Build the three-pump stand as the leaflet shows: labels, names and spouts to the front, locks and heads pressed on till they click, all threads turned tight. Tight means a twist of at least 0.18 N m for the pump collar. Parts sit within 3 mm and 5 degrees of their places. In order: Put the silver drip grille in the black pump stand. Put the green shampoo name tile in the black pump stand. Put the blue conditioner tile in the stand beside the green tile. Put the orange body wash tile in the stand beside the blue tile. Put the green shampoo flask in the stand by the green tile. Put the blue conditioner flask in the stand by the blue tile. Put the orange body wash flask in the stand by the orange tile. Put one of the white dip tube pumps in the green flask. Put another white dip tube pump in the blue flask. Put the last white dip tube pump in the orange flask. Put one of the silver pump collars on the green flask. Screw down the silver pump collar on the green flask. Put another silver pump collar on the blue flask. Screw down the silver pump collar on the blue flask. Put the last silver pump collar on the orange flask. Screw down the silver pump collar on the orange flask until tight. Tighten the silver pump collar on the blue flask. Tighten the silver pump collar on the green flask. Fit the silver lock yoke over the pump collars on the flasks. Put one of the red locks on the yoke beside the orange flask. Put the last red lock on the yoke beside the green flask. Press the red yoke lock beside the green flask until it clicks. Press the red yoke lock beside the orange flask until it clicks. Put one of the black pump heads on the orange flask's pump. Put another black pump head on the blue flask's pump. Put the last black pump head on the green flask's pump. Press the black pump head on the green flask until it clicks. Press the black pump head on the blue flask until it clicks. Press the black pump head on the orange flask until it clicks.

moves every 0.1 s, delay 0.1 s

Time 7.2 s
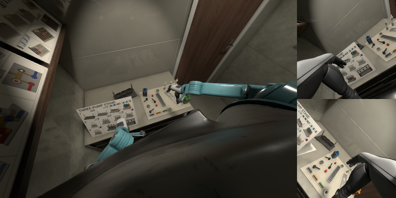C557 R542646349500600500453500588096t515488623i521606624m504606625e610566294 L464645291500600500547500412096t515512623i521394624m504394625e431608211 E472557

hold
B500495500
B501482500
B501467500
B502456500
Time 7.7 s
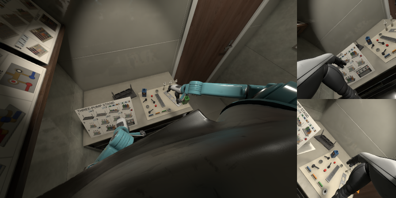C557 R543646350501600500453500588096t515488623i521606624m504606625e610566295 L465645291501600500547500412096t515512623i521394624m504394625e432608211 E472557

B502450500
B502452500
B501462500
B501477500
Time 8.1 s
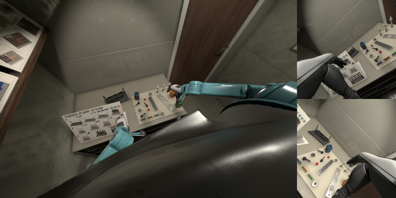C557 R541647349500600500453500588096t515488623i521606624m504606625e609566294 L464645290500600500547500412096t515512623i521394624m504394625e430608210 E472557

hold
B500502495
B500503488
B501503482
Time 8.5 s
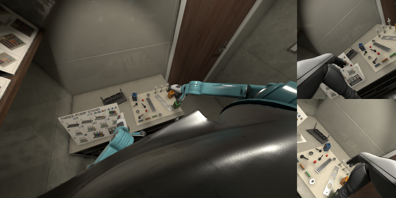C557 R542646350500600500453500588096t515488623i521606624m504606625e610566295 L464645291500600500547500412096t515512623i521394624m504394625e432608211 E472557

B501502475
B501502468
B502503462
B502504456
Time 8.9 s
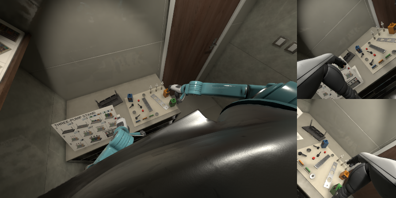C557 R542646349500600500453500588096t515488623i521606624m504606625e609566296 L464645291500600500547500412096t515512623i521394624m504394625e431608209 E472557

B503505450
B503506444
B503506440
B503506436
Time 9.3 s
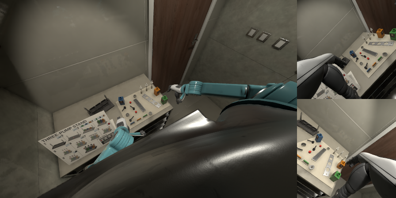C557 R542646349500600500453500588096t515488623i521606624m504606625e609566297 L464645291500600500547500412096t515512623i521394624m504394625e432608209 E472557

B503506431
B504507427
B504507425
B504507423
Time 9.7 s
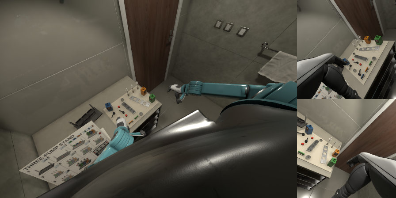C557 R542646350500600500453500588096t515488623i521606624m504606625e608566298 L464645291500600500547500412096t515512623i521394624m504394625e432608209 E472557

B504508421
B504508419
B504508418
B504508419
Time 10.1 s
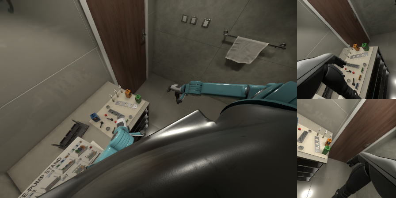C557 R542646350500600500453500588096t515488623i521606624m504606625e608566298 L464645291500600500547500412096t515512623i521394624m504394625e433608209 E472557

B504508420
B504507420
B504507422
B504507425
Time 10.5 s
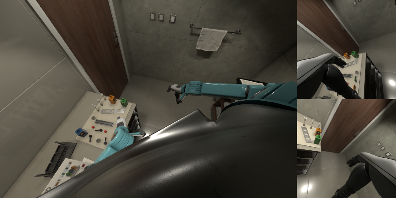C557 R542646350500600500453500588096t515488623i521606624m504606625e609566298 L464645291500600500547500412096t515512623i521394624m504394625e433608209 E472557

B504507428
B504507431
B503506434
B503506439
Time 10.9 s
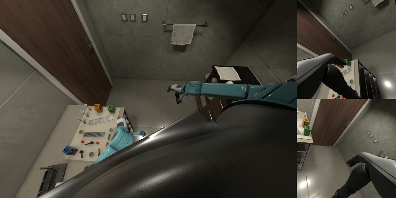C557 R542646350500600500453500588096t515488623i521606624m504606625e609566297 L464645291500600500547500412096t515512623i521394624m504394625e432608209 E472557

B503506444
B502505450
B502504455
B502504461
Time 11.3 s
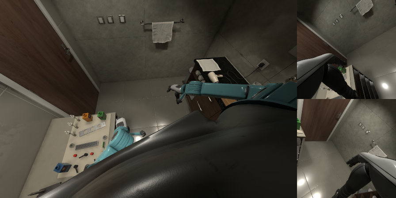C557 R542646350500600500453500588096t515488623i521606624m504606625e609566296 L464645291500600500547500412096t515512623i521394624m504394625e432608210 E472557

B502503468
B501502474
B501502481
B500501488
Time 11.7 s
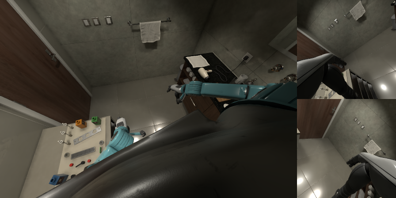C557 R542646349500600500453500588096t515488623i521606624m504606625e610566295 L464645291500600500547500412096t515512623i521394624m504394625e432608210 E472557

B500500495
hold
hold
hold
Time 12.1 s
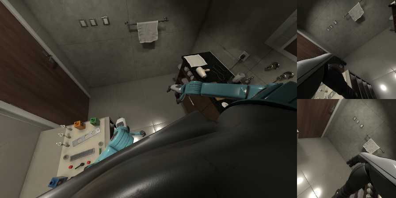C557 R542646349500600500453500588096t515488623i521606624m504606625e610566294 L464645291500600500547500412096t515512623i521394624m504394625e431608211 E472557

hold
L496495499500504500500
L491490498500510500500
L482489496500519500500
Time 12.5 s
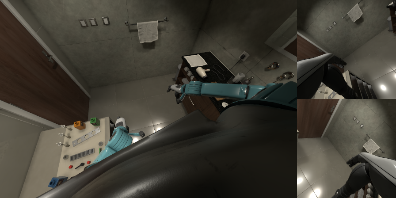C557 R542646350500600500453500588096t515488623i521606624m504606625e610566295 L463644290500600500543500410096t515512623i521394624m504394625e430608211 E472557

L474492495500528500500
L467495493500535500500
L463498492500540500500e428462490
L462501491499542499500e430452494
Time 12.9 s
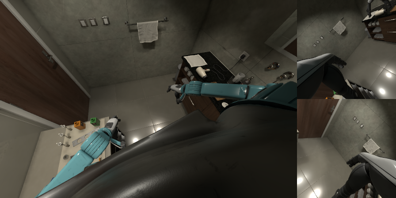C557 R542646350500600500453500588096t515488623i521606624m504606625e610566295 L452641288499600500500500400096t515512623i521394624m504394625e410602207 E472557

L462502491499541499500
L463503492500539499500
L464505493500537499500
L465505493499535499500
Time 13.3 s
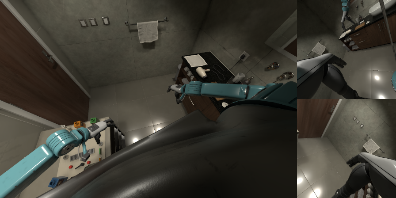C557 R542646349500600500453500588096t515488623i521606624m504606625e610566294 L436642284499600500443500418096t515512623i521394624m504394625e385581205 E472557

L466506494499534500500
L466508494500535500500
L465510493500538500500
L466511492500539499500
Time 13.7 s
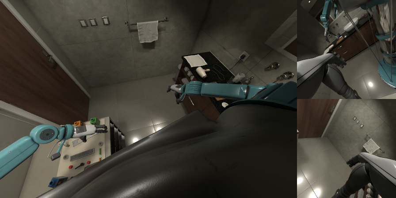C557 R542646349500600500453500588096t515488623i521606624m504606625e610566294 L419646280499600500407499464096t515512623i521394624m504394625e378570212 E472557

L470513493500536499500
L475515494500529500500
L483514497500520500500
L491512498500511501500
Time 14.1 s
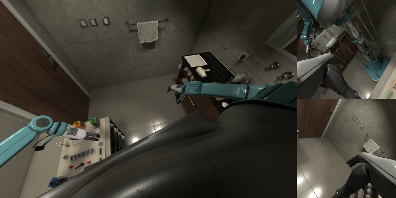C557 R542646349500600500453500588096t515488623i521606624m504606625e610566294 L408651278501600500400501504096t515512623i521394624m504394625e380572218 E472557

L497507499500505501500
hold
hold
hold
hold
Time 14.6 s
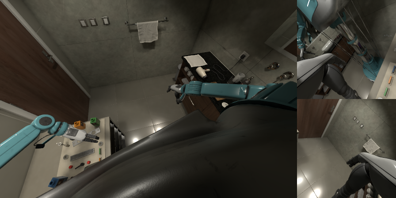C557 R542646349500600500453500588096t515488623i521606624m504606625e610566294 L407653278500600500401500511096t515512623i521394624m504394625e381574222 E472557

R500502500
R500503500e500505499 Le497499500
R500504500e500507499
R500506500e500507499 L500499500
R500507500e500508499 Le498504498
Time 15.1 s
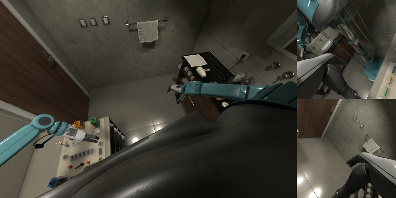C557 R542646350500600500453500588096t515488623i521606624m504606625e610567294 L407652278500600500401500511096t515512623i521394624m504394625e380572221 E472557

R500509500e500510499 Le497505498
R500510500e500511499 Le496506498
R500511500e500512499 Le496506497
R500512500e500513499 Le496507497
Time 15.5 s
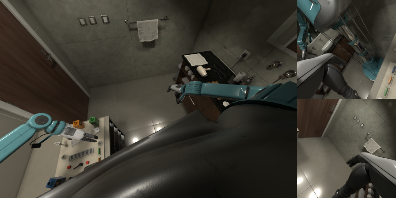C557 R542646350500600500453500588096t515488623i521606624m504606625e610567294 L407648278500600500401500511096t515512623i521394624m504394625e379570220 E472557

R500513500e500515499 Le496507497
R500514500e500516499 Le496508497
R500516500e500517499 Le496509497
R500517500e500518499 Le496510497
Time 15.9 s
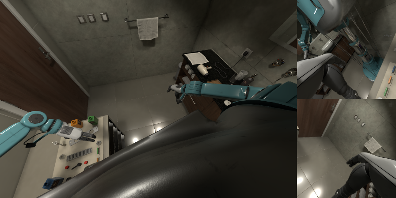C557 R542646349500600500453500588096t515488623i521606624m504606625e610569293 L407642277500600500401500511096t515512623i521394624m504394625e377568219 E472557

R500517500e500519499 Le495510497
R500518500e500519499 L500499500e495511497
R500519500e500520499 Le495511497
R500520500e500521499 Le495512497
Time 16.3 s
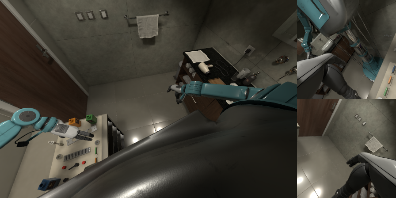C557 R542646349500600500453500588096t515488623i521606624m504606625e610568292 L407634277500600501401500511096t515512623i521394624m504394625e376565217 E472557

R500521500e500522499 Le496513498
R500522500e500522499 Le496512498
R500522500e499522499 Le496512498
R500522500e499522499 Le496512498
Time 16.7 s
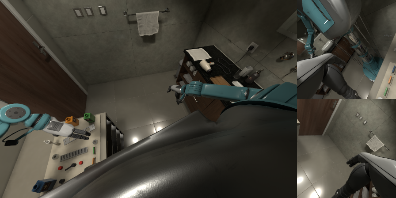C557 R542647349500600500453500588096t515488623i521606624m504606625e610569292 L407625277500600501401500511096t515512623i521394624m504394625e374561216 E472557

R500523500e499523499 Le496513499
R500524500e499524499 Le496514499
R500523500e499524499 Le496514499
R500522500e500523499 Le497514499
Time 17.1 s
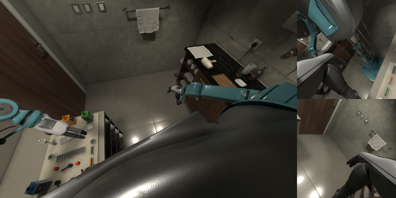C557 R543648348500600500453500588096t515488623i521606624m504606625e610570291 L408616276500600501401500511096t515512623i521394624m504394625e372557214 E472557

R500521500e500522500 Le497514500
R500522500e500522500 Le497514500
R500522500e500522500 Le497514500
R500522500e500522500 Le497514501
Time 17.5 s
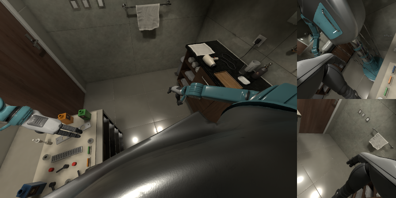C557 R543648347500600500453500588096t515488623i521606624m504606625e611570289 L408607275500600500401500511096t515512623i521394624m504394625e371554213 E472557

R500522500e500522500 Le497514501
R500521500e500522500 Le497514501
R500521500e500522500 Le497515502
R500521500e500522500 Le497515502
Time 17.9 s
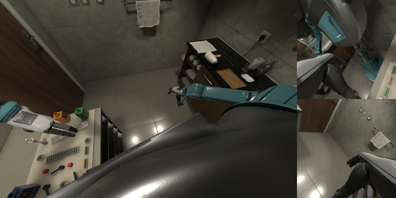C557 R544648346500600500453500588096t515488623i521606624m504606625e611570288 L409597274500600501401500511096t515512623i521394624m504394625e371550212 E472557

R500521500e500521500 Le497515502
R500521500e500520500 Le497515503
R500520500e500520500 Le497514503
R500519500e500519500 Le497514503
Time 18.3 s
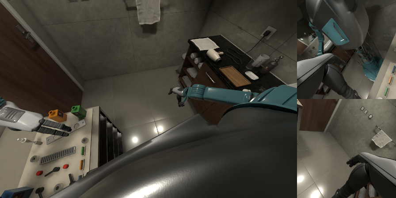C557 R545648345500600500453500588096t515488623i521606624m504606625e612570287 L410588273500600501401500511096t515512623i521394624m504394625e370547211 E472557

R500518500e500518500 Le497514503
R500517500e501518501 L500501500e497513504
R500516500e501517501 Le497513504
R500515500e500515500 Le498512504
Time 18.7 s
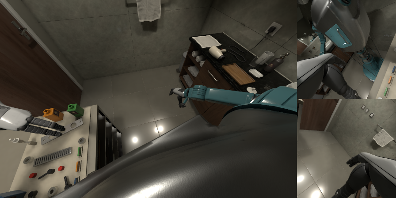C557 R545647343500600500453500588096t515488623i521606624m504606625e613569285 L411579271500600501401500511096t515512623i521394624m504394625e370544210 E472557

R500514500e500514499 Le498510503
R500513500e499513499 Le498509503
R500512500e500512499 Le499508503
R500510500e500511499 L500501501e499507503
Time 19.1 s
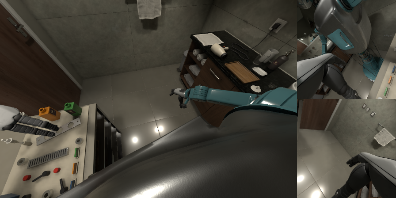C557 R546646341500600500453500588096t515488623i521606624m504606625e614569283 L411572269500600501401500511096t515512623i521394624m504394625e370543210 E472557

R500509500e500510499 Le499506503
R500507500e500508499
R500506499e500507498
R500506499e499507498
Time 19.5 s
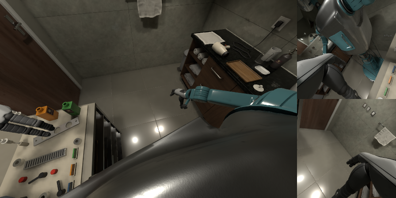C557 R547646340500600500453500588096t515488623i521606624m504606625e615569282 L412569268500600500401500511096t515512623i521394624m504394625e370541210 E472557

R500504500e499506498 L500501500
R500502501
hold
hold
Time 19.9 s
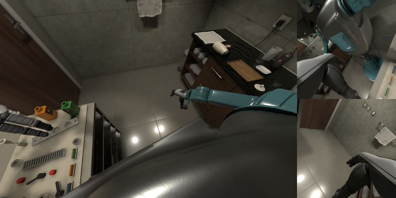C557 R547646340500600500453500588096t515488623i521606624m504606625e615569281 L412567268500600500401500511096t515512623i521394624m504394625e370541210 E472557

hold
E504499
E519497
E544492
E574487
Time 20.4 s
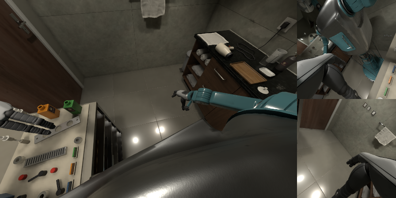C557 R552646337500600500457500590096t515488623i521606624m504606625e617570275 L414567272500600500401500516096t515512623i521394624m504394625e369541216 E475557

E602482
E627477
E645474
E656472
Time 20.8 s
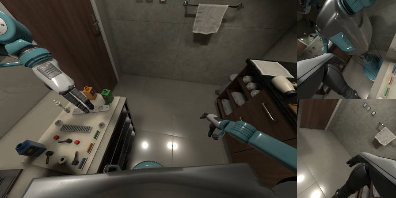C552 R593648301500600500502500600096t515488623i521606624m504606625e624571217 L441569303500600500418500558096t515512623i521394624m504394625e376542273 E501552

E659472
E654473
E642475
E622478
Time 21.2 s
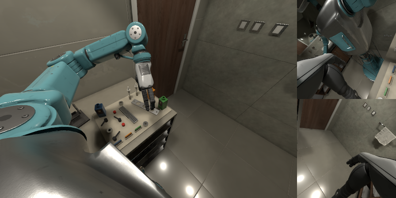C544 R616651212500600500571500570096t515488623i521606624m504606625e579574130 L508572320500600500482500598096t515512623i521394624m504394625e441545345 E545544

E597483
E566488
hold
hold
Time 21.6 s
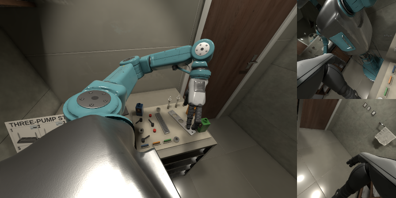C541 R604652173500600500590500543096t515488623i521606624m504606625e542575108 L538573311500600500516500599096t515512623i521394624m504394625e483547356 E565541

hold
hold
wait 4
Li499500500m500513500
Li497500500m500539491
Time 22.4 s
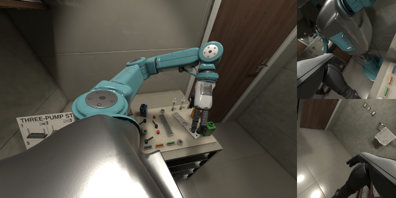C540 R603652170500600500592500540096t515488623i521606624m504606625e539576107 L541573310500600500519500598096t515512623i521394624m504394625e487547356 E566540

Li495500500m501556468
Li495500500m502546454
Lm502523460
Lm501506479
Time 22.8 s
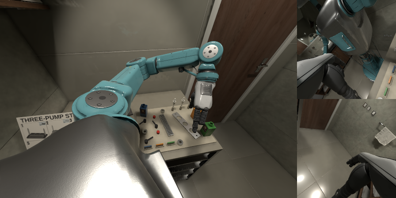C540 R603652170500600500592500540096t515488623i521606624m504606625e539576107 L541573310500600500519500598074t515512623i517395624m505451596e487547356 E566540

hold
Lm500500498
hold
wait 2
L499506505500503500500t500496501i500510502
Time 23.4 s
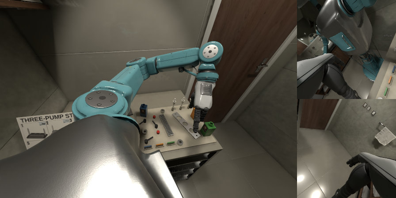C540 R603652170500600500592500540096t515488623i521606624m504606625e539576107 L541573310500600500519500598072t515512623i515395624m506456574e487547356 E566540

L497514511500507500500t500490502i500515502
L495525518500512501500t500489501i500516501
L493533523500517500500t500487500i500511500
L491540527500520500500t500490500i500504500
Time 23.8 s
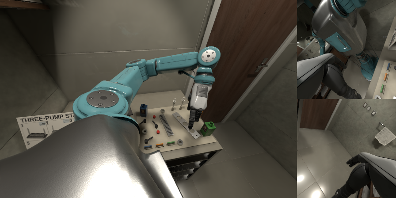C540 R603652170500600500592500540096t515488623i521606624m504606625e539576107 L540579314500600500529500596056t515504625i515409626m506456574e486549356 E566540

L491544531500522500500t500497500i500505500
L491545532501524500500t501480500i502523498m500500498
L490546532501524500500t500496500i500501500m500500499e502510498
L490546532501524500500t500484499i500510499m500500499e503504499
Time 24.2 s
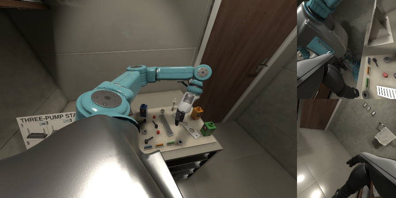C540 R603652170500600500592500540096t515488623i521606624m504606625e539576107 L536598327500600499558501582039t516492625i516421626m506456574e485555355 E566540

L491545532501524500500t499506499i499488500m500500501e504505498
L491545532500524500500e505509497
L491545532500523500500
L492541529501522499500i500497500
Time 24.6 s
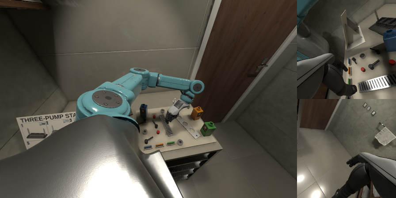C540 R602652170500600500592500540096t515488623i521606624m504606625e539576107 L531618341499600499582501557036t515488624i515418625m506456574e487558355 E566540

L493536525501519499500
L495528519501515499500
L497519513501510499500
L499509507501505500500
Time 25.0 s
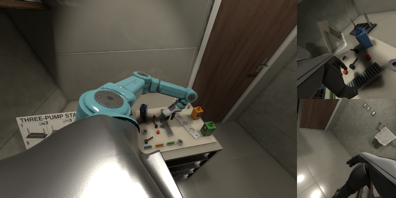C540 R602652170500600500592500540096t515488623i521606624m504606625e539575107 L528633352499600500595501531041t515491624i515415625m506456574e488563353 E566540

hold
L500500499500500500500
hold
hold
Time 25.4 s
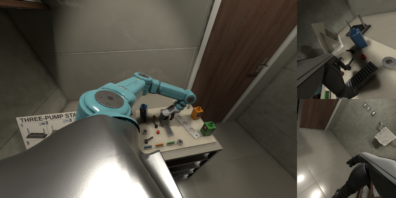C540 R602652170500600500592500540096t515488623i521606624m504606625e539575107 L528636354499600500596501527041t515491624i515415625m506456574e489563353 E566540

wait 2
Lt500493500i500505500
L502502499500500499500
L503504498i500505500
L502505498t501491499i501509499m500500499
L501505499t500501500i500501500m500500501
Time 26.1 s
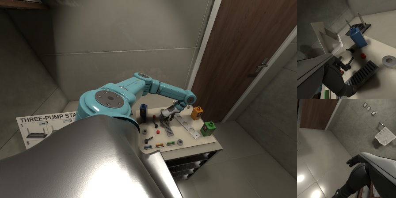C540 R602652170500600500592500540096t515488623i521606624m504606625e539575107 L528637353500600500596500527032t515485624i515420625m506456574e489564352 E566540

L500505500t501493499i501508499m500500499
L500505500t500503501i499497501m500500501
L500505500
L500505500
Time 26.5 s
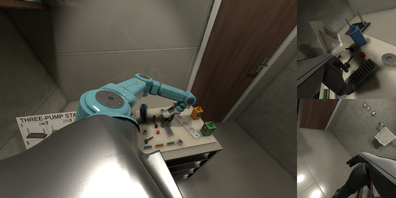C540 R602652170500600500592500540096t515488623i521606624m504606625e539575107 L529639353500600500596500527026t515482624i515424625m506456574e490565352 E566540

L500505500
L500505500
L500506500
L500506500
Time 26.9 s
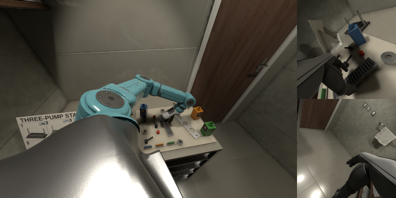C540 R602652170500600500592500540096t515488623i521606624m504606625e539575107 L529641353500600500596500527030t515484625i515422626m506456575e490566351 E566540

L500505500
L500505500
L500505500
L500505500
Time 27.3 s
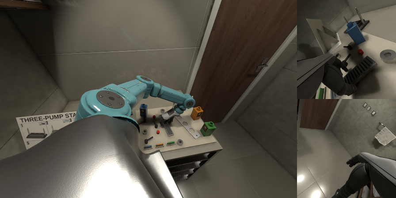C540 R602652170500600500592500540096t515488623i521606624m504606625e539575107 L529643353500600500596500527030t515484625i515422626m506456575e491567351 E566540

L500505500
L500505500
L500505500
L500500500
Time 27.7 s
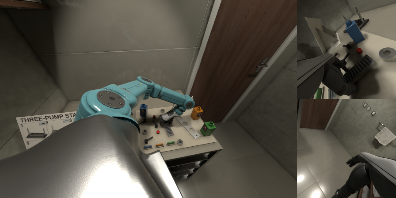C540 R602652170500600500592500540096t515488623i521606624m504606625e539575107 L529645353500600500596500527030t515484625i515422626m506456575e491568350 E566540

hold
hold
hold
hold
Li501500499
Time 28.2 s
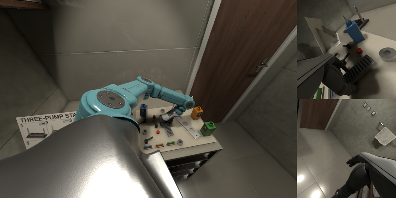C540 R602652170500600500592500540096t515488623i521606624m504606625e539575107 L529645353500600500596500527030t515484625i515422626m506456575e491568350 E566540

Lt500497500i500503499
L500498500t500494500i500506500
L500496499i500504500
Lt500495500i500504500
L500499500t500495500i500505500
hold
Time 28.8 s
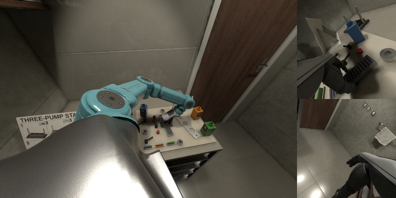C540 R602652170500600500592500540096t515488623i521606624m504606625e539575107 L529644353500600500596500527023t515479625i515426625m506456575e491567351 E566540

Lt500498499i500502500
Lt501490498i501509498m500500498
Lt501482495i502517495m500500497
Lt502479494i503520494m500500497
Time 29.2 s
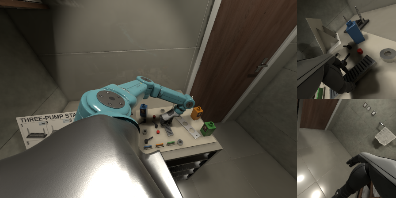C540 R602652170500600500592500540096t515488623i521606624m504606625e539575107 L529644353500600500596500527019t515477624i515429625m506456573e491567351 E566540

L500499500m500500497
L500491500t501479495i502520495m500500497
L500481500m500500497
L500467500t502479494m500500497
L500454500e492477509
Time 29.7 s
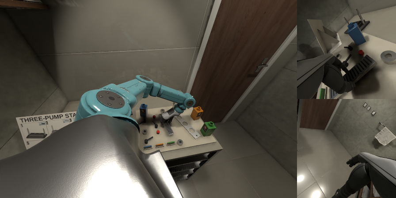C540 R602652170500600500592500540096t515488623i521606624m504606625e539575107 L529641353500600500596500527018t515476624i515429625m506456569e490566351 E566540

L500444500m500500497e494464511
L500439500e495458510
L495441501499498501500t501480494m500500497e491461508
L489447503499495501500e485469506
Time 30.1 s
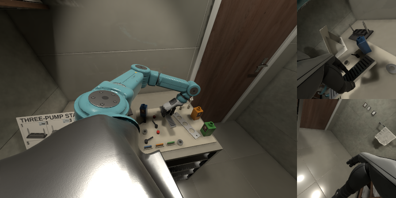C540 R602652170500600500592500540096t515488623i521606624m504606625e539576107 L529618353501600501596499527018t516475624i514429625m506456566e487552356 E566540

L475460506500487500500e470478505
L460473509500478500500m500499498e455487503
L449484511499474500500e446493499
L446492511499472501500
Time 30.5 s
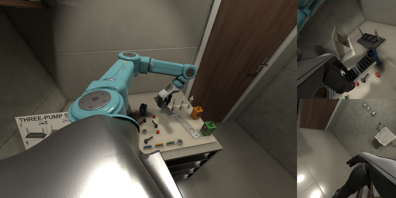C540 R602651170500600500592500540096t515488623i521606624m504606625e539575107 L518599355501600500589499545018t515476624i514429625m506456564e473541358 E566540

L446498511500472501500
L446502512500472501500
L446504512500471500500
L446506512500471500500
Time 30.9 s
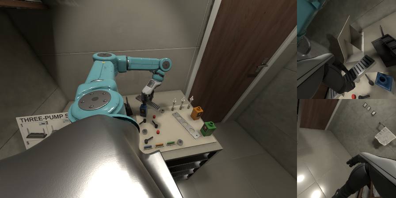C540 R602652170500600500592500540096t515488623i521606624m504606625e539575107 L494598360500600500563500577019t515476624i514429625m506455562e449541354 E566540

L446509511500472501500
L446512511500473501500
L447514511500473500500
L448516511500473500500
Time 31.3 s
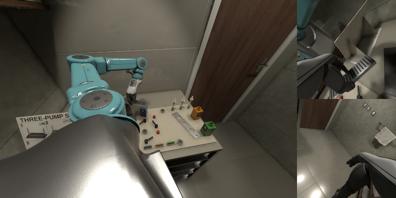C540 R602652170500600500592500540096t515488623i521606624m504606625e539575107 L471602365500600500525500597019t515476624i514429625m506455562e430540344 E566540

L449520511500473501500
L450524511500474501500
L454531510501476500500
L459537509501479500500
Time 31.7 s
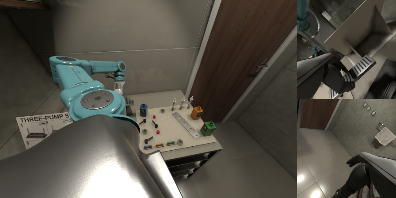C540 R602652170500600500592500540096t515488623i521606624m504606625e539575107 L448611370500600499484501599019t515476624i514429625m506455562e421539336 E566540

L472543506500486501500e504519503
L487546503500494501500
L497540501501498500500t500480495i504521494
L500529500
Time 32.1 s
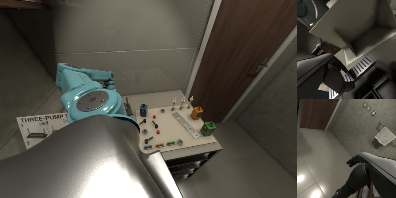C540 R603652170500600500592500540096t515488623i521606624m504606625e539576107 L436630372500600499463501593019t515476624i514429625m506455562e423547338 E566540

L500515500
L500505500
hold
hold
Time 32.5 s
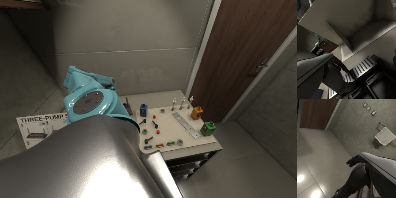C540 R603652170500600500592500540096t515488623i521606624m504606625e539576107 L436638373500600500462500593019t513476624i516429625m506455562e426551340 E566540

Lt504480494
L500499500
hold
hold
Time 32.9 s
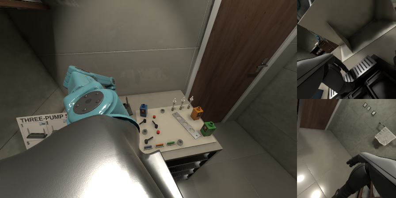C540 R603652170500600500592500540096t515488623i521606624m504606625e539576107 L436638373500600500462500593019t515476624i516429625m506455562e426551340 E566540

hold
L501501501500498501500
L503502502499495501500
L504503503499494501500
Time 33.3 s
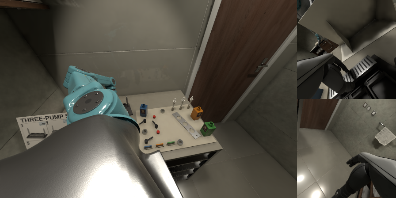C540 R603652170500600500592500540096t515488623i521606624m504606625e539576107 L436638373500600500460500592019t515476624i516429625m506455562e426551340 E566540

L502503502
L501504501e501506500
L501504500e499508498
L500504500e498510496
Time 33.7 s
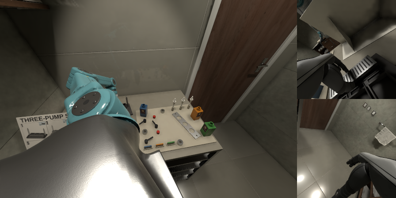C540 R602652170500600500592500540096t515488623i521606624m504606625e539575107 L437640373499600499457500590019t515476624i516429625m506455562e427553340 E566540

L500503500e498511496
L500504500e498512495
Le499508497
hold
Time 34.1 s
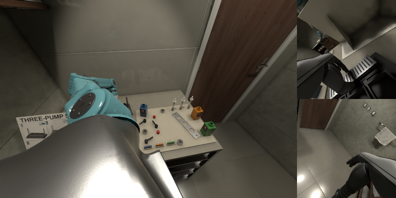C540 R602652170500600500592500540096t515488623i521606624m504606625e539575107 L437641373499600499457500590019t515476624i516429625m506455562e427557339 E566540

Lt503480495
hold
L500500500t503485496i501516496
Lt500495499i500505499
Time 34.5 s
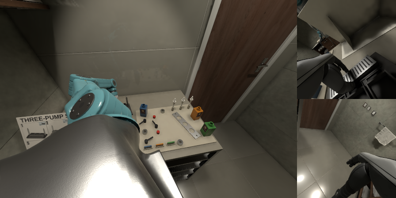C540 R602652170500600500592500540096t515488623i521606624m504606625e539575107 L437641373499600499457500590019t515476624i516429625m506455562e427558339 E566540

Lt499500500i500499500
Lt499501500i501499500
Lt500501500i501498500
Lt500502500i500498500
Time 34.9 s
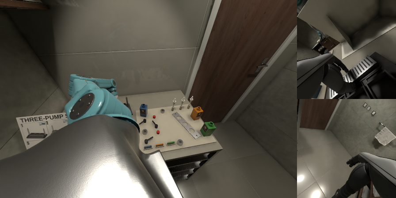C540 R602652170500600500592500540096t515488623i521606624m504606625e539575107 L437641373499600499457500590022t515478624i517427625m506455562e426558339 E566540

Lt500506500i500495500m500500502
Li499496500m500501506
Lt500504500i499498500m500502507
Lm500501507
Lm500500506
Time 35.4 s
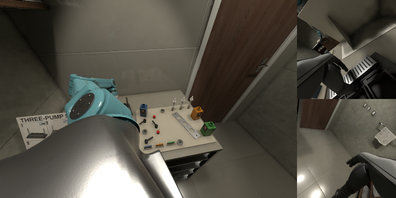C540 R602652170500600500592500540096t515488623i521606624m504606625e539575107 L437641373499600499457500590028t515483624i516422625m506457568e426558339 E566540

hold
hold
Lm500500501
Lt500502500
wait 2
Lt500496500i499505500
hold
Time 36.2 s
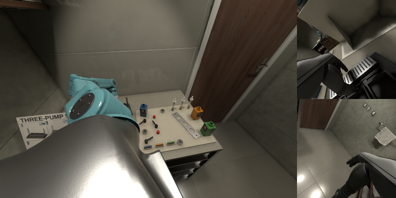C540 R602652170500600500592500540096t515488623i521606624m504606625e539575107 L437641373499600499457500590028t515483624i516423625m506457574e426558339 E566540

Lt500495500i500505500e499503498
L500499500t500496500i500505500
Lt500496500i501500500
Lt500500499i500501500
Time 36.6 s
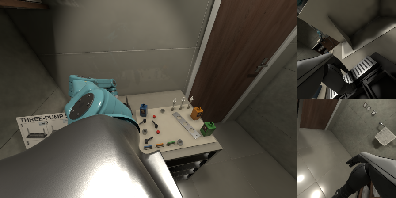C540 R602652170500600500592500540096t515488623i521606624m504606625e539575107 L437641373499600499457500590022t515479624i515428625m506457574e426558338 E566540

Lt500496499i500505499m500500499
Lt500495499i500508498m500500497
Li501508499
Lt501494499m500500497
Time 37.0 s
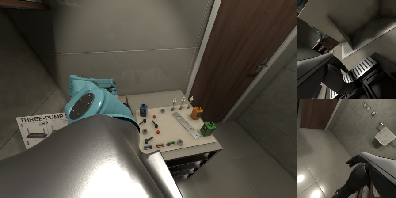C540 R602652170500600500592500540096t515488623i521606624m504606625e539575107 L437641373499600499457500590020t515478624i515429625m506457573e426558338 E566540

Li501506499m500500497
Lm500500497
Lm500500497
hold
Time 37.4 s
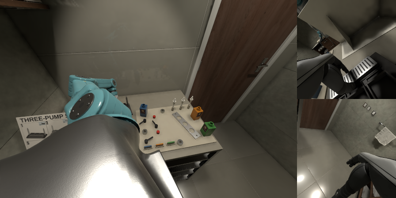C540 R602652170500600500592500540096t515488623i521606624m504606625e539575107 L437641373499600499457500590020t515478624i515429625m506457568e426558338 E566540

Lm500500497
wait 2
Lt500497500i500503500
Lt500501500i500501500m500500501
Li500499500
Lt500502500i500498500
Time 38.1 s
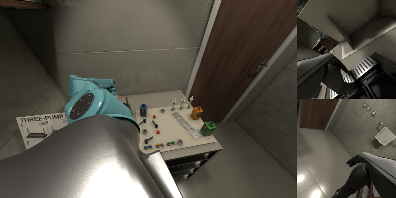C540 R602652170500600500592500540096t515488623i521606624m504606625e539575107 L437641373499600499457500590021t515479624i515429625m506457565e426558338 E566540

Lt500502500i500498500
Lt500503500i500497500
Lt500503500i500497500m500500502
Li500497500m500500505
Lt500502500m500500506
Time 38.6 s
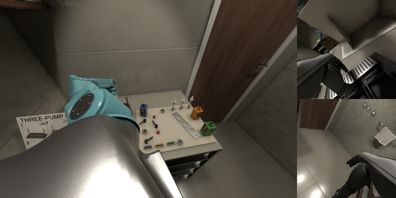C540 R602652170500600500592500540096t515488623i521606624m504606625e539575107 L437641373499600499457500590026t515482624i515425625m506457566e426558338 E566540

Lm500500505
Lm500500503
hold
hold
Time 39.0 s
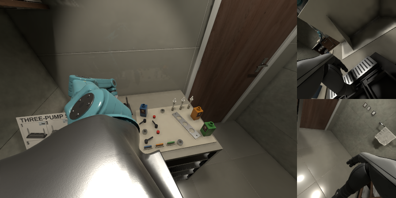C540 R602652170500600500592500540096t515488623i521606624m504606625e539575107 L437641373499600499457500590028t515483624i515423625m506457573e426558338 E566540

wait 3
Lt500495500i500505500m500500501
hold
L500501500i500505500e500503499
Lt500496500i500505500e500504499
Lt500501500i500503500
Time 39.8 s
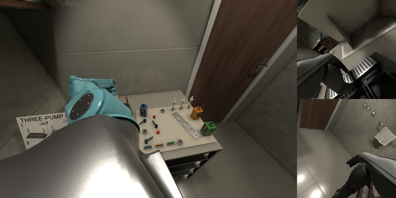C540 R602652170500600500592500540096t515488623i521606624m504606625e539575107 L437641373499600499457500590022t515479624i515428626m506457574e426559338 E566540

Lt500498500i500504499m500499500
Lt501494499i501507498m500500497
Li501506499
Lt501493499i501506499m500500497
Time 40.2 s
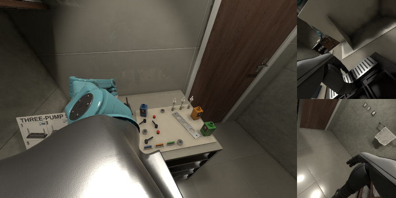C540 R602652170500600500592500540096t515488623i521606624m504606625e539575107 L437641373499600499457500590021t515479624i515430625m506457572e426559338 E566540

Lm500500497
Lm500500497
Lm500500497
hold
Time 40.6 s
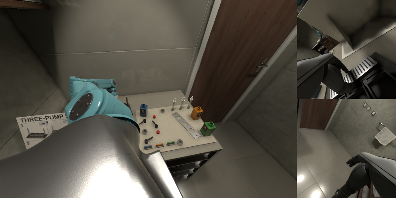C540 R602652170500600500592500540096t515488623i521606624m504606625e539575107 L437641373499600499457500590020t515478624i515429625m507457568e426559338 E566540

Lm500500497
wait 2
Lt500497500i500503500
Lt500500499i500501500m500500501
Lt500501500i500499500
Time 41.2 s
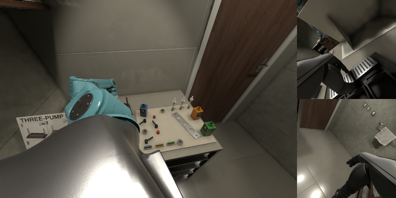C540 R602652170500600500592500540096t515488623i521606624m504606625e539575107 L437641373499600499457500590021t515478624i515429625m507457565e426559338 E566540

Lt500502500i500498500
Lt500502500i500498500
Lt500503500i500496500m500500501
Lt500503500i500496500m500500504
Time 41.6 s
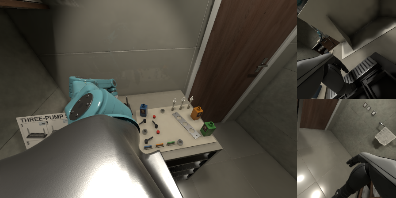C540 R602652170500600500592500540096t515488623i521606624m504606625e539575107 L437641373499600499457500590024t515480624i515427626m507457566e426559338 E566540

Lm500500506
Li500498500m500500506
hold
hold
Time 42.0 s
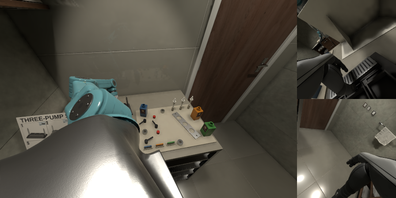C540 R602652170500600500592500540096t515488623i521606624m504606625e539575107 L437641373499600499457500590028t515483624i515423626m506457572e426559338 E566540

hold
Lt501501501
Lt501502501
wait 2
L509500503e503505501
L518501507e508510504
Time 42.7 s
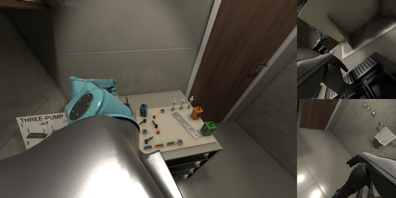C540 R602652170500600500592500540096t515488623i521606624m504606625e539575107 L437641374499600499457500590028t515483625i515423626m506457574e426559338 E566540

L523501508e510513504
L522501508e510515501
L515501504t499501499e507512500
L508501500
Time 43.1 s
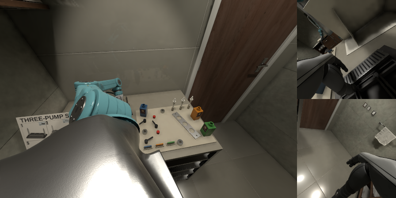C540 R602652170500600500592500540096t515488623i521606624m504606625e539575107 L447641377499600499457500590029t516484625i515423626m506457574e430564339 E566540

L503501498
L501501498t499499500
hold
hold
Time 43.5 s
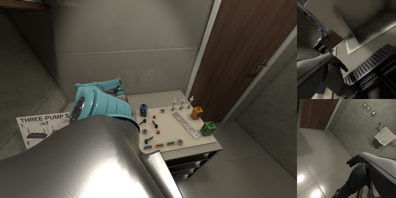C540 R602652170500600500592500540096t515488623i521606624m504606625e539576107 L448642376499600499457500590031t515485624i515423626m506457574e430566338 E566540

L499500502t499498500
L499499503t499497500
hold
L500499501t500499500
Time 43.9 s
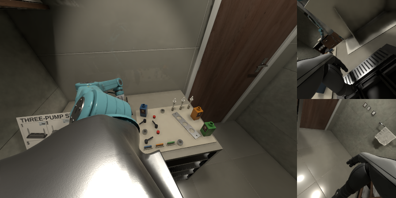C540 R602652170500600500592500540096t515488623i521606624m504606625e539576107 L448642377499600499457500590029t515483624i515423626m506457574e431566339 E566540

Lt501501500
Lm500500501
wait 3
L499491500t500505500i500495500
L499480500
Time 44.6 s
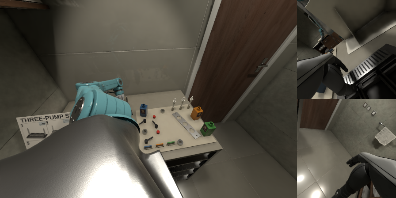C540 R602652170500600500592500540096t515488623i521606624m504606625e539576107 L448641377499600499457500590029t515484624i515423626m506457574e431566339 E566540

L500467500
L501457499
L503447498500501500500e484474495
L506442496500504500500e486465497
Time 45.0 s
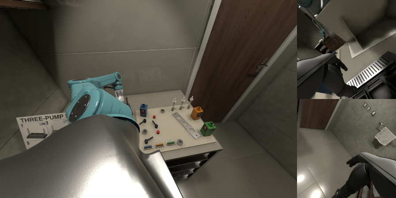C540 R603652170500600500592500540096t515488623i521606624m504606625e539576107 L448628377499600499457500590036t515488624i515418626m506457574e426560337 E566540

L515444490499509500500e491462501
Re500500500 L524451484499514500500e496463502
L533461478499520500500e501468503
L539471474499524500500e507474507
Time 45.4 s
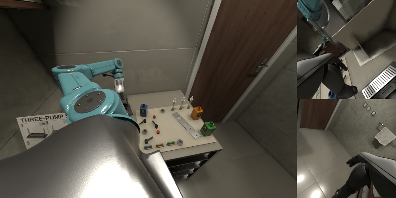C540 R603652170500600500592500540096t515488623i521606624m504606625e539575107 L453604373499600500468500595036t515488624i515418626m506457574e421545336 E566540

L542482472499526500500e513478511
L543491470499527499500
L544498469499527499500
L544503470499527499500
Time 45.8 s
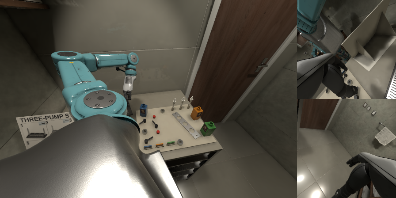C540 R602652170500600500592500540096t515488623i521606624m504606625e539575107 L471595361498600500506500600036t515488624i515418626m506457574e426536340 E566540

L543508471499527500500
L543511471499527500500
L542514470499527499500
L542516471500526499500
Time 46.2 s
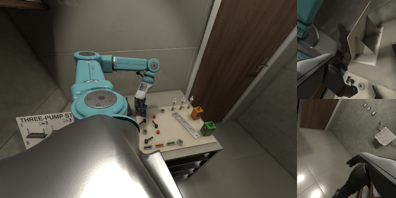C540 R602652170500600500592500540096t515488623i521606624m504606625e539575107 L490598348498600500546501589036t515488624i515418626m506457574e440539350 E566540

L541519472500526499500
L541522472499526499500e558514512
L540525472499525500500e558513508
L539527473500524500500
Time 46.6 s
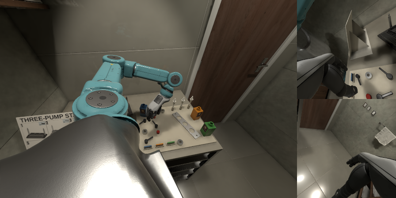C540 R602652170500600500592500540096t515488623i521606624m504606625e539575107 L508607335499600500577501564036t515488624i515418626m506457574e462545357 E566540

L538530474500523499500
L535533475499522499500
L530534479499519499500
L524534483500516499500
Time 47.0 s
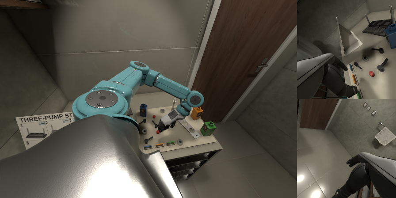C540 R602652170500600500592500540096t515488623i521606624m504606625e539575107 L524619324499600500594501534036t515488624i515418626m506457574e488553355 E566540

L515529489500510499500
L507522495500505499500
L503512499
hold
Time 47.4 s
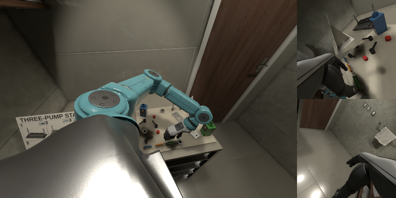C540 R602652170500600500592500540096t515488623i521606624m504606625e539575107 L531632319500600500598501518036t515488624i515418626m506457574e500560351 E566540

L500500500
hold
hold
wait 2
L500507499
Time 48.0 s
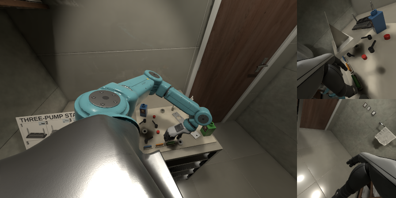C540 R602652170500600500592500540096t515488623i521606624m504606625e539575107 L532633319500600500598500517036t515488624i515418626m506457574e500560350 E566540

L500515499e504504497
L499518499
L499516500
L499513500
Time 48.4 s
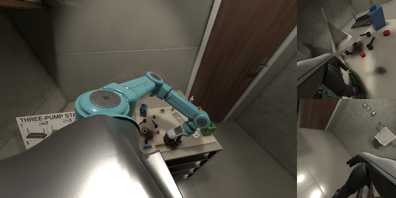C540 R602652170500600500592500540096t515488623i521606624m504606625e539575107 L531639319500600500598500518036t515488624i515418626m506457574e501562349 E566540

L500509500
L500505500
hold
hold
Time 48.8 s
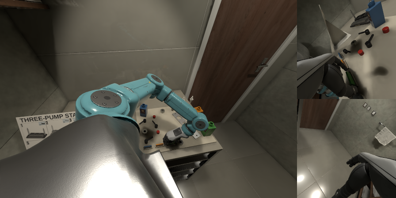C540 R602652170500600500592500540096t515488623i521606624m504606625e539575107 L531642319500600500598500517036t515488624i515418626m506457574e501564348 E566540

hold
Lt500494500i500505500
hold
Lt500494500i500505500
Lt500496500i500505500
Lt500497500i500505500
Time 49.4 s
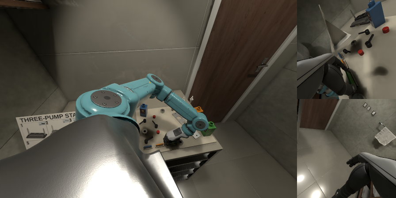C540 R602652170500600500592500540096t515488623i521606624m504606625e539575107 L531642319500600500598500517027t515482624i515424626m506457574e501564348 E566540

Lt500497500i500506500
Li500504499
Lt500491498i501509498m500500497
Lt501485497i502514497
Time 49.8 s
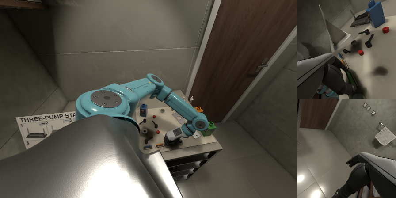C540 R602652170500600500592500540096t515488623i521606624m504606625e539575107 L531642319500600500598500517026t515482625i515426625m506457574e501564348 E566540

Lt501484497i502514497m500500497
Lt501483497i502516497m500500497
Lt501484497m500500497
Lm500500497
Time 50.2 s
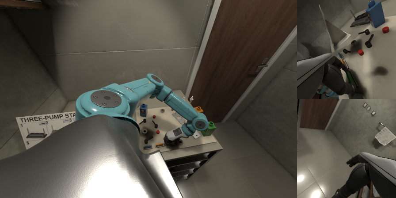C540 R602652170500600500592500540096t515488623i521606624m504606625e539575107 L531642319500600500598500517024t515480624i516427625m507457570e501564348 E566540

Lm500500497
hold
L500495499m500500497
L500486499
L500473500
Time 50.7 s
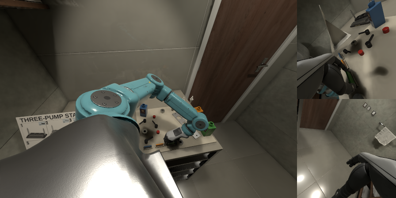C540 R602652170500600500592500540096t515488623i521606624m504606625e539575107 L531642318500600500598500517024t515480624i516427625m507457566e501564349 E566540

L500460500m500499498
L501449500
L501441500e495472508
L500441503500498501500e497465507
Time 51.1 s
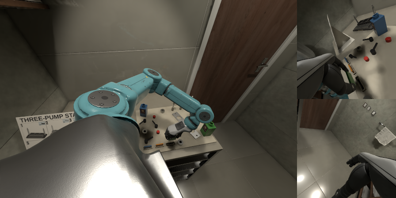C540 R602652170500600500592500540096t515488623i521606624m504606625e539575107 L532625318501600500598499517024t515480624i516427625m507456564e499557352 E566540

L499446508500494501500e492466507
L497456517500484501500e482470508
L494469530500472501500e470479509
L492479538500464500500e462489508
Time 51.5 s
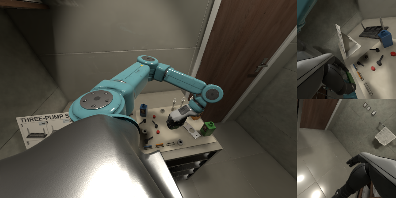C540 R602652170500600500592500540096t515488623i521606624m504606625e539575107 L531602322500600500596500529024t515480624i516427625m507456563e494543355 E566540

L490484541500460500500e460495506
L489487540500459500500e460497504
L488489539500458500500e462498502
L487490538500457500500
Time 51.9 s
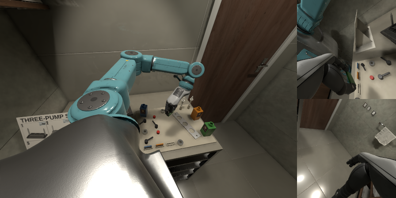C540 R602652170500600500592500540096t515488623i521606624m504606625e539575107 L527594339500600500565500576024t515480624i516427625m507456563e477539358 E566540

L486491537501457500500
L484493536501457501500
L483493534500456500500t502484497m500499499
L483494533500455500500
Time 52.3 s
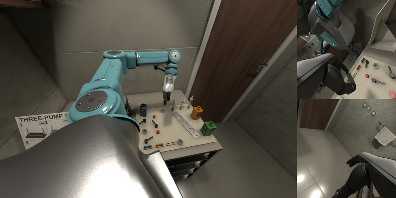C540 R602651170500600500592500540096t515488623i521606624m504606625e539575107 L521590355500600500505500600024t515480624i516427625m507456563e460539357 E566540

L481495531501454500500
L480495529501454500500
L479495528501453500500
L477496526500453500500
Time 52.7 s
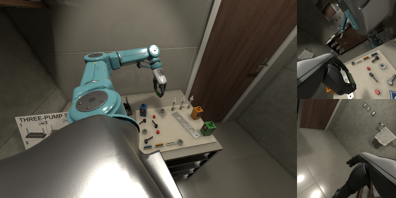C540 R602651170500600500592500540096t515488623i521606624m504606625e539575107 L512587369500600500440500580025t516481624i516427625m507455562e443541351 E566540

L476497524500452500500
L475497522500452500500
L474498519501452500500
L479498514501463500500
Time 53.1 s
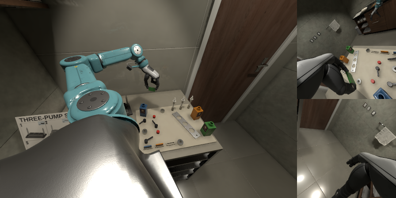C540 R602651170500600500592500540096t515488623i521606624m504606625e539575107 L502586380500600500402500520025t516481624i516427625m507455562e426541341 E566540

L490498506500482500500
hold
L501501500500500500500
hold
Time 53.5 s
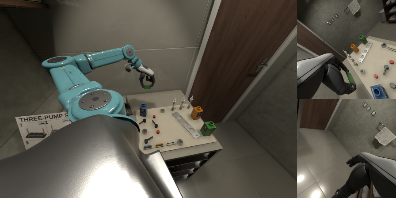C540 R602651170500600500592500540096t515488623i521606624m504606625e539575107 L497585383500600500401500486025t516481624i516427625m507455562e420539335 E566540

hold
L488500506500480500500
L475500512500459500500e479492477
L468499511500451500500e479486474
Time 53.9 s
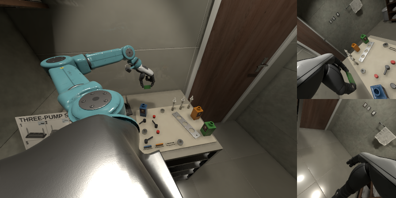C540 R602651170500600500592500540096t515488623i521606624m504606625e539575106 L495585384499600500403499475025t516481624i516427625m507455562e418538333 E566540

L468500509500451500500e484485478
L469501508500452500500e488488482
L468501507501452500500e492491487
L466502504501451500500e496493492
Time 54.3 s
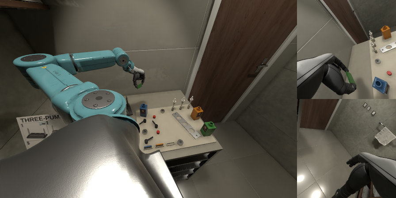C540 R602652170500600500592500540096t515488623i521606624m504606625e539575107 L481586389499600499444499417025t516481624i516427625m507455562e411534324 E566540

L465503502501452500500e499497497
L465503500501453500500e501498501
L464504497500453500500e502499504
L463506495500453500500e503501506
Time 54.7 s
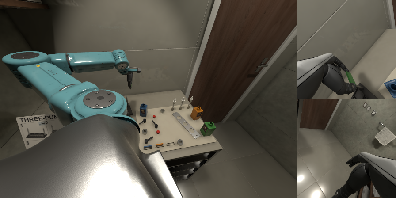C540 R602652170500600500592500540096t515488623i521606624m504606625e539575107 L466587390500600500512500401025t516481624i516427625m507455562e410531322 E566540

L462507494500454500500
L462509492500455500500
L462510489499455500500
L462511488499456501500
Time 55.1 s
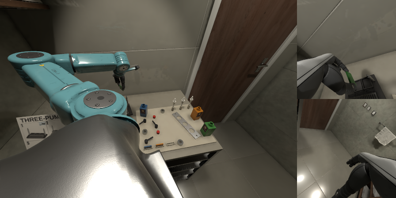C540 R602652170500600500592500540096t515488623i521606624m504606625e539575107 L450590387500600501572500431025t516481624i516427625m507455562e411532324 E566540

L462513486499457501500e505489505
L462516485500459500500e505485503
L463518484500460500500e504488502
L464524484500462500500e504495504
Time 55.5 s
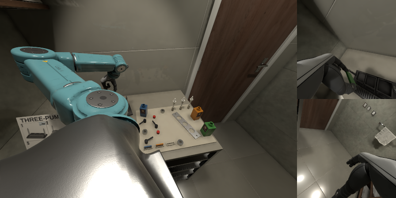C540 R602652170500600500592500540096t515488623i521606624m504606625e539575107 L431597380500600500600500495025t516481624i516427625m507455562e413527325 E566540

L468532486500467500500
L479544490500478500500
L490553495500490500500
L497554499500497501500
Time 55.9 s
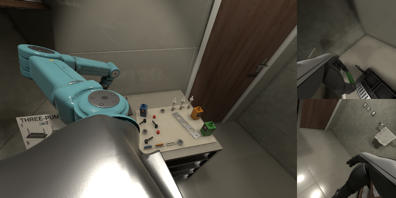C540 R602652170500600500592500540096t515488623i521606624m504606625e539575107 L420610375500600500594500534025t516481624i516427625m507455562e414529327 E566540

L499550500
L500538500e512516515
L500525500e507512508
L500513500
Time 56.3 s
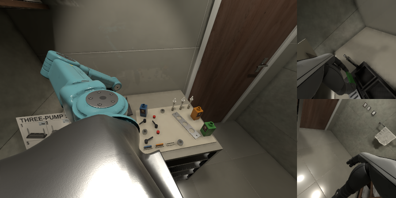C540 R602652170500600500592500540096t515488623i521606624m504606625e539575107 L419631375499600500593501537025t516481624i516427625m507455562e420537335 E566540

hold
hold
hold
hold
hold
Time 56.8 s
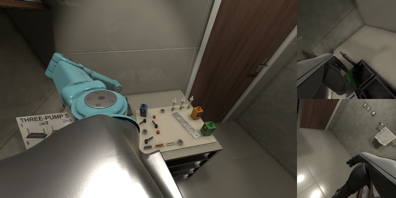C540 R602652170500600500592500540096t515488623i521606624m504606625e539575107 L419634375499600500593501537025t516481624i516427625m507455562e421538336 E566540

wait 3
L500502499500500499500
L501504499500500498500
L500507499501501496500
L499510499502501494500
L499509499502500494500
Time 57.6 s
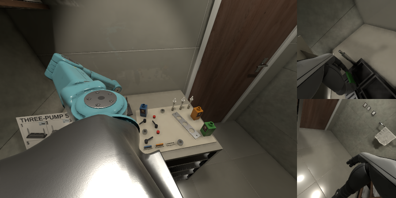C540 R602652170500600500592500540096t515488623i521606624m504606625e539575107 L419636375503600501593497536025t516481624i516427625m507455562e420538335 E566540

L499507500
L499505500501500499500
L499503500t503484497i501515497
L499502499500500499500
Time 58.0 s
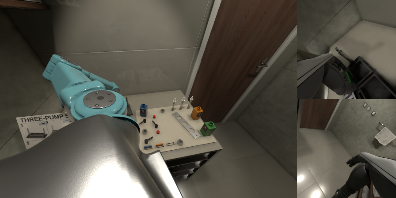C540 R602652170500600500592500540096t515488623i521606624m504606625e539575107 L419639375508600503593492536025t516480624i516427625m507455562e419539335 E566540

hold
L500501500499500502500
L501501500498500505500
L502502501498500506500
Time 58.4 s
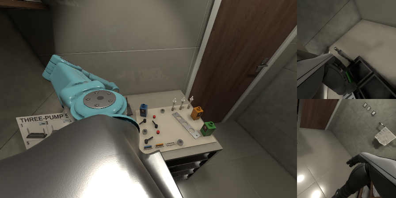C540 R602652170500600500592500540096t515488623i521606624m504606625e539575107 L419640374508600503593492536025t517481624i515427625m507455562e420539335 E566540

L502502501498500505500
L501501501499500503500t500484497
hold
L500501500
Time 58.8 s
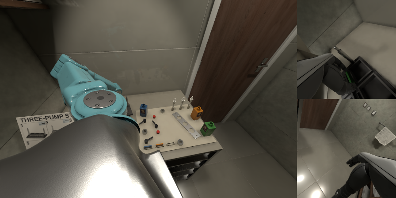C540 R602652170500600500592500540096t515488623i521606624m504606625e539575107 L419641375501600500593499536025t517480624i515427625m507455562e423540338 E566540

hold
Lt501488498i501512498
Lt500496499i500504499
Lt500501500i500499500
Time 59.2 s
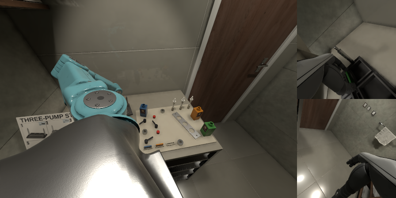C540 R602652170500600500592500540096t515488623i521606624m504606625e539575107 L419641375500600500593500536025t516481624i515427626m507455562e423540339 E566540

Lt500501500i500499500
Lt500502500i500498500
Lt500502500i500498500
Lt500505500i500495500m500501502
Lt500504500m500501505
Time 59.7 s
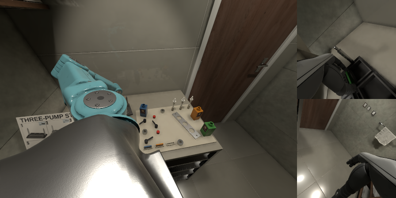C540 R602652170500600500592500540096t515488623i521606624m504606625e539575107 L419641375501600500593499536029t516483624i515424625m507455562e423540338 E566540

Lt499502500m500501506
Lm500500506
Lm500500506
Lm500501505
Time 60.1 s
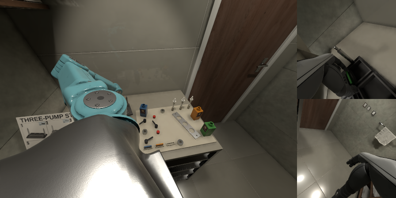C540 R602652170500600500592500540096t515488623i521606624m504606625e539575107 L419641375501600500593499536034t515487624i515420626m507456569e423540338 E566540

L500498500500499500500
L500490500m500500502
L500479500
L500464500
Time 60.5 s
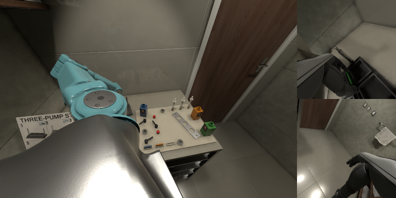C540 R602652170500600500592500540096t515488623i521606624m504606625e539575107 L419639375501600500593499537033t515486624i515420626m507457574e422540338 E566540

L500452500e482484480
L502445501499502500500e483483479
L506445502499507500500e487482481
L516451504500519500500e491483485
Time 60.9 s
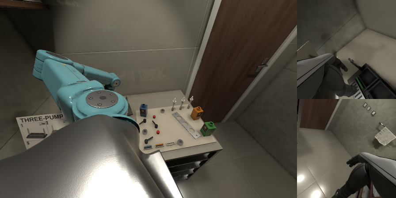C540 R602652170500600500592500540096t515488623i521606624m504606625e539575107 L420620375501600500593499536033t515486624i515420626m507456574e416533330 E566540

L527457506500530500500
L531461506500537500500
L531464505499540500500
L531465503499541500500
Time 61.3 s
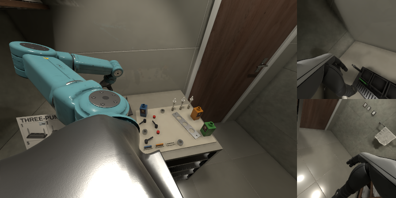C540 R602652170500600500592500540096t515488623i521606624m504606625e539575107 L429600377501600500600499497033t515486624i515420626m507456574e412525324 E566540

L530465500500542500500e490488477
L527466497500543499500e488492472
L525467495500544499500
L521470493500541499500
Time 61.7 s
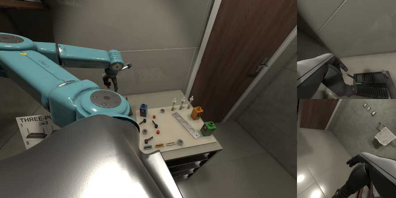C540 R602652170500600500592500540096t515488623i521606624m504606625e539575107 L443583377500600499574500432033t515486624i515420626m507456574e407518311 E566540

L518473492499537499500e487508471
L516475491499535499500e483541479
L514477489500535499500e485565488
L512478488500535500500e492562495
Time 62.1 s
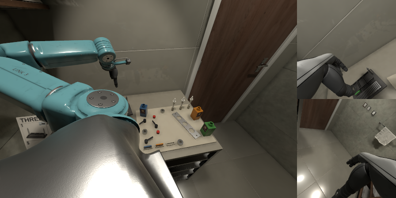C540 R602652170500600500592500540096t515488623i521606624m504606625e539575107 L451572374500600499532499405033t515486624i515420626m507456574e402525303 E566540

L511476484499538500500e500551501
L511473480499543500500e507552511
L509472475500547500500e510540516
L507473473499548500500e508518515
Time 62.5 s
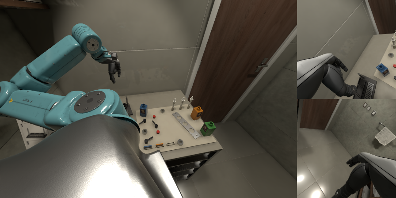C540 R602652170500600500592500540096t515488623i521606624m504606625e539575107 L456562367500600499476499403033t515486624i515420626m507456574e402550303 E566540

L504476469499547500500e505505511
L502479466499547500500
L500485466499545500500
L498492467499541500500
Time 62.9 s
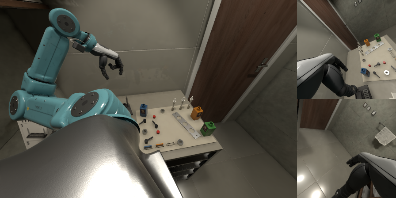C540 R602652170500600500592500540096t515488623i521606624m504606625e539575107 L458551353500600500419500442033t515486624i515420626m507456574e404556308 E566540

L497503474499530501500i500501500
L498512484499518501500
L499511493499508500500
L500505498499503500500
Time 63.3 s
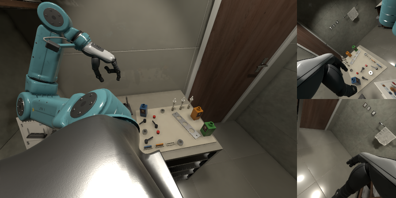C540 R602652170500600500592500540096t515488623i521606624m504606625e539575107 L457552342499600501401500484033t515486624i515420626m507456574e405559309 E566540

hold
L500500500
hold
R500496500e496500501 L499497500e494490493
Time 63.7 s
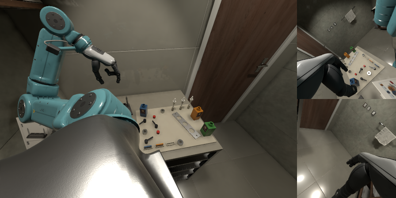C540 R602652170500600500592500540096t515488623i521606624m504606625e539575107 L456553342500600500401500487033t515486624i515421626m507456574e406560308 E566540

R500489500e492498502 L499490500e489475485
R500481500e491492502 L499482499e487464483
R500476500e491487502 L499476499e488460486
R500474500e492485501 L500473500e490460489
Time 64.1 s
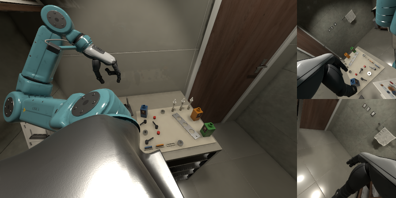C540 R604651171500600500592500540096t515488623i521606624m504606625e537578108 L457552342499600500401499487033t515486624i515421626m507456574e403554304 E566540

R500477500e493486502 L500477501e493467493
R499480500e493487503 L501479500e495472496
R500483500e493489504 L501483500e495476496
R500490500e493494506 L501490501e497483496
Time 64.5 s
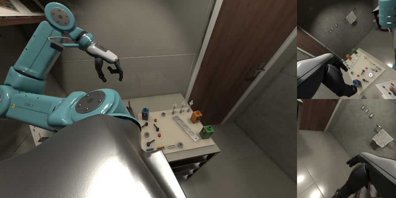C540 R606650172500600500592500540096t515488623i521606624m504606625e537581110 L460551343499600500401499487033t515486624i515421626m507456574e402549302 E566540

Re495499504
hold
hold
hold
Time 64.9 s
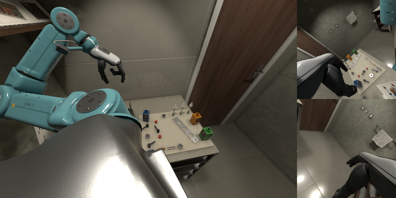C540 R607652172500600500592500540096t515488623i521606624m504606625e536584112 L461553344499600500401499487033t515486624i515421626m507456574e402549301 E566540

hold
B503499505
R500500500 B512496518
B525491535
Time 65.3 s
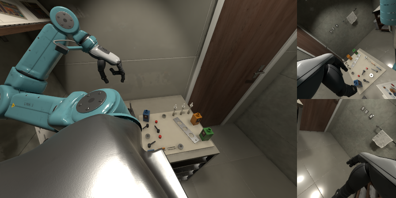C540 R607652172500600500592500540096t515488623i521606624m504606625e535584111 L461553344500600500401500487033t515486624i515421626m507456574e403549302 E566540

B536488550
B541487558
B542487559
B538488554
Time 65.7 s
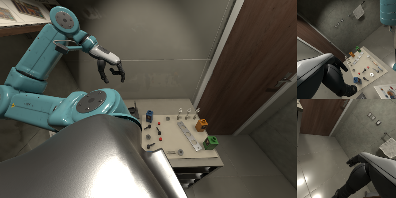C540 R607652172500600500592500540096t515488623i521606624m504606625e530584111 L461553344499600500401499487033t515486624i515421626m507456574e401549303 E566540

B529490542
B517494525
hold
hold
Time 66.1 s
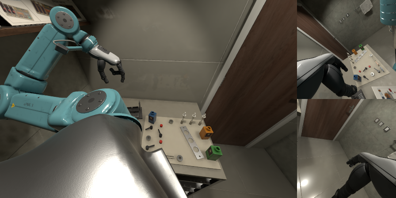C540 R606652172500600500592500540096t515488623i521606624m504606625e534584112 L461553344499600500401499486033t515486624i515421626m507456574e401549302 E566540

hold
hold
hold
hold
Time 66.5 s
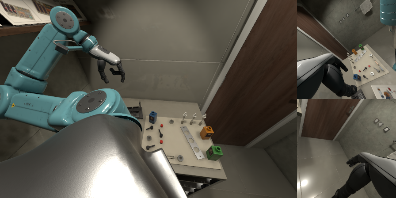C540 R607652172500600500592500540096t515488623i521606624m504606625e535584112 L461553344499600500401499487033t515486624i515421626m507456574e402549301 E566540

hold
hold
hold
hold
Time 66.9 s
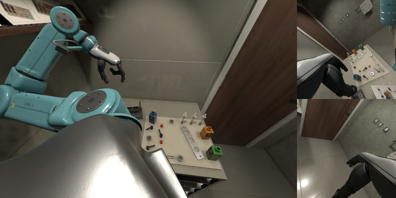C540 R607652172500600500592500540096t515488623i521606624m504606625e536584112 L461553344499600500401499487033t515486624i515421626m507456574e402549301 E566540

L502506498500506500500t500501500i500498500e502508506
L504513496500513500500t500502500i500497500e505516510
L508521493500521500500
L511528490500528500500
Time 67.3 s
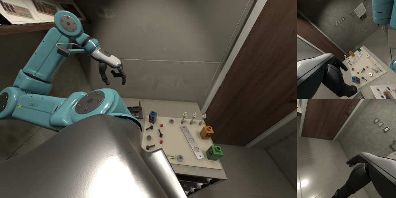C540 R607652172500600500592500540096t515488623i521606624m504606625e536584112 L462556343500600500400500500035t515487624i515419626m507456574e403552303 E566540

L513535488500534500500
L514538487500538500500
L515539487500540500500e506504513
L515539486500540500500e501483512
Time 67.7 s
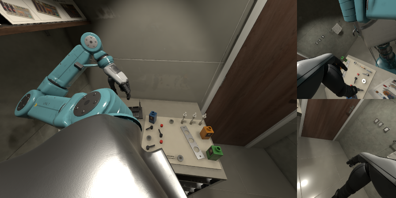C540 R607652172500600500592500540096t515488623i521606624m504606625e536584112 L468572337500600500413500550036t515488624i515418626m507456574e406559309 E566540

L514539486500540500500e500468516
Re500501500 L514539486500539500500e507477524
L515539486500539499500
L515540487500540499500
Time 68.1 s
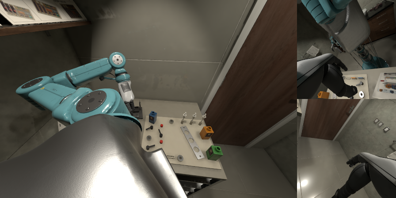C540 R607652172500600500592500540096t515488623i521606624m504606625e536584112 L474589331499600500456500590036t515488624i515418626m507456574e408551317 E566540

L514540487500540500500
L514539487500539500500e532495540
L515538486500539499500e537495540
L515538486500540499500e546493542
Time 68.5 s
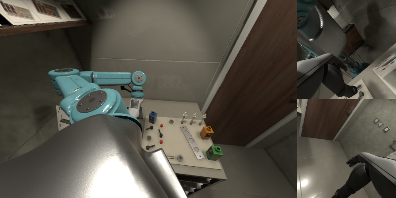C540 R607652172500600500592500540096t515488623i521606624m504606625e536584112 L481607325499600500515500599036t515488624i515418626m507456574e419549333 E566540

L514539487501540500500e556488543
L515539487500539500500e568488541
L515539487500539500500e575495532
L515539486500539499500e575509522
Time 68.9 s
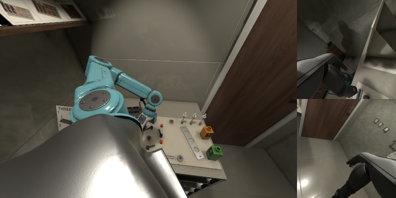C540 R607652172500600500592500540096t515488623i521606624m504606625e536584112 L487624320499600500568500573036t515488624i515418626m507456574e444545351 E566540

L515539485499540499500e574519512
L515538486499539500500e572525502
L514535488500536500500e562528494
L512531489500532499500e546530489
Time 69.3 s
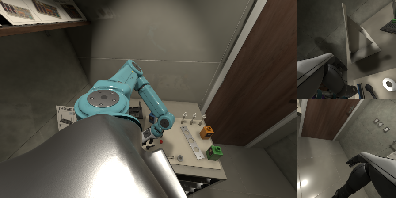C540 R607652172500600500592500540096t515488623i521606624m504606625e536584112 L493642314499600500597501522036t515488624i515418626m507456574e476552357 E566540

L509524491500524499500e530524490
L506515494500516499500
L503507498
L501502500500502500500
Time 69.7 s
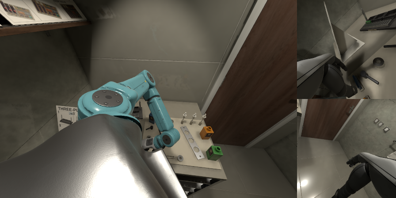C540 R607652172500600500592500540096t515488623i521606624m504606625e536584112 L497651310500600500599500490036t515488624i515418626m507456574e492562353 E566540

hold
hold
hold
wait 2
L500508500
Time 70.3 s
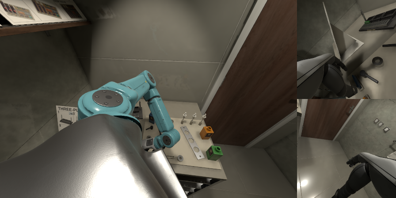C540 R607652172500600500592500540096t515488623i521606624m504606625e536584112 L497651310500600500599500490036t515488624i515418626m507456574e492562353 E566540

L500516500
L500518500501500500500
L500516501
L500513501
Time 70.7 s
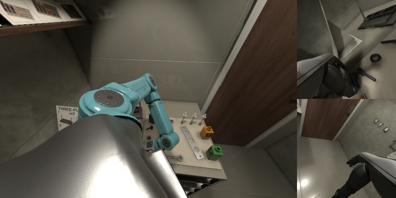C540 R607652172500600500592500540096t515488623i521606624m504606625e536584112 L497657310500600500599500490036t515488624i515418626m507456574e494565351 E566540

L500510500
hold
hold
L500500500
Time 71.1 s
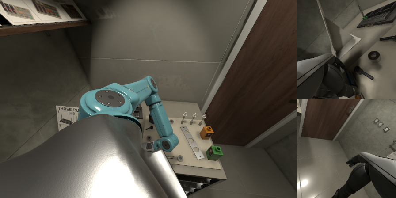C540 R607652172500600500592500540096t515488623i521606624m504606625e536584112 L497660310500600501599500490036t515488624i515418626m507456574e495567350 E566540

hold
Lt500497500i500503500
Lt500494500i500505500
Li500505500
Lt500496500i500505500
Lt500496500i500505500
Li500506500
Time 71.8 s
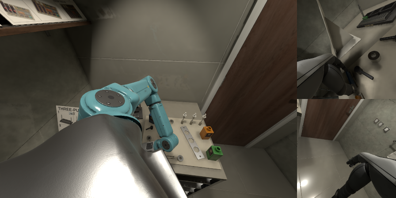C540 R607652172500600500592500540096t515488623i521606624m504606625e536584112 L497660310500600501599500490028t515483624i515423626m507456574e495567350 E566540

Lt500501500i500501500
Lt501495499i501506499m500500499
Lt501488498i501512498m500500497
Lt501484497i502515496
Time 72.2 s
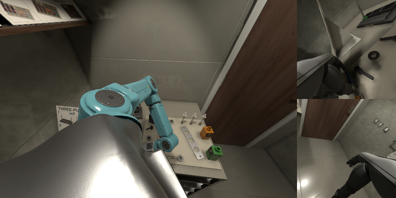C540 R607652172500600500592500540096t515488623i521606624m504606625e536584112 L497660310500600501599500490026t515482624i515426625m507456574e495567350 E566540

L500498500m500500497
L500490500t501483497i502516497m500500497
L500480500m500500497
L500466500m500500497
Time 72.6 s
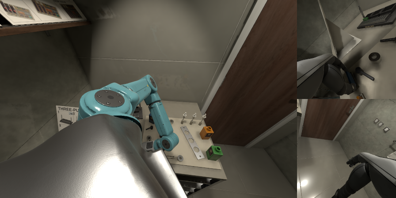C540 R607652172500600500592500540096t515488623i521606624m504606625e536584112 L497657310500600501599500490024t515481624i516427625m507456570e494566351 E566540

L500453500500499500500m500500497
L501444501500497500500
L501440504500493500500m500500497
L503447512500481501500
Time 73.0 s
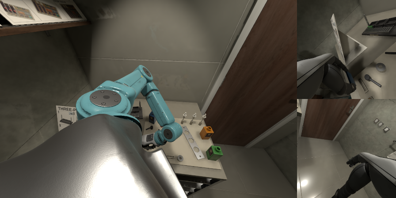C540 R607652172500600500592500540096t515488623i521606624m504606625e536584112 L497636311501600500600499493024t515481624i515427626m507456566e488557355 E566540

L504457521500467501500
L505467526500458500500m500499498
L504474528500454500500
L504479529500452500500
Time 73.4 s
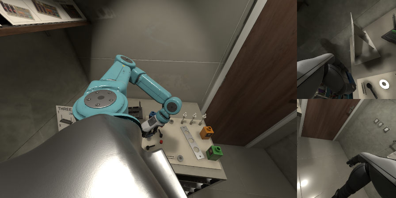C540 R607652172500600500592500540096t515488623i521606624m504606625e536584112 L499619320500600501591499542024t515481624i515427626m507455564e469546358 E566540

L504482529500451500500
L502485529500450500500
L500487529500450500500
Re500500500 L499488528500449500500e459501481
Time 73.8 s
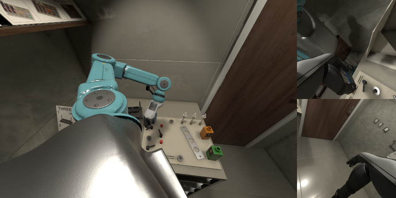C540 R607652172500600500592500540096t515488623i521606624m504606625e536584112 L500611332500600500538500592025t515481624i515427626m507455563e449542354 E566540

L498490527501449500500e460504479
L497492527501449499500e462504476
L496492527500449500500e464502474
L495493526500448500500e466502472
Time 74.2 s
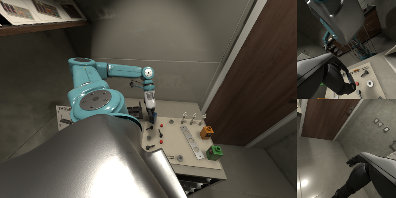C540 R607652172500600500592500540096t515488623i521606624m504606625e536584112 L499607344500600500463500593025t515481624i515427626m507455563e432543345 E566540

L493494525501448500500e466501469
L492495525501448500500
L491496525500448499500
L489498524500448499500
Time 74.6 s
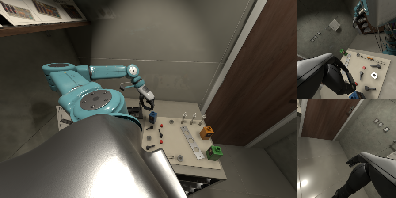C540 R607652172500600500592500540096t515488623i521606624m504606625e536584112 L496605356500600500408499539025t515481624i515427626m507455563e418543332 E566540

L489498523500448500500e482484475
L489498520500452500500e489481482
L490499518501457500500e492482487
L489500516500459500500e493496489
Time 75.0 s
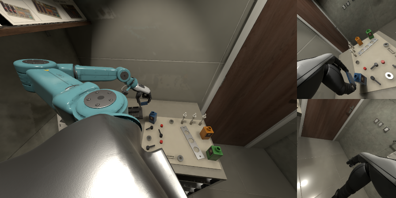C540 R607652172500600500592500540096t515488623i521606624m504606625e536584112 L491604365499600500406499467025t515481624i515427626m507455563e410537322 E566540

L488501516500459500500e495510492
L487501517500457500500e497519496
L485501519501453500500e501523502
L483502520501449500500e506522510
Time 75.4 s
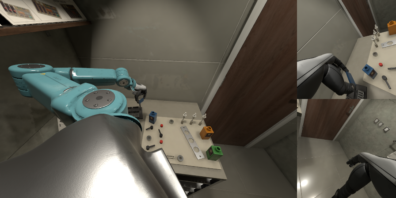C540 R607652172500600500592500540096t515488623i521606624m504606625e536584112 L485604372499600499443499418025t515481624i515427626m507455563e408539319 E566540

L481504520501447500500e511519518
L479506519501447500500
L477507518500448500500
L477509517500448500500
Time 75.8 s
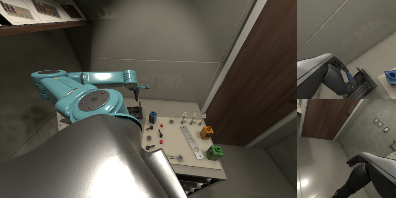C540 R607652172500600500592500540096t515488623i521606624m504606625e536584112 L477606380501600500517500401025t515481624i515427626m507455563e413547325 E566540

L476511517500448501500e525506528
L475513516499449501500e525508525
L474515514499450501500e524496524
L474519513500452501500e526491524
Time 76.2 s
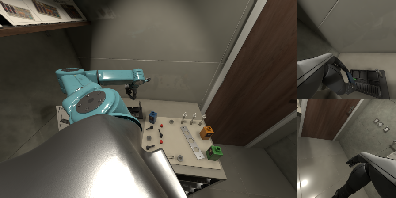C540 R607652172500600500592500540096t515488623i521606624m504606625e536584112 L466611388501600500581499441025t515481624i515427626m507455563e422550336 E566540

L475525512500454501500e525493521
L477532511500458501500e527493520
L484544508500471500500e530493520
L491554505501485500500e537495522
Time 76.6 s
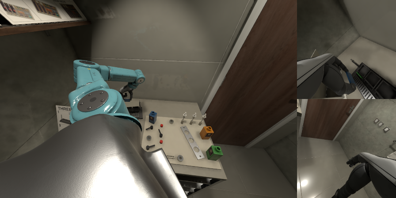C540 R607652172500600500592500540096t515488623i521606624m504606625e536584112 L456623392500600500600500502025t515481624i515427626m507455563e433546345 E566540

L496556502e541499520
L499552501501499500500e542506516
L500541500t502484497e533512510
L500528500e521513505
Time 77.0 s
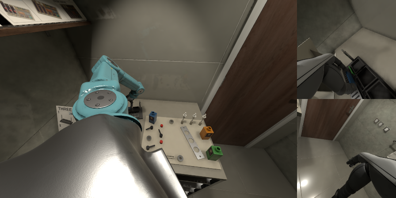C540 R607652172500600500592500540096t515488623i521606624m504606625e536584112 L454647393499600501599500510025t515481624i515427626m507455563e451546354 E566540

L500514499e509509502
L500505500
L500500500
hold
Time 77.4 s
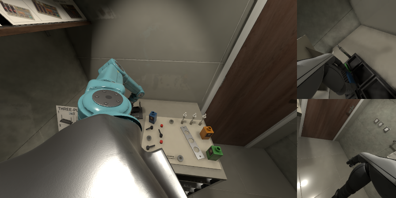C540 R607652172500600500592500540096t515488623i521606624m504606625e536584112 L454653393500600501599500510025t516481624i515427626m507455563e456549355 E566540

hold
hold
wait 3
L500502500499499500500
L499505499499499499500
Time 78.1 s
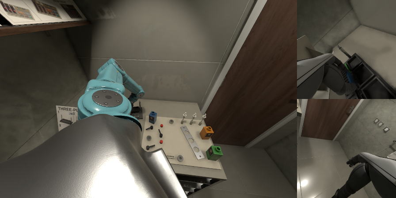C540 R607652172500600500592500540096t515488623i521606624m504606625e536584112 L454652393500600500599500510025t516481624i515427626m507455563e456549355 E566540

L499508499500499496500
L498508500501500493500
L498507500500500494500
L499506500500500496500
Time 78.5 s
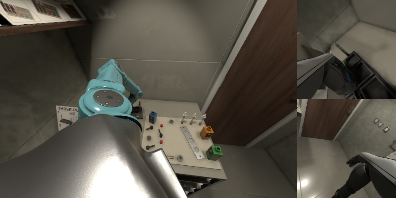C540 R607652172500600500592500540096t515488623i521606624m504606625e536584112 L454656393507600500599493511025t516481624i515427626m507455563e456550355 E566540

L500505500
L499504500
L499502500
hold
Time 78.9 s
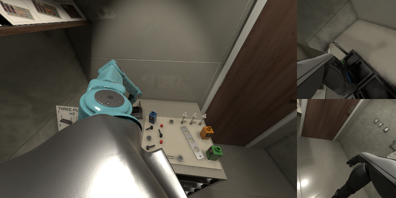C540 R607652172500600500592500540096t515488623i521606624m504606625e536584112 L454658393509600500599491511025t516481624i515428626m507455563e456550355 E566540

L500501500500500503500
L501501500500500505500
L501502500499500506500
L502502500499500506500
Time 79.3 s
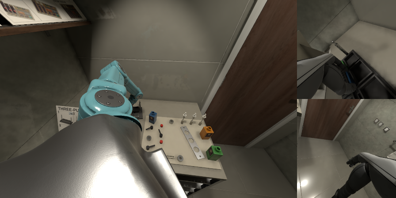C540 R607652172500600500592500540096t515488623i521606624m504606625e536584112 L454658393504600500599496511025t516481624i516428626m507455563e458551355 E566540

hold
L500501500
hold
hold
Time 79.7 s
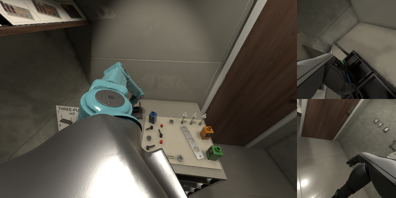C540 R607652172500600500592500540096t515488623i521606624m504606625e536584112 L454658393500600499599500511025t516481624i516428626m507455563e461553356 E566540

Lt501488498i501512497
Lt500496499i500504499
Lt500501500i500499500
Lt500501500i500499500
Lt500501500i500498500
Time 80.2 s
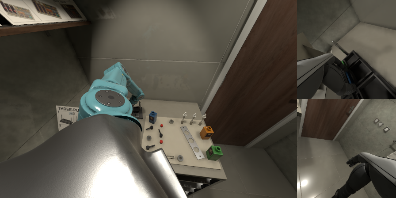C540 R607652172500600500592500540096t515488623i521606624m504606625e536584112 L454659393500600499599500511028t515483624i515426626m507455563e461553356 E566540

Lt500502500i500498500
Lt500505500i500494500m500500502
Lt500505500i500495500m500501505
Lt500502500i500495500m500500506
Lm500500506
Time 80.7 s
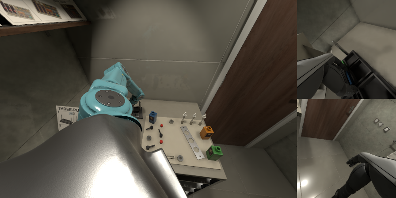C540 R607652172500600500592500540096t515488623i521606624m504606625e536584112 L454658393500600500599500511033t515487624i515423625m507456565e461553356 E566540

Lt500499500i500496500m500500506
Lt500499500i500495500m500501505
L499499500
L499491500i500495500
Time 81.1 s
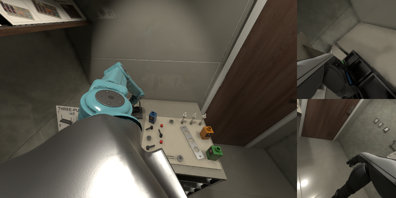C540 R607652172500600500592500540096t515488623i521606624m504606625e536584112 L454658393500600500599500511033t515487624i515423625m507456573e461553356 E566540

L499482498500501500500i499495500
L506479490500510500500i500498500
L514480480500522500500i500502500
L521485472500532500500
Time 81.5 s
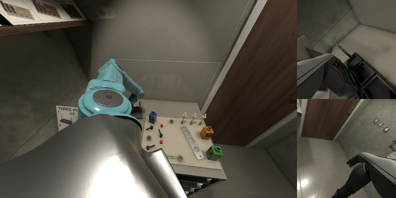C540 R607652172500600500592500540096t515488623i521606624m504606625e536584112 L455652391500600499600500505035t515486624i515417625m507457574e455549355 E566540

L524489467500538500500
L527492465500541500500i500501500
L527495464499542500500
L527496464499542500500
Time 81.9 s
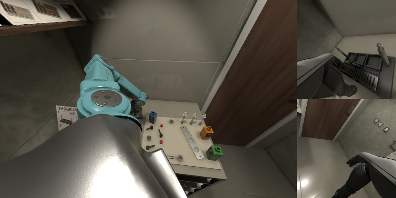C540 R607652172500600500592500540096t515488623i521606624m504606625e536584112 L465647378499600500588501453033t515486624i515420625m507457574e444544352 E566540

L526497463500541500500
L526498463500541499500
L527498464499542499500
L527498464499542500500
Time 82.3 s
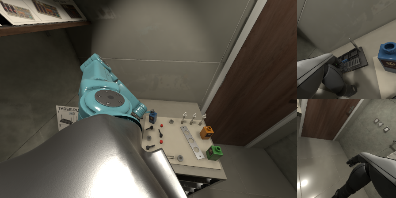C540 R607652172500600500592500540096t515488623i521606624m504606625e536584112 L476645362499600501544501410033t515486624i515420625m507457574e442543351 E566540

L527499464499542500500
L526500464500541499500
L526500464500541499500
L526501464499542500500
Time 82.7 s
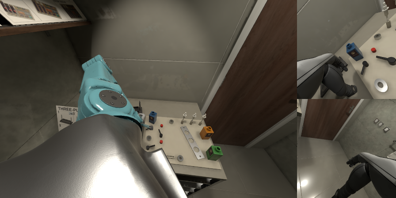C540 R607652172500600500592500540096t515488623i521606624m504606625e536584112 L488644346499600500482500402033t515486624i515420625m507457574e443544351 E566540

L526501464499542500500
L526502464499541499500
L526503465500541499500
L526504465500542500500
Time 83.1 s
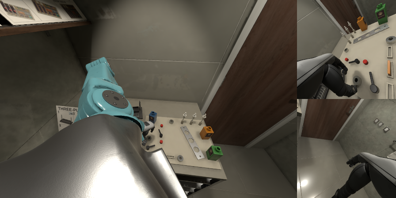C540 R607652172500600500592500540096t515488623i521606624m504606625e536584112 L499645330499600500428500431033t515486624i515420625m507457574e446547352 E566540

L526505465499541500500
L524507468499538500500
L521508472499533500500
L516510480499524500500
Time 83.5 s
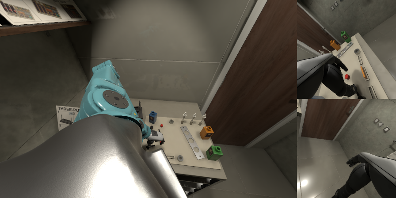C540 R607652172500600500592500540096t515488623i521606624m504606625e536584112 L510647315499600501401500485033t515486624i515420625m507457574e451551354 E566540

L510510487500515500500
L505506494500507500500
hold
hold
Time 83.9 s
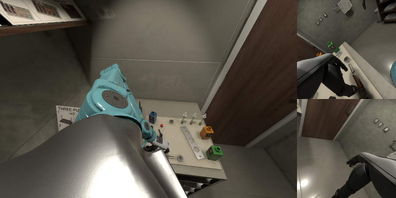C540 R607652172500600500592500540096t515488623i521606624m504606625e536584112 L515651309499600500401499510033t515486624i515420625m507457574e457555355 E566540

hold
hold
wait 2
L499508500500500499500t500502500i500498500
L498516499
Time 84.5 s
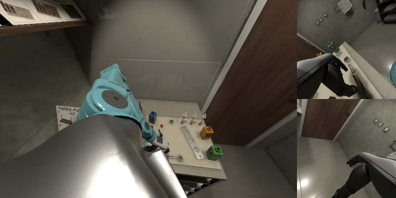C540 R607652172500600500592500540096t515488623i521606624m504606625e536584112 L515651309500600500401500510033t515486624i515420625m507457574e457554355 E566540

L499518499
L500517499e512510500
L500513499e511508500
L500509500
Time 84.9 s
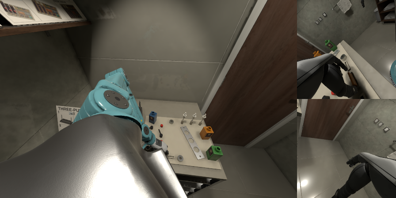C540 R607652172500600500592500540096t515488623i521606624m504606625e536584112 L515659309500600500401500510036t515488624i515418625m507457574e461559354 E566540

L499505500
hold
L500500500
hold
Lt500497500i500503500
Lt500495500i500505500
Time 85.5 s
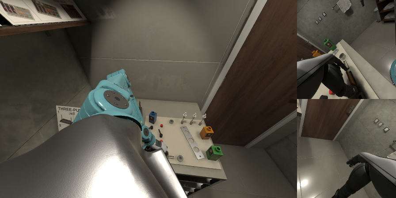C540 R607652172500600500592500540096t515488623i521606624m504606625e536584112 L514660309500600500401500510036t515488624i515418625m507457574e462560354 E566540

Lt500495500i500505500
Lt500496500i500505500
Lt500496500i500505500
Li500505500
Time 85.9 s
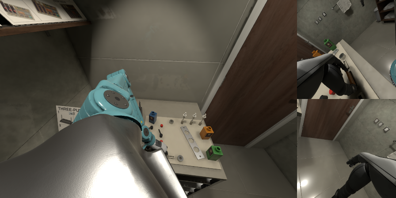C540 R607652172500600500592500540096t515488623i521606624m504606625e536584112 L514660309500600500401500510028t515483624i515424625m507457574e462560354 E566540

Lt500501500i500501500
Lt500495499i500506499m500500499
Lt501488498i501511498m500500497
Lt501484497i502515497
L500499500m500500497
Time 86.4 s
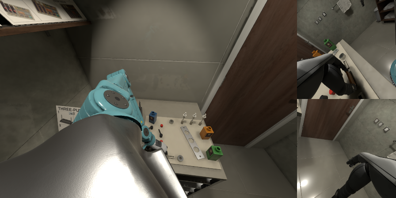C540 R607652172500600500592500540096t515488623i521606624m504606625e536584112 L515660309500600500401500510025t515482624i515427625m507457573e462560354 E566540

L500491500t501484497i502516496m500500497
L501481501m500500497
L503472505500499500500m500500497
L507468512m500500497
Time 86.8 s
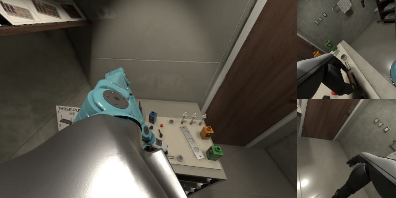C540 R607652172500600500592500540096t515488623i521606624m504606625e536584112 L515656309500600500401500510024t515481624i516428625m507456569e460558355 E566540

L516469527500499500500
L524473542m500500497
L527476550500498500500
L525477552
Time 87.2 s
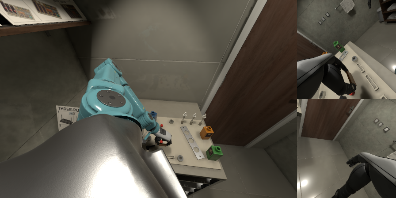C540 R607652172500600500592500540096t515488623i521606624m504606625e536584112 L523642323500600500400500509024t515481624i515428625m507456565e450547354 E566540

L522478552500498500500m500499498
L518479552500497500500
L513478553500497500500
L508478554500497500500
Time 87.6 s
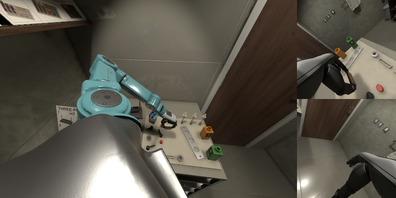C540 R607652172500600500592500540096t515488623i521606624m504606625e536584112 L531634342500600500400500505025t515481624i515428625m507456563e448544353 E566540

L501477555500497500500
L492477556500497500500
L479478554500497500500
Re500500500 L468480549500497500500e482498492
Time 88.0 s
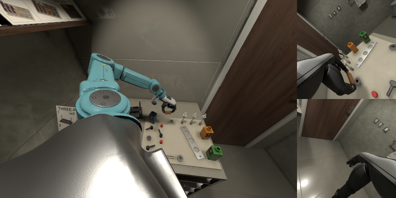C540 R607652172500600500592500540096t515488623i521606624m504606625e536584112 L531624367500600500400500500025t515481624i515428625m507455563e446542353 E566540

L457483542500497500500
L450487535500497500500
L444492528500497500500
L441496522500497500500
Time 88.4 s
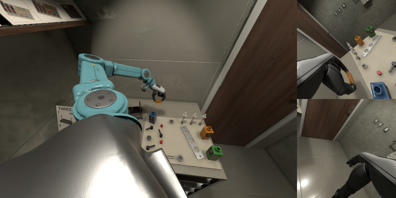C540 R607652172500600500592500540096t515488623i521606624m504606625e536584112 L514616386501600500400501495025t515481624i515428625m507455563e437541348 E566540

L438502516
L437507512500498501500e476506481
L441515509500498501500
L446525506500498500500
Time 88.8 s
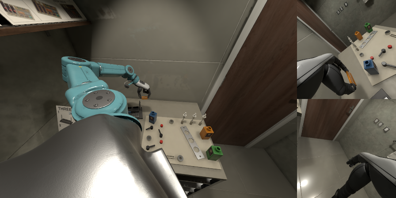C540 R607652172500600500592500540096t515488623i521606624m504606625e536584112 L487616393501600500400501492025t515481624i515428625m507455563e426542340 E566540

L461537503
L480549501500500501500
L494543501
L498526501
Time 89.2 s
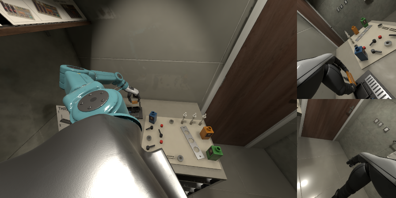C540 R607652172500600500592500540096t515488623i521606624m504606625e536584112 L471632395501600499401501490025t515481624i515428625m507455563e425549338 E566540

L499514500
L500511499
L500510500
L500507502501501499500e497527489
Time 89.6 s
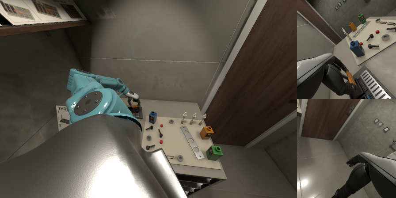C540 R607652172500600500592500540096t515488623i521606624m504606625e536584112 L470640395501600500400500490025t515481624i515428625m507455563e427553340 E566540

L499510501501500500500e496553478
L500515498499499501500e503549480
L501515498499499501500e507528491
L502514500e508516497
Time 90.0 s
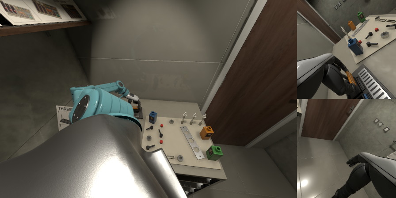C540 R607652172500600500592500540096t515488623i521606624m504606625e536584112 L470645395501600500400501490025t515481624i515428625m507455563e428570334 E566540

L500518500e510517498
L500517500e510515499
L500510500
hold
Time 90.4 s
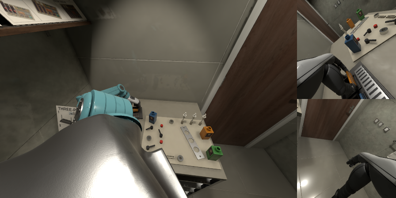C540 R607652172500600500592500540096t515488623i521606624m504606625e536584112 L470652395500600500401500490025t515481624i515428625m507455563e432577333 E566540

hold
hold
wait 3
L500502500500499500500
L501504501500498501500e502506497
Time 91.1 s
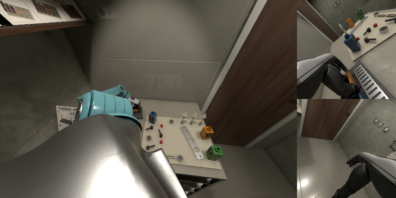C540 R607652172500600500592500540096t515488623i521606624m504606625e536584112 L470653395500600500401500490025t515481624i515428625m507455563e432577333 E566540

L501505501500498504500e503505499
L502505500500499507500e503502501
L502505500500500506500e504502502
L501506500499500504500e505505501
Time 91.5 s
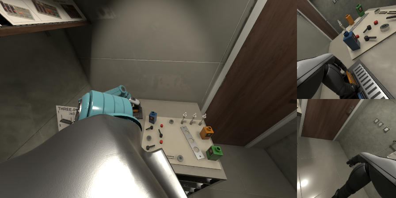C540 R607652172500600500592500540096t515488623i521606624m504606625e536584112 L470655395495600500401495488025t515481624i515428625m507455563e433579332 E566540

L500505500e505507499
L500503500e504506498
L501501500
L501501500
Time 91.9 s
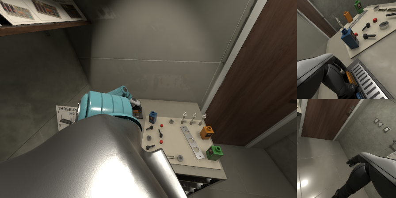C540 R607652172500600500592500540096t515488623i521606624m504606625e536584112 L470657395491600499401491488025t515481624i515428625m507455563e435581332 E566540

L500502500501500498500
L499502500501500495500t502483497i501515497
L498502500501500494500
L498502500501500494500
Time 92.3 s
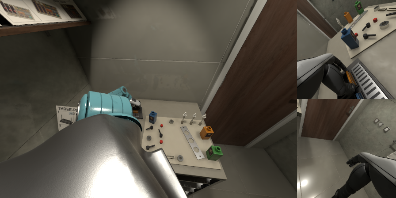C540 R607652172500600500592500540096t515488623i521606624m504606625e536584112 L471658395495600500401495488025t515481624i515428625m507455563e435582332 E566540

hold
hold
hold
Lt501492499i501508499
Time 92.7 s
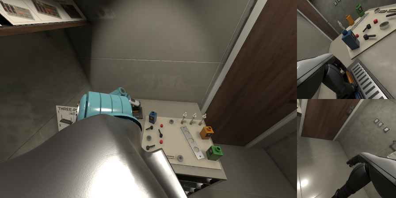C540 R607652172500600500592500540096t515488623i521606624m504606625e536584112 L470658395500600500401500488024t515481624i515427625m507455563e436583331 E566540

Lt500501500i500501500
Li500499500
Lt500501500i500498500
Lt500501500i500498500
Lt500502500i500497500
Lt500504500i500495500m500501504
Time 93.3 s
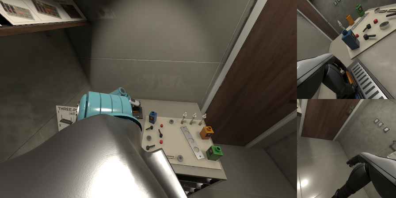C540 R607652172500600500592500540096t515488623i521606624m504606625e536584112 L470658395500600500401500488028t515483624i515425625m507455563e436583331 E566540

Lt500503500m500502507
Lm500502507
Lt500501500m500500506
Lm500499505
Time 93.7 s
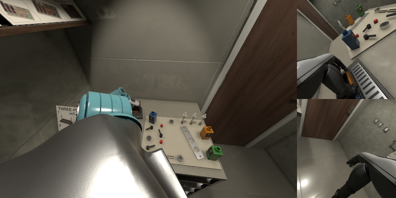C540 R607652172500600500592500540096t515488623i521606624m504606625e536584112 L470658395500600500401500488032t515485624i515420625m507457569e436583331 E566540

Li501500500
L499495500
L499486500t500502500
L501475500t500501500
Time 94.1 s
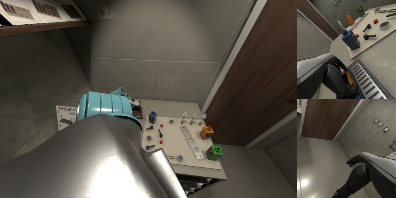C540 R607652172500600500592500540096t515488623i521606624m504606625e536584112 L470657395500600500401500488032t515485624i515420625m507457574e435583331 E566540

L503464500
L514460498500498500500
L531465495499495500500
L546472492499494500500
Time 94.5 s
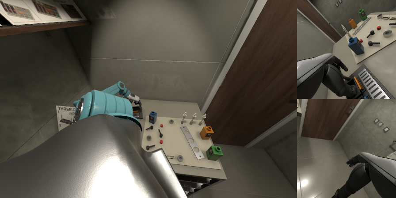C540 R607652172500600500592500540096t515488623i521606624m504606625e536584112 L473643395500600501401500486033t515486624i516420625m507456574e429578329 E566540

L554478490500493500500
L558483487500492499500
L558486484500491499500e509495512
L549489485500492499500
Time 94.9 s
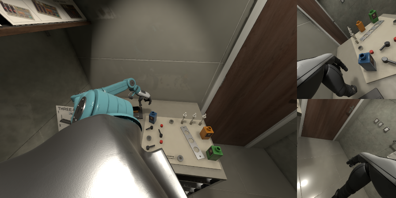C540 R607652172500600500592500540096t515488623i521606624m504606625e536584112 L495633391499600500403499476033t515486624i516420625m507456574e428573332 E566540

L534493489500494499500
L522496493500496499500e505490510
L518496494500497499500e504463521
L518497493499497500500e508454525
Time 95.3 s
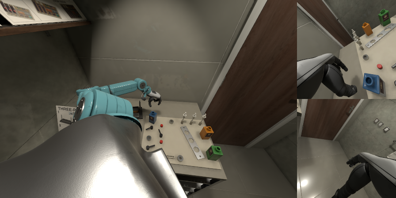C540 R607652172500600500592500540096t515488623i521606624m504606625e536584112 L511630386500600501405500467033t515486624i516420625m507456574e431570337 E566540

L520498491499497500500e513466520
L528497488500496500500e520470520
L541494481500493500500e533466525
L551493474500491500500e546465526
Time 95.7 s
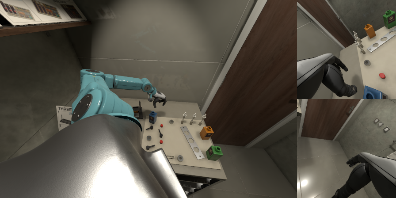C540 R607652172500600500592500540096t515488623i521606624m504606625e536584112 L521629382499600500407499463033t515486624i516420625m507456574e437553347 E566540

L555494470500491499500e553471521
Re500501500 L553495467500490499500e554483516
L551496464499490499500e552496510
L550496462499490499500e553504506
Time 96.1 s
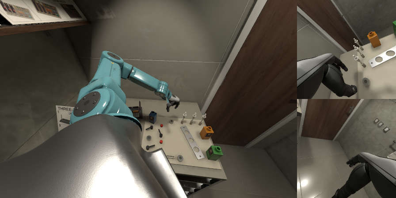C540 R607652172500600500592500540096t515488623i521606624m504606625e536584112 L543626369499600501413499451033t515486624i516420625m507456574e459541357 E566540

L548497460500490499500e556505502
L545498458500490499500e557503498
L543498457500491500500e558503493
L541499455500491500500e560504487
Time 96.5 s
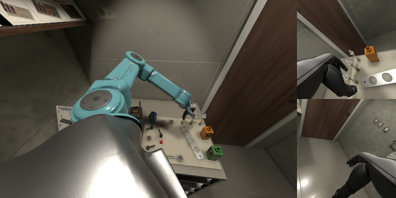C540 R607652172500600500592500540096t515488623i521606624m504606625e536584112 L566625349500600500422500438033t515486624i516420625m507456574e489543357 E566540

L540501453500491500500e559505482
L538502451500491500500e558507476
L536503449500491499500e555509471
L532504451500492499500e551510467
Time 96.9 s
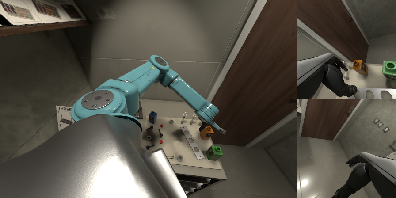C540 R607652172500600500592500540096t515488623i521606624m504606625e536584112 L581625331499600500430499429033t515486624i516420625m507456574e509545350 E566540

L528506455500493500500
L522507463500494500500
L514510474500496500500
L507508486
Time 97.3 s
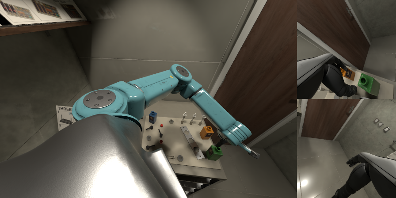C540 R607652172500600500592500540096t515488623i521606624m504606625e535584112 L593627312500600500438500421033t515486624i516420625m507456574e527550336 E566540

L502504495
hold
hold
hold
hold
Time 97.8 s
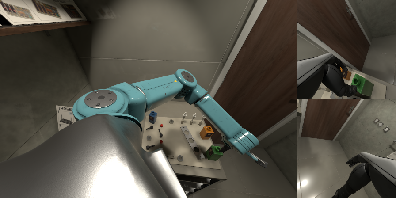C540 R607652172500600500592500540096t515488623i521606624m504606625e536584112 L595630308500600500439500421033t515486624i516420625m507456574e530552333 E566540

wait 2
L500508500t500495500i500505500
L500516500
L499519500t500495500i500505500
L499517500t500496500i500505500e502507495
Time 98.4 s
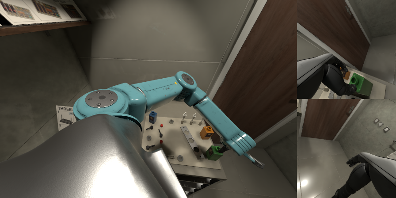C540 R607652172500600500592500540096t515488623i521606624m504606625e536584112 L595634308500600500439500421027t515483624i516424625m507456574e530554332 E566540

L500514500t500496500i500505500
L500510499i500505500
L500506500t500496500i500505500
Lt500496500i500505500
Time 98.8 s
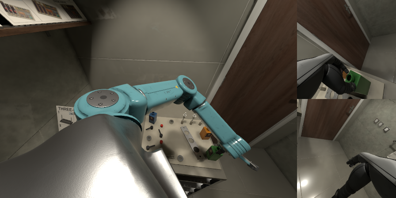C540 R607652172500600500592500540096t515488623i521606624m504606625e536584112 L595640308500600500439500420020t515479624i516430626m507456574e531557331 E566540

Lt500496500i500505500
Lt500496500i500505500
Lt500496500i500505500
Lt500496500i500506500
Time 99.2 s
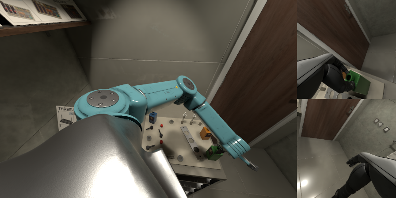C540 R607652172500600500592500540096t515488623i521606624m504606625e536584112 L595640308500600500439500421013t515474624i516436626m507456574e531558331 E566540

Lt500497499i500504499
Lt501489497i502511496m500500498
Lt501481494i503518493m500500497
Lt501479493i503519492m500500497
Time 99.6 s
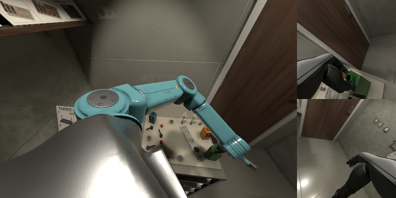C540 R607652172500600500592500540096t515488623i521606624m504606625e536584112 L595640308500600500439500421011t515473624i516438625m507456573e531558331 E566540

Lt502479494i503520493m500500497
Lt501486497i502514496m500500497
Lt501491498i501508498m500500497
Lm500500497
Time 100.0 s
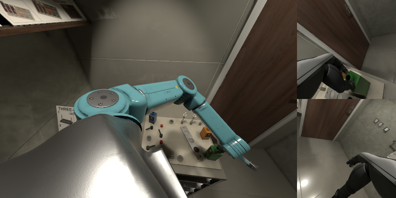C540 R607652172500600500592500540096t515488623i521606624m504606625e536584112 L595640308500600500439500421010t515473624i516439625m507456569e531558331 E566540

L499499500m500500497
L498492501500499500500m500500497
L494484504500497500500
L481481511500494500500m500500497
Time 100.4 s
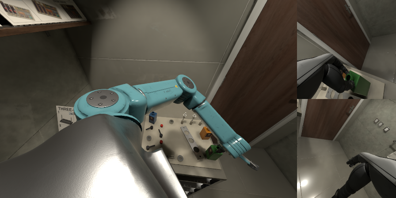C540 R607652172500600500592500540096t515488623i521606624m504606625e536584112 L595638308500600500440500420011t515473624i515438626m507456565e530557331 E566540

L468481519500490500500e482487522
L459482525500486500500t501490498i502511497m500499498e475487526
L453483528500484500500t501488497i502513496e470488527
L451484529500483500500t501486496i502515495
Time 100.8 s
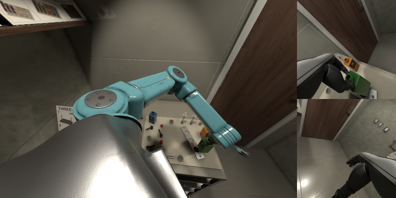C540 R607652172500600500592500540096t515488623i521606624m504606625e536584112 L580629317501600500454500411011t515473624i516438626m507455563e523552340 E566540

L450486529500483501500t502483495i503516494
L450487529500483501500t502481494i503518493
L449488530500483501500t502479493i503520492e459492519
L449488530500483501500e457492516
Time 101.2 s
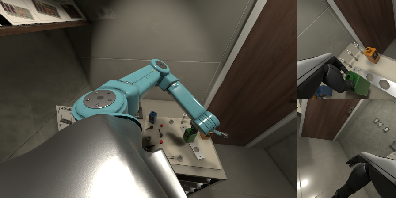C540 R607652172500600500592500540096t515488623i521606624m504606625e536584112 L559623330501600500478500403010t515472624i515439625m507455562e506548351 E566540

L449489529500482501500t502480494e454493514
L450490529500482501500e451495511
L450491530500483500500e448494507
L450491530500483500500
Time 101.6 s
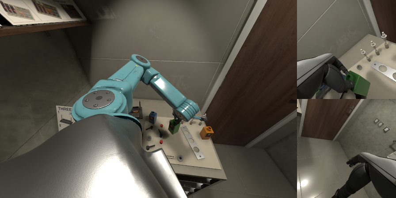C540 R607652172500600500592500540096t515488623i521606624m504606625e536584112 L537619342501600499504499400010t515472624i515439625m507455562e486545357 E566540

L450492529500483501500
L450493529500483501500
L449493529501483501500
L449493530501483501500
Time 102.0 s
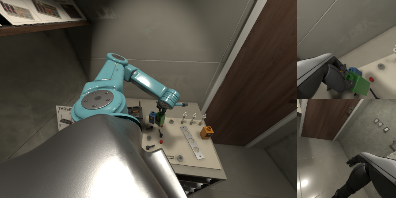C540 R607652172500600500592500540096t515488623i521606624m504606625e536584112 L515615355501600499529499404010t515472624i515439625m507455562e461543357 E566540

L449494530500483501500t502483495i503516494
L449496530500483500500t501489498i502510497
L450497530500483500500t501491498i501508498e459501476
L450498529500483501500t501489497i501511496e464502477
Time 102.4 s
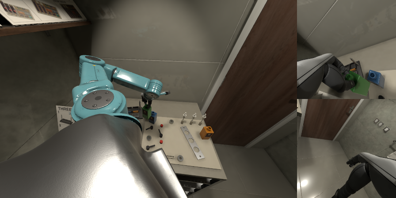C540 R607652172500600500592500540096t515488623i521606624m504606625e536584112 L492613368501600499552499415011t515473624i516439625m507455562e438542349 E566540

L450498529501483501500t502486496i502513495e468502478
L450499530501483500500t501491498i501509497e476501480
L449502530500483500500e481500483
L449505530500483500500t501490497i502510497e485501486
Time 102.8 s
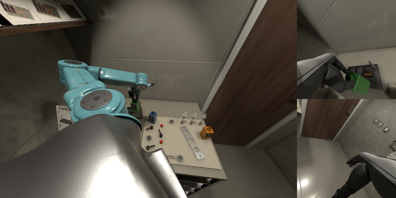C540 R607652172500600500592500540096t515488623i521606624m504606625e536584112 L470613381501600499572499431011t515473624i515438625m507455562e425543339 E566540

L450507529501484500500t501487497i502512497e489501489
L451512529501484501500t501485496i502514496e495502495
L453517527500484501500t501484495i502516494
L461524523500487500500t501482495i503519493
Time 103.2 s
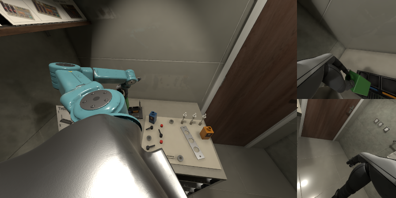C540 R607652172500600500592500540096t515488623i521606624m504606625e536584112 L449617394501600499587499451010t515472624i515438626m507455562e420544335 E566540

L471529518501490500500t502480494i504520492
L484528510501494501500
L494522504
L499512501
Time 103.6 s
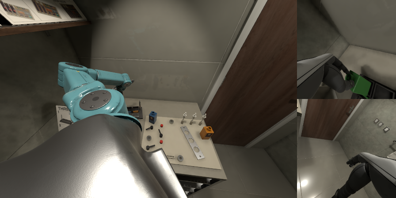C540 R607652172500600500592500540096t515488623i521606624m504606625e536584112 L438628400500600499593500463010t515472624i517439625m507455562e423545338 E566540

L500504500
Lt502483495i500516494
Lt502489497i500510497
Lt502491498i500508498
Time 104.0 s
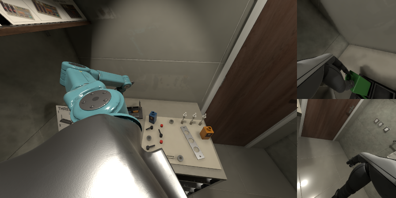C540 R607652172500600500592500540096t515488623i521606624m504606625e536584112 L438630400500600500593500463010t515472624i516439625m507455562e425546339 E566540

hold
Li501509497
hold
hold
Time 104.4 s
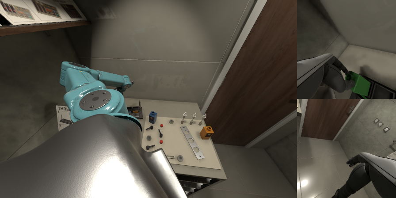C540 R607652172500600500592500540096t515488623i521606624m504606625e536584112 L438630400500600500593500463011t516472624i515438625m507455562e425546339 E566540

hold
L501501502500502501500
L501503502
L501504501500501501500
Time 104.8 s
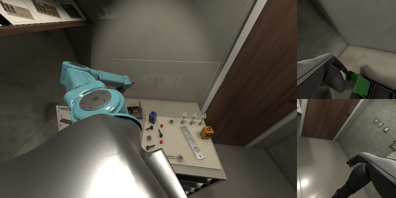C540 R607652172500600500592500540096t515488623i521606624m504606625e536584112 L438631401499600500592501461011t516472624i515438625m507455562e425546339 E566540

L500505501
L500505501
L500505500
L500505500
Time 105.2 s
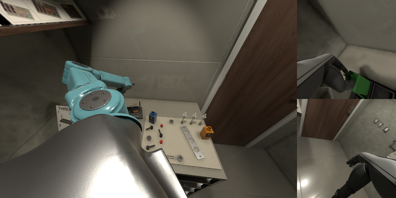C540 R607652172500600500592500540096t515488623i521606624m504606625e536584112 L438633401499600500592501461011t516472624i515438625m507455562e427546341 E566540

L500505500t500491498
L500505500
L501505500
L500505500
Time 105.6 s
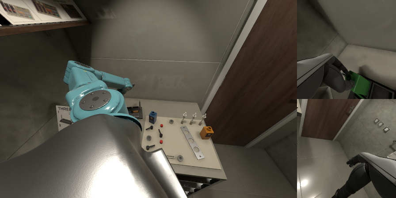C540 R607652172500600500592500540096t515488623i521606624m504606625e536584112 L438635401499600500592501461011t516473624i515438625m507455562e427546341 E566540

L500505500
L500504500
L500503500
L500502500
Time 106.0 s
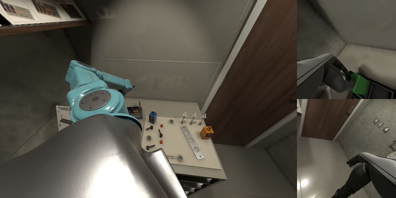C540 R607652172500600500592500540096t515488623i521606624m504606625e536584112 L438637401499600500592501461011t516473624i515438625m507455562e429546342 E566540

hold
hold
Lt500493498i501507498
Lt500498500i500502500e502496502
Lt500501500i500499500
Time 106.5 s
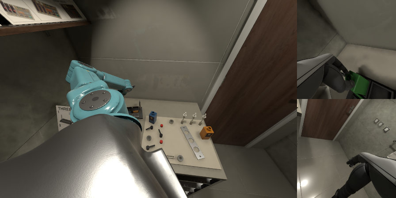C540 R607652172500600500592500540096t515488623i521606624m504606625e536584112 L438638401499600500592501461011t515473624i515438625m507455562e429546343 E566540

Lt500501500i500499500
Lt500502500i500498500
L500499500t500502500i500498500
L500491500t500505500i500493500m500500502
L502483499t500510500i500488500
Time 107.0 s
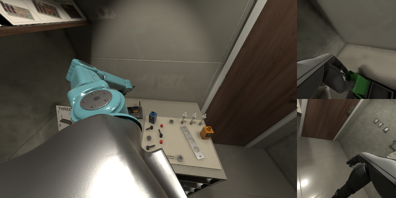C540 R607652172500600500592500540096t515488623i521606624m504606625e536584112 L438638401499600500592501461015t515475624i515435626m507455562e430545343 E566540

L514479494500504500500i500488500m500502507
L529479489500508500500m499502508
L543483484499511500500m499501507
L551487481499513500500m499499505
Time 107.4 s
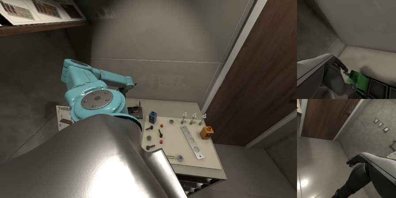C540 R607652172500600500592500540096t515488623i521606624m504606625e536584112 L444629399499600500590501455029t515484624i515423626m507457569e426544340 E566540

L555491479500514500500m500499503
L556494478500514500500
L557496479499514499500
L556498479499515499500
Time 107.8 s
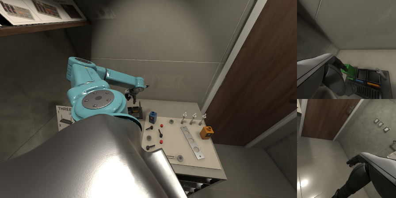C540 R607652172500600500592500540096t515488623i521606624m504606625e536584112 L467625390499600500579501438031t515485624i515422626m506456574e431543344 E566540

L556500479500515499500
L555502479500514499500
L551506480499513500500
L544509483499511500500
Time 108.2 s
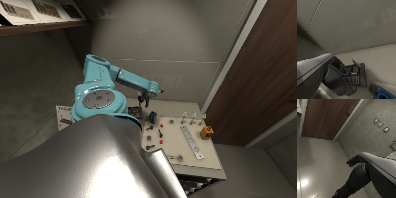C540 R607652172500600500592500540096t515488623i521606624m504606625e536584112 L492625381500600500563500423031t515485624i515422626m506456574e444543352 E566540

L531512489500508499500
L517513493500505499500
L507508497
hold
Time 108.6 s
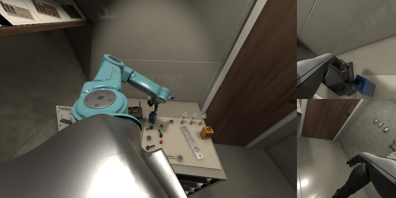C540 R607652172500600500592500540096t515488623i521606624m504606625e536584112 L506629375500600500553500415031t515485624i515422626m506456574e457545356 E566540

hold
hold
L500500500
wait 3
L500508500t500495500i500506500
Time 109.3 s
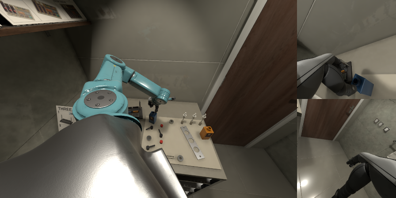C540 R607652172500600500592500540096t515488623i521606624m504606625e536584112 L507630375500600500553500415031t515485624i515422626m506456574e457545356 E566540

L500515500
L500518500t500495500i500506500
L500517500t500496500i500506500
L500513500t500496500i500506500
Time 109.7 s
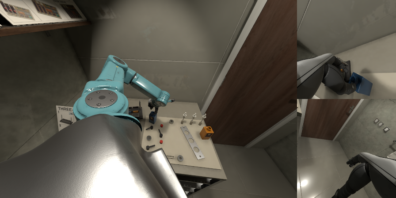C540 R607652172500600500592500540096t515488623i521606624m504606625e536584112 L506635375500600500553500415024t515481624i515427626m506456574e460546357 E566540

L500509500t500496500i500506500
L500505500t500496500i500506500
Lt500495500i500506500
Lt499495500i500506500
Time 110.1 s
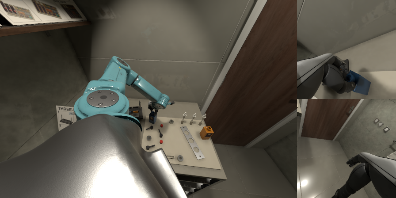C540 R607652172500600500592500540096t515488623i521606624m504606625e536584112 L506640375500600500553500415015t516476625i515435626m506456574e462548357 E566540

Lt499495500i500507500
Lt500495499i501506498
Lt501487496i502513495m500500497
Lt502479493i503520491
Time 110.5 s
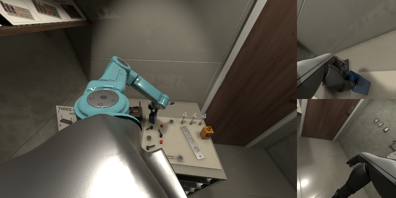C540 R607652172500600500592500540096t515488623i521606624m504606625e536584112 L506640375500600500553500415012t515474625i515438626m506456574e462547357 E566540

L500499500t502478493i503520492m500500497
L499491500t503478493i504520492m500500497
L495483502500498500500m500500497
L483478509500494500500m500500497
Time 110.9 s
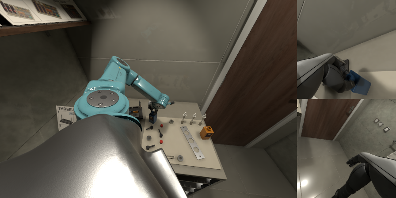C540 R607652172500600500592500540096t515488623i521606624m504606625e535584112 L506638375500600500553500415010t515473624i516440625m506456571e461547357 E566540

L470477517500489500500m500500497
L458480522500486501500
L451483525500484501500m500500497
L448487527500482500500
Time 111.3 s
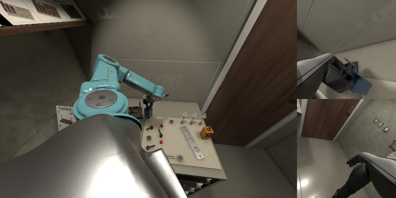C540 R607652172500600500592500540096t515488623i521606624m504606625e536584112 L494629381500600500564500423010t514472624i518439625m506456567e449544354 E566540

L448490527500482500500t504479493m500500497
L448494527501482500500e477498489
L448497527501482500500e483500491
L452502525500483501500e490500495
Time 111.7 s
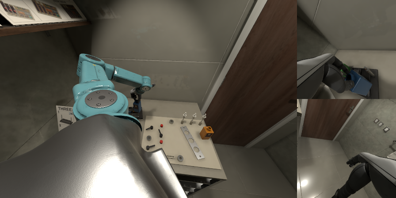C540 R607652172500600500592500540096t515488623i521606624m504606625e536584112 L472624393500600500582500443010t515472624i518439625m506456564e436542348 E566540

L459507521500486501500t505479494m500499499e497501499
L473513514501491500500
L487515507501496500500
L496510502
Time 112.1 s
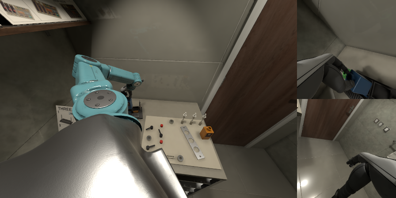C540 R607652172500600500592500540096t515488623i521606624m504606625e536584112 L454627402500600500592500462011t516473624i518439625m506455563e434542346 E566540

hold
hold
hold
hold
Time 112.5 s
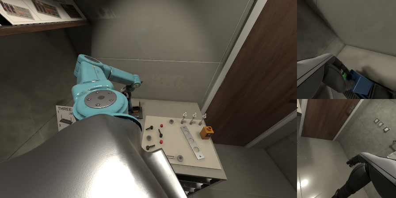C540 R607652172500600500592500540096t515488623i521606624m504606625e536584112 L453630402500600500593500462011t516473624i518439625m506455562e436542347 E566540

hold
Lt504478493
hold
hold
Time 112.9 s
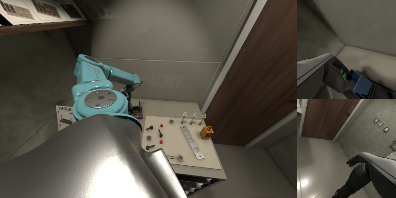C540 R607652172500600500592500540096t515488623i521606624m504606625e536584112 L453630402500600500593500462011t516473624i518439625m506455562e436542347 E566540

L500500500500498500500
L500501499499495501500
L500501499499492501500
L500501499500492501500
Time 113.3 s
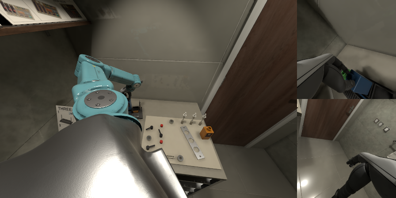C540 R607652172500600500592500540096t515488623i521606624m504606625e536584112 L453630402499600500594501465011t517473624i518439625m506455562e437542348 E566540

L500502499500494501500
L500504499
L500505500t505478493
L500505500
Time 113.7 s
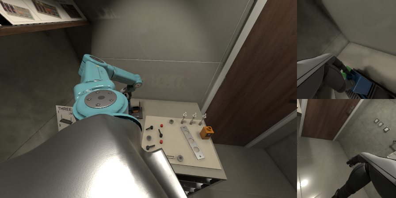C540 R607652172500600500592500540096t515488623i521606624m504606625e536584112 L453631402498600499596502474011t517473624i518439625m506455562e439543349 E566540

L500505500
L500506500
L500506500
L501499500
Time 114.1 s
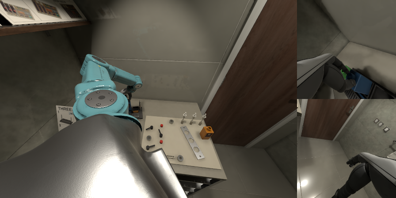C540 R607652172500600500592500540096t515488623i521606624m504606625e536584112 L453633402498600499597502474010t520472624i518439625m506455562e441543350 E566540

Lt501480494i501521492
hold
hold
hold
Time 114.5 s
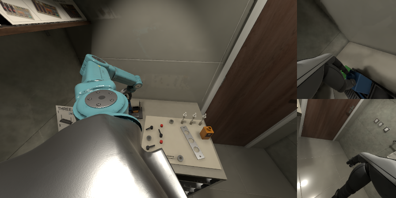C540 R607652172500600500592500540096t515488623i521606624m504606625e536584112 L453633402498600499596502474010t520472624i515439625m506455562e440543350 E566540

hold
L500499500t500479494
L500497500
L500496500
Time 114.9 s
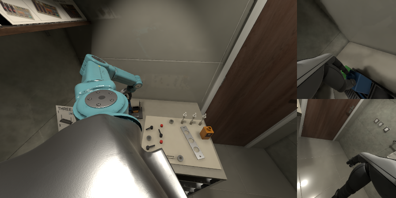C540 R607652172500600500592500540096t515488623i521606624m504606625e536584112 L453632402498600499596502474010t520472624i515439625m506455562e440543350 E566540

L500497500t499479493
hold
L500499500
hold
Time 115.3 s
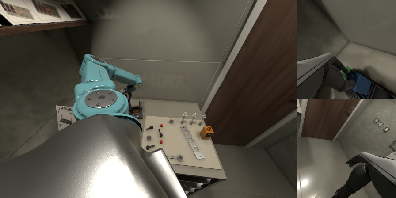C540 R607652172500600500592500540096t515488623i521606624m504606625e536584112 L453631402498600499596502474010t518472624i515439625m506455562e440543350 E566540

hold
hold
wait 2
L500500500500501500500t500480494
L500500500500504500500
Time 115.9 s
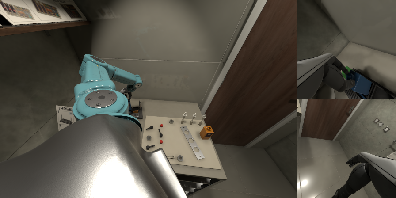C540 R607652172500600500592500540096t515488623i521606624m504606625e536584112 L453631402498600499596502473010t518472624i515438625m506455562e440543350 E566540

L501501500499506501500
L501501500499506501500
L501502500500505500500
L500503500
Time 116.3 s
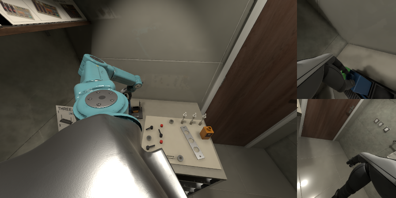C540 R607652172500600500592500540096t515488623i521606624m504606625e536584112 L453632402497600498594502466010t517472624i515439625m506455562e439543349 E566540

L500504500
L501505501
L500505500t500480493
L500505500
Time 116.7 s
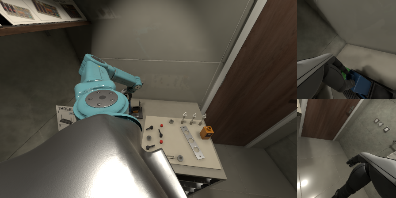C540 R607652172500600500592500540096t515488623i521606624m504606625e536584112 L454634402497600499594502465010t517472624i515439625m506455562e440543350 E566540

L500505500
L500505500
L500505500
L500506500
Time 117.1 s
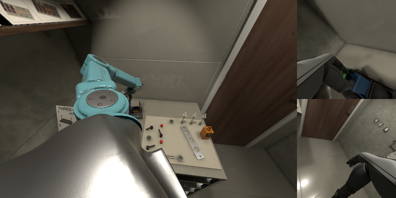C540 R607652172500600500592500540096t515488623i521606624m504606625e536584112 L454636402497600499594502465010t516472624i515439625m506455562e441543350 E566540

hold
L500502500
hold
hold
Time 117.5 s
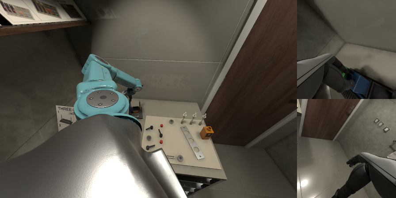C540 R607652172500600500592500540096t515488623i521606624m504606625e536584112 L453637402497600499594502465010t516472624i515439625m506455562e442543351 E566540

hold
Lt500490498i502511497
Lt500501500i500501500
Li500499500
Lt500501500i500499500
Lt500501500i500498500
L500498500t500502500i500498500
L501491500t500508499i500490499m500501504
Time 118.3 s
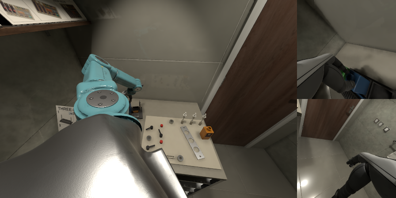C540 R607652172500600500592500540096t515488623i521606624m504606625e536584112 L453637402497600499594502465014t516475624i515436626m506455562e442543351 E566540

L504483498500501500500t499512500i500486500
L516482493500508500500t499508500i500488500m500501508
L531484487500516500500i500494500m500501507
L543488482500521500500m500500506
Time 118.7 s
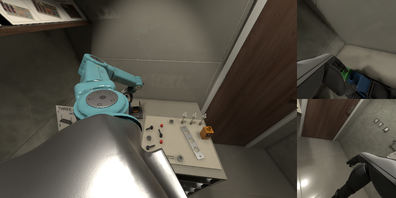C540 R607652172500600500592500540096t515488623i521606624m504606625e536584112 L457632401498600499592502460030t515484624i515423626m506456567e439542349 E566540

L549491479500524500500m500500504
L552493478499526500500
L552494478499526500500
L552496478500526499500
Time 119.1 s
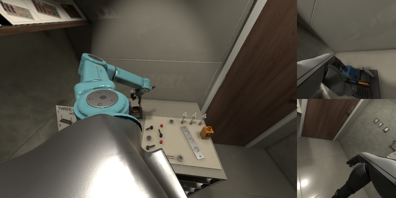C540 R607652172500600500592500540096t515488623i521606624m504606625e536584112 L477627392497600500573502431031t515485624i515421626m506457574e440542350 E566540

L552496478500526499500
L552497478499526500500
L552497478499526500500
L552498478499526499500
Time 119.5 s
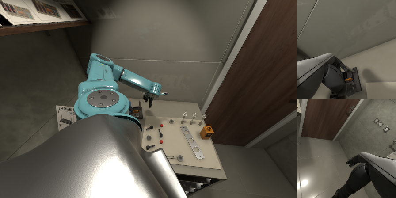C540 R607652172500600500592500540096t515488623i521606624m504606625e536584112 L500625383497600501541502409031t515485624i515421626m506457574e447543353 E566540

L552498478500526499500
L552498479500526499500
L552499479499526499500e529500507
L552499478499526499500e531501505
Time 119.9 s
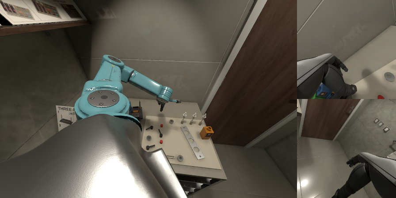C540 R607652172500600500592500540096t515488623i521606624m504606625e536584112 L522624373498600502502502400031t515485624i515421626m506457574e458545356 E566540

L552498479500526499500e531500504
L551501478499526500500e533503502
L552500478499526500500e532502501
L552501478499526499500e534502499
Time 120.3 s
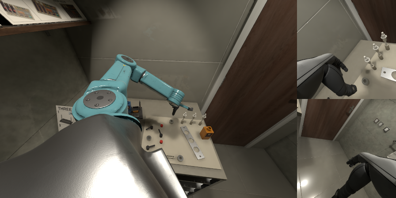C540 R607652172500600500592500540096t515488623i521606624m504606625e536584112 L545624364499600501463501407031t515485624i515421626m506457574e472546358 E566540

L552501479500526499500
L552501479500526499500
L552502478499526499500
L551504478499525500500
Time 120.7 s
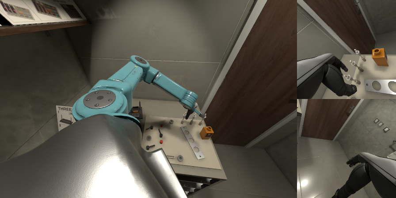C540 R607652172500600500592500540096t515488623i521606624m504606625e536584112 L568624354499600501430500428031t515485624i515421626m506457574e487546357 E566540

L551504479500525500500
L548505480500524499500e538500487
L542507483499521499500
L530509488499515499500
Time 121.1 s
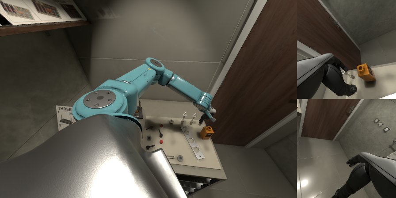C540 R607652172500600500592500540096t515488623i521606624m504606625e536584112 L590626345499600500409500459031t515485624i515421626m506457574e503547352 E566540

L518510492500509499500
L508507497500505500500
hold
hold
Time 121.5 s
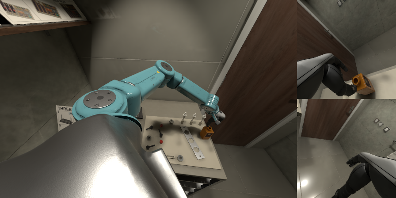C540 R607652172500600500592500540096t515488623i521606624m504606625e536584112 L599630341500600500403500474031t515485624i515421626m506457574e512549348 E566540

hold
hold
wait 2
L499508499t500495500i500505500
L498515499
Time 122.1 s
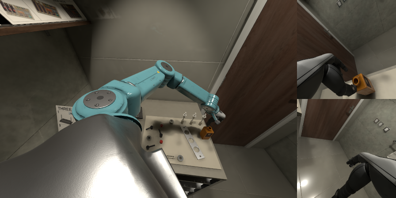C540 R607652172500600500592500540096t515488623i521606624m504606625e536584112 L599630341500600500403500475031t515485624i515421626m506457574e512549348 E566540

L498518499501500500500t500495500i500505500
L499517500t500496500i500506500
L500513500t500496500i500506500
L500509500t500496500i500506500
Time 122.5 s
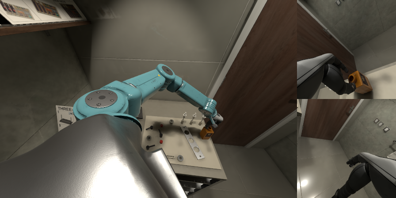C540 R607652172500600500592500540096t515488623i521606624m504606625e536584112 L598637341500600500403500474023t515480624i515428626m506457574e513553347 E566540

L500505500t500496500i500506500
L500502500t500496500i500506500
Lt500496500i500506500
Lt500496500i501506500
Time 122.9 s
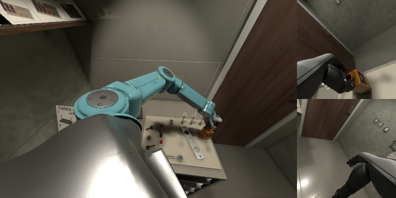C540 R607652172500600500592500540096t515488623i521606624m504606625e536584112 L598639341500600500403500474014t515475624i515435626m506457574e513555346 E566540

Lt500498500i500502500
Lt500493498i501508497m500500499
Lt501485495i502516494m500500497
L499499500t502479493i504521491
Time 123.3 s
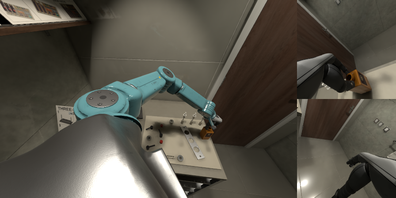C540 R607652172500600500592500540096t515488623i521606624m504606625e536584112 L598639341500600500403500474011t515473625i515438626m506457574e513555346 E566540

L497492500i504519493m500500497
L493483500t502479494i503520493m500500497
L479477500500499500500m500500497e479483514
L464474499m500500497e465481519
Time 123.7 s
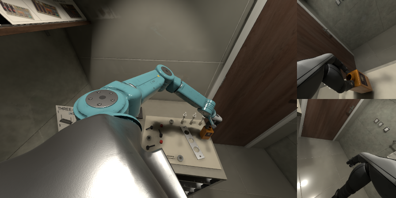C540 R607652172500600500592500540096t515488623i521606624m504606625e535584112 L597636341500600501403500474010t515472624i517439625m506456570e511553348 E566540

L452473500e454483520
L446473502499499500500i504520492m500500497e445485518
L443475504e439487514
L442476506500499501500m500500497e438490508
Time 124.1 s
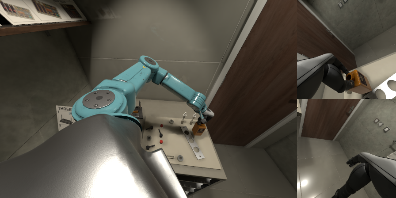C540 R607652172500600500592500540096t515488623i521606624m504606625e536584112 L578624341501600501404501473009t515472624i516439626m507456567e492545356 E566540

L442476508500499501500e436492502
L442476511500499501500
L442478514499499501500t503480494m500499498
L443479516499499501500
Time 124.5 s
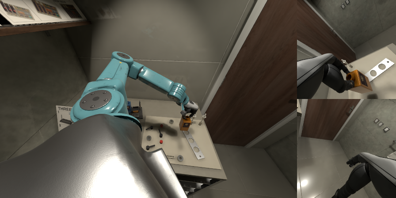C540 R607652172500600500592500540096t515488623i521606624m504606625e536584112 L553614345501600501404501471009t515472624i518439626m507456564e463542357 E566540

L443480519500498501500
L444480522
L445481525e444508463
L446482528499499501500
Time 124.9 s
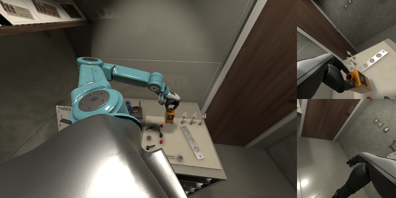C540 R607652172500600500592500540096t515488623i521606624m504606625e536584112 L529605352500600501405501469010t515472624i518439626m507455562e434544346 E566540

L448484531
L449485534500498500500t504480494e471502470
L450487537e479504475
L452488539e486504483
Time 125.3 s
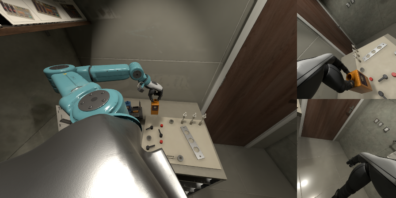C540 R607652172500600500592500540096t515488623i521606624m504606625e536584112 L503597368501600500406501467010t516472624i518439626m507455562e415546328 E566540

L454491541500499501500e493504491
L456494543e499504498
L458499546500499501500e504504505
L460506546501499501500e508504510
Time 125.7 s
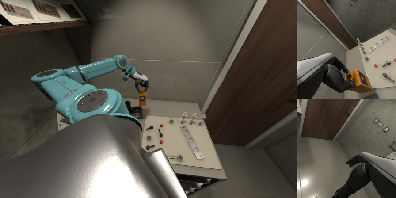C540 R607652172500600500592500540096t515488623i521606624m504606625e536584112 L486593383501600500406500466010t517472624i518439626m507455562e413548326 E566540

L465517542501499501500e511507513
L472528536
L484542523
L493552510501499500500
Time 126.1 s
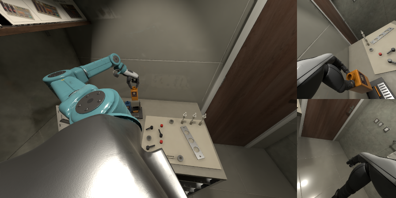C540 R607652172500600500592500540096t515488623i521606624m504606625e536584112 L471600401500600500406500465010t517472624i518439626m507455562e418551331 E566540

L498554503
L499550500
L500539500500500501500
L500526500t503479493
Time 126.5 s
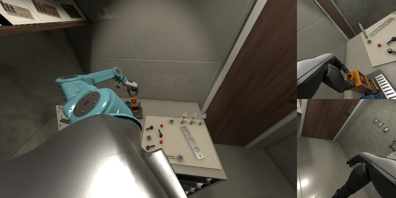C540 R607652172500600500592500540096t515488623i521606624m504606625e536584112 L469622404501600500407501464010t517472624i518439626m507455562e421557333 E566540

L500512500
L500503499
hold
L500500500
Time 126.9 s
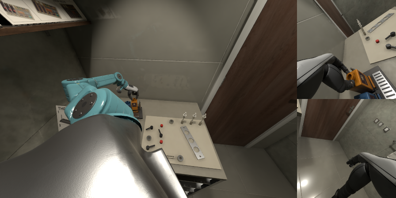C540 R607652172500600500592500540096t515488623i521606624m504606625e536584112 L469630404500600500407500464010t517472624i518439626m507455562e423559334 E566540

hold
hold
hold
hold
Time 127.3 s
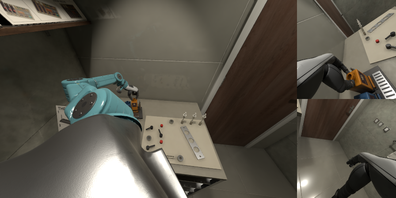C540 R607652172500600500592500540096t515488623i521606624m504606625e536584112 L469630404500600500407500464010t517472624i518439626m507455562e423559334 E566540

hold
hold
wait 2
L500500501501500500500
L501501502502499499500
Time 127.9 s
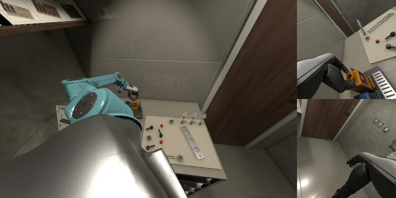C540 R607652172500600500592500540096t515488623i521606624m504606625e536584112 L469630404500600500407500464010t517472624i518439626m507455562e423559334 E566540

L501501502502499499500
L501501501502499499500
L501502501t503480494i501520492
L500504501
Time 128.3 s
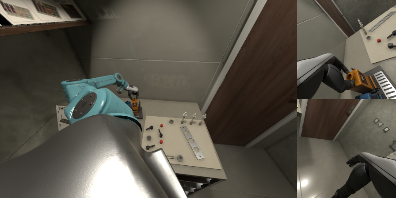C540 R607652172500600500592500540096t515488623i521606624m504606625e536584112 L469630405501600503407502463010t517472624i518439626m507455562e423560334 E566540

L500506501
L500506500
L500505500
L500505500
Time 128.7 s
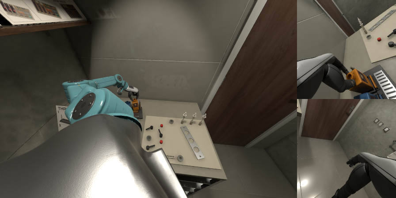C540 R607652172500600500592500540096t515488623i521606624m504606625e536584112 L469632405501600503407502463010t520472624i515439625m507455562e423561334 E566540

L500506499
L500500500t499480494
L499499500
hold
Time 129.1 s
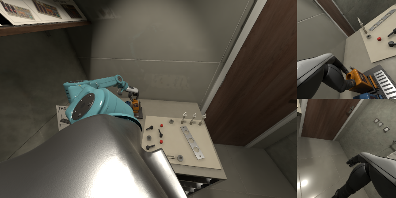C540 R607652172500600500592500540096t515488623i521606624m504606625e536584112 L469633405501600503407502463010t519472624i515439625m507455562e424562334 E566540

hold
hold
hold
L500499499
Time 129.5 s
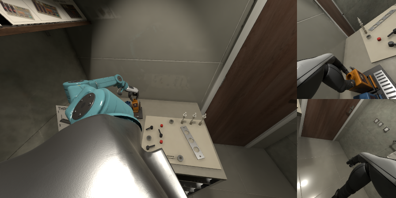C540 R607652172500600500592500540096t515488623i521606624m504606625e536584112 L469633405501600503407502463010t518472624i515439625m507455562e424562334 E566540

L500497499
L500496500
L501496500
Lt499479493
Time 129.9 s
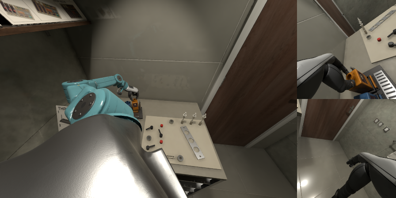C540 R607652172500600500592500540096t515488623i521606624m504606625e536584112 L469632405501600503407502463010t518472624i515439625m507455562e423561334 E566540

hold
hold
hold
hold
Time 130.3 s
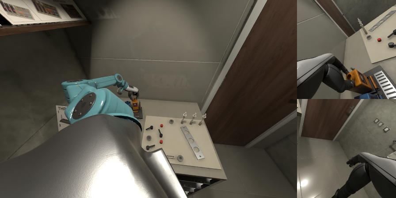C540 R607652172500600500592500540096t515488623i521606624m504606625e536584112 L469631405501600503407502463010t517472624i515439625m507455562e423561334 E566540

hold
hold
L500500500500501500500
L500500500500503500500
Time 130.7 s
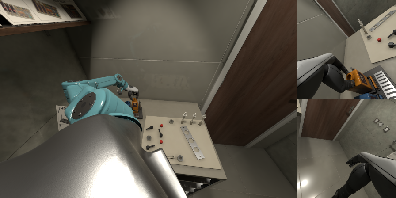C540 R607652172500600500592500540096t515488623i521606624m504606625e536584112 L469631405501600503407502463010t517472624i515439625m507455562e423561334 E566540

L500500500499505500500
L500500500499505500500t500480493
L499502500499504500500
L499504499
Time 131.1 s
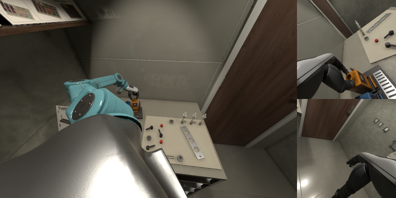C540 R607652172500600500592500540096t515488623i521606624m504606625e536584112 L469631405501600502405502469010t516472624i515439625m507455562e424561335 E566540

L500505500
L500505500
L500505500
L500500500
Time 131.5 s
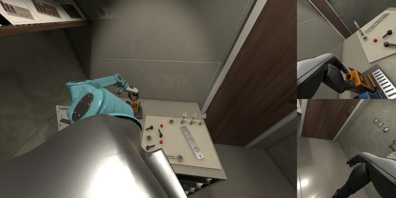C540 R607652172500600500592500540096t515488623i521606624m504606625e536584112 L469633405502600502405502470010t516472624i515439625m507455562e425562336 E566540

hold
hold
hold
hold
hold
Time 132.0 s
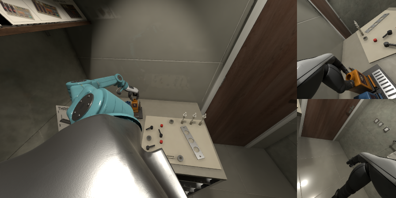C540 R607652172500600500592500540096t515488623i521606624m504606625e536584112 L469633405501600502405502470010t516472624i515439625m507455562e425562336 E566540

L499498500
L499496500
L500495500
L500496500
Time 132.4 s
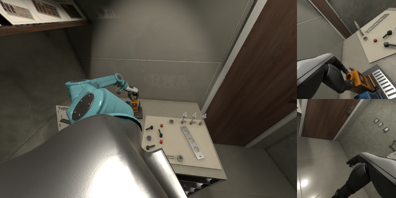C540 R607652172500600500592500540096t515488623i521606624m504606625e536584112 L469632405501600502405502470010t516472624i515439625m507455562e425562335 E566540

hold
L500499500
hold
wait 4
L501500500500499500500
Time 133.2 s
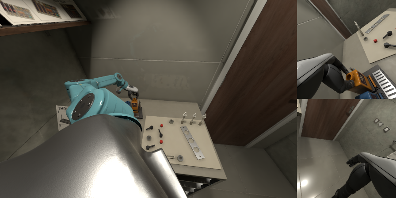C540 R607652172500600500592500540096t515488623i521606624m504606625e536584112 L469631405501600502405502470010t516472624i515439625m507455562e425561335 E566540

L501500500500498500500
L500500500500497499500
L500501500500496499500
L500502500
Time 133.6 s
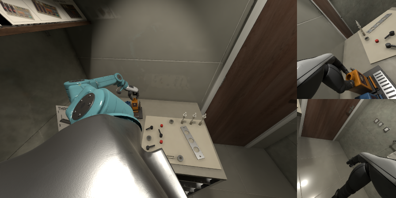C540 R607652172500600500592500540096t515488623i521606624m504606625e536584112 L469631405502600502406503467010t516472624i515439625m507455562e424561335 E566540

L500504500t500481495i504521492
L500505500
L500506500
L500505500
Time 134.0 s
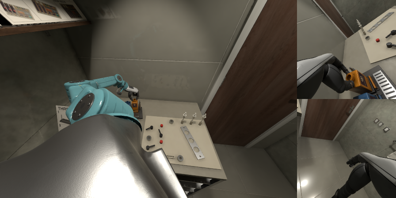C540 R607652172500600500592500540096t515488623i521606624m504606625e536584112 L470633405502600502406503465010t514472624i517439625m507455562e424562335 E566540

L499500500t502480494i502520492
hold
hold
L500500500
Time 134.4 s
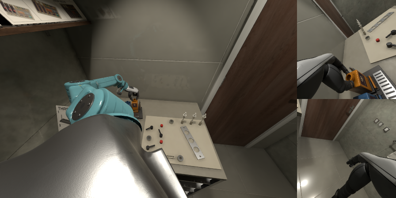C540 R607652172500600500592500540096t515488623i521606624m504606625e536584112 L469633405502600502406503465010t514472624i516439625m507455562e424562335 E566540

Lt503480494
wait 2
L500499500
L500497500
L500496500
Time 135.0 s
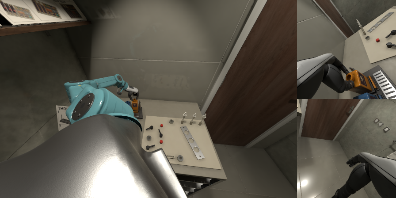C540 R607652172500600500592500540096t515488623i521606624m504606625e536584112 L469632405502600502406503465010t514472624i516439625m507455562e424562335 E566540

L500496500
Lt504479493
hold
hold
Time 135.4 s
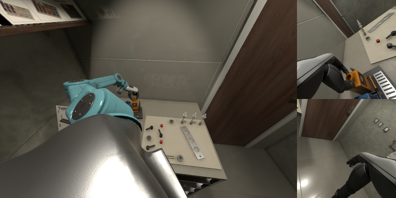C540 R607652172500600500592500540096t515488623i521606624m504606625e536584112 L469631405502600502406503465010t515472624i516439625m507455562e424561334 E566540

hold
hold
hold
hold
L500500499500499500500
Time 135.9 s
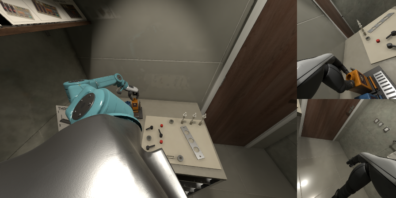C540 R607652172500600500592500540096t515488623i521606624m504606625e536584112 L469631405502600502406503465010t516472624i516439625m507455562e424561334 E566540

hold
L499500499499499500500
L500500499499498500500
L500502499
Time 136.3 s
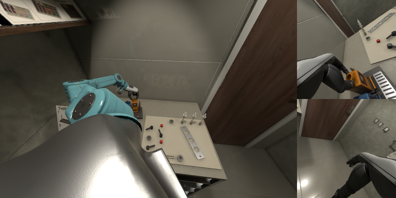C540 R607652172500600500592500540096t515488623i521606624m504606625e536584112 L469631404502600501407502464010t516472624i516439625m507455562e424561334 E566540

L500504500
L500505500
L500505500
L500506500
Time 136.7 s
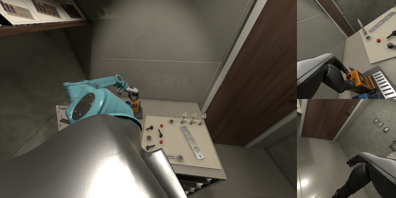C540 R607652172500600500592500540096t515488623i521606624m504606625e536584112 L469633404502600501407502463010t516472624i516439625m507455562e424562334 E566540

L500505500
L500505500
L500506500
L500506500
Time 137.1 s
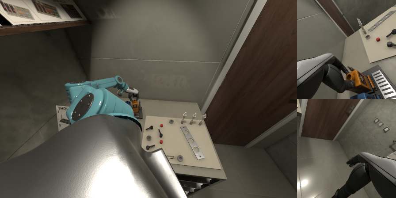C540 R607652172500600500592500540096t515488623i521606624m504606625e536584112 L469635404502600501407502463010t516472624i516439625m507455562e424563334 E566540

L500505500
L500504500
hold
hold
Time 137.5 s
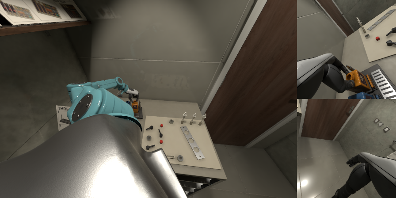C540 R607652172500600500592500540096t515488623i521606624m504606625e536584112 L469637404502600501407502463010t516472624i516439625m507455562e425564335 E566540

hold
Lt501490498i501510497
Lt501500500i500501500
Lt500501500i500499500
Lt500501500i500499500
Lt500502500i500498500
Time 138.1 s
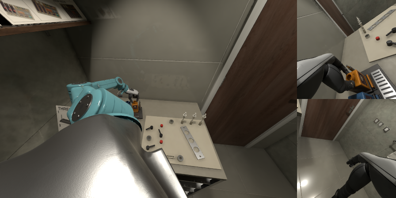C540 R607652172500600500592500540096t515488623i521606624m504606625e536584112 L469637404502600501407502463013t516474624i516437626m507455562e425564335 E566540

Lt500502500i500498500
Lt500506500i500491500m500501504
Lt500504500i500493500
Lt500501500m500501509
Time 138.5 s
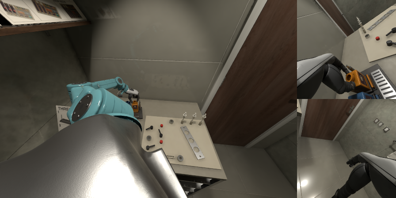C540 R607652172500600500592500540096t515488623i521606624m504606625e536584112 L469637404502600501407502463019t516478624i515432626m507456564e425564335 E566540

Lt499499500
Lm500500506
hold
L500495500m500500502
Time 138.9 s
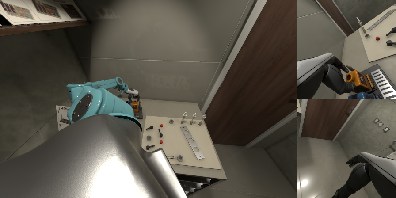C540 R607652172500600500592500540096t515488623i521606624m504606625e536584112 L469637404502600501407502463020t515478624i516429626m507457573e425564335 E566540

L500487500
L509481497
L523480492500499500500
L538481487
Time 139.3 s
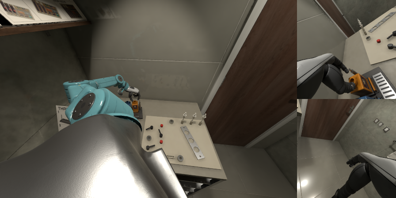C540 R607652172500600500592500540096t515488623i521606624m504606625e536584112 L472631403502600501407502463020t515478624i516429626m507457574e424561334 E566540

L550485483
L556488481499499500500
L558490480
L558492479
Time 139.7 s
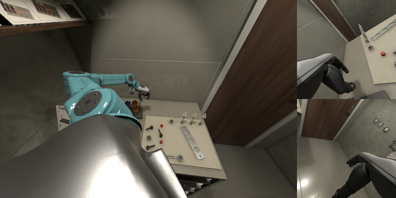C540 R607652172500600500592500540096t515488623i521606624m504606625e536584112 L497625395501600501408501461020t515478624i516429626m507457574e427551340 E566540

L558494479500499500500
L558495480
L559495480
L559496480499499500500
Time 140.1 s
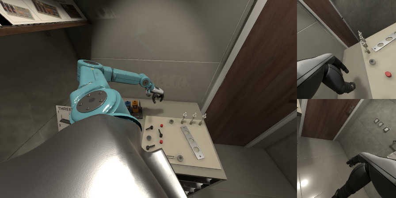C540 R607652172500600500592500540096t515488623i521606624m504606625e536584112 L519623387501600501408501461020t515478624i516429626m507457574e436546347 E566540

L559498479
L558500479500499500500
L558501480500499500500
L555503481
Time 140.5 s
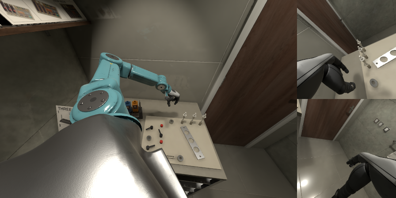C540 R607652172500600500592500540096t515488623i521606624m504606625e536584112 L545622378500600500408500460020t515478624i516429626m507457574e455543356 E566540

L550506483500499500500
L539509487
L526511491500499500500
L514508495
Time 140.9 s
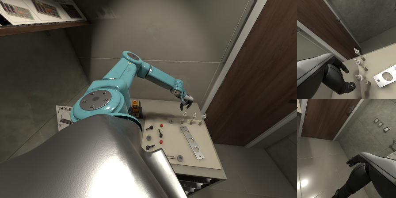C540 R607652172500600500592500540096t515488623i521606624m504606625e535584112 L564625371500600500409500459020t515478624i516429626m507457574e476542358 E566540

L505504498
L500501500500500499500
hold
hold
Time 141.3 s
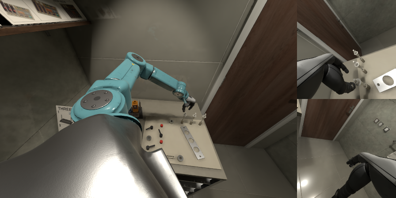C540 R607652172500600500592500540096t515488623i521606624m504606625e536584112 L566627370500600500409500459020t515478624i516429626m507457574e481543358 E566540

hold
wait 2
L500508499t500495500i500507499
L500516498
L500518499500500501500t500495500
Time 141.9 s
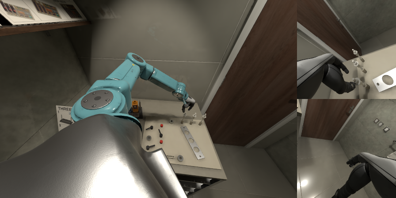C540 R607652172500600500592500540096t515488623i521606624m504606625e536584112 L566629370500600500409500459016t515476624i516432625m507457574e481544358 E566540

L499517500t500496500i500504500
L500514500t500496500
L500510500t500496500i500503500
Lt500496500i500504500
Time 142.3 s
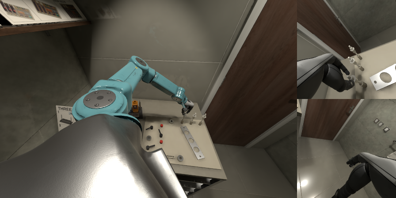C540 R607652172500600500592500540096t515488623i521606624m504606625e536584112 L566636370499600500409499459009t515470624i516437625m507457574e484547357 E566540

L500501500t500496500i500504500
Lt500496500i500504500
Lt500496500i501504500
Lt500496499i501504499
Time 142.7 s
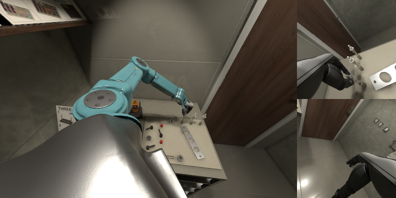C540 R607652172500600500592500540096t515488623i521606624m504606625e536584112 L566637370500600500409499459003t515467625i516440626m507457574e484548357 E566540

Lt501489496i502511496m500500498
Lt502482493i503517493m500500497
L500499500t502481493i503517493m500500497
L500490500t502481493i503518493m500500497
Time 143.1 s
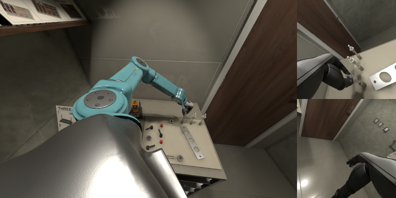C540 R607652172500600500592500540096t515488623i521606624m504606625e536584112 L566637370499600500409499459001t516465624i517442625m507457572e484548357 E566540

L500479500m500500497
L498469499m500500497
L493464498m500500497
L475467493
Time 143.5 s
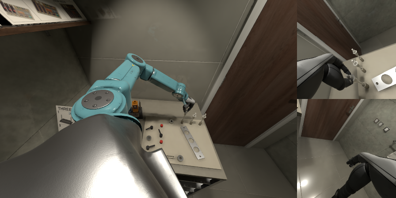C540 R607652172500600500592500540096t515488623i521606624m504606625e536584112 L565627369500600500409500459000t514465624i519442625m507457568e480545358 E566540

L455475488t504482493m500500497
L443480487500501500500
L439483489
L437486491t505483494i500519492m500499498
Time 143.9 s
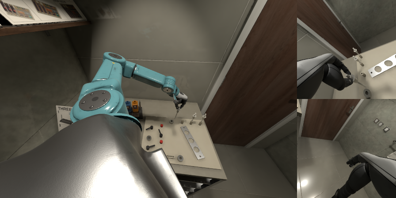C540 R607652172500600500592500540096t515488623i521606624m504606625e536584112 L546616365500600501409500460000t514464624i519442626m507457565e459542356 E566540

L437486494499501500500e432509467
L436487498e434509460
L435489501e442504456
L435490506500501501500e450499454
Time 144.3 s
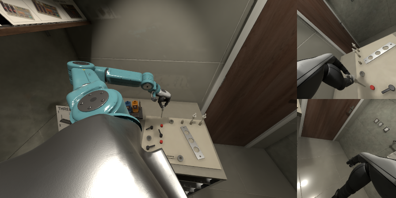C540 R607652172500600500592500540096t515488623i521606624m504606625e536584112 L519610363501600500408501460001t517465624i516442625m507456563e430546343 E566540

Re500499500 L436489510e459496454
L437490515e467495456
L438491519499501501500e476499462
L439491523e483503469
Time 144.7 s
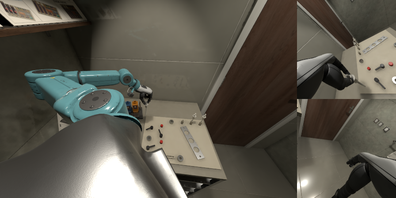C540 R607652172500600500592500540096t515488623i521606624m504606625e536584112 L491606368500600500408500461001t517465624i516442625m507456563e411545323 E566540

L441491526
L442492529500501500500
L444495532
L446496536
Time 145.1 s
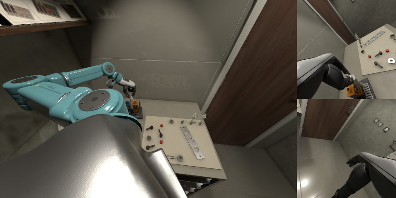C540 R607652172500600500592500540096t515488623i521606624m504606625e536584112 L465602379501600499407500462001t517465624i516442625m507456563e406546313 E566540

L449497539501501501500
L454500538
L461504535500501501500
L474509525
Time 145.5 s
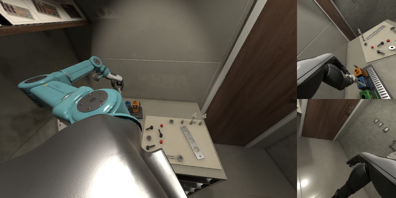C540 R607652172500600500592500540096t515488623i521606624m504606625e536584112 L444601395501600500407501463001t517465624i516442625m507456563e409549318 E566540

L486512514
L494509506
hold
hold
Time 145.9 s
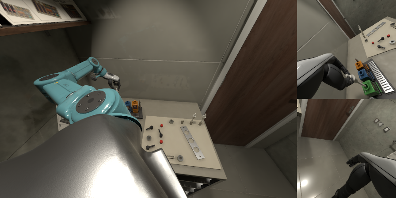C540 R607652172500600500592500540096t515488623i521606624m504606625e536584112 L438605401501600500407500464001t517465624i516442625m507456563e413551325 E566540

hold
Lt501482494m500499499
hold
hold
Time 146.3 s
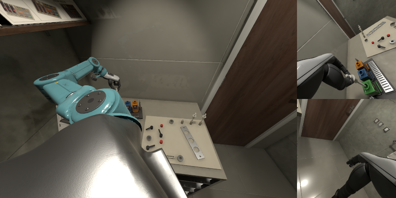C540 R607652172500600500592500540096t515488623i521606624m504606625e536584112 L438605401500600500407500464002t516465624i516442625m507455563e413551325 E566540

hold
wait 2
L500501501500500498500
L500502501500500497500
L500504501
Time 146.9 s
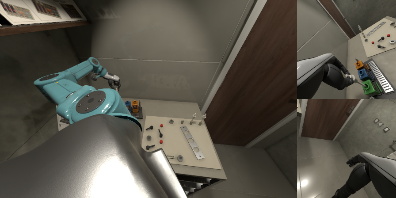C540 R607652172500600500592500540096t515488623i521606624m504606625e536584112 L438605401501600500407501463002t516465624i516442625m507455562e413551325 E566540

L500505500
L500505500
L500505500
L500505500
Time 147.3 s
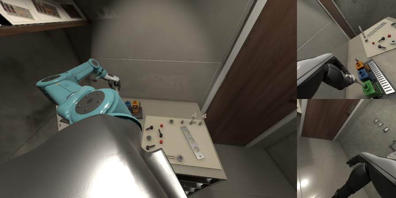C540 R607652172500600500592500540096t515488623i521606624m504606625e536584112 L438607401503600500407502464002t516465624i516442625m507455562e414552326 E566540

L500504500
L500504500
L500505500
L500505500
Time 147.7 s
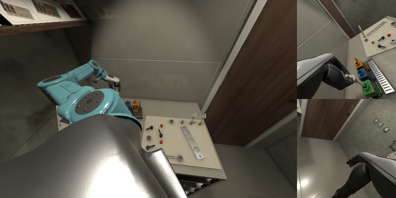C540 R607652172500600500592500540096t515488623i521606624m504606625e536584112 L438609401503600500407502463002t516465624i516442625m507455562e414553326 E566540

L500504500
hold
hold
hold
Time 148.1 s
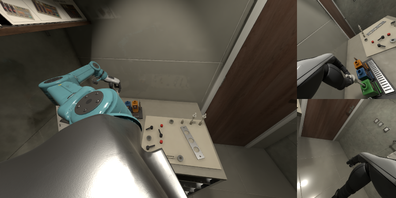C540 R607652172500600500592500540096t515488623i521606624m504606625e536584112 L438610401503600500407502463002t516465624i516442625m507455562e414554326 E566540

L500505500
L500510500
L500515500
L500519500
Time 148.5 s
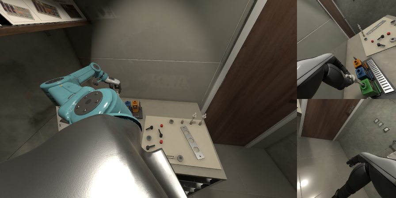C540 R607652172500600500592500540096t515488623i521606624m504606625e536584112 L438613401503600500407502463002t516465624i516442625m507455562e415555326 E566540

L500521500
L500521500
L500517500
L500512500
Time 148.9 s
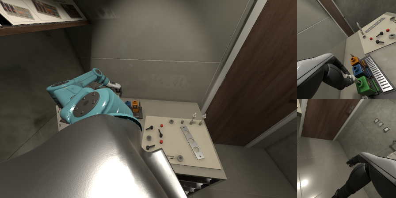C540 R607652172500600500592500540096t515488623i521606624m504606625e536584112 L438622401503600500407502463002t516465624i516442625m507455562e416559327 E566540

L500507500
hold
hold
hold
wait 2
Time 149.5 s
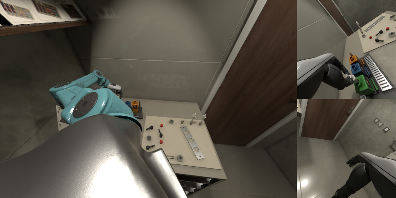C540 R607652172500600500592500540096t515488623i521606624m504606625e536584112 L438625401503600500407502463002t516465624i516442625m507455562e417561327 E566540

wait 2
L500501500498500499500t500482493
L499502501497500498500
L500504501
L501505500
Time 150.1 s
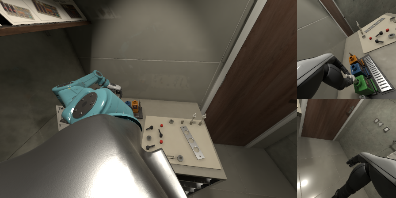C540 R607652172500600500592500540096t515488623i521606624m504606625e536584112 L438625401504600497407503463002t515465624i516442625m507455562e419561329 E566540

L500505500
L500505500
L500505500
L500506500t503482494
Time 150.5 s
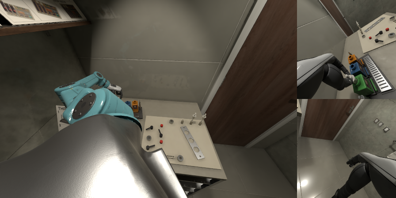C540 R607652172500600500592500540096t515488623i521606624m504606625e536584112 L438628401504600497407503463002t514465624i516442625m507455562e420562329 E566540

L500506500
L500505500
L500505500
L500506500
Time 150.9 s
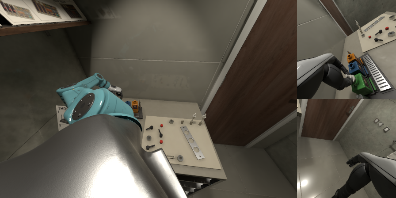C540 R607652172500600500592500540096t515488623i521606624m504606625e536584112 L438630401504600497407503463002t514465624i516442625m507455562e420564330 E566540

L500506500
L500505500
L500505500
L500504500
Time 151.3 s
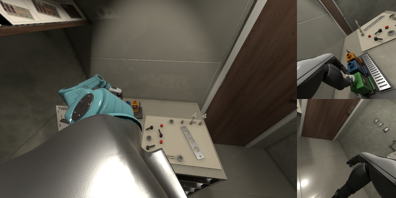C540 R607652172500600500592500540096t515488623i521606624m504606625e536584112 L438632401504600497407503463002t514465624i516442625m507455562e421565330 E566540

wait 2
Lt502491497i502510497
Lt499500500i500501500
Lt500501500i500499500
Lt500501500i500498500
Lt500502500
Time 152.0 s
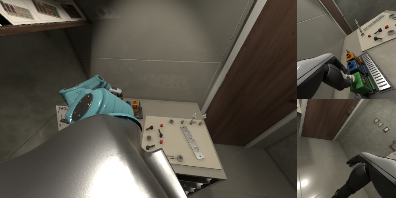C540 R607652172500600500592500540096t515488623i521606624m504606625e536584112 L438633401504600497407503463005t514467624i516441626m507455562e422565330 E566540

L500499501t500502500i499497500
L500491500t500508500i499492500m500501504
L502481499t500511500i499488500
L512477497t501509500m500501508
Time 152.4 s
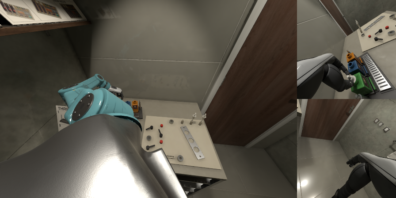C540 R607652172500600500592500540096t515488623i521606624m504606625e536584112 L438630401504600497407503463012t514472624i515435626m507455564e421565330 E566540

L525478494500499500500m499500505
L543483491501499501500m499500506
L557488488m500501504
L563492486
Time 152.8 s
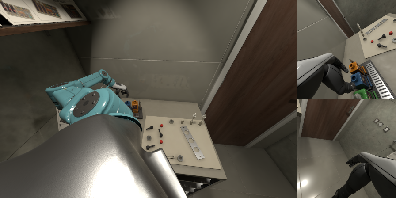C540 R607652172500600500592500540096t515488623i521606624m504606625e536584112 L452622398503600498407502462022t515479624i515427626m506456572e416560326 E566540

L564495485m500500502
L564497486500499500500
L564498486
L564498486
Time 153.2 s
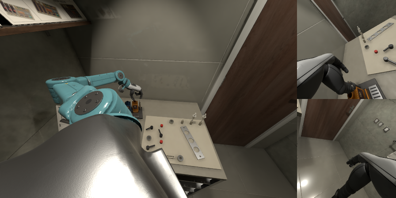C540 R607652172500600500592500540096t515488623i521606624m504606625e536584112 L480620392502600498408501462022t515479624i515427626m506457574e416555328 E566540

L564499485500499500500
L564500485
L564500486e533489529
L563500486501499500500e538493528
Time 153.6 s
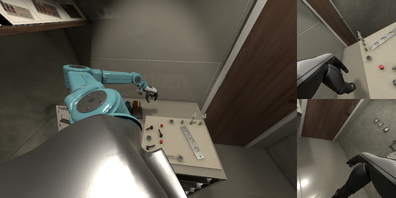C540 R607652172500600500592500540096t515488623i521606624m504606625e536584112 L508620386501600498408501461022t515479624i515427626m506457574e426548340 E566540

L563500486
L564501486
L564503486500499500500
L564504486
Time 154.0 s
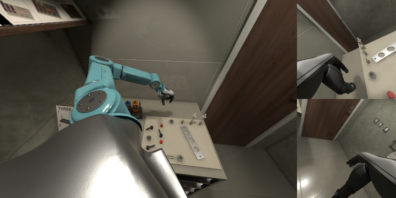C540 R607652172500600500592500540096t515488623i521606624m504606625e536584112 L535620380501600500408501461022t515479624i515427626m506457574e445544352 E566540

L563504486500499500500
L563505486
L563506486501499500500
L558508487
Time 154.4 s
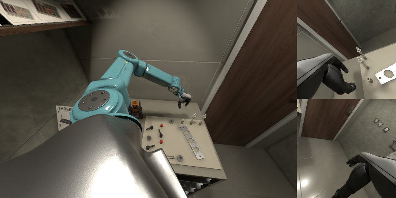C540 R607652172500600500592500540096t515488623i521606624m504606625e536584112 L566623373500600500409500460022t515479624i515427626m506457574e480541358 E566540

L551509488
L537510492
L523511495
L510507498
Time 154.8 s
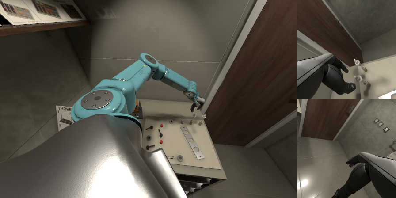C540 R607652172500600500592500540096t515488623i521606624m504606625e536584112 L582627369500600500409500459022t515479624i515427626m506457574e495544356 E566540

L503502500500500500500
hold
hold
hold
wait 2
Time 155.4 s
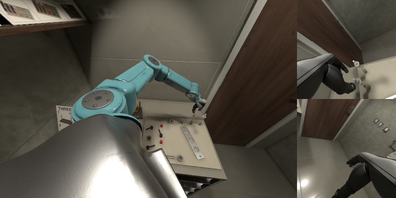C540 R607652172500600500592500540096t515488623i521606624m504606625e536584112 L584628369500600500409500459022t515479624i515427626m506457574e498545354 E566540

L499507499t500495500i500506500
L499514497
L499517497t500495500i500506500
L499516499t500496500i500506500
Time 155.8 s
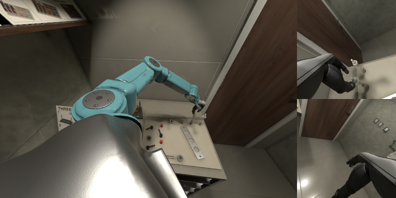C540 R607652172500600500592500540096t515488623i521606624m504606625e536584112 L584632368500600500409500459016t515475624i515432626m506457574e499547354 E566540

L500512500t500496500i500506500
L500509500t500496500i501506500
L500505500t500496500i501506500
Lt500496500i501506500
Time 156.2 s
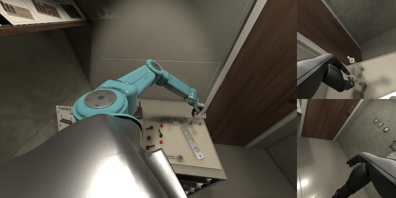C540 R607652172500600500592500540096t515488623i521606624m504606625e536584112 L583637368500600500409500459008t515471624i516439626m506457574e500550353 E566540

Lt500495500i501506500
Lt500495500i501507500
Lt500494498i501508497m500500499
Lt501487495i502515493m500500497
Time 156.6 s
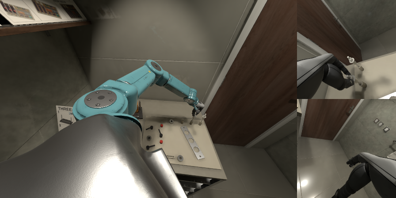C540 R607652172500600500592500540096t515488623i521606624m504606625e536584112 L584637368500600500409500459004t515468625i516443627m506457574e500550353 E566540

Lt502480492i503519490
L500499500i503518492m500500497
L500491500t502479493m500500497
L500481500m500500497
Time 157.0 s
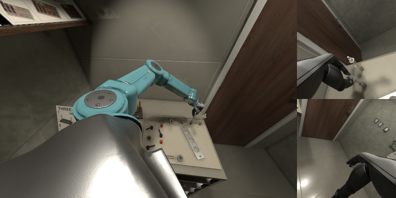C540 R607652172500600500592500540096t515488623i521606624m504606625e536584112 L584636368500600500409500459002t515467624i516444625m506456571e500550353 E566540

L499471500t503480493i504519492m500500497
L495464498e487479506
L479467495m500500497
L462475491
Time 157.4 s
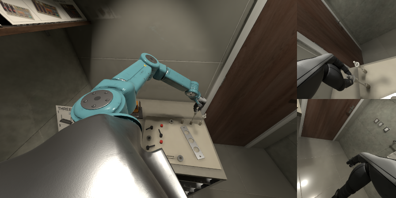C540 R607652172500600500592500540096t515488623i521606624m504606625e536583112 L582623367500600500409500459001t514466624i520444626m506456568e496543355 E566540

L449481489t505482494i499520491m500500497
L443484490
L441486492t507482494m500499498
L440487494500501501500
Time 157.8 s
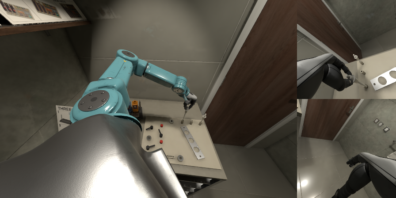C540 R607652172500600500592500540096t515488623i521606624m504606625e536583112 L560615363501600500409501459001t513466624i521444626m506456564e473540358 E566540

L440488497
L439489500
L439489504499501501500e436513469
L439490507t507481493m500500499
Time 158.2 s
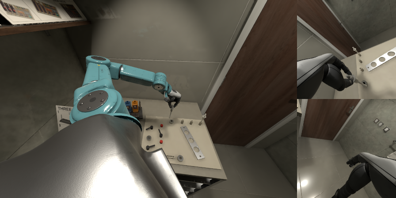C540 R607652172500600500592500540096t515488623i521606624m504606625e536583112 L534609362500600501408500460001t514466624i521444626m506455563e444543352 E566540

L440491511
L440492515500501501500
L442491518e462503461
L443491521e471504465
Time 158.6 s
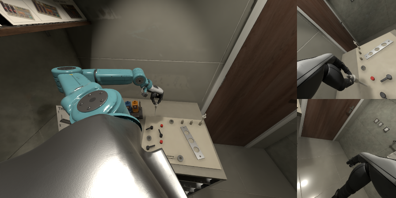C540 R607652172500600500592500540096t515488623i521606624m504606625e536584112 L508606368500600500408500461002t516466624i521444626m506455563e421548335 E566540

L445492525t506481493e479505471
L446494527500501500500
L447494530
L448495533500501501500
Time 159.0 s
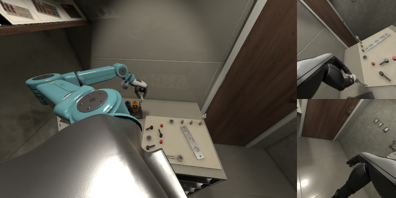C540 R607652172500600500592500540096t515488623i521606624m504606625e536583112 L484602378501600500408501462002t518467624i521444626m506455563e411549322 E566540

L450497536e502505502
L453498537e506507508
L458501536500501501500
L465504532
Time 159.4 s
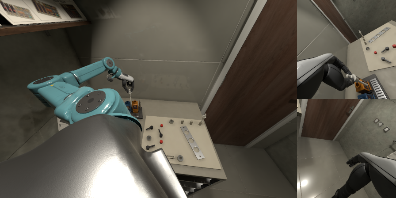C540 R607652172500600500592500540096t515488623i521606624m504606625e536584112 L463601394500600500407500463002t518467624i521444626m506455563e411552321 E566540

L477509522
L487512512t505481493
L495508505
hold
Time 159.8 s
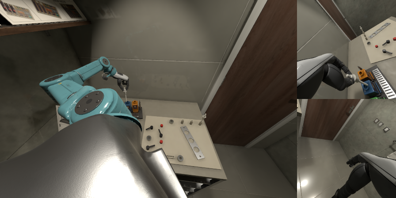C540 R607652172500600500592500540096t515488623i521606624m504606625e536584112 L454604402500600500407500463002t519467624i521444626m506455563e415553327 E566540

hold
hold
hold
hold
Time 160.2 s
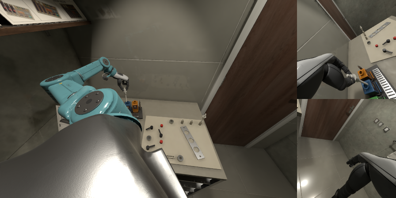C540 R607652172500600500592500540096t515488623i521606624m504606625e536584112 L454605402500600500407500463002t520467624i520444626m506455563e415553327 E566540

hold
L500500501501500500500
L500500502503500500500
L500500503503500500500
L500500502503500501500
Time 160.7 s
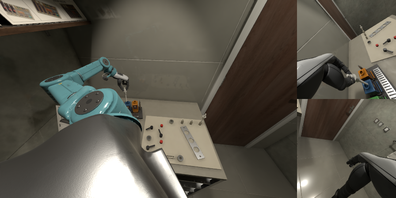C540 R607652172500600500592500540096t515488623i521606624m504606625e536584112 L454605403499600502407500463002t521467624i520444626m506455563e415553327 E566540

L501501502503500501500
L500500502503500500500
L500500501
hold
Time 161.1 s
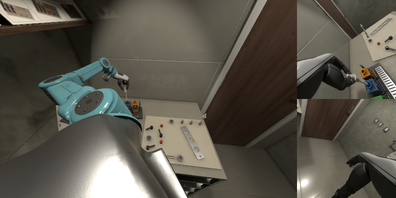C540 R607652172500600500592500540096t515488623i521606624m504606625e536584112 L454605404499600506407501463002t521467624i520444626m506455563e414553326 E566540

hold
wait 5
L501501500500500501500
L501502500
L500504500
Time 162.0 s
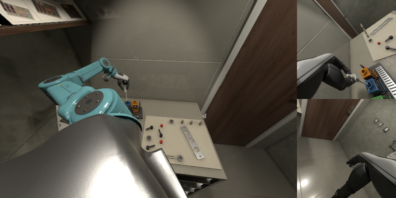C540 R607652172500600500592500540096t515488623i521606624m504606625e536584112 L454605404498600507407501463002t521467624i520444626m506455563e414553326 E566540

L500505500t501481493
L500504500
L500504500
L500505500
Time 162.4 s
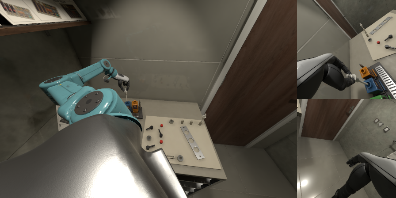C540 R607652172500600500592500540096t515488623i521606624m504606625e536584112 L454607404498600507407501463002t520467624i520444626m506455563e414554326 E566540

L500505500
L500505500
L500505500
L500505500
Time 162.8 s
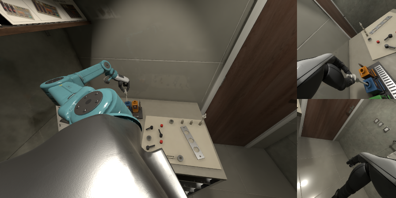C540 R607652172500600500592500540096t515488623i521606624m504606625e536584112 L454609404498600507407501463002t520467624i520444626m506455563e415555326 E566540

hold
L500501500
hold
hold
L500505500
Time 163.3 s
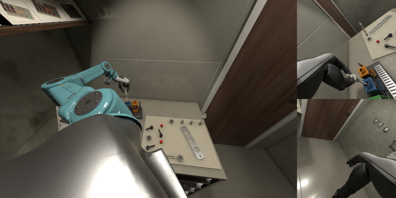C540 R607652172500600500592500540096t515488623i521606624m504606625e536584112 L454610404498600507407501463002t520467624i520444626m506455563e415555326 E566540

L500511500
L500516500
L500519500
L500521500
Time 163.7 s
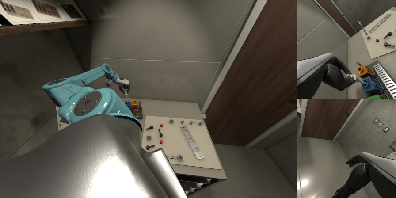C540 R607652172500600500592500540096t515488623i521606624m504606625e536584112 L454614404498600507407501463002t520467624i520444626m506455563e415557326 E566540

L500521500
L500517500
L500512500
L500506500
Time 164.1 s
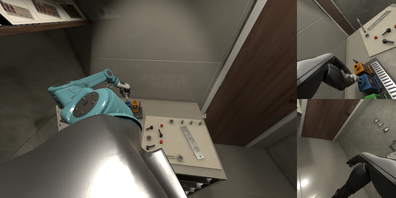C540 R607652172500600500592500540096t515488623i521606624m504606625e536584112 L454623404498600507407501463002t520467624i520444626m506455563e417560327 E566540

L500502500
hold
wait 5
L499501500500500499500
L499502501
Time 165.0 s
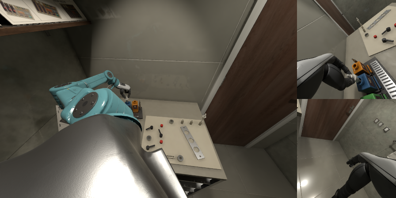C540 R607652172500600500592500540096t515488623i521606624m504606625e536584112 L454625404498600507407501463002t520467624i520444626m506455563e417561327 E566540

L500504501
L501505500
L501506500
L500506500
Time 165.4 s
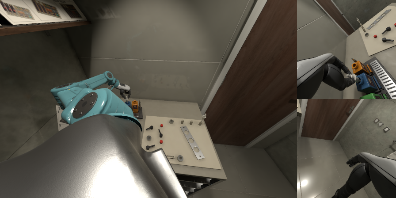C540 R607652172500600500592500540096t515488623i521606624m504606625e536584112 L454626404499600507407501463002t520467624i520444626m506455563e418562327 E566540

L500505500
L500506500
L500506500
L500505500
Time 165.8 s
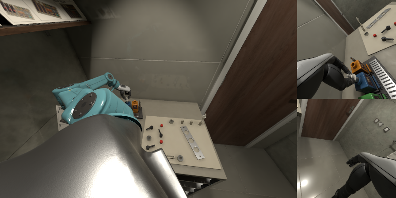C540 R607652172500600500592500540096t515488623i521606624m504606625e536584112 L454629404499600507407501463002t520467624i520444626m506455563e418563328 E566540

L500505500
L500506500
L500506500
L500505500
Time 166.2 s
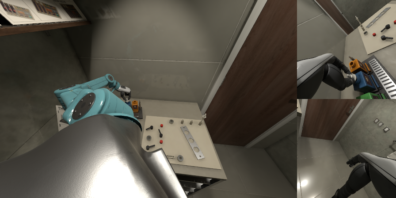C540 R607652172500600500592500540096t515488623i521606624m504606625e536584112 L454631404499600507407501463002t520467624i520444626m506455563e419564328 E566540

L499505500
L499505500
hold
L500500500
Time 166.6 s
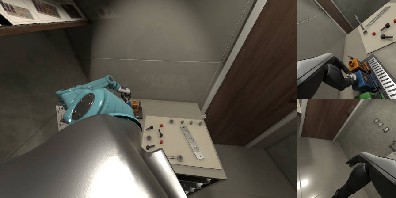C540 R607652172500600500592500540096t515488623i521606624m504606625e536584112 L454633404499600507407502463002t520467624i520444626m506455563e420565328 E566540

hold
hold
hold
hold
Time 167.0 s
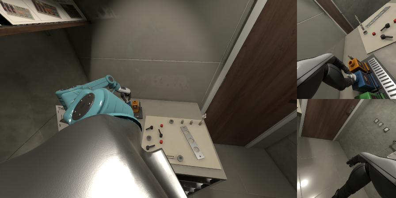C540 R607652172500600500592500540096t515488623i521606624m504606625e536584112 L454633404499600507407502463002t520467624i520444626m506455563e420565328 E566540

hold
Lt502485496i499517493
Lt501495499i499505498
Lt500501500i501500500
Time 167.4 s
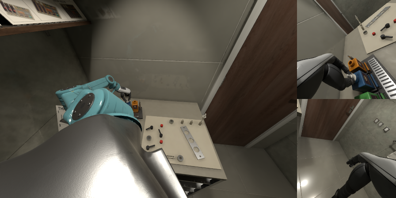C540 R607652172500600500592500540096t515488623i521606624m504606625e536584112 L454633404499600507407502463003t520467624i519444626m506455563e420565328 E566540

Li501499500
Lt500502500i501498500
L500499500t500502500i500498500
L500491500t499505500i500493500m500500502
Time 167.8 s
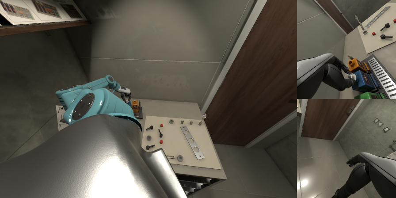C540 R607652172500600500592500540096t515488623i521606624m504606625e536584112 L454633404499600507407501463007t520470624i520441626m506455563e420565328 E566540

L502481500t498510500i498487500m500501506
L508471498t497509500i497487500m500502507
L518466495t497505500i497492500m500501507
L535469491i497497500m500500506
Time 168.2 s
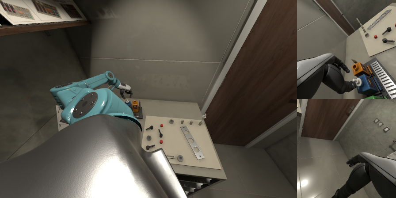C540 R607652172500600500592500540096t515488623i521606624m504606625e536584112 L456623403499600507407501463021t517479625i518429626m506457569e418561327 E566540

L550476488499499500500t498500500
L558482486
L560486485i499500499
L561490484499499499500m500500501
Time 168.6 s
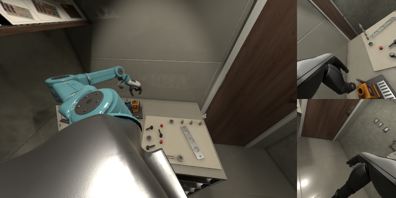C540 R607652172500600500592500540096t515488623i521606624m504606625e536584112 L478614398498600506407501462022t515479625i516427626m506457574e417554329 E566540

L561492484e518492521
L561494485499500499500
L561496485499500499500
L562498484499499499500
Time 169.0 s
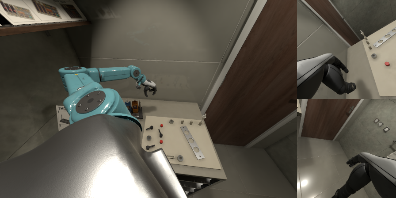C540 R607652172500600500592500540096t515488623i521606624m504606625e536584112 L504610391499600505408501462022t515479625i515428625m506457574e424549338 E566540

L562498484499499499500
L561499485
L561501485499499500500
L561502485
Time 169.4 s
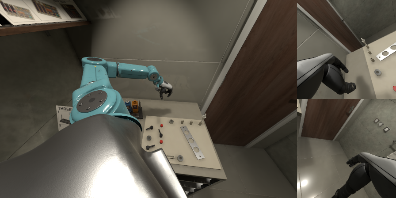C540 R607652172500600500592500540096t515488623i521606624m504606625e536584112 L531610384499600504408501461022t515479625i515427625m506457574e441544350 E566540

L561503485499499499500
L561504485
L561505484499500499500e561492508
L561507485e562493502
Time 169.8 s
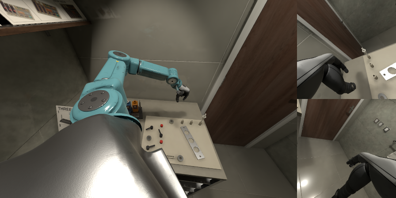C540 R607652172500600500592500540096t515488623i521606624m504606625e536584112 L558612378499600502408500460022t515479625i515427625m506457574e464541358 E566540

L560508486500499499500e562499497
L560512484499499499500e562505491
L558516485e561508485
L553519486e556513481
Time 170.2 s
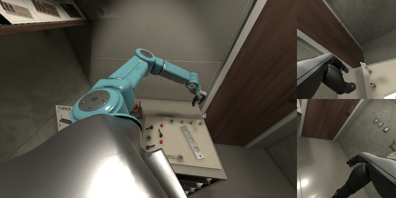C540 R607652172500600500592500540096t515488623i521606624m504606625e536584111 L584616371500600500409500459022t515479625i515427625m506457574e492540356 E566540

L544523489
L529523493
L514520497500499500500
L505512500
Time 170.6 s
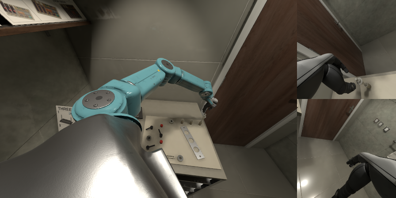C540 R607652172500600500592500540096t515488623i521606624m504606625e536584112 L600625367500600500409500459022t515479625i515427625m506457574e512546348 E566540

L501504501500500499500
hold
hold
hold
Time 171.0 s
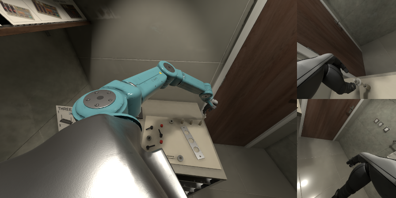C540 R607652172500600500592500540096t515488623i521606624m504606625e536584112 L601627367500600500409500459022t515479625i515427625m506457574e514549347 E566540

hold
L500500500
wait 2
L499508500t500494500i500504500
L498515499
L499518499i500504500
L499517500t500495500i500504500
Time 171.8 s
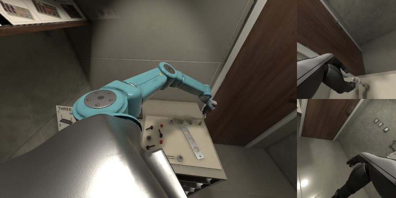C540 R607652172500600500592500540096t515488623i521606624m504606625e536584112 L601632366500600500409500459016t515474625i515431625m506457574e515552346 E566540

L499514500t500495500i500504500
L500509500t500495500i500504500
L501505500t500496500i500504500
L500502500t500495500i500504500
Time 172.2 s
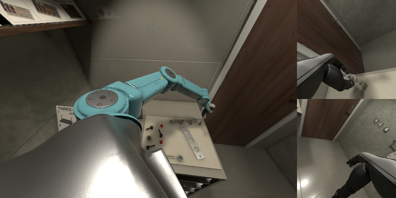C540 R607652172500600500592500540096t515488623i521606624m504606625e536584112 L601636366500600500409500459009t515469625i516434625m506457574e515554345 E566540

Lt500495500i500504500
Lt500495500i500504500
Lt499495500i500504500
L500500500500500501500t500496499i500504499
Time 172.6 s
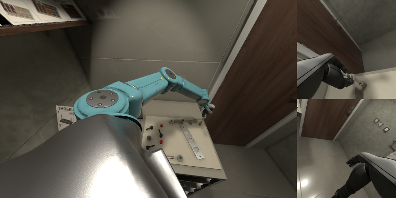C540 R607652172500600500592500540096t515488623i521606624m504606625e536584112 L601637366500600500409500459002t515465625i516438626m506457574e516555345 E566540

L500500500t501489496i502511496m500500497
L500498500t502482492i503518493
L500491500t502481492i503518493m500500497
L500481500t502481492i503518493m500500497
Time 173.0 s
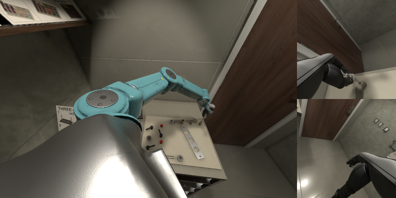C540 R607652172500600500592500540096t515488623i521606624m504606625e536584112 L601637366499600500409499459000t515463624i516440625m506456572e516555345 E566540

L500470501t502481493m500500497e493480508
L496464504m500500497e489476510
L484468515m500500497e479480514
L471475528e469485516
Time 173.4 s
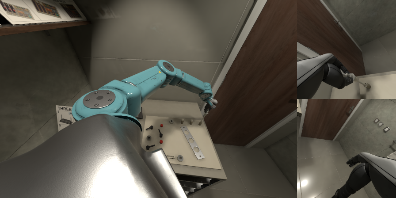C540 R607652172500600500592500540096t515488623i521606624m504606625e536584112 L599623368500600500409500459000t515462624i516440625m506456569e509545350 E566540

L460482536m500500497e462490517
L456484539499501500500e458493515
L453486537m500500497e457497513
L451486535500501500500e456496510
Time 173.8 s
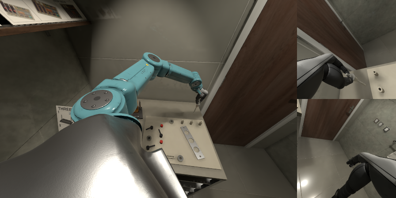C540 R607652172500600500592500540096t515488623i521606624m504606625e536584112 L585616381500600500409500459000t515462624i516440625m507456566e497542355 E566540

L449487533
L447489531i503519493m500499498
L445489527
L444489524500501500500
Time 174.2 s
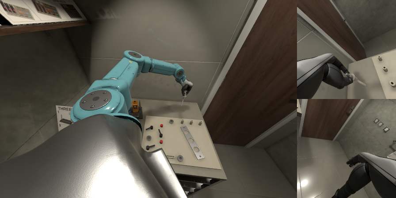C540 R607652172500600500592500540096t515488623i521606624m504606625e536584112 L562610396500600500408500460000t515462624i516440625m507456563e478541358 E566540

L443490522
L442491519
L441491515499501501500
L440492512
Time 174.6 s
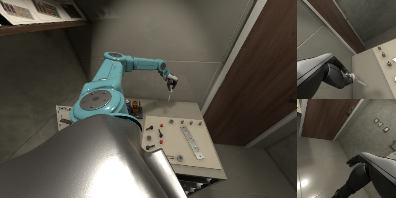C540 R607652172500600500592500540096t515488623i521606624m504606625e536584112 L538606405500600500408501461000t515462624i516440625m507455562e458541356 E566540

L439493508
L439493505e462504483
L439494502500501500500e463507479
L439495499e464508478
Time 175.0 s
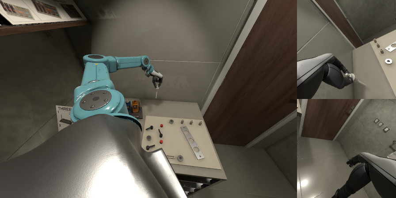C540 R607652172500600500592500540096t515488623i521606624m504606625e536583112 L511602409500600500408500462000t515462624i516440625m507455562e441542350 E566540

L439497496e466508476
L440498493
L445500491500501501500
L452504491
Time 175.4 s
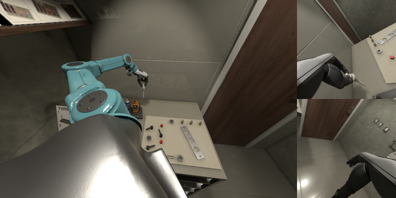C540 R607652172500600500592500540096t515488623i521606624m504606625e536584112 L485601408500600500407501463000t515462624i516440625m507455562e426546340 E566540

L467509493
L483512496
L494508499
hold
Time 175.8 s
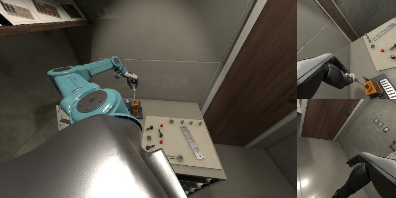C540 R607652172500600500592500540096t515488623i521606624m504606625e536584112 L470604405500600500407500463000t515462624i516440625m507455562e419548333 E566540

hold
hold
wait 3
L499501500500500499500
L497501499500500497500
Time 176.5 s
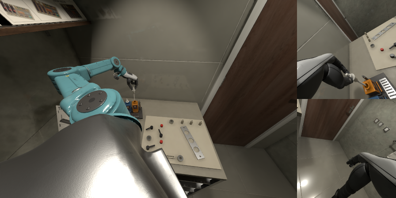C540 R607652172500600500592500540096t515488623i521606624m504606625e536584112 L469605405500600500407500463000t515462624i516440625m507455562e419548333 E566540

L497502499501500496500
L498503500
L500504500
L500505500
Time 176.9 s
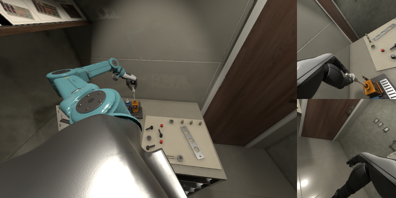C540 R607652172500600500592500540096t515488623i521606624m504606625e536584112 L468606404504600501407504463000t515462624i516440625m507455562e418550332 E566540

L500505500
L500505500
L500505500
L500505500
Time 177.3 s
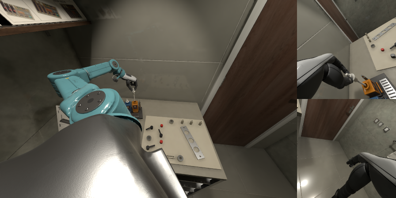C540 R607652172500600500592500540096t515488623i521606624m504606625e536584112 L468608404504600501407504463000t515462624i516440625m507455562e419550332 E566540

L500504500
L500504500
L500504500
hold
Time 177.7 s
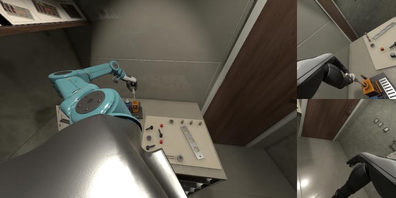C540 R607652172500600500592500540096t515488623i521606624m504606625e536584112 L468610404504600501407504463000t515462624i516440625m507455562e419551332 E566540

hold
hold
L500505500
L500510500
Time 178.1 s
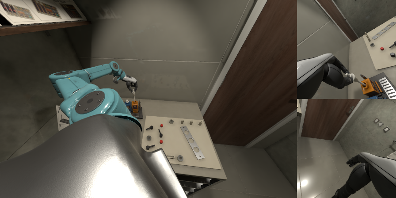C540 R607652172500600500592500540096t515488623i521606624m504606625e536584112 L468611404504600501407504463000t515462624i516440625m507455562e419551332 E566540

L500515500
L500519500
L501521500
L500521500
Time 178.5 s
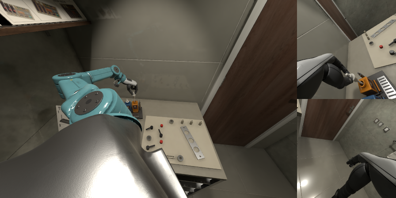C540 R607652172500600500592500540096t515488623i521606624m504606625e536584112 L468619404504600501407504463000t515462624i516440625m507455562e420554333 E566540

L500517500
L500512499
L500507500
hold
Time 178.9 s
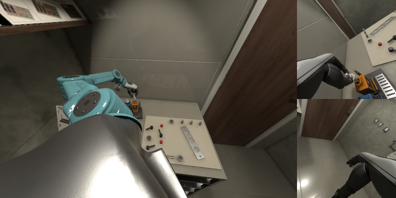C540 R607652172500600500592500540096t515488623i521606624m504606625e536584112 L468624404504600501407504463000t515462624i516440625m507455562e421556334 E566540

L500500500
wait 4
L500500500499500500500
L500501500498500500500
L500502501
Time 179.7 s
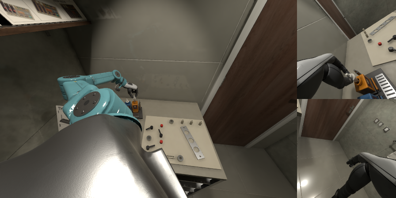C540 R607652172500600500592500540096t515488623i521606624m504606625e536584112 L468625404504600500407503463000t515462624i516440625m507455562e422556334 E566540

L500504501499500500500
L500505500
L500505500
L500505500
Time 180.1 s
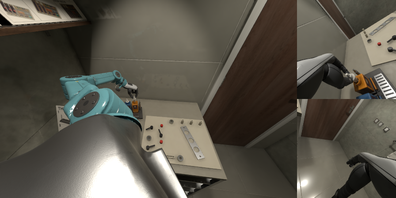C540 R607652172500600500592500540096t515488623i521606624m504606625e536584112 L468626404504600499407503463000t515462624i516440625m507455562e423557335 E566540

L500505500
L500506500
L500506500
L500505500
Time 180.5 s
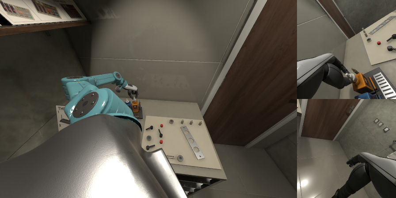C540 R607652172500600500592500540096t515488623i521606624m504606625e536584112 L468629404504600499407503463000t515462624i516440625m507455562e423558335 E566540

L500506500
L500506500
L500505500
L500505500t502482493
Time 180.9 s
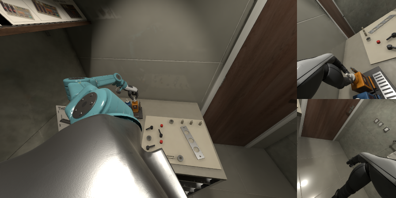C540 R607652172500600500592500540096t515488623i521606624m504606625e536584112 L468631404504600499407503463000t515462624i516440625m507455562e424559336 E566540

L500506500
L500504500
L500502500
hold
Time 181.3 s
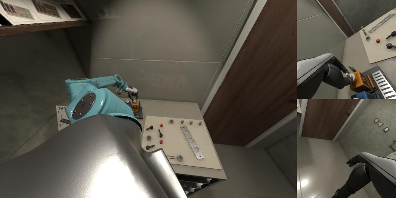C540 R607652172500600500592500540096t515488623i521606624m504606625e536584112 L468633404504600499407503463000t515463624i516440625m507455562e425560336 E566540

hold
Lt501487496i502515495
Lt501495499i501505499
Lt500501500i500499500
hold
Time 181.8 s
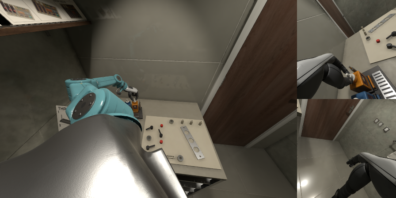C540 R607652172500600500592500540096t515488623i521606624m504606625e536584112 L468633405504600499407503463001t516464625i516440625m507455562e425560336 E566540

Lt500501500i500498500
L500499500500499500500t500502500i500498500
L500492500t500507500i500494500m500500502
L500485500t500510500i500493500m500503504
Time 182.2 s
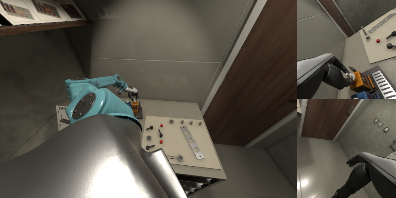C540 R607652172500600500592500540096t515488623i521606624m504606625e536584112 L468633404504600499407503463004t515465625i516437626m507455562e425560336 E566540

L500481500t500508500i500495500m500500505
L500482500i500499500m500500506
L500488500m500500506
L500496500m500500503
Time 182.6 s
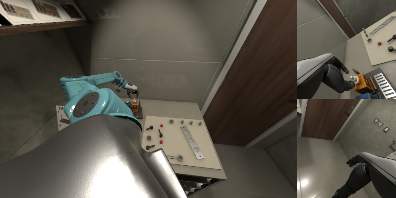C540 R607652172500600500592500540096t515488623i521606624m504606625e536584112 L468626404504600499407503463016t515474625i515431626m507456568e422556335 E566540

Lm500500502
Lm500500502
hold
Lt500504501i500494501m499500506
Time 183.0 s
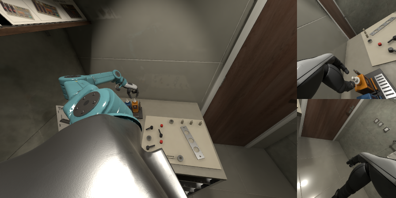C540 R607652172500600500592500540096t515488623i521606624m504606625e536584112 L468625404504600499407503463016t515475625i516432625m507457572e422556335 E566540

Lt500515502i500482502m499499520
Lt500528501i502473501m497472545
Lt500531498i505471498m497448546
Lt500523496i505480496m499446529
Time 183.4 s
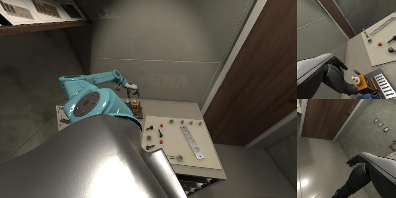C540 R607652172500600500592500540096t515488623i521606624m504606625e536584112 L468625404504600499407503463053t515495627i516409628m504445608e422556335 E566540

Lm500462508
Lm501481500
hold
hold
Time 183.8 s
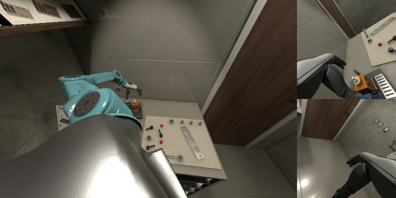C540 R607652172500600500592500540096t515488623i521606624m504606625e536584112 L468625404504600499407503463096t515512623i521394624m504395626e422556335 E566540

hold
hold
L503502494500506500500t500492502i500508502m500503500
L506505486500512500500t500486502i500513502m500508500
L511510476500520500500t500484501i500516501m500512500
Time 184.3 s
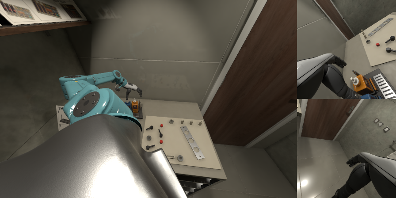C540 R607652172500600500592500540096t515488623i521606624m504606625e536584112 L469626403503600499405503468096t515508624i521399625m504395625e422556335 E566540

L514513468500527501500t500488500i500512500m500512500
L517515462500533501500t500490500i500510500m500512500
L519517459500536501500t500495500i500504500m500511500
L519517458500537500500t500496500i500503500m500505500
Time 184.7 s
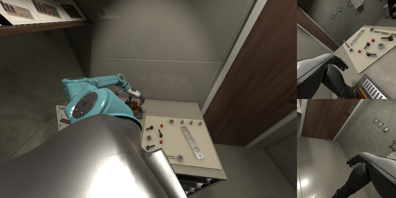C540 R607652172500600500592500540096t515488623i521606624m504606625e536584112 L476631388502600498401502510064t515492625i521415626m504411625e423559335 E566540

L518516459500536500500t500501500i500499500m500501500
L515513465500530500500t500495500i500503500m500501500
L512510473500523500500t500499500i501501500m500502500
L510509478500519500500t500494500i500504500
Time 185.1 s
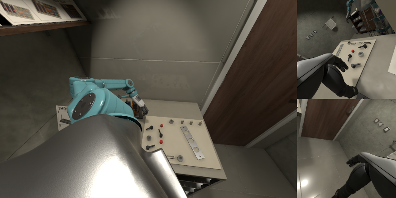C540 R607652172500600500592500540096t515488623i521606624m504606625e536584112 L483638371500600499419501559057t515488625i521417626m504415625e428559339 E566540

L510508478500520500500t500501500i500499500e517476520
L513511471500526500500i500499500m500501500e531461531
L516516463500531501500e541468531
L518517460500534500500
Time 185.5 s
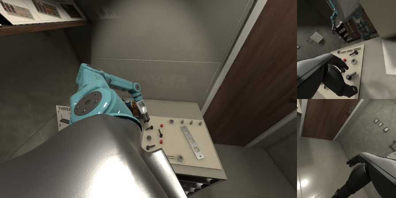C540 R607652172500600500592500540096t515488623i521606624m504606625e536584112 L488643360500600499442500581057t515489625i521417626m504416625e435551346 E566540

L519516458500536500500
L518515460500534500500e543500514
L516514464500531499500e535507509
L512511472500524499500e525510505
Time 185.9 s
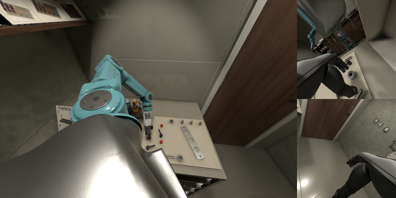C540 R607652172500600500592500540096t515488623i521606624m504606625e536583112 L496649343499600500490500599058t515489625i521417626m504416626e454545355 E566540

L508507481500516500500e516508502
L504504491500508500500e509505501
L501501497
hold
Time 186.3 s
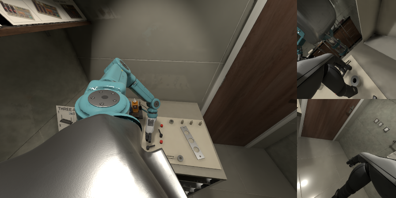C540 R607652172500600500592500540096t515488623i521606624m504606625e536584112 L499653336500600500511500599058t515489625i521417626m504416626e462549357 E566540

hold
hold
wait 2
L500508500t500496500i500505500m500505500
L500515501
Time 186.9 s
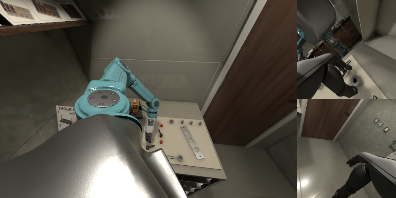C540 R607652172500600500592500540096t515488623i521606624m504606625e536584112 L499652336500600500510500599058t515489625i521417626m504416626e462549357 E566540

L500517501t500496500i500505500m500505500e507512499
L500516500t500496500i500505500m500505500e506512499
L499514499t500496500i500505500m500505500e506510499
L500510500t500496500i500506500m500505500
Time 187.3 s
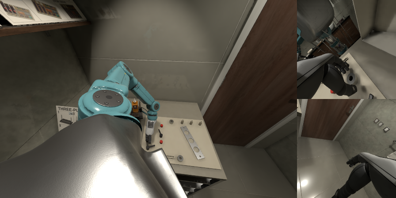C540 R607652172500600500592500540096t515488623i521606624m504606625e536584112 L499659336500600500510500599047t515485625i521423626m504423626e466553357 E566540

Lt500496500i500506500m500505500
Lt500496500i500506500m500506500
L500500500t500495500i500506500m500506500
Lt500495500i500506500m500506500
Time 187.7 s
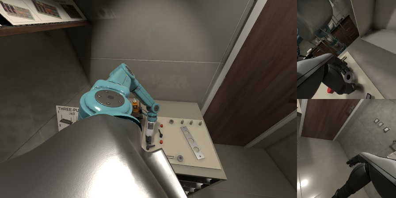C540 R607652172500600500592500540096t515488623i521606624m504606625e536584112 L499662336500600500510500599036t515480625i521430626m504429626e467555356 E566540

Lt500495500i500506500m500506500
Lt500500499i500501500m500506500
Lt500494499i500504499m500501499
Lt501487497i500507497m500502498
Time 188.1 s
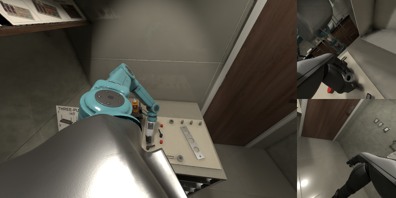C540 R607652172500600500592500540096t515488623i521606624m504606625e536584112 L499662336500600500510500599029t515479625i521434626m504435626e467555356 E566540

Lt501480496i500511497m500503498
Lt501480495i499511496m500505498
Li499512497
Lm500506498
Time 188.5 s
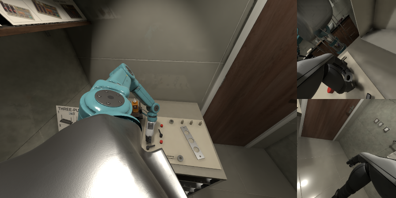C540 R607652172500600500592500540096t515488623i521606624m504606625e536584112 L499662336500600500510500599026t515476624i522435625m504435625e467555356 E566540

L500499500t502482496
L500491500
L501480500
L501467500499500500500
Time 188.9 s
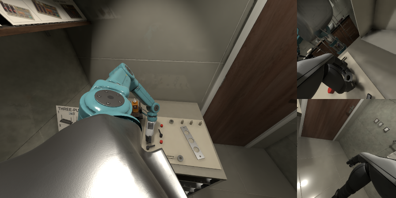C540 R607652172500600500592500540096t515488623i521606624m504606625e536584112 L499661336500600500510500599026t515476625i521435626m504435625e466554356 E566540

L500456500
L500446500
L500441501
L499443505500495500500
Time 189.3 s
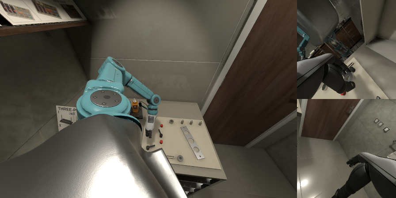C540 R607652172500600500592500540096t515488623i521606624m504606625e536584112 L499642336500600500510500599026t515476625i521435626m504435625e454547355 E566540

L499449511500488501500
L499461521500477501500e469495487
L498472531499466500500e468498485
L496479535499459500500e470499482
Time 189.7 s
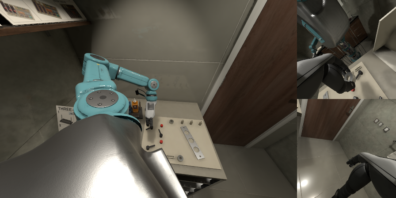C540 R607652172500600500592500540096t515488623i521606624m504606625e536583112 L499620341500600501492499600026t515476625i521435626m504435625e440541350 E566540

L495484536500457500500
L493488535500456500500
L492490534500456500500
L489491534500455500500
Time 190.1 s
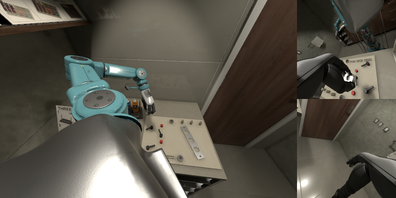C540 R607652172500600500592500540096t515488623i521606624m504606625e536583112 L497613356500600499434500576026t515476625i521435626m504435625e428540342 E566540

L487492533501455500500
L486493531501454500500e480493479
L485494529500454500500e483488480
L483495528500453500500e488481484
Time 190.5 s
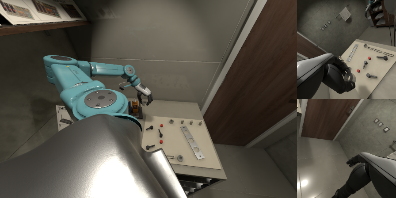C540 R607652172500600500592500540096t515488623i521606624m504606625e536583112 L491609371500600500401500517026t515476625i521435626m504435625e419538333 E566540

L482496526500455501500
L484497520501463500500
L487499514501471500500
L488499512500475500500
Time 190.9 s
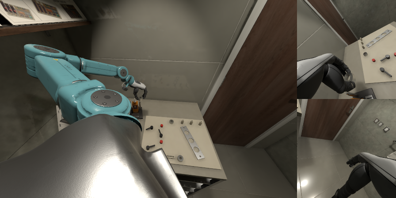C540 R607652172500600500592500540096t515488623i521606624m504606625e536584112 L484608382499600500411499455026t515476625i521435626m504435625e416527328 E566540

L488499511500476500500e514471504
L488500510500476500500e504489499
L488500510500476499500e492509494
L486500511500475500500e486519492
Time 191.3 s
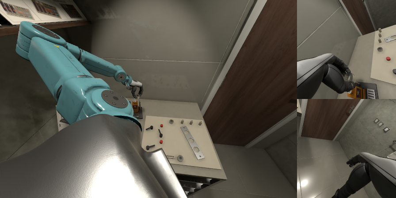C540 R607652172500600500592500540096t515488623i521606624m504606625e536583112 L478607386499600499433499426026t515476625i521435626m504435625e419517329 E566540

L483500512501472500500e489518494
L478501515501464500500e493517497
L473502516500457500500
L470502515500454500500
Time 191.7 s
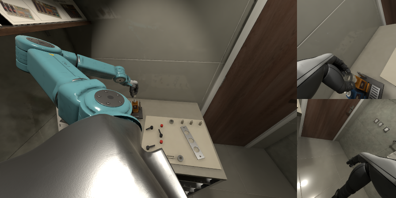C540 R607652172500600500592500540096t515488623i521606624m504606625e536584112 L471608392500600500471500404026t515476625i521435626m504435625e415524326 E566540

L467504514500454501500
L466506512500454501500
L466508510500455501500e509513514
L465511508500456501500e511512515
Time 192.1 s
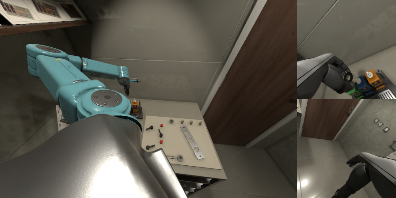C540 R607652172500600500592500540096t515488623i521606624m504606625e536583112 L457609398500600499537499407026t515476625i521435626m504435625e417529330 E566540

L465515506500458500500e513511516
L468520505500463501500
L475522503500472501500
L485521502500484500500
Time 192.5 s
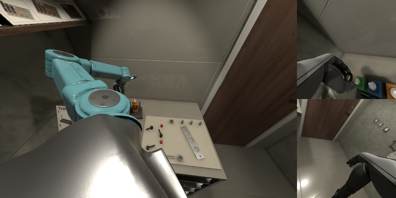C540 R607652172500600500592500540096t515488623i521606624m504606625e536584112 L442616401500600499584500446026t515476625i521435626m504435625e422535336 E566540

L494517501500493500500
L499510500
hold
hold
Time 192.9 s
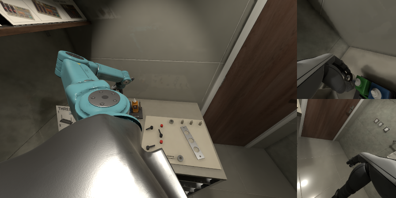C540 R607652172500600500592500540096t515488623i521606624m504606625e536584112 L438623401500600499592500460026t515476625i521435626m504435625e426537340 E566540

hold
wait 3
L500502500501500500500
L500504501
L500509501
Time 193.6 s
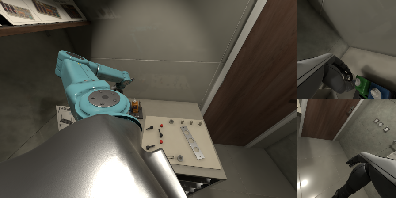C540 R607652172500600500592500540096t515488623i521606624m504606625e536584112 L438624401500600500591500460026t515476625i521435626m504435625e426537340 E566540

L500513500
L500514500
L500513500
L500511500
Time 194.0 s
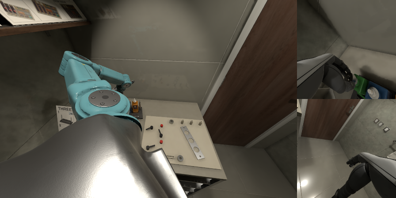C540 R607652172500600500592500540096t515488623i521606624m504606625e536584112 L438629401500600500591500460026t515476625i521435626m504435625e428538342 E566540

L500510500
L500509500
L500506500
L500504500
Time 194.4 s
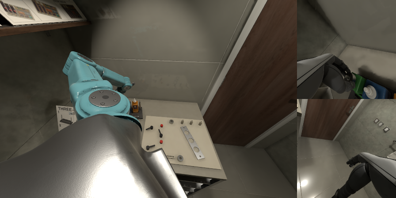C540 R607652172500600500592500540096t515488623i521606624m504606625e536584112 L438633401500600500591500460026t515476625i521435626m504435625e430539344 E566540

L500503500
Li499513496
hold
hold
L501501500500510500500
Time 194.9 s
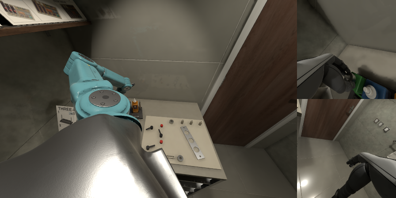C540 R607652172500600500592500540096t515488623i521606624m504606625e536584112 L438634401500600500592500460026t515476625i521435626m504435625e431539344 E566540

L501501500500522500500
L500501500500533500500e482492485
L500501500500541500500
L501501500500545500500
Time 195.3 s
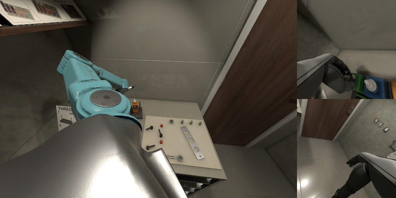C540 R607652172500600500592500540096t515488623i521606624m504606625e536584112 L438634401500600500576500435026t516476625i521435626m504435625e426537341 E566540

L500501500500544500500
L500501499499537500500e489493488
L500501500500527500500
L500501500500515499500
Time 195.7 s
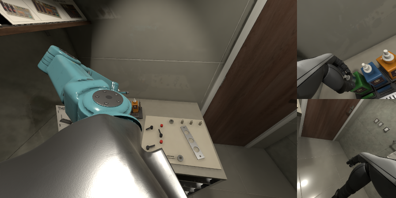C540 R607652172500600500592500540096t515488623i521606624m504606625e536583112 L438634401499600500524500403026t516476625i521435626m504435625e420532334 E566540

hold
hold
hold
Lt500491498i499507498m501503499
L500501501500497500500t501500500i500501500m500501500
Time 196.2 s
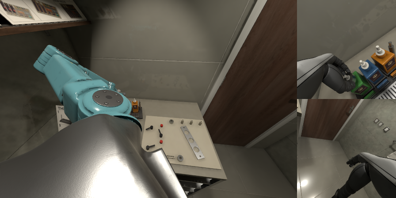C540 R607652172500600500592500540096t515488623i521606624m504606625e536583112 L438634401500600500511500401026t516476625i521435626m504435625e419532333 E566540

L500500501500487500500t500501500i500499500m500499500
L500499501500476500500t500501500i500498500m500498500
L500498501501464500500t500501500i500497500m500497500
L500498501501454500500t500502500i500497500m500497500
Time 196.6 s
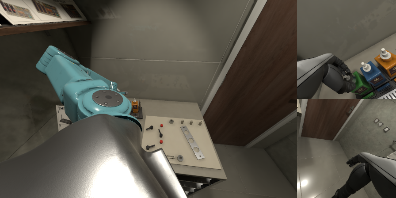C540 R607652172500600500592500540096t515488623i521606624m504606625e536583112 L438634401500600500529500404030t516479625i521433626m504434625e420533334 E566540

L500498500500450500500t500506500i500492500m500493500
L500499500499450500500t500504500i500494500
L500500500500450501500t500501500
L499500499500449501500m500498500
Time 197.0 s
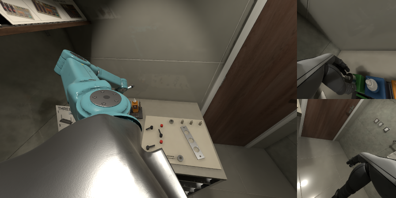C540 R607652172500600500592500540096t515488623i521606624m504606625e536583112 L438633401501600500584499446041t515483625i521426626m504427625e428537342 E566540

L500500500500449500500t500498500
L500501500500450500500
L499501500499450501500
L500501499499452500500
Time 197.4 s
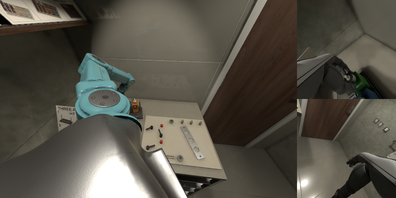C540 R607652172500600500592500540096t515488623i521606624m504606625e536583112 L438633401500600501598500520041t516481625i521425626m504425625e442543351 E566540

L501502500501460500500
L501502501501470500500
L501501501500483500500
hold
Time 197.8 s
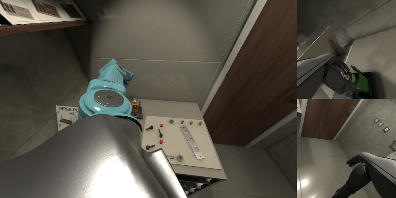C540 R607652172500600500592500540096t515488623i521606624m504606625e536583112 L438634401500600500569500572041t516481625i521425626m504425625e459552356 E566540

hold
hold
hold
L500500500
hold
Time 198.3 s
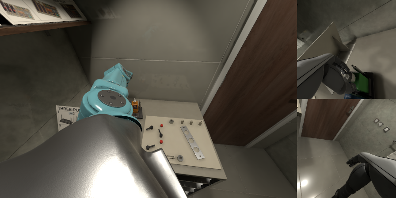C540 R607652172500600500592500540096t515488623i521606624m504606625e536583112 L438634401500600500566500575041t516481625i521425626m504425625e461555356 E566540

hold
L500500499t500494500i500507500m500505500
L500499498501501499500
Lt500494500i500507500m500505500
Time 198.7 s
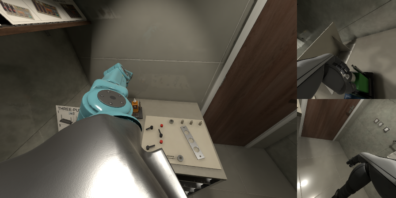C540 R607652172500600500592500540096t515488623i521606624m504606625e536583112 L438634401500600500566500575038t516480625i521427626m504426625e460554356 E566540

Lt499494500i500508500m500505500
L500500500t500499499i500502499m500505500
L500500500499502500500t500500499m500506500
L499500500499511500500t500493498i500507498m500501499
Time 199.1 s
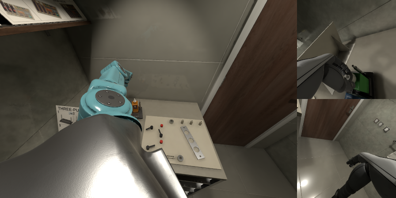C540 R607652172500600500592500540096t515488623i521606624m504606625e536583112 L438634401500600501566499575029t515476625i521432627m504433626e458552355 E566540

L499500500500523501500t501485497i500511498m500501499
L499500500500536500500t501482497i499512498m500502499
L500501500500546500500t501483496i499512497
L501501501501550500500t501482496i499514496m500504498
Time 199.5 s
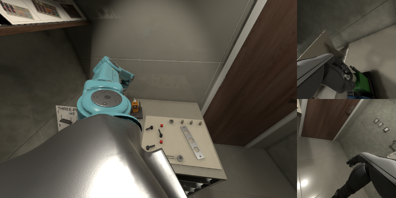C540 R607652172500600500592500540096t515488623i521606624m504606625e536583112 L438634400500600500587500550027t515475625i522433626m504433625e450546354 E566540

L501501501501551499500t501481495i499516496m501505498
L501501501500551500500t501480495
L501500500500550500500
L501501500500550500500i499515495
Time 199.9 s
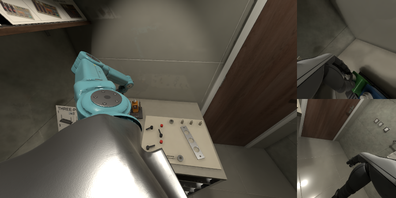C540 R607652172500600500592500540096t515488623i521606624m504606625e536583112 L438634401500600501597500476026t515475625i521434626m504434625e434539347 E566540

L500501500500550500500
L500501500500550500500
L501500500500548500500
L500500500500541500500
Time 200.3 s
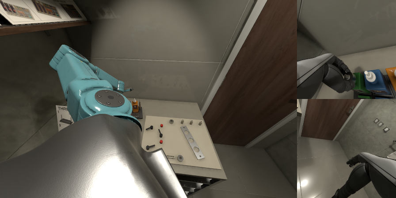C540 R607652172500600500592500540096t515488623i521606624m504606625e536583112 L438634401500600501555501416026t515475625i521434626m504434625e425532339 E566540

L499501500500530500500
L500501500500516499500
L500500500
L500500500500501500500
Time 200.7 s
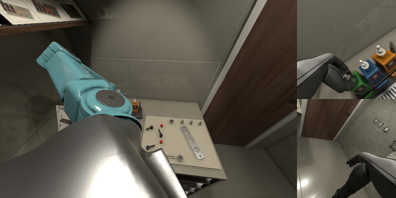C540 R607652172500600500592500540096t515488623i521606624m504606625e536583112 L439634401500600501511501401026t515475625i521434626m504434625e421530335 E566540

hold
hold
Lt501485496i500511497m500503499
L500500501499497500500t500495499i500504499m500501500
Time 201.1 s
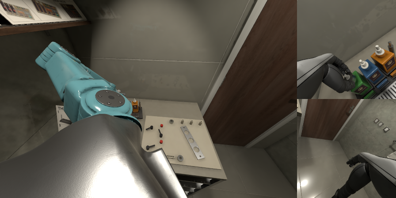C540 R607652172500600500592500540096t515488623i521606624m504606625e536583112 L439634401500600501510501401026t515475625i521434626m504434625e421530335 E566540

L500500501499487500500t500501500i500499500m500499500e503500503
L500499501499476500500t500501500m500499500
L500498501500464500500t500501500i499498500m500498500
L499498500500454500500t501502500i500498500m500498500
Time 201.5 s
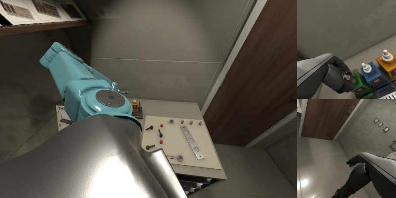C540 R607652172500600500592500540096t515488623i521606624m504606625e536584112 L438634401500600500535500407030t515477625i521432626m504432625e423530337 E566540

L500499499500450500500t501505500i500493500m500494500
L500499500500450501500t500505499i500493499
L500500500499450501500t500503499i500495499m500496500
L500500500499450500500t500500499m500498500
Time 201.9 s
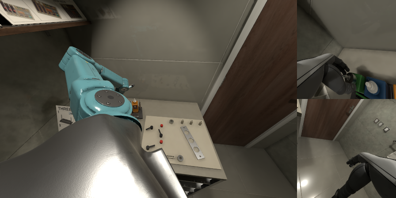C540 R607652172500600500592500540096t515488623i521606624m504606625e536584112 L438633401500600500589500455041t515482625i521426626m504427625e430535343 E566540

L500500500500450500500t500499500i500501500
L500500500500450501500i500501500
L500502499500450501500
L500503499500451501500
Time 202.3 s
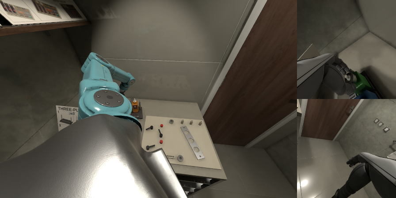C540 R607652172500600500592500540096t515488623i521606624m504606625e536584112 L438633401500600500596500529041t515481624i521425625m504426625e443542351 E566540

L500502500500459501500
L501501501500470500500
L500500501500484499500
hold
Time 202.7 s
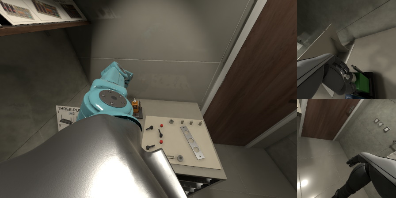C540 R607652172500600500592500540096t515488623i521606624m504606625e536584112 L438634400500600499567500574041t515481624i521426625m504426625e458553355 E566540

hold
L500500500
hold
hold
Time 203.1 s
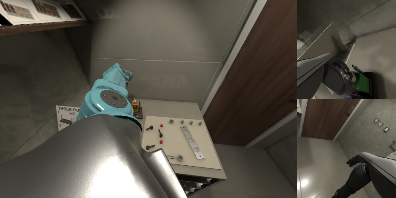C540 R607652172500600500592500540096t515488623i521606624m504606625e536584112 L438634401501600499566500575041t515481624i521426625m504426625e460555355 E566540

hold
L500500500501500501500t500495500i500505500m500505500
hold
Li500505500m500505500
Lt500496500i500505500m500505500
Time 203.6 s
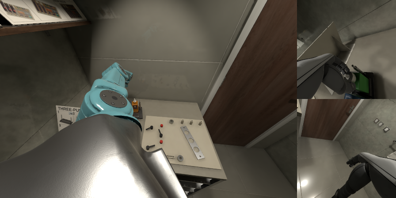C540 R607652172500600500592500540096t515488623i521606624m504606625e536584112 L438634401500600500566500575034t515478624i521429625m504429626e459554355 E566540

Lt500496500i500505500m500505500
L500500500500502500500t500501500i501500500m500506500
L500500499500511500500t500496499i500503499m500501499
L499500500500523500500t500489497i500506498m500502498
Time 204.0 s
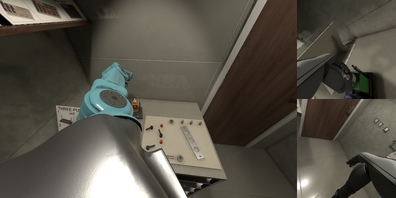C540 R607652172500600500592500540096t515488623i521606624m504606625e536584112 L438634401500600500567500574029t515477625i521432626m504434626e458553355 E566540

L499500500499536500500t501482496i499510497m500503498
L500500500500546500500t501483496i499511497m500505498
Re500500500 L501500501500550500500e461482485
L501500501500551500500t500484496i500511497
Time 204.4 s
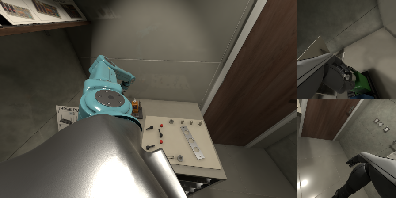C540 R607652172500600500592500540096t515488623i521606624m504606625e536584112 L438634400499600500594501533027t516475624i521433625m504433625e446544352 E566540

L501501500500550500500
L500500500500550500500
L501500500499550500500
L501500500499550500500e476487481
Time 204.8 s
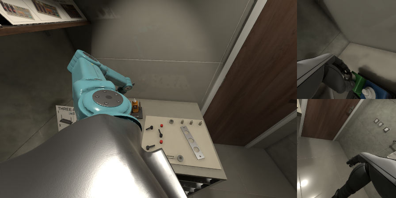C540 R607652172500600500592500540096t515488623i521606624m504606625e536584112 L438634401500600500587501451026t516475624i521433625m504434625e430536343 E566540

L500500500500550500500
L500500500500549499500
L500500500500541500500
L500500500500530500500
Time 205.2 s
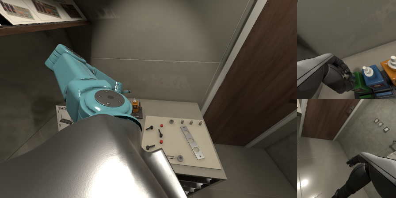C540 R607652172500600500592500540096t515488623i521606624m504606625e536584112 L439635401500600500539500408026t516475624i521433625m504434625e423531337 E566540

L499500500500516500500
hold
L499500501500501500500
hold
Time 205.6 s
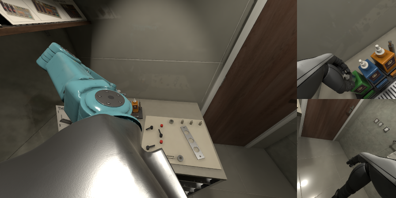C540 R607652172500600500592500540096t515488623i521606624m504606625e536583112 L439635401499600500511500401026t516475624i521433625m504434625e421530335 E566540

L500500500
Lt500488497i499508498m500504499
Lt500496499i500503499m500501499
L500499500500497499500t500501500i500499500m500499500
L500499500500487499500t500501500i500499500m500499500
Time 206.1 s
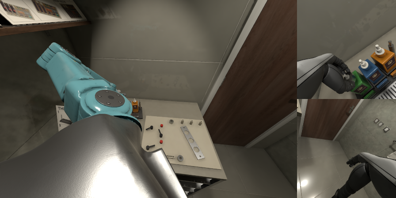C540 R607652172500600500592500540096t515488623i521606624m504606625e536583112 L439635401499600500511500401028t516475624i521433625m504433625e421530335 E566540

L500498500500476499500t500501500i500498500m500498500
L501498500500464500500t500502500i500498500m500497500
L500498500500455500500t500505500i500495500m500494500
L500498500500451500500
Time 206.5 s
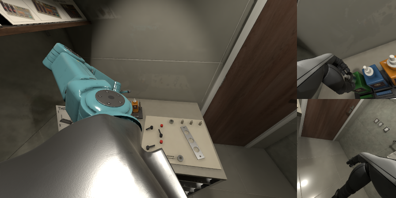C540 R607652172500600500592500540096t515488623i521606624m504606625e536583112 L439634401501600500551500414033t515478624i521430625m504430625e424531338 E566540

L500499500499450500500t500502500
L500500500499449500500
L500500500500449501500i500499500
L500500500500450501500
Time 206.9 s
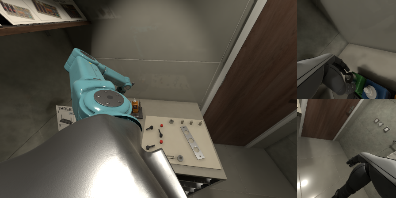C540 R607652172500600500592500540096t515488623i521606624m504606625e536584112 L438633401501600500596499473040t515481624i521426625m504426625e432537345 E566540

L500501500500450500500
L500502499499450500500
L500502499499452501500
L500502500500460500500
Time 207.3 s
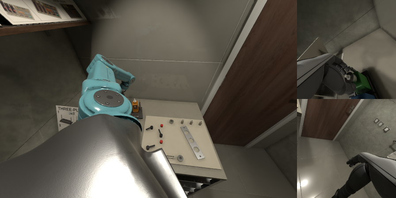C540 R607652172500600500592500540096t515488623i521606624m504606625e536584112 L438634400500600500589500546040t515481624i521425625m504426625e447544353 E566540

L500501500501470500500
L500500500500483500500
hold
L500500501
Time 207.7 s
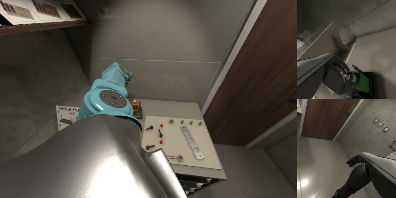C540 R607652172500600500592500540096t515488623i521606624m504606625e536584112 L438634400500600500565500576040t515481624i521425625m504426625e459553355 E566540

hold
hold
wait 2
L500500500501501500500t500495500i500505500m500505500
L500501500
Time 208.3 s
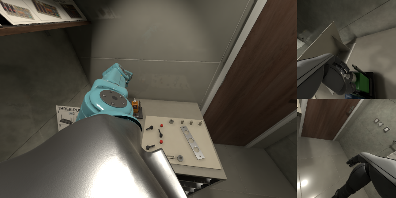C540 R607652172500600500592500540096t515488623i521606624m504606625e536583112 L438634400500600500566500575040t515481624i521425625m504426625e459554355 E566540

Lm500505500
Lt500496500i500505500m500505500
Lm500505500
L499500500500502500500t500501500i500499500m500505500
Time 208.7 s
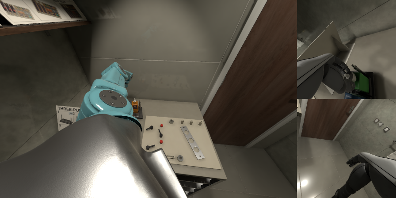C540 R607652172500600500592500540096t515488623i521606624m504606625e536584112 L438635400500600500566500575030t515476624i521430625m504432625e458553355 E566540

L499500500500512500500t500497499i500502499m501500499
L499500500500524501500t500489498i499506499m501501499
L500500500500536500500t501486497i499508498m500502499
L500501500500545500500i499508498m500504499
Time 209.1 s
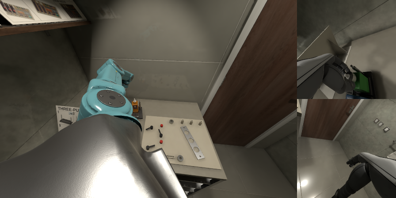C540 R607652172500600500592500540096t515488623i521606624m504606625e536583112 L438635400500600500579500562028t516476624i521432625m504433625e453549355 E566540

Re500500500 L501501501500550500500t500487497i500510498e463484485
L501500501500551500500t500485496i500511497m501505498
L501501500500550500500t500484496
L500501500500550500500
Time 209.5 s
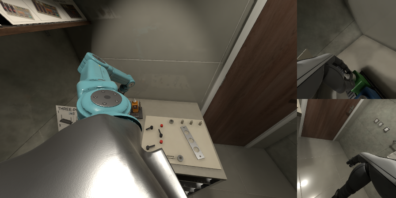C540 R607652172500600500592500540096t515488623i521606624m504606625e536584112 L438635401500600500600500495027t516474624i521432625m504434625e438541349 E566540

L501500500500550500500
L501500501500550500500e476487481
L500500501500550500500
L500501500500549500500
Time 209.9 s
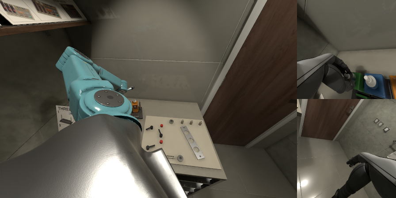C540 R607652172500600500592500540096t515488623i521606624m504606625e536583112 L438635401500600500569500428026t515474624i521433625m504434625e427534341 E566540

L500501499500541500500
L501500500500530500500
L500500501500516499500
L500500501500505499500
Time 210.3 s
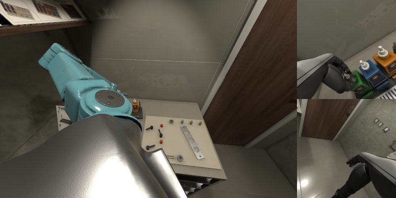C540 R607652172500600500592500540096t515488623i521606624m504606625e536584112 L439635401499600500515500401026t515475624i521433625m504434625e422531336 E566540

hold
hold
hold
L500500500t501488497i499507498m500503499
L500500500500498500500t500496499i500503499m500501499
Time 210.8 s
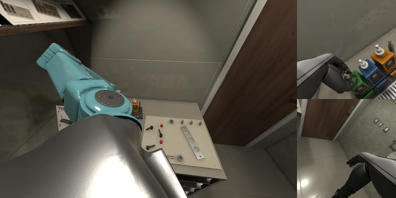C540 R607652172500600500592500540096t515488623i521606624m504606625e536584112 L439635401500600500511500401026t515475624i521433625m504434625e421531335 E566540

L500500500500488500500t500501500i500499500m500499500
L500499501500476500500t500501500i500499500m500499500
L500498501500463500500t500502500i500498500m500498500
L499497500500454500500t501502500i500498500m500498500
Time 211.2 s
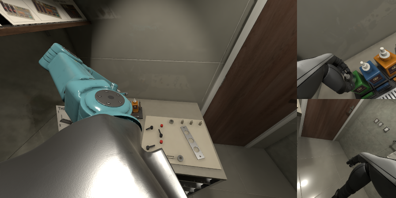C540 R607652172500600500592500540096t515488623i521606624m504606625e536584112 L439635401500600500529500404030t515477624i522431625m504433625e423531337 E566540

L500498499500451500500t501505500i500495500m500494500
L500500500500450501500t500504500i500496500
L500500500499450501500t500502500
L500500500500450500500m500498500
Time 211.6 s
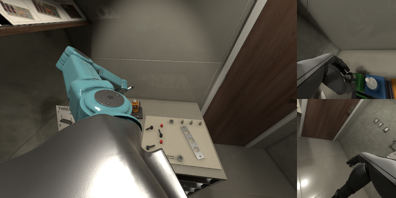C540 R607652172500600500592500540096t515488623i521606624m504606625e536584112 L438634401500600501584500446039t515480624i522427625m504427625e430535343 E566540

L500500500500449500500
L500500500500449500500
L500502499500450501500
L499503499499452501500
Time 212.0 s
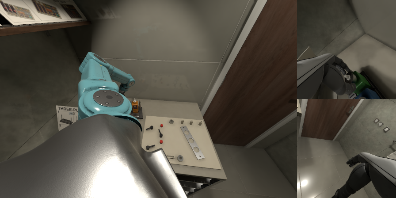C540 R607652172500600500592500540096t515488623i521606624m504606625e536584112 L438634401500600500598500520040t515481624i522426625m504425625e443542351 E566540

L500502500500460500500
L501501501501470500500
L500500500501484500500
L500500500500495499500
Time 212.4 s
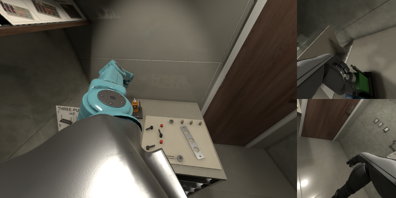C540 R607652172500600500592500540096t515488623i521606624m504606625e536584112 L438635400499600500570500572040t515481624i522426625m504425625e458553355 E566540

hold
L500500501500500500500
hold
hold
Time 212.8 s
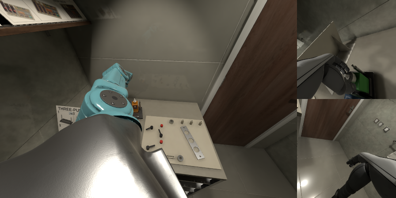C540 R607652172500600500592500540096t515488623i521606624m504606625e536584112 L438635400500600500566500575040t515481624i522426625m504425625e460554355 E566540

hold
Lt500495500i500504500m500504500
hold
Lt500495500i500504500m500504500
L500500500500501500500t500496500i500504500m500504500
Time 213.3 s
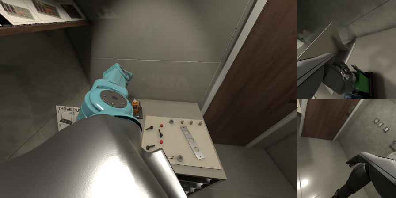C540 R607652172500600500592500540096t515488623i521606624m504606625e536584112 L438635400500600500566500575034t515477624i522429625m504428625e460555355 E566540

Lt500496500i500504500m500504500
L500500500500502500500t500501500i500499500m500504500
L500500500500511501500m500505500
L499500500500523500500t500495499i499503500m500500499
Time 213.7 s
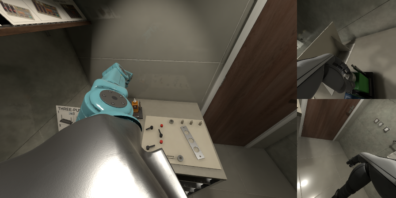C540 R607652172500600500592500540096t515488623i521606624m504606625e536584112 L438635400500600500567500574029t515476625i522431625m504432625e459554355 E566540

L499500500500536500500t500487497i499508498m500501499
L500500501500546500500t501481495i499512497m500502498
Re501500500 L501501501500550500500m500504499e461483485
L501501501500551500500
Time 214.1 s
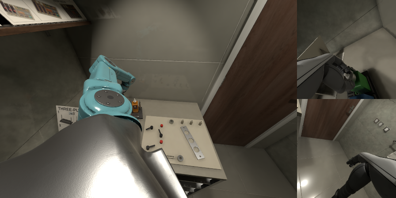C540 R607652172500600500592500540096t515488623i521606624m504606625e536584112 L438635401499600500595501533027t516474624i521431625m504433625e447544353 E566540

L501501500500550500500
L500500500500550500500
L501500500499550500500e472486480
L501500500499550500500
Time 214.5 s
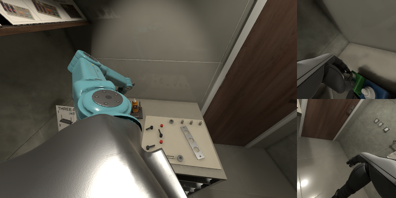C540 R607652172500600500592500540096t515488623i521606624m504606625e536583112 L438635401499600500591501459027t516474624i521431625m504433625e432538345 E566540

L500500500500550499500
L500500500500549499500
L500500500500541500500
L500500500500530500500
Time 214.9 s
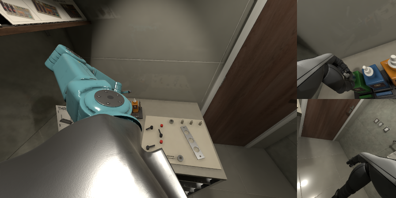C540 R607652172500600500592500540096t515488623i521606624m504606625e536583112 L439635401500600500538500408027t516474624i521431625m504433625e423532337 E566540

L500500500500516500500
hold
L500500501500501499500
hold
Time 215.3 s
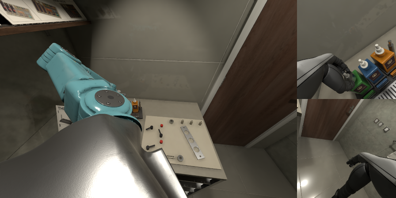C540 R607652172500600500592500540096t515488623i521606624m504606625e536583111 L439635401499600500511500401026t516474624i521431625m504433625e421531335 E566540

hold
L500500500500499500500t500488497i500509498m500503499
L500500500500497500500t500496499i500503499m500501499
L501500500500488500500t500501500i500499500m500499500
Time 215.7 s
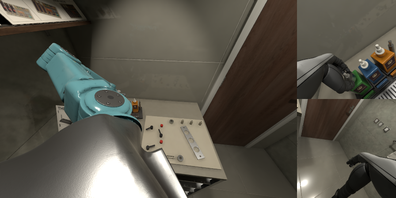C540 R607652172500600500592500540096t515488623i521606624m504606625e536583111 L438635401500600500511500401027t516474624i521431625m504433625e421531335 E566540

L501499501500476500500t500501500i500499500m500499500
L500498501500463500500t500501500i500498500m500498500
L499497500500454500500t501502500i500497500m500498500
L500498499500451500500t501504500i500495500m500495500
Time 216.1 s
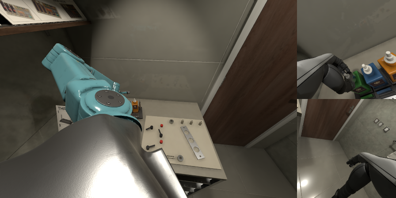C540 R607652172500600500592500540096t515488623i521606624m504606625e536583112 L438634401500600500543500410031t515476624i521430625m504432625e424532338 E566540

L500500500500450500500t500504500i500497500m500495500
L500501500499449500500
L500500500499449501500
L500500500500450501500
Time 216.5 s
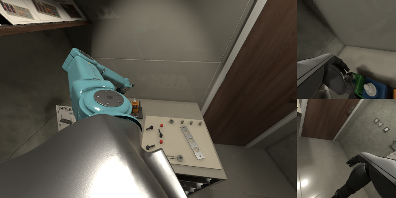C540 R607652172500600500592500540096t515488623i521606624m504606625e536583111 L438634401501600500593499464039t516480624i521426625m504426625e433537345 E566540

L500500500500450501500
L499501499500451500500
L500502499500453500500
L500502500500460501500
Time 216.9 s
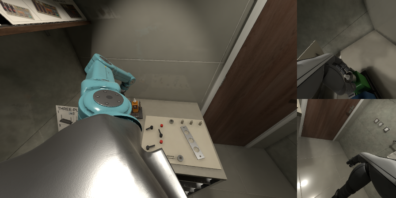C540 R607652172500600500592500540096t515488623i521606624m504606625e536583111 L438634401500600500593500537040t516480624i521426625m504426625e447544353 E566540

L501501500500469500500
L501501501501482500500
hold
hold
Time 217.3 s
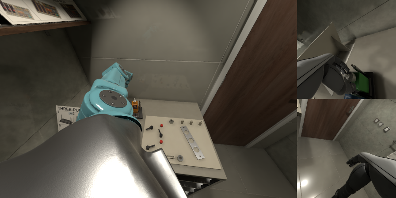C540 R607652172500600500592500540096t515488623i521606624m504606625e536583111 L438635400500600500566500575040t516480624i521426625m504426625e460555355 E566540

hold
hold
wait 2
L500499499500500499500t500495500i500505500m500504500
L499499499499501499500
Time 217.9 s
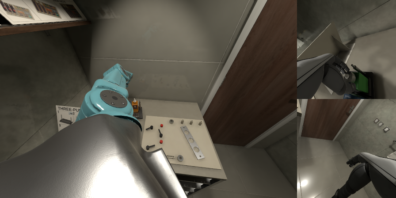C540 R607652172500600500592500540096t515488623i521606624m504606625e536583111 L438635401500600500566500575039t516480624i521426625m504426625e460555355 E566540

Li500505500m500504500
Lt499496500i500505500m500504500
Lt499502500i500505500m500504500
L500500500500502500500i500499500m500504500
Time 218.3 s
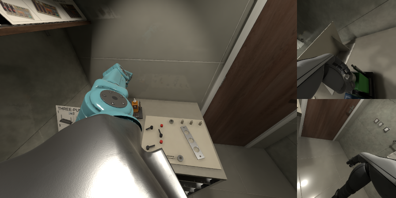C540 R607652172500600500592500540096t515488623i521606624m504606625e536583111 L438635400500600499566500575030t515476624i521431626m504431625e460555355 E566540

L500500500500511500500i500499500m500504501
L499500500500523500500m500504501
L499501500500536500500t501496500i500503500m501500500
L500501501501546499500t501489498i500508498m500501498
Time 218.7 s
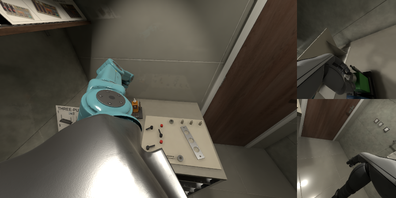C540 R607652172500600500592500540096t515488623i521606624m504606625e536583111 L438635400500600499583501557031t515479624i521431626m504435626e454549355 E566540

Re499500500 L501500501501550499500t501483497i500511497m500503498e459482484
L501500500500551500500t501484496i499511497m500504498
L501501500500550500500t501484496i499512497m500505499
L501500500500550500500t501484496i499513497
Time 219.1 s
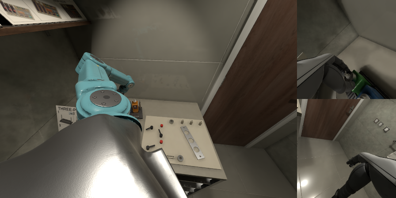C540 R607652172500600500592500540096t515488623i521606624m504606625e536583112 L438635401500600499599500486026t516475624i521433625m504435624e438541349 E566540

L501500500500550499500
L501500500500550499500t500484496e474486479
L500500500500550500500
L501500500501549499500
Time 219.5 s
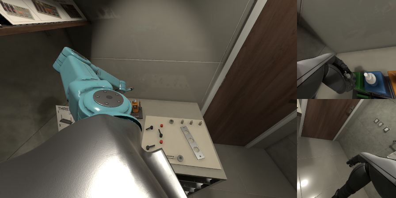C540 R607652172500600500592500540096t515488623i521606624m504606625e536583112 L438635401500600499562499422026t515475624i521433626m504436625e427535341 E566540

L500500500500541499500
L500500500500530500500
L499500501500516500500
L500500500500505499500
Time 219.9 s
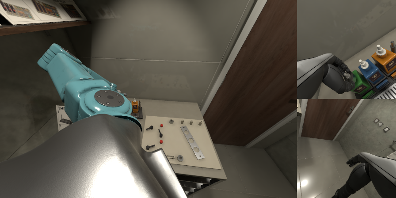C540 R607652172500600500592500540096t515488623i521606624m504606625e536583112 L438635401500600500513500401026t515475624i521433626m504436625e421531335 E566540

L500500500
hold
Lt500488497i500510497m501503499
Lt500496499i500503499m500501499
L500500500500498500500t500501500i500499500m500499500
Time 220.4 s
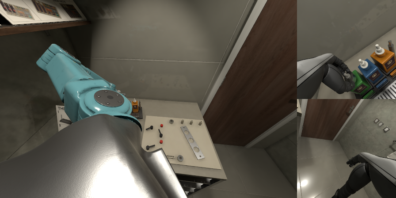C540 R607652172500600500592500540096t515488623i521606624m504606625e536583112 L438635401501600500511500401026t515476624i521433626m504436625e421531335 E566540

L500499500500488500500t500501500i500498500
L500498501500476501500t500501500i500498500m500498500
L500497501500464501500t500502500i500498500m500497500
L500497500500454500500t500505500i500494500m500493500
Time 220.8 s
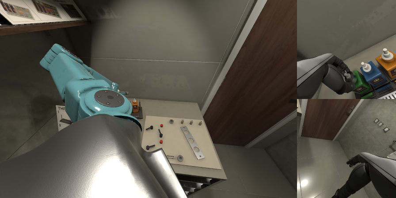C540 R607652172500600500592500540096t515488623i521606624m504606625e536583112 L438635401500600500535500406031t515478624i521430626m504434625e422531336 E566540

L500499500500450500500m500492500
L499500500500450500500
L500500500500450501500t501500500i500499500
L500500500500450501500
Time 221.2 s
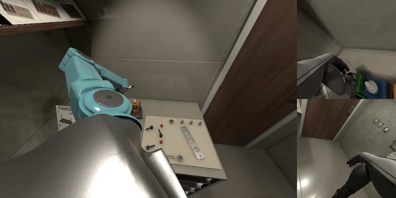C540 R607652172500600500592500540096t515488623i521606624m504606625e536583112 L438634401501600500589499455042t515482624i521425626m504426625e429536343 E566540

L500500500500450500500t500499500
L500500500500450500500
L499501499499450501500
L500502499499451501500
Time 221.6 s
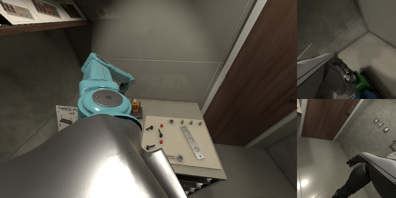C540 R607652172500600500592500540096t515488623i521606624m504606625e536583112 L438634401500600500596500528041t515481624i521425626m504425625e443542351 E566540

L501502500500459500500
L501501501501470500500
L500501501501484500500
hold
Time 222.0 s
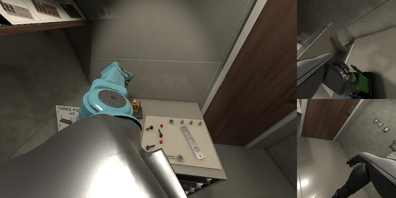C540 R607652172500600500592500540096t515488623i521606624m504606625e536583112 L438635401500600500567500574041t515481624i521425626m504425625e458553355 E566540

L500500500
L500499500500500500500
hold
hold
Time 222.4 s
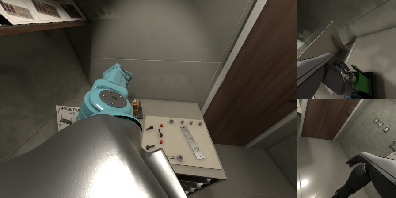C540 R607652172500600500592500540096t515488623i521606624m504606625e536583112 L438635401500600500566500575041t515481624i521425626m504425625e460555355 E566540

hold
Lt500495500i500506499m501504500
L500501500
Lt500495500i500506500m500504500
L500500500t500496500i500504500m500504500
Lt500496500i500499500m500504500
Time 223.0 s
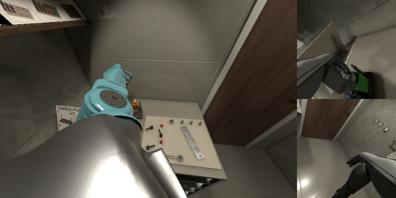C540 R607652172500600500592500540096t515488623i521606624m504606625e536583112 L438635401500600500566500575032t515477624i521430625m504429625e460555355 E566540

L500500500500502500500t500501500m500504500
L499500500500512500500m500504500
L499500500500524500500t500494499i500505500m500501500
L499500500500536499500t501486497i500508499m500501499
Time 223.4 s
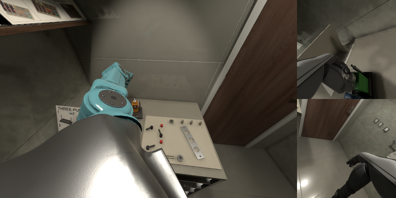C540 R607652172500600500592500540096t515488623i521606624m504606625e536583111 L438635400500600500572500570031t515477625i521430625m504433625e458552355 E566540

L500501501500545499500t501481495i500511497m500502498
L501501501500550500500m500504498
L502500500500551500500i499512497m500505499
L501500500500550500500e466486482
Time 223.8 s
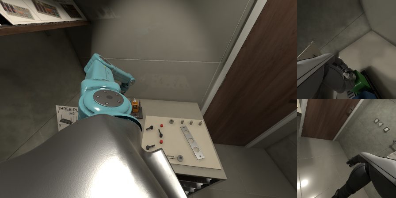C540 R607652172500600500592500540096t515488623i521606624m504606625e536583112 L438635401500600500599500514026t515473624i522431625m504433624e443542351 E566540

L500500500500550500500
L501501500500550500500
L500500500500550500500
L500500500500550499500
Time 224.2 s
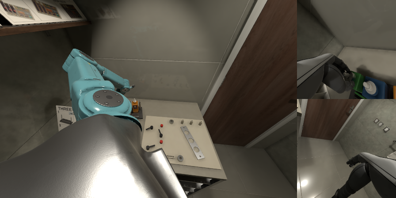C540 R607652172500600500592500540096t515488623i521606624m504606625e536584112 L438636401500600500582500442026t515473624i521431625m504433625e430536344 E566540

L500500500500549499500
L500500500500541500500
L500500500500530500500
L500500501500516499500
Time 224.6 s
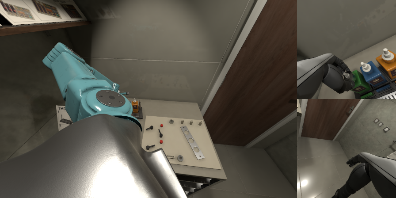C540 R607652172500600500592500540096t515488623i521606624m504606625e536584112 L439636401500600500525500403026t515473624i521431625m504433625e423531337 E566540

L500500501500505499500
hold
hold
L500500500t500492498i500506498m500503499
L500500500500498500500t501500500i500501500m500501500
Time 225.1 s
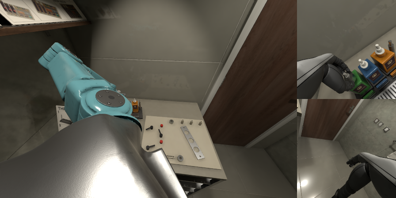C540 R607652172500600500592500540096t515488623i521606624m504606625e536584112 L438636401500600500511500401026t515473624i521431625m504433625e422530336 E566540

L500499500501488500500t500501500i500499500m500499500
L501498501501476500500t500501500i500498500m500498500
L500498500500464500500t500501500i500498500m500497500
L499498500500455500500t500502500i500497500m500497500
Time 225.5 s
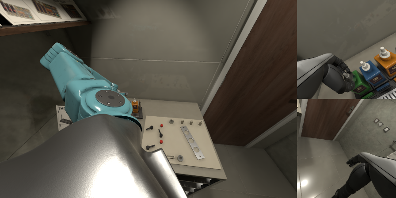C540 R607652172500600500592500540096t515488623i521606624m504606625e536584112 L439635401501600501529501404030t515476624i521430625m504432625e423531337 E566540

L500499500500451500500t500505500i500496500m500494500
L500500500500450500500i500497500e519519517
L500500500499449500500
L500500500499449500500m501499500
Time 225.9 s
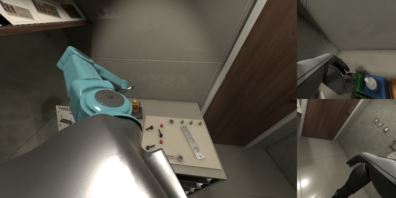C540 R607652172500600500592500540096t515488623i521606624m504606625e536584112 L438635401501600501589500454039t515480624i521426625m503426625e432538345 E566540

L500500499500450501500
L500500499500450501500
L499501499500450500500
L499502499500452500500
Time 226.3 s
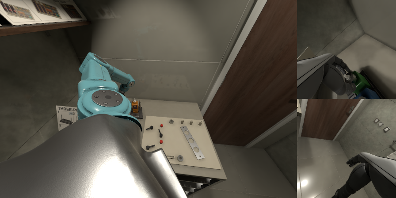C540 R607652172500600500592500540096t515488623i521606624m504606625e536584112 L438635401500600501598500519040t515481624i521425625m504425625e443543351 E566540

L501502500500460500500
L502502501500470500500
L501501501500483500500
hold
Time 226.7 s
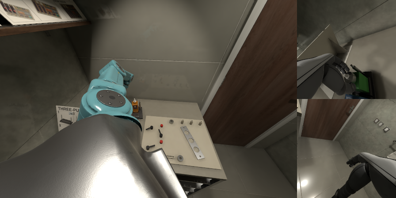C540 R607652172500600500592500540096t515488623i521606624m504606625e536584112 L438636400500600500570500572040t515481624i521425625m504425625e458553355 E566540

hold
hold
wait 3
Lt500495500i500505500m500505500
L499500500
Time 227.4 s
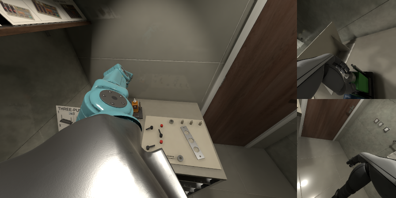C540 R607652172500600500592500540096t515488623i521606624m504606625e536584112 L438636401500600500566500575040t515481624i521425625m504425625e460555355 E566540

Li500505500m500505500
Lt500496500i500505500m500505500
Li500505500m500505500
L500500500500502499500t500502500i500501500m500502500
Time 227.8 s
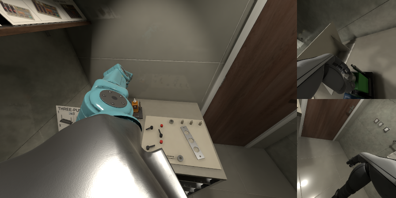C540 R607652172500600500592500540096t515488623i521606624m504606625e536584112 L438636401500600500566500575030t515476624i521431626m504431625e460555355 E566540

L500500500500511500500t500494499i499504499m500501499
L499500500500523500500t501487497i499507498m500502499
L499500500500537500500t501482495i499510497m500504498
L500500500500546500500
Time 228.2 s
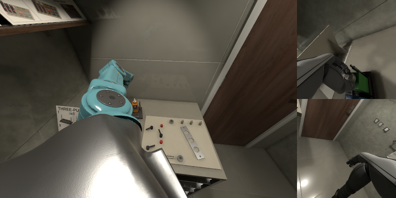C540 R607652172500600500592500540096t515488623i521606624m504606625e536584112 L438636400500600500578500562028t515476624i521433625m504433625e455550355 E566540

L502500501501550500500t501484496i500512497m500506498
L501500501500550500500e463485484
L501500500500550500500
L501501500500550500500t500484496
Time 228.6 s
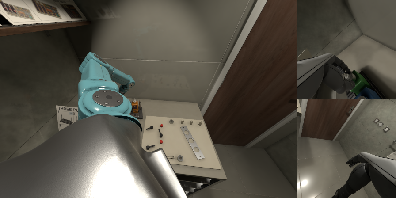C540 R607652172500600500592500540096t515488623i521606624m504606625e536584112 L438636401500600500600500496026t516474624i521433625m504433625e439541349 E566540

L501500500500551500500
L501500500500551500500e475485480
L500500500500550500500
L500500500500548499500
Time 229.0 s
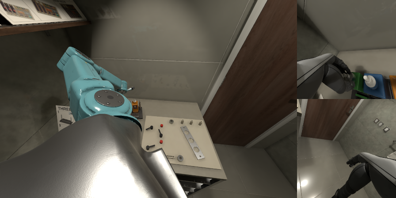C540 R607652172500600500592500540096t515488623i521606624m504606625e536583112 L438636401500600500569501428026t516475624i521433625m504434625e427534341 E566540

L499500500500540500500
L499500500500530500500
L500500500500517500500
hold
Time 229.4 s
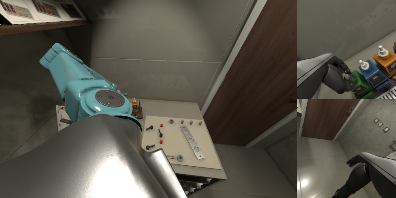C540 R607652172500600500592500540096t515488623i521606624m504606625e536583111 L439635401500600501516501401026t515475624i521433625m504434625e422531336 E566540

hold
Lt500488497i499509498m500503499
L500500500500497500500t500496499i500503499m500501499
L500500501499488499500t500501500i500499500m500499500
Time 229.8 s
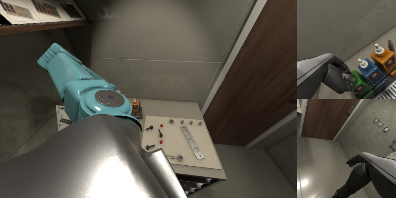C540 R607652172500600500592500540096t515488623i521606624m504606625e536583111 L438635401500600501511501401027t515475624i521433626m504434625e421531335 E566540

L500499501499476499500t500501500i500499500m500499500
L500498501500463500500t500501500i500498500m500498500
L500497500500454500500t500502500i500497500m500498500
L499498500499451500500t500505500i500494500m500495500
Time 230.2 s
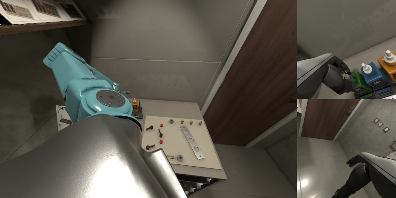C540 R607652172500600500592500540096t515488623i521606624m504606625e536583111 L438635401501600500544500410031t515477624i521431626m504432625e425531338 E566540

L499499500499450501500m500495500
L500500500500450501500
L501500500500450501500t500501500
L500500500500450500500
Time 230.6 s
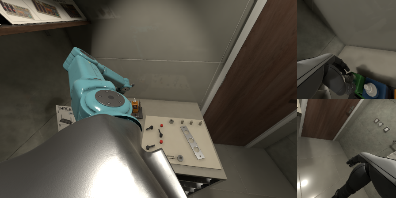C540 R607652172500600500592500540096t515488623i521606624m504606625e536583111 L438635401501600500593499463040t515481624i521425626m504426625e433537346 E566540

L500501499500450500500
L500502499499451500500
L500502499499453501500
L500502500500460501500
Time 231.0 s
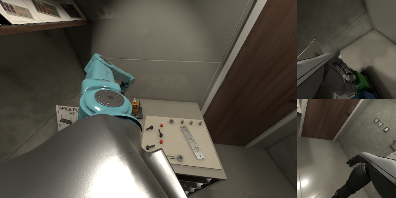C540 R607652172500600500592500540096t515488623i521606624m504606625e536583111 L438635401501600500593499537041t515482624i521425626m504426625e447544353 E566540

L500501501500469500500
L500500501500482499500
hold
L500500500
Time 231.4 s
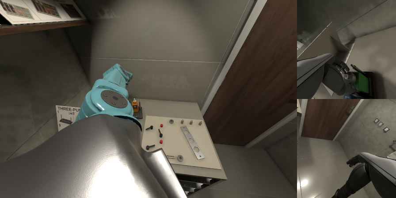C540 R607652172500600500592500540096t515488623i521606624m504606625e536583111 L438636400501600499566500575041t515482624i521425626m504426625e460556355 E566540

hold
hold
hold
hold
L500500500501500501500t500495500i500506499m500504500
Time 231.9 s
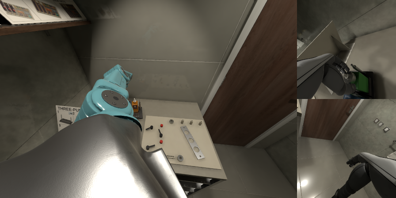C540 R607652172500600500592500540096t515488623i521606624m504606625e536583111 L438636400501600499566500575041t515482624i521425626m504426625e460556355 E566540

hold
Lt500495500i500505500m500504500
L500499501500501500500t500496500i500503500m500504500
Lt500497500i500504500m500504500
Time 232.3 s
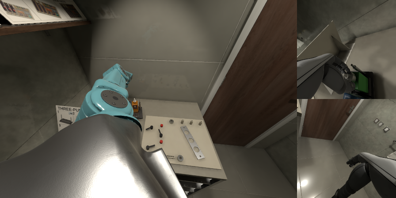C540 R607652172500600500592500540096t515488623i521606624m504606625e536583111 L438636401500600500566500575031t515477624i521431625m504430625e460555355 E566540

L499500500500502500500t500501500i499500500m500504500
L499500500500511501500m500501500
L499500500500523501500t501493499i500503499
L500500500500536500500t501486497i500508498m500502499
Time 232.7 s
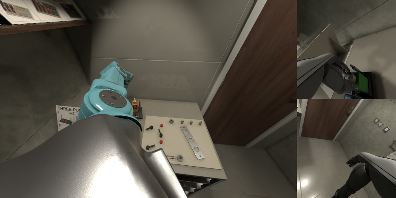C540 R607652172500600500592500540096t515488623i521606624m504606625e536583111 L438635401499600500575501566031t515477624i521431625m504433625e458553355 E566540

L500501501500546499500t501482496i500510498m500504499
L501501501500550500500i499511497m501505498
L501500500500550500500m501506498
L501500500499550500500
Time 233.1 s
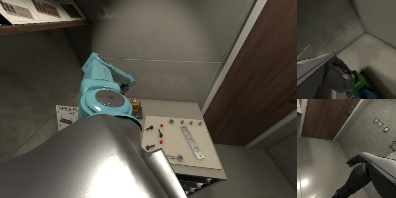C540 R607652172500600500592500540096t515488623i521606624m504606625e536583112 L438636401499600501600501505026t516474624i521432625m504433625e443542351 E566540

L500500500499550500500e472483483
L501500500500550500500
L501500500500550500500
L500500500500550500500
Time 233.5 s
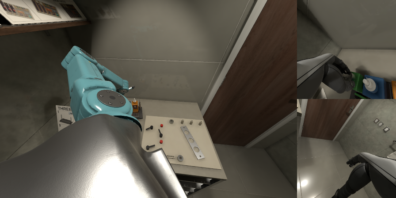C540 R607652172500600500592500540096t515488623i521606624m504606625e536583112 L438636401499600500576501435026t516474624i521432625m504433625e432535344 E566540

L500500500500548500500
L499500500500537500500
L499500500500524500500
L500500500500515500500
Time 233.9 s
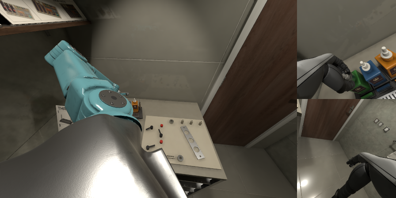C540 R607652172500600500592500540096t515488623i521606624m504606625e536583112 L438636401499600500524501403026t516474624i521432625m504433625e426529339 E566540

L500500500500510500500
L500500501500506499500
L500500501
L500500500500500500500
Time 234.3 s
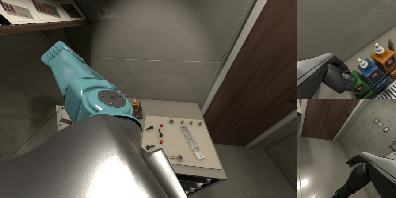C540 R607652172500600500592500540096t515488623i521606624m504606625e536583112 L438636401500600500510500401026t516474624i521433625m504433625e424529337 E566540

Lt499484496
hold
Lt499488497i500508498m500504499
Lt500496499i500503499m500501499
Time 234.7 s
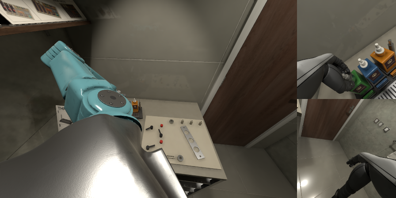C540 R607652172500600500592500540096t515488623i521606624m504606625e536583112 L438636401500600500511500401026t515474624i521433625m504433625e424529337 E566540

Lt501500500i500499500m500499500
Lt501501500i500499500m500499500
Lt500502500i500498500m500498500
Lt500502500i500498500m500497500
Lt500506500i500494500m500494500
Lt500511500i500489500m500489500
L500498500t499511500i500489500m500488500
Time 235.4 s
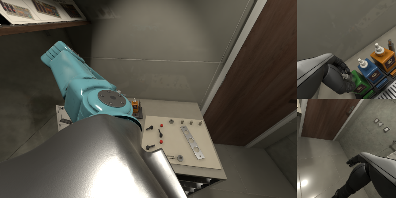C540 R607652172500600500592500540096t515488623i521606624m504606625e536583111 L438636401500600500511500401035t516478624i521428625m504429625e424529337 E566540

L500490500
L501480500i500496500
L505471499
L513467497500499500500t500501500
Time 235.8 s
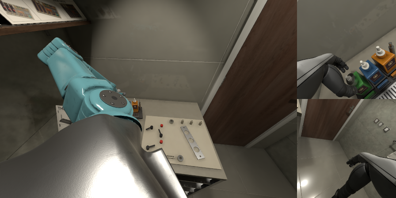C540 R607652172500600500592500540096t515488623i521606624m504606625e536583111 L439631401500600500511500401057t515489624i521418625m504417625e424526336 E566540

L531474492500497500500
L549486487500496500500
L559497484500495500500
L561504484500495500500
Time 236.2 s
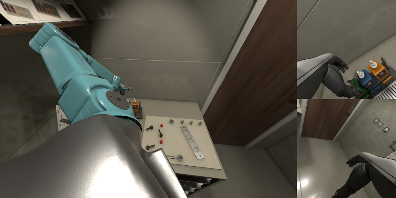C540 R607652172500600500592500540096t515488623i521606624m504606625e536583112 L451621398499600501515501401058t515490624i521417625m504417625e426518336 E566540

L562509484500495499500
L562513484500495499500
L561515483500495500500
L561516483500495500500
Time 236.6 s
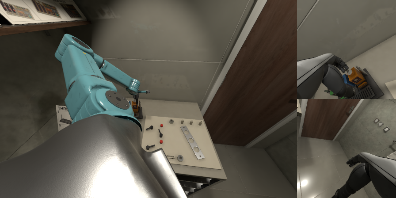C540 R607652172500600500592500540096t515488623i521606624m504606625e536583112 L478624390500600501522501402058t515490624i521417625m504417625e433527345 E566540

L560518484500495500500
L559519484500494500500
L559521484500495500500
L560522484500495500500
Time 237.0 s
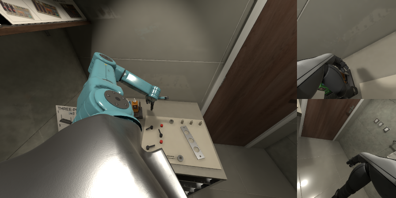C540 R607652172500600500592500540096t515488623i521606624m504606625e536583111 L504632383500600500530500405058t515490624i521417625m504417625e450544354 E566540

L559523484500495500500e556536503
L557525485500496500500
L553525486500496499500
L545526487500496499500
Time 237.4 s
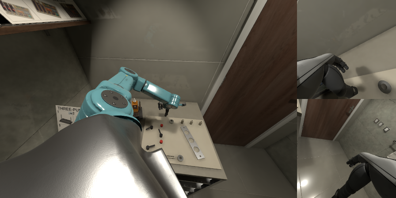C540 R607651172500600500592500540096t515488623i521606624m504606625e536583111 L530641376499600500537500407058t515490624i521417625m504417625e474560355 E566540

L531523491
L519518494501499500500
L508510497
hold
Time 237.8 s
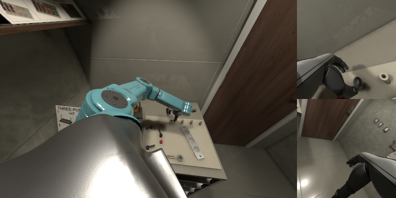C540 R607651172500600500592500540096t515488623i521606624m504606625e536583111 L544651372500600500541500409058t515490624i521417625m504417625e490570350 E566540

hold
hold
hold
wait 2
L500508500499500500500t500495500i500506500m500505500
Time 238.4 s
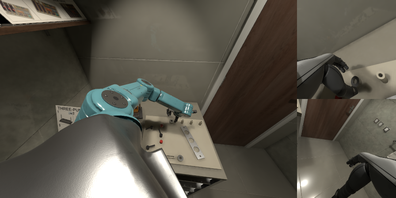C540 R607651172500600500592500540096t515488623i521606624m504606625e536583111 L545652372500600500541500409058t515490624i521417625m504417625e490571350 E566540

L500515500
L500518499t500495500m500505500
L500516500t500496500i500505500m500505500
L500513500t500496500i500505500m500505500
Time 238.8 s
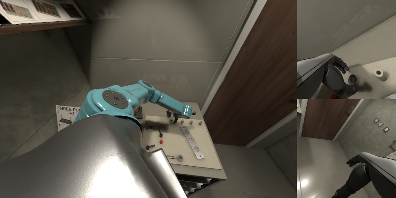C540 R607651172500600500592500540096t515488623i521606624m504606625e536583111 L545657372500600499541500409049t515485624i521422625m504421625e491573349 E566540

L500510500t500496500m500505500
Lt500496500i500504500m500504500
Lt500496500i500504500m500505500
L500500499t500496500i500504500m500504500
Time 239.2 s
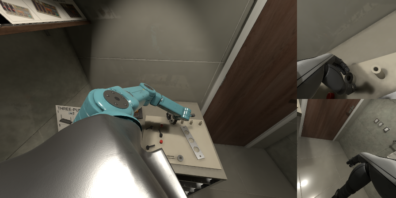C540 R607651172500600500592500540096t515488623i521606624m504606625e536583111 L545661372500600500541500409039t515481624i521427625m504427625e493575347 E566540

Lt500496500i500504500m500504500
Lt500495500i500504500m500504500
Lt500495500i500504500m500504500
Lt500501500i500499500m500505500
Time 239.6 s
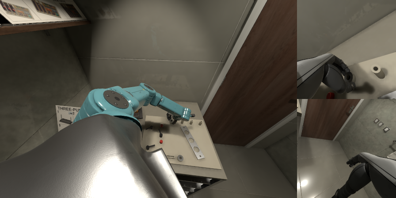C540 R607651172500600500592500540096t515488623i521606624m504606625e536583111 L545661372500600500541500409030t515477625i521432625m504432625e493575347 E566540

L499499501t500495499i500502500m500501500
L497492501500499500500t501488497i500506498m500502499
L493483502500497499500t501483496i500509498m500503498e492488508
L481475507500492499500t501488497i500507498m500503498
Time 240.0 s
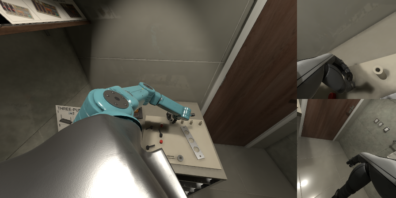C540 R607651172500600500592500540096t515488623i521606624m504606625e536583111 L544659372500600500542500409027t516475624i521433625m504433625e492575348 E566540

L467472512500487500500t501487497i499508498m500504498
L456472515500483501500i499509498m501505499
L451472516499481501500t501485497i499510498
L449472517499480500500t501483496i500511497m501506498
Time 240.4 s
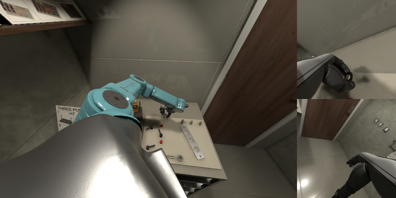C540 R607652172500600500592500540096t515488623i521606624m504606625e536583111 L529647377500600500560500420027t515475624i521433625m504433625e481567353 E566540

L448474518500479500500
L448476518500479501500
L448477518500479501500m500506498
L447477518500479501500
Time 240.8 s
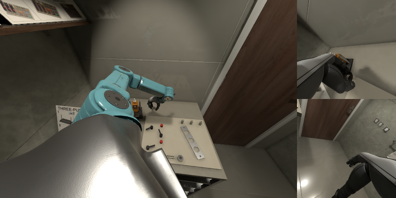C540 R607652172500600500592500540096t515488623i521606624m504606625e536583111 L503635386501600500584500445026t515475624i522433625m504434625e462554356 E566540

L446478518499479500500
L447479519500479500500
L447480519500478501500
L446482518499478501500
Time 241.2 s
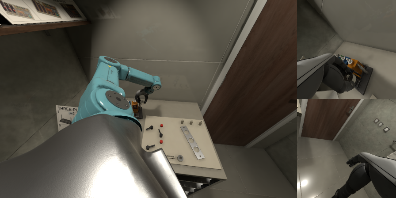C540 R607652172500600500592500540096t515488623i521606624m504606625e536583111 L483627393501600500596499471026t515475624i522433625m504434625e453546355 E566540

L446484518500479500500
L449487517500480500500
L455492515500482501500
L469502511500488501500
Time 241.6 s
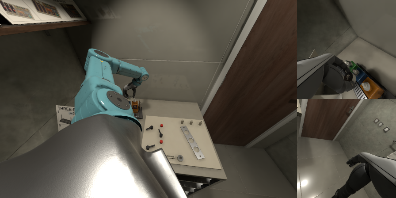C540 R607652172500600500592500540096t515488623i521606624m504606625e536583112 L460620400501600499600499502026t515475624i522433625m504434625e445538352 E566540

L483509506500494500500
L493508502500497500500
hold
hold
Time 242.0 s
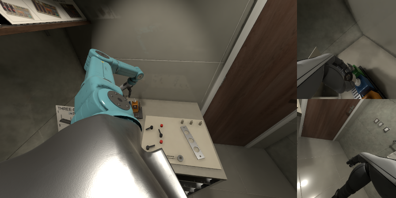C540 R607652172500600500592500540096t515488623i521606624m504606625e536583111 L453623403501600499599499512026t515475624i522433625m504434625e445539352 E566540

hold
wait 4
Re500500500 Le498504499
hold
hold
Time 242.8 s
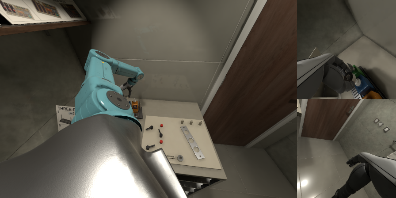C540 R607652172500600500592500540096t515488623i521606624m504606625e536583111 L453623403501600499599499511026t515475624i522433625m504434625e445540352 E566540

Re500500500 Le497505499
Lt502483495
hold
Re500500500 Le498505499
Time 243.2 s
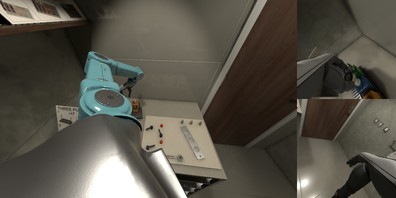C540 R607652172500600500592500540096t515488623i521606624m504606625e536583111 L454623403501600499599499511026t515475624i522433625m504434625e444541352 E566540

hold
Le498505499
hold
Re500501500 L500500500e497506498
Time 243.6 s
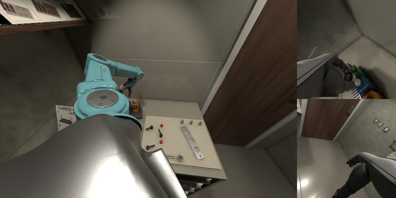C540 R607651172500600500592500540096t515488623i521606624m504606625e536583111 L453622403500600499599500511026t516475624i522433625m504434625e443542351 E566540

Le498506498
hold
Re500500501 Le498507498
hold
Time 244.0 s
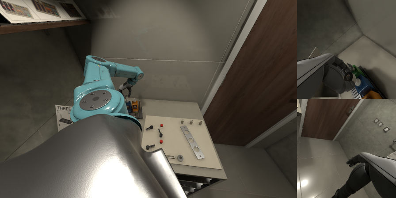C540 R607651172500600500592500540096t515488623i521606624m504606625e536583111 L453622403500600499599500511026t516475624i522433625m504434625e442544351 E566540

Le498509497
Le497512497
hold
hold
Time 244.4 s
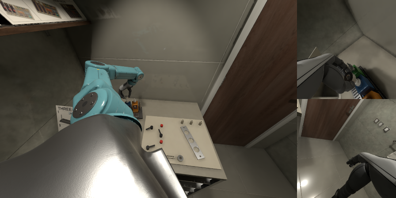C540 R607652172500600500592500540096t515488623i521606624m504606625e536584112 L453623403500600499599500511026t516475624i522433625m504434625e441549350 E566540

hold
L502502500501500501500
L502505500
L501509501
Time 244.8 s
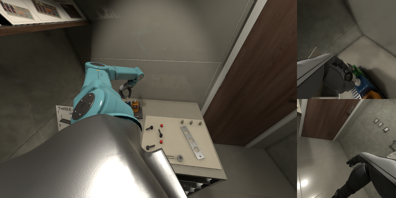C540 R607652172500600500592500540096t515488623i521606624m504606625e536584112 L454624403500600500599500511026t516475624i522433625m504434625e441549350 E566540

L501512501
L500513500
L500513500
L500511500
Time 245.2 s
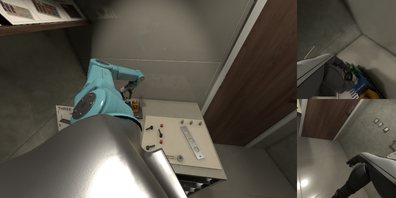C540 R607652172500600500592500540096t515488623i521606624m504606625e536584112 L454628403499600500599501511026t516475624i522433625m504434625e445547352 E566540

L500510500
L500508500
L500506500
L500504500
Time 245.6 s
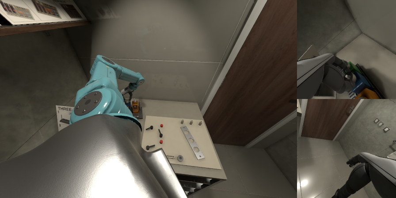C540 R607652172500600500592500540096t515488623i521606624m504606625e536584112 L454633403499600500599500511026t516475624i522433625m504434625e449545354 E566540

L501503500
hold
hold
L500502501500512499500
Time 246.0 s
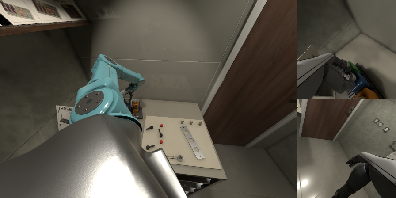C540 R607652172500600500592500540096t515488623i521606624m504606625e536584112 L454634403499600500599501511026t516474624i522433625m504434625e450545354 E566540

Re500500499 L500502501500525499500e475503490
L500502500500536499500
Re501500500 L500502501500545500500e468493484
L501502502500549499500
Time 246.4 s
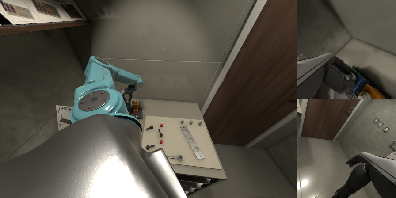C540 R607652172500600500592500540096t515488623i521606624m504606625e536583112 L454634403500600500598500480026t516475624i522433625m504434625e441545350 E566540

L501502501500550499500
L501502501500550500500
L501502500500551500500
L501502500500551500500
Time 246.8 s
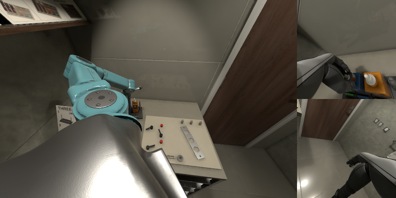C540 R607652172500600500592500540096t515488623i521606624m504606625e536583112 L454634403500600500560500420026t516475624i522433625m504434625e428541342 E566540

L501502500500549499500
L501502500500541499500
L500502500501531500500
L501502500501517500500
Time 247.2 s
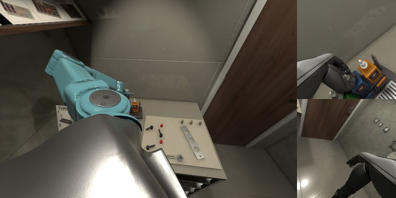C540 R607652172500600500592500540096t515488623i521606624m504606625e536583112 L454634403500600500495500400026t516475624i522433625m504434625e422535337 E566540

L500501501500506500500
hold
L501502501
L500500500
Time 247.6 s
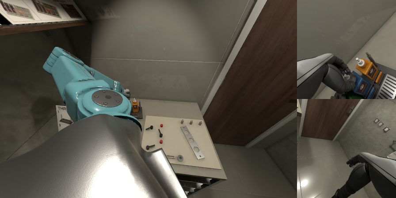C540 R607652172500600500592500540096t515488623i521606624m504606625e536583112 L454634403500600500480500402026t516475624i522433625m504434625e422534337 E566540

hold
L500501501
hold
hold
L500500500
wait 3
L500501501t501487497i499508498m500505498
L501502501500498500500t500496499i499503499m500502499
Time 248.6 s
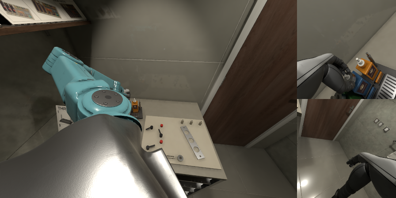C540 R607652172500600500592500540096t515488623i521606624m504606625e536583112 L454634403500600500480500402026t516475624i522433625m504434625e422534336 E566540

L501502501500487500500t500501500i500499500m500499500
L500501501500474500500t500501500i500498500m500498500
L500499501500459500500t501501500i501497500m500498500
L500498501500449500500t501501500i500497500m500497500
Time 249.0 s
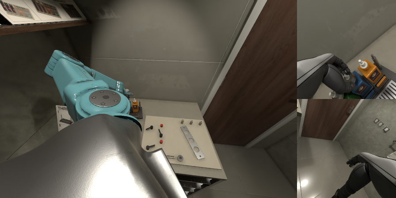C540 R607652172500600500592500540096t515488623i521606624m504606625e536583112 L454634403500600500507500400030t515477624i522432625m504432625e422536336 E566540

L500498500500444500500t500504500i500496500m500494500
L500500500500443501500t500504500i500496500m500494500
L500500500500443501500i500497500
L500500500500443501500t500501500
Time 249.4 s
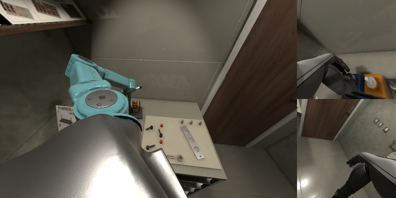C540 R607652172500600500592500540096t515488623i521606624m504606625e536583112 L454634403500600500578500438039t516481624i522427625m504426625e430541344 E566540

L500500499500443500500
L500500499500444500500t499500500i499499500
L500501499499447500500
L500502500499450500500
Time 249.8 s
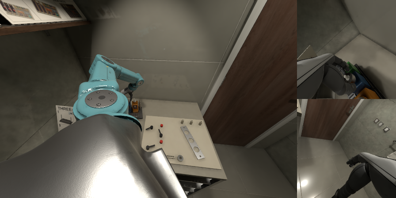C540 R607652172500600500592500540096t515488623i521606624m504606625e536583112 L453634403500600500599500517041t515481624i521426625m504425625e448544353 E566540

L501502500500456501500
L501501500500464501500
L501501500500478500500
L501500500501491499500
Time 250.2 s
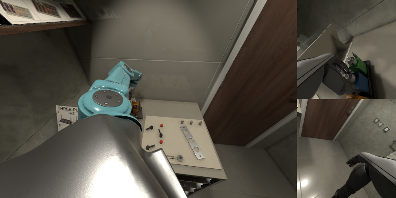C540 R607652172500600500592500540096t515488623i521606624m504606625e536583111 L454634403499600500571501570041t515481624i521426625m504425625e466553357 E566540

hold
hold
hold
hold
hold
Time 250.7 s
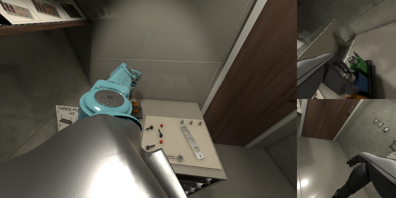C540 R607652172500600500592500540096t515488623i521606624m504606625e536583111 L454634403500600500569500573041t515481624i521426625m504425625e467555356 E566540

L499500500t500496500i500503500m500504500
L498499499t500495500i500504500m500505500
hold
Lt500496500i500504500m500505500
Lt500497500i500504500m500505500
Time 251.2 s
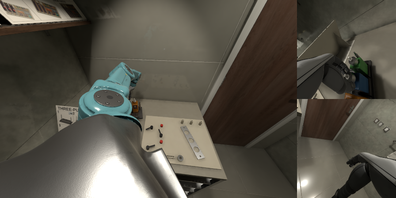C540 R607652172500600500592500540096t515488623i521606624m504606625e536583112 L454634403500600500569500573032t515477624i521429625m504430625e467554357 E566540

L499500500499502500500t500497500m500505500
L499500500499512500500t500500499i500499500m500501500
L499500500500525500500t500493498i500502499m500501499
L500500500500539500500t501487497i500507498m500503498
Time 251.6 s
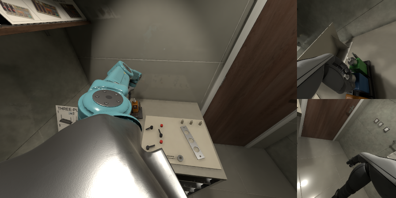C540 R607652172500600500592500540096t515488623i521606624m504606625e536583111 L453634402500600499577500563030t515477624i521431625m504433626e465552357 E566540

L500500500500548500500t501483496i500510498m501505498
L501500501500552500500
L501500501500554500500m501506498
L501501500500554499500e460491482
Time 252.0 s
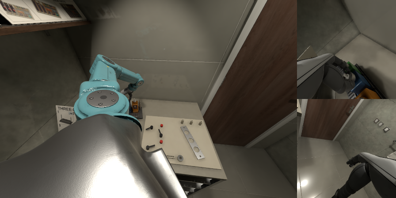C540 R607652172500600500592500540096t515488623i521606624m504606625e536583111 L453634403500600500600500497026t516474624i521432625m504433625e449545353 E566540

L501501500500553499500
L501500500500553500500e463492478
L501500500500553500500
L501501500500553499500
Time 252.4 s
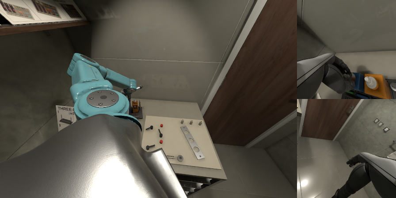C540 R607652172500600500592500540096t515488623i521606624m504606625e536583111 L454634403500600500567500426026t516474624i521432625m504433625e432541345 E566540

L500501500500552500500
L499500500500544500500
L499500500500532500500
L499500500500517499500
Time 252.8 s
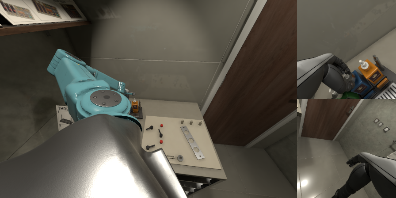C540 R607652172500600500592500540096t515488623i521606624m504606625e536584112 L454634403499600500504500400026t516474624i521432625m504433625e423536338 E566540

L499500500500506499500
hold
hold
Lt499489498i499507499m500504499
L500500500500497500500t500496499i500502499m500502499
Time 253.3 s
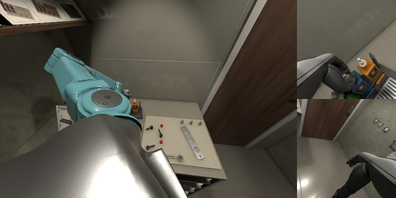C540 R607652172500600500592500540096t515488623i521606624m504606625e536584112 L454635403500600500493500400026t516474624i521432625m504433625e422534337 E566540

L501499501500487500500t500501500i500499500m500499500
L501499501499474500500t500501500e503507503
L501498500499461500500t500501500i500498500m500498500
L500497500500451501500t501502500i500497500m500498500
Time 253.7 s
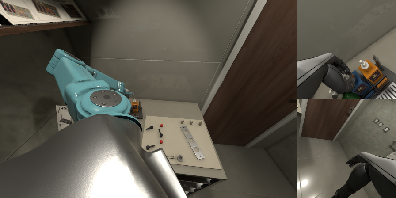C540 R607652172500600500592500540096t515488623i521606624m504606625e536583112 L454634403500600500513500401030t516476624i521431625m504431625e423536338 E566540

L500498500500447501500t501504500i500496500m500496500
L500500500500447501500t500503500
L499500500500447501500t500502500
L499500500500446501500m500498500
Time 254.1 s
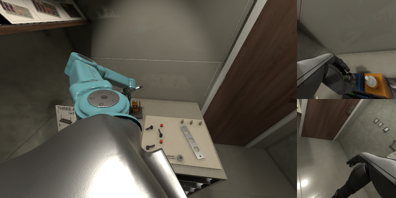C540 R607651172500600500592500540096t515488623i521606624m504606625e536583111 L454633403500600500578499437037t516479624i521427625m504428625e432540345 E566540

L500500500500446501500t499501500
L500500500500447501500i500499500
L500501499500448501500t499501500
L500502499500450501500e546515511
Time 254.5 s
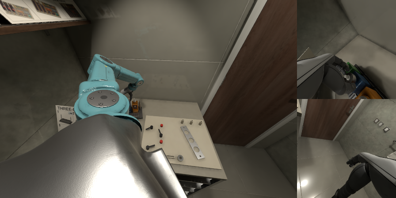C540 R607651172500600500592500540096t515488623i521606624m504606625e536583111 L453633403500600500599500512039t516480624i521426625m504426625e449545354 E566540

L500502500500457500500
L501501502501467500500
L501501500501481500500
hold
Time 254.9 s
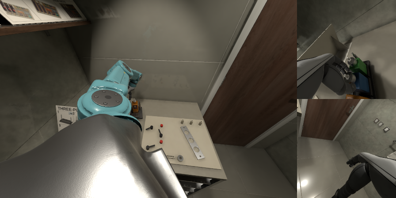C540 R607652172500600500592500540096t515488623i521606624m504606625e536583111 L453634402499600499572501569040t515480624i521426625m504426625e466554357 E566540

hold
hold
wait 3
L499500500t500495500i500505500m500505500
hold
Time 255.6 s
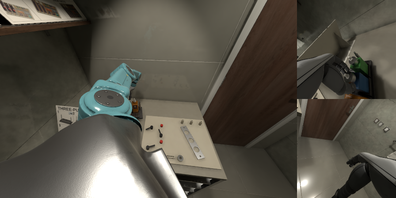C540 R607652172500600500592500540096t515488623i521606624m504606625e536583112 L454634402500600500568500573040t515480624i521426625m504426625e468555356 E566540

L499500500500501499500m500505500
Lt500497500i500505500m500505500
L500500500500500500500t500497500m500505500
L500500500500501501500t500502500i500505500m500501500
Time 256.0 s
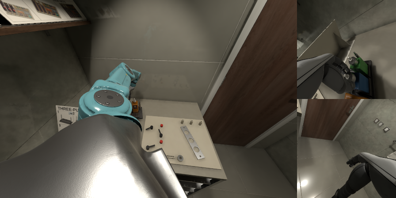C540 R607652172500600500592500540096t515488623i521606624m504606625e536583112 L453634402501600500569500573030t515476624i521431625m504431625e467554356 E566540

L499501499500512500500t500495499i499502499m500501499
L499501500500525500500t501487497i499506498m500503498
L499500500500539500500t501481495i499508497m500505498
L500500501500549500500t501483496i500509498
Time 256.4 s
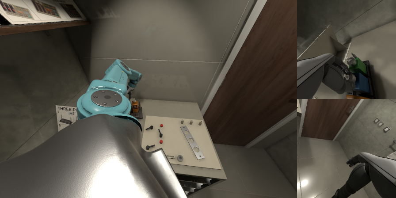C540 R607652172500600500592500540096t515488623i521606624m504606625e536583111 L453634402500600500581500559028t516476624i521433625m504433625e462550356 E566540

L501501501500553499500i500510497m500506498
L501501500500553500500
L501500500500553500500t500485496
L501500500500553500500
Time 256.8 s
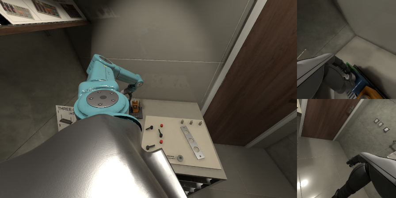C540 R607652172500600500592500540096t515488623i521606624m504606625e536583112 L453634403500600500599500487026t516474624i521433625m503433625e444544352 E566540

L500501500500553500500
L500501500500553500500e469489479
L500500500500554500500
L500501500500552500500
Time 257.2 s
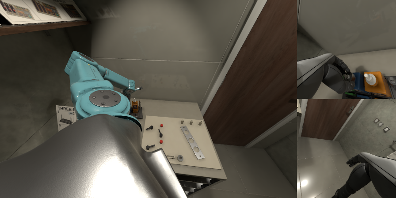C540 R607652172500600500592500540096t515488623i521606624m504606625e536583112 L454634403500600500560500420026t516474624i521433625m503434625e430538343 E566540

L499501500500543500500
L499500500500532499500
L499500500500518499500
L499500500500506500500
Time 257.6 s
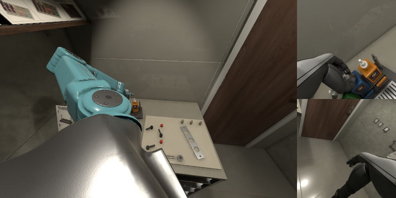C540 R607652172500600500592500540096t515488623i521606624m504606625e536583112 L454634402500600500499500400026t516474624i521433625m503434625e423534338 E566540

hold
hold
Lt499488497i500507498m501504499
L500500501500497500500t500496500i500502500m500501500
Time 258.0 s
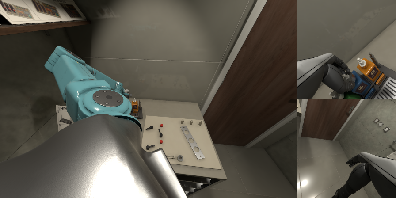C540 R607652172500600500592500540096t515488623i521606624m504606625e536583111 L454634402500600500494500400026t516474624i521433625m504433625e423533338 E566540

L500500501500487500500t500501500i500499500m500499500
L501499501500475500500t500501500i500499500
L501498501500461500500t500501500i500498500m500498500
L500498501500451500500t501502500i500498500m500497500e514515513
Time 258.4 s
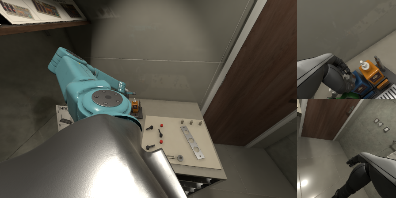C540 R607651172500600500592500540096t515488623i521606624m504606625e536583112 L454634403500600500529500404031t515477624i522431625m504432625e425536340 E566540

L500499500500448500500t501504500i500496500m500496500
L499499500500447501500i500497500
L499500500500446501500
L500500499500446501500t500501500m500497500
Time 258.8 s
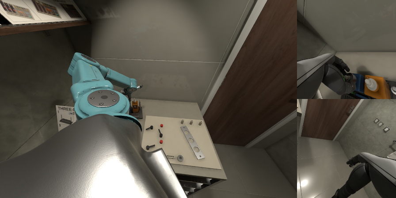C540 R607652172500600500592500540096t515488623i521606624m504606625e536583112 L453634403500600500583500445037t516480624i522427625m503428625e433540345 E566540

L500500500500446500500t499500500i500499500
L500500500500447500500t499500500
L500501499499448501500i499499500
L500502499499450501500m501500500
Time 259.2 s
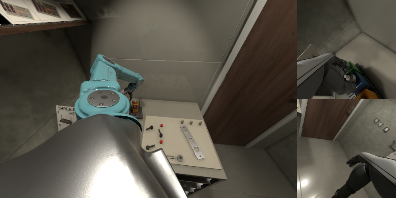C540 R607652172500600500592500540096t515488623i521606624m504606625e536583112 L453634403500600500598500522040t515481624i522427625m503426625e449545354 E566540

L501502500500458500500i500499500
L501502501501467500500
L500501500501481500500
L500500500
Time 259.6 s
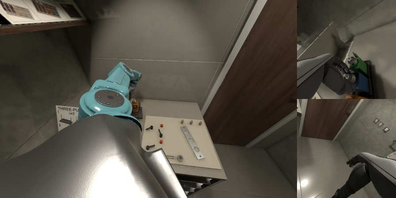C540 R607652172500600500592500540096t515488623i521606624m504606625e536583111 L453635402500600500569500573040t515481624i521426625m504426625e467555356 E566540

hold
L500500501500500500500
hold
L500500500
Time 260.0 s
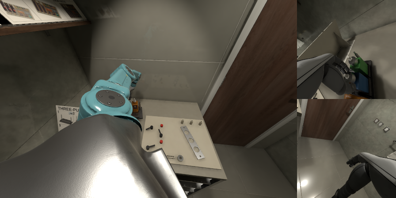C540 R607652172500600500592500540096t515488623i521606624m504606625e536583112 L454635403500600500568500573040t515481624i521426625m504426625e467556356 E566540

hold
hold
hold
Lt500498500i500502500m500502500
L500499499500501499500t500495500i500504500m500505500
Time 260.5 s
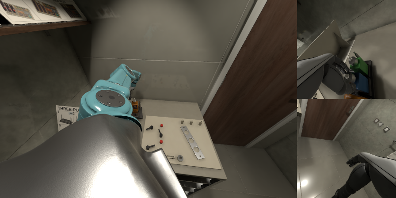C540 R607652172500600500592500540096t515488623i521606624m504606625e536583111 L453635402500600500568500573040t515481624i521426625m504426625e467556356 E566540

Li500504500
Lt500496500i500504500m500505500
Lt500496500i500504500m500505500
L499500500500502500500t500501500i500504500m500505500
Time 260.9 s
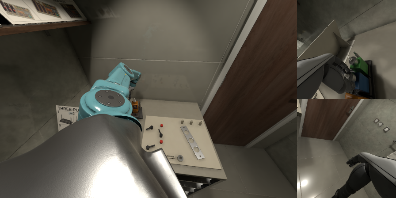C540 R607652172500600500592500540096t515488623i521606624m504606625e536583112 L454634402501600500569499573031t515476624i521430625m504431625e466554356 E566540

L499500500500512500500t499500500i499500500m499500500
L499500500500525500500t500493498i500503499m500501499
L499501500500538500500t501485497i500506499m500502499
L500501501500548500500t501482495i500510497m500505498
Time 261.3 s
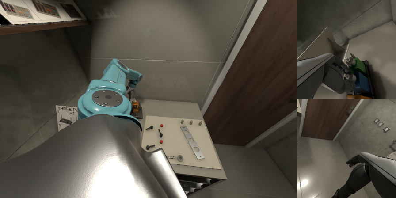C540 R607652172500600500592500540096t515488623i521606624m504606625e536583111 L453634402500600500585500552028t515475624i521432625m504433625e461550356 E566540

L501501501500553500500t501484496
L501501500500554500500i499511497m500506498e460489485
L501500500500553500500
L501500500500553500500t500484496e461491480
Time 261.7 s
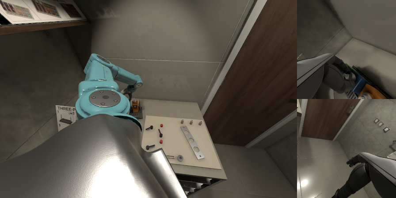C540 R607651172500600500592500540096t515488623i521606624m504606625e536583111 L453634402500600500597500477026t516474624i521432625m504433625e444543352 E566540

L501501500500553499500
L501501500500553499500e466491477
L500500500500553500500
L500501500500552500500
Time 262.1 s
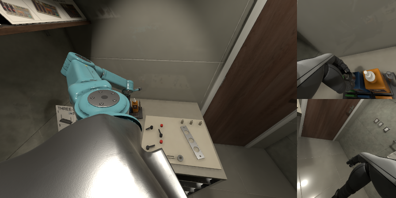C540 R607652172500600500592500540096t515488623i521606624m504606625e536584112 L454635403500600500552499414026t516474624i521432625m503433625e429540343 E566540

L499501500500544500500
L499500500500532499500
L499500500500517499500
hold
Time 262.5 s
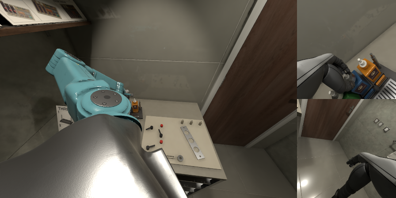C540 R607652172500600500592500540096t515488623i521606624m504606625e536584112 L454635402500600500496500400026t516474624i521432625m503433625e423535337 E566540

L500500500500501500500
hold
Lt499488497i500508498m501504499
Lt500496499i500503499m500501499
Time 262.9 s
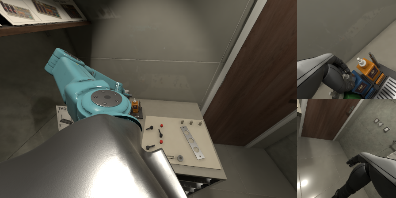C540 R607652172500600500592500540096t515488623i521606624m504606625e536584112 L454635402500600500494500400026t516474624i521432625m503433625e422535337 E566540

L500500501500497500500t500501500i500499500m500499500
L500500501500487500500t500501500i500499500m500499500
L500499500501475500500t500501500i500498500m500498500
L500498500501462500500t500502500i500497500m500497500
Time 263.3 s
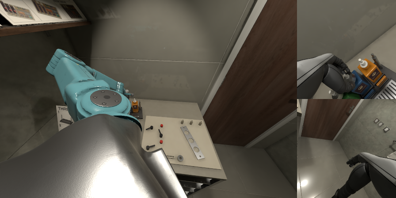C540 R607652172500600500592500540096t515488623i521606624m504606625e536584112 L454635403500600500507500400030t515476624i521431625m504432625e423535337 E566540

L499498501500452500500t500504500i500495500m500494500
L500499500500447500500t500504500
L500499500500446501500i500498500
L500499500500446501500
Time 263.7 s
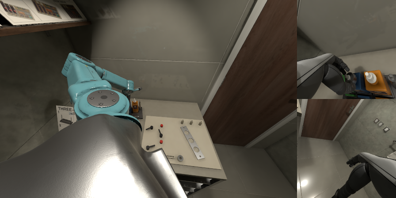C540 R607652172500600500592500540096t515488623i521606624m504606625e536584112 L453634403501600501571500429039t515480624i521426625m504426625e429540343 E566540

L500500500500446500500
L500500500500447500500
L500500500499447500500
L500501499499447500500
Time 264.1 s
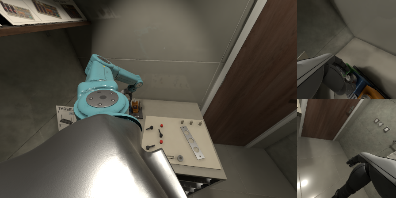C540 R607652172500600500592500540096t515488623i521606624m504606625e536584112 L453634403500600500600500502040t515480624i521426625m504426625e445544352 E566540

L501502499500448500500
L501502500500457500500
L501502501500468500500
L501501500501483500500
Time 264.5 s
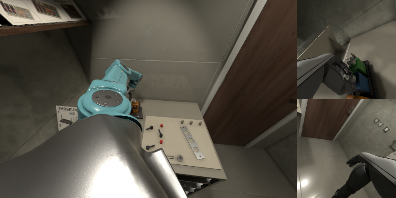C540 R607652172500600500592500540096t515488623i521606624m504606625e536584112 L453635402500600500575500566040t515480624i521426625m504426625e463551356 E566540

L500500500501494500500
L499499500500499500500
hold
L500500501
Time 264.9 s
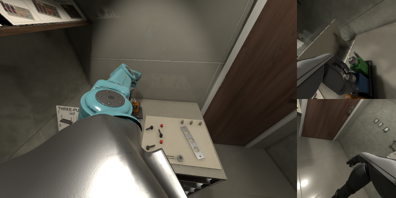C540 R607652172500600500592500540096t515488623i521606624m504606625e536584112 L453635402500600500568500573040t515480624i521426625m504426625e467555356 E566540

hold
hold
Lt500497500i500502500m501502500
Lt500495500i500504500m501505500
L501500500500501500500
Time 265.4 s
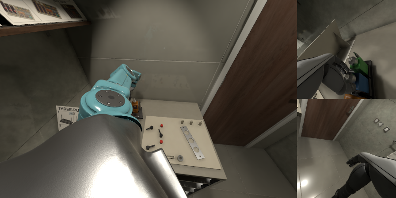C540 R607652172500600500592500540096t515488623i521606624m504606625e536584112 L453635402500600500568500573038t515479624i521427625m504427625e468556356 E566540

Lt500496500i500504500m500505500
L500500500t500496500i500504500m500505500
L499500500500501500500t500501500i500504500
L499500500500512500500t500498500i500501500m499500500
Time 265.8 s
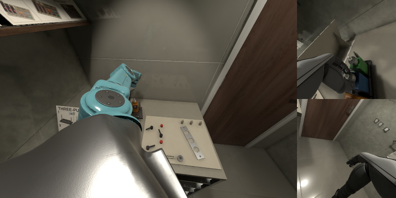C540 R607652172500600500592500540096t515488623i521606624m504606625e536584112 L454635402500600500569500572029t515476624i521431625m504432625e467555356 E566540

L499501500500525500500t500491498i500503499m500501499
L499501500500539500500t501483496i500507498m500503498
L500500501500548500500t501483496i499508498m500505498
L501500501500552500500t500484496i499509498m500506498
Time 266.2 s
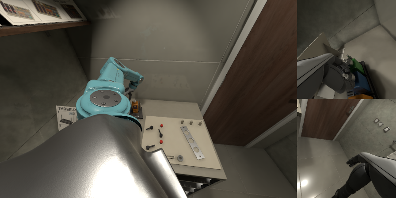C540 R607652172500600500592500540096t515488623i521606624m504606625e536584112 L453635402500600500593500536027t516474624i521432625m504432625e458548356 E566540

L501501501500554500500i499510498
L501500500500554500500m501507498e460490483
L501500500500553500500
L501501500500553500500e464490479
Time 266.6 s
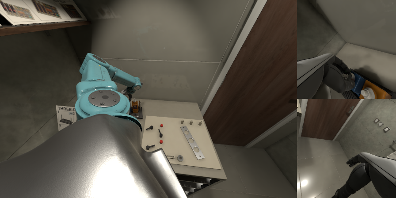C540 R607652172500600500592500540096t515488623i521606624m504606625e536583112 L453635403500600500591500458026t516473624i521432625m504432625e441542350 E566540

L500501500500553500500
L500501500499554500500
L499501500499552500500
L499500500500543500500
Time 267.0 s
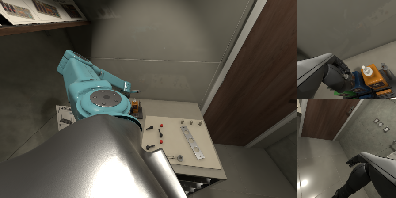C540 R607652172500600500592500540096t515488623i521606624m504606625e536583112 L454635403500600500533500406026t516474624i521432625m504432625e427537342 E566540

L499500500500532500500
L499501500500518500500
hold
L499500500t498485496
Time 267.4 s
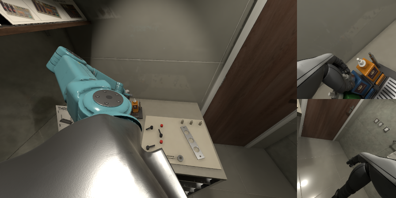C540 R607652172500600500592500540096t515488623i521606624m504606625e536583112 L454635403500600500493500400026t516473624i521432625m504432625e424534338 E566540

hold
hold
hold
Lt500492498i500505499m500503499
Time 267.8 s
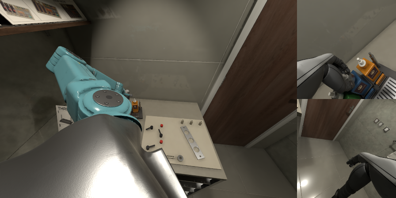C540 R607652172500600500592500540096t515488623i521606624m504606625e536583112 L454635403500600500494500400026t515474624i521432625m504432625e424534338 E566540

L500500501500498500500t501500500i500500501m500501500
L499500501500488500500t500501500i500499500m500499500
L499499501500476500500t500501500i500498500m500498500
L500498500500464499500t500501500i500498500m500498500
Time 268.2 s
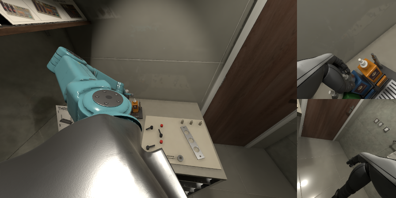C540 R607652172500600500592500540096t515488623i521606624m504606625e536583112 L454635403500600500506500400030t515476624i521431626m504431625e424534338 E566540

L500498500500455500500t500502500i500497500m500497500
L500499500500450500500t500505500i500496500m500496500e519515516
L500500500500449500500m500496500
L500500500500450501500
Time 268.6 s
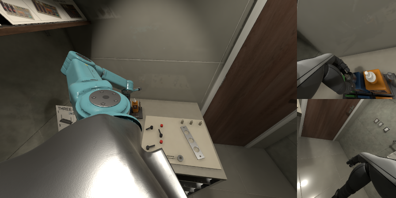C540 R607652172500600500592500540096t515488623i521606624m504606625e536583112 L453634403501600500568499426037t515479624i521427626m504427625e429538343 E566540

L500500500499450501500
L500500500499450501500
L500500500500450501500
L499501500500450501500
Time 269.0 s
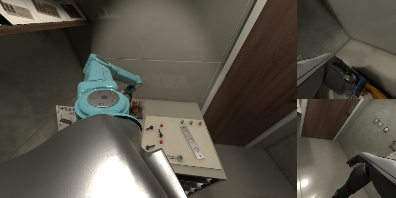C540 R607652172500600500592500540096t515488623i521606624m504606625e536583112 L453634403500600500600500493040t515481624i521426626m504425625e443543351 E566540

L499502500500451500500
L501502500500459500500
L501502500500470500500
L500501500500484500500
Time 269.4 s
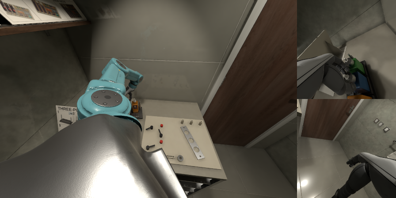C540 R607652172500600500592500540096t515488623i521606624m504606625e536583111 L453635402500600500583500556040t515481624i521426626m504425625e460549356 E566540

hold
hold
hold
hold
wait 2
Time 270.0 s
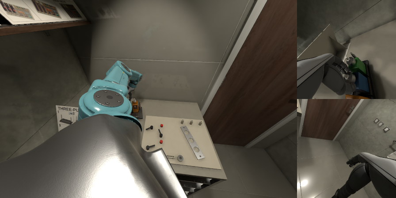C540 R607652172500600500592500540096t515488623i521606624m504606625e536583112 L453635403500600500578500563040t515481624i521426626m504425625e464552356 E566540

L501500500t500494500i500506500m500505500
L501499499501500500500
Li500507500m500505500
L500500500t500496500i500507500m500505500
Lt500501500i500502499m500505500
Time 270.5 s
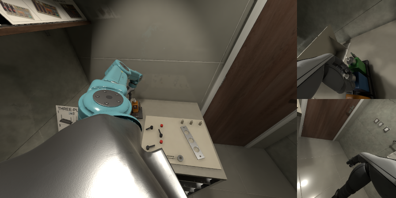C540 R607652172500600500592500540096t515488623i521606624m504606625e536583112 L453635402500600501578500563030t515476624i521432626m504431625e463551356 E566540

L500500500500502500500m500505500
L500500500500511500500t500496499i500505499m500501499
L500500500500523500500t501488498i500509499m500501499
L500500500500537500500t501485497i499511498m500502499
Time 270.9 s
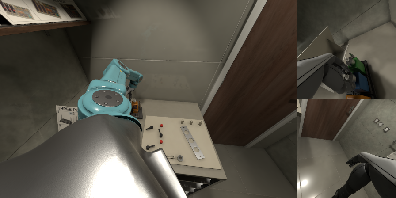C540 R607652172500600500592500540096t515488623i521606624m504606625e536583112 L453635402500600500585500553029t516477624i521434626m504434625e461550356 E566540

L500501501500546500500t500485497i499511497m500503499
L501500501500549500500t500484496i499512496m501504498
L501500500500550500500t501483495i499513496m501505498e463490485
L501501500500550500500t501482495
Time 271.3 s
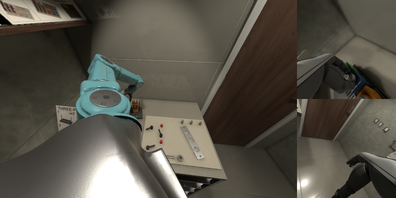C540 R607652172500600500592500540096t515488623i521606624m504606625e536583112 L453635403500600500599500488027t515476624i521435626m504434625e447544353 E566540

L501500500500550500500e464491481
L500500500500550500500i500513496
L500501500500550500500
L500500500499550500500e474489480
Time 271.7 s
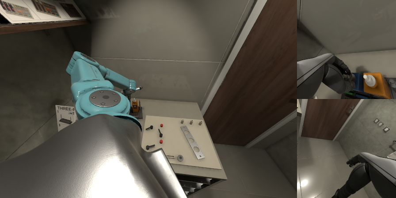C540 R607651172500600500592500540096t515488623i521606624m504606625e536583111 L454635403500600501564501423026t515476624i521435626m504434625e432539345 E566540

L500500500499549500500
L500500500500541499500
L499500499500530500500
L499500500500516500500
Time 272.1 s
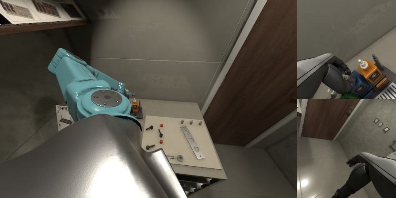C540 R607651172500600500592500540096t515488623i521606624m504606625e536583111 L454635402500600500503500400026t515476624i522435626m504434625e424535338 E566540

hold
hold
L500500500500500500500
L500500500
Lt500491498i499506498m500502499
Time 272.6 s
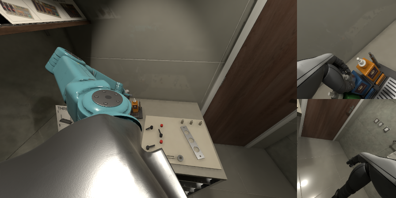C540 R607651172500600500592500540096t515488623i521606624m504606625e536583111 L454635402500600500494500400026t515476624i522435626m504434625e423534338 E566540

Lt500501500i500501500m500501500
L500500500500493500500i500499500m500499500
L499499501500481500500t500501500i500498500m500498500
L500498501499468499500t500501500i500498500m500497500
L500497501500456499500t500502500i500497500m500497500
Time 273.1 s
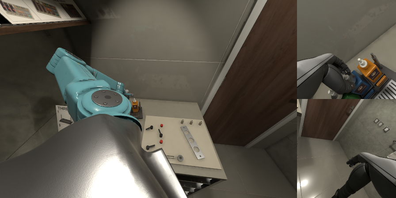C540 R607651172500600500592500540096t515488623i521606624m504606625e536583111 L454635403500600500507500400030t515478624i522433626m504433625e424535338 E566540

L500498500500449500500t500505500i500492500m500494500
L500499500500447501500i500494500
L500500500499447501500
L500500500500447500500t500499500
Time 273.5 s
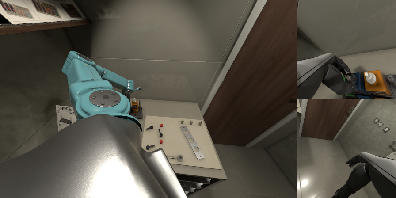C540 R607651172500600500592500540096t515488623i521606624m504606625e536583111 L453634403501600500571500429040t515482624i522426626m504427625e431539345 E566540

L500500500500446501500
L500500500500446501500
L500501499500448500500i499500499
L499502499499449500500
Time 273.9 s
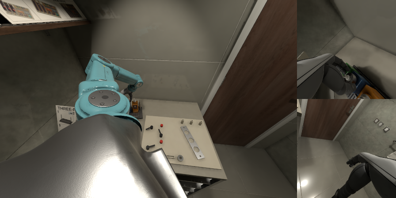C540 R607651172500600500592500540096t515488623i521606624m504606625e536583111 L453634403500600500600500502041t515481624i522425626m504426625e447544353 E566540

L500502500499453500500
L501502500500462500500
L501501500501474500500
L500500500501488500500
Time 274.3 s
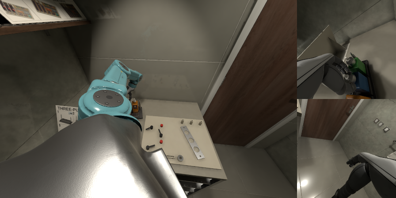C540 R607651172500600500592500540096t515488623i521606624m504606625e536583111 L453635402500600500576500565040t515481624i521426625m504426625e463552356 E566540

L500500501
hold
hold
L500500500
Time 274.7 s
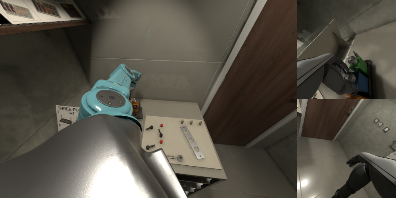C540 R607651172500600500592500540096t515488623i521606624m504606625e536583111 L453635402500600500568500573040t515481624i521426625m504426625e467556356 E566540

hold
hold
L500500500499500500500t500498500i500501500m500502500
Lt500495500i500504500m500505500
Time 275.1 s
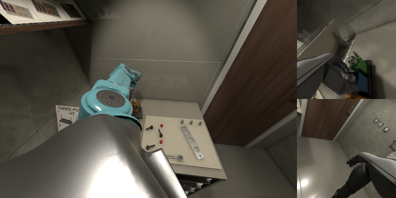C540 R607651172500600500592500540096t515488623i521606624m504606625e536583111 L453635402500600500569499573040t515481624i521426625m504426625e466555356 E566540

L500500499t500495500
Lt500495500i500504500m500505500
Lt500496500i500504500m500505500
L500500500500502501500t500501500m500505500
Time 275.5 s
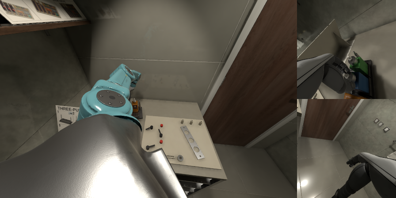C540 R607651172500600500592500540096t515488623i521606624m504606625e536583111 L453635402500600499569500573031t515476624i521429625m504431625e467556356 E566540

L500500500500512501500t500499500i500499500m500499500e492485502
L499500501500525500500t500492498i500502499m500500499
L499500500500537499500t501484497i500506499m500502499
L500501500500546500500t501482495i500510498m500505498
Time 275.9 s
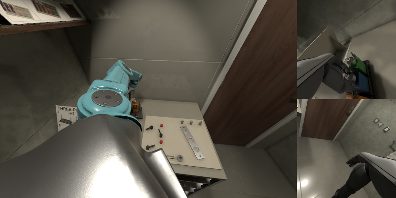C540 R607652172500600500592500540096t515488623i521606624m504606625e536583111 L453635402500600499581501559030t516476624i521430625m504432625e463550357 E566540

L501501500500551500500t500485496m500506498
L501501501500553499500t500485496i499512497m500507498
L501501501500554499500
L500501500500554500500
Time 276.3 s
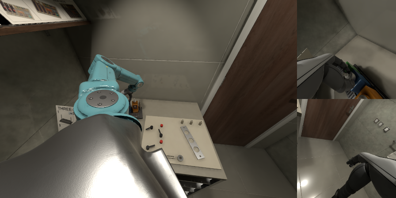C540 R607652172500600500592500540096t515488623i521606624m504606625e536583112 L453635403500600500599500489026t516473624i521431625m504433625e445544352 E566540

L500501500500553500500e463492479
L501501500500553500500
L501501500499553499500
L500501500499552500500
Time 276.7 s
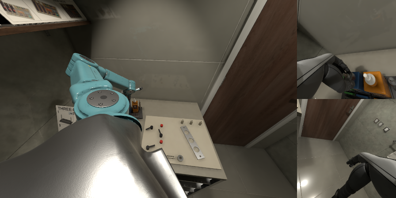C540 R607652172500600500592500540096t515488623i521606624m504606625e536583112 L454635403500600500561500421026t516473624i521431625m503433625e430540343 E566540

L500500500500544500500
L499500500500534499500
L499501500500519499500
L499501500500507500500t499484495m501506498
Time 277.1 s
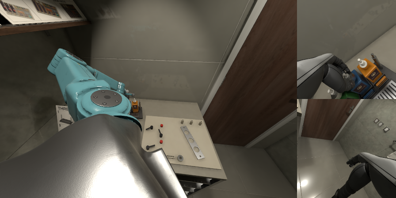C540 R607652172500600500592500540096t515488623i521606624m504606625e536583112 L454635402500600500500500400026t516473624i521431625m503433625e423535338 E566540

L500500500
hold
Lt499487497i500508498m501505499
Lt500495499i500503499m500502499
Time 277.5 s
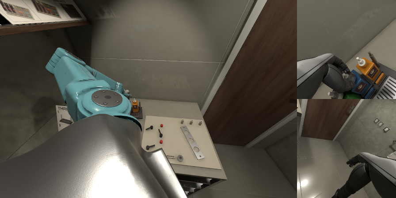C540 R607652172500600500592500540096t515488623i521606624m504606625e536583111 L454636402500600500493500400026t516473624i521431625m504433625e423535338 E566540

L500500500500498500500t500501500i500499500m500499500
L500500501500488499500
L501499501500475499500t500501500i500498500m500498500
L501498500500462500500t500502500i500497500m500498500
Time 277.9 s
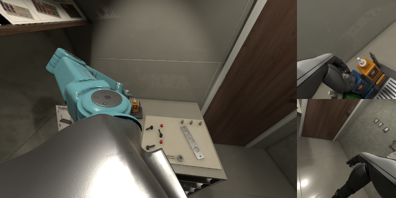C540 R607652172500600500592500540096t515488623i521606624m504606625e536583112 L454635403500600500501500400030t515476624i521430625m504432625e423535338 E566540

L500498500500452500500t501505500i500495500m500495500
L500499500500448500500t500505500m500495500
L500499500499447501500i500499500
L500500500499446501500
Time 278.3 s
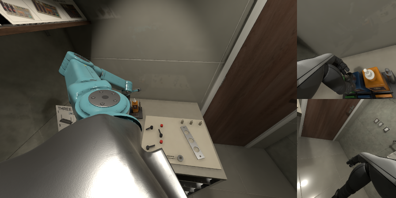C540 R607652172500600500592500540096t515488623i521606624m504606625e536583112 L454635403501600500562499422038t516480624i521425625m504427625e429539343 E566540

L500500500500446501500
L500500500500447501500
L500500500500447500500
L500501499500448501500
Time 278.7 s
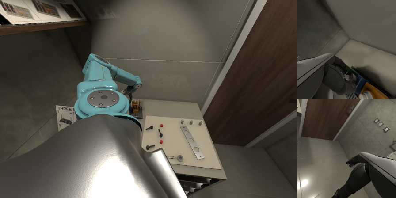C540 R607652172500600500592500540096t515488623i521606624m504606625e536583112 L453635402501600500600499491040t515481624i521426625m504426625e445544352 E566540

L500501500499449501500
L501502500500457500500
L501502500500466500500
L500501500500480500500
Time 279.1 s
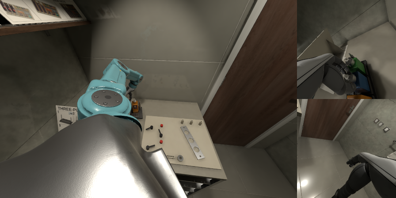C540 R607652172500600500592500540096t515488623i521606624m504606625e536583111 L453635402500600500580500560040t515481624i521426625m504426625e462551356 E566540

hold
L500500501501499500500
hold
hold
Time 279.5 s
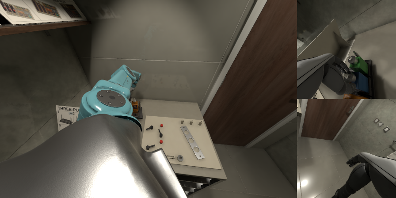C540 R607652172500600500592500540096t515488623i521606624m504606625e536583112 L454636402500600500568500573040t515481624i521426625m504426625e468557356 E566540

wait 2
L499499500t500495500i500503500m500504500
Lt500494500i500504500m500505500
L499499500i500504500m500505500
L499500500500501500500t500495500i500504500m500505500
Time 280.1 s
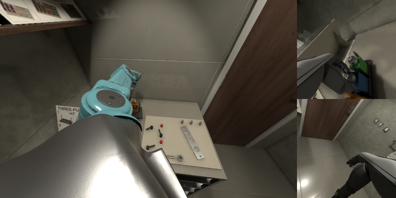C540 R607652172500600500592500540096t515488623i521606624m504606625e536583112 L453636402500600500568500573034t516478624i521428625m504429625e468556356 E566540

Li500504500m500505500
L500500500500502500500t499501500i500499500m500505500
L500500500499512500500t500496499i500501500m501501500
L499500500499525500500t500488497i500505499m501501499
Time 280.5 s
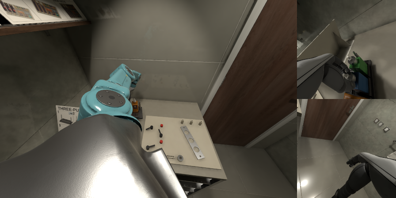C540 R607652172500600500592500540096t515488623i521606624m504606625e536583112 L453635402500600500569500572029t516476625i521431625m504433626e467555356 E566540

L499500500500539500500t501482495i500509498m501503498
L500500500501549499500t500486497i500508498m500504498
L501501500500553499500t500486497i500509498m500505498
L501501501500554500500t500485496i499510497m500506498
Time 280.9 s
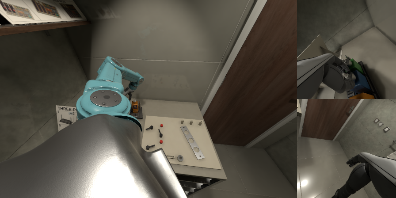C540 R607652172500600500592500540096t515488623i521606624m504606625e536583111 L453635402500600500596500526027t516473624i521431625m504432625e453546355 E566540

L501501501500554500500e461489483
L501501500500554499500
L501500500500554499500e462490478
L500500500500552500500
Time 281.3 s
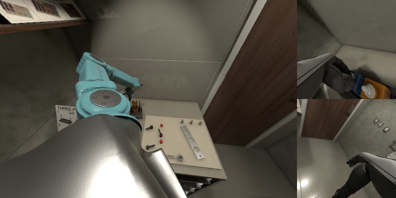C540 R606651172500600500592500540096t515488623i521606624m504606625e536583111 L453635403500600500586499448026t516474624i521432625m504433625e437540348 E566540

L500501499500544500500
L500501499500533500500
L500500500500518499500
hold
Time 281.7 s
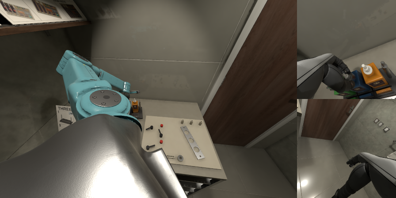C540 R607652172500600500592500540096t515488623i521606624m504606625e536583112 L454636402500600499536499407026t516474624i521432625m504433625e427537341 E566540

hold
hold
Lt500492498i500505499m500503499
L500500501500498500500t501500500i500501500m500501500
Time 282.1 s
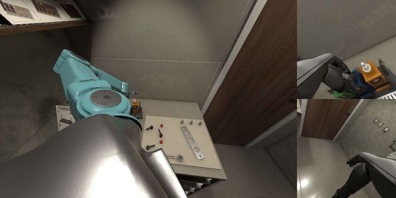C540 R607652172500600500592500540096t515488623i521606624m504606625e536583112 L454636402501600499531499405027t516474624i521431625m504433625e426537340 E566540

L500499501501491501500t500501500i500499500m500499500
L500497501501482501500t500501500i500498500m500498500
L501498500501472500500t500501500i500497500m500497500
L500499500500467500500t500502500i500497500m500497500
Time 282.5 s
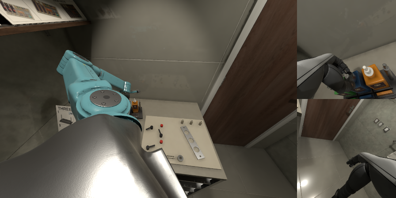C540 R607652172500600500592500540096t515488623i521606624m504606625e536583112 L454635403500600500549500413031t516476624i521430625m504431625e427537341 E566540

L500501500500470500500t500505500i500495500m500495500
L500503500500477500500i500497500
L500503500500488501500i500499500
Lt499501500
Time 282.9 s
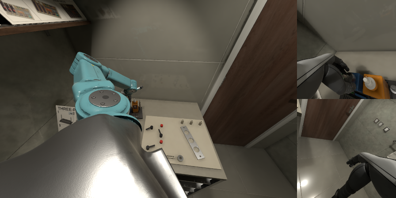C540 R607652172500600500592500540096t515488623i521606624m504606625e536583111 L454636403500600501579500439040t516480624i521425625m504426625e434540346 E566540

L500500500500500500500
L499500500
hold
hold
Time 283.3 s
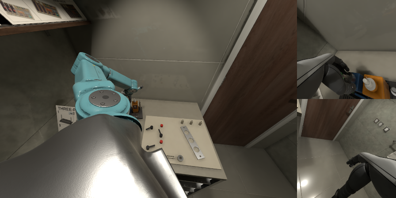C540 R607652172500600500592500540096t515488623i521606624m504606625e536583112 L454636403500600501580500439040t515481624i521426625m504426625e435541347 E566540

hold
Lt500495500i500504500m500505500
L500500500499500500500
Lt500495500i500504500m500505500
Lt500496500i500504500m500505500
Lt500496500i500504500m500505500
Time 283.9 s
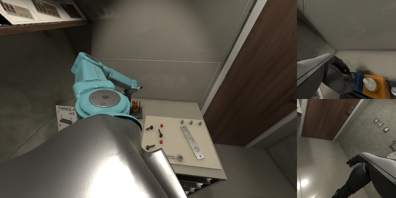C540 R607652172500600500592500540096t515488623i521606624m504606625e536583112 L453636403500600500579500439032t515477624i521429625m504431625e435541347 E566540

L500500500500502500500t500501500i500504500m500501500
L501500500500512500500t500496499i500501500m501501499
L500500500500524500500t501489498i500504499m501503499e483498489
L500500500500537500500t501482495i500507498m500505498
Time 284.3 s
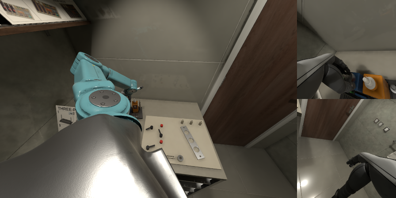C540 R607652172500600500592500540096t515488623i521606624m504606625e536583111 L454636403500600500575500434030t515477625i521432625m504433625e434540346 E566540

L500500500500544500500t501482495i500509497m500506498
L500500499500537500500i500510497m500507497
L500500499500525500500t500484496m501507498
L500500500500516499500
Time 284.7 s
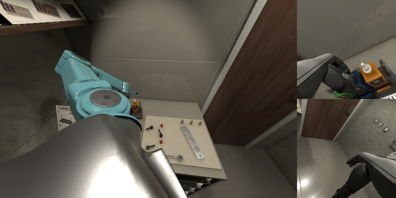C540 R607652172500600500592500540096t515488623i521606624m504606625e536583112 L454636403499600500528500404026t516474624i521432625m504433625e426537340 E566540

L500500501500511499500
hold
L500500500500501500500
hold
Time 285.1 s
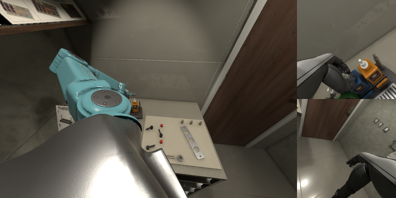C540 R607652172500600500592500540096t515488623i521606624m504606625e536583112 L454636403500600500511500401026t516474624i521432625m504433625e424536339 E566540

hold
Lt500492498i500505499m500504499
Lt500499500i500500501m500501500
Lt500501500i500499500m500499500
Lt500501500i500498500m500498500
Lt500502500m500497500
Lt500502500i500497500m500497500
Lt499508500i500492500m500491500
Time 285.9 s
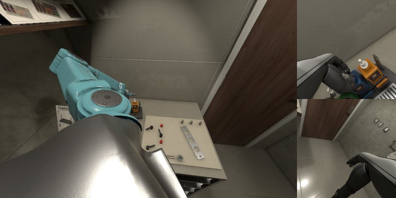C540 R607652172500600500592500540096t515488623i521606624m504606625e536583111 L454636403500600500511500401032t516477624i522430625m504430626e424536339 E566540

L500498500t499513500i500487500m500487500
L500490500t499511500
L500481500
L503473496500501500500i499498500
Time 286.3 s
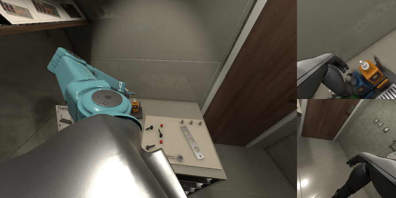C540 R607652172500600500592500540096t515488623i521606624m504606625e536583111 L454633403500600500511500401056t515489625i522418625m504418626e424535338 E566540

L508469491500502500500
L520476478500503500500
L533487465499505500500
L540497458499506500500
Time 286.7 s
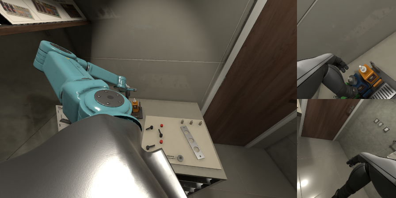C540 R607652172500600500592500540096t515488623i521606624m504606625e536583112 L460622396500600500508500400059t515490624i521416625m504417626e420528333 E566540

L542504456500506500500e501511503
L542509455500506500500
L542511455500506500500
L542513455499507500500
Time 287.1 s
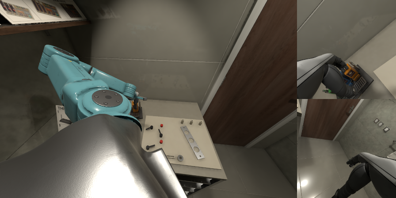C540 R607651172500600500592500540096t515488623i521606624m504606625e536583111 L478624377499600500499500400059t515490624i521416625m504417626e420531334 E566540

L542514455499507499500
L542515455499506500500
L542515456500506500500
L541516456500506500500
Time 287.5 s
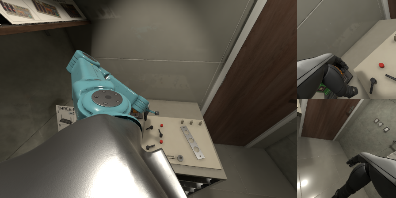C540 R607651172500600500592500540096t515488623i521606624m504606625e536583111 L496630357500600500489500401059t515490624i521416625m504417626e433539346 E566540

L541517456499506500500
L541517456499507500500
L541518456500507500500e573530509
L541518455500506500500e575530500
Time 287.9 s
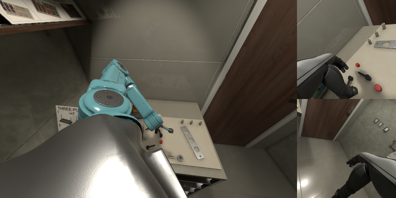C540 R607651172500600500592500540096t515488623i521606624m504606625e536583111 L514637338500600500480500402059t515490624i521416625m504417626e460551356 E566540

L542518456500506500500e570531491
L541519455499506500500e563531483
L540519456499506500500e557529477
L537517459500506500500e548525474
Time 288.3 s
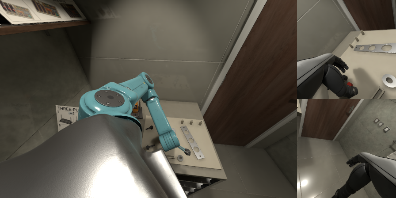C540 R607651172500600500592500540096t515488623i521606624m504606625e536583111 L532645319500600500471500404059t515490624i521416625m504417626e490564353 E566540

L532516464500506500500e539520474
L525512473499504499500e527514480
L516508483499503500500
L508504492
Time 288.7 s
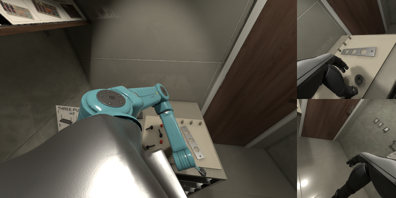C540 R607652172500600500592500540096t515488623i521606624m504606625e536583112 L544651305500600500465500406059t515490624i521416625m504417626e508573342 E566540

hold
L500500499500500499500
hold
L500500500
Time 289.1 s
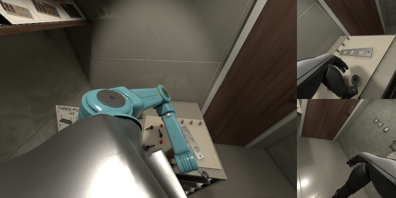C540 R607651172500600500592500540096t515488623i521606624m504606625e536583111 L546652304500600500464500407059t515490624i521416625m504417626e510575340 E566540

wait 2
L501507501t500495500i500505500m500505500
L502515502
L501518501t500495500i500505500m500506500
L500517501t500496500i500505500m500506500
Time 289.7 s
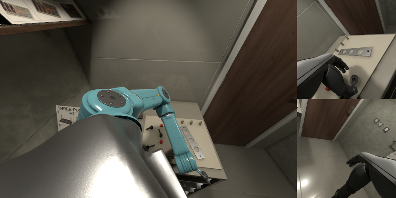C540 R607652172500600500592500540096t515488623i521606624m504606625e536583111 L546655304500600500464500407052t515487625i521420625m504420626e509576340 E566540

L500514500t500496500i500505500m500506500
L500510500t500496500i500505500m500506500
Lt500496500i500505500m500506500
Lt500496500i500505500m500506500
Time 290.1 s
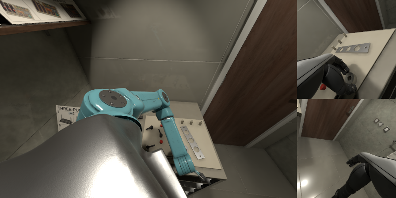C540 R607651172500600500592500540096t515488623i521606624m504606625e536583111 L546661304500600500464500407041t515482625i521426625m504427626e509579338 E566540

L500500500t500496500i500505500m500506500
Lt500495500i500505500m500506500
Lt500495500i500505500m500506500
Lt499500500i500505500m500501499
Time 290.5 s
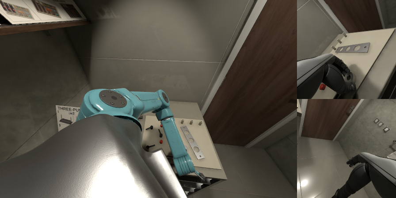C540 R607651172500600500592500540096t515488623i521606624m504606625e536583111 L546661304500600500464500407029t515478625i521432626m504435626e509579338 E566540

Lt500495499i500502499m500502499
L500499500t501488497i500505498m500504498
L498492502500499500500t501482496i500508498m500506498e502494503
L496485506500497500500t501487497i500507498m500505498
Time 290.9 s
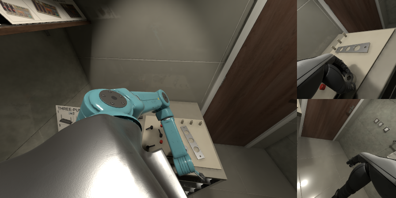C540 R607652172500600500592500540096t515488623i521606624m504606625e536583111 L546661304500600500464500407028t515477625i521434625m504436626e509579338 E566540

L489480515500492500500i500508498
L480478526500487500500m501506498
L473477535500482500500e472481523
L470477539500480501500t501486497i499509498
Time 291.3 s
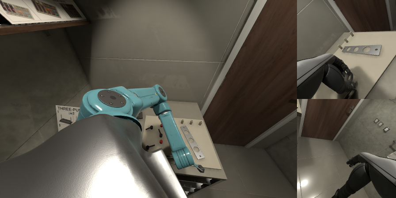C540 R607651172500600500592500540096t515488623i521606624m504606625e536583111 L541653311500600500474500403027t516476624i521434625m504436625e504574344 E566540

L469478541500479501500t501487497i499508498
L468480542501478500500i499507498m500505498
L467481542501478500500
L467481542500478500500e459475512
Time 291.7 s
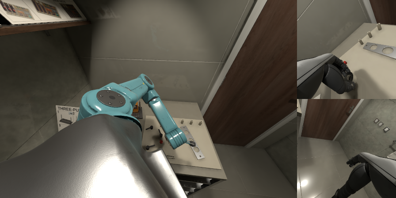C540 R607652172500600500592500540096t515488623i521606624m504606625e536583111 L528644328500600500506500400027t516476624i521434625m504436625e488565353 E566540

L468482542500479500500e460473509
L468483542500479501500
L467483542500478501500
L467483543501478500500
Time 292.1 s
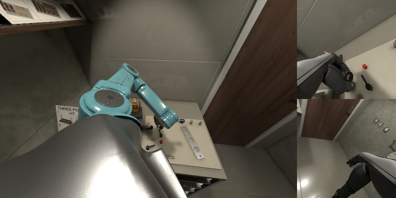C540 R607651172500600500592500540096t515488623i521606624m504606625e536583111 L514636346500600500537499407027t516476624i521434625m504436625e469554357 E566540

L467484543501478500500
L467484543500478501500
L467485542500478501500
L467486542500478500500
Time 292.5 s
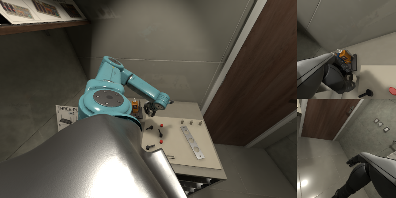C540 R607651172500600500592500540096t515488623i521606624m504606625e536583111 L499629365500600500566500425027t516476624i521434625m504436625e454546355 E566540

L467486543501478500500
L467487544501478500500
L467488543500478500500t500487497i500508498
L467490543500478500500t500485496i500509497m500506498
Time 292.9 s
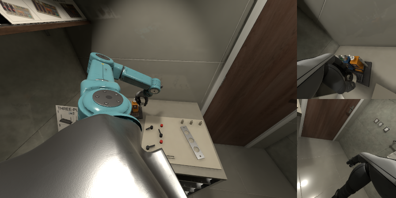C540 R607651172500600500592500540096t515488623i521606624m504606625e536583111 L485623384500600500587500451027t516476624i521434625m504436625e445541352 E566540

L469493540501480501500t500483496i499511497
L474497534501483501500t501482496i499511497
L482504523501488501500
L490510513501494500500
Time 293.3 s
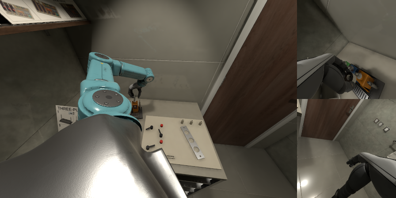C540 R607651172500600500592500540096t515488623i521606624m504606625e536583111 L472620401500600499598500479026t515476624i521434625m504436625e446541353 E566540

L496508505501498500500
Lt500488497i500508498m501505498
hold
hold
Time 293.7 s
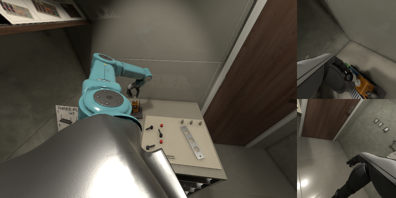C540 R607651172500600500592500540096t515488623i521606624m504606625e536583111 L469622404500600500599500485026t515476624i521434625m504436626e448543353 E566540

hold
hold
hold
L500502499
L500504499499500500500
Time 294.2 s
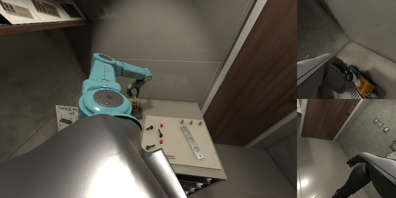C540 R607651172500600500592500540096t515488623i521606624m504606625e536583111 L469622404500600500599500485027t515476624i522434625m504436625e448543353 E566540

L500509499
L500514500
L499515500
L499513500
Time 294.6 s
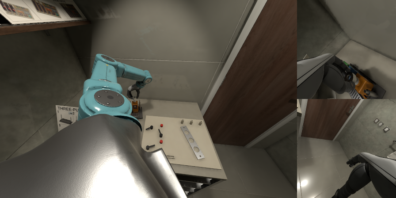C540 R607651172500600500592500540096t515488623i521606624m504606625e536583111 L469628404500600499599500485027t515476624i522434625m504436625e450544354 E566540

L500511499
L500510500
L500508500
L501507500t501487497m500505499
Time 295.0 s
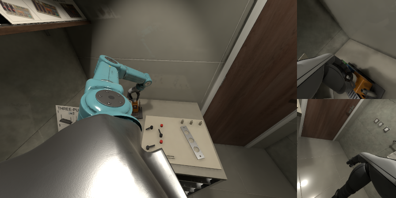C540 R607651172500600500592500540096t515488623i521606624m504606625e536583111 L469632404500600500599500485027t515476624i522434625m504436625e452545355 E566540

L500505500
hold
Lt502485497i499509498
Lt502484496i499510497m500505498
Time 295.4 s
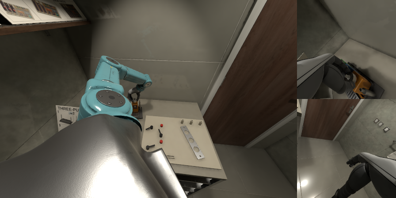C540 R607651172500600500592500540096t515488623i521606624m504606625e536583112 L469633404500600500599500485026t516476624i522434625m504436626e453546355 E566540

Lt502482496i499511497m500506498
hold
L500503500500502500500
L500503500500512500500t501482495
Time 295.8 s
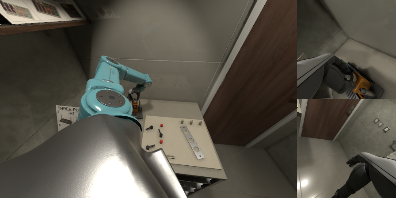C540 R607651172500600500592500540096t515488623i521606624m504606625e536583112 L469633404500600500599500484026t516476624i521434625m504437626e453546355 E566540

L500503501500524500500
L500502501500537500500t500484496i499510497m501505498
L500502501500548500500t500483496i499511497m501506498
L501502500500552500500e467485486
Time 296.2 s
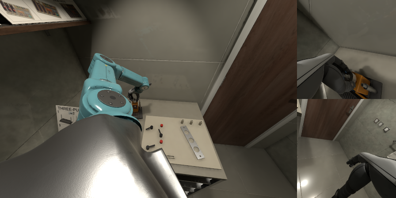C540 R607651172500600500592500540096t515488623i521606624m504606625e536583112 L469634404499600500584501445026t516476624i521434625m504436626e447543353 E566540

L501502500499553499500
L501502500499553499500
L501502500500552500500
L501502499500544500500e484491489
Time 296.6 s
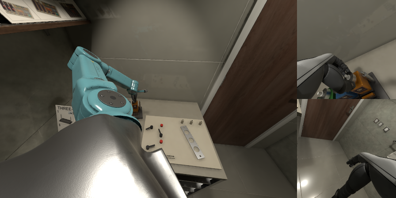C540 R607651172500600500592500540096t515488623i521606624m504606625e536583111 L469633405500600500522500402026t516476624i521434625m504436626e435536347 E566540

L501502499500533500500
L501502500500518500500
L500502500500507500500
hold
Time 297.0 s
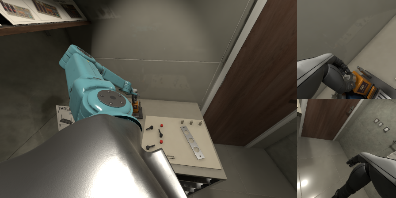C540 R607652172500600500592500540096t515488623i521606624m504606625e536583112 L469634404499600500482500402026t516476624i521434625m504436626e431534344 E566540

hold
L500500500
hold
hold
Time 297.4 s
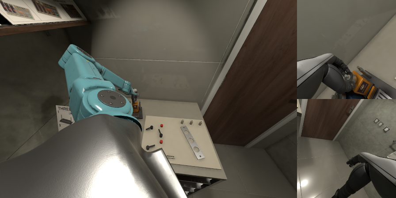C540 R607652172500600500592500540096t515488623i521606624m504606625e536583112 L469634404500600500481500402026t516476624i521434625m504436626e430533343 E566540

hold
L500500500
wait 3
Lt499484496
L500501500t499492499i500505499m500503499
L501502500500498500500t500501500i500499500m500499500
L501501500499487500500
L501500500499475500500t500501500i500498500m500498500
L501499501500462500500t501502500i500498500m500498500
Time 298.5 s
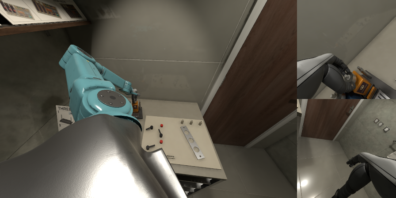C540 R607652172500600500592500540096t515488623i521606624m504606625e536583112 L469634404500600500489500401029t516478625i521432625m504435626e431534344 E566540

L500497501500452500500t501503500i500497500m500497500
L500498500500447500500t500505500i500494500m500491499
L500500500500446501500
L500500500500446501500t499501500
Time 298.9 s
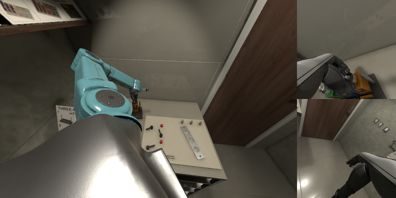C540 R607652172500600500592500540096t515488623i521606624m504606625e536583112 L469633404501600499553499415036t516481625i521429625m504431626e438538349 E566540

L500500500500447501500t499499500
L500500499500447501500
L500500499500447500500
L500501500500448500500t500499500m500501500
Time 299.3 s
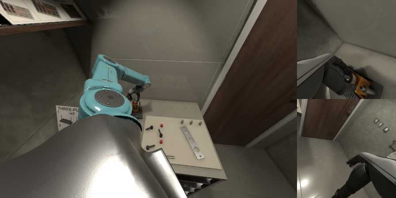C540 R607652172500600500592500540096t515488623i521606624m504606625e536583112 L469633404500600500598500479042t515482625i521426625m504425625e452545355 E566540

L500502500499450501500
L500502500499458501500
L500502500500467500500
L499501500501481500500
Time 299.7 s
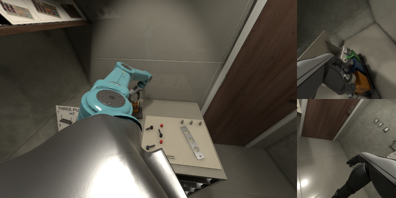C540 R607652172500600500592500540096t515488623i521606624m504606625e536583111 L469634404500600499584500555041t515481625i521425625m504426625e472557356 E566540

hold
hold
hold
L500500500500500500500
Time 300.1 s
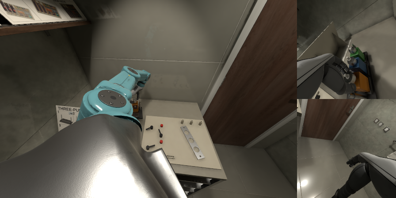C540 R607652172500600500592500540096t515488623i521606624m504606625e536583112 L469634404501600499577500564041t515481625i521425625m504426625e473558356 E566540

L500500500
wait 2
L499499501t500497500i500502500m500502500
L498498501501500501500t500494500i500505500m500505500
Li500505500
Lt500495500i500505500m500505500
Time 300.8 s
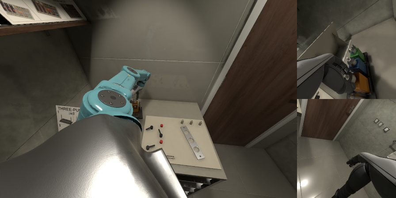C540 R607652172500600500592500540096t515488623i521606624m504606625e536583112 L469634404500600500577500563034t515477625i521429625m504429625e473558356 E566540

Lt500495500i500505500m500505500
L500500500500502500500t500500499i500503500m500505500
L500500500500513500500t500497499m500501499e488488503
L500500501500525500500t501489498i500505499m501501499
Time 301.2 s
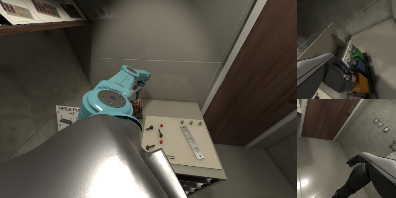C540 R607652172500600500592500540096t515488623i521606624m504606625e536583112 L468634404500600500580500561029t515477625i521432626m504433626e472557356 E566540

L499500500499538500500t501482496i500509497m501503498
L500500500499548500500t501482495i500511496m501505498
L500500500500553500500t500483495i499512497m500507498
L500500500500554500500
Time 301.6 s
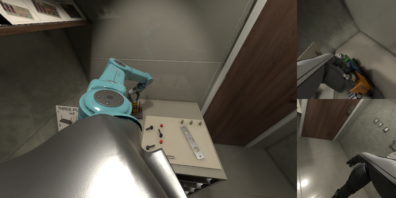C540 R607652172500600500592500540096t515488623i521606624m504606625e536583111 L468634405499600500600501504026t516473624i522432625m504432625e460549356 E566540

L501500500499553500500
L501501500499553500500
L501501500500553499500
L501500499500553499500e466485483
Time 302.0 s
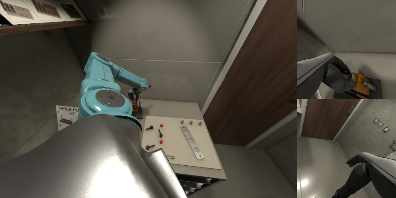C540 R607652172500600500592500540096t515488623i521606624m504606625e536583112 L469634405499600500572501431026t516474624i521433626m504433625e444542352 E566540

L500501499500553500500
L500501500500552500500
L500500500499543500500
L499500500499532500500
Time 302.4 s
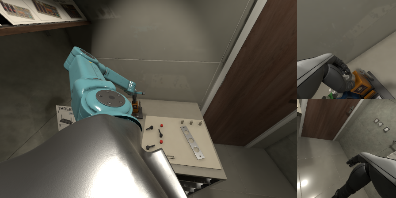C540 R607652172500600500592500540096t515488623i521606624m504606625e536583112 L469634404499600500503500400026t516474624i521433626m504433625e432536345 E566540

L499500501500518500500
L499500501t499488498i500508498m501504499
hold
hold
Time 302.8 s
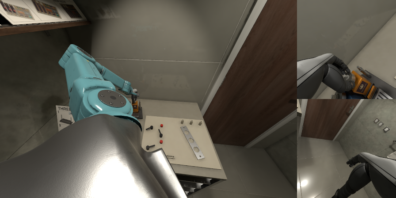C540 R607652172500600500592500540096t515488623i521606624m504606625e536583112 L469634404499600500481500402027t516474624i521433626m504433625e431533344 E566540

Lt499491498i499506499m500503499
L500501500500498500500t500497499i500502499m500501499
L501500500500487499500t500501500i500499500m500499500
L501500500500474499500t500501500i500499500
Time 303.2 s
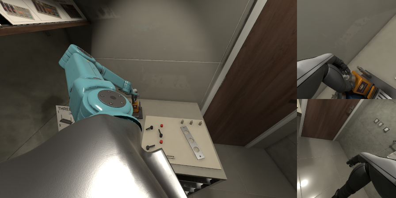C540 R607652172500600500592500540096t515488623i521606624m504606625e536583112 L469634404499600500485500401028t515475625i521432625m504432625e431533344 E566540

L501499501500461499500t501501500i500498500m500498500
L500498501500452500500t501502500i500497500m500497500
L500498500500448500500t501505500i500494500m500494500
L500499500500447501500t500505500
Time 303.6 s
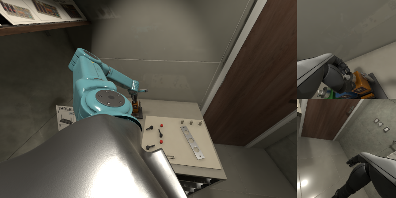C540 R607652172500600500592500540096t515488623i521606624m504606625e536583112 L469634404501600500544500410033t516478625i522429626m504429625e435537347 E566540

L499500500499446501500t499503500
L499500500499446500500
L500500500500446500500
L500500500500447501500i500501500
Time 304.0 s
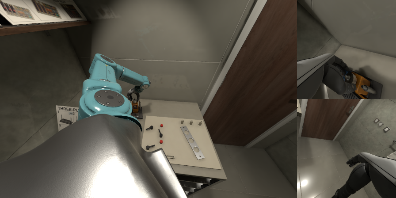C540 R607652172500600500592500540096t515488623i521606624m504606625e536583112 L469633404501600500595499470041t515481625i522425626m504425625e448544353 E566540

L500502499500447501500
L501503499500449500500
L500502500500457500500
L500501500500468500500
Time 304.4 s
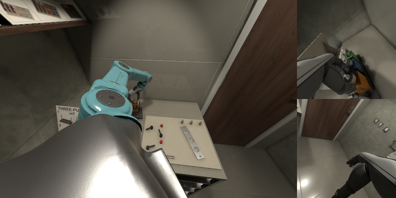C540 R607652172500600500592500540096t515488623i521606624m504606625e536583112 L469634404501600500589499545041t515482625i521426626m504425625e464552357 E566540

L500501500500483500500
hold
hold
hold
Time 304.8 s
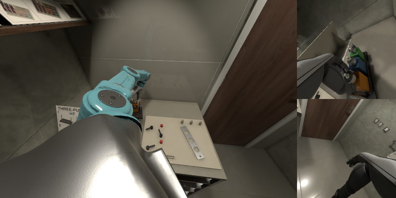C540 R607652172500600500592500540096t515488623i521606624m504606625e536583112 L469635404501600500577499564041t515482625i521426626m504425625e473558356 E566540

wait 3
L499499500500499501500t500493500i500506500m500505500
L498499501
Li500506500m500505500
L499500500500501500500t500494500i500506500m500505500
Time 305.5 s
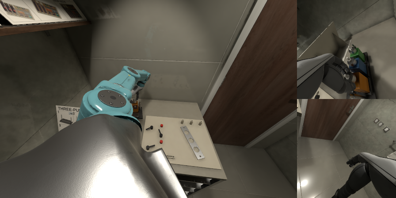C540 R607652172500600500592500540096t515488623i521606624m504606625e536583112 L469634404500600500577500564033t515477625i521430626m504429626e474558356 E566540

Lt500499500i500502500m500505500
L500500500500502500500m500506499
L500500500500512500500t501493498i499505498m500501499e488488503
L500500501500525500500t501485497i499509498m500502499
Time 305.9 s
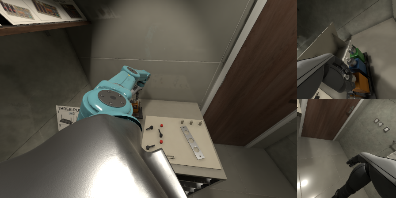C540 R607652172500600500592500540096t515488623i521606624m504606625e536583112 L469634404500600500578500563029t515477625i522432626m504433626e473558356 E566540

L499500500500538500500t501483496i499510498m500502499
L499500500500548500500m500503499
L500500500500553500500t500485496i500511497m500504498
L501501500499554500500t500484495i500512496m501505498
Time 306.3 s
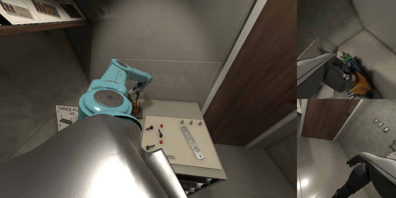C540 R607652172500600500592500540096t515488623i521606624m504606625e536583112 L468634404500600500599500515027t516474625i521433626m504433625e460549356 E566540

L502501500499553500500t500482495i500513496
L501501500500553500500t500481495i499513496
L500500500500553500500m500505498e465485485
L500500500499553500500
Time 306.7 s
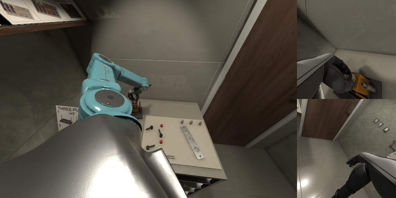C540 R607652172500600500592500540096t515488623i521606624m504606625e536583112 L469634405500600500579500439026t515474624i522434626m504433625e444542352 E566540

L501501500499553500500
L500501500500552499500e477485485
L500500500500543499500
L499500500500532500500
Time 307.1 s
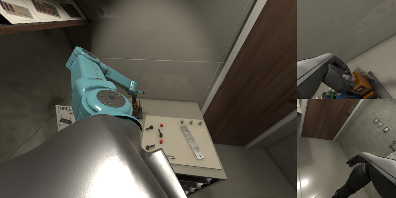C540 R607651172500600500592500540096t515488623i521606624m504606625e536583111 L469634404499600500512500401026t515474624i521434626m504433625e432535345 E566540

L499501500500518500500
hold
L500500501
hold
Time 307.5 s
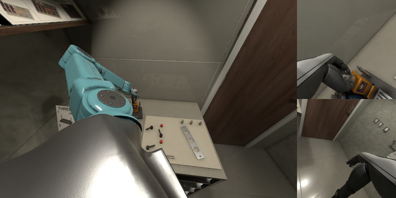C540 R607652172500600500592500540096t515488623i521606624m504606625e536583112 L469635404500600500481500402026t515474625i521434626m504433625e430534344 E566540

hold
Lt501486497i499510498m500504499
L500500500500498500500t500495499i500503499m500501499
L500500500500487500500t500501500i500499500m500499500
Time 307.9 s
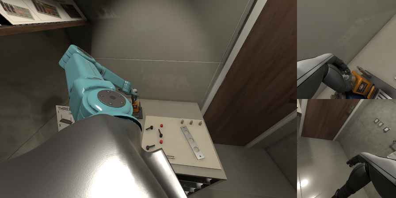C540 R607652172500600500592500540096t515488623i521606624m504606625e536583112 L469634404500600500482500402027t515475625i521433626m504433625e431534344 E566540

L501500501500475500500t500501500i500499500m500499500
L501498501500462500500t500501500i500498500m500498500
L500497501500452500500t501502500i500498500m500497500
L500498500500447500500t501505500i500494500m500495500
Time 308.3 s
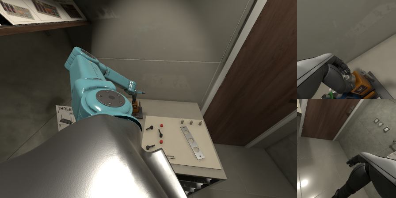C540 R607652172500600500592500540096t515488623i521606624m504606625e536583112 L469634405500600500526500403031t514477625i522431626m504431625e433536345 E566540

L500500500500446500500i500494500
L500500500500446501500m500497500
L500500500500447501500
L500500500500447500500i500500499
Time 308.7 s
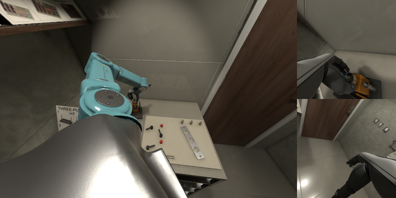C540 R607652172500600500592500540096t515488623i521606624m504606625e536583112 L469634405500600500587500451041t515481625i522425626m504426625e445542352 E566540

L500500500500447500500t500500499
L500501499500448501500t500499500
L500503499500450501500e542519505
L500503500500457500500
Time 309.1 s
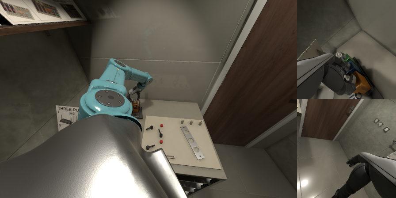C540 R607652172500600500592500540096t515488623i521606624m504606625e536583112 L469634404500600500596500528041t515481624i522425625m504426625e460549356 E566540

L501500501501467500500
L499501500500481500500
L499500500
hold
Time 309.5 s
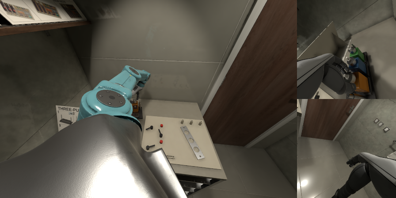C540 R607652172500600500592500540096t515488623i521606624m504606625e536583112 L469635404500600500577500564040t515481625i522425625m504426625e474558356 E566540

hold
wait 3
Lt500494499i500504500m500505500
hold
L500500500500501501500t500495500m500505500
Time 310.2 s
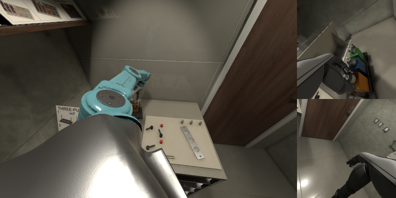C540 R607652172500600500592500540096t515488623i521606624m504606625e536583112 L469635404500600500577500564038t515480625i522426625m504427625e474558356 E566540

Lt500497500i500503500m500505500
Lt500497500i500503500m500505500
L500501500500502500500t500502500i500503500m501500500
L499501500500512500500i500504501
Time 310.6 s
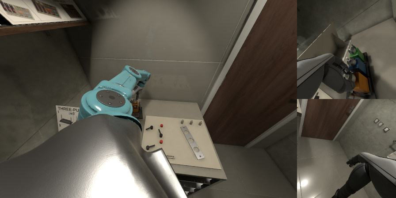C540 R607652172500600500592500540096t515488623i521606624m504606625e536583112 L469635404499600500578501563029t515476624i522431625m504432626e474558356 E566540

L499500500500525500500t500497499i499500500m500502499
L499500500500538500500t500489498i499503499m500505499
L500500500500548500500t501483496i499507497m500507498
L501500500500553499500t500483496i500509498m500507498
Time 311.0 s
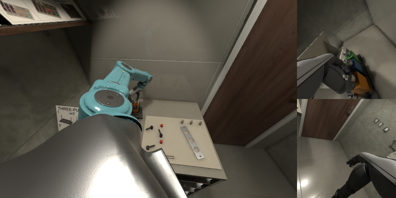C540 R607652172500600500592500540096t515488623i521606624m504606625e536583111 L468635404499600500594501533028t516476624i521432625m504433625e465551357 E566540

L501500500499553499500i500509498
L501501500499553500500m501508498
L501501500500553500500
L500500499500553500500e464485485
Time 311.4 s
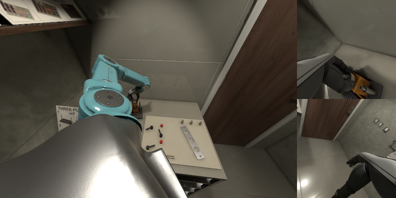C540 R607652172500600500592500540096t515488623i521606624m504606625e536583112 L469635405500600500590500455026t517474624i521434625m504433625e448544353 E566540

L500501499500553500500
L501501500499553500500
L500501500499552500500e478487486
L499501500500544499500
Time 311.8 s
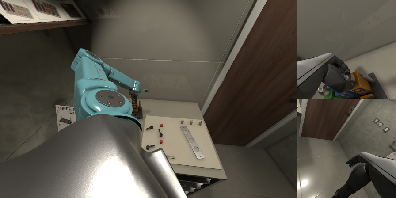C540 R607651172500600500592500540096t515488623i521606624m504606625e536583111 L469634404499600500521500402026t517474624i521434625m504433626e433535345 E566540

L499501500500532499500
L499501500500517500500
hold
Lt498487496i499505498m500507497
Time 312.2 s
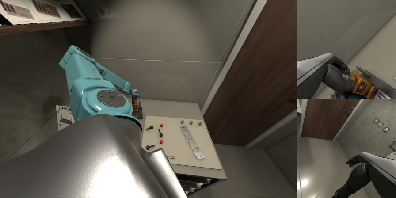C540 R607652172500600500592500540096t515488623i521606624m504606625e536583112 L469635404499600501482500402026t517474624i521434625m504433626e431534344 E566540

Lt498489498i499504499m500506498
Lt498491498i500503499m500505498
Lt500497500i500501500m500502500
L500500501499498500500t501500500i501500500m500499500
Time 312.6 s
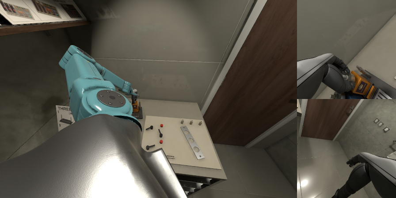C540 R607652172500600500592500540096t515488623i521606624m504606625e536583112 L469635404500600501481500402027t516475624i521433625m504433625e430534344 E566540

L500500501499488500500t501501500i500499500m500498500
L499500501500475499500t500501500i500498500m501498500
L500498501500461499500t500502500i500497500m501497500
L500497501500451500500t500505500i500495500m500494500
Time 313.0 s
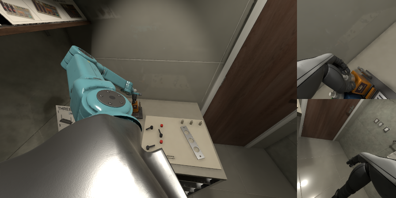C540 R607652172500600500592500540096t515488623i521606624m504606625e536583111 L469635404500600500500500400030t516477625i521432625m504431626e432535344 E566540

L500498500500448501500t499504500i500495501
L500500500500447501500
L500500500500446501500i500498500
L500500500500446500500
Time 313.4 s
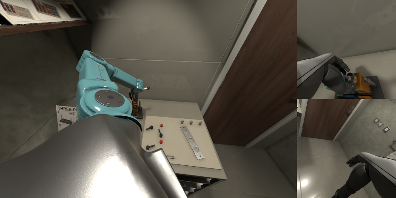C540 R607652172500600500592500540096t515488623i521606624m504606625e536583112 L468634405501600500568500427040t516481625i521426626m504425626e441540350 E566540

L500500499500446500500
L500500499499447501500
L500501500499448501500
L500502500500450501500e542518504
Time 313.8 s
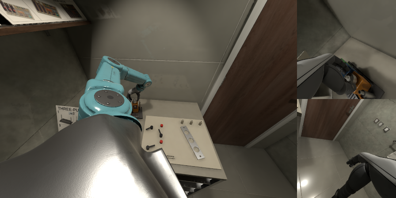C540 R607652172500600500592500540096t515488623i521606624m504606625e536583112 L468634404500600500600500499041t516481625i521426625m504425626e456547356 E566540

L500502499500458500500
L501501501501468500500
L500502500500481500500
L500500500
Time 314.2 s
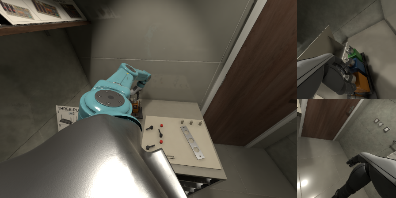C540 R607652172500600500592500540096t515488623i521606624m504606625e536583112 L469635404500600499581500559041t516481625i522426625m504425626e472556357 E566540

hold
hold
hold
hold
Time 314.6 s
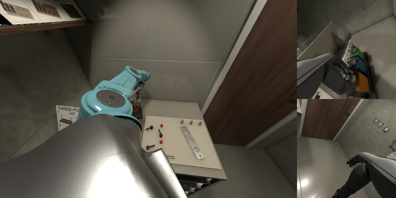C540 R607652172500600500592500540096t515488623i521606624m504606625e536583112 L469635404501600499577500563041t516481625i522426625m504425626e475558356 E566540

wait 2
L500500500501500501500t500497500i500502501m500503500
Lt500494500i500504501m500506500
Li500505500
Lt499495500i500507500m500506500
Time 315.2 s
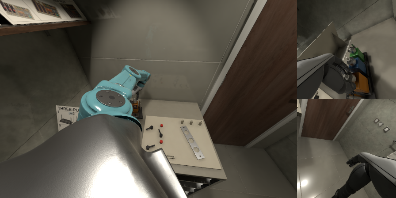C540 R607652172500600500592500540096t515488623i521606624m504606625e536583112 L469635404500600500577500563034t516478625i521428626m504429626e474557356 E566540

Lt499495500i500507500m500506500
L499500500500502500500t499500500i500504500m500506500
L499500500500512500500t500495499i499504499m500501499
L500500501500525500500t501488497i499507498m500502498
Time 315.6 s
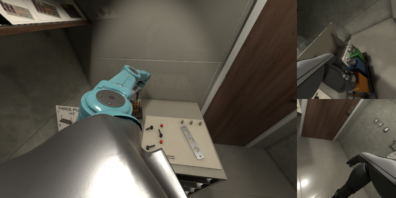C540 R607652172500600500592500540096t515488623i521606624m504606625e536583112 L468635404500600500579500561029t515477625i522433626m504434626e474557356 E566540

L500500501500539500500t502481495i499510497m500504498
L500500500500548500500t501481495i500511497m500505498
L500500500500552500500t501481495i500512496m501507498
L501501500499553500500
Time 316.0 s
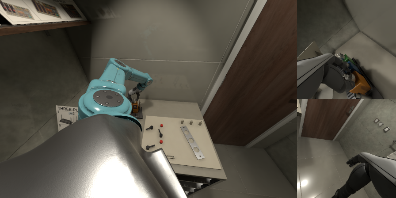C540 R607652172500600500592500540096t515488623i521606624m504606625e536583112 L468635405500600501600500504026t516474624i521434626m503433625e460549356 E566540

L501501500499554500500i499512496
L501500500500554500500
L500501499500553500500e464486485
L500501499500553500500
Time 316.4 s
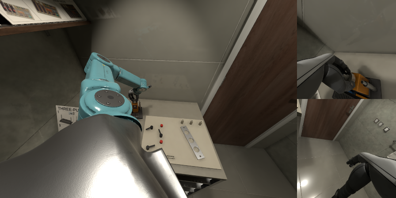C540 R607652172500600500592500540096t515488623i521606624m504606625e536583112 L469635405500600500572501431026t516475624i522434625m504434626e445542352 E566540

L501500500499553500500
L500501500499551500500
L500501500500543500500e484491489
L499500500500532500500
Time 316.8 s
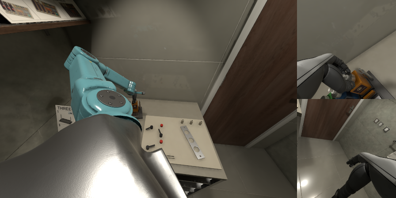C540 R607651172500600500592500540096t515488623i521606624m504606625e536583111 L469634404499600500504500400026t516475624i522434625m504434626e433535345 E566540

L499500501500518499500
hold
hold
hold
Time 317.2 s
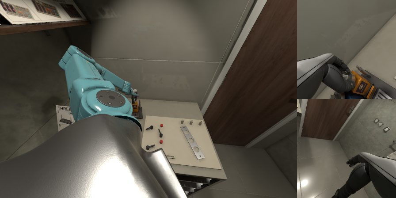C540 R607652172500600500592500540096t515488623i521606624m504606625e536583111 L469635404500600500481500402026t516475624i522434625m504434626e430534343 E566540

hold
Lt500486497i499509498m500505499
L500500500500498500500t500495499i500503499m500502499
L500500500500488500500t500501500i500499500m500499500
L501500500500475500500t500501500i500499500
L501498501500461500500t500501500i500498500m500498500
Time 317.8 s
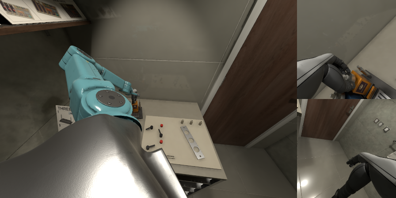C540 R607651172500600500592500540096t515488623i521606624m504606625e536583111 L469635404500600500489500401028t515476625i522433626m504433626e430535344 E566540

L500497501500452500500t501502500i500498500m500498500
L500498500500448500500t501505500i500493500m500494500
L500500500500446500500t500505500m500494500
L499500500500446501500
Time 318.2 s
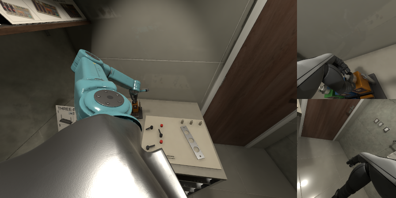C540 R607651172500600500592500540096t515488623i521606624m504606625e536583111 L469634405500600500553500415034t516479625i522430626m504430626e437539348 E566540

L500500500500447501500t499500500i499499500
L500500499500447500500
L500500499500447500500
L500501500500448501500
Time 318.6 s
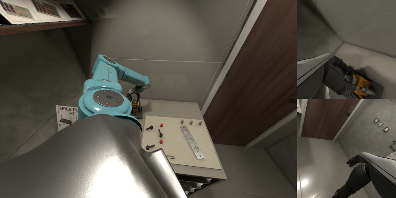C540 R607651172500600500592500540096t515488623i521606624m504606625e536583111 L468634404500600500598500479041t515482625i521426626m504425626e452545355 E566540

L501503500500450501500e544519505
L501503500500457500500
L501500501501467500500
L499501499500481500500
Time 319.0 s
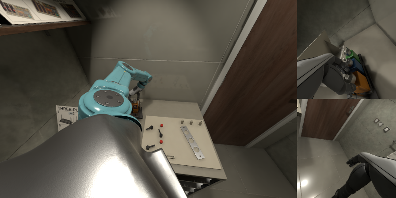C540 R607652172500600500592500540096t515488623i521606624m504606625e536583111 L469635404500600500587500550041t515481625i521426626m504425626e470554357 E566540

hold
hold
hold
hold
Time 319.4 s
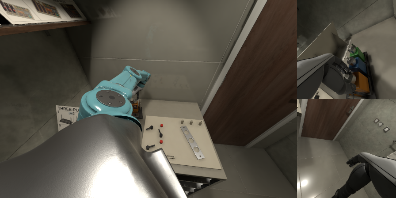C540 R607652172500600500592500540096t515488623i521606624m504606625e536583112 L469635404500600500577500563041t515481625i521426626m504425626e475558356 E566540

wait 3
L500499501t500496500i500503500m500503500
L500499501501500500500t500494500i500506500m500506500
Lt500494500i500506500
Lt500494500i500506500m500506500
Lt500499500i500506500m500506500
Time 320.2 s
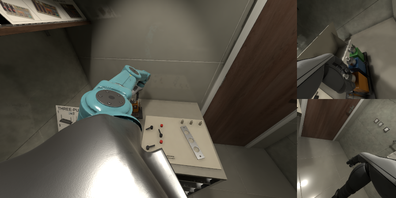C540 R607652172500600500592500540096t515488623i521606624m504606625e536583112 L469635404500600500577500563031t515476625i521431626m504430626e474557356 E566540

L500500500500502500500i500501499m500506499
L500500500500512500500t501492498i500505499m500502499
L499500500500525500500t501483496i500507498m500502498
L499500501500539500500t501478494i500511497m500504498
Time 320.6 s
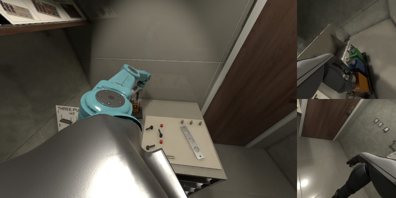C540 R607652172500600500592500540096t515488623i521606624m504606625e536583111 L469635404500600500582500557028t515477625i521433625m504434626e471555357 E566540

L500500501500548500500t500484496i500511497
L501500500499552500500t501483496i499512497
L501501500499553500500t501483495i499512496m501506498
L501501500500554500500
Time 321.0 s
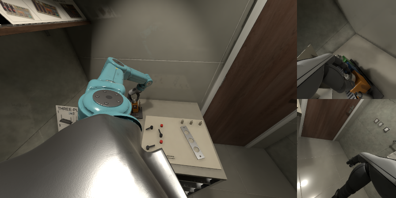C540 R607652172500600500592500540096t515488623i521606624m504606625e536583111 L468635405500600500600500494026t516474624i522433626m504433625e456547356 E566540

L501500499500554500500
L501500499500553500500e464486485
L500500500500553500500
L500500500499553500500
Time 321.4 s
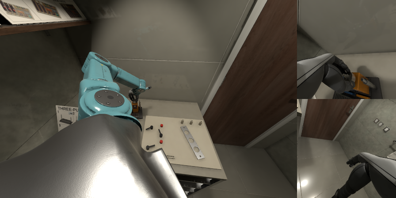C540 R607651172500600500592500540096t515488623i521606624m504606625e536583111 L469635404499600500565501424026t516474624i521433625m504433625e441540350 E566540

L500500500499551500500e475487484
L500500500500543499500
L500500500500532499500
L499501500500518500500
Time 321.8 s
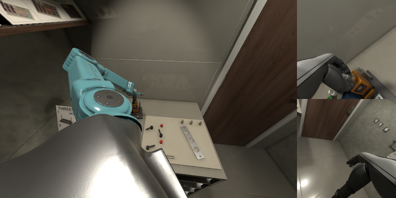C540 R607652172500600500592500540096t515488623i521606624m504606625e536583112 L469635404500600500497500400026t516474624i521433625m504433625e431536344 E566540

hold
hold
hold
Lt500491498i500506499m500503499
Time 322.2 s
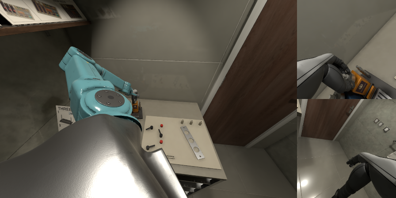C540 R607652172500600500592500540096t515488623i521606624m504606625e536584112 L469636404500600500481500402026t516474624i521433625m504433625e430535343 E566540

L500500500500497500500t501500500i500501500m500501500
L500499500500487500500t500501500i500499500m500499500
L500499500499475500500t500501500i500498500m500498500
L501498501499461499500t500501500i500497500m500497500
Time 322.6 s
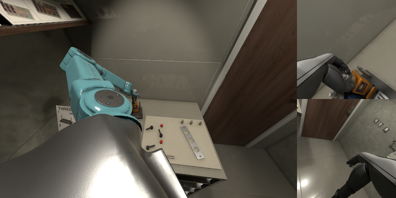C540 R607652172500600500592500540096t515488623i521606624m504606625e536583112 L469635404500600500494500400030t515477625i522432625m504432626e430536344 E566540

L500497501500451500500t500502500i500497500m500497500
L500498500500447501500t500505500i500495500m500494500
L500499500500447501500t500504500
L500500500500447500500
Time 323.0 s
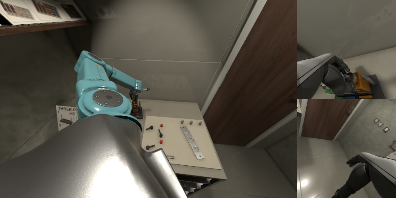C540 R607652172500600500592500540096t515488623i521606624m504606625e536583112 L469634405500600500562499421038t515480625i522427626m504427626e438540349 E566540

L500500500500446500500i499499500m500499500
L500500500500446501500
L500500499500447501500
L500501499500448501500
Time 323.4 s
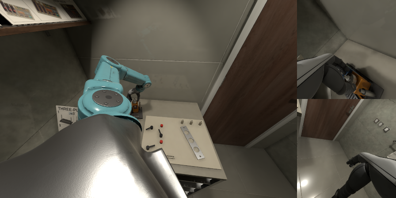C540 R607652172500600500592500540096t515488623i521606624m504606625e536583112 L469634404500600500599500490041t515481625i521426626m504425626e453546355 E566540

L500503500500450500500
L501503500500458500500
L500502500500468500500
L500500500500481500500
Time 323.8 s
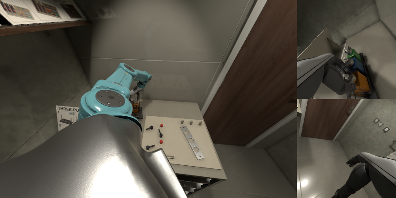C540 R607652172500600500592500540096t515488623i521606624m504606625e536583112 L469635404500600500583500555041t515481625i521425626m504425626e469554357 E566540

hold
hold
hold
hold
hold
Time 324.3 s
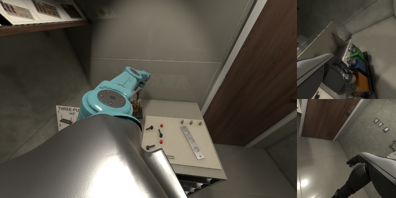C540 R607652172500600500592500540096t515488623i521606624m504606625e536583112 L469635404500600500577500564041t515481625i521425626m504425626e475559356 E566540

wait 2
L499501500t500497500i500503500m500503500
Lt500494500i500506500m500506500
L500500500501501501500
L500500500t500495500i500506500m500506500
L499500500500500500500t500495500i500506500m500506500
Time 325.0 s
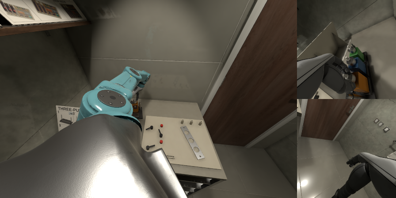C540 R607652172500600500592500540096t515488623i521606624m504606625e536583112 L469636404500600500577500563032t515477625i521430626m504430626e474558356 E566540

L500500500500501500500t500501500i500501500m500506500
L500500500500512500500t500495499i500503499m500501499
L500500501500525500500t501488497i500506498m500502498
L500500500500539500500t501481495i500510497m500503498
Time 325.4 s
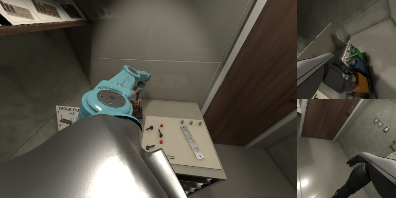C540 R607652172500600500592500540096t515488623i521606624m504606625e536583112 L468636404499600500582500558029t516477625i521433626m504434626e471556356 E566540

L499500500499549500500t501481495i500511497m500505498
L500500500499553500500t500482495m500506498
L501501500500553500500i499512497
L501501500500553500500
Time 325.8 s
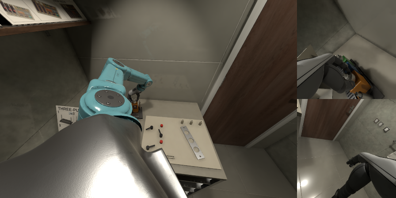C540 R607652172500600500592500540096t515488623i521606624m504606625e536583112 L468636405499600500600501494026t516474624i522433625m504433625e456548356 E566540

Re501500500 L501500500499553500500e463486487
L501501500499553500500
L501501499500553499500
L499501499500553500500
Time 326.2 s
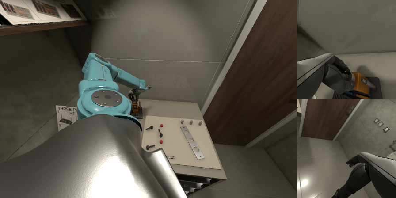C540 R607652172500600500592500540096t515488623i521606624m504606625e536583111 L469636405500600500565500424026t516474624i521433626m503433625e441541350 E566540

L500501500500552500500
L500501500499544500500
L499501500499532500500
L499500501500517500500
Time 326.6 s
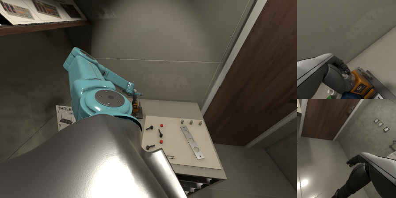C540 R607652172500600500592500540096t515488623i521606624m504606625e536583112 L469636404500600500497500400026t516474624i521433626m503433625e432536345 E566540

L499500501500506500500
hold
hold
hold
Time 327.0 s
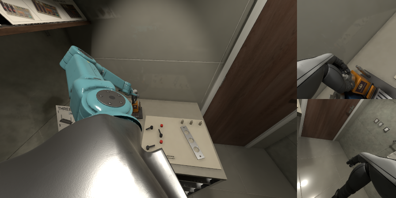C540 R607652172500600500592500540096t515488623i521606624m504606625e536583111 L469636404500600500481500402026t516474624i521433626m503433625e431534344 E566540

hold
Lt500491498i500506498m501503499
L499500500500497500500t501500500i500501500m500501500
L500500500500488500500t500501500i500499500m500499500
L500499500500476499500t500501500i500498500m500498500
L501499500500463499500t500501500i500497500m500497500
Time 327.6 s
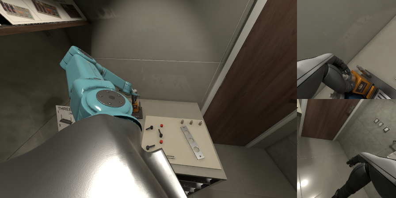C540 R607652172500600500592500540096t515488623i521606624m504606625e536583112 L469636404500600500489500401029t516476624i521433626m504433626e431535344 E566540

L500498501500454500500t500502500i500497500m500497500
L500498500500451500500t500505500i500494500m500494500
L500499500500450501500
L500500500500450501500i500497500
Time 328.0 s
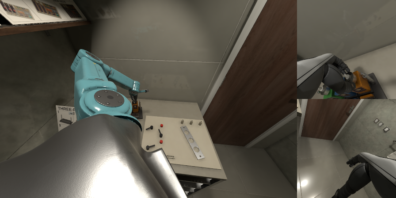C540 R607652172500600500592500540096t515488623i521606624m504606625e536583111 L469635404501600500550500413036t516479624i521428626m504428626e437539348 E566540

L500500500500449500500t499500500
L500500500500449500500
L500500499500450500500
L500502499499451500500
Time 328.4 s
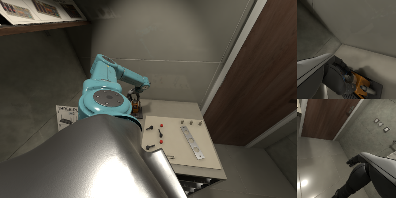C540 R607652172500600500592500540096t515488623i521606624m504606625e536583111 L468635404501600501596500472041t515481624i521425626m504425626e451545354 E566540

L500503500499452500500e541516507
L501502500500460501500
L502500501501470500500
L499501499500483500500
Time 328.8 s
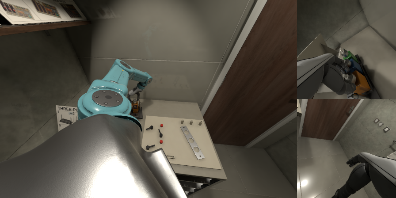C540 R607652172500600500592500540096t515488623i521606624m504606625e536583111 L469635404500600500590500544041t515481624i521425626m504425626e469553357 E566540

hold
hold
hold
hold
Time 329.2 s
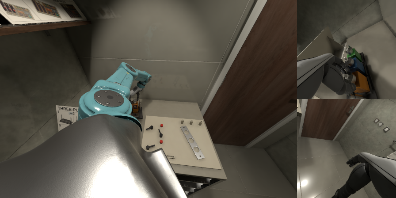C540 R607652172500600500592500540096t515488623i521606624m504606625e536583111 L469636404500600500585500553041t515481624i521425626m504425626e470554357 E566540

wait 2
Lt500495500i500506500m500506500
L501500501
Lt500495500i500506500m500506500
L500500500500501500500t500496500i500506500m500506500
Lt500501500i500504500m500506500
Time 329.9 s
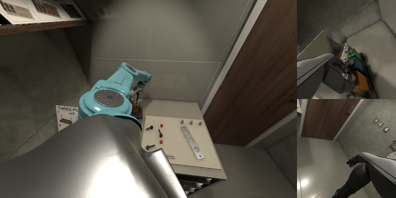C540 R607652172500600500592500540096t515488623i521606624m504606625e536583111 L469636404500600500585500552030t515476625i521431626m504431626e470554357 E566540

L500500500500502500500t500501500i500501500m500506500
L500500500500511500500t501492499i499505499m501501499
L500500501500523500500t501484497i499508498m501501499
L500500501500535500500t500487497i500507498
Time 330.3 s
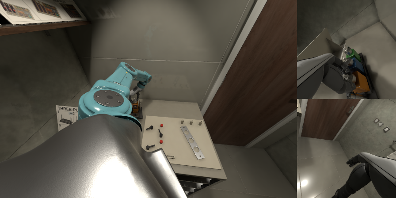C540 R607652172500600500592500540096t515488623i521606624m504606625e536583111 L469636404500600500591500541028t516477625i521433626m504434626e466551357 E566540

L500500500500544500500t500488497i500508497m500503498
L500500500500547500500t500487497i499510497m500504498
L500500500500548500500t500485496i499511497m500505498
L500500500500549500500t500484496i499512497
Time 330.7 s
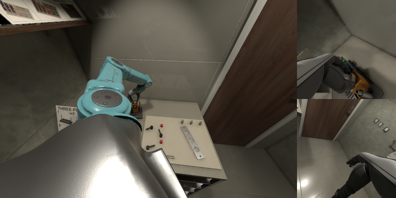C540 R607652172500600500592500540096t515488623i521606624m504606625e536583111 L469636404500600500599500487027t516475624i521433625m504434625e455547355 E566540

L500500500500548500500t501483495m500505498
L501500500500548500500
L501500500500548500500e468489485
L500500500500548500500
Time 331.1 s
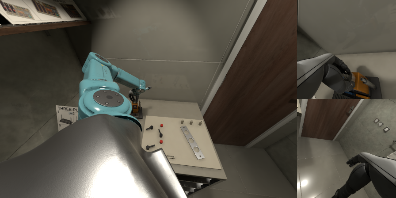C540 R607652172500600500592500540096t515488623i521606624m504606625e536583111 L469636404500600500565500424026t516475624i521433626m503434625e441541350 E566540

L500501500500547499500
L499500500500540500500
L499500500500529500500
L500500501500516500500
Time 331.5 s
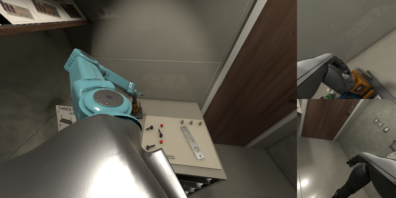C540 R607652172500600500592500540096t515488623i521606624m504606625e536583111 L469636404500600500503500400026t516475624i521433626m503434625e432537345 E566540

hold
Lt500484496
hold
Lt500488497i500510497m501504498
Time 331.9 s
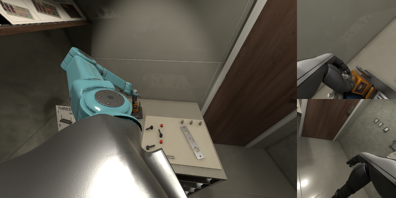C540 R607652172500600500592500540096t515488623i521606624m504606625e536583111 L469636404500600500489500401026t516475624i521433626m503434625e431536344 E566540

Lt500496499i500503499m500501499
L500500500500497500500t500501500i500499500m500499500
L499498500500487499500t500501500i499498500m500499500
L499496500499474499500t500501500i500498500m500498500
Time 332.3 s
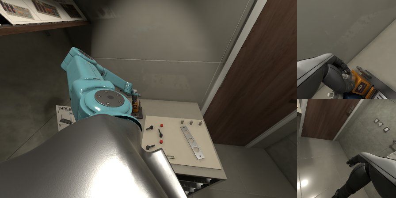C540 R607652172500600500592500540096t515488623i521606624m504606625e536583111 L469636404500600500493500400029t515477624i522432626m503433625e431536344 E566540

L500497500499460500500t500502500i500498500m500497500
L500499500500451501500t500505500i500493500m500494500
L500502500500455501500i500494500m500494500
L500503500500466500500i500496500
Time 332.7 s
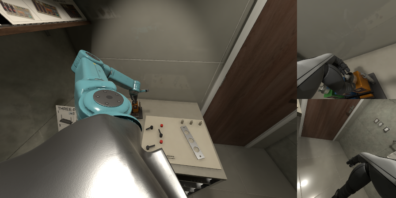C540 R607652172500600500592500540096t515488623i521606624m504606625e536583111 L469635404501600500551499414037t515480624i521427626m503428625e436539348 E566540

L500503500500482500500t500501500
L500501500500494501500i500501500m501500500
Lt500499500
hold
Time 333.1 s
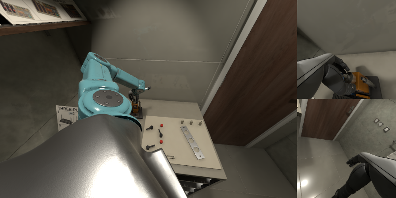C540 R607652172500600500592500540096t515488623i521606624m504606625e536583111 L469636404500600500570500429042t515482624i521425626m504425625e442542351 E566540

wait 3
Lt500495500i500506499m500505500
L500501501
L500501501501501500500i500506500m500505500
Lt500496500i500504500m500505500
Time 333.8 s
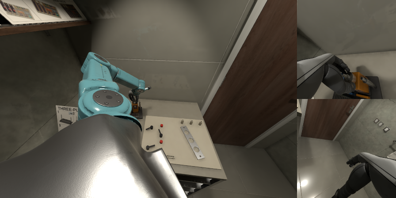C540 R607652172500600500592500540096t515488623i521606624m504606625e536583111 L469636404500600500570500428033t515478624i521430625m504429625e442542351 E566540

Lt500501500i500504500m500505500
L500500500500502500500i500499500m500505500
L500500500500512500500t500498500i500501500m499500500
L501500500500524500500t501490498i499504499m500500499
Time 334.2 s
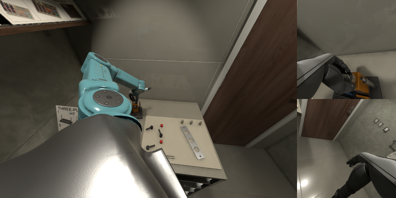C540 R607652172500600500592500540096t515488623i521606624m504606625e536583111 L469636405500600500568500427030t515479624i521433625m504434625e442541351 E566540

L501500500500537500500t501485497i499508498m500502499e478491488
L500500500499544500500t500489498i500506499
L500500499500536500500t500489498i500508498
L500500499500525500500t500488497i500509497m500504498
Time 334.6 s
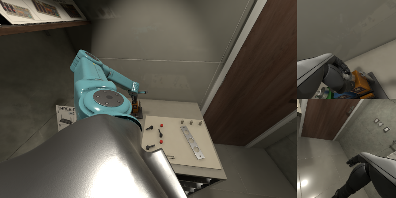C540 R607652172500600500592500540096t515488623i521606624m504606625e536583111 L469636405500600500525500403027t516475624i521433625m504433625e434538347 E566540

L500501500500516499500t499490498i499508498
L500500501500511499500m500504499
Lm501503499
Lt499489497
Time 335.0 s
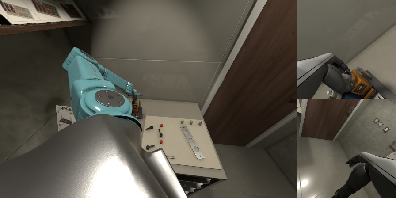C540 R607652172500600500592500540096t515488623i521606624m504606625e536583111 L469636404500600500497500400027t516475624i521433625m504434625e431536345 E566540

L500500500500500500500
hold
Lt500492498i500505498m500502499
Lt500497500i500502500m500501500
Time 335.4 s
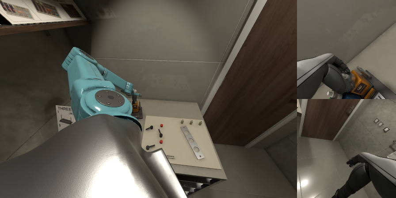C540 R607652172500600500592500540096t515488623i521606624m504606625e536583111 L469636404500600500496500400027t515476624i521433625m504433625e431536344 E566540

Lt500501500i500499500m500499500
Lt500501500i500499500m500499500
Lt500502500i500498500m500498500
Lt500502500i500498500m500497500
Lt500504500i500495500m500494500
Li500495500
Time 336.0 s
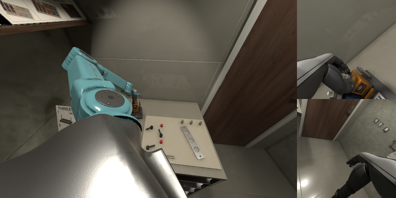C540 R607652172500600500592500540096t515488623i521606624m504606625e536583111 L469636404500600500496500400033t515479624i521430625m504430625e431536344 E566540

hold
Lt500501500
Lt500499500
Lt500499500
L500499500
L500490500
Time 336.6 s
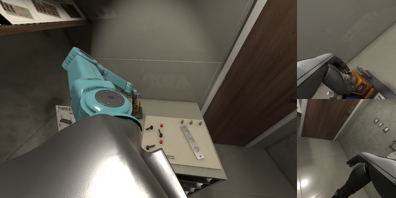C540 R607652172500600500592500540096t515488623i521606624m504606625e536583111 L469636404500600500496500400040t515481624i521426625m504426625e431536344 E566540

L500481500
L499477500e489492491
L500479500
L501487500
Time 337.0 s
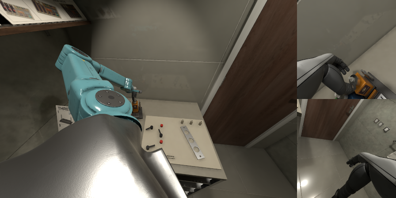C540 R607652172500600500592500540096t515488623i521606624m504606625e536583111 L469628405500600500496500400040t515480624i521426625m504426625e428533342 E566540

L500496500
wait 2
Lt500501500i500498500
Lt500508502i499490502m500508497
Lt500519501i497480501m500522480
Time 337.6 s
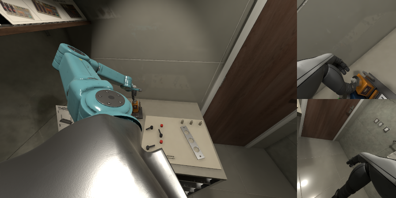C540 R607652172500600500592500540096t515488623i521606624m504606625e536583111 L469626404500600500496500400040t515480624i521426625m504426625e427532341 E566540

Lt500526499i495474498m501529461
Lt500524497i495479496m502520456
Li497488497m501507472
Lm501502490
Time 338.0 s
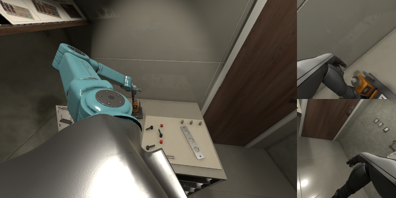C540 R607652172500600500592500540096t515488623i521606624m504606625e536583111 L469626404500600500496500400063t515506624i516399625m506456587e427532341 E566540

Lm500500496
hold
hold
hold
hold
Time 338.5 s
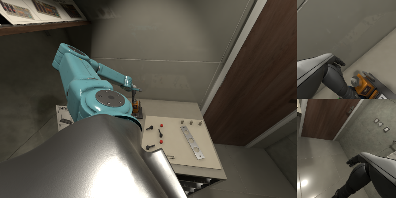C540 R607652172500600500592500540096t515488623i521606624m504606625e536583111 L469626404500600500496500400072t515512623i515394623m506456574e427532341 E566540

L500502500500493499500t500490502i500512502
L500504500500485498500t500484501i500517499
L500507500500476497500t500485499i500516496
L499510499501468496500t500489494i500512488
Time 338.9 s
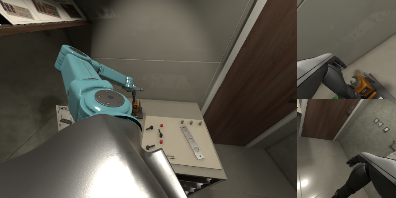C540 R607652172500600500592500540096t515488623i521606624m504606625e536583111 L469627405503600500511500401053t515500625i515409624m506456574e428533341 E566540

L499511499502464496500t500492491i500505493
L499511500502465496500t500497494i500503494
L499509500502472497500t500497494
L500507500501482499500t500498499i500503499
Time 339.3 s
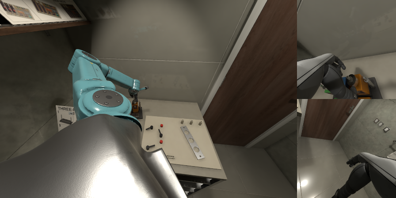C540 R607652172500600500592500540096t515488623i521606624m504606625e536583111 L469632404508600505558500419039t515491616i515417614m506456574e434538346 E566540

L500504500501491500500t500493499i500506499m500500498
Lt500499498i500499500m501500500
hold
Lt500502498m500500501
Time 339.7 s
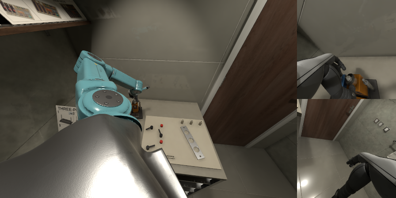C540 R607652172500600500592500540096t515488623i521606624m504606625e536583111 L469633404507599507568500427034t515487614i515420613m506456574e437540348 E566540

Li500499500
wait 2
L500506500t501495494i501505494
L500511499
L500513499i500504495
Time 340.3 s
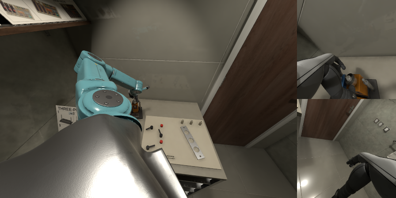C540 R607652172500600500592500540096t515488623i521606624m504606625e536583112 L469634404507599507568500426034t516487611i516419612m506456574e438540349 E566540

L500511500t500496498i500504499
L500507500t500495499i500505500
Li501505500
Lt501496500i501505500
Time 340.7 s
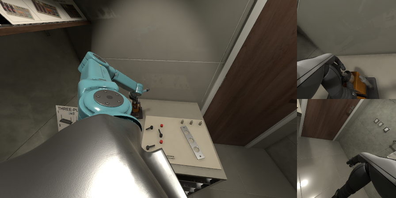C540 R607652172500600500592500540096t515488623i521606624m504606625e536583111 L469639404507599507568500426025t516481606i516426608m506456574e441541350 E566540

Li501505500
Li500505500
Lt500499500i500505500
Lt500501500i500501500
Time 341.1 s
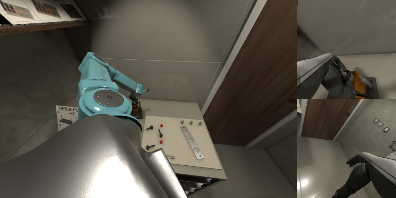C540 R607652172500600500592500540096t515488623i521606624m504606625e536583111 L469639404507599507568500426018t517477607i517432608m506456574e441541350 E566540

L500500500500501500500t500495498i501505497m500500498
L500500500499505499500t501489496i502510495m500500497
L500500500499510499500t501485495i502513493m500500497
L500500500500515500500m500500497
L499500500500519500500t501485494i503515493m500500497
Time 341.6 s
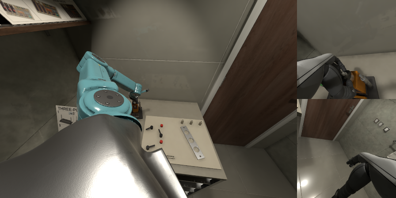C540 R607652172500600500592500540096t515488623i521606624m504606625e536583111 L469639404509599506562499421017t517476606i517433607m506456571e439540349 E566540

L499500501500520500500m500500497
L500500501500520500500m500500497
L500500500500521500500e490497494
L500500500500521499500m500500497
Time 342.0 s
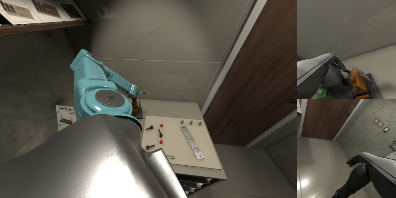C540 R607652172500600500592500540096t515488623i521606624m504606625e536583112 L469639404510599503537499407017t518476607i518432608m506456568e435538347 E566540

L500500501500520499500
L500500501500520500500t500485494m500500497
L500500500501521500500
L500500500501521500500
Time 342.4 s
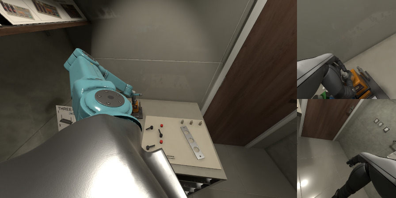C540 R607652172500600500592500540096t515488623i521606624m504606625e536583112 L469639404511599500503499400017t518476607i518432608m506456564e432536345 E566540

L500500501500520500500m500499499
L500500501500520500500
L501500500500521499500
L501500500500521499500
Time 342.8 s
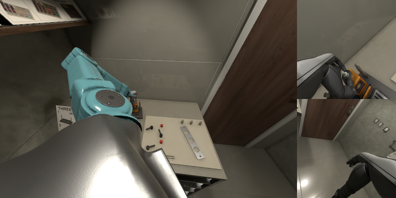C540 R607652172500600500592500540096t515488623i521606624m504606625e536583112 L469639404510599497476500403017t519476607i517433608m506455563e431536344 E566540

L501500500500521500500
L501500500500520500500
L500500500500497500500
Lt495485493
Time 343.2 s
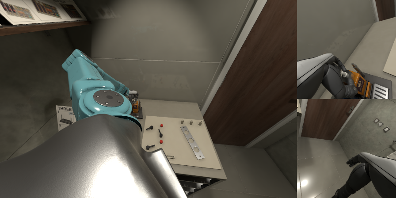C540 R607652172500600500592500540096t515488623i521606624m504606625e536583112 L469639404509599494448500415017t522476607i517433608m506455563e431538344 E566540

hold
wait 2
Lt497488495i502513494
Lt499495498i501505498
Lt500501500i500499500
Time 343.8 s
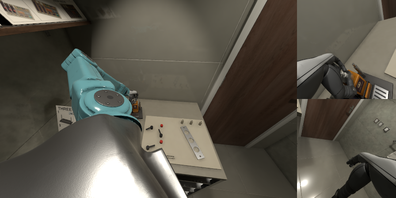C540 R607652172500600500592500540096t515488623i521606624m504606625e536583112 L469639404510599495457500410017t520476607i518432608m506455563e431537344 E566540

hold
L500497500t500503500i500498500
L500494500i500497500
L500491500t499505500i499494500m500500501
L500490500t497509503i498490502m500501505
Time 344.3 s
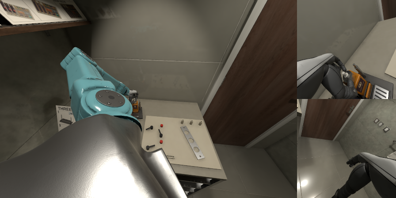C540 R607652172500600500592500540096t515488623i521606624m504606625e536583111 L469637404510599495457500410021t520479607i518429608m506455563e431536344 E566540

L500490500t496510505i498489505m500502507
L501492500t497506504m500501508
Lm500500506
Lt499501501
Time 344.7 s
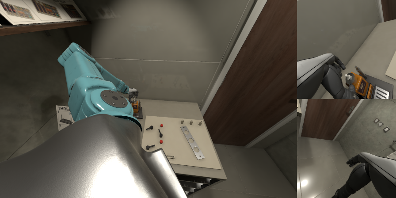C540 R607652172500600500592500540096t515488623i521606624m504606625e536583112 L469634404510599495456500410036t516488612i515418613m506457571e431532344 E566540

Lm500500502
hold
L499499500500499500500m500500501
L496498500500493500500
L493496500500485500500
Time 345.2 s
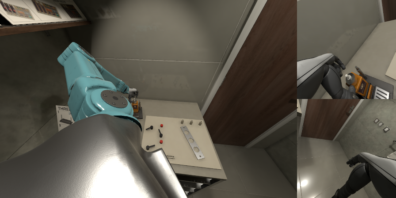C540 R607652172500600500592500540096t515488623i521606624m504606625e536583111 L469633404510599495458500409037t515489612i515417613m506457574e431532344 E566540

L488493499500474500500
L483491498500464500500
L479491497500456500500
L478493497500452501500
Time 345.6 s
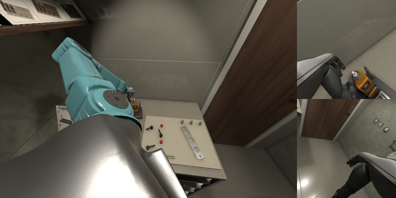C540 R607652172500600500592500540096t515488623i521606624m504606625e536583112 L463630404511599500501500400037t515489612i515417613m506457574e430528342 E566540

L479499497500454501500
L482504498500459501500
L488510499500472501500
L493513500500486501500
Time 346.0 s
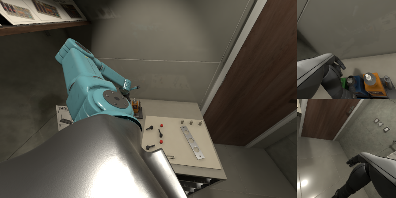C540 R607652172500600500592500540096t515488623i521606624m504606625e536583112 L454630403509599506561500421037t515489612i515417613m506457574e431529343 E566540

L497509500500494500500
hold
L500501500
hold
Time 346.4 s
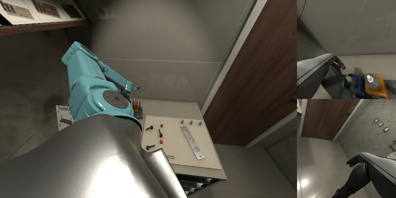C540 R607652172500600500592500540096t515488623i521606624m504606625e536583112 L453633403508599507568500426037t515489612i515417613m506457574e433531345 E566540

hold
hold
hold
L501505500t501494494i501505494
L501511499
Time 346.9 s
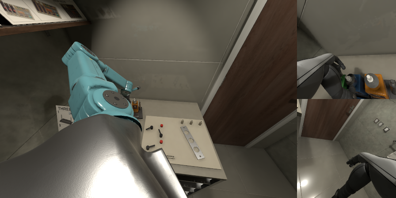C540 R607652172500600500592500540096t515488623i521606624m504606625e536583112 L453634403508599507568500426037t515489612i515418613m506457574e433532345 E566540

L501513499i501505496
L500511500t500496498i500504499
L500507500t500495499i500505500
Li500505500
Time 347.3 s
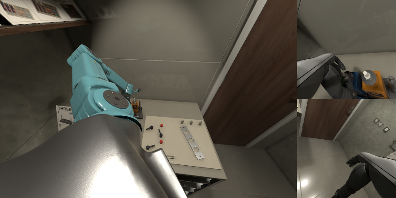C540 R607652172500600500592500540096t515488623i521606624m504606625e536583111 L454639403508599507567500426026t516482606i516425607m506457574e436534347 E566540

Lt501497500i501505500
Lt501498500i501505500
Li501505500
Lt500498500i500505500
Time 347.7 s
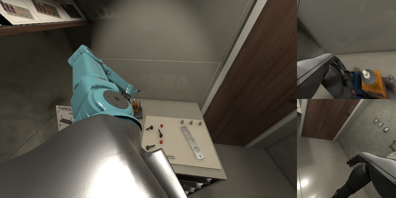C540 R607652172500600500592500540096t515488623i521606624m504606625e536583112 L454639403508599507567500426019t517478606i517431607m506457574e436535347 E566540

Lt500501500i499500500
L500500500500501500500t500495499i500504498m500500499
L500500500500505500500t501489497i502509496m500500497
L500500500500510501500t501485496i502513494
L500500500500515501500t501486495m500500497
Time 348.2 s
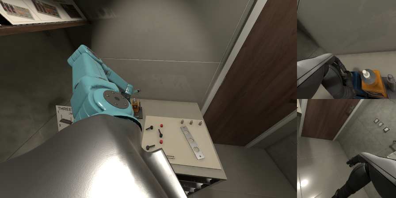C540 R607652172500600500592500540096t515488623i521606624m504606625e536583111 L454639403508599507565500424017t517476606i517433607m506457573e436534347 E566540

L500500501500519500500t501485495i503516493m500500497
L499500501500520500500m500500497
L499500501500521500500m500500497
L500501501500521500500t500485494m500500497
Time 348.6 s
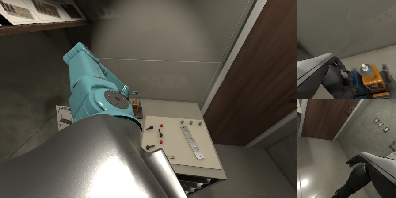C540 R607652172500600500592500540096t515488623i521606624m504606625e536583112 L454639403509599504543500410017t518476607i517433608m506456569e434532346 E566540

L500501500500520500500
L500501501500520500500m500500497
L500501501500521500500
L500501501500521500500
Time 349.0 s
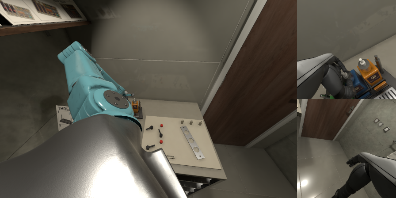C540 R607652172500600500592500540096t515488623i521606624m504606625e536583112 L454639403510600501514500401017t518476607i517433608m506456566e431531344 E566540

L500500501500520499500m500499498
L500500501500520499500
L500501501500520500500
L500501501500520500500
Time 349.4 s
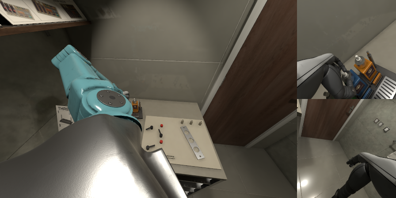C540 R607652172500600500592500540096t515488623i521606624m504606625e536583112 L454639403510599498483500402017t518476607i517433608m506456563e426534340 E566540

L500501500500521500500
L500501500500521500500
L500501500500519500500
L500501501500512500500
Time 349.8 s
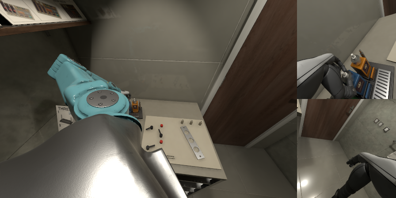C540 R607652172500600500592500540096t515488623i521606624m504606625e536583112 L454639403509599495453500412017t519476607i517433608m506455563e422540337 E566540

hold
hold
Lt497488495i502512494
Lt499496499i501504499
Lt500501500i500499500
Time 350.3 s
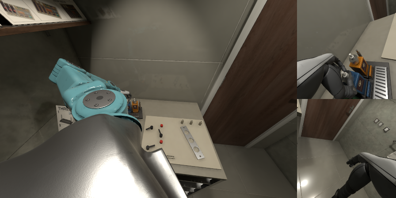C540 R607652172500600500592500540096t515488623i521606624m504606625e536583112 L454639403508599494444500417017t520476607i517433608m506455563e421543336 E566540

L500500500t500502500
L500498500t500503500i500498500
L501494501t500503500i500497500
L501491501t499505500i499493500m500500502
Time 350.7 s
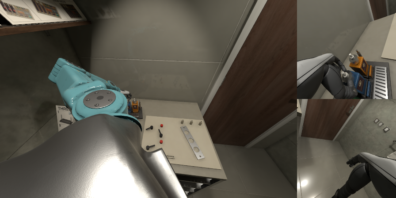C540 R607652172500600500592500540096t515488623i521606624m504606625e536583111 L454638402508599494444499417020t520478607i517431608m506455563e421543336 E566540

L501489500t497509504i498489502m500501506
L500490500t496509505i498489505
L500492500t497506504m500500506
Lt498502502m500500506
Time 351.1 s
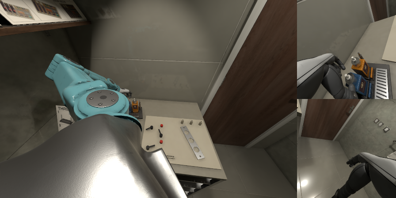C540 R607652172500600500592500540096t515488623i521606624m504606625e536583112 L454634403508599494444500417035t517488611i515419612m506456568e421539336 E566540

L500499500
Lm500500503
hold
L500500500500499500500
L500500500500492500500
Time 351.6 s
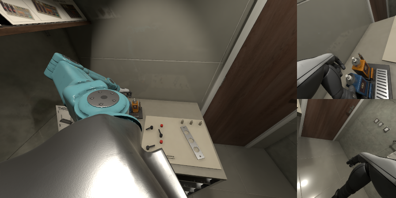C540 R607652172500600500592500540096t515488623i521606624m504606625e536583111 L454633403508599494444500417037t515488612i515417613m506456574e421538336 E566540

L500500500500484500500
L500499500501474499500
L500499500501465499500
L500499500500458500500e528475519
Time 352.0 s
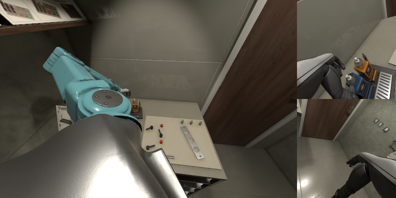C540 R607652172500600500592500540096t515488623i521606624m504606625e536583111 L454633403510599497465500406037t515488612i515417613m506456574e423533337 E566540

L500500500500454500500
L498501499500453500500
L498501499500455500500
L498501498499462501500
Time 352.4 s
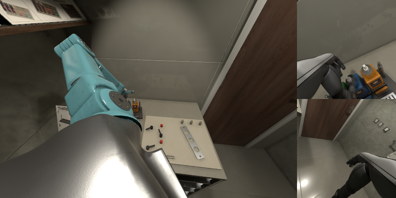C540 R607652172500600500592500540096t515488623i521606624m504606625e536583111 L454633403511599504530500405037t515488612i515418613m506456574e433525344 E566540

L499502498499473501500
L499502499500485501500
L500501500500494500500
hold
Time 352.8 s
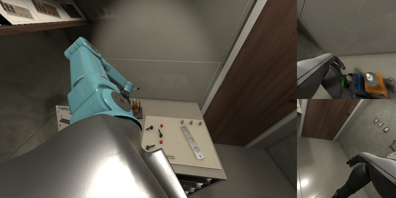C540 R607652172500600500592500540096t515488623i521606624m504606625e536583111 L453634402508599507567500425037t515488612i515418613m506456574e437528347 E566540

hold
hold
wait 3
L500505500t500495494i501505494
L500511501
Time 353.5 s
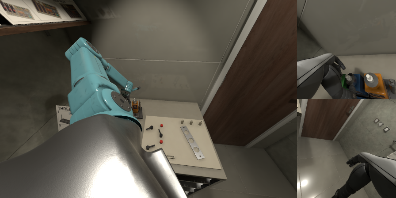C540 R607652172500600500592500540096t515488623i521606624m504606625e536583111 L454634403508599507567500426037t515488612i515418613m506456574e437529347 E566540

L500513501i501505496
L500511500t501496498i501504499
L500507500t501495499i501505500
Lt501495500i501505500
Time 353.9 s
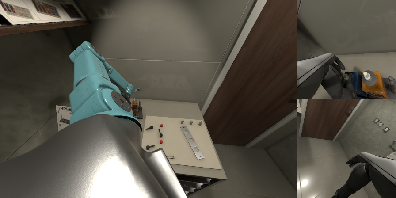C540 R607652172500600500592500540096t515488623i521606624m504606625e536583111 L454638403508599507567500426028t516483607i516424608m506456574e439532349 E566540

Li500505500
Lt500498500i500505500
Lt500498500i500505500
Li500505500
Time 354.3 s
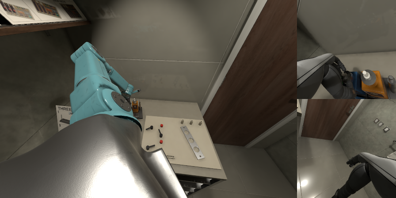C540 R607652172500600500592500540096t515488623i521606624m504606625e536583111 L454639403508599507567500426020t517478606i517430607m506456574e439532349 E566540

Lt500501500i500502500
L499500500500501500500t501496498i501504498m500500499
L500500500500505500500t501490497i502509496m500500497
L500500500500510501500t501485495i502513493
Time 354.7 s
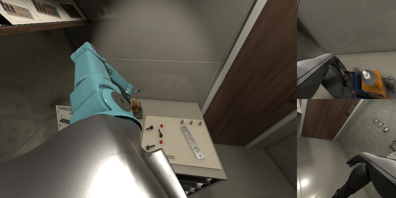C540 R607652172500600500592500540096t515488623i521606624m504606625e536583111 L453639403508599507566500425018t517477606i517433608m506456573e439532349 E566540

L500500500501515501500m500500497
L500500500500519500500t499485494i503515492m500500497
L500500501500521500500m500500497
L500500501500520500500m500500497
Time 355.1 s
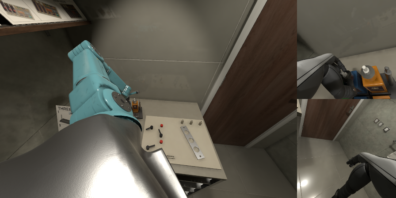C540 R607652172500600500592500540096t515488623i521606624m504606625e536583112 L454639403509599505551500414017t520476607i517433608m506456570e438530348 E566540

L500500501500515500500m500500497
L500500501500510500500
L500500501500508500500t495485494m500500497
L500500500500499500500
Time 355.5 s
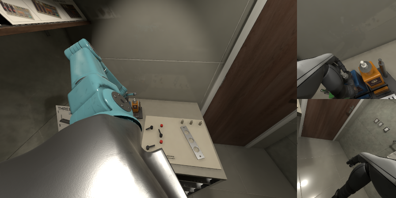C540 R607652172500600500592500540096t515488623i521606624m504606625e536583111 L454639403510599503530500405016t522476607i517433607m506456566e436529347 E566540

hold
Lt495485493m500499498
hold
hold
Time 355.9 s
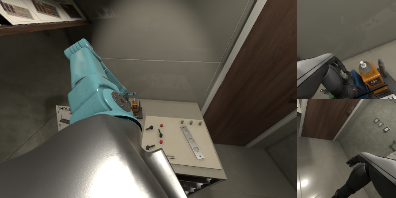C540 R607652172500600500592500540096t515488623i521606624m504606625e536583111 L454639403510599503531500405017t521476607i517433607m506455563e436529347 E566540

Lt496488495i502512494
Lt498495498i501505498
Lt500501500i500499500
hold
L500498500t500503500i500498500
L500494500i500497500m500500501
L500491500t499505500i499494500m500501502
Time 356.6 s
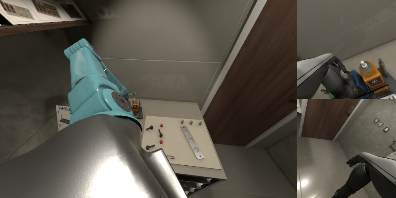C540 R607652172500600500592500540096t515488623i521606624m504606625e536583111 L454638403510599503531500405019t521477607i517432608m506455563e436529347 E566540

L500489500t496509503i498490502m500501505
L500491500t495510505i498489506m500500506
L500493500t496506504m500500506
Lm500500506
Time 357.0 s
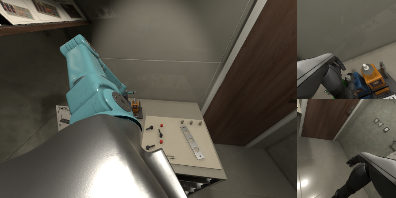C540 R607652172500600500592500540096t515488623i521606624m504606625e536583112 L454634403510599503531500405032t518486610i515422610m506456567e435526346 E566540

L500499500t498501501
Lm500500503
hold
L499499500
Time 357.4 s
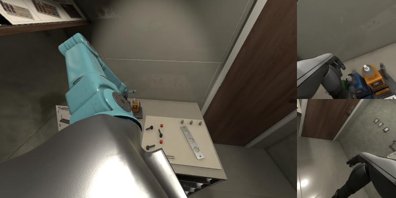C540 R607652172500600500592500540096t515488623i521606624m504606625e536583111 L454633403510599503531500405037t515489612i515418614m506456574e435525345 E566540

L495497499500496500500
L490494498500491500500
L482491498500486500500
L475489498500481500500
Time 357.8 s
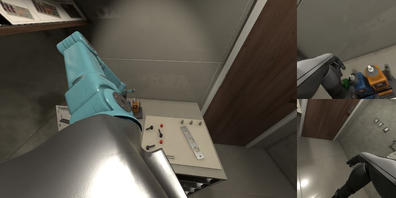C540 R607652172500600500592500540096t515488623i521606624m504606625e536583111 L451632402509599504539500408037t515489612i515418614m506456574e435524345 E566540

L472494497500478500500
L474501497500479500500
L483509498500486500500
L492513499500494500500
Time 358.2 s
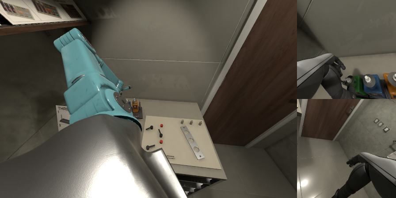C540 R607652172500600500592500540096t515488623i521606624m504606625e536583111 L439630401508599507565500424037t515489612i515418614m506456574e435521344 E566540

L497510500
hold
L500500499500500500500
hold
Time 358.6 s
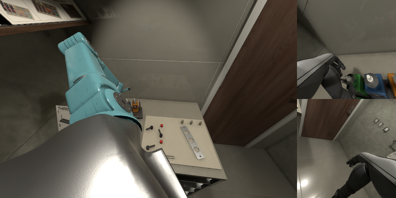C540 R607652172500600500592500540096t515488623i521606624m504606625e536583111 L438633401508599507567500426037t515489612i515418614m506456574e435524345 E566540

L500500500
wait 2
L501506500t501496496i501502496
L501511500t501494494i501505494
L501513500
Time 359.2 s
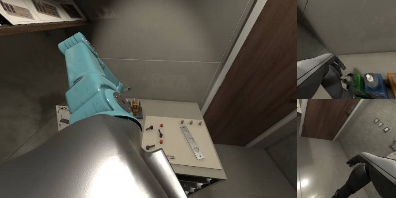C540 R607652172500600500592500540096t515488623i521606624m504606625e536583112 L438634401508599507567500426036t515488612i515419613m506456574e436525346 E566540

L500511500t501497498i501504498
L500507500t501495499i500504499
Li501505500
Lt500495500i500505500
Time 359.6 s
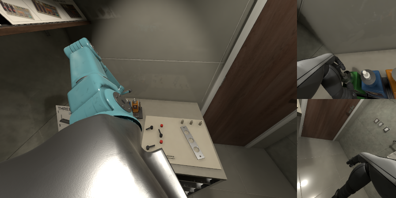C540 R607652172500600500592500540096t515488623i521606624m504606625e536583111 L438639401508599507567500426027t516482607i516424608m506456574e437528347 E566540

Lt500497500i500505500
Li500505500
Li501505500
Li501505500
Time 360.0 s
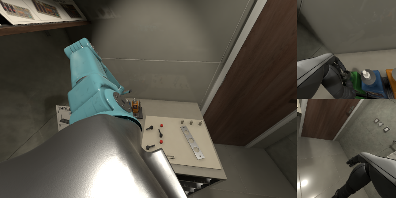C540 R607652172500600500592500540096t515488623i521606624m504606625e536583111 L438639401508599507567500426019t516477607i517431608m506456574e437528347 E566540

Lt500499499i500502499
L500500500500505500500t501494498i501505497m500500498
L500500500500510500500t501490497i501508496m500500497
L500500500500515500500t501490497i502510496m500500497
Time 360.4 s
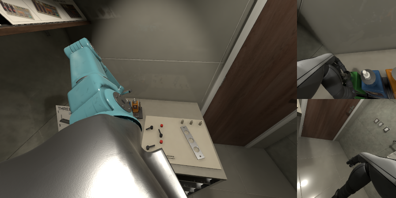C540 R607652172500600500592500540096t515488623i521606624m504606625e536583111 L438639401508599507565500424018t517477606i517433608m506456574e437528347 E566540

L500500501500519500500t499495498i501506497m500500497
L500500501500520500500m500500497
L500500500500520500500m500500497e486502491
L500500500500521500500m500500497
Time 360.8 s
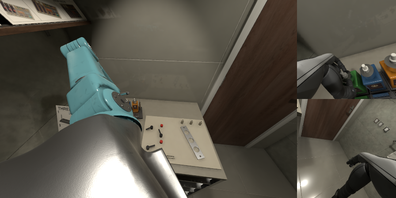C540 R607652172500600500592500540096t515488623i521606624m504606625e536583112 L438639401509599504543500410017t518476606i517432608m506456569e435527345 E566540

L500499501500521500500e479507486
L500500501500520500500m500500497
L500500500500520500500
L500500500500521500500m500500497
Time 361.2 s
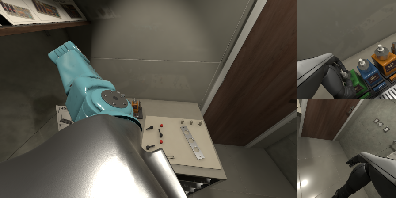C540 R607652172500600500592500540096t515488623i521606624m504606625e536583112 L439639401510599501514500401017t518476606i517432608m506456566e426530340 E566540

L500500501500521500500m500499498
L500500500500520500500m500499498
L500500500500520499500
L500500501500521499500
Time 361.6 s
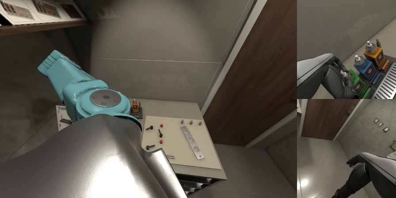C540 R607652172500600500592500540096t515488623i521606624m504606625e536583112 L439639401510599498483499402017t518476606i517432608m506455563e419537333 E566540

L500500500500521500500
Re501500500 L500500500500520500500e494525490
L501500500500519500500
L500500500500512500500
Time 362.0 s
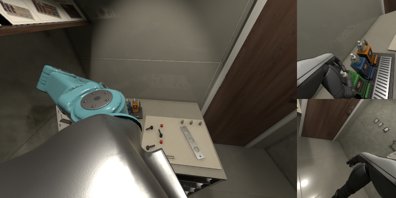C540 R607652172500600500592500540096t515488623i521606624m504606625e536583111 L439639401509599495453500412017t518476606i517432608m506455563e414547327 E566540

Lt498495498i501509497
Lt498493498i502510496
Lt498491497i502511495
Lt499493497i502509496
Lt500498499i501503499
Lt500501500i500499500
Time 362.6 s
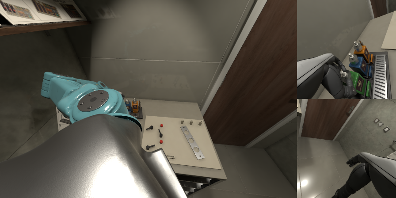C540 R607652172500600500592500540096t515488623i521606624m504606625e536583111 L438639401508599494444500417017t518476607i517432608m506455563e414550327 E566540

Lt499502500
Lt499503500i499498500
L500497501t499503500i499497500
L500494501t499505500i499494500m500501502
L501491500t498510505i498489504m500501506
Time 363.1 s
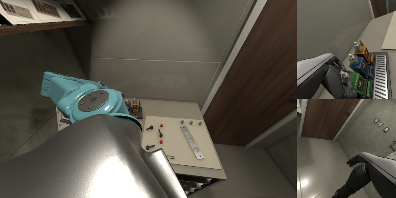C540 R607652172500600500592500540096t515488623i521606624m504606625e536583111 L439638401508599494444500417024t517480607i517428608m506455563e414549327 E566540

L500490500i499490506
L500490500m500500506
L500493500t499502502m500500506
L500496500
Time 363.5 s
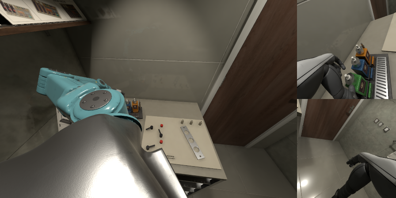C540 R607652172500600500592500540096t515488623i521606624m504606625e536583111 L439634401508599494444500417036t516488611i515418614m506456570e414547327 E566540

Lm500500503
hold
hold
L500500500500492499500
L499500500500484500500
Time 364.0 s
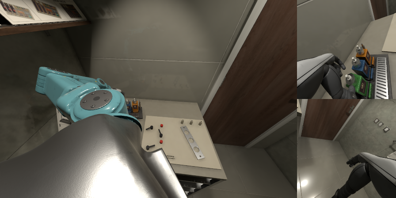C540 R607652172500600500592500540096t515488623i521606624m504606625e536583111 L439633401509599494446500416037t515489612i516418614m506456574e413545326 E566540

L499499500500475500500
L501498500500469500500
L501499500500466500500
L500500500501465500500e532467527
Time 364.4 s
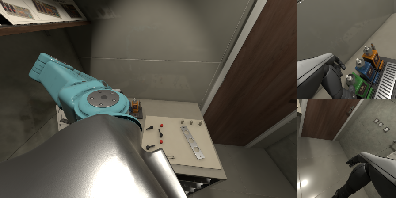C540 R607652172500600500592500540096t515488623i521606624m504606625e536583111 L439633401510599497476500403037t515489612i516418614m506456574e417534331 E566540

L499501499501464500500e530479523
L497501499500463500500
L498500500500460500500
L499501499499462501500
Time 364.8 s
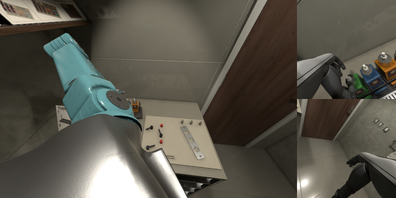C540 R607652172500600500592500540096t515488623i521606624m504606625e536583111 L439633401511599504529500404037t515489612i516418614m506456574e430523341 E566540

L499502498499472501500
L499502499500484500500
L499501500500493500500
hold
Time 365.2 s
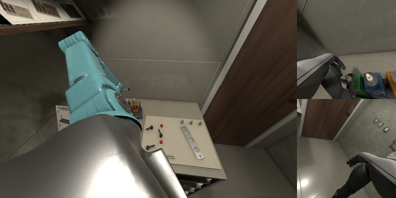C540 R607652172500600500592500540096t515488623i521606624m504606625e536583111 L438633401508599507566500425037t515489612i516418614m506456574e436523345 E566540

hold
hold
hold
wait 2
L500505500t501495494i501505494
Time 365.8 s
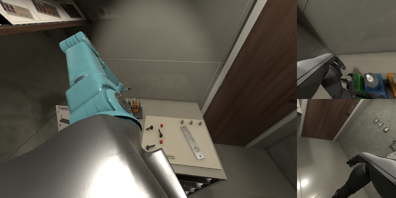C540 R607652172500600500592500540096t515488623i521606624m504606625e536583111 L438634401508599507567500426037t515489612i516418614m506456574e436523346 E566540

L500510500
L501513500i500504495
L500511500t500496498i500503498
L500507500t500495500i500505500
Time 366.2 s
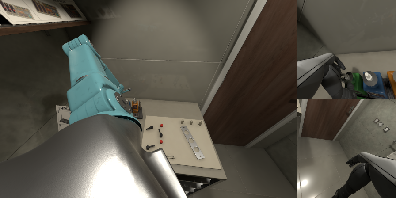C540 R607652172500600500592500540096t515488623i521606624m504606625e536583111 L438637401508599507567500426029t516484607i516423608m506456574e437526347 E566540

L500502500t501495500
Lt501496500i501505500
Li501505500
Li501505500
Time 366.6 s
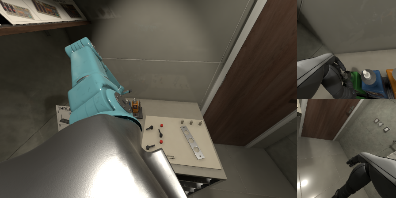C540 R607652172500600500592500540096t515488623i521606624m504606625e536583111 L438639401508599507567500426021t517478607i517428608m506456574e438528347 E566540

Lt500499500i500505500
Lt500497500i499500500
L500500500500501500500t500498499i500503499
L500500500500505500500t501492497i502509496m500500498
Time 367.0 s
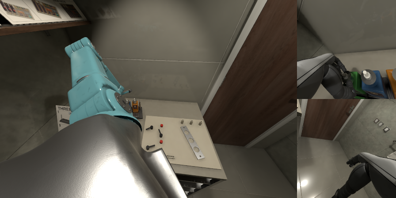C540 R607652172500600500592500540096t515488623i521606624m504606625e536583111 L438639401508599507567500426018t517477607i517432608m506456574e438528347 E566540

L500500500500510500500t501486495i503515493m500500497
L500500500500515500500t501485494i503515492m500500497
L500500501500518500500t500483494i503517492m500500497
L500500501500520500500m500500497e488501493
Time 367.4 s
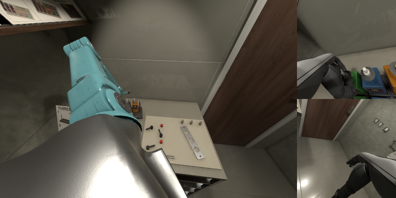C540 R607652172500600500592500540096t515488623i521606624m504606625e536583111 L438639401509599506556500417017t519476607i517433608m506456571e437527347 E566540

L500500501501521500500m500500497
L500500501501521500500m500500497e480506487
L500500500500520500500
L500500500500498500500t495483492m500500497
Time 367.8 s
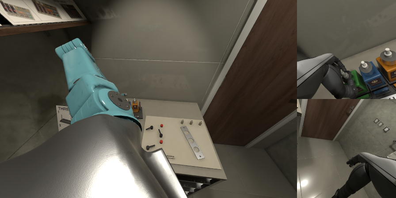C540 R607652172500600500592500540096t515488623i521606624m504606625e536583112 L438639401510599503530500405017t522476607i517433608m506456567e431528343 E566540

hold
Lm500500497
hold
hold
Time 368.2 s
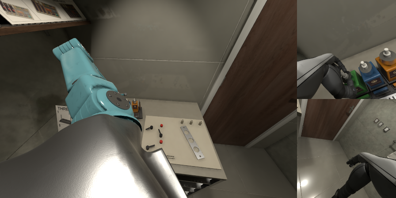C540 R607652172500600500592500540096t515488623i521606624m504606625e536583111 L438638401510599504532500405017t520476608i517433608m506456564e430528343 E566540

hold
Lt497485494i503515493m500499500
Lt498494498i501507498
Lt500501500i499500500m500501500
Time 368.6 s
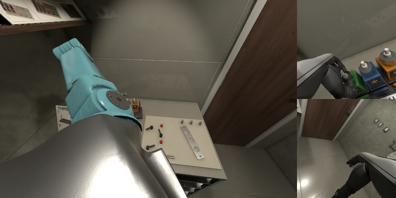C540 R607652172500600500592500540096t515488623i521606624m504606625e536583111 L438638401510599504532500405017t520476608i517433608m506455563e431528343 E566540

Li500499500m500501500
L500498500t500502500i500498500
L500494500t500503500i500497500
L500491500t499505500i499495500m500500501
L501490500t497509502i499490500m500500505
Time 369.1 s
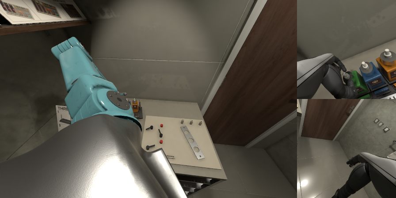C540 R607652172500600500592500540096t515488623i521606624m504606625e536583111 L438637401510599504531500405021t520479608i517430608m506456563e430527342 E566540

L501491500t496510506i498488505m500501507
L500492501t497506504m500501507
Lm500500506
Lt498500500
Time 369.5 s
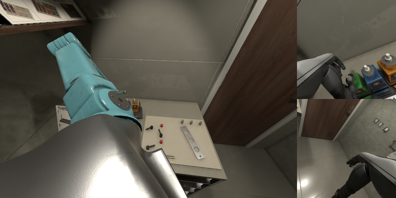C540 R607652172500600500592500540096t515488623i521606624m504606625e536583111 L438633401510599504531500405036t516488612i515418613m506457571e430524341 E566540

Lt499500500
Lm500499501
L501498499i500501499
L504492497500502500500m500500501
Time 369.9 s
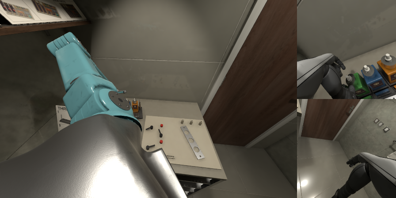C540 R607652172500600500592500540096t515488623i521606624m504606625e536583111 L438633401510599504531500405037t515488612i515418613m506456574e430523341 E566540

L509485495500504500500
L522482489500508501500
L535483482500512501500e504481496
L545488477499516501500
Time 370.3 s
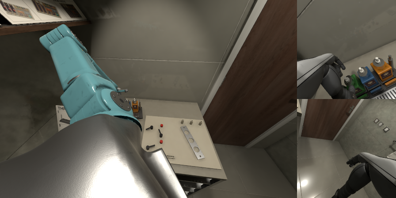C540 R607652172500600500592500540096t515488623i521606624m504606625e536583111 L445627397510600503523501403036t515488612i515419612m506457574e430518339 E566540

L551493475499518501500
L554497473500519501500
L553500473500520501500
L553502473500520501500
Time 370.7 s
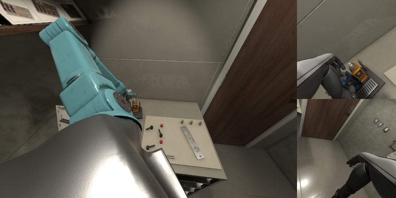C540 R607652172500600500592500540096t515488623i521606624m504606625e536583111 L467624386508600500496501400036t515488612i515419612m506457574e432514339 E566540

L554504473500519500500
L554505473499519500500
L553506473500519501500
L553507473500519501500
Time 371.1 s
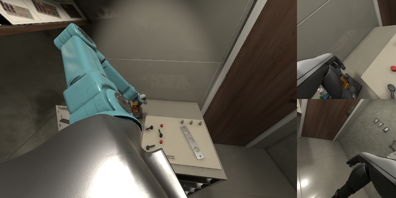C540 R607652172500600500592500540096t515488623i521606624m504606625e536583111 L490626374506600498467500406036t515488612i515419612m506457574e436518344 E566540

L553509473500519501500
L553510473500519501500
L553510473500519500500
L552511473501519500500
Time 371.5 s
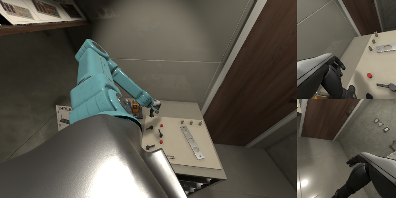C540 R607652172500600500592500540096t515488623i521606624m504606625e536583111 L516630361503600497439499421036t515488612i515419612m506457574e445534352 E566540

L552512473501518501500
L552514474501518501500
L552515474501519500500
L551516473501519500500
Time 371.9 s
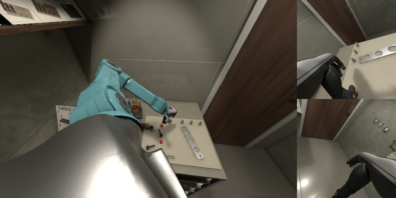C540 R607652172500600500592500540096t515488623i521606624m504606625e536583111 L536635351501600497422499438036t515488612i515419612m506457574e452550354 E566540

L551517474501519500500
L551520474501518500500
L549523475501517500500e542532491
L543526477501516500500
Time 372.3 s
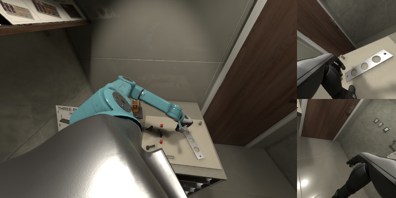C540 R607652172500600500592500540096t515488623i521606624m504606625e536583111 L558644339500600498408499462036t515488612i515419612m506457574e468568353 E566540

L536527481501513500500
L523526487501509500500
L512520494501505499500
L504512498
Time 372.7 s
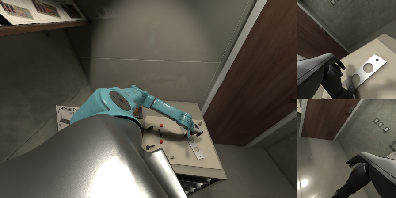C540 R607652172500600500592500540096t515488623i521606624m504606625e536583111 L572656332500600500402500479036t515488612i515419612m506457574e483579347 E566540

hold
L500500500
hold
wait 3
L500505502
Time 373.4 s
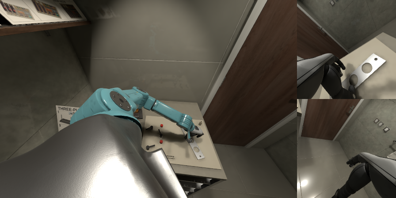C540 R607652172500600500592500540096t515488623i521606624m504606625e536583111 L572657332500600500402500479036t515488612i515419612m506457574e484580346 E566540

L500510503
L500513502
L500514502499499500500
L500514501
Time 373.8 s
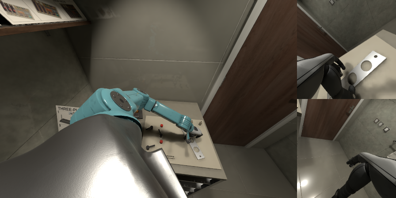C540 R607652172500600500592500540096t515488623i521606624m504606625e536583111 L572661333500600500402500478036t515488612i515419612m506457574e484581345 E566540

L500512500500500500500
L500509500
L500506500
L500503500
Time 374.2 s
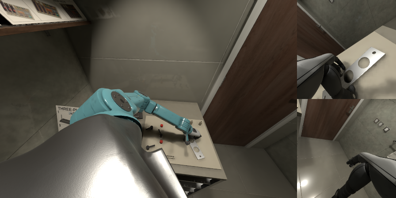C540 R607652172500600500592500540096t515488623i521606624m504606625e536583111 L572666333500600499402500478036t515488612i515419612m506457574e485584343 E566540

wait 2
L500501500t500500499
Lt500497496i501503496
L500502500t501495495i501505495
L500503500t501495496
L500503500t501495498i501504499
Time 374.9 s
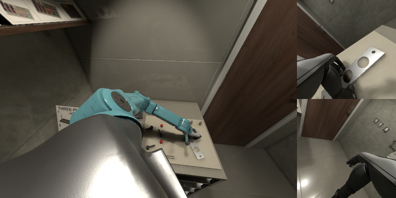C540 R607652172500600500592500540096t515488623i521606624m504606625e536583111 L572666333500600499402500478032t515486609i516422609m506457574e486584343 E566540

L500503500i501505500
L500503500i500503499
L500504500t500493499i500506498m500500497
Lt500489498i501510497
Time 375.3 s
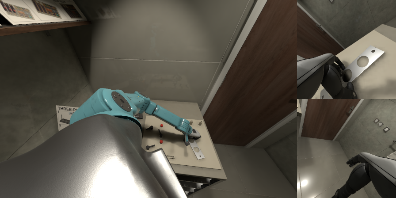C540 R607652172500600500592500540096t515488623i521606624m504606625e536583111 L572667333500600500402500478028t516483607i516424608m506457574e486585343 E566540

Lt501489498m500500497
Lt501488498i502511497m500500497
L499500500m500500497
L499490500m500500497
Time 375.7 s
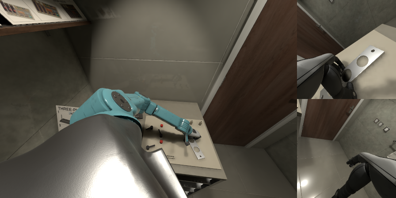C540 R607652172500600500592500540096t515488623i521606624m504606625e536583112 L573668333500600500402500478027t516482607i516424607m506457570e486585342 E566540

L500476500m500500497
L500461500e494480514
L499452501t501488497m500500497e493475516
L496445503500498500500e489473517
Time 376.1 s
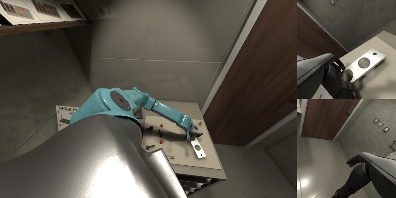C540 R607652172500600500592500540096t515488623i521606624m504606625e536583111 L572656333500600500402500478027t516482608i517425607m506456567e484581346 E566540

L493441505500497500500t501488496m500500497e486471516
L487441508500495500500
L482442511499493501500
L476446514499492501500m500499499
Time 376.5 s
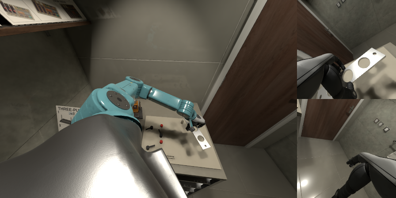C540 R607652172500600500592500540096t515488623i521606624m504606625e536583111 L568631336500600500404500472026t517482607i517425608m506456564e478569353 E566540

L471450517500490500500
L466455520500488500500
L462459523500486500500
L458465526500485501500
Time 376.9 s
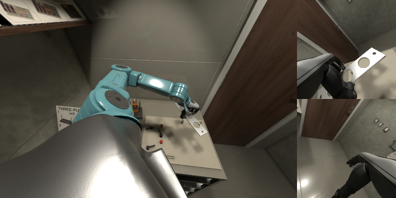C540 R607652172500600500592500540096t515488623i521606624m504606625e536583111 L554610343500600500409500458027t517482607i517425608m506456563e465555356 E566540

L456471527500484501500
L454476527499484500500
L452480528499483500500
L451485529500483501500e462466478
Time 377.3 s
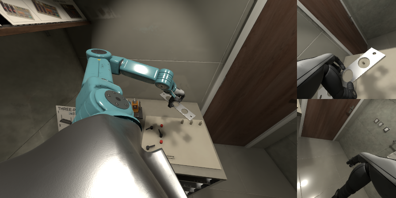C540 R607652172500600500592500540096t515488623i521606624m504606625e536583111 L535598355500600499422500437027t517482607i517425608m506456563e447537353 E566540

L451489529500483501500
L450493529500482500500
L450496529500482500500
L450499530500482501500
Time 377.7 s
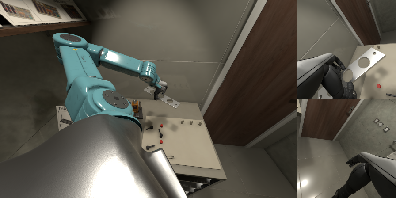C540 R607652172500600500592500540096t515488623i521606624m504606625e536583112 L513595368500600499441500419027t517482607i517425608m506456563e431523342 E566540

L450502530500482501500
L450506529501483500500
L450509529501483500500
L450512529500482501500e491499489
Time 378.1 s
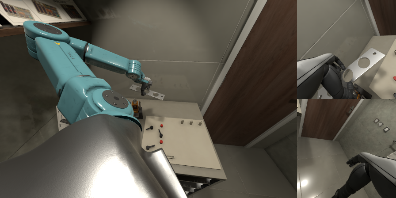C540 R607652172500600500592500540096t515488623i521606624m504606625e536583112 L492596380500600500464500407027t517482607i517425608m506456563e423516332 E566540

L451515528500483501500
L453520527500484500500
L454524527501484500500
L457529525501484501500
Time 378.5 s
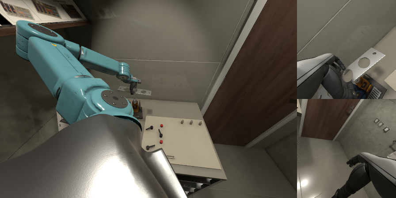C540 R607652172500600500592500540096t515488623i521606624m504606625e536583111 L470604393501600499489499401027t517482607i517425608m506456563e420516329 E566540

L461534523500486501500
L470539518500489500500
L479539512500492500500
L489532506
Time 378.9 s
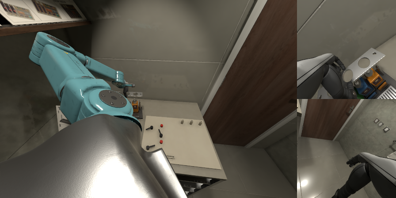C540 R607652172500600500592500540096t515488623i521606624m504606625e536583111 L455619401500600499509499400027t517482607i517425608m506456563e421523333 E566540

L496523502501499501500
L500512500
hold
L500500500
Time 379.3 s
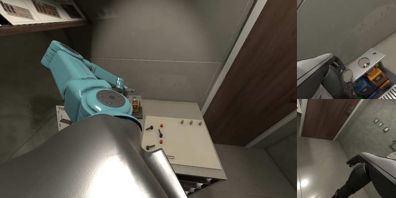C540 R607652172500600500592500540096t515488623i521606624m504606625e536583111 L453628403500600500511500401027t517482607i517425608m506456563e423529337 E566540

hold
hold
hold
L500500499499500498500
L499501499497499495500
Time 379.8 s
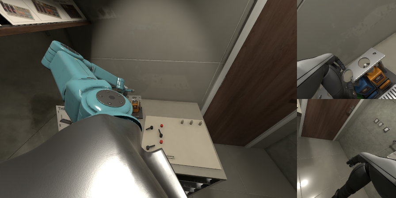C540 R607652172500600500592500540096t515488623i521606624m504606625e536583111 L453628403500600500511500401027t517482607i517425608m506456563e423529337 E566540

L498502499496499493500
L499502499496500492500
L498502499497500494500
L499503500498500497500
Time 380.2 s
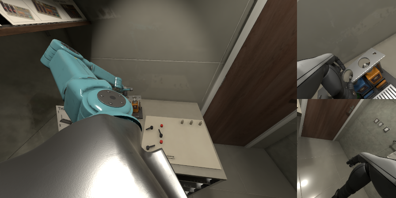C540 R607652172500600500592500540096t515488623i521606624m504606625e536583111 L453629402509599495511494401027t517482607i517425608m506456563e424528337 E566540

L500505500
L501505500
L501504500
L500505500
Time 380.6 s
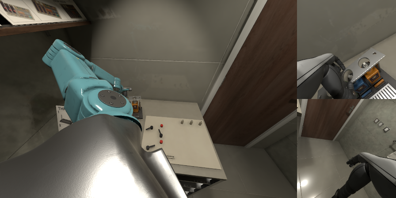C540 R607652172500600500592500540096t515488623i521606624m504606625e536583111 L453631402512599493511492401027t517482607i517425608m506456563e424529338 E566540

L500505500
L500505500
L499505500
L500505500
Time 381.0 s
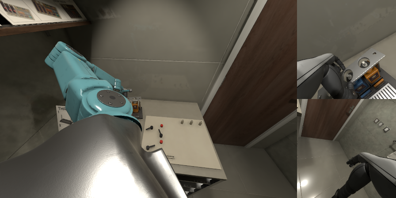C540 R607652172500600500592500540096t515488623i521606624m504606625e536583111 L453633402512599493511492401027t517482607i517425608m506456563e425530339 E566540

L500504500
L500505500
L500505500
L501505500
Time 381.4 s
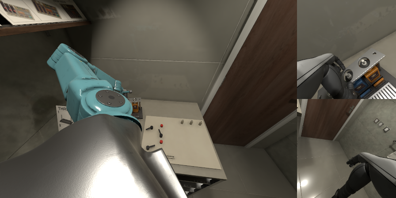C540 R607652172500600500592500540096t515488623i521606624m504606625e536583111 L453636402511599493511492401027t517482607i517425608m506456563e425532339 E566540

L500505500
L500504500
L500504499
L500505500
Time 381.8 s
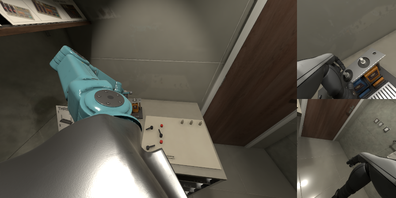C540 R607652172500600500592500540096t515488623i521606624m504606625e536583111 L453638402512599493511492401027t517482607i517425608m506456563e426534340 E566540

L500505500
L500505500
L500505500
L500505500
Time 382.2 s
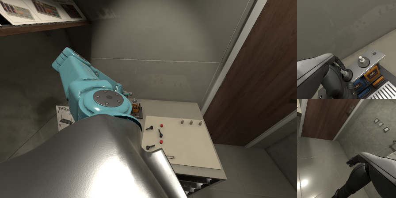C540 R607652172500600500592500540096t515488623i521606624m504606625e536583111 L453640402512599493511492401027t517482607i517425608m506456563e426535340 E566540

L500503500
L500501500
hold
hold
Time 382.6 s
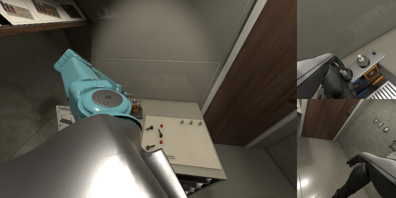C540 R607652172500600500592500540096t515488623i521606624m504606625e536583111 L453642402512599493511492401027t517482607i517425608m506456563e427537341 E566540

L500500500t500494498i501506498
Lt501500500i500501500
Lt500501500i500499500
Lt499502500i500498500
Lt499502501i500497500
Lt499503503i499497502
Lt499505505i499495506m500501504
Li499496505m500502507
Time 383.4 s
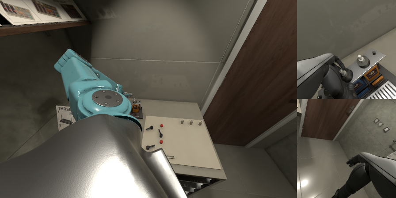C540 R607652172500600500592500540096t515488623i521606624m504606625e536583112 L453642402512599493511492401031t516485609i517421608m506456563e427537341 E566540

Lm500502507
Lm500500506
Lm500499505
Lm500500503
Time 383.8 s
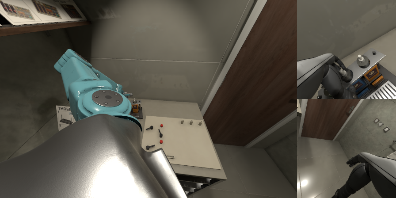C540 R607652172500600500592500540096t515488623i521606624m504606625e536583112 L453642402512599493511492401036t515489613i516417613m506458570e427537341 E566540

L500497500m500499503
L500490500m500499503
L500484500
L500483499m500499500
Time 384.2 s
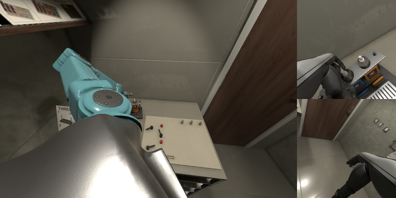C540 R607652172500600500592500540096t515488623i521606624m504606625e536583111 L453640402511599493511492401037t515489613i516417613m506457574e426535340 E566540

L500487500m500500499
L500494500
hold
L500500500
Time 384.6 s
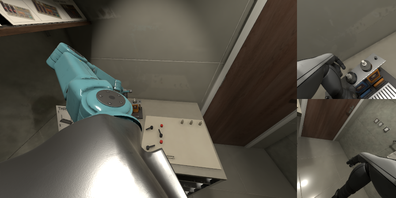C540 R607652172500600500592500540096t515488623i521606624m504606625e536583111 L453634402511599493511492401037t515489613i516417613m506456574e425531339 E566540

hold
Li500499502m500500501
Lt501505505i500494507m499499512
Lt501513510i502486511m498486535
Lt500519510i505481508m498456547
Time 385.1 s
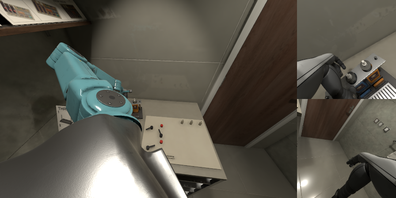C540 R607652172500600500592500540096t515488623i521606624m504606625e536583112 L453634402512599493511492401042t516492616i515413618m506457582e425531339 E566540

Lt500517505i506485503m499443536
Lt499511501m500457515
Lm500475502
hold
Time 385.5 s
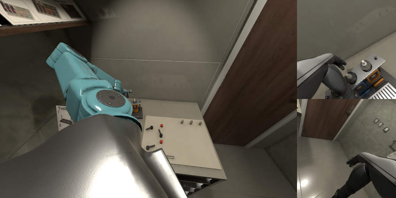C540 R607652172500600500592500540096t515488623i521606624m504606625e536583112 L453634402512599493511492401096t516511623i521394624m504402626e425531339 E566540

Lm500494500
hold
hold
hold
L501490500t500490502i500510502m500505500
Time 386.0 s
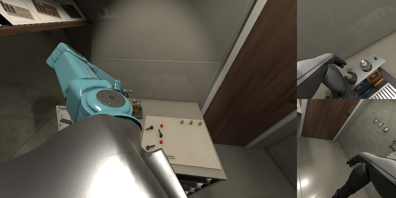C540 R607652172500600500592500540096t515488623i521606624m504606625e536583112 L453634402512599493511492401096t515512623i522394624m504394626e425531339 E566540

L504479498t500484502i500515502m500511500e494488492
L512471492501499501500t500484501i500515501m500511500
L524468486t500489500i500511500m500511500
L538477479501500502500t499491500i500510500m500512500
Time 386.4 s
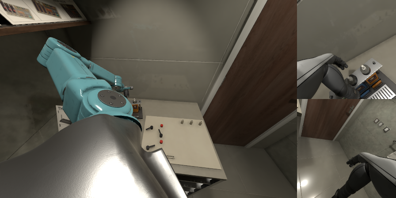C540 R607652172500600500592500540096t515488623i521606624m504606625e536583111 L457625400511599494512493401074t516496625i521410626m504404626e423527336 E566540

L549490474501500502500t499488500i500511500m500512500
L555502471501499502500t500495500i500509500m500512500
L555511471501499502500t500497500i500504500m500505500
L554518471501499503500t500498500i500502500m500505500
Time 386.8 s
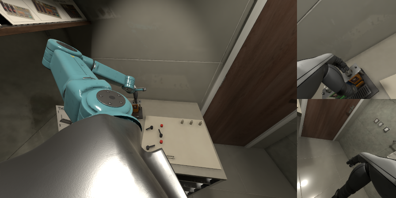C540 R607652172500600500592500540096t515488623i521606624m504606625e536583111 L478621388508600496513495401051t515487625i521422626m504419626e424528337 E566540

L552522471501499503500m500504500
L551525472501499502500t500501500m500501500
L550528472501499502500t501495499i500504499m500502499
L549530473501499502500t500498500i500501500m500501500
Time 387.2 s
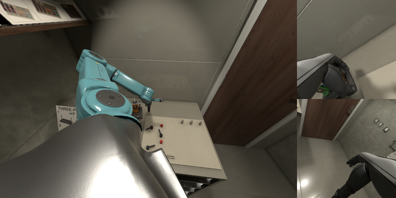C540 R607652172500600500592500540096t515488623i521606624m504606625e536583111 L500631376504600498514497401048t515486625i521423626m504422626e439539349 E566540

L548532474501499502500t500495499i500503499m500502499
L543533477501500502500t499500500i500498500m500501500
L535531480501500502500t500501500m499500500
L524526486m500499500
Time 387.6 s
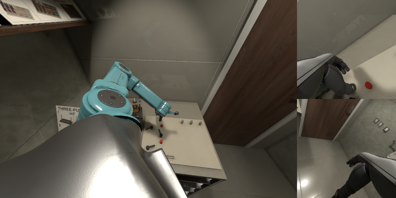C540 R607652172500600500592500540096t515488623i521606624m504606625e536583111 L519645366501600499516499401043t515482624i521425625m504424625e463553356 E566540

L514520492t500501500e523513498
L506511497500500500500
hold
hold
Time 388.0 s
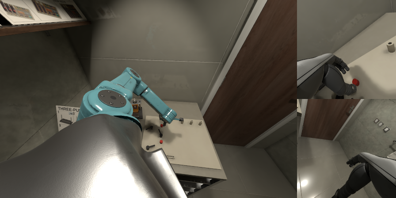C540 R607652172500600500592500540096t515488623i521606624m504606625e536583111 L525652362500600500516500401045t515483624i521423625m504423625e474560356 E566540

hold
hold
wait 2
L499508500t500495500i500505500m500504500
L498515500
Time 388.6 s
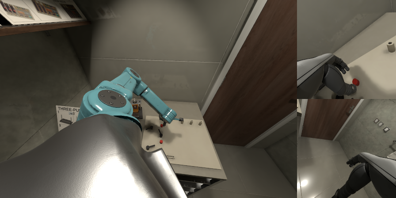C540 R607652172500600500592500540096t515488623i521606624m504606625e536583111 L525652363500600500516500401045t515483624i521423625m504423625e474560356 E566540

L499518500t500495500i500505500m500504500
L500516500t500496500i500505500m500504500
L500513500t500496500i500505500m500504500
L500509500t500496500i500505500m500504500
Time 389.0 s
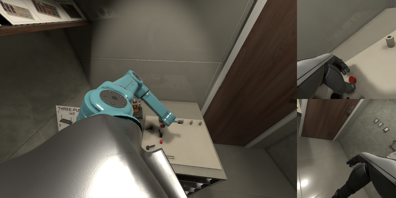C540 R607652172500600500592500540096t515488623i521606624m504606625e536583111 L524660363500600500516500401033t515477624i521430625m504429625e477564354 E566540

L499505500t500496500i500505500m500504500
Lt500496500i500505500m500504500
L500500500t500496500i500505500m500504500
Lt500496500i500505500m500504500
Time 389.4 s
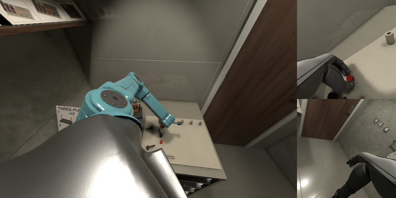C540 R607652172500600500592500540096t515488623i521606624m504606625e536583111 L524662363500600500516500401024t515473624i521436625m504433625e477565354 E566540

Lt500496500i500505500m500504500
Lt500498500i500505500m500504500
Lt500501500i499500500m500504501
L500499500m500504500
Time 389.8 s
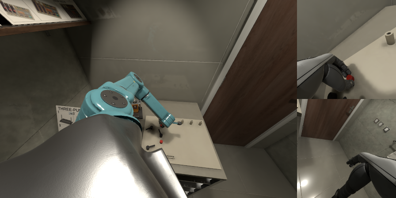C540 R607652172500600500592500540096t515488623i521606624m504606625e536583111 L524662363500600500516500401017t515471625i522440626m504438625e477565354 E566540

L500491500i500499499m500505500
L498481501m500503500
L493469503501499500500t501489497i500507498m500502499
L486460505501498500500t501481495i499511497m500503498
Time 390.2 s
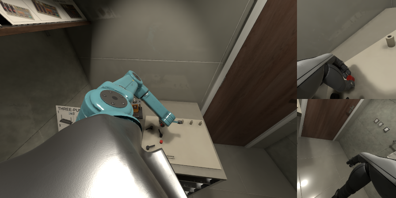C540 R607652172500600500592500540096t515488623i521606624m504606625e536583111 L524657363500600500516500401017t515473625i521439625m504442626e475562355 E566540

L477455509500496500500t501483495
L467454513499495500500t501484495i499510496m500506497
L460457516500495500500t501482494i499512495m500508496
L456462517500494501500t502481494i499514495
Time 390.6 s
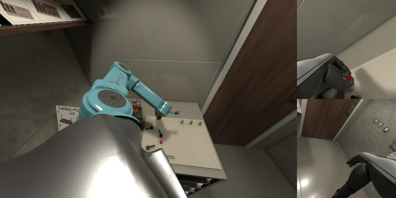C540 R607652172500600500592500540096t515488623i521606624m504606625e536583111 L512636367501600500522500402012t515468624i521442625m504441626e455547355 E566540

L453467518500493501500t502479492m501509495
L452470519500493500500t501483494i500508497m501509496e450476478
L450473519500493500500t499487496i500506498m501508497e452479473
L448476520500492500500m501508496e457477471
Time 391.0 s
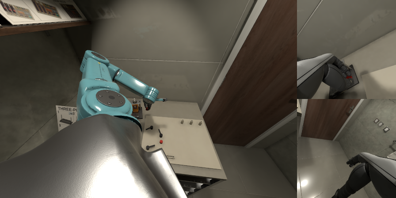C540 R607652172500600500592500540096t515488623i521606624m504606625e536583111 L494623374500600501530501405009t517466623i520445624m504440625e439538349 E566540

L446479521500492500500i500507497e464479470
L446482521500492501500e468481470
L445486521500492501500
L444489522500492500500
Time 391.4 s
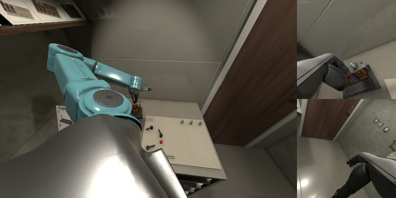C540 R607652172500600500592500540096t515488623i521606624m504606625e536583111 L468613384500600500542500409006t516465623i521446624m504441625e420528333 E566540

L444494522500492500500t501491497i500505499m500503500
L444500522500492500500t502490497i499507498m500501501
L455505518500494500500t500504503i500498502m500499503
L478504509t500503503i500500502m500501502
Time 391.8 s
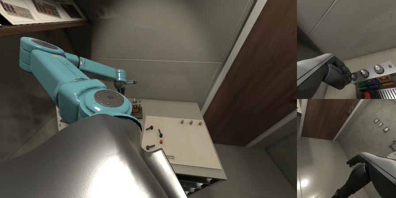C540 R607652172500600500592500540096t515488623i521606624m504606625e536583112 L447612393500600500552500414000t515458621i521449623m505448623e416525327 E566540

Lt500501502
Lt501497501i500503501m500502501
L500500500500500500500t501497499i500503499m499500500
Lt502488495i499509496m500504498
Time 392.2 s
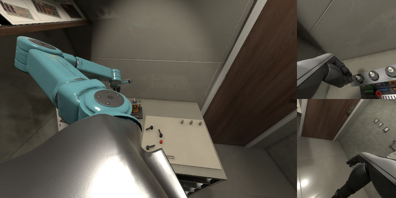C540 R607652172500600500592500540096t515488623i521606624m504606625e536583111 L441612395500600500554500416000t515460624i521448626m505448625e415524326 E566540

Lt502483493i499513495m500506497
Lt501492498i500507498m500503499
Lt501498500i500503499m500500501
Li499502499
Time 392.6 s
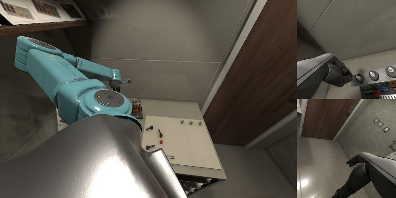C540 R607652172500600500592500540096t515488623i521606624m504606625e536583111 L441613395500600500554500416000t514457623i522450626m504451624e415524326 E566540

Lt501498499i500501499
Lt500506501i501491502m500504495
Lt500520503i501473504m501511480
Lt498540502i499456501m502511463
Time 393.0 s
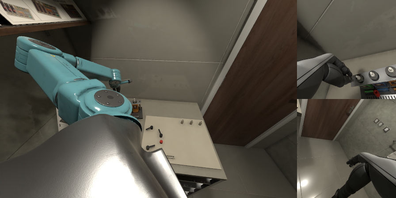C540 R607652172500600500592500540096t515488623i521606624m504606625e536583111 L441613395500600500554500416000t515461625i522444627m504453622e415524326 E566540

Lt500544499i494458497m502503461
Lt501532497i495476496m501495472
Lt502519496i495487496
Li497494498m500498495
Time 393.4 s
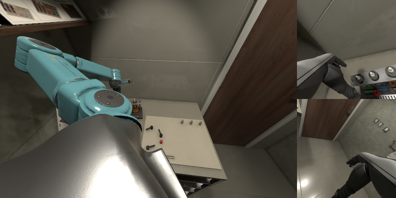C540 R607652172500600500592500540096t515488623i521606624m504606625e536583111 L441613395500600500554500416063t515506625i518399626m506458578e415524326 E566540

Lt500504499m500499498
hold
L500501500500498500500t500497501i500504501
L502504498500492500500t500491502i500509502
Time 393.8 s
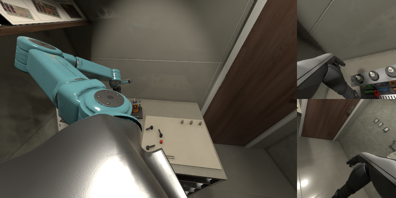C540 R607652172500600500592500540096t515488623i521606624m504606625e536583111 L441613395500600500554500416072t515512623i515395624m506456574e415524326 E566540

L503509497501485499500t500487501i500512501
L505516495501475499500t500488500i500508499
L506522494501466499500t500491499i500505498
L508527493502460499500t500490500i500507499
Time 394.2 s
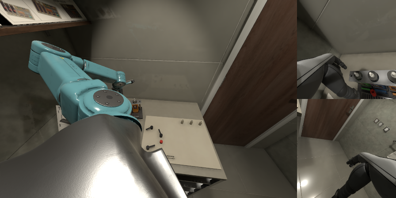C540 R607652172500600500592500540096t515488623i521606624m504606625e536583112 L443618393502600501576499435050t515498625i515410626m506456574e418528331 E566540

L509532492502457499500t500487500i500511500
L509535492503457500500t500488500i500513500
L508537492502462501500t500490500i500512500
L506540494501473500500t500491500i500510500
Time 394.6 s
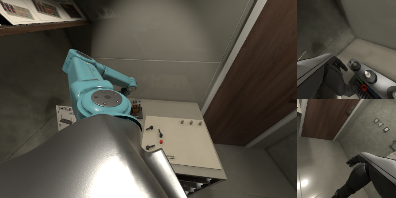C540 R607652172500600500592500540096t515488623i521606624m504606625e536583111 L446632390501600506600500492031t515485624i515422625m506456574e430537344 E566540

L504539497501484500500t500493500i500504500
L501530499501493500500t500498500i500503500
L500520500t500501500
L499510500t500495499i500508499m500500499
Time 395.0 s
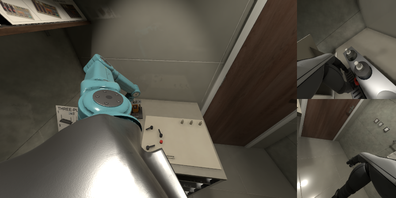C540 R607652172500600500592500540096t515488623i521606624m504606625e536583111 L448647389499600507599500513021t515478625i515429625m506456574e444544352 E566540

Lt500499500i499500500m499500500
Lt501490498i501508498m500500499
Lt500501500i500497500m500500501
hold
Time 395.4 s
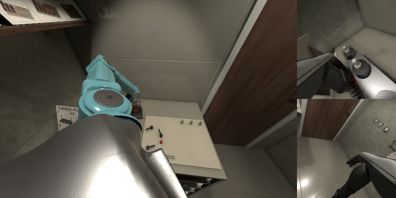C540 R607652172500600500592500540096t515488623i521606624m504606625e536583111 L447648389499600507599500513013t516473624i516434624m506456574e446545352 E566540

hold
hold
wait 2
L500501500
L500503500
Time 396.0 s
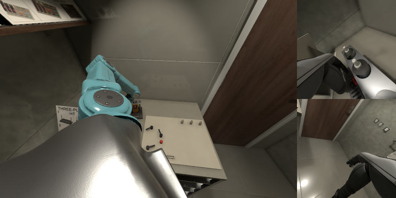C540 R607652172500600500592500540096t515488623i521606624m504606625e536583111 L448648389499600507599500512018t515476624i515430625m506456575e446545352 E566540

L501505500
L501505501
L500505501
L499505500
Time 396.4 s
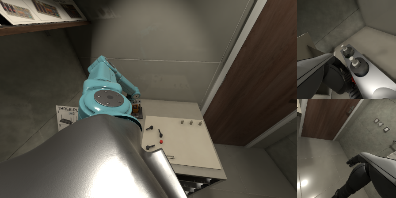C540 R607652172500600500592500540096t515488623i521606624m504606625e536583111 L448650389499600507599500512018t515476624i515430625m506456575e447546353 E566540

L500506500
L500506500
L500505500
L500505501
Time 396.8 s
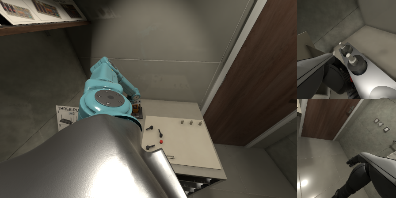C540 R607652172500600500592500540096t515488623i521606624m504606625e536583111 L448653389499600507599500512018t515476624i515430625m506456575e450547354 E566540

L500506501
L500506500
L500505501
L500505501
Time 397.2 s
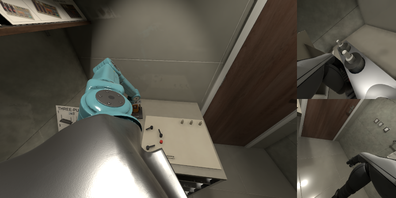C540 R607652172500600500592500540096t515488623i521606624m504606625e536583111 L448655389499600507599500513018t515476624i515430625m506456575e451548354 E566540

L500505500
L500504500
L500502501
hold
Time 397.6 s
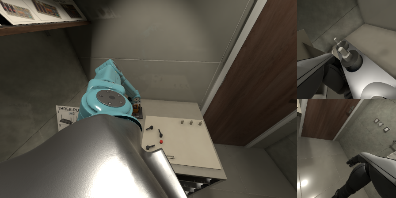C540 R607652172500600500592500540096t515488623i521606624m504606625e536583111 L448657390499600507599500513018t515476624i515430625m506456575e453550354 E566540

hold
Lt500498500
Lt500496500i500503500
hold
Lt500496500
Lt500497500i500503500
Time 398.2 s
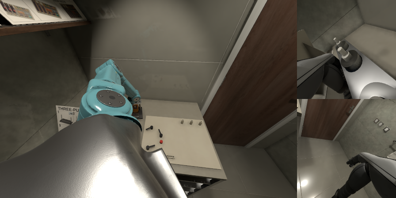C540 R607652172500600500592500540096t515488623i521606624m504606625e536583111 L448657390499600507599500513014t515473624i516432625m506456575e453550355 E566540

Lt500497500
Lt500497500i500503500
Lt500497500i500503500
Lt500497500i500503500
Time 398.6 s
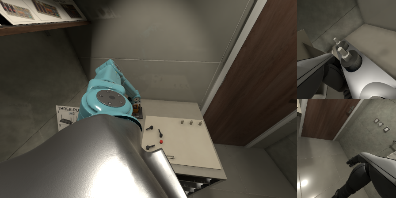C540 R607652172500600500592500540096t515488623i521606624m504606625e536583111 L448657390499600507599500512010t516470624i516434625m506456575e453550355 E566540

Lt500499500i500503500
Lt500496499i500504499m500500499
Lt500489497i501510497m500500497
Lt501483494i502516494
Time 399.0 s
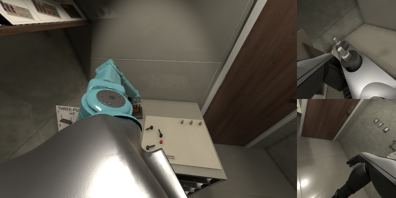C540 R607652172500600500592500540096t515488623i521606624m504606625e536583111 L448657390499600507599500513008t516469624i516436625m506456575e453550355 E566540

L500498499m500500497
L500495498t501486496i502514496m500500497
L500491497t500492498i501508498m500500497
L500488495t500495499i501506499m500500497
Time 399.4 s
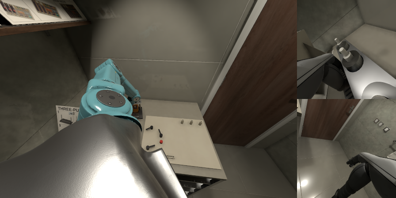C540 R607652172500600500592500540096t515488623i521606624m504606625e536583111 L448656389499600507599500512004t516466623i515438624m506456571e452549354 E566540

L501487494m500500497
L501487494m500500497
L500487494m500500497
L500488494t501492498i501507498m500500497
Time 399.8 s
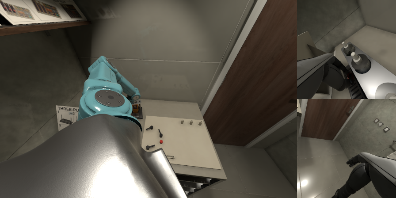C540 R607652172500600500592500540096t515488623i521606624m504606625e536583111 L448650387500600507599500512006t515467624i516438625m507456567e446545352 E566540

L501490495
L501493497m500499498
L500496498
hold
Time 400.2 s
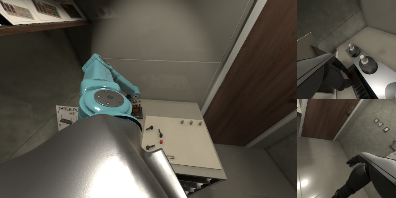C540 R607652172500600500592500540096t515488623i521606624m504606625e536583111 L448646385499600507599500512005t515467624i516437625m507456564e443543351 E566540

hold
hold
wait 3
L502491499
L506480498499502500500
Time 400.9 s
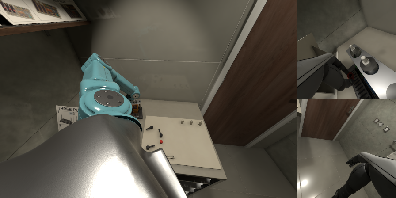C540 R607652172500600500592500540096t515488623i521606624m504606625e536583111 L448645385499600507599500512006t516467624i515437625m507455563e442542351 E566540

L515473493497509500500
L525471488494515500500
L536476484492521501500t500491497i501509497m500500499
L544483481490525502500t501489497i502511497
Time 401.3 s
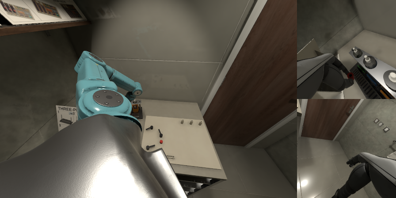C540 R607652172500600500592500540096t515488623i521606624m504606625e536583111 L455635382500600502600500500006t516467624i515437625m507455563e438540348 E566540

L549491479489527502500t501487496i502512496
L549496478490528503500t501485495i502514495
L550500478490528504500t501487496i502512496
L550503478490528505500t500493498i501506498
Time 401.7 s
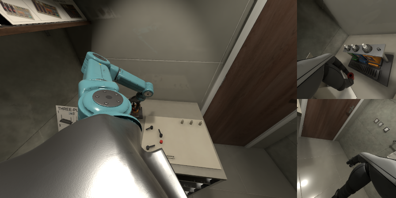C540 R607652172500600500592500540096t515488623i521606624m504606625e536583111 L477630371493599487590501457005t516466624i515438625m507455562e447543353 E566540

L550505478491528506500
L550507477492527507500e547515510
L550508477493527508500
L550509477494528508500
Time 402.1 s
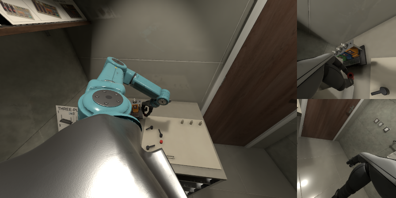C540 R607652172500600500592500540096t515488623i521606624m504606625e536583111 L495632362479596481568500427006t515467624i515437625m507455562e462548357 E566540

L549511476494527509500
L549512476495527509500
L549513476497527509500e557514488
L549514476498527509500e558513482
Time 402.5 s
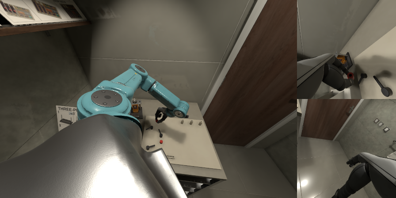C540 R607652172500600500592500540096t515488623i521606624m504606625e536583111 L516636352459590486533500406006t515467624i515437625m507455562e485556356 E566540

L549514475499527510500
L548516475500527510500i501508498
L547517474500527510500t501490497i502510497
L547518474501527509500t501489497i502512497
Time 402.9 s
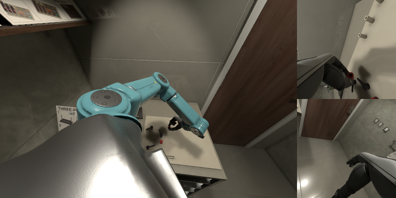C540 R607652172500600500592500540096t515488623i521606624m504606625e536583112 L537643342443582505493501400006t515467624i515437625m507455562e510563346 E566540

L546520475503527509500t501487496i502514496
L545521475504527508500t501485495i502515495e537514456
L540522477504524507500t502483494i503517494e530514456
L535521481504521506500i503516494
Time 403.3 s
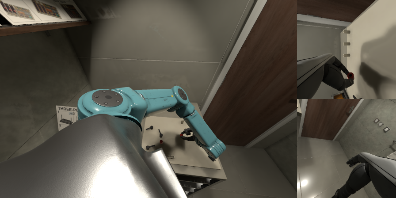C540 R607652172500600500592500540096t515488623i521606624m504606625e536583111 L557651332439572532454500411005t515466624i516438625m507455562e528570328 E566540

L523520487502514504500
L512517493501508501500
L505510497
L501504499t500494498i500505499
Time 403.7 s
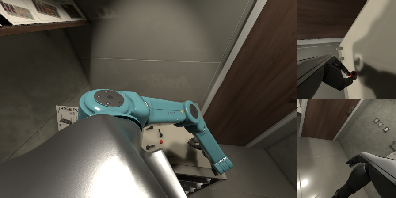C540 R607652172500600500592500540096t515488623i521606624m504606625e536583111 L567658327443566548436500423000t516458621i518447622m507455562e534576314 E566540

Lt502492498i501507498
L499503500499500500500t500505503i499494503m500501512
Lt500503503i499496503
Lt500502502
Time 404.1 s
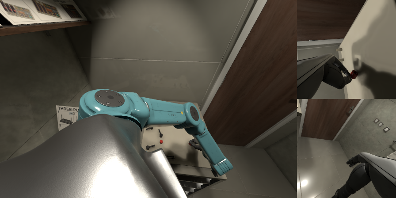C540 R607652172500600500592500540096t515488623i521606624m504606625e536583112 L568659327443566549435500424000t515458622i517446623m507456565e534576313 E566540

Lt502498501i499496501
Lt503498500i500502500
Lt504492497i502510497m500500498
Lt504485494i503517494m500500497
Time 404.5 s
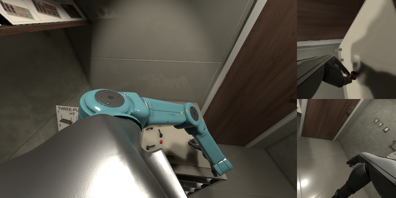C540 R607652172500600500592500540096t515488623i521606624m504606625e536583111 L568659327443566549435500424000t512460624i516441626m507456574e534577313 E566540

Lt504485494i503516494m500500497
L500500500500500500500t503491497i501509497m500500497
Lt503496499i501504498m500500499
Lt502507501i499494500m500500501
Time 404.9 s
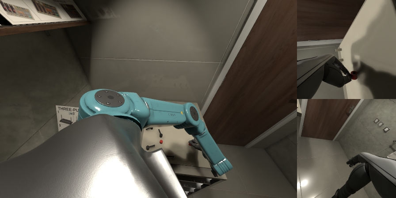C540 R607652172500600500592500540096t515488623i521606624m504606625e536583111 L568659327443566549435500424000t513456623i517447625m507456571e534576313 E566540

Lt502518501i499485501m499500504
Lt501519501i498483501
Lt501517501m500500502
Lt500511500
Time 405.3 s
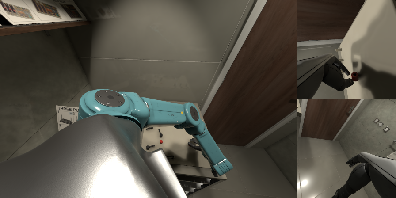C540 R607652172500600500592500540096t515488623i521606624m504606625e536583111 L568659327443566549435500424010t515470624i516435625m506456574e534576313 E566540

Lt500503500
Lt500499500
L500500500498500498500
L500499501495500494500
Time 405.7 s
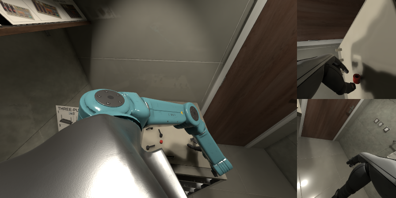C540 R607652172500600500592500540096t515488623i521606624m504606625e536583111 L568659327443566549435500424021t515479624i515429625m506456574e534576313 E566540

L499499502492499490500
L498499502489499487500
L498499502487499484500
L498498503485499483500
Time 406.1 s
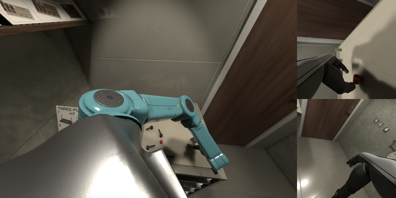C540 R607652172500600500592500540096t515488623i521606624m504606625e536583111 L568659327453578540435500424020t515478624i515429625m506456574e530573322 E566540

L498499503485499483500
L497500503485499483500e475491529
L497500502486499483500t501499500
L497500502486499482500
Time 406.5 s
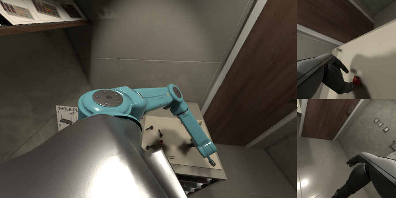C540 R607652172500600500592500540096t515488623i521606624m504606625e536583111 L568659327475595521436500423020t514478624i515429625m506456574e520569336 E566540

L497501502485499482500
L497502503485499482500t502499500
L498503503486499482500
L497504503486499482500t501500500e470503511
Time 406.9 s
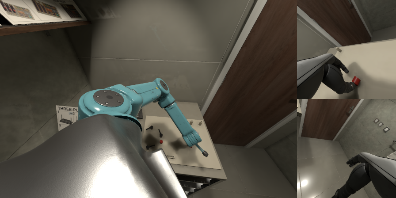C540 R607652172500600500592500540096t515488623i521606624m504606625e536583111 L568660327501600499437500422020t515477624i515429625m506456574e506568346 E566540

L497503503486499482500t499500500
L497504503486499482500
L497504503487499483500
L498504502487499484500
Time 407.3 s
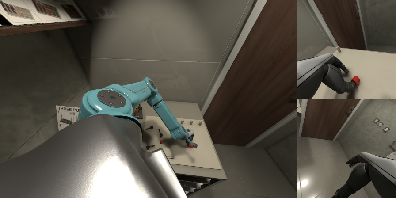C540 R607652172500600500592500540096t515488623i521606624m504606625e536583112 L568661328528594479439500421020t515477624i515429625m506456574e493570350 E566540

L498504501489499486500
L498503502492499489500e477515496
L499501501495499493500
hold
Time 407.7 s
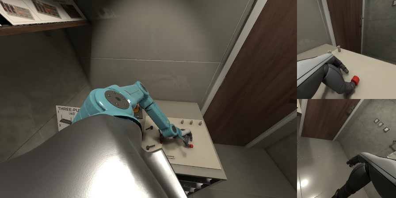C540 R607652172500600500592500540096t515488623i521606624m504606625e536583111 L568662328546582465440500420020t515477624i515429625m506456574e482576349 E566540

hold
hold
hold
hold
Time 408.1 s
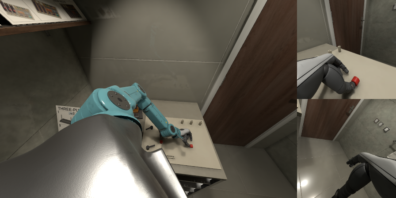C540 R607652172500600500592500540096t515488623i521606624m504606625e536583111 L567662328548580464440500420020t515477624i515429625m506456574e481577349 E566540

hold
L499500499500497500500
L497500497500493500500e495507496
L494499495500489499500
L493499494500485499500e493514492
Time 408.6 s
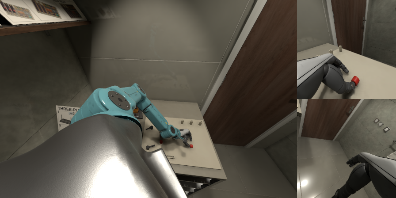C540 R607652172500600500592500540096t515488623i521606624m504606625e536583111 L567662327550580466444500417020t515477624i515429625m506456574e480578348 E566540

L495500493500483500500e495518489
L497501492500483500500
L498501492501483499500e502520485
L500502491500482499500e502522482
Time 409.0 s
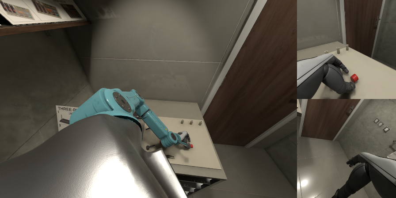C540 R607652172500600500592500540096t515488623i521606624m504606625e536583111 L565662325557579479465500406020t515477624i515429625m506456574e478585344 E566540

L502502493500484500500e505520482
L505502496500487500500e506517484
L507502498500491499500e504514486
L506501499500494500500e503510489
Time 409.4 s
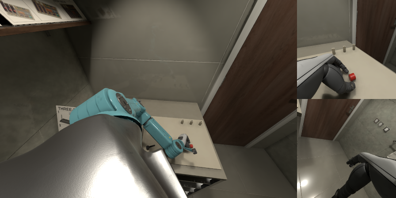C540 R607652172500600500592500540096t515488623i521606624m504606625e536583112 L566662323561579493488500401020t515477624i515429625m506456574e480593337 E566540

L503500500
L502500500
hold
hold
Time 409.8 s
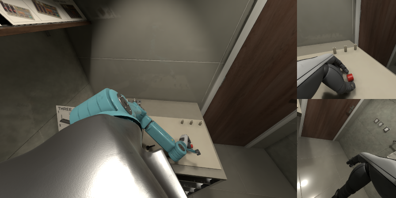C540 R607652172500600500592500540096t515488623i521606624m504606625e536583112 L567663323561579496493500400020t515477624i515429625m506456574e481596334 E566540

hold
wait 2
L499500500500498499500t500495500i500504500
L499500500500496499500
Lt500495500i500505500
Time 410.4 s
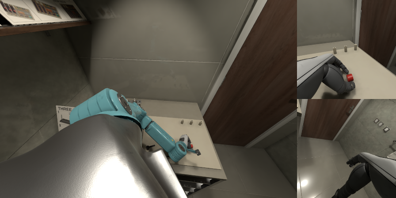C540 R607652172500600500592500540096t515488623i521606624m504606625e536583111 L567663323562579497495500400017t515475624i515431625m506456574e481596333 E566540

Lt500496500i500505500
Lt500496500i500505500
Lt500496500i500505500
Lt500498500i500505500
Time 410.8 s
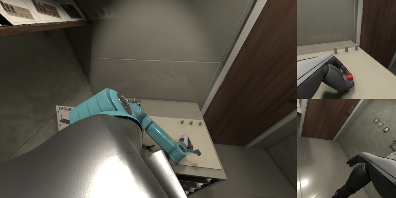C540 R607652172500600500592500540096t515488623i521606624m504606625e536583111 L567663323562578498497500400009t515470625i515436626m506456574e481597333 E566540

Lt500498499i500503499
L500499500t501494498i501506498m500500497
L501493502500500501500t501493498
L502485508501500502500t501492498i501506498m500500497
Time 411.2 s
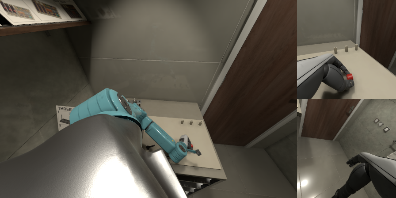C540 R607652172500600500592500540096t515488623i521606624m504606625e536583111 L568662323561579498497500400008t515469624i515438625m507456572e481596333 E566540

L503481524501500505500m500500497
L505480540500500509500m500500497
L506481551500501512500m500500497e504472524
L505482557500501514500e505471523
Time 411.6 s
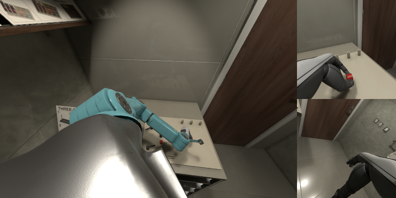C540 R607652172500600500592500540096t515488623i521606624m504606625e536583111 L569655335554584498496500400007t515469624i515438625m507456569e481591338 E566540

L502482559501501515500m500500497e505473520
L499483559501501516500e506475516
L496483558501501517500e507477513
L492483557501501518500e508479510
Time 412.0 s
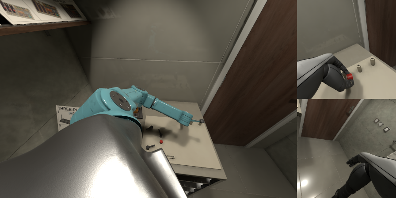C540 R607652172500600500592500540096t515488623i521606624m504606625e536583111 L568647361533594499495500400007t515469624i515438625m507456566e483579347 E566540

L487483555501501519500e509482508
L482484553501501520500e509484506
L476485549502501520500e508485505
L471484546502501521500
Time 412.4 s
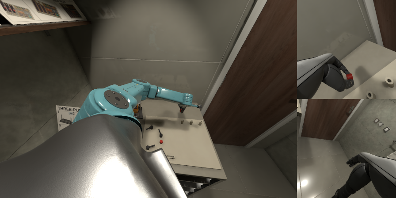C540 R607652172500600500592500540096t515488623i521606624m504606625e536583111 L561640384505600500493500400007t515469624i515438625m507456566e487571351 E566540

L465485541502501521500
L460486535502501521500
L454487528502501521500
L450489522502502521500
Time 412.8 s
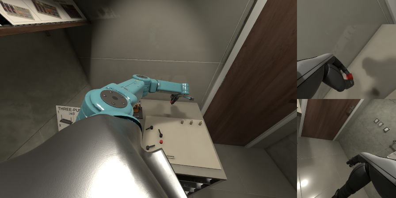C540 R607652172500600500592500540096t515488623i521606624m504606625e536583111 L544634401474597502492500400007t515469624i515438625m507456566e488566353 E566540

L447490516502502520500
L446491512502501519500
L444493507502501518500
L443494502502501517500
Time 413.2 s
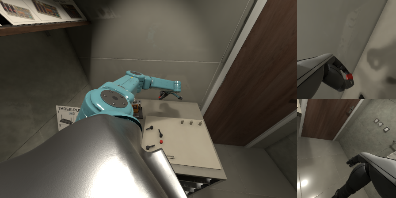C540 R607652172500600500592500540096t515488623i521606624m504606625e536583111 L519630408447585506490500401007t515469624i515438625m507456566e480562355 E566540

L441496498502501517500
L442497495502500516500
L446500493502500514500
L453503493501500511500
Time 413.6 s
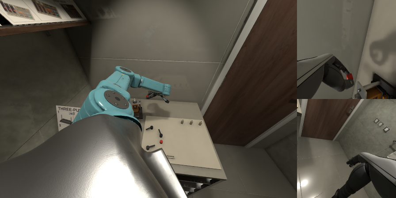C540 R607652172500600500592500540096t515488623i521606624m504606625e536583111 L494627407429570509488501401007t515469624i515438625m507456566e467557356 E566540

L468508495500500508500
L482511497500500505500
L493508499
hold
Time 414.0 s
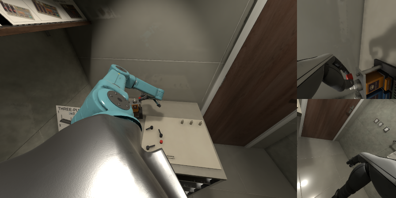C540 R607652172500600500592500540096t515488623i521606624m504606625e536583111 L481630405422562510488500401007t515469624i515438625m507456566e461556355 E566540

hold
hold
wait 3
L500501500501500499500
L499503500503500497500
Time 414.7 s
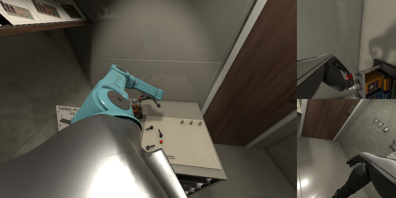C540 R607652172500600500592500540096t515488623i521606624m504606625e536583111 L481631405422562510488501401007t515469624i515438625m507456566e461556355 E566540

L499505500504500497500
L499505500
L500505500
L500505500e504500501
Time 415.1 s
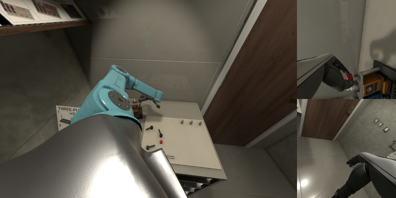C540 R607652172500600500592500540096t515488623i521606624m504606625e536583111 L481633405424564512488505401007t515469624i515438625m507456566e460556355 E566540

L501505500
L501504500
L500504500
L499504500
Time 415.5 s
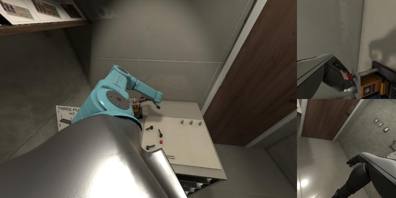C540 R607652172500600500592500540096t515488623i521606624m504606625e536583111 L481635405424564512488505401007t515469624i515438625m507456566e462557355 E566540

L500504500
L500504500
hold
L500501500
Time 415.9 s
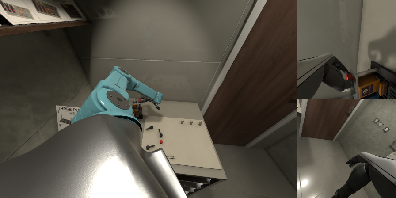C540 R607652172500600500592500540096t515488623i521606624m504606625e536583111 L481636405424564512488504401007t515469624i515438625m507456566e462558355 E566540

hold
hold
Lt500496499i500503499
Lt501500500i500501500
Lt500501500i500499500
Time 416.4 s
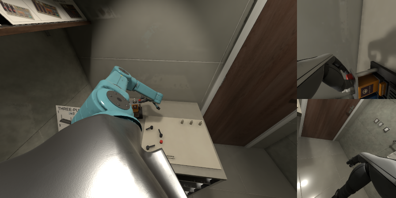C540 R607652172500600500592500540096t515488623i521606624m504606625e536583111 L481636405424564512488504401008t515469624i515438625m507456566e462558355 E566540

Lt500502500i500498500
Lt500502500i500498500
Lt500503500i500497500
Lt500504500i500496500m500500502
Lm500499503
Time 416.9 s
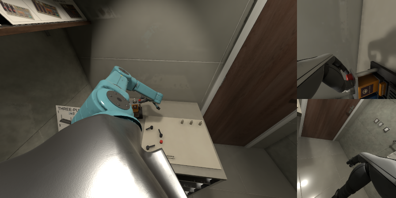C540 R607652172500600500592500540096t515488623i521606624m504606625e536583111 L481636405424564512488504401012t515472624i515435625m507456565e462558355 E566540

Lm500499504
Li500499500m499499504
Li500499500m499500502
Lm500500502
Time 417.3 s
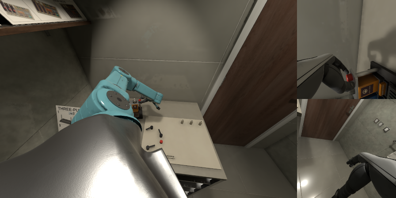C540 R607652172500600500592500540096t515488623i521606624m504606625e536583111 L481636405424564512488504401017t515475624i515432625m507455570e462558355 E566540

L500498500m500500502
L500493500
L500489500m500500502
L500488500
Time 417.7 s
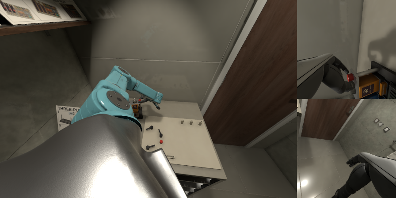C540 R607652172500600500592500540096t515488623i521606624m504606625e536583111 L481635405424564512488504401017t515475624i515431625m506455572e462557355 E566540

L500491500m500501501
Lm500501501
hold
hold
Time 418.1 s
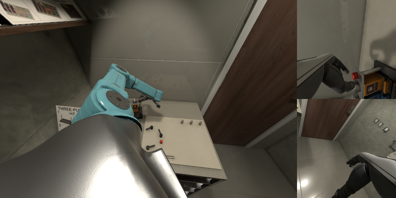C540 R607652172500600500592500540096t515488623i521606624m504606625e536583111 L481631405424564512488504401017t515475624i515431625m506456573e460555355 E566540

Lt500502500i500498500m500500501
Lt500509502i500489502m499499510
Lt500522502i500477502m498486535
Lt500530499i504471499m498464547
Lt501527497i504477497m499443538
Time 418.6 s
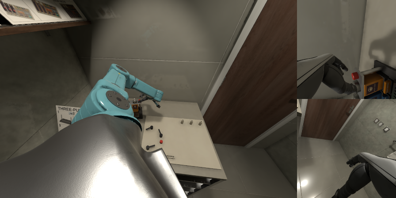C540 R607652172500600500592500540096t515488623i521606624m504606625e536583111 L481631405424564512488504401043t515490626i515413628m505451598e460555355 E566540

Li505486497m500456517
Lm500473502
Lt500503499m500488499
hold
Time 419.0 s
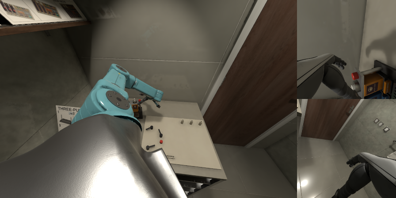C540 R607652172500600500592500540096t515488623i521606624m504606625e536583111 L481631405424564512488504401096t515511623i521395624m504399625e460555355 E566540

hold
hold
hold
L500490500t500490501i500508501m500505500
L502479500t500484501i500513501m500511500
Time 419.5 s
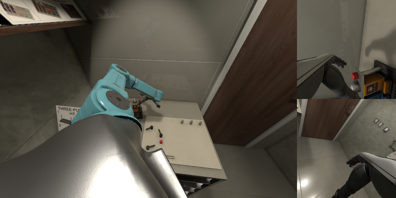C540 R607652172500600500592500540096t515488623i521606624m504606625e536583111 L481631405424564512488504401096t515512623i521395624m504394625e460555355 E566540

L511471499500504499500t500484501i500514500m500512500
L521468499499509497500t500486500i500511500m500512500
L535469498498515495500t500486500i500512500m500512500
L546475496498521494500t500488500i500513500m500512500
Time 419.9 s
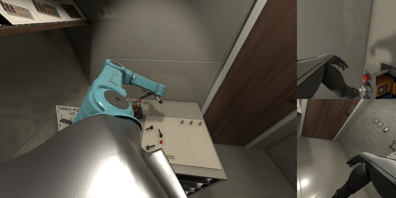C540 R607652172500600500592500540096t515488623i521606624m504606625e536583111 L490617405429567521475504403063t515490624i521414625m504411625e456549355 E566540

L550480494497525493500t500495500i500506500m500512500
L551483492496526492500t500497500i500505500m500505500
L549485489494528492500m500505500
L547487486493530493500t500498500i500503500m500500499
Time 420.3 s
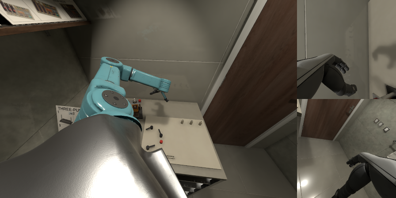C540 R607652172500600500592500540096t515488623i521606624m504606625e536583111 L510610403446575539445504417048t516484624i521422625m504421625e455547355 E566540

L544489483492532493500t499500500i500501500m500502500
L540492480490533493500t500498500i500502500
L535493475488535494500t500494499i500504499m500503500
L530495471487537495500t500499500i500499500m500501500
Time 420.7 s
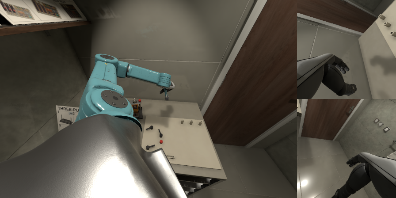C540 R607652172500600500592500540096t515488623i521606624m504606625e536583111 L530606395475585547412502452044t515483624i521424625m504423625e451543355 E566540

L522497467487537497500t500502500i500498500
L515499465487536498500
L507501463487535500500
L502503460487535502500
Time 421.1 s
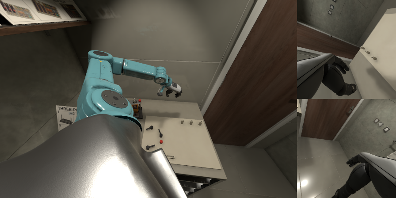C540 R607652172500600500592500540096t515488623i521606624m504606625e536583111 L539605380502593537400501504044t515483624i521423625m504424625e447539353 E566540

L495505457488534503500
L490507455489533504500
L484510454490532506500
L481514452490531507500
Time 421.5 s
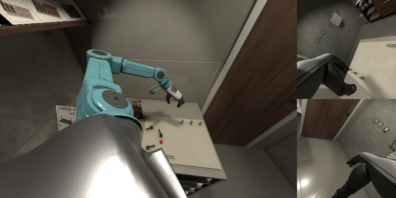C540 R607652172500600500592500540096t515488623i521606624m504606625e536583111 L536608358511598516417500556045t515483624i521423625m504424625e446538353 E566540

L477518453491528507500
L474520454493526508500
L473526457495524508500
L475533460496521507500
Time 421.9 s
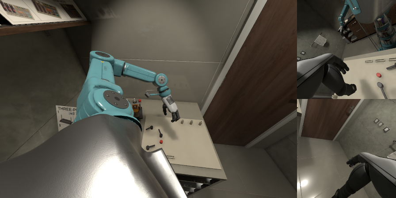C540 R607652172500600500592500540096t515488623i521606624m504606625e536583111 L527615340506600505442500582045t515483624i521423625m504424625e448540353 E566540

L481543471497515505500
L489552484498508503500
L495555493e518524503
L498553498e520523502
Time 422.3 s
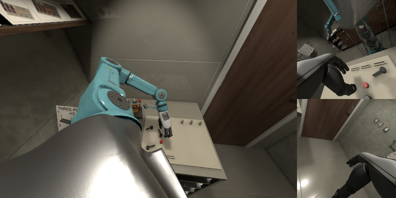C540 R607652172500600500592500540096t515488623i521606624m504606625e536583111 L520635330500600500459500591045t515483624i521423625m504424625e453547355 E566540

L499543500500500500500
L499530500
L499517500
hold
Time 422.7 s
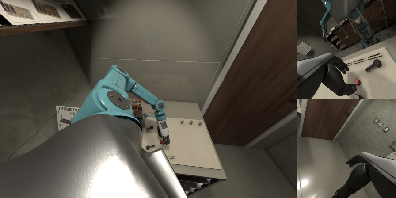C540 R607652172500600500592500540096t515488623i521606624m504606625e536583111 L520652329500600500459500591045t515483624i521423625m504424625e460556355 E566540

hold
hold
hold
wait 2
L500508501t500496500i500503500m500504500
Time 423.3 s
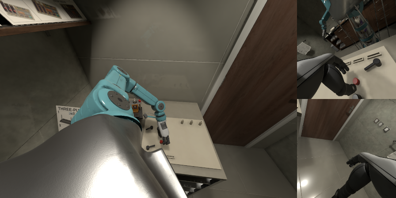C540 R607652172500600500592500540096t515488623i521606624m504606625e536583112 L520652329500600500459500591045t515483624i521423625m504424625e460557355 E566540

L500515501t500495500i500505500m500505500
L499518500
L499516500t500496500i500504500m500505500
L500513500t500497500i500504500m500505500
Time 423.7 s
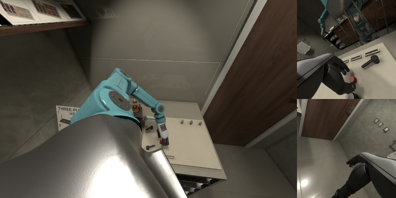C540 R607652172500600500592500540096t515488623i521606624m504606625e536583111 L519659329500600500459500591035t515478624i521428625m504429625e463561354 E566540

L500509500t500497500i500504500m500505500
L500505500t500497500i500504500m500505500
Lt500497500i500504500m500505500
Lt500496500i500504500m500505500
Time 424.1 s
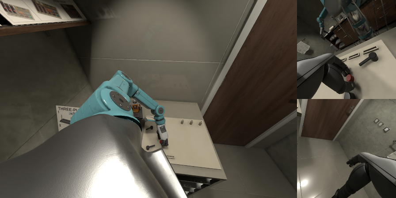C540 R607652172500600500592500540096t515488623i521606624m504606625e536583112 L520662330500600500459500591027t515475624i521433625m504435625e464563354 E566540

L500500500i500504500m500505500
Lt500496500i500504500m500505500
Lt500496500i500504500m500505500
Lt500496500i500505500m500505500
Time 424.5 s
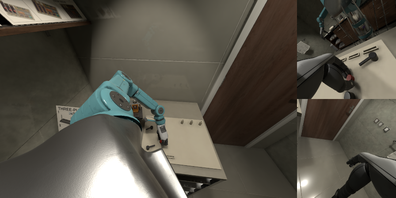C540 R607652172500600500592500540096t515488623i521606624m504606625e536583112 L520662330500600500459500591018t516472624i521438625m504441625e464563354 E566540

Lt499501500i500505500m500499500
Lt500496499i500502499m500502499
Lt501486496i500506497m500505497
Lt502481494i500508496m500506497
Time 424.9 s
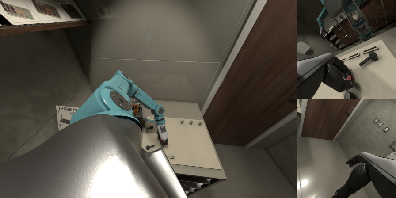C540 R607652172500600500592500540096t515488623i521606624m504606625e536583112 L520662330500600500459500591016t515472624i521441625m504442625e464563354 E566540

Lt501483495
L500498500i499509497
L500490500m500507497
L500480500
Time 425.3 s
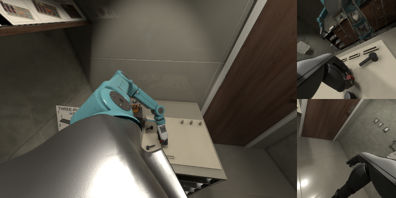C540 R607652172500600500592500540096t515488623i521606624m504606625e536583111 L520661329500600500459500591013t516469624i521441625m504442625e463563354 E566540

L500466500
L500453500
L500444500t501484495i499510497
L501439500t501481494i499511496m501507497
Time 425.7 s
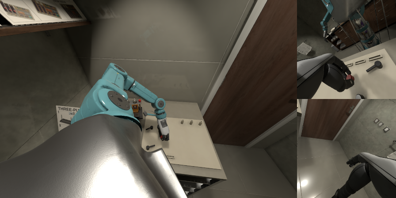C540 R607652172500600500592500540096t515488623i521606624m504606625e536583112 L520641330500600500459500591013t516469624i521441625m503442625e456551355 E566540

L501437503500499500500t501479493i499513495m501508497
L501438509500496500500t501478493
L501444520499490500500m501509496
L501451531499485500500t501479492
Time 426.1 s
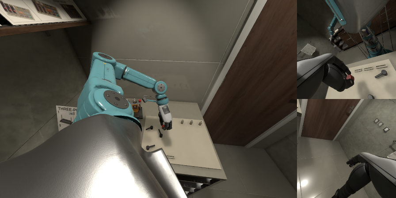C540 R607652172500600500592500540096t515488623i521606624m504606625e536583112 L520617332500600501455499589012t516468624i521441625m504442625e448542354 E566540

L501459540499480500500e480487491
L500466546500476500500e482492491
L498472549500473500500
L495478550500472500500t500485496i500509497m501507497
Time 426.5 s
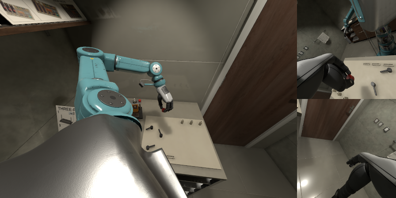C540 R607652172500600500592500540096t515488623i521606624m504606625e536583111 L520600350500600501429500571012t516468624i521441625m504442625e440535350 E566540

L493482550500470500500i500510497
L491485550500468500500t500486496i500509497
L488488549500467500500t500484495
L485491547501466500500
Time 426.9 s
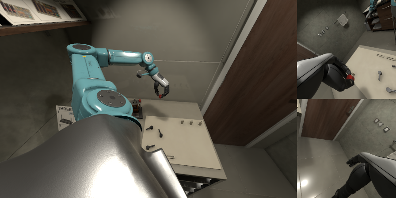C540 R607652172500600500592500540096t515488623i521606624m504606625e536583111 L516593372500600499405500531013t516469624i521441625m504442625e435532347 E566540

L480494545501464500500t501481494i499511496m500508497
L477496542501463500500t501479492i499512495m500509496
L473498538500462500500t501478492i499513495
L469500534500462500500
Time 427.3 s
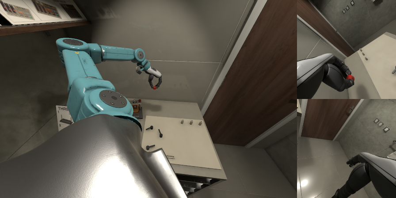C540 R607652172500600500592500540096t515488623i521606624m504606625e536583111 L507590391500600500403500477012t516469624i522441625m504442626e431527343 E566540

L465502529501462500500
L462504525501461500500
L458506520500461500500
L456508516500463500500
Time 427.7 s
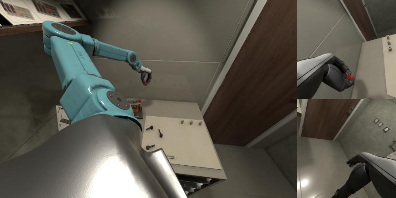C540 R607652172500600500592500540096t515488623i521606624m504606625e536583111 L491591403500600500431500428012t516468624i522441625m504442626e430516338 E566540

L456509511500465500500t501482494i498511496e518468495
L457509507500466500500t501484495i499509497m501508496e510481496
L454511503500467500500t501485496m501507497e496496494
L451513501501467500500t501484495e487505493
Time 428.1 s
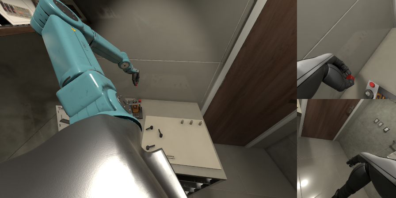C540 R607652172500600500592500540096t515488623i521606624m504606625e536583111 L472595407500600500476500403012t516469624i521441625m504442626e435504336 E566540

L449515497501468500500
L449515495501469500500t501481493i499511496m500508496
L450518492500470500500t500484494i499509496
L450521490500471500500t501482494i499511496
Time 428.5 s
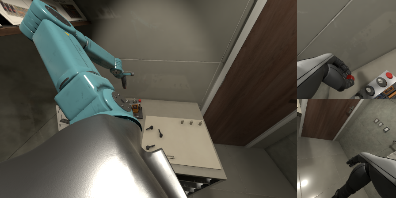C540 R607652172500600500592500540096t515488623i521606624m504606625e536583111 L450602406500600500522500402012t516469624i522441625m504442626e429507333 E566540

L452526489500474500500
L456531488500477500500t500485495i499508497m501507497
L470537491500484501500t500483494i498510496
L486541496500492501500t501480493i498511495m501508496
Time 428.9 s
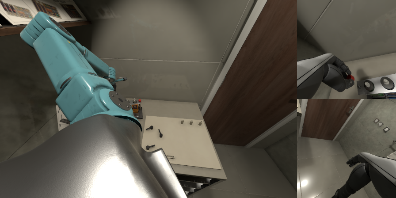C540 R607652172500600500592500540096t515488623i521606624m504606625e536583111 L430614401500600500556500417013t516469624i522441625m504442625e426512333 E566540

L496537499t501478492i499513495m500509496
L500528500
L501515500t501480493i500511496
Lt500485496i499508497m501507497
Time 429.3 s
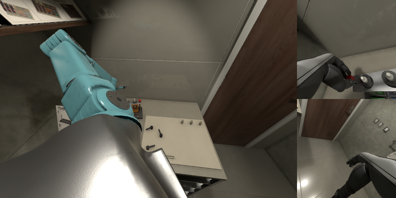C540 R607652172500600500592500540096t515488623i521606624m504606625e536583111 L429629400500600500559500419012t516469624i521441625m504442625e428522339 E566540

L500500500
hold
hold
hold
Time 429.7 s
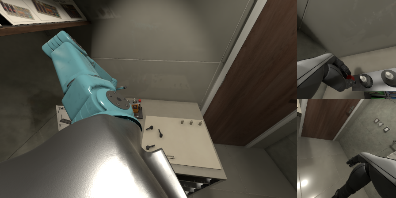C540 R607652172500600500592500540096t515488623i521606624m504606625e536583111 L429629400500600500559500419013t516470624i521441625m504442625e428523339 E566540

hold
L500501499
L499503499
L498504499
L499505499500500499500
L500505500
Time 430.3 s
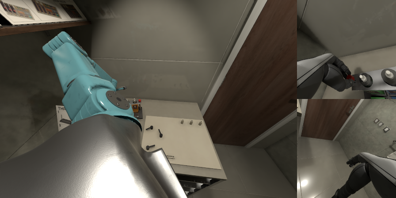C540 R607652172500600500592500540096t515488623i521606624m504606625e536583111 L428630400500600500559500419013t516470624i521441625m504442625e428524340 E566540

L500505500
L499505500
L500505500
L500505500
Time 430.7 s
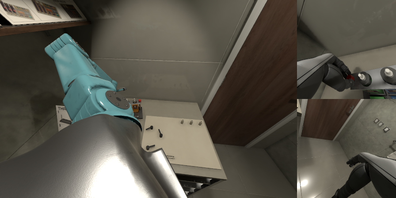C540 R607652172500600500592500540096t515488623i521606624m504606625e536583111 L428632400501600500559500419013t516470624i521441625m504442625e428525340 E566540

L500505500
L500505500
hold
hold
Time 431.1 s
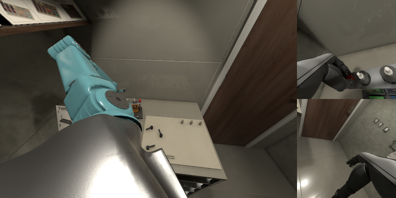C540 R607652172500600500592500540096t515488623i521606624m504606625e536583111 L428634400501600500559500419013t516470624i521441625m504442625e429526341 E566540

Lt500485495i500507498m500506497
Lt500494498i500503499m500503499
Lt500501500i500499500m500499500
hold
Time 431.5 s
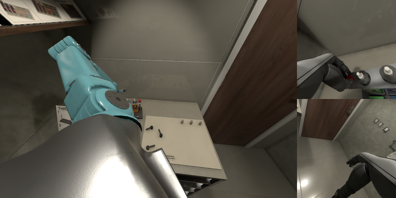C540 R607652172500600500592500540096t515488623i521606624m504606625e536583111 L428634400501600500559500419013t516470624i521441625m504442625e429526341 E566540

Lt500502500i500498500m500498500
Lt500502500i500498500m500498500
Lt500504500i500495500m500495500
Lt500505500i500493500m500490500
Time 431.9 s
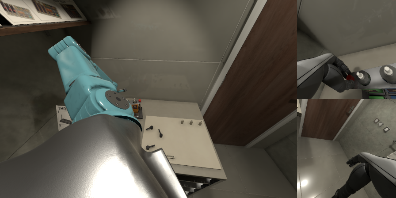C540 R607652172500600500592500540096t515488623i521606624m504606625e536583111 L428634400501600500559500419018t516472624i521438625m504440625e429526341 E566540

Lt500503500m500492500
hold
hold
hold
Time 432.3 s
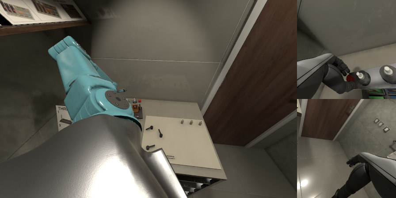C540 R607652172500600500592500540096t515488623i521606624m504606625e536583111 L428634400501600500559500419030t516476624i521432625m504431625e429526341 E566540

hold
L500496500
L500491500i500499501
L500489500
L501489500
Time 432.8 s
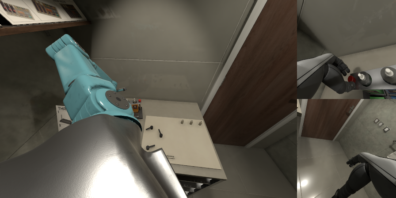C540 R607652172500600500592500540096t515488623i521606624m504606625e536583111 L428632400501600500559500419031t516476624i521431626m504431625e428525340 E566540

L500492500
hold
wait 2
Lt509495500i501492500m500497501
Lt535478494i502470498m500482504
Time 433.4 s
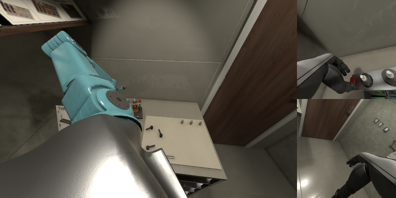C540 R607652172500600500592500540096t515488623i521606624m504606625e536583111 L428629400501600500559500419031t516476624i521430626m504431625e428523339 E566540

Lt549459480i504443485m500449499
Lt541444464i505440474m500432485
Lt507440456i503462478m501440475
Lt490457468i501484487m501470482
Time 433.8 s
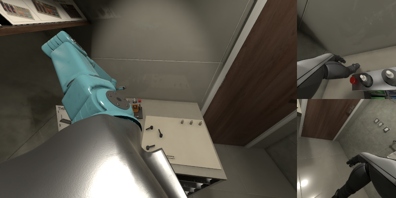C540 R607652172500600500592500540096t515488623i521606624m504606625e536583111 L428629400501600500559500419045t566439607i525377614m504382626e428523339 E566540

Lt490480483i501492492m501489491
Lt495495497i498502503m500500499
Lt498510507i492529521m499533517
Lt491525513i490564529m499583509
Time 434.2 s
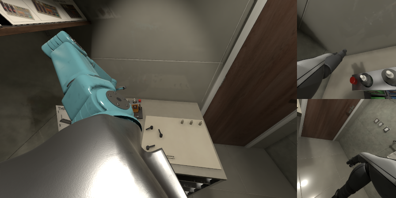C540 R607652172500600500592500540096t515488623i521606624m504606625e536583111 L428629400501600500559500419029t560399575i526359600m505352608e428523339 E566540

Lt480538510i494576519m501595475
Lt468545498i498559505m503567453
Lt475534494i501533497m502525463
Lt485520494i500512498
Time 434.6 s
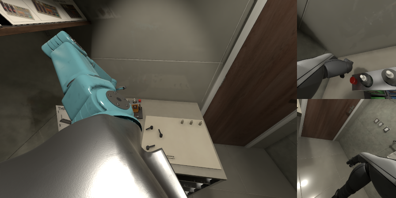C540 R607652172500600500592500540096t515488623i521606624m504606625e536583111 L428629400501600500559500419000t539434587i516436628m505452594e428523339 E566540

Lt493508497m500501494
L500500500500499500500t497502499i500503499m500500495
L501500499503494502500t497502499i500504499m500500496
L502500497508486504500
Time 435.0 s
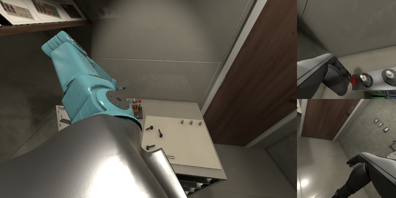C540 R607652172500600500592500540096t515488623i521606624m504606625e536583111 L428629400501600500559500420000t523454581i517449626m506457577e428523339 E566540

L504501496513477508500t499501499
L506501496517470512500i500501500
L506501497515472513500
L505502497510479511500
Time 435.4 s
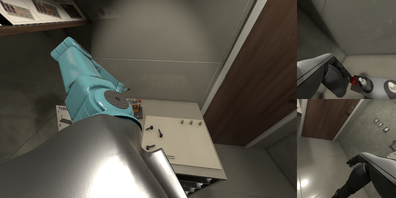C540 R607652172500600500592500540096t515488623i521606624m504606625e536583111 L429629399484597518583523449000t521456580i517452625m506457575e433531345 E566540

L502502498505488506500
L501501499502495502500
hold
hold
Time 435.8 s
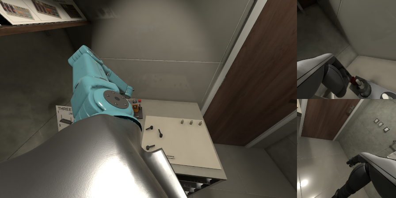C540 R607652172500600500592500540096t515488623i521606624m504606625e536583111 L430630398473594521587533464000t521456580i517453624m506457575e436535348 E566540

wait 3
L499501500
L499504500
L500506500
L500507500
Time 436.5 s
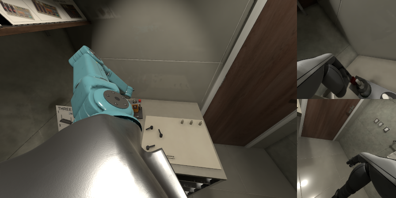C540 R607652172500600500592500540096t515488623i521606624m504606625e536583111 L430631398473594521587533464000t521456580i517453624m506457575e437535348 E566540

L500507500
L500507500
L500507499
L500508500
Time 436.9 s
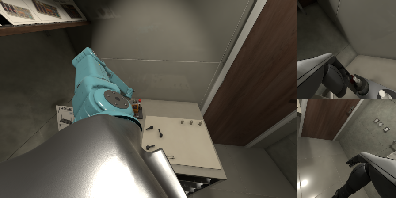C540 R607652172500600500592500540096t515488623i521606624m504606625e536583112 L429633399473594522587533464000t521456580i517453624m506457575e438537349 E566540

L500509500i500498501
hold
L500509500
hold
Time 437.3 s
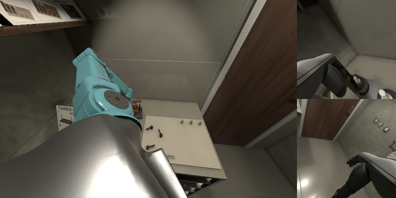C540 R607652172500600500592500540096t515488623i521606624m504606625e536583112 L429633399472594522587534465000t521456580i518453624m506457575e438537350 E566540

Li499498501
hold
Li499497501
L499501501500500500500
L500502500499500500500
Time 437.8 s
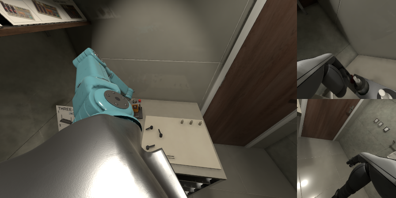C540 R607652172500600500592500540096t515488623i521606624m504606625e536583112 L429633399473594522587534465000t521456580i517452625m506457575e438537349 E566540

L499501500
L501497499499501499500
L501490500
L502482501i500501500
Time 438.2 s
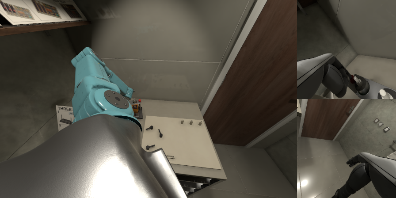C540 R607652172500600500592500540096t515488623i521606624m504606625e536583111 L430632398473594521587533464000t521456580i517450625m506457575e438536349 E566540

L510476501500501500500
L526472503500504500500
L542474505500507500500i500501500
L554483506500508500500
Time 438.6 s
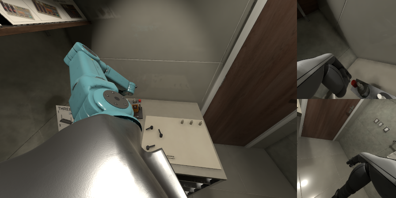C540 R607652172500600500592500540096t515488623i521606624m504606625e536583111 L437621399474594523586533460000t521456580i517452625m506457575e434532346 E566540

L562495506499509500500
L564504506499510500500
L562512506500510499500
L556518505500508499500
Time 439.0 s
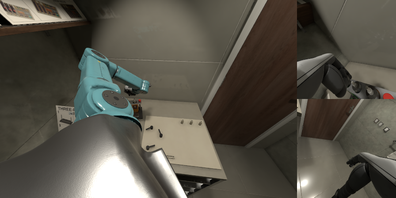C540 R607652172500600500592500540096t515488623i521606624m504606625e536583111 L464620402478594525579532448000t521456580i517453624m506457575e441538350 E566540

L544521504500507500500
L528522503
L513518501500502500500
L504509500
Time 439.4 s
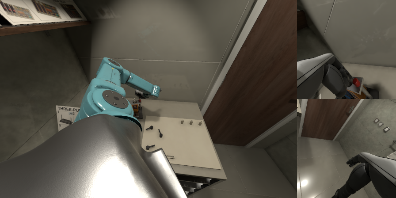C540 R607652172500600500592500540096t515488623i521606624m504606625e536583111 L480628403480594526575532442000t521456580i517453624m506457575e454548355 E566540

L501502500
hold
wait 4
L499501500
L499504500
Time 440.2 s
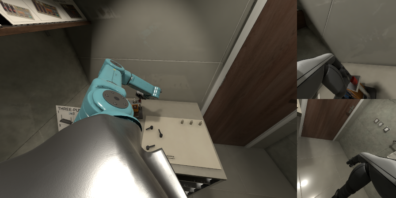C540 R607652172500600500592500540096t515488623i521606624m504606625e536583111 L481630404480594526575532442000t521456580i517453624m506457575e456549355 E566540

L499506501
L500506500
L500506500
L500507500
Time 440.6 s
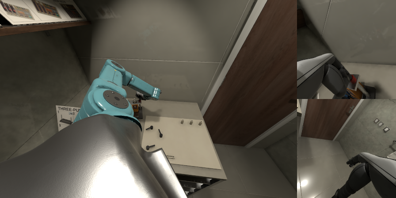C540 R607652172500600500592500540096t515488623i521606624m504606625e536583111 L481632404480594526575532442000t521456580i517453624m506457575e456550355 E566540

L500507500
L500509500
L500509500i500498501
hold
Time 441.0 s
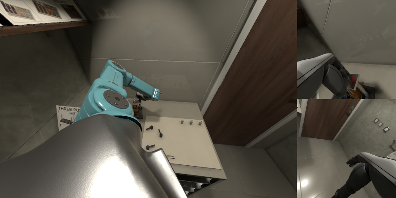C540 R607652172500600500592500540096t515488623i521606624m504606625e536583112 L481633404480594527575533442000t521456580i517453624m506457575e457551356 E566540

L500510500
hold
hold
hold
L499511501
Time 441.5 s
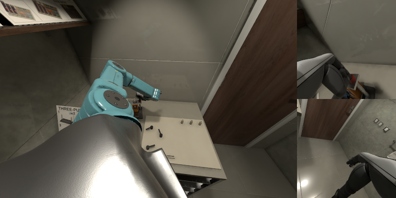C540 R607652172500600500592500540096t515488623i521606624m504606625e536583112 L481633404480594528575533442000t521456580i517452625m506457575e457551356 E566540

L499512501i499499500
L499513501
Li500499500
Li500501500
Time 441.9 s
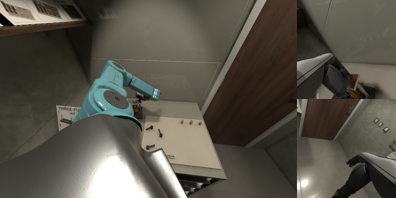C540 R607652172500600500592500540096t515488623i521606624m504606625e536583112 L481633405480594528575533442000t521456580i517452624m506457575e457551356 E566540

Li500499501
L499513501i500499500
Li499498501
Li499497501
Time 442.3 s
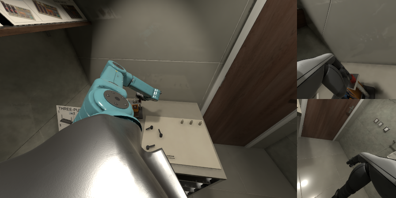C540 R607652172500600500592500540096t515488623i521606624m504606625e536583112 L481633405480594528575533442000t521456580i517454624m506457575e457551356 E566540

hold
hold
L499503502499500500500i499497501
L499503501498501499500
L499499501
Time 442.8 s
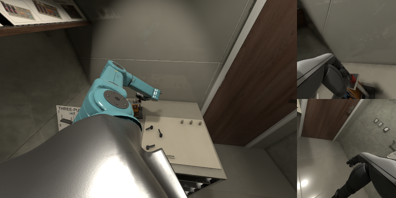C540 R607652172500600500592500540096t515488623i521606624m504606625e536583112 L481633404480594527575533442000t521456580i517453624m506457575e457551356 E566540

L499494500i499497501
L499492501
L500493500i500501500
L500496500
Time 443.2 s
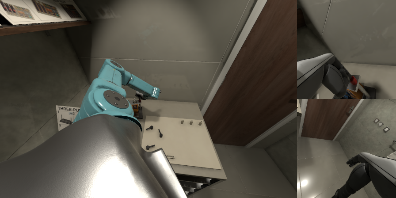C540 R607652172500600500592500540096t515488623i521606624m504606625e536583111 L480631404481594527574532441000t521456580i517450625m506457575e455549355 E566540

hold
Li500501500
hold
hold
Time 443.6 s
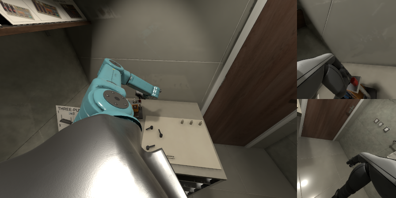C540 R607652172500600500592500540096t515488623i521606624m504606625e536583111 L480630404481595526574532441000t521456580i517452625m506457575e455549355 E566540

Lt499500508i499491503m500500504
Lt498508529i497472505m499495522
Lt496533542i500460503m498472543
Lt495551533i503453498m499448543
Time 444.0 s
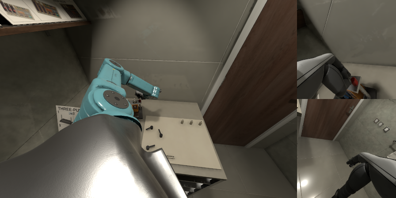C540 R607652172500600500592500540096t515488623i521606624m504606625e536583111 L480630404481595526574532441000t520458599i516437628m505456589e455549355 E566540

Lt496546515i504466496m499448526
Lt498528501i504478496m500467509
Lt500512498m500482500
Lt500504499
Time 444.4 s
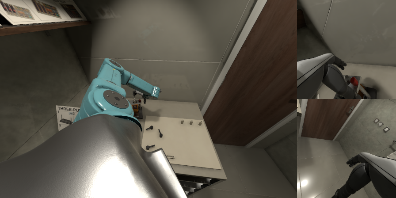C540 R607652172500600500592500540096t515488623i521606624m504606625e536583111 L480630404481595526574532441096t515510624i520396625m504401626e455549355 E566540

Lm500495499
hold
L500498500t500498501i500503501m500503500
L500491500t500492501i500508501m500509500
L500480500t500488501i500512500m500512500
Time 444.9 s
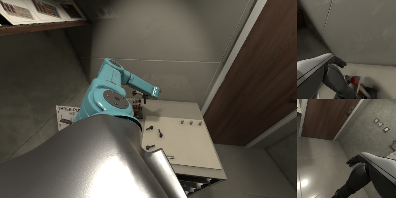C540 R607652172500600500592500540096t515488623i521606624m504606625e536583111 L480629404481595526574532441096t515512623i521396625m504395625e455549355 E566540

L500466500t500487501m500512500
L501455500i501504498m500512500
L500446500i501506499m500512500
L500440500t500497498i500511500m500512500
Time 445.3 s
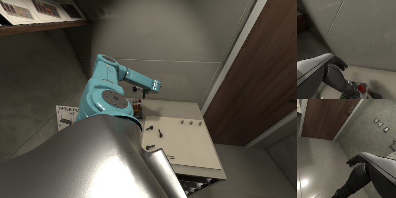C540 R607652172500600500592500540096t515488623i521606624m504606625e536583111 L481616404481595527574532441073t515497626i521409625m504410625e449543354 E566540

L501438499500502500500t500493499i500513500m500505500
L502439497500505500500t500490500i500505500m500505500
L503443492499514500500t500499500m500501500
L505449487497523499500t500495500i500504500m500504500e468483480
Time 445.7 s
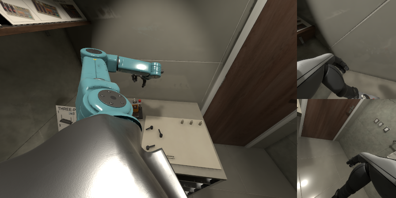C540 R607652172500600500592500540096t515488623i521606624m504606625e536583111 L481589403482595527572531438055t515490624i521421625m504420625e441535350 E566540

L507461482496534499500t500499500i500502500m500502500e462484472
L509474478495542499500t500496500i500502500
L510488475495546500500i500502500m500501500
L512498475494548500500t500489499i500508499m500504499
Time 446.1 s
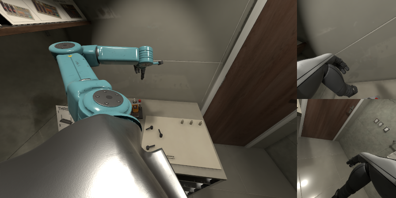C540 R607652172500600500592500540096t515488623i521606624m504606625e536583111 L484572396496596527536527411050t515487625i521423625m504423625e425528338 E566540

L513507475494549501500t500498500i499500500m500499500e468495458
L513513476494549502500t500499500i500498500m500499500e477497466
L512517477495546502500e488493477
L511519479495544502500t500501500
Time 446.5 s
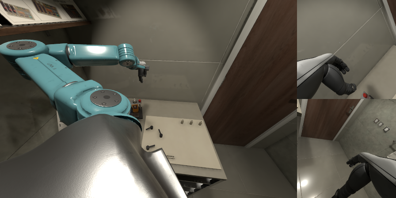C540 R607652172500600500592500540096t515488623i521606624m504606625e536583112 L490574385510598516467519408044t515482624i521425625m504423625e412524321 E566540

L511521480496541503500i500499500
L510523483498537503500
L511527483499537503500
L512530481499540504500
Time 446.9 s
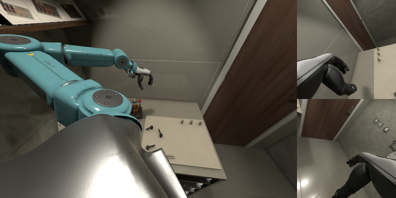C540 R607652172500600500592500540096t515488623i521606624m504606625e536583111 L495582375511599505419512443045t515483624i521423625m504423625e411522320 E566540

L512534479499542505500
L512537479500541504500
L511540480501538504500
L510543481502536504500
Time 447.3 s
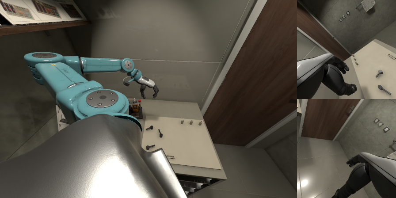C540 R607652172500600500592500540096t515488623i521606624m504606625e536583111 L500596366506600498400506499045t515483624i521423625m504423625e416535330 E566540

L509547483502532503500
L508551486502527502500
L505555489502521502500
L503558494501513501500
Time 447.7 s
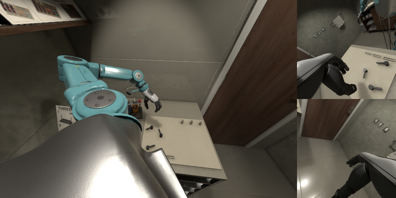C540 R607652172500600500592500540096t515488623i521606624m504606625e536583111 L504617359501600499411501545045t515483624i521423625m504423625e427540341 E566540

L501558497
L500554500501502500500
L499546501
L499534501501500500500
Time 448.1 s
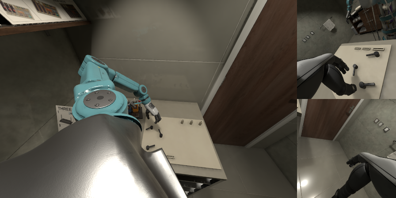C540 R607652172500600500592500540096t515488623i521606624m504606625e536583111 L505642357500600499417500556045t515483624i521423625m504423625e441544350 E566540

L499521500
hold
L500502500
hold
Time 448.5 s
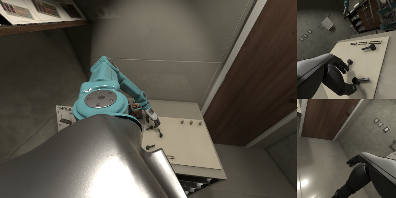C540 R607652172500600500592500540096t515488623i521606624m504606625e536583111 L504652357500600500417500556045t515483624i521423625m504423625e450546354 E566540

hold
hold
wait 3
L501499499
hold
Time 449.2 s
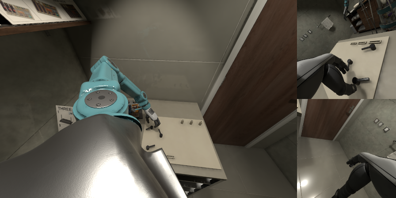C540 R607652172500600500592500540096t515488623i521606624m504606625e536583111 L504652357500600500417500556045t515483624i521423625m504423625e450546354 E566540

L500500500
hold
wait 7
Le498501499
hold
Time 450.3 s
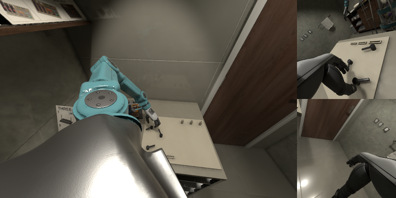C540 R607652172500600500592500540096t515488623i521606624m504606625e536583111 L504652357500600500417500556045t515483624i521423625m504423625e450546354 E566540

hold
hold
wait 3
Le501499500
Le501499500
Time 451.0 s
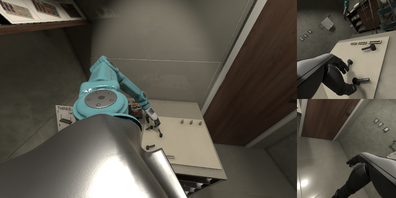C540 R607651172500600500592500540096t515488623i521606624m504606625e536583111 L504651357500600500417500556045t515483624i521423625m504423625e449546354 E566540

Le501499501
Le500500500
Le499500500
Le499500500
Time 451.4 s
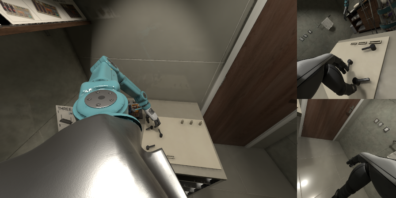C540 R607652172500600500592500540096t515488623i521606624m504606625e536583111 L504652357500600500417500556045t515483624i521423625m504423625e450546354 E566540

Le500500500
Le500500500
Lt500499500i500501500m500501500e500500500
L500505500500499500500t500495500i500504500m500504500e504502500
Re499500500 L500512500e478532486
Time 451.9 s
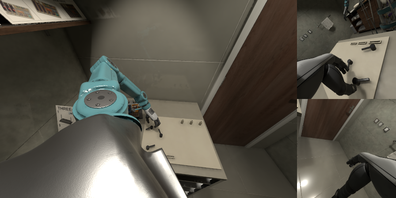C540 R607651172500600500592500540096t515488623i521606624m504606625e536583111 L504652357500600500417500555045t515483624i521423625m504424625e449546354 E566540

L500517500500498500500t500495500i500504500m500504500e473540482
L497521500t500496500i500504500m500504500
L491526503t500496500i500504500m500504500
L483528508t500496500i500504500m500504500
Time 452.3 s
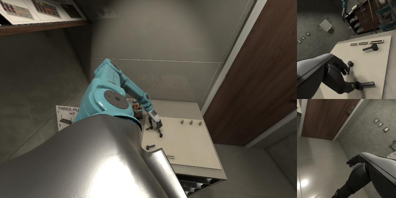C540 R607652172500600500592500540096t515488623i521606624m504606625e536583111 L510654354501600499420501560033t515477625i521429625m504429625e452549354 E566540

L475525513t500496500i500504500m500504500
L468519518502488502500t500495500i500504500m500504500
Lt500495500i500504500m500504500
Lt500495500i500504500m500504500
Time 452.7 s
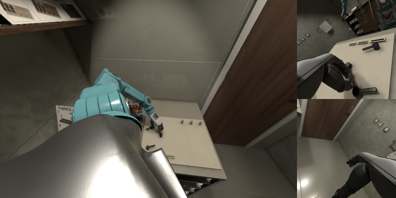C540 R607652172500600500592500540096t515488623i521606624m504606625e536583111 L511659352502600498420503560023t516472625i521434625m504434625e450559352 E566540

L480503515t500496500i500504500m500504500
Lt499495500i500504500m500504500
Lt499495500i500504500m500504500
Lt500495500i500504500m500504500
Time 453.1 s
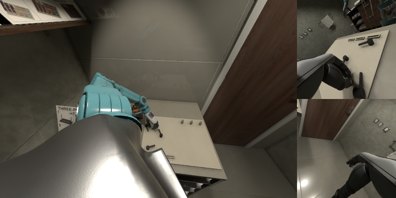C540 R607652172500600500592500540096t515488623i521606624m504606625e536583111 L504661357500600500416500553013t515466625i521439625m504439625e443562348 E566540

L498493501500499500500t500495500i500505500m500504500
L496485502t500495500i500505500m500504500
L495484504500498500500t500495500i500505500m500505500
L494488505500496500500t500495500i500505500m500505500
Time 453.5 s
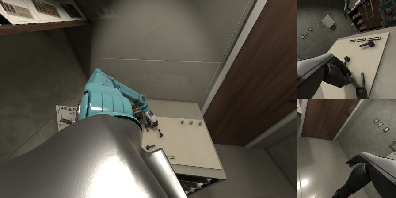C540 R607652172500600500592500540096t515488623i521606624m504606625e536583111 L503657358500600500415500552002t515461625i521444625m504444625e443558349 E566540

L491491505500495500500i500505500m500505500
L492491504500496500500t500496499i500502499m500500499e497486502
L493492504499496500500t501491497i500505498m500501499e487498494
L491492505499495500500t500494498i500503499e480506489
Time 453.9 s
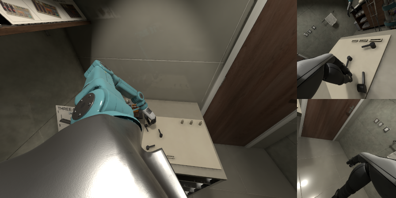C540 R607652172500600500592500540096t515488623i521606624m504606625e536583111 L500652360500600500412500547000t515458625i521447626m504448625e443549351 E566540

L491491506500495500500e481505489
L485487510500493500500e473507482
L473478519500486500500e458514467
L460472526501479500500e453517457
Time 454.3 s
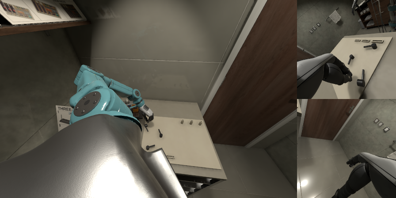C540 R607652172500600500592500540096t515488623i521606624m504606625e536583111 L494647364500600499407500538000t515456624i522447626m504448625e433552345 E566540

L455470528501477501500e461514458
L456471529500477501500e472515463
L458473530500477500500e481520467
L457475529500477500500e488523471
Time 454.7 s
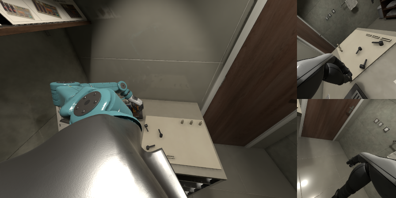C540 R607652172500600500592500540096t515488623i521606624m504606625e536583111 L476634376500600500400500504000t515456624i522447626m504448625e417559327 E566540

L456476529500477500500e495524477
L456477530500476500500e501525483
L456479530500476501500e506523491
L457482529500477501500e508517498
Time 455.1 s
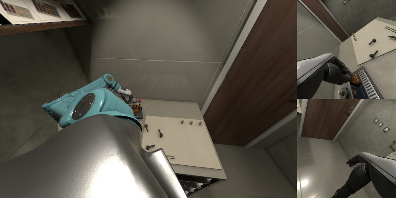C540 R607652172500600500592500540096t515488623i521606624m504606625e536583111 L456624389500600500405500469000t515456624i522447626m504448625e414569317 E566540

L460486528500478500500
L468494523501482500500
L480504515501489501500t501497498
L491509508501495501500
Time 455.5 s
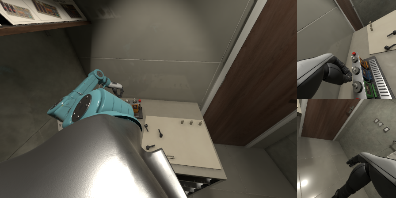C540 R607652172500600500592500540096t515488623i521606624m504606625e536583111 L440620399501600500418500443000t515457624i521447626m504448625e416573317 E566540

L498506503
L500502501t500496499
hold
hold
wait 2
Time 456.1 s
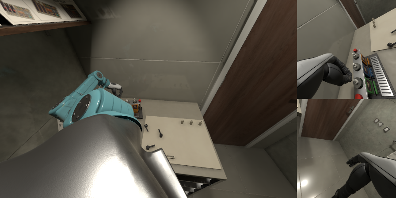C540 R607652172500600500592500540096t515488623i521606624m504606625e536583111 L439622400500600500420500441000t515457624i521447626m504448625e417573318 E566540

hold
L500495500
L500490500
L500488500
L500489500e501501502
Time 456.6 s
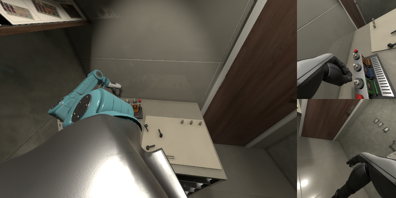C540 R607652172500600500592500540096t515488623i521606624m504606625e536583111 L439620400500600500420500441000t515457624i521447626m504448625e416573318 E566540

L500493500
hold
L500500500
hold
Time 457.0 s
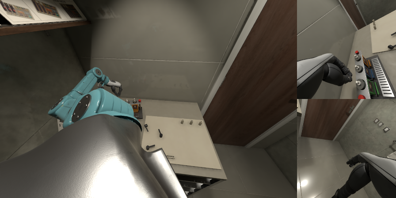C540 R607652172500600500592500540096t515488623i521606624m504606625e536583111 L439617400500600500420500441000t515457624i521447626m504448625e416573318 E566540

Li500502499
Lt500502500i500494501m500503498
Lt500519503i499478503m501511485
Lt499530503i497463502m501513466
Lt500548499i496461499m502506458
Lt501535497i495472496m501497468
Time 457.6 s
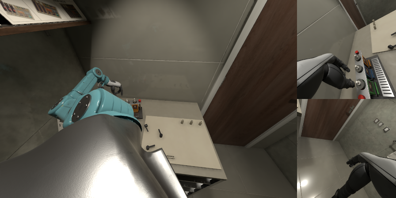C540 R607652172500600500592500540096t515488623i521606624m504606625e536583111 L439617400500600500420500441024t514479627i520419629m506462599e416573318 E566540

Lt501525495i496482495
Lt501511497
Lm500499498
hold
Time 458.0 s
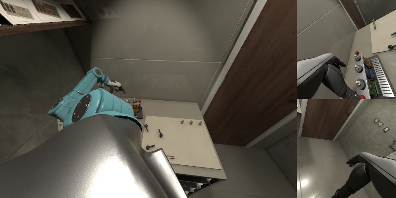C540 R607652172500600500592500540096t515488623i521606624m504606625e536583111 L439617400500600500420500441069t515511623i515398625m506457575e416573318 E566540

Lt500501500
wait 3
B501499501
B506495507
B517488518
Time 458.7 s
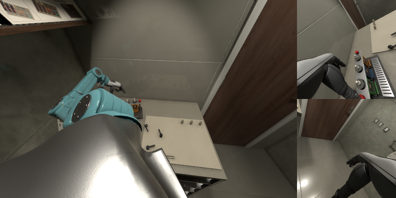C540 R607652172500600500592500540096t515488623i521606624m504606625e536583111 L439617400500600500420500441071t515512623i515397625m506456574e417573318 E566540

B529480530
B539474539
B545470545
B547468548
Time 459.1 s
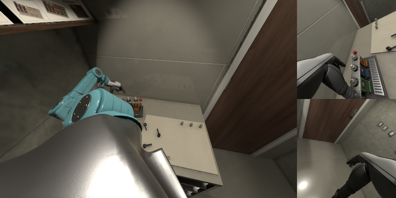C540 R607652172500600500592500540096t515488623i521606624m504606625e531583111 L439617400500600500419500441071t515512623i515397625m506456574e415573320 E566540

B545469546
B540473541
B531479533
B520486521
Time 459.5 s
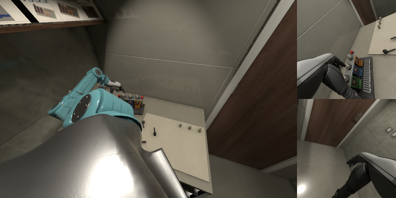C540 R606652172500600500592500540096t515488623i521606624m504606625e532583112 L439617400500600500420500441071t515512623i515397625m506456574e415573320 E566540

B508495509
hold
hold
hold
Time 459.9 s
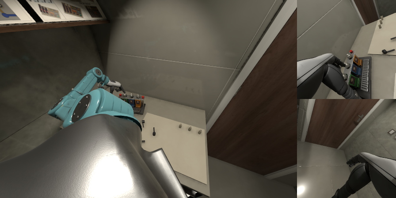C540 R607652172500600500592500540096t515488623i521606624m504606625e537583111 L439617400500600500420500441071t515512623i515397625m506456574e417573318 E566540

hold
hold
hold
hold
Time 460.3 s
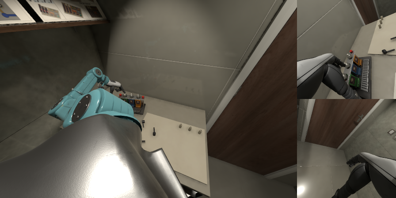C540 R607652172500600500592500540096t515488623i521606624m504606625e536583111 L439617400500600500420500441071t515512623i515397625m506456574e416573318 E566540

hold
L508498503499497500500t500498501i500503501
L517496507499493499500t500493502i500508501
L529493511498489498500t500489501i500512500
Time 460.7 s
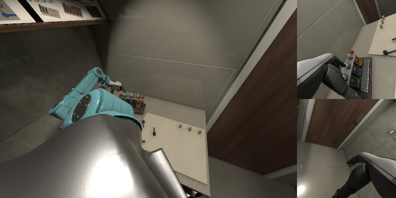C540 R607652172500600500592500540096t515488623i521606624m504606625e536583111 L441616401500600499421500438068t515511623i515399625m506456574e416573318 E566540

L540492513497484497500t500488501i500510500
L548490511496479495500t500489499i500509499
L552490506496476494500t500490500i500511500
L552492495496473493500t500489500i500511500
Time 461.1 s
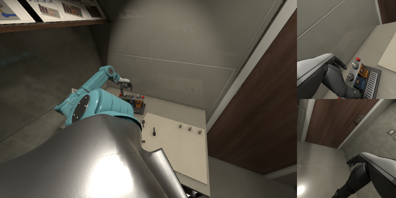C540 R607652172500600500592500540096t515488623i521606624m504606625e536583111 L459613406506600495440500420047t516496624i515413625m506456574e419573322 E566540

L549494485497471492500t500488500i500512500
L543498472497470492500t500490500i500507500
L536504462498470492500t500490500i500505500
L527510455499472492500t500501500
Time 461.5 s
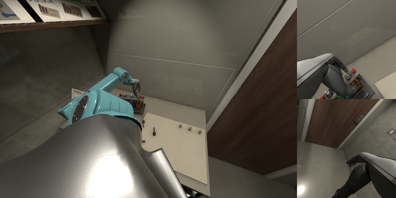C540 R607652172500600500592500540096t515488623i521606624m504606625e536583111 L480611397518598496479500402028t516484625i515426626m506456574e421577320 E566540

L520517451500475492500t500498499i500507499m500500499
L514528452500479493500t500498500i500502500m499500500
L509539458500484495500t500495500m499500500e507527456
L505550472500490497500t500499500i500499500e508521461
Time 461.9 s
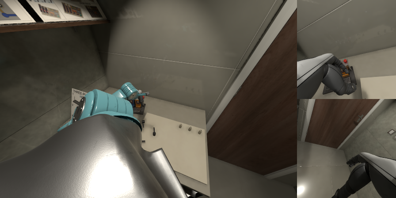C540 R607652172500600500592500540096t515488623i521606624m504606625e536583111 L488621377529596504513500401023t516481624i515430625m506456574e423590306 E566540

L502558486500495498500t500496499i500504499m500500499e510517469
L500559495t499498500i499500500m501500500e511514479
L499553499t500497500i500503500
L499540500t500500501i500498500m500500501
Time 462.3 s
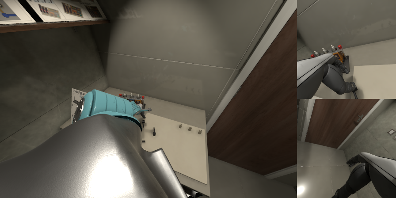C540 R607652172500600500592500540096t515488623i521606624m504606625e536583111 L489645371531595506520500402019t515477624i515431625m506456574e427598292 E566540

L500527500
L500513500
L499504500
hold
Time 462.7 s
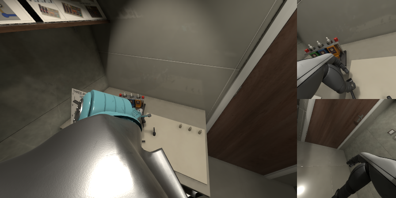C540 R607652172500600500592500540096t515488623i521606624m504606625e536583111 L489655371531595506520500402020t515477625i516430625m506456574e431601289 E566540

hold
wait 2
Le493494508
Le483484520
Le479477528
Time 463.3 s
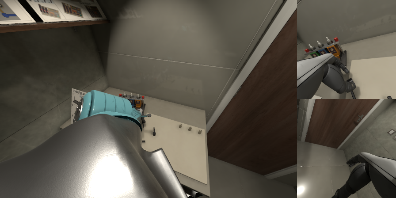C540 R607652172500600500592500540096t515488623i521606624m504606625e536583111 L489655371531595506520500402020t515477625i516429625m506456574e429600291 E566540

Le480473532
Le484472533
Le488471534
Le492471535
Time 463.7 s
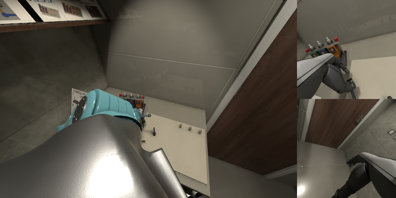C540 R607652172500600500592500540096t515488623i521606624m504606625e536583111 L489655371530595506520500402020t515477625i516429625m506456574e421589303 E566540

Le495470535
Le500470536
Le504470535
Le506475529
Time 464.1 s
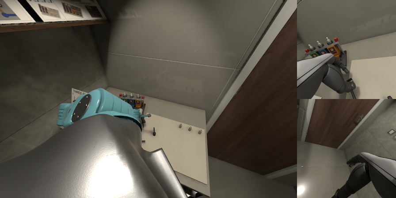C540 R607652172500600500592500540096t515488623i521606624m504606625e536583111 L489655371531595506520500402020t515477625i516429625m506456574e419576318 E566540

hold
hold
hold
hold
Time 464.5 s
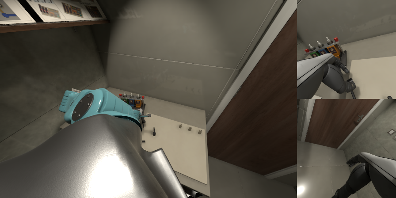C540 R607652172500600500592500540096t515488623i521606624m504606625e536583111 L489655371531595506520500402020t515477625i516429625m506456574e420570326 E566540

L500501500
L500502500
L500503500
L500505501
L499506501500499501500
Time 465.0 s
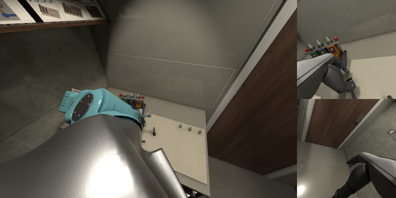C540 R607652172500600500592500540096t515488623i521606624m504606625e536583111 L489656371531595506520500402020t515477625i516429625m506456574e421571325 E566540

L499506501
L500506500
L500505500
L499505500
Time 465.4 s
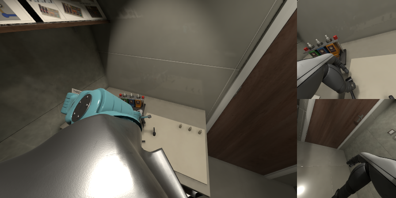C540 R607652172500600500592500540096t515488623i521606624m504606625e536583111 L489658372530595506521500402020t515477625i516429625m506456574e421573325 E566540

L499506500e502502501
L500506500
L500505501
L499505500
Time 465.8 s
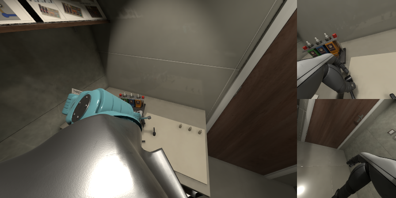C540 R607652172500600500592500540096t515488623i521606624m504606625e536583111 L489661372530595507521500402020t515477625i516429625m506456574e422574325 E566540

L500504500
L500502500
hold
hold
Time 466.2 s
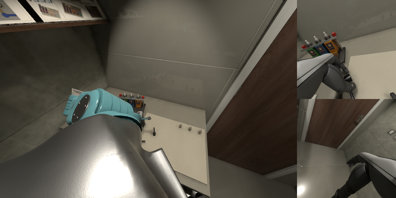C540 R607652172500600500592500540096t515488623i521606624m504606625e536583111 L488662372530595506521500402020t515477625i516429625m506456574e423575324 E566540

hold
hold
Lt500493499i500503500
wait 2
Lt500496500i500503500
hold
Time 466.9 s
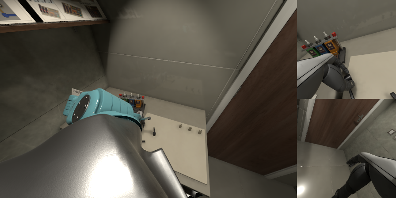C540 R607652172500600500592500540096t515488623i521606624m504606625e536583111 L488662372530595506521500402012t515471624i516432625m506456574e422575324 E566540

Lt499497500i499503500
Lt499497500i499503500
Lt500496500i500504500
Lt500499500i500501500
Lt501495498i501505498m500500498
L500500500m500500497
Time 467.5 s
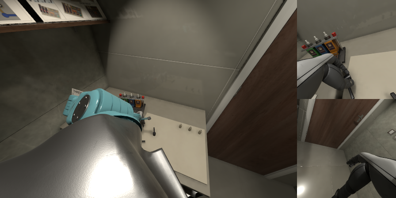C540 R607652172500600500592500540096t515488623i521606624m504606625e536583111 L488662372530595506521500402008t515468625i515435626m506456574e422575324 E566540

Lt501493498i501507498m500500497
Lm500500497
Lm500500497
Lm500500497
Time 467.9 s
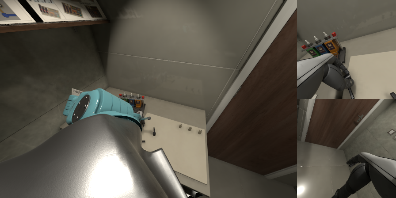C540 R607652172500600500592500540096t515488623i521606624m504606625e536583111 L488662372530595506521500402007t515468624i516436625m506456570e422575324 E566540

L501497501m500500497
L502490501500500501500
L505485505500500503500m500500497
L509482509499501506500e510485522
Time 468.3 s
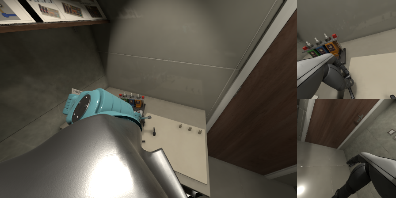C540 R607652172500600500592500540096t515488623i521606624m504606625e536583111 L489659372529596506521500402007t515468624i516436625m506456567e422574325 E566540

L514480515498501510500
L518479519497502514500
L521479523496502516500
L521478526497502518500
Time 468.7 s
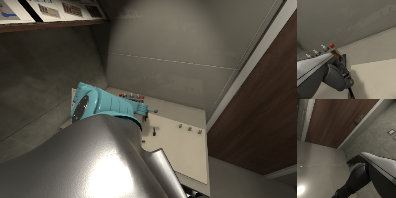C540 R607652172500600500592500540096t515488623i521606624m504606625e536583111 L495651379513599503519500402007t515468624i516436625m506456565e430568337 E566540

L518478528497503520500e536500522
L515478529497503522500e533517510
L512479528497503523500e535525505
L510479528497503524500
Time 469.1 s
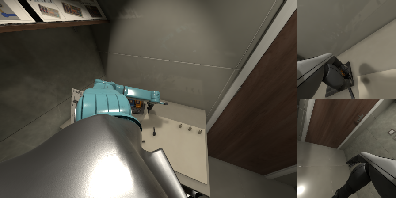C540 R607652172500600500592500540096t515488623i521606624m504606625e536583111 L501641391482598498515501401007t515468624i516436625m506456565e445568346 E566540

L506480528497503525500
L502480528497504525500
L496481527497504525500
L490482525498504526500
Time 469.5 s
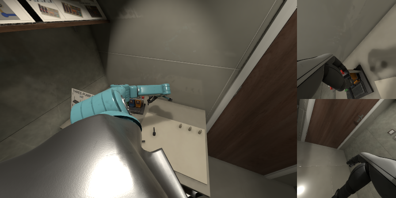C540 R607652172500600500592500540096t515488623i521606624m504606625e536583111 L500632403447585495510500401007t515468624i516436625m506456565e462575349 E566540

L485483523499504526500
L478486521499504525500
L474490518499503523500
L472493516500503521500
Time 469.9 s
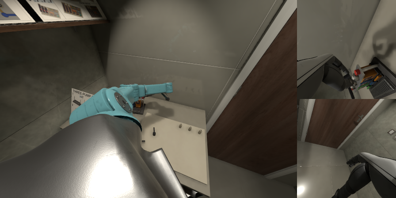C540 R607652172500600500592500540096t515488623i521606624m504606625e536583111 L491625412419558496505500400007t515468624i516436625m506456565e474575350 E566540

L474496513500503518500
L476500511500503515500
L481504508500502512500
L487508504500501508500
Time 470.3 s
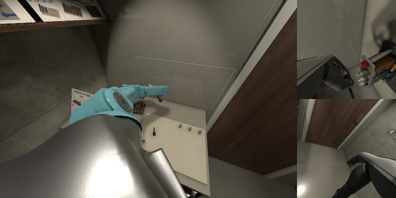C540 R607652172500600500592500540096t515488623i521606624m504606625e536583111 L480623418407536499501501400007t515468624i516436625m506456565e475575350 E566540

L493508502500501504500
L497505501
hold
hold
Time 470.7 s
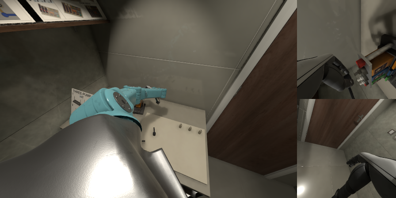C540 R607652172500600500592500540096t515488623i521606624m504606625e536583111 L477625419405530500500501400007t515468624i516436625m506456565e477577349 E566540

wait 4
L500502500
L500503500499500500500
L500504499498500499500
L500505499497500499500
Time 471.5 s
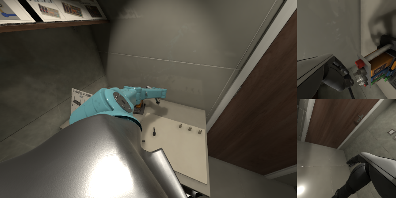C540 R607652172500600500592500540096t515488623i521606624m504606625e536583111 L477626419405530500500500400007t515468624i516436625m506456565e477577348 E566540

L499505499497500499500
L500504500
L500502500499500500500
hold
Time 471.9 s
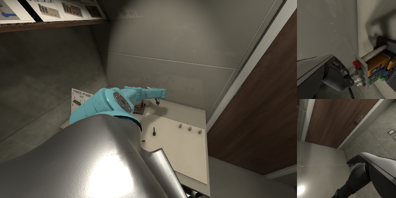C540 R607652172500600500592500540096t515488623i521606624m504606625e536583111 L477628418405532499500497400007t515468624i516436625m506456565e478578348 E566540

hold
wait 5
L500501500
L500502500
L500504500
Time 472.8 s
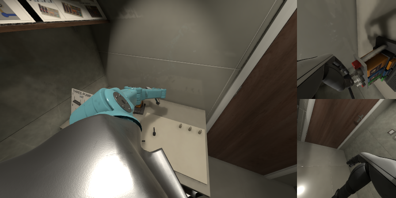C540 R607652172500600500592500540096t515488623i521606624m504606625e536583111 L477628418405532499500496400007t515468624i516436625m506456565e478578348 E566540

L500504500
L500504500
L500505500
L500504500
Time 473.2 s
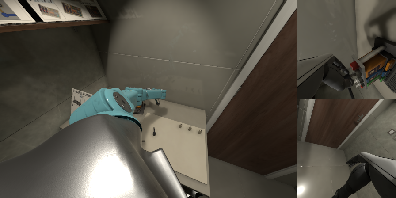C540 R607652172500600500592500540096t515488623i521606624m504606625e536583111 L477630418405532499500496400007t515468624i516436625m506456565e479579348 E566540

L500503500
hold
hold
hold
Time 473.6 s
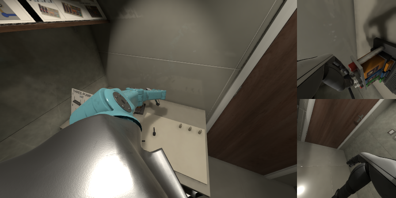C540 R607652172500600500592500540096t515488623i521606624m504606625e536583111 L477631418405532499500496400007t515468624i515436625m506456565e480579347 E566540

hold
L500502500
hold
L500502500
hold
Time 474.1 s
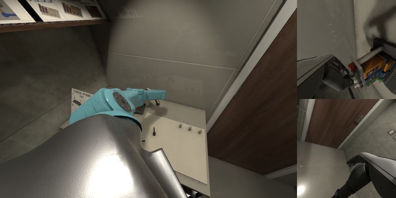C540 R607652172500600500592500540096t515488623i521606624m504606625e536583111 L477631418405531499500496400007t515468624i515436625m506456565e480579347 E566540

hold
Lt501495499i501504500m500499499
Lt500498500i500501500m500500499
Lt500501500i500499500m500500501
Lt500501500m500501501
Lt500502500i500498500
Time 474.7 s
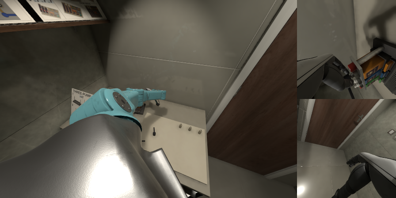C540 R607652172500600500592500540096t515488623i521606624m504606625e536583111 L477631418405532499500496400008t515469624i515435625m506456565e480580347 E566540

Lt501502500i500498500
Lt501503500i500497500
Lt501505500m500500502
Lt500505500m500500506
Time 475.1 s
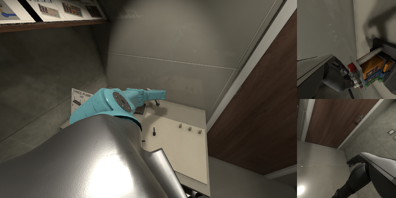C540 R607652172500600500592500540096t515488623i521606624m504606625e536583111 L477632418405532499500496400012t515471624i515432625m506457565e480580347 E566540

Lm500500506
Lm500500505
hold
Lm500500502
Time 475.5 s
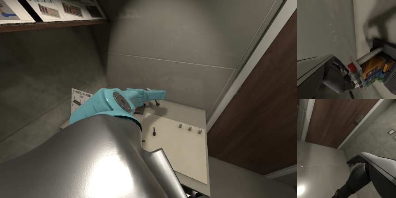C540 R607652172500600500592500540096t515488623i521606624m504606625e536583111 L477632418405532499500496400017t515476624i515431625m506457572e480580347 E566540

L505500500m500499502
L511498501
L516495501
L519492500
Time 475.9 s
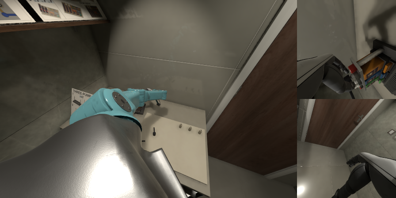C540 R607652172500600500592500540096t515488623i521606624m504606625e536583111 L479631418405532499500496400017t515476624i515431625m506456574e483580347 E566540

L520487499500500497500
L518482500501500494500
L513480501501500489500
L510481500500500486500
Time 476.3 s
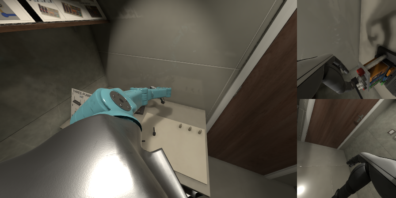C540 R607652172500600500592500540096t515488623i521606624m504606625e536583111 L487626419407536499500497400018t515476624i515431625m506456574e485578347 E566540

L506483500500500487500
L504487500500500490500
L502493500
hold
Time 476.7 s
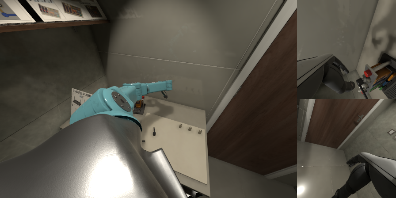C540 R607652172500600500592500540096t515488623i521606624m504606625e536583111 L491620419415552500499497400018t515476624i515431625m506456574e477573351 E566540

hold
hold
Lt500501500i500498501m500500501
Lt500509502i500489502m499499510
Lt500521502i502478502m498488534
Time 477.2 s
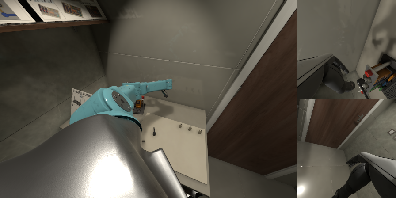C540 R607652172500600500592500540096t515488623i521606624m504606625e536583111 L491619419415553499499497400019t515476624i515429626m506456575e477573351 E566540

L501500500500500499500t500530499i502471499m497459547
Lt500527497i502475497m498446539
Li504486497m500453517
Lm501473502
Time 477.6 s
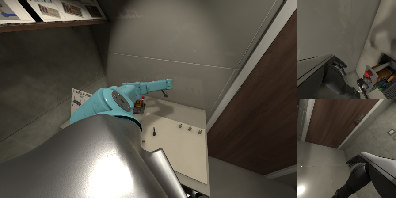C540 R607652172500600500592500540096t515488623i521606624m504606625e536583111 L491619419416554499499497400079t515504625i517400626m503422623e477573351 E566540

Li503498500m501488499
hold
L499496500t500491501i501505501m500506499
L500489500t500485501i500510501m500511500
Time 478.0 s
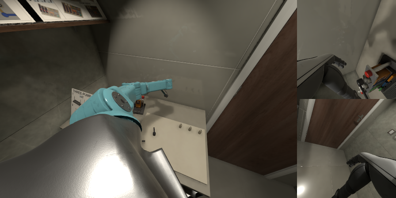C540 R607652172500600500592500540096t515488623i521606624m504606625e536583111 L491619419416554499499497400096t515512623i521395625m504395626e476573351 E566540

L500484500t500486501i500511500m500511500
L500483500t500489500m500512500
L500487500t500488500i500508499m500512500
Lt500488500i500511500m500512500
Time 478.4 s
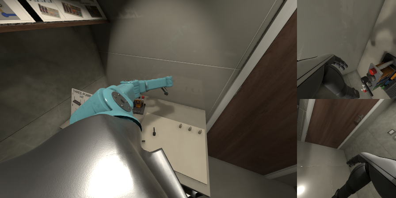C540 R607652172500600500592500540096t515488623i521606624m504606625e536583111 L491613419416554499499497400073t515496625i521408625m504408625e475570352 E566540

Lt500495500i500512500m500511500
L500500500t500497500i500505500m500505500
Lt500498500i500505500m500504500
hold
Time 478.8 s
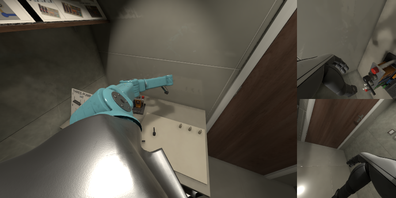C540 R607652172500600500592500540096t515488623i521606624m504606625e536583111 L491612419416554499499497400051t515487625i521420625m505421625e474570352 E566540

Lt500499500i500502500
Lt500499500i500501500 B497503500
Lt500497500i500502500m500501500 B488511500
Lt500499500i500501500m499500500 B477522501
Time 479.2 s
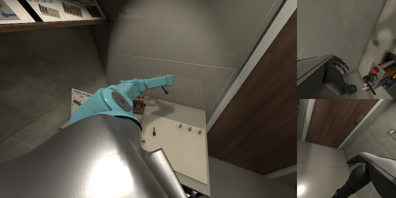C540 R606652172500600500592500540096t515488623i521606624m504606625e536583112 L491612419416554499499497400047t515485625i521422625m505423625e474570352 E566540

B468531501
B464536501
B464535501
B468531501
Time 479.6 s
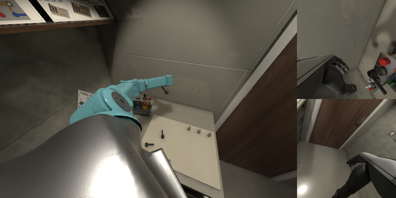C540 R607651172500600500592500540096t515488623i521606624m504606625e536583111 L491612419416554499499497400045t515484625i521423625m504423625e475570352 E566540

B476523500
B488511500
hold
hold
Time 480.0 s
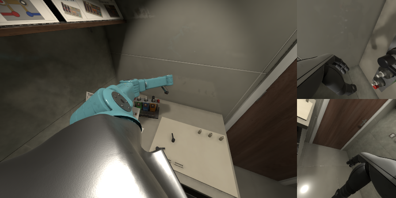C540 R607651172501600500592500540096t515488623i521606624m504606625e537583111 L492612418416554499499497400046t515484625i521423625m504423625e476570352 E566540

hold
hold
hold
hold
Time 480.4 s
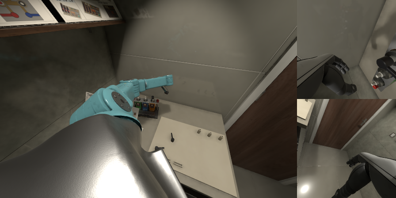C540 R607651172500600500592500540096t515488623i521606624m504606625e536583111 L491612419416554499499497400046t515484625i521423625m504423625e474570352 E566540

L501498499
L500489499
L500479498500500499500
L502467492500500497500
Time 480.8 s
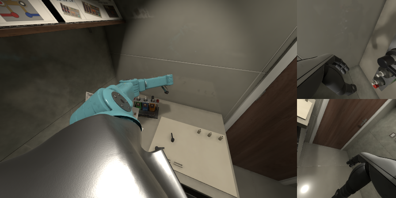C540 R607652172500600500592500540096t515488623i521606624m504606625e536583111 L491610418416554499499497400046t515484625i521423625m504423625e474569352 E566540

L503460485500500496500
L503468478500499494500
L505481474500499493500e483481504
L507488472500500492500e483467506
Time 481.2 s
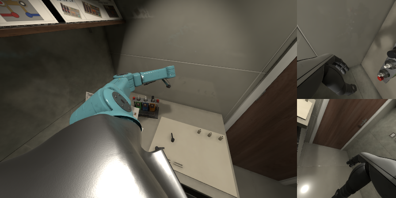C540 R607652172500600500592500540096t515488623i521606624m504606625e536583111 L493596412419559500499498400046t515484625i521423625m504423625e467563354 E566540

L507495464500499489500e484460506
L507506452500498486500e482467502
L507516446499498485500e483480499
L508522446499499484500e487489498
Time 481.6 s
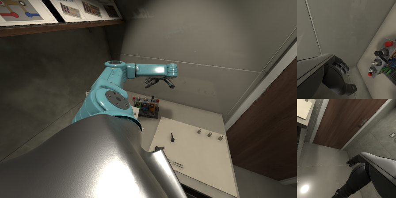C540 R607652172500600500592500540096t515488623i521606624m504606625e536583111 L497595394432573500498499400046t515484625i521423625m504423625e458547356 E566540

L509527447499499484500
L509531448499498485500
L509533449500498485500
L509534450500499486500
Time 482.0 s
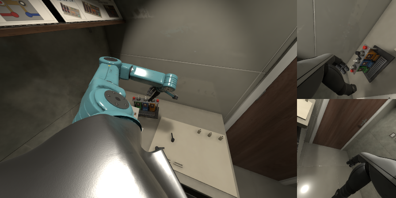C540 R607651172500600500592500540096t515488623i521606624m504606625e536583111 L501605374447585500499499400046t515484625i521423625m504423625e455546355 E566540

L509535452499499486500
L508537453499499486500
L508537453500499486500
L507538453500499487500
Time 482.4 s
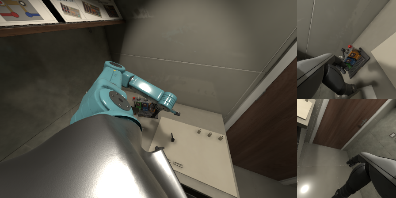C540 R607651172500600500592500540096t515488623i521606624m504606625e536583111 L505621353466594500500499400046t515484625i521423625m504423625e458553355 E566540

L508539454500499487500
L508539455500499487500
L507537458500500487500e514537486
L506535463500500489500e510535484
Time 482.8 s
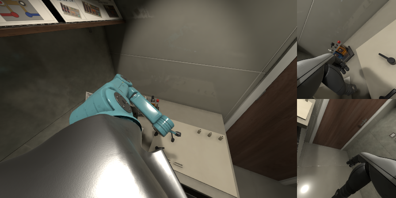C540 R607651172500600500592500540096t515488623i521606624m504606625e536583111 L509638332485599500501500400046t515484625i521423625m504423625e464569352 E566540

L505528470500500491500
L503520479500500494500
L502511488500500496500
hold
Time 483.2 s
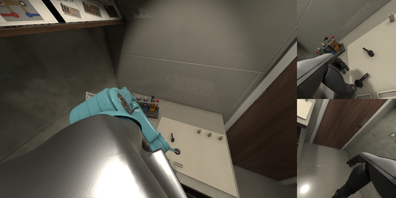C540 R607652172500600500592500540096t515488623i521606624m504606625e536583111 L512650319499600500501500400046t515484625i521423625m504423625e467582345 E566540

L500501500
hold
hold
hold
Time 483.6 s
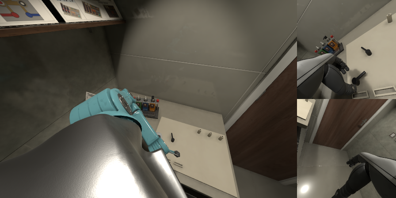C540 R607652172500600500592500540096t515488623i521606624m504606625e536583111 L512651318500600500501500400046t515484625i521423625m504423625e467583345 E566540

hold
L500508501t500497500i500503500m501504500
L500515501t500495500i500505500m501505500
L499518501i500505500m500505500
L499516501t500495500i500505500m500505500
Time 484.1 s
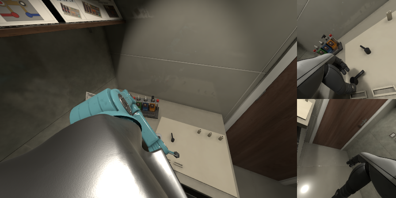C540 R607652172500600500592500540096t515488623i521606624m504606625e536583111 L512656318500600500501500400039t515481625i521427625m504427625e467584344 E566540

L500513500t500495500i500505500m500505500
L500509500t500495500i500505500m500505500
L500505500t500495500i500505500m500505500
Lt500495500i500505500m500505500
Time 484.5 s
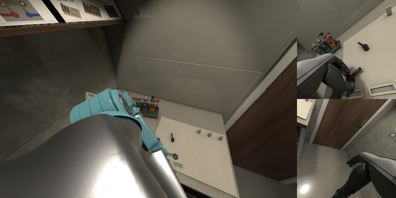C540 R607652172500600500592500540096t515488623i521606624m504606625e536583111 L512661319500600500501500400027t515475625i521433625m504433625e467586343 E566540

Lt500495500i500505500m500505500
Lt500495500i500505500m500506500
Lt500495500i500506500m500506500
Lt500499500i500501500m500503500
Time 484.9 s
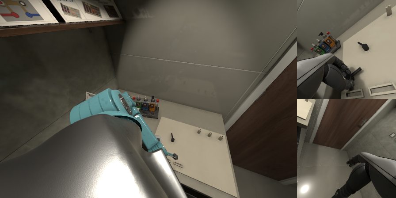C540 R607652172500600500592500540096t515488623i521606624m504606625e536583111 L512661319500600500501500400017t515471625i521438626m504439626e467586342 E566540

Lt500494498i500503499m500501499
L500499500t501489497i500505498m500502498
L500491500t501486495i500508497m500503497
L501481501t501487496m500504498
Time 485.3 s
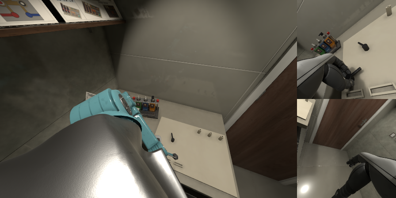C540 R607652172500600500592500540096t515488623i521606624m504606625e536583111 L512660319500600500501500400015t516469625i521439626m504439625e467586342 E566540

L505470504500502500500t500492498i499505498m500503499
L512462510500504500500
L523462521500508501500t500492498e504474517
L532465531500512501500e504469518
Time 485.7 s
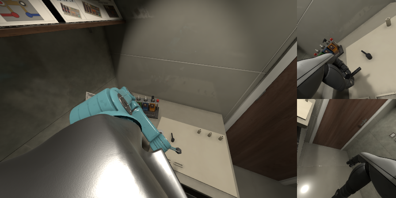C540 R607652172500600500592500540096t515488623i521606624m504606625e536583111 L517645324500600500494500400015t515469624i521439625m504439625e467577348 E566540

L536469537500515500500e499466517
L535471539500516500500
L533473541500518500500
L532474543500519499500
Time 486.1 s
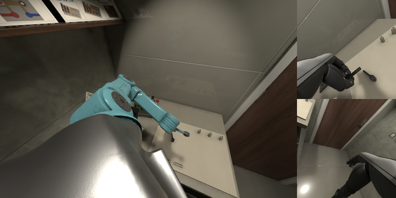C540 R607652172500600500592500540096t515488623i521606624m504606625e536583111 L531633338499600500474500403015t515469624i521439625m504439625e467567353 E566540

L528474545500520499500
L523474547500521500500t500490497i500506498
L516475549500523500500t500489497i500507498m501504499
L510476549500525500500t501488497
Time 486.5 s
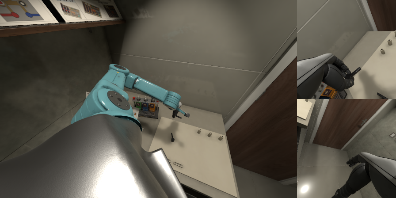C540 R607652172500600500592500540096t515488623i521606624m504606625e536583111 L542622358499600500446499416015t515469624i521439625m504439625e461555356 E566540

L501476549500526500500m500505498
L492476548500527500500
L483480544500525499500
L478483539500523499500
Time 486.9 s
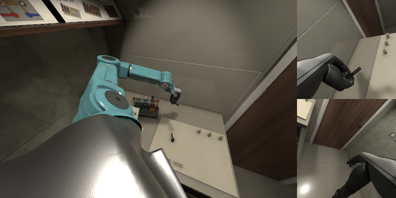C540 R607652172500600500592500540096t515488623i521606624m504606625e536583111 L541612379499600500418499442014t515468624i521439625m504439625e453544355 E566540

L472485534500522500500
L466487532500522500500
L460490530500521500500
L455492528500521500500
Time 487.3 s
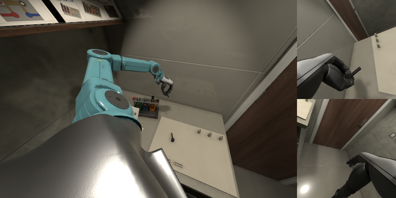C540 R607652172500600500592500540096t515488623i521606624m504606625e536583111 L528606394499600500404499471014t515468624i521439625m504439625e447538353 E566540

L451494526500521499500
L447498523500520499500
L448504520500519500500
L451512518500517501500
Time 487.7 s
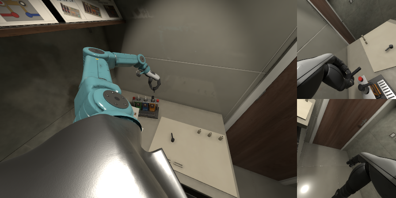C540 R607652172500600500592500540096t515488623i521606624m504606625e536583111 L506604405500600500400500500014t515468624i521439625m504439625e444536351 E566540

L460522513500513501500
L477532507
L491536503500502501500t500491497m501504498
L498531501i499506498
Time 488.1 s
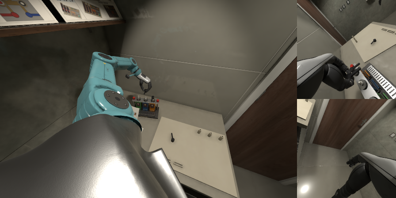C540 R607652172500600500592500540096t515488623i521606624m504606625e536583111 L492614410500600500401500515014t515468624i521439625m504439625e448541353 E566540

L500522500t500492498i499505499m501503499
L500511500
hold
hold
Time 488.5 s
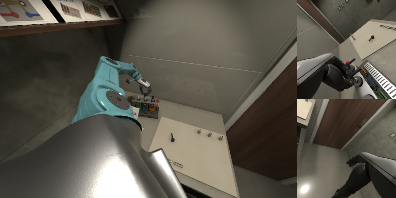C540 R607652172500600500592500540096t515488623i521606624m504606625e536583111 L492622410500600500401500515015t515469624i521439626m504439625e452547355 E566540

hold
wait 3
L501501499500498499500
L501503498500496499500
L500505498500496500500
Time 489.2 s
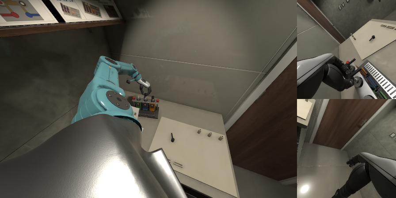C540 R607652172500600500592500540096t515488623i521606624m504606625e536583111 L492623409500600500401500513015t515469624i521439626m504439626e452546354 E566540

L501505498
L501505500
L500505500
L500505500
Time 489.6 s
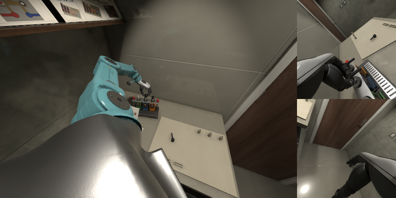C540 R607652172500600500592500540096t515488623i521606624m504606625e536583111 L492625409500600500401500510015t515469624i521439626m504439626e451546354 E566540

L500505500
L500505500
L500505500
hold
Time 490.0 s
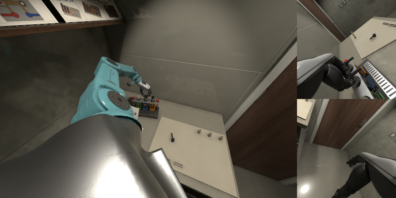C540 R607652172500600500592500540096t515488623i521606624m504606625e536583111 L492627409500600500401500510015t515469624i521439626m504439626e452547354 E566540

hold
L500501500t500493498i500505498
Lt500497499i500502499m500501499
Lt500501500i500499500m500499500
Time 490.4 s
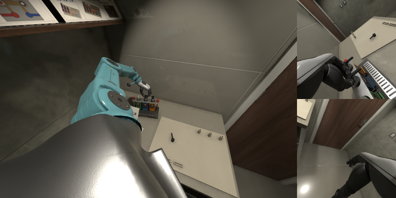C540 R607652172500600500592500540096t515488623i521606624m504606625e536583111 L492627409500600500401500510015t515469624i521439625m505439625e452548354 E566540

Lt500501500i500498500
Lt500501500i500498500m500498500
Lt500502500i500497500m500497500
Lt500504500i500495500m500494500
L500498500t500509500i500490500m500490500
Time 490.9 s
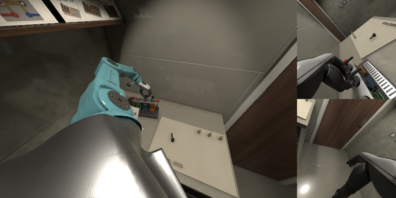C540 R607652172500600500592500540096t515488623i521606624m504606625e536583111 L492627409500600500401500510020t515471624i521437625m504437625e452548354 E566540

L500490500t500512500i500487500m500488500
L501481498500503500500t500509500
L507478488500512500500i500495500
L515481477500522500500
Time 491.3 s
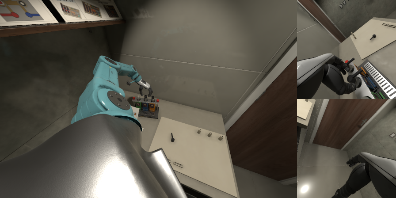C540 R607652172500600500592500540096t515488623i521606624m504606625e536583111 L492623409500600500401500512043t515482625i521424626m504424625e451545354 E566540

L521492467500531500500
L524502462500536500500
L525510460499538500500
L525513459499539500500
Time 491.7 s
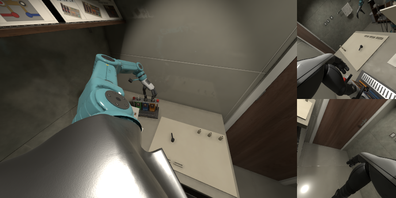C540 R607652172500600500592500540096t515488623i521606624m504606625e536583111 L500619396500600501415500552046t515484625i521423625m504423625e451544354 E566540

L526516459499538500500
L525517460500538500500e523513504
L525519461500538500500e528513504
L525519461500537500500
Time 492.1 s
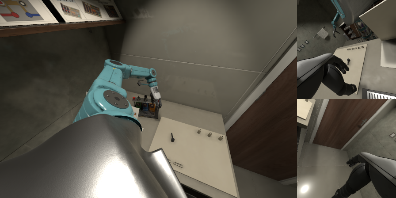C540 R607652172500600500592500540096t515488623i521606624m504606625e536583111 L511626378500600500457500590046t515484625i521423625m504423625e459550356 E566540

L525521460499537500500
L524521461499537500500
L524521461500536500500
L524522461500536500500
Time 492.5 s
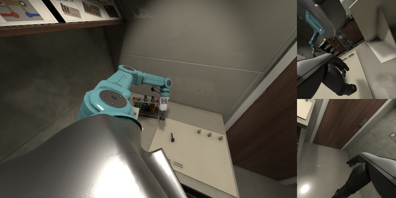C540 R607652172500600500592500540096t515488623i521606624m504606625e536583111 L522635361500600500513500599046t515484625i521423625m504423625e473557356 E566540

L524523461500537500500
L524523462500536500500e542516488
L523521464500533500500
L520519469500530500500
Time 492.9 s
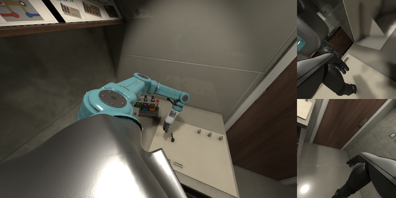C540 R607652172500600500592500540096t515488623i521606624m504606625e536583111 L532645344500600500563500578046t515484625i521423625m504423625e490565352 E566540

L515515476500522500500
L510510484500515500500
L504505492
L501502498500502500500
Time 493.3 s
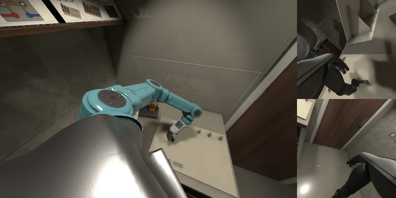C540 R607652172500600500592500540096t515488623i521606624m504606625e536583111 L539651333500600500586500551046t515484625i521423625m504423625e502570347 E566540

hold
L500500500
hold
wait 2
L500507500t500493500i500505500m500505500
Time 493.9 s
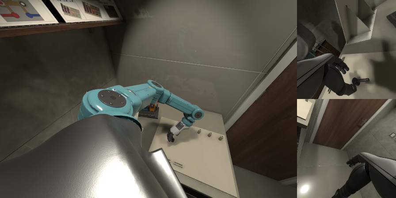C540 R607652172500600500592500540096t515488623i521606624m504606625e536583111 L540652333500600500587500550046t515484625i521423625m504423625e502571346 E566540

L500515500501499500500
L500518500t500494500i500505500m500505500
L500516500t500495500i500505500m500505500
L500512500t500495500i500505500m500505500
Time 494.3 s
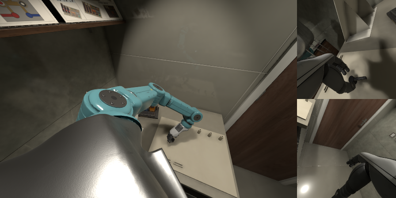C540 R607652172500600500592500540096t515488623i521606624m504606625e536583111 L540658333500600500586500550034t515477625i521428625m504428625e504573344 E566540

L500509500i500505500m500505500
L500505501t500495500i500506500m500505500
Lt500495500i500506500m500505500
Lt500495500i500506500m500505500
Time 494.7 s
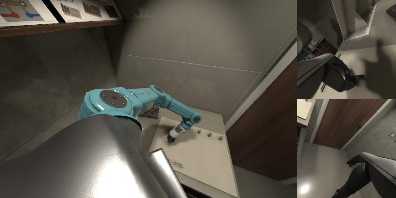C540 R607652172500600500592500540096t515488623i521606624m504606625e536583111 L540661333500600501586500550022t515472625i521435626m504435625e505575342 E566540

Lt500495500i500506500m500505500
Lt500500499i500504500m500501500
Lt500495498i500503499m500501499
Lt501489497i500505498m500502499
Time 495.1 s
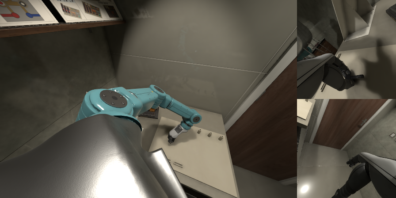C540 R607652172500600500592500540096t515488623i521606624m504606625e536583111 L540661333500600501586500550017t515471625i521439626m504438626e505575343 E566540

L500499500i500504498m500502499
L499492501500498500500t501491498i500505498m500503499
L497484504500495500500t500492498
L490477513500487500500m500504498
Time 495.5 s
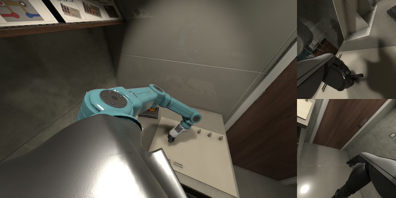C540 R607652172500600500592500540096t515488623i521606624m504606625e536583111 L539659333500600501585500552015t516468624i521439625m504437626e504575343 E566540

L483474521500478500500e470481521
L478474527499470499500e462479522
L476474530499466500500
L474474532500465500500
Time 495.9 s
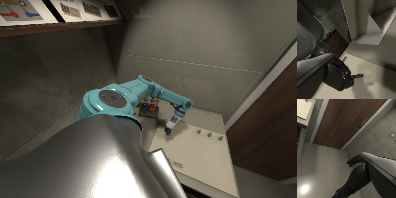C540 R607651172500600500592500540096t515488623i521606624m504606625e536583111 L532647343501600500562499579015t515468624i522439625m504438625e492567351 E566540

L474475533500465500500t501491498
L473477533500464500500
L473478534500464500500t501490497i499506498
L473479534500464500500t500489497i499507498m500504499
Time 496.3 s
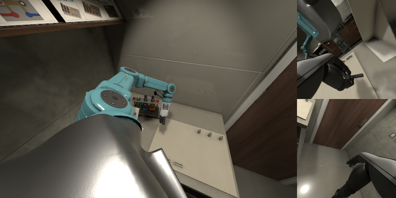C540 R607651172500600500592500540096t515488623i521606624m504606625e536583111 L520637357500600501512499599015t516468624i522439625m504438625e472558356 E566540

L473479533500464500500
L473480533500464500500
L473481534500463499500m501505498
L473482534500463499500
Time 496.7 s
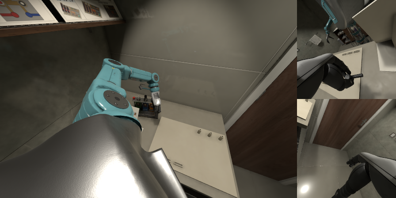C540 R607651172500600500592500540096t515488623i521606624m504606625e536583111 L509628372500600500458500591014t515468624i521439625m504438626e456549355 E566540

L473482534500463500500t501490497
L473483534500463500500t501489497m500505498
L473484534500463500500t501490497i500506498m500504498
L472486535500463500500t500492498i500505499e481487491
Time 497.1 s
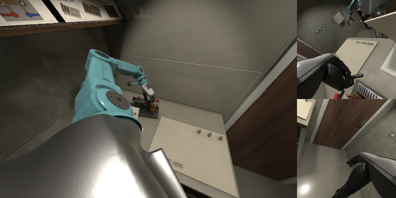C540 R607651172500600500592500540096t515488623i521606624m504606625e536583111 L497620387500600500416500554014t515468624i521440625m504438625e445539352 E566540

L472488535500463500500m500503499
L472491535500462500500i499505498e483493490
L472495534500462500500e484498491
L475502532501466500500e486506492
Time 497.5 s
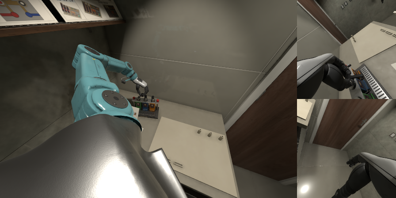C540 R607651172500600500592500540096t515488623i521606624m504606625e536583111 L484615402500600500400500500015t515468624i521440625m504438625e438534348 E566540

L479509527501471500500t501491497i500506498m500504498e491509495
L487515517501481500500t501490497e498509500
L494518507500492500500t501488496i500507498m500505498e502510502
L499512502500498500500t500490497i499506498m500504499
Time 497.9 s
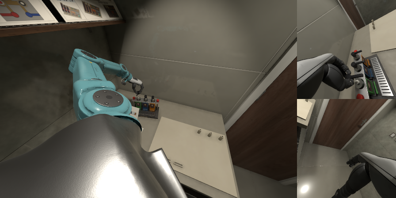C540 R607651172500600500592500540096t515488623i521606624m504606625e536583111 L477620412500600500407500464014t516468624i521439625m504438625e434537346 E566540

Lt500493498i499505499
hold
hold
Lt500492498
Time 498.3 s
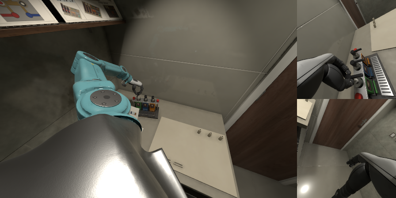C540 R607652172500600500592500540096t515488623i521606624m504606625e536583111 L477622412500600500407500464015t515468624i521439626m504438625e435539347 E566540

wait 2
L500501499500501500500
L501503498500503501500
L501504497500504501500
L501505498500502500500e499505500
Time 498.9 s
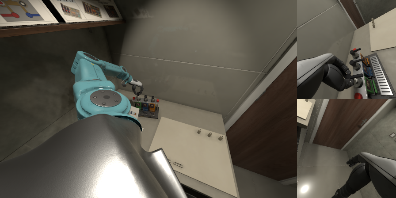C540 R607652172500600500592500540096t515488623i521606624m504606625e536583111 L477623411500600500406500466015t515468624i521440625m504438625e435539347 E566540

L500505500e499505499
L500505500e499505501
L500506500e501503501
L500506500e501503502
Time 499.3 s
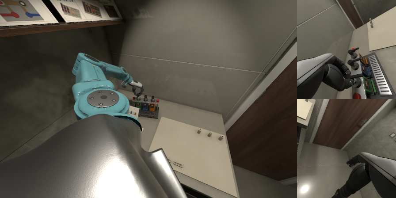C540 R607652172500600500592500540096t515488623i521606624m504606625e536583111 L477625411500600500405500467015t515468624i521440625m504438625e436542347 E566540

L500505500e502503500
L500505500e502502501
L500504500e502501501
Le501501500
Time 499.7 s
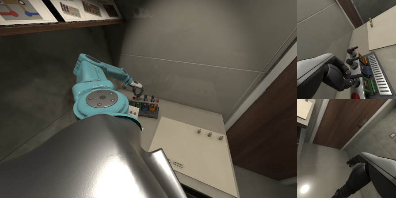C540 R607651172500600500592500540096t515488623i521606624m504606625e536583111 L477626411500600500405500467015t515468624i521440625m504438625e436542348 E566540

hold
Lt500490498i500506498
Lt500489497i500507498
Lt500494498i500504499m501502499
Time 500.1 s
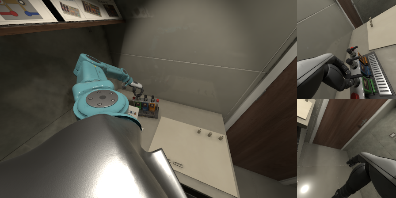C540 R607651172500600500592500540096t515488623i521606624m504606625e536582111 L477626411500600500406500467015t515468624i521440625m504438625e436542348 E566540

Lt500499500i499500500m500501500
Lt500501500i500499500m500499500
Lt500502500i500498500m500498500
Lt500502500i500497500m500497500
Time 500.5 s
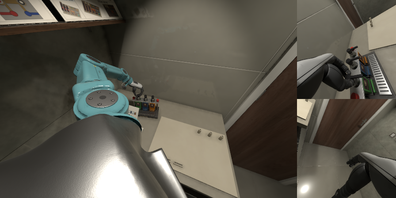C540 R607651172500600500592500540096t515488623i521606624m504606625e536582111 L477626411500600500406500467016t515470625i521439626m504438625e436542348 E566540

Lt500503500i500497500m500497500
Lt500505500i500493500m500495500
L500500500
hold
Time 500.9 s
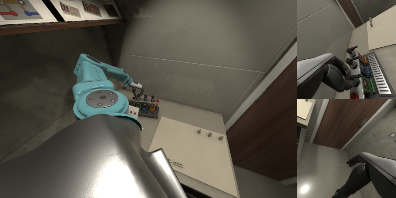C540 R607651172500600500592500540096t515488623i521606624m504606625e536583111 L477627411500600500406500467024t515473625i521435625m504434625e436542348 E566540

hold
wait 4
L500497500
L500491500
L500486500
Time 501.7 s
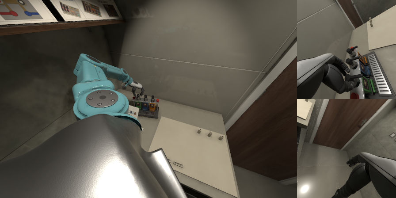C540 R607651172500600500592500540096t515488623i521606624m504606625e536583111 L477626411500600500406500467030t515476624i521431626m504431625e436542347 E566540

L500484500
L500487500
L500493500
hold
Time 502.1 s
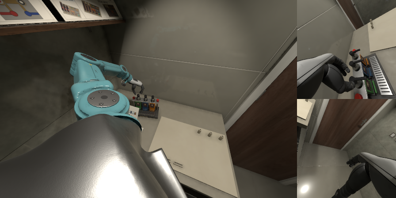C540 R607651172500600500592500540096t515488623i521606624m504606625e536582111 L477620411500600500406500467030t515476624i521431626m504431625e433540346 E566540

hold
hold
L500500500t512495500i500490501m500496501
Lt537478494i502469498m500476504
Lt550458479i504444485m500444497
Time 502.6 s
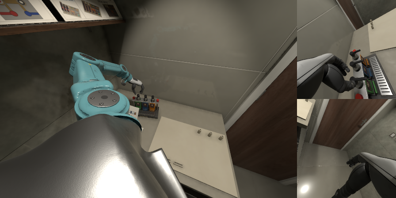C540 R607651172500600500592500540096t515488623i521606624m504606625e536583111 L477620411500600500406500467032t522473625i521425626m504428626e433540346 E566540

Lt539443463i504444477m500430481
Lt506440455i503463479m501447478
Lt489458467i502484488m501471480
Lt488480484i501494494
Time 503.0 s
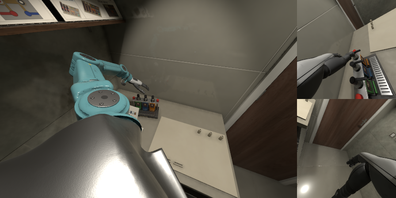C540 R607651172500600500592500540096t515488623i521606624m504606625e536582111 L477620411500600500406500467034t568409584i526365605m504355611e433540346 E566540

Lt494496499i497506506m500502501
Lt497513509i492531521m499535519
Lt490527513i491564526m500585510
Lt479540509i495579514m501594473
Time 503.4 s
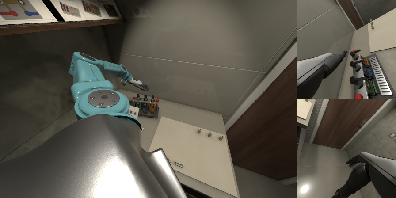C540 R607651172500600500592500540096t515488623i521606624m504606625e536582111 L477620411500600500406500467013t556404582i520380617m504372620e433540346 E566540

Lt468546496i498555503m502566454
Lt476532493
Lt484519494m501505486
Lt494504498
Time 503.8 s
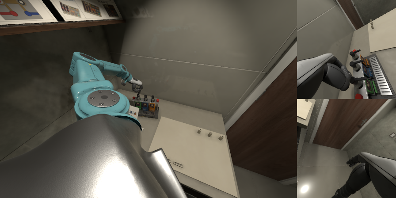C540 R607651172500600500592500540096t515488623i521606624m504606625e536582111 L477620411500600500406500467000t526451582i516445626m506456581e433540346 E566540

L500500500500499500500t497503499i500502499m500500495
L498501500501496496500i501505498
Re500500501 L496501500501492490500e486510490
Re500500502 L494501501503487484500i500502500e476522481
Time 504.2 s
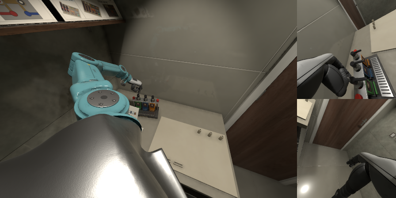C540 R607651172500600500592500540096t515488623i521606624m504606625e536583111 L476620411507600501408506461000t521455581i517451624m506456575e430541344 E566540

L493502500504483479500e471533473
L494504499504485482500i500501500e476535473
L497505499504489487500e484532476
L499503500503494493500e492518486
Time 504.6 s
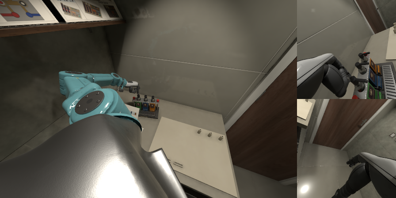C540 R607651172500600500592500540096t515488623i521606624m504606625e536583111 L475622411528595510421529446000t521455581i517451625m506456575e422552336 E566540

hold
hold
hold
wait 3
L499492498
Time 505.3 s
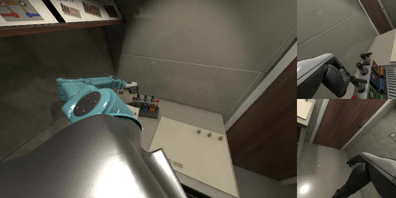C540 R607652172500600500592500540096t515488623i521606624m504606625e536583111 L475622412532594513424533444000t521455581i517452625m506456575e420557332 E566540

L497487494e491497490
L491498485e488509483
L486512480e488516478
L489519484
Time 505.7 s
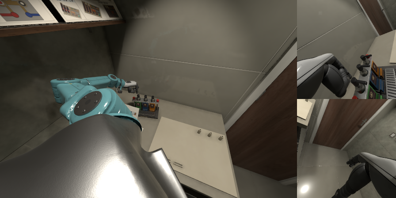C540 R607652172500600500592500540096t515488623i521606624m504606625e536583111 L473620408532594513424533444000t521455581i517452625m506456575e417557328 E566540

L495519492
L500512497e502513496
L501504498e501509497
L502500498
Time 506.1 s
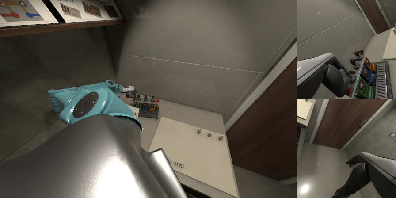C540 R607652172500600500592500540096t515488623i521606624m504606625e536583111 L470627404532594513424533444000t521455581i517452625m506456575e416564323 E566540

L502500498
L502500499
L502500499
hold
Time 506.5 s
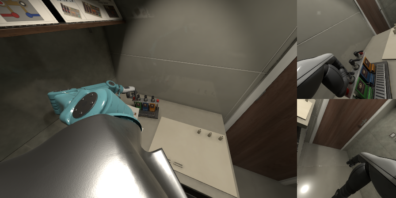C540 R607652172500600500592500540096t515488623i521606624m504606625e536583111 L471627403532594513424533444000t521455581i517452625m506456575e415565323 E566540

hold
L498500501
L497499502
L498495502
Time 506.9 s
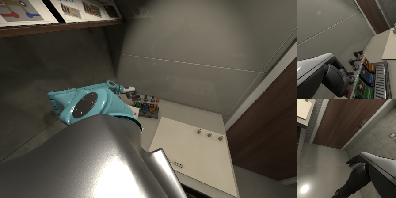C540 R607652172500600500592500540096t515488623i521606624m504606625e536583111 L471627403532594513424533444000t521455581i517452625m506456575e415565323 E566540

L500491501
L502490503
L504490508
L507494513
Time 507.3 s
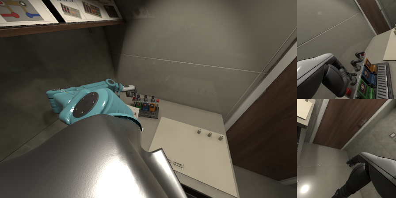C540 R607652172500600500592500540096t515488623i521606624m504606625e536583111 L471624404532594513424533444000t521455581i517452625m506456575e415563323 E566540

L509498516
L508500515
L506499511
L503500505
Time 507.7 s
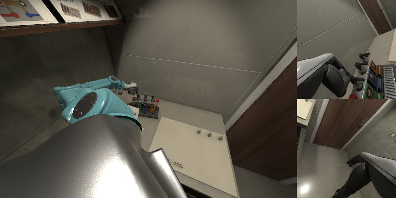C540 R607652172500600500592500540096t515488623i521606624m504606625e536583111 L474622410532594512424533444000t521455581i517452625m506456575e419563329 E566540

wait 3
L500500500
hold
hold
L500501500
L500504500
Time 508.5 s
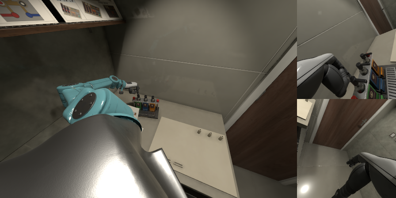C540 R607652172500600500592500540096t515488623i521606624m504606625e536583111 L475622411532594513424533444000t521455581i517452625m506456575e420563330 E566540

L500506500
L500506500
L500506500
L500505500
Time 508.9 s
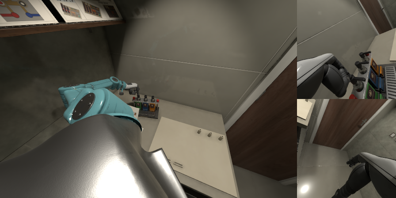C540 R607652172500600500592500540096t515488623i521606624m504606625e536583111 L475624412532594513424533444000t521455581i517452625m506456575e421564330 E566540

L499506499
L499508499
L499509499
L499510499
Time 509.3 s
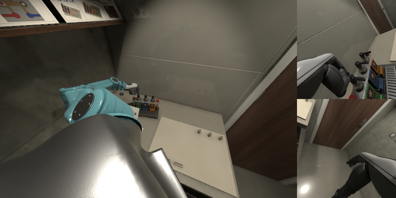C540 R607652172500600500592500540096t515488623i521606624m504606625e536583112 L475625412533594513425534444000t521455581i517452625m506456575e421565330 E566540

hold
hold
hold
L499511499
L499513499
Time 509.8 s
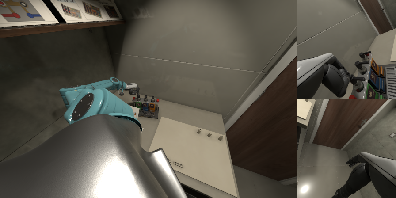C540 R607652172500600500592500540096t515488623i521606624m504606625e536583112 L475625412533593514425535444000t521455581i517452625m506456575e421565330 E566540

hold
L498514499
hold
L498514499i500501500
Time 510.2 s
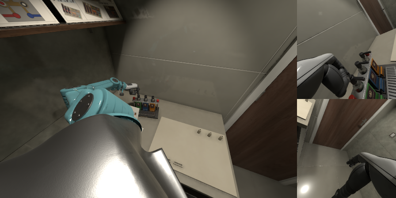C540 R607652172500600500592500540096t515488623i521606624m504606625e536583112 L475625412533593514425535444000t521455581i517452625m506456575e422566331 E566540

hold
L498515499
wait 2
L499504501499500501500i500499500
L499505499
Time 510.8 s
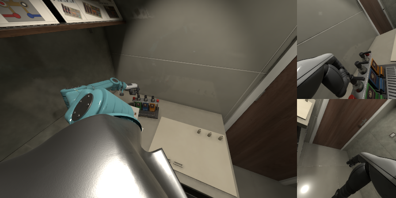C540 R607652172500600500592500540096t515488623i521606624m504606625e536583112 L475625412533593514425535444000t521456581i517452624m506456575e422566331 E566540

L500501499499500501500
L500496498i499498501
L508491498499500501500i500499500
L517487498499500501500i500498501
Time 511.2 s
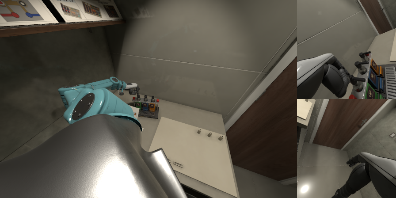C540 R607652172500600500592500540096t515488623i521606624m504606625e536583111 L476624411532594513425533443000t521456580i517453624m506456575e421565330 E566540

L528487496499500501500
L535490494499500501500i500500501
L528502495
L515512497
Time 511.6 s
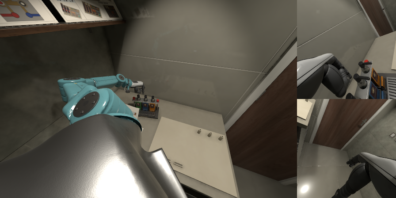C540 R607652172500600500592500540096t515488623i521606624m504606625e536583111 L488619409531595511424531443000t521456581i517452625m506456575e421558333 E566540

L505511499
hold
hold
hold
hold
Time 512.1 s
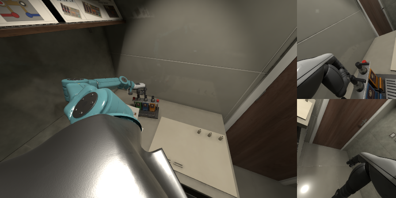C540 R607652172500600500592500540096t515488623i521606624m504606625e536583111 L490623409531595511424531443000t521456580i518453624m506456575e423559334 E566540

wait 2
L500502500
L500504500
L500506500
L500507500
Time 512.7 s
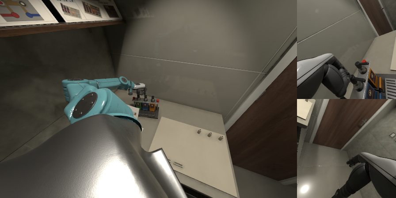C540 R607652172500600500592500540096t515488623i521606624m504606625e536583111 L490624409531594511424531443000t521456580i518453624m506456575e423560334 E566540

L500507500
L500510500i499498501
L499511500
L499513499i499497501
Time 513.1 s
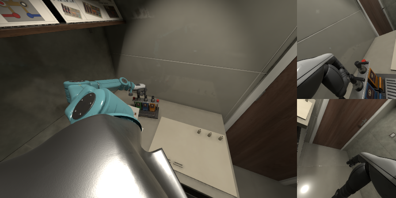C540 R607652172500600500592500540096t515488623i521606624m504606625e536583112 L490625410532594512425533443000t521456580i518454624m506456575e424562335 E566540

hold
L498514499
Li499495501
hold
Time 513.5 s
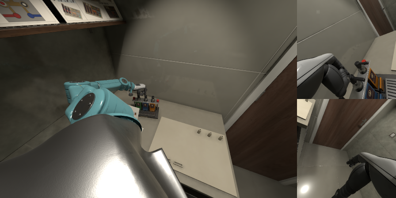C540 R607652172500600500592500540096t515488623i521606624m504606625e536583112 L491625410532594512425533443000t521456580i518454624m506456575e424562335 E566540

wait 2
L499514500i499495502
hold
L500514500
L500514501i499494502
L500514501
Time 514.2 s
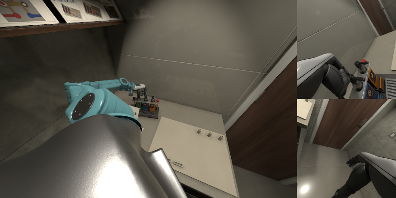C540 R607652172500600500592500540096t515488623i521606624m504606625e536583112 L491625410532594512425533443000t521456580i518455624m506456575e424562335 E566540

Li499492502
Li498491503
hold
hold
Li498491503
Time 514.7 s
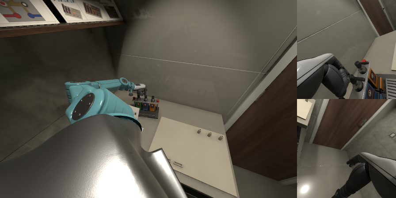C540 R607652172500600500592500540096t515488623i521606624m504606625e536583112 L491625410532594512425533443000t521456580i518455624m506456575e424562335 E566540

Li498490503
Li498489503
hold
L500503502499500501500i498489503
L501505501i498489503
L502503501499501501500
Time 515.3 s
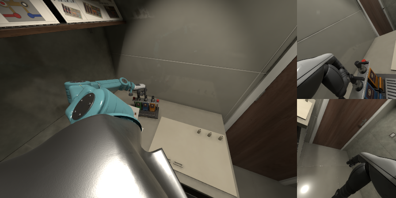C540 R607652172500600500592500540096t515488623i521606624m504606625e536583112 L490625410531594511425532443000t521456580i517452625m506456575e424562335 E566540

L500498498
L505493499500502501500
L513489499500506500500i500501500
L523488497500511500500i501506498
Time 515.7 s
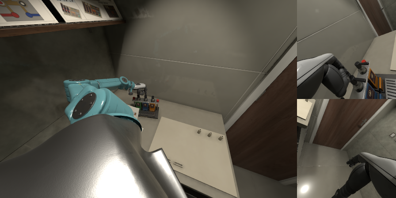C540 R607652172500600500592500540096t515488623i521606624m504606625e536583111 L491623409531595510423531444000t521456581i516445627m506456575e424560335 E566540

L533488496500517500500i501507498
L531496496499517500500
L520508498500511500500
L509513498500505500500e511515502
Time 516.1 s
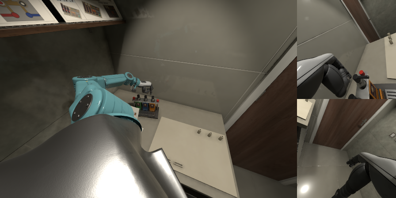C540 R607652172500600500592500540096t515488623i521606624m504606625e536583111 L503619407532595503413531461000t521456581i517451625m506456575e431560341 E566540

L503508499
hold
L500501500
hold
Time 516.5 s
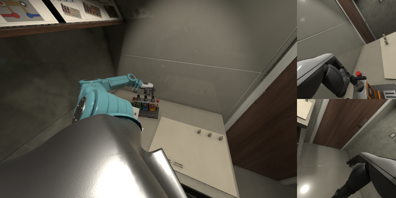C540 R607652172500600500592500540096t515488623i521606624m504606625e536583111 L505623407532595502412531465000t521456581i517452625m506456575e434564342 E566540

hold
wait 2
L499492498
L496486495
L490496486
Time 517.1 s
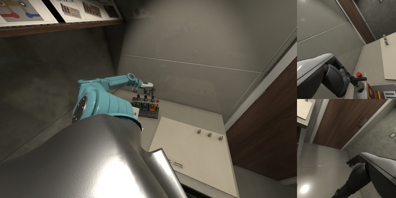C540 R607652172500600500592500540096t515488623i521606624m504606625e536583111 L505621406532595502412531465000t521456581i517452625m506456575e433563341 E566540

L486510480
L489518485
L495518492
L500511497
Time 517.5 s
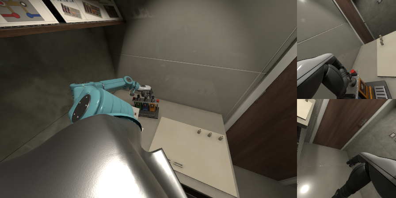C540 R607652172500600500592500540096t515488623i521606624m504606625e536583112 L501625400532595502412531465000t521456581i517452625m506456575e427565336 E566540

L502504498
L502501498
L503500498
L503500498
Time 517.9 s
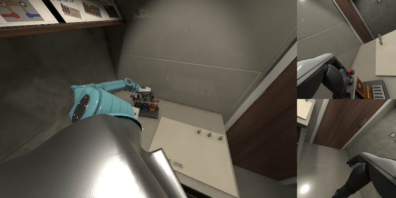C540 R607652172500600500592500540096t515488623i521606624m504606625e536583112 L501627399532595502412531465000t521456581i517452625m506456575e428566336 E566540

L502500499
hold
hold
L498500501
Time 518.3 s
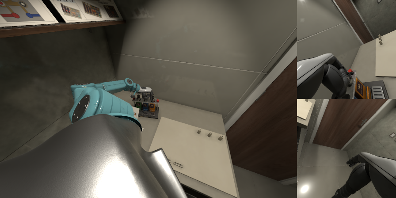C540 R607652172500600500592500540096t515488623i521606624m504606625e536583112 L502627399532595502412531465000t521456581i517452625m506456575e428566336 E566540

L497499501
L498496501
L500493501
L502491505
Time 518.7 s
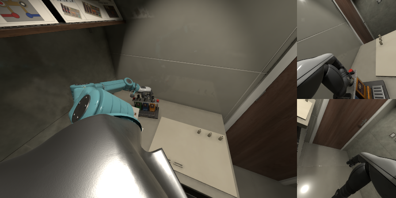C540 R607652172500600500592500540096t515488623i521606624m504606625e536583111 L501626399532595502412531465000t521456581i517452625m506456575e427566336 E566540

L504492509
L507495513
L509499515
L508500513
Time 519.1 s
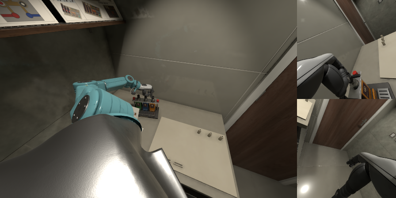C540 R607652172500600500592500540096t515488623i521606624m504606625e536583112 L503623403532595502412531465000t521456581i517452625m506456575e429564338 E566540

L505500510
L503500506
hold
hold
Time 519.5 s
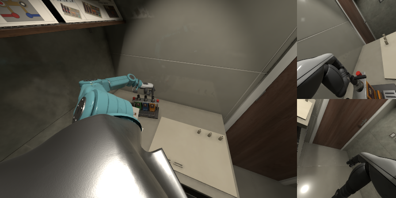C540 R607652172500600500592500540096t515488623i521606624m504606625e536583111 L505623407532595502412531465000t521456581i517452625m506456575e434564342 E566540

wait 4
L500501500
L499504500
L499507500
L500508500
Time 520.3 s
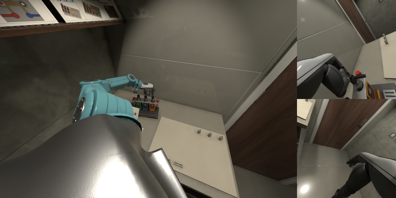C540 R607652172500600500592500540096t515488623i521606624m504606625e536583112 L505624407532595502412531465000t521456581i517452625m506456575e434565341 E566540

L500508500i500501500
L499511499
L499512499i500499500
L498514499
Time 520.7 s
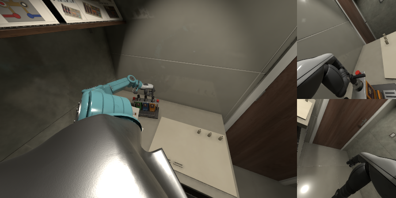C540 R607652172500600500592500540096t515488623i521606624m504606625e536583112 L506625408534594502412532465000t521456580i517454624m506456575e436572340 E566540

L498514499
L498514499i500499500
hold
L498514499
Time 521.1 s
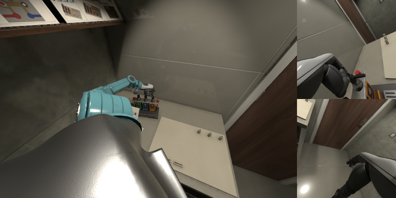C540 R607652172500600500592500540096t515488623i521606624m504606625e536583112 L506625408534594503412533465000t521456580i518455624m506456575e437574339 E566540

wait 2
L499504500499500501500
L498506499
L499502499i499498501
L499496498500500502500
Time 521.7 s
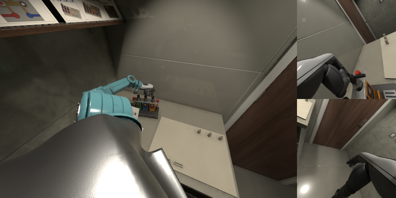C540 R607652172500600500592500540096t515488623i521606624m504606625e536583112 L505625407534594502412532465000t521456580i518455624m506456575e436574338 E566540

L500487499i499496501
L499478496i499497501
L496470482i500499500
L493463468
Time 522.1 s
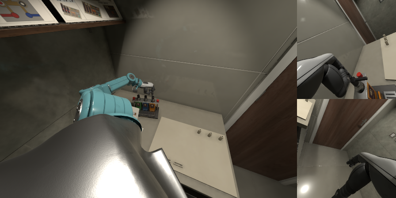C540 R607652172500600500592500540096t515488623i521606624m504606625e536583111 L505620406532595502412531465000t521456580i517453624m506456575e433570338 E566540

L491459458
L491457454i500501500
L491457457i500500501e473491471
L492461463i500501500
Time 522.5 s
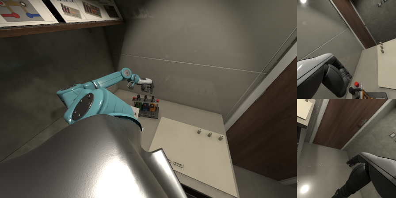C540 R607652172500600500592500540096t515488623i521606624m504606625e536583111 L502603390532595503412531465000t521456581i517452624m506456575e419564327 E566540

L495476475
L498491487
L500498496i500499500
hold
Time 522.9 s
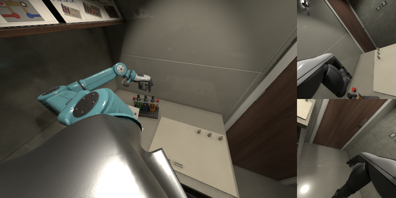C540 R607652172500600500592500540096t515488623i521606624m504606625e536583112 L499592378532595503412531465000t521456581i517453624m506456575e412562320 E566540

L500500500
hold
hold
Lt500499507i499490503m500500504
Lt498507528i499471505m499495522
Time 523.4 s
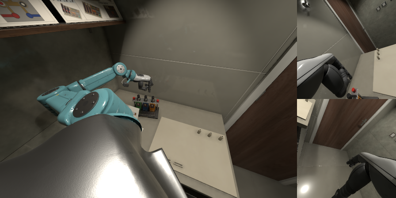C540 R607652172500600500592500540096t515488623i521606624m504606625e536583112 L499591378532595502412531465000t521456580i518454624m506456575e413562320 E566540

Lt496531542i500456503m498472543
Lt495549535i501454499m499446544
Lt496548515m500449526
Lt498529501i502479495m499468508
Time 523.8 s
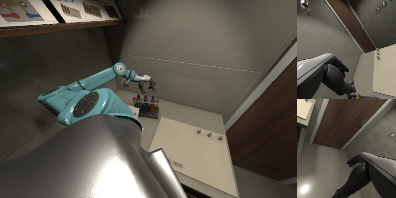C540 R607652172500600500592500540096t515488623i521606624m504606625e536583112 L499592378532595502412531465043t517482623i517416629m505431618e413562320 E566540

Lt499513497i504489497m500483500
Li503493498
hold
hold
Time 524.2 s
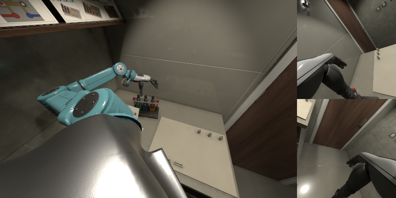C540 R607652172500600500592500540096t515488623i521606624m504606625e536583112 L499591378532595502412531465096t515511623i521397625m504395626e413562320 E566540

Lt500501500
hold
hold
hold
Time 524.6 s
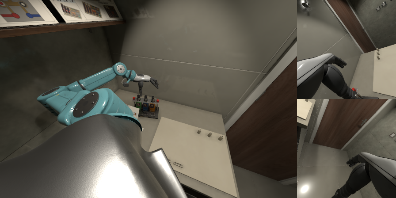C540 R607652172500600500592500540096t515488623i521606624m504606625e536583112 L499591378532595502412531465096t515513623i521395625m504394625e413562320 E566540

hold
hold
hold
hold
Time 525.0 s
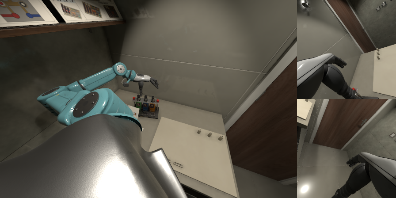C540 R607652172500600500592500540096t515488623i521606624m504606625e536583112 L499592378532595502412531465096t515512623i521395625m504394625e413562320 E566540

hold
hold
hold
hold
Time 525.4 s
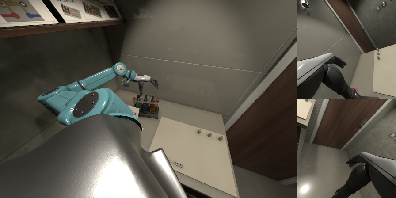C540 R607652172500600500592500540096t515488623i521606624m504606625e536583112 L499592378532595502412531465096t515512623i521395625m504394625e413562320 E566540

done
